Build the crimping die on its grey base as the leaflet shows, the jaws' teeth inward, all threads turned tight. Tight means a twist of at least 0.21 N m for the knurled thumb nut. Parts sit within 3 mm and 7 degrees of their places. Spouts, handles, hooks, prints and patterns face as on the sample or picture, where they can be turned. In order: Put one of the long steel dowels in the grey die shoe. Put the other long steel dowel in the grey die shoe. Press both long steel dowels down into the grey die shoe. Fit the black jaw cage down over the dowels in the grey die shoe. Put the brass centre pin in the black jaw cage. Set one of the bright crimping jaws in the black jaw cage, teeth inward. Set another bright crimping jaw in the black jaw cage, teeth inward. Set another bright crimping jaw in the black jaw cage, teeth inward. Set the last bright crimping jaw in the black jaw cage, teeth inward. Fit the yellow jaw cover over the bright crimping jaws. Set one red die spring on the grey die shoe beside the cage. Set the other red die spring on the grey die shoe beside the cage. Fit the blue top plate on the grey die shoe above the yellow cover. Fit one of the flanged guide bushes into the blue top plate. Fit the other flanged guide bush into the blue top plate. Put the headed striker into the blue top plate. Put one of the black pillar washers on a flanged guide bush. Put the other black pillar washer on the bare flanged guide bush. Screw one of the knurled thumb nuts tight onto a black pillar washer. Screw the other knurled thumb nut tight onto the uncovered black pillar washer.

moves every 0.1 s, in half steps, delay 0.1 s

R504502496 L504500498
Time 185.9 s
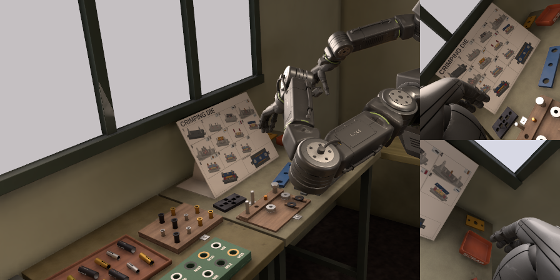C521 R592612653500600500453500588081t513490603i518589604m503590605r489590602l476588586e683559632 L542615556499600500548500412081t513510603i518411604m503410605r489410602l476412586e551600467

R504498500 L504496502
R504490500e469492493 L506488503e507494495
R506478501e469480493 L506476501e507480493
R506464499e469466493 L506464499e509466491
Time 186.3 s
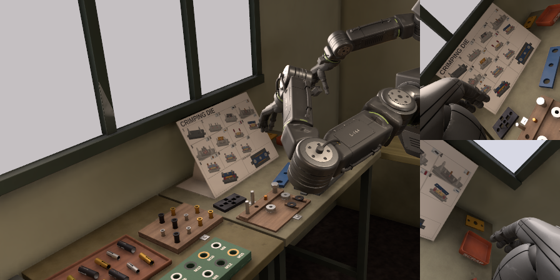C521 R592611654500600500453500588081t513490603i518589604m503590605r489590602l476588586e683557633 L541613556500600500548500412081t513510603i518411604m503410605r489410602l476412586e551598467

R506454499e469456491 L506452499e507458493
R504440498e469450491 L504440500e502452496
R504440498e469450491 L504438500e502450498
R504444498e469452491 L504442500e504452496
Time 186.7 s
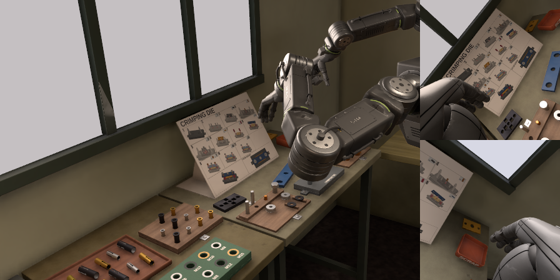C521 R592600653500600500453500588081t513490603i518589604m503590605r489590602l476588586e683548632 L542603556500600500548500412081t513510603i518411604m503410605r489410602l476412586e551589467

R504450498e469454493 L506446501e505456494
R504450498e469452493 L506448501e507454495
R506448499e469450493 L504448498e507450493
R506448499e469450493 L504446498e507450493
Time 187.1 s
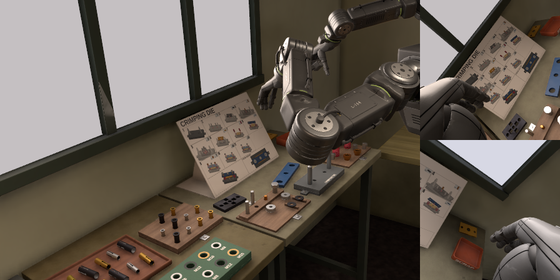C521 R592592653500600500453500588081t513490603i518589604m503590605r489590602l476588586e684539632 L542595556500600500548500412081t513510603i518411604m503410605r489410602l476412586e551581467

R506446499e467450492 L504446498e507450493
R504446498e467450492 L506446501e505450494
R504448500e467450491 L506446501e507450493
R504450500e467452491 L506446501e505452494
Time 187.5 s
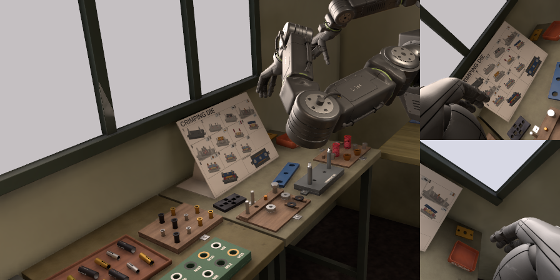C521 R592582653500600500453500588081t513490603i518589604m503590605r489590602l476588586e684530632 L542585556500600500548500412081t513510603i518411604m503410605r489410602l476412586e551571467

R506450499e467454491 L504448500e505454494
R506454499e467456492 L504454500e507458493
R506450499e467454492 L506450499e507454493
R504450500e465452492 L506448499e507454493
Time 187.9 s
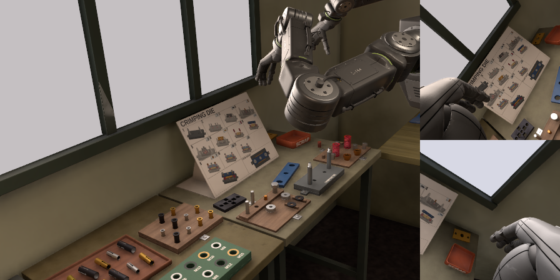C521 R592572653500600500453500588081t513490603i518589604m503590605r489590602l476588586e684521632 L542575556500600500548500412081t513510603i518411604m503410605r489410602l476412586e551562467

R504448498e465450492 L506446499e507450493
R506452499e465450492 L506450501e509450491
R506460499e465454492 L506458501e511450489
R506470501e465466492 L506468501e509464489
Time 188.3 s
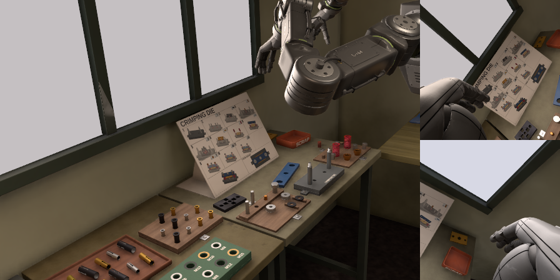C521 R592565653500600500453500588081t513490603i518589604m503590605r489590602l476588586e684512632 L542568556500600500548500412081t513510603i518411604m503410605r489410602l476412586e551553467

hold
hold
hold
hold
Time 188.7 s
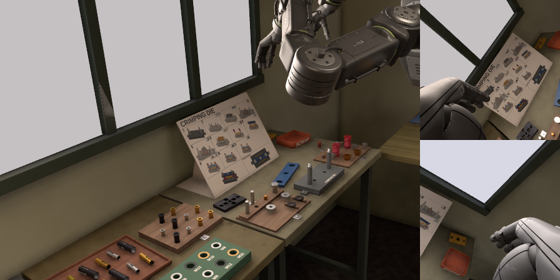C521 R592563653500600500453500588081t513490603i518589604m503590605r489590602l476588586e684509633 L542566556500600500548500412081t513510603i518411604m503410605r489410602l476412586e551550467

B501501505
B504504516
B508508529
B512512542
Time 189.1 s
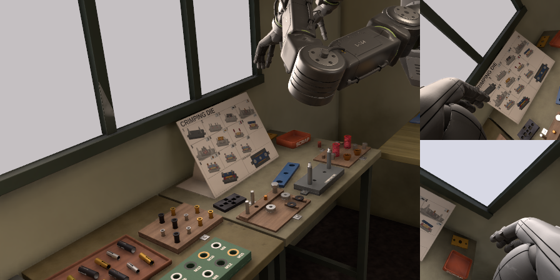C521 R585563651500600500449500586081t513490603i518589604m503590605r489590602l476588586e676509634 L539565551499600500552500414081t513510603i518411604m503410605r489410602l476412586e552550462

B515516552
B517519561
B519520568
B520521572
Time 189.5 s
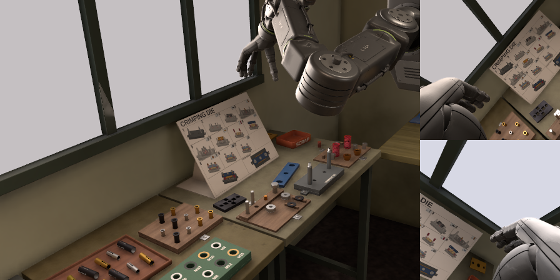C521 R547563633500600500432500573081t513490603i518589604m503590605r489590602l476588586e646509637 L523566526500600500568500427081t513510603i518411604m503410605r489410602l476412586e555550445

B521522574
B521522574
B520521571
B519518566
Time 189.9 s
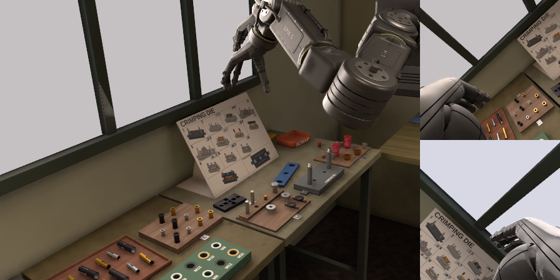C521 R518563612500600499419500558081t513490603i518589604m503590605r489590602l476588586e608509631 L516565502499600499581500442081t513510603i518411604m503410605r489410602l476412586e562550425

B517516559
B514514551
B511511540
B507508527
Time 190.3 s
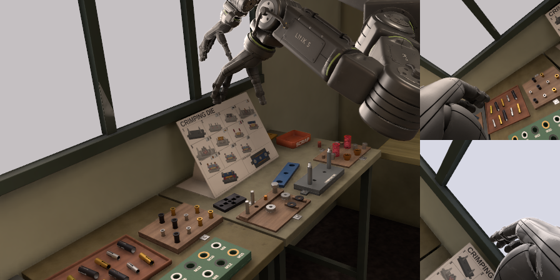C521 R496563586500600500410500544081t513490603i518589604m503590605r489590602l476588586e582509622 L512566478500600500590500456081t513510603i518411604m503410605r489410602l476412586e573551412

B504504513
hold
R499502506
hold
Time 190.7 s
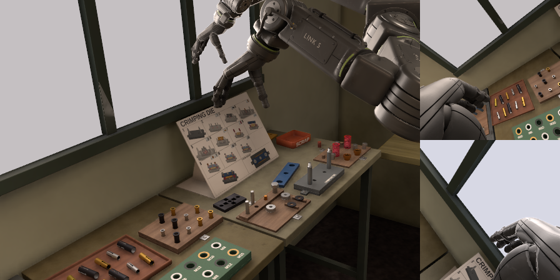C521 R494563586500600500410500543081t513490603i518589604m503590605r489590602l476588586e578509620 L512566478500600500590500457081t513510603i518411604m503410605r489410602l476412586e573551411

hold
hold
hold
hold
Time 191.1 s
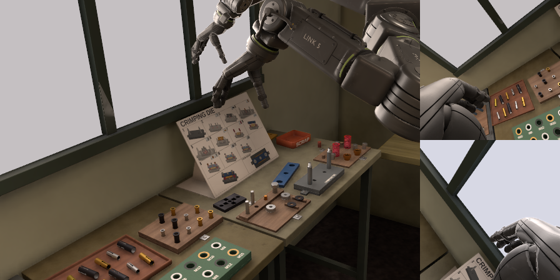C521 R494563585500600500410500543081t513490603i518589604m503590605r489590602l476588586e578509619 L512566477500600500591500457081t513510603i518411604m503410605r489410602l476412586e574551411

hold
hold
hold
hold
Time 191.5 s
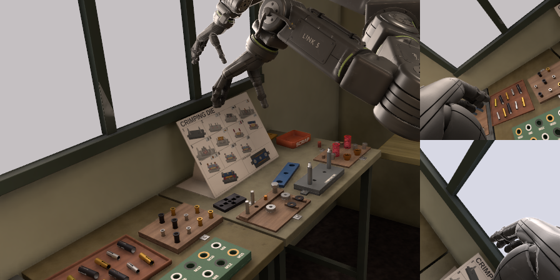C521 R494563586500600500410500543081t513490603i518589604m503590605r489590602l476588586e578509620 L512566477500600500590500457081t513510603i518411604m503410605r489410602l476412586e574551411

hold
R504502500500498500500
R502514496500492498500
R501534486499480494500e485534505
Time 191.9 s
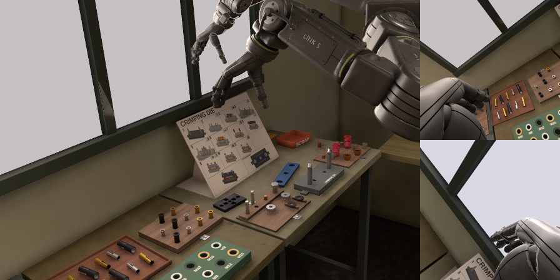C521 R494564585501600500409501541081t513490603i518589604m503590605r489590602l476588586e578510620 L512566477500600500590500457081t513510603i518411604m503410605r489410602l476412586e574551411

R499558470499466488500e475560505
R500584458498452484500e469586509
R501606448498440484500e467612509
R506624442495432485500e473632509
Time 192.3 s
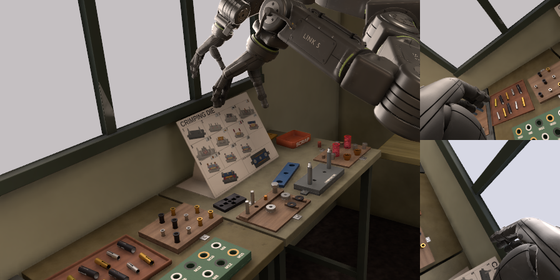C521 R494577578509600501402509517081t513490603i518589604m503590605r489590602l476588586e573523621 L512566477500600500590500457081t513510603i518411604m503410605r489410602l476412586e574551411

R512638439493424489500e479652506
R518648440491422493500e492666499
R526656444488422499500e507678493
R533660451487426505500e524680486
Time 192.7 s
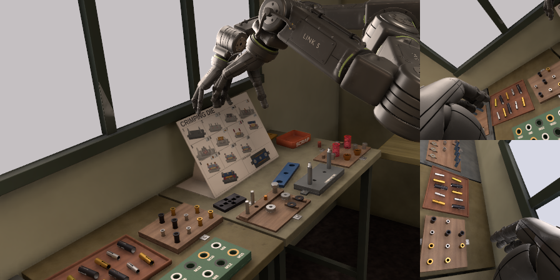C521 R497605567514599502407514466081t513490603i518589604m503590605r489590602l476588586e571550621 L512566477500600500590500457081t513510603i518411604m503410605r489410602l476412586e574551411

R541662458489430509500e540676478
R546660467491438513500e553666471
R551652475492448515500e564650466
R556642484494458515500e568630465
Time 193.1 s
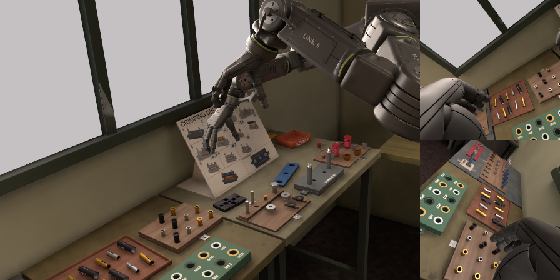C521 R504633561507600500425505435081t513490603i518589604m503590605r489590602l476588586e579579617 L512566477500600500590500457081t513510603i518411604m503410605r489410602l476412586e574551411

R555626490497466514500e566606467
R553606493499472512500e559584470
R545580497501480508500e547560475
R530552499501488506500e532538481
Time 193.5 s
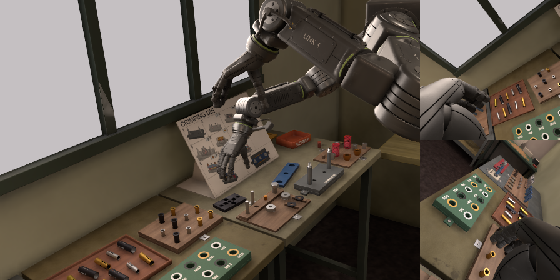C521 R511649560501600500435501424081t513490603i518589604m503590605r489590602l476588586e590595613 L512566477500600500590500457081t513510603i518411604m503410605r489410602l476412586e574551411

R518528500
hold
hold
hold
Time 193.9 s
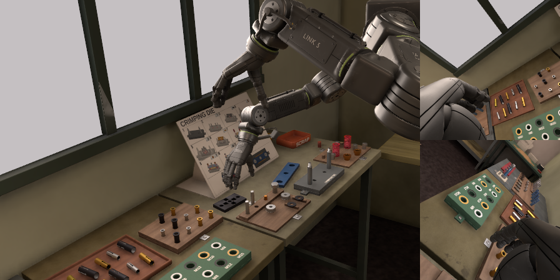C521 R513653560500600500437500423081t513490603i518589604m503590605r489590602l476588586e592597611 L512566477500600500590500457081t513510603i518411604m503410605r489410602l476412586e574551411

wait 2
R504496502
hold
R504496502
hold
R504498500
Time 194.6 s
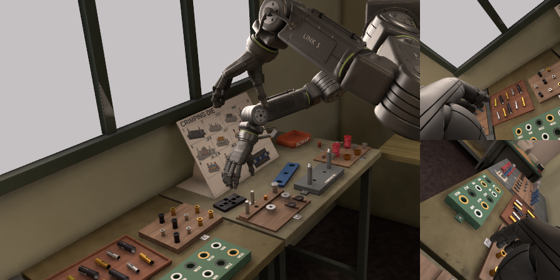C521 R514652560500600500437500423081t513490603i518589604m503590605r489590602l476588586e592597612 L512566477500600500590500457081t513510603i518411604m503410605r489410602l476412586e574551411

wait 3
Ri499500500m500489500r500496501
Ri497500500m500467492r500476499l501487505
Ri496500500m501452473r501449481l504461502
Ri496500500m502459461r502449459l506446482
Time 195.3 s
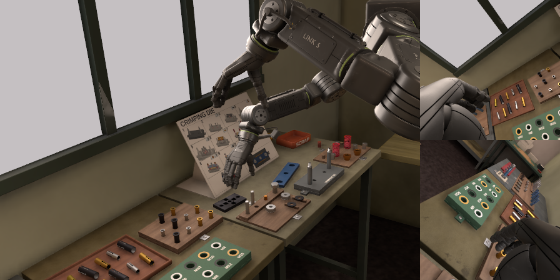C521 R514652560500600500437500423076t513490603i516589604m503568602r489576603l477581589e593597612 L512566477500600500590500457081t513510603i518411604m503410605r489410602l476412586e574551411

Rm502479465r503469456l505459462
Rm501494481l503482463
Rm500499493r500500489
Rr500501497l500500495
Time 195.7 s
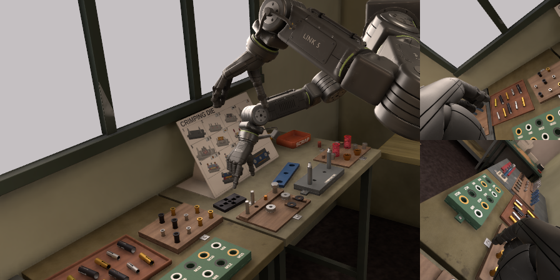C521 R514652560500600500437500423060t513489603i513588604m505537564r492533558l482532554e593597612 L512566477500600500590500457081t513510603i518411604m503410605r489410602l476412586e574551411

R502502500t500504501i500495501r500500498l500500498
R504512500
R504522500t500504501i500495501
R506528501t500507500i500499499
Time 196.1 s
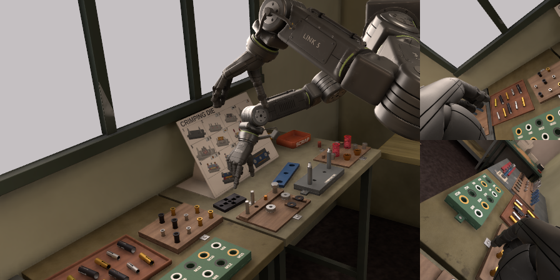C521 R514654560500600500437500423052t513493604i513580607m505537563r492534555l482532551e593598611 L512566477500600500590500457081t513510603i518411604m503410605r489410602l476412586e574551411

R504528500t500506500i500501499
R506528503t500505500i500502498
R504526500t500505500
R504526500t500506500
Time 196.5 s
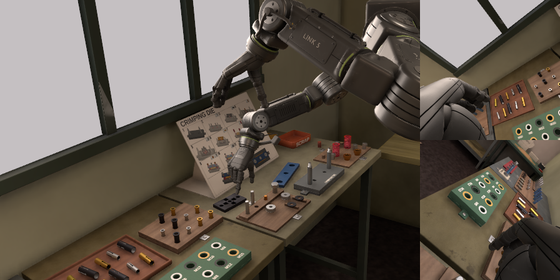C521 R514659560500600500437500423046t513499604i513579607m505537563r492534555l482532551e593599609 L512566477500600500590500457081t513510603i518411604m503410605r489410602l476412586e574551411

R504524500i500498499
R506524501t500505500i500494500
R504522500t500504500i500493500
R504522500t500504500i500493500
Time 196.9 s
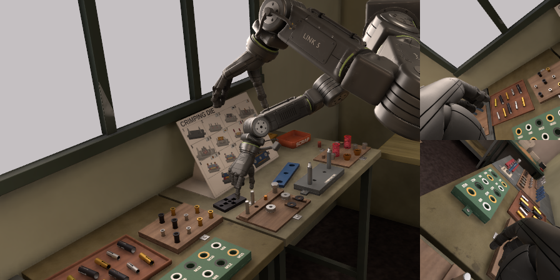C521 R514664560500600500437500423037t513506604i513575605m505537563r492534555l482532551e593600607 L512566477500600500590500457081t513510603i518411604m503410605r489410602l476412586e574551411

R504520500t500504500i500494500
R504520502498502500500i500494500
R504518500t500503500i500494500
R504516500t500504500i500495500
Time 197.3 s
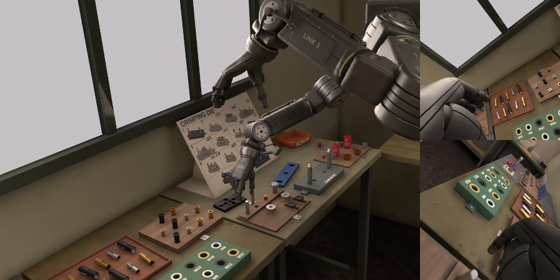C521 R514667560500600500436500423030t513510604i513568605m505537563r492534555l482532551e593601606 L512566477500600500590500457081t513510603i518411604m503410605r489410602l476412586e574551411

R504514500t500504500i500495500
R504514502t500504500i500495500
R504512502t500504500
R504512500t500504500i500496500
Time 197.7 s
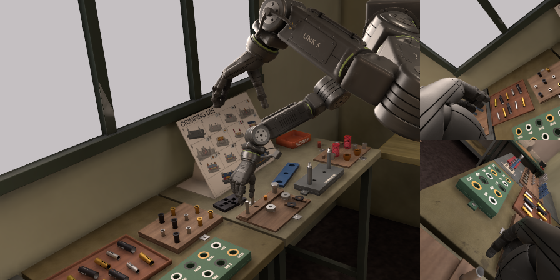C521 R515670560500600499436500423022t513514604i513562605m505537562r492534555l482532551e593601604 L512566477500600500590500457081t513510603i518411604m503410605r489410602l476412586e574551411

R502510500t500504500i500496500
R502508500t500504500
R502506500t499504500i499496500
Rt499504500i499496500
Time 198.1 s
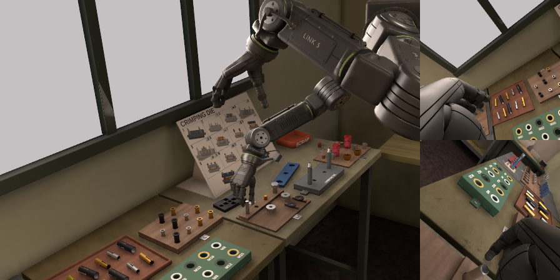C521 R515672560500600499436500423016t513519604i513558605m505536562r492534555l482532551e593601603 L512566477500600500590500457081t513510603i518411604m503410605r489410602l476412586e574551411

R504502500t500504500i500496500
Rt500504500i500495500
Rt500505500i500495500
Ri500495500
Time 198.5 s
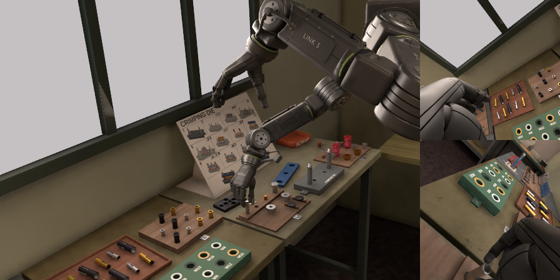C521 R515673560500600499436500423010t512523604i513553605m505536562r492534555l482532551e593601603 L512566477500600500590500457081t513510603i518411604m503410605r489410602l476412586e574551411

Rt500504500i500495500
Rt500504500i500495500
Rt500505500i500495500
Rt500502499i500498499
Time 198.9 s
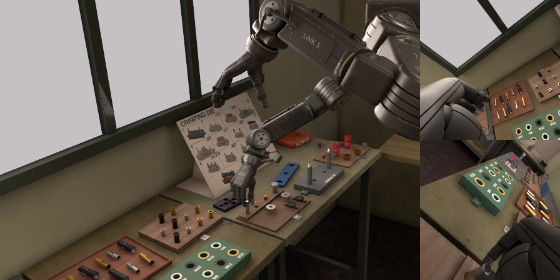C521 R515673560500600499436500423003t512526605i513549606m505536562r492534555l482532551e593601603 L512566477500600500590500457081t513510603i518411604m503410605r489410602l476412586e574551411

Rt501506498i501494497m500500499r500500499l501500499
Rt501510496i502489495m500500497r500500497l501500498
R502492500t501512496i502488495
R502474500i502489496m500500497l501500498
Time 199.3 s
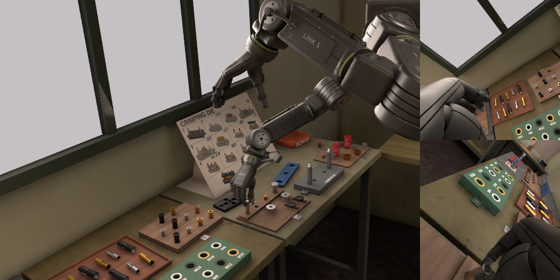C521 R515672560500600499436500423002t513528604i513547605m505537560r492534553l482533549e593601603 L512566477500600500590500457081t513510603i518411604m503410605r489410602l476412586e574551411

R505456507500502500500m500500497r500500498l501500498
R516446520500506500500r500500498
R536446544500514500500m500500497r500500498l500500498
R565454571500524500500
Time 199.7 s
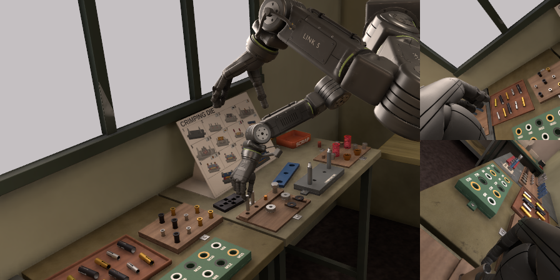C521 R517665563500600500433500425002t513528604i514547605m505537557r492533551l483533547e597601610 L512566477500600500590500457081t513510603i518411604m503410605r489410602l476412586e574551411

R593462592500534500500m500500497r500500498l500500498
R614472602500538500500
R624478605500542500500
R628482604500542498500m500501498r500501498l500501498
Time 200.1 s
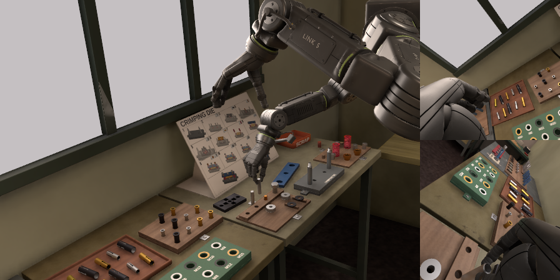C521 R534659580500600500419500441002t513528604i514547605m505537555r492533549l482533545e618601625 L512566477500600500590500457081t513510603i518411604m503410605r489410602l476412586e574551411

R630484600500542498500
R631486598500542498500
R633490598500542500500
R635494596500544500500
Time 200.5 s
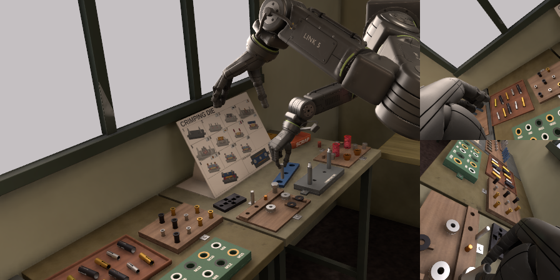C521 R555656597500600500407500464002t513528604i514547605m505538553r492534548l482534544e643595635 L512566477500600500590500457081t513510603i518411604m503410605r489410602l476412586e574551411

R637498595500544500500t502511497r499501499l500501499
R635506594500542498500
R629518590500540498500
R618534581500536498500
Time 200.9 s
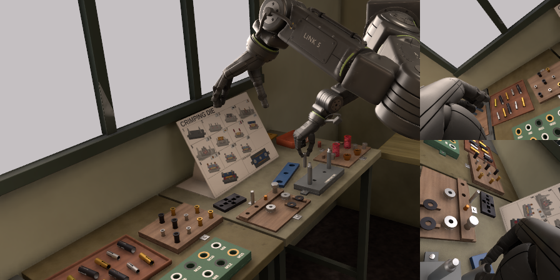C521 R578657614500600499401500489002t513528604i514547605m505538553r491535547l482534543e665581640 L512566477500600500590500457081t513510603i518411604m503410605r489410602l476412586e574551411

R598548564500530500500
R564554541500520500500
R534548522
R513530507502504498500
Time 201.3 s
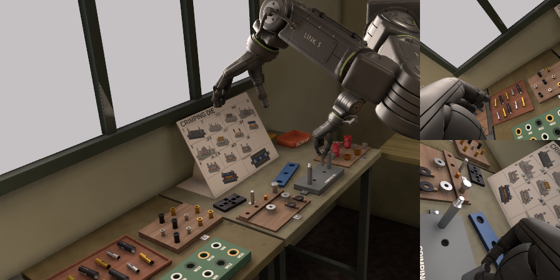C521 R590664622500600499400500502002t513528604i514547605m505538553r491535547l482535543e673578637 L512566477500600500590500457081t513510603i518411604m503410605r489410602l476412586e574551411

hold
hold
hold
hold
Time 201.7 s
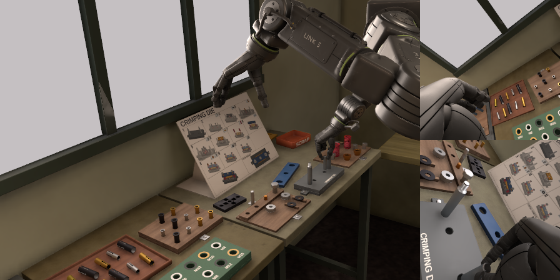C521 R591667622500600500400500503002t513528604i514547605m505538553r491535547l482535543e673579636 L512566477500600500590500457081t513510603i518411604m503410605r489410602l476412586e574551411

hold
hold
R500500500
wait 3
R500506498500500502500
R500514498
R500518498
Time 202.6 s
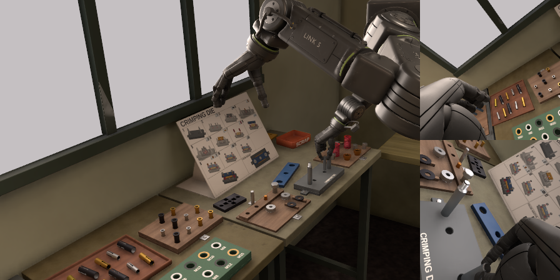C521 R591668622500600500400500503002t513528604i514547605m505538553r491535547l482535543e673580636 L512566477500600500590500457081t513510603i518411604m503410605r489410602l476412586e574551411

R500514498
hold
R502504500
R502504500
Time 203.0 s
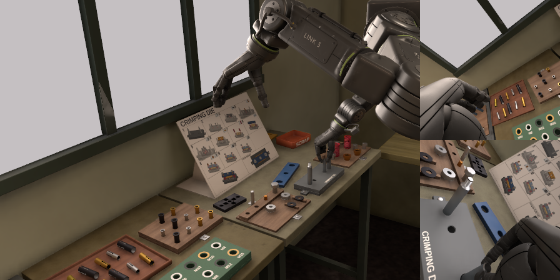C521 R591670622500600500400500503002t513528604i514547605m505538553r491535547l482535543e673581635 L512566477500600500590500457081t513510603i518411604m503410605r489410602l476412586e574551411

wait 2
R502502500t500506498i501495498r500501500
Rt500499500i500499500r500500499
R502500500i500501500r500499500
Rt500498500i500502500r500499500
Rt500498500i500502500
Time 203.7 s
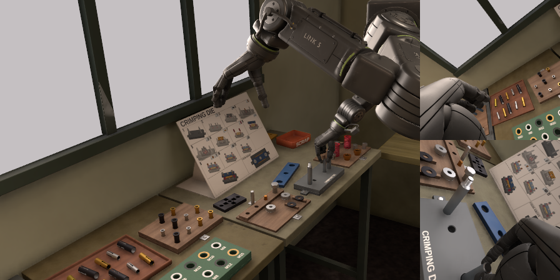C521 R591670622500600500400500503005t513526604i514549605m505538553r491534547l482535543e673582635 L512566477500600500590500457081t513510603i518411604m503410605r489410602l476412586e574551411

R502494500t500497500i499503500r500501500
R500474500t500492500i499510500m500499503r500500503l500500501
R496450498t500488500i499514500l500499504
R481434486500502502500t500491500m500499506r500499506
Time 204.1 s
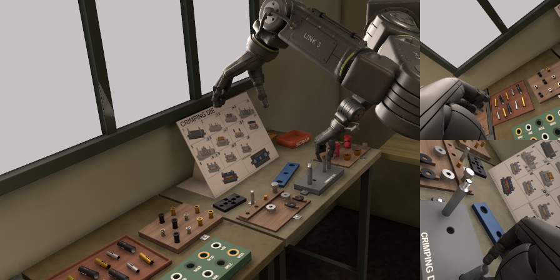C521 R590665622500600500400500503019t513517604i513560605m505537556r492534549l482534545e673579636 L512566477500600500590500457081t513510603i518411604m503410605r489410602l476412586e574551411

R459432472m500499505l501498504
R427442452500504500500m500500505l501499504
R400458435500506500500m500500504r500500502e444578478
R381474423500506500500r500500502
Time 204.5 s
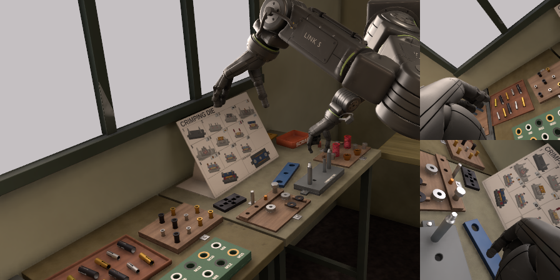C521 R577656613499600500400499506024t513514604i513564605m505536562r492534554l482532549e669583636 L512566477500600500590500457081t513510603i518411604m503410605r489410602l476412586e573551411

R374488418500506500500
R372496416500506500500l500500501
R372502416500508500500r500500501
R372508416500508502500
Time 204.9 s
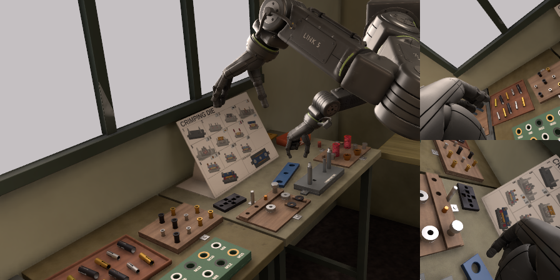C521 R558655601500600500400500510024t513514604i513564605m505536562r492534555l482532550e652603624 L512566477500600500590500457081t513510603i518411604m503410605r489410602l476412586e573551411

R372512416500508502500
R374516418500506502500
R378522419500506500500
R385530426500506500500
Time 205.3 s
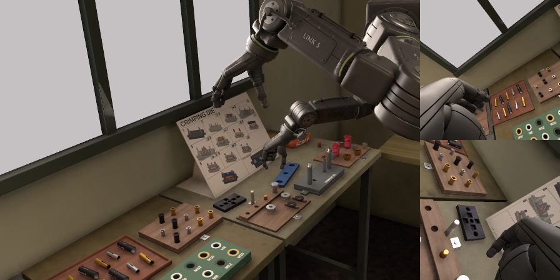C521 R533659584500600500401500514024t513514604i513564605m505536562r492534555l482532550e630613609 L512566477500600500590500457081t513510603i518411604m503410605r489410602l476412586e573551411

R400538433500506502500
R431542453500504502500e427500448
R459540472
R485528490500502502500
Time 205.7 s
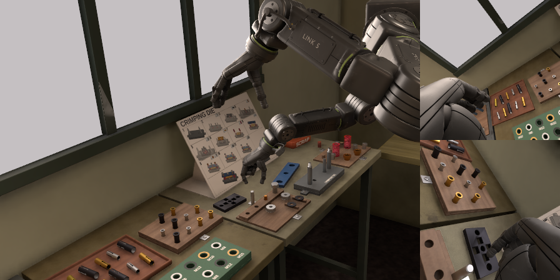C521 R521666576500600500401500516024t513514604i513564605m505536562r492534555l482532550e615614598 L512566477500600500590500457081t513510603i518411604m503410605r489410602l476412586e573551411

hold
hold
hold
R502500500
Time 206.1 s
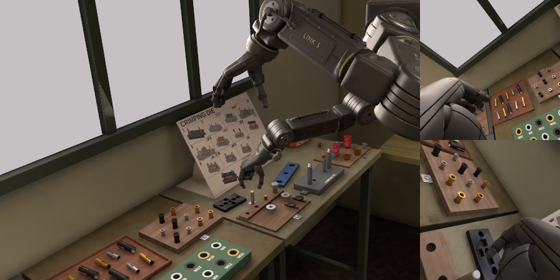C521 R520667576500600500401500517024t513514604i513564605m505536562r492534555l482532550e615614598 L512566477500600500590500457081t513510603i518411604m503410605r489410602l476412586e573551411

hold
R502506502t500505500i500495500
R504516504
R504524504i500495500
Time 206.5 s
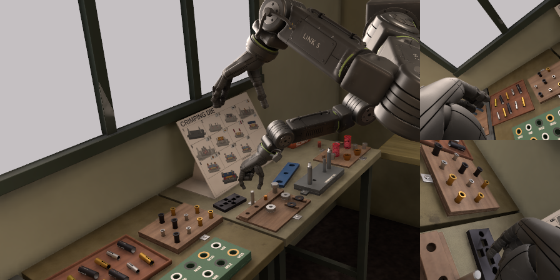C521 R520668576500600500401500517019t513517604i513561605m505536562r492534555l482532550e614614597 L512566477500600500590500457081t513510603i518411604m503410605r489410602l476412586e573551411

R504526502t500504500i500495500
R504522502t500504500i500495500
R502516500i500495500
R502510500t499504500i500495500
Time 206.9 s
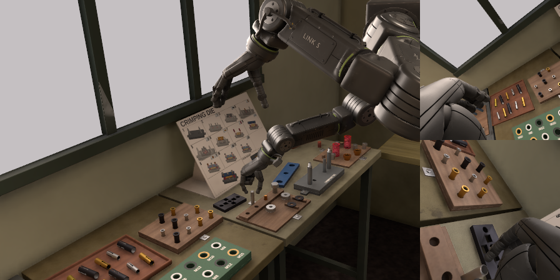C521 R520672576500600500401500517012t513522604i513555605m505536562r492534555l482532550e614614596 L512566477500600500590500457081t513510603i518411604m503410605r489410602l476412586e573551411

Rt499504500i500495500
Rt499504500i500495500
Rt500504500i500495500
Rt500504500i500495500
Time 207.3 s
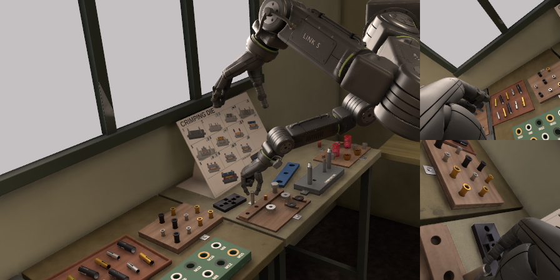C521 R520673576500600500401500517005t512526604i513550606m505536562r492534555l482532550e614614596 L512566477500600500590500457081t513510603i518411604m503410605r489410602l476412586e573551411

Rt501504500i501494500
Rt500501500i500497500
Rt501505499i501494498m500500499r500500499l500500499
R504490502t501510497i502490496m500500497r500500498l501500498
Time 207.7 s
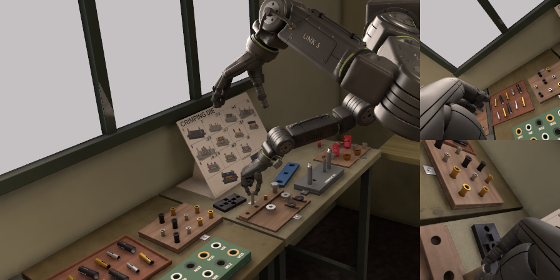C521 R520673576500600500401500517003t512526605i513548606m505536562r492534555l482532550e614614596 L512566477500600500590500457081t513510603i518411604m503410605r489410602l476412586e573551411

R504474502t501513496i502488495
R508456505i502490496m500500497r500500497l501500498
R515442508500502500500t502514496i502488496m500500497l501500498
R540436518500504500500r500500498
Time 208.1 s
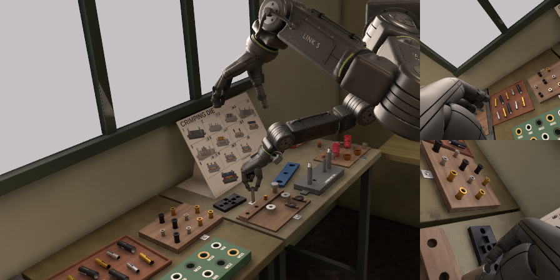C521 R522665577500600500402500518001t512528604i514547606m505537558r492534552l483533547e616614598 L512566477500600500590500457081t513510603i518411604m503410605r489410602l476412586e573551411

R571434536500508500500m500500497r500500498l500500498
R601436551500512500500
R618438561500516500500e607492555
R626444565500516498500t502512496i502486494m500500498r500500498l500501498
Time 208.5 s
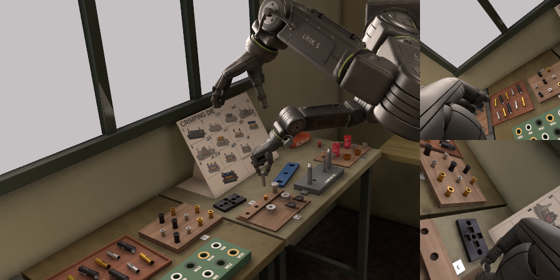C521 R538654586499600500403499525001t512528605i514547606m505537556r492533550l482533546e630614605 L512566477500600500590500457081t513510603i518411604m503410605r489410602l476412586e573551411

R630448566500516498500
R630450566500516498500
R630450566500516498500i501488495m500501498r500501498l500501499
R622458561500516500500
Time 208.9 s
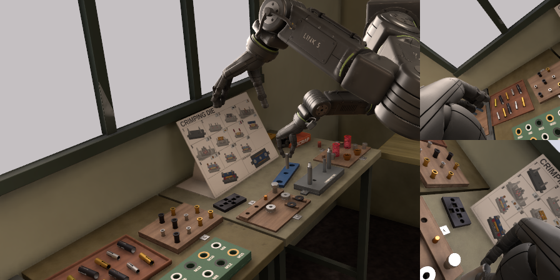C521 R560646597500600500406500534002t512528605i513547606m505537554r492534548l482534544e651609615 L512566477500600500590500457081t513510603i518411604m503410605r489410602l476412586e573551411

R611474556500514500500
R594506546500512500500
R574548538500510498500
R555584528500508498500r500501499l500501499
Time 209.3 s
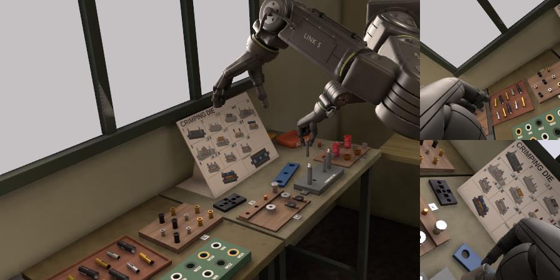C521 R575648605500600499408500540002t512528605i513547606m505538553r492534548l482534543e667599621 L512566477500600500590500457081t513510603i518411604m503410605r489410602l476412586e574551411

R536608520e524500480
R521604510e508512477
R510584503e498516478
R504554500e496512481
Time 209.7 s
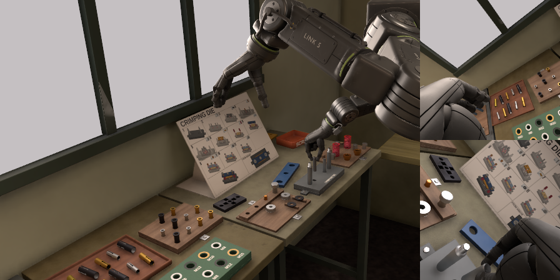C521 R579664607500600499409500542002t512528605i513547606m505538553r492535547l482535543e670600617 L512566477500600500590500457081t513510603i518411604m503410605r489410602l476412586e573551411

Re497506490
R502508500
hold
hold
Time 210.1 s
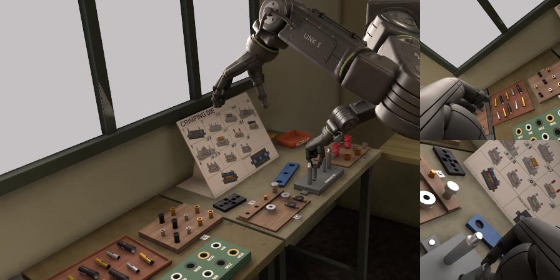C521 R579667607500600500409500542002t512528605i513547606m505538553r492535547l482535543e670601616 L512566477500600500590500457081t513510603i518411604m503410605r489410602l476412586e574551411

R502502502502500502500
R500506502502500504500
R500510500502500504500
R500512500502500504500
R502512500
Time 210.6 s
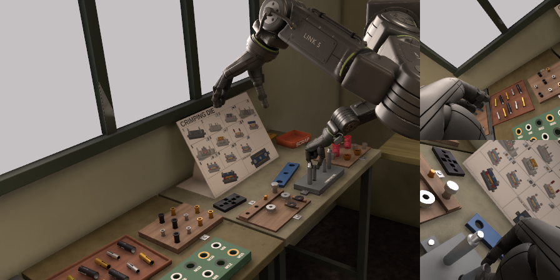C521 R578669607498600501409498542002t512528605i513547606m505538553r492535547l482535543e670601614 L512566477500600500590500457081t513510603i518411604m503410605r489410602l476412586e574551411

R502510500
hold
R502504502
Rt503513496r499501500
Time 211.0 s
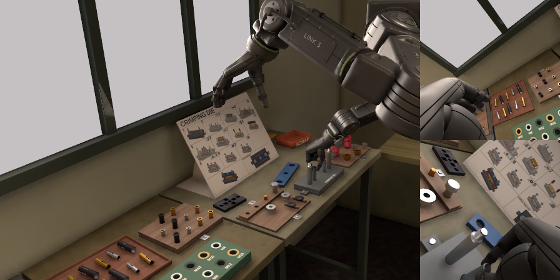C521 R578670607497600501409497542002t512528604i513547606m505538553r492535547l482535543e670602614 L512566477500600500590500457081t513510603i518411604m503410605r489410602l476412586e574551411

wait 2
Rt501507498i501494498
R502500500t499500500i500499500r501499500
Rt500499500i500501500
Rt500498500i500501500
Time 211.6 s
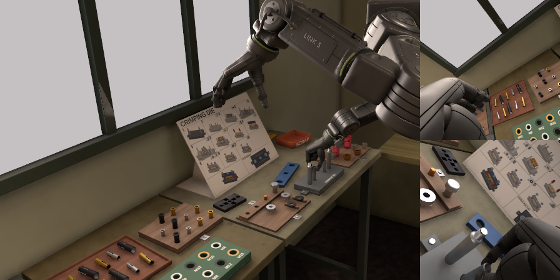C521 R578670607497600501409497542004t512526605i513549606m505538553r492535547l482535543e670602614 L512566477500600500590500457081t513510603i518411604m503410605r489410602l476412586e574551411

R502500502t501498500i500502500
R502496502t500497500i499503500
R506482503500496500500t500495500i499507499m500499503r500499501l500499503
R510470503500488500500t500497500m500498504r500499505
R517470506500468498500t501499500m500499507l501498505
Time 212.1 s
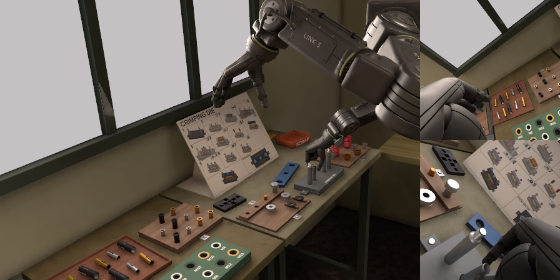C521 R579668607497600501409497540009t512523605i513553605m505537554r492535547l482535544e671600616 L512566477500600500590500457081t513510603i518411604m503410605r489410602l476412586e574551411

R525480509500452496500m500500505l500499503
R525490511498450496500t500501500m500500504r499500504l500500502
R521494510498460496500r499500504l500500501
R513496507498476498500m500500502r499500503l500500501
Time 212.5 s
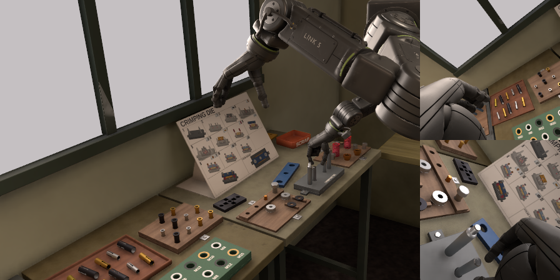C521 R583665609499600501401499514011t513523605i512557605m505536560r492534554l482534548e671590628 L512566477500600500590500457081t513510603i518411604m503410605r489410602l476412586e574551411

Rl500500501
Rr500500501l500500501
hold
hold
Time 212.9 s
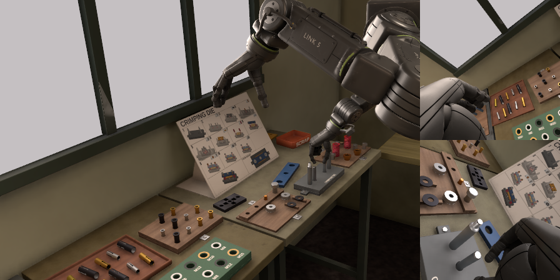C521 R583664609500600500400500509011t512523605i512557605m505536562r491534555l481533549e670588631 L512566477500600500590500457081t513510603i518411604m503410605r489410602l476412586e574551411

Rl501500501
Rt504501500i500502501m500500502
Rt524512497i499520500m499501513r500499503
Rt539528487i503541493m497526539r499507528l500499511
Rt539543473i506553482m496570537r495543545l494516533
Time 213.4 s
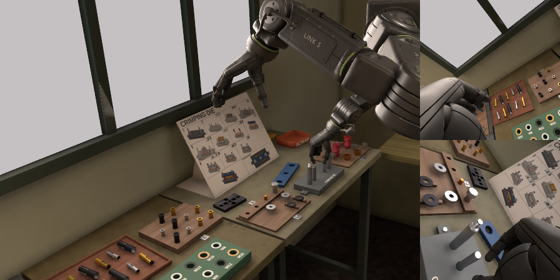C521 R583664609500600500400500509011t534532603i512575605m505537577r491532562l482533552e670588631 L512566477500600500590500457081t513510603i518411604m503410605r489410602l476412586e574551411

Rt519550464i509542480m498586514r494579529l486550534
Rt499541468i508524484m501567490r495582500l482568512
Rt489525480i505511490r498552481l487555491
Rt491510493i502499501m501507494l495526486
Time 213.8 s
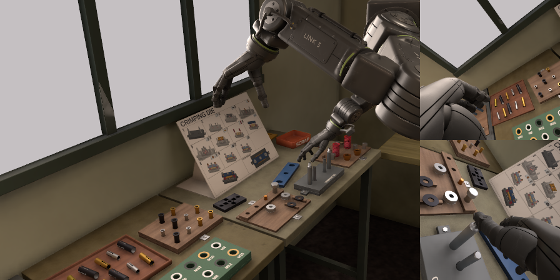C521 R583664609500600500400500509025t555581566i521616586m503620594r485612592l467587584e670588631 L512566477500600500590500457081t513510603i518411604m503410605r489410602l476412586e574551411

Rt497497504i499464516m500481511r500496503l500506495
Rt498486514i496426503m500433510r502456517l502486509
Rt490477519i496425471m501413478r505420496l510448509
Rt481474517i497453455m501432454r506422462l515432482
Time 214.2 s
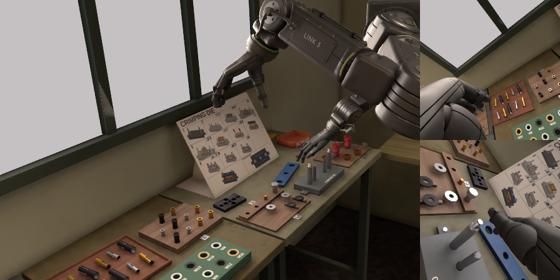C521 R583664609500600500400500509000t548578572i519564598m503582606r487595601l467593580e670588631 L512566477500600500590500457081t513510603i518411604m503410605r489410602l476412586e574551411

Rt483483510i499485466r504455446l513448462
Rt489488506i499498488l508478465
Rt496495502i500500495m500500494l503499482
Rm500501495l501501494
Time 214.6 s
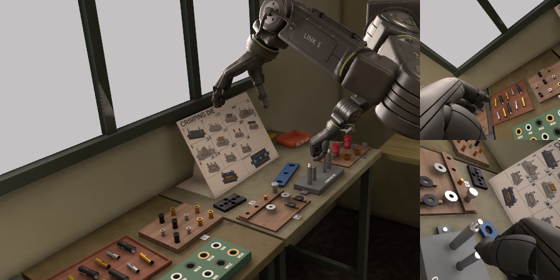C521 R583664609500600500400500509000t530556586i517535556m504533558r492531550l481530549e670588631 L512566477500600500590500457081t513510603i518411604m503410605r489410602l476412586e574551411

R501510492500498500500t499498500
R500528478t499499499
R501542470t501500499
R501546474t500500499
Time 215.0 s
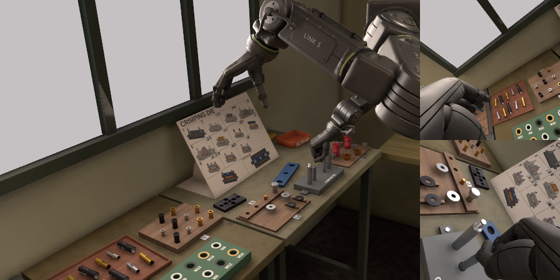C521 R583667607500600500400500508000t529555586i517535554m504534554r492531549l482531546e670591628 L512566477500600500590500457081t513510603i518411604m503410605r489410602l476412586e574551411

R502540484
R503528490t499500500
R504520496
R504518500
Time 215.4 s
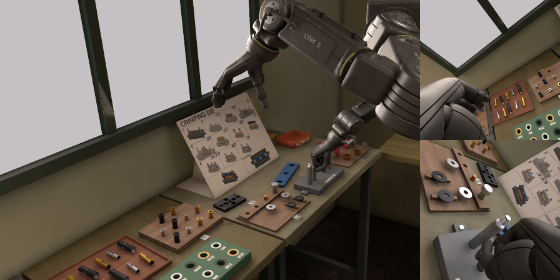C521 R583673604499600500400499508000t529555585i517535554m504533553r492531549l482531546e670595624 L512566477500600500590500457081t513510603i518411604m503410605r489410602l476412586e574551411

R504520502
R504524502
R506528505
R505532507
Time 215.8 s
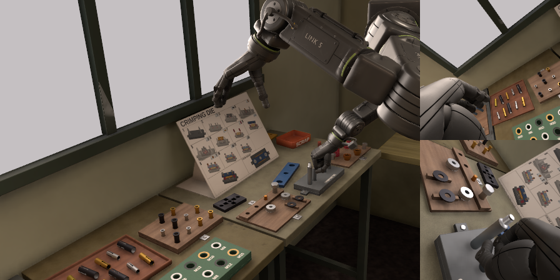C521 R583674604498600501400498508000t529555585i517535554m504533552r492531549l482531546e670595623 L512566477500600500590500457081t513510603i518411604m503410605r489410602l476412586e574551411

R505536507498500496500
R505536507
R504534504
hold
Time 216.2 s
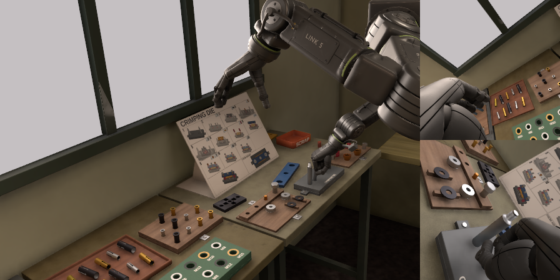C521 R583676604497600501400497508000t529555585i517535554m504532551r492531549l482531546e670596622 L512566477500600500590500457081t513510603i518411604m503410605r489410602l476412586e574551411

R506524503m500503503
R506514501m500503504
R506504501
R504496498m500502505
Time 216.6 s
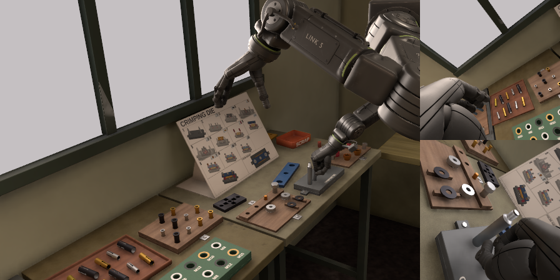C521 R584676604498600501400498508000t529555585i517535554m504533551r492531549l482531546e670596622 L512566477500600500590500457081t513510603i518411604m503410605r489410602l476412586e573551411

R506486505498504496500m500503505e500488516
R512476515498508498500m500502505e510480517
R527474533498518498500m500501501e525474511
R541482549498530500500m500498498e539472496
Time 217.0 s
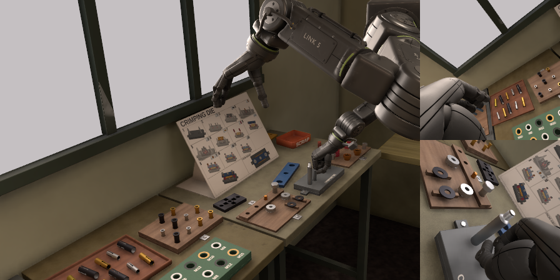C521 R585673606500600500401499511000t529555585i517535554m504536557r492531549l482531546e672593625 L512566477500600500590500457081t513510603i518411604m503410605r489410602l476412586e573551411

R545496553500534500500m500498497
R538510544500528500500
R523518529
R513518513502508500500
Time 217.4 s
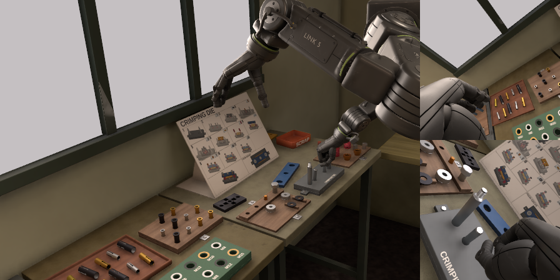C521 R591673614500600500404500528000t529555585i517535554m504534554r492531549l482531546e677591622 L512566477500600500590500457081t513510603i518411604m503410605r489410602l476412586e573551411

R508518505
R504516500
R504520500r500501500
R504524502
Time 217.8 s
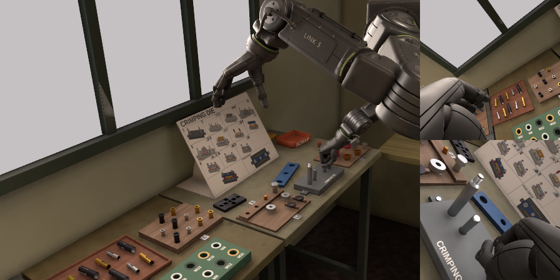C521 R592675615499600501405499530000t529555585i517535554m504534554r492531549l482531546e678592620 L512566477500600500590500457081t513510603i518411604m503410605r489410602l476412586e574551411

R504528502
R504530504496500498500
R506534503r499501502
R506536503
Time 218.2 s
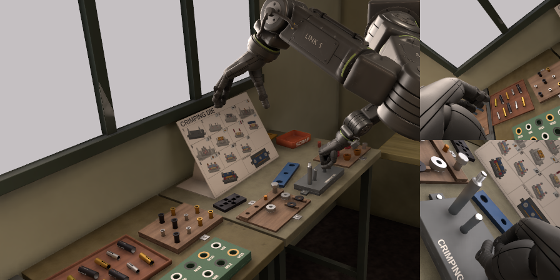C521 R592676615499600502405498530000t529555585i517535554m504534554r492531548l482531546e677593619 L512566476500600500590500457081t513510603i518411604m503410605r489410602l476412586e574551411

R506534503
R506530503
R506524501
R506514499
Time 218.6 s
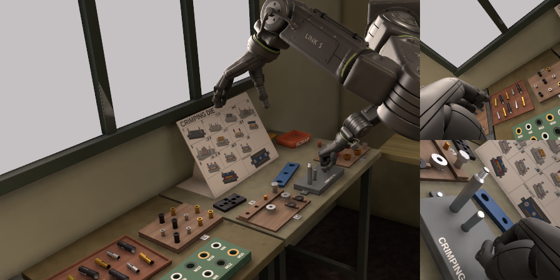C521 R592677615498600503405497530000t529555585i517535554m504534554r491531548l482531546e677594619 L512566476500600500590500457081t513510603i518411604m503410605r489410602l476412586e573550411

R504504498r500502503
R502496498r500502503
R502482500
R500466502r500501502
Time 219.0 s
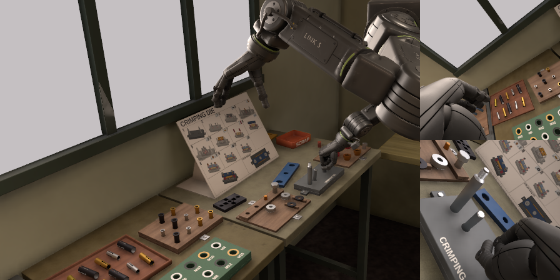C521 R592676615500600501405499530000t529555585i517535554m504534554r491533551l482531546e677593620 L512566477500600500590500457081t513510603i518411604m503410605r489410602l476412586e573551411

R495450512
R487446529r500499500
R482452540r500499499
R482464540
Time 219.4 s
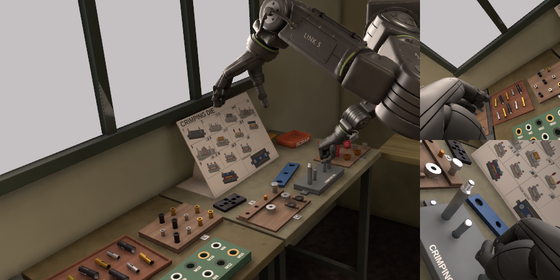C521 R591669618500600500405500530000t529555585i517535554m504534554r491533551l482531546e677587626 L512566477500600500590500457081t513510603i518411604m503410605r489410602l476412586e573551411

R487478529
Rr500500499
R500496504
hold
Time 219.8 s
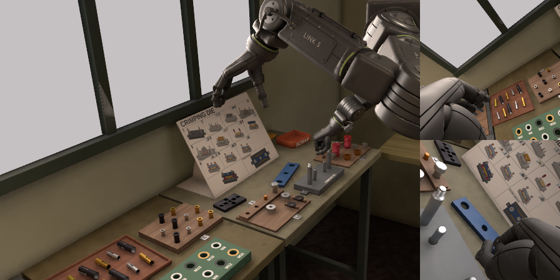C521 R589665623500600500405500530000t529555585i517535554m504534554r491532550l482531546e676585630 L512566477500600500590500457081t513510603i518411604m503410605r489410602l476412586e573551411

hold
hold
R496506481500494500500
R490512459500486500500
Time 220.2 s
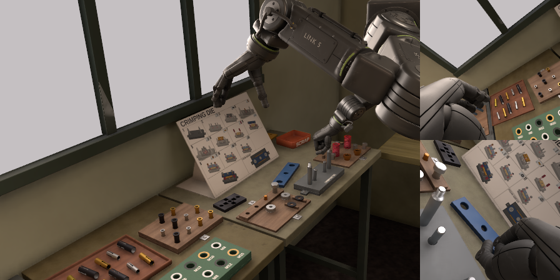C521 R589665622500600500405500530000t529555585i517535554m504534554r492532550l482531546e676585629 L512566477500600500590500457081t513510603i518411604m503410605r489410602l476412586e574551411

R486518438500478500500
R483524428500474500500
R482528426500474502500
R483532430500476502500
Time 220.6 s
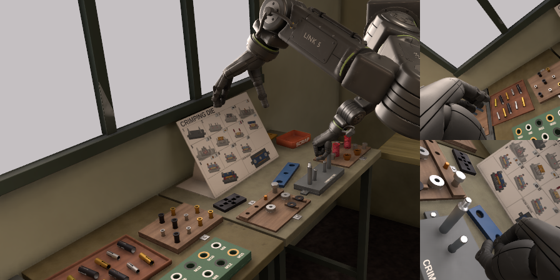C521 R586669610500600500401500516000t529555585i517535554m504534554r492532550l482531546e673591626 L512566477500600500590500457081t513510603i518411604m503410605r489410602l476412586e573551411

R489534451498482500500
R495536475
R501532494e488514495
R502524500e492510495
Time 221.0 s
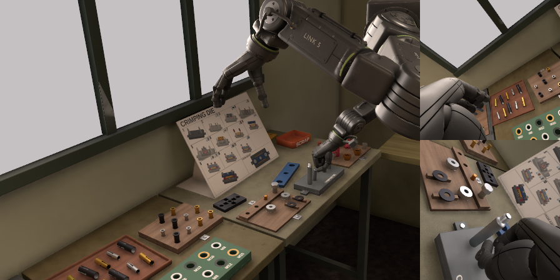C521 R584674604500600500400500508000t529555585i517535554m504534554r492532550l482531546e670595624 L512566477500600500590500457081t513510603i518411604m503410605r489410602l476412586e573551411

R500516500e494506497
R500512500e494506497
R498512502e494506497
R498514502e494508497
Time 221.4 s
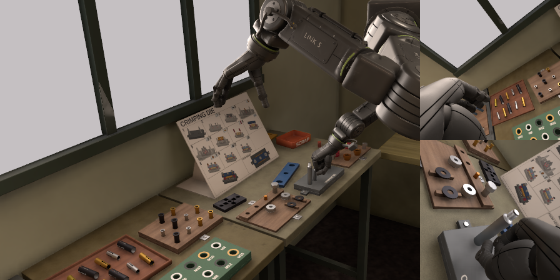C521 R584676604499600500400499508000t529555585i517535554m505533553r492532550l482531546e670596623 L512566477500600500590500457081t513510603i518411604m503410605r489410602l476412586e573551411

R500518504e494508495
R502522504500500498500e494508495
R503528506m500501502e492508495
R505530507e492508495
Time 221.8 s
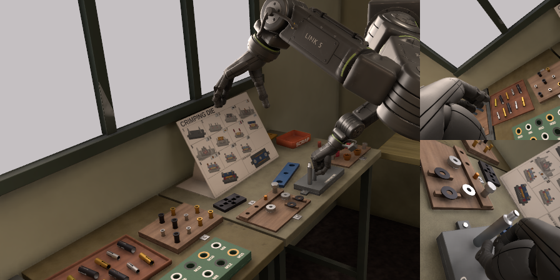C521 R583676604498600501400498508000t529555585i517535554m505533551r492532550l482531546e669596623 L512566477500600500590500457081t513510603i518411604m503410605r489410602l476412586e573551411

R505532507e492508497
R505530507
R506520505m500502503
R506510503m500503504
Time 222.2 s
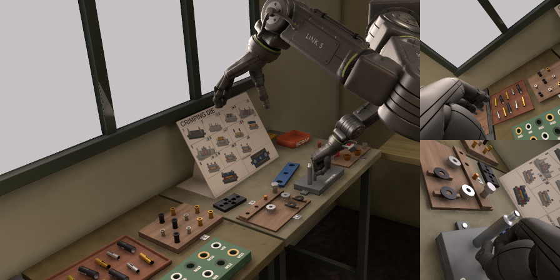C521 R583676604497600501400497508000t529555585i517535554m505532551r492532550l482531546e669596623 L513566476500600500590500457081t513510603i518411604m503410605r489410602l476412586e573551411

R506500503
R504490500m500503504
R502474502m500503505
R503458508498502498500
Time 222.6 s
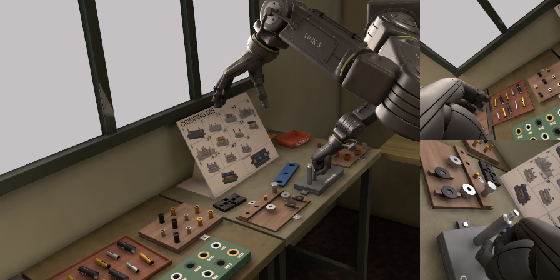C521 R584675604499600500400499508000t529555585i517535554m505535554r492532550l482531546e670595624 L512566477500600500590500457081t513510603i518411604m503410605r489410602l476412586e573551411

R511454533498512500500m500499500
R520460560500522500500m500498498
R526468579500530500500m500498497
R526476581500530500500
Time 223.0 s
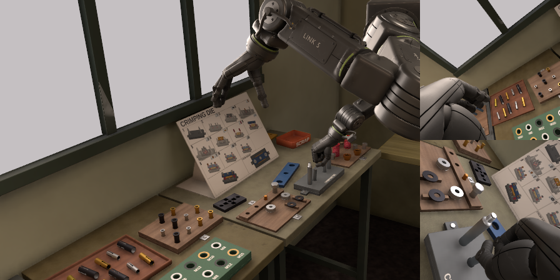C521 R585668611500600500401500516000t529555585i517535554m505535555r492532550l482531546e673589628 L512566477500600500590500457081t513510603i518411604m503410605r489410602l476412586e573551411

R521484567500524500500
R515488548500516500500
R507492527500510500500
hold
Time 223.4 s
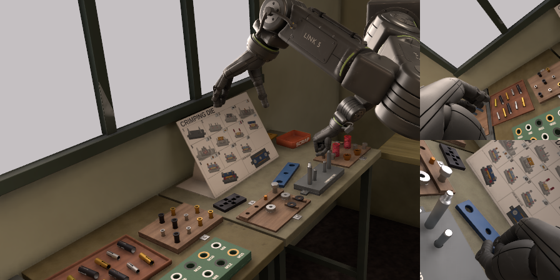C521 R589665622500600499405500530000t529555585i517535554m505534554r492532550l482531546e676585630 L512566477500600500590500457081t513510603i518411604m503410605r489410602l476412586e573551411

hold
hold
R480494498502506500500
R456488495502512500500
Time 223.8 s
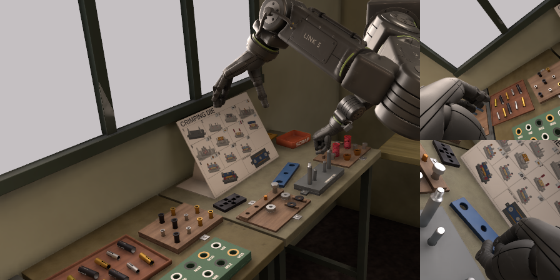C521 R589665622500600499405500531000t529555585i517535554m505534554r492532550l482531546e675585630 L512566477500600500590500457081t513510603i518411604m503410605r489410602l476412586e573551411

R416492491502522502500
R385504488502530502500e418594453
R365516486500534502500e390608438
R355522485502536502500e371602428
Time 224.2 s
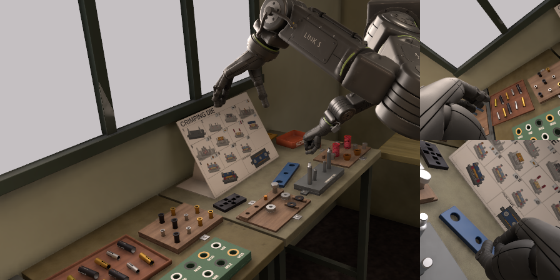C521 R571665621499600501411499546000t529555585i517535554m505534554r492532550l482531546e664600622 L512566477500600500590500457081t513510603i518411604m503410605r489410602l476412586e573551411

R353526485502538502500
R355528483502538502500
R355530483502538502500
R359532485502536502500
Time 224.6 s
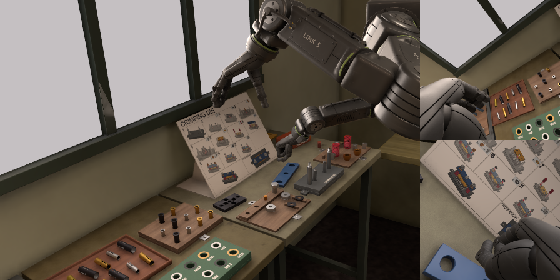C521 R548669618499600501422498563000t529555585i517535554m505534554r492532550l482531546e639613608 L512566477500600500590500457081t513510603i518411604m503410605r489410602l476412586e573551411

R367534484502534502500e341506443
R381534486502532502500e349486460
R410530491504524502500e380478471
R440524496502516502500
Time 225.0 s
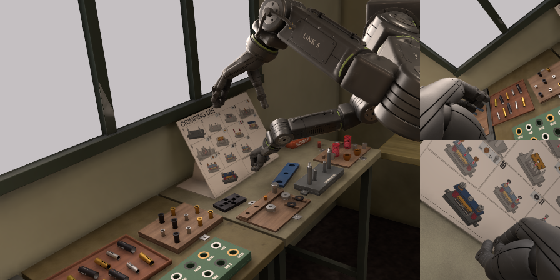C521 R525675615499600502436497577000t529555585i517535554m505534554r492532550l482531546e613613599 L512566477500600500591500457081t513510603i518411604m503410605r489410602l476412586e574551411

R472516499
R490506501500504502500
hold
hold
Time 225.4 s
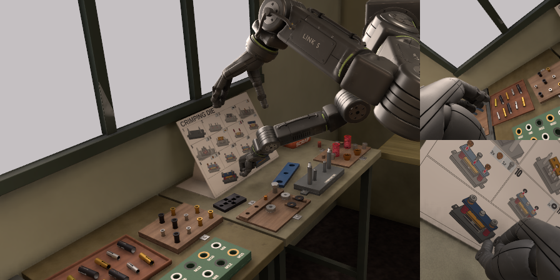C521 R520678615498600503440496580000t529555585i517535554m505534554r492532550l482531546e607611598 L512566477500600500590500457081t513510603i518411604m503410605r489410602l476412586e574551411

hold
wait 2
R504500500
R504500502
R504500502
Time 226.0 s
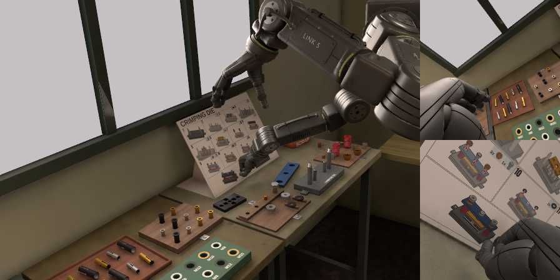C521 R520678615498600503440496580000t529555585i517535554m505534554r492532550l482531546e607611597 L512566477500600500590500457081t513510603i518411604m503410605r489410602l476412586e574551411

hold
hold
B500501501
B501508505
B501521513
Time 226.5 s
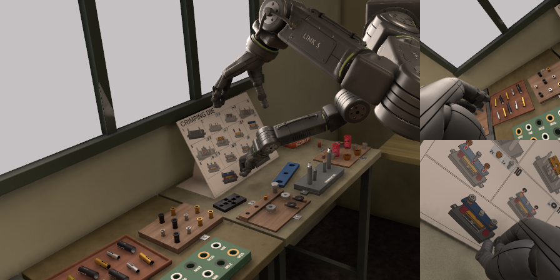C521 R519678614498600503440496580000t529555585i517535554m505534554r492532550l482531546e606611596 L512565476500600500591500458081t513510603i518411604m503410605r489410602l476412586e574551409

B502534521
B502541526
B502540525
B501533521
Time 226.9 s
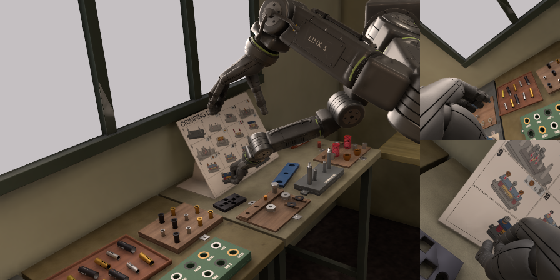C521 R506678594498600503435496576000t529555585i517535554m505534554r492532550l482531546e594611580 L507566457500600500593500464081t513510603i518411604m503410605r489410602l476412586e575551392

B500519513
hold
hold
hold
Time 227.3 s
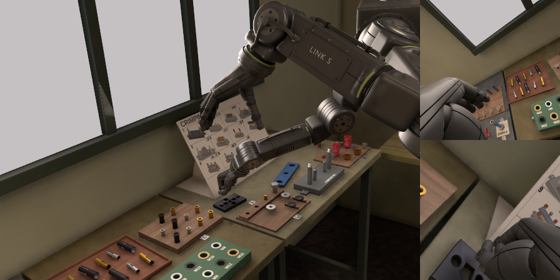C521 R501678584498600503433496574000t529555585i517535554m505534554r492532550l482531546e592612576 L507566447500600500594500466081t513510603i518411604m503410605r489410602l476412586e577552386

hold
hold
hold
hold
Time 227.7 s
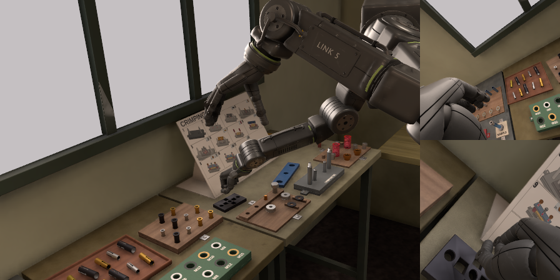C521 R501678584498600503433496574000t529555585i517535554m505534554r492532550l482531546e592612575 L507566447500600500594500467081t513510603i518411604m503410605r489410602l476412586e578552386

hold
hold
hold
hold
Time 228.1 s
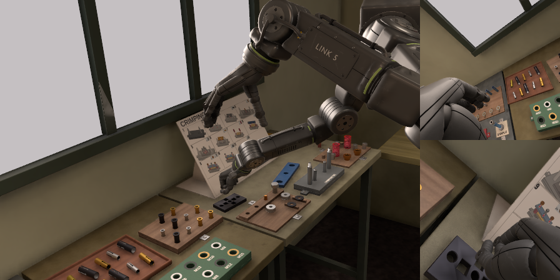C521 R502678585497600503433496574000t529555585i517535554m505534554r492532550l482531546e592612575 L507565448500600500594500466081t513510603i518411604m503410605r489410602l476412586e578552386

hold
hold
Rt499495505i499496510m500499504
Rt497480516i500500534m500499519r500500501 L504500498
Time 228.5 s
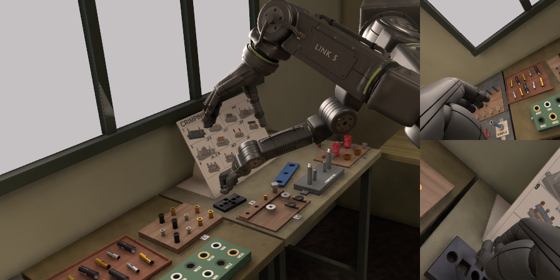C521 R501678585497600503433496574000t529554585i517535554m505534554r492532550l482531546e592612575 L507566447500600500594500466081t513510603i518411604m503410605r489410602l476412586e578552386

Rt490454520i502525550m500522544r500500503l500500501
Rt488447514i503552542m500550547l501500501
Rt485454503i501552522m501550532r500501504l500501503
Ri502533502m501539510
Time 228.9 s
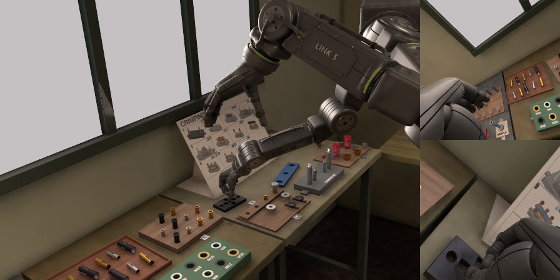C521 R502678585497600503433496574042t520509607i519566607m504562603r492532552l482531547e592612575 L507565447500600500594500466081t513510603i518411604m503410605r489410602l476412586e578552386

Rt495487497i501514497m501518500l500501502
hold
Rr500501501l501501501
Rt499501500i500499500m500500499
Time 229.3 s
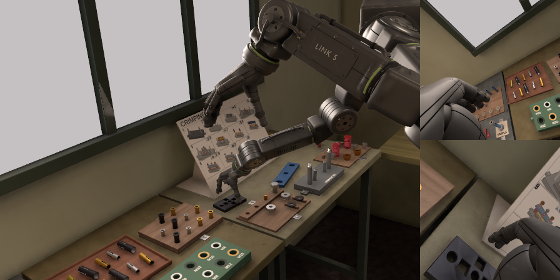C521 R501678585497600503433496574081t513490603i520587605m505589606r492533555l482532549e592612575 L507565447500600500594500466081t513510603i518411604m503410605r489410602l476412586e578552386

R504502498t500505501i500495500m500495499
R506506497i500496500m500495500
R506510497500502500500t500506501i500499499m500494500
R504510496
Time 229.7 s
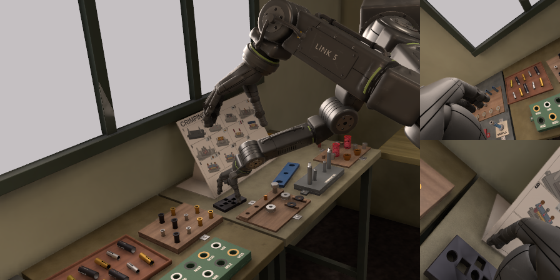C521 R502679585497600503433496574075t513495604i520580607m505584605r492534555l482533550e592612575 L507565447500600500594500466081t513510603i518411604m503410605r489410602l476412586e578552386

Ri500503498
R502504498i500506498
R502508498t500509501i500503499m500495500r500500499l500500499
R504514498t499500500i501505498m500499500r500499500l500499500
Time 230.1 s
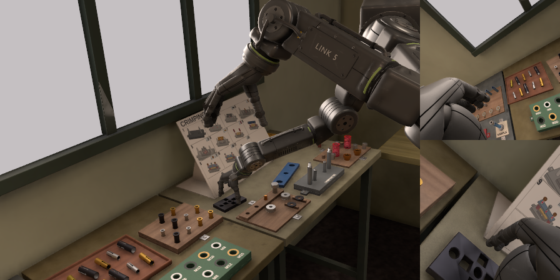C521 R502680585497600503434496575071t513497605i519580607m505582605r492534555l482533550e591612575 L507565447500600500594500466081t513510603i518411604m503410605r489410602l476412586e578552386

R502518496t500499500i501502499r500500501
R502518496i501503498m500502500r500500501l500500501
R502514496i500503498
R502510498i500503498
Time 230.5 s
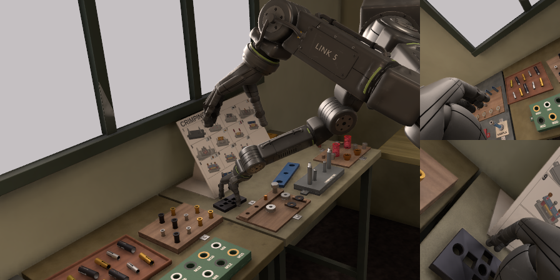C521 R502684585498600502434497575070t513498605i520579607m505581605r492534556l482533550e590611574 L507565447500600500594500466081t513510603i518411604m503410605r489410602l476412586e578552386

R502506498i500503498
Rt500505501i500505499m500498501r500500499l500500499
Rt500515501i500501500m500493500r500500498l500500498
Rt501525500i500495501m500488500r500500497l501500498
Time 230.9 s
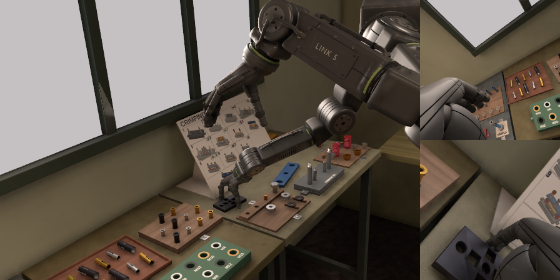C521 R502684585498600502433497575070t513498605i520581607m505580605r492534556l482533550e590611573 L507565447500600500594500466081t513510603i518411604m503410605r489410602l476412586e578552386

Rt501527499i500492501m500489499l501500498
Rt500493499i500503498m500507500r500500501l500500501
Rt500494499i500510498m500499500
Rt500507499i500504499m500492499r500500501l500500501
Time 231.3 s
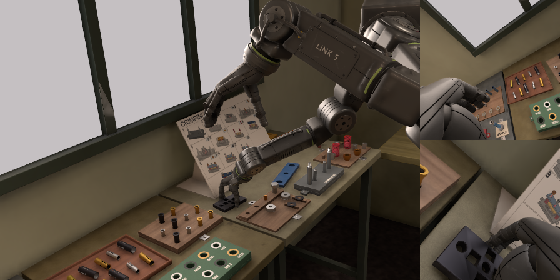C521 R502684585498600502433497575062t513504605i520581606m505578605r492534555l482533549e590611574 L507565447500600500594500466081t513510603i518411604m503410605r489410602l476412586e578552386

Rt501521498i500493502m500484498r500500498l500500498
Rt502530496i499486503m500483497l501500498
hold
Rt502529495i499491500m499482497r500500498l501501498
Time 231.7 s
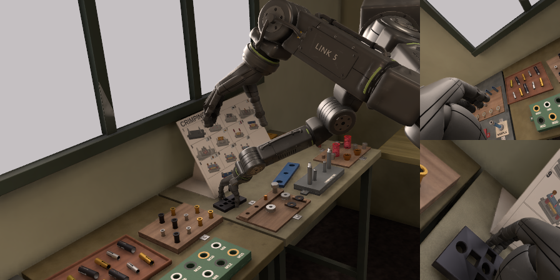C521 R502684585498600502433497575055t513507605i519576608m506574605r492534553l482533548e590611574 L507565447500600500594500466081t513510603i518411604m503410605r489410602l476412586e578552386

Ri500492500r500500498
Rr500500498l500500498
Ri500494500m500482496r500500498l500500498
hold
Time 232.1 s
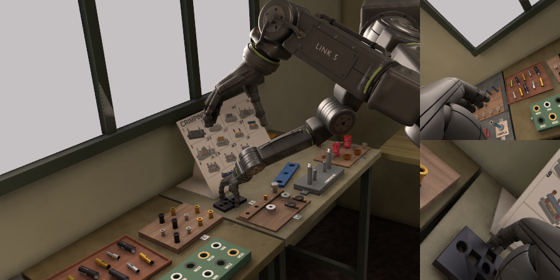C521 R502684585498600502433497575054t513507605i519574607m505573605r492534550l482534545e590611574 L507565447500600500594500466081t513510603i518411604m503410605r489410602l476412586e578552386

Rt501529495r500500498l500500498
hold
hold
Rr500501499l500501499
hold
hold
hold
Rr500501499l500501500
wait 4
R502502498502498500500
hold
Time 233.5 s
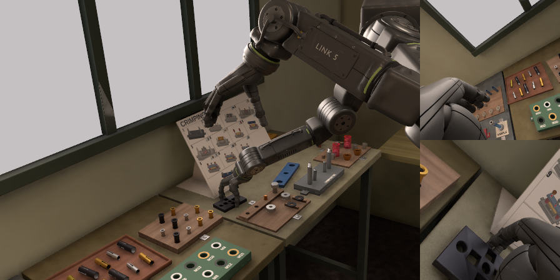C521 R502684585498600502433497574054t513507605i519574607m505573605r492535547l482535543e590611574 L507565447500600500594500466081t513510603i518411604m503410605r489410602l476412586e578552386

hold
hold
R504498500502502502500
R504494500
R502478500
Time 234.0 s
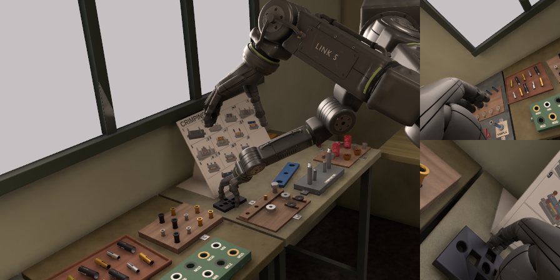C521 R502684585498600502433497574054t513507605i519574607m505573605r492535547l482535543e590611574 L507565447500600500594500466081t513510603i518411604m503410605r489410602l476412586e578552386

R502460498
R508442499t500528495r499501500
R522430502
R553428514500498500500
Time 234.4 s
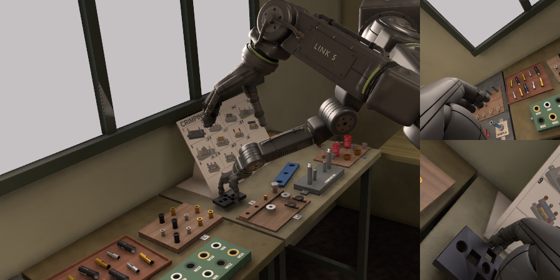C521 R503678585497600502433496575054t513507605i519574607m505573605r492536547l482535543e594613576 L507565448500600500594500466081t513510603i518411604m503410605r489410602l476412586e578552386

R586432525500496500500
R615440536500494500500e612506566
R630446542500492500500e623494573
R638450543500492498500e627480574
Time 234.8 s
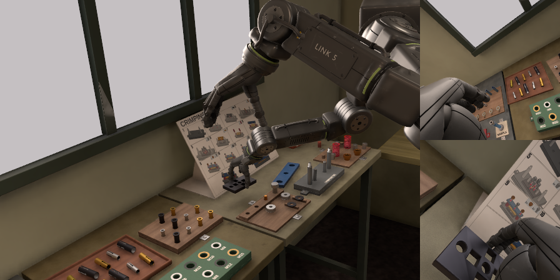C521 R520665591497600502431496573054t513507605i519574607m505573605r491536547l482535543e614614586 L507565448500600500594500466081t513510603i518411604m503410605r489410602l476412586e578552386

R640454543502492498500e629468570
R640456543502492498500e629454570
R640456543e627438570
R642456545500494500500
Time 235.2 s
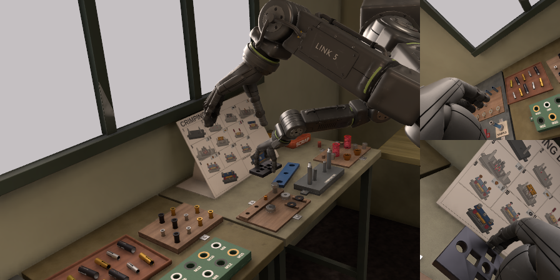C521 R541659599497600502428496570054t513507605i519574607m505573605r491536547l482535543e637608597 L507565447500600500594500466081t513510603i518411604m503410605r489410602l476412586e578552386

R642458545500492500500
R642460545500492498500
R638466543500492498500
R625488537500494498500
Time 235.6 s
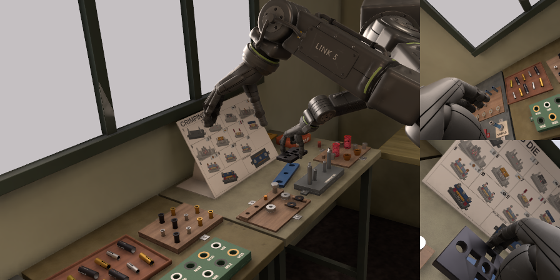C521 R568651608497600502425496566054t512507605i519574607m505573605r491536547l482535543e660588608 L507565448500600500594500466081t513510603i518411604m503410605r489410602l476412586e578552386

R607514531502494500500e560410520
R582550525e537460496
R559576516t499528495i501493500e516502482
R535580508500498498500
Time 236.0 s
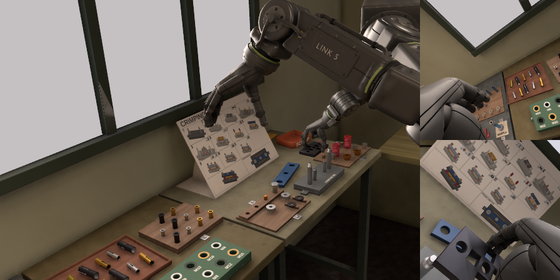C521 R582655613496600502424496564054t512507605i519574607m505573605r491536547l482535543e670579607 L507565447500600500594500466081t513510603i518411604m503410605r489410602l476412586e578552386

R518564500
R508536499
hold
R502502496
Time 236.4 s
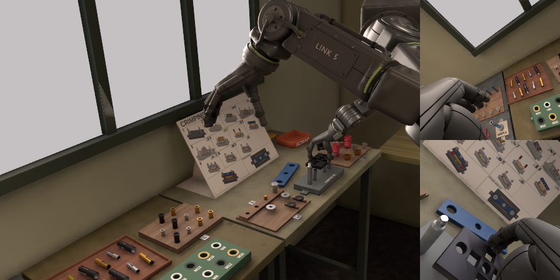C521 R585666614497600502423497564054t511507605i520574607m506574605r491536547l482535543e669582604 L507565448500600500594500466081t513510603i518411604m503410605r489410602l476412586e578552386

Rt502528495i499494500
hold
hold
hold
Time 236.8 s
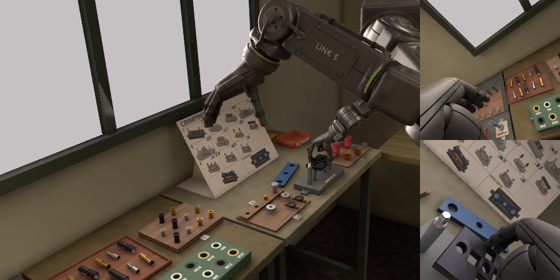C521 R585666614497600502423497564054t511507605i520574607m505574605r491536547l482535543e669583604 L507565447500600500594500466081t513510603i518411604m503410605r489410602l476412586e578552386

hold
R501496494
hold
hold
R503498494t503528495
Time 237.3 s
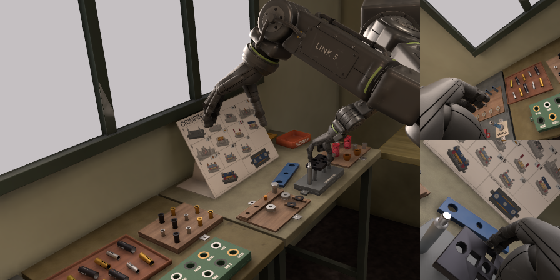C521 R585666614497600502423497564054t511507605i520574607m505574605r491536547l482535543e669583604 L507565447500600500594500466081t513510603i518411604m503410605r489410602l476412586e578552386

hold
hold
R502502498498500502500
R504508498
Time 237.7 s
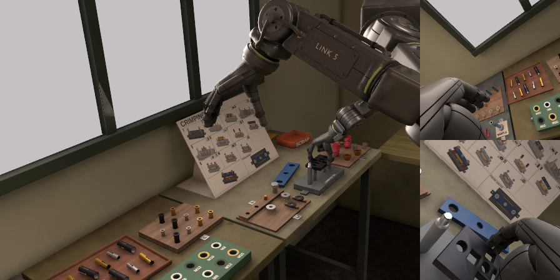C521 R585666614497600502423497564054t513507605i520575607m505574605r491536547l482535543e669583604 L507565447500600500594500466081t513510603i518411604m503410605r489410602l476412586e578552386

R504514498498500502500
R502516496
R502520496
R502524496
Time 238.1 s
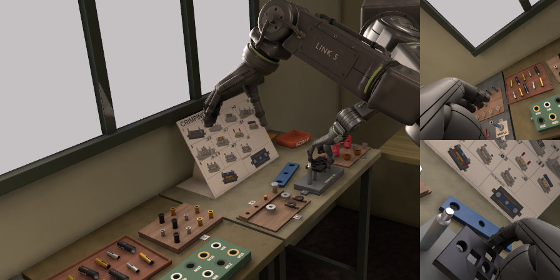C521 R585669614496600501423497564054t512508605i520575607m505574605r491536547l482535543e669584603 L507565447500600500594500466081t513510603i518411604m503410605r489410602l476412586e578552386

R502522496
hold
hold
hold
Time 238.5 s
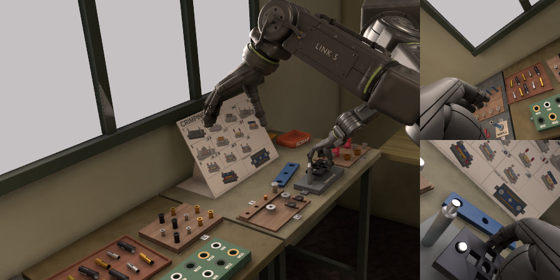C521 R585672614496600501423497564054t512508605i520575607m506574605r491536547l482535543e669586602 L507565448500600500594500466081t513510603i518411604m503410605r489410602l476412586e578552386

hold
Rt500514499i500496501m500490499
Rt500499500i500499500m500499500
Ri500501500m500501500
Rt500498500i500502500m500501500
R502498498t500499500i500502500m500502500
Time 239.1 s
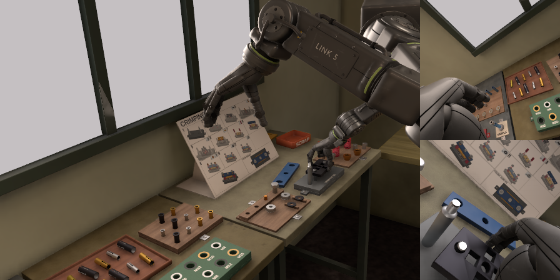C521 R585672614496600501423497564059t513505605i520577607m506576605r491536547l482535543e669586602 L507565447500600500594500466081t513510603i518411604m503410605r489410602l476412586e578552386

R502496498t500499500i500502500
R502484498t500499500i499500500
R500472496t500499500i500499500m500501500
R500474496t500496500i500500499r500499504l500499501
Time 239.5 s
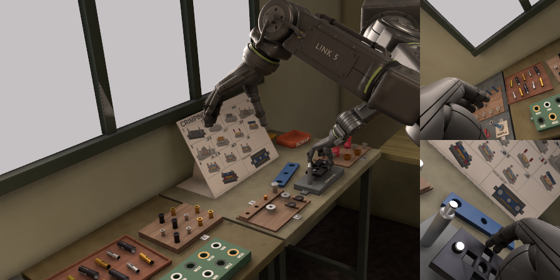C521 R586669614496600501423497564061t513504605i519577607m506577605r491536547l482535543e669584603 L507565447500600500594500466081t513510603i518411604m503410605r489410602l476412586e578552386

Ri500501499r500499503l501498503
R502496496r500498506l501498505
Ri500500499l500499503
Ri500500499r500499504l500500503
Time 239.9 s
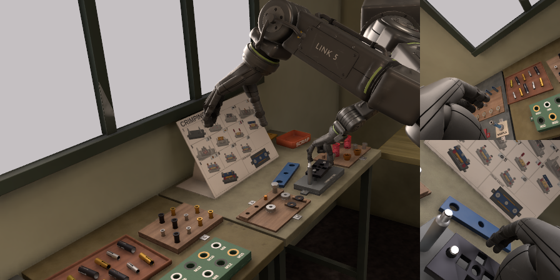C521 R586667614496600501423497564064t512501605i520578606m506578605r491534553l482533547e670583603 L507565447500600500594500466081t513510603i518411604m503410605r489410602l476412586e578552386

hold
R504500498500494500500t500503500i500498500m499494500r500500502l501500503
R506500503500482500500t500509499i500492500m499489500
R507500507500470500500t500510499i500488500m500488500
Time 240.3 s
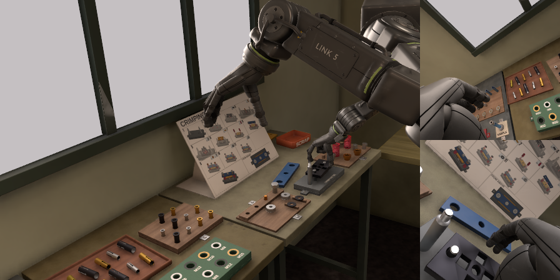C521 R586667614496600500419497559053t513506605i520573605m505570605r491534556l482533550e669582604 L507565447500600500594500466081t513510603i518411604m503410605r489410602l476412586e578552386

R509500509500464498500t500510500i500489500m500488500
R511500509500462498500t500511500i500488500m500488500
R511500509500462498500t500511500i500488500m500488500
R511500509500462498500t500510500i500488500m500495500
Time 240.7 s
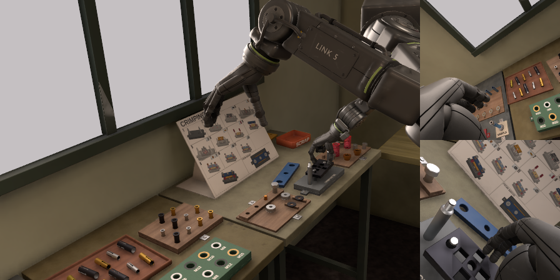C521 R587668617497600500408498539026t513518605i520558605m505556605r491534556l482533550e667575612 L507565448500600500594500466081t513510603i518411604m503410605r489410602l476412586e578552386

R511500507500462500500t500509500i500495500m500495500
R511500507500462500500t500503500i500496500
R511500507500462498500t500504500
R511500507502462498500t501508497i500494498m500496498r500500499l500500499
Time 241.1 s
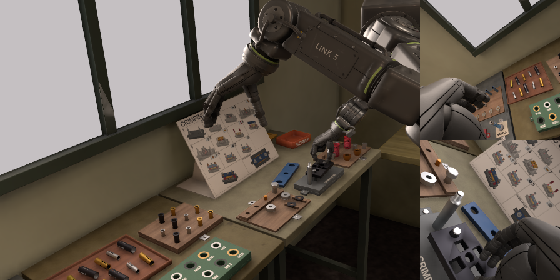C521 R589668618498600500402498520017t513524605i520553606m505553605r491534556l482533550e664569618 L507565447500600500594500466081t513510603i518411604m503410605r489410602l476412586e578552386

R511498507502462498500t500501500i500499500m500499500
R511498509500464498500t500501500
R511498507500464498500t499498501
R513498507500464498500i500501500m500501500l500500501
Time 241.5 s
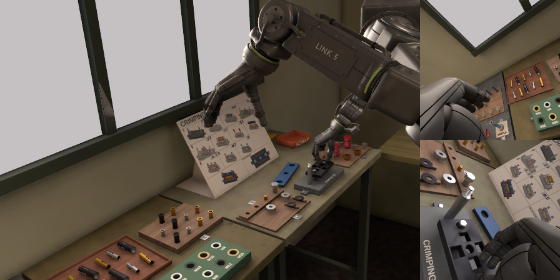C521 R590668620499600500400499498013t513526604i520552605m505552605r491534555l482533549e659565623 L507565447500600500594500466081t513510603i518411604m503410605r489410602l476412586e578552386

R513496507500462498500r500500501
R512498505500470500500
R508500503500482500500
R506506499
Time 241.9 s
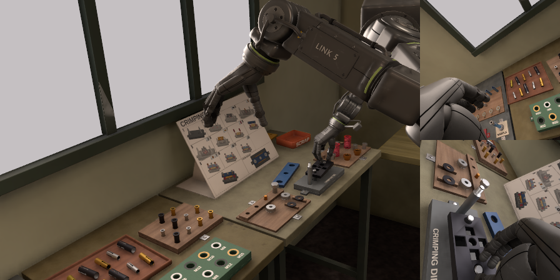C521 R591668622500600500402499480013t513527604i520552605m505553605r491534556l482533550e656562626 L507565447500600500594500466081t513510603i518411604m503410605r489410602l476412586e578552386

R504512498
R504518496
R504522496
R504524496
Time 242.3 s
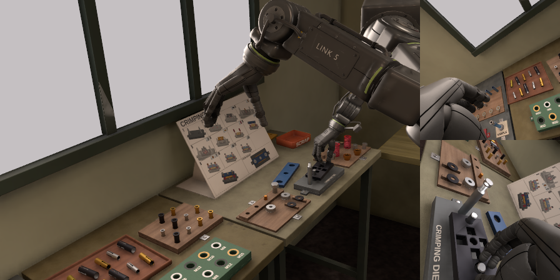C521 R591671622500600500402500479014t512526604i520552605m505553605r491534556l482533550e655564626 L507565447500600500594500466081t513510603i518411604m503410605r489410602l476412586e578552386

R503524494t501499501
R503522494
R505522494
R502522496
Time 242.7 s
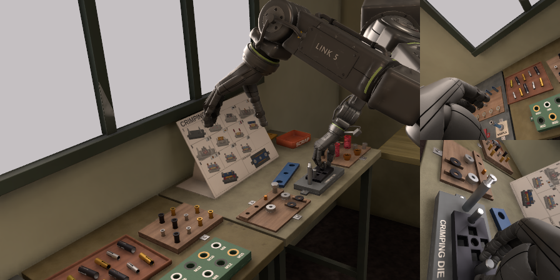C521 R591675622500600500402500479015t512525605i520552605m505553605r491534556l482533550e654568625 L507565447500600500594500466081t513510603i518411604m503410605r489410602l476412586e578552386

R504522496
R502520496t501501499
R504518496
R504516498
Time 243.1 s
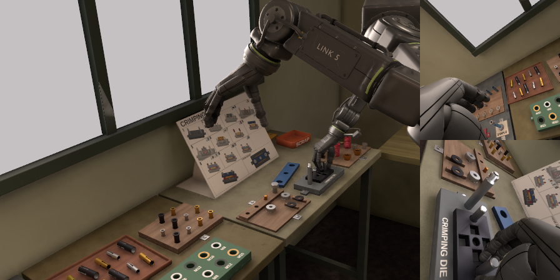C521 R591676622500600500402500479015t511525604i520552605m505553605r491534556l482533550e653569625 L508565447500600500594500466081t513510603i518411604m503410605r489410602l476412586e578552386

R504510498
R504504498t502509498i500496499m500497499r500500498l500500499
R504498498t503518495i499492497m500493497l500500498
R504484496t504525490i498488495m499489495r500500497l501500498
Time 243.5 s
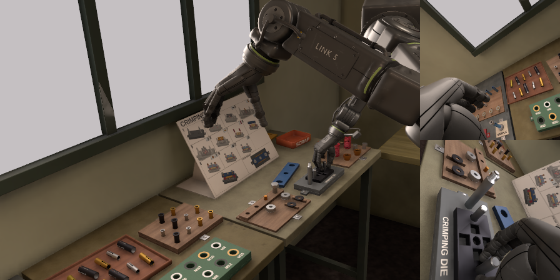C521 R591676622500600500402500479006t513530603i520550604m505548603r491534554l482533549e653569625 L507565448500600500594500466081t513510603i518411604m503410605r489410602l476412586e577552386

R504460496t502517494i498491497m500493497l501500498
R494444483t501512496i499493498m500498500r500500498l501501498
R474444461t500501500i500497499m501505503r500500498
R463456446t502496501i500499500m500509504r500500498l500500498
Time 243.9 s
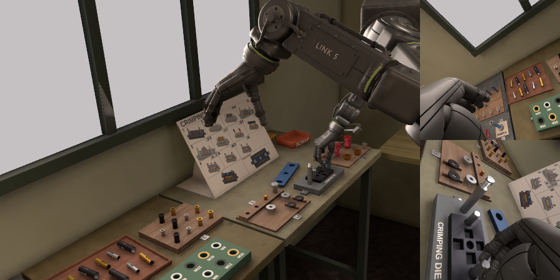C521 R590669621500600500402500479003t510531603i519547604m505545602r491534552l482534547e654563627 L507565448500600500594500466081t513510603i518411604m503410605r489410602l476412586e578552386

R465472446i500503501m500506502r500500498l500500498
R478486463t501495501i500505501m500504501r500500504l500500501
R490494481i500504501r500501504l500500503
R501496492t500497501
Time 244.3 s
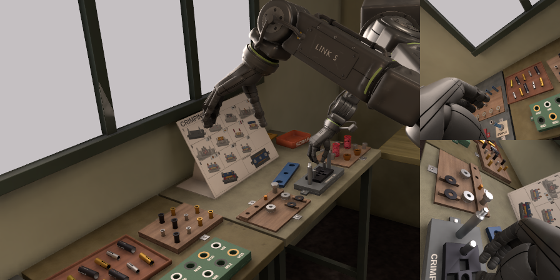C521 R584666614500600500402500479012t513528604i519552605m505552605r492534554l482534547e651562629 L507566447500600500594500466081t513510603i518411604m503410605r489410602l476412586e578552386

Rr500500502
hold
Rl500499501
R505496494500502500500
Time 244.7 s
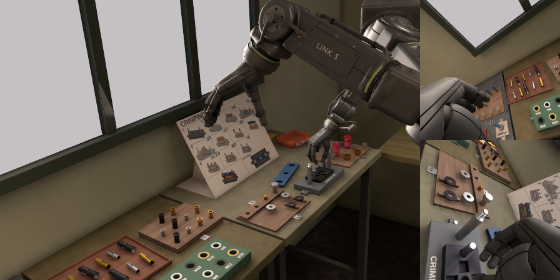C521 R584666614500600500402500479014t513526604i520553605m505552605r492534556l482533549e651562629 L507565447500600500594500466081t513510603i518411604m503410605r489410602l476412586e578552386

R503492490500510500500
R501486486500520500500
R502488480500530500500e509504495
R500490476500538500500
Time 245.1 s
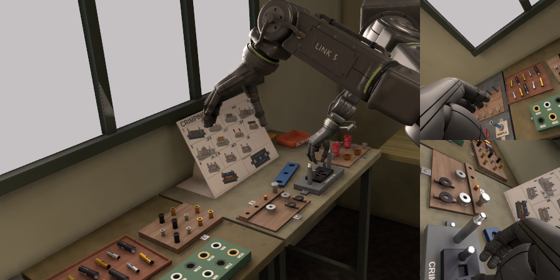C521 R584664612500600500400500492014t513526604i520553605m505552605r492534556l482533550e652562628 L507565447500600500594500466081t513510603i518411604m503410605r489410602l476412586e578552386

R500496478500536500500
R502500482500530500500
R503502488
R503502492500508500500
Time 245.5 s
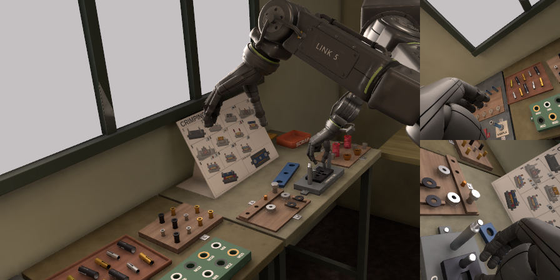C521 R583664609500600499400500507014t513526604i520553605m505552605r492534556l482533550e655565626 L507565447500600500594500466081t513510603i518411604m503410605r489410602l476412586e578552386

hold
hold
hold
Rt503501500i501504501m500501501
Rt522510498i502522501m500511504r500500504l501500501
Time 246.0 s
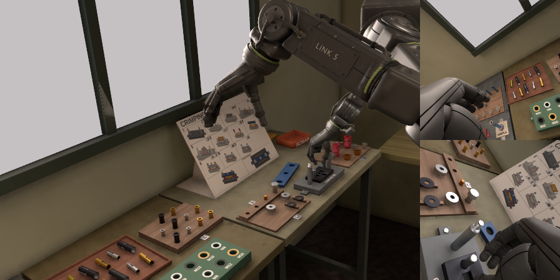C521 R583664609500600499400500508014t513526604i520554606m505553605r492534556l482533550e655566625 L507565447500600500594500466081t513510603i518411604m503410605r489410602l476412586e578552386

Rt538526487i503544494m500539503r499506526l500499511
Rt539540474i502556481m499562491r495540545l494518534
Rt520547464i501544478m498558482r494577530l484552532
Rt500539468r495579504l483568511
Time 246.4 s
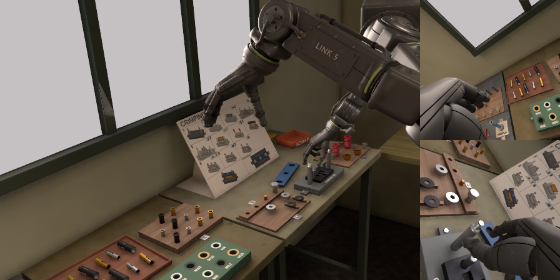C521 R583664609500600499400500508032t558569577i523613589m504616598r487585602l473561588e655566625 L507565447500600500594500466081t513510603i518411604m503410605r489410602l476412586e578552386

Rt490526478i500509492m499515489l486554491
Rt496510490i499497502m500504497r500518488l495521490
Rt498499502i498466516m500479512r500496503l499504497
Rt498486514i496429503m500437512r503455515l502486509
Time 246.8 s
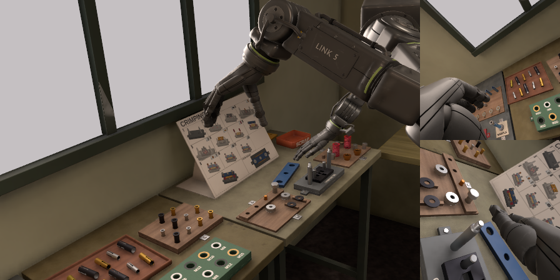C521 R583664609500600499400500508016t551585562i522609592m504620594r486616588l465598576e655566625 L507565447500600500594500466081t513510603i518411604m503410605r489410602l476412586e578552386

Rt489477520i495425469m501414481r505420493l511450507
Rt480474518i496452454m501433452r505425460l516434481
Rt482481511m501469451r503457451l513449461
Rt488491505r501490468
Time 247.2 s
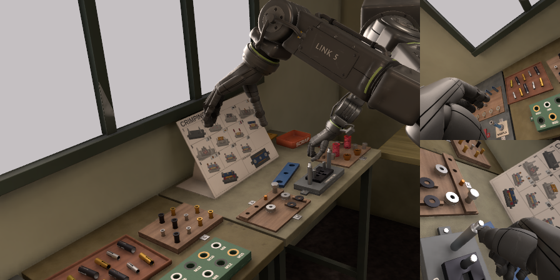C521 R583664609500600499400500508000t533560584i517535558m505533562r491531563l479532565e655566625 L507565447500600500594500466081t513510603i518411604m503410605r489410602l476412586e578552386

Rt496497501i500500496l503499482
Rt499497500m500500497r500501495l501501495
R512506501502506500500r500501496
R525518511502518500500
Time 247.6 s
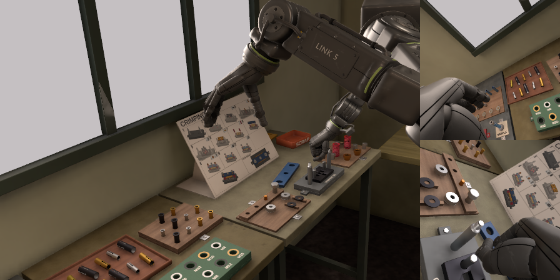C521 R583665609500600500400500509000t529556585i517535554m505534554r491531551l481531547e655566625 L507565447500600500594500466081t513510603i518411604m503410605r489410602l476412586e578552386

R540534520502528500500l500500499
R550546525502536500500
R546550523500532500500
R531548513
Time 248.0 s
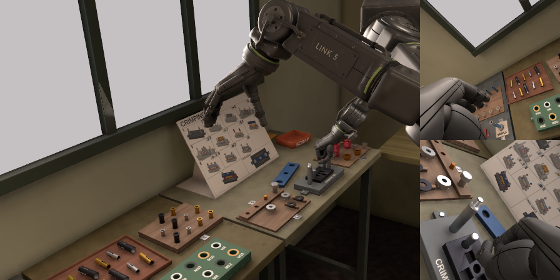C521 R591673614500600500404500528000t529554585i517535554m505534553r492531549l481531546e663572618 L507565447500600500594500466081t513510603i518411604m503410605r489410602l476412586e578552386

R514540503
R504532498502502500500
R502522498
R506512499
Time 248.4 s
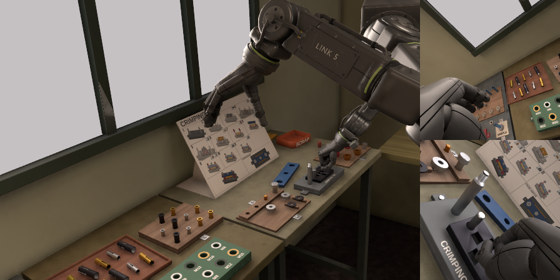C521 R591677614499600501405499530000t529554585i517535554m505534553r492531549l481531546e664577614 L507565447500600500594500466081t513510603i518411604m503410605r489410602l476412586e578552386

R510512501
R510514501
R512518503
R512520503r500501501
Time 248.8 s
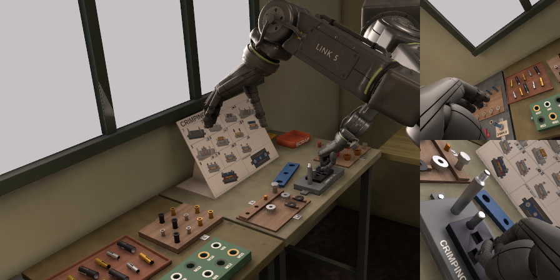C521 R592677615499600502405498530000t529554585i517535554m505534553r491531549l481531546e664577613 L507566447500600500594500466081t513510603i518411604m503410605r489410602l476412586e577552386

R512524501
R510528501
R510530501494502497500
hold
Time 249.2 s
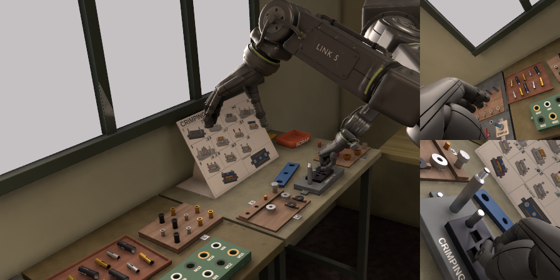C521 R592677615499600504405498530000t529554585i517535554m505534553r491531548l481531545e665578612 L507566447500600500594500466081t513510603i518411604m503410605r489410602l476412586e577552386

R512524499
R510514497
R509504495r500502503
R507496495
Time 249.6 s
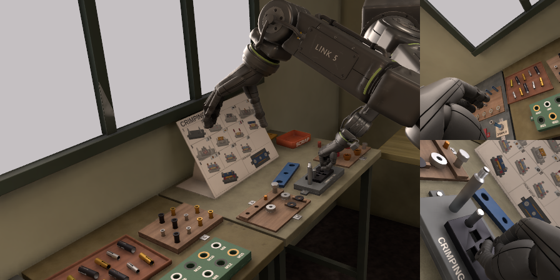C521 R592677615500600503405499530000t529554585i517535554m505534553r491532549l481531546e665577613 L507566447500600500594500466081t513510603i518411604m503410605r489410602l476412586e577552386

R504482496 L502500496
R502464498r501501502
R497450508
R488444523r500499499
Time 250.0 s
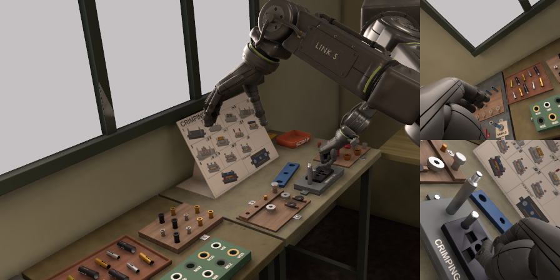C521 R592671617500600501405500531000t529554585i517535554m505534553r492533551l481531546e665572616 L507565447500600500594500466081t513510603i518411604m503410605r489410602l476412586e578552386

R482452534
R484464535
R491478525
R497488512
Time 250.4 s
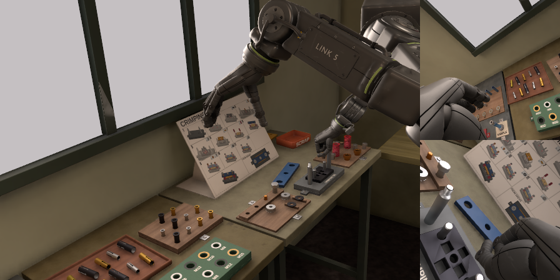C521 R589665622500600500405500531000t529554585i517535554m505534553r492532550l481531545e661565622 L507565447500600500594500466081t513510603i518411604m503410605r489410602l476412586e578552386

hold
hold
hold
hold
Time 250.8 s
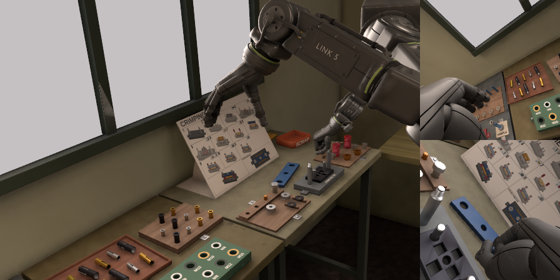C521 R589665622500600500405500531000t529554585i517535554m505534553r492532550l481531545e661564623 L507565447500600500594500466081t513510603i518411604m503410605r489410602l476412586e578552386

hold
Rt499495505i500496510m500500501
Rt496478517i500500534m500501503r500500501
Rt494457520i499525550m500502506l501500501
Rt487444513i500551542m501501505r500501504
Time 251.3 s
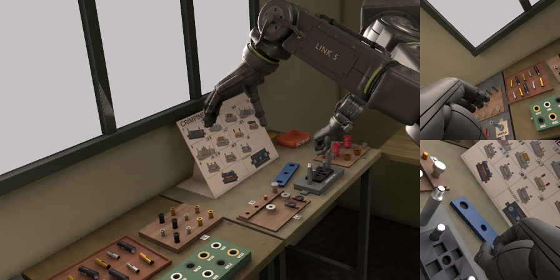C521 R589665623500600500405500531000t528543596i515530574m505534555r492532550l481531546e661564623 L507565447500600500594500466081t513510603i518411604m503410605r489410602l476412586e578552386

Rt488454503i499553519m501502506l501501503
Rt489472498i496533501
Rt494488497i496514496
Ri497506498r500500501l500500501
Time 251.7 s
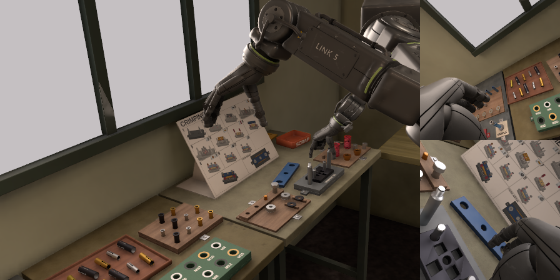C521 R589665623500600500405500531056t515492604i515585605m506536562r492533554l482532548e661564623 L507565447500600500594500466081t513510603i518411604m503410605r489410602l476412586e578552386

Rt499501500i499500500r500501502l500500502
R499486494t499508501i499495501e484488514
R489466487t500513501i500488501e477472524
R465452470500502500500t500514501i500488501e460474532
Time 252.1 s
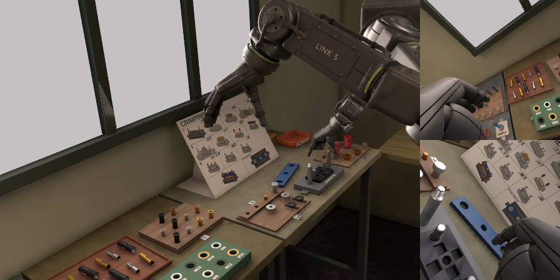C521 R588663622500600500405500531049t513497604i513581606m506536562r492534556l482532550e660562624 L507565447500600500594500466081t513510603i518411604m503410605r489410602l476412586e578552386

R433448447500504500500t500512500i500490500
R409458430500506500500t500512500i500490500
R394470419500508500500t500506500i500490500
R387482412500506500500t500505500i500496500
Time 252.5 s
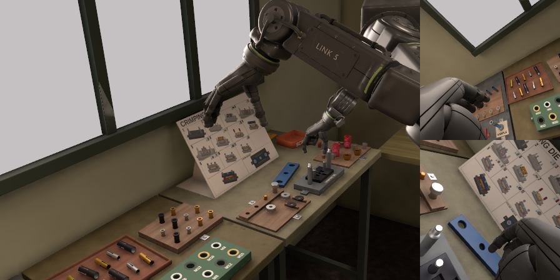C521 R577656614500600501406500534030t513510605i513570606m506536562r492534556l482532550e654567626 L507565447500600500594500466081t513510603i518411604m503410605r489410602l476412586e578552386

R381492405500506502500t500503500i500496500
R377500405500504502500
R375508407498506502500t500502500i500494499
R379522411498506502500t501515497i501484496m500500498r500500498l500501498
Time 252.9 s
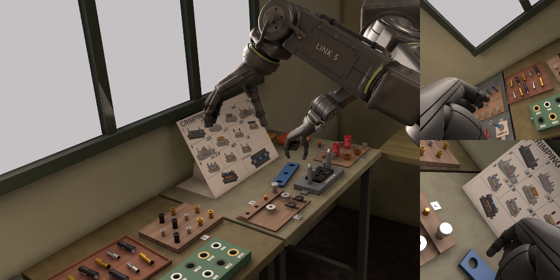C521 R557655598500600501407500538024t513514605i513564606m506536562r492534556l482532550e644592615 L507565447500600500594500466081t513510603i518411604m503410605r489410602l476412586e578552386

R382538413500506502500t500501500i500501500m499500500r500500499l500501500e390600420
R399558423500506502500m500500501r499500500
R422576440r500500501
R450580461
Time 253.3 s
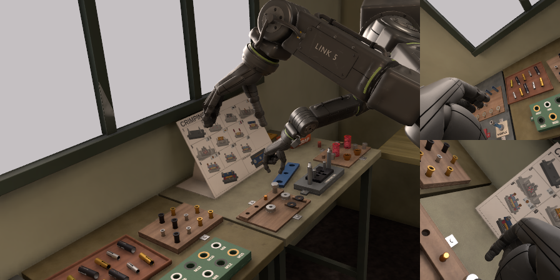C521 R537663584500600500409500541020t513517604i513563605m505536562r491534555l482533550e627607600 L507565447500600500594500466081t513510603i518411604m503410605r489410602l476412586e578552386

R476570479
R493548491
R500526498500502500500
hold
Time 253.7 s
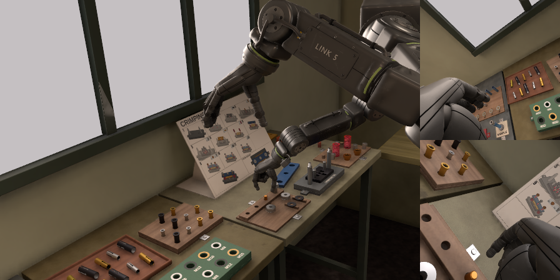C521 R532674580500600500409500541023t512515605i513564606m506536563r492534555l482533550e623611595 L507565447500600500594500466081t513510603i518411604m503410605r489410602l476412586e578552386

hold
hold
hold
hold
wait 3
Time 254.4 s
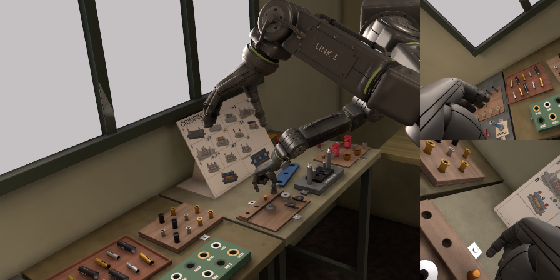C521 R532674581500600500409500542023t512515605i513564606m506536563r492534555l482533550e623611595 L507565447500600500594500466081t513510603i518411604m503410605r489410602l476412586e578552386

R504510498t500505500i500496500
R504520498t500506500i500494500
R504524498t500506500i500494500
R502522498t500505500i500494500
R502516498t500505500i500494500
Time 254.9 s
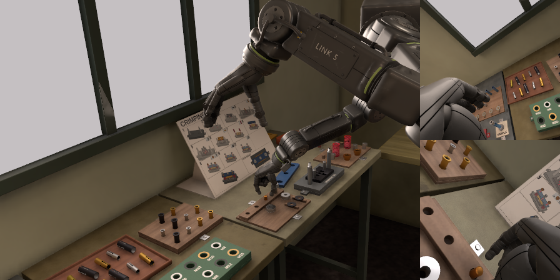C521 R532677581500600500409500542014t513521605i513559606m506536563r492534555l482533550e623611593 L507565447500600500594500466081t513510603i518411604m503410605r489410602l476412586e578552386

R500512498t500504500i500494500
Rt500504500i500493500
Rt500505500i501493500
Rt500505500i501493500
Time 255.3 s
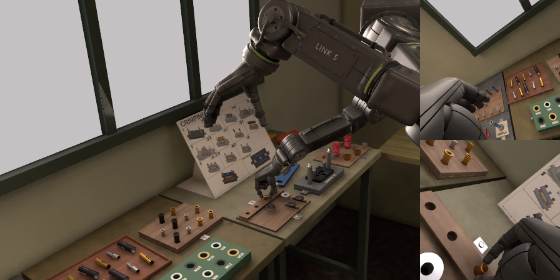C521 R532679581500600500409500542006t513525605i513552606m506536563r492534555l482533550e623612593 L507565447500600500594500466081t513510603i518411604m503410605r489410602l476412586e578552386

R502500496t500505500i501493500
Rt500502499i500496499
Rt501506498i501493497m500500499r500500499l501500499
Rt501511496i502489495m500500497r500500497l500500498
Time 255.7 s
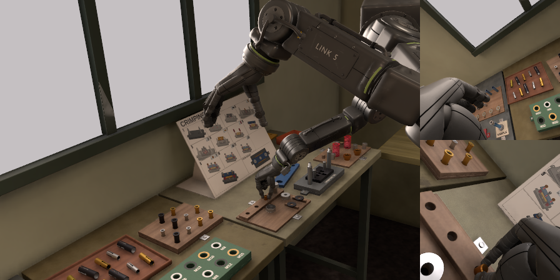C521 R532679581500600500409500542002t513527605i513548606m506536563r492534555l482533550e623612593 L507565447500600500594500466081t513510603i518411604m503410605r489410602l476412586e578552386

R502498498l501500498
R502484496t501512496i502489496m500500497l501500498
R504466498m500500497r500500498l501500498
R512446503502502500500t501511497r500500498
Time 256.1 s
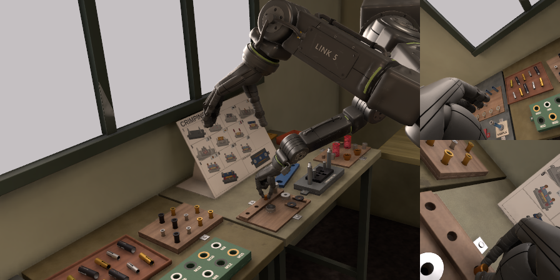C521 R532678581500600500409500542000t513529604i514547606m506536559r492534553l483533548e623611594 L507565447500600500594500466081t513510603i518411604m503410605r489410602l476412586e578552386

R523434510502506500500m500500497r500500498l500500498e518482536
R551428527500514500500
R580428546500522500500m500500497r500500498l500500498
R604432561500528500500
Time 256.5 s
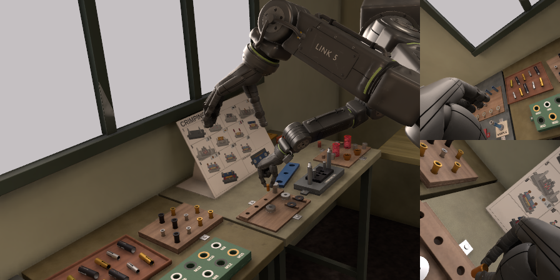C521 R537666584500600500412500547000t513529604i514547606m506536556r492534551l482533546e631607600 L507566447500600500594500466081t513510603i518411604m503410605r489410602l476412586e578552386

R616436566500530500500
R621442571500532500500m500501498r500501498l500501498
R621450571500534498500e589414554
R623464573502536498500e583406549
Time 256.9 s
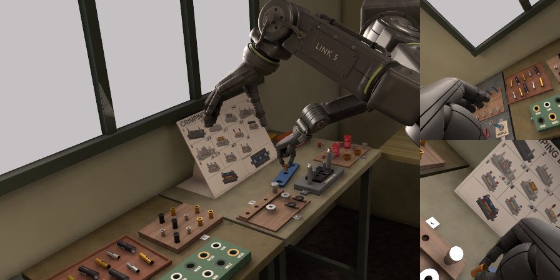C521 R557655596499600499421500562001t512529604i514547606m506537554r492534548l482534544e649595608 L507565447500600500594500466081t513510603i518411604m503410605r489410602l476412586e578552386

R623480573502536498500
R614510568502532500500t502510497r499501499l500501499
R598540559500528500500
R576572544502520500500
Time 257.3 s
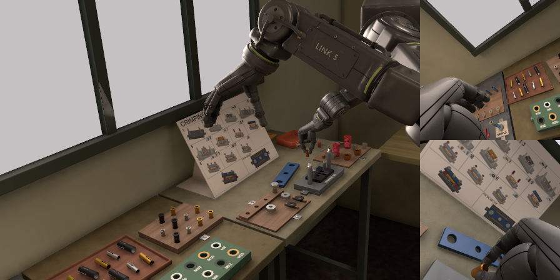C521 R578654610499600499437500577001t513529604i514547606m506538553r491535547l482535543e662581613 L507565447500600500594500466081t513510603i518411604m503410605r489410602l476412586e578552386

R553590530502514498500
R531586513502508498500e495536473
R514566503e488534481
R506538499
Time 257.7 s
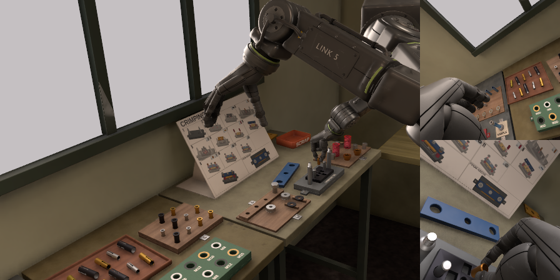C521 R585667615500600500442500581001t513529605i514547606m506538553r491535547l482535542e664585608 L507565447500600500594500466081t513510603i518411604m503410605r489410602l476412586e578552386

hold
hold
hold
R502508496
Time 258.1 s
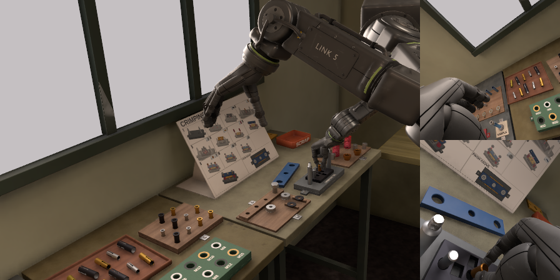C521 R585670615500600500442500581001t513529605i514547606m506538553r491535547l482535542e663586607 L507565447500600500594500466081t513510603i518411604m503410605r489410602l476412586e578552386

R502514498500500502500
R502518498
R502518498
R502520496
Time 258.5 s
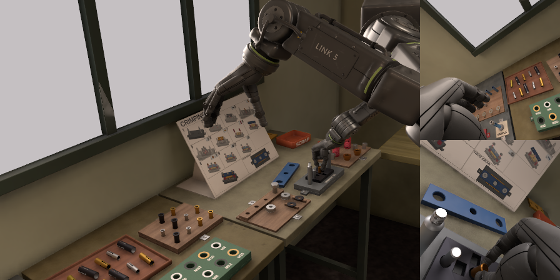C521 R585673615499600500442499581001t513529605i514547606m506538553r491535547l482535542e663588605 L507565447500600500594500466081t513510603i518411604m503410605r489410602l476412586e578552386

R502522496
R502516496
hold
hold
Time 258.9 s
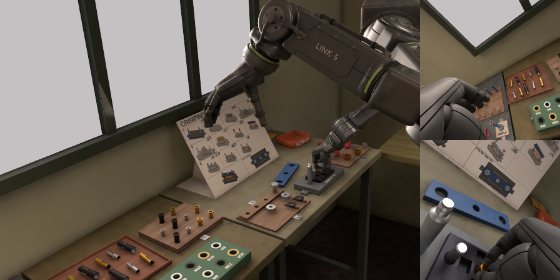C521 R585676615499600500442499581001t513529605i514547606m506538553r491535547l482535542e663589604 L507565447500600500594500466081t513510603i518411604m503410605r489410602l476412586e578552386

hold
Rt501505498i501494498
R502502496t500501500i500501500
Rt500499500
Rt500499500i500502500
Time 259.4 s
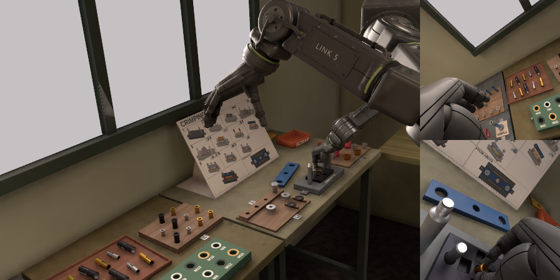C521 R585676615499600500442499581003t513527605i514548606m506538553r491535547l482535542e663589604 L507565447500600500594500466081t513510603i518411604m503410605r489410602l476412586e578552386

R502500498t500498500i500502500
R502494498t500497500i499503500
R500472496t500493500i499510500m500500502r500500502l500499503
R499446494500496500500t500495500i499508500m500499506r500499503l500499502
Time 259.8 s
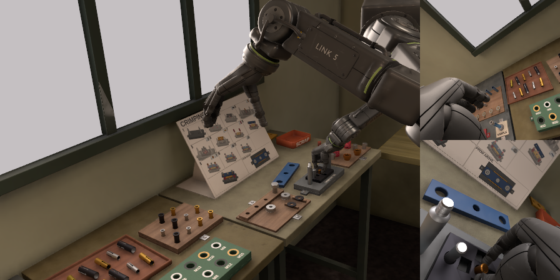C521 R585674615499600500442499581008t513524605i513552606m506537553r491535547l482535543e663589604 L507565447500600500594500466081t513510603i518411604m503410605r489410602l476412586e578552386

R487424489502478496500t500497500m500500505r500499506l501498505e490446559
R472414481503456492500m500500505l500499502
R461426474505438490500m500500502l501498503
R453444467507426489500i500499500m500500502r500500502l501499502
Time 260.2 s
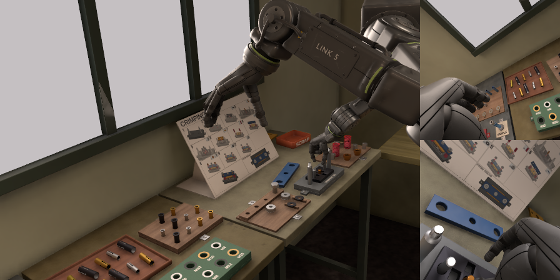C521 R582662613501600501430500571014t513521605i513558606m506537559r491534552l482533547e661578615 L507565447500600500594500466081t513510603i518411604m503410605r489410602l476412586e578552386

R449462465511418489500m499500502r500500502l501499502
R448472462513414489500
R448480462513414491500m500500502r500500502l500500501
R448486462513414493500
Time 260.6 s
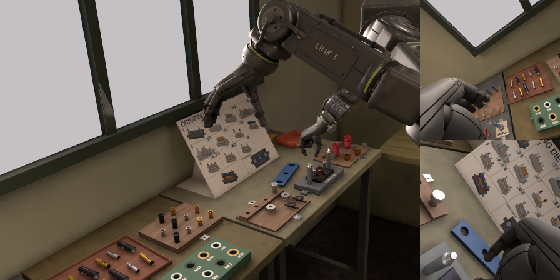C521 R573656608505599510405502531013t513521605i513557606m505537561r491534554l482532549e652573624 L507565447500600500594500466081t513510603i518411604m503410605r489410602l476412586e578552386

R448492462515412495500m500500501
R447494464514412497500l500501501
R447496464516412502500
R447498464516412504500
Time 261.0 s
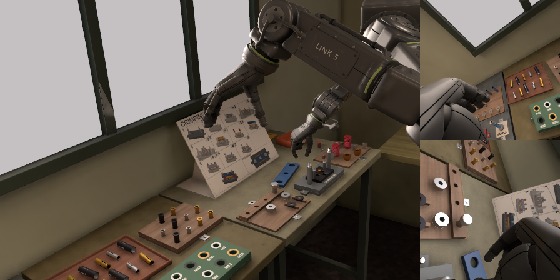C521 R564654602501598520402505480013t513521605i513557606m505537562r491534556l482533550e644572628 L507565447500600500594500466081t513510603i518411604m503410605r489410602l476412586e578552386

R448502462515412506500
R450504463514414505500
R453508465511420507500
R459512470511430507500
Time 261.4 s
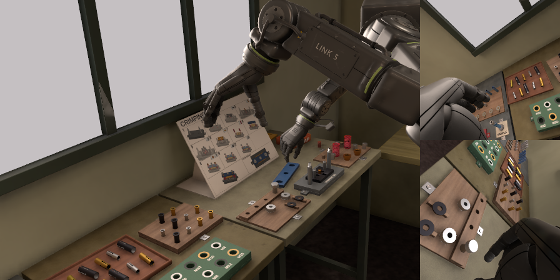C521 R554655596484595526429507430013t513521605i513557606m505537562r491534556l482533550e634573630 L507565447500600500594500466081t513510603i518411604m503410605r489410602l476412586e578552386

R470518477507448507500
R480520482506464505500
R491516487502480502500
hold
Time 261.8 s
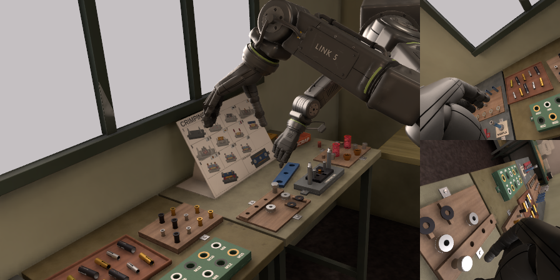C521 R549657593475594524448508415013t513521605i513557606m505537562r491534556l482533550e627574630 L507565447500600500594500466081t513510603i518411604m503410605r489410602l476412586e578552386

hold
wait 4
R503500492
hold
hold
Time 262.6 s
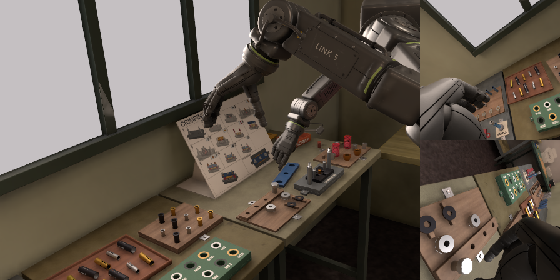C521 R548658593474594523449508414013t513521605i513557606m505537562r491534556l482533550e626574630 L507565447500600500594500466081t513510603i518411604m503410605r489410602l476412586e578552386

R503500492
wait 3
B500497497
B500488487
B499475474
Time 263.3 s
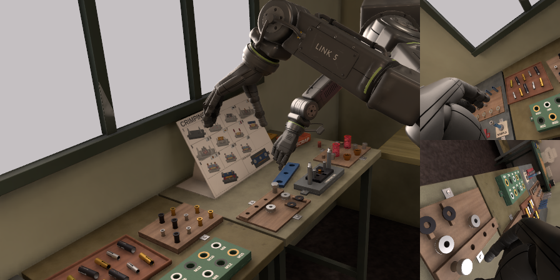C521 R550658595475594524448508415013t513521605i513557606m505537562r491534556l482533550e629575632 L507566450500600500594500465081t513510603i518411604m503410605r489410602l476412586e577552389

B499462462
B498452453
B498446446
B498443443
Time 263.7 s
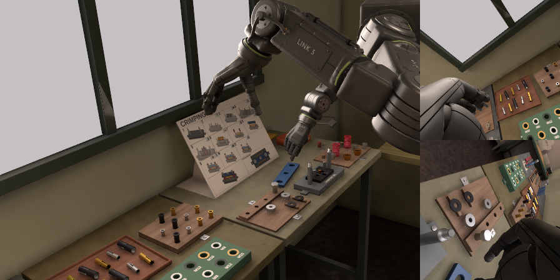C521 R572658621478594528437508423013t513521605i513557606m505537562r491534556l482533550e654574648 L509566483500600500588500453081t513510603i518411604m503410605r489410602l476412586e567551414

R499502506500500500500 B498444443
B499447448
B499454456
B498465464
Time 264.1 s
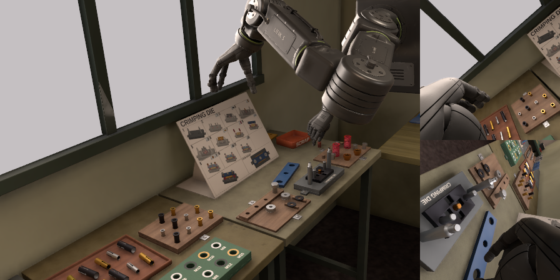C521 R594658646483594530427509433013t513521605i513557606m505537562r491534556l482533550e686573662 L512567518501600500580500441081t513510603i518411604m503410605r489410602l476412586e562551444

B498478476
hold
hold
hold
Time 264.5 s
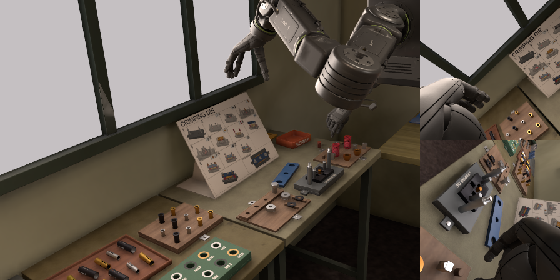C521 R609658655484594531423508437013t513521605i513557606m505537562r491534556l482533550e694573664 L520565533499600500577500436081t513510603i518411604m503410605r489410602l476412586e560550453

hold
hold
hold
hold
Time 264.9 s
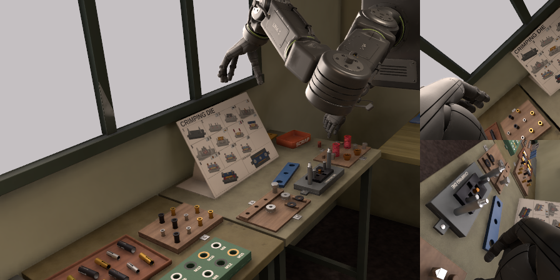C521 R607657653484594532423508437013t513521605i513557606m505537562r491534556l482533550e694573664 L518566531500600500577500436081t513510603i518411604m503410605r489410602l476412586e559549453

hold
hold
R498502500
hold
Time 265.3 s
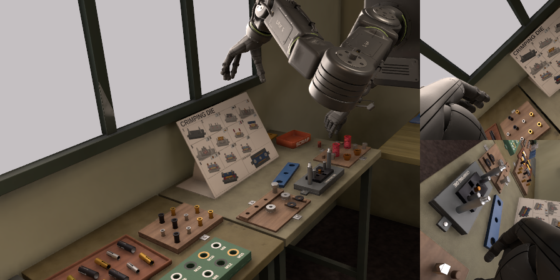C521 R607658654484594532423508437013t513521605i513557606m505537562r491534556l482533550e694573664 L518566532500600500577500436081t513510603i518411604m503410605r489410602l476412586e559549453

hold
hold
R503508506 L506506503
R502520504e492530497 L504520500e521530490
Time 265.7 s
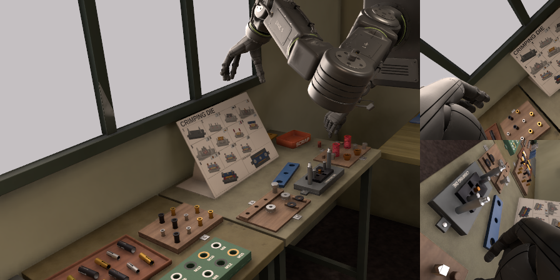C521 R607658654484594532423508437013t513521605i513557606m505537562r491534556l482533550e694573664 L518566532500600500577500436081t513510603i518411604m503410605r489410602l476412586e559549453

R502536502e492546497 L502536500e519546490
R502548502e494558497 L504544500e517556492
R504546502e494556499 L504542502e515554493
R504532504 L506528505e513540495
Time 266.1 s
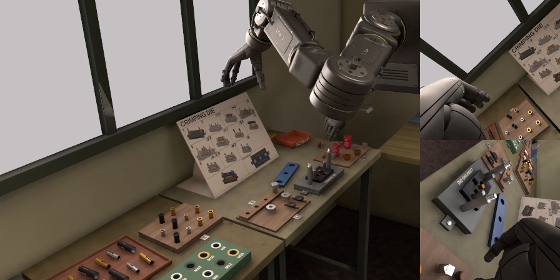C521 R607663654484594532423508437013t513521605i513557606m505537562r491534556l482533550e693580664 L518572531500600500577500436081t513510603i518411604m503410605r489410602l476412586e560556453

hold
hold
hold
R502520502
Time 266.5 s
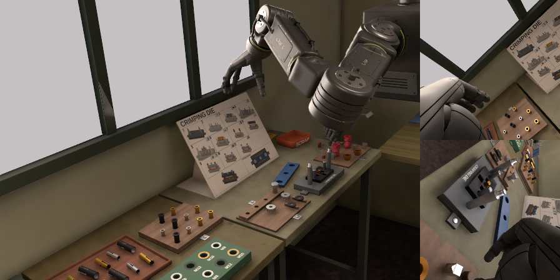C521 R607666654484594532423508437013t513521605i513557606m505537562r491534556l482533550e694581664 L518574531500600500577500436081t513510603i518411604m503410605r489410602l476412586e559558453

R500534504
R500548504 L504500502
R502554504
R504552504
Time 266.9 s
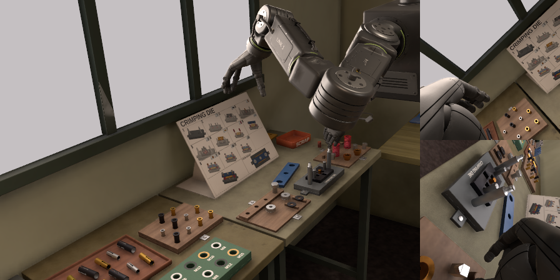C521 R607674654484594532423508437013t513521605i513557606m505537562r491534556l482533550e691585663 L518574531500600500577500436081t513510603i518411604m503410605r489410602l476412586e559558453

R504546504
R502536504
R502526504
R502516504
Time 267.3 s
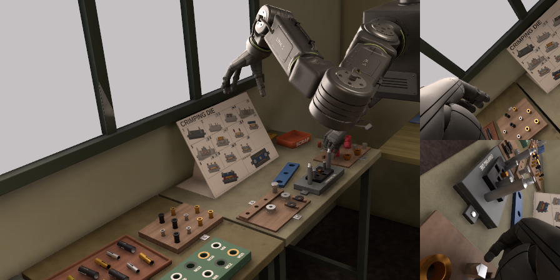C521 R606678654484594532423508437013t513521605i513557606m505537562r491534556l482533550e689588663 L518574531500600500577500436081t513510603i518411604m503410605r489410602l476412586e559558453

hold
hold
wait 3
R503506506
R505506509
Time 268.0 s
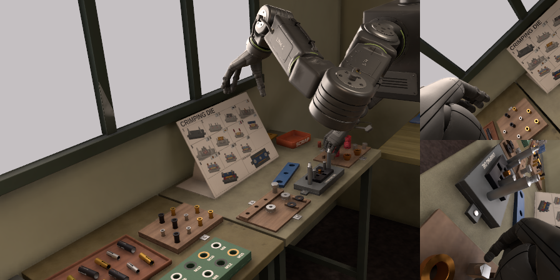C521 R607679655484594532423508437013t513521605i513557606m505537562r491534556l482533550e688589663 L518574531500600500577500436081t513510603i518411604m503410605r489410602l476412586e559558453

R505506511
hold
hold
hold
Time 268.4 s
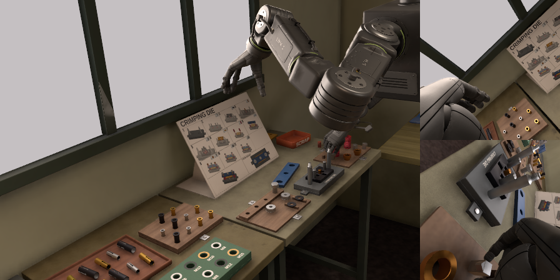C521 R607680655484594532423508437013t513521605i513557606m505537562r491534556l482533550e688588663 L518574531500600500577500436081t513510603i518411604m503410605r489410602l476412586e559558453

Rt500505500i500495500
R503504506t500506500i500494500
R505504507i500494500
Rt500506500i500493500
Rt500505500i501493500
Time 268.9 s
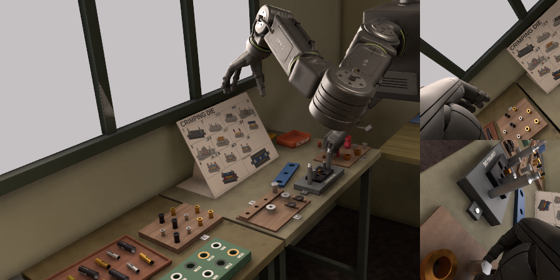C521 R607679656484594532423508437005t513527605i513551606m505537562r491534556l482533550e688588663 L518574531500600500577500436081t513510603i518411604m503410605r489410602l476412586e559558453

Rt500504498i501495498
Rt501510497i502490496m500500498r500500498l500500498
R503502506t501515494i502485493m500500497
R502488504t501516495i502485494r500500497l501500498
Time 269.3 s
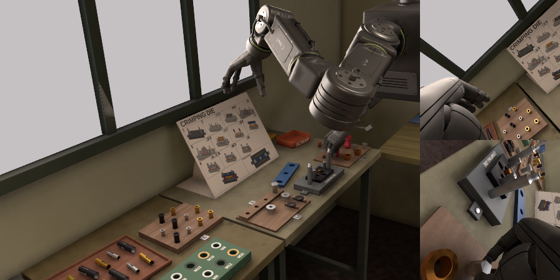C521 R607679656484594532423508437003t513528604i513549605m505537560r491534554l482533548e688588663 L518574531500600500577500436081t513510603i518411604m503410605r489410602l476412586e559558453

R502468502t502516494i503485494m500500497l501500498
R500438498r500500498
R495416489m500500497r500500498l500500498
R477404465498502500500t501515495i502484494r500500498l500500498
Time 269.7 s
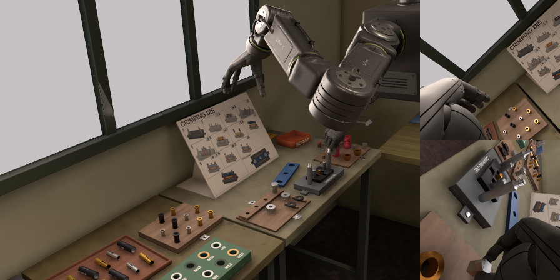C521 R606668654484594532423508437002t513528604i515550606m505537557r492534552l482533546e692584664 L518574531500600500577500436081t513510603i518411604m503410605r489410602l476412586e559558453

R460406442498504500500
R440418417500508502500m500500498r500500498l500501498
R430434400500510502500
R423454391500512502500
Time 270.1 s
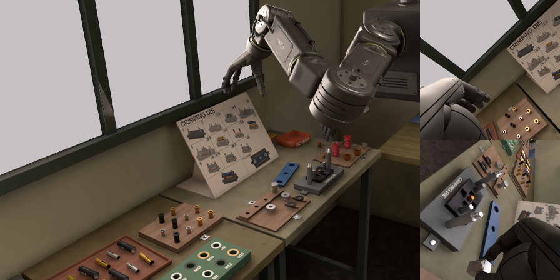C521 R598655641486594532421508440002t513528604i515550606m505537555r492534550l482534544e691586663 L518574531500600500577500436081t513510603i518411604m503410605r489410602l476412586e559558453

R423474389500512500500t502515495m500500498r500501498l500501498
R430506398500510500500
R441538413500508502500
R458572435
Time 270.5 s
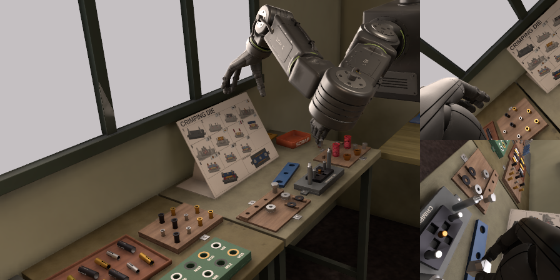C521 R584656622488594533417508446002t513528604i515550606m505537553r492535548l482535543e679602655 L518574531500600500577500436081t513510603i518411604m503410605r489410602l476412586e559558453

R474590459500504502500t503515495m500501499r500501499
R490586477
R499568490
R502542498
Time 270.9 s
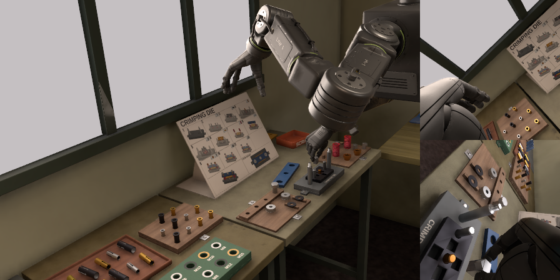C521 R581668618488594533416508447003t514528604i515550606m505538553r492536547l482535543e675610648 L518574531500600500577500436081t513510603i518411604m503410605r489410602l476412586e559558453

R504520500
hold
hold
hold
R502504502498498502500
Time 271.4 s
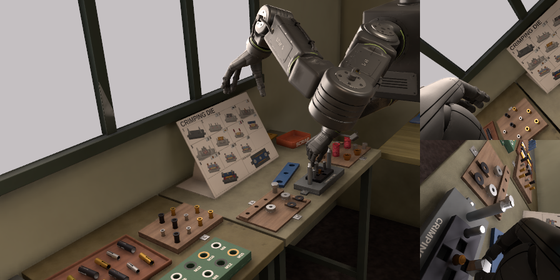C521 R581670618488594533416508446003t514528604i515550606m505538553r492536547l482535543e675610647 L518574531500600500577500436081t513510603i518411604m503410605r489410602l476412586e559558453

R502504502496494502500
R502504502496494504500
R502504500496492504500
R504504500496494504500
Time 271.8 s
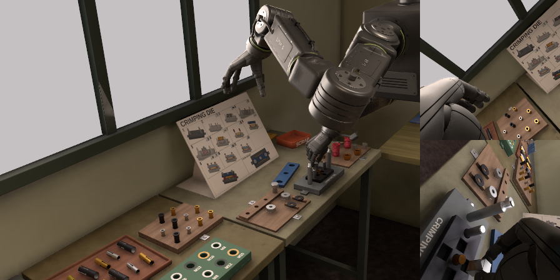C521 R581671618485594530418505443003t514528604i515550606m505538552r492536547l482535543e675609649 L518574531500600500577500436081t513510603i518411604m503410605r489410602l476412586e559558453

R504504500494492503500
R504504502493492505500
R502504502
R502504502495494506500t503515495
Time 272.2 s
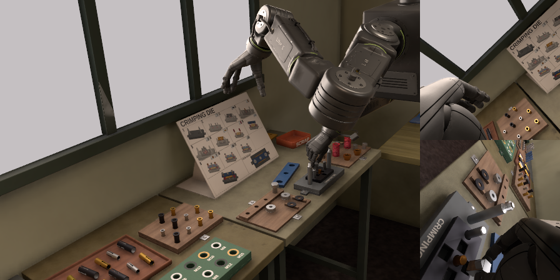C521 R581671618482595527420502440003t514528604i515550606m505538552r492536547l482535543e675608650 L518574531500600500577500436081t513510603i518411604m503410605r489410602l476412586e559558453

R502506502496494504500
R502510500496494504500
R502512500496494502500
R504516500
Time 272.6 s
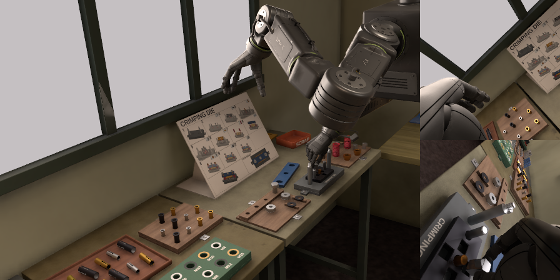C521 R581672618479595524422499437003t515528604i515550606m505538552r492536547l482535543e675607651 L518574531500600500577500436081t513510603i518411604m503410605r489410602l476412586e559558453

R504518502
R504522500
R502524500
R504522500
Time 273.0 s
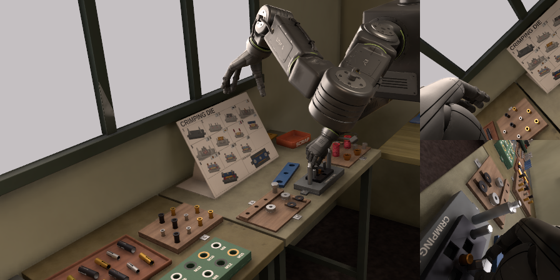C521 R581675618479595523423498437003t514529604i515550606m505538552r492536547l482535543e674607651 L518574531500600500577500436081t513510603i518411604m503410605r489410602l476412586e559558453

hold
hold
R504510502500500500500
hold
hold
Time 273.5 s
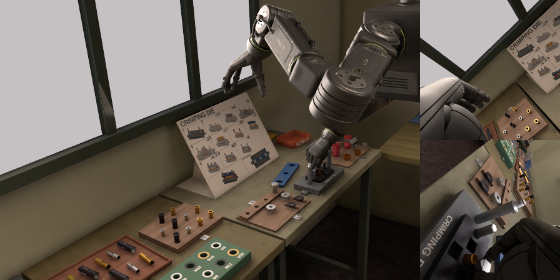C521 R581675618478595523423498437003t514528604i515549606m505538552r492536547l482535543e674607651 L518574531500600500577500436081t513510603i518411604m503410605r489410602l476412586e559558453

R504498502
R504486502
R504474502
R504468500
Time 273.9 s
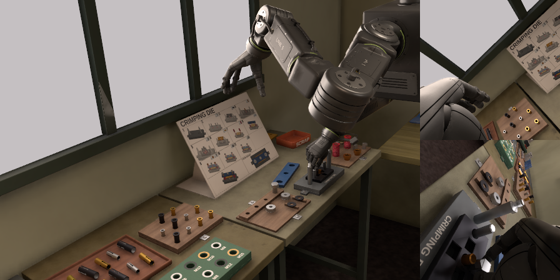C521 R581673618479595523423498437003t515528604i515550606m505538552r492536547l482535543e674607651 L518574531500600500577500436081t513510603i518411604m503410605r489410602l476412586e559558453

R504478500
hold
hold
hold
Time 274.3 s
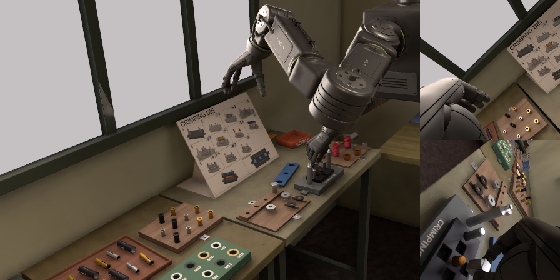C521 R581670618479595523423498437003t515528604i515550606m505538552r492536547l482535543e675606652 L518574531500600500577500436081t513510603i518411604m503410605r489410602l476412586e559558453

hold
hold
R504502500500498500500
R504504500500494500500
R502504502502492500500
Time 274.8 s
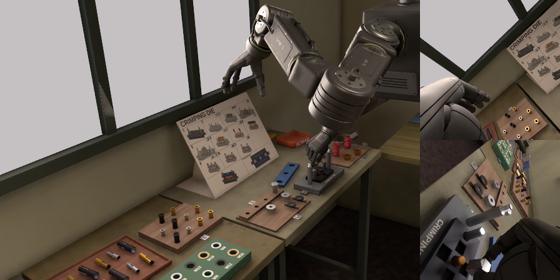C521 R581670618479595523423498436003t515528604i515550606m505538552r492536547l482535543e675606652 L518574531500600500577500436081t513510603i518411604m503410605r489410602l476412586e559558453

R502506502502492500500
R502506502502492500500
R504506500500490500500
R504506500500490502500
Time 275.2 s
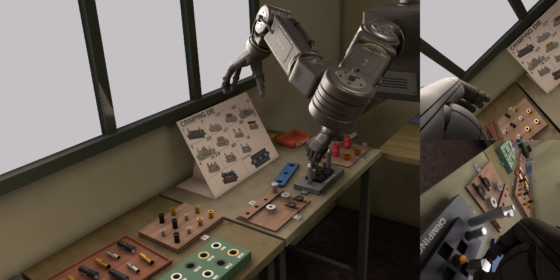C521 R581671618478595523426499433003t515528604i515550606m505538552r492536547l482535543e674605654 L518574531500600500577500436081t513510603i518411604m503410605r489410602l476412586e559558453

R504506500500492502500
R504508500502494500500
R502510500502494500500
R502514500
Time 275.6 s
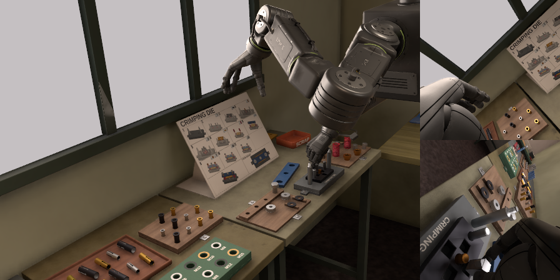C521 R581672618476594522429499429003t515528604i515550606m505538552r492536547l482535543e673604655 L518574531500600500577500436081t513510603i518411604m503410605r489410602l476412586e559558453

R502516500
R504520502
R504522502
R504518500
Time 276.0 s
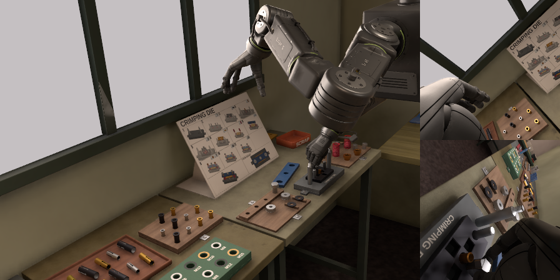C521 R581674618476594522430499428003t515528604i515550606m505538552r492536547l482535543e672605654 L518574531500600500577500436081t513510603i518411604m503410605r489410602l476412586e559558453

hold
hold
hold
Rt501511497i501488495
R502506502t500504499i500496499
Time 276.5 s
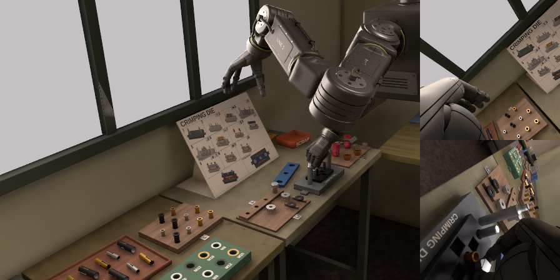C521 R581675618475594522430499428003t515528604i515549606m505538552r492536547l482535543e672605654 L518574531500600500577500436081t513510603i518411604m503410605r489410602l476412586e559558453

Rt500499500i500501500
R502504502t500499500i500501500
Rt500498500i500502500
R504500502t500498500i500503500
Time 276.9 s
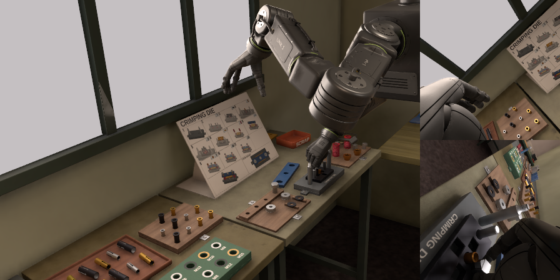C521 R581675618476594522430499428006t514526605i514551606m505538552r492536547l482535543e672605654 L518574531500600500577500436081t513510603i518411604m503410605r489410602l476412586e559558453

R504478502t500494500i500507500m500500501r500500501l500500501
R506452505t499494500i499507500m500499505r500498503
R515422514500494500500t499497500i499504500r500499505l500499503
R528406525500488500500t499500500m500500505r500499503l501498505
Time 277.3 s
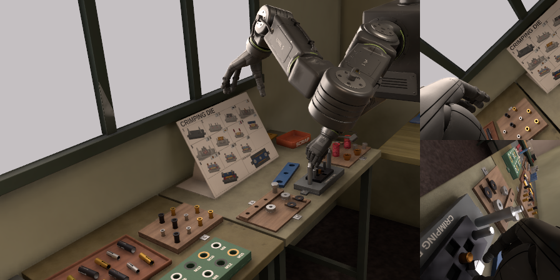C521 R581670618476594522430499428013t514521605i514557606m505537555r492534549l482535543e673602656 L518574531500600500577500436081t513510603i518411604m503410605r489410602l476412586e559558453

R551414550502476500500i499499500m500500505r500500502
R573434570502466500500r500500502l500500503
R593464592502458500500m500499503l500500501
R604488603502454500500m500500502r500500502l500500502
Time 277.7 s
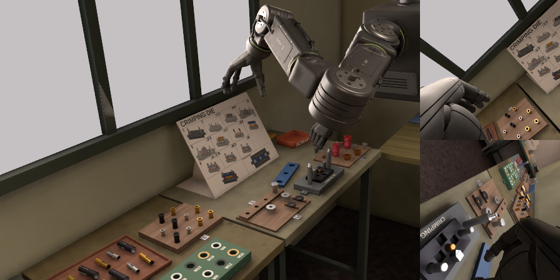C521 R592655628472594519445500417012t513522605i513557606m505537561r492534553l482533548e681585667 L518574531500600500577500436081t513510603i518411604m503410605r489410602l476412586e559558453

R607510610502452502500r500500502
R605522609502450502500m500500501
R605530608502450504500r500500502
R605536608502450504500
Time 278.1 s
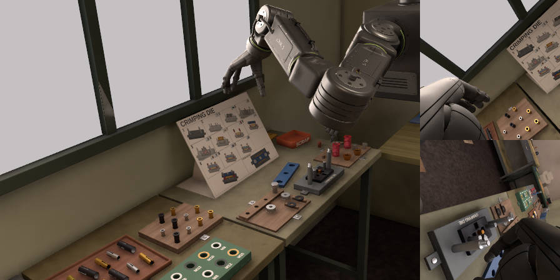C521 R609657646466593512471502404012t513522605i513557606m505537562r492534555l482533550e691574668 L518574531500600500577500436081t513510603i518411604m503410605r489410602l476412586e559558453

R605540608502450504500
R604542605502450504500
R598542599502454502500
R589542590502460502500
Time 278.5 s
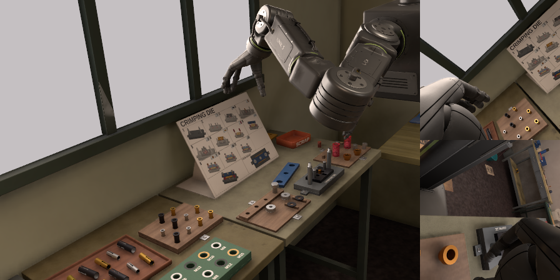C521 R626663664461592502499502400012t513522605i513557606m505536562r492534556l482533550e693575667 L518574531500600500577500436081t513510603i518411604m503410605r489410602l476412586e559558453

R569538570502468500500
R549532547502478500500e481510504
R527522527e487500505
hold
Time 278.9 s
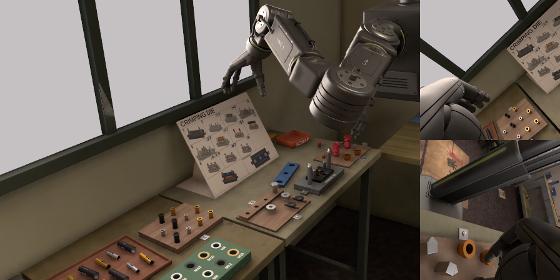C521 R634668673460592497514503401012t513522605i513557606m505536562r492534556l482533550e690578667 L518574531500600500577500436081t513510603i518411604m503410605r489410602l476412586e559558453

R506508505
hold
hold
hold
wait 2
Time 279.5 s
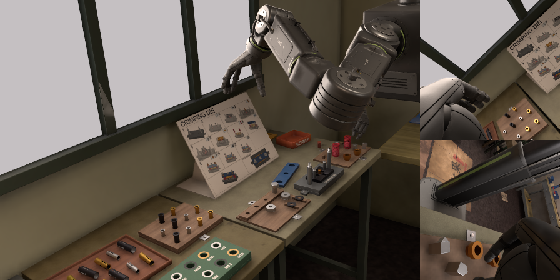C521 R635669673461592497515503401012t513522605i513557606m505536562r492534556l482533550e690578667 L518574531500600500577500436081t513510603i518411604m503410605r489410602l476412586e559558453

R504506504
hold
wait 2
R502518502500498500500
R502534500
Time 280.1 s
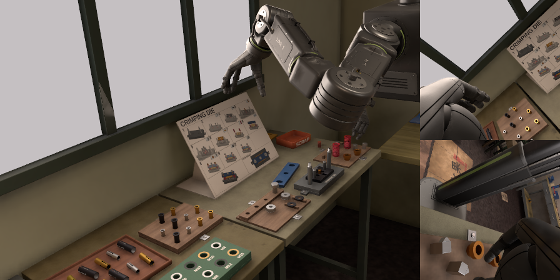C521 R635670674461592497515503401012t513522605i513557606m505536562r492534556l482533550e690578667 L518574531500600500577500436081t513510603i518411604m503410605r489410602l476412586e559558453

R502542500
R502540500
R502536502
R502532502
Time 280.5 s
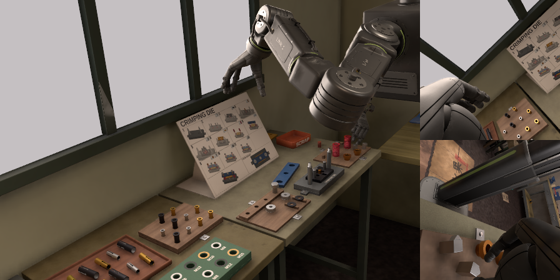C521 R635676673461592497515503401012t513522605i513557606m505536562r492534556l482533550e686583666 L518574531500600500577500436081t513510603i518411604m503410605r489410602l476412586e559558453

R502526502
R502518502
R504512504
hold
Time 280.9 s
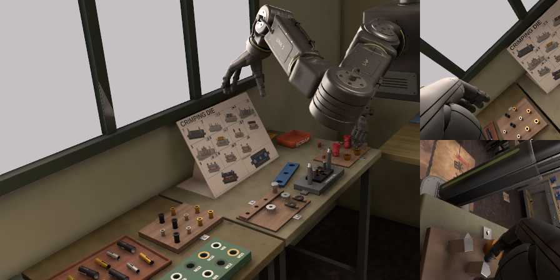C521 R635679673461592497515503401012t513522605i513557606m505536562r492534556l482533550e685585666 L518574531500600500577500436081t513510603i518411604m503410605r489410602l476412586e559558453

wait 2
Rt499505500i500493500
R502504502498500500500
Rt500505500i501492500
Rt500505500i501492500
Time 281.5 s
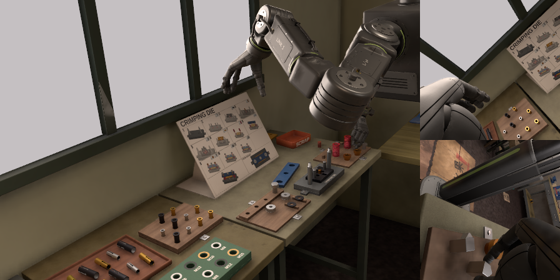C521 R635679673461592496515503401006t512525605i513552606m505536562r492534556l482533550e685585666 L518574531500600500577500436081t513510603i518411604m503410605r489410602l476412586e559558453

Rt501503499i501495498
Rt501509497i502490496m500500499r500500498l500500499
Rt501514495i502486494m500500497l500500498
R504502502t501516494i502485494r500500497l501500498
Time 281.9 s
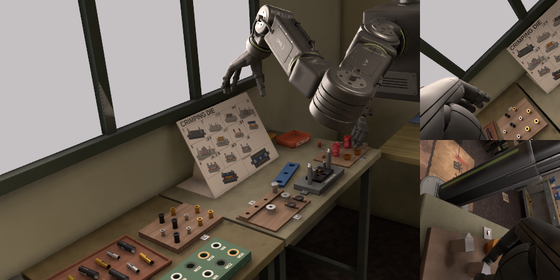C521 R635679673461592496515502401004t513526605i514549606m505537562r492534555l482533549e684585666 L518574531500600500577500436081t513510603i518411604m503410605r489410602l476412586e559558453

R504488502t501516495m500500497l501500498
R502468500t501515495m500500497r500500498l501500498
R496450496500502500500i503484494r500500498
R490440485500508500500m500500497r500500498l500500498
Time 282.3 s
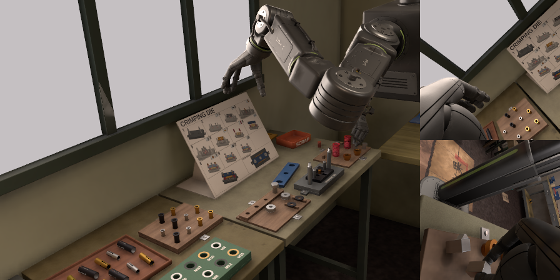C521 R635674673461592497515503401003t513527604i513549606m505537558r492534552l483533547e687582667 L518574531500600500577500436081t513510603i518411604m503410605r489410602l476412586e559558453

R470438457500522500500
R449438428500538500500m500500497r500500498l500500498
R430440402500552500500e534452502
R421442391500558502500
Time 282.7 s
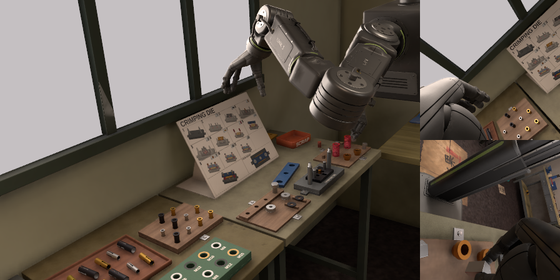C521 R629664665462592503501504400003t513527604i514549606m505537555r492534550l482533545e695573667 L518574531500600500577500436081t513510603i518411604m503410605r489410602l476412586e559558453

R417448385500562502500m500501498r500501498l500501499
R417452387498562502500
R419456391498558504500
R421458393495554506500
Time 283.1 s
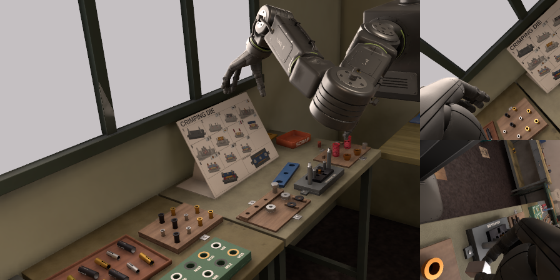C521 R615655646467593518465506406003t513527604i514549606m505538553r492535548l482534544e696570667 L518574531500600500577500436081t513510603i518411604m503410605r489410602l476412586e559558453

R419468391497552506500r499501499l500501499e455584487
R413478386497558506500
R413500392499564506500
R416526403499564506500
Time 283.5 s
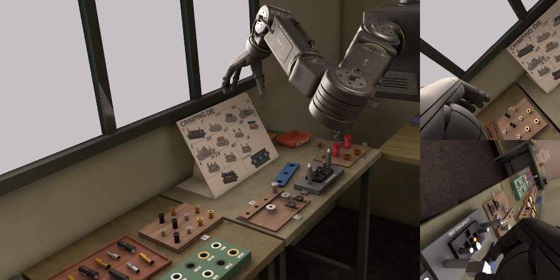C521 R601651626473593526439505421003t513527604i514549606m505538553r491536547l482535543e690586664 L518574531500600500577500436081t513510603i518411604m503410605r489410602l476412586e559558453

R432558421500552504500
R454588441500536502500
R476596463500522500500
R492584481
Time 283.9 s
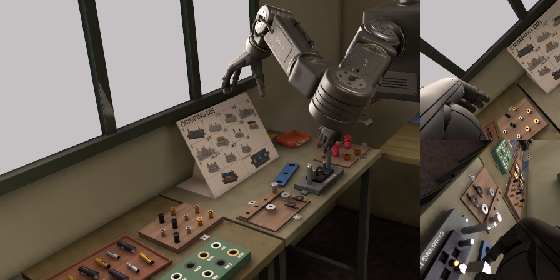C521 R589660613479592533419503442003t513527604i514549606m505538553r491536547l482535543e682606650 L518574531500600500577500436081t513510603i518411604m503410605r489410602l476412586e559558453

R501560494
R504534500
hold
hold
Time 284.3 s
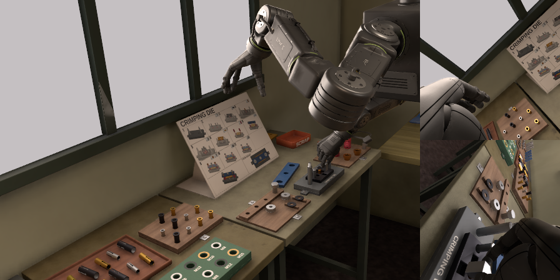C521 R589669611481592533417503444003t513527604i514549606m505538553r491536547l482535543e682609646 L518574531500600500577500436081t513510603i518411604m503410605r489410602l476412586e559558453

hold
Rt502515495
hold
hold
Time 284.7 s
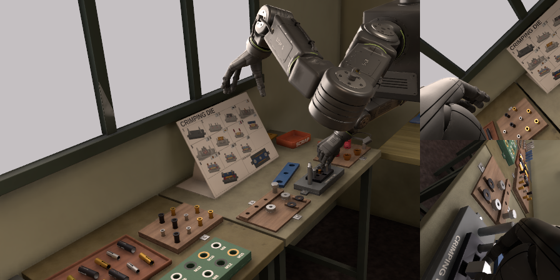C521 R589670611481592533417503444003t513527604i514549606m505538553r491536547l482535543e682609646 L518574531500600500577500436081t513510603i518411604m503410605r489410602l476412586e559558453

hold
R504500500
hold
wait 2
R502504502500498502500
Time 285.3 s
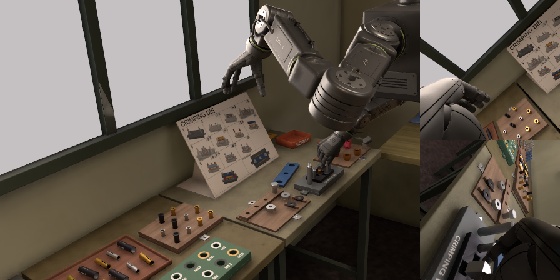C521 R589669611481592533417503444003t513527604i514549606m505538553r491536547l482535543e682609647 L518574531500600500577500436081t513510603i518411604m503410605r489410602l476412586e559558453

R502504502500496502500
R502506502500492502500
R502506500498492502500
R502504500498492502500
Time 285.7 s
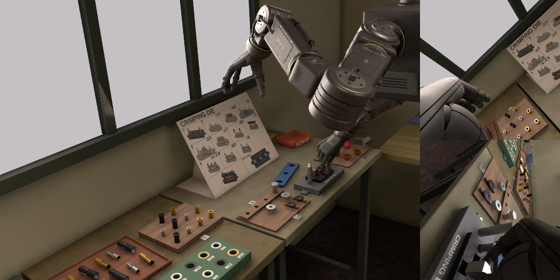C521 R589670611479592532419502441003t513527604i514549606m505538553r491536547l482535543e682608647 L518574531500600500577500436081t513510603i518411604m503410605r489410602l476412586e559558453

R502504500498492502500
R502504502498490502500
R502504502498490502500
R504506502498492502500
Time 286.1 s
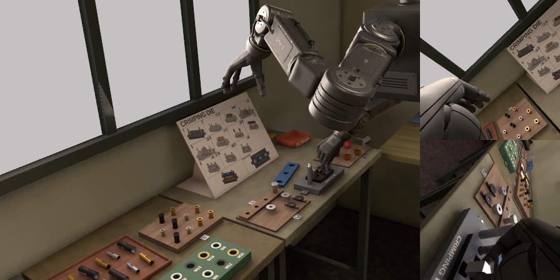C521 R588670611476592530422501437003t513527604i514549606m505538553r491536547l482535543e681607649 L518574531500600500577500436081t513510603i518411604m503410605r489410602l476412586e559558453

R504506502498492502500
R504510500
R502514500500496502500
R502518500
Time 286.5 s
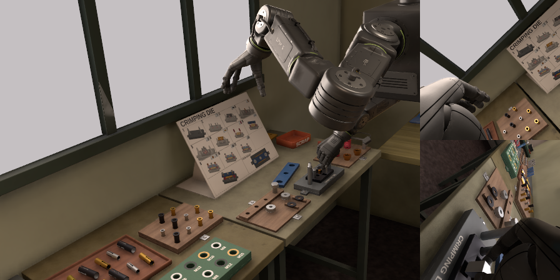C521 R588671611474592529425500434003t513527604i514549606m505538553r491536547l482535543e680606650 L518574531500600500577500436081t513510603i518411604m503410605r489410602l476412586e559558453

R502520500500498500500
R504522500t503515495
R504524500
R504518500
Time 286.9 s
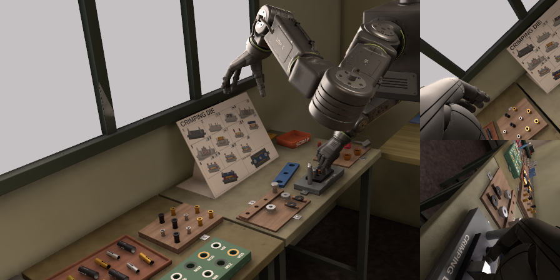C521 R588675611474592528425500433003t514527604i514549606m505538553r491536547l482535543e680607649 L518574531500600500577500436081t513510603i518411604m503410605r489410602l476412586e559558453

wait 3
Rt501507498i501492497
R502504500t501500500i501500500
Rt500499500i500501500
Rt500499500i500502500
R504502502t500498500i499503500
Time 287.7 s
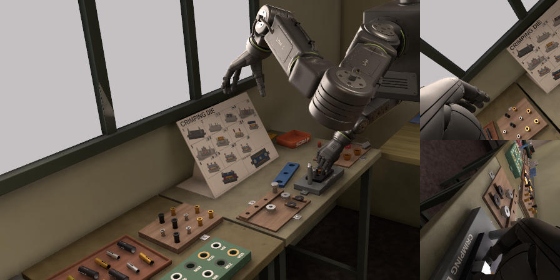C521 R588675611474592528425500433006t514525605i514549606m505538553r491536547l482535543e680608649 L518574531500600500577500436081t513510603i518411604m503410605r489410602l476412586e559558453

R504498502t500498500i499503500
R504474502t500491500i499511500m500499503r500500501l500499503
R504446502t499487500i499515500r500499505
R511416511498498500500t499490500i500512500m500499506l500498505
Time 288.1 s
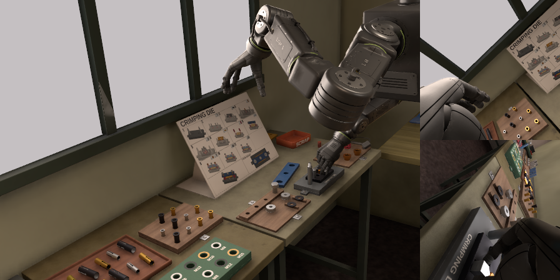C521 R588673611474592528425500433014t514520605i513556606m505537554r491535548l482535544e680606651 L518574531500600500577500436081t513510603i518411604m503410605r489410602l476412586e559558453

R524402525496496498500t499495500m500500505r500499503
R549412551493494493500m500500505r500500502l500500502
R572436580491490491500m500500504r500500502l501500501
R594470602487484487500l501500501
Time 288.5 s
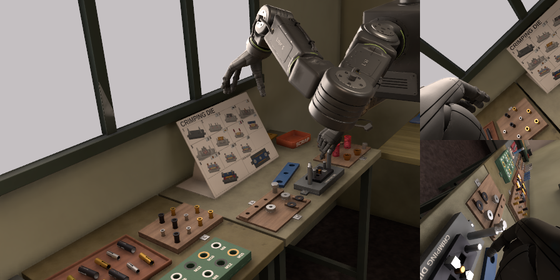C521 R595656618476594525428500431025t513513605i513566606m505537561r491534553l482533548e686593660 L518574531500600500577500436081t513510603i518411604m503410605r489410602l476412586e559558453

R604500617486482484500r500500502l501499502
R610522626486484482500l500500501
R611536632486486482500l500500501
R609544630486486482500r500499501
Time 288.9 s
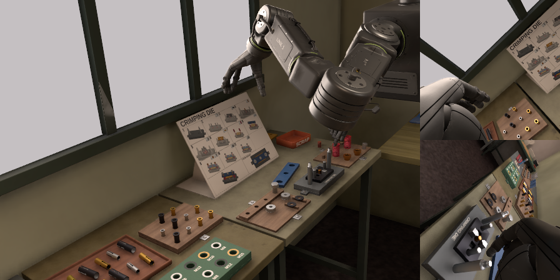C521 R613658638484597515435501424025t513513605i513566606m505537562r491534555l482533550e694573667 L518574531500600500577500436081t513510603i518411604m503410605r489410602l476412586e559558453

R606546626486486484500
R604548621485484486500
R604550619485484486500
R601552615487484487500
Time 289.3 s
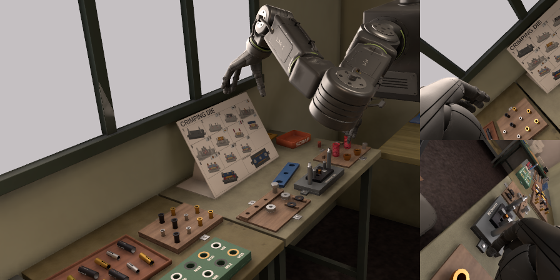C521 R628664656491599507441501419025t513513605i513566606m505537562r492533555l482533550e698571666 L518574531500600500577500436081t513510603i518411604m503410605r489410602l476412586e559558453

R592552604490486485500
R572546582493488487500
R550538558497492490500
R531526531
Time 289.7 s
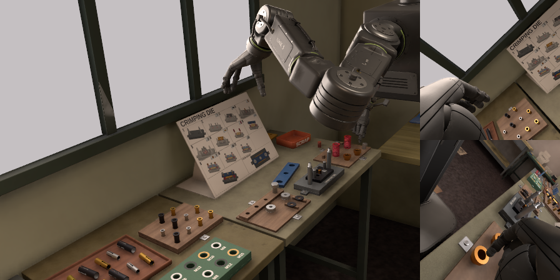C521 R642672672498600500448499415025t513513605i513566606m505537562r492533555l482533550e694576666 L518574531500600500577500436081t513510603i518411604m503410605r489410602l476412586e559558453

R516516516500498496500
hold
hold
hold
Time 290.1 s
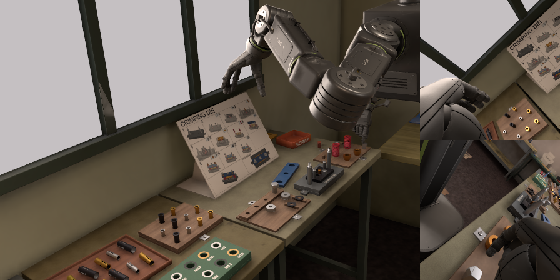C521 R645674675500600500449500414025t513513605i513566606m505537562r492533555l482533550e693578666 L518574531500600500577500436081t513510603i518411604m503410605r489410602l476412586e559558453

hold
hold
R502506502
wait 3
R502514504t500505500i500494500
R502524504
R502528502t500505500i500494500e485506505
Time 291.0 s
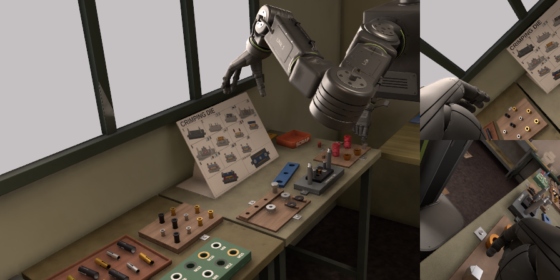C521 R644675675500600500449500414020t513516605i513562606m505537562r492533555l482533550e692579666 L518574531500600500577500436081t513510603i518411604m503410605r489410602l476412586e559558453

R502526502t500505500i500493500
R502520502t500504500i500493500
R504518502t500505500i500493500
Rt500505500i500493500
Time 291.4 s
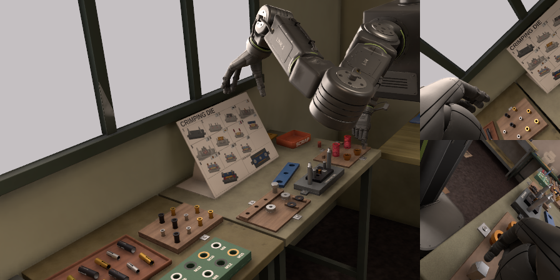C521 R644678675500600500449500414013t513520605i513555606m505537562r492533555l482533550e690581666 L518574531500600500577500436081t513510603i518411604m503410605r489410602l476412586e559558453

Rt499505500i500493500
Rt500505500i501493500
Rt500505500i501492499
Rt501504499i501494498
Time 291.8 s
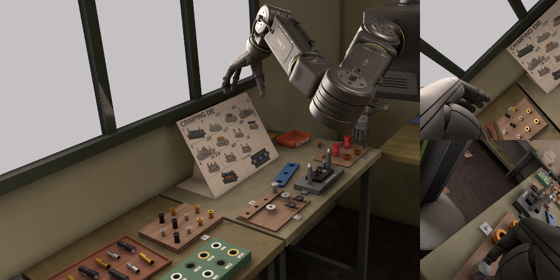C521 R644679675500600500449500414005t513525605i514548607m505537562r492533555l482533550e690581666 L518574531500600500577500436081t513510603i518411604m503410605r489410602l476412586e559558453

Rt501509497i502489496m500500498r500501499l500500499
Rt502515494i503485493m500500497r500500497l501500498
R502502502t501517494i502485493
R502486502t502517494i502484493m500500497r500500498l501500498
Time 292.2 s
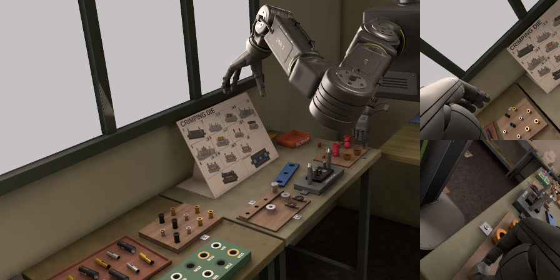C521 R644679675500600500449500414004t513525604i515546606m505537560r492534554l482533549e690581666 L518574531500600500577500436081t513510603i518411604m503410605r489410602l476412586e559558453

R502466502500502500500i502484494m500500497r500500498l501500498
R493448493500508500500t502516495r500500498
R478438480498520500500m500500497r500500498l500500498
R451434453498544500500t503515495i498483492r500500498l500500498
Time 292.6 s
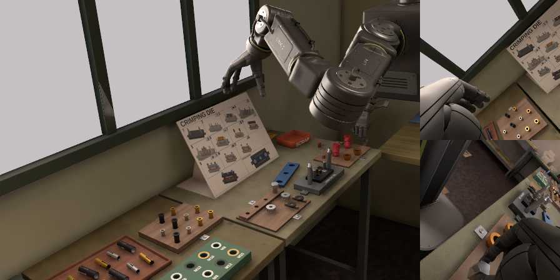C521 R642671674500600500445501416001t510527604i520546606m505537557r492534551l483533546e694575667 L518574531500600500577500436081t513510603i518411604m503410605r489410602l476412586e559558453

R431438428500566500500t506515496i497483492m500500498r500500498
R424450422500572500500t508515496m500500498r500500498l500500498
R427460426500570500500i500483493r500501498
R432466435500566502500i503485494m500501498l500501499
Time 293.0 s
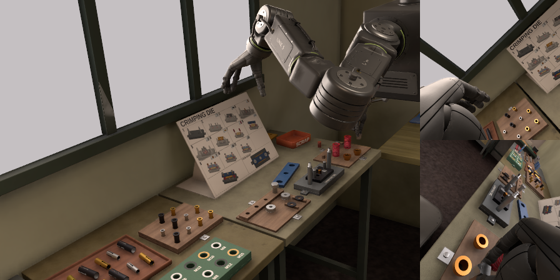C521 R632662663502600501421503439004t513525605i513546606m506537554r492533549l482533544e700567666 L518574531500600500577500436081t513510603i518411604m503410605r489410602l476412586e559558453

R438470441500560504500
R440472443497552506500i496482492r500501499
R444476444495548506500
R442478442498550504500i499483492l500501499e489552491
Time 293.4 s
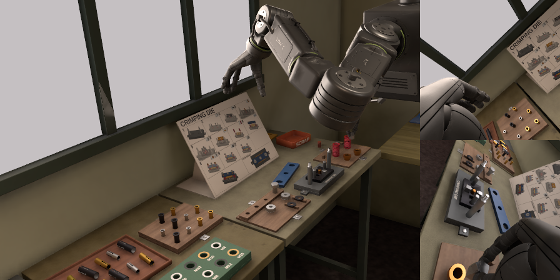C521 R621657651502600501405502470004t514526605i517547606m505538553r492535548l482534544e700567666 L518574531500600500577500436081t513510603i518411604m503410605r489410602l476412586e559558453

R427476432500564502500
R410474420502580502500
R399478411504594504500t504517494r499501499
R399486411504596504500
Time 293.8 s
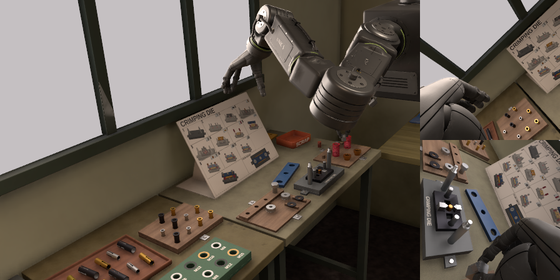C521 R607653638502600499400503506004t514526605i519546606m505538553r492535547l482535543e695583662 L518574531500600500577500436081t513510603i518411604m503410605r489410602l476412586e559558453

R414504421502584504500
R429522432502568504500
R444542442500554502500e423648353
R462570458500540500500e445620353
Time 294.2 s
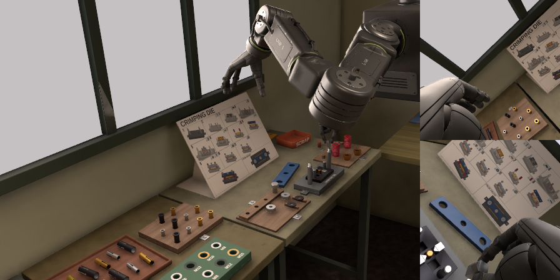C521 R591654623499600500416499554003t515526605i519547606m505538553r491536547l482535543e682608647 L518574531500600500577500436081t513510603i518411604m503410605r489410602l476412586e559558453

R481590472500528498500t505516494i498482492
R493588485
R501570494
R502542500t502516495i501484494
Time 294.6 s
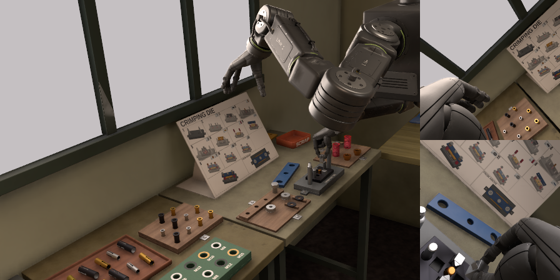C521 R588668619500600500423500564004t519526604i514546606m505538553r491536547l482535543e680618633 L518574531500600500577500436081t513510603i518411604m503410605r489410602l476412586e559558453

hold
R504508500t498516495i502485494
Rt497516495i501483493
hold
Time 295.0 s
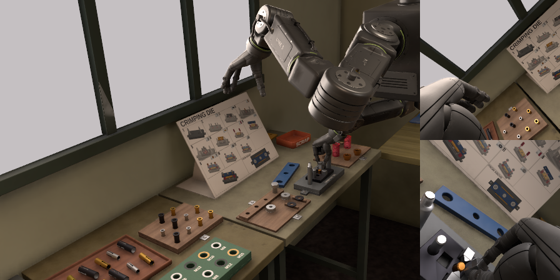C521 R588670619500600500423500564004t519526605i517547607m505538553r491536547l482535543e680618632 L518574531500600500577500436081t513510603i518411604m503410605r489410602l476412586e559558453

hold
Ri503485494
hold
R504500500
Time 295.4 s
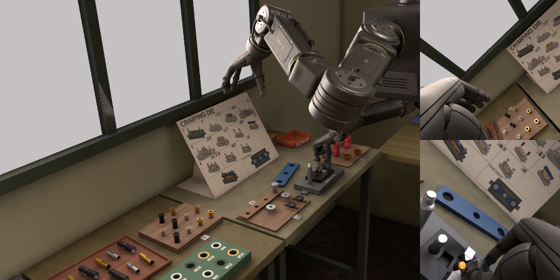C521 R588670619500600500423500564004t518526605i515547606m506538553r491536547l482535543e680618632 L518574531500600500577500436081t513510603i518411604m503410605r489410602l476412586e559558453

Rt498516495i501483493
hold
hold
R504504500502500500500t505516495i493482491
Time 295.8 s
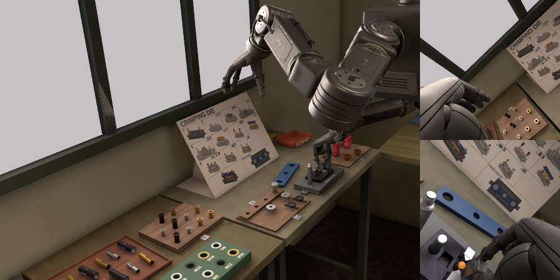C521 R588670619500600500423500564000t510528604i525544606m506538553r491536547l482535543e680618632 L518574531500600500577500436081t513510603i518411604m503410605r489410602l476412586e559558453

R504506500506500501500t509515495
R504506500508498501500
R504506502508498501500t510516494i499483492
R506506503508498503500t506517494i501485493
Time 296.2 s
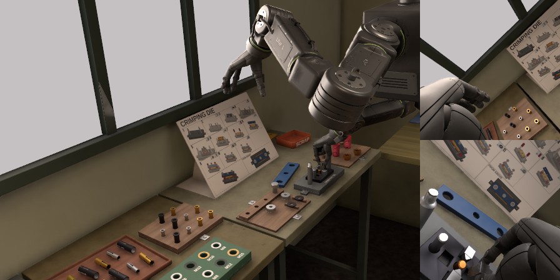C521 R588670619500600503423498564004t516525605i515546606m506538553r491536547l482535543e680619632 L518574531500600500577500436081t513510603i518411604m503410605r489410602l476412586e559558453

R506506503508500503500
R506512501508500503500t499516495i502485494
R504516500506500501500t497516495
R502518500
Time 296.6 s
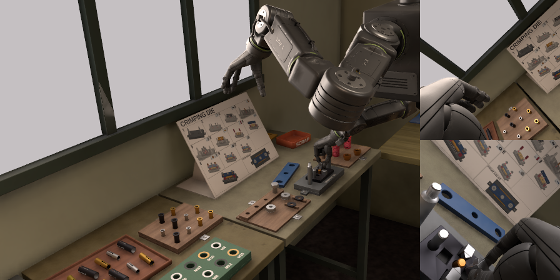C521 R588672619498600508423494563003t520526604i515547606m506538553r491536547l482535543e680619631 L518574531500600500577500436081t513510603i518411604m503410605r489410602l476412586e559558453

R502518500t496515495
R502522500i501483493
R504526500
hold
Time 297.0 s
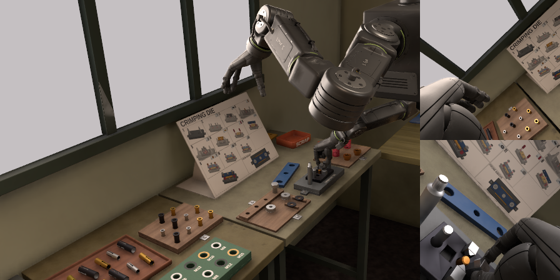C521 R588674619499600509423493563003t516527604i516548606m506538553r491536547l482535543e680619630 L518574531500600500577500436081t513510603i518411604m503410605r489410602l476412586e559558453

hold
hold
R502504502
R502494502
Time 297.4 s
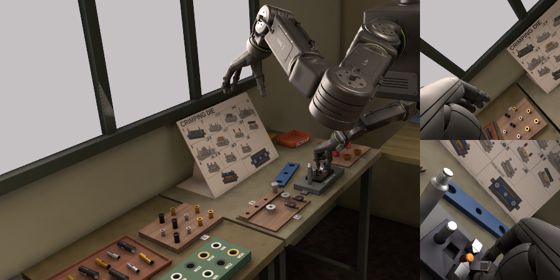C521 R588675619499600509423493563003t514526604i516547606m506538553r491536547l482535543e680619630 L518574531500600500577500436081t513510603i518411604m503410605r489410602l476412586e559558453

R502486502
R504482500
R504486500
hold
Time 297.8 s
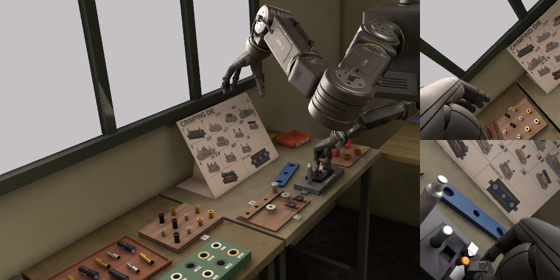C521 R588672619499600509422494563003t515526604i516548606m506538553r491536547l482535543e680619630 L518574531500600500577500436081t513510603i518411604m503410605r489410602l476412586e559558453

hold
hold
hold
R504494500t503515495i501482492
R504488500
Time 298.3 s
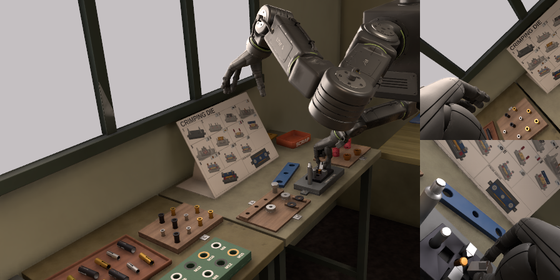C521 R588672619499600509422493563003t515526604i515547606m506538553r491536547l482535543e680619630 L518574531500600500577500436081t513510603i518411604m503410605r489410602l476412586e559558453

R504482500
R504482502i503484493
R502480502e484512476
R502480504t499515495e487514470
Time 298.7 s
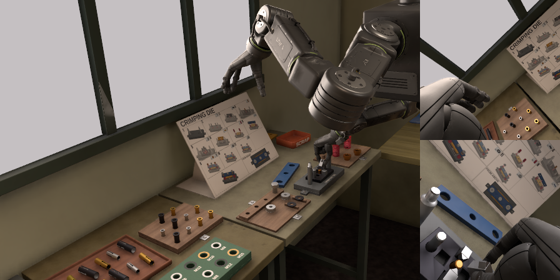C521 R588668619499600509422494563004t517526604i513547606m506538553r491536547l482535543e681619630 L518574531500600500577500436081t513510603i518411604m503410605r489410602l476412586e559558453

R501474508e490516465
R500472524e487514470
R492478555
R485490589
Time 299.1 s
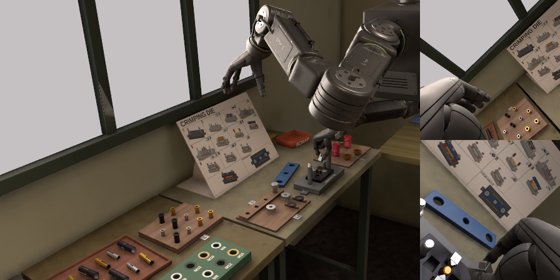C521 R587663625499600509422494563004t516526604i513547606m506538553r491536547l482535543e682619628 L518574531500600500577500436081t513510603i518411604m503410605r489410602l476412586e559558453

R480506619500500502500t498515495
R476518630
R476526636500502502500
R474530634
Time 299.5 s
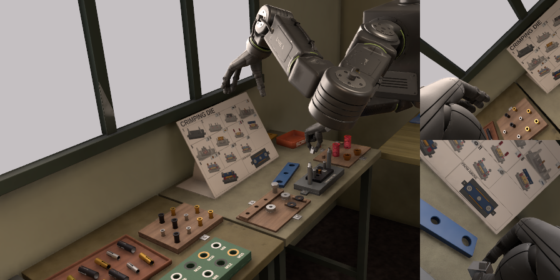C521 R582666647498600508423494563004t514526604i514547606m506538553r491536547l482535543e679616637 L518574531500600500577500436081t513510603i518411604m503410605r489410602l476412586e559558453

R477536628
R478540614
R485548585500500502500e452498517
R492552554e457504504
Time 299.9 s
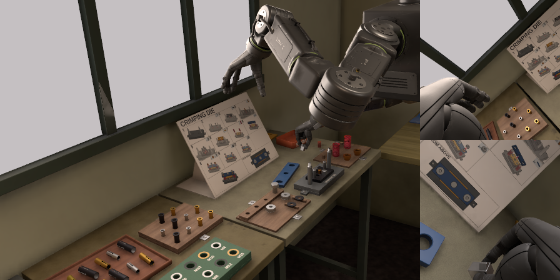C521 R578673665498600508423493563004t514526604i514547606m506538553r491536547l482535543e673614643 L518574531500600500577500436081t513510603i518411604m503410605r489410602l476412586e559558453

R497552526e465510492
R501544510
R502530502
hold
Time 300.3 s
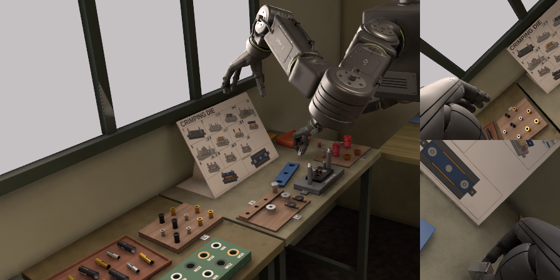C521 R577679667498600508423493563004t514526604i514547606m506538553r491536547l482535543e670614642 L518574531500600500577500436081t513510603i518411604m503410605r489410602l476412586e559558453

hold
hold
hold
R502508500
R502512500498500502500
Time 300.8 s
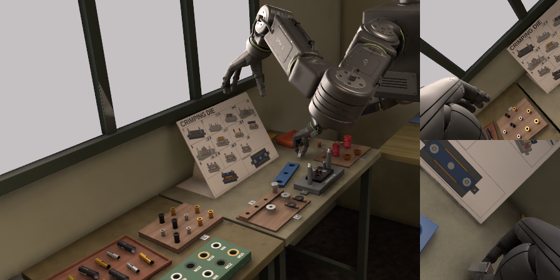C521 R577680667498600508423493563004t514526604i514547606m506538553r491536547l482535543e670615642 L518574531500600500577500436081t513510603i518411604m503410605r489410602l476412586e559558453

R502514500
R502514502
R502512500498500502500
R502510500
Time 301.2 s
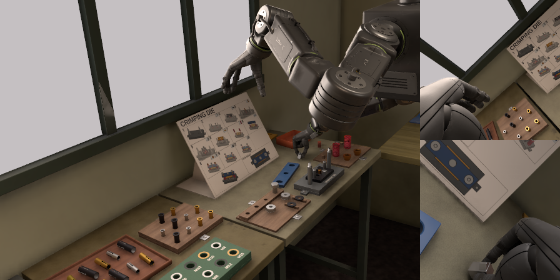C521 R577682667497600507423493564004t514526604i514547606m506538553r491536547l482535543e669615642 L518574531500600500577500436081t513510603i518411604m503410605r489410602l476412586e559558453

R502510500
R504510500
hold
hold
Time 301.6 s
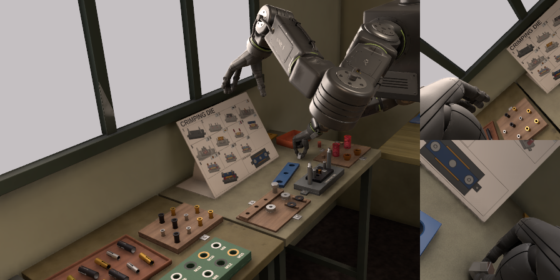C521 R577682667496600506423493564004t513526604i513547606m506538553r491536547l482535543e669615641 L518574531500600500577500436081t513510603i518411604m503410605r489410602l476412586e559558453

Rt500508498i502491497
R504506500t500499500i500499500
Ri500501500
Rt500498500i499501500
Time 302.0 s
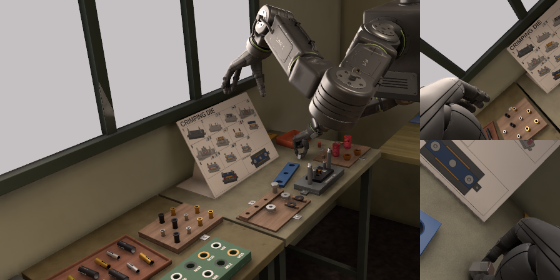C521 R577683667496600506423493564006t513524604i513548606m506538553r491536547l482535543e669615641 L518574531500600500577500436081t513510603i518411604m503410605r489410602l476412586e559558453

Rt500498500i499502500
R502502500t500497500i499502500
R502500500t500492500i500512499m500499504r500499503l500499503
R502498500t500494500i500510499m500499503
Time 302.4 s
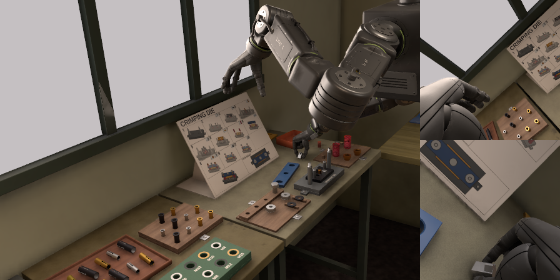C521 R577683667496600506423493564011t513521604i513552606m506537553r491536547l482535543e669615641 L518574531500600500577500436081t513510603i518411604m503410605r489410602l476412586e559558453

R502494500t500497500m500499506r500498506l501498505
R502490500t500501500m500500505r500500504l500500503
R504482500m500500505r500500502l500500503
R504474500m500500504r500500502l500500501
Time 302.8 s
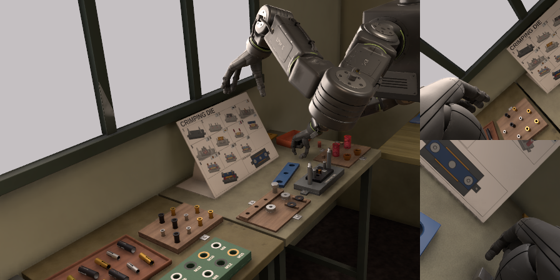C521 R577680667496600506423493564017t513519604i513560605m506536560r491534552l481534548e670615642 L518574531500600500577500436081t513510603i518411604m503410605r489410602l476412586e559558453

R504470500l500500501
R502470500t499500500l501500501
R502480500r500500502
hold
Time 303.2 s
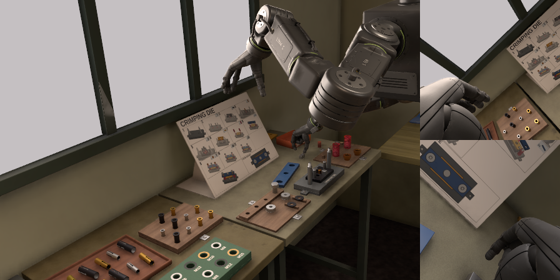C521 R577675667496600506423493564017t513519604i513560605m506536562r491534555l482533549e672614643 L518574531500600500577500436081t513510603i518411604m503410605r489410602l476412586e559558453

Rl500500501
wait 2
R506494505491500505500t500502500i500498500
R507488507485500510500t501507499i501494499m500500499r500500499l501500499
R509488511478500516500t500502500i500499500m499500500r501500500l501499500
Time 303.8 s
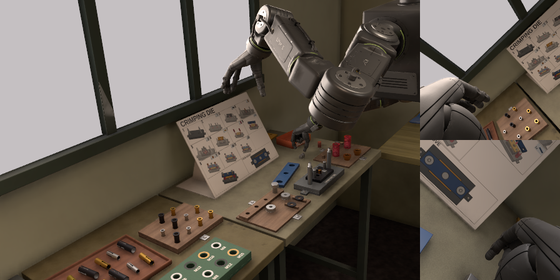C521 R577674667495600504423494564015t513520604i513559605m506536562r491534555l482533550e673613644 L518574531500600500577500436081t513510603i518411604m503410605r489410602l476412586e559558453

R511494511476500518500t500499500
R513498511472500519500m500500501r500500501
R513500511470500521500
R513502513469500523500
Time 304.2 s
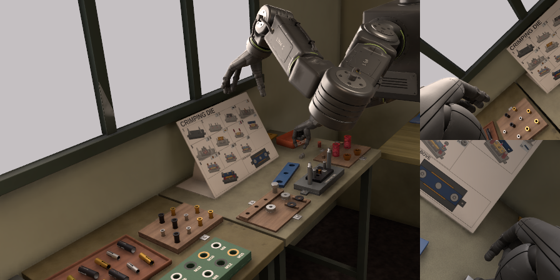C521 R579673668483598487424496565015t513520604i513559605m505536563r492534556l482532550e677609648 L518574531500600500577500436081t513510603i518411604m503410605r489410602l476412586e559558453

R513504513469500523500
R515506514470500521500
R513508511472500521500
R511510513472500521500
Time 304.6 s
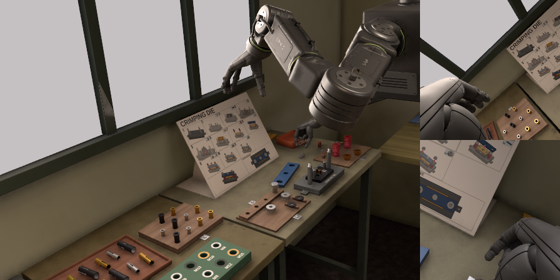C521 R580673670473592472424498565015t513520604i513559605m505536563r492534556l482532550e679605653 L518574531500600500577500436081t513510603i518411604m503410605r489410602l476412586e559558453

R512518517474500519500
R512536519476502516500e472492515
R510550517481502512500
R507556511
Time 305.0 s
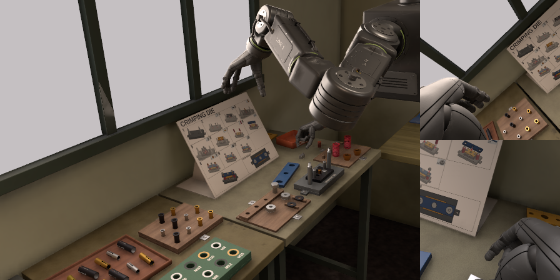C521 R581676671464584459425500566015t513520604i513559605m505536563r492534556l482532550e676602656 L518574531500600500577500436081t513510603i518411604m503410605r489410602l476412586e559558453

R507552509
R505538507500500502500
R503524506
hold
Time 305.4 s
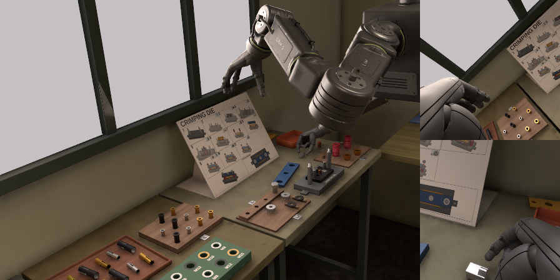C521 R581682671461581456425500566015t513520604i513559605m505536563r492534556l482532550e674608650 L518574531500600500577500436081t513510603i518411604m503410605r489410602l476412586e559558453

hold
hold
hold
hold
hold
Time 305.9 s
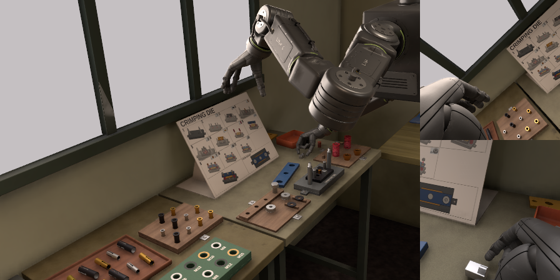C521 R581683671461581456425500566015t513520604i513559605m505536563r492534556l482532550e673608650 L518574531500600500577500436081t513510603i518411604m503410605r489410602l476412586e559558453

hold
R504508504
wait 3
R504512504
R504516504498502502500
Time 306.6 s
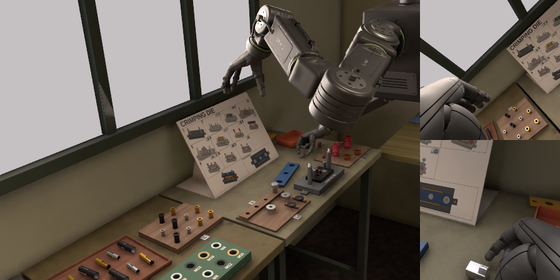C521 R581683671461581456425500566015t513520604i513559605m505536563r492534556l482532550e674608650 L518574531500600500577500436081t513510603i518411604m503410605r489410602l476412586e559558453

R504518504
R504518504500502502500
R503516506
R504514504500502500500
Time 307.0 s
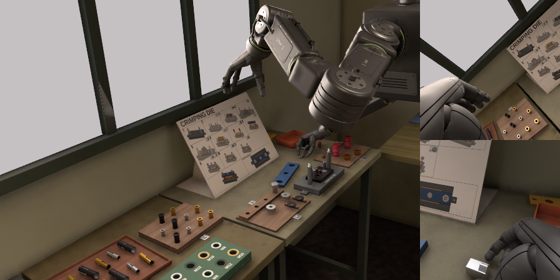C521 R581684671460581457426499567015t513520604i513559605m505536563r492534556l482532550e673610649 L518574531500600500577500436081t513510603i518411604m503410605r489410602l476412586e559558453

R504512504
R504512504
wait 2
Rt499503500i500498500
Rt499505500i500496500
hold
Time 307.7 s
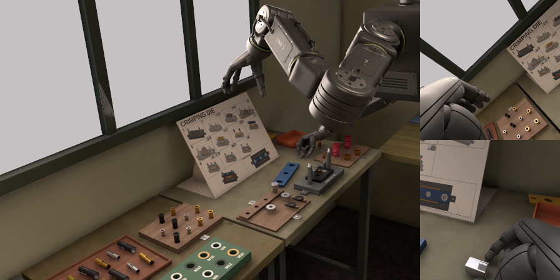C521 R581684671460581457426500568013t514521604i513557605m505536563r492534556l482532550e673610649 L518574531500600500577500436081t513510603i518411604m503410605r489410602l476412586e559558453

Rt499505500i500496500
Rt499505500i500496500
Ri500496500
Rt498505500i500495500
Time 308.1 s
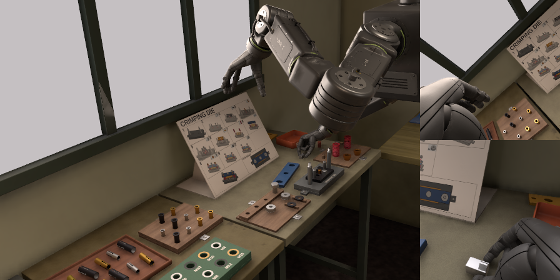C521 R581684671460581457426500568008t514525605i513554605m505536563r492534556l482532550e673610649 L518574531500600500577500436081t513510603i518411604m503410605r489410602l476412586e559558453

Rt498505500i500495500
Rt498506500i500495500
Rt498504499i500497499
Rt499509497i501492497m500500498r500500499l500501499
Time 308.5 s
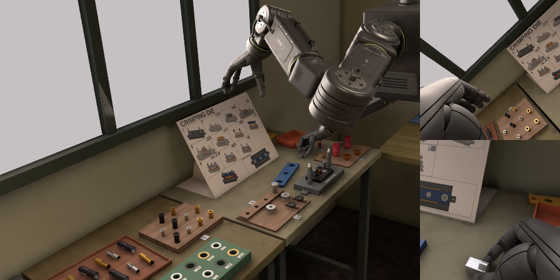C521 R581684671460581457426500568004t514527606i513551606m505536563r492534556l482532550e673610649 L518574531500600500577500436081t513510603i518411604m503410605r489410602l476412586e559558453

R504510504t500515494i503486494m500500497r500500497l500500498
R503494506t500517493i503485494
R501476508t500517494m500500497l501500498
R503464512504500496500t500511496i501489496m500500497r500500498l501500498
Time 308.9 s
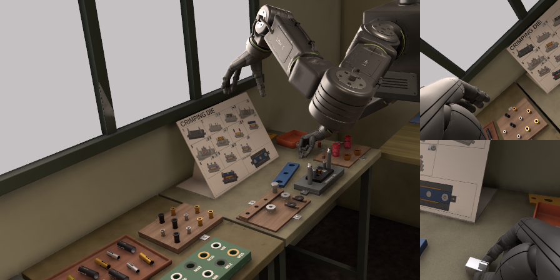C521 R581682671460581457426500568002t513529604i514550605m505536560r492534553l482533548e674608650 L518574531500600500577500436081t513510603i518411604m503410605r489410602l476412586e559558453

R503456510509500493500t501510497i500491497r500500498
R502452504511496491500t502512496i501488496m500500497r500500498l500500498e509448547
R500458502518494486500t502514496i502487496r500500498l500500498e511484511
R498468504525492476500t502515495i503485495m500500497r500500498
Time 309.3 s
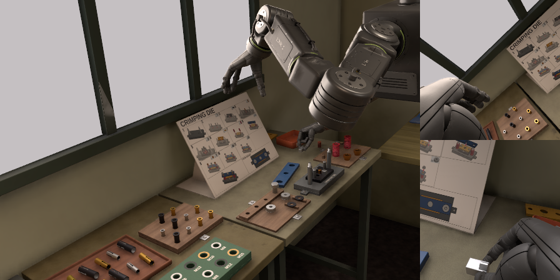C521 R581674671465586462425499566002t514528604i514550606m506537556r492534551l482533546e677598659 L518574531500600500577500436081t513510603i518411604m503410605r489410602l476412586e559558453

R495478508533494469500i502486495r500500498l500501498
R495484510540494466500i502485494m500500498r500500498
R495488508542494466500t502516495i501484494m500501498r500501498
R493490507544494466500l500501499
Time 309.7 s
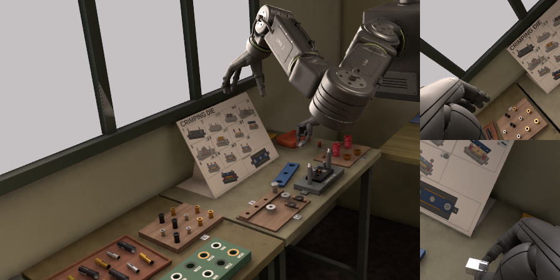C521 R580670672484597481422500563002t514528605i515550606m506537554r492534549l482534544e677602656 L518574531500600500577500436081t513510603i518411604m503410605r489410602l476412586e559558453

R491492505544494466500
R492494503546494465500
R492496503546492465500
R492496503546492465500r499501499
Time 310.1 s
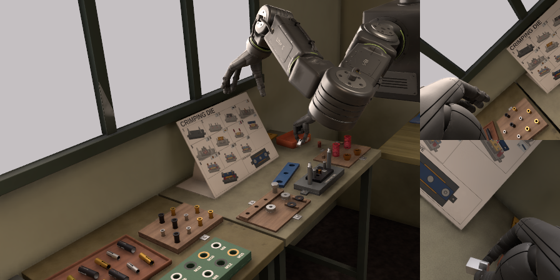C521 R579669674504600507420499560002t514529605i513550606m506537553r492534548l482535543e671605654 L518574531500600500577500436081t513510603i518411604m503410605r489410602l476412586e559558453

R492498501546492467500
R494498503543494470500
R496500502539494474500
R496500502533494475500
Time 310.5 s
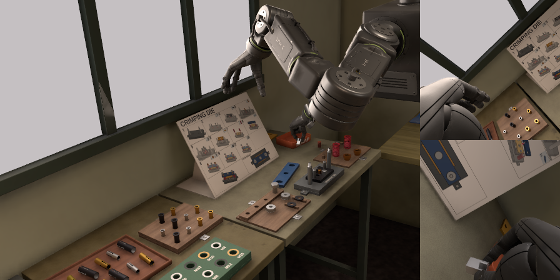C521 R578668675521592533417499556002t514529605i513550606m506537553r491535547l482535543e664607652 L518574531500600500577500436081t513510603i518411604m503410605r489410602l476412586e559558453

R496502502531496477500
R498504502530496479500t501511496i502488495r500501499l500501500e447508486
R498506502530496481500t501507498i501492497r500501500
R498506502528496483500m500500501
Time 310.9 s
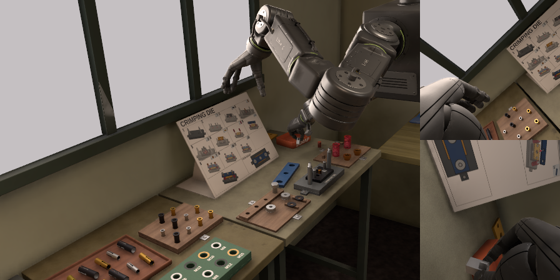C521 R577668676530582548416499554003t514528605i513550606m506537553r491536547l482535543e658608650 L518574531500600500577500436081t513510603i518411604m503410605r489410602l476412586e559558453

R498508502528496481500i501493498r500500501l500499501
R498510502528496481500
R498526502526496485500
R500546502521496488500
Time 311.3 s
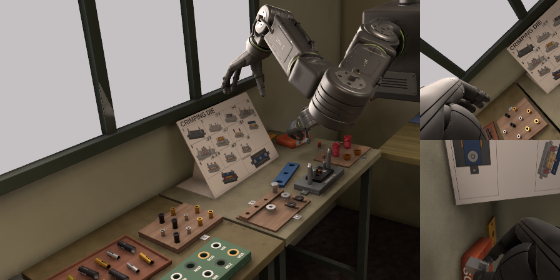C521 R577669677537569562415500552003t515528605i513550606m506537554r491536548l481535544e652610648 L518574531500600500577500436081t513510603i518411604m503410605r489410602l476412586e559558453

R500556500
R502554500506498497500t500509497i502490497m500500501
R502538500t500511496i502489496
R504522500t500512496i502487496m500500499
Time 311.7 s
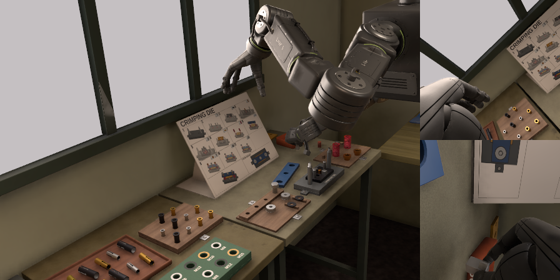C521 R576678677539562568414499551003t515528605i513550606m506537554r491536548l481534544e647612643 L518574531500600500577500436081t513510603i518411604m503410605r489410602l476412586e559558453

Rt500511497i502489496r500500499l501501499
Rt500507498i501492498
Rm500500501r501500500l501500500
Rr500500501
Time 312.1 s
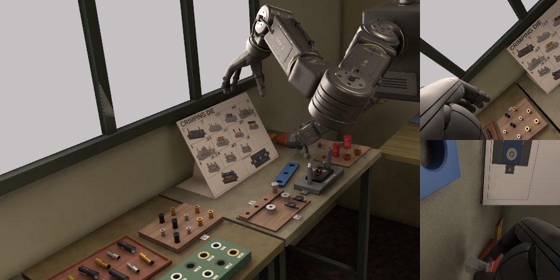C521 R577679677539562568414499550003t515528605i514550606m506537553r491536547l482535543e647613642 L518574531500600500577500436081t513510603i518411604m503410605r489410602l476412586e559558453

R502502500i501492497
R502506498500500498500
R502510498
R504512498
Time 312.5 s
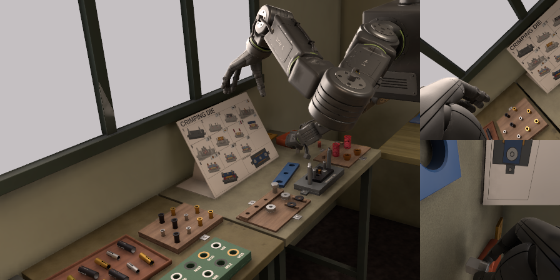C521 R576679677540562568414500550003t514528605i513550605m506537554r491536548l482535544e646613642 L518574531500600500577500436081t513510603i518411604m503410605r489410602l476412586e559558453

R504510498500500498500
R504510498
R502508500
R502506500
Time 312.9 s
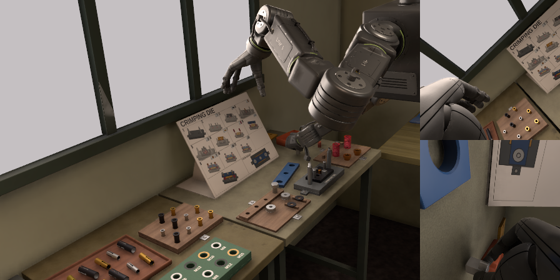C521 R577681677540561568414501550003t514528605i513550605m506537554r491536548l482535544e646613641 L518574531500600500577500436081t513510603i518411604m503410605r489410602l476412586e559558453

R502504500
hold
hold
Rt500507498i501494498
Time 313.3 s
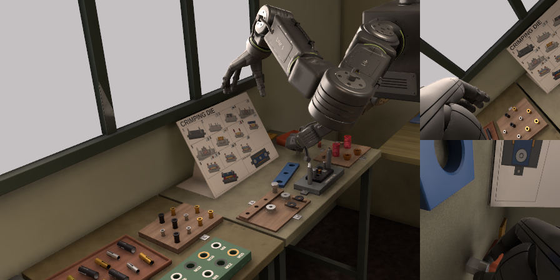C521 R577681677540561568414501550003t514528605i513550605m506537554r491536548l482535544e645613641 L518574531500600500577500436081t513510603i518411604m503410605r489410602l476412586e559558453

R502500500t500503499i500497499
Rt500499500i500501500
Ri500501500
Rt500498500i500502500
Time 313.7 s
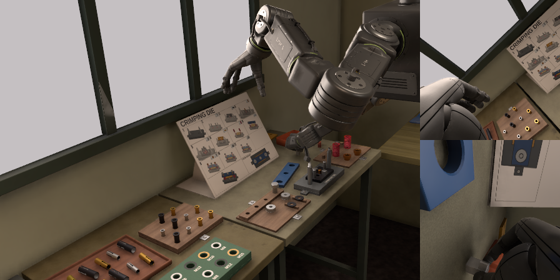C521 R577681677540561568414501550005t515526605i513551606m506538554r491536548l482535544e645613641 L518574531500600500577500436081t513510603i518411604m503410605r489410602l476412586e559558453

R504500500t500498500i500502500
Rt500495500i500504500
R504498500t499492500i499508500m500499504r500500502l500499501
R502494500m500500504r500498505l500499505
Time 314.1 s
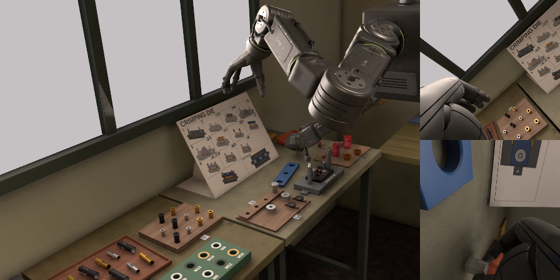C521 R577681677540561568414501550010t514523605i513554606m506537554r491536548l482535544e646613641 L518574531500600500577500436081t513510603i518411604m503410605r489410602l476412586e559558453

R502488500i500505500
R502480500t499499500m500501503r500500503l500500503
R504474500r500500502l500500501
R504470500m500499504r500500502l500500501
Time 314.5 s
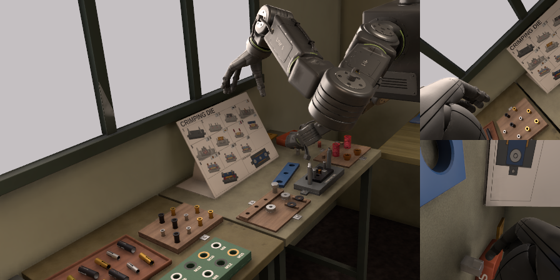C521 R576678676540562568414501550018t513518605i513560606m506537559r492534553l482534548e647612643 L518574531500600500577500436081t513510603i518411604m503410605r489410602l476412586e559558453

R504470500l500499502
R504478500l500500501
Rr500500501
Rl501500500
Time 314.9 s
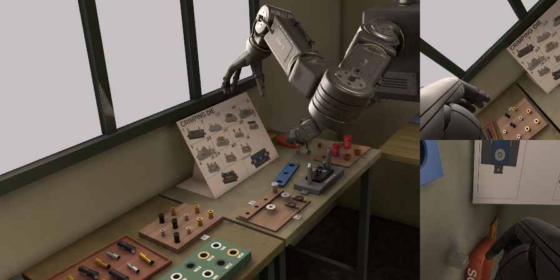C521 R577673677540562568414501550018t513518605i513561606m506536562r492534555l482533550e649612644 L518574531500600500577500436081t513510603i518411604m503410605r489410602l476412586e559558453

hold
hold
R502496502493500505500t500495500i500504500
R502490504485502510500i500505500
R503490506478502516500
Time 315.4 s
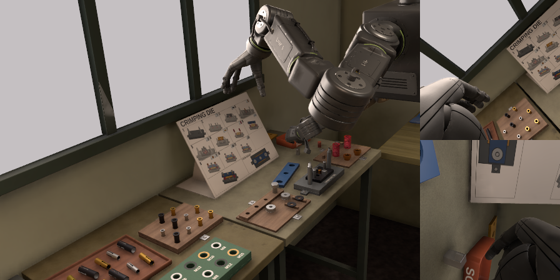C521 R577673676539563567414501551020t513516605i513562606m506536562r492534556l482533550e650611645 L518574531500600500577500436081t513510603i518411604m503410605r489410602l476412586e559558453

R505492507474502517500
R506496505472502517500
R506498505472502517500
R506500505472502517500
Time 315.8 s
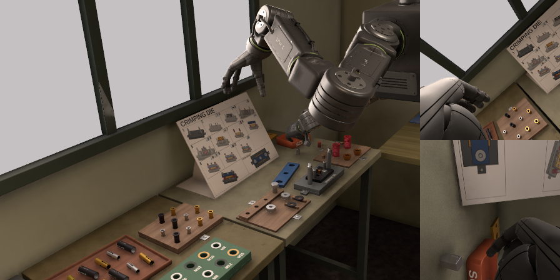C521 R577671677534576555414500552025t513513605i513565606m506536562r492534556l482533550e656610648 L518574531500600500577500436081t513510603i518411604m503410605r489410602l476412586e559558453

R504502504472502519500
R503502506472502519500
R505502507472502519500
R505502507472502519500
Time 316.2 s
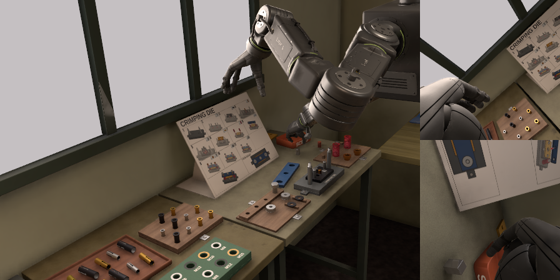C521 R577672677525588541415500553025t513513605i513566606m506536562r492534556l482533550e660609651 L518574531500600500577500436081t513510603i518411604m503410605r489410602l476412586e559558453

R505502507472502519500
R507506507470502519500
R505506507470502521500
R505508509465502525500
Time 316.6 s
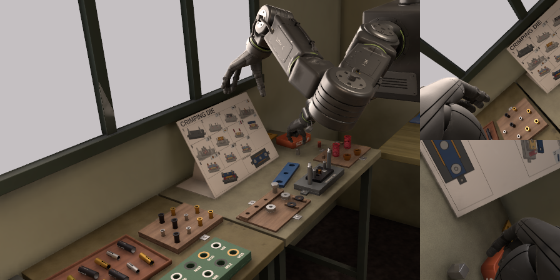C521 R577672678514596522416500554025t513513605i513566606m506536562r492534556l482533550e664607652 L518574531500600500577500436081t513510603i518411604m503410605r489410602l476412586e559558453

R505512509463502524500
R507518509468502521500
R506522505476502518500
R504518502
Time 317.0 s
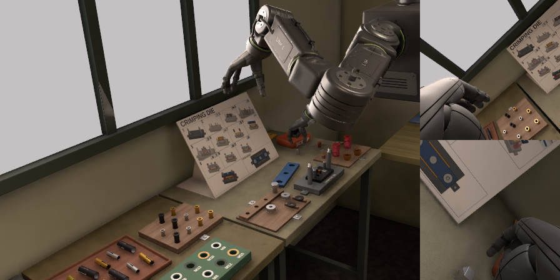C521 R577674678503600505416500555025t513513605i513566606m506536562r492534556l482533550e667606654 L518574531500600500577500436081t513510603i518411604m503410605r489410602l476412586e559558453

hold
hold
hold
R504512500498494500500t500505500i500497500
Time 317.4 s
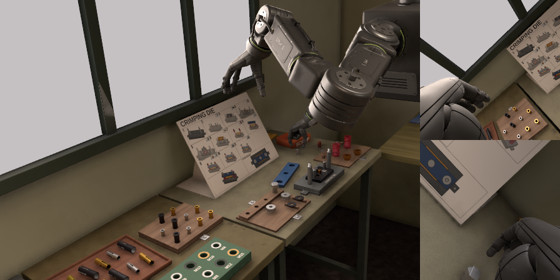C521 R577676678500600501417499555025t513513605i513566606m506536562r492534556l482533550e668606654 L518574531500600500577500436081t513510603i518411604m503410605r489410602l476412586e559558453

R504522500498490500500t500507500i500495500
R504528500498490500500t500507500i500495500
R504526500t500506500i500494500
R502520500498496502500t500506500i500494500
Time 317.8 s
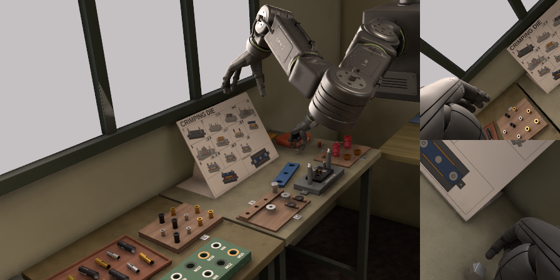C521 R577680678500600500414500551014t513521605i513559606m506536562r492534556l482533550e666606654 L518574531500600500577500436081t513510603i518411604m503410605r489410602l476412586e559558453

R502514500t500505500i500494500
Rt500505500i500494500
R502504500500500500500t499506500i500494500
Rt499506500i500494500
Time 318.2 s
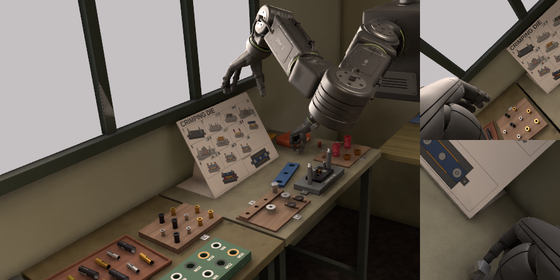C521 R577681678500600499414500550006t513526605i513553606m506536562r492534556l482533550e666606653 L518574531500600500577500436081t513510603i518411604m503410605r489410602l476412586e559558453

Rt500506500i501494500
Rt501504498i501495498
Rt502510496i502490496m500500498r500500498l500500499
Rt502515494i502485494m500500497l500500498
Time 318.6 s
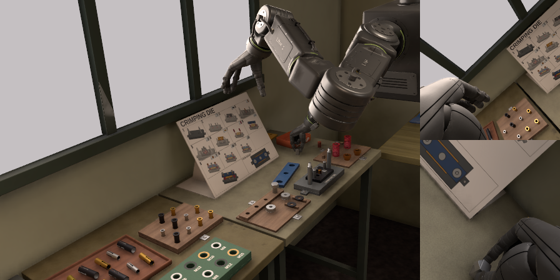C521 R577681678500600500414500551002t513528605i513550605m506536561r492534555l482533549e666606653 L518574531500600500577500436081t513510603i518411604m503410605r489410602l476412586e559558453

R502500500t501516494i502485494r500500497
R502484500m500500497l501500498
R504464500m500500497r500500498l501500498
R505446494t502515495r500500498e510484515
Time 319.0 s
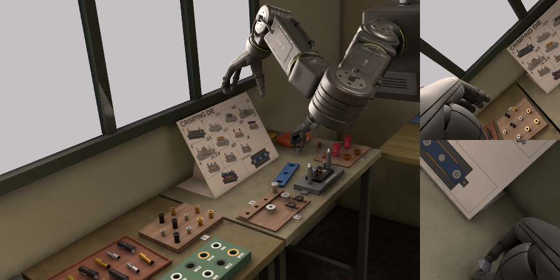C521 R577677678500600500414500551002t512529604i513550605m506537558r492534552l483533547e667605654 L518574531500600500577500436081t513510603i518411604m503410605r489410602l476412586e559558453

R508438481500502500500m500500497r500500498l500500498
R512442443500504500500
R520450402500508500500m500500497r500500498l500500498
R526460368500510500500
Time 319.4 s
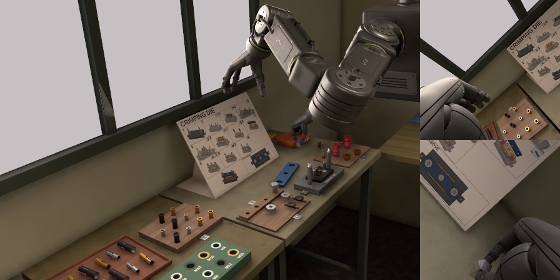C521 R579668669500600500415500552002t513529604i513550605m506537555r492534550l482533545e673603655 L518574531500600500577500436081t513510603i518411604m503410605r489410602l476412586e559558453

R530470350500512500500
R530476344498512500500m500501498r500501498l500501499
R531482342498512500500e497552435
R530488344498512500500e489554429
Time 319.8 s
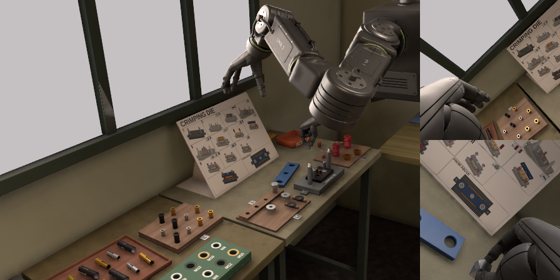C521 R584663643500600500419500558002t513529604i513550605m506538553r492534548l482534544e679609647 L518574531500600500577500436081t513510603i518411604m503410605r489410602l476412586e559558453

R527494352500512502500e482556422
R523510380500510502500
R517526413498508500500
R511542451r499501499l500501499
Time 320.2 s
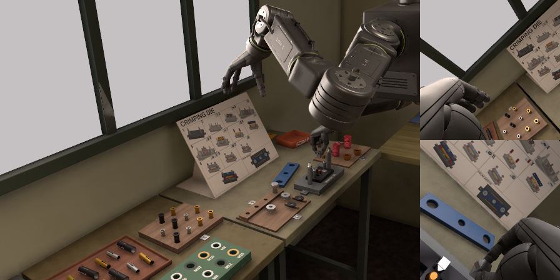C521 R588664620500600500423500564002t513529604i513550605m506538552r492535548l482534543e680616636 L518574531500600500577500436081t513510603i518411604m503410605r489410602l476412586e559558453

R506548479
R505538494
hold
hold
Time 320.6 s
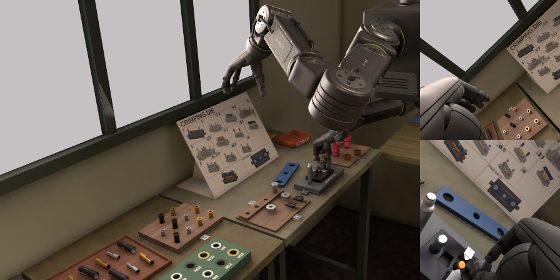C521 R588670618500600499423500564002t513529604i513550605m506538552r491535547l482535543e680618633 L518574531500600500577500436081t513510603i518411604m503410605r489410602l476412586e559558453

hold
hold
R504506500502502502500
R504512498502504504500
R504518498
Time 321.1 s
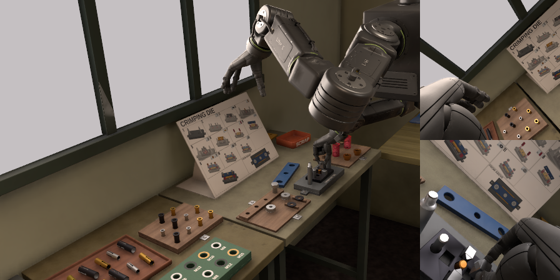C521 R588670618499600500424499565002t513529604i513550605m506538552r491535547l482535543e680618633 L518574531500600500577500436081t513510603i518411604m503410605r489410602l476412586e559558453

R504520500
R504520500
R504520500
R504522502
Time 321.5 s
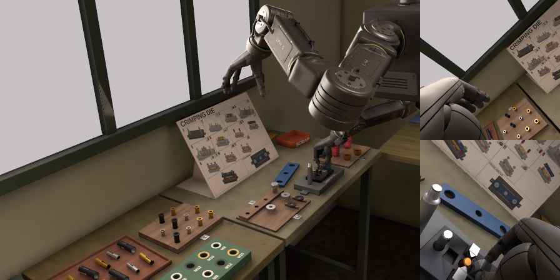C521 R588673618498600500424499565002t513529604i513550605m506538552r491535547l482535543e680619631 L518574531500600500577500436081t513510603i518411604m503410605r489410602l476412586e559558453

R504522502
hold
hold
R502506500
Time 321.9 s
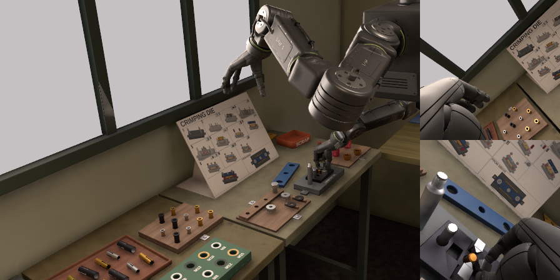C521 R588676618498600500424499565002t513529604i513550605m506538552r491535547l482535543e680619631 L518574531500600500577500436081t513510603i518411604m503410605r489410602l476412586e559558453

hold
hold
hold
R504504500t501508498i501492498
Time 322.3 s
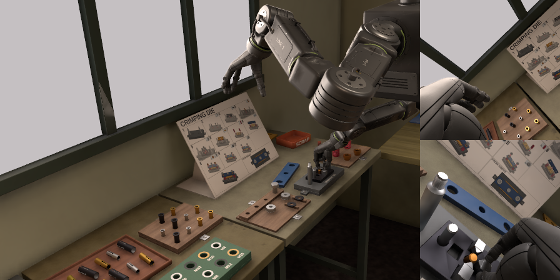C521 R588676618498600500424499565003t512528605i513551606m506538552r491535547l482535543e680619631 L518574531500600500577500436081t513510603i518411604m503410605r489410602l476412586e559558453

Rt501500500i500499500
R504502500t500499500i500501500
Rt500498500i500501500
Rt500498500i500502500
R504498500t500497500i500502500
R504476500t500490500i499509500m500499504r500500502l500499503
R504450502t501485500i500513500r500499503e481502504
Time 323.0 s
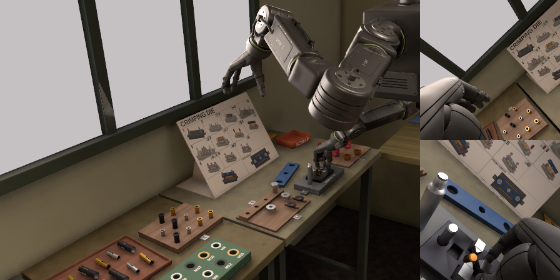C521 R588675618498600500424499565007t512526605i513554606m506538552r491535547l482535543e680619631 L518574531500600500577500436081t513510603i518411604m503410605r489410602l476412586e559558453

R507422511502494500500t501488500m499500505r501498504l500498505
R514408524500486500500i500506500m499500505r500499505l500500503
R527416549500466500500t500498500m500500505l500500503
R540434579500446498500m500500504r500500503l501500501
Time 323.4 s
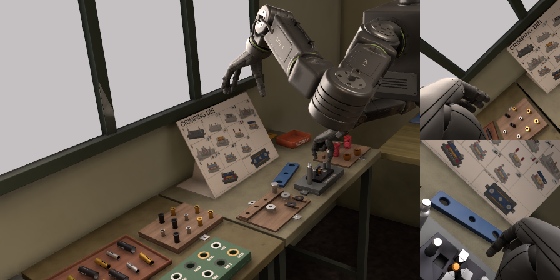C521 R589662620498600500421498561026t513513605i513566606m505537559r492534552l481534547e683614639 L518574531500600500577500436081t513510603i518411604m503410605r489410602l476412586e559558453

R554462604500428498500l501500501
R562486619500418498500r500500502l501500501
R567508628498412500500m500500501l500500501
R565520629498412500500
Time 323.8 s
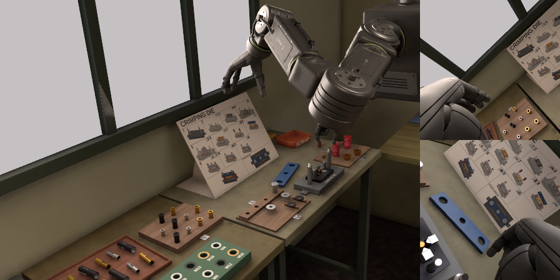C521 R599656640500600500401500516026t513513605i512566606m505537562r492534555l482534549e694591658 L518574531500600500577500436081t513510603i518411604m503410605r489410602l476412586e559558453

R560524623498422502500
R552524616500434502500
R549526610502440502500
R547532605502436500500
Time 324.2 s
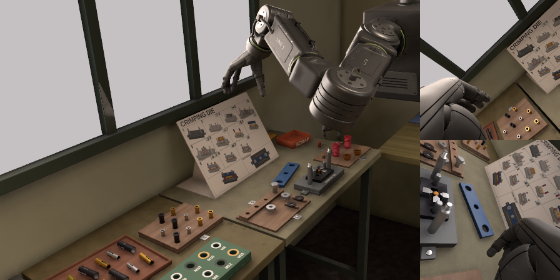C521 R608660659501600500404501473026t513513605i512566606m505537562r491534555l482533549e693576667 L518574531500600500577500436081t513510603i518411604m503410605r489410602l476412586e559558453

R549536606500430502500
R549544606498426502500
R550554604498428504500e429546505
R541558585500440502500
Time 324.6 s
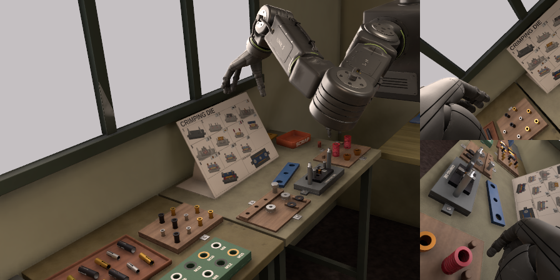C521 R615666675500600500420501440026t513513605i512566606m505537562r491534555l482533549e686582667 L518574531500600500577500436081t513510603i518411604m503410605r489410602l476412586e559558453

R528554557500460500500
R515540532502478500500
R508524515502490498500
R505512507
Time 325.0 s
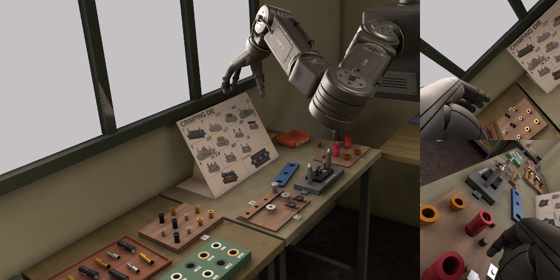C521 R619673684499600499436499423026t513513605i512566606m505537562r491534555l482533549e677588666 L518574531500600500577500436081t513510603i518411604m503410605r489410602l476412586e560558453

hold
hold
hold
hold
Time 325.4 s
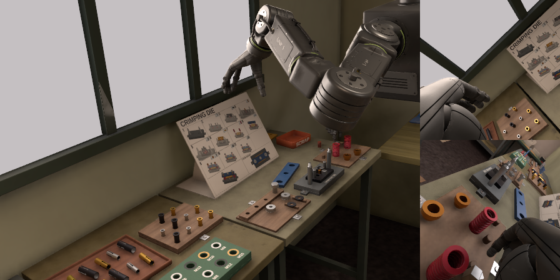C521 R619674685500600500436500423026t513513605i512566606m505537562r491534555l482533549e677588666 L518574531500600500577500436081t513510603i518411604m503410605r489410602l476412586e559558453

hold
R502504504
R501506506
hold
hold
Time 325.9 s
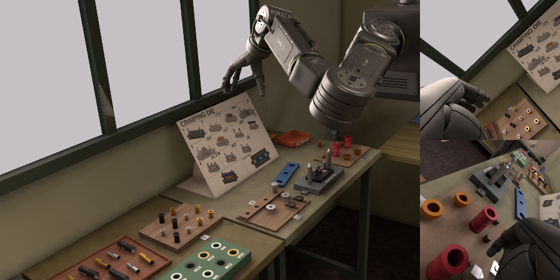C521 R619674685500600500436500423026t513513605i512566606m505537562r491534555l482533549e676588666 L518574531500600500577500436081t513510603i518411604m503410605r489410602l476412586e559558453

hold
R504506502t500501500i500498500l501499501
R504514500t500506500i500494500
R504522500500502500500
R502526500i500493500
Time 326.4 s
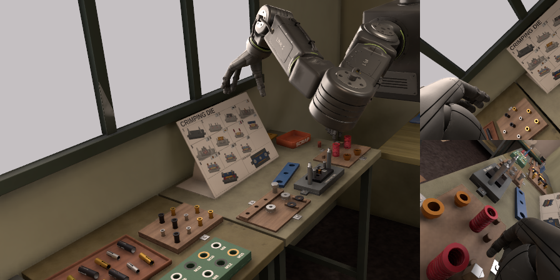C521 R620675685500600500436500423022t513515605i512563606m505537562r491534556l482533550e676589666 L518574531500600500577500436081t513510603i518411604m503410605r489410602l476412586e559558453

R502526500t500505500i500493500
R502522502t500505500i500493500
R502516502t500505500i501492500
R502512502t500505500i501492500
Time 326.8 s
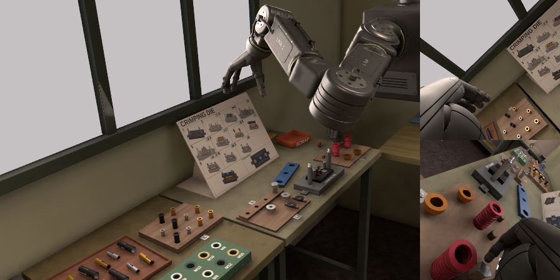C521 R619678684500600500436500424012t513521605i513555606m505537562r491534556l482533550e674591665 L518574531500600500577500436081t513510603i518411604m503410605r489410602l476412586e559558453

Rt500505500i501493500
Rt500505500i501493500
Rt500502499i501494499
Rt500507498i501492497m500500499r500500499l500500499
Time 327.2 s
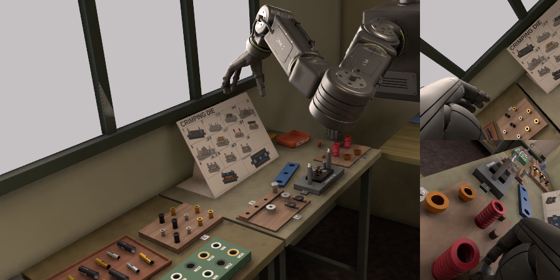C521 R619679684500600500436500423005t513525605i514548607m505537562r491534556l482533550e674591665 L518574531500600500577500436081t513510603i518411604m503410605r489410602l476412586e559558453

Rt501512496i502487494m500500497r500500497l500500498
R502504504t501518494i502485493
R502500504m500500497l501500498
R502484504t502517495i503485494m500500497r500500498l501500498
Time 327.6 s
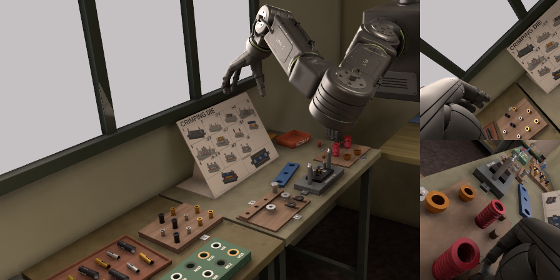C521 R619679684500600500436500423004t512526604i513547605m505537559r492534553l482533548e674591665 L518574531500600500577500436081t513510603i518411604m503410605r489410602l476412586e559558453

R502466500t502516495r500500498
R497444490498508500500m500500497r500500498l500500498
R489430475498518500500
R472426443500538500500t504515495i500484493m500500498r500500498l500500498
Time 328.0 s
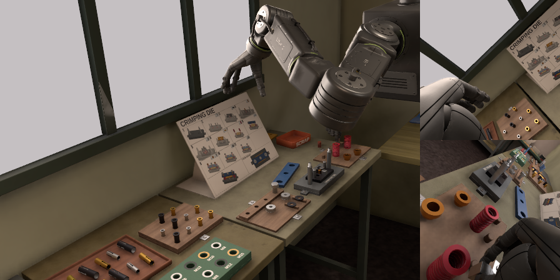C521 R619672683500600500434500425003t512526604i517547606m505537556r492533551l482533546e681586667 L518574531500600500577500436081t513510603i518411604m503410605r489410602l476412586e559558453

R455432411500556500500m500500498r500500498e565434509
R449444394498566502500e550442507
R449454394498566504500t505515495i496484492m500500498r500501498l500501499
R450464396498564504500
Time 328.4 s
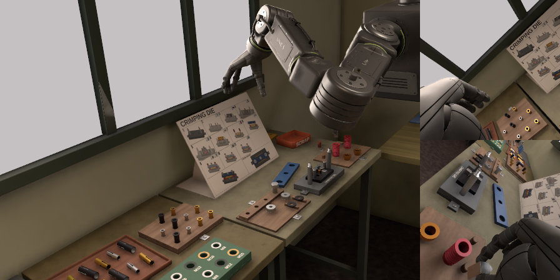C521 R611660667502600502411503454002t511527604i520546606m505537554r492533549l482533544e691576668 L518574531500600500577500436081t513510603i518411604m503410605r489410602l476412586e559558453

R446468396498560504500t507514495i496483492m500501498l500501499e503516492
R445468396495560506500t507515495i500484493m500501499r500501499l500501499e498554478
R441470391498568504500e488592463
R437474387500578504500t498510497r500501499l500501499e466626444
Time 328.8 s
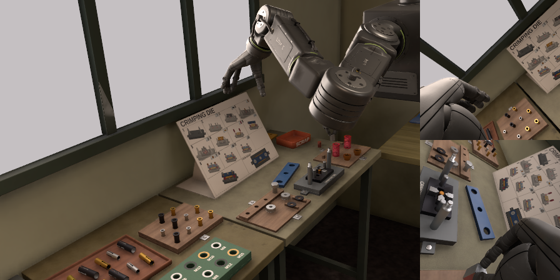C521 R601654647502600499401502487000t517532603i515539603m505538552r492535548l482534543e693580665 L518574531500600500577500436081t513510603i518411604m503410605r489410602l476412586e559558453

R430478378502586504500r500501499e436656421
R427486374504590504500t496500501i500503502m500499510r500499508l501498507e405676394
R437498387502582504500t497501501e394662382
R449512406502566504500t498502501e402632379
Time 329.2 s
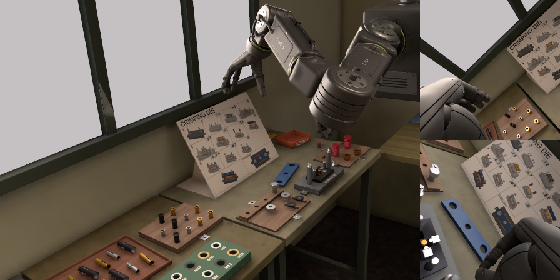C521 R589652626500600500407500536000t514531604i515542605m505537560r492534553l482533548e683605651 L518574531500600500577500436081t513510603i518411604m503410605r489410602l476412586e559558453

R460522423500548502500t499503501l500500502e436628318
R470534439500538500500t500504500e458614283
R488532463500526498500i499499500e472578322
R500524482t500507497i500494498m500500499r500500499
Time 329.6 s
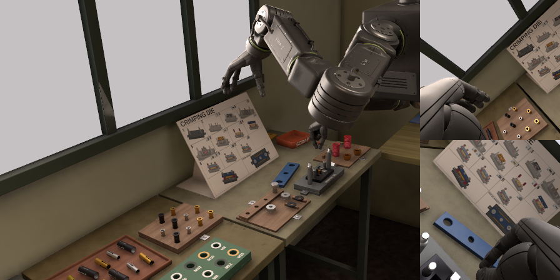C521 R583655614499600499419500558000t513533605i514544605m505537562r492534555l482533550e678622623 L518574531500600500577500436081t513510603i518411604m503410605r489410602l476412586e559558453

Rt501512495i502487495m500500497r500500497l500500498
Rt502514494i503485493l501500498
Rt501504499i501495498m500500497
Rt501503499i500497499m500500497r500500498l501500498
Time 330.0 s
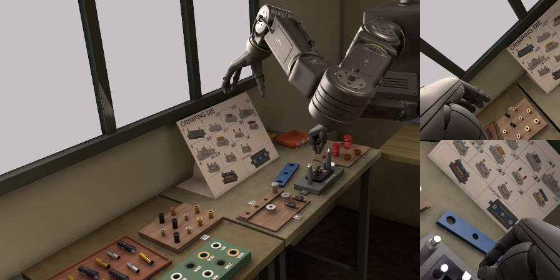C521 R583657614500600500420500560000t512535604i515542605m505537560r492534553l483533548e678623619 L518574531500600500577500436081t513510603i518411604m503410605r489410602l476412586e559558453

Rt501503499r500500498l500500498
R506496503500496500500t500503499i500497499 L506500499
R511486509500488500500t500497500i499503500m500500501r499500500l500500501e489504491
R518478522500472500500t500489500i499511500m500500504r500500503l500500503e503498506
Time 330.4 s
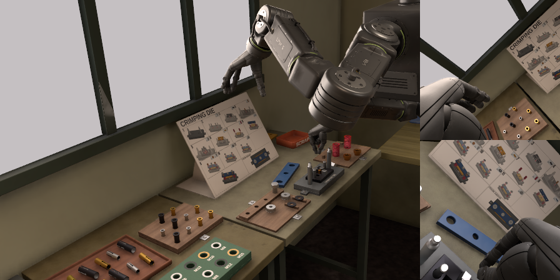C521 R583655614500600500418500558000t512534604i514544605m505537557r492534551l483533546e679623620 L518574531500600500577500436081t513510603i518411604m503410605r489410602l476412586e559558453

R530478537500452500500t500486500i499516500m500500505
R539480548500434500500t500488500m500500502r500500503
R544488557500422500500i499508500m500500502l500500501
R548494561500416500500r500500502l500500501
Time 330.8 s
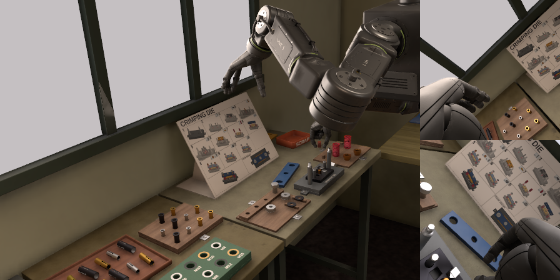C521 R588652621500600500404500527015t512520604i513559605m505537561r492534554l482533549e687615634 L518574531500600500577500436081t513510603i518411604m503410605r489410602l476412586e559558453

R550498563500414500500r500500501
R550502563498414500500
R548510561498416500500
R548520561498418500500
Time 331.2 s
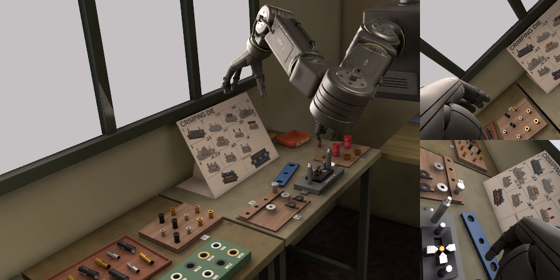C521 R596652631500600501403500476016t512519604i513559605m505537562r492534555l482533550e693597654 L518574531500600500577500436081t513510603i518411604m503410605r489410602l476412586e560558453

R544538559498422500500 L504500502
R540558556498430500500
R533584546498442500500
R527594533500456502500
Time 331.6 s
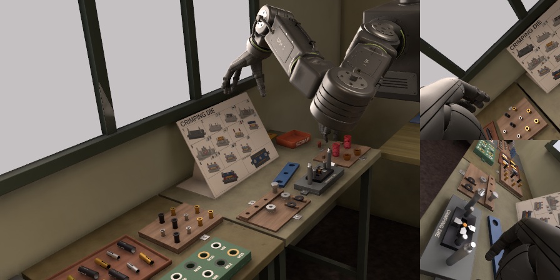C521 R602660641500600500422501438016t512519604i513559605m505537562r492534555l482533550e690591660 L518574531500600500577500436081t513510603i518411604m503410605r489410602l476412586e560558453

R516586518500472502500
R509564509
R506536503
Rt500501500
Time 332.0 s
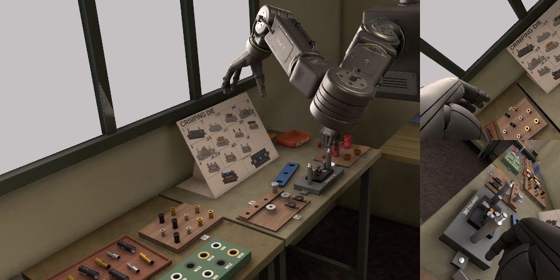C521 R604672643500600500430500429016t512519604i513559605m505537562r492534555l482533550e686596658 L518574531500600500577500436081t513510603i518411604m503410605r489410602l476412586e560558453

hold
R504504502
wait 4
R504502500
hold
hold
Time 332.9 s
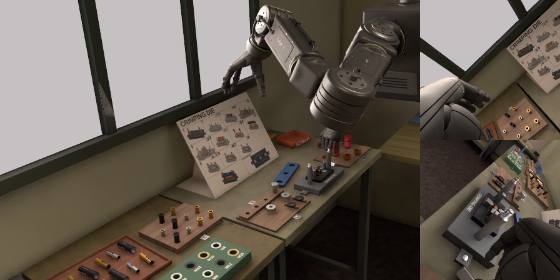C521 R604672643500600500430500429015t512520604i513559605m505537562r492534555l482533550e686596658 L518574531500600500577500436081t513510603i518411604m503410605r489410602l476412586e560558453

hold
R506496503502514500500t500496500i500504500
R506490503502530502500
R504490500504538502500
R504494500504540504500
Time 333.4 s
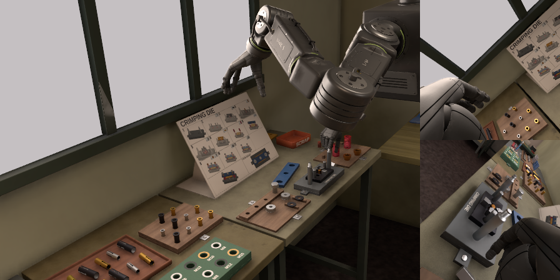C521 R604671643500600502423501437020t512517604i513563605m505537562r492534555l482533550e689594658 L518574531500600500577500436081t513510603i518411604m503410605r489410602l476412586e560558453

R504498500504540504500i500499500
R504500502504538504500i500499500
R502502502504536502500
R502504502504536502500
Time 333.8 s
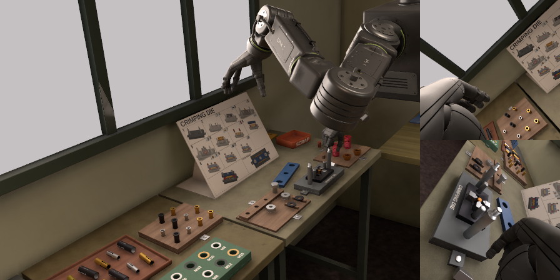C521 R604670643498600505409500459021t512516604i513562605m505537562r492534555l482533550e694594656 L518574531500600500577500436081t513510603i518411604m503410605r489410602l476412586e560558453

R502506500506544503500
R502506498506552503500
R502508498510566501500
R502510500512580499500
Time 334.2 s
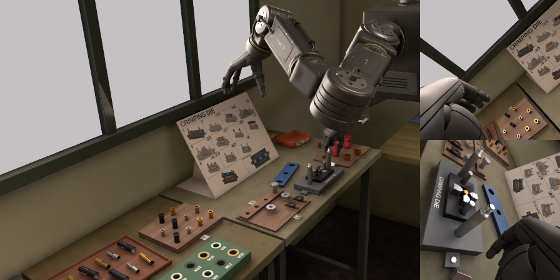C521 R604671642499600508402500482021t512516604i513562605m505537562r492534555l482533550e698600648 L518574531500600500577500436081t513510603i518411604m503410605r489410602l476412586e560558453

R502510502512590499500
R504512504514594497500
R504512504513594495500
R504516502513594493500
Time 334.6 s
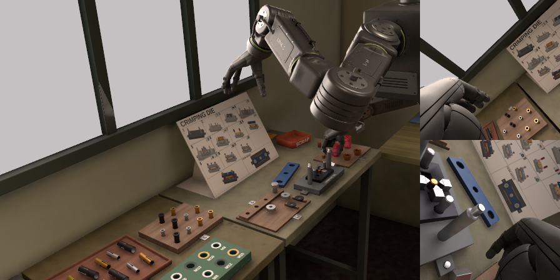C521 R604672643505599514405500533021t512516604i513562605m505537562r492534555l482533550e698614625 L518574531500600500577500436081t513510603i518411604m503410605r489410602l476412586e560558453

R502516500511590491500
R502520500509582491500
R500522500507564493500
R502524500505542494500
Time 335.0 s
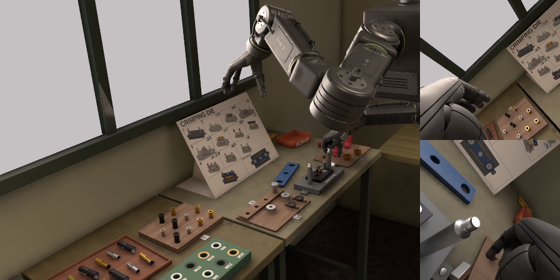C521 R604675643517598513437501578021t512516604i513562605m505537562r492534555l482533550e687623605 L518574531500600500577500436081t513510603i518411604m503410605r489410602l476412586e559558453

R502520498502522496500
R502512498
hold
hold
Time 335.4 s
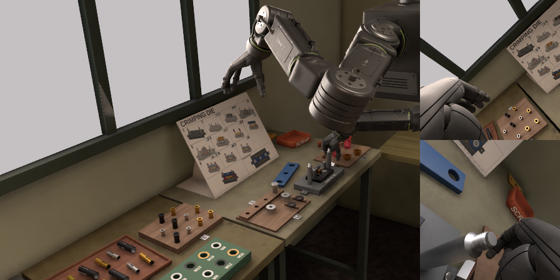C521 R604677643520597513445501584021t512516604i513562605m505537562r492534555l482533550e683624601 L518574531500600500577500436081t513510603i518411604m503410605r489410602l476412586e559558453

hold
hold
R504512500
R504522500502500500500
R504528500
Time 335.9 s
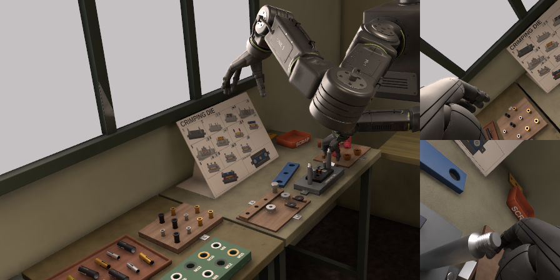C521 R604678643520597513445500584021t512516604i513562605m505537562r492534555l482533550e683625601 L518574531500600500577500436081t513510603i518411604m503410605r489410602l476412586e559558453

R502526500
R502524500
R502520500
R504516500
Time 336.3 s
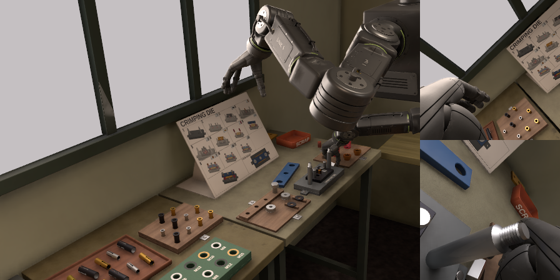C521 R604682643520597514445500584021t512516604i513562605m505537562r492534555l482533550e682625601 L518574531500600500577500436081t513510603i518411604m503410605r489410602l476412586e559558453

R504512500
hold
hold
hold
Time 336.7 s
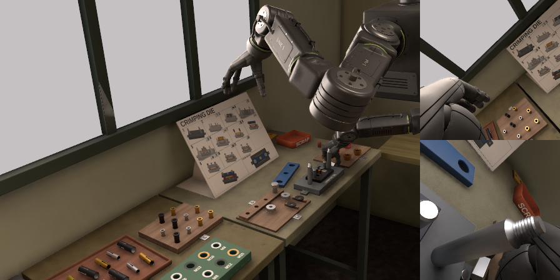C521 R604683643520597514445500584021t512516604i513562605m505537562r492534555l482533550e682625601 L518574531500600500577500436081t513510603i518411604m503410605r489410602l476412586e559558453

R502502500500502500500t500502500i500497500
Rt500504500i500495500
Ri500495500
Rt500504500i500495500
Rt500503500i500495500
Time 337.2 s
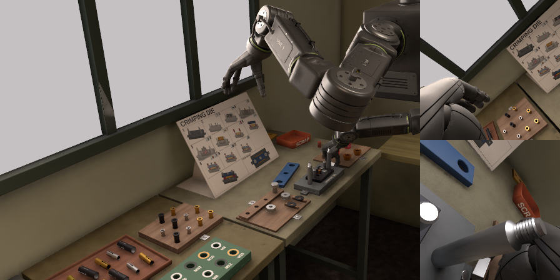C521 R604683643521597513446500584014t513520604i513557606m505537562r492534555l482533550e682625601 L518574531500600500577500436081t513510603i518411604m503410605r489410602l476412586e559558453

Rt500503500i500494500
Ri500496499
Rt501508498i501492497m500500498r500500498l500500498
Rt501513497i502487496m500500497
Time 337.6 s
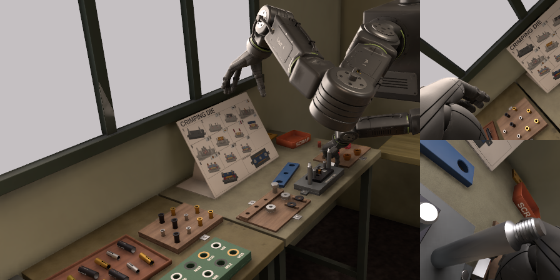C521 R604683643520597513446500584013t512520604i512555605m505537562r492534555l482533550e682625601 L518574531500600500577500436081t513510603i518411604m503410605r489410602l476412586e559558453

R504500500i502488496r500500497l501500498
R504484500t501514496i502487496m500500497l501501498
R504466500500498500500m500500497r500500498
R502448504498498502500r500500498l500500498
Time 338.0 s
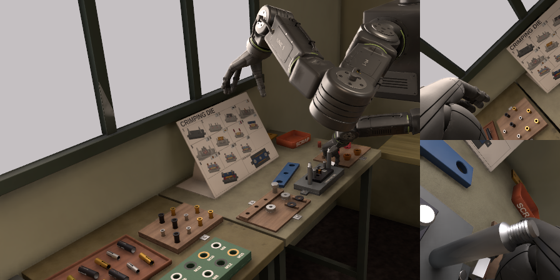C521 R604680643520597513446500584012t513521604i513555605m506537558r492534552l483533547e682625600 L518574531500600500577500436081t513510603i518411604m503410605r489410602l476412586e559558453

R497438510495494506500
R483448526488486519500m500500497r500500498l500500498
R467464547478474534500
R453484567467462547500r500500498l500501498
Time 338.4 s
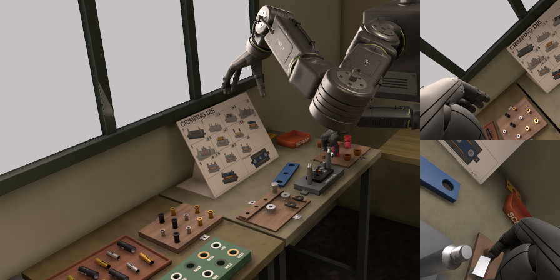C521 R601671646511599508439500580012t513521604i513555605m506537555r492534550l482533545e685624605 L518574531500600500577500436081t513510603i518411604m503410605r489410602l476412586e559558453

R443496581458456554500m500500498r500501498
R439504584452454553500
R439508584450454551500
R445512585451458545500
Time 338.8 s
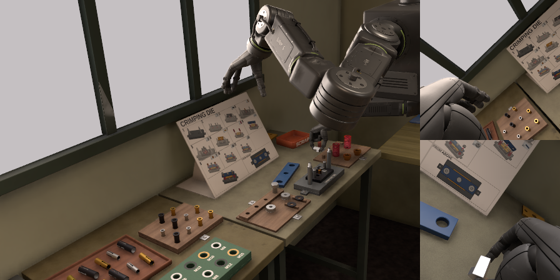C521 R589672657483597480420498560012t512521604i513555605m506537553r492534548l482534544e686618630 L518574531500600500577500436081t513510603i518411604m503410605r489410602l476412586e559558453

R451516587452466539500m500501499r499501499l500501499e419466604
R460526578460474532500
R468538555471480525500
R481546530482488516500
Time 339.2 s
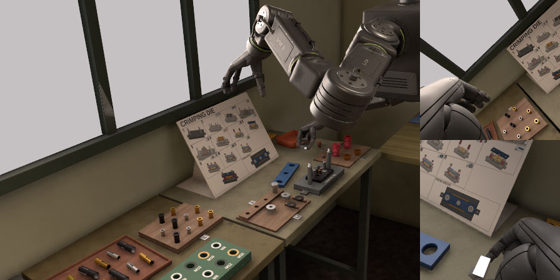C521 R580676670471582451411495544012t512521604i513555605m506538553r491535547l482535543e672614643 L518574531500600500577500436081t513510603i518411604m503410605r489410602l476412586e560558452

R493550513
R499542506
hold
R502514502
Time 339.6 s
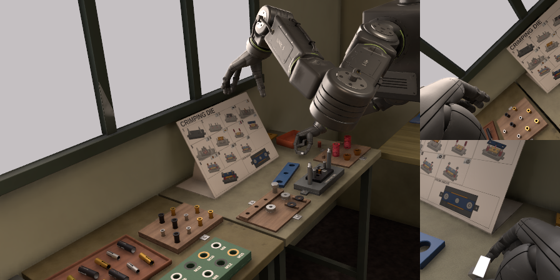C521 R579682670470581449410494543012t512521604i513555605m506538553r491535547l482535543e663615642 L518574531500600500577500436081t513510603i518411604m503410605r489410602l476412586e560558453

hold
hold
hold
R504508504
R504512504
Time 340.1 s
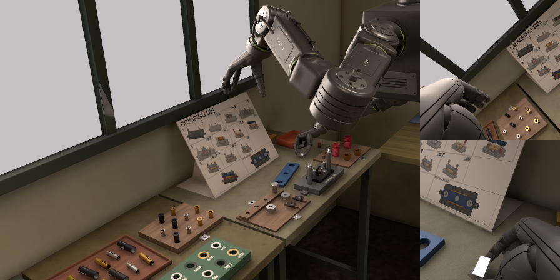C521 R579682670470581449410494543012t512521604i513555605m506538553r491535547l482535543e663615642 L518574531500600500577500436081t513510603i518411604m503410605r489410602l476412586e560558453

R502516504
R502516504
R502514502
R504514502
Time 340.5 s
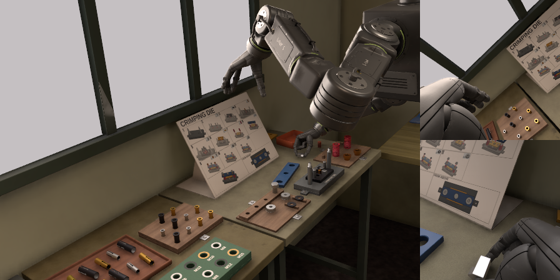C521 R579684670470581449410494543012t513521604i513555605m506538553r491535547l482535543e661615642 L518574531500600500577500436081t513510603i518411604m503410605r489410602l476412586e560558453

hold
R502510502
R502510502
hold
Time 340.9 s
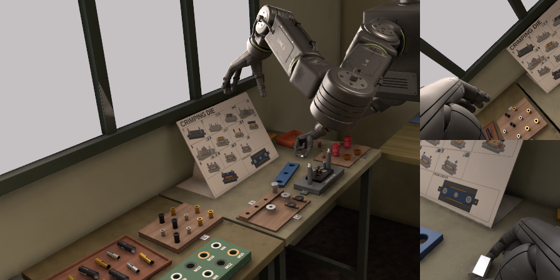C521 R579684670470581449410494543012t514522604i513555605m506538553r491535547l482535543e660615642 L518574531500600500577500436081t513510603i518411604m503410605r489410602l476412586e560558453

hold
Rt498513497r500501499
hold
hold
R502508500t499507499i501493499
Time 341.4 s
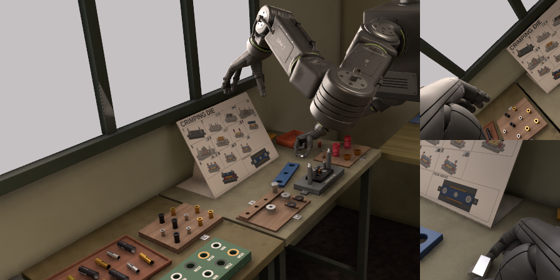C521 R579684670470581449410494543012t514522604i513555605m506538553r491536547l482535543e660615642 L518574531500600500577500436081t513510603i518411604m503410605r489410602l476412586e560558453

Rt501500500i500500501r500499500
Rt500499500i500501500
R502506500t500498500i500501499
Rt499497500i500501499
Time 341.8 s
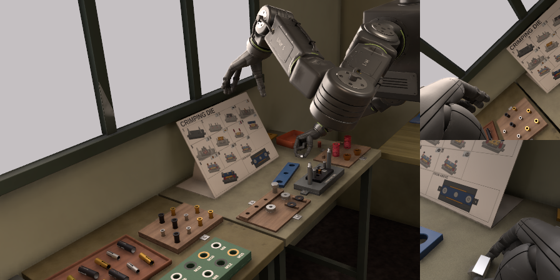C521 R579684670470581449410494543014t514521604i512557606m506538553r491535547l482535543e660615642 L518574531500600500577500436081t513510603i518411604m503410605r489410602l476412586e560558453

Rt499496500i500502500
R504500502t499494500i500506500m500499504r500500503l500499503
R504494502t498493500i500505500m500498506r500499503
R502486502m500499507r500499506l500499505
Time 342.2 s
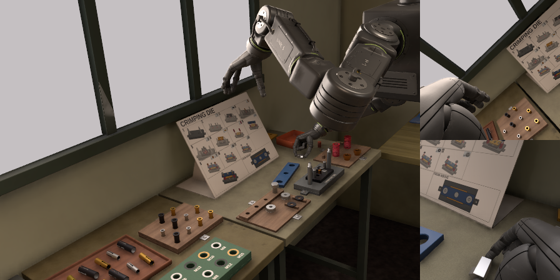C521 R579683670470581449410494543021t513516604i512562605m506537556r491535549l482534545e661615642 L518574531500600500577500436081t513510603i518411604m503410605r489410602l476412586e560558453

R502480502t499499500m500500505
R502476502t500501500m500500504
R502478502r500500502l500500501
R502486502r500500502l500500501
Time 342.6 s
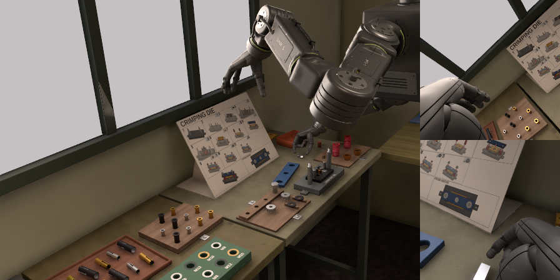C521 R579680670470581450410494543023t513514604i512563605m506537561r492534553l482534548e665615643 L518574531500600500577500436081t513510603i518411604m503410605r489410602l476412586e560558453

hold
hold
Rr500500501
hold
hold
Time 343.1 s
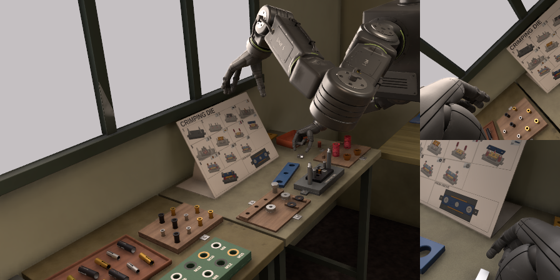C521 R579678670470581449410494543022t513515604i512563605m506536562r492534555l481534549e666614643 L518574531500600500577500436081t513510603i518411604m503410605r489410602l476412586e560558453

R502486502506492497500t500504500i501495500l501499501
R500470500513484493500
R500466500523474490500t500504500i500496500
R500476498531466489500i500498500
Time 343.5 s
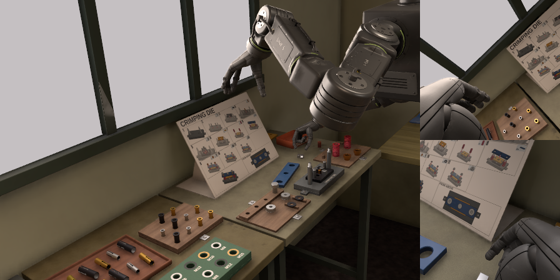C521 R579673670478586455406494533016t513519604i513559605m506536562r492534556l482533550e668613645 L518574531500600500577500436081t513510603i518411604m503410605r489410602l476412586e560558453

R498486498533464489500t500507499i500493499m500500499r500500498l500500499
R498494498531466491500t500499500i500499500m499500501r500500499l500500501
R500496498527470493500t500504500i500495499m499500500l500500499
R502498500525472495500t500498501i500503501m500500501r500500501l500500501
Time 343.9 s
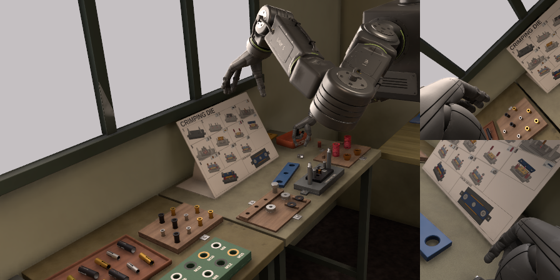C521 R579672670491594468401495513012t513521604i513555605m505536562r492534555l482533550e668610649 L518574531500600500577500436081t513510603i518411604m503410605r489410602l476412586e560558453

R500498498524474497500
R500500498524474499500
R500502498524474499500
R502502498524474499500
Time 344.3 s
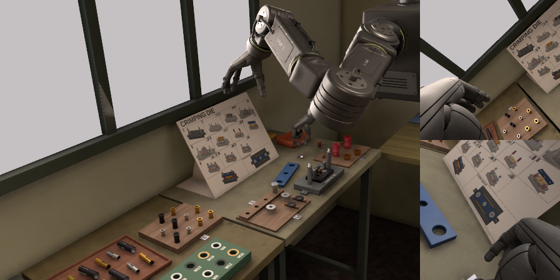C521 R578671670495598480400495499014t513520605i513558606m506536562r492534556l482533550e668609650 L518574531500600500577500436081t513510603i518411604m503410605r489410602l476412586e560558453

R502502498524474500500
R502502498524474502500
R502502498524476502500
R502502498524476502500
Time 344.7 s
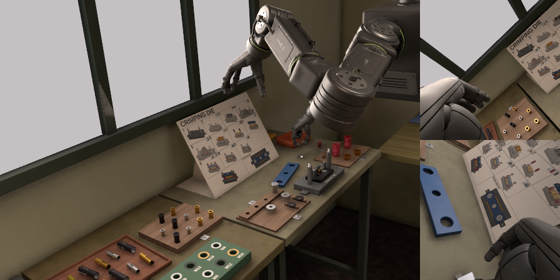C521 R578671670497600496402496481014t513520605i513558606m506536562r492534556l482533550e669608651 L518574531500600500577500436081t513510603i518411604m503410605r489410602l476412586e560558453

R502502498524476504500
R502504496524474504500
R504504496523474506500
R504504498523474506500
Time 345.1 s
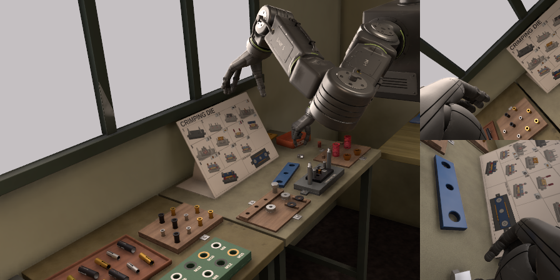C521 R578671669493599510406497466014t513520605i513558606m506536562r492534556l482533550e670608651 L518574531500600500577500436081t513510603i518411604m503410605r489410602l476412586e560558453

R504504498523474508500
R504504498521474508500
R504504498521474510500
R504506498521474510500
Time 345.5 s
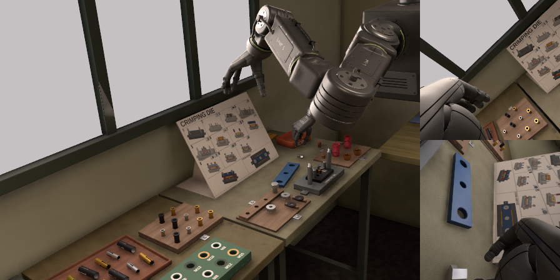C521 R578671669486597520412497453014t513520605i513558606m506536562r492534556l482533550e672607652 L518574531500600500577500436081t513510603i518411604m503410605r489410602l476412586e560558453

R504506498521474512500
R506506499521474512500
R506506501521474514500
R506506501521474514500
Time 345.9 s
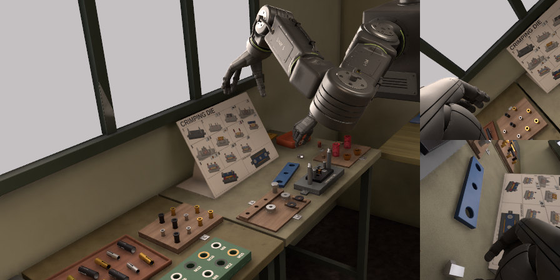C521 R578672669474592530422498438014t513520605i513558606m506536562r492534556l482533550e674607651 L518574531500600500577500436081t513510603i518411604m503410605r489410602l476412586e560558453

R506506501519474514500
R506508501518474516500
R506508501518476516500
R506508503518476518500
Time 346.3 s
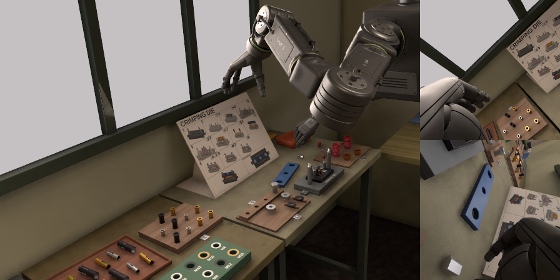C521 R578672669462586535431499428014t513520605i513558606m506536562r492534556l482533550e676607651 L518574531500600500577500436081t513510603i518411604m503410605r489410602l476412586e560558453

R506508501516474518500
R506510503516474520500
R506510503516470522500
R506514501518470522500
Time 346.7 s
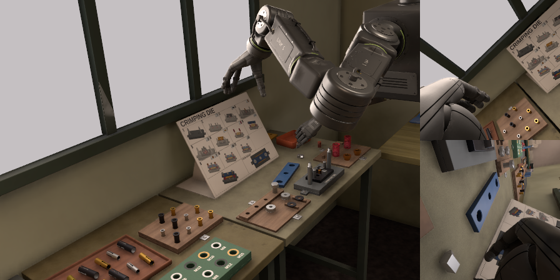C521 R578672669447577536443499418014t513520605i513558606m506536562r492534556l482533550e677609648 L518574531500600500577500436081t513510603i518411604m503410605r489410602l476412586e560558453

R504516500516472522500
R504516502512478519500
R504514502509486513500
hold
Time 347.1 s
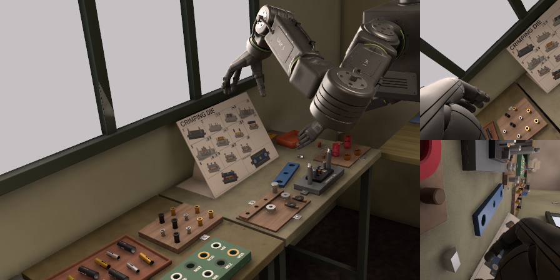C521 R578674669434567533455500411014t513520605i513558606m506536562r492534556l482533550e675612645 L518574531500600500577500436081t513510603i518411604m503410605r489410602l476412586e560558453

hold
hold
hold
R502520502
R502534504498502500500
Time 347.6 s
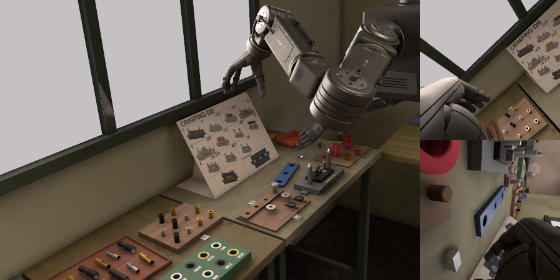C521 R578675669433566533456500410014t513520605i513558606m506536562r492534556l482533550e675612644 L518574531500600500577500436081t513510603i518411604m503410605r489410602l476412586e560558453

R500544504498504500500
R500542504498506498500
R502538502
R504534502
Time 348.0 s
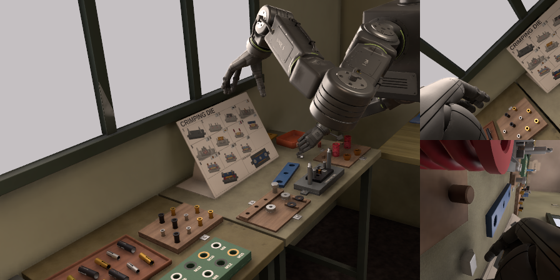C521 R578682669434567534454500411014t513520605i513558606m506536562r492534556l482533550e670615642 L518574531500600500577500436081t513510603i518411604m503410605r489410602l476412586e560558453

R502526500
R502520502
hold
hold
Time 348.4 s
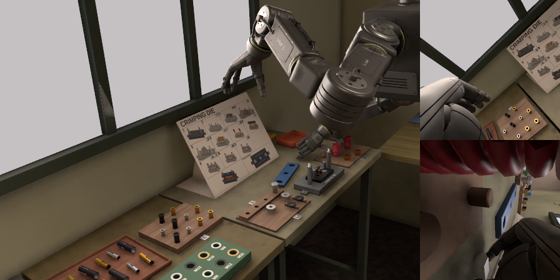C521 R578684669434567534454500411014t513520605i513558606m506536562r492534556l482533550e668615641 L518574531500600500577500436081t513510603i518411604m503410605r489410602l476412586e560558453

R502506502
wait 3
Ri500501499
hold
R502506502
hold
hold
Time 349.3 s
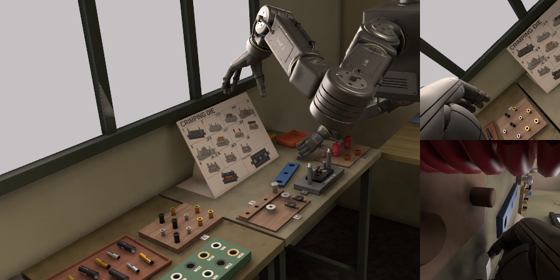C521 R578685669435567534453500411015t512520605i513559605m506536562r492534556l482533550e668616641 L518574531500600500577500436081t513510603i518411604m503410605r489410602l476412586e560558453

Rt501503500i500499501
Rt501505500i500497501
hold
Rt500505500i500494500
Rt500505500i500493500
Rt500505500i500492500
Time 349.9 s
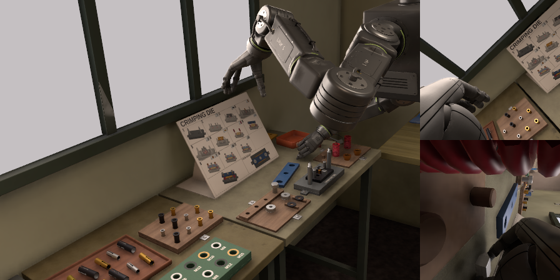C521 R578685669435567534454500411009t512525605i513556606m506536562r492534556l482533550e667616641 L518574531500600500577500436081t513510603i518411604m503410605r489410602l476412586e560558453

Rt501505500i501492500
Rt500505500i501491499
Rt500503499i501493498
Rt501509497i502488496m500500499r500500499l500500498
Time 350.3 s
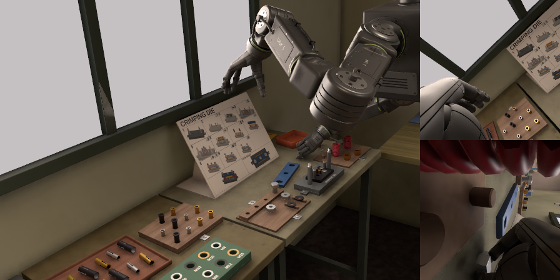C521 R578685669434567534454500411003t512528605i513551607m506536562r492534556l482533550e667616641 L518574531500600500577500436081t513510603i518411604m503410605r489410602l476412586e560558453

Rt502515494i503483493m500500497r500500497l501500498
R504504504t502516494i503482493
R504488504t502516494i503482493m500500497l501500498e513492511
R502466502t502514495i503484494m500500497r500500498l501500498
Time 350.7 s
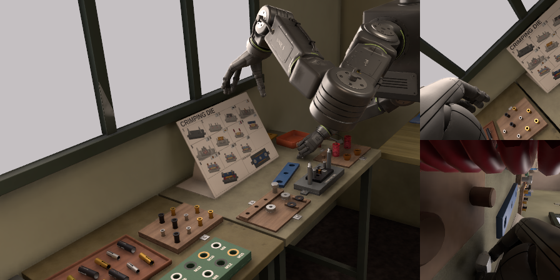C521 R578685669435567534454500411002t513529604i513550606m506536560r492534553l482533548e668615641 L518574531500600500577500436081t513510603i518411604m503410605r489410602l476412586e560558453

R500444500496506496500t501509498i502489497r500500498
R500434498495512489500t501507498i502490497m500500497r500500498l500500498
R500448496490518485500t501510497i502489496r500500498l500500498
R500468496486522480500t501512496i502488496m500500497r500500498
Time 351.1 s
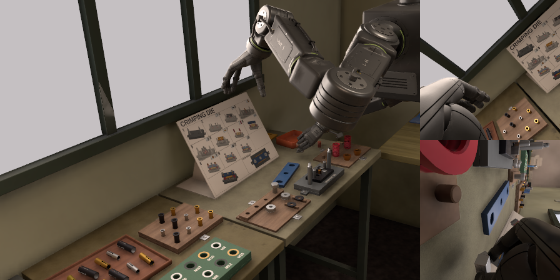C521 R577675669439571536450501414003t513528605i514550606m506537557r492534551l483533546e676611647 L518574531500600500577500436081t513510603i518411604m503410605r489410602l476412586e560558453

R500484496484524480500t501514495i501487495r500500498l500501498
R498492498484526480500t502515495i502485495r500501498
R498496498482526480500t502516495i503483494m500501498
R498496498482524480500t502517494l500501499
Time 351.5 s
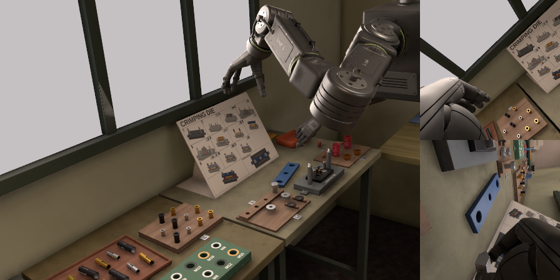C521 R577672668454581537438500422002t513528604i513550606m506537554r492534549l482534544e676607651 L518574531500600500577500436081t513510603i518411604m503410605r489410602l476412586e560558453

R500498498480524480500i502482493r500501499
R498498498480524482500
R500500498478526482500t504516495l500501499
R498500498478528482500
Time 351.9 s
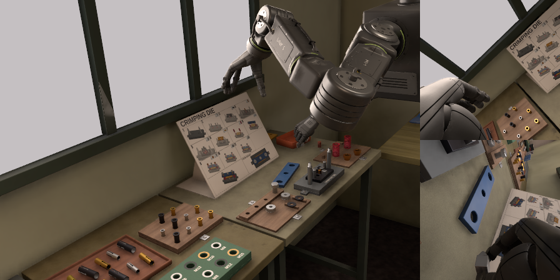C521 R577671667469589533427500432002t511529604i515550606m506538553r492535548l482535543e674606653 L518574531500600500577500436081t513510603i518411604m503410605r489410602l476412586e560558453

R498500498476530481500r499501499
R498500498472530481500
R498500498470532481500
R498500498468534483500
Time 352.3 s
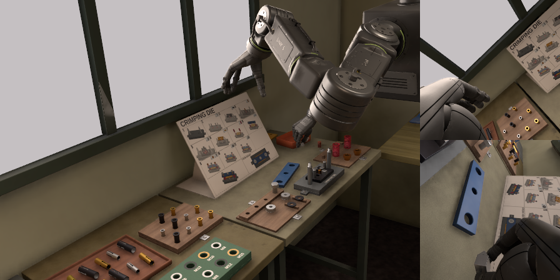C521 R577671666485596523416500446002t513529605i515550606m506538553r491536547l482535543e671606653 L518574531500600500577500436081t513510603i518411604m503410605r489410602l476412586e560558453

R498502496464538482500
R500502498459540484500t503514495i501485494
R500504498453544485500t503509497i500490496
R500504496449548487500t503508497i500491497m500500501r500500501l500499501
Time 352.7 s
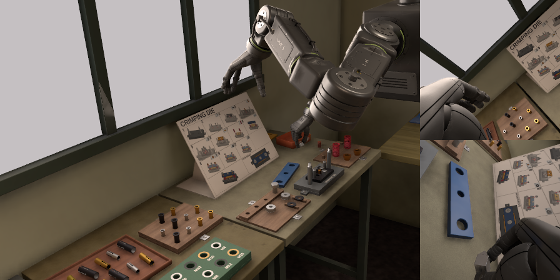C521 R577671665499600503406500467003t513528605i514550606m506538553r491536547l482535543e667607652 L518574531500600500577500436081t513510603i518411604m503410605r489410602l476412586e560558453

R500506498449548491500
R502506496450546493500t500509497i501492498
R504508498454542497500m500500501r500500501l501500501
R504508498458540500500
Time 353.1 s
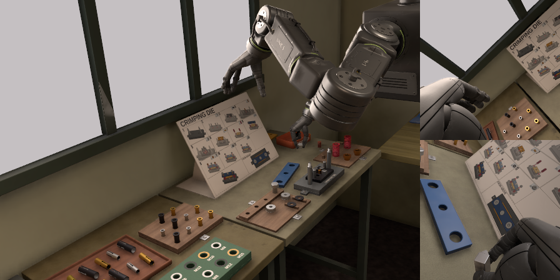C521 R577671663501596473400500495003t515528604i513550606m506538554r491536548l481535543e665609650 L518574531500600500577500436081t513510603i518411604m503410605r489410602l476412586e560558453

R504508498462536502500
R504508498465534504500e499510488
R504510498469530505500i501490497
R504510498471528507500
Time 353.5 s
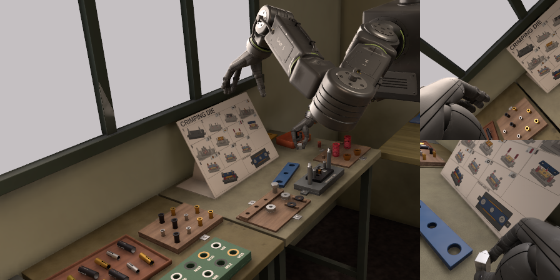C521 R576672661491586450402500519003t514528604i513551606m506537554r491536549l482535544e666611648 L518574531500600500577500436081t513510603i518411604m503410605r489410602l476412586e560558453

R506512499473526507500
R506514499475526507500
R506528499479522508500
R504542498483516506500
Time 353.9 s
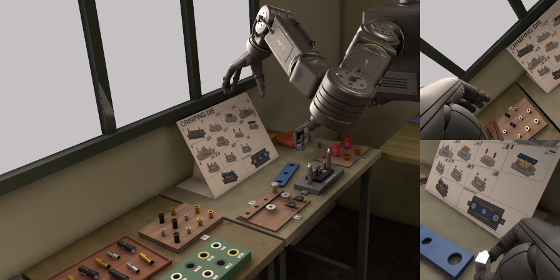C521 R577674660479577440406500533003t514528604i513550606m506538554r491536549l482535544e667613645 L518574531500600500577500436081t513510603i518411604m503410605r489410602l476412586e560558453

R502552500489510505500
R502552502t500509498i502489497
R502540502t499511497i502488496
Rt499512496i502486495m500500499r500500499l500500499
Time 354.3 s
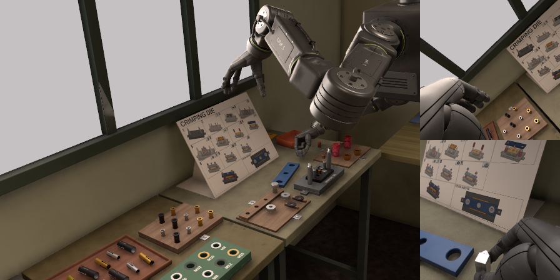C521 R576680660475574437407500538003t514528605i513550606m506538554r491536549l482535544e661615642 L518574531500600500577500436081t513510603i518411604m503410605r489410602l476412586e560558453

Rt500511496i502488496
Rt501509497i502491497
hold
Ri501491497m500500501l500500501
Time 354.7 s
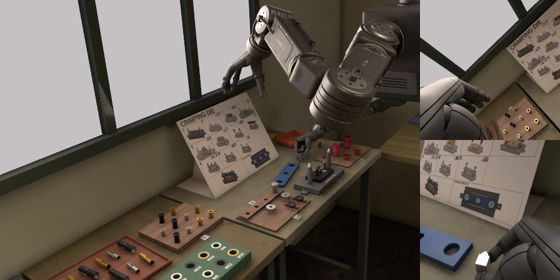C521 R577682660475574438407500538003t512528604i514550606m506538553r491536548l482535543e661615641 L518574531500600500577500436081t513510603i518411604m503410605r489410602l476412586e560558453

R502506502r500500501
R502510502498500500500
R502514500
R504514500498500500500
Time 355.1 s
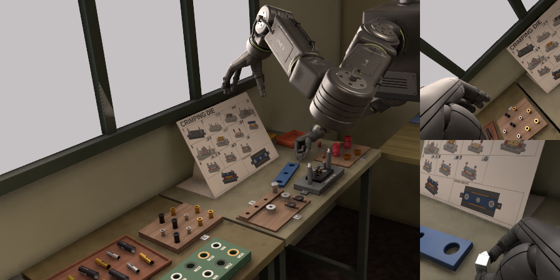C521 R577683660475574437407500538003t512528604i513550606m506538554r491536549l481535544e660615641 L518574531500600500577500436081t513510603i518411604m503410605r489410602l476412586e560558453

R504514502498500500500
R502512502
R502510502
R502510502
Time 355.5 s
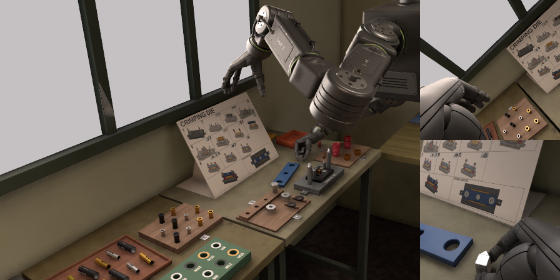C521 R577684660475573436407501538003t512528604i513550606m506538554r491536549l481535544e658615641 L518574531500600500577500436081t513510603i518411604m503410605r489410602l476412586e560558453

hold
hold
Rt502511497i502490497
Rt502512496i502488496m500500499r500500499l501500499
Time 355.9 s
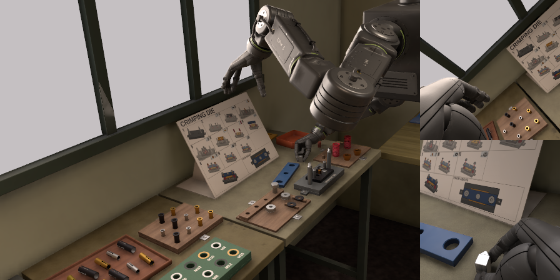C521 R577684660475573436407501538003t513528604i513550606m506538554r491536549l481535544e658615641 L518574531500600500577500436081t513510603i518411604m503410605r489410602l476412586e560558453

Rt502514496i502487496
R502506502t501515495i502485495r500501498l500500499
Rt501512496i502488496r500500499
Rt501504499i501496499r500500501
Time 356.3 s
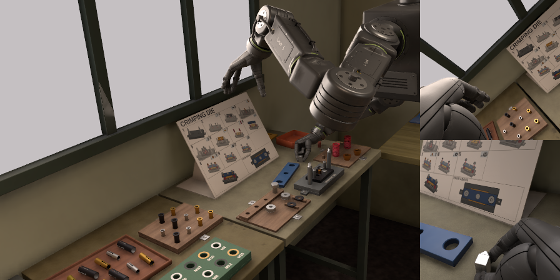C521 R577684660475573437407501538003t513528605i513549606m506538553r491536547l482535543e658615641 L518574531500600500577500436081t513510603i518411604m503410605r489410602l476412586e560558453

R502504502t500499500i500501500l500500501
R502504502t500499500i500502500r500500501
Rt500498500i500502500
Rt500498500i500503500
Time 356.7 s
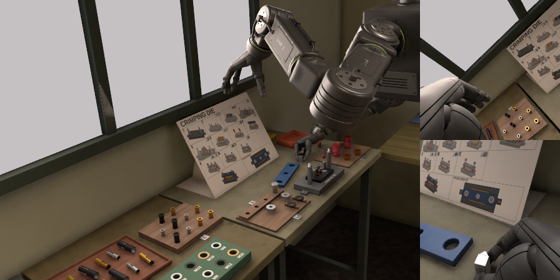C521 R577684660475573437407501538006t513526605i513551606m506538553r492536549l481535544e658615641 L518574531500600500577500436081t513510603i518411604m503410605r489410602l476412586e560558453

Rt500494499i499507499m500500502r500499501l501500501
R502502504t500489500i499513499r500500502l501499503
R504500504t500490500m500499506r500499505l500500503
R503494506t500494500i500507500m499500505r500499504l500499504
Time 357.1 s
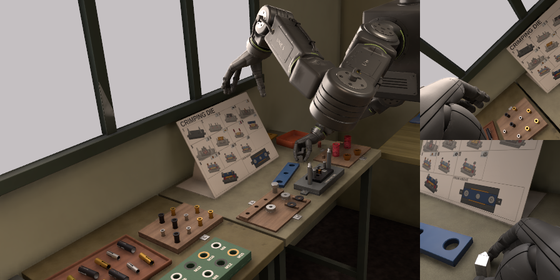C521 R577684660475573437407501538017t513519604i513560606m506537555r492535550l482534546e658615641 L518574531500600500577500436081t513510603i518411604m503410605r489410602l476412586e560558453

R505488509m499500505r500499504
R507478513m500500504l501499502
R508470517i500499500l501499502
R510466519r500500501l500500501
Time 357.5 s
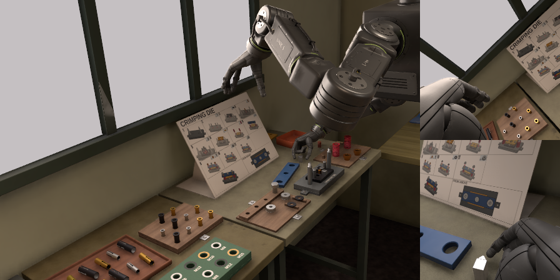C521 R577681661475573437407501538023t513515604i513564606m505537561r492534555l482533549e661615642 L518574531500600500577500436081t513510603i518411604m503410605r489410602l476412586e560558453

R508466517l500500501
R507476513
hold
hold
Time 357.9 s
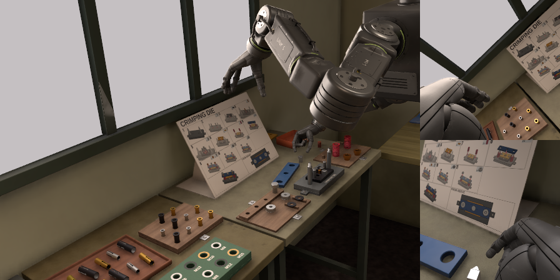C521 R578675664475573437407501538022t513515604i513563606m506537562r492534555l482533550e665614644 L518574531500600500577500436081t513510603i518411604m503410605r489410602l476412586e560558453

hold
hold
R502494500504490498500t500498500i500502500
R500486500508478497500
R498484500512470497500
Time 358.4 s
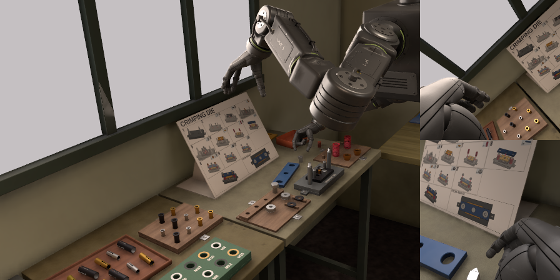C521 R578674664477574437406501535023t513514604i513564606m506537562r492534555l482533550e664613645 L518574531500600500577500436081t513510603i518411604m503410605r489410602l476412586e560558453

R498488500515468495500
R498494498514468497500
R498496498514468497500
R498500498514468497500
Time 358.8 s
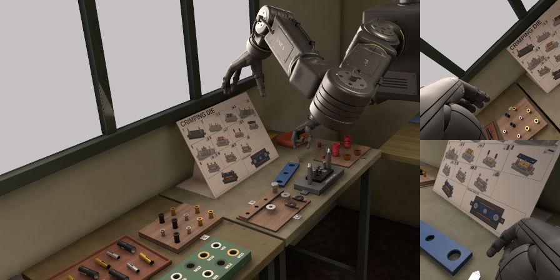C521 R578672663490579440401500517025t513513604i513565606m506537562r492534555l482533550e661610648 L518574531500600500577500436081t513510603i518411604m503410605r489410602l476412586e560558453

R498498498514466499500
R498500498514466499500
R498502496514468499500
R498502496516468502500
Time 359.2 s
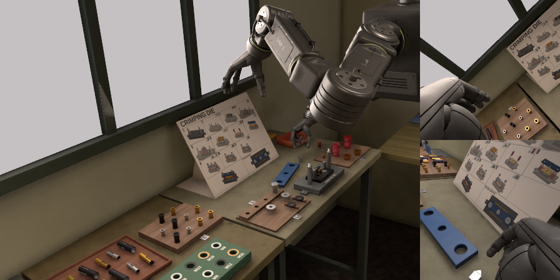C521 R578671662503585447400500495025t513513604i513565606m506537562r492534555l482533550e656608650 L518574531500600500577500436081t513510603i518411604m503410605r489410602l476412586e560558453

R498502496516468502500
R500502498516466504500
R500502496514466503500
R500502496514466503500
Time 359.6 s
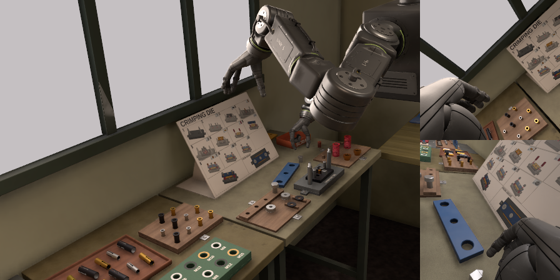C521 R577671662510589456402500478025t513513604i513565606m506537562r492534555l482533550e652607651 L518574531500600500577500436081t513510603i518411604m503410605r489410602l476412586e560558452

R498504496515466506500
R498504496517462508500
R499506494517458508500
R499504494519454510500
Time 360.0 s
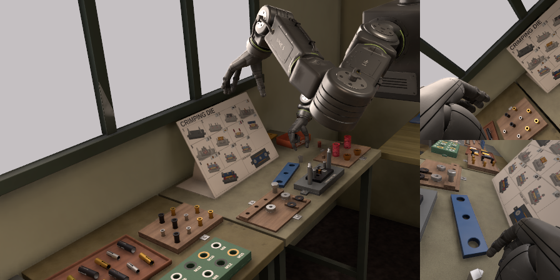C521 R577672661515593467410500457025t513513604i513565606m506537562r492534555l482533550e649606652 L518574531500600500577500436081t513510603i518411604m503410605r489410602l476412586e560558452

R499504494519452512500e473484507
R501506492517452514500
R503506494515454514500e479484508
R503506494513458513500
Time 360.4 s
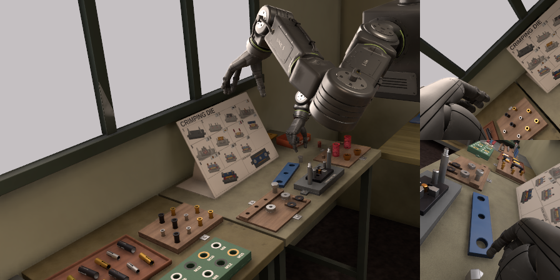C521 R577673660515597482425500433025t513513604i513565606m506537562r492534555l482533550e646603653 L518574531500600500577500436081t513510603i518411604m503410605r489410602l476412586e560558453

R502506496513460513500e481486508
R503506494512460515500
R502508496510460515500e479486504
R503510494508462515500e478488502
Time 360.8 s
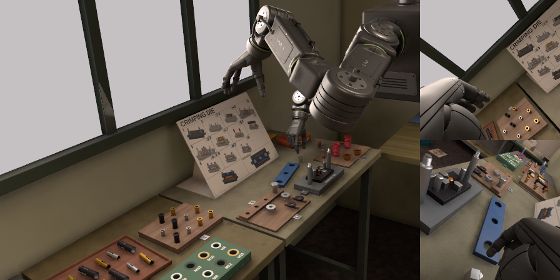C521 R577673660509599494446500416025t513513604i513565606m506537562r492534555l482533550e645601655 L518574531500600500577500436081t513510603i518411604m503410605r489410602l476412586e560559453

R502510496507464515500e476490500
R502514496507468515500
R502516496505474511500
R502514498503484506500
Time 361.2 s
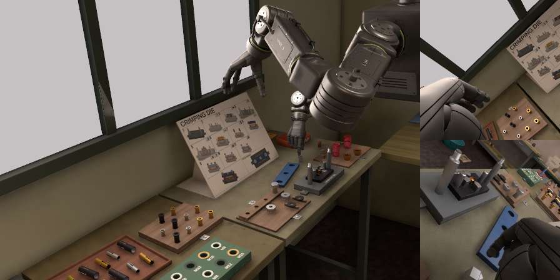C521 R576675659501600499464500407025t513513604i513565606m506537562r492534555l482533550e643600655 L518574531500600500577500436081t513510603i518411604m503410605r489410602l476412586e560558453

hold
R502504502500498502500
hold
R502502500
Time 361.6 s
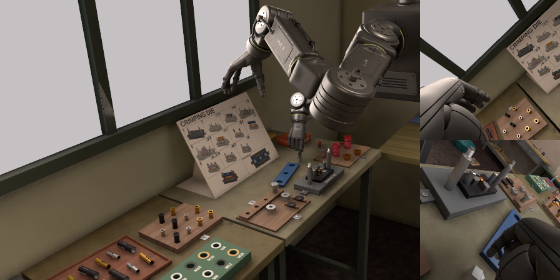C521 R576676659500600500467499405025t513513604i513565606m506537562r492534555l482533550e642601654 L518574531500600500577500436081t513510603i518411604m503410605r489410602l476412586e560558452

hold
R502508500t500505500i500495500
R502516500
R502524500500500498500t500505500i500494500
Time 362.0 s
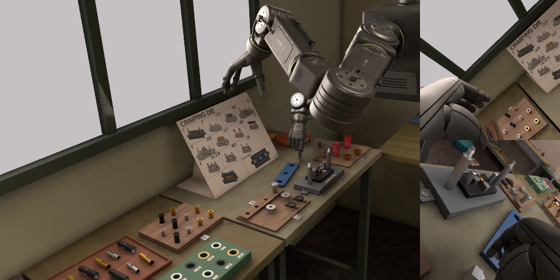C521 R576677659500600499467499406019t513517604i513561606m506537562r492534555l482533550e641601654 L518574531500600500577500436081t513510603i518411604m503410605r489410602l476412586e560558452

R502524500t500504500i500494500
R502522502t500504500i500494500
R502516502i500494500
R502512502t499504500i500494500
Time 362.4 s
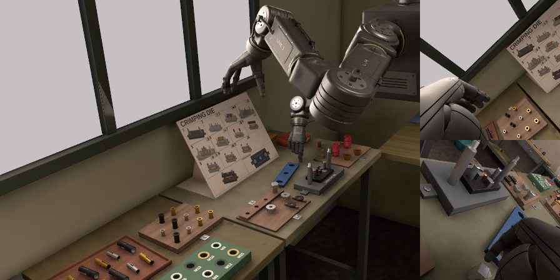C521 R576681659501600500467500405012t513521604i513555606m506537562r492534555l482533550e638601652 L518574531500600500577500436081t513510603i518411604m503410605r489410602l476412586e560558453

Rt499504500i500494500
Rt500504500i501494500
Rt500504500i501494500
Rt500504500i501493500
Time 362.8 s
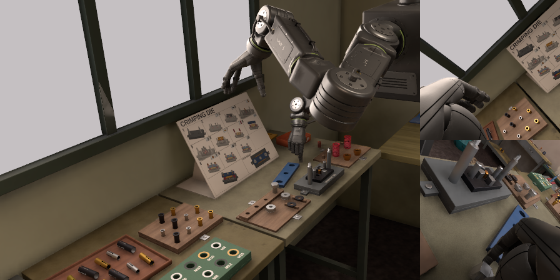C521 R576681659501600500467500405006t512524605i513549606m506537562r492534555l482533550e638601652 L518574531500600500577500436081t513510603i518411604m503410605r489410602l476412586e560558453

Rt500502499i500496498
Rt501508497i501491496m500500499r500500499l500500499
Rt502514496i503487494m500500497r500500497l501500498
R502494500t502516495i503486494
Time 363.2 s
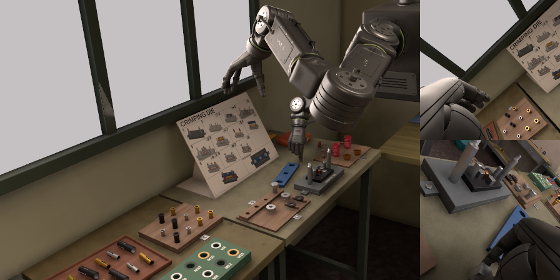C521 R576681659501600500467500405004t513525604i515547605m506537561r492534554l482533549e638601652 L518574531500600500577500436081t513510603i518411604m503410605r489410602l476412586e560558453

R502476500m500500497l501500498
R502456498500504500500m500500497r500500498l501500498
R502442496500508500500r500500498e541486528
R506442485500522500500t503514496i500485494m500500497r500500498l500500498e557486530
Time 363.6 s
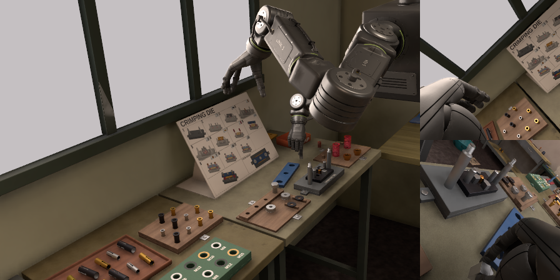C521 R576674658501600500466500406003t512526604i516547605m506537557r492534552l483533547e644600655 L518574531500600500577500436081t513510603i518411604m503410605r489410602l476412586e560558453

R508454465500544500500e576494524
R510466445500564502500m500500497r500500498l500500498
R511476431498578502500
R512480425498586502500
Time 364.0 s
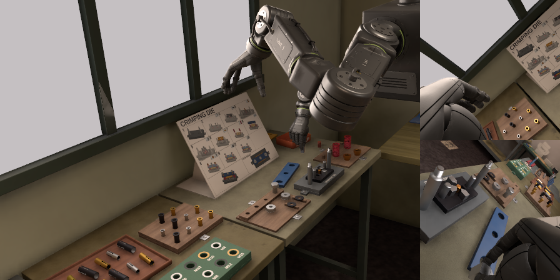C521 R577667649501600501432502426004t513525604i514547605m506537554r492534549l482533545e660600659 L518574531500600500577500436081t513510603i518411604m503410605r489410602l476412586e560558452

R512484423498588502500t503515495i502486494m500501498r500501498l500501499
R510486421498588504500
R508488420498588504500
R508490420498590504500
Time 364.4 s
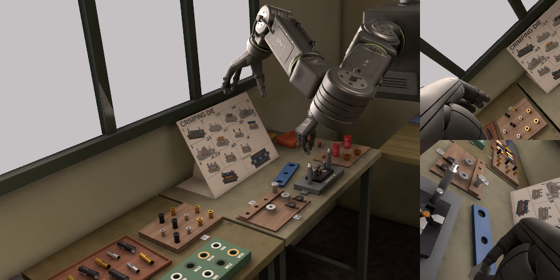C521 R579665637502600501407502463004t514526604i513547605m506538553r492535548l482534544e673602656 L518574531500600500577500436081t513510603i518411604m503410605r489410602l476412586e560558453

R508490424500590504500r499501499l500501499
R507492428500592502500
R509492431500592502500
R511496431500592500500
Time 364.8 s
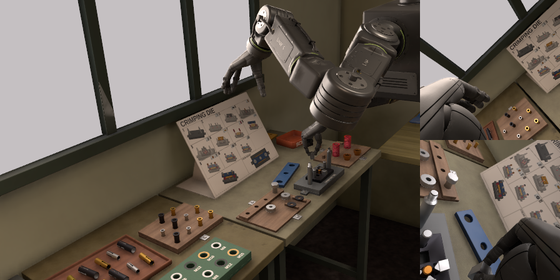C521 R580663623500600499401501515004t514526604i513547605m506538553r491535547l482535543e679615640 L518574531500600500577500436081t513510603i518411604m503410605r489410602l476412586e560558453

R511498433502588500500
R510506443502576500500
R509518455502558500500t501514495r500501500e465538374
R507534471500536498500e470526402
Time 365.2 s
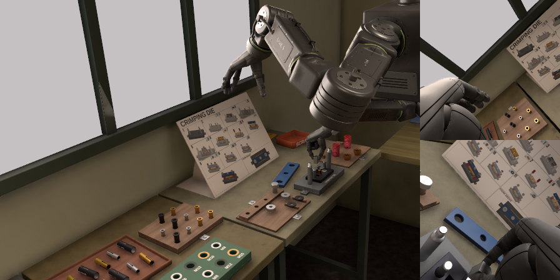C521 R581664612499600500420500560004t514526604i513547605m506538553r491536547l482535543e678624617 L518574531500600500577500436081t513510603i518411604m503410605r489410602l476412586e559558453

R506544485500518498500
R506540497
R506526501
hold
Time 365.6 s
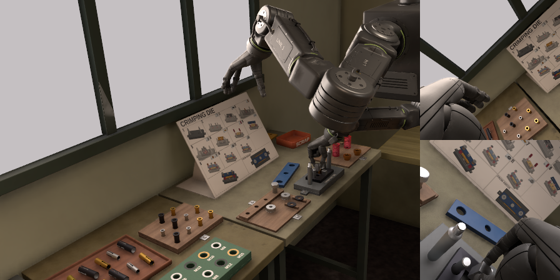C521 R582669611500600500423500564004t514526604i513547605m506538553r491536547l482535543e678625611 L518574531500600500577500436081t513510603i518411604m503410605r489410602l476412586e559558453

hold
hold
hold
Rt500515496
hold
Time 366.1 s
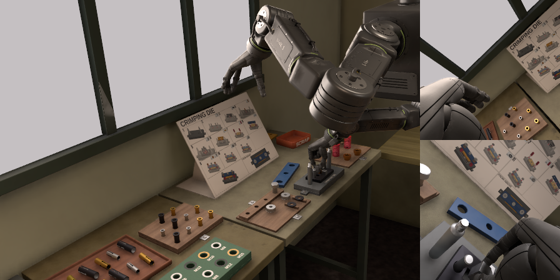C521 R582670611500600500423500564004t513526604i513547605m506538553r491536547l482535543e678625611 L518574531500600500577500436081t513510603i518411604m503410605r489410602l476412586e559558453

R504500500
hold
hold
hold
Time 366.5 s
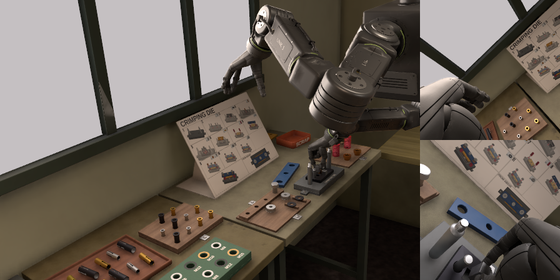C521 R582669611500600500423500564004t512526604i513547605m506538553r491536547l482535543e678625611 L518574531500600500577500436081t513510603i518411604m503410605r489410602l476412586e559558453

R502506500502502500500
R500512500504502500500
R500516500
R502518502
R504520502
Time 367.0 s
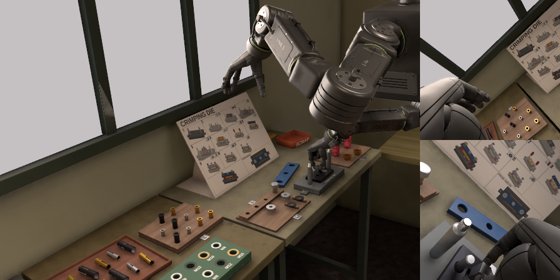C521 R582671611500600502424499564004t512526604i513547605m506538553r491536547l482535543e677625610 L518574531500600500577500436081t513510603i518411604m503410605r489410602l476412586e559558453

R504520502
R504522500
R502522500
R502516500
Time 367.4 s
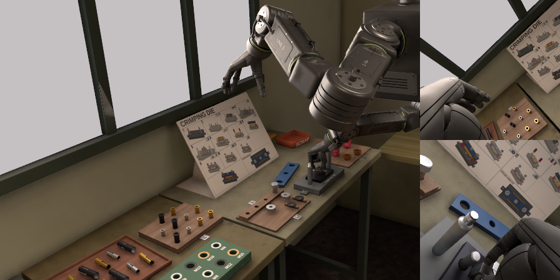C521 R582675611500600502424499564004t512526604i513547605m506538553r491536547l482535543e677625610 L518574531500600500577500436081t513510603i518411604m503410605r489410602l476412586e559558453

R504510500
R504504500500500502500
hold
hold
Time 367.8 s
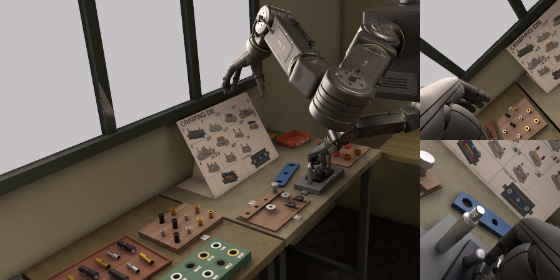C521 R581676611499600502424498564004t512526604i513547605m506538553r491536547l482535543e677625610 L518574531500600500577500436081t513510603i518411604m503410605r489410602l476412586e559558453

hold
Rt501508498i501493498
R504502500t501500500i500499500
R504500500t500499500i500501500
Rt500498500i500501500
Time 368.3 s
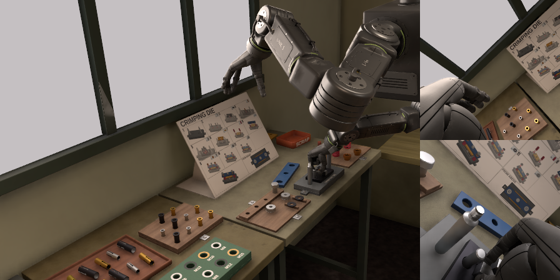C521 R582675611499600502424498564006t512525605i513549606m506538553r491536547l482535543e677625610 L518574531500600500577500436081t513510603i518411604m503410605r489410602l476412586e559558453

Rt500498500i500502500
R502496502t500497500i500502500
R504472502t500494500i499509499m500499504r500498502l500499502
R507442507t500497500i499508499m500499503r500499503l501498503e486504478
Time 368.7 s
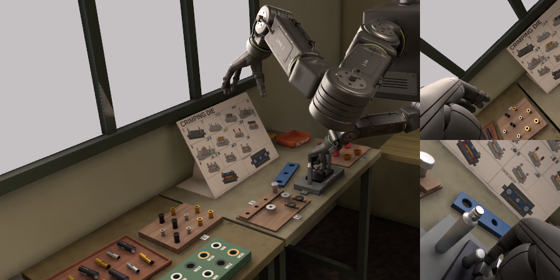C521 R581675611499600502424498564009t512522605i513551606m506538553r491536547l482535543e677625610 L518574531500600500577500436081t513510603i518411604m503410605r489410602l476412586e559558453

R517416528500502500500t500499500m500499507r500498506l500498504e497502472
R533404554500506500500t501501500i500502500m499500504l500499502e504502458
R553418588500508500500r500500503l500500501e518498460
R570442616502510500500m500500502r500500502l501500501e529494489
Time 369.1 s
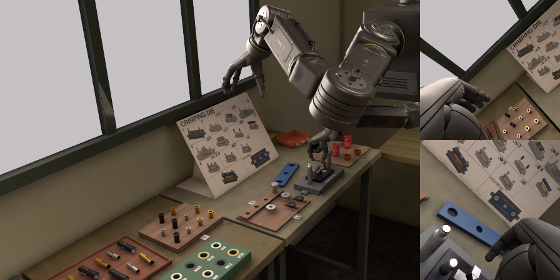C521 R585659618499600501425498566014t512520605i513558605m505537559r491534553l482533547e682625606 L518574531500600500577500436081t513510603i518411604m503410605r489410602l476412586e559558453

R580470635502512500500t500501500m500500502r500500502
R584490641502512500500l500500501
R584504643500512500500m500500502l500500501
R584514643500512500500r500500501l500500501
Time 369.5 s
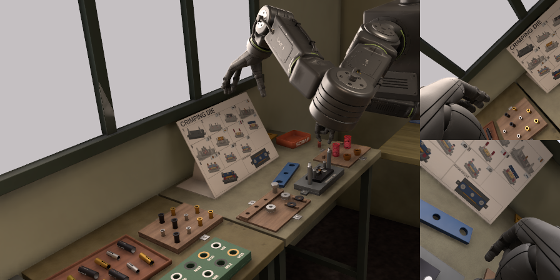C521 R597655639499600502429498571014t513521605i513558605m505536561r491534555l482533548e692620614 L518574531500600500577500436081t513510603i518411604m503410605r489410602l476412586e559558453

R584520643502512500500l500500501
R584526641502512502500l500500501
R584530641502512502500l501500501e531466549
R584534639500512500500e523468549
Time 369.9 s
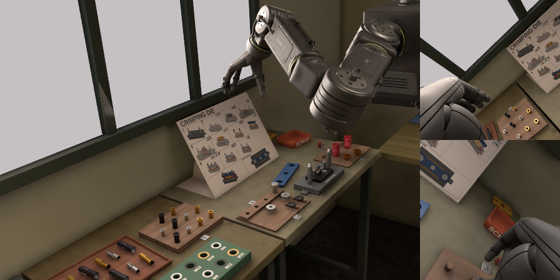C521 R612658667498600502435498576013t513521605i513558605m505536562r491534556l482533549e701613624 L518574531500600500577500436081t513510603i518411604m503410605r489410602l476412586e560558453

R582540639502512500500e513472548
R580546637502512500500l500500501
R573556626502512500500
R567564612500510500500
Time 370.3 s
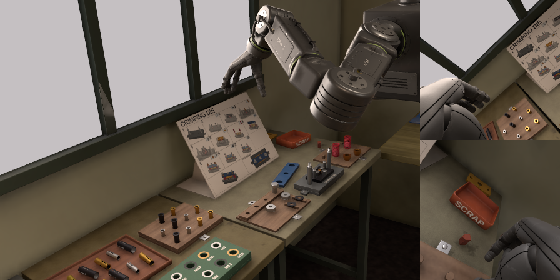C521 R625666691498600502441497580013t513521605i513558605m505536562r492534556l482533550e704607633 L518574531500600500577500436081t513510603i518411604m503410605r489410602l476412586e560558453

R548564579
R529558547502504500500
R512540519
hold
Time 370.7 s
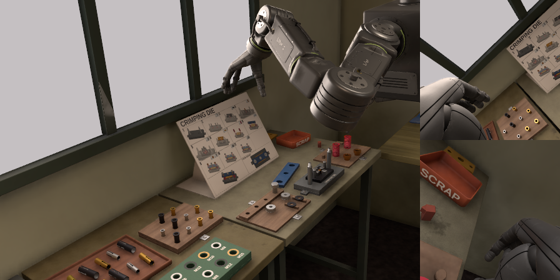C521 R631675701498600502444497582013t513521605i513558605m505536562r492534556l482533550e700607637 L518574531500600500577500436081t513510603i518411604m503410605r489410602l476412586e560558453

hold
R502506500
hold
hold
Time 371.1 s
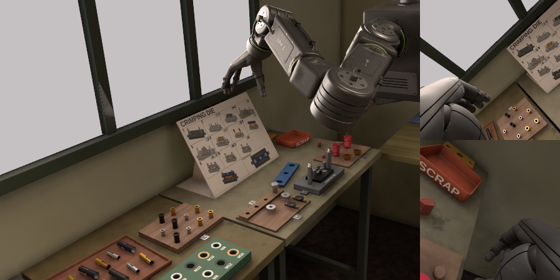C521 R631676701498600503444496583013t513521605i513558605m505536562r492534556l482533550e700607637 L518574531500600500577500436081t513510603i518411604m503410605r489410602l476412586e560558453

hold
hold
R502506502
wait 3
R502502500
R502494500e499494492 L504490502e517498492
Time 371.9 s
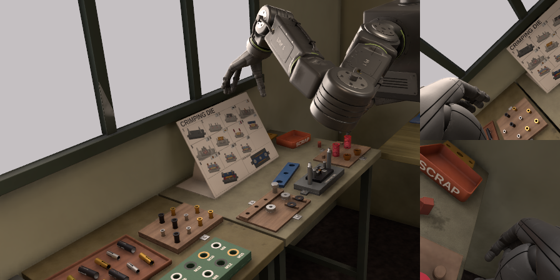C521 R631676702498600503444496583013t513521605i513558605m505536562r492534556l482533550e700608637 L518574531500600500577500436081t513510603i518411604m503410605r489410602l476412586e560558453

R502478500e497478492 L504472502e517482492
R502460502e497462492 L506454503e517464492
R502448502e499454492 L506444505e515456493
R502448502e499454492 L506444505e515456493
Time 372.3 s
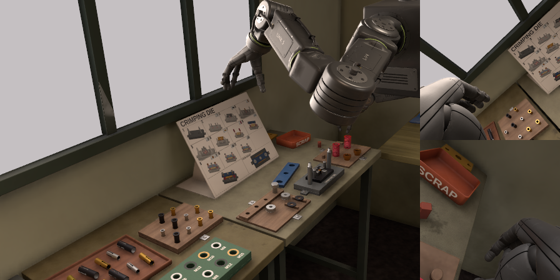C521 R631669701498600503444496582013t513521605i513558605m505536562r492534556l482533550e700601637 L518568531500600500577500436081t513510603i518411604m503410605r489410602l476412586e560552453

R502458500e495458489 L504452502e519460492
R502476500e495476489 L504470502e519476490
Re495492489
hold
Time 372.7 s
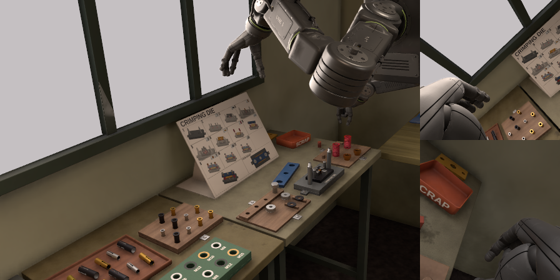C521 R631663701498600503444496583013t513521605i513558605m505536562r492534556l482533550e700595637 L518562531500600500577500436081t513510603i518411604m503410605r489410602l476412586e560545452

hold
hold
B502499503
B508495513
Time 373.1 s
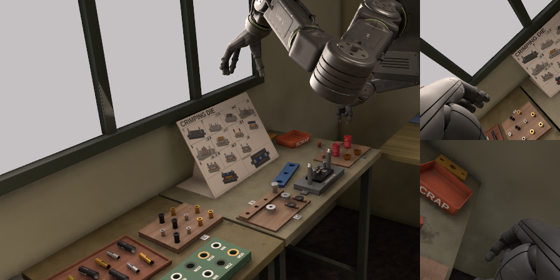C521 R630663702498600503443496582013t513521605i513558605m505536562r492534556l482533550e699594638 L518562530500600500577500437081t513510603i518411604m503410605r489410602l476412586e560545453

B518489530
B528484546
B536481558
B540479564
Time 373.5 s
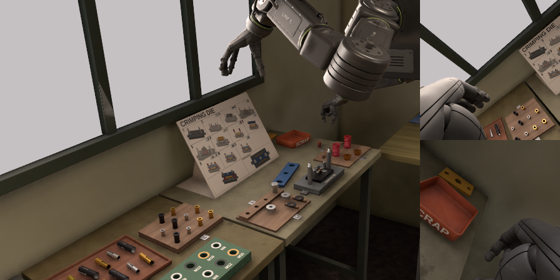C521 R607664712498600502433497575013t513521605i513558605m505536562r492534556l482533550e684595655 L517561529500600499584500446081t513510603i518411604m503410605r489410602l476412586e570546454

B540478566
B537480562
R506498499 B531483552
B523487537
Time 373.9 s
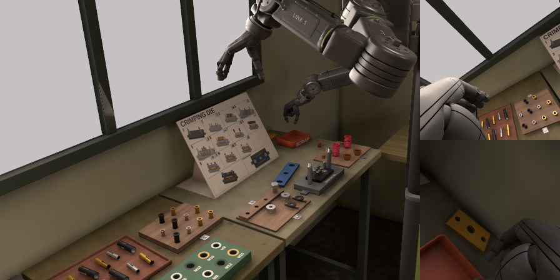C521 R567664718498600502420497560013t513521605i513558605m505536562r492534556l482533550e657594677 L515562521500600500593500464081t513510603i518411604m503410605r489410602l476412586e583547459

B512493520
hold
hold
hold
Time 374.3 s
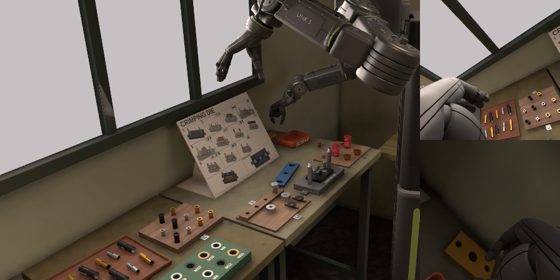C521 R563663718497600502419497558013t513521605i513558605m505536562r492534556l482533550e652594681 L515562519500600500594500466081t513510603i518411604m503410605r489410602l476412586e586548460

hold
hold
hold
hold
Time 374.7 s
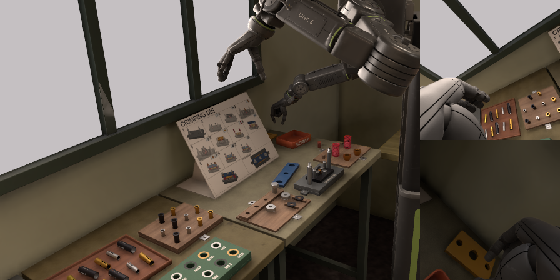C521 R563663719497600502419497558013t513521605i513558605m505536562r492534556l482533550e652594681 L515562520500600500594500466081t513510603i518411604m503410605r489410602l476412586e584547460

hold
hold
R491506511 L506500501
R475516526
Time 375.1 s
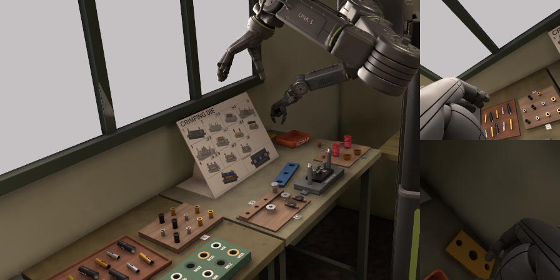C521 R562664719497600502419496558013t513521605i513558605m505536562r492534556l482533550e651594681 L516562519500600500594500466081t513510603i518411604m503410605r489410602l476412586e585547460

R460538540
R453556545500498500500 L502500504
R462556536
R475544526
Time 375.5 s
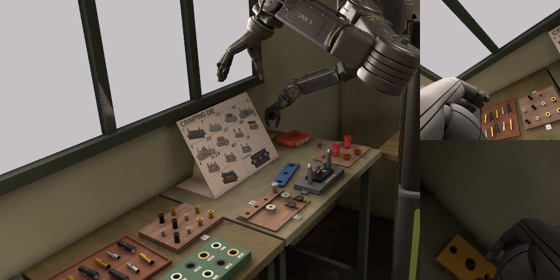C521 R555672726497600502418497557013t513521605i513558605m505536562r492534556l482533550e639596683 L515562520500600500594500466081t513510603i518411604m503410605r489410602l476412586e585547460

R491526513
hold
hold
R502502502
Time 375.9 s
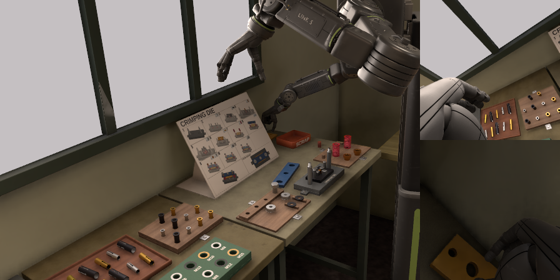C521 R554674727497600502418496557013t513521605i513558605m505536562r492534556l482533550e635597683 L515562519500600500594500466081t513510603i518411604m503410605r489410602l476412586e585547460

hold
hold
hold
hold
R506500501
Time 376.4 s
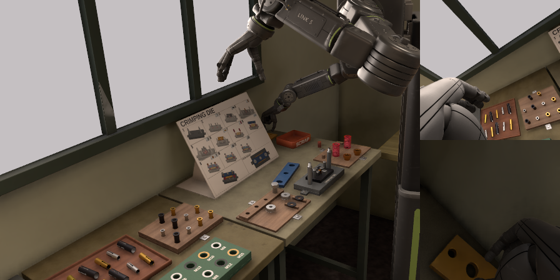C521 R553674727497600502418496557013t513521605i513558605m505536562r492534556l482533550e635597683 L515562520500600500594500466081t513510603i518411604m503410605r489410602l476412586e585547460

hold
hold
hold
hold
Rt513505500i500507501m500500505r500500501
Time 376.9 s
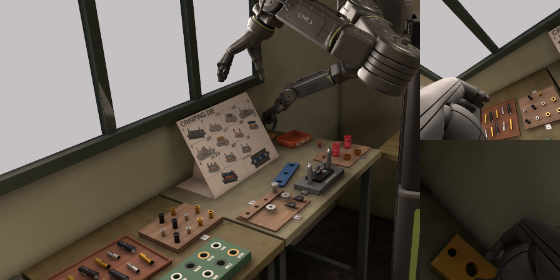C521 R554674727497600502418496557013t513521605i513558605m505536562r492534556l482533550e635597683 L515562520500600500594500466081t513510603i518411604m503410605r489410602l476412586e585547460

Rt533520494i501531497m498509527r500498512l500500504
Rt542536481i503548488m496544543r497520539l497506525
Rt532549468i506552477m498582526r494562541l489535537
Rt505551462i507531483m500584498r494588513l481563521
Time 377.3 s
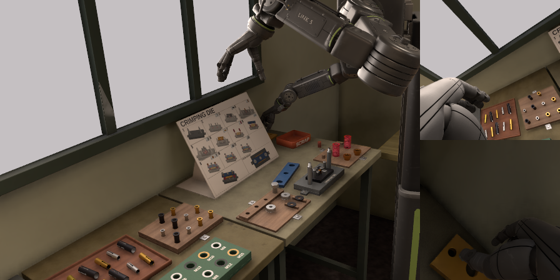C521 R554674727497600502418497557027t560561583i516608593m502593606r487567601l475547583e635597683 L515562520500600500594500466081t513510603i518411604m503410605r489410602l476412586e585547460

Rt494534472i507515489l485561501
Rt489516488i503507494m501512492r500527488l494533492
Rt495502500i499497502m501506495r500506495l500509494
Rt496490508i496473516m500478505r501485507l501496502
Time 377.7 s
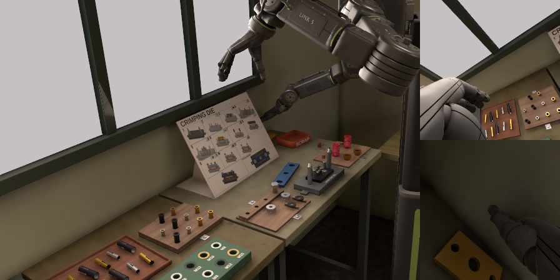C521 R555674726498600502418497558014t550584564i519611590m503611600r486610593l465595579e635597682 L516562519500600500594500466081t513510603i518411604m503410605r489410602l476412586e585547460

Rt491477511i493447519m500438494r503448505l506471509
Rt481466508i496438513m502428469r505426478l513443494
Rt473461499i499451502m502448458r505439460l514444472
Rt478472493i501474497r503472459l506465466
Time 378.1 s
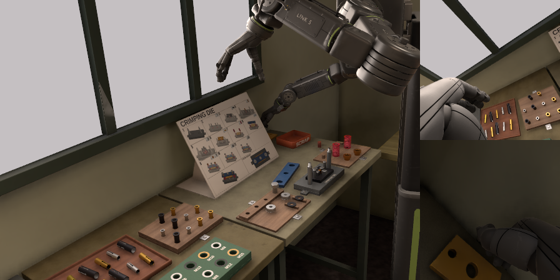C521 R554674727497600502418497557000t528549573i514547606m505538570r491535569l477535567e635597683 L515562520500600500594500466081t513510603i518411604m503410605r489410602l476412586e585547460

Rt487484496i501490498l504491475
Rt495494497i500497499
R502506504502500502500t498499498r500500497l501500496
R497520508509500513500t498499498i500499500
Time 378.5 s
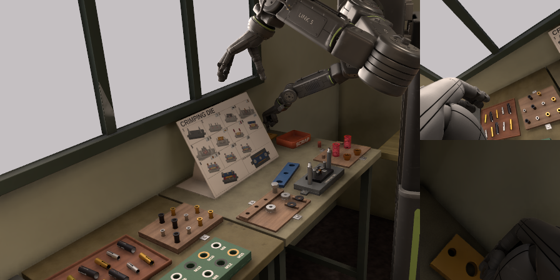C521 R554674727496600503418495557000t519538569i514541605m505537563r492534556l481533551e635597683 L515562520500600500594500466081t513510603i518411604m503410605r489410602l476412586e585547460

R495534512516500524500i500499500
R495542512519500530500
R495540510519500528500
R497528508
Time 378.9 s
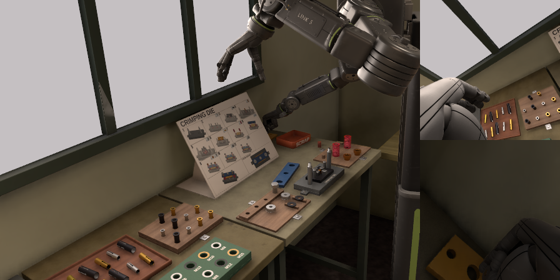C521 R552680729481597513420477556000t518538568i514541605m505537563r492534555l481532550e632600678 L515562520500600500594500466081t513510603i518411604m503410605r489410602l476412586e585547460

R500514504507500509500
hold
hold
hold
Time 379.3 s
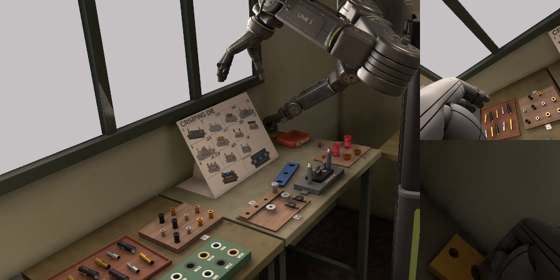C521 R551681729479597515421474555000t518538568i514541605m505537563r492534555l481532550e631601677 L515562520500600500594500466081t513510603i518411604m503410605r489410602l476412586e585547460

R504516504
R502528504
R502526504
R504516502
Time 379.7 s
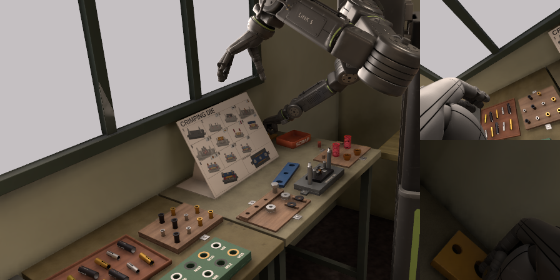C521 R551684729478596515421474555000t518538568i514541605m505537563r492534555l481532550e627601678 L515562520500600500594500466081t513510603i518411604m503410605r489410602l476412586e585547460

R510506497
R517502492
R519502488
R517498490
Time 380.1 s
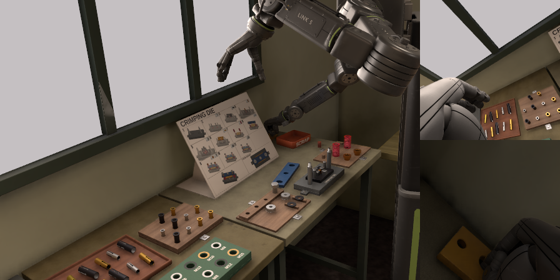C521 R553685728479597515421474556000t518538568i514542605m505537563r492534555l481532550e630602676 L515562520500600500594500466081t513510603i518411604m503410605r489410602l476412586e585547460

R511480495495500493500
R504456500489500487500
R497446506482500476500i500497499
R495450508477500469500i500499500
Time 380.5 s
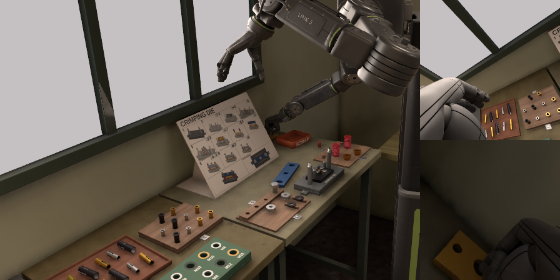C521 R554679727486598510420482557000t518537568i514540605m505537563r492534555l481532550e635601678 L515562519500600500594500466081t513510603i518411604m503410605r489410602l476412586e585547460

R495468506481500474500
hold
hold
hold
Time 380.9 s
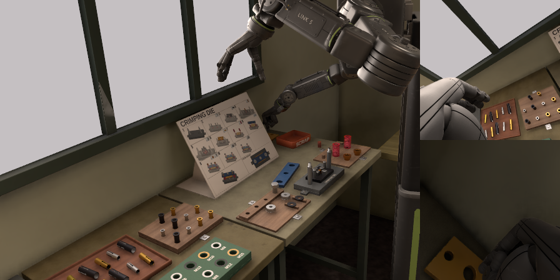C521 R553675727497600502418497558000t518537568i515539604m505537563r492534555l481532550e634597682 L515562520500600500594500466081t513510603i518411604m503410605r489410602l476412586e585547460

hold
hold
Rt500500502i500503501
R502502502t499498515i499515504m500501509
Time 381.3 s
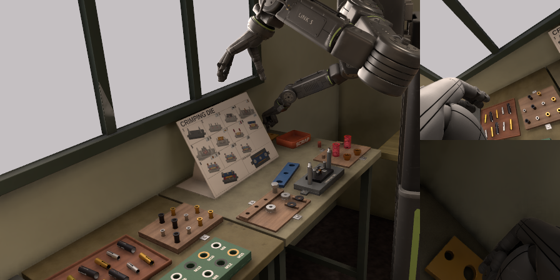C521 R554675727497600502418497558000t518537568i515540604m505537563r492534555l481532550e634597682 L515562519500600500594500466081t513510603i518411604m503410605r489410602l476412586e585547460

Rt497484532i501532504m499510527
Rt496464535i502540501m499535540l501500500
Rt496455522i504533498m500547532
Ri505523496m501539517
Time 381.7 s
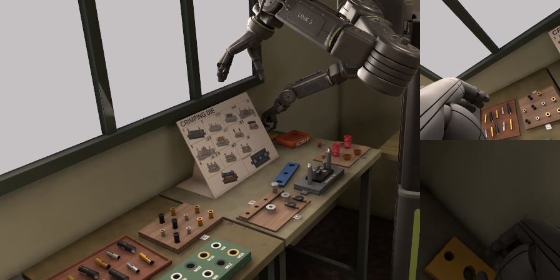C521 R553675727497600502418497558063t513501606i517581607m504572605r492534555l482533550e634597682 L515562520500600500594500466081t513510603i518411604m503410605r489410602l476412586e585547460

Rt499481498m502525503
Rm501512500
hold
R502506502t500505501i500496501m500497499
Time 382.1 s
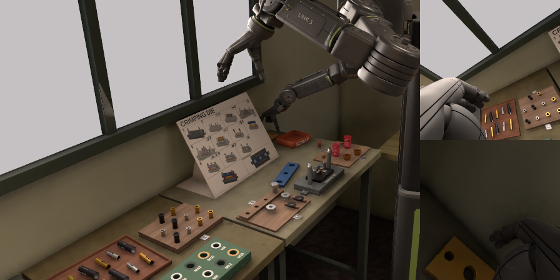C521 R553675727497600502418497558081t513490603i520589604m505589606r492534555l482532550e634597682 L515562520500600500594500466081t513510603i518411604m503410605r489410602l476412586e585547460

R497518506t500505501
R495528508500502500500t500507501i500495501
R495532508t500504501i500498500m500499500
R498530504t500516502i500493502m500493501r500500499l500501498
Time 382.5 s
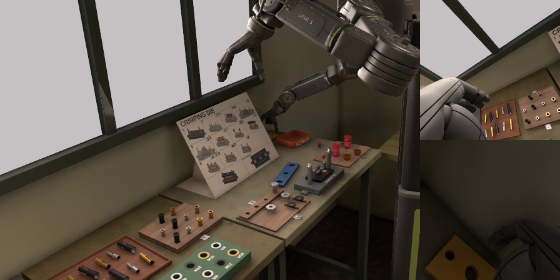C521 R552678728497600502419497558075t513496605i519583606m505585605r492534555l482532550e630598682 L515562520500600500594500466081t513510603i518411604m503410605r489410602l476412586e585547460

R500522502t500501500i500498500m500497501r500500501l501500500
R502518502t500511501i500495501m500494501r500500499l501500499
R504518502t500493499i500504499m500501500r500500501l500500501
R504520502i500502499
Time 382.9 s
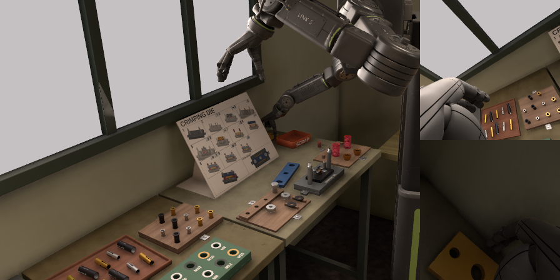C521 R552681728497600502419497558062t513504606i519580606m505579606r492533555l482533550e627598681 L515562520500600500594500466081t513510603i518411604m503410605r489410602l476412586e585547460

R502520502m500502499
R502516502
R502514502
hold
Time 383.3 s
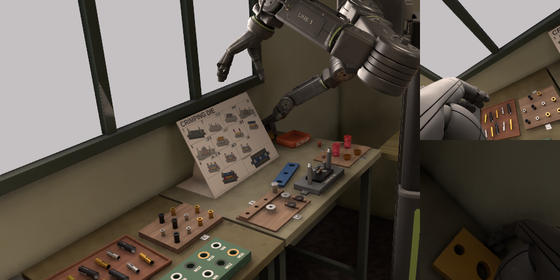C521 R552684728497600502419497558072t513497605i519581605m505581605r492533556l482533550e625599681 L515562520500600500594500466081t513510603i518411604m503410605r489410602l476412586e585547460

hold
hold
R504506502t500500499
hold
hold
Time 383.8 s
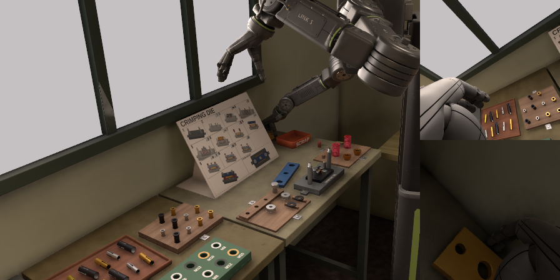C521 R552684728498600502419497558072t512497604i519582605m505581605r492533556l482533550e624598681 L515562519500600500594500466081t513510603i518411604m503410605r489410602l476412586e585547460

R504506502500502502500t500502500i500499500m500498500
Rt500507500i500496500m500495500
Rt501508501i500496500m500495500
Ri500496500m500495500
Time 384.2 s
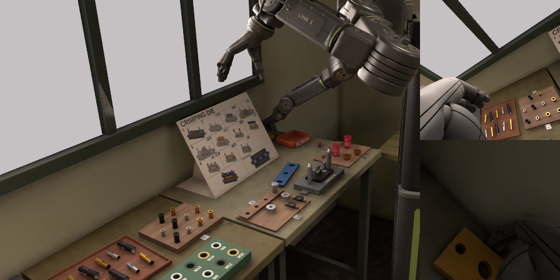C521 R552684728497600501419497559066t512499604i519578605m505577605r492533556l482533550e624599681 L515562519500600500594500466081t513510603i518411604m503410605r489410602l476412586e585547460

Rt501507501i500496500m500495500
Ri500496500m500495500
Ri501496500m500500501
Ri500496500m500501500
Ri500495500
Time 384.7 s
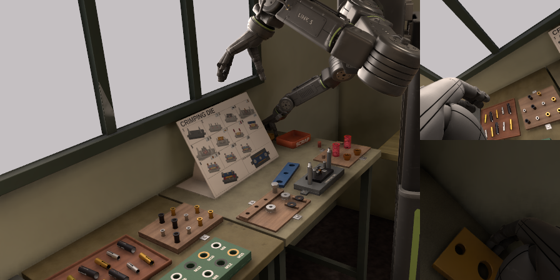C521 R552684728497600501419497559063t512499604i520574605m505575606r492533556l482533550e624599681 L515562519500600500594500466081t513510603i518411604m503410605r489410602l476412586e585547460

Ri500501500
Rt501504501i500499500m500499500
Rt501514501i500495500m500494500r500500498l501500499
Rt502526499i499489499m500488498r500500497l501500498
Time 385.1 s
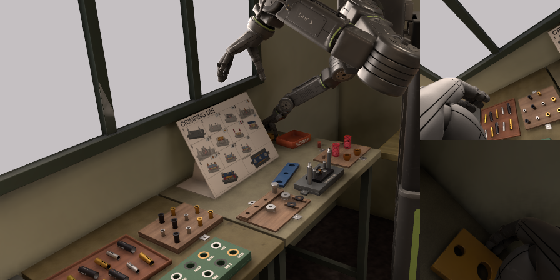C521 R552684728497600501419497559061t512499604i520572605m505574605r492534555l482533550e624599681 L515562519500600500594500466081t513510603i518411604m503410605r489410602l476412586e585547460

R504506504502500502500t502535496i499485498m500485497
Ri499487499r500500497l501500498
Rt502534494i499485498m500487497l501500498
Rr500500498
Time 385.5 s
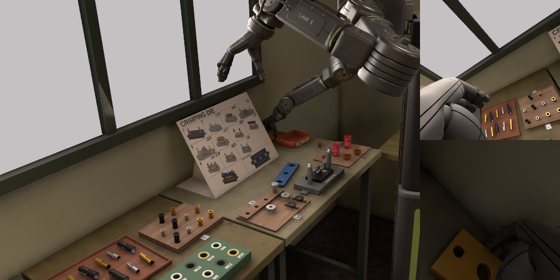C521 R552684728498600501419497559054t512503605i520570605m506570605r492533551l483533547e624599681 L515562519500600500594500466081t513510603i518411604m503410605r489410602l476412586e585547460

Rr500500498l500500498
R502506504t502533495r500500498l500500498
R502502504
R502492504r500500498l500500498
R502474504
R504452500
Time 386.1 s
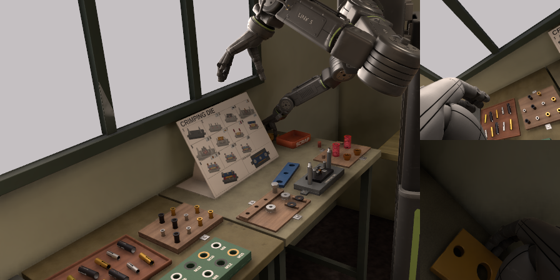C521 R552684728497600501419497559054t512504605i520570605m506570605r492533549l482533545e626599681 L515562520500600500594500466081t513510603i518411604m503410605r489410602l476412586e585547460

R509436493
R518428466500498500500r500501499l500501499
R529430431
R539436397
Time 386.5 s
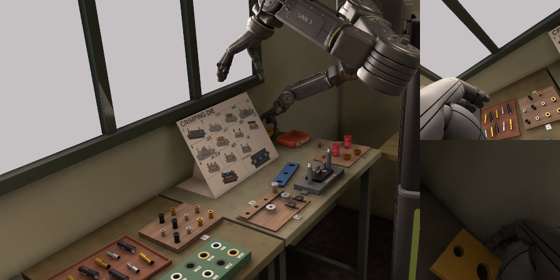C521 R554671723497600502419497558054t512504605i520570605m506570605r492534548l482534543e638598680 L515562520500600500594500466081t513510603i518411604m503410605r489410602l476412586e585547460

R547444376
R550448364r499501499l500501500
R553454359500498502500
R553458357
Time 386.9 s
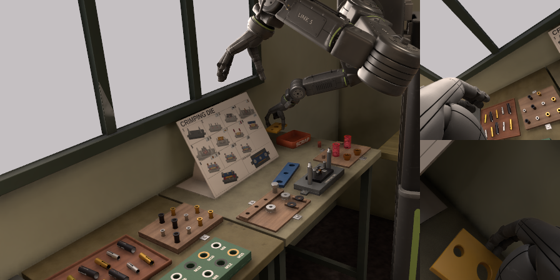C521 R562662701497600503419496558054t512504605i520570605m506570605r491535547l482535543e656600670 L515562520500600500594500466081t513510603i518411604m503410605r489410602l476412586e585547460

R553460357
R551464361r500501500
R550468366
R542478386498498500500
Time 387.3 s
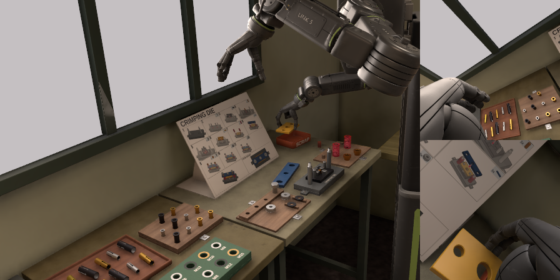C521 R571655677496600503418495557054t512504605i520570605m506570605r491535547l482535543e668600655 L515562520500600500594500466081t513510603i518411604m503410605r489410602l476412586e585547460

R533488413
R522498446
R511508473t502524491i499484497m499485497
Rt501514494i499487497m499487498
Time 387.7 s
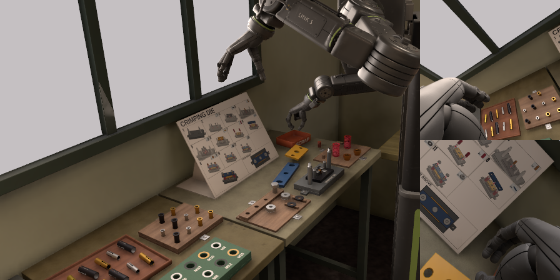C521 R575654665496600503418496557006t514536599i519554603m505556602r491536547l482535543e673599646 L515562519500600500594500466081t513510603i518411604m503410605r489410602l476412586e584547460

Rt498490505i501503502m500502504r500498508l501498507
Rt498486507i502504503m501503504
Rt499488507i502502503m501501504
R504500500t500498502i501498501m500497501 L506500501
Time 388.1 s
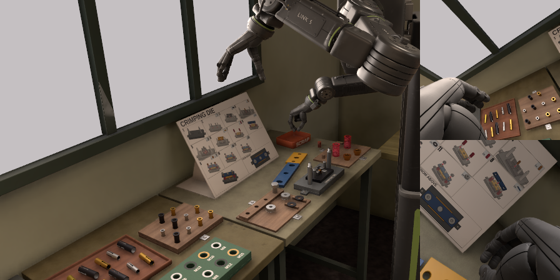C521 R575654665496600502418496557012t513529604i520553605m505554605r491534555l482533550e673599646 L515562520500600500594500466081t513510603i518411604m503410605r489410602l476412586e584547460

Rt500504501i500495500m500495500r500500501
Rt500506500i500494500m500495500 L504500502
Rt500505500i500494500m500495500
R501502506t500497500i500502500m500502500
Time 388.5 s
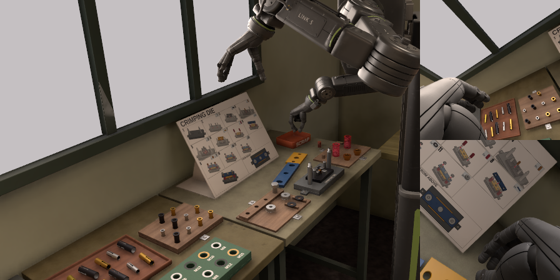C521 R575654664497600502418496557001t513533605i520547606m505548605r492534555l482533550e673599646 L515562519500600500594500466081t513510603i518411604m503410605r489410602l476412586e585547460

R498496520500498500500t500489500i500510500m500509500
R492490539500496500500t500483500i500516500m500515500
R482498573500492500500t500481500i500518500m500518500
R473514604500488500500t500480500i500518500m500518500
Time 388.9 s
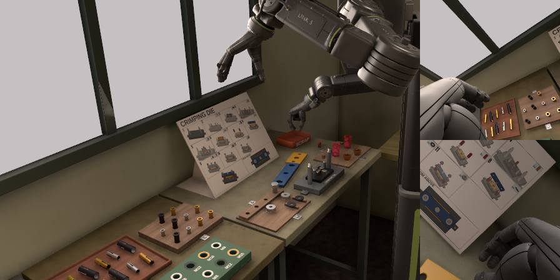C521 R573653670497600502416496555029t513519605i520561606m505561605r492534555l482533550e671599652 L515562519500600500594500466081t513510603i518411604m503410605r489410602l476412586e585547460

R467526625500486500500t500481500i500518500m500518500
R464534635500486500500t500481500i500518500m500518500
R464540635500486500500t500483498i499514499m500517499
R464544633500486500500t500489498i499510499m500511500
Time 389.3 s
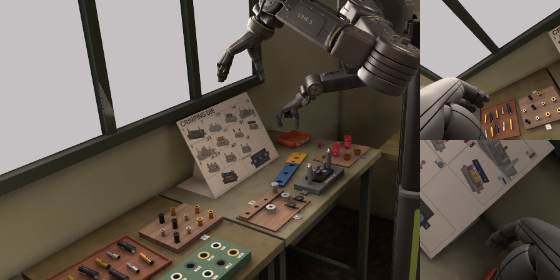C521 R567657689497600502412497548070t513498605i520581606m505580606r492534555l482533550e662597670 L515562520500600500594500466081t513510603i518411604m503410605r489410602l476412586e585547460

R467544623500488502500
R472542612500488502500
R481536586
R490528559502494500500
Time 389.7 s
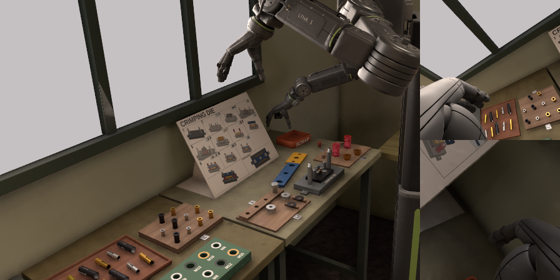C521 R560665709497600501409497541081t513491603i520588605m505589606r492534555l482533550e651592684 L515562519500600500594500466081t513510603i518411604m503410605r489410602l476412586e585547460

R497518530
hold
hold
hold
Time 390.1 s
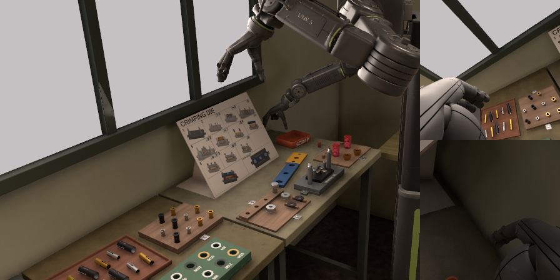C521 R559668715497600502408496540081t513490603i520588605m505589606r492534555l482533550e648592686 L515562519500600500594500466081t513510603i518411604m503410605r489410602l476412586e585547460

hold
hold
B499503499
B495512497
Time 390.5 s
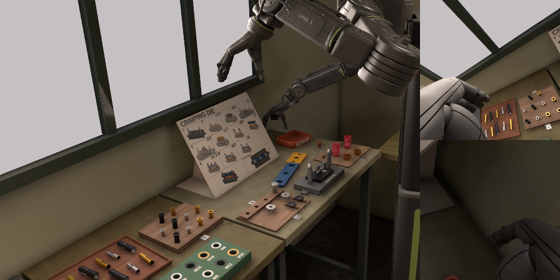C521 R559668714497600501408496540081t513490603i520588605m505589606r492534555l482533550e648592685 L515562519500600499594500466081t513510603i518411604m503410605r489410602l476412586e585547459

B489524494
B484536491
B480546488
B477553486
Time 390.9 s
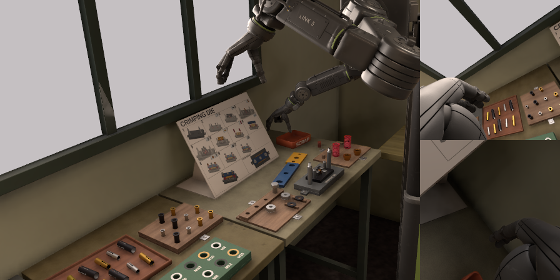C521 R564668701497600502409496542081t513490603i520588605m505589606r492534555l482533550e652592668 L515562507500600500593500464081t513510603i518411604m503410605r489410602l476412586e584548445

B475555486
B476555486
B478552486
B480546488
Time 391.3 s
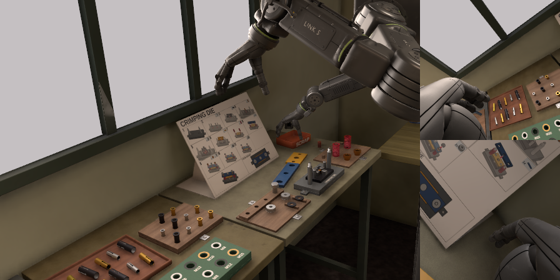C521 R571667674497600502412496546081t513490603i520588605m505589606r492534555l482533550e657592641 L513562482500600500591500459081t513510603i518411604m503410605r489410602l476412586e578547421

B484537491
B489525494
B494512497
hold
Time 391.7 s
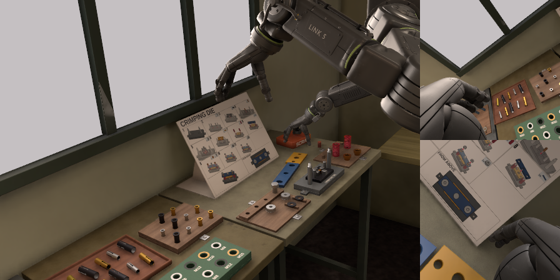C521 R575667665496600502412495548081t513490603i520588605m505589606r492534555l482533550e658592628 L514561474499600500591501458081t513510603i518411604m503410605r489410602l476412586e574546409

hold
R492502501
hold
hold
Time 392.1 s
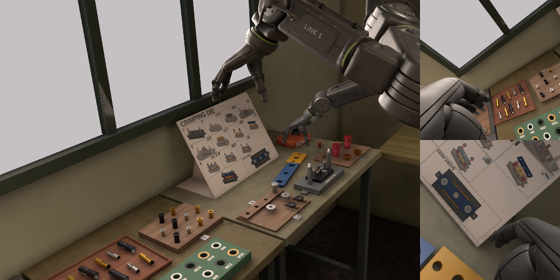C521 R573668666497600502412497548081t513490603i520588605m505589606r492534555l482533550e657593628 L511562476500600500591500458081t513510603i518411604m503410605r489410602l476412586e575547409

hold
hold
hold
R500506502t500502501i500499501
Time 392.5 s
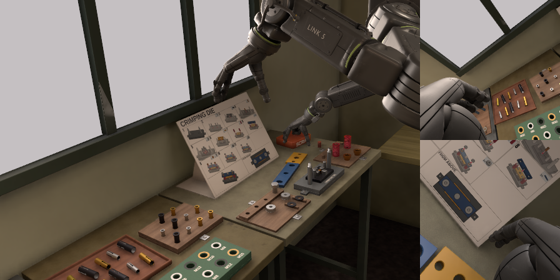C521 R574668665497600502412496548081t513490603i520588605m505589606r492534555l482533550e657593627 L512562475500600500591500458081t513510603i518411604m503410605r489410602l476412586e575547409

R500526502t500507501i500494501m500496500
R500548500i500494501
R500558500i500497500
R502556500i501502499m500496500
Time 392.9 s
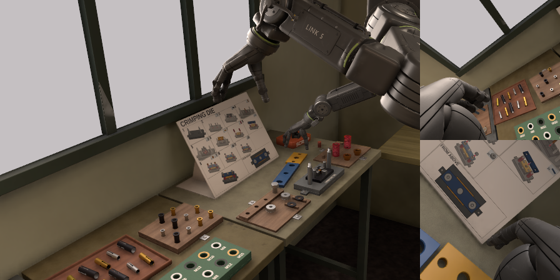C521 R573675666497600502412496548072t513497604i519579607m505585606r492534555l482533550e654595626 L512562475500600500591500458081t513510603i518411604m503410605r489410602l476412586e575547409

R500544500500500500500i501503498
R502532500i501504498
R502524500i500504498
R502520500i500504498
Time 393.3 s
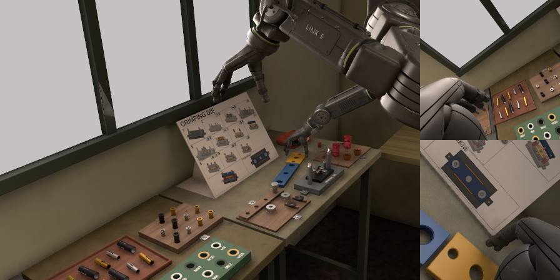C521 R573682666497600501412497548071t513497604i520579607m505582606r492534555l482533550e650597626 L512562475500600500591500458081t513510603i518411604m503410605r489410602l476412586e575547409

R502518500t500505501i500506499m500498500
R502516500t500499500m500500499
R502512500t500499500i500502499
R502508500i500499499m500501500
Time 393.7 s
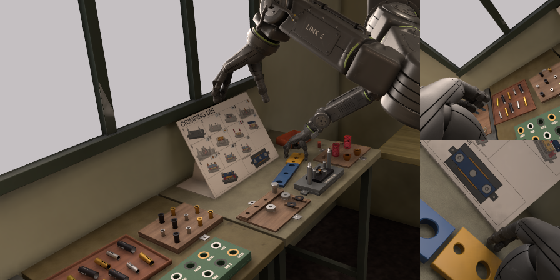C521 R573684666497600502412496548072t513498605i520584606m505581605r492534555l482533550e648597626 L512562475500600500591500458081t513510603i518411604m503410605r489410602l476412586e575547409

hold
hold
hold
Rt500504500i500495500m500495500
hold
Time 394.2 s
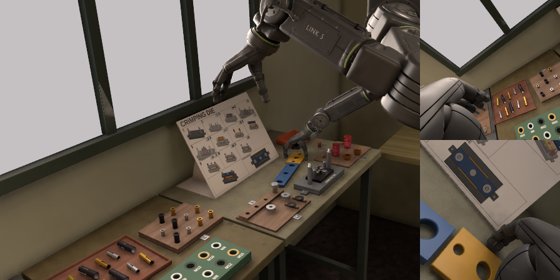C521 R573684666497600501412497548069t512498604i520580605m505580605r492534555l482533550e647597626 L512562475500600500591500458081t513510603i518411604m503410605r489410602l476412586e575547409

Rt500505500i500495500m500495500
Rt500506500i500495500m500495500
Rt500506500i500495500m500495500
Rt500507500i500495500m500495500
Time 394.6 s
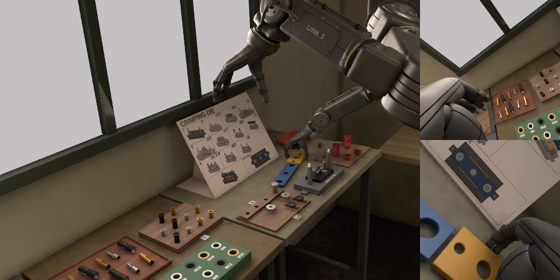C521 R573684666497600501412497548062t513499604i520574605m505574605r492534555l482533550e647597626 L512562475500600500591500458081t513510603i518411604m503410605r489410602l476412586e575547409

Rt500507501i500495500m500495500
Ri501500500m500501500
Rt500507501i500501500m500502500
hold
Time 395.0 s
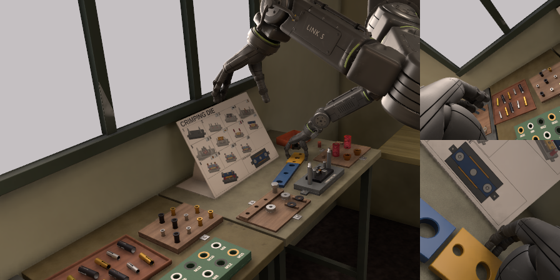C521 R573684666498600501412497548060t513500604i520573605m505573605r492534555l482533550e647597626 L512562475500600500591500458081t513510603i518411604m503410605r489410602l476412586e575547409

Rt500506500m500501500
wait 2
Rt500507500
hold
Rt500513500i500494500m500495499r500500499l500500499
Rt501525498i499489499m500489498r500500498l500500498
Rt502534495i499484499m500485497
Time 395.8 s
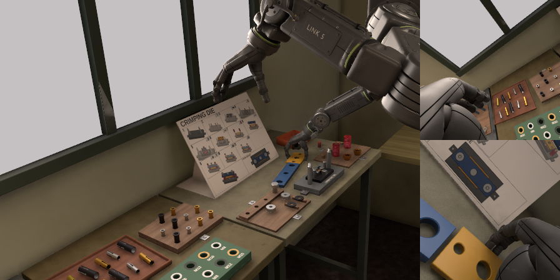C521 R573684666498600501412497548056t513503604i520571605m505572605r492534555l482533549e647597626 L512562475500600500591500458081t513510603i518411604m503410605r489410602l476412586e575547409

R500504500r500500497l501500498
R500500500t502535494i499484498m499486497l501500498
R500490500r500500498
R502472502i499484498r500500498l500500498
R502450498r500500498l500500498
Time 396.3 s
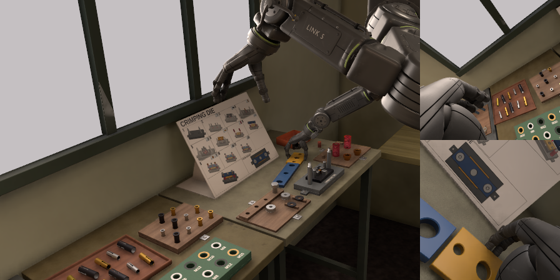C521 R573684665497600501412497548054t513504604i520571605m505571605r492533552l483533547e649597626 L512562475500600500591500458081t513510603i518411604m503410605r489410602l476412586e575547409

R503430490
R508422465500504500500r500500498l500501498
R515414431500508500500
R523414400500510500500
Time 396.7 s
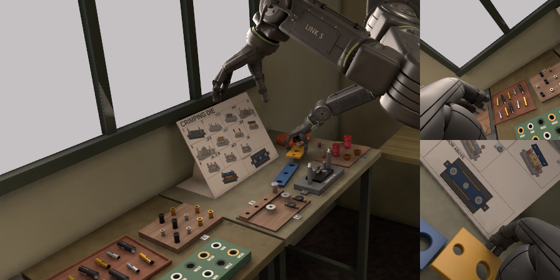C521 R574671661497600501413497549054t513504604i520571605m505571605r492533549l482534544e658596623 L512562475500600500591500458081t513510603i518411604m503410605r489410602l476412586e575547409

R527418380500514502500r500501499l500501499
R530426368500514502500
R532432363500516500500
R532448363500516500500
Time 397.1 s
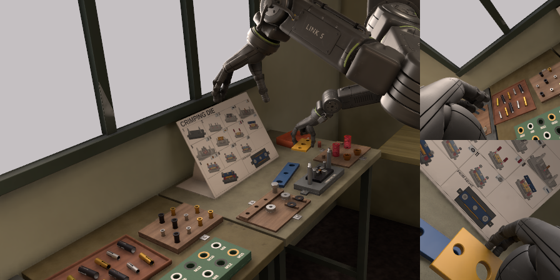C521 R578659642497600502417496555054t513504604i520571605m505571605r492534548l482535544e671598608 L512562475500600500591500458081t513510603i518411604m503410605r489410602l476412586e575547409

R530470366500516500500r500501499
R524504384500512500500
R517540409498510500500
R512560441
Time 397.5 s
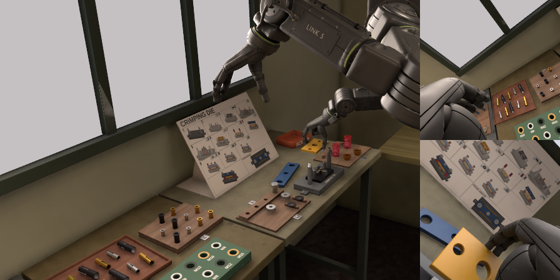C521 R584657619497600503422496563054t513504604i520571605m505571605r492535547l482535543e676602589 L512562475500600500591500458081t513510603i518411604m503410605r489410602l476412586e575547409

R508564467
R503548486
R502526496
hold
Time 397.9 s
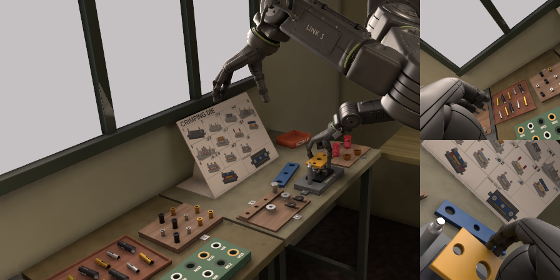C521 R585666615497600502423497564054t513504604i520571605m505571605r492535547l482535543e675603584 L512562475500600500591500458081t513510603i518411604m503410605r489410602l476412586e575547409

hold
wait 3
R500496500
R498496500
hold
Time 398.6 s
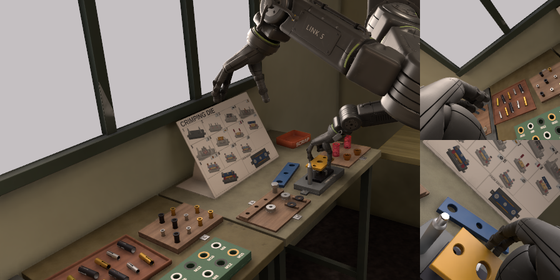C521 R585666615497600502423497564054t513504604i520571605m505571605r492535547l482535543e675603584 L512562475500600500591500458081t513510603i518411604m503410605r489410602l476412586e575547409

hold
hold
R504502502498502500500
R504508504496502502500
R504512502
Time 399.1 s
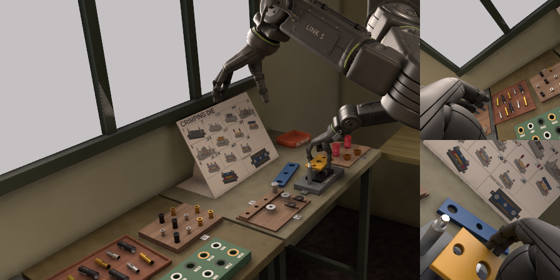C521 R585667615497600501423497564054t513504604i520571605m505571605r492535547l482535543e675603584 L512562475500600500591500458081t513510603i518411604m503410605r489410602l476412586e575547409

R502514502
R502518500498500500500
R502520500
R502520500
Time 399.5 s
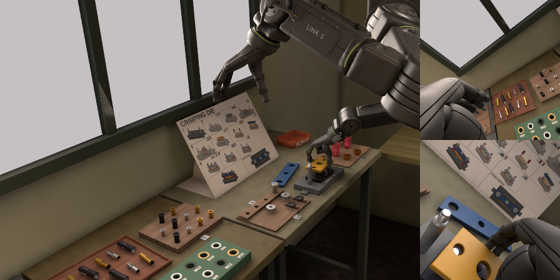C521 R585670615497600500423498564054t512505604i520571605m505571605r492535547l482535543e674604584 L512562475500600500591500458081t513510603i518411604m503410605r489410602l476412586e575547409

hold
hold
hold
hold
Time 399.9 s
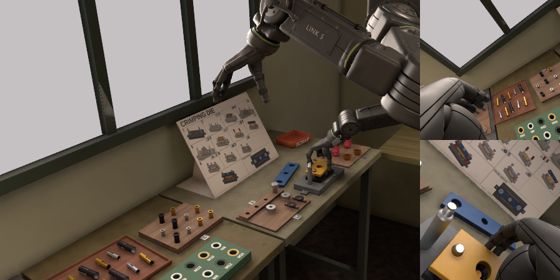C521 R585671615497600500423498564054t512504604i520571605m505571605r492535547l482535543e673604584 L512562475500600500591500458081t513510603i518411604m503410605r489410602l476412586e575547409

Rt501518499i499492500m500493500
Rt500499500i500499500m500499500
R502498502i500501500m500501500
Rt500498500i500501500m500501500
Rt500499500i500502500m500502500
R502496502t500498500i500503500m500503500
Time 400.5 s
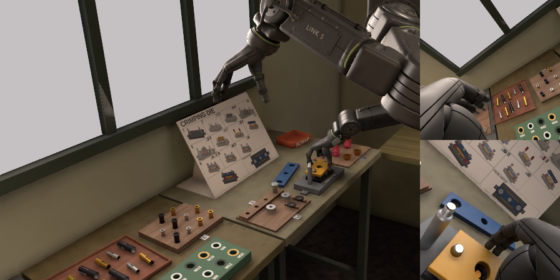C521 R585671615497600500423498564059t513501604i520573606m505573605r492535547l482535543e673604584 L512562475500600500591500458081t513510603i518411604m503410605r489410602l476412586e575547409

R499486508t500496500i500506500m500506500r500499503l500500501
R496476518500500498500t500498500m500505500l501498503
R490478535r500498504l500498504
R487488551500500496500t500501500r500500505l500499502
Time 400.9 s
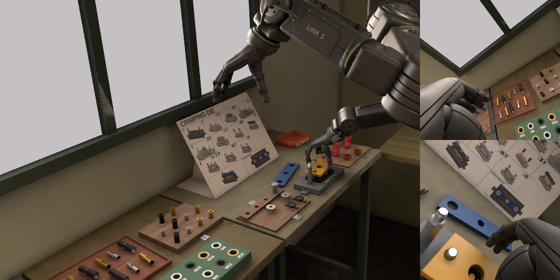C521 R583668618498600500423499564067t512499604i520578606m505578605r492533551l482533546e673604586 L512562475500600500591500458081t513510603i518411604m503410605r489410602l476412586e575547409

R486496555r500500504l500500501
R489500547500500496500t500501500l500500501
R493502527r500500502
R497504514l500500501
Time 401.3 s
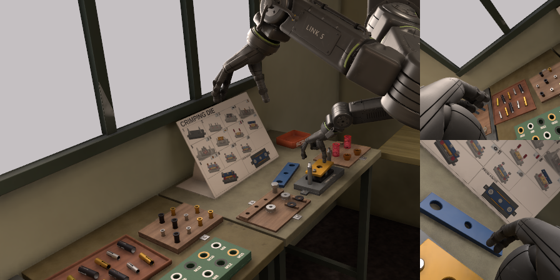C521 R581668625500600500423500564066t512499604i520579606m505579605r492534554l482533547e670604593 L512562475500600500591500458081t513510603i518411604m503410605r489410602l476412586e575547409

R502510502l500500501
R502512500l501500502
R502512500
R502514500
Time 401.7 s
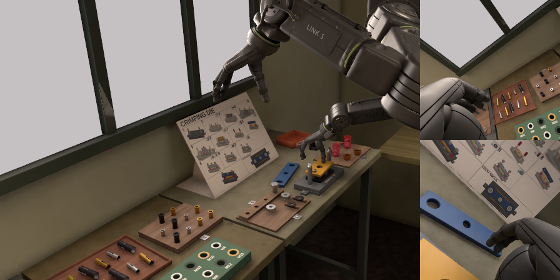C521 R581669625500600500423500564067t512499604i520579606m505579605r492534555l482533549e669605593 L512562475500600500591500458081t513510603i518411604m503410605r489410602l476412586e575547409

R502516500l500500501
R502518500t501501501
hold
Rt502502501
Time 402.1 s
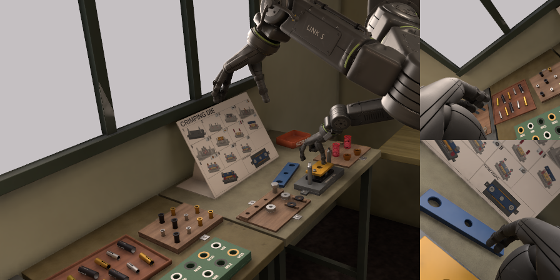C521 R581670625501600499423501564067t511499604i520579606m505579605r492534555l482533550e669605593 L512562475500600500591500458081t513510603i518411604m503410605r489410602l476412586e575547409

R504508500
R504504500t503502500
R504498500t503502500
R504492498t503502500
R505484488t503502500
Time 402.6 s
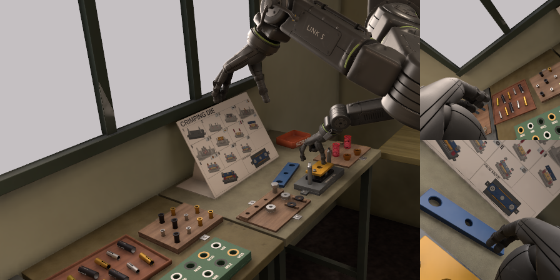C521 R582670625501600499423501564065t513501605i520579606m505579605r492534555l482533550e669605593 L512562475500600500591500458081t513510603i518411604m503410605r489410602l476412586e575547409

R507478475t501500500
R511478455t499499500
R514484443
R514488447
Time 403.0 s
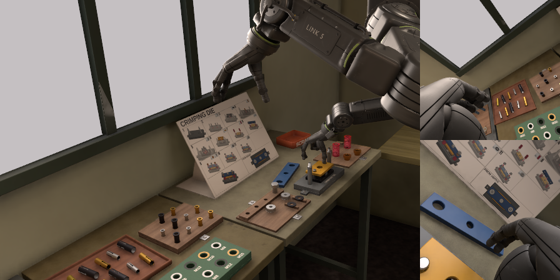C521 R583667620500600500423500564065t514501605i520579606m505579605r492534555l482533550e672604588 L512562475500600500591500458081t513510603i518411604m503410605r489410602l476412586e575547409

R510492461e515494473
R506496477e509496489
hold
hold
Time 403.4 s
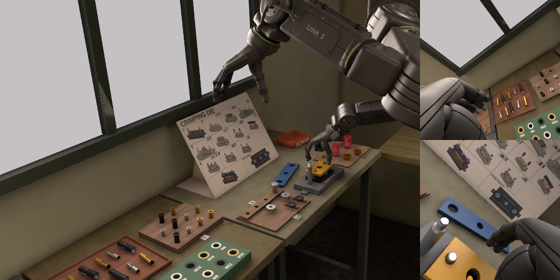C521 R584666614500600500423500564066t513500605i520579606m505579605r492534555l482533550e674604584 L512562475500600500591500458081t513510603i518411604m503410605r489410602l476412586e575547409

hold
hold
R507476509500502500500t499503500i500498500m500497500
R514454520500504500500t499505500i500496500m500495500
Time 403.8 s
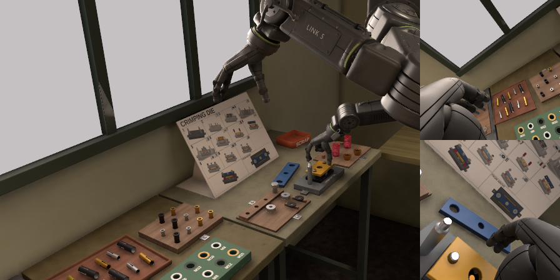C521 R584665614500600500424500565065t513500605i520578606m505578605r492534555l482533550e674603585 L512562475500600500591500458081t513510603i518411604m503410605r489410602l476412586e575547409

R535444550500510500500
R554448578500516500500t500504500i500496500m500496500
R573466606500524500500t500505500i500498500m500497500
R582484621500526500500t501518499i500492500m500491499r500500498l500500498
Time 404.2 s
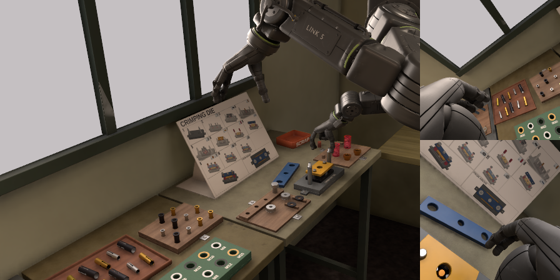C521 R592656625500600500429500571055t512506605i520574606m505573605r492534555l482533550e680599590 L512562475500600500591500458081t513510603i518411604m503410605r489410602l476412586e575547409

R587502628500528500500t500503500i500499500m500498500r499500500l501500500
R589514630500528500500t500496500m500502500l500500501e528466541
R589520630502530500500r500500501l500500501e520472542
R589524630502530500500e512476541
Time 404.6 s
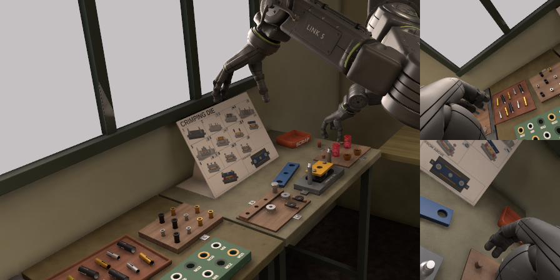C521 R609658650500600499444500583052t512507605i520572606m505572605r492534555l482533550e686593597 L512562475500600500591500458081t513510603i518411604m503410605r489410602l476412586e575547409

R589528630502530500500t500498500
R589532628500528500500
R584534621500526500500
R575536610500524498500
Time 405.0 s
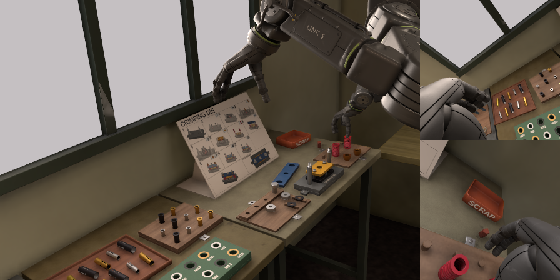C521 R621663669499600499457500590054t512506605i520572606m505573605r492534555l482533550e685589605 L512562475500600500591500458081t513510603i518411604m503410605r489410602l476412586e575547409

R558534584502520498500
R540532556502514498500
R521522528
hold
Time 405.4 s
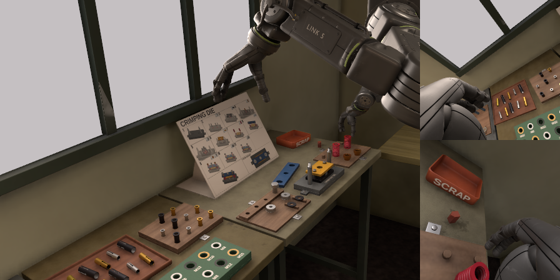C521 R629668682499600500465500594054t512506605i520572606m505573605r492534555l482533550e682590610 L512562475500600500591500458081t513510603i518411604m503410605r489410602l476412586e575547409

hold
hold
hold
hold
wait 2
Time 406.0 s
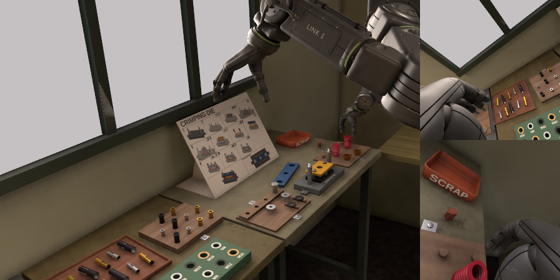C521 R629668682500600500465500594054t512506605i520572606m505573605r492534555l482533550e682590610 L512562475500600500591500458081t513510603i518411604m503410605r489410602l476412586e575547409

R500500498
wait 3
R500510500t500505500i500496500m500495500
R500520500
R500526500i500496500m500495500
R500524502t500504500i500496500m500495500
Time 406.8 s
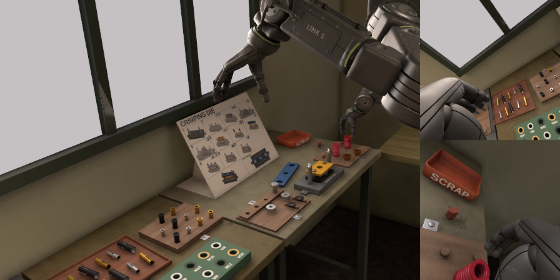C521 R629671682500600500465500594046t512510605i520569606m505568605r492534555l482533550e680592610 L512562475500600500591500458081t513510603i518411604m503410605r489410602l476412586e575547409

R502518500t500504500i500495500m500495500
R500512500t500504500i500495500m500495500
Rt500504500i500495500m500495500
R500504500t500504500i500495500m500495500
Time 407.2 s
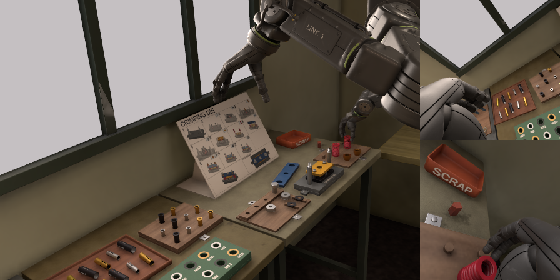C521 R629674682500600500465500594037t513514605i520564606m505563605r492534555l482533550e679593610 L512562475500600500591500458081t513510603i518411604m503410605r489410602l476412586e575547409

Rt500504500i500494500m500495500
Rt500505500i500494500m500495500
Rt500505500i500494500m500495500
Rt500505500i500494500m500495500
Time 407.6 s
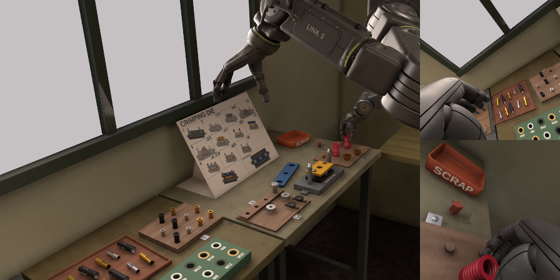C521 R629674682500600500465500594026t513518605i520557606m505557605r492534555l482533550e679593610 L512562475500600500591500458081t513510603i518411604m503410605r489410602l476412586e575547409

Rt500502500i500498500m500499500
R502496500t501509498i500496499m500497499r500500499l500500499
R502482500t501516495i499493497m500495497r500500497l500500498
R500466498t502519494i499491497m500492497l501500498
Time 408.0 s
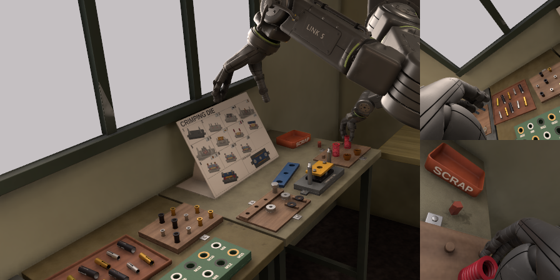C521 R629672682500600500465500594022t513521604i520556605m505556605r492534554l482533549e679593610 L512562475500600500591500458081t513510603i518411604m503410605r489410602l476412586e575547409

R495450491500498500500l501500498
R488442481500496500500t501518495i498489497m500490497r500500498l501501498
R471438453500488500500r500500498
R454440425500478500500m500490496r500500498l500500498
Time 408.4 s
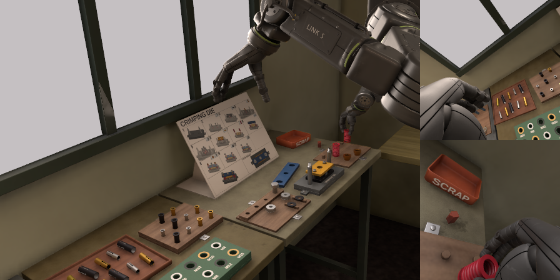C521 R627664679500600500463500593021t513521604i520555605m505555605r492534552l483534547e684589608 L512562475500600500591500458081t513510603i518411604m503410605r489410602l476412586e575547409

R438444401500472500500e535480473
R431448388500468500500r500500498l500500498
R428452382498466502500
R426456382498466502500
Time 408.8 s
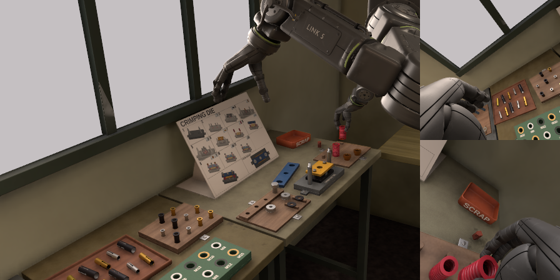C521 R616655661500600501447500585021t513521604i520555605m505555605r492534549l482534545e689587603 L512562475500600500591500458081t513510603i518411604m503410605r489410602l476412586e575547409

R424460379498466502500i499490497r500501498l500501498
R424462381500466500500
R427468388500466500500
R434476399500470502500
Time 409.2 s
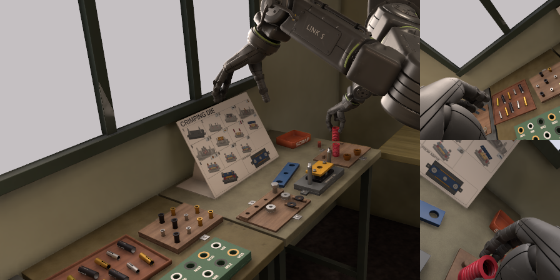C521 R602647638500600501430499571021t513521604i521555605m505555605r492534548l482534543e689588599 L512562475500600500591500458081t513510603i518411604m503410605r489410602l476412586e575547409

R450490420498476502500r499501499l500501500
R465502446498484502500e488510501
R483506472498490500500
R493506489
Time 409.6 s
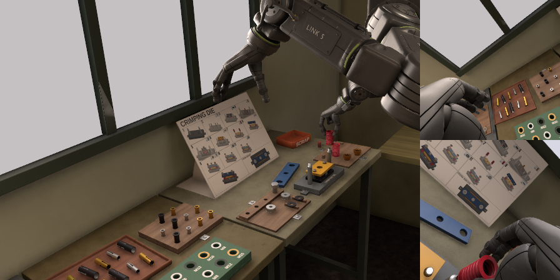C521 R597647629500600501423500564021t513521604i521555605m505555605r491535547l482535543e687590599 L512562475500600500591500458081t513510603i518411604m503410605r489410602l476412586e575547409

hold
hold
hold
R502504498502500502500
R504512498502500504500
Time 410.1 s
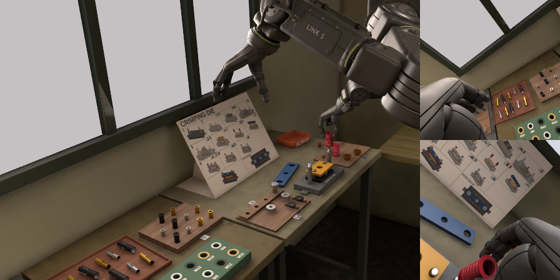C521 R597648629500600500423500564021t513521604i521555605m505555605r491535547l482535543e687590599 L512562475500600500591500458081t513510603i518411604m503410605r489410602l476412586e575547409

R504524498
R502530500502500502500
R500528500
R500522500
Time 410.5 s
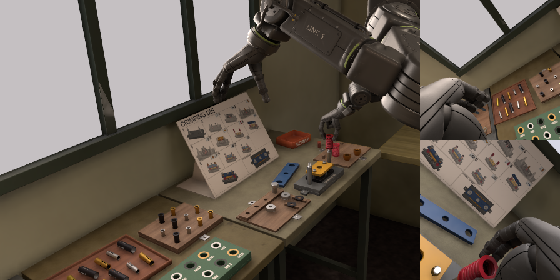C521 R597652629498600501423498564021t513521604i521555605m505555605r491535547l482535543e687592597 L512562475500600500591500458081t513510603i518411604m503410605r489410602l476412586e575547409

R500524500
R502530500
R502546500
R502560500
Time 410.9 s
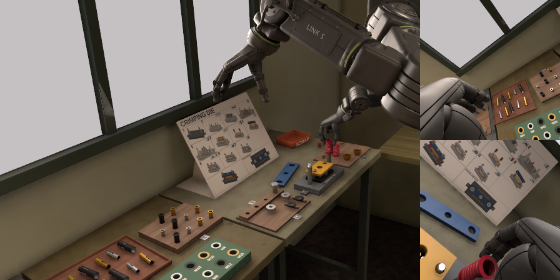C521 R597658628498600501423498564021t513521604i521555605m505555605r491535547l482535543e686593595 L512562475500600500591500458081t513510603i518411604m503410605r489410602l476412586e575547409

R500566500
R500560500
R500548500
R500534500
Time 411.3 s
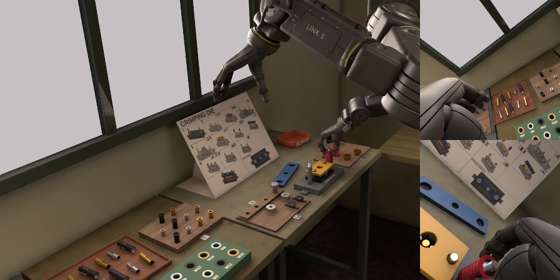C521 R597668628498600502423498564021t513521604i521555605m505555605r491535547l482535543e682597593 L512562475500600500591500458081t513510603i518411604m503410605r489410602l476412586e575547409

hold
R502508500
hold
Rt502519495r500501500
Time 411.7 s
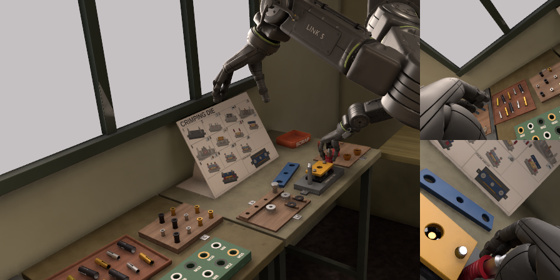C521 R597671628498600502423498564021t513521604i521555605m505555605r491536547l482535543e681598592 L512562475500600500591500458081t513510603i518411604m503410605r489410602l476412586e575547409

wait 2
Rt501509498i499495499m500495499
R500498500t500500499i500499500m500499500r500499500
Rt500499500i500501500m500501500
Rt500499500i500502500m500502500
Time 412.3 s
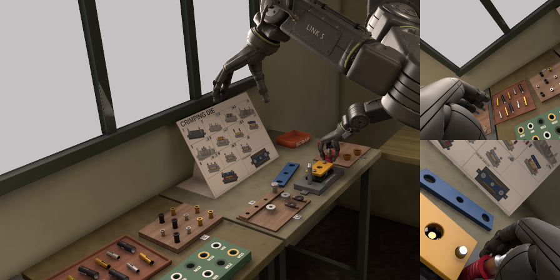C521 R597671628498600501423498564025t513519604i521556606m505556606r492535547l482535543e681598592 L512562475500600500591500458081t513510603i518411604m503410605r489410602l476412586e575547409

R502498500t500498500m500502499
R502494500t500498500i500503500m500503500
R502470500t500493500i500509500m500508500r500500502l500498502
R502444502t500488500i499514500m500513500r500499503l500499502
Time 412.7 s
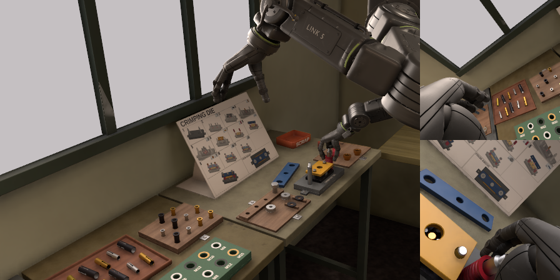C521 R597668628498600502423498564034t513515605i521562606m505562605r492535548l482534544e682597592 L512562475500600500591500458081t513510603i518411604m503410605r489410602l476412586e575547409

R502426504i499513500m500513500r500499506l500498504
R505422511500502500500r500499505
R518446538498508500500
R535476572498516500500m500501500l501500501e514474538
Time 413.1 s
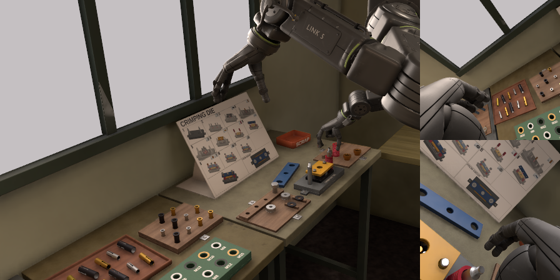C521 R598656632498600501425498566054t513506604i520573606m505573605r492534553l482533547e686593595 L512562475500600500591500458081t513510603i518411604m503410605r489410602l476412586e575547409

R549512606498522500500r500500502l501500501e506480543
R559534627498528498500e497486546
R561548631498528498500l500500501
R558550623498526498500l500500501
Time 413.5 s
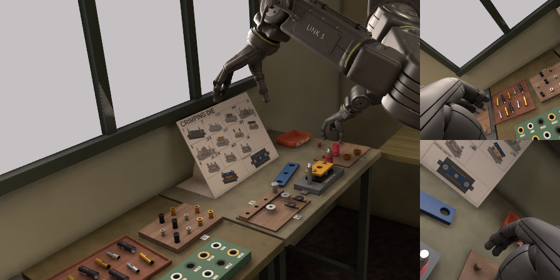C521 R607661650499600500434500575054t513506604i520573606m505573605r492534555l482533548e686590604 L512562475500600500591500458081t513510603i518411604m503410605r489410602l476412586e575547409

R544546595500520500500l500500502
R532538564500514500500
R517524532
hold
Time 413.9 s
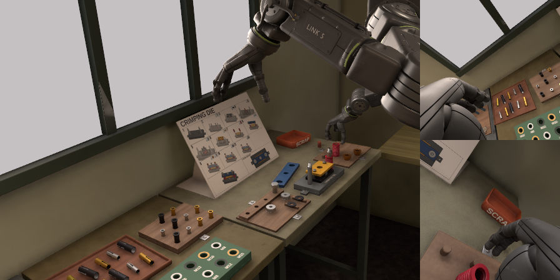C521 R613668663499600499442500581054t513506604i520573606m505573605r492534555l482533550e683590608 L512562475500600500591500458081t513510603i518411604m503410605r489410602l476412586e575547409

hold
hold
R500510500502502498500t500503500i500499500m500497500
R500522502t500505500i500497500m500495500
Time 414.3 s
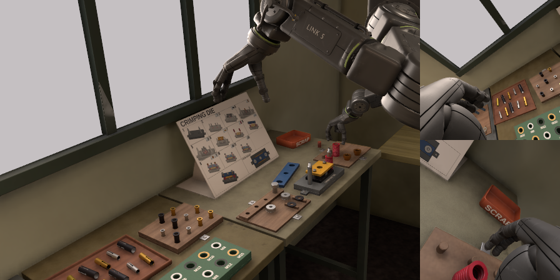C521 R613669664499600500442500582052t513507604i520572606m505571605r492534555l482533550e682591608 L512562475500600500591500458081t513510603i518411604m503410605r489410602l476412586e575547409

R500528500t500505500m500495500
R500524500t500505500i500497500m500495500
R502518500t500505500i500497500m500495500
R502514500i500496500m500495500
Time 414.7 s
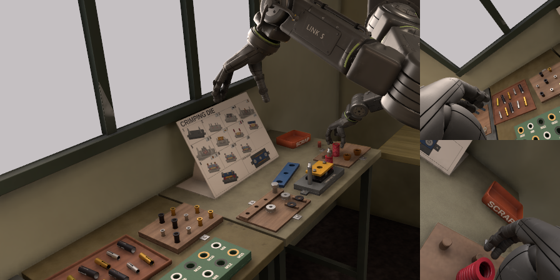C521 R613673664500600500443500582043t513512604i520569606m505566605r492534555l482533550e680593607 L512562475500600500591500458081t513510603i518411604m503410605r489410602l476412586e575547409

Rt500504500i500496500m500495500
Rt500504500i500495500m500495500
Rt500504500i500495500m500495500
Rt500504500i500494500m500495500
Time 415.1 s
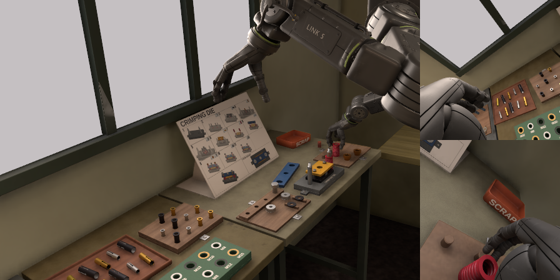C521 R613674664500600500443500582032t513517604i520564606m505560605r492534555l482533550e680594607 L512562475500600500591500458081t513510603i518411604m503410605r489410602l476412586e575547409

Rt500504500i500493500m500495500
Rt500504500i500493500m500495500
Rt500504500i500493500m500497500
R500496500t500499500i500493500m500500499
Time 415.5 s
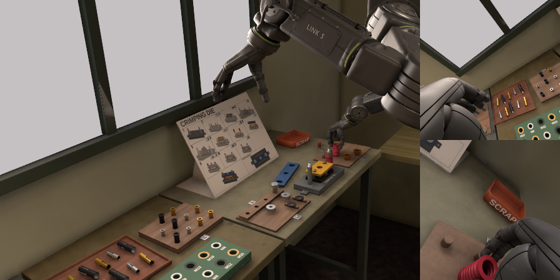C521 R613674664500600500443500582025t513519605i520556606m505556606r492534555l482533550e680594607 L512562475500600500591500458081t513510603i518411604m503410605r489410602l476412586e575547409

R500484500t500505499i500497499m500497499
R500464498t501512497i499495498m500494498r500500498l500500498
R499432494t501517496i499495498m500493498
R492406485500496500500t501515497i499494498r500500497l501500498
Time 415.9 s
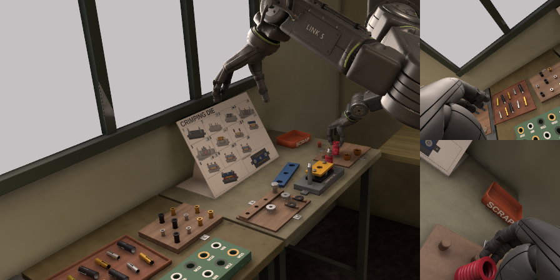C521 R612666663500600500443500582022t513520604i520555606m505555605r492534554l482533548e682592607 L512562475500600500591500458081t513510603i518411604m503410605r489410602l476412586e575547409

R476396461500490500500t501515496i499493497m500493497l501500498
R458402435500484500500t501516496i499491497m500492497r500500498
R443422410500478500500t501518494m499491496r500500498l500500498e517484496
R433442394500474500500t501518495r500500498l500500498e503500494
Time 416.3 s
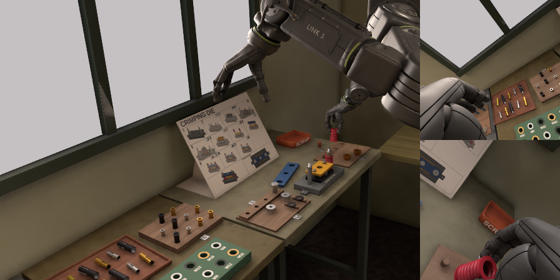C521 R605650652500600501435499576022t513520604i521555605m505554605r492534551l482533546e687587607 L512562475500600500591500458081t513510603i518411604m503410605r489410602l476412586e575547409

R424462383500472500500r500500498e489516491
R420476377498472500500r500500498l500500498
R418486377498470500500
R419492375498470500500
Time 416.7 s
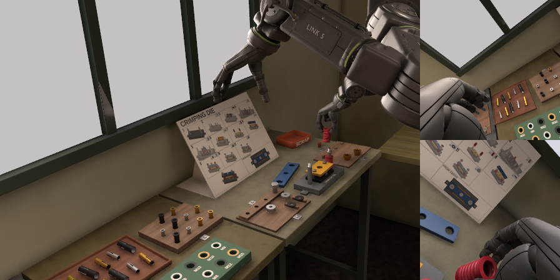C521 R594647634501600501425500566021t513521604i521555605m504554605r492533549l482533544e684591604 L512562475500600500591500458081t513510603i518411604m503410605r489410602l476412586e575547409

R419496375498468502500r500501499l500501499
R421498375500470502500
R424502383500472502500
R431504394500474500500
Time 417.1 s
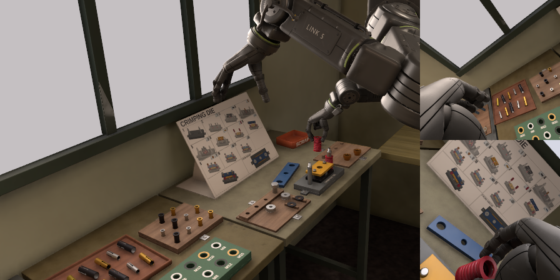C521 R579646610500600501413500550021t513520604i521555605m504554605r492534548l482534544e676600599 L512562475500600500591500458081t513510603i518411604m503410605r489410602l476412586e575547409

R446508418498478500500r500501499l500501499
R464510444
R483508470498492502500
R493504487
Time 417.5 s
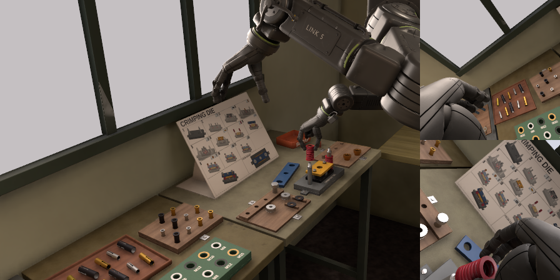C521 R573648600500600501410500543021t513520604i521555605m504554605r492535547l482535543e669604595 L512562475500600500591500458081t513510603i518411604m503410605r489410602l476412586e575547409

Rm501492497r499501499
hold
hold
hold
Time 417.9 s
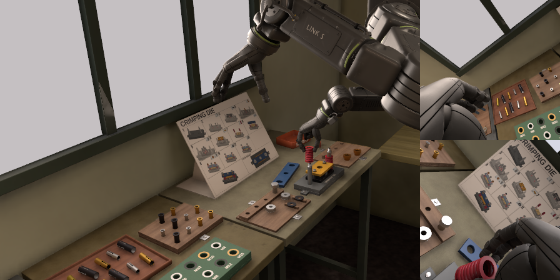C521 R572648600500600501409500542022t513520604i521555605m506555605r491536547l482535543e669604595 L512562475500600500591500458081t513510603i518411604m503410605r489410602l476412586e575547409

hold
R504500502
hold
hold
R502498502
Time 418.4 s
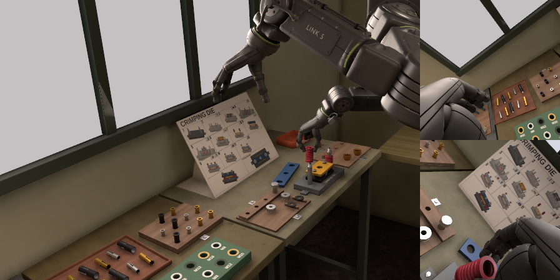C521 R573648600500600501409500542022t513520604i521555605m506555605r491536547l482535543e669604596 L512562475500600500591500458081t513510603i518411604m503410605r489410602l476412586e575547409

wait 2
R502500500502500498500
R502502500504500496500
R502504500506500497500
R502504500508500497500
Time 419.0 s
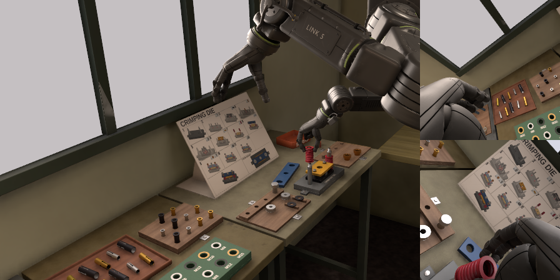C521 R573648600502600503409500542022t513520604i521555605m506555605r491536547l482535543e669605595 L512562475500600500591500458081t513510603i518411604m503410605r489410602l476412586e575547409

R502504498508500497500
R502506498508500497500
R502512500
R504520500t502518495i498491498
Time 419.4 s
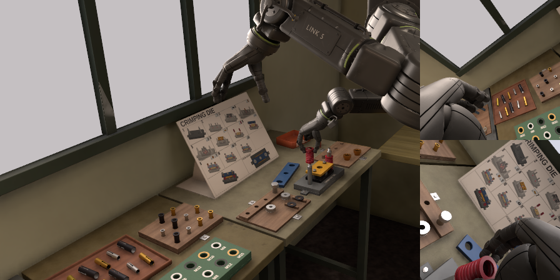C521 R573650600503600508409500542022t513520604i521555605m506555605r491536547l482535543e668605593 L512562475500600500591500458081t513510603i518411604m503410605r489410602l476412586e575547409

R504524500502500498500e498500504
R502524500e498500504
R502524502e498502502
R502528502
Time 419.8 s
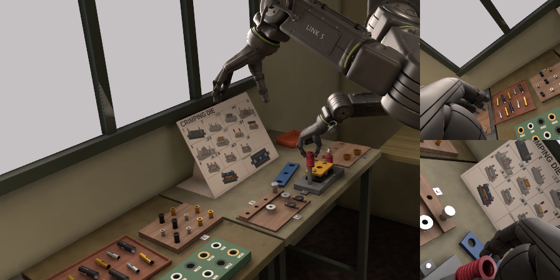C521 R573654600504600509409500542022t514520604i520555606m506554605r491536547l482535543e668605594 L512562475500600500591500458081t513510603i518411604m503410605r489410602l476412586e575547409

R502544502
R502558500
R502566500
R502564500
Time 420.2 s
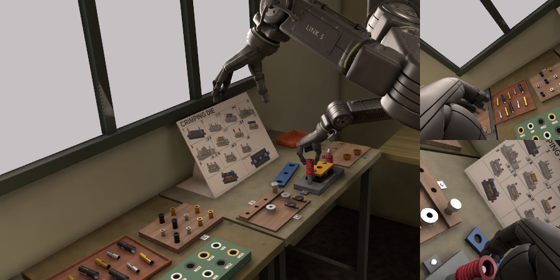C521 R573663600504600509409500542022t514520604i520555606m506554605r491536547l482535543e667606592 L512562475500600500591500458081t513510603i518411604m503410605r489410602l476412586e575547409

R502552500
R502538500
R502520500
Rt500515496i498492497
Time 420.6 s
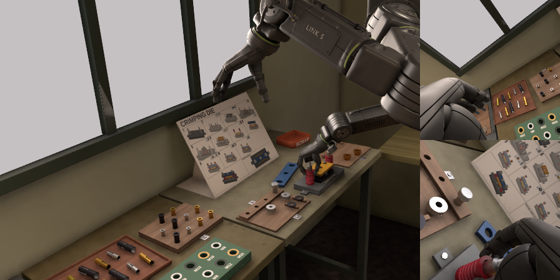C521 R573670600504600509409500542022t514520604i520555606m506554605r491536547l482535543e665607590 L512562475500600500591500458081t513510603i518411604m503410605r489410602l476412586e575547409

Rt500513497i498493498m500494498
Rt500515497m500493498
Rt501517495i499492497m499493497
Rt501519495i499491498m499492497
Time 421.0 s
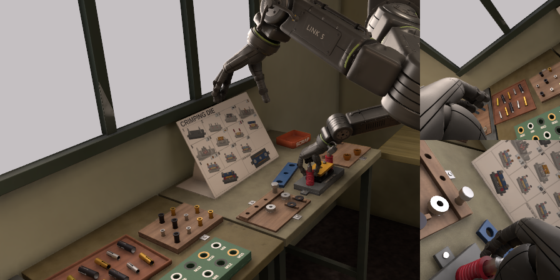C521 R573670600504600509409500542022t514520605i520555605m506554605r491536547l482535543e665607590 L512562475500600500591500458081t513510603i518411604m503410605r489410602l476412586e575547409

Rt500510498i499496499m500496499
Rt500499500i499500500m501500500
R502500502i500501500m501501500
Rt500498500i500502500m500502500
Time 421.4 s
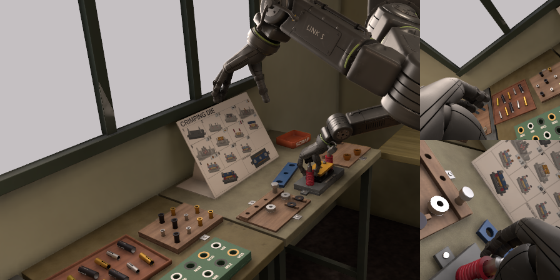C521 R573670600504600509409500542025t514518605i520556606m506555605r491536547l482535543e665607590 L512562475500600500591500458081t513510603i518411604m503410605r489410602l476412586e575547409

Rt500498500i500502500m500502500
R502498500t500497500i500503500m500503500
R502484500t500493500i500509500m500509500r500499503l500499503
R502458500t499488500i500514500m500514500
R502432502t499485500i500517500m500518500r500499506l501498505
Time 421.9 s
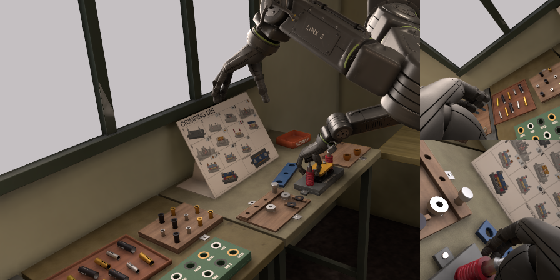C521 R573668600504600508409500542040t514512605i520565606m506564605r491535549l481534545e666607591 L512562475500600500591500458081t513510603i518411604m503410605r489410602l476412586e575547409

R502414504t499483500i500518500m500519500r500499504l500500503
R494420515498500502500t500489500r500500503
R484444535r500500502l500500501
R471486561496502504500l500500501
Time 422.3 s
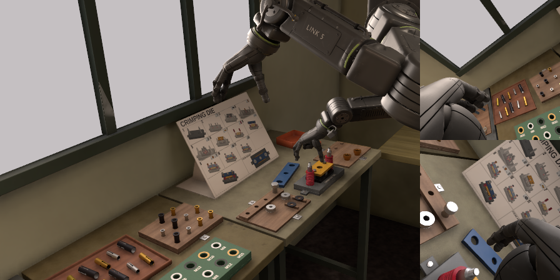C521 R571654603503600508409500542074t513496605i520583606m506583605r491534553l481534548e667606594 L512562475500600500591500458081t513510603i518411604m503410605r489410602l476412586e575547409

R459530588493504505500r500500502e462500556
R451564607493504507500l501500501
R446582615493504509500
R453588606493504507500r500499501
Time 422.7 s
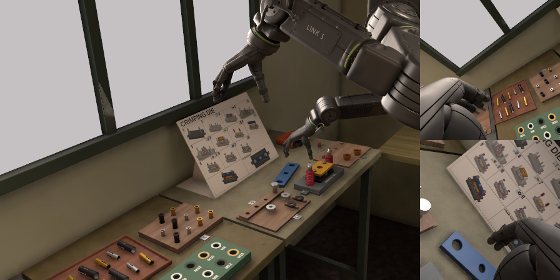C521 R562665621500600503410498544075t513496605i520583606m506583605r491534555l482534549e658606604 L512562475500600500591500458081t513510603i518411604m503410605r489410602l476412586e575547409

R461582588495504508500
R473572562l500499501
R487560533500502504500
R497544512
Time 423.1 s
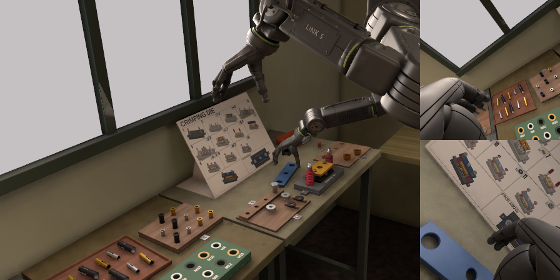C521 R557676630498600501411497546075t513496605i520583606m506583605r491533556l482533550e649607608 L512562475500600500591500458081t513510603i518411604m503410605r489410602l476412586e575547409

R502524502
hold
hold
hold
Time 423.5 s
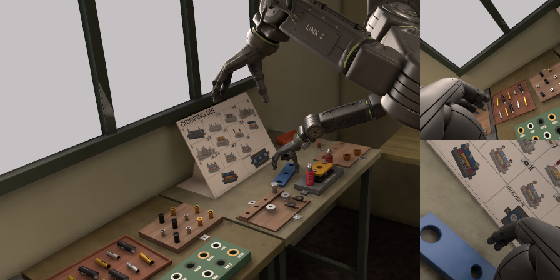C521 R557679631497600502411497546075t513496605i520583606m506583605r491533556l482533550e648608607 L512562475500600500591500458081t513510603i518411604m503410605r489410602l476412586e575547409

R502510498t500502500i500499500m500497500
R500520498t500504500i500496500m500495500
R500524498m500495500
R500522500t500503499m500495500
R502516500t499503499i500497499m500495500
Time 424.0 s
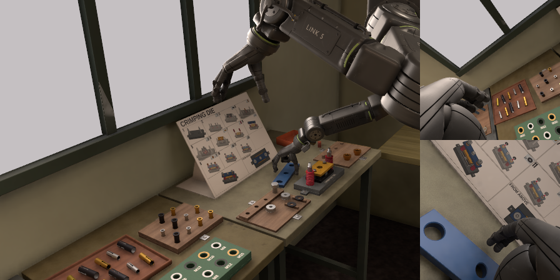C521 R557683630497600502411497546067t513499605i520579606m506578605r491533556l482533550e646609606 L512562475500600500591500458081t513510603i518411604m503410605r489410602l476412586e575547409

R502512500t499504500i500497500m500495500
Rt500506500i500496500m500495500
Rt500507500i500495500m500495500
Rt500506500m500495500
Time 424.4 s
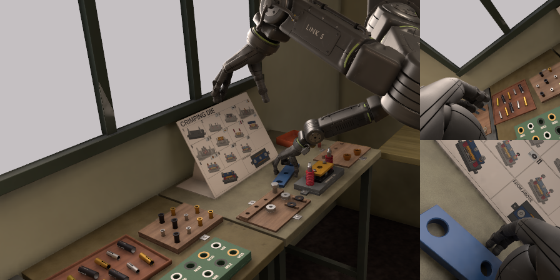C521 R557684630497600501411497546058t512502604i520575606m506571605r491533556l482533550e645609606 L512562475500600500591500458081t513510603i518411604m503410605r489410602l476412586e575546409

R502504502500500502500t500506500i500496500m500495500
Rt500507500i500495500m499500500
Ri500495500m500501500
Rt500507501i500495500m500501500
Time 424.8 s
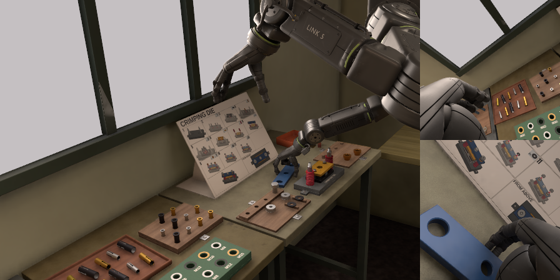C521 R557684630497600501411497546053t512504604i520570605m505570605r491533556l482533550e645609606 L512562475500600500591500458081t513510603i518411604m503410605r489410602l476412586e575546409

Rt501507501i501500500
Ri500501500
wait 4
R502504502502502502500t501500500
Rt501509500i500496500m500496500r500500499
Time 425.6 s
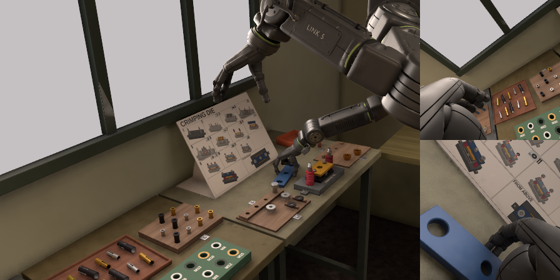C521 R557684630497600501411497546051t513506605i520570605m505570605r491533556l482533550e645609606 L512562475500600500591500458081t513510603i518411604m503410605r489410602l476412586e575547409

Rt501521497i499490499m500490498r500500498l501500498
Rt502534492i499484498m499484496r500500497
Rt503535490i499483497m499484495
Rt503536489i499480496m499481495r500500497l501500498
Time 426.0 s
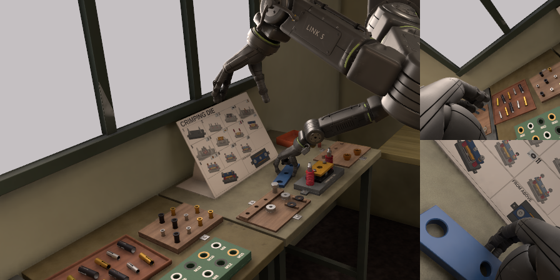C521 R557684630497600501412497547042t513512604i520567605m505567605r491533553l482533548e645609605 L512562475500600500591500458081t513510603i518411604m503410605r489410602l476412586e575547409

hold
R500500502500498500500r500500498l500500498
R502490500m500481494r500500498l500500498
R502472500
R504444498500500502500t503536488r500500498l500501498
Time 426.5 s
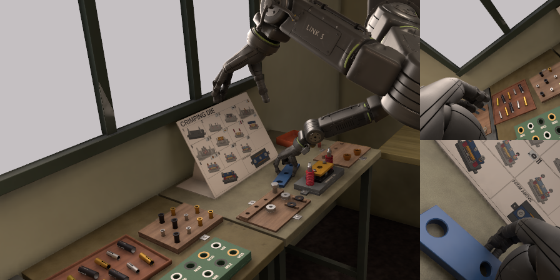C521 R557684630498600501411497546042t513512605i520566605m505566605r492533551l482533545e646609606 L512562475500600500591500458081t513510603i518411604m503410605r489410602l476412586e575547409

R508412497
R528394485500506502500
R551378469500512500500r500501499l500501499
R579386454500518500500
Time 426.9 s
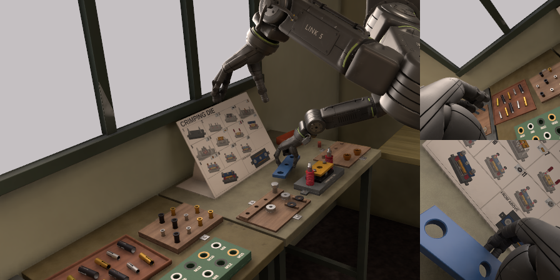C521 R560670629497600501412497548042t513512605i520566605m506566605r492533549l482534544e655606607 L512562475500600500591500458081t513510603i518411604m503410605r489410602l476412586e575547409

R601402442500522500500
R607430437500524500500e603474436
R603454440500522500500r500501499l500501499e592472429
R581482452500518500500e567476437
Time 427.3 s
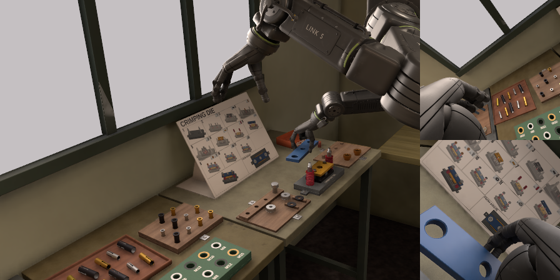C521 R578654618497600502420496560042t513512605i520566605m506566605r492534548l482535543e673602597 L512562475500600500591500458081t513510603i518411604m503410605r489410602l476412586e575547409

R553506469500512500500e541484452
R528516483e517494470
R513514493t504536488r500501499e505498486
Re500500496
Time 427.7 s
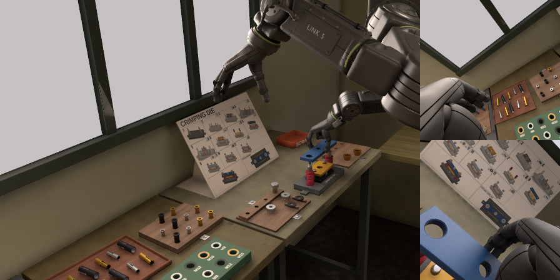C521 R585656614497600502423496564042t513512605i520566605m506566605r492535547l481535543e678600590 L512562475500600500591500458081t513510603i518411604m503410605r489410602l476412586e575547409

hold
hold
hold
R500500500500502496500
R500506500499502494500
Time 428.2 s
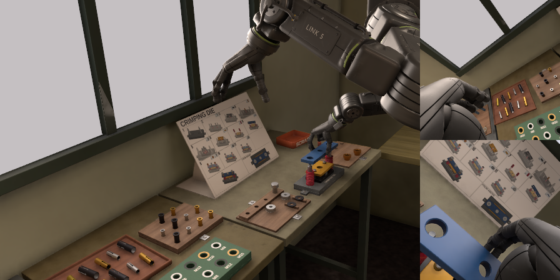C521 R585657614497600502423497564042t513512605i520566605m506566605r492536547l481535542e678600590 L512562475500600500591500458081t513510603i518411604m503410605r489410602l476412586e575547409

R500514500
R500520500
R500520500
R502516500
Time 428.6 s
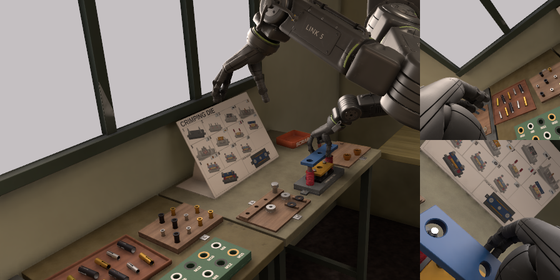C521 R585660614500600501423499564042t513512605i520566605m506566605r492536547l481535542e676602590 L512562475500600500591500458081t513510603i518411604m503410605r489410602l476412586e575547409

R502516500
R500528504t503531488i499488497m499488497
R495534510t502522493i500496500m500496501
Rt501515496i500500501m500500502r500500501l501499501
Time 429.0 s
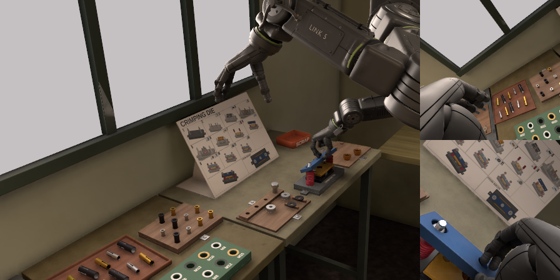C521 R586663613499600501423499564008t513525603i518546601m505545600r492536547l481535542e676602589 L514562473499600500591501458081t513510603i518411604m503410605r489410602l476412586e575547409

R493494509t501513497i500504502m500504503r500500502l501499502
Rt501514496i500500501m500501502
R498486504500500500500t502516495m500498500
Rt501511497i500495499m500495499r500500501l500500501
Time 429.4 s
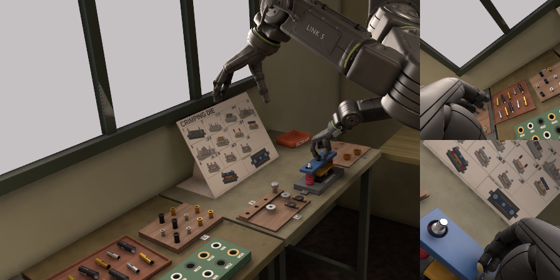C521 R585662614500600501424499564000t514536600i519547603m505548603r492535549l482534544e676602589 L512562475500600500591500458081t513510603i518411604m503410605r489410602l476412586e575547409

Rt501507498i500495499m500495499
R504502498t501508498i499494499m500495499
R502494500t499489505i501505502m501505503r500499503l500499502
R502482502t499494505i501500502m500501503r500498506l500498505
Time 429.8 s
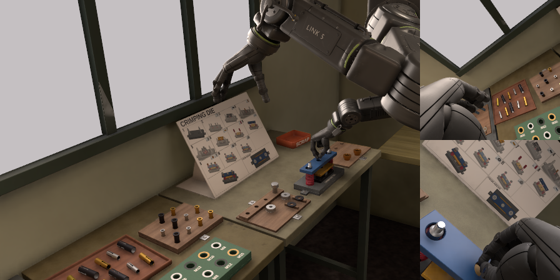C521 R585662614500600501424499564000t514540600i519546604m505544602r492535550l482534545e676602589 L512562475500600500591500458081t513510603i518411604m503410605r489410602l476412586e575547409

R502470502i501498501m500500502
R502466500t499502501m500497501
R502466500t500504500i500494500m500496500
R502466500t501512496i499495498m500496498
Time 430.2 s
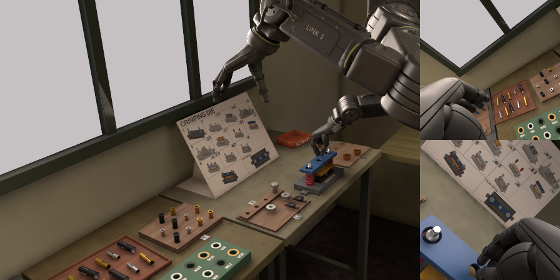C521 R585657614500600501424499564000t513535605i520545606m505544605r492533555l482532550e677601589 L512562475500600500591500458081t513510603i518411604m503410605r489410602l476412586e575547409

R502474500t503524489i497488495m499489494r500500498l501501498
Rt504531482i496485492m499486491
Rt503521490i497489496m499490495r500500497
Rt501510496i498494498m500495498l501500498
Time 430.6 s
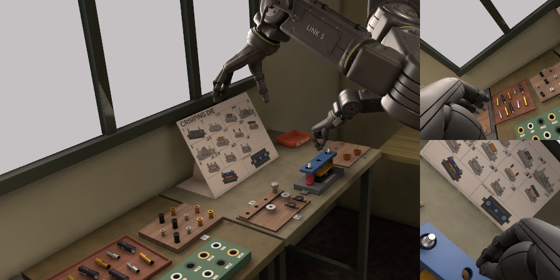C521 R585653614500600501424499564000t512542603i519543605m504542604r492533554l483533548e678600590 L512562475500600500591500458081t513510603i518411604m503410605r489410602l476412586e575547409

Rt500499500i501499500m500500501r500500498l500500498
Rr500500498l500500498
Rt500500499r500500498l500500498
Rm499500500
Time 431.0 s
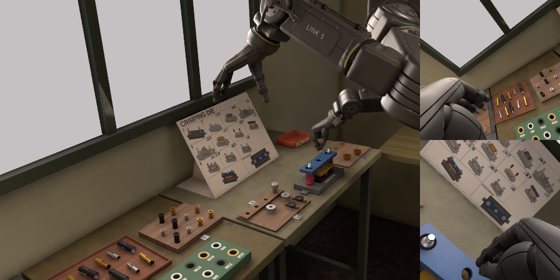C521 R585653614500600501424499564000t513539603i521544606m504542605r492533550l482533545e678600590 L512562475500600500591500458081t513510603i518411604m503410605r489410602l476412586e575547409

R500504502t499494501i501505501m500506501r500501500l500500501
R500508502t499478502i501518502m500520502r500500502l500500502
R500510502500500502500t499467501i501528501m500529501r499501504l500500503
R500512502t500470500i500522500m501524500
R500512502i499517498m501516499r500501503
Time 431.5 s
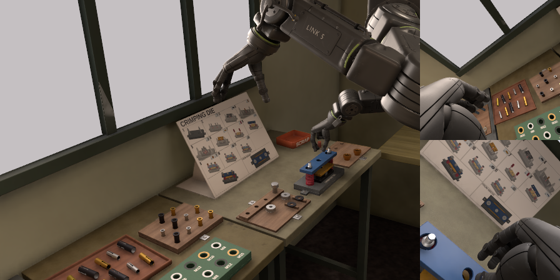C521 R585655614499600501423499564043t512511605i522567607m504568607r492534554l482533548e678601590 L512562475500600500591500458081t513510603i518411604m503410605r489410602l476412586e575547409

R500512504r500500502l500500501
R500512504502500502500t501498500i498504499m501503499l500500501
R500512502i499501499l500500501
R500512502l500500501
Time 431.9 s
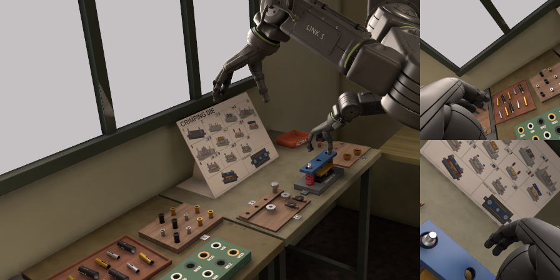C521 R585657614499600501424498564058t513504604i520575606m505574606r492534555l482533549e677601589 L512562475500600500591500458081t513510603i518411604m503410605r489410602l476412586e575547409

R500512502
R500512502500498502500
R500512502
R500512502
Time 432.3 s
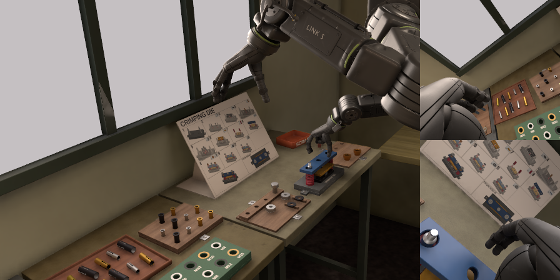C521 R585659614498600502423497564058t513504605i520575605m505574605r492534555l482533550e677601589 L512562475500600500591500458081t513510603i518411604m503410605r489410602l476412586e575547409

R500512504
R500512504502500502500
R500512502
R500514502
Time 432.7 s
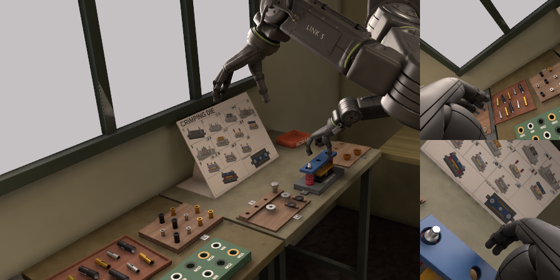C521 R584661615497600502423497564058t513504605i520575605m505574605r492534555l482533550e676602588 L512562475500600500591500458081t513510603i518411604m503410605r489410602l476412586e575547409

R500518500
R502520502
R502518502
R502516502
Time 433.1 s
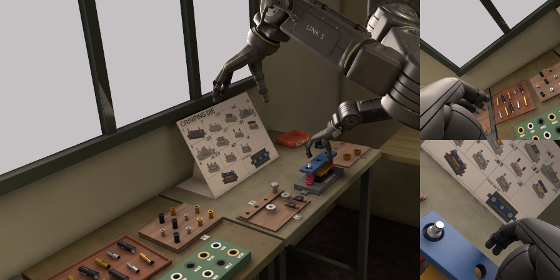C521 R584664615497600502423496564058t513504605i520575605m505574605r492534555l482533550e676602588 L512562475500600500591500458081t513510603i518411604m503410605r489410602l476412586e575547409

R502514500
R500510500
R500508500
hold
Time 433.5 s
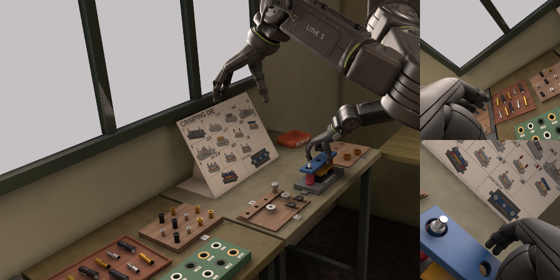C521 R584666615497600502423496564058t513504605i520575605m505574605r492534555l482533550e675603587 L512562475500600500591500458081t513510603i518411604m503410605r489410602l476412586e575547409

hold
hold
Rt500502500i500497500m500498500
R502500502500502500500t500505500i500494500m500495500
hold
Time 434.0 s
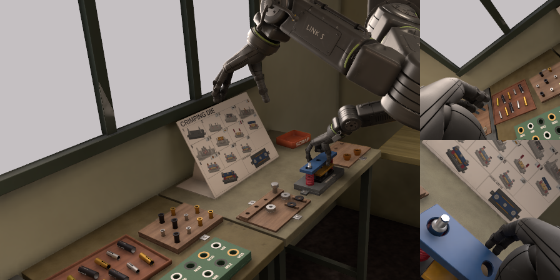C521 R584667615497600502423496564052t513507605i520571605m505572605r492534555l482533550e675603587 L512562475500600500591500458081t513510603i518411604m503410605r489410602l476412586e575547409

R502500500500500500500t500505500i500494500m500495500
Rt500504500i500495500m500495500
Rt500504500i500495500m500495500
Rt500499500i499500500m500498500
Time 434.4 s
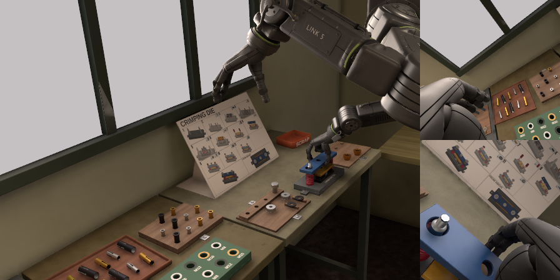C521 R584667615497600502423496564045t513509605i520567605m505567606r492534555l482533550e675603587 L512562475500600500591500458081t513510603i518411604m503410605r489410602l476412586e575547409

Rt500506500i499497500m500497499r500500499
Rt500514498i499494499m500495498r500500497l501500498
R502500502t501520497i500491499m500492498
hold
Rt501519497i500489499m499490498r500500498l500500498
Rr500500498
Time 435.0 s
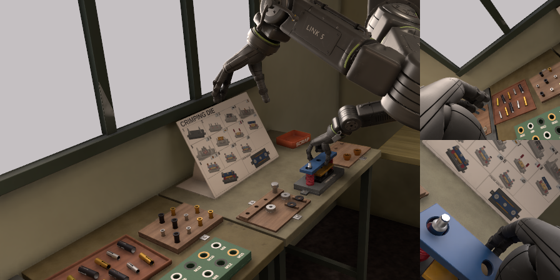C521 R584667615497600502423496564043t513511605i520566605m505567605r492534551l482533546e675603587 L512562475500600500591500458081t513510603i518411604m503410605r489410602l476412586e575547409

Rr500500498l500500498
R502498500r500500498l500500498
R504498500
R506498501m500491498r500500498l500501498
R506498499
R506498499
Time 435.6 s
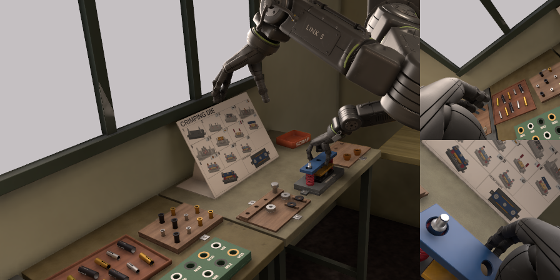C521 R584667615497600502423496564043t513511605i520566605m505567605r492534549l482534544e675603587 L512562475500600500591500458081t513510603i518411604m503410605r489410602l476412586e575547409

Rr500501499l500501499
R504500500
R502500500
hold
Rr500501499
hold
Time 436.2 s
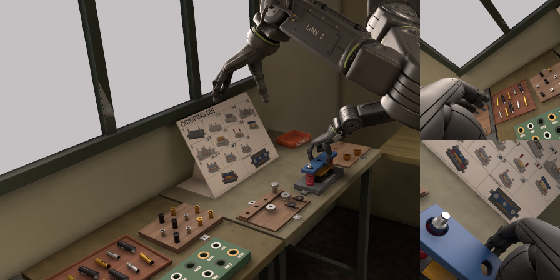C521 R585667615497600502423496564043t513511605i520566605m505567605r492535547l482535543e676602587 L512562475500600500591500458081t513510603i518411604m503410605r489410602l476412586e575547409

hold
Rt501511499i499494499m500495499
Rt500501500i500499500m500499500
Rt500499500i500501500m500501500r500499500
Rt500498500i500502500m500502500
Rt500498500i500502500m500502500
Rt500498500i500503500m500503500
Rt500496500i500505500m500505500r500500502l500500501
Rr500499505l500500503
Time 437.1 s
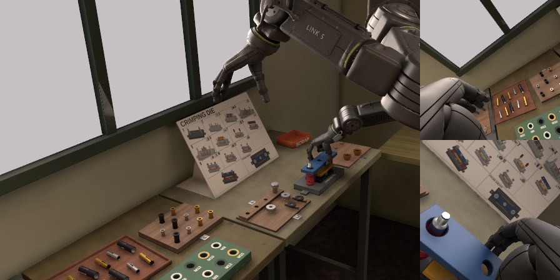C521 R585667614497600502423496564051t513507605i520571605m506571605r492534548l482535543e676602587 L512562475500600500591500458081t513510603i518411604m503410605r489410602l476412586e575547409

Rr500500504l500499503
Rt500499500r500500503l501498505
Rr500500502l501498503
Rl500499502
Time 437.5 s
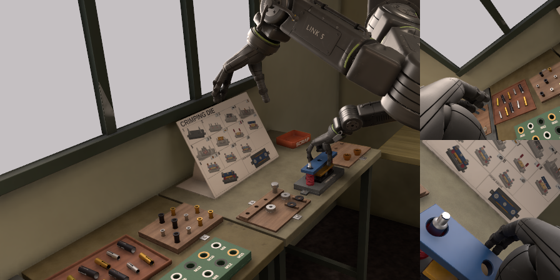C521 R585667614497600502423496564056t512505605i520573605m506574605r492534553l482533548e676602587 L512562475500600500591500458081t513510603i518411604m503410605r489410602l476412586e575547409

Rr500500502l500500501
R502498502l500500502
R502486502r500500502e505494513
R502462502
R509442509500502500500
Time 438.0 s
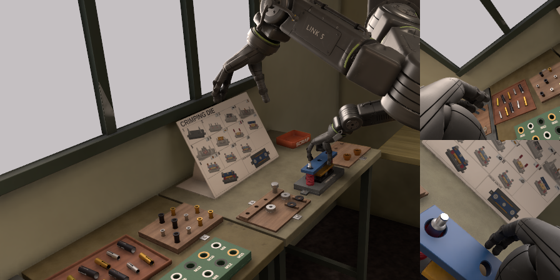C521 R585663615497600502423496564056t512505605i520573605m506574605r492534555l482533550e676602588 L512562475500600500591500458081t513510603i518411604m503410605r489410602l476412586e575547409

R522432522500506500500
R546442543498512500500
R571466568498522500500
R594494586500528500500
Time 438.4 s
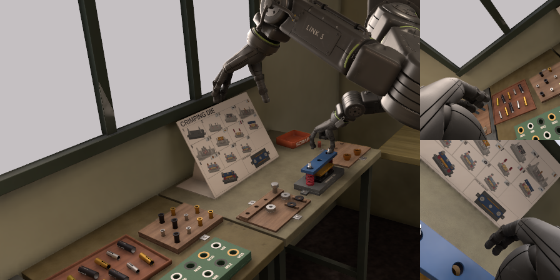C521 R591654621497600502428497569056t513505605i520573605m506574605r492534555l482533550e683597591 L512562475500600500591500458081t513510603i518411604m503410605r489410602l476412586e575547409

R604518597500532500500
R608534602500532498500
R606546602500532498500e526474505
R606552600500532498500e515482508
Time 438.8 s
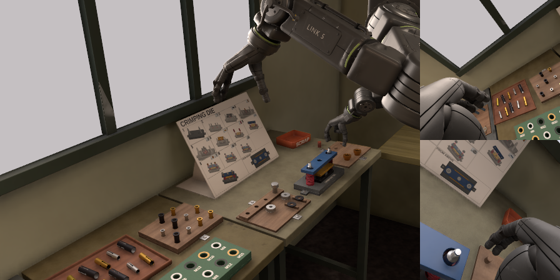C521 R611660640498600502443497582056t513505605i520573605m506574605r492534555l482533550e689590592 L512562475500600500591500458081t513510603i518411604m503410605r489410602l476412586e575547409

R606556600500534498500e507490509
R602558597500532498500e499500510
R595560590500530498500e491506513
R581556575502524500500e486512515
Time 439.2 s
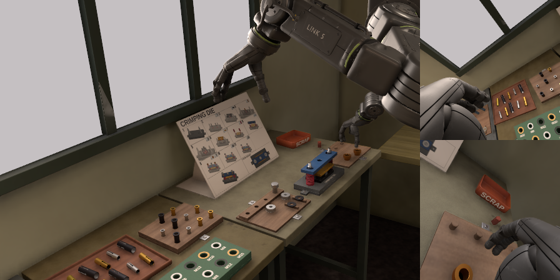C521 R626669655499600501458498591056t513505605i520574605m506574605r492534555l482533550e690589594 L512562475500600500591500458081t513510603i518411604m503410605r489410602l476412586e575547409

R557548552502518500500
R535538530
R517522514500506498500
hold
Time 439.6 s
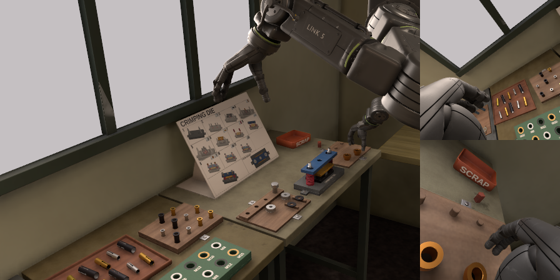C521 R634675662499600502465498594056t512505605i520574605m506574605r492534555l482533550e688591596 L512562475500600500591500458081t513510603i518411604m503410605r489410602l476412586e575547409

hold
hold
R498508500t500502500i500498500m500498500
R498518498502500500500t500505500i500495500m500495500
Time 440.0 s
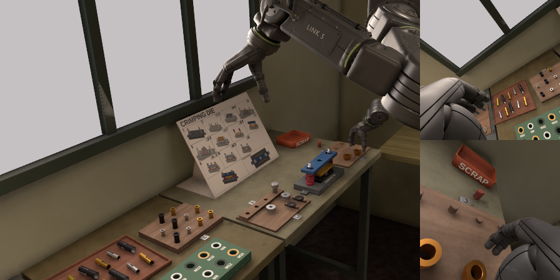C521 R634676662499600502466498594056t513505605i520573605m506574605r492534555l482533550e687592596 L512562475500600500591500458081t513510603i518411604m503410605r489410602l476412586e575547409

R498522498
R498520498t500504500i500495500m500495500
R500516500t500504500i500495500m500495500
R500512500t500504500i500495500m500495500
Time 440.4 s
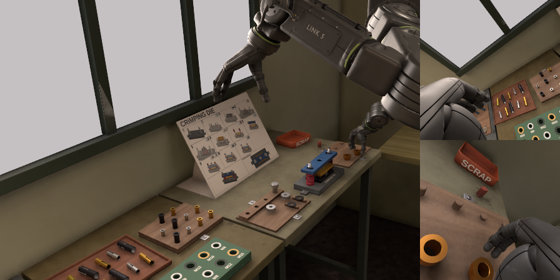C521 R634680662499600503466497594043t513511605i520566605m506567605r492534555l482533550e685594595 L512562475500600500591500458081t513510603i518411604m503410605r489410602l476412586e575547409

Rt500504500i500495500m500495500
Rt500504500i500495500m500495500
Rt500504500i500495500m500495500
Rt500504500i500495500m500495500
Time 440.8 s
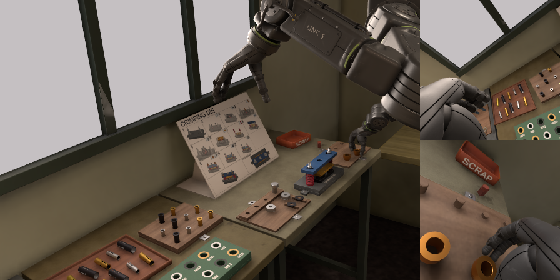C521 R633680662499600503465497594034t513514605i520561605m506561605r492534555l482533550e685594595 L512562475500600500591500458081t513510603i518411604m503410605r489410602l476412586e575547409

Rt500504500i500494500m500495500
Rt500505500i500494500m500495500
Rt500505500i500494500m500494500
R500498500t500501500m500494500
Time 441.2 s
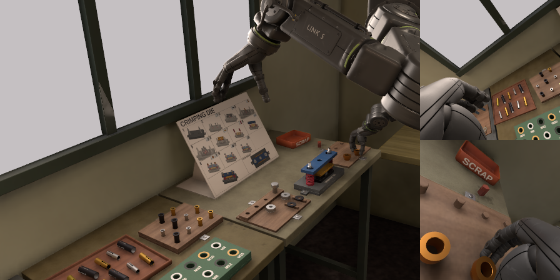C521 R633680662499600503466497594025t513518605i521555606m506556606r492534555l482533550e685594595 L512562475500600500591500458081t513510603i518411604m503410605r489410602l476412586e575547409

R502484500t500508498i499496498m500496498l500500499
R500466500t501518495i498493497m499494496r500500498l500500498
R494448495500496500500t502526492i498491496m499491495l501500498
R483438486500492500500t502524493r500500497l501500498
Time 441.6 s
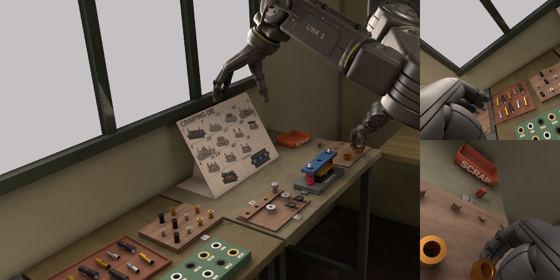C521 R633674661499600503464497593022t512520604i520554605m505555605r492534554l482533548e687592595 L512562475500600500591500458081t513510603i518411604m503410605r489410602l476412586e575547409

R458432463500482500500i499489497m500489496l501500498
R434430441500474500500r500500498
R414432423500466500500i498489497r500500498l500500498e519476508
R404436416500460500500
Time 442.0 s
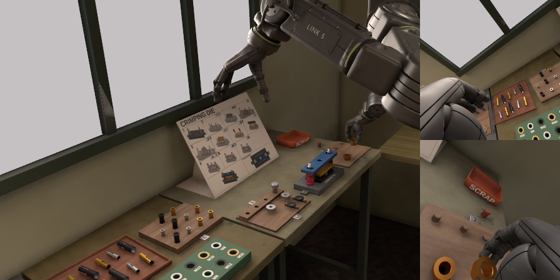C521 R624664653499600503453497588022t512520604i521554605m505555605r492534551l483533547e692587595 L512562475500600500591500458081t513510603i518411604m503410605r489410602l476412586e575547409

R397442411498458502500r500500498l500500498
R397448411498458502500
R400458415498460502500t503523493r499500498l500500498
R410470422500462500500
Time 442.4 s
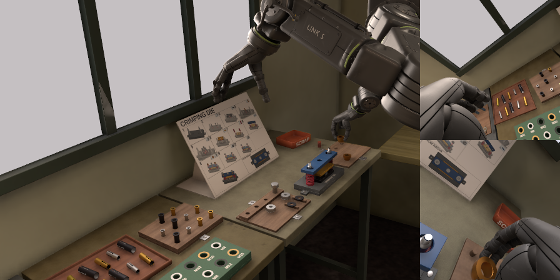C521 R606655637498600502433497574022t512520604i520554605m506555605r492534549l482533545e691587598 L512562475500600500591500458081t513510603i518411604m503410605r489410602l476412586e575547409

R432490441500470500500
R456504461500480500500r500501499l500501499
R478510480498490502500
hold
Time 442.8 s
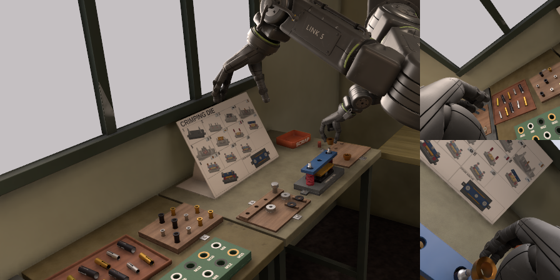C521 R597654629498600502423497564022t512520604i520554605m506555605r492534548l482534543e687590600 L512562475500600500591500458081t513510603i518411604m503410605r489410602l476412586e575547409

hold
hold
R498508502498500502500r500501499l500501500
R498516502
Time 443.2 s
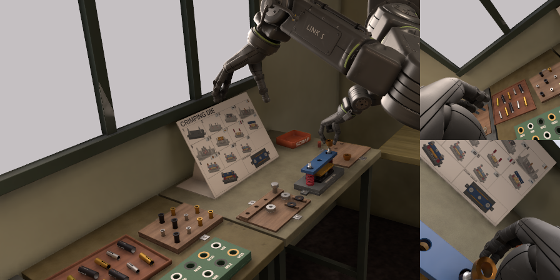C521 R597654629498600502423497564022t512520604i520554605m506555605r492535548l482534543e687590601 L512562475500600500591500458081t513510603i518411604m503410605r489410602l476412586e575547409

R498526500
R500530500498500500500
R502528500
R502522500
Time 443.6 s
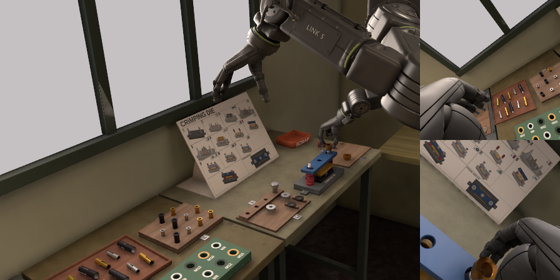C521 R596659629497600500423498564022t512520604i520554605m506555605r492535547l482535543e686592600 L512562475500600500591500458081t513510603i518411604m503410605r489410602l476412586e575547409

R500518500
R500518500
hold
hold
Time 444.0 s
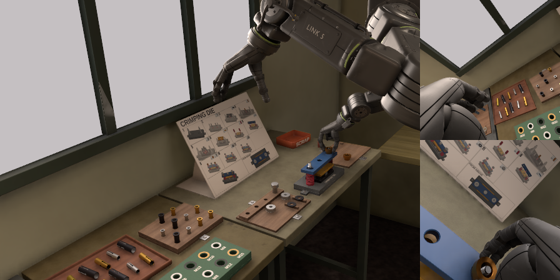C521 R596662629497600500423498564022t512520604i520554605m506555605r492535547l482535543e685593599 L512562475500600500591500458081t513510603i518411604m503410605r489410602l476412586e575547409

R502504500
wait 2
Rt501512497i499494498m500495498
R502502500t499500500i500499500m500499500
Rt500499500i500501500m500501500
Rt500499500i500502500m500502500
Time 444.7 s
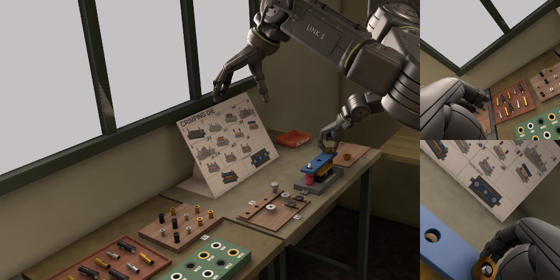C521 R596662629497600500423498564026t512518605i520556605m506557605r492535547l482535543e685593599 L512562475500600500591500458081t513510603i518411604m503410605r489410602l476412586e575547409

R502500500t500498500i500502500m500502500
R502496500t500498500i500503500m500503500
R502488500500500498500t500496500i500506500m500505500r500499503l500500501
R502478500t501498500l501498503e504488517
R502476500498500496500t501500500r500498504l500498504e506486519
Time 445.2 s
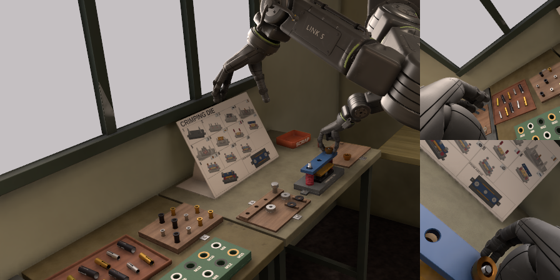C521 R596660629498600500423498564034t512515605i520561605m506562605r492534549l482535544e685592600 L512562475500600500591500458081t513510603i518411604m503410605r489410602l476412586e575547409

R502478500r500499505l500499502
R502486500t500501500l500500501
Rl500500501
Rr500500502
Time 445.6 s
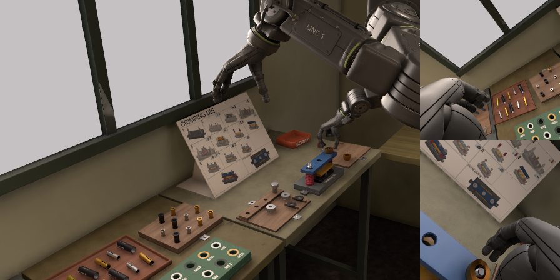C521 R597658628500600500423500564034t513516604i520562605m506563605r492533554l482533546e686591602 L512562475500600500591500458081t513510603i518411604m503410605r489410602l476412586e575547409

Rl500500501
Rl500500501
Rl501500501
Rt500505500i500495500m500495500l501500502
hold
R500502502t500505500i500495500m500495500
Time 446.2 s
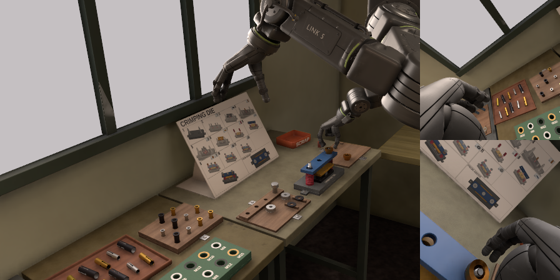C521 R597658628500600500423500564026t513520605i520558605m506559605r492533555l482533549e686591602 L512562475500600500591500458081t513510603i518411604m503410605r489410602l476412586e575547409

Rt500504500i500494500m500495500
R500504502t500504500m500495500
R502502502500500498500t500504500
R502502502t501510497i499495498m499495498r500501499
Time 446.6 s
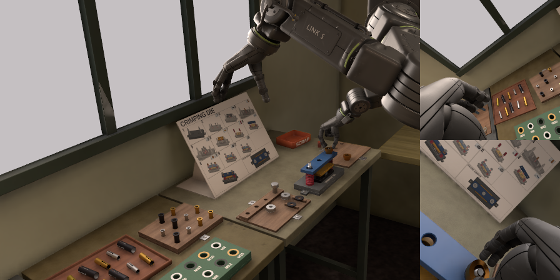C521 R597658629500600500423500564018t513523605i520553605m506554605r492533555l482533550e685591602 L512562475500600500591500458081t513510603i518411604m503410605r489410602l476412586e575547409

R502502500t500501500i500500499m500499500r500501500
R500504500t499500500i500501500
R500508500t499497501r500500501
R502512500m500501500
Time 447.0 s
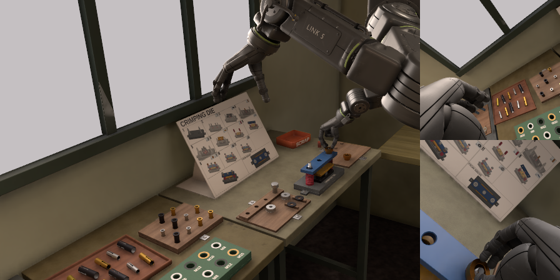C521 R597659629500600500423500564015t513526604i520553605m506552605r492534555l482533550e685591602 L512562475500600500591500458081t513510603i518411604m503410605r489410602l476412586e575547409

R502514500
R504518500
R504522500
R504526500t500501500m500502501
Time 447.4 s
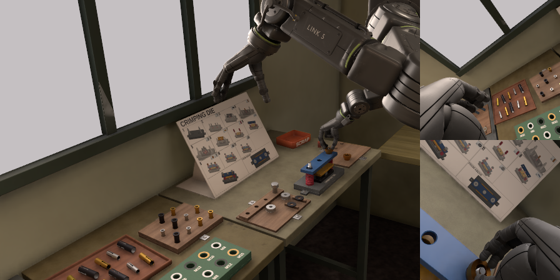C521 R597659629500600501423500564015t512525604i520554605m505552604r492534556l482533550e685592602 L512562474500600500591500458081t513510603i518411604m503410605r489410602l476412586e575546409

R504530500t501507498i499496499m500498500r500500499
R504528502t502514496i499493498m500495499r500500497l500500498
R504530502t503521493i499490497m499492498
R504528502t503521493i499490497
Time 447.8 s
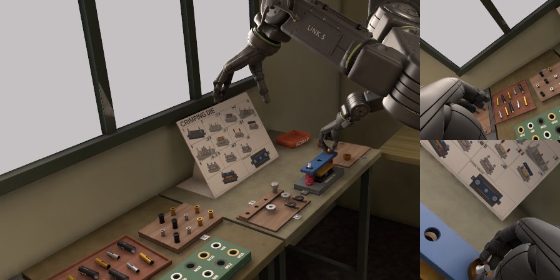C521 R597662629500600500423500564010t512527604i520553605m505546602r492534553l482533548e684592601 L513562474500600500591500458081t513510603i518411604m503410605r489410602l476412586e575546409

Rt502519493m500497499r500500498l500500498
R502522504t502514495i499492498m500501500r500500498
R500512504t501510497i499494498m501503501r500500498l501500498
R500504504t501506498i499496499m500504501r500500498l501501498
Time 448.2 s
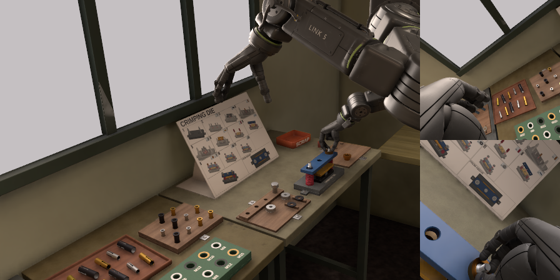C521 R597662629500600500423500564011t513527604i520553605m505547602r492534551l482533546e684592601 L513562474500600500591500458081t513510603i518411604m503410605r489410602l476412586e575546409

R500496502t501504499i499497500m500505502r500500498
R500486502t501503500i499498500l500501499
R500476502t501504499r499501499
R500472500t500503500i500498500
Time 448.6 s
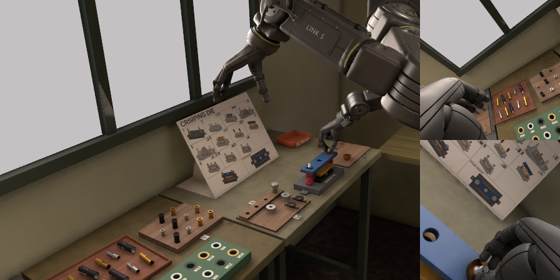C521 R597660629500600500423500564011t513528604i519552605m505551604r492534549l482534545e685592601 L512562475500600500591500458081t513510603i518411604m503410605r489410602l476412586e575547409

R500474500t499497501i501502500m500502501r499501505l500499505
R500482500r500500506
hold
Rt500498500l500499502
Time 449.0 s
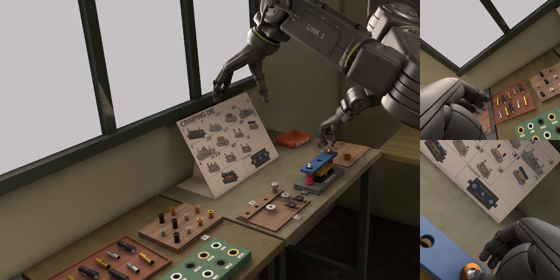C521 R597656629500600500423500564015t512526605i520554605m505553605r492534555l482533550e686591602 L512562475500600500591500458081t513510603i518411604m503410605r489410602l476412586e575547409

R502500500
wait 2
R511490509500502500500t500497500i500503500m500504500
R522486520500506502500t500491500i500509500m500509500
R546500543502514502500t500486500i500514500m500514500
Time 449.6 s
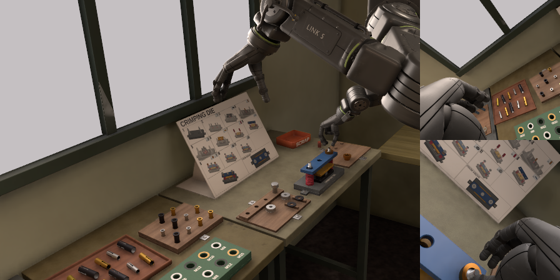C521 R597655630500600500424500565018t512524604i520555605m505555605r492534555l482533550e687589603 L512562475500600500591500458081t513510603i518411604m503410605r489410602l476412586e575547409

R566526565502520502500t500482500i500517500m500517500
R582552579502524502500t500487500
R588568584502526502500e509496489
R584578579504526502500e497508488
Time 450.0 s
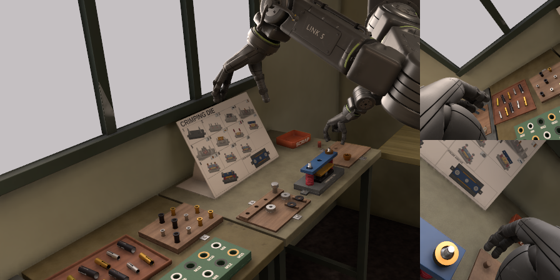C521 R608660640499600500432499573053t512507605i520572605m505572605r492534555l482533550e690586601 L512562475500600500591500458081t513510603i518411604m503410605r489410602l476412586e575547409

R573578570504524500500
R551568548502516500500
R529554527502510500500
R513532511
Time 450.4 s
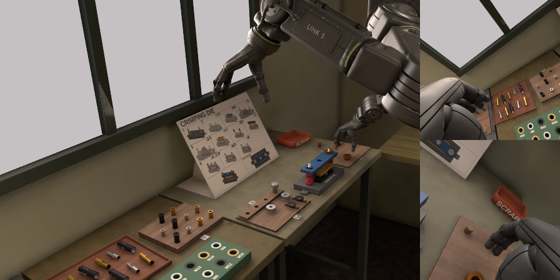C521 R620673652498600502441498581056t512505604i520573605m505573605r492534555l482533550e688589600 L512562475500600500591500458081t513510603i518411604m503410605r489410602l476412586e575547409

hold
hold
hold
R500510500t500503500i500496500m500497500
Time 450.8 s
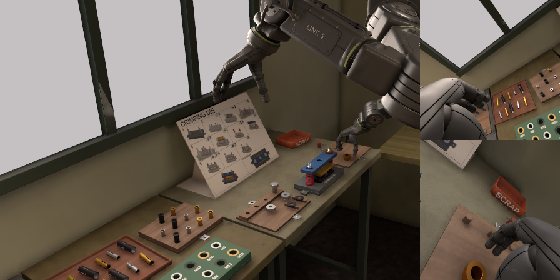C521 R621676652498600502442497582056t512505604i520573605m505573605r492534555l482533550e687591599 L512562475500600500591500458081t513510603i518411604m503410605r489410602l476412586e575547409

R500520498t500506500i500493500m500495500
R500524498
R500522498t500505500i500494500m500495500
R500516500t500505500i500495500m500495500
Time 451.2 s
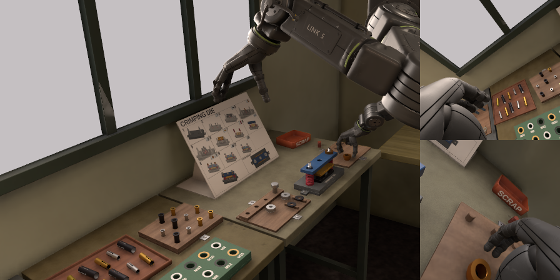C521 R621679652498600502442497582044t512511604i520566605m505568605r492534555l482533550e685592598 L512562475500600500591500458081t513510603i518411604m503410605r489410602l476412586e575547409

R500512502i500495500m500495500
Rt500504500i500496500m500495500
Rt500504500i500496500m500495500
Rt500504500i500496500m500495500
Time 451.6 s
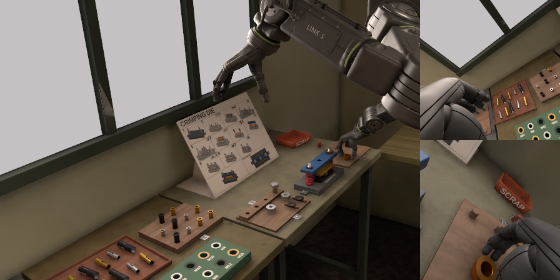C521 R621681652498600503442497581034t513515604i520561605m505562605r492534555l482533550e684593598 L512562475500600500591500458081t513510603i518411604m503410605r489410602l476412586e575547409

Rt500504500i500496500m500495500
Rt500504500i500496500m500495500
Rt500504500i500496500m500495500
Rt500499500i500496500m501495500
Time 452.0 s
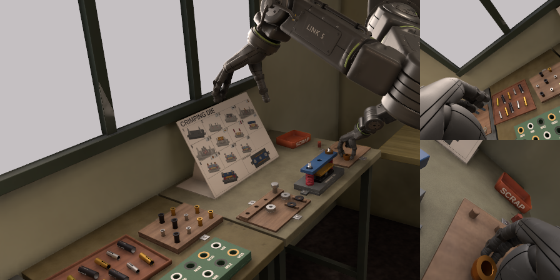C521 R621681652498600503442497581026t513518605i520557605m505557605r492534555l482533550e684593598 L512562475500600500591500458081t513510603i518411604m503410605r489410602l476412586e575547409

R500496500t500505499i499499500m500498499
R500480500498500500500t501514497i499496499m500496498r500500498l500501498
R500458498t502524493i499493497m499493496l501500498
R495424493500498500500t502523493i499491497m500491496r500500498
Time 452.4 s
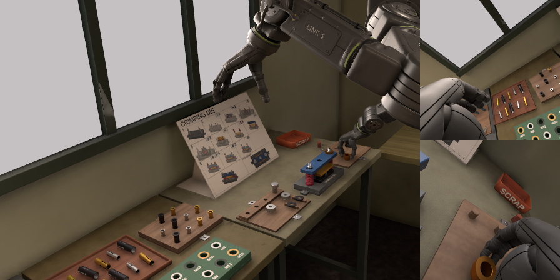C521 R621679652498600502442497582024t513520604i520557605m505556605r492534554l482533549e686592599 L512562475500600500591500458081t513510603i518411604m503410605r489410602l476412586e575547409

R484398482500496500500t502519495r500500498l501500498
R460390458500488500500t501515496m500491497r500500498
R437398431500480500500t501518495i498489498r500500498l500500498
R415420409500472500500t502520493i498489497m499490496r500500498l500500498e505490509
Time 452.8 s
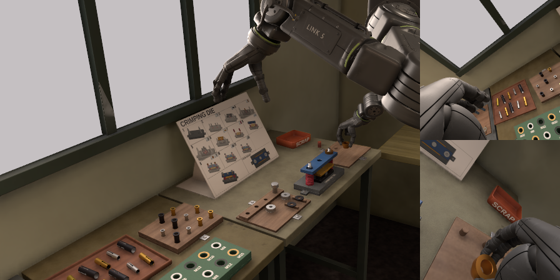C521 R615660646498600502438497578023t513521604i520556605m505556605r492534552l482533547e692585599 L512562475500600500591500458081t513510603i518411604m503410605r489410602l476412586e575547409

R402442395500468500500t502522493i498488497m500489496r500500498e487512509
R395464389500466500500r500500498l500501498e469532507
R391478386498466502500r500500498
R389488384498466502500
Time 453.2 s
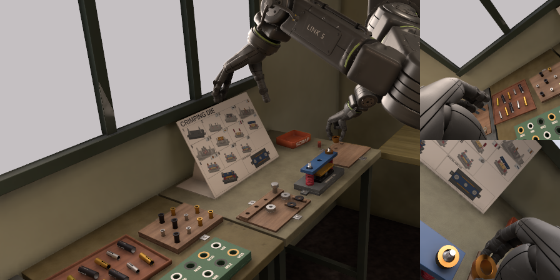C521 R598652627498600502424497565022t513521604i520556605m505555605r492534549l482534545e688589600 L512562475500600500591500458081t513510603i518411604m503410605r489410602l476412586e575547409

R389492384498464502500
R393498386500466500500m499490496r500501499l500501499
R402504395500468500500
R424512420498476502500
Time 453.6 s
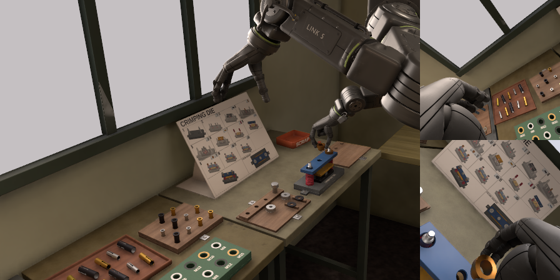C521 R580652608498600502413498549022t513521604i520556605m505555605r492535548l482535544e676600597 L512562475500600500591500458081t513510603i518411604m503410605r489410602l476412586e575547409

R447516444498482502500
R473512471r500501499l500500499
hold
R498502498t501519494i499490497m500492497
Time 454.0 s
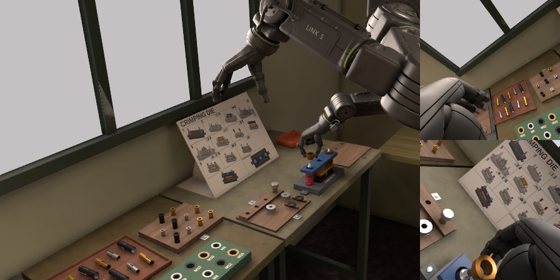C521 R573654600498600501409498542022t513521604i520556605m505555605r492535548l482535543e670604595 L512562475500600500591500458081t513510603i518411604m503410605r489410602l476412586e575547409

Rt501515496i499492498m500493498r499501499
hold
hold
R502502502498500502500
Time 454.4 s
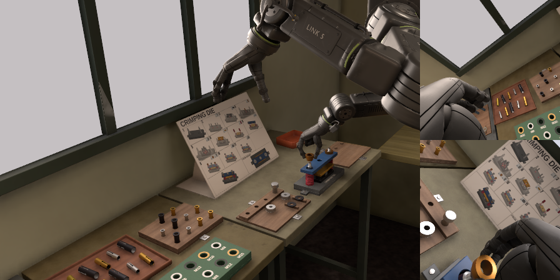C521 R573654600498600501409497542023t513521604i520557605m505556605r491536547l482535542e670604595 L512562475500600500591500458081t513510603i518411604m503410605r489410602l476412586e575547409

R502506502496500504500
R504508502493500505500
R504510502493500505500
R504520502
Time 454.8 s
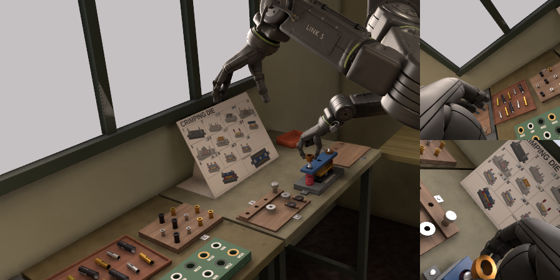C521 R573655600495600498409497542023t513521604i520557605m505556605r491536547l481535542e671603596 L512562475500600500591500458081t513510603i518411604m503410605r489410602l476412586e575547409

R502528502
R502528500
R500524500
R500520500
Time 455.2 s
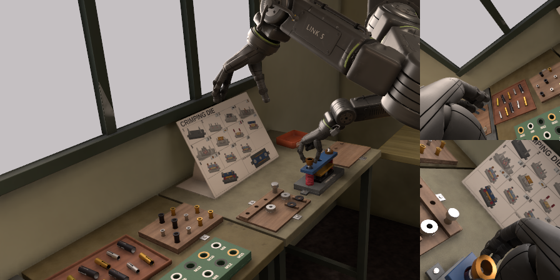C521 R573660601495600497409497542023t513521604i520557605m505556605r491536547l481535542e671604595 L512562475500600500591500458081t513510603i518411604m503410605r489410602l476412586e575547409

R502520500
hold
hold
Rt500516495i499491497
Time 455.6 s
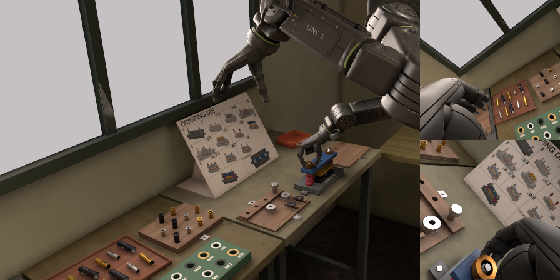C521 R573662600494600497409496542023t513521604i520557605m505556605r491536547l481535542e670604595 L512562475500600500591500458081t513510603i518411604m503410605r489410602l476412586e575547409

Rt501518495i499490497m500491497
Rt501520494i499489496m500490496
Rt502522494i499488497
Rt501511497i499494498m500495498
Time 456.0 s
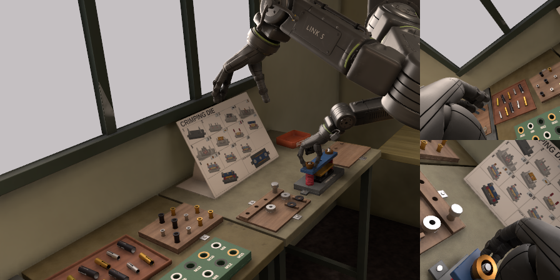C521 R573662600495600497409496542022t512521604i520556605m505555605r491536547l481535542e670604595 L512562475500600500591500458081t513510603i518411604m503410605r489410602l476412586e575547409

Rt500500499i499500500m500500501
R502500502t500499500i499501500m500501500
Rt500499500i500502500m500502500
Rt500498500i500502500m500502499
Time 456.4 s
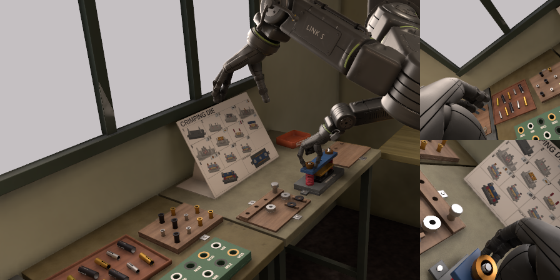C521 R573662601495600497409496542027t512518604i520558605m505558605r491536547l481535542e670604595 L512562475500600500591500458081t513510603i518411604m503410605r489410602l476412586e575547409

Rt500498500i500503500m500503500
R502492500500500498500t500496500i500503500m500504500
R500482498503500494500t500498500i500503500m500504500r500499502l500499502
R500474498505500492500r500499503
R500474498505500492500r500498506l501498505e495502510
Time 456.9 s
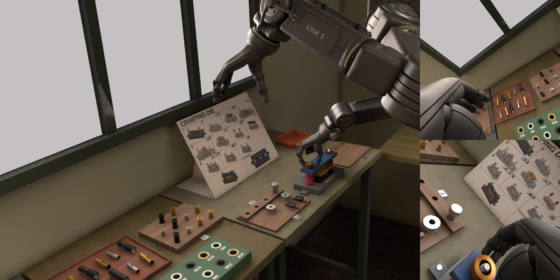C521 R573660600497600498409498542034t512516604i520562605m505562605r491535548l481534544e670604595 L512562475500600500591500458081t513510603i518411604m503410605r489410602l476412586e575547409

R502480500l500500503e495500510
Rl501500502
Rr500500502l500500501
Rl500500501
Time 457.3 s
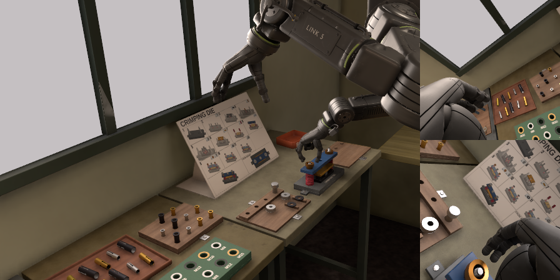C521 R573658600499600500409500542034t512515604i520562605m505562605r491534553l482534547e669604596 L512562475500600500591500458081t513510603i518411604m503410605r489410602l476412586e575547409

Rr500500502l500500501
Rl501500501
Rt501502500i500497500m500498500r500500502l501499502
Rt501508500i500495500m500495500
R502502500t500510500
Rt500504500i500495500m500495500l500500501
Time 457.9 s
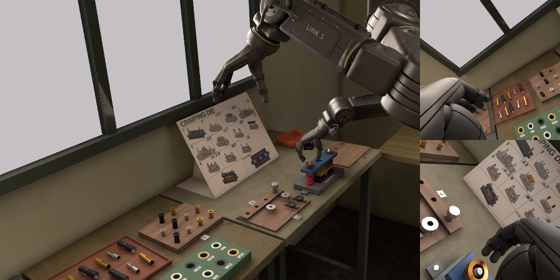C521 R573657600499600500409500542027t513519604i520559605m505560605r491534556l482532550e669604596 L512562475500600500591500458081t513510603i518411604m503410605r489410602l476412586e575547409

R500504500500500498500t500503500i500495500m500495500
Rt500502500i500498500m500498500
Rt502518495i499492498m500492497r500500498l500501499
R502502500t500502500i500499500m500498500r501500500l501500500
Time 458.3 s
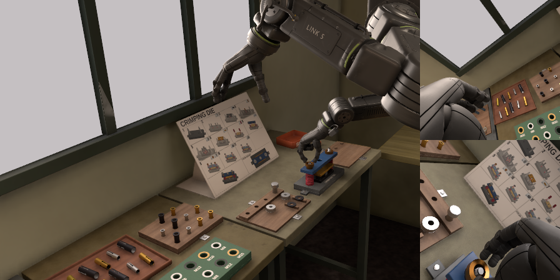C521 R573658600500600500409500542014t513527604i520553605m505554605r491534555l482533550e669604596 L512562475500600500591500458081t513510603i518411604m503410605r489410602l476412586e575547409

R502504500t501512496i499492498m500493498r500500499l501500499
R502506500t499492502i500503501m500502502r500500501l500500501
R502510502
R502512502
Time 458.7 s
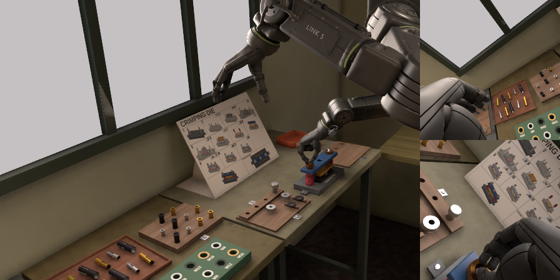C521 R573659600500600500409500542006t513531603i519550604m505551604r492534555l482533550e669605596 L512562475500600500591500458081t513510603i518411604m503410605r489410602l476412586e575547409

R504516502
R504520502t500497501i501503501m501503501
R504522502t500497501
R504524502i501503501m501503501
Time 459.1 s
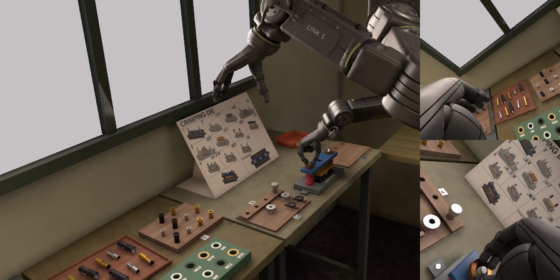C521 R573660600500600500409500542012t513526604i519551605m505551604r492534556l482533550e669605595 L512562474500600500591500458081t513510603i518411604m503410605r489410602l476412586e575547409

R504528502500500498500t500497501i501504501m500504501
R504530504m500504502
R504532504
Rt500497501i501505502m500504502
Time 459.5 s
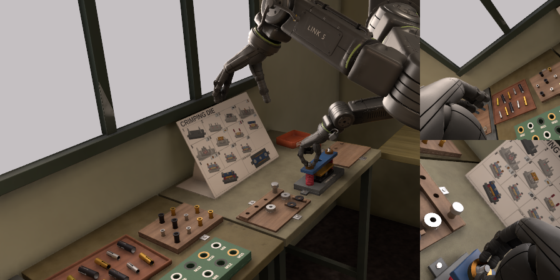C521 R573661600499600501409499542013t513526604i520551604m505552604r492534556l482533550e668605595 L513562474500600500591500458081t513510603i518411604m503410605r489410602l476412586e575546409

Ri501506502
R504518502i501507503m500505503
R504510502
R502502502i501507503m500505503
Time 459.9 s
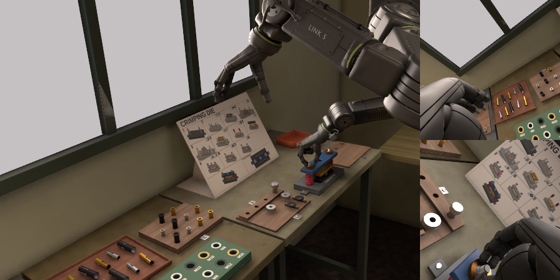C521 R573661600499600501409499542014t513525604i520551605m505553605r492534556l482533550e669605595 L513562474500600500591500458081t513510603i518411604m503410605r489410602l476412586e575547409

R502494502t500497501i501508502m500505503
R500486502t500500501i501508502
R500478500t500502499i500503500
R500474500i500496499m500499499
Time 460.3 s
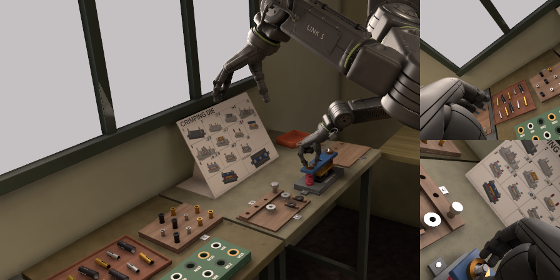C521 R573659600500600500409500542022t513524605i521559607m505557608r492534556l482533550e669605595 L512562475500600500591500458081t513510603i518411604m503410605r489410602l476412586e575547409

R502476500t500502499m500497498
Ri500496499m500497498
Rm500498499
hold
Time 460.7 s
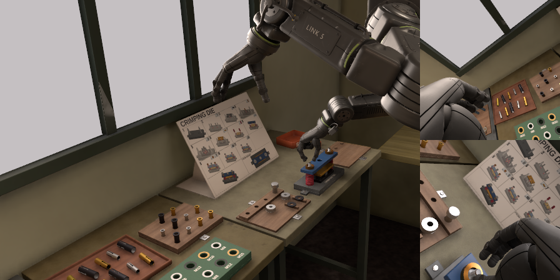C521 R573656600500600500409500542016t513525604i520554606m505554606r492534556l482533550e669604596 L512562475500600500591500458081t513510603i518411604m503410605r489410602l476412586e575547409

hold
R494486499500498500500t500494500i499505500m500505500
R482476496500494500500t500489500i500511500m500511500
R453484487500488502500t500484500i500516500m500516500
R426504480500482502500t500486500i500514500m500514500
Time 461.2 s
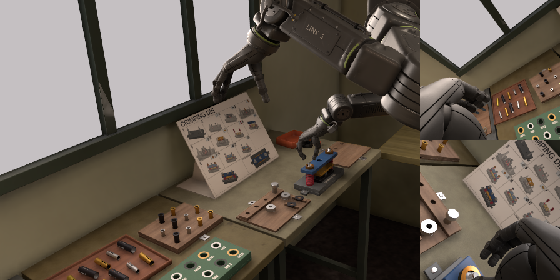C521 R571654600501600501408500540029t513519605i520560606m505561606r492534556l482533550e666605597 L512562475500600500591500458081t513510603i518411604m503410605r489410602l476412586e575547409

R400532476500476502500
R388552472498472500500
R390562472498474500500
R402562474498476502500
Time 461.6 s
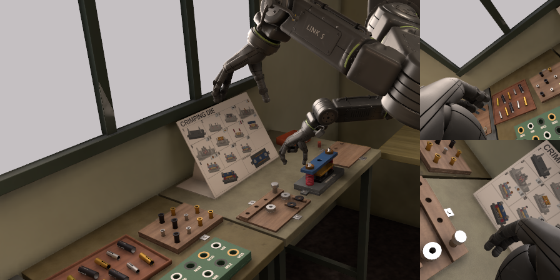C521 R552661594501600500403501525052t513507605i520572606m505572606r492534556l482533550e649611598 L512562475500600500591500458081t513510603i518411604m503410605r489410602l476412586e575547409

R428552480500482502500
R455540487500488502500
R479524494
hold
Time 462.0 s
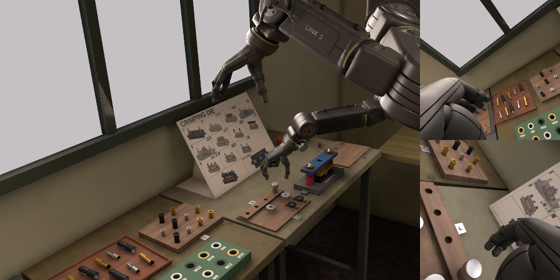C521 R542669591500600500401500517052t513507605i520572606m505572606r492534556l482533550e638612597 L512562475500600500591500458081t513510603i518411604m503410605r489410602l476412586e575547409

hold
hold
R502510500t500503500i500498500m500497500
R502520500t500505500i500496500m500495500
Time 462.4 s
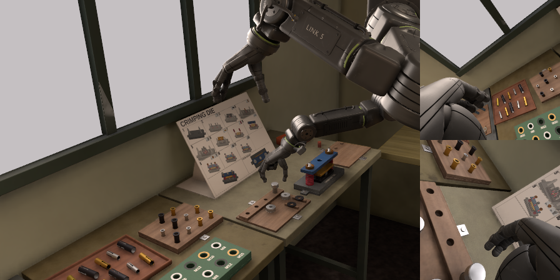C521 R541670591500600500401500517052t513507605i520572606m505572606r492534556l482533550e638612597 L512562475500600500591500458081t513510603i518411604m503410605r489410602l476412586e575547409

R502524500t500505500m500495500
R504522502t500505500i500495500m500495500
R504516502t500504500i500495500m500494500
R504512502t500504500i500495500m500494500
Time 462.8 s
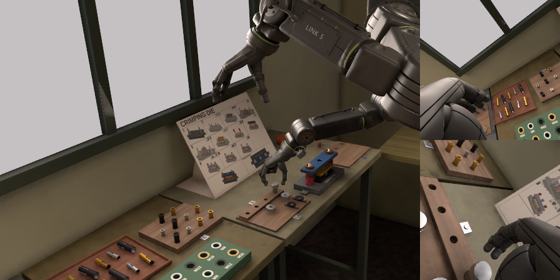C521 R541673591500600500401500517041t513513605i520567606m505566606r492534556l482533550e637612596 L512562475500600500591500458081t513510603i518411604m503410605r489410602l476412586e575547409

Rt500504500i500494500m500494500
Rt500504500i500494500m500494500
R502500500t500504500i500494500m500494500
Rt500504500i500494500m500494500
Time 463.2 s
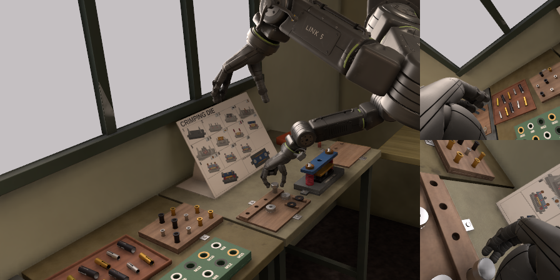C521 R541675591500600500401500517028t513518605i520559606m505558606r492534556l482533550e637612596 L512562475500600500591500458081t513510603i518411604m503410605r489410602l476412586e575547409

Rt500505500i500494500m500494500
Rt500505500i500494500m500494500
Rt500501500i500494500m500499500
R504496500t500505499i500497499m500497498
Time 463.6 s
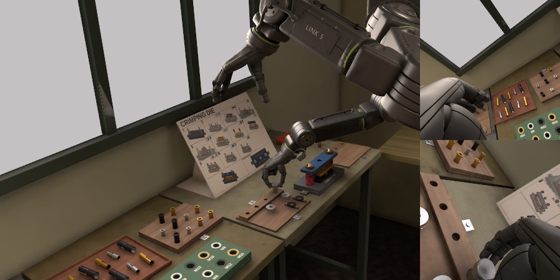C521 R541675591500600500401500517021t513520605i520554606m505554606r492534556l482533550e637612596 L512562475500600500591500458081t513510603i518411604m503410605r489410602l476412586e575547409

R504482500t501513497i499495498m500494497r500500498l501500498
R506462503t502520494i498493497m500491496
R511428507t501516496i499494498m500493497r500500497
R523402512i499493498m499491497l501500498
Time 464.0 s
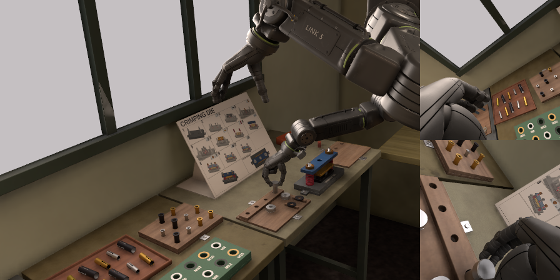C521 R542669592500600500401500517019t513521604i520553605m506553605r492534554l482533549e638612597 L512562475500600500591500458081t513510603i518411604m503410605r489410602l476412586e575547409

R550394525t501517495i499491497r500500498e556482546
R580400541t501519494m499489496r500500498l501500498
R609420554t502521493i498490496m500489495r500500498l500500498
R626442563i498490497r500500498l500500498
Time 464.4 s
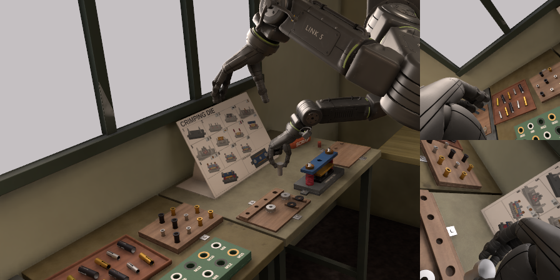C521 R550654596499600500401499517018t513522604i520552605m505553606r492534552l483533547e651608606 L512562475500600500591500458081t513510603i518411604m503410605r489410602l476412586e575547409

R634462568t501520494r500500498l500500498
R636478568i498491497r500500498
R624498561
R607518553r500501498l500501499
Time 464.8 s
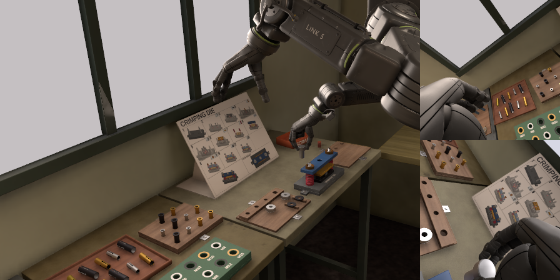C521 R573647608499600500401499517018t513522605i520552605m506553606r492534549l482533545e672593617 L512562475500600500591500458081t513510603i518411604m503410605r489410602l476412586e575547409

R575532536
R544538521
R519528510
hold
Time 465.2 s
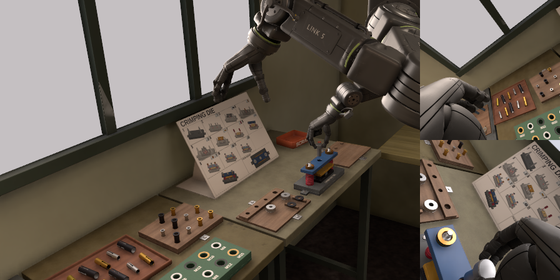C521 R585653614499600500401499517018t513522605i520552605m506553606r492535548l482534544e679587618 L512562475500600500591500458081t513510603i518411604m503410605r489410602l476412586e575547409

Rr500501499l500501499
hold
hold
R498506498
R496512498502500500500
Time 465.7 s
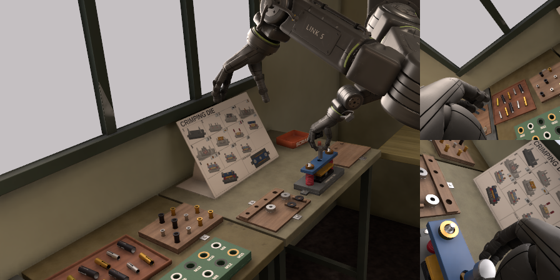C521 R585654614500600500401500517018t513522605i520552605m506553606r492536547l482535543e679587618 L512562475500600500591500458081t513510603i518411604m503410605r489410602l476412586e575547409

R496516498
R498518498
R500528500
R502538500
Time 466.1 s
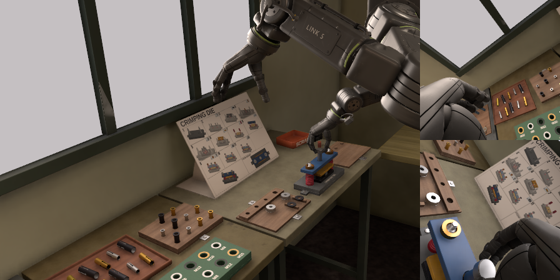C521 R584657614500600501401500517018t513522605i520552605m506553606r492536547l482535543e678589616 L512562475500600500591500458081t513510603i518411604m503410605r489410602l476412586e575547409

R502538500
R502532500
R500520500
hold
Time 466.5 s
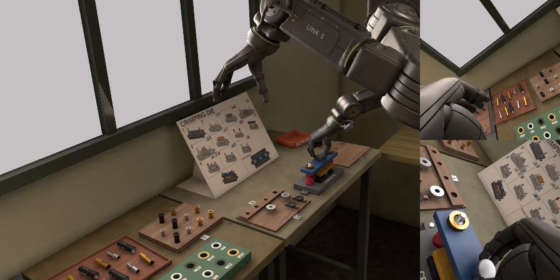C521 R585663614500600501401500517018t513522605i520552605m506553606r492536547l482535543e677592614 L512562475500600500591500458081t513510603i518411604m503410605r489410602l476412586e575547409

R502504500
hold
hold
Rt501511498i499496499m500494498
R502502500t500501500i500499500m500499500
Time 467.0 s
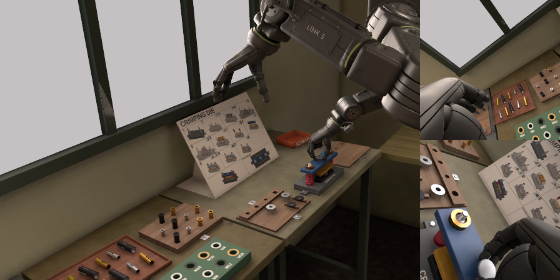C521 R584663614500600501401500517019t513521605i520552605m506553606r492536547l482535543e677592614 L512562475500600500591500458081t513510603i518411604m503410605r489410602l476412586e575547409

Rt500499500i500501500m500501500
R502502500t500498500i500501500m500502500
Rt500498500i500502500m500502500
R502496502t500497500i500503500m500503500
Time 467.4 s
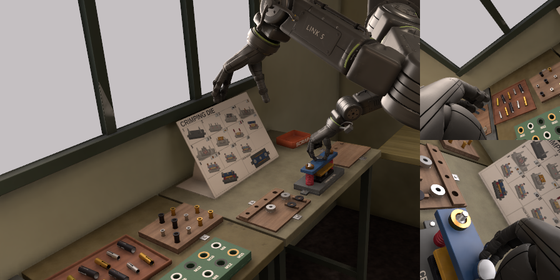C521 R584663614500600501401500517022t512520605i520554606m505555606r492536547l482535543e677592614 L512562475500600500591500458081t513510603i518411604m503410605r489410602l476412586e575547409

R502478500t500493500i500510500m500509500r500500502l500499502
R500458500m500509500r500499503l501498503
R500460500t500498500i500506500m500506500r500497504l500498504
Rt500501500i500501500m500501500r500499505l500499502
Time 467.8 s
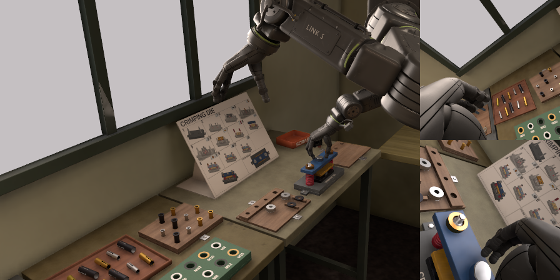C521 R584659614500600501401500517036t512514605i520563606m506563606r492535549l482534545e678590616 L512562475500600500591500458081t513510603i518411604m503410605r489410602l476412586e575547409

Rl500500502
hold
R502500500t500501500r500500502
Rl500500501
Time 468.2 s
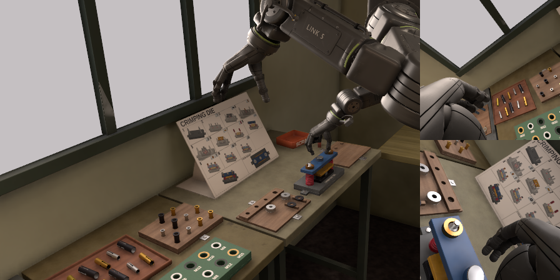C521 R584657614500600501401500517034t513516605i520563606m505563606r492534555l482533548e678589616 L512562475500600500591500458081t513510603i518411604m503410605r489410602l476412586e575547409

Rt500499500i500501500m500499499l500500501
Rt500494501i499508501m499492496
Rt500485501i496518501m499481483l500500501
Rt500478499i494523499m499476467
Rt500479498i495519497m500482463r500500501l500500501
Ri496510497m501493475
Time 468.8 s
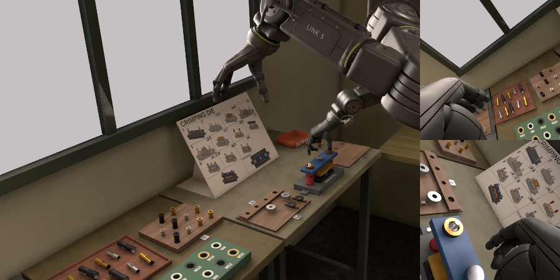C521 R584657614500600501401500517053t512496605i515585605m504538575r492534555l482533549e678589616 L512562475500600500591500458081t513510603i518411604m503410605r489410602l476412586e575547409

Rm501498491
Rm501500496l501500501
hold
R495496493500496500500t500508500i499495501
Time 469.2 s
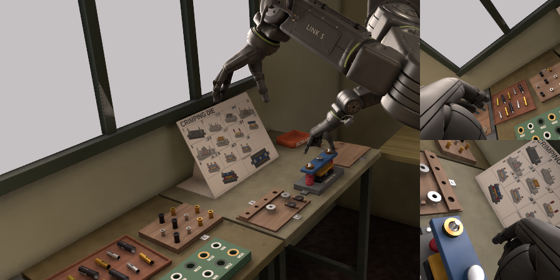C521 R584657614500600501401500517061t512489603i513589604m506537563r492534556l482533550e678589616 L512562475500600500591500458081t513510603i518411604m503410605r489410602l476412586e575547409

R486488480500492500500t500512497i499490499m500500499
R468490456500484500500t500516491i500489496
R449500428500476502500t500514487i500488488
R431514408500470504500t501511490i501489488
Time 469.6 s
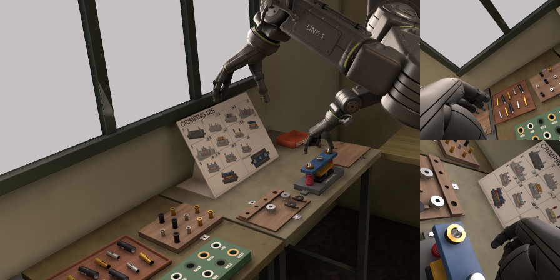C521 R580656608500600501400500509037t513506596i513575600m506537562r492534556l483533550e674592616 L512562475500600500591500458081t513510603i518411604m503410605r489410602l476412586e575547409

R422526395498466504500t500504494i501490491
R421534391498464504500t500503498i500497496
R421538391498462504500t500502499i500497499
R421546393498462504500t500504499i500498499r500500499
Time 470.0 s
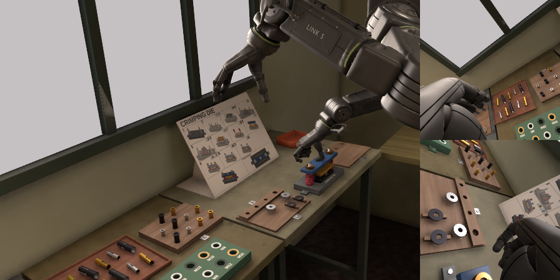C521 R568661591498600500400498491028t513511591i513567591m506537562r492534556l483533550e661602611 L512562475500600500591500458081t513510603i518411604m503410605r489410602l476412586e575547409

R422554395498464504500t500502500i500498500
R431564406498468504500t500503500i500497500l500500499
R446574422498474504500t500499501i500500501l500499500
R465572448500482504500t500499500
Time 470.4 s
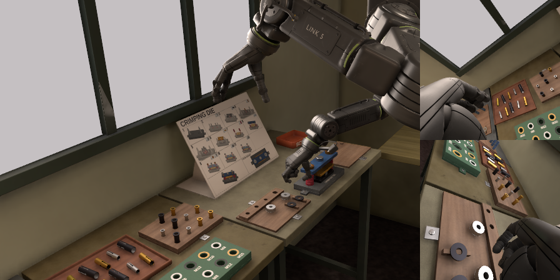C521 R555671574496600499404496471023t513515590i513564591m506537562r492534555l483533550e645609605 L512562475500600500591500458081t513510603i518411604m503410605r489410602l476412586e575547409

R483562472500490502500r500500501
R495542489
Rl500501500
hold
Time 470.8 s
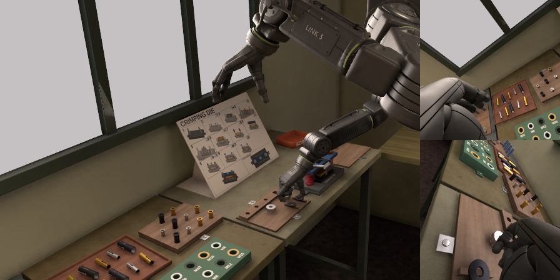C521 R551681569496600499406495465025t513513590i513565592m506537562r492534556l482532550e640611602 L512562475500600500591500458081t513510603i518411604m503410605r489410602l476412586e575547409

hold
hold
R502506502
R502514502498500502500
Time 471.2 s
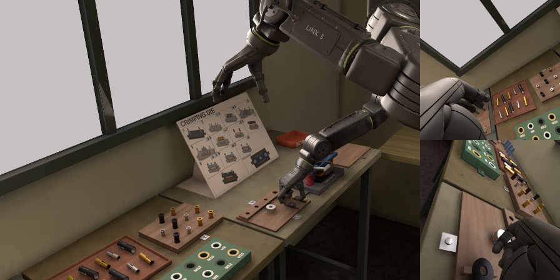C521 R551681569496600498406495465025t513513590i513565592m506537562r492534556l482533550e640611602 L512562475500600500591500458081t513510603i518411604m503410605r489410602l476412586e575547409

R502516504
R502514504
R502510502
R502508500
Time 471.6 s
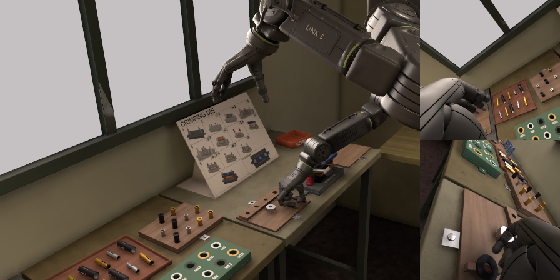C521 R551684569495600498406494465025t513513590i513565592m506537562r492534556l482533550e639611602 L512562475500600500591500458081t513510603i518411604m503410605r489410602l476412586e575547409

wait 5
R504500502
hold
hold
hold
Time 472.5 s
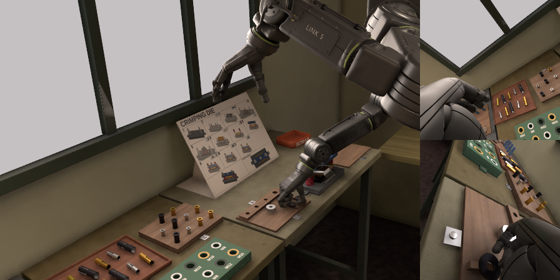C521 R552685569495600498406494465025t513513590i513565592m506537562r492534556l482533550e639611602 L512562475500600500591500458081t513510603i518411604m503410605r489410602l476412586e575547409

R502498500500502500500t500502500i500497500
Rt501504500i501495500
Ri501495500
Ri501495500
Rt500502500i500495500
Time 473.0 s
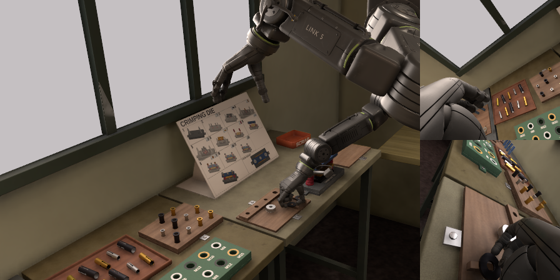C521 R552685569495600498406495466019t514517590i514560592m506537562r492534556l482533550e639611601 L512562475500600500591500458081t513510603i518411604m503410605r489410602l476412586e575547409

Rt500502500i500495500
Rt500503500i500495500
Rt500501500i500498499r500500499
Rt500504499i501496498m500500498r500500498l500500498
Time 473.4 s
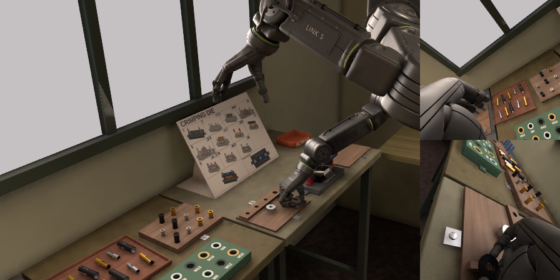C521 R551685569495600498406495466016t514518591i514556592m506537562r492534556l482533550e639611601 L512562475500600500591500458081t513510603i518411604m503410605r489410602l476412586e575547409

Ri501496497m500500497r500500497
Rt500506498i501494497
Rm500500497r500500498l501500498
Ri501493498m500500497r500500498
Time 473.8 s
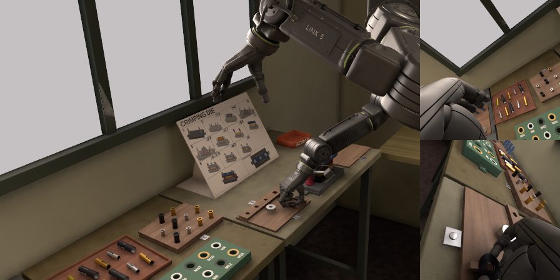C521 R551685569495600498406495466014t514520590i514556591m506537559r492534553l482533548e639611601 L512562475500600500591500458081t513510603i518411604m503410605r489410602l476412586e575547409

Rr500500498l501500498
hold
Ri501493498m500500497r499500498l500500498
R504496502
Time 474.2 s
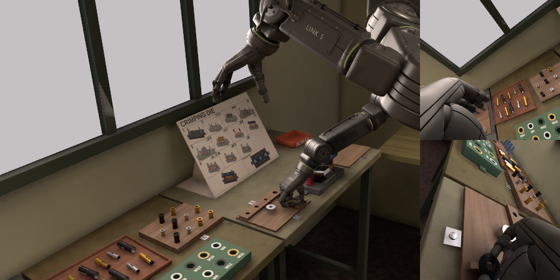C521 R551685569495600498406495466014t514520590i514557592m506537556r492534551l483533546e639611601 L512562475500600500591500458081t513510603i518411604m503410605r489410602l476412586e575547409

R504492502
R504482502m500501498r500501498l500500498
R502468500
R509452509500504500500
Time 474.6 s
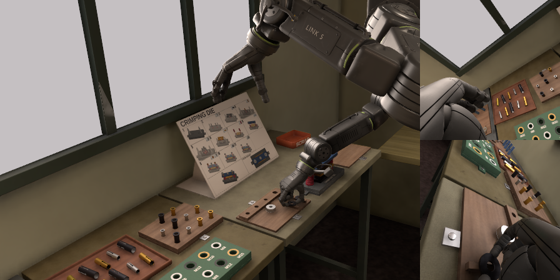C521 R552683569495600498406495466014t514520590i514557592m506537554r492534549l482533544e640611602 L512562475500600500591500458081t513510603i518411604m503410605r489410602l476412586e575547409

R519438526500510500500
R537428550500522500500r500501499l500501500
R554422576500536500500
R569422594500546500500
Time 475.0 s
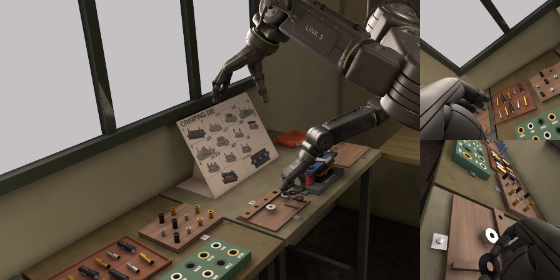C521 R556670576495600498403495477014t514520590i514557592m506538553r492535548l482534543e650608605 L512562475500600500591500458081t513510603i518411604m503410605r489410602l476412586e575547409

R576426604500550500500
R576438604500550500500
R570454598500546500500
R556478578502538500500
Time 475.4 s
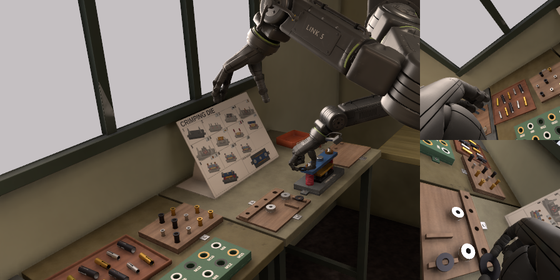C521 R567660592495600499400495502014t514520590i514557592m506538553r492535548l482534543e666602606 L512562475500600500591500458081t513510603i518411604m503410605r489410602l476412586e575547409

R539504552502526500500
R521516530
hold
hold
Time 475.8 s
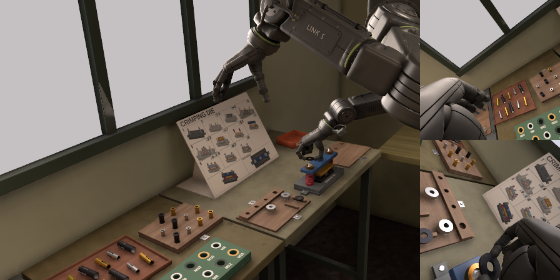C521 R573660600494600500401494516014t514520590i514557592m506538553r492535548l482534543e671601604 L512562475500600500591500458081t513510603i518411604m503410605r489410602l476412586e575547409

hold
R502502500
hold
hold
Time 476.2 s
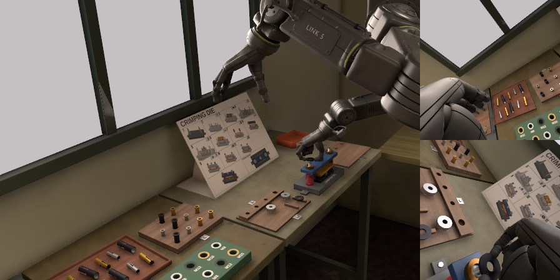C521 R573660601494600500402494517014t514520590i514557592m506538553r492535548l482534543e671601604 L512562475500600500591500458081t513510603i518411604m503410605r489410602l476412586e575547409

R502506498
R500512498502502500500
R500516498
R500516500
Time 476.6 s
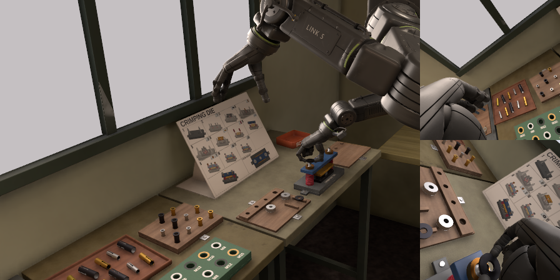C521 R573662600494600501402494517014t514520590i514557592m506538553r492535548l482534543e671601603 L512562475500600500591500458081t513510603i518411604m503410605r489410602l476412586e575547409

R502516500
R502516500
R502514500
hold
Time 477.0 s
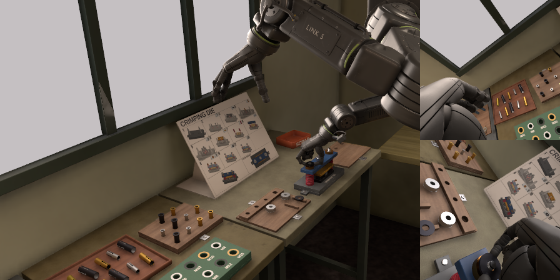C521 R573665600494600501402494517014t514521590i514557592m506538553r492535548l482534543e670602602 L512562475500600500591500458081t513510603i518411604m503410605r489410602l476412586e575547409

hold
hold
hold
R502502502t500502499i501496499
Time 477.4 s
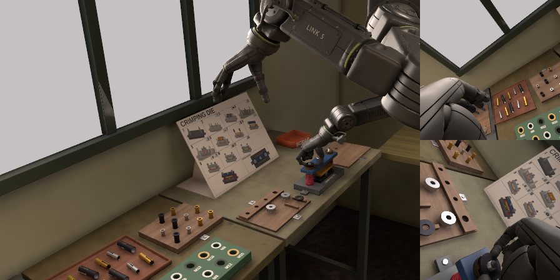C521 R573665600494600502402494517014t514521590i514557592m506538553r492535548l482534543e670602602 L512562475500600500591500458081t513510603i518411604m503410605r489410602l476412586e575547409

R502500502t500501500i500499500
Rt500499500i500501500
Rt500498500i500502500
R502498500t500497500i500502500
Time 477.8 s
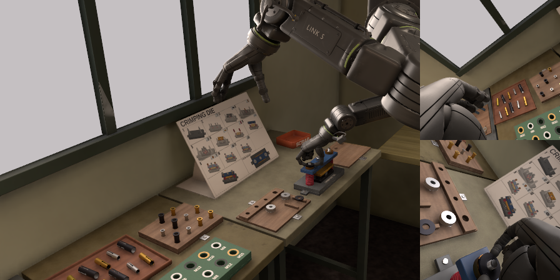C521 R573665600494600501402494517016t514519591i514559592m506538553r492535548l482534543e670602602 L512562475500600500591500458081t513510603i518411604m503410605r489410602l476412586e575547409

R502494500t499497500i499502500
R500474498500498500500t499494500i499506500m500499503r500499502l500499502
R497456494500494500500t499496500m500499506r500499505l500499504
R485460474500482500500m500498506
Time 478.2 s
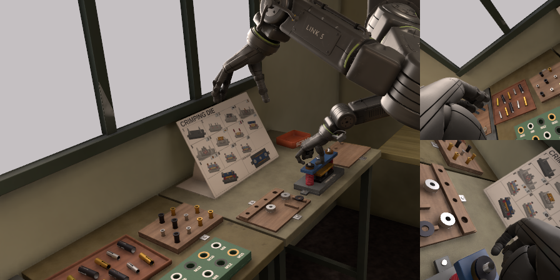C521 R573660599495600501401494515024t513514591i513565592m506537557r492534551l482533546e671601603 L512562475500600500591500458081t513510603i518411604m503410605r489410602l476412586e575547409

R471480453500466500500m500500505
R452520425498446500500m500500504r500500502l500500501
R441558407498434500500r500500502l500500501
R443590412498438500500l500500501
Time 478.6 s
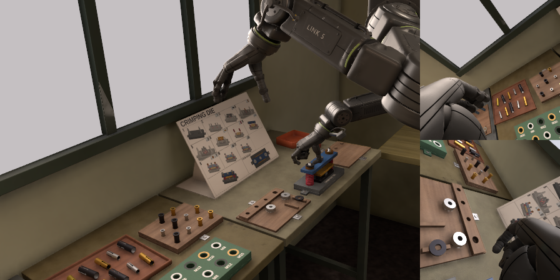C521 R564665586495600499401495484025t513514591i513565592m506536562r492534554l482533548e662603609 L512562475500600500591500458081t513510603i518411604m503410605r489410602l476412586e575547409

R453604429498448500500r500500502l500500501
R471594455498468500500l500500501
R488572479l501500501
R499542492500494500500l501500502
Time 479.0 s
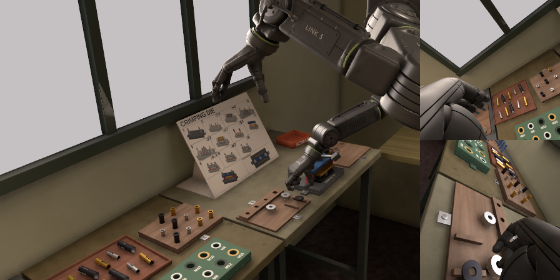C521 R559679579495600498406495467025t513513591i513566592m506536562r492534555l482533549e648607610 L512562475500600500591500458081t513510603i518411604m503410605r489410602l476412586e575547409

Rl501500501
hold
hold
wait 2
R500506502500500502500
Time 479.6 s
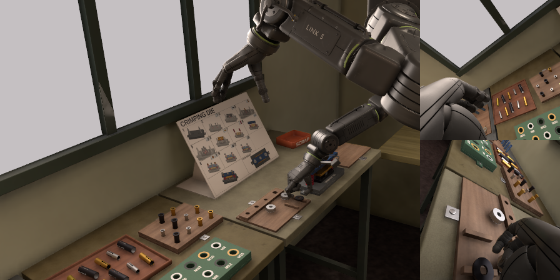C521 R560681578496600498406495466025t513513591i513566592m506536562r492534555l482533550e647607610 L512562475500600500591500458081t513510603i518411604m503410605r489410602l476412586e575547409

R500512502
R500516502
R502516502
R502512500498498500500
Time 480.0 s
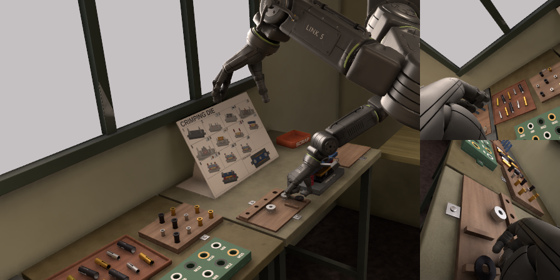C521 R559684579495600498406495466025t513513591i513566592m506536562r492534555l482533550e646607609 L512562475500600500591500458081t513510603i518411604m503410605r489410602l476412586e575547409

R502508500
hold
R502500502
hold
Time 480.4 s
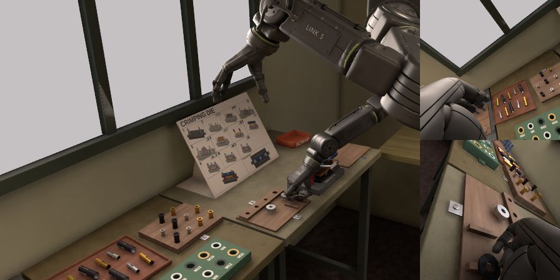C521 R559685579495600497406494465025t513513591i513566592m506536562r492534555l482533550e645607610 L512562475500600500591500458081t513510603i518411604m503410605r489410602l476412586e575547409

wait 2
Rt501504500i501495500
R502500500500502500500
Ri501495500
Rt500502500i500495500
Rt500502500i500495500
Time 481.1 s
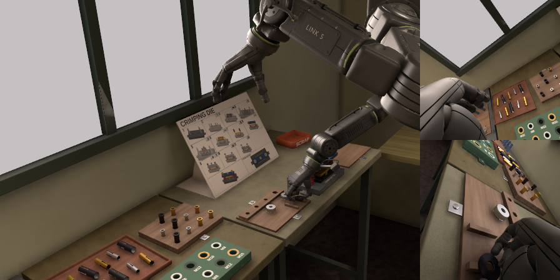C521 R559685579495600497406495466018t514517591i514560592m506536562r492534555l482533550e645607609 L512562475500600500591500458081t513510603i518411604m503410605r489410602l476412586e575547409

Ri500495500
R502498502500498502500t500502500
Rt500501499i500498498
Rt501504498i501496497m500500498r500500498l500500498
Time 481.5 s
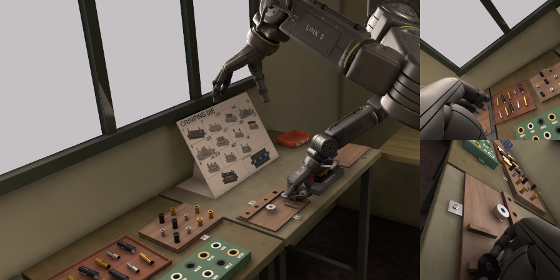C521 R559685579495600497406494466016t514518591i514557592m506536562r492534555l482533550e645607610 L512562475500600500591500458081t513510603i518411604m503410605r489410602l476412586e575547409

R502500500500500500500m500500497
Rt501505499i501494499r500500497
Rt500504499i501494499m500500497l500500498
Rm500500497r500500498
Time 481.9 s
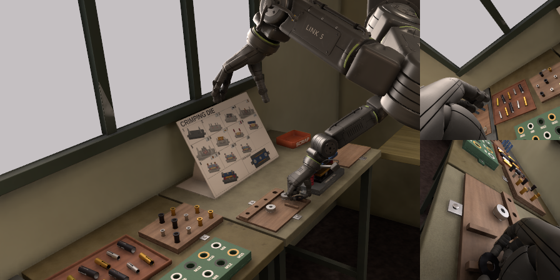C521 R559685579495600497406494465014t515520590i514557592m506536559r492534553l482533548e645607610 L512562475500600500591500458081t513510603i518411604m503410605r489410602l476412586e575547409

Rr500500498l501500498
hold
Rm500500497r500500498l500500498
R502496500
R502492500r500500498l500500498
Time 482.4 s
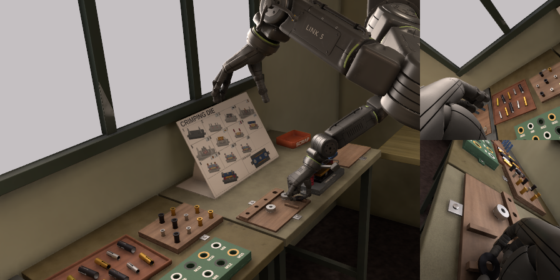C521 R559685579495600497406494465014t515520591i514557592m506537555r492534550l482533545e645607610 L512562475500600500591500458081t513510603i518411604m503410605r489410602l476412586e575547409

R502482500
R502468502m500501499r499501498l500501499
R505444507500502500500
R513416513500504500500
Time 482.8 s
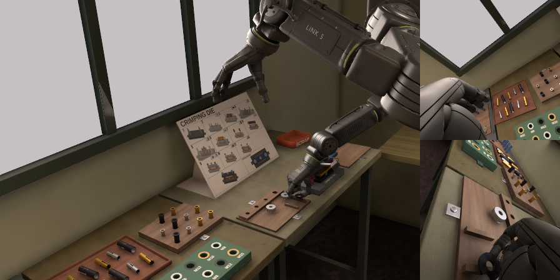C521 R559681579495600498406494465014t515520591i514557592m506537554r492534548l482534544e647606611 L512562475500600500591500458081t513510603i518411604m503410605r489410602l476412586e575547409

R527398531500508500500
R543396553500516500500
R560412577500522500500
R576434596500528500500
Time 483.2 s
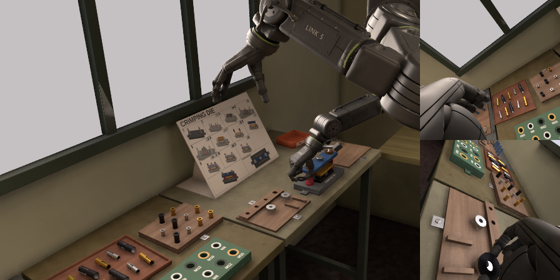C521 R564664585495600498404494471014t515520591i514557592m506538553r491535548l482534544e658600617 L512562475500600500591500458081t513510603i518411604m503410605r489410602l476412586e575547409

R585458609500532500500
R588476616500534500500
R590490618500536500500
R590498618500536500500
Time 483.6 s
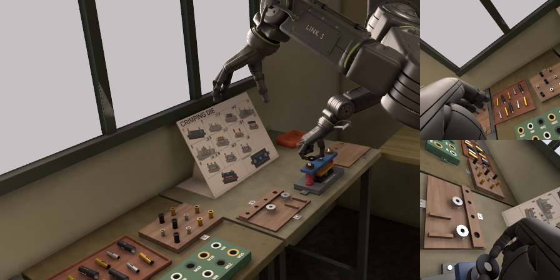C521 R579657606494600499400494493014t515520591i514557592m506538553r491535548l482534544e673587624 L512562475500600500591500458081t513510603i518411604m503410605r489410602l476412586e575547409

R589504614500534500500
R583510607502532498500
R569516590502528498500
R550520563502520500500
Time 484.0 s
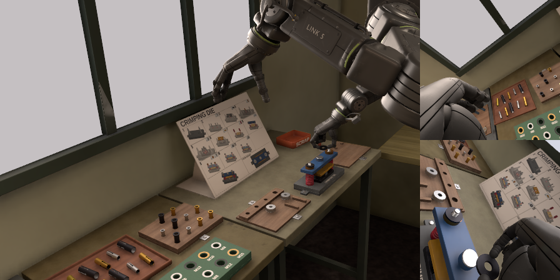C521 R593658624494600500401494512014t515520591i514557592m506538553r491535548l482534544e682577625 L512562475500600500591500458081t513510603i518411604m503410605r489410602l476412586e575547409

R530518539500512500500
hold
hold
hold
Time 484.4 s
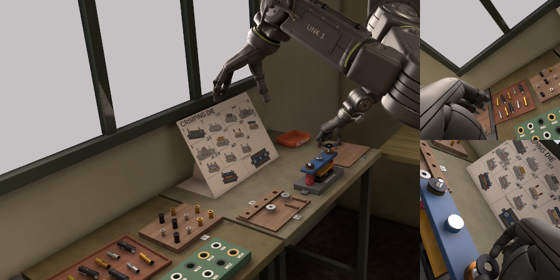C521 R597660629494600500402494517014t515520591i514557592m506538553r491535548l482534544e683576625 L512562475500600500591500458081t513510603i518411604m503410605r489410602l476412586e575547409

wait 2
R502500500
Rt498503499i501494497m500500499r500501499l500501499
R502502500498500502500
R502502500495500506500
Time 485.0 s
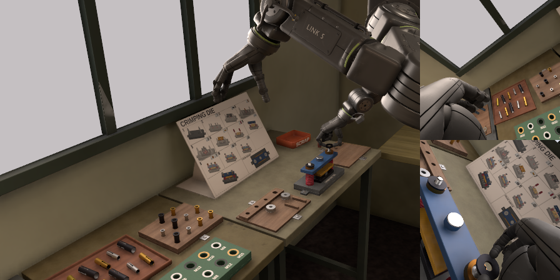C521 R597661629494600500402494517014t513520591i514557592m506538553r491535547l482535543e684576625 L512562475500600500591500458081t513510603i518411604m503410605r489410602l476412586e575547409

R502502500493500507500
R502500500493500507500
R502500500493500505500
R502502500493500505500
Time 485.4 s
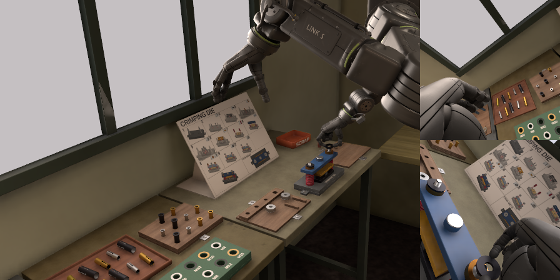C521 R597661629490599496402491517014t513521591i514557592m506538552r491535547l482535543e683575626 L512562475500600500591500458081t513510603i518411604m503410605r489410602l476412586e575547409

R502502500493500505500
R500502500493500507500
R502502500493500507500
R502502500493500505500
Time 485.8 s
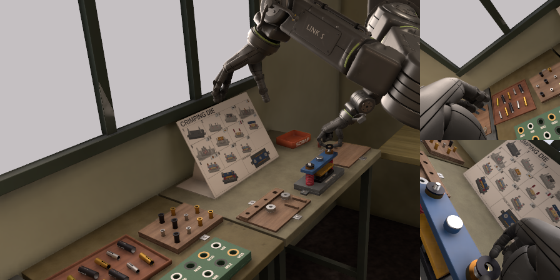C521 R597661629487599492402488517014t513521591i514557592m506538552r491535547l482535543e683574628 L512562475500600500591500458081t513510603i518411604m503410605r489410602l476412586e575547409

R502502500493500505500
R500504500493500505500
R500508500
R500514500t501503498r500501500
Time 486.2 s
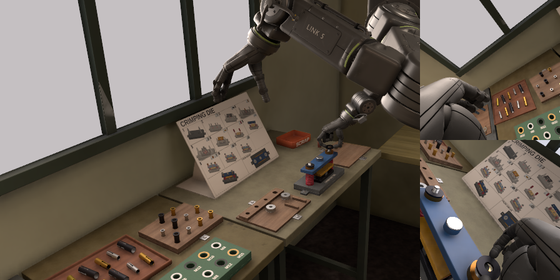C521 R597662629484598488403486518014t513521591i514557592m506538552r491535547l482535543e682573629 L512562475500600500591500458081t513510603i518411604m503410605r489410602l476412586e575547409

R500520500
R502520500
Rt501504500i500496500
Rt501504500
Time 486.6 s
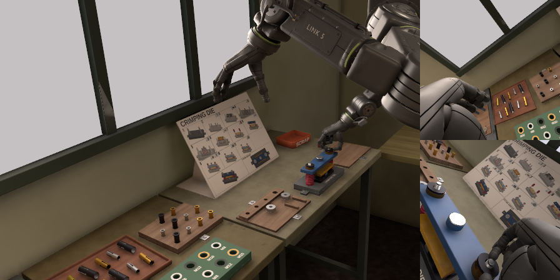C521 R597665629483598488403486518009t514522589i515551589m506538552r491536547l482535543e680575629 L512562475500600500591500458081t513510603i518411604m503410605r489410602l476412586e575547409

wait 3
Rt500501500i500499500
R498504500t500499500i500499500
R498502500i500501500
Rt500498500i500502500
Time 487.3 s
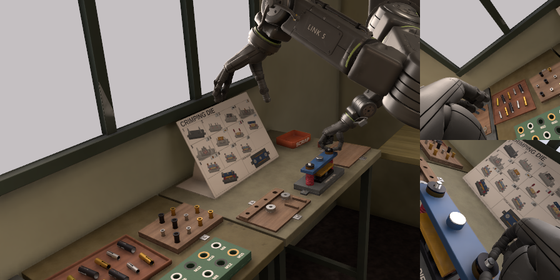C521 R597664629483598488403486518009t514523589i515551590m506538552r491536547l482535543e681574629 L512562475500600500591500458081t513510603i518411604m503410605r489410602l476412586e575547409

Rt500497500i500503500
R500498500t499497500i499504500
R496482498t499490502i498511501m500499504r500498502l500499503
R495466493t498489502i498510501m500499505r500499503
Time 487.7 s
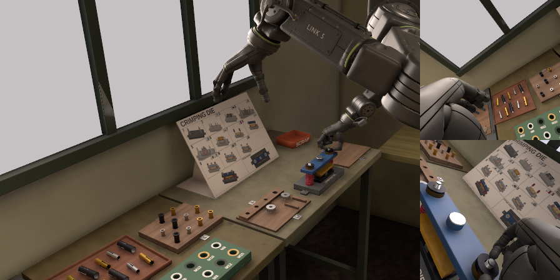C521 R596663629484598488403486518019t513516590i514559590m506537554r492535548l482535544e681574629 L512562475500600500591500458081t513510603i518411604m503410605r489410602l476412586e575547409

R495468493500498498500t500494501i499508501r500498506l501498505
R498482496t501500500m500500505r500500504l500500503
Rt501502499m500500505r500500502
Rr500500502l500500501
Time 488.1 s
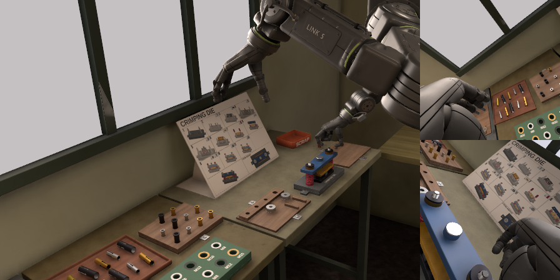C521 R596660628485598488402487517024t513513591i514564591m506536560r492535553l482534547e682572630 L512562475500600500591500458081t513510603i518411604m503410605r489410602l476412586e575547409

Rm500500503l500500501
Ri500501500
Rr500500502l500500501
hold
hold
R500500498
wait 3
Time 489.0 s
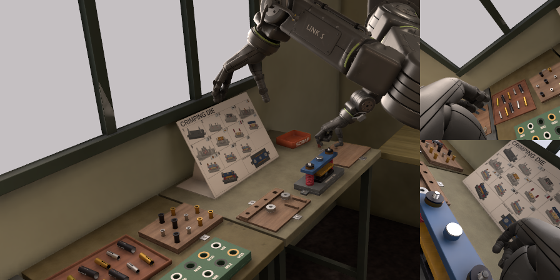C521 R596660628485598488402487517024t514514590i513565591m506536563r492534555l481534549e682572630 L512562475500600500591500458081t513510603i518411604m503410605r489410602l476412586e575547409

Ri500500501
Rt500499504i500503505m499500504
Rt501493510i501510511m499504518
Rt500485513i503518512m499524536
Rt500479509i504519508m500544537
Rt501483504i505511503m499548524
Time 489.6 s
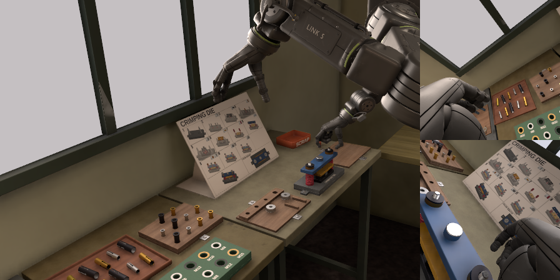C521 R596660628485598488402487517056t514500603i516583604m504555597r492534555l481534549e682572630 L512562475500600500591500458081t513510603i518411604m503410605r489410602l476412586e575547409

Rt499491500i504504500m502532507
Rt499495500i503502500m501516501
Rm501506500
R500498500t499502501i501499501m500498501l501499501
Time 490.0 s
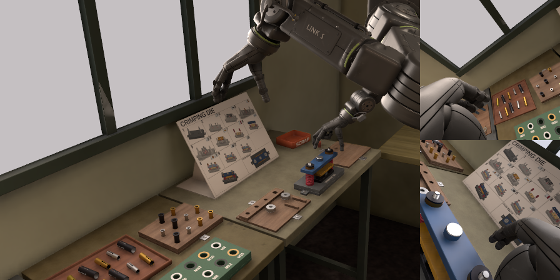C521 R596660628485598488402487517081t513490603i520589604m505589605r492534555l481534549e682572630 L512562475500600500591500458081t513510603i518411604m503410605r489410602l476412586e575547409

R496486496t500512501i500489501m500490500
R491470491502498500500t500516501i500486501m500488500
R469460467502492498500m500489500
R438462437504486496500t500509500i500491500m500490500
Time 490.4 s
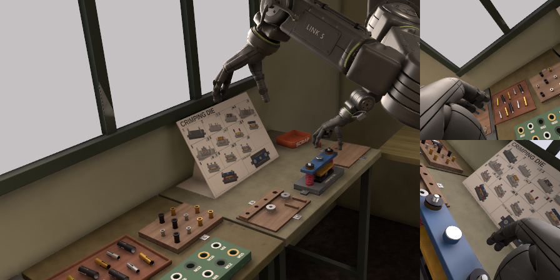C521 R594656626485598488402487516060t513504605i520576606m505577605r492534556l482533550e682571630 L512562475500600500591500458081t513510603i518411604m503410605r489410602l476412586e575547409

R411472412505480494500i500498500m500495500r500500499
R396484399507476495500i500501500m500499500r500499500
R389492392507474495500i500502500m500500499
R387500388507472493500t500505500i500498500m500497500
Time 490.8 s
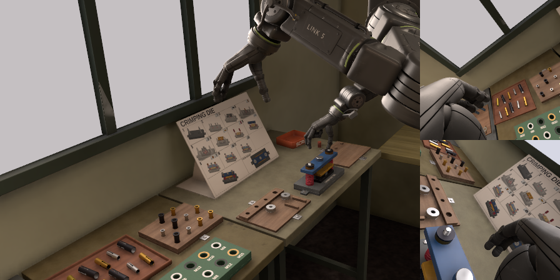C521 R578653610490599491401490503052t513508605i520574606m505573605r492534555l482533550e673584627 L512562475500600500591500458081t513510603i518411604m503410605r489410602l476412586e575547409

R385504385507472493500t500509499i500495500m500495499r500500497l500500498
R385508385507472495500t500499500i500501500m500500501r500500499l500500499
R387514388509472495500i500498500m501500500r500500501l500500501
R389522388508472497500m500501500r500500502l500500501
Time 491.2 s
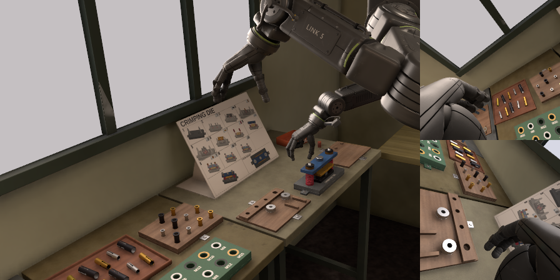C521 R561654593495600493401494488046t513513605i520572606m505570605r492533554l482533549e653600619 L512562475500600500591500458081t513510603i518411604m503410605r489410602l476412586e575547409

R391534390508472497500
R395548392506474497500
R409566408506478497500
R427584426506482499500
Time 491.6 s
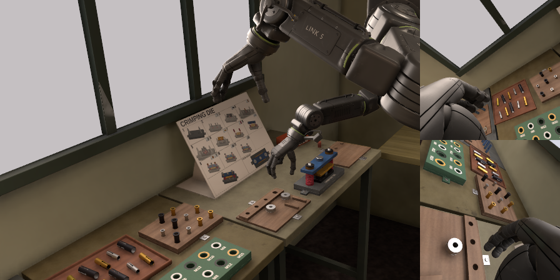C521 R540663572499600498404499471049t513508605i520570606m505570605r492533556l482533550e631609607 L512562475500600500591500458081t513510603i518411604m503410605r489410602l476412586e575547409

R455584451504488498500
R479572474
R495546491
R502524498
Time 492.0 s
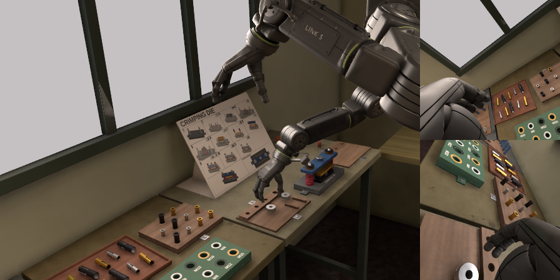C521 R534674565500600500406500466049t513508605i520570606m505570605r492533556l482533550e622610600 L512562475500600500591500458081t513510603i518411604m503410605r489410602l476412586e575547409

hold
hold
R502500502
hold
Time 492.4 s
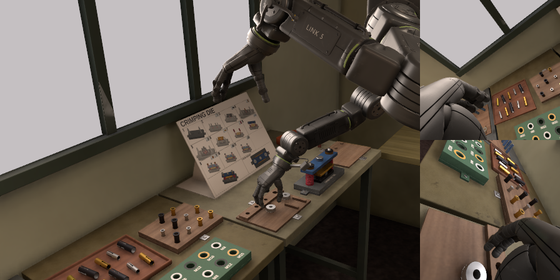C521 R534676565500600500406500466049t513508605i520570606m505570605r492533556l482533550e622610600 L512562475500600500591500458081t513510603i518411604m503410605r489410602l476412586e575547409

R504500502
R512504505
R517508508
R515516506
R510520503
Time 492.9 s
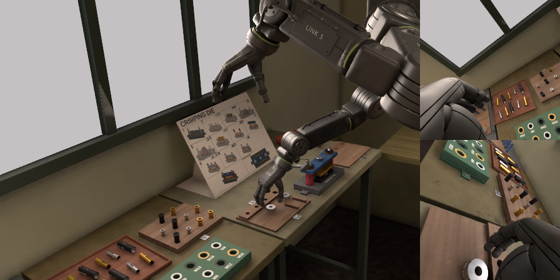C521 R536678566500600500406500466049t513508605i520570606m505570605r492533556l482533550e623610600 L512562475500600500591500458081t513510603i518411604m503410605r489410602l476412586e575547409

R504522502
R502518500
R502514500
R502508500
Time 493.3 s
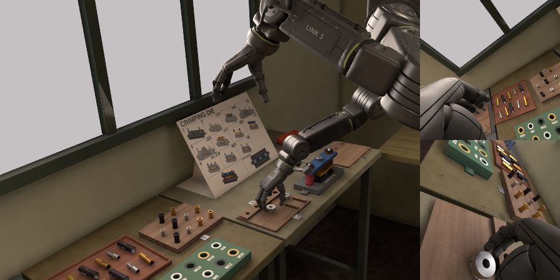C521 R536681566500600500406500466049t513508605i520570606m505570605r492533556l482533550e623610599 L512562475500600500591500458081t513510603i518411604m503410605r489410602l476412586e575547409

hold
hold
hold
R500500500t500504500i500497500m500496501
Rt500505500i500496500
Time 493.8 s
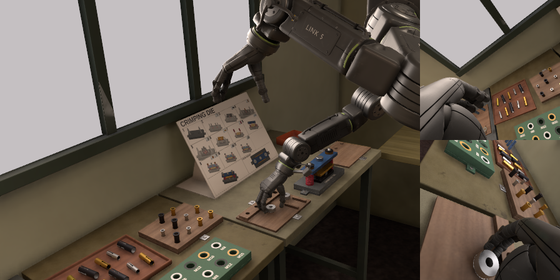C521 R536682566500600500406500466049t513508605i520570606m505570605r492533556l482533550e622610599 L512562475500600500591500458081t513510603i518411604m503410605r489410602l476412586e575547409

R498498500i500496500m500495500
R498498500t500504500i500495500m500494500
R498498500t500504500i500495500m500494500
R498500498t500504500i500494500m500495500
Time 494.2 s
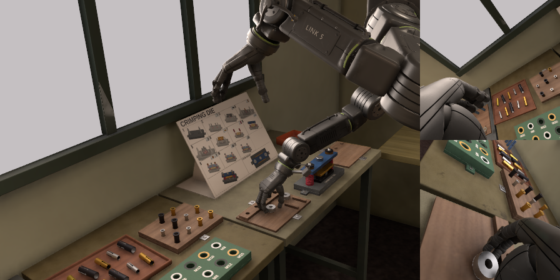C521 R535682566500600500406500466038t513514605i520565606m505564606r492533556l482533550e622610599 L512562475500600500591500458081t513510603i518411604m503410605r489410602l476412586e575547409

R498500498t500504500i500494500m500494500
R498500500t500505500i500493500m500494500
Rt499505500i500493500m500494500
R500498500t499501500m500494500
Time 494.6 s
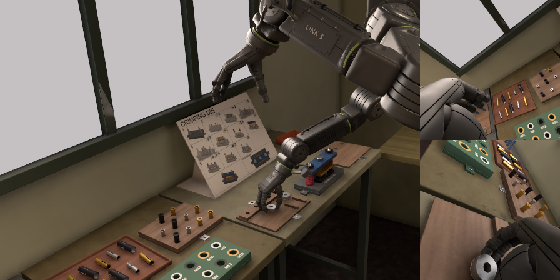C521 R534682566500600500406500466027t513517605i520557606m505557606r492533556l482533550e621610598 L512562475500600500591500458081t513510603i518411604m503410605r489410602l476412586e575547409

Rt500509498i499495498m500496498r500500499
R502496500t502518495i499493497m500493496r500500498l500500498
R502482500t503527491i498490496m500491495r500500497l501500498
R504464502498498500500t503524493
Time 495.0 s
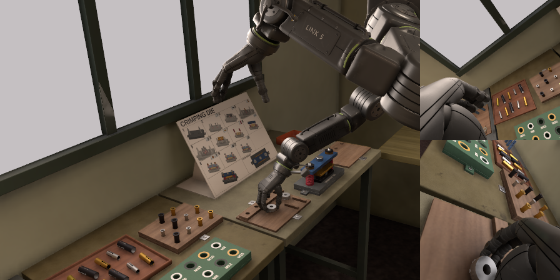C521 R534681566500600500406500466024t513519604i520556605m505556605r492533554l482533548e621610599 L512562475500600500591500458081t513510603i518411604m503410605r489410602l476412586e575547409

R511444507498496500500t502523493i498487497m500489496r500500498l501501498
R524430519500492500500r500500498
R550424541500482500500r500500498l500500498
R574424564500472500500
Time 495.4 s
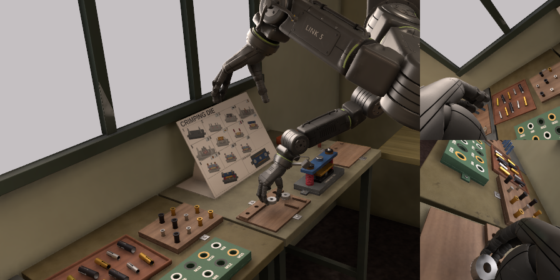C521 R538670568500600500408500461024t513519604i520556606m505556605r492533552l483533546e626609606 L512562475500600500591500458081t513510603i518411604m503410605r489410602l476412586e575547409

R594432582500464500500r500500498l500500498
R605438591500460500500
R611446594500458500500
R611452594498458500500t503523493r500501498l500501498
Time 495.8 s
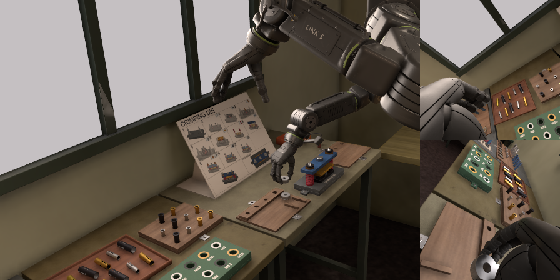C521 R552661581499600500417500445024t513519604i520556606m505556605r492533550l482533545e638597627 L512562475500600500591500458081t513510603i518411604m503410605r489410602l476412586e575547409

R605462589498460498500
R596472584498464498500
R574490566500472498500
R550506543500482500500i498487496r500501499l500501500
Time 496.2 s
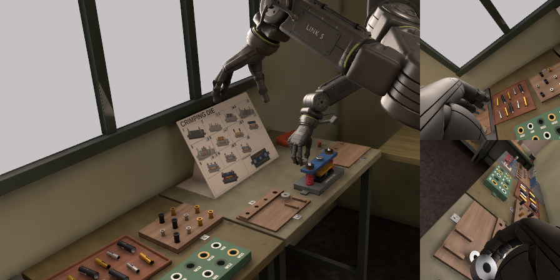C521 R569654596500600500432500427024t514519605i520556606m505556605r492534548l482534543e647581641 L512562475500600500591500458081t513510603i518411604m503410605r489410602l476412586e575547409

R526512523
hold
hold
Rr499501499
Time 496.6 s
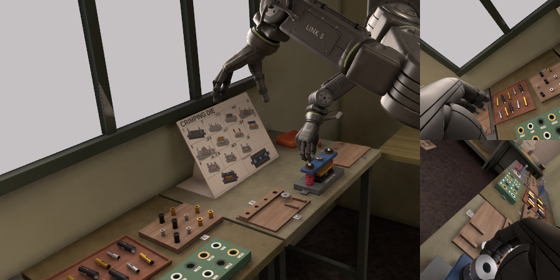C521 R573656600500600500436500423024t514519605i520556606m505556605r492535547l482535543e648579642 L512562475500600500591500458081t513510603i518411604m503410605r489410602l476412586e575547409

hold
hold
R502500500498500498500
R500502500496500496500
R498504500494500495500
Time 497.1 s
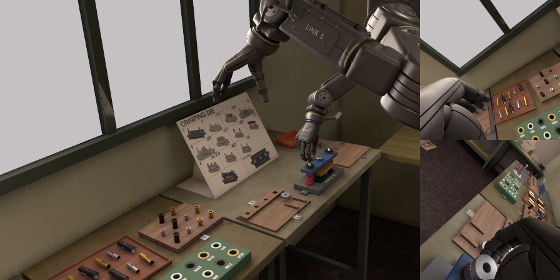C521 R573656600501600499436500423024t514519605i520556606m505556605r491536547l482535543e648579642 L512562475500600500591500458081t513510603i518411604m503410605r489410602l476412586e575547409

R498504500494498495500
R500506500
R502508500498500498500
R502510500
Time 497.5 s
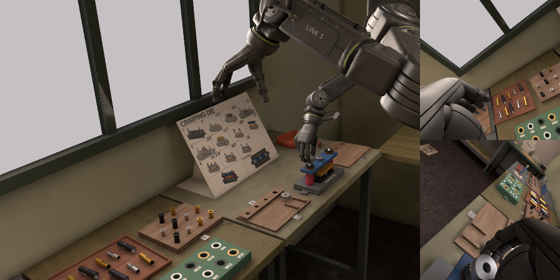C521 R573657600503600496436499423024t514519605i520556606m505556605r491536547l482535543e647580642 L512562475500600500591500458081t513510603i518411604m503410605r489410602l476412586e575547409

R502510500
hold
hold
hold
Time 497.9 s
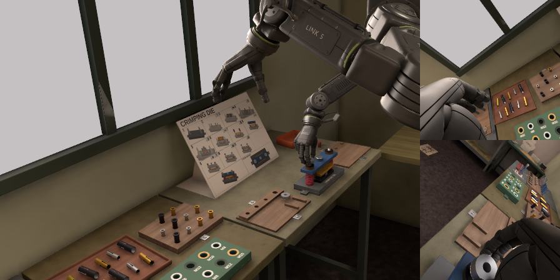C521 R573659600503600496436499423024t514520605i521556606m505556605r491536547l482535543e646581641 L512562475500600500591500458081t513510603i518411604m503410605r489410602l476412586e575547409

R504502502500516500500
R504502502500534500500
R504502502500564500500
R504502500500590500500e567530457
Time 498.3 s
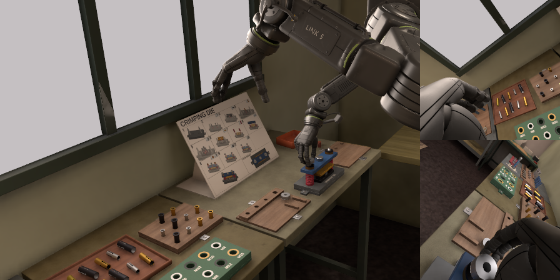C521 R573659600503600496420500441024t514520604i521556606m505556605r491536547l482535543e649581641 L512562475500600500591500458081t513510603i518411604m503410605r489410602l476412586e575547409

R502502498500608500500
R504500500500610502500
R504500504502582502500
R504500504502546502500
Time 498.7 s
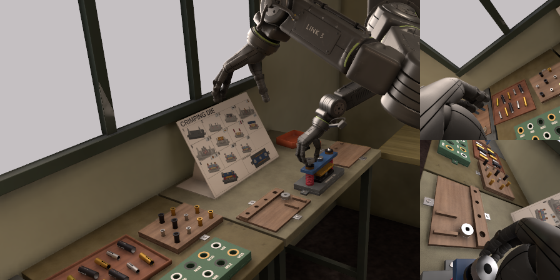C521 R573659600500600495400499492024t512519604i521556606m505556605r491536547l482535543e663591627 L512562475500600500591500458081t513510603i518411604m503410605r489410602l476412586e575547409

hold
hold
hold
hold
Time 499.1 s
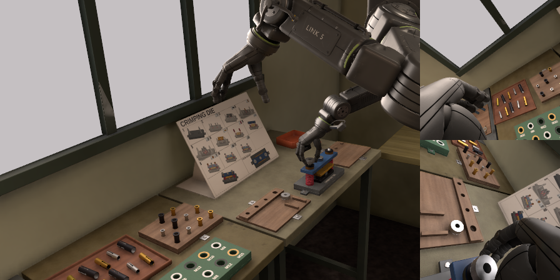C521 R573659600499600495400499496024t513519605i521556606m505555605r491536547l482535543e665592624 L512562475500600500591500458081t513510603i518411604m503410605r489410602l476412586e575547409

R496500502502500500500t502512497i499494498m500495498
R488498499504500498500t499500500i500499500m500499500
R482496498506500499500t499499500i500501500m500501500
R478494496508500499500t499500500i500503500m500503500
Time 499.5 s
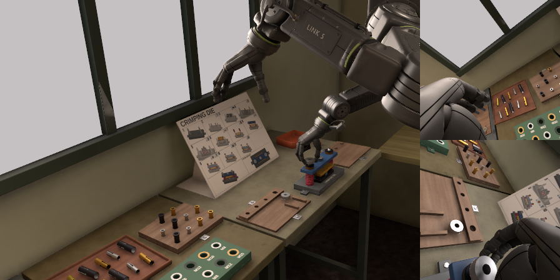C521 R572659600500600497400500496028t512514605i521555606m506555605r491536547l482535543e663594623 L512562475500600500591500458081t513510603i518411604m503410605r489410602l476412586e575547409

R479494488506496501500t500502499i500504500m500504500
R480496478504494500500t500503499i500504500m500504500
R479496474502492500500t502502499i500509500m500508500r500500502l500498502
R472496477500490502500t503505500i499509500m500508500r500499503l500499502
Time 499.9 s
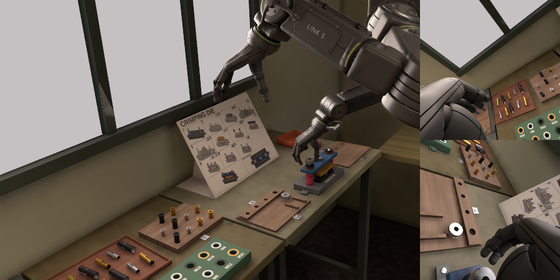C521 R568658597501600500400501492046t512503604i521563606m506562605r491536548l482534544e661596622 L512562475500600500591500458081t513510603i518411604m503410605r489410602l476412586e575547409

R469496487500490502500t503509500i499506500r500498506l501498505
R468498501500490500500t500511500l501499503
R472500513500490500500t498513500r500500503l500500502
R477500524500490500500t495511499r500500503l500500501
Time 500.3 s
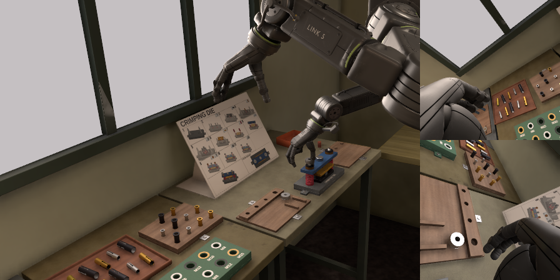C521 R564658596501600500401500488045t519509604i520567606m506566605r491534553l482533547e656597622 L512562474500600500591500458081t513510603i518411604m503410605r489410602l476412586e575547409

R489500533500490500500t492509499r500500502l500500501
R500500534500490500500t491504499l501499502
R515500532500490502500t491499500r500500501l500500501
R524500525500490502500t493495501l500500501
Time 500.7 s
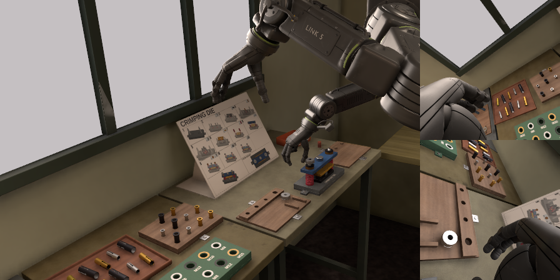C521 R563658601501600500402501482033t512521603i520567606m506566605r491534555l482533549e654594627 L512562475500600500591500458081t513510603i518411604m503410605r489410602l476412586e575547409

R529500511498490502500t496492501l500500501
R532500499500488500500t499490501
R532500485500490500500t501491501
R527500475500490500500t503490501
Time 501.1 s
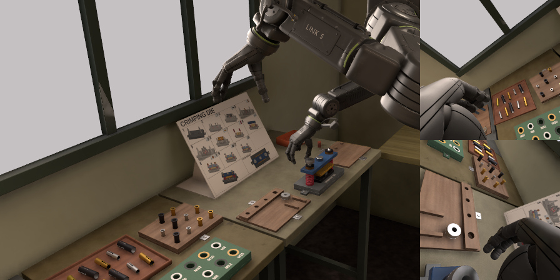C521 R568658602500600500403500475041t504513604i520567606m506566605r491534555l482533550e657591630 L512562475500600500591500458081t513510603i518411604m503410605r489410602l476412586e575547409

R517500468500490500500t506492501
R508498463500490500500t509496501
R496498465500490500500t511500501
R483498468500492500500t510505501
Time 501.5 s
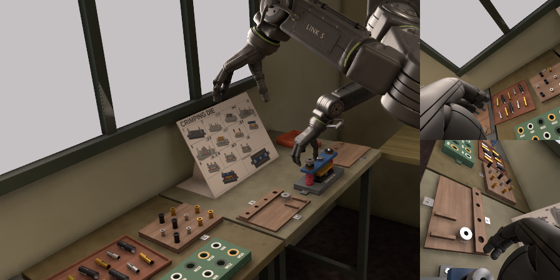C521 R569658597500600500405500470052t509502604i520567606m506566605r491534555l482533550e657591629 L512562475500600500591500458081t513510603i518411604m503410605r489410602l476412586e575547409

R474498479498492500500t508508500
R471498491498492500500t505511500
R471500507500490500500t501511500
R476500518500490500500t497509500
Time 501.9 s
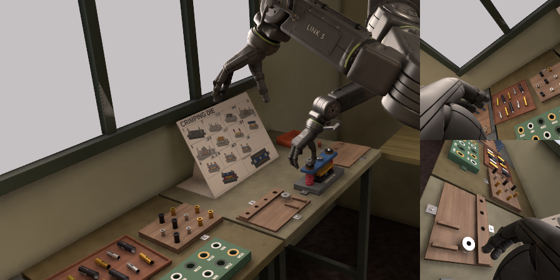C521 R565658594501600500406500465045t521509604i520567606m506566605r491534555l482533550e652593629 L512562475500600500591500458081t513510603i518411604m503410605r489410602l476412586e575547409

R483500526500490500500t495506500
R492500533500490502500t493503500
R504500535500490502500t491499500
R517502532500490500500t489495500
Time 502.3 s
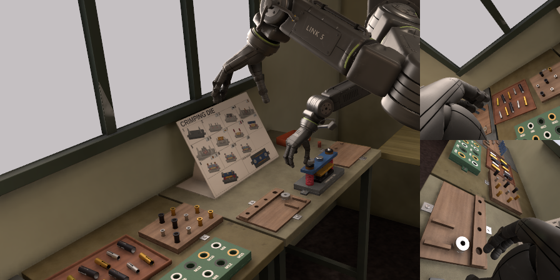C521 R563658598500600499408500460032t520522603i520567606m506566605r491534555l482533550e650590633 L512562474500600500591500458081t513510603i518411604m503410605r489410602l476412586e575547409

R528502521500490500500t489490501
R535502510500490500500t491486501
R537502494500490500500t495484501
R534502481500490500500t500486500
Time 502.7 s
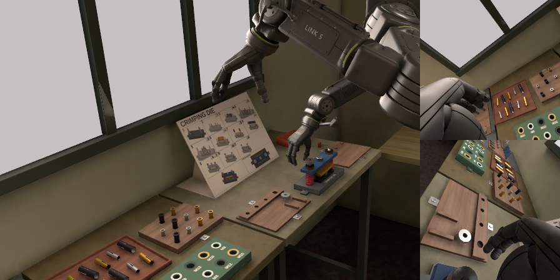C521 R568658600500600500411500454042t504512604i520567606m506566605r491534555l482533550e652587636 L512562475500600500591500458081t513510603i518411604m503410605r489410602l476412586e575547409

R525500472500490500500t504490500
R513500467500490500500t507494501
R502498466500490500500t507499501
R491498469500490500500t507503501
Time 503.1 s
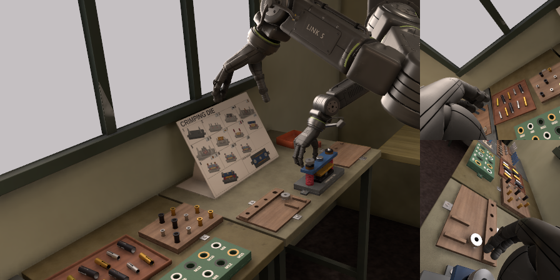C521 R570658595501600500414501449054t509500604i520567606m506566605r491534555l482533550e652587635 L512562475500600500591500458081t513510603i518411604m503410605r489410602l476412586e575547409

R482498476500490500500t506507501
R473498485500490502500t505510501
R470500499500490502500t502512500
R471500509500490500500t498514500
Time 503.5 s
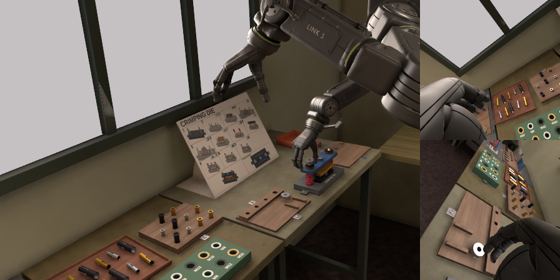C521 R566658592500600500417500444049t521505604i520567606m506566605r491534555l482533550e649589635 L512562475500600500591500458081t513510603i518411604m503410605r489410602l476412586e575547409

R476500522500490500500t494513500
R483500530500490500500t490511500
R494500538500490502500t488506500
R508500535500490502500t488499500
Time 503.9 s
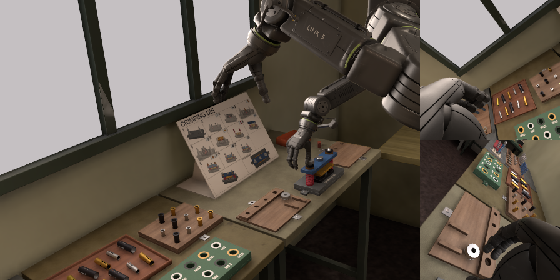C521 R563658595501600500420500440033t517521604i520567606m506566605r491534555l482533550e645587637 L512562474500600500591500458081t513510603i518411604m503410605r489410602l476412586e575547409

R521502528500490500500t490494500
R531502515500490500500t493491500
R536502504500490500500t497488500
R537500490500490500500t501487501
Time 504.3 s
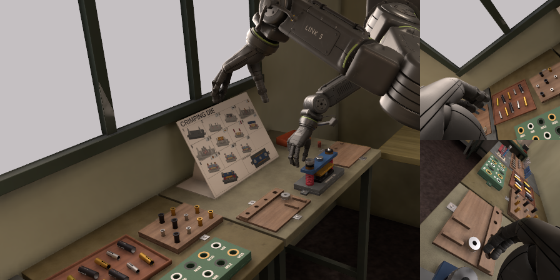C521 R567658599500600500424500435036t505518603i520567606m506566605r491534555l482533550e646584639 L512562475500600500591500458081t513510603i518411604m503410605r489410602l476412586e575547409

R532500479500490500500t505488501
R523500470500490500500t508492501
R511500467500490500500t511497501
R502500466500490500500t511503501
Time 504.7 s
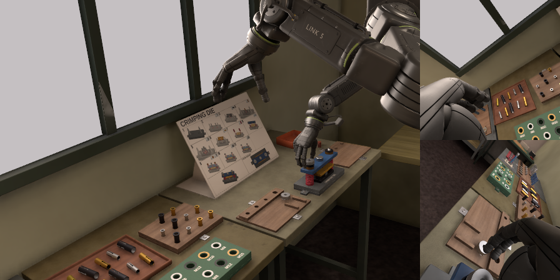C521 R571659595500600500429500430052t510502604i520567606m506566605r491534555l482533550e648584639 L512562475500600500591500458081t513510603i518411604m503410605r489410602l476412586e575547409

R487498469498490500500t509506501
R476498477500492500500t505509501
R471498491500492500500t502511500
R470500503500490500500t498512500
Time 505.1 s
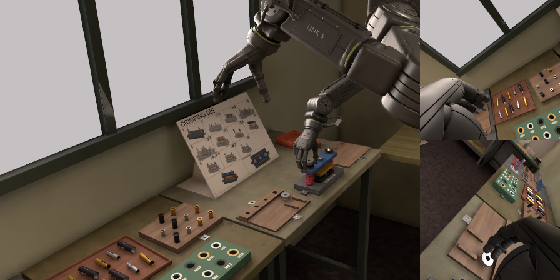C521 R569659591501600500432500427049t520505605i520567606m506566605r491534555l482533550e645586638 L512562475500600500591500458081t513510603i518411604m503410605r489410602l476412586e575547409

R474500517500490500500t495510500
R479500526500490502500t491508500
R488500535t489503500
R500502536t489497500
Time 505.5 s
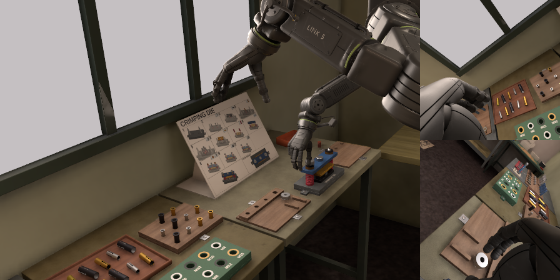C521 R565658593500600500436500423033t519521604i520567606m506566605r491534555l482533550e641586638 L512562474500600500591500458081t513510603i518411604m503410605r489410602l476412586e575547409

R515502532t490493500
R526502525t492489501
R524502517t496486501
Rt500485501
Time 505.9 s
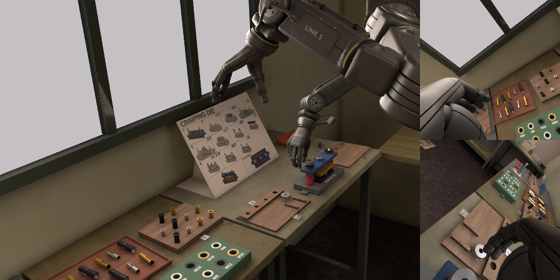C521 R567659598500600500436500423036t506517603i520567606m506566605r491534555l482533550e643583640 L512562475500600500591500458081t513510603i518411604m503410605r489410602l476412586e575547409

Rt504487501
Rt506492501
Rt506496500
Rt505500500
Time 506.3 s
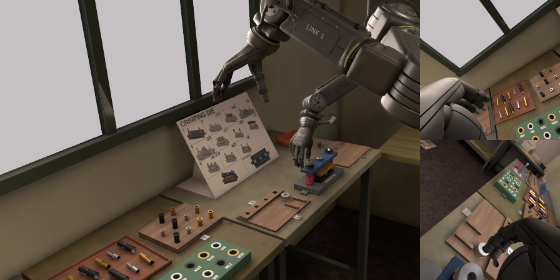C521 R568659598500600500436500423049t510504604i520567606m506566605r491534555l482533550e644583640 L512562475500600500591500458081t513510603i518411604m503410605r489410602l476412586e575547409

R506498497t505502500
R519500494t504503500
R528500485t504505500
R529502477t505506500
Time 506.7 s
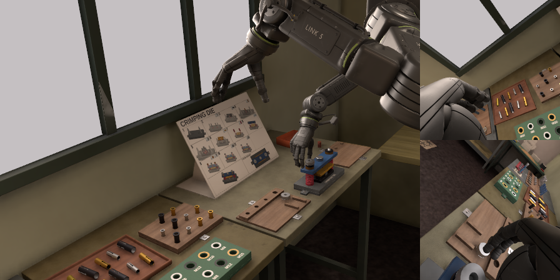C521 R570659597500600500436500423050t510504604i520567606m506566605r491534555l482533550e645583640 L512562475500600500591500458081t513510603i518411604m503410605r489410602l476412586e575547409

R519500470t506507501
R506500466t506509501
R491500469t504510500
R481500474t501511500
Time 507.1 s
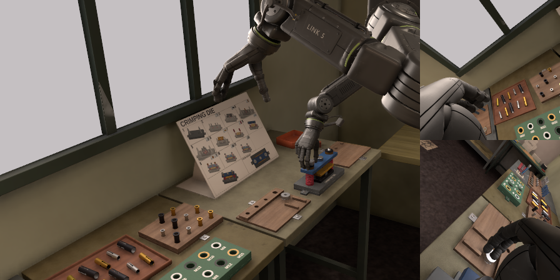C521 R572659593500600500436500423048t517506605i520567606m506566605r491534555l482533550e646584639 L512562475500600500591500458081t513510603i518411604m503410605r489410602l476412586e575547409

R474498483t499511500
R468498497t496509500
R469498511t494507499
R473500523t492503499
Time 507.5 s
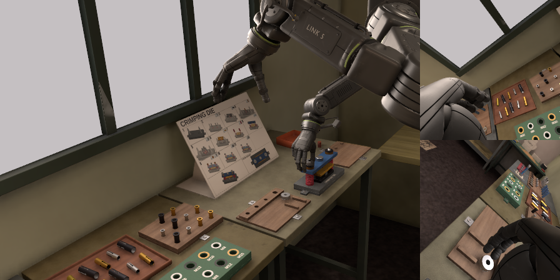C521 R566659591500600500436500423035t519519604i520567606m506566605r491534555l482533550e642586638 L512562475500600500591500458081t513510603i518411604m503410605r489410602l476412586e575547409

R483500530t491499500
R496502534t493495500
R511502531t495492501
R521502526t497490501
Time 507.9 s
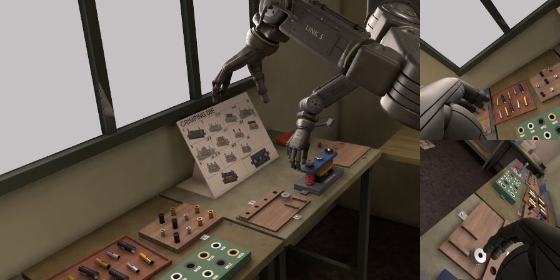C521 R565659597500600500436500423034t509520603i520567606m506566605r491534555l482533550e641585639 L512562475500600500591500458081t513510603i518411604m503410605r489410602l476412586e575547409

R531500515t500489501
R536500504t502488501
R537500492t505486501
R536502480t509484501
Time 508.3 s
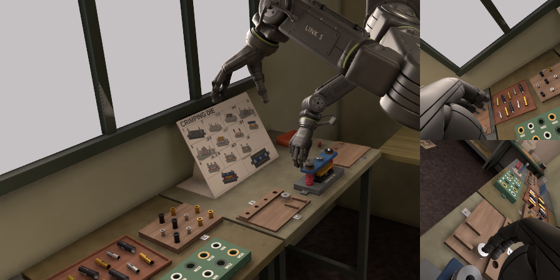C521 R568659597499600500436500423034t501519603i520567606m506566605r491534555l482533550e644583640 L511562475500600500591500458081t513510603i518411604m503410605r489410602l476412586e575547409

R531502473t514483501
R524502466t518483502
R511500467t526484503
R503500468t532487503
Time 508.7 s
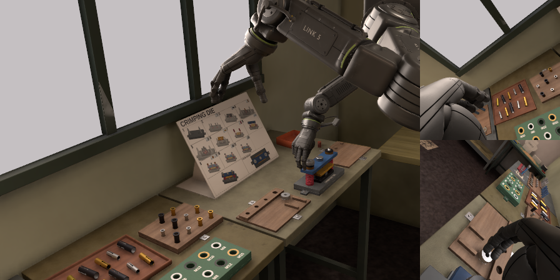C521 R569659594499600500437500422045t490508600i520567606m506566605r491534555l482533550e645584639 L511562475500600500591500458081t513510603i518411604m503410605r489410602l476412586e576547409

R494500477t537492503
R487500487t538498503
R486500499t538504503
R487502507t535508502
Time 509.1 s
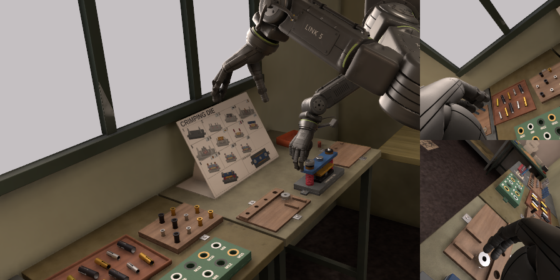C521 R566659593500600500438500422054t499500602i520567606m506566605r491534555l482533550e642586638 L512562476500600500591500458081t513510603i518411604m503410605r489410602l476412586e576547409

R495502512t532511500
R504502517t529513499
R514502518t525514498
R525502513t522513498
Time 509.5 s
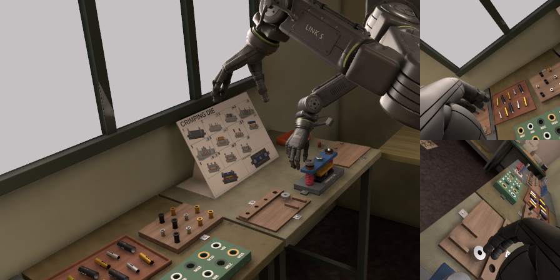C521 R564659598500600500437500422044t514510604i520567606m506566605r491534555l482533550e641585639 L512562475500600500591500458081t513510603i518411604m503410605r489410602l476412586e575547409

R529502507t520510498
hold
Rt519502499
Rt519499499
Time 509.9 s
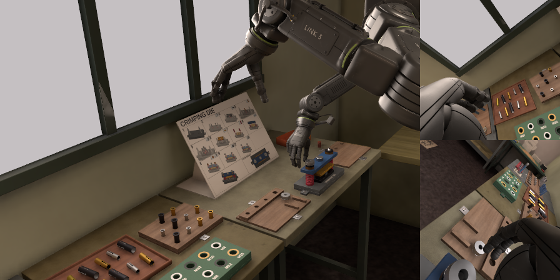C521 R566659599499600500437500422036t514518604i520567606m506566605r491534555l482533550e643583640 L512562475500600500591500458081t513510603i518411604m503410605r489410602l476412586e576547409

Rt518497499
Rt518495499
R517504492t518495500i500499500m500499500
R522504500t518493500
R529504507t517493500
R542506506t517490500
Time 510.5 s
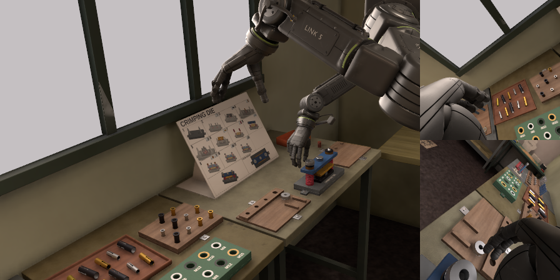C521 R566659600499600500437500422033t513520604i520566606m506566605r491534555l482533550e644583640 L511562475500600500591500458081t513510603i518411604m503410605r489410602l476412586e576547409

R552508501500498500500t517487500
R543504496507484511500t514492499
R522502498514470522500t497500500
R508502499519458530500t486504501
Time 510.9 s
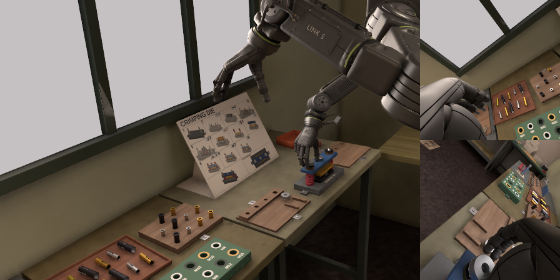C521 R574660600494600503443500418046t528507604i520566606m506566605r491534555l482533550e648581641 L513562475499600500591500458081t513510603i518411604m503410605r489410602l476412586e575547409

R504502498519452534500t485505501
R506502499516450536500
R508502499514450536500
R510500501512452537500
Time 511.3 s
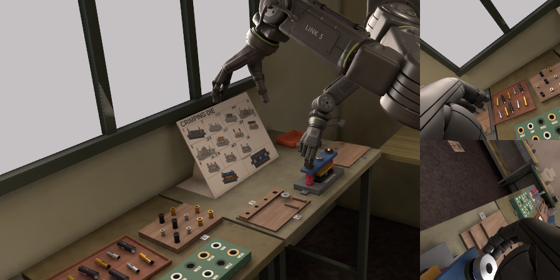C521 R573660600475596508466499406041t514512605i520566606m506566605r491534555l482533550e649579642 L512562475500600500591500458081t513510603i518411604m503410605r489410602l476412586e575547409

R510500501510452539500
R508502503506450541500
R506504505502450540500
R506504505500450540500
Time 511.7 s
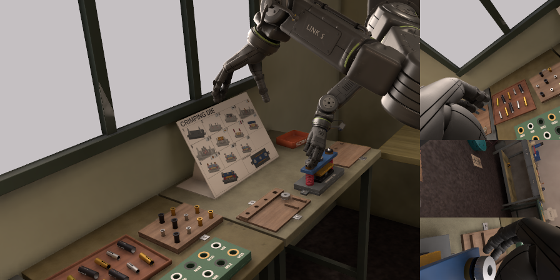C521 R574660600449586500499499400041t513512605i520566606m506566605r491534555l482533550e651579642 L512562475500600500591500458081t513510603i518411604m503410605r489410602l476412586e575547409

R506502505498450542500
R506502505494450542500
R506502505492454539500
R504502504493468527500
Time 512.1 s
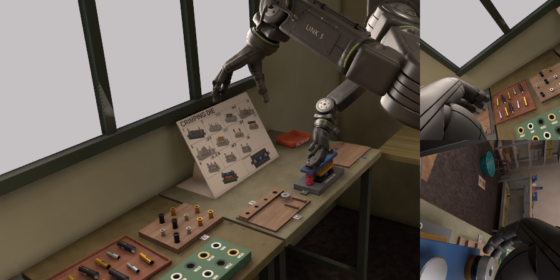C521 R574660600435574483525499403041t513512605i520566606m506566605r491534555l482533550e653583639 L512562475500600500591500458081t513510603i518411604m503410605r489410602l476412586e575547409

hold
R502500500499494506500
hold
hold
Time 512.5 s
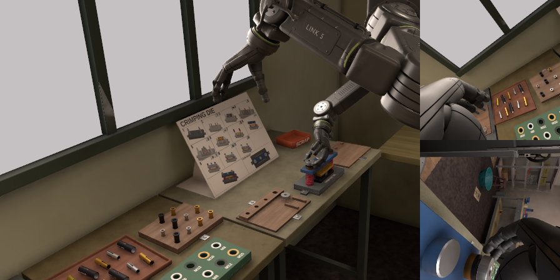C521 R574660601430567474535499406041t513512605i520566606m506566605r491534555l482533550e653584637 L512562475500600500591500458081t513510603i518411604m503410605r489410602l476412586e575547409

hold
Rt499503499i500496499m500497500
Rt499508499i500491499m500492500
Rt500512500i500488500m500488500
R502500500500502500500t500505500i500498500m500498500
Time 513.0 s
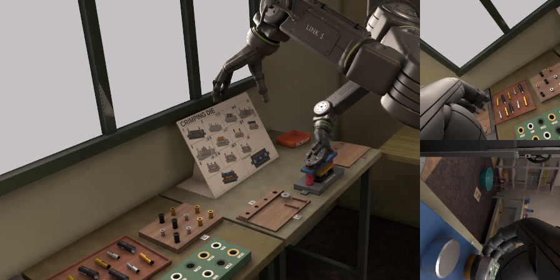C521 R574660601430567474535500406028t512518604i520559605m506559605r491534555l482533550e653584637 L512562475500600500591500458081t513510603i518411604m503410605r489410602l476412586e575547409

Rt502519495i499492498m499492497r500500499l501500499
R500500500t504536484i498484494m499484492r500500497l501500498
Rt506543476i497478491m499478489
R500498498500502500500l501500498
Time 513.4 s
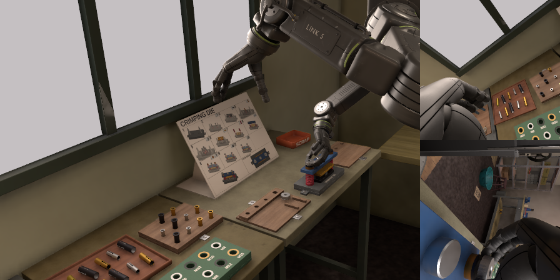C521 R574661601430567474534500406023t513522604i519557605m506559605r491534553l482533548e653584637 L512562475500600500591500458081t513510603i518411604m503410605r489410602l476412586e575547409

R502498496500514500500t506542475i497476490m499476488r500500498l501500498
R503498494500528500500r500500498
R501498492500540500500r500500498l500500498
R499494492500546500500
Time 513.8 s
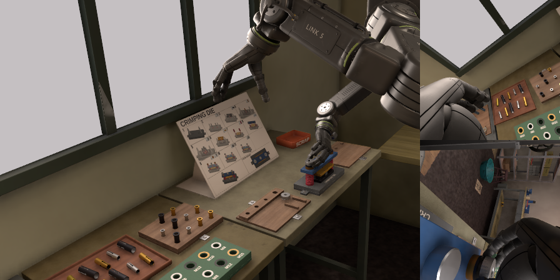C521 R575661601428567484522500402023t511522604i516557605m498558604r492534551l483533546e656584637 L512562475500600500591500458081t513510603i518411604m503410605r489410602l476412586e575547409

R499494492500548500500r500500498l500500498e547506475
R499498492498550500500t507543475i500474490m506481492r500500498
R499500494498550500500
R499500494500550500500t505542476i498477491m505482492r500501498l500501499e535510471
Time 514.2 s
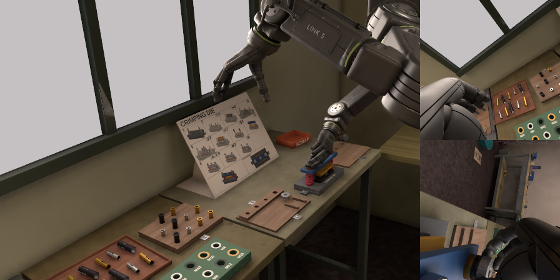C521 R574659600426567504493499400022t515521604i525555605m504555603r492534549l482533544e664584633 L512562475500600500591500458081t513510603i518411604m503410605r489410602l476412586e575547409

R503506494502548498500t501539479i492482493m500484494
R502508496502548498500t499535485i492485495m499488497
R502508496502548498500t499533487i500486496m499491499r500501499l500501499
R500504498500548500500t502533487e475490524
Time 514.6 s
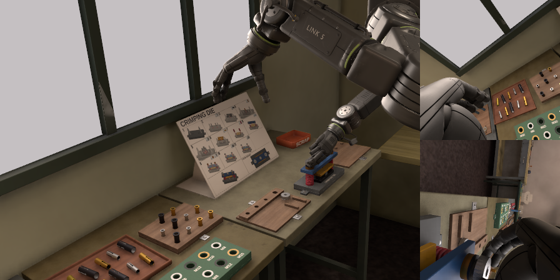C521 R574660599431567527463499407023t510518605i520555605m505554603r492535548l482534543e666584632 L512562475500600500591500458081t513510603i518411604m503410605r489410602l476412586e575547409

R502504498502550500500t504533487i499488496m500493499r500501499
R502506498502550498500t504531488m500494499r500501499l500501500
R502506498502550496500t505530489i497489496
R502506498502546496500t507533487i498487496m500492498
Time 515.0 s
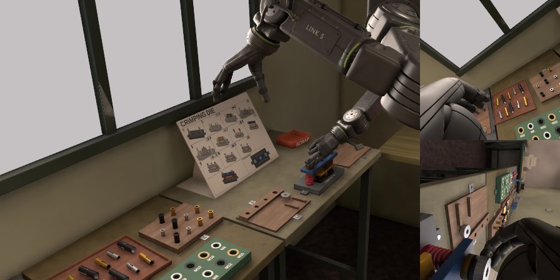C521 R574660599441567545438498421024t508519604i520555604m505556604r492536547l482535543e663585633 L512562475500600500591500458081t513510603i518411604m503410605r489410602l476412586e575547409

R502504500502534498500t509536485i498486496m500490498
Rt509539482i498484495m500486496
R499506506502508498500t510540481i497483494m500485495
Rt510539481
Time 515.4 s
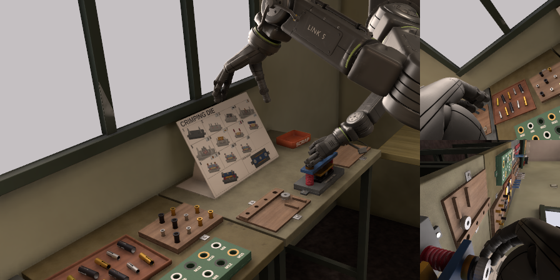C521 R574659599446567551431499428023t508520604i521555604m506557604r492536547l482535543e663587630 L512562475500600500591500458081t513510603i518411604m503410605r489410602l476412586e575547409

Rt510538482i497484494m499486495
Rt510537483
Rt505520494i498492498m499493498
R499506506t499500500i500500501m501500500
Rt500499500i500501500m501501500
Rt501499500i500502500m501502501
Rt501499500i500502500m500502501
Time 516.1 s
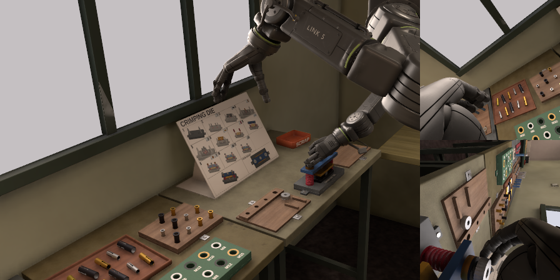C521 R574660599447567551430500428028t507517604i521557605m506559604r492536547l482535543e663588630 L512562475500600500591500458081t513510603i518411604m503410605r489410602l476412586e575547409

Rt501498500i500502500m500502500
Rt502492500i499509500m500508500r500499503l500498502
Rt503494500i499510500m499510500l500499502
Rt503497500m499507500r500498506l501498505
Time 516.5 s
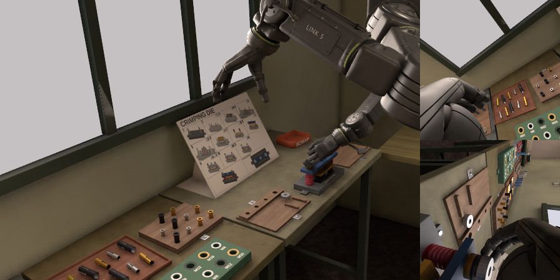C521 R574660600447567552430500429037t509513604i521562605m506564605r492535548l481534544e663588630 L512562475500600500591500458081t513510603i518411604m503410605r489410602l476412586e575547409

Rt503500500i499501500m499501500r500500504l500500503
Rt502501500i500498500m500497500r500500502l500500502
Rr500500502l500500501
Rr500499503l501499503
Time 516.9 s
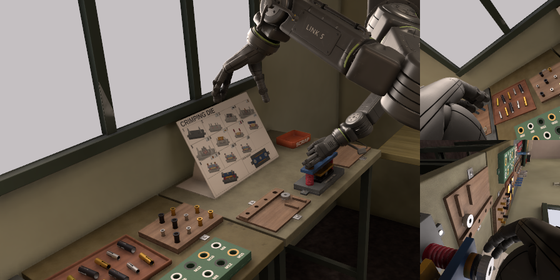C521 R574660600447567552430500429042t512512604i520566605m505567605r492535552l481534547e663588630 L512562475500600500591500458081t513510603i518411604m503410605r489410602l476412586e575547409

R502498500
hold
R502496500
R500486500
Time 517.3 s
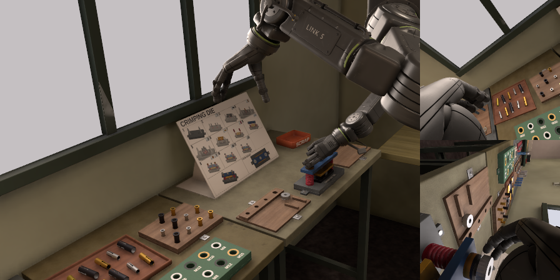C521 R574660600447567552430500429041t512512604i520566605m505566605r492534555l482533550e663588630 L512562475500600500591500458081t513510603i518411604m503410605r489410602l476412586e575547409

R500468500e505486509
R500442500
R502416502
R502402500
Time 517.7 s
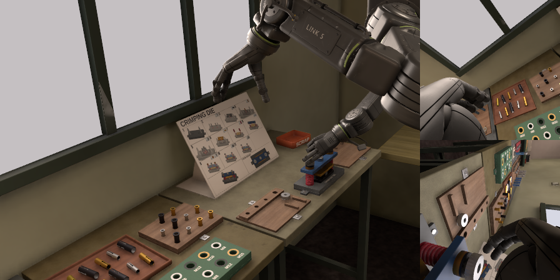C521 R574654600447567552430500429041t512512604i520566605m505566605r492534555l482533550e663583634 L512562475500600500591500458081t513510603i518411604m503410605r489410602l476412586e575546409

R502400500
R502416500e490452539
R502436500
R502460500
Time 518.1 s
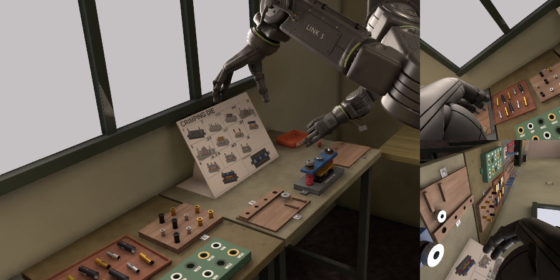C521 R574638600448567552430500429041t512512604i520566605m505566605r492534555l482533550e662575641 L512562475500600500591500458081t513510603i518411604m503410605r489410602l476412586e575547409

hold
hold
hold
hold
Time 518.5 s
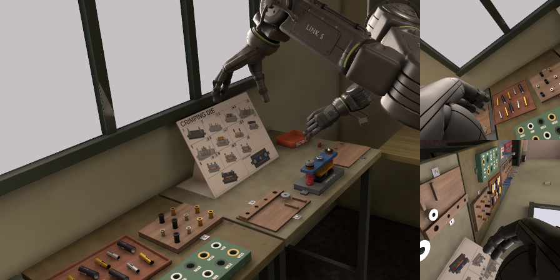C521 R574634600447567552430500429041t512512604i520566605m505566605r492534555l482533550e662574641 L512562475500600500591500458081t513510603i518411604m503410605r489410602l476412586e575547409

R500498500500500502500
R494496495496500504500
R485490488489498509500
R474482477482498516500
R465474466471496523500e492514495
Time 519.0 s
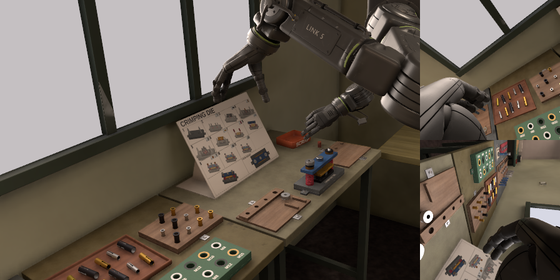C521 R571632597443568547431491429041t512512604i520566605m505566605r492534555l482533550e662575641 L512562475500600500591500458081t513510603i518411604m503410605r489410602l476412586e575547409

R459468453463492528500e488518495
R454462441456484532500e485520492
R455460429451478529500e485526488
R460460419445470524500e483530486
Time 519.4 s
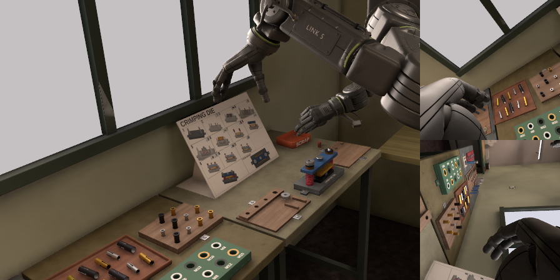C521 R563626587430566527439464429041t512512604i520566605m505566605r492534555l482533550e660578640 L512562475500600500591500458081t513510603i518411604m503410605r489410602l476412586e575547409

R471466411444464514500e480534484
R481476408447458503500e478536482
R491492409455454489500e474536481
R501512416462454476500e472538479
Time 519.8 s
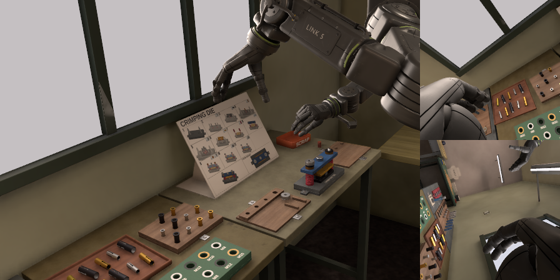C521 R559622570426566489457440433041t512512604i520566605m505566605r492534555l482533550e656584637 L512562475500600500591500458081t513510603i518411604m503410605r489410602l476412586e575547409

R507532428472460461500e468538477
R510550447483468448500e468538477
R505566472494484437500e466536476
R498576496503500432500e464532478
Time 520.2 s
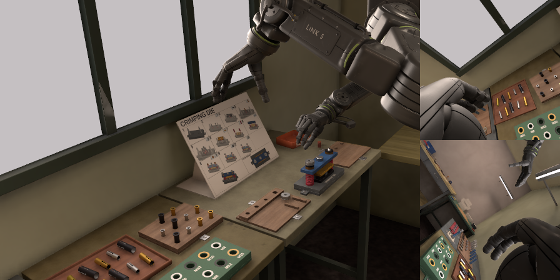C521 R561632559454583467452446431041t512512604i520565605m505566605r492534555l482533550e650591632 L512562475500600500591500458081t513510603i518411604m503410605r489410602l476412586e575547409

R490578519511518431500e464530478
R482574538517534433500e464528476
R472566553520548440500e466526476
R467556565521558450500e468524477
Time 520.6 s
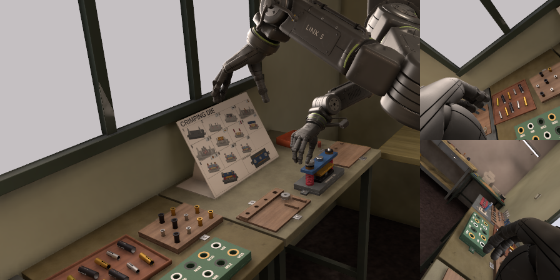C521 R558645566485597482424477440041t512512604i520565605m505566605r492534555l482533550e644596629 L512562475500600500591500458081t513510603i518411604m503410605r489410602l476412586e575547409

R465544569520564460500e470520479
R465530567519566470500e474518481
R467520563516562480500e478516482
R472510555513556487500e481512486
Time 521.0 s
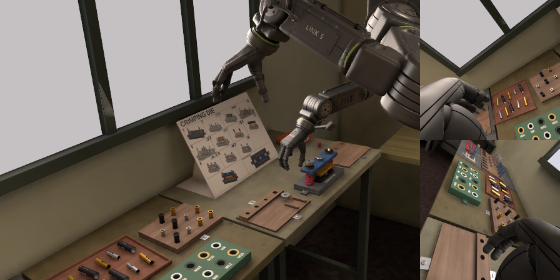C521 R553651576498600495406496467041t512512604i520565605m505566605r492534555l482533550e639599625 L512562475500600500591500458081t513510603i518411604m503410605r489410602l476412586e575547409

R479506546511546493500e487510489
R485502533506534497500e491506491
R492500519504520500500e495504493
hold
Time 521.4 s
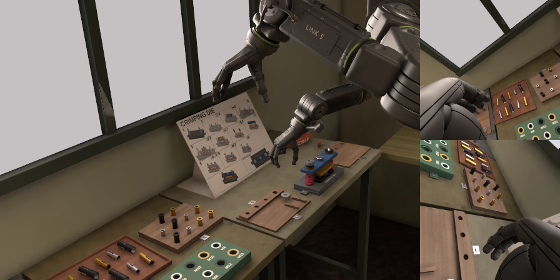C521 R549651583500600500400500490041t512512604i520565605m505566605r492534555l482533550e637600623 L512562475500600500591500458081t513510603i518411604m503410605r489410602l476412586e575546409

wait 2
R502498500500500500500
hold
Re505506492
Re518522466
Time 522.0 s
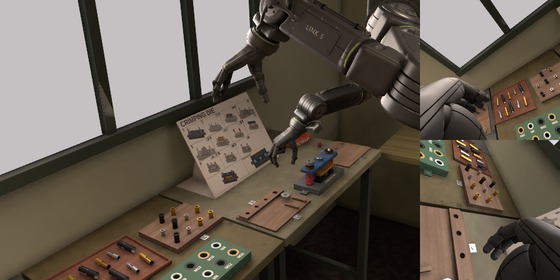C521 R549651583500600500400500491041t512512604i520565605m505566605r492534555l482533550e637600623 L512562475500600500591500458081t513510603i518411604m503410605r489410602l476412586e575547409

Re531538435
Re537546411
Re535546397
Re530542386
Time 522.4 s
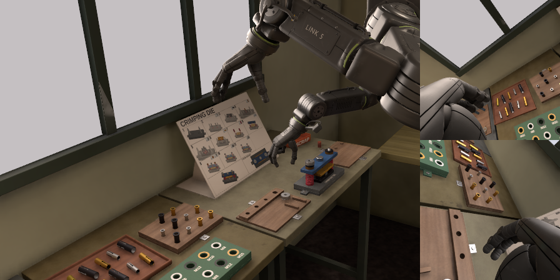C521 R549651583500600499400500490041t512512604i520565605m505566605r492534555l482533550e643607610 L512562475500600500591500458081t513510603i518411604m503410605r489410602l476412586e575547409

Re522536382
Re514524409
hold
hold
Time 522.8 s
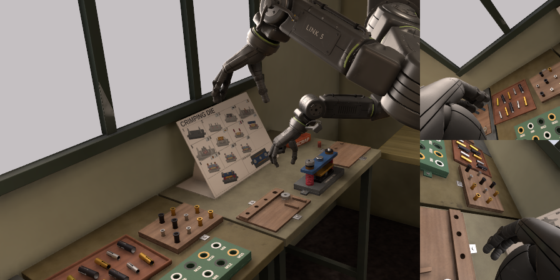C521 R549651583500600499400500490041t512512604i520565605m505566605r492534555l482533550e646612595 L512562475500600500591500458081t513510603i518411604m503410605r489410602l476412586e575547409

hold
hold
hold
R502514500500488500500t500499500i500502500m500502500
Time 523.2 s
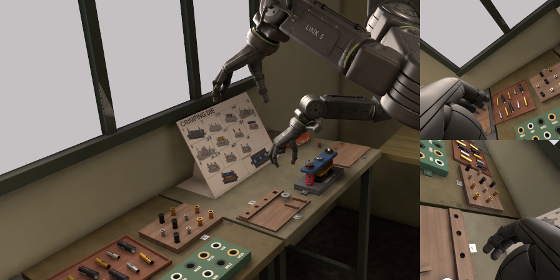C521 R549651583500600500400500491041t512512604i520565605m505566605r492534555l482533550e646612594 L512562475500600500591500458081t513510603i518411604m503410605r489410602l476412586e575547409

R502534500500474500500t500493500i500507500m500507500
R504566500500456500500t500492500i500508500m500508500
R504590502500442500500
R504600504500438500500
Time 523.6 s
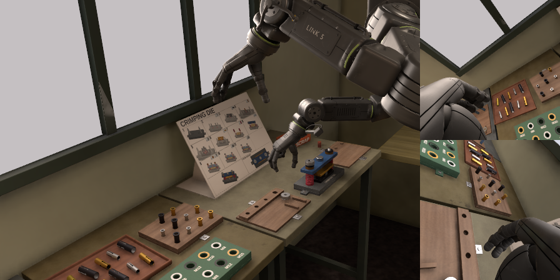C521 R549659583500600500404500473053t512506604i520572605m505572605r492534555l482533550e643610602 L512562475500600500591500458081t513510603i518411604m503410605r489410602l476412586e575547409

R503596506500444500500
R503576506498458502500
R504552504498474502500
R504528502
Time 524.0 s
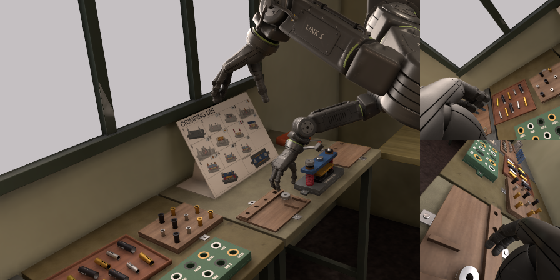C521 R549674583500600500417500445056t512505604i520574605m505574605r492534555l482533550e636608610 L512562475500600500591500458081t513510603i518411604m503410605r489410602l476412586e575547409

hold
hold
R502500500500500500500
hold
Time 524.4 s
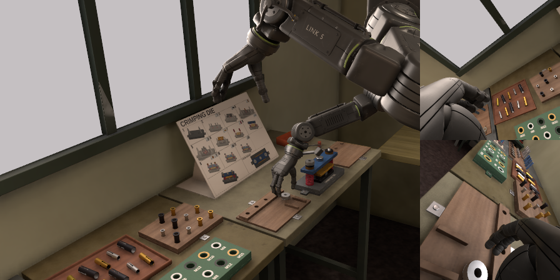C521 R549677583500600500418500442056t512505604i520574605m505574605r492534555l482533550e636608610 L512562475500600500591500458081t513510603i518411604m503410605r489410602l476412586e575547409

hold
R502508500t500506500i500494500m500495500
R504518502
R504524502t500506500i500494500
R502522502t500505500i500495500m500495500
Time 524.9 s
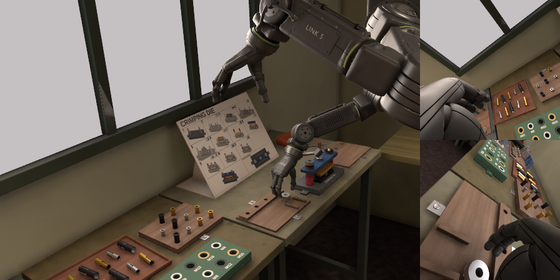C521 R549679584500600500418500442046t512510604i520568605m505569605r492534555l482533550e635608609 L512562475500600500591500458081t513510603i518411604m503410605r489410602l476412586e575547409

R502518500t500504500i500495500
R502512500t500504500i500495500m500496500
Rt500504500i500495500m500496500
Rt500504500i500495500m500496500
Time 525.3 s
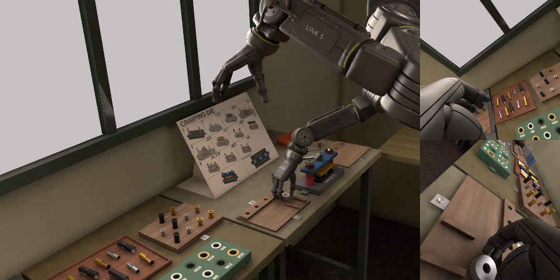C521 R549682584500600500418500442036t512514604i520562605m505565605r492534555l482533550e634608609 L512562475500600500591500458081t513510603i518411604m503410605r489410602l476412586e575547409

Rt500504500i500495500m500496500
Rt500504500i500495500m500496500
Rt500504500i500495500m500496500
Rt500499500i499500500m500496501
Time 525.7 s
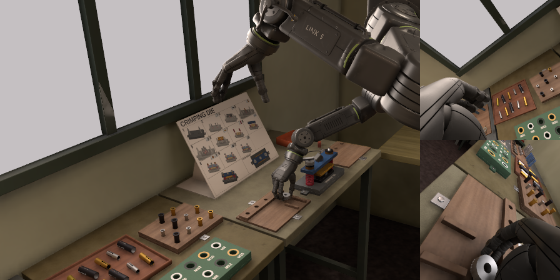C521 R549682584500600500418500442029t512517605i520558605m505560605r492534555l482533550e634608609 L512562475500600500591500458081t513510603i518411604m503410605r489410602l476412586e575547409

Rt500499500m500496501
R502496500m500496500
R502482500t501506499i500497499m500499499
R504458502t501516497i500492499m500496498r500500498l500500498
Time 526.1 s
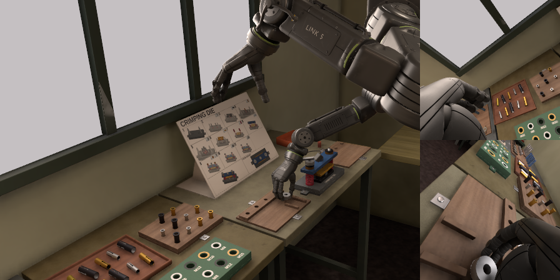C521 R549681583500600500418500442029t512516605i519558605m505557606r492534555l482533550e634608609 L512562475500600500591500458081t513510603i518411604m503410605r489410602l476412586e575547409

R508422505t502524493i499489497m500492496
R517392514t502523493i499488497m499490496r500500497l501500498e537486530
R535378530t502523493i498488496m499488495l501500498
R557382552r500500498
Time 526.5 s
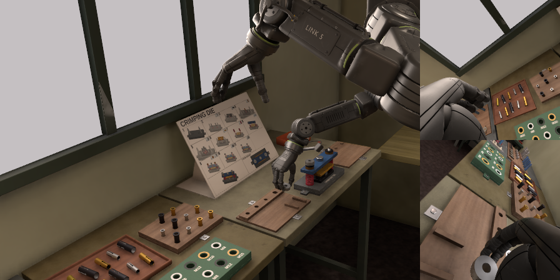C521 R550668585500600500418500442024t512520604i520557605m505557605r492534553l483533548e640606614 L512562475500600500591500458081t513510603i518411604m503410605r489410602l476412586e575547409

R583406573m500489496r500500498l500500498
R601432591r500500498l500500498
R612460600
R618480605r500500498l500500498
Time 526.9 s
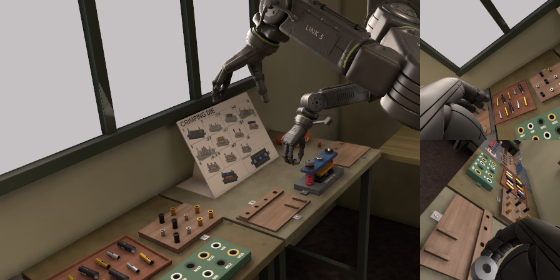C521 R566652600500600500418500442024t512519604i520556605m505557605r492533551l483533546e656594627 L512562475500600500591500458081t513510603i518411604m503410605r489410602l476412586e575547409

R618496607e586388561
R618504607e571386554
R610510602r499501498l500501499e556392544
R601514595e539410532
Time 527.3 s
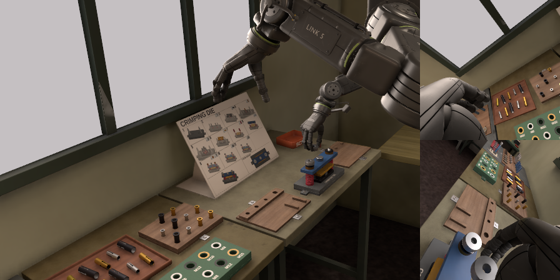C521 R586652618500600499418499442024t512519604i520556605m505557605r492533549l482533544e669574637 L512562475500600500591500458081t513510603i518411604m503410605r489410602l476412586e575547409

R577520572e524444517
R551522550
R528516525
Rt502516496i499492498m500492498r500501499l500501499
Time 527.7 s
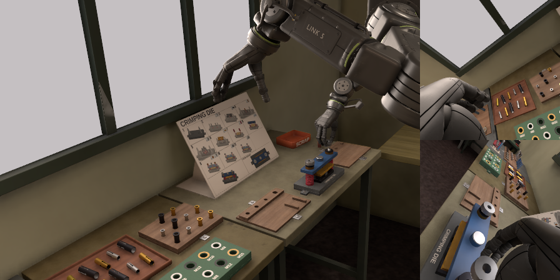C521 R596655628499600500418499442024t512519604i520556605m505557605r491534548l482534544e673567639 L512562475500600500591500458081t513510603i518411604m503410605r489410602l476412586e575547409

hold
hold
Ri499491498r500501500l500501500
hold
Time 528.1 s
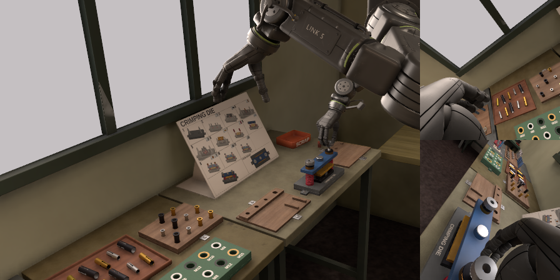C521 R597656629500600500418500442025t512519604i520556605m506557606r492535547l482535543e673567639 L512562475500600500591500458081t513510603i518411604m503410605r489410602l476412586e575547409

hold
R500500500496500498500
R500502500494500497500
R500502500492500497500
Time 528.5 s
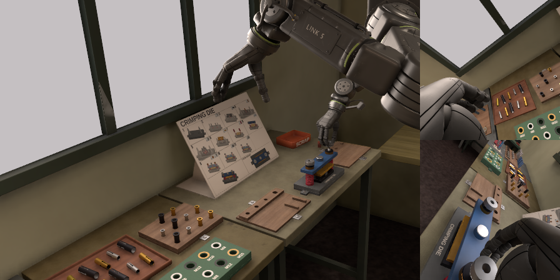C521 R597656629501600498418500442025t512519604i520556605m506557606r492536547l482535543e673568639 L512562475500600500591500458081t513510603i518411604m503410605r489410602l476412586e575547409

R500502500492500497500
R500500500490500497500
R500502500490500497500
R500502500492500497500
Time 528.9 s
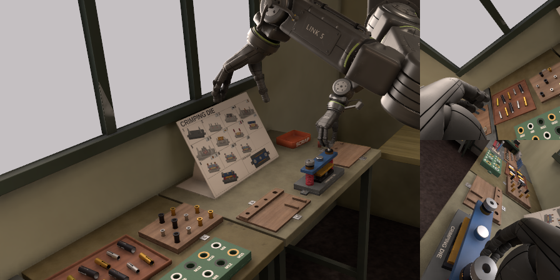C521 R597656629503600494418498442025t512519604i520556605m506557606r492536547l482535543e672570638 L512562475500600500591500458081t513510603i518411604m503410605r489410602l476412586e575547409

R500502500492500497500
R500500500492500497500
R500500500492500499500
R500500500492500499500
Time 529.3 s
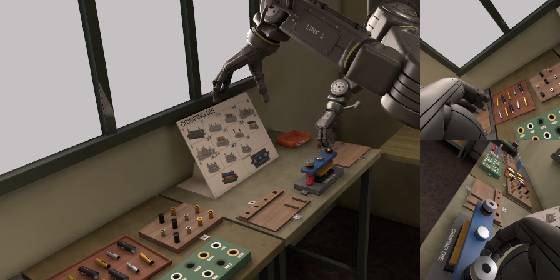C521 R597656629504599489418497442025t512519604i520556605m506557606r492536547l482535543e671572638 L512562475500600500591500458081t513510603i518411604m503410605r489410602l476412586e575547409

R500504500492500497500
R500506500
R502510500
R502510500
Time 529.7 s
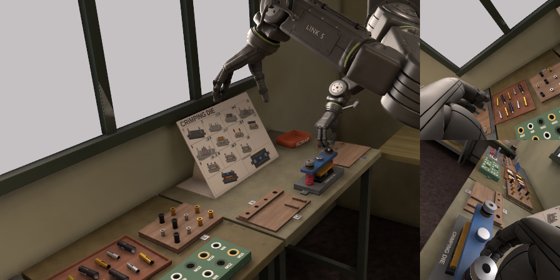C521 R596657629506599485418496443025t512519604i520556605m506557606r492536547l482535543e670574637 L512562475500600500591500458081t513510603i518411604m503410605r489410602l476412586e575547409

R502510500
hold
Rt503518495i498490497m499491496
Rt503521494i498489496m499490496
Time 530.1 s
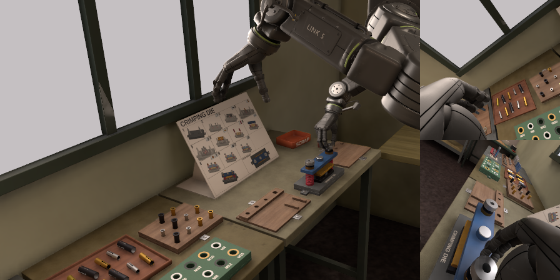C521 R597658629505599485418496443025t513519604i520556605m506557605r492536547l482535543e670575637 L512562475500600500591500458081t513510603i518411604m503410605r489410602l476412586e575547409

Rt503523493i498488496m499489495
Rm499490496
R502504500500502500500
R502504500500516500500t501523493
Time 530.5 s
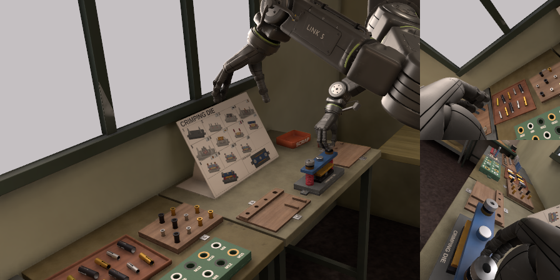C521 R596658629506599485418496443024t514519604i520556605m505556605r492536547l482535543e670575637 L512562475500600500591500458081t513510603i518411604m503410605r489410602l476412586e575547409

R502504500500534500500
R502506502500564500500
R506506505502590498500
R504504500500594500500e537472490
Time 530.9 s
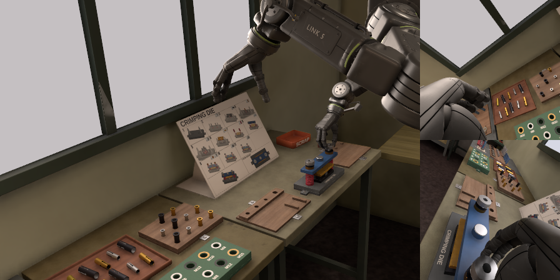C521 R597659629502599484404497471024t513519604i520556605m505556605r492536547l482535543e674571636 L512562475500600500591500458081t513510603i518411604m503410605r489410602l476412586e575547409

R500502496498586504500e557526436
R500502498497576506500
R504504504500556502500
R506504505502534500500
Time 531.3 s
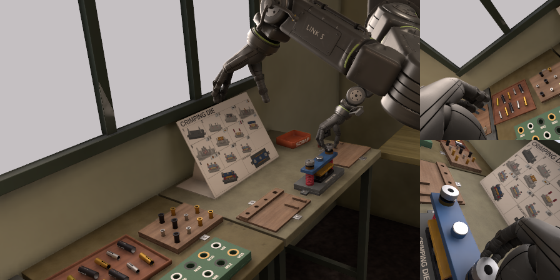C521 R596658628494598484401496513024t511518604i519554605m504556604r492536547l482535543e684577623 L512562475500600500591500458081t513510603i518411604m503410605r489410602l476412586e575547409

hold
hold
hold
hold
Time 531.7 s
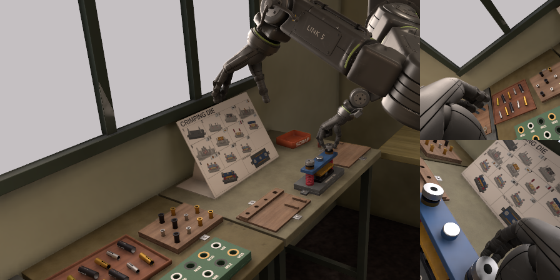C521 R596658629492599485403496522024t512519604i520555605m504556605r492536547l482535543e686580618 L512562474500600500591500458081t513510603i518411604m503410605r489410602l476412586e575547409

R494502503509500495500t501514497i499493498m500494498
R486500503517500492500t500502500i500499500m500499500
R479498504521500488500t499499500i500501500m500501500
R476498503523500488500i500503500m500503500
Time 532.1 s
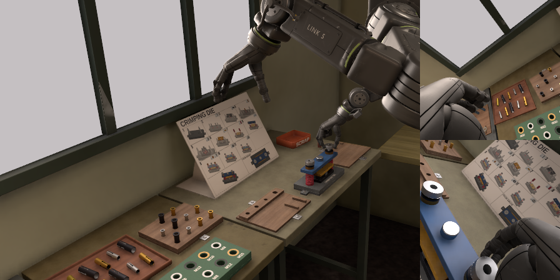C521 R595658629496600493402498522028t512514605i519554605m505555604r492536547l482535543e685584614 L513562475500600500591500458081t513510603i518411604m503410605r489410602l476412586e575547409

R475498493517494492500t500502499i500504500m500504500
R476498483509488495500t500504499i500504500m500504500
R472498481502484498500t500503499i500508500m500508500r500500501l500499502
R470498483500482500500t502507500i500508501m500507501r500499503
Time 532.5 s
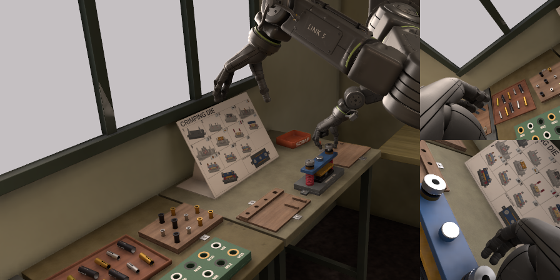C521 R593658627501600500402501518042t511505604i520559605m505560604r492536547l482535543e683588612 L513562475500600500591500458081t513510603i518411604m503410605r489410602l476412586e575547409

R467498492500480502500t501510500r500497504l501498505
R468500503502480502500t500512500m501502501r500499505l500499502
R474500515500480500500t498513500m501501500l501498503
R483500524500480500500t495511499r500500502l501499502
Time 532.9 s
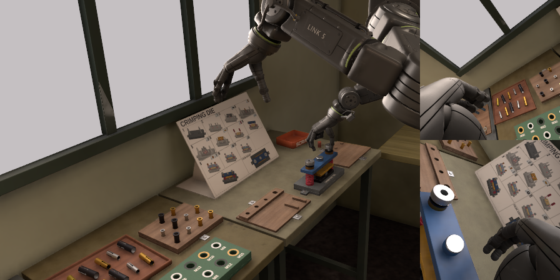C521 R587658626500600500400500507044t518510604i520566606m505566605r492534552l482533547e678588618 L512562474500600500591500458081t513510603i518411604m503410605r489410602l476412586e575547409

R495500530500480500500t493508499i500501500r500500502
R507500531500480500500t492503499
R517500526500480500500t493498500r500500502l500500501
R524500517500480500500t496495501l500500501
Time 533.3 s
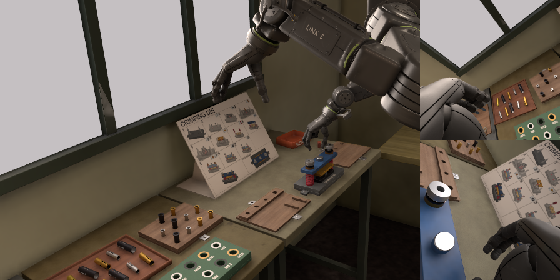C521 R586658630501600500400501495033t512521603i520567606m506566605r492534554l483532549e676582627 L512562475500600500591500458081t513510603i518411604m503410605r489410602l476412586e575547409

R530500505500480502500t498494501
R531500493500482500500t500492501
R528500481500482500500t502492501
R523500470500482500500t504491501
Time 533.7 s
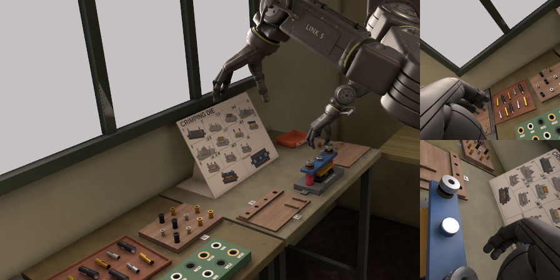C521 R591658631500600500402500483038t506516604i520567606m506566605r492534555l482532550e676575633 L512562475500600500591500458081t513510603i518411604m503410605r489410602l476412586e575547409

R516500463498480500500t507492501
R508500459498480500500t511496501
R496498461500482500500t513501501
R486498464500482500500t512506501
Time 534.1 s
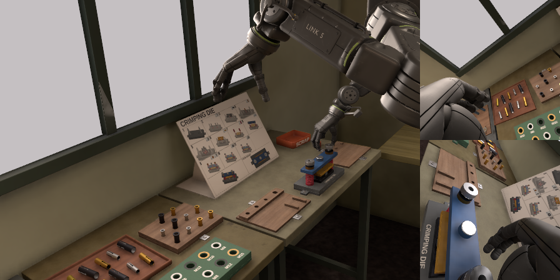C521 R593659626501600500404501472051t508503604i520567606m506566605r492534555l482532550e675572635 L512562476500600500591500458081t513510603i518411604m503410605r489410602l476412586e575547409

R476498475500482500500t508509500
R471498489500480500500t504510500
R472500503498480502500t500509499
R477500512498480502500t497507499
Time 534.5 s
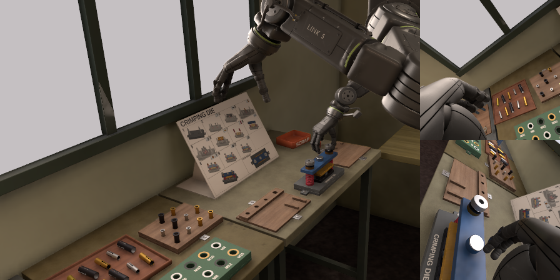C521 R589658622501600500408501460042t521512604i520567606m506566605r492534555l482532550e671574636 L512562475500600500591500458081t513510603i518411604m503410605r489410602l476412586e575547409

R486500521500482500500
R493500527500480500500t493501500
R505500529500480500500t491497501
R513502528500480500500t489493501
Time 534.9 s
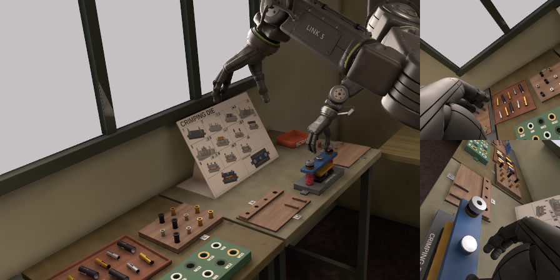C521 R587658625501600500412500452032t521522603i520567606m506566605r492534555l482532550e667574639 L512562475500600500591500458081t513510603i518411604m503410605r489410602l476412586e575547409

R526502519500480500500t489489502
R533502511500480502500t492485502
R539502496500480502500t496484501
R538502486500480500500t501487500
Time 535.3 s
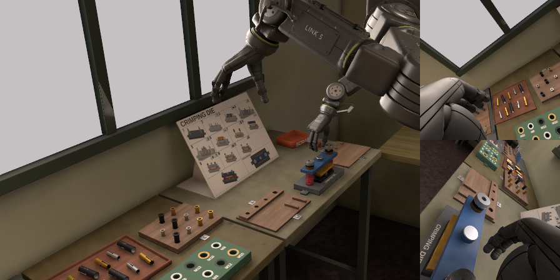C521 R590658628500600500419500442038t507516604i520567606m506566605r492534555l482532550e668572640 L512562475500600500591500458081t513510603i518411604m503410605r489410602l476412586e575547409

R531500475500482500500t504491500
R522500466500482500500t507496501
R510498465500482500500t508500501
R500500466500480500500t507505501
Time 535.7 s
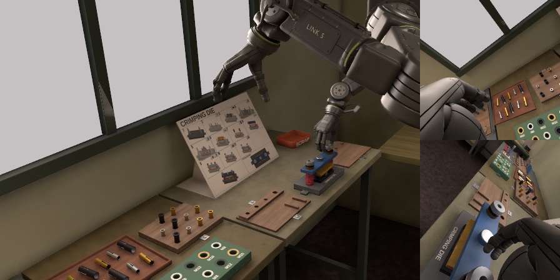C521 R595659624500600501427500432053t508501604i520567606m506566605r492534555l482532550e669570640 L512562475500600500591500458081t513510603i518411604m503410605r489410602l476412586e575547409

R489500471498480500500t507509501
R480500478498480500500t504512500
R475498489500482500500t501514500
R472498499500482500500t497514499
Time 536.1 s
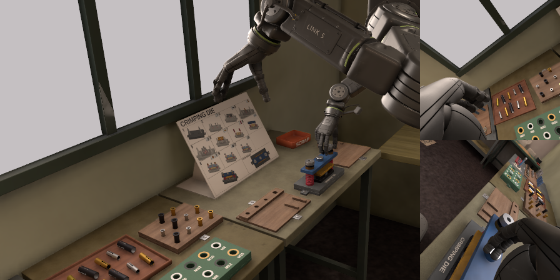C521 R593659620500600500434500425050t519504605i520567606m506566605r492534555l482532550e667574639 L513562475500600500591500458081t513510603i518411604m503410605r489410602l476412586e575547409

R473500511500482500500t494511499
R478500522500480500500t492507499
R489502529500480500500t490502500
R501502532500480500500t491497501
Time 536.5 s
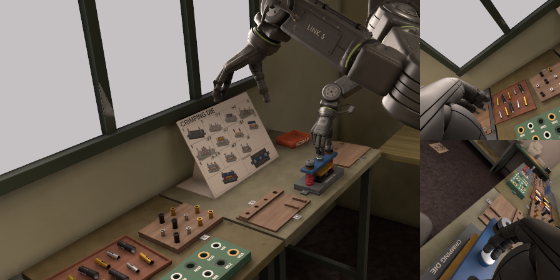C521 R589659621501600500444500417032t516522603i520567606m506566605r492534555l482532550e663577639 L512562474500600500591500458081t513510603i518411604m503410605r489410602l476412586e575547409

R515502528500480500500t492493501
R524500523500480502500t495490501
R535500514500480500500t498488501
R540500502500482500500t502488501
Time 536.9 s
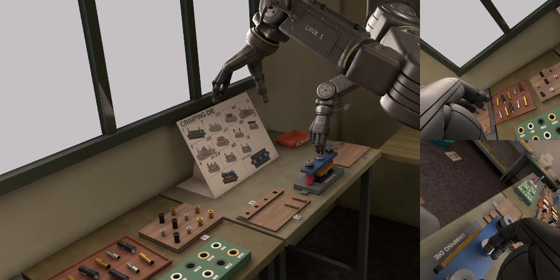C521 R591659625500600500454500411036t506518603i520567606m506566605r492534555l482532550e662576640 L512562475500600500591500458081t513510603i518411604m503410605r489410602l476412586e575547409

R539502490500482500500t505490501
R536500480500482500500t509493502
R529500473500482500500t512499502
R519500468500480500500t512505502
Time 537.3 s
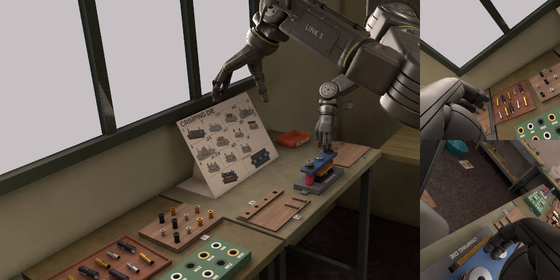C521 R597659623500600500464500407053t508501604i520567606m506566605r492534555l482532550e664574640 L512562475500600500591500458081t513510603i518411604m503410605r489410602l476412586e575547409

R503500468500480500500t510510501
R491500471500480500500t506512500
R482498480500482500500t501511499
R477500488500482498500t497508499
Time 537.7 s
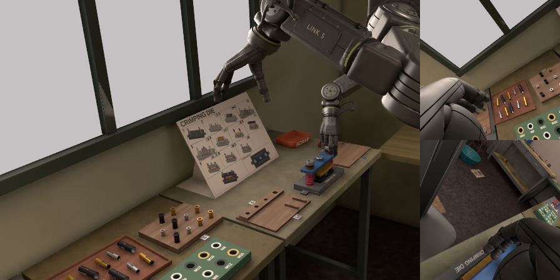C521 R597659618500600500476500403044t520510605i520567606m506566605r492534555l482532550e662576640 L512562475500600500591500458081t513510603i518411604m503410605r489410602l476412586e575547409

R474500499500482500500t495506500
R475500511500482500500t493503500
R478500522500486500500t491499500
R485500531t490495500
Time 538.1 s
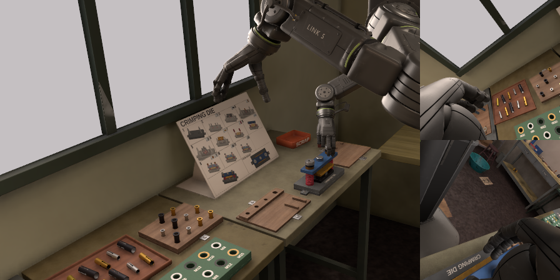C521 R593659618500600500485500401032t518522603i520567606m506566605r492534555l482532550e658580639 L512562474500600500591500458081t513510603i518411604m503410605r489410602l476412586e575547409

R496502534t491491501
R509502533t493488501
R513502526t497486501
Rt501486501
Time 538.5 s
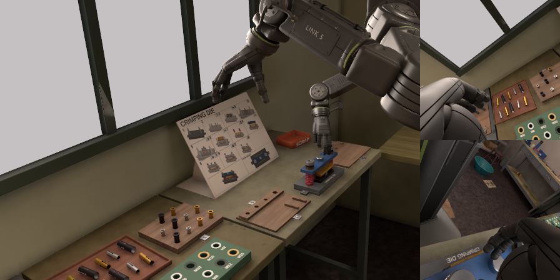C521 R593659623500600500487500401038t506516604i520567606m506566605r492534555l482532550e657580640 L512562475500600500591500458081t513510603i518411604m503410605r489410602l476412586e575547409

Rt504489501
R504500500t506493501
Rt505498500
Rt505501500
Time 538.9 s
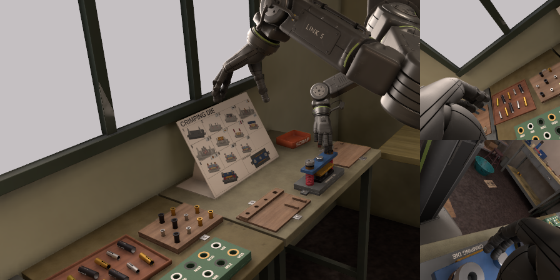C521 R593659624500600500487500401049t509505604i520567606m506566605r492534555l482532550e657580640 L512562475500600500591500458081t513510603i518411604m503410605r489410602l476412586e575547409

Rt505503500
Rt505504500
R512500499t505505500
R524500500t505506500
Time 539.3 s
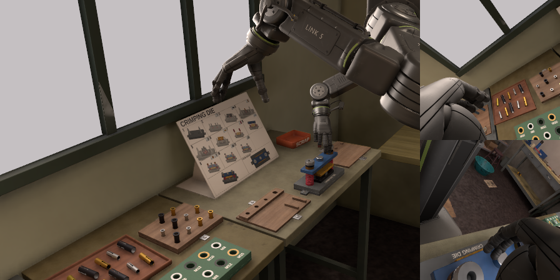C521 R594659624500600500487500401048t510506604i520567606m506566605r492534555l482532550e657579640 L512562475500600500591500458081t513510603i518411604m503410605r489410602l476412586e575547409

R532500497t505507500
R535500490t507509500
R533500477t507511500
R521498468t507513500
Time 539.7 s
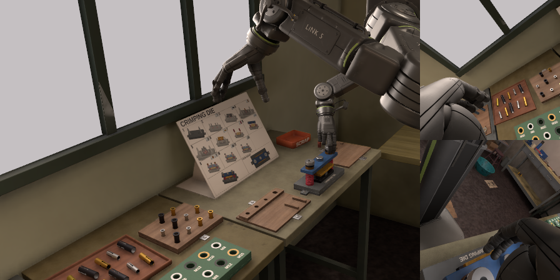C521 R598659624500600500487500401050t514504604i520567606m506566605r492534555l482532550e660577640 L512562475500600500591500458081t513510603i518411604m503410605r489410602l476412586e575547409

R508498467t503515500
R493498467t500513500
R480500476t497507500
R473500485t496502500
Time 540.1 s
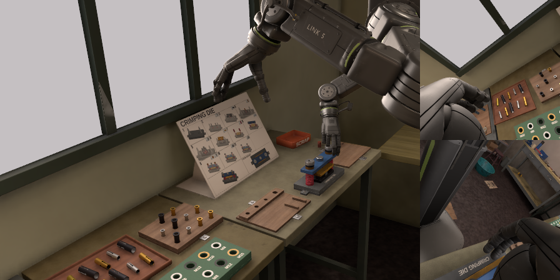C521 R598659618500600500487500401035t517519604i520567606m506566605r492534555l482532550e661577640 L512562475500600500591500458081t513510603i518411604m503410605r489410602l476412586e575547409

R470500497t496496500
R469500507t496493500
R476500518t495491500
R483500526t495490500
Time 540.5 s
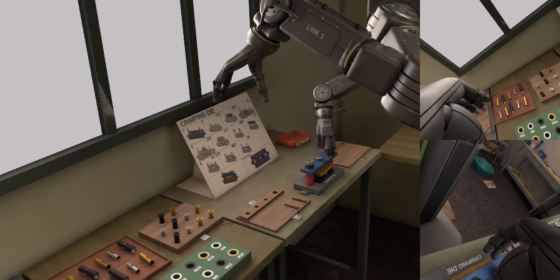C521 R593659618501600500487500401034t515520604i520567606m506566605r492534555l482532550e657580639 L512562475500600500591500458081t513510603i518411604m503410605r489410602l476412586e575547409

R496502534t496488501
R508502535t498487501
R523502529t501487501
R534502520t503489500
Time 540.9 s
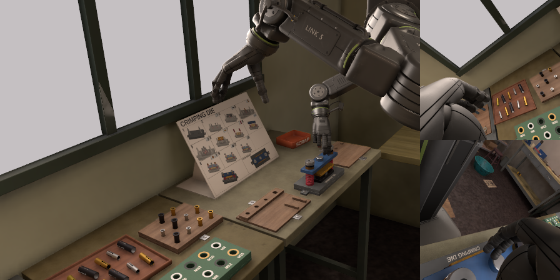C521 R592659623500600500487500401043t507511604i520567606m506566605r492534555l482532550e657580639 L512562475500600500591500458081t513510603i518411604m503410605r489410602l476412586e575547409

R540500506t505493500
R537500492t507498500
R532500481t508502501
R521500472t507506501
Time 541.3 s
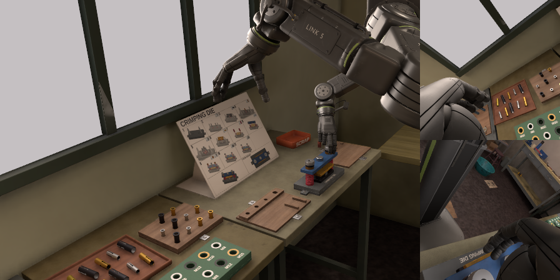C521 R598659623500600500487500401053t511501604i520567606m506566605r492534555l482532550e660577640 L512562475500600500591500458081t513510603i518411604m503410605r489410602l476412586e575547409

R507500469t506509500
R495500469t503512500
R482498476t499512500
R474498483t497508500
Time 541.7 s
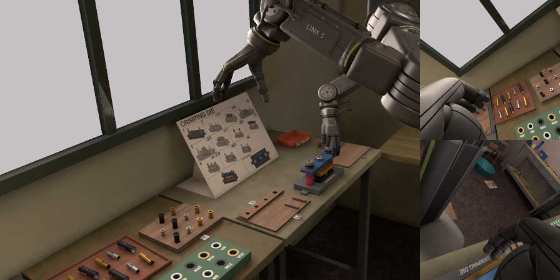C521 R599659619501600500487500401045t520509604i520567606m506566605r492534555l482532550e661577639 L512562475500600500591500458081t513510603i518411604m503410605r489410602l476412586e575547409

R468500495t493507500
R465500506
R470500519t490501500
R479500528t490497500
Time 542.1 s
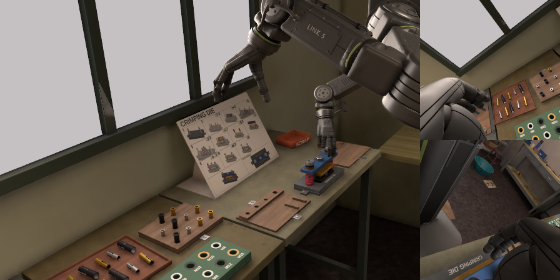C521 R593659619501600500487500401033t514520604i520567606m506566605r492534555l482532550e657581639 L512562475500600500591500458081t513510603i518411604m503410605r489410602l476412586e575547409

R494502534t492494500
R509502533t495491500
R521500526t499491500
R532500517t501491501
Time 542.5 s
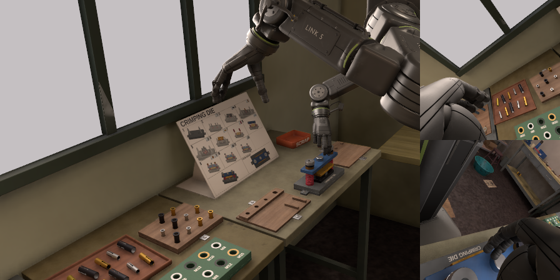C521 R593659623500600500487500401038t506516603i520567606m506566605r492534555l482532550e657580639 L512562475500600500591500458081t513510603i518411604m503410605r489410602l476412586e575547409

R536500506t504492501
R537500494t509494501
R534500481t513498501
R527500473t516503502
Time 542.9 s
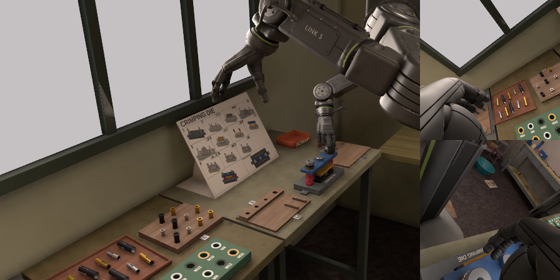C521 R597660624500600500487500401051t500503603i520567606m506566605r492534555l482532550e660577640 L512562475500600500591500458081t513510603i518411604m503410605r489410602l476412586e575547409

R515500467t519508502
R506500462t522513502
R494500463t524518502
R486500464t525524501
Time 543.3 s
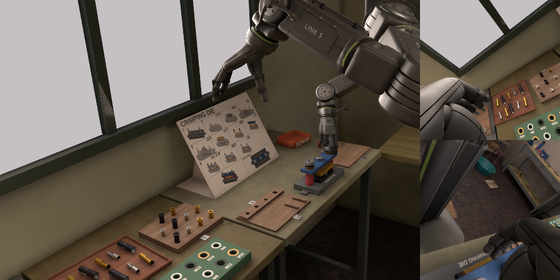C521 R597660621500600501488501401061t503493602i520567606m506566605r492534555l482532550e660577640 L512562476500600499591500458081t513510603i518411604m503410605r489410602l476412586e575547409

R481500472t524530499
R478500480t522535498
R483500490t518539496
R488500499t513540495
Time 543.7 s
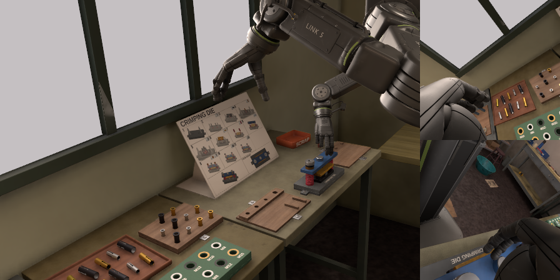C521 R593660622500600501488501401059t519495604i520567606m506566605r492534555l482532550e657580639 L512562476500600499591500458081t513510603i518411604m503410605r489410602l476412586e576547409

R500500504t509540494
R509500507t507538493
R512500501t505536493
Rt504534493
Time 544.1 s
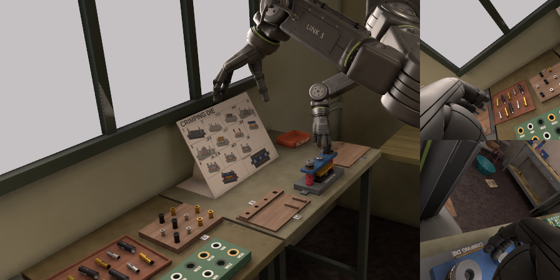C521 R593660625500600501488501401048t520506604i520567606m506566605r492534555l482532550e656580639 L512562476500600500591500458081t513510603i518411604m503410605r489410602l476412586e575547409

Rt503532493
Rt502532493
Rt502532493
Rt501530494
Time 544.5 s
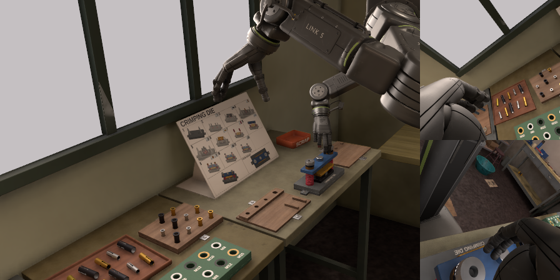C521 R593660626500600501487501401045t517509604i520567606m506566605r492534555l482532550e657580639 L512562476500600500591500458081t513510603i518411604m503410605r489410602l476412586e575547409

R508498485t501529494
R515498488t501528494
R526500487t502527495
R532500481t503526495
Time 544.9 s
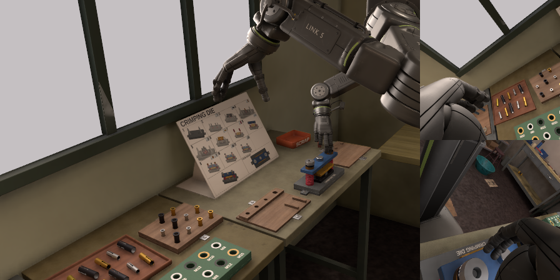C521 R595660626500600501487501401043t511511604i520567606m506566605r492534555l482532550e658579640 L512562476500600500591500458081t513510603i518411604m503410605r489410602l476412586e575547409

R533498471
R528498463t509525496
R521498456t513526496
R511498453t517529497
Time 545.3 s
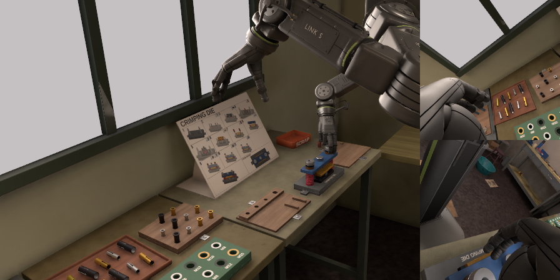C521 R598660623500600501487501401052t500502603i520567606m506566605r492534555l482532550e661577640 L512562476500600499591500458081t513510603i518411604m503410605r489410602l476412586e575547409

R501498452t520532497
R488498457t522535497
R482498462t523539496
R477500469t522542495
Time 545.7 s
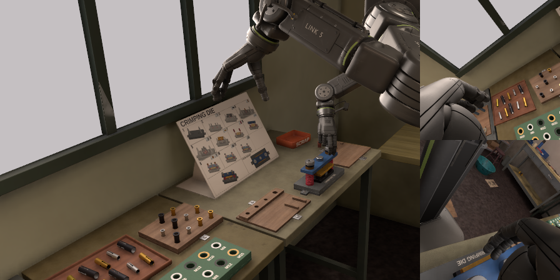C521 R595660622500600501487501401060t510494604i520567606m506566605r492534555l482532550e660578639 L512562477500600499591500458081t513510603i518411604m503410605r489410602l476412586e576547409

R478500480t519544494
R483500490t515546492
R492500497t510546492
R504500504t506544492
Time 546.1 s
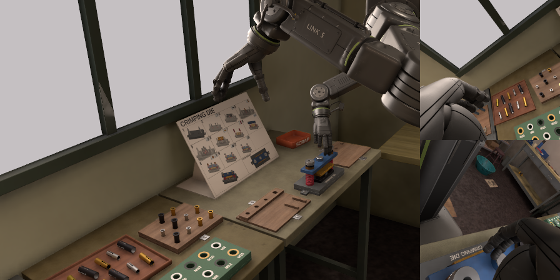C521 R592660623500600501488501401054t519500604i520567606m506566605r492534555l482532550e656581639 L512562476500600500591500458081t513510603i518411604m503410605r489410602l476412586e576547409

R512500503
R514500499t507535492
hold
Rt506503499
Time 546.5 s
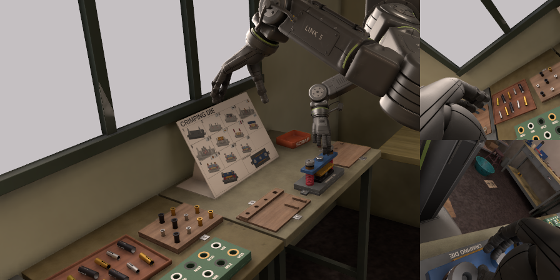C521 R593660623501600500487500401015t521538597i520567606m506566605r492534555l482532550e657580639 L512562474500600500591500458081t513510603i518411604m503410605r489410602l476412586e575547409

R506500505t496484506
Rt492475508
Rt490469508
R507502509t489464506
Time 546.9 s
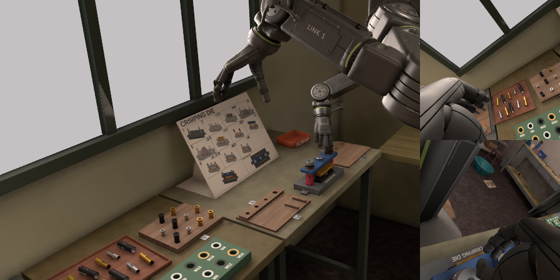C521 R593659622500600500487500401020t514534601i520567606m506566605r492534555l482532550e657580639 L512562474500600500591500458081t513510603i518411604m503410605r489410602l476412586e575546409

R521504512t491462504e509484507
R535506512t497463501
R542506502t504466499
R539506492t511472499
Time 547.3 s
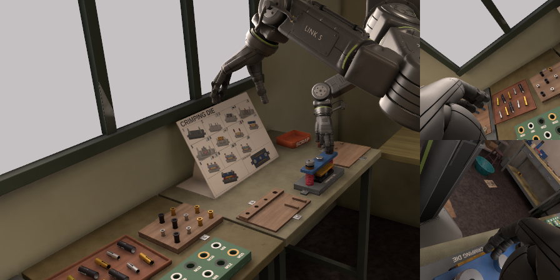C521 R597660624501600500487500401058t505496603i520567606m506566605r492534555l482532550e659577640 L512562475500600500591500458081t513510603i518411604m503410605r489410602l476412586e575546409

R527502477t513488499
R509498471t506512502
R493498469t502520502
R481498474t500520502
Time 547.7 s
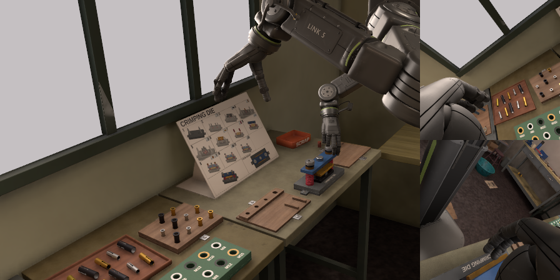C521 R599660620500600500487500401056t515498604i520567606m506566605r492534555l482532550e661577640 L513562475500600500591500458081t513510603i518411604m503410605r489410602l476412586e575546409

R472498481t497516500
R467498491t493519500
R462498498t492522500
R463498508t486523499
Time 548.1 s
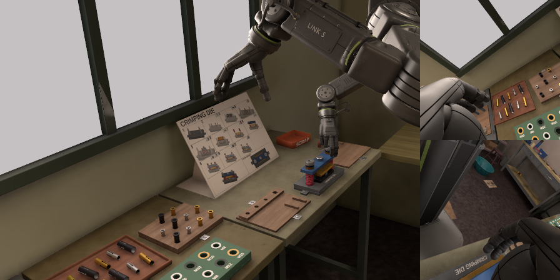C521 R596660619501600500486500401051t529502603i520567606m506566605r492534555l482532550e659579639 L513562476499600500591500458081t513510603i518411604m503410605r489410602l476412586e575546409

R468498517t481522499
R480498522t477522499
R487498527t473521498
R498500524t471519498
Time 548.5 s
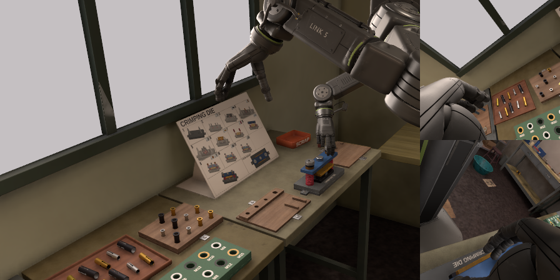C521 R596660622501600500485500401038t532516603i520567606m506566605r492534555l482532550e657580639 L514562475499600500591501458081t513510603i518411604m503410605r489410602l476412586e575546409

R506500519t469514497
R511500507t469510497
R515500495t470506497
R512500485t474502498
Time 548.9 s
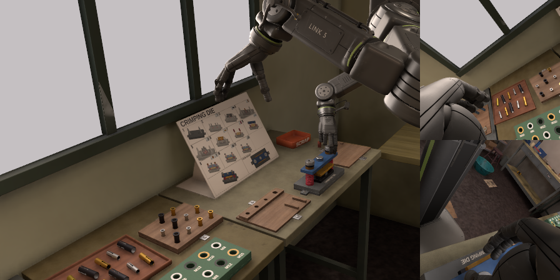C521 R599660624501600500486500401032t521522603i520567606m506566605r492534555l482532550e660577640 L513562475499600500591500458081t513510603i518411604m503410605r489410602l476412586e575546409

R506500477t475500497
R495500471t478501497
R483500468t480502496
R473500473t481505496
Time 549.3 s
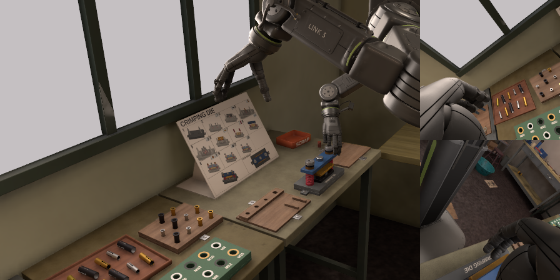C521 R601660619501600500486501401046t512508604i520567606m506566605r492534555l482532550e661576640 L513562475499600500591500458081t513510603i518411604m503410605r489410602l476412586e575546409

R462498480
R455498491t481513496
R450498501t480517497
R453498511t477519497
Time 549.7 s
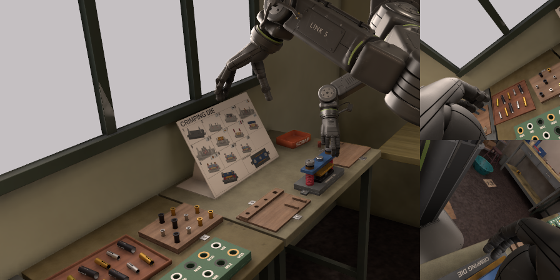C521 R598660618502600500484500401051t522503604i520567606m506566605r492534555l482532550e659579639 L514561475499600500591501458081t513510603i518411604m503410605r489410602l476412586e575546409

R458498520t473521497
R469498525t470521497
R479498528t468518497
R481500524t469515497
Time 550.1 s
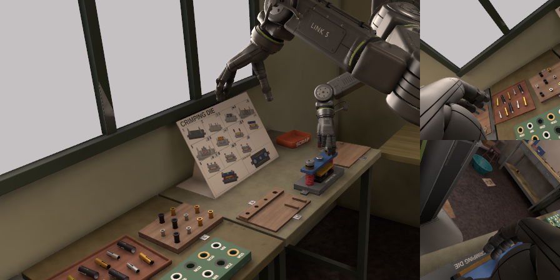C521 R596659622502600500484500401039t530515604i520567606m506566605r492534555l482532550e658580639 L514562475499600500591501458081t513510603i518411604m503410605r489410602l476412586e575546409

R480500516t468510497
Rt469505497
Rt467502498
Rt468499498
Rt466497498
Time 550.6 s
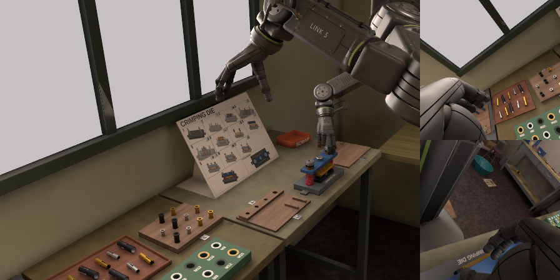C521 R596660623502600500485500401034t530520603i520567606m506566605r492534555l482532550e658579639 L514562475499600500591501458081t513510603i518411604m503410605r489410602l476412586e575546409

R479500510t466497498i500499500m500499500
R478500520t467495499
R483500528t465494498
R494502534t466492499
R505504531501496508500t467495497
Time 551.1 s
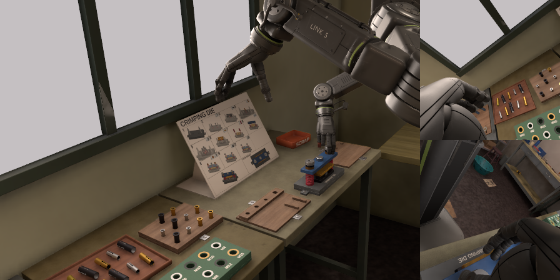C521 R595660626501600500485500401043t507510604i520566606m506566605r492534555l482532550e657579640 L513562475499600500591500458081t513510603i518411604m503410605r489410602l476412586e575546409

R516504516502492522500t488502498
R520500504504490541500t510501502
R518500498507488551500t516501503
R516500498506488555500
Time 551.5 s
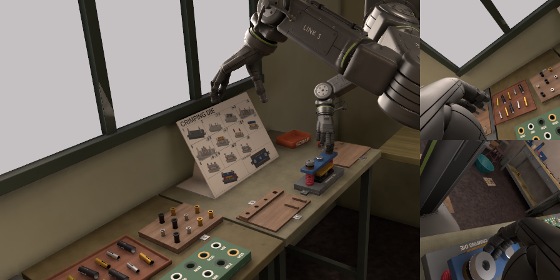C521 R596660628486599501490499401042t501511603i520566606m506565605r492534555l482532550e663575640 L511562475500600500591500458081t513510603i518411604m503410605r489410602l476412586e575547409

R510502499504488557500t508501501
R508504503504488557500
R506506503504488557500
R508506501502490555500
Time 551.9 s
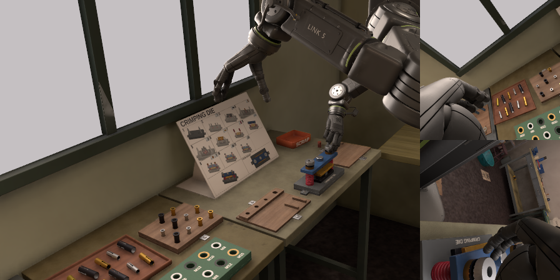C521 R597660628450587500498499400041t512512604i520566606m506565605r492534555l482532550e672575635 L512562475500600500591500458081t513510603i518411604m503410605r489410602l476412586e575546409

R508504501503490553500
R504502500501490550500e527572414
R506502501500492536500e517576409
hold
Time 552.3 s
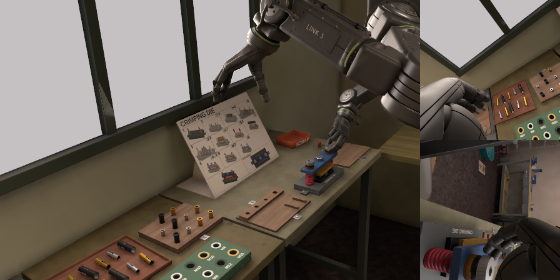C521 R597660628429570497503499400040t512513604i520566606m506565605r492534555l482532550e677585623 L512562475500600500591500458081t513510603i518411604m503410605r489410602l476412586e575547409

hold
hold
R500502500
hold
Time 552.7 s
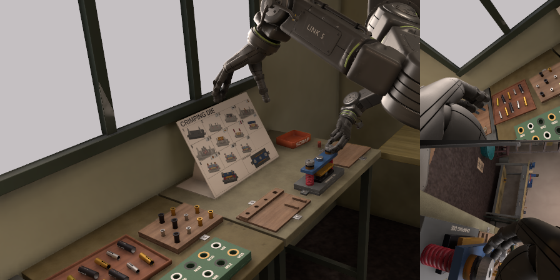C521 R598660628426567496505500400040t512513604i520566606m506565605r492534555l482532550e677588620 L512562475500600500591500458081t513510603i518411604m503410605r489410602l476412586e575547409

hold
hold
R500498500500502500500t500504500i500495500m500496500
Rt500510500i500489500m500490500
Rt500512500i500488500m500489500
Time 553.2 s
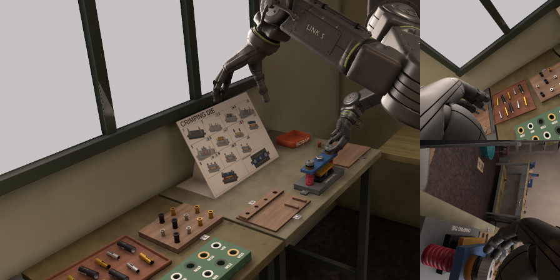C521 R598661628426567497504500400033t512516605i520561606m506562605r492534555l482532550e677588619 L512562475500600500591500458081t513510603i518411604m503410605r489410602l476412586e575547409

Rt500506499i500496499m500497499
Rt502521494i499492497m499492496r500500498l500501499
Rt504537483i498483493m499484492l500500498
Rt506544475i497478491m499479489r500500497l501500498
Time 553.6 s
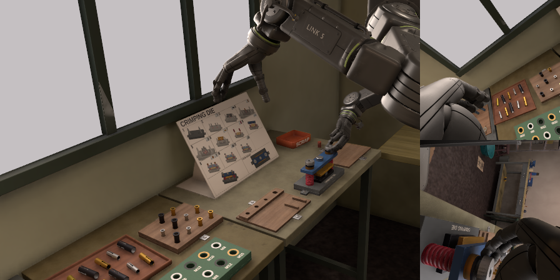C521 R598661629426567497504500400025t513520604i520557605m505558605r492534555l482533549e677588619 L512562475500600500591500458081t513510603i518411604m503410605r489410602l476412586e575547409

R502500498500502500500t506542476m499479490l501500498
R503500494500514500500t506543475i497477491m499476489r500500498l501501498
R501498492500528500500r500500498l500500498
R499498492500540500500r500500498l500500498
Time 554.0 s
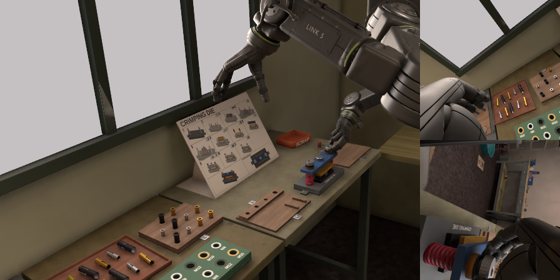C521 R598661629426567502497500400023t511522604i517556605m500558605r492534552l483533546e679588617 L512562475500600500591500458081t513510603i518411604m503410605r489410602l476412586e575547409

R497496492500544500500t507542476r500500498l500500498
R499496492500546502500t507540478i500479492m505479489r500500498
R497496492500546502500t506539480i500480493m506480490r500500498
R497496492500548502500t505537482i500481493m506482491r500501498l500501499
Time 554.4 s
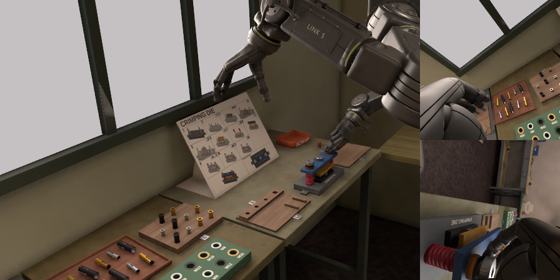C521 R598661628429567522471501404022t512521604i519556605m499556605r492533549l482533544e685588609 L512562475500600500591500458081t513510603i518411604m503410605r489410602l476412586e575547409

R497498492500548500500t504535483i499482494
R499500492500546500500t503534485i498484495m501484492
R499500494500546502500t503532487i498486496m503485493r500501499l500501499e519500454
R499500494500546502500t503531488i498487496
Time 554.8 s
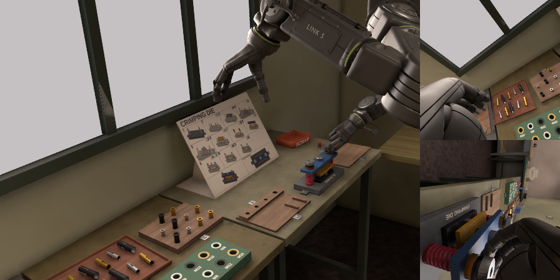C521 R598661628437567538449501414023t511520604i520555605m502557605r492534548l482534544e689588601 L512562475500600500591500458081t513510603i518411604m503410605r489410602l476412586e575547409

R499500494500548500500t503530488i498488496m502486494
R499500494500548500500t503529489m500487495r499501499
R498500496500544500500t503528490i498489497m499488495
R500498496500530502500t504529489
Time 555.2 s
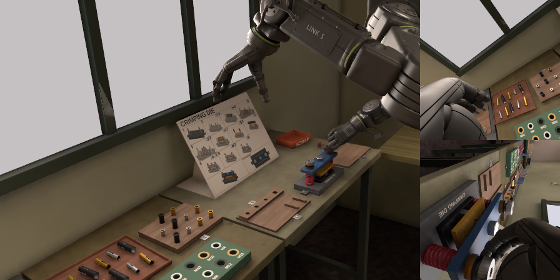C521 R597661628450568554427500432023t511520604i520555604m506557605r492535547l482535543e691588596 L512562475500600500591500458081t513510603i518411604m503410605r489410602l476412586e575547409

R500498498502516500500t504531488m500486494
Rt505532487i498487496
Rt505534486i498486495m500484493
hold
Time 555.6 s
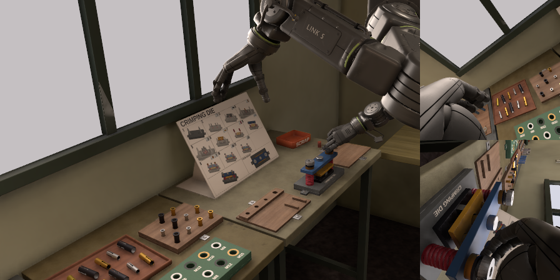C521 R597661628455567559421500439023t511520604i520555605m506557605r491536547l482535543e691587597 L512562475500600500591500458081t513510603i518411604m503410605r489410602l476412586e575547409

hold
R498500496500514502500e497472572
R496498496500528502500e486458613
R498498496500536500500
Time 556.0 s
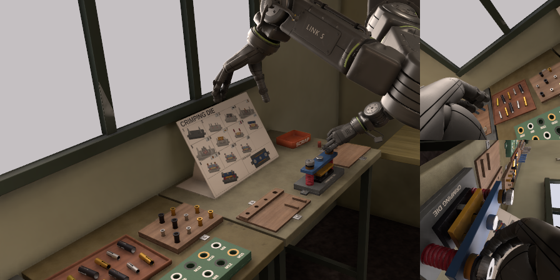C521 R597661628457567561418500443023t511519605i521554604m505556605r491536547l482535543e691584606 L512562475500600500591500458081t513510603i518411604m503410605r489410602l476412586e575547409

R500500498500538498500t505534486i497489497m499487494
R502500496500528496500
Rt505531487m500487494
Rt504530488
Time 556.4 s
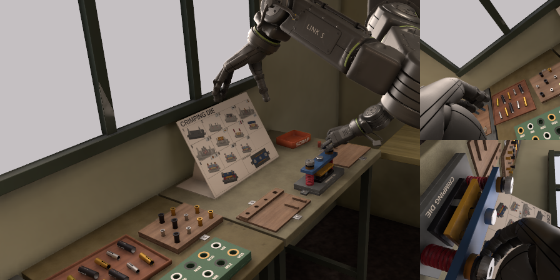C521 R597661628471567568408500460023t512520604i520555605m504557605r491536547l482535543e688582612 L512562475500600500591500458081t513510603i518411604m503410605r489410602l476412586e575547409

hold
hold
hold
R500500496502514500500
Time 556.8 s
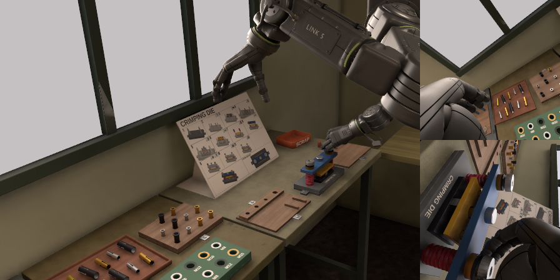C521 R597661628471567568408500460023t512520604i520555605m505558605r491536547l482535543e688582612 L512562475500600500591500458081t513510603i518411604m503410605r489410602l476412586e575547409

R498500496502528500500t505531488
R496500496500536500500
R496500496500538500500
R498500496500526500500
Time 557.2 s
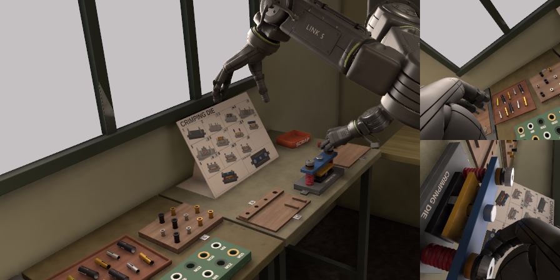C521 R597661628481567572403500475023t512520604i520555605m506558605r491536547l482535543e687586609 L512562475500600500591500458081t513510603i518411604m503410605r489410602l476412586e575547409

hold
hold
R502500498500502500500
hold
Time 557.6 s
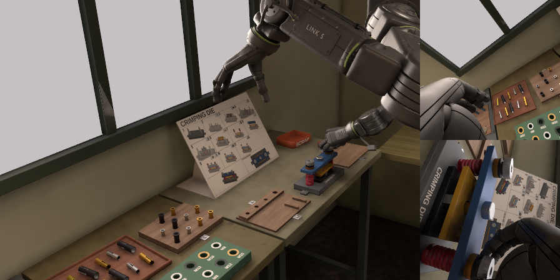C521 R597661628488567573401500483023t512520604i520555605m506558605r491536547l482535543e686588607 L512562475500600500591500458081t513510603i518411604m503410605r489410602l476412586e575547409

hold
R500500498500514500500
R498500498500528500500
R496500498500538500500
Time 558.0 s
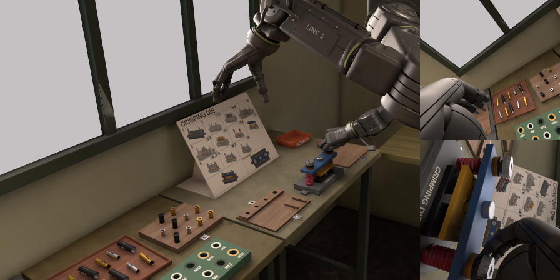C521 R597661628495567574400500493023t512520605i520555605m506558605r491536547l482535543e686589605 L512562475500600500591500458081t513510603i518411604m503410605r489410602l476412586e575547409

R496500498500538500500t506530488e482538446
R498500496500528500500
hold
hold
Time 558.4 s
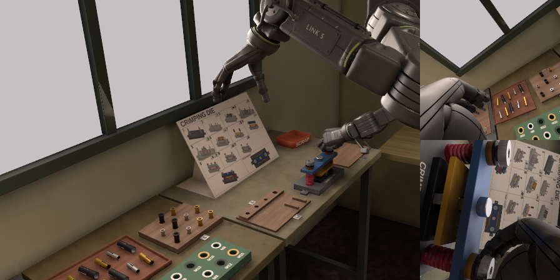C521 R597661628506567574400500508023t512520604i520556605m506558605r491536547l482535543e683594598 L512562475500600500591500458081t513510603i518411604m503410605r489410602l476412586e575547409

hold
hold
R500500496500514500500
R498500498500528500500
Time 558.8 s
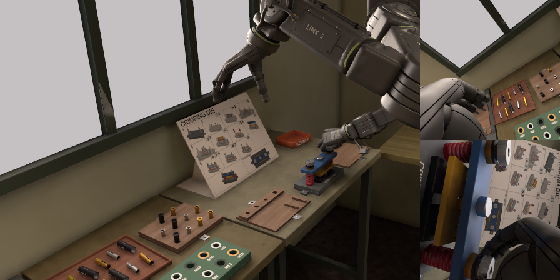C521 R597661628509567574401500512023t512521604i520556605m506558605r491536547l482535543e683595597 L512562475500600500591500458081t513510603i518411604m503410605r489410602l476412586e575547409

R496500498500538500500
R496500498500538500500
R498500498500528500500t507531487m499485493
hold
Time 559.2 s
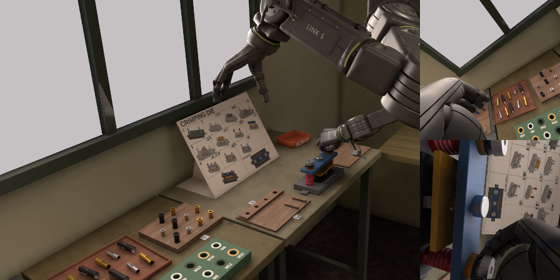C521 R597661628522567571404500530023t512521604i520556605m506558605r491536547l482535543e678600590 L512562475500600500591500458081t513510603i518411604m503410605r489410602l476412586e575547409

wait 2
Rt505525491i498489496m500488495
Rt502509498i499496499m500496499
R500498498t500499500i500501500m500501500
Rt500499500i500501500m500501500
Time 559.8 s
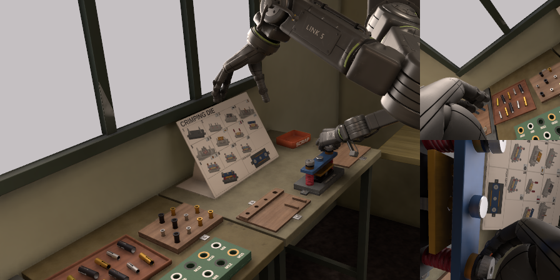C521 R597661628524567570405500532025t511520605i520556605m505558605r491536547l482535543e678601589 L512562475500600500591500458081t513510603i518411604m503410605r489410602l476412586e575547409

Rt500498500i500502500m500501500
Rt501498500i500502500m500501500
Rt501494499i500506500m500505499r500499501l500500501
Rt501493500i499510500m500509499r500498503
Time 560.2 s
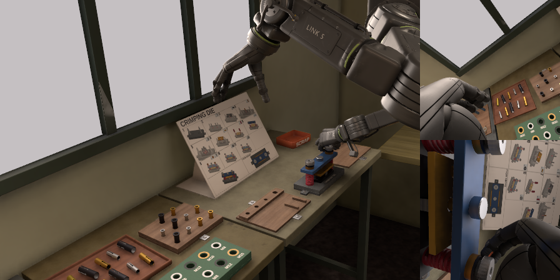C521 R596661627524567570405500532030t512517605i521559605m505561606r491536547l482535543e677601589 L512562475500600500591500458081t513510603i518411604m503410605r489410602l476412586e575547409

Rt501495500i499507500m500507500r500499505l500498504
Rm500502500l500499503
Rr500500502l501499505
Rt500501500r500500502
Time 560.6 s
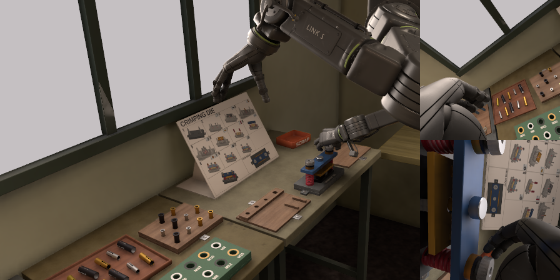C521 R596660627524567570405500532043t513512604i520567605m505567605r491534552l482534547e677601589 L512562475500600500591500458081t513510603i518411604m503410605r489410602l476412586e575547409

Rt500501500l501499503
Rr500500502l500500501
R502500500500498500500r500500502l500500501
R504500500500484500500l500500501
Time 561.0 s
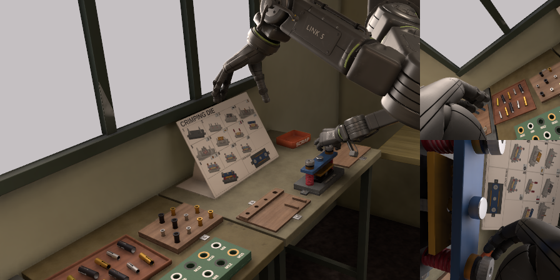C521 R596660627523567570405500531042t513512604i520567605m505567605r491534554l482533550e677601589 L512562475500600500591500458081t513510603i518411604m503410605r489410602l476412586e575547409

R506500501500470500500
R508500501500460500500r500500501
R508500501500456500500
R508502501500454500500
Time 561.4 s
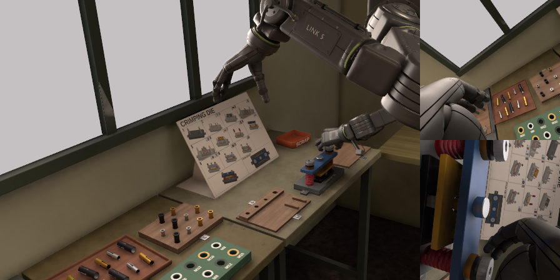C521 R597660627506567574400500508042t513512604i520567605m505567605r491534555l482533550e682595597 L512562475500600500591500458081t513510603i518411604m503410605r489410602l476412586e575547409

R506500501500454500500e527456553
R506500501500454500500
R506500503500454500500
R508500503498454500500
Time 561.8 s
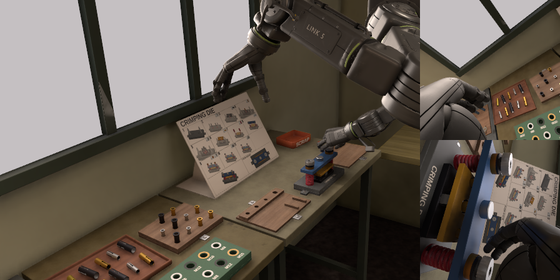C521 R597660627488567574401500484042t513512604i520567605m505567605r491534555l482533550e686588606 L512562475500600500591500458081t513510603i518411604m503410605r489410602l476412586e575546409

R508500503498454500500
R506500503500454500500
R506500503500454502500e512476517
R506500503500454502500
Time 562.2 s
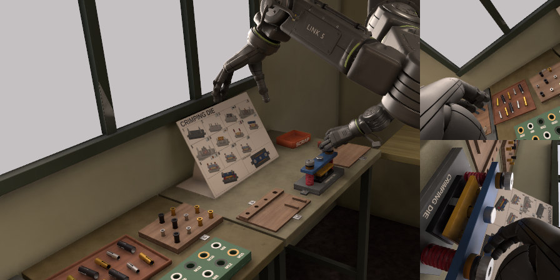C521 R597660628466567566411499454042t513512604i520567605m505567605r491534555l482533550e688582613 L512562475500600500591500458081t513510603i518411604m503410605r489410602l476412586e575547409

R506502503500454500500e506480517
R506502503500454498500
R506502503500454498500
R503502506498454498500
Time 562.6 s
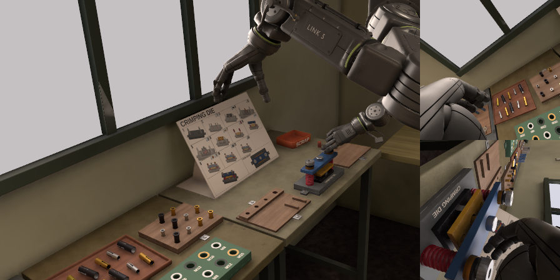C521 R597660627451566557424500435042t513512604i520567605m505567605r491534555l482533550e685575623 L512562474500600500591500458081t513510603i518411604m503410605r489410602l476412586e575547409

R505500509498454500500
R505498509498454500500
R508498505500454500500
R508498505500454500500
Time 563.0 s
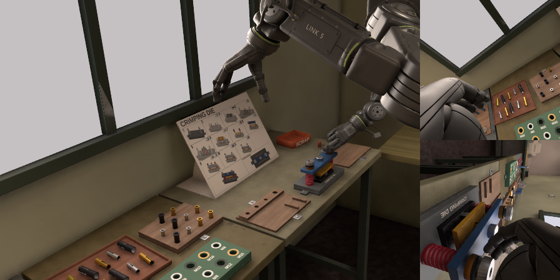C521 R597661628438567541445500416042t513512604i520567605m505567605r491534555l482533550e673566639 L512562475500600500591500458081t513510603i518411604m503410605r489410602l476412586e575547409

R506498505500458500500
R506498503498470498500
R504500500498484498500
R502500500
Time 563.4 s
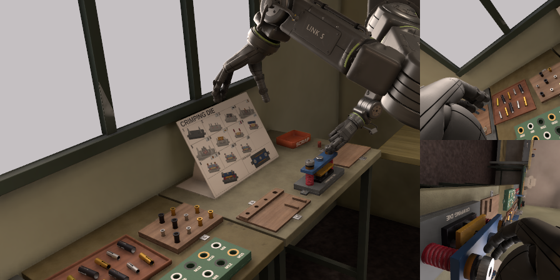C521 R598661628431567528463500407042t513512604i520567605m505567605r491534555l482533550e668563644 L512562475500600500591500458081t513510603i518411604m503410605r489410602l476412586e575547409

hold
hold
hold
Rt500506500i500495500m500495500
Rt500511500i500489500m500489500
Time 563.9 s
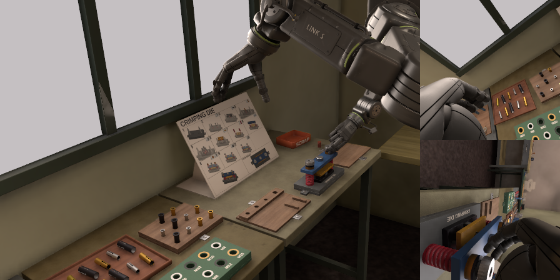C521 R598661628431567527463500407041t513513604i520567605m505567605r491534555l482533550e668563644 L512562475500600500591500458081t513510603i518411604m503410605r489410602l476412586e575547409

Rt500512500i500488500m500489500
Rt500504500i500498500m500498500
Rt502519494i499494498m500493497r500500499l500500498
Rt504535484i498485495m500485493r500500497
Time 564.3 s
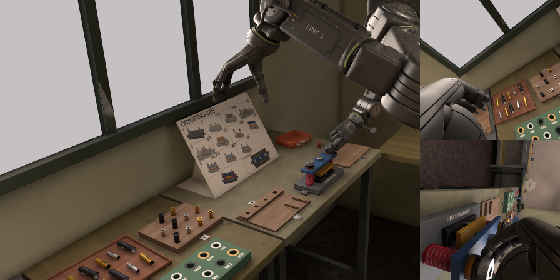C521 R598660628431567528463500407027t513520605i520559605m505560605r491534555l482533550e668563644 L512562475500600500591500458081t513510603i518411604m503410605r489410602l476412586e575547409

Rt506543475i498479492m499479490l501500498
Rt506541476i498479492m499479490l501501498
Rt506543475i497476491m499476489r500500498
R500498496500504500500r500500498l501500498
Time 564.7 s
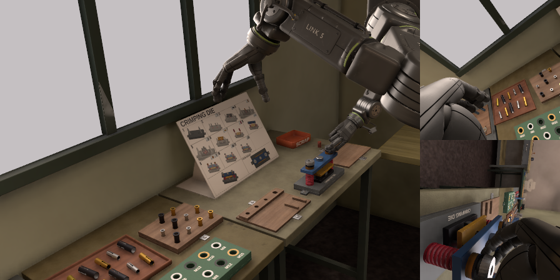C521 R598661629431567527463500407023t513522604i520557605m508559605r491534552l482534547e668563644 L512562475500600500591500458081t513510603i518411604m503410605r489410602l476412586e575547409

R499498494500516500500r500500498l500500498
R501500492500530500500t506543476i497479492r500500498
R501500492500540502500t506541478i498481493m495479490r500500498l500500498
R499498492500546500500t506538481i498484494m495481492r500501498
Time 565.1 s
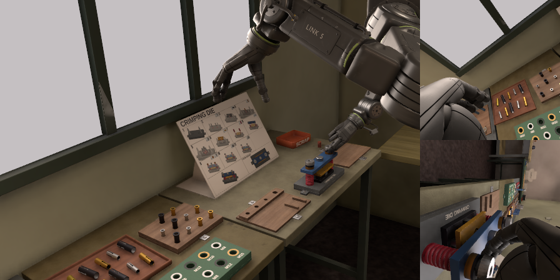C521 R597661628437567539447499415023t512521604i520555605m510558605r492534550l482534545e671565641 L512562475500600500591500458081t513510603i518411604m503410605r489410602l476412586e575547409

R499498492502548500500t506535484i498486495m495483493r500501498l500501498
R499500492502548500500t506533486i497488497m495484494e566546422
R497498494502548500500t506532487i498489497m498486494r500501498e571556399
R496498496500548500500t507531487l500501499
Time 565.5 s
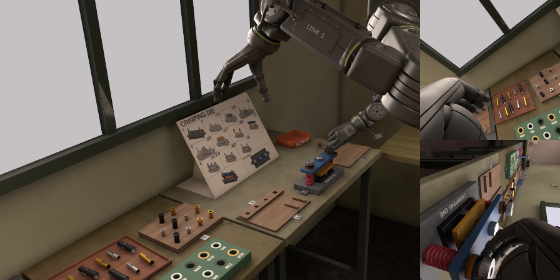C521 R597661628448567553428500430024t511520605i520555605m505558605r492535548l482535543e682572630 L512562475500600500591500458081t513510603i518411604m503410605r489410602l476412586e575547409

R496496496500550500500m500487495r500501499e555562377
R496496498500550502500t507533486m499486495
R494498499502548500500t506536484i498487496m499483493
R494498501502548500500t506539480i498485494m499480491
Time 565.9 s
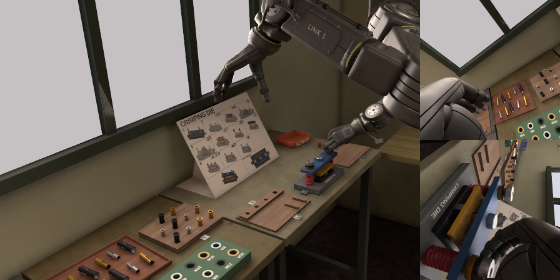C521 R598661627467567567410500456022t513522604i520555605m505559605r492536547l482535543e688581614 L513562475500600500591500458081t513510603i518411604m503410605r489410602l476412586e575547409

R492498501500548500500
R492498501500550500500t506537481i497486495e491540455
R494498503500550500500
R494498503500548500500
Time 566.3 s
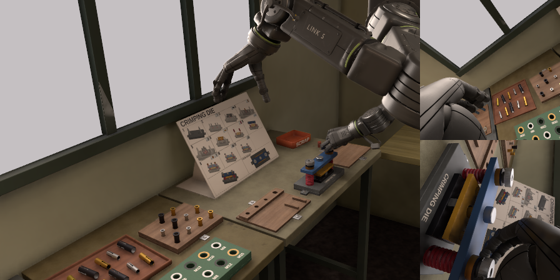C521 R597661627485567572402501479022t513522604i521554604m505559605r492536547l482535543e687586608 L512562475500600500591500458081t513510603i518411604m503410605r489410602l476412586e575546409

R495498506500534500500t506536482i497487496m499481492
hold
hold
R499498510502504502500t504533485i498488496
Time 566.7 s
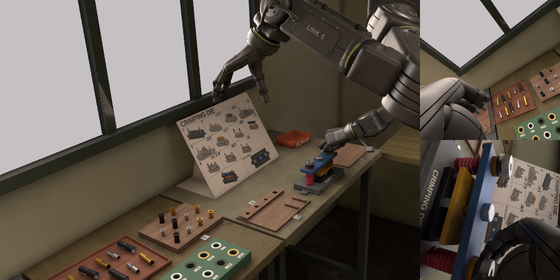C521 R597661626496568574400501493019t516524603i520554605m505559605r492536547l482535543e685590604 L512562474500600500591500458081t513510603i518411604m503410605r489410602l476412586e575546409

Rt502530486
hold
Rt501529487i498489496
Rt500516495i499494498m500490496
Rt500501500i500500501m500499500
Rt500499500i500501500m500501500
Rt500499500i500502500m499501500
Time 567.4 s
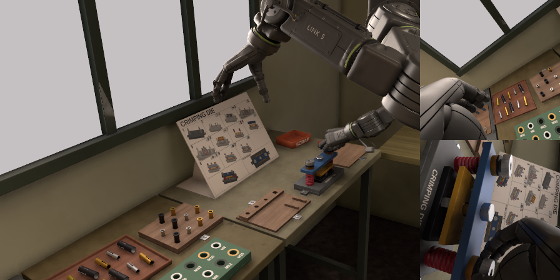C521 R597660626496567574400501494023t517522604i520555605m506560605r492536547l482535543e685590604 L512562474500600500591500458081t513510603i518411604m503410605r489410602l476412586e575546409

Rt500499499i499502499m500502500
Rt499499500i499502500m500502500
Rt497491500i499508500m500509500r500500502l500499503
Rt496489501i499511500m500507500r500499503
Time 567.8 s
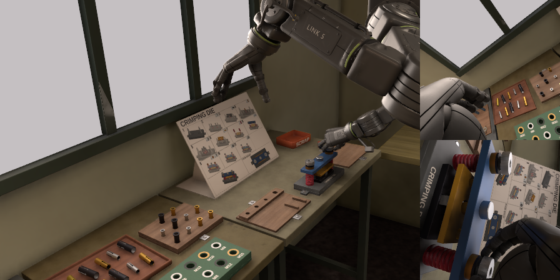C521 R597660627496567574400500494028t517520604i520559605m505563605r492536547l482535543e685590604 L512562475500600500591500458081t513510603i518411604m503410605r489410602l476412586e575546409

Rt495489501i499511500m500504500r500498506l501498505
Rt497496500i500504500m500499500l500500503
Rt499500500i501499500r500500503
Rt500502500r500500503l500500501
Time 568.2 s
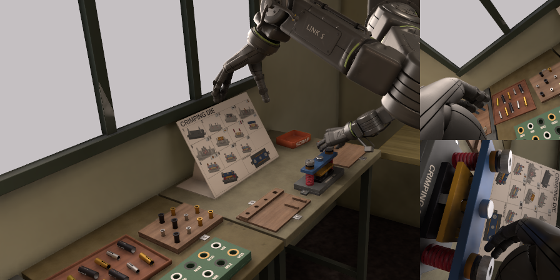C521 R597660627496567574400500494045t512510604i520568605m505567605r492534553l481534548e685590604 L512562475500600500591500458081t513510603i518411604m503410605r489410602l476412586e575546409

Rr500500502l500500501
R502498500t500501500
Rr500500501l500500501
Rl501499502
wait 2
R502500502500484500500t500501500m500499500
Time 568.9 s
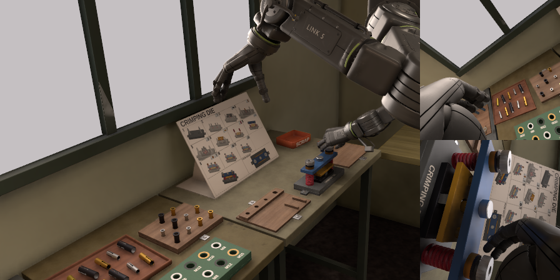C521 R597660627495567574400500494042t513512604i520567605m505567605r492534555l482533550e685590604 L512562475500600500591500458081t513510603i518411604m503410605r489410602l476412586e575546409

R502502504500470500500
R504502504500458500500
R506502505500454500500
R508500505500452500500e512464535
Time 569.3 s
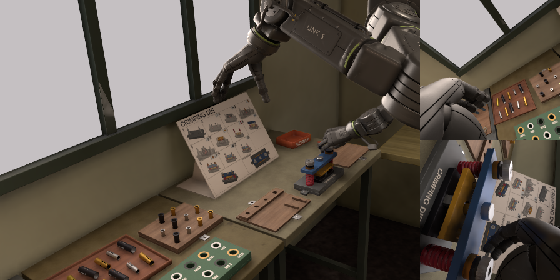C521 R597660628480567572404500473041t513513604i520567605m505566605r492534555l482533550e687585611 L512562475500600500591500458081t513510603i518411604m503410605r489410602l476412586e575546409

R506500503500452500500
R504498502500452502500
R506500503500454500500e506478519
R508504503500454498500e483458571
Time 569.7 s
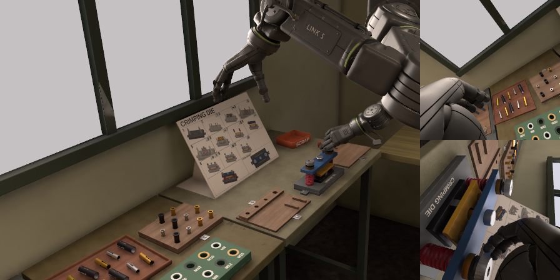C521 R597660628460566563415499447041t513513604i520567605m505566605r492534555l482533550e689580614 L512562475500600500591500458081t513510603i518411604m503410605r489410602l476412586e575547409

R506504505500454498500e452438618
R505502507498452500500
R505500509498452500500
R507498507498452500500
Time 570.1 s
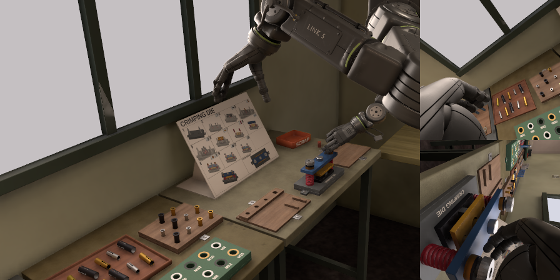C521 R597661628445567550433500426041t513513604i520567605m505566605r492534555l482533550e679570633 L512562475500600500591500458081t513510603i518411604m503410605r489410602l476412586e575546409

R508496505498456500500
R506496503500468500500
hold
hold
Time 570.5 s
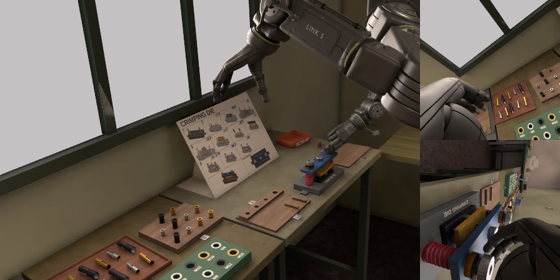C521 R597660628435567537450500413041t513513604i520567605m505566605r492534555l482533550e671565641 L512562475500600500591500458081t513510603i518411604m503410605r489410602l476412586e575546409

hold
hold
R500500500t500503500i500497500m500497500
Rt500508500i500492500m500491500
Rt500512500i500488500m500488500
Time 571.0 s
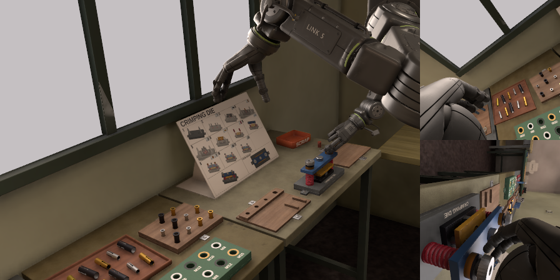C521 R597660628435567537450500413032t513517605i520562605m505561606r492534555l482533550e671565641 L512562475500600500591500458081t513510603i518411604m503410605r489410602l476412586e575546409

R500500500500502500500t500503500i500496500m500497500
Rt501511497i499496499m500495497r500500499l500500499
Rt503528489i498489496m499487493r500500497l500500498
Rt505542477i497480492m499479489
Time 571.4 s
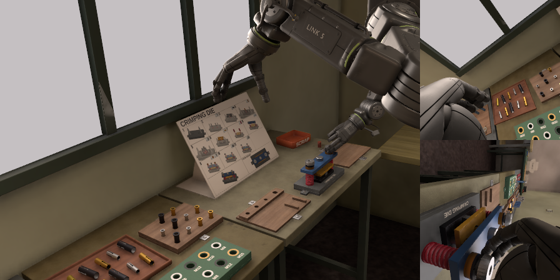C521 R597661629436567538450500414024t513522604i520558605m505558605r492534554l482533549e671565641 L512562475500600500591500458081t513510603i518411604m503410605r489410602l476412586e575546409

Rt506542477i497479492m499478490l501500498
R502498496t506542476i497478492m499476489r500500498l501500498
R502498496500502500500r500500498
R501498494500514500500r500500498l500500498
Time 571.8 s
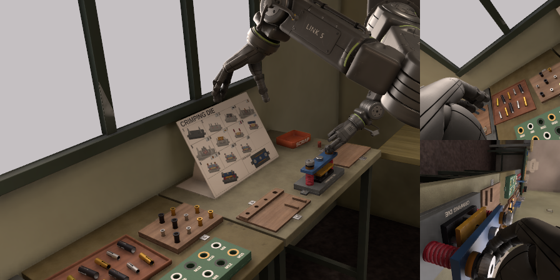C521 R597661629436567538449500414023t512522604i519557605m507558605r492534552l483533547e671565641 L512562475500600500591500458081t513510603i518411604m503410605r489410602l476412586e575546409

R499498494498528500500r500500498l500500498
R499498492498540502500
R497498494500544502500t507540478i499482493m497479490r500500498l500500498
R497498494500548500500t507538480i499484494m496481491r500501498
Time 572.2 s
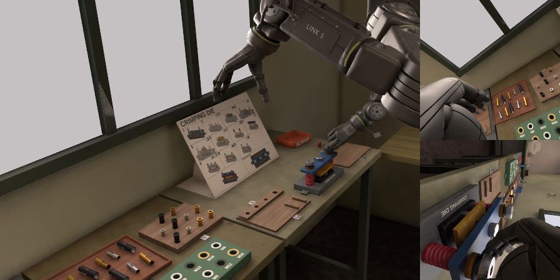C521 R597661628446567551431499427022t510520604i520554604m510556604r492534549l482533545e678570634 L512562475500600500591500458081t513510603i518411604m503410605r489410602l476412586e575546409

R498498496502548500500t508537483i499487496m496483493l500501499e576568365
R500496496502548500500t508536484i498490497m496485494l500501499e560566368
R500496496502546500500t510535485i498490498m499486495r499501499
R502498496500534500500l500501499
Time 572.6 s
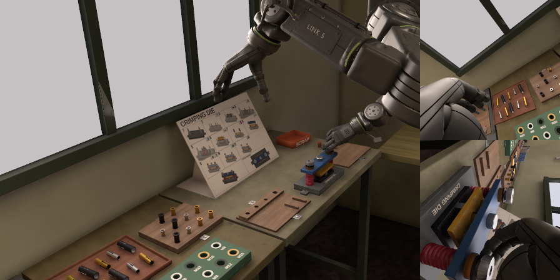C521 R596661629461567563415499448022t510521604i521556604m505555604r492535548l482534543e688580615 L512562475500600500591500458081t513510603i518411604m503410605r489410602l476412586e575547409

Rt509533485m499488495
Rt509532486i497488496r500501499
Rt510531487m500488496
Rt510530487
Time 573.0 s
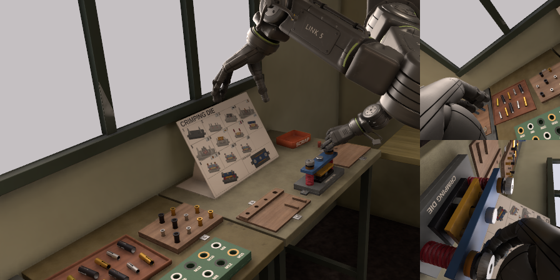C521 R597661629464567565412499452022t510521604i520556605m505556605r492536547l482535543e688581613 L512562475500600500591500458081t513510603i518411604m503410605r489410602l476412586e575547409

hold
R503498492500508500500
R501498490500522500500
R501498490500534500500t511530487m499489495
R499498490500540498500
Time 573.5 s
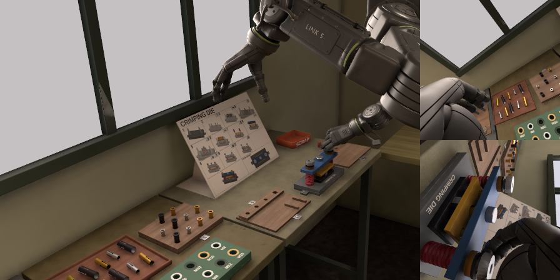C521 R597661629468567567409499458022t510521604i520556604m505555605r492536547l482535543e688583613 L512562475500600500591500458081t513510603i518411604m503410605r489410602l476412586e575547409

R499498492500536498500
Rt510532486m500487495
Rt511534485i498487496m500486495
Rt511535483m500485494
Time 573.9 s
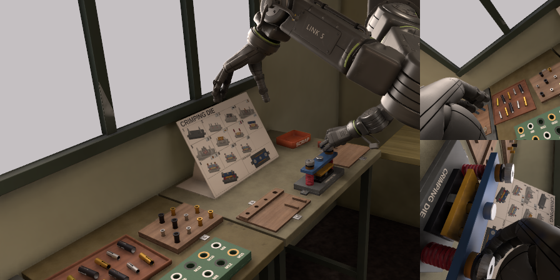C521 R597661628481567572403500474023t510521604i520556604m505556605r492536547l482535543e687585610 L512562475500600500591500458081t513510603i518411604m503410605r489410602l476412586e575547409

Ri498487496
Rt512535484
Rt509527490i498490497m499489496
Rt503510498i499497499m499496499
Rt500499500i500501500m500501500
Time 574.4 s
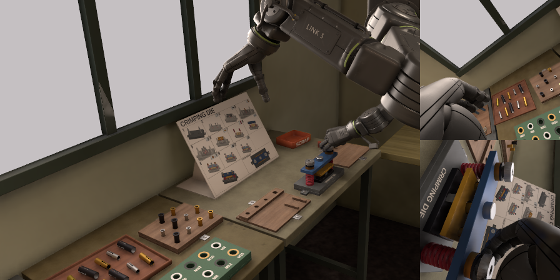C521 R597661628481567572403500474023t510520604i520556604m505557605r492536547l482535543e687585610 L512562475500600500591500458081t513510603i518411604m503410605r489410602l476412586e575547409

hold
Rt501499500i500502500m500502500
R502498498t501499500i500503500m500502500
Rt502495499i500506500m500506500r500499501l500500501
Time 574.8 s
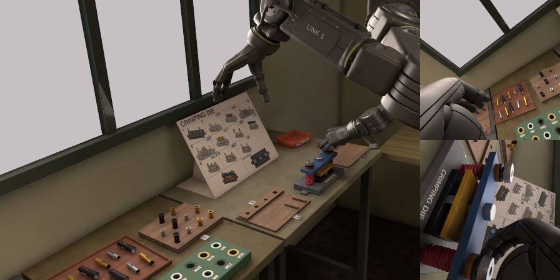C521 R597661628482567572403500475030t510517605i520559604m505560605r492536547l482535543e687586610 L512562475500600500591500458081t513510603i518411604m503410605r489410602l476412586e575547409

Rt503489499i500512501m500511500l501498502
Rt502486500i500516501m500515501r500498505l500498504
Ri500513500m500512500r500499504l500499503
Ri500507500l500500502
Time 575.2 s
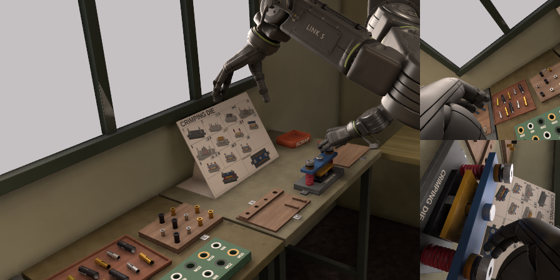C521 R597660628482567572403500475056t512505604i520574605m505573606r492534551l482533546e687586610 L512562475500600500591500458081t513510603i518411604m503410605r489410602l476412586e575547409

Ri500502500r500500502l500500501
Rl500500501
Rt501500500r500500502l500500501
Rl501500501
R502498500r500500502l501500501
Rl501500501
R500496500r500500502l500500501
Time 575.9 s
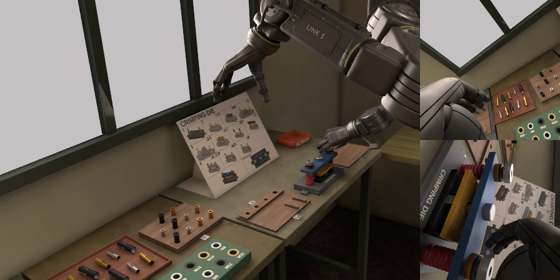C521 R597660628482567572403500475061t513502604i520576605m505576605r492534554l482533548e687585610 L512562475500600500591500458081t513510603i518411604m503410605r489410602l476412586e575547409

R500492502l500500502
R504474502496500500500
R510452501488500499500
R524428500470500495500
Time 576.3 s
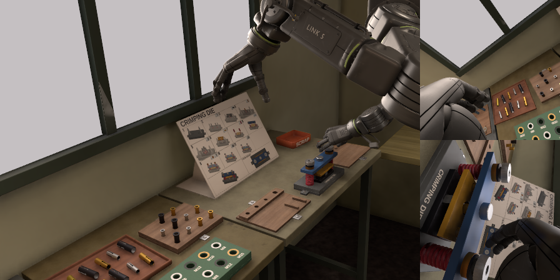C521 R597658628482568571403500475061t513502604i520576605m505576605r492534556l482533550e688582613 L512562475500600500591500458081t513510603i518411604m503410605r489410602l476412586e575547409

R538416500455500489500e488354637
R538424498453500487500e463346641
R534444498461500488500e421350641
R527460495469500491500e350352649
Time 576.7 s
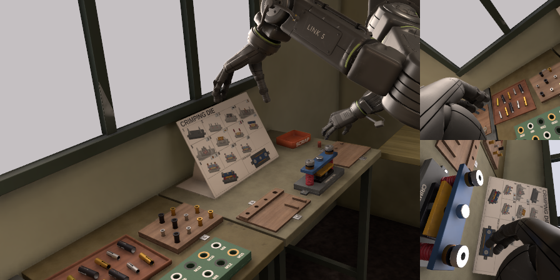C521 R603645628486583553403500475061t513502604i520576605m505576605r492534556l482533550e683557636 L512562475500600500591500458081t513510603i518411604m503410605r489410602l476412586e575547409

R521466490473500493500e282356642
R519464492474500495500e268372603
R519464496474500495500e334396553
R518468500478500496500e412426517
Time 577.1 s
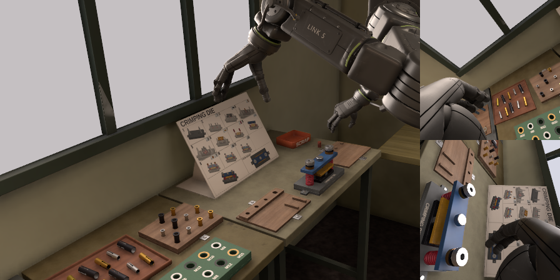C521 R607639626490592537403499475061t513502604i520576605m505576605r492534556l482533550e649535655 L512562475500600500591500458081t513510603i518411604m503410605r489410602l476412586e575547409

R518478502e468456503
hold
hold
R502500502
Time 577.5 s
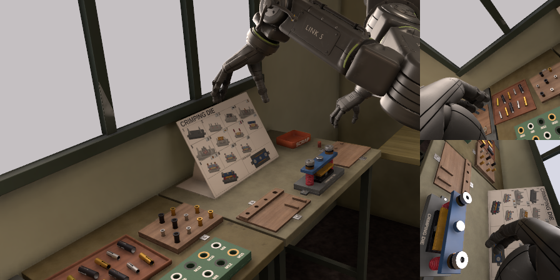C521 R610636625491594532403499475061t513502604i520576605m505576605r492534556l482533550e645530655 L512562475500600500591500458081t513510603i518411604m503410605r489410602l476412586e575547409

hold
hold
hold
hold
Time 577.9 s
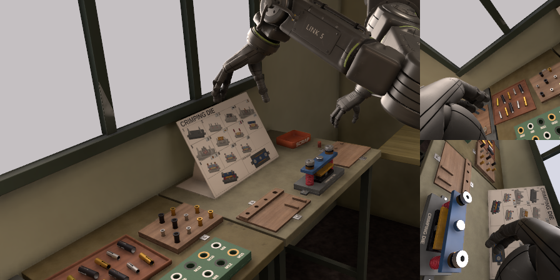C521 R609636626491594532403499475061t513502604i520576605m505576605r492534556l482533550e645530655 L512562475500600500591500458081t513510603i518411604m503410605r489410602l476412586e575547409

hold
hold
hold
hold
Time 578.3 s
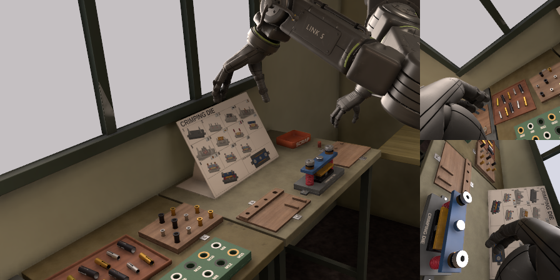C521 R609636626491594532403499475061t513502604i520576605m505576605r492534556l482533550e645530655 L512562475500600500591500458081t513510603i518411604m503410605r489410602l476412586e575547409

hold
hold
hold
hold
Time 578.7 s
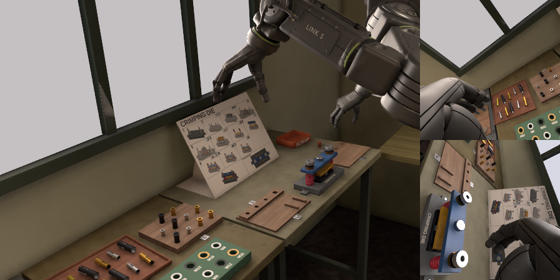C521 R609636626491594532403499475061t513502604i520576605m505576605r492534556l482533550e645530655 L512562475500600500591500458081t513510603i518411604m503410605r489410602l476412586e575547409

hold
hold
hold
hold
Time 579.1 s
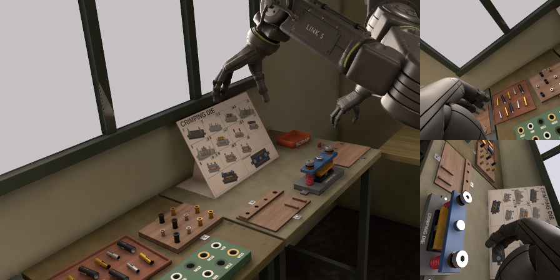C521 R609636626491594532403499475061t513502604i520576605m505576605r492534556l482533550e645530655 L512562475500600500591500458081t513510603i518411604m503410605r489410602l476412586e575547409

done
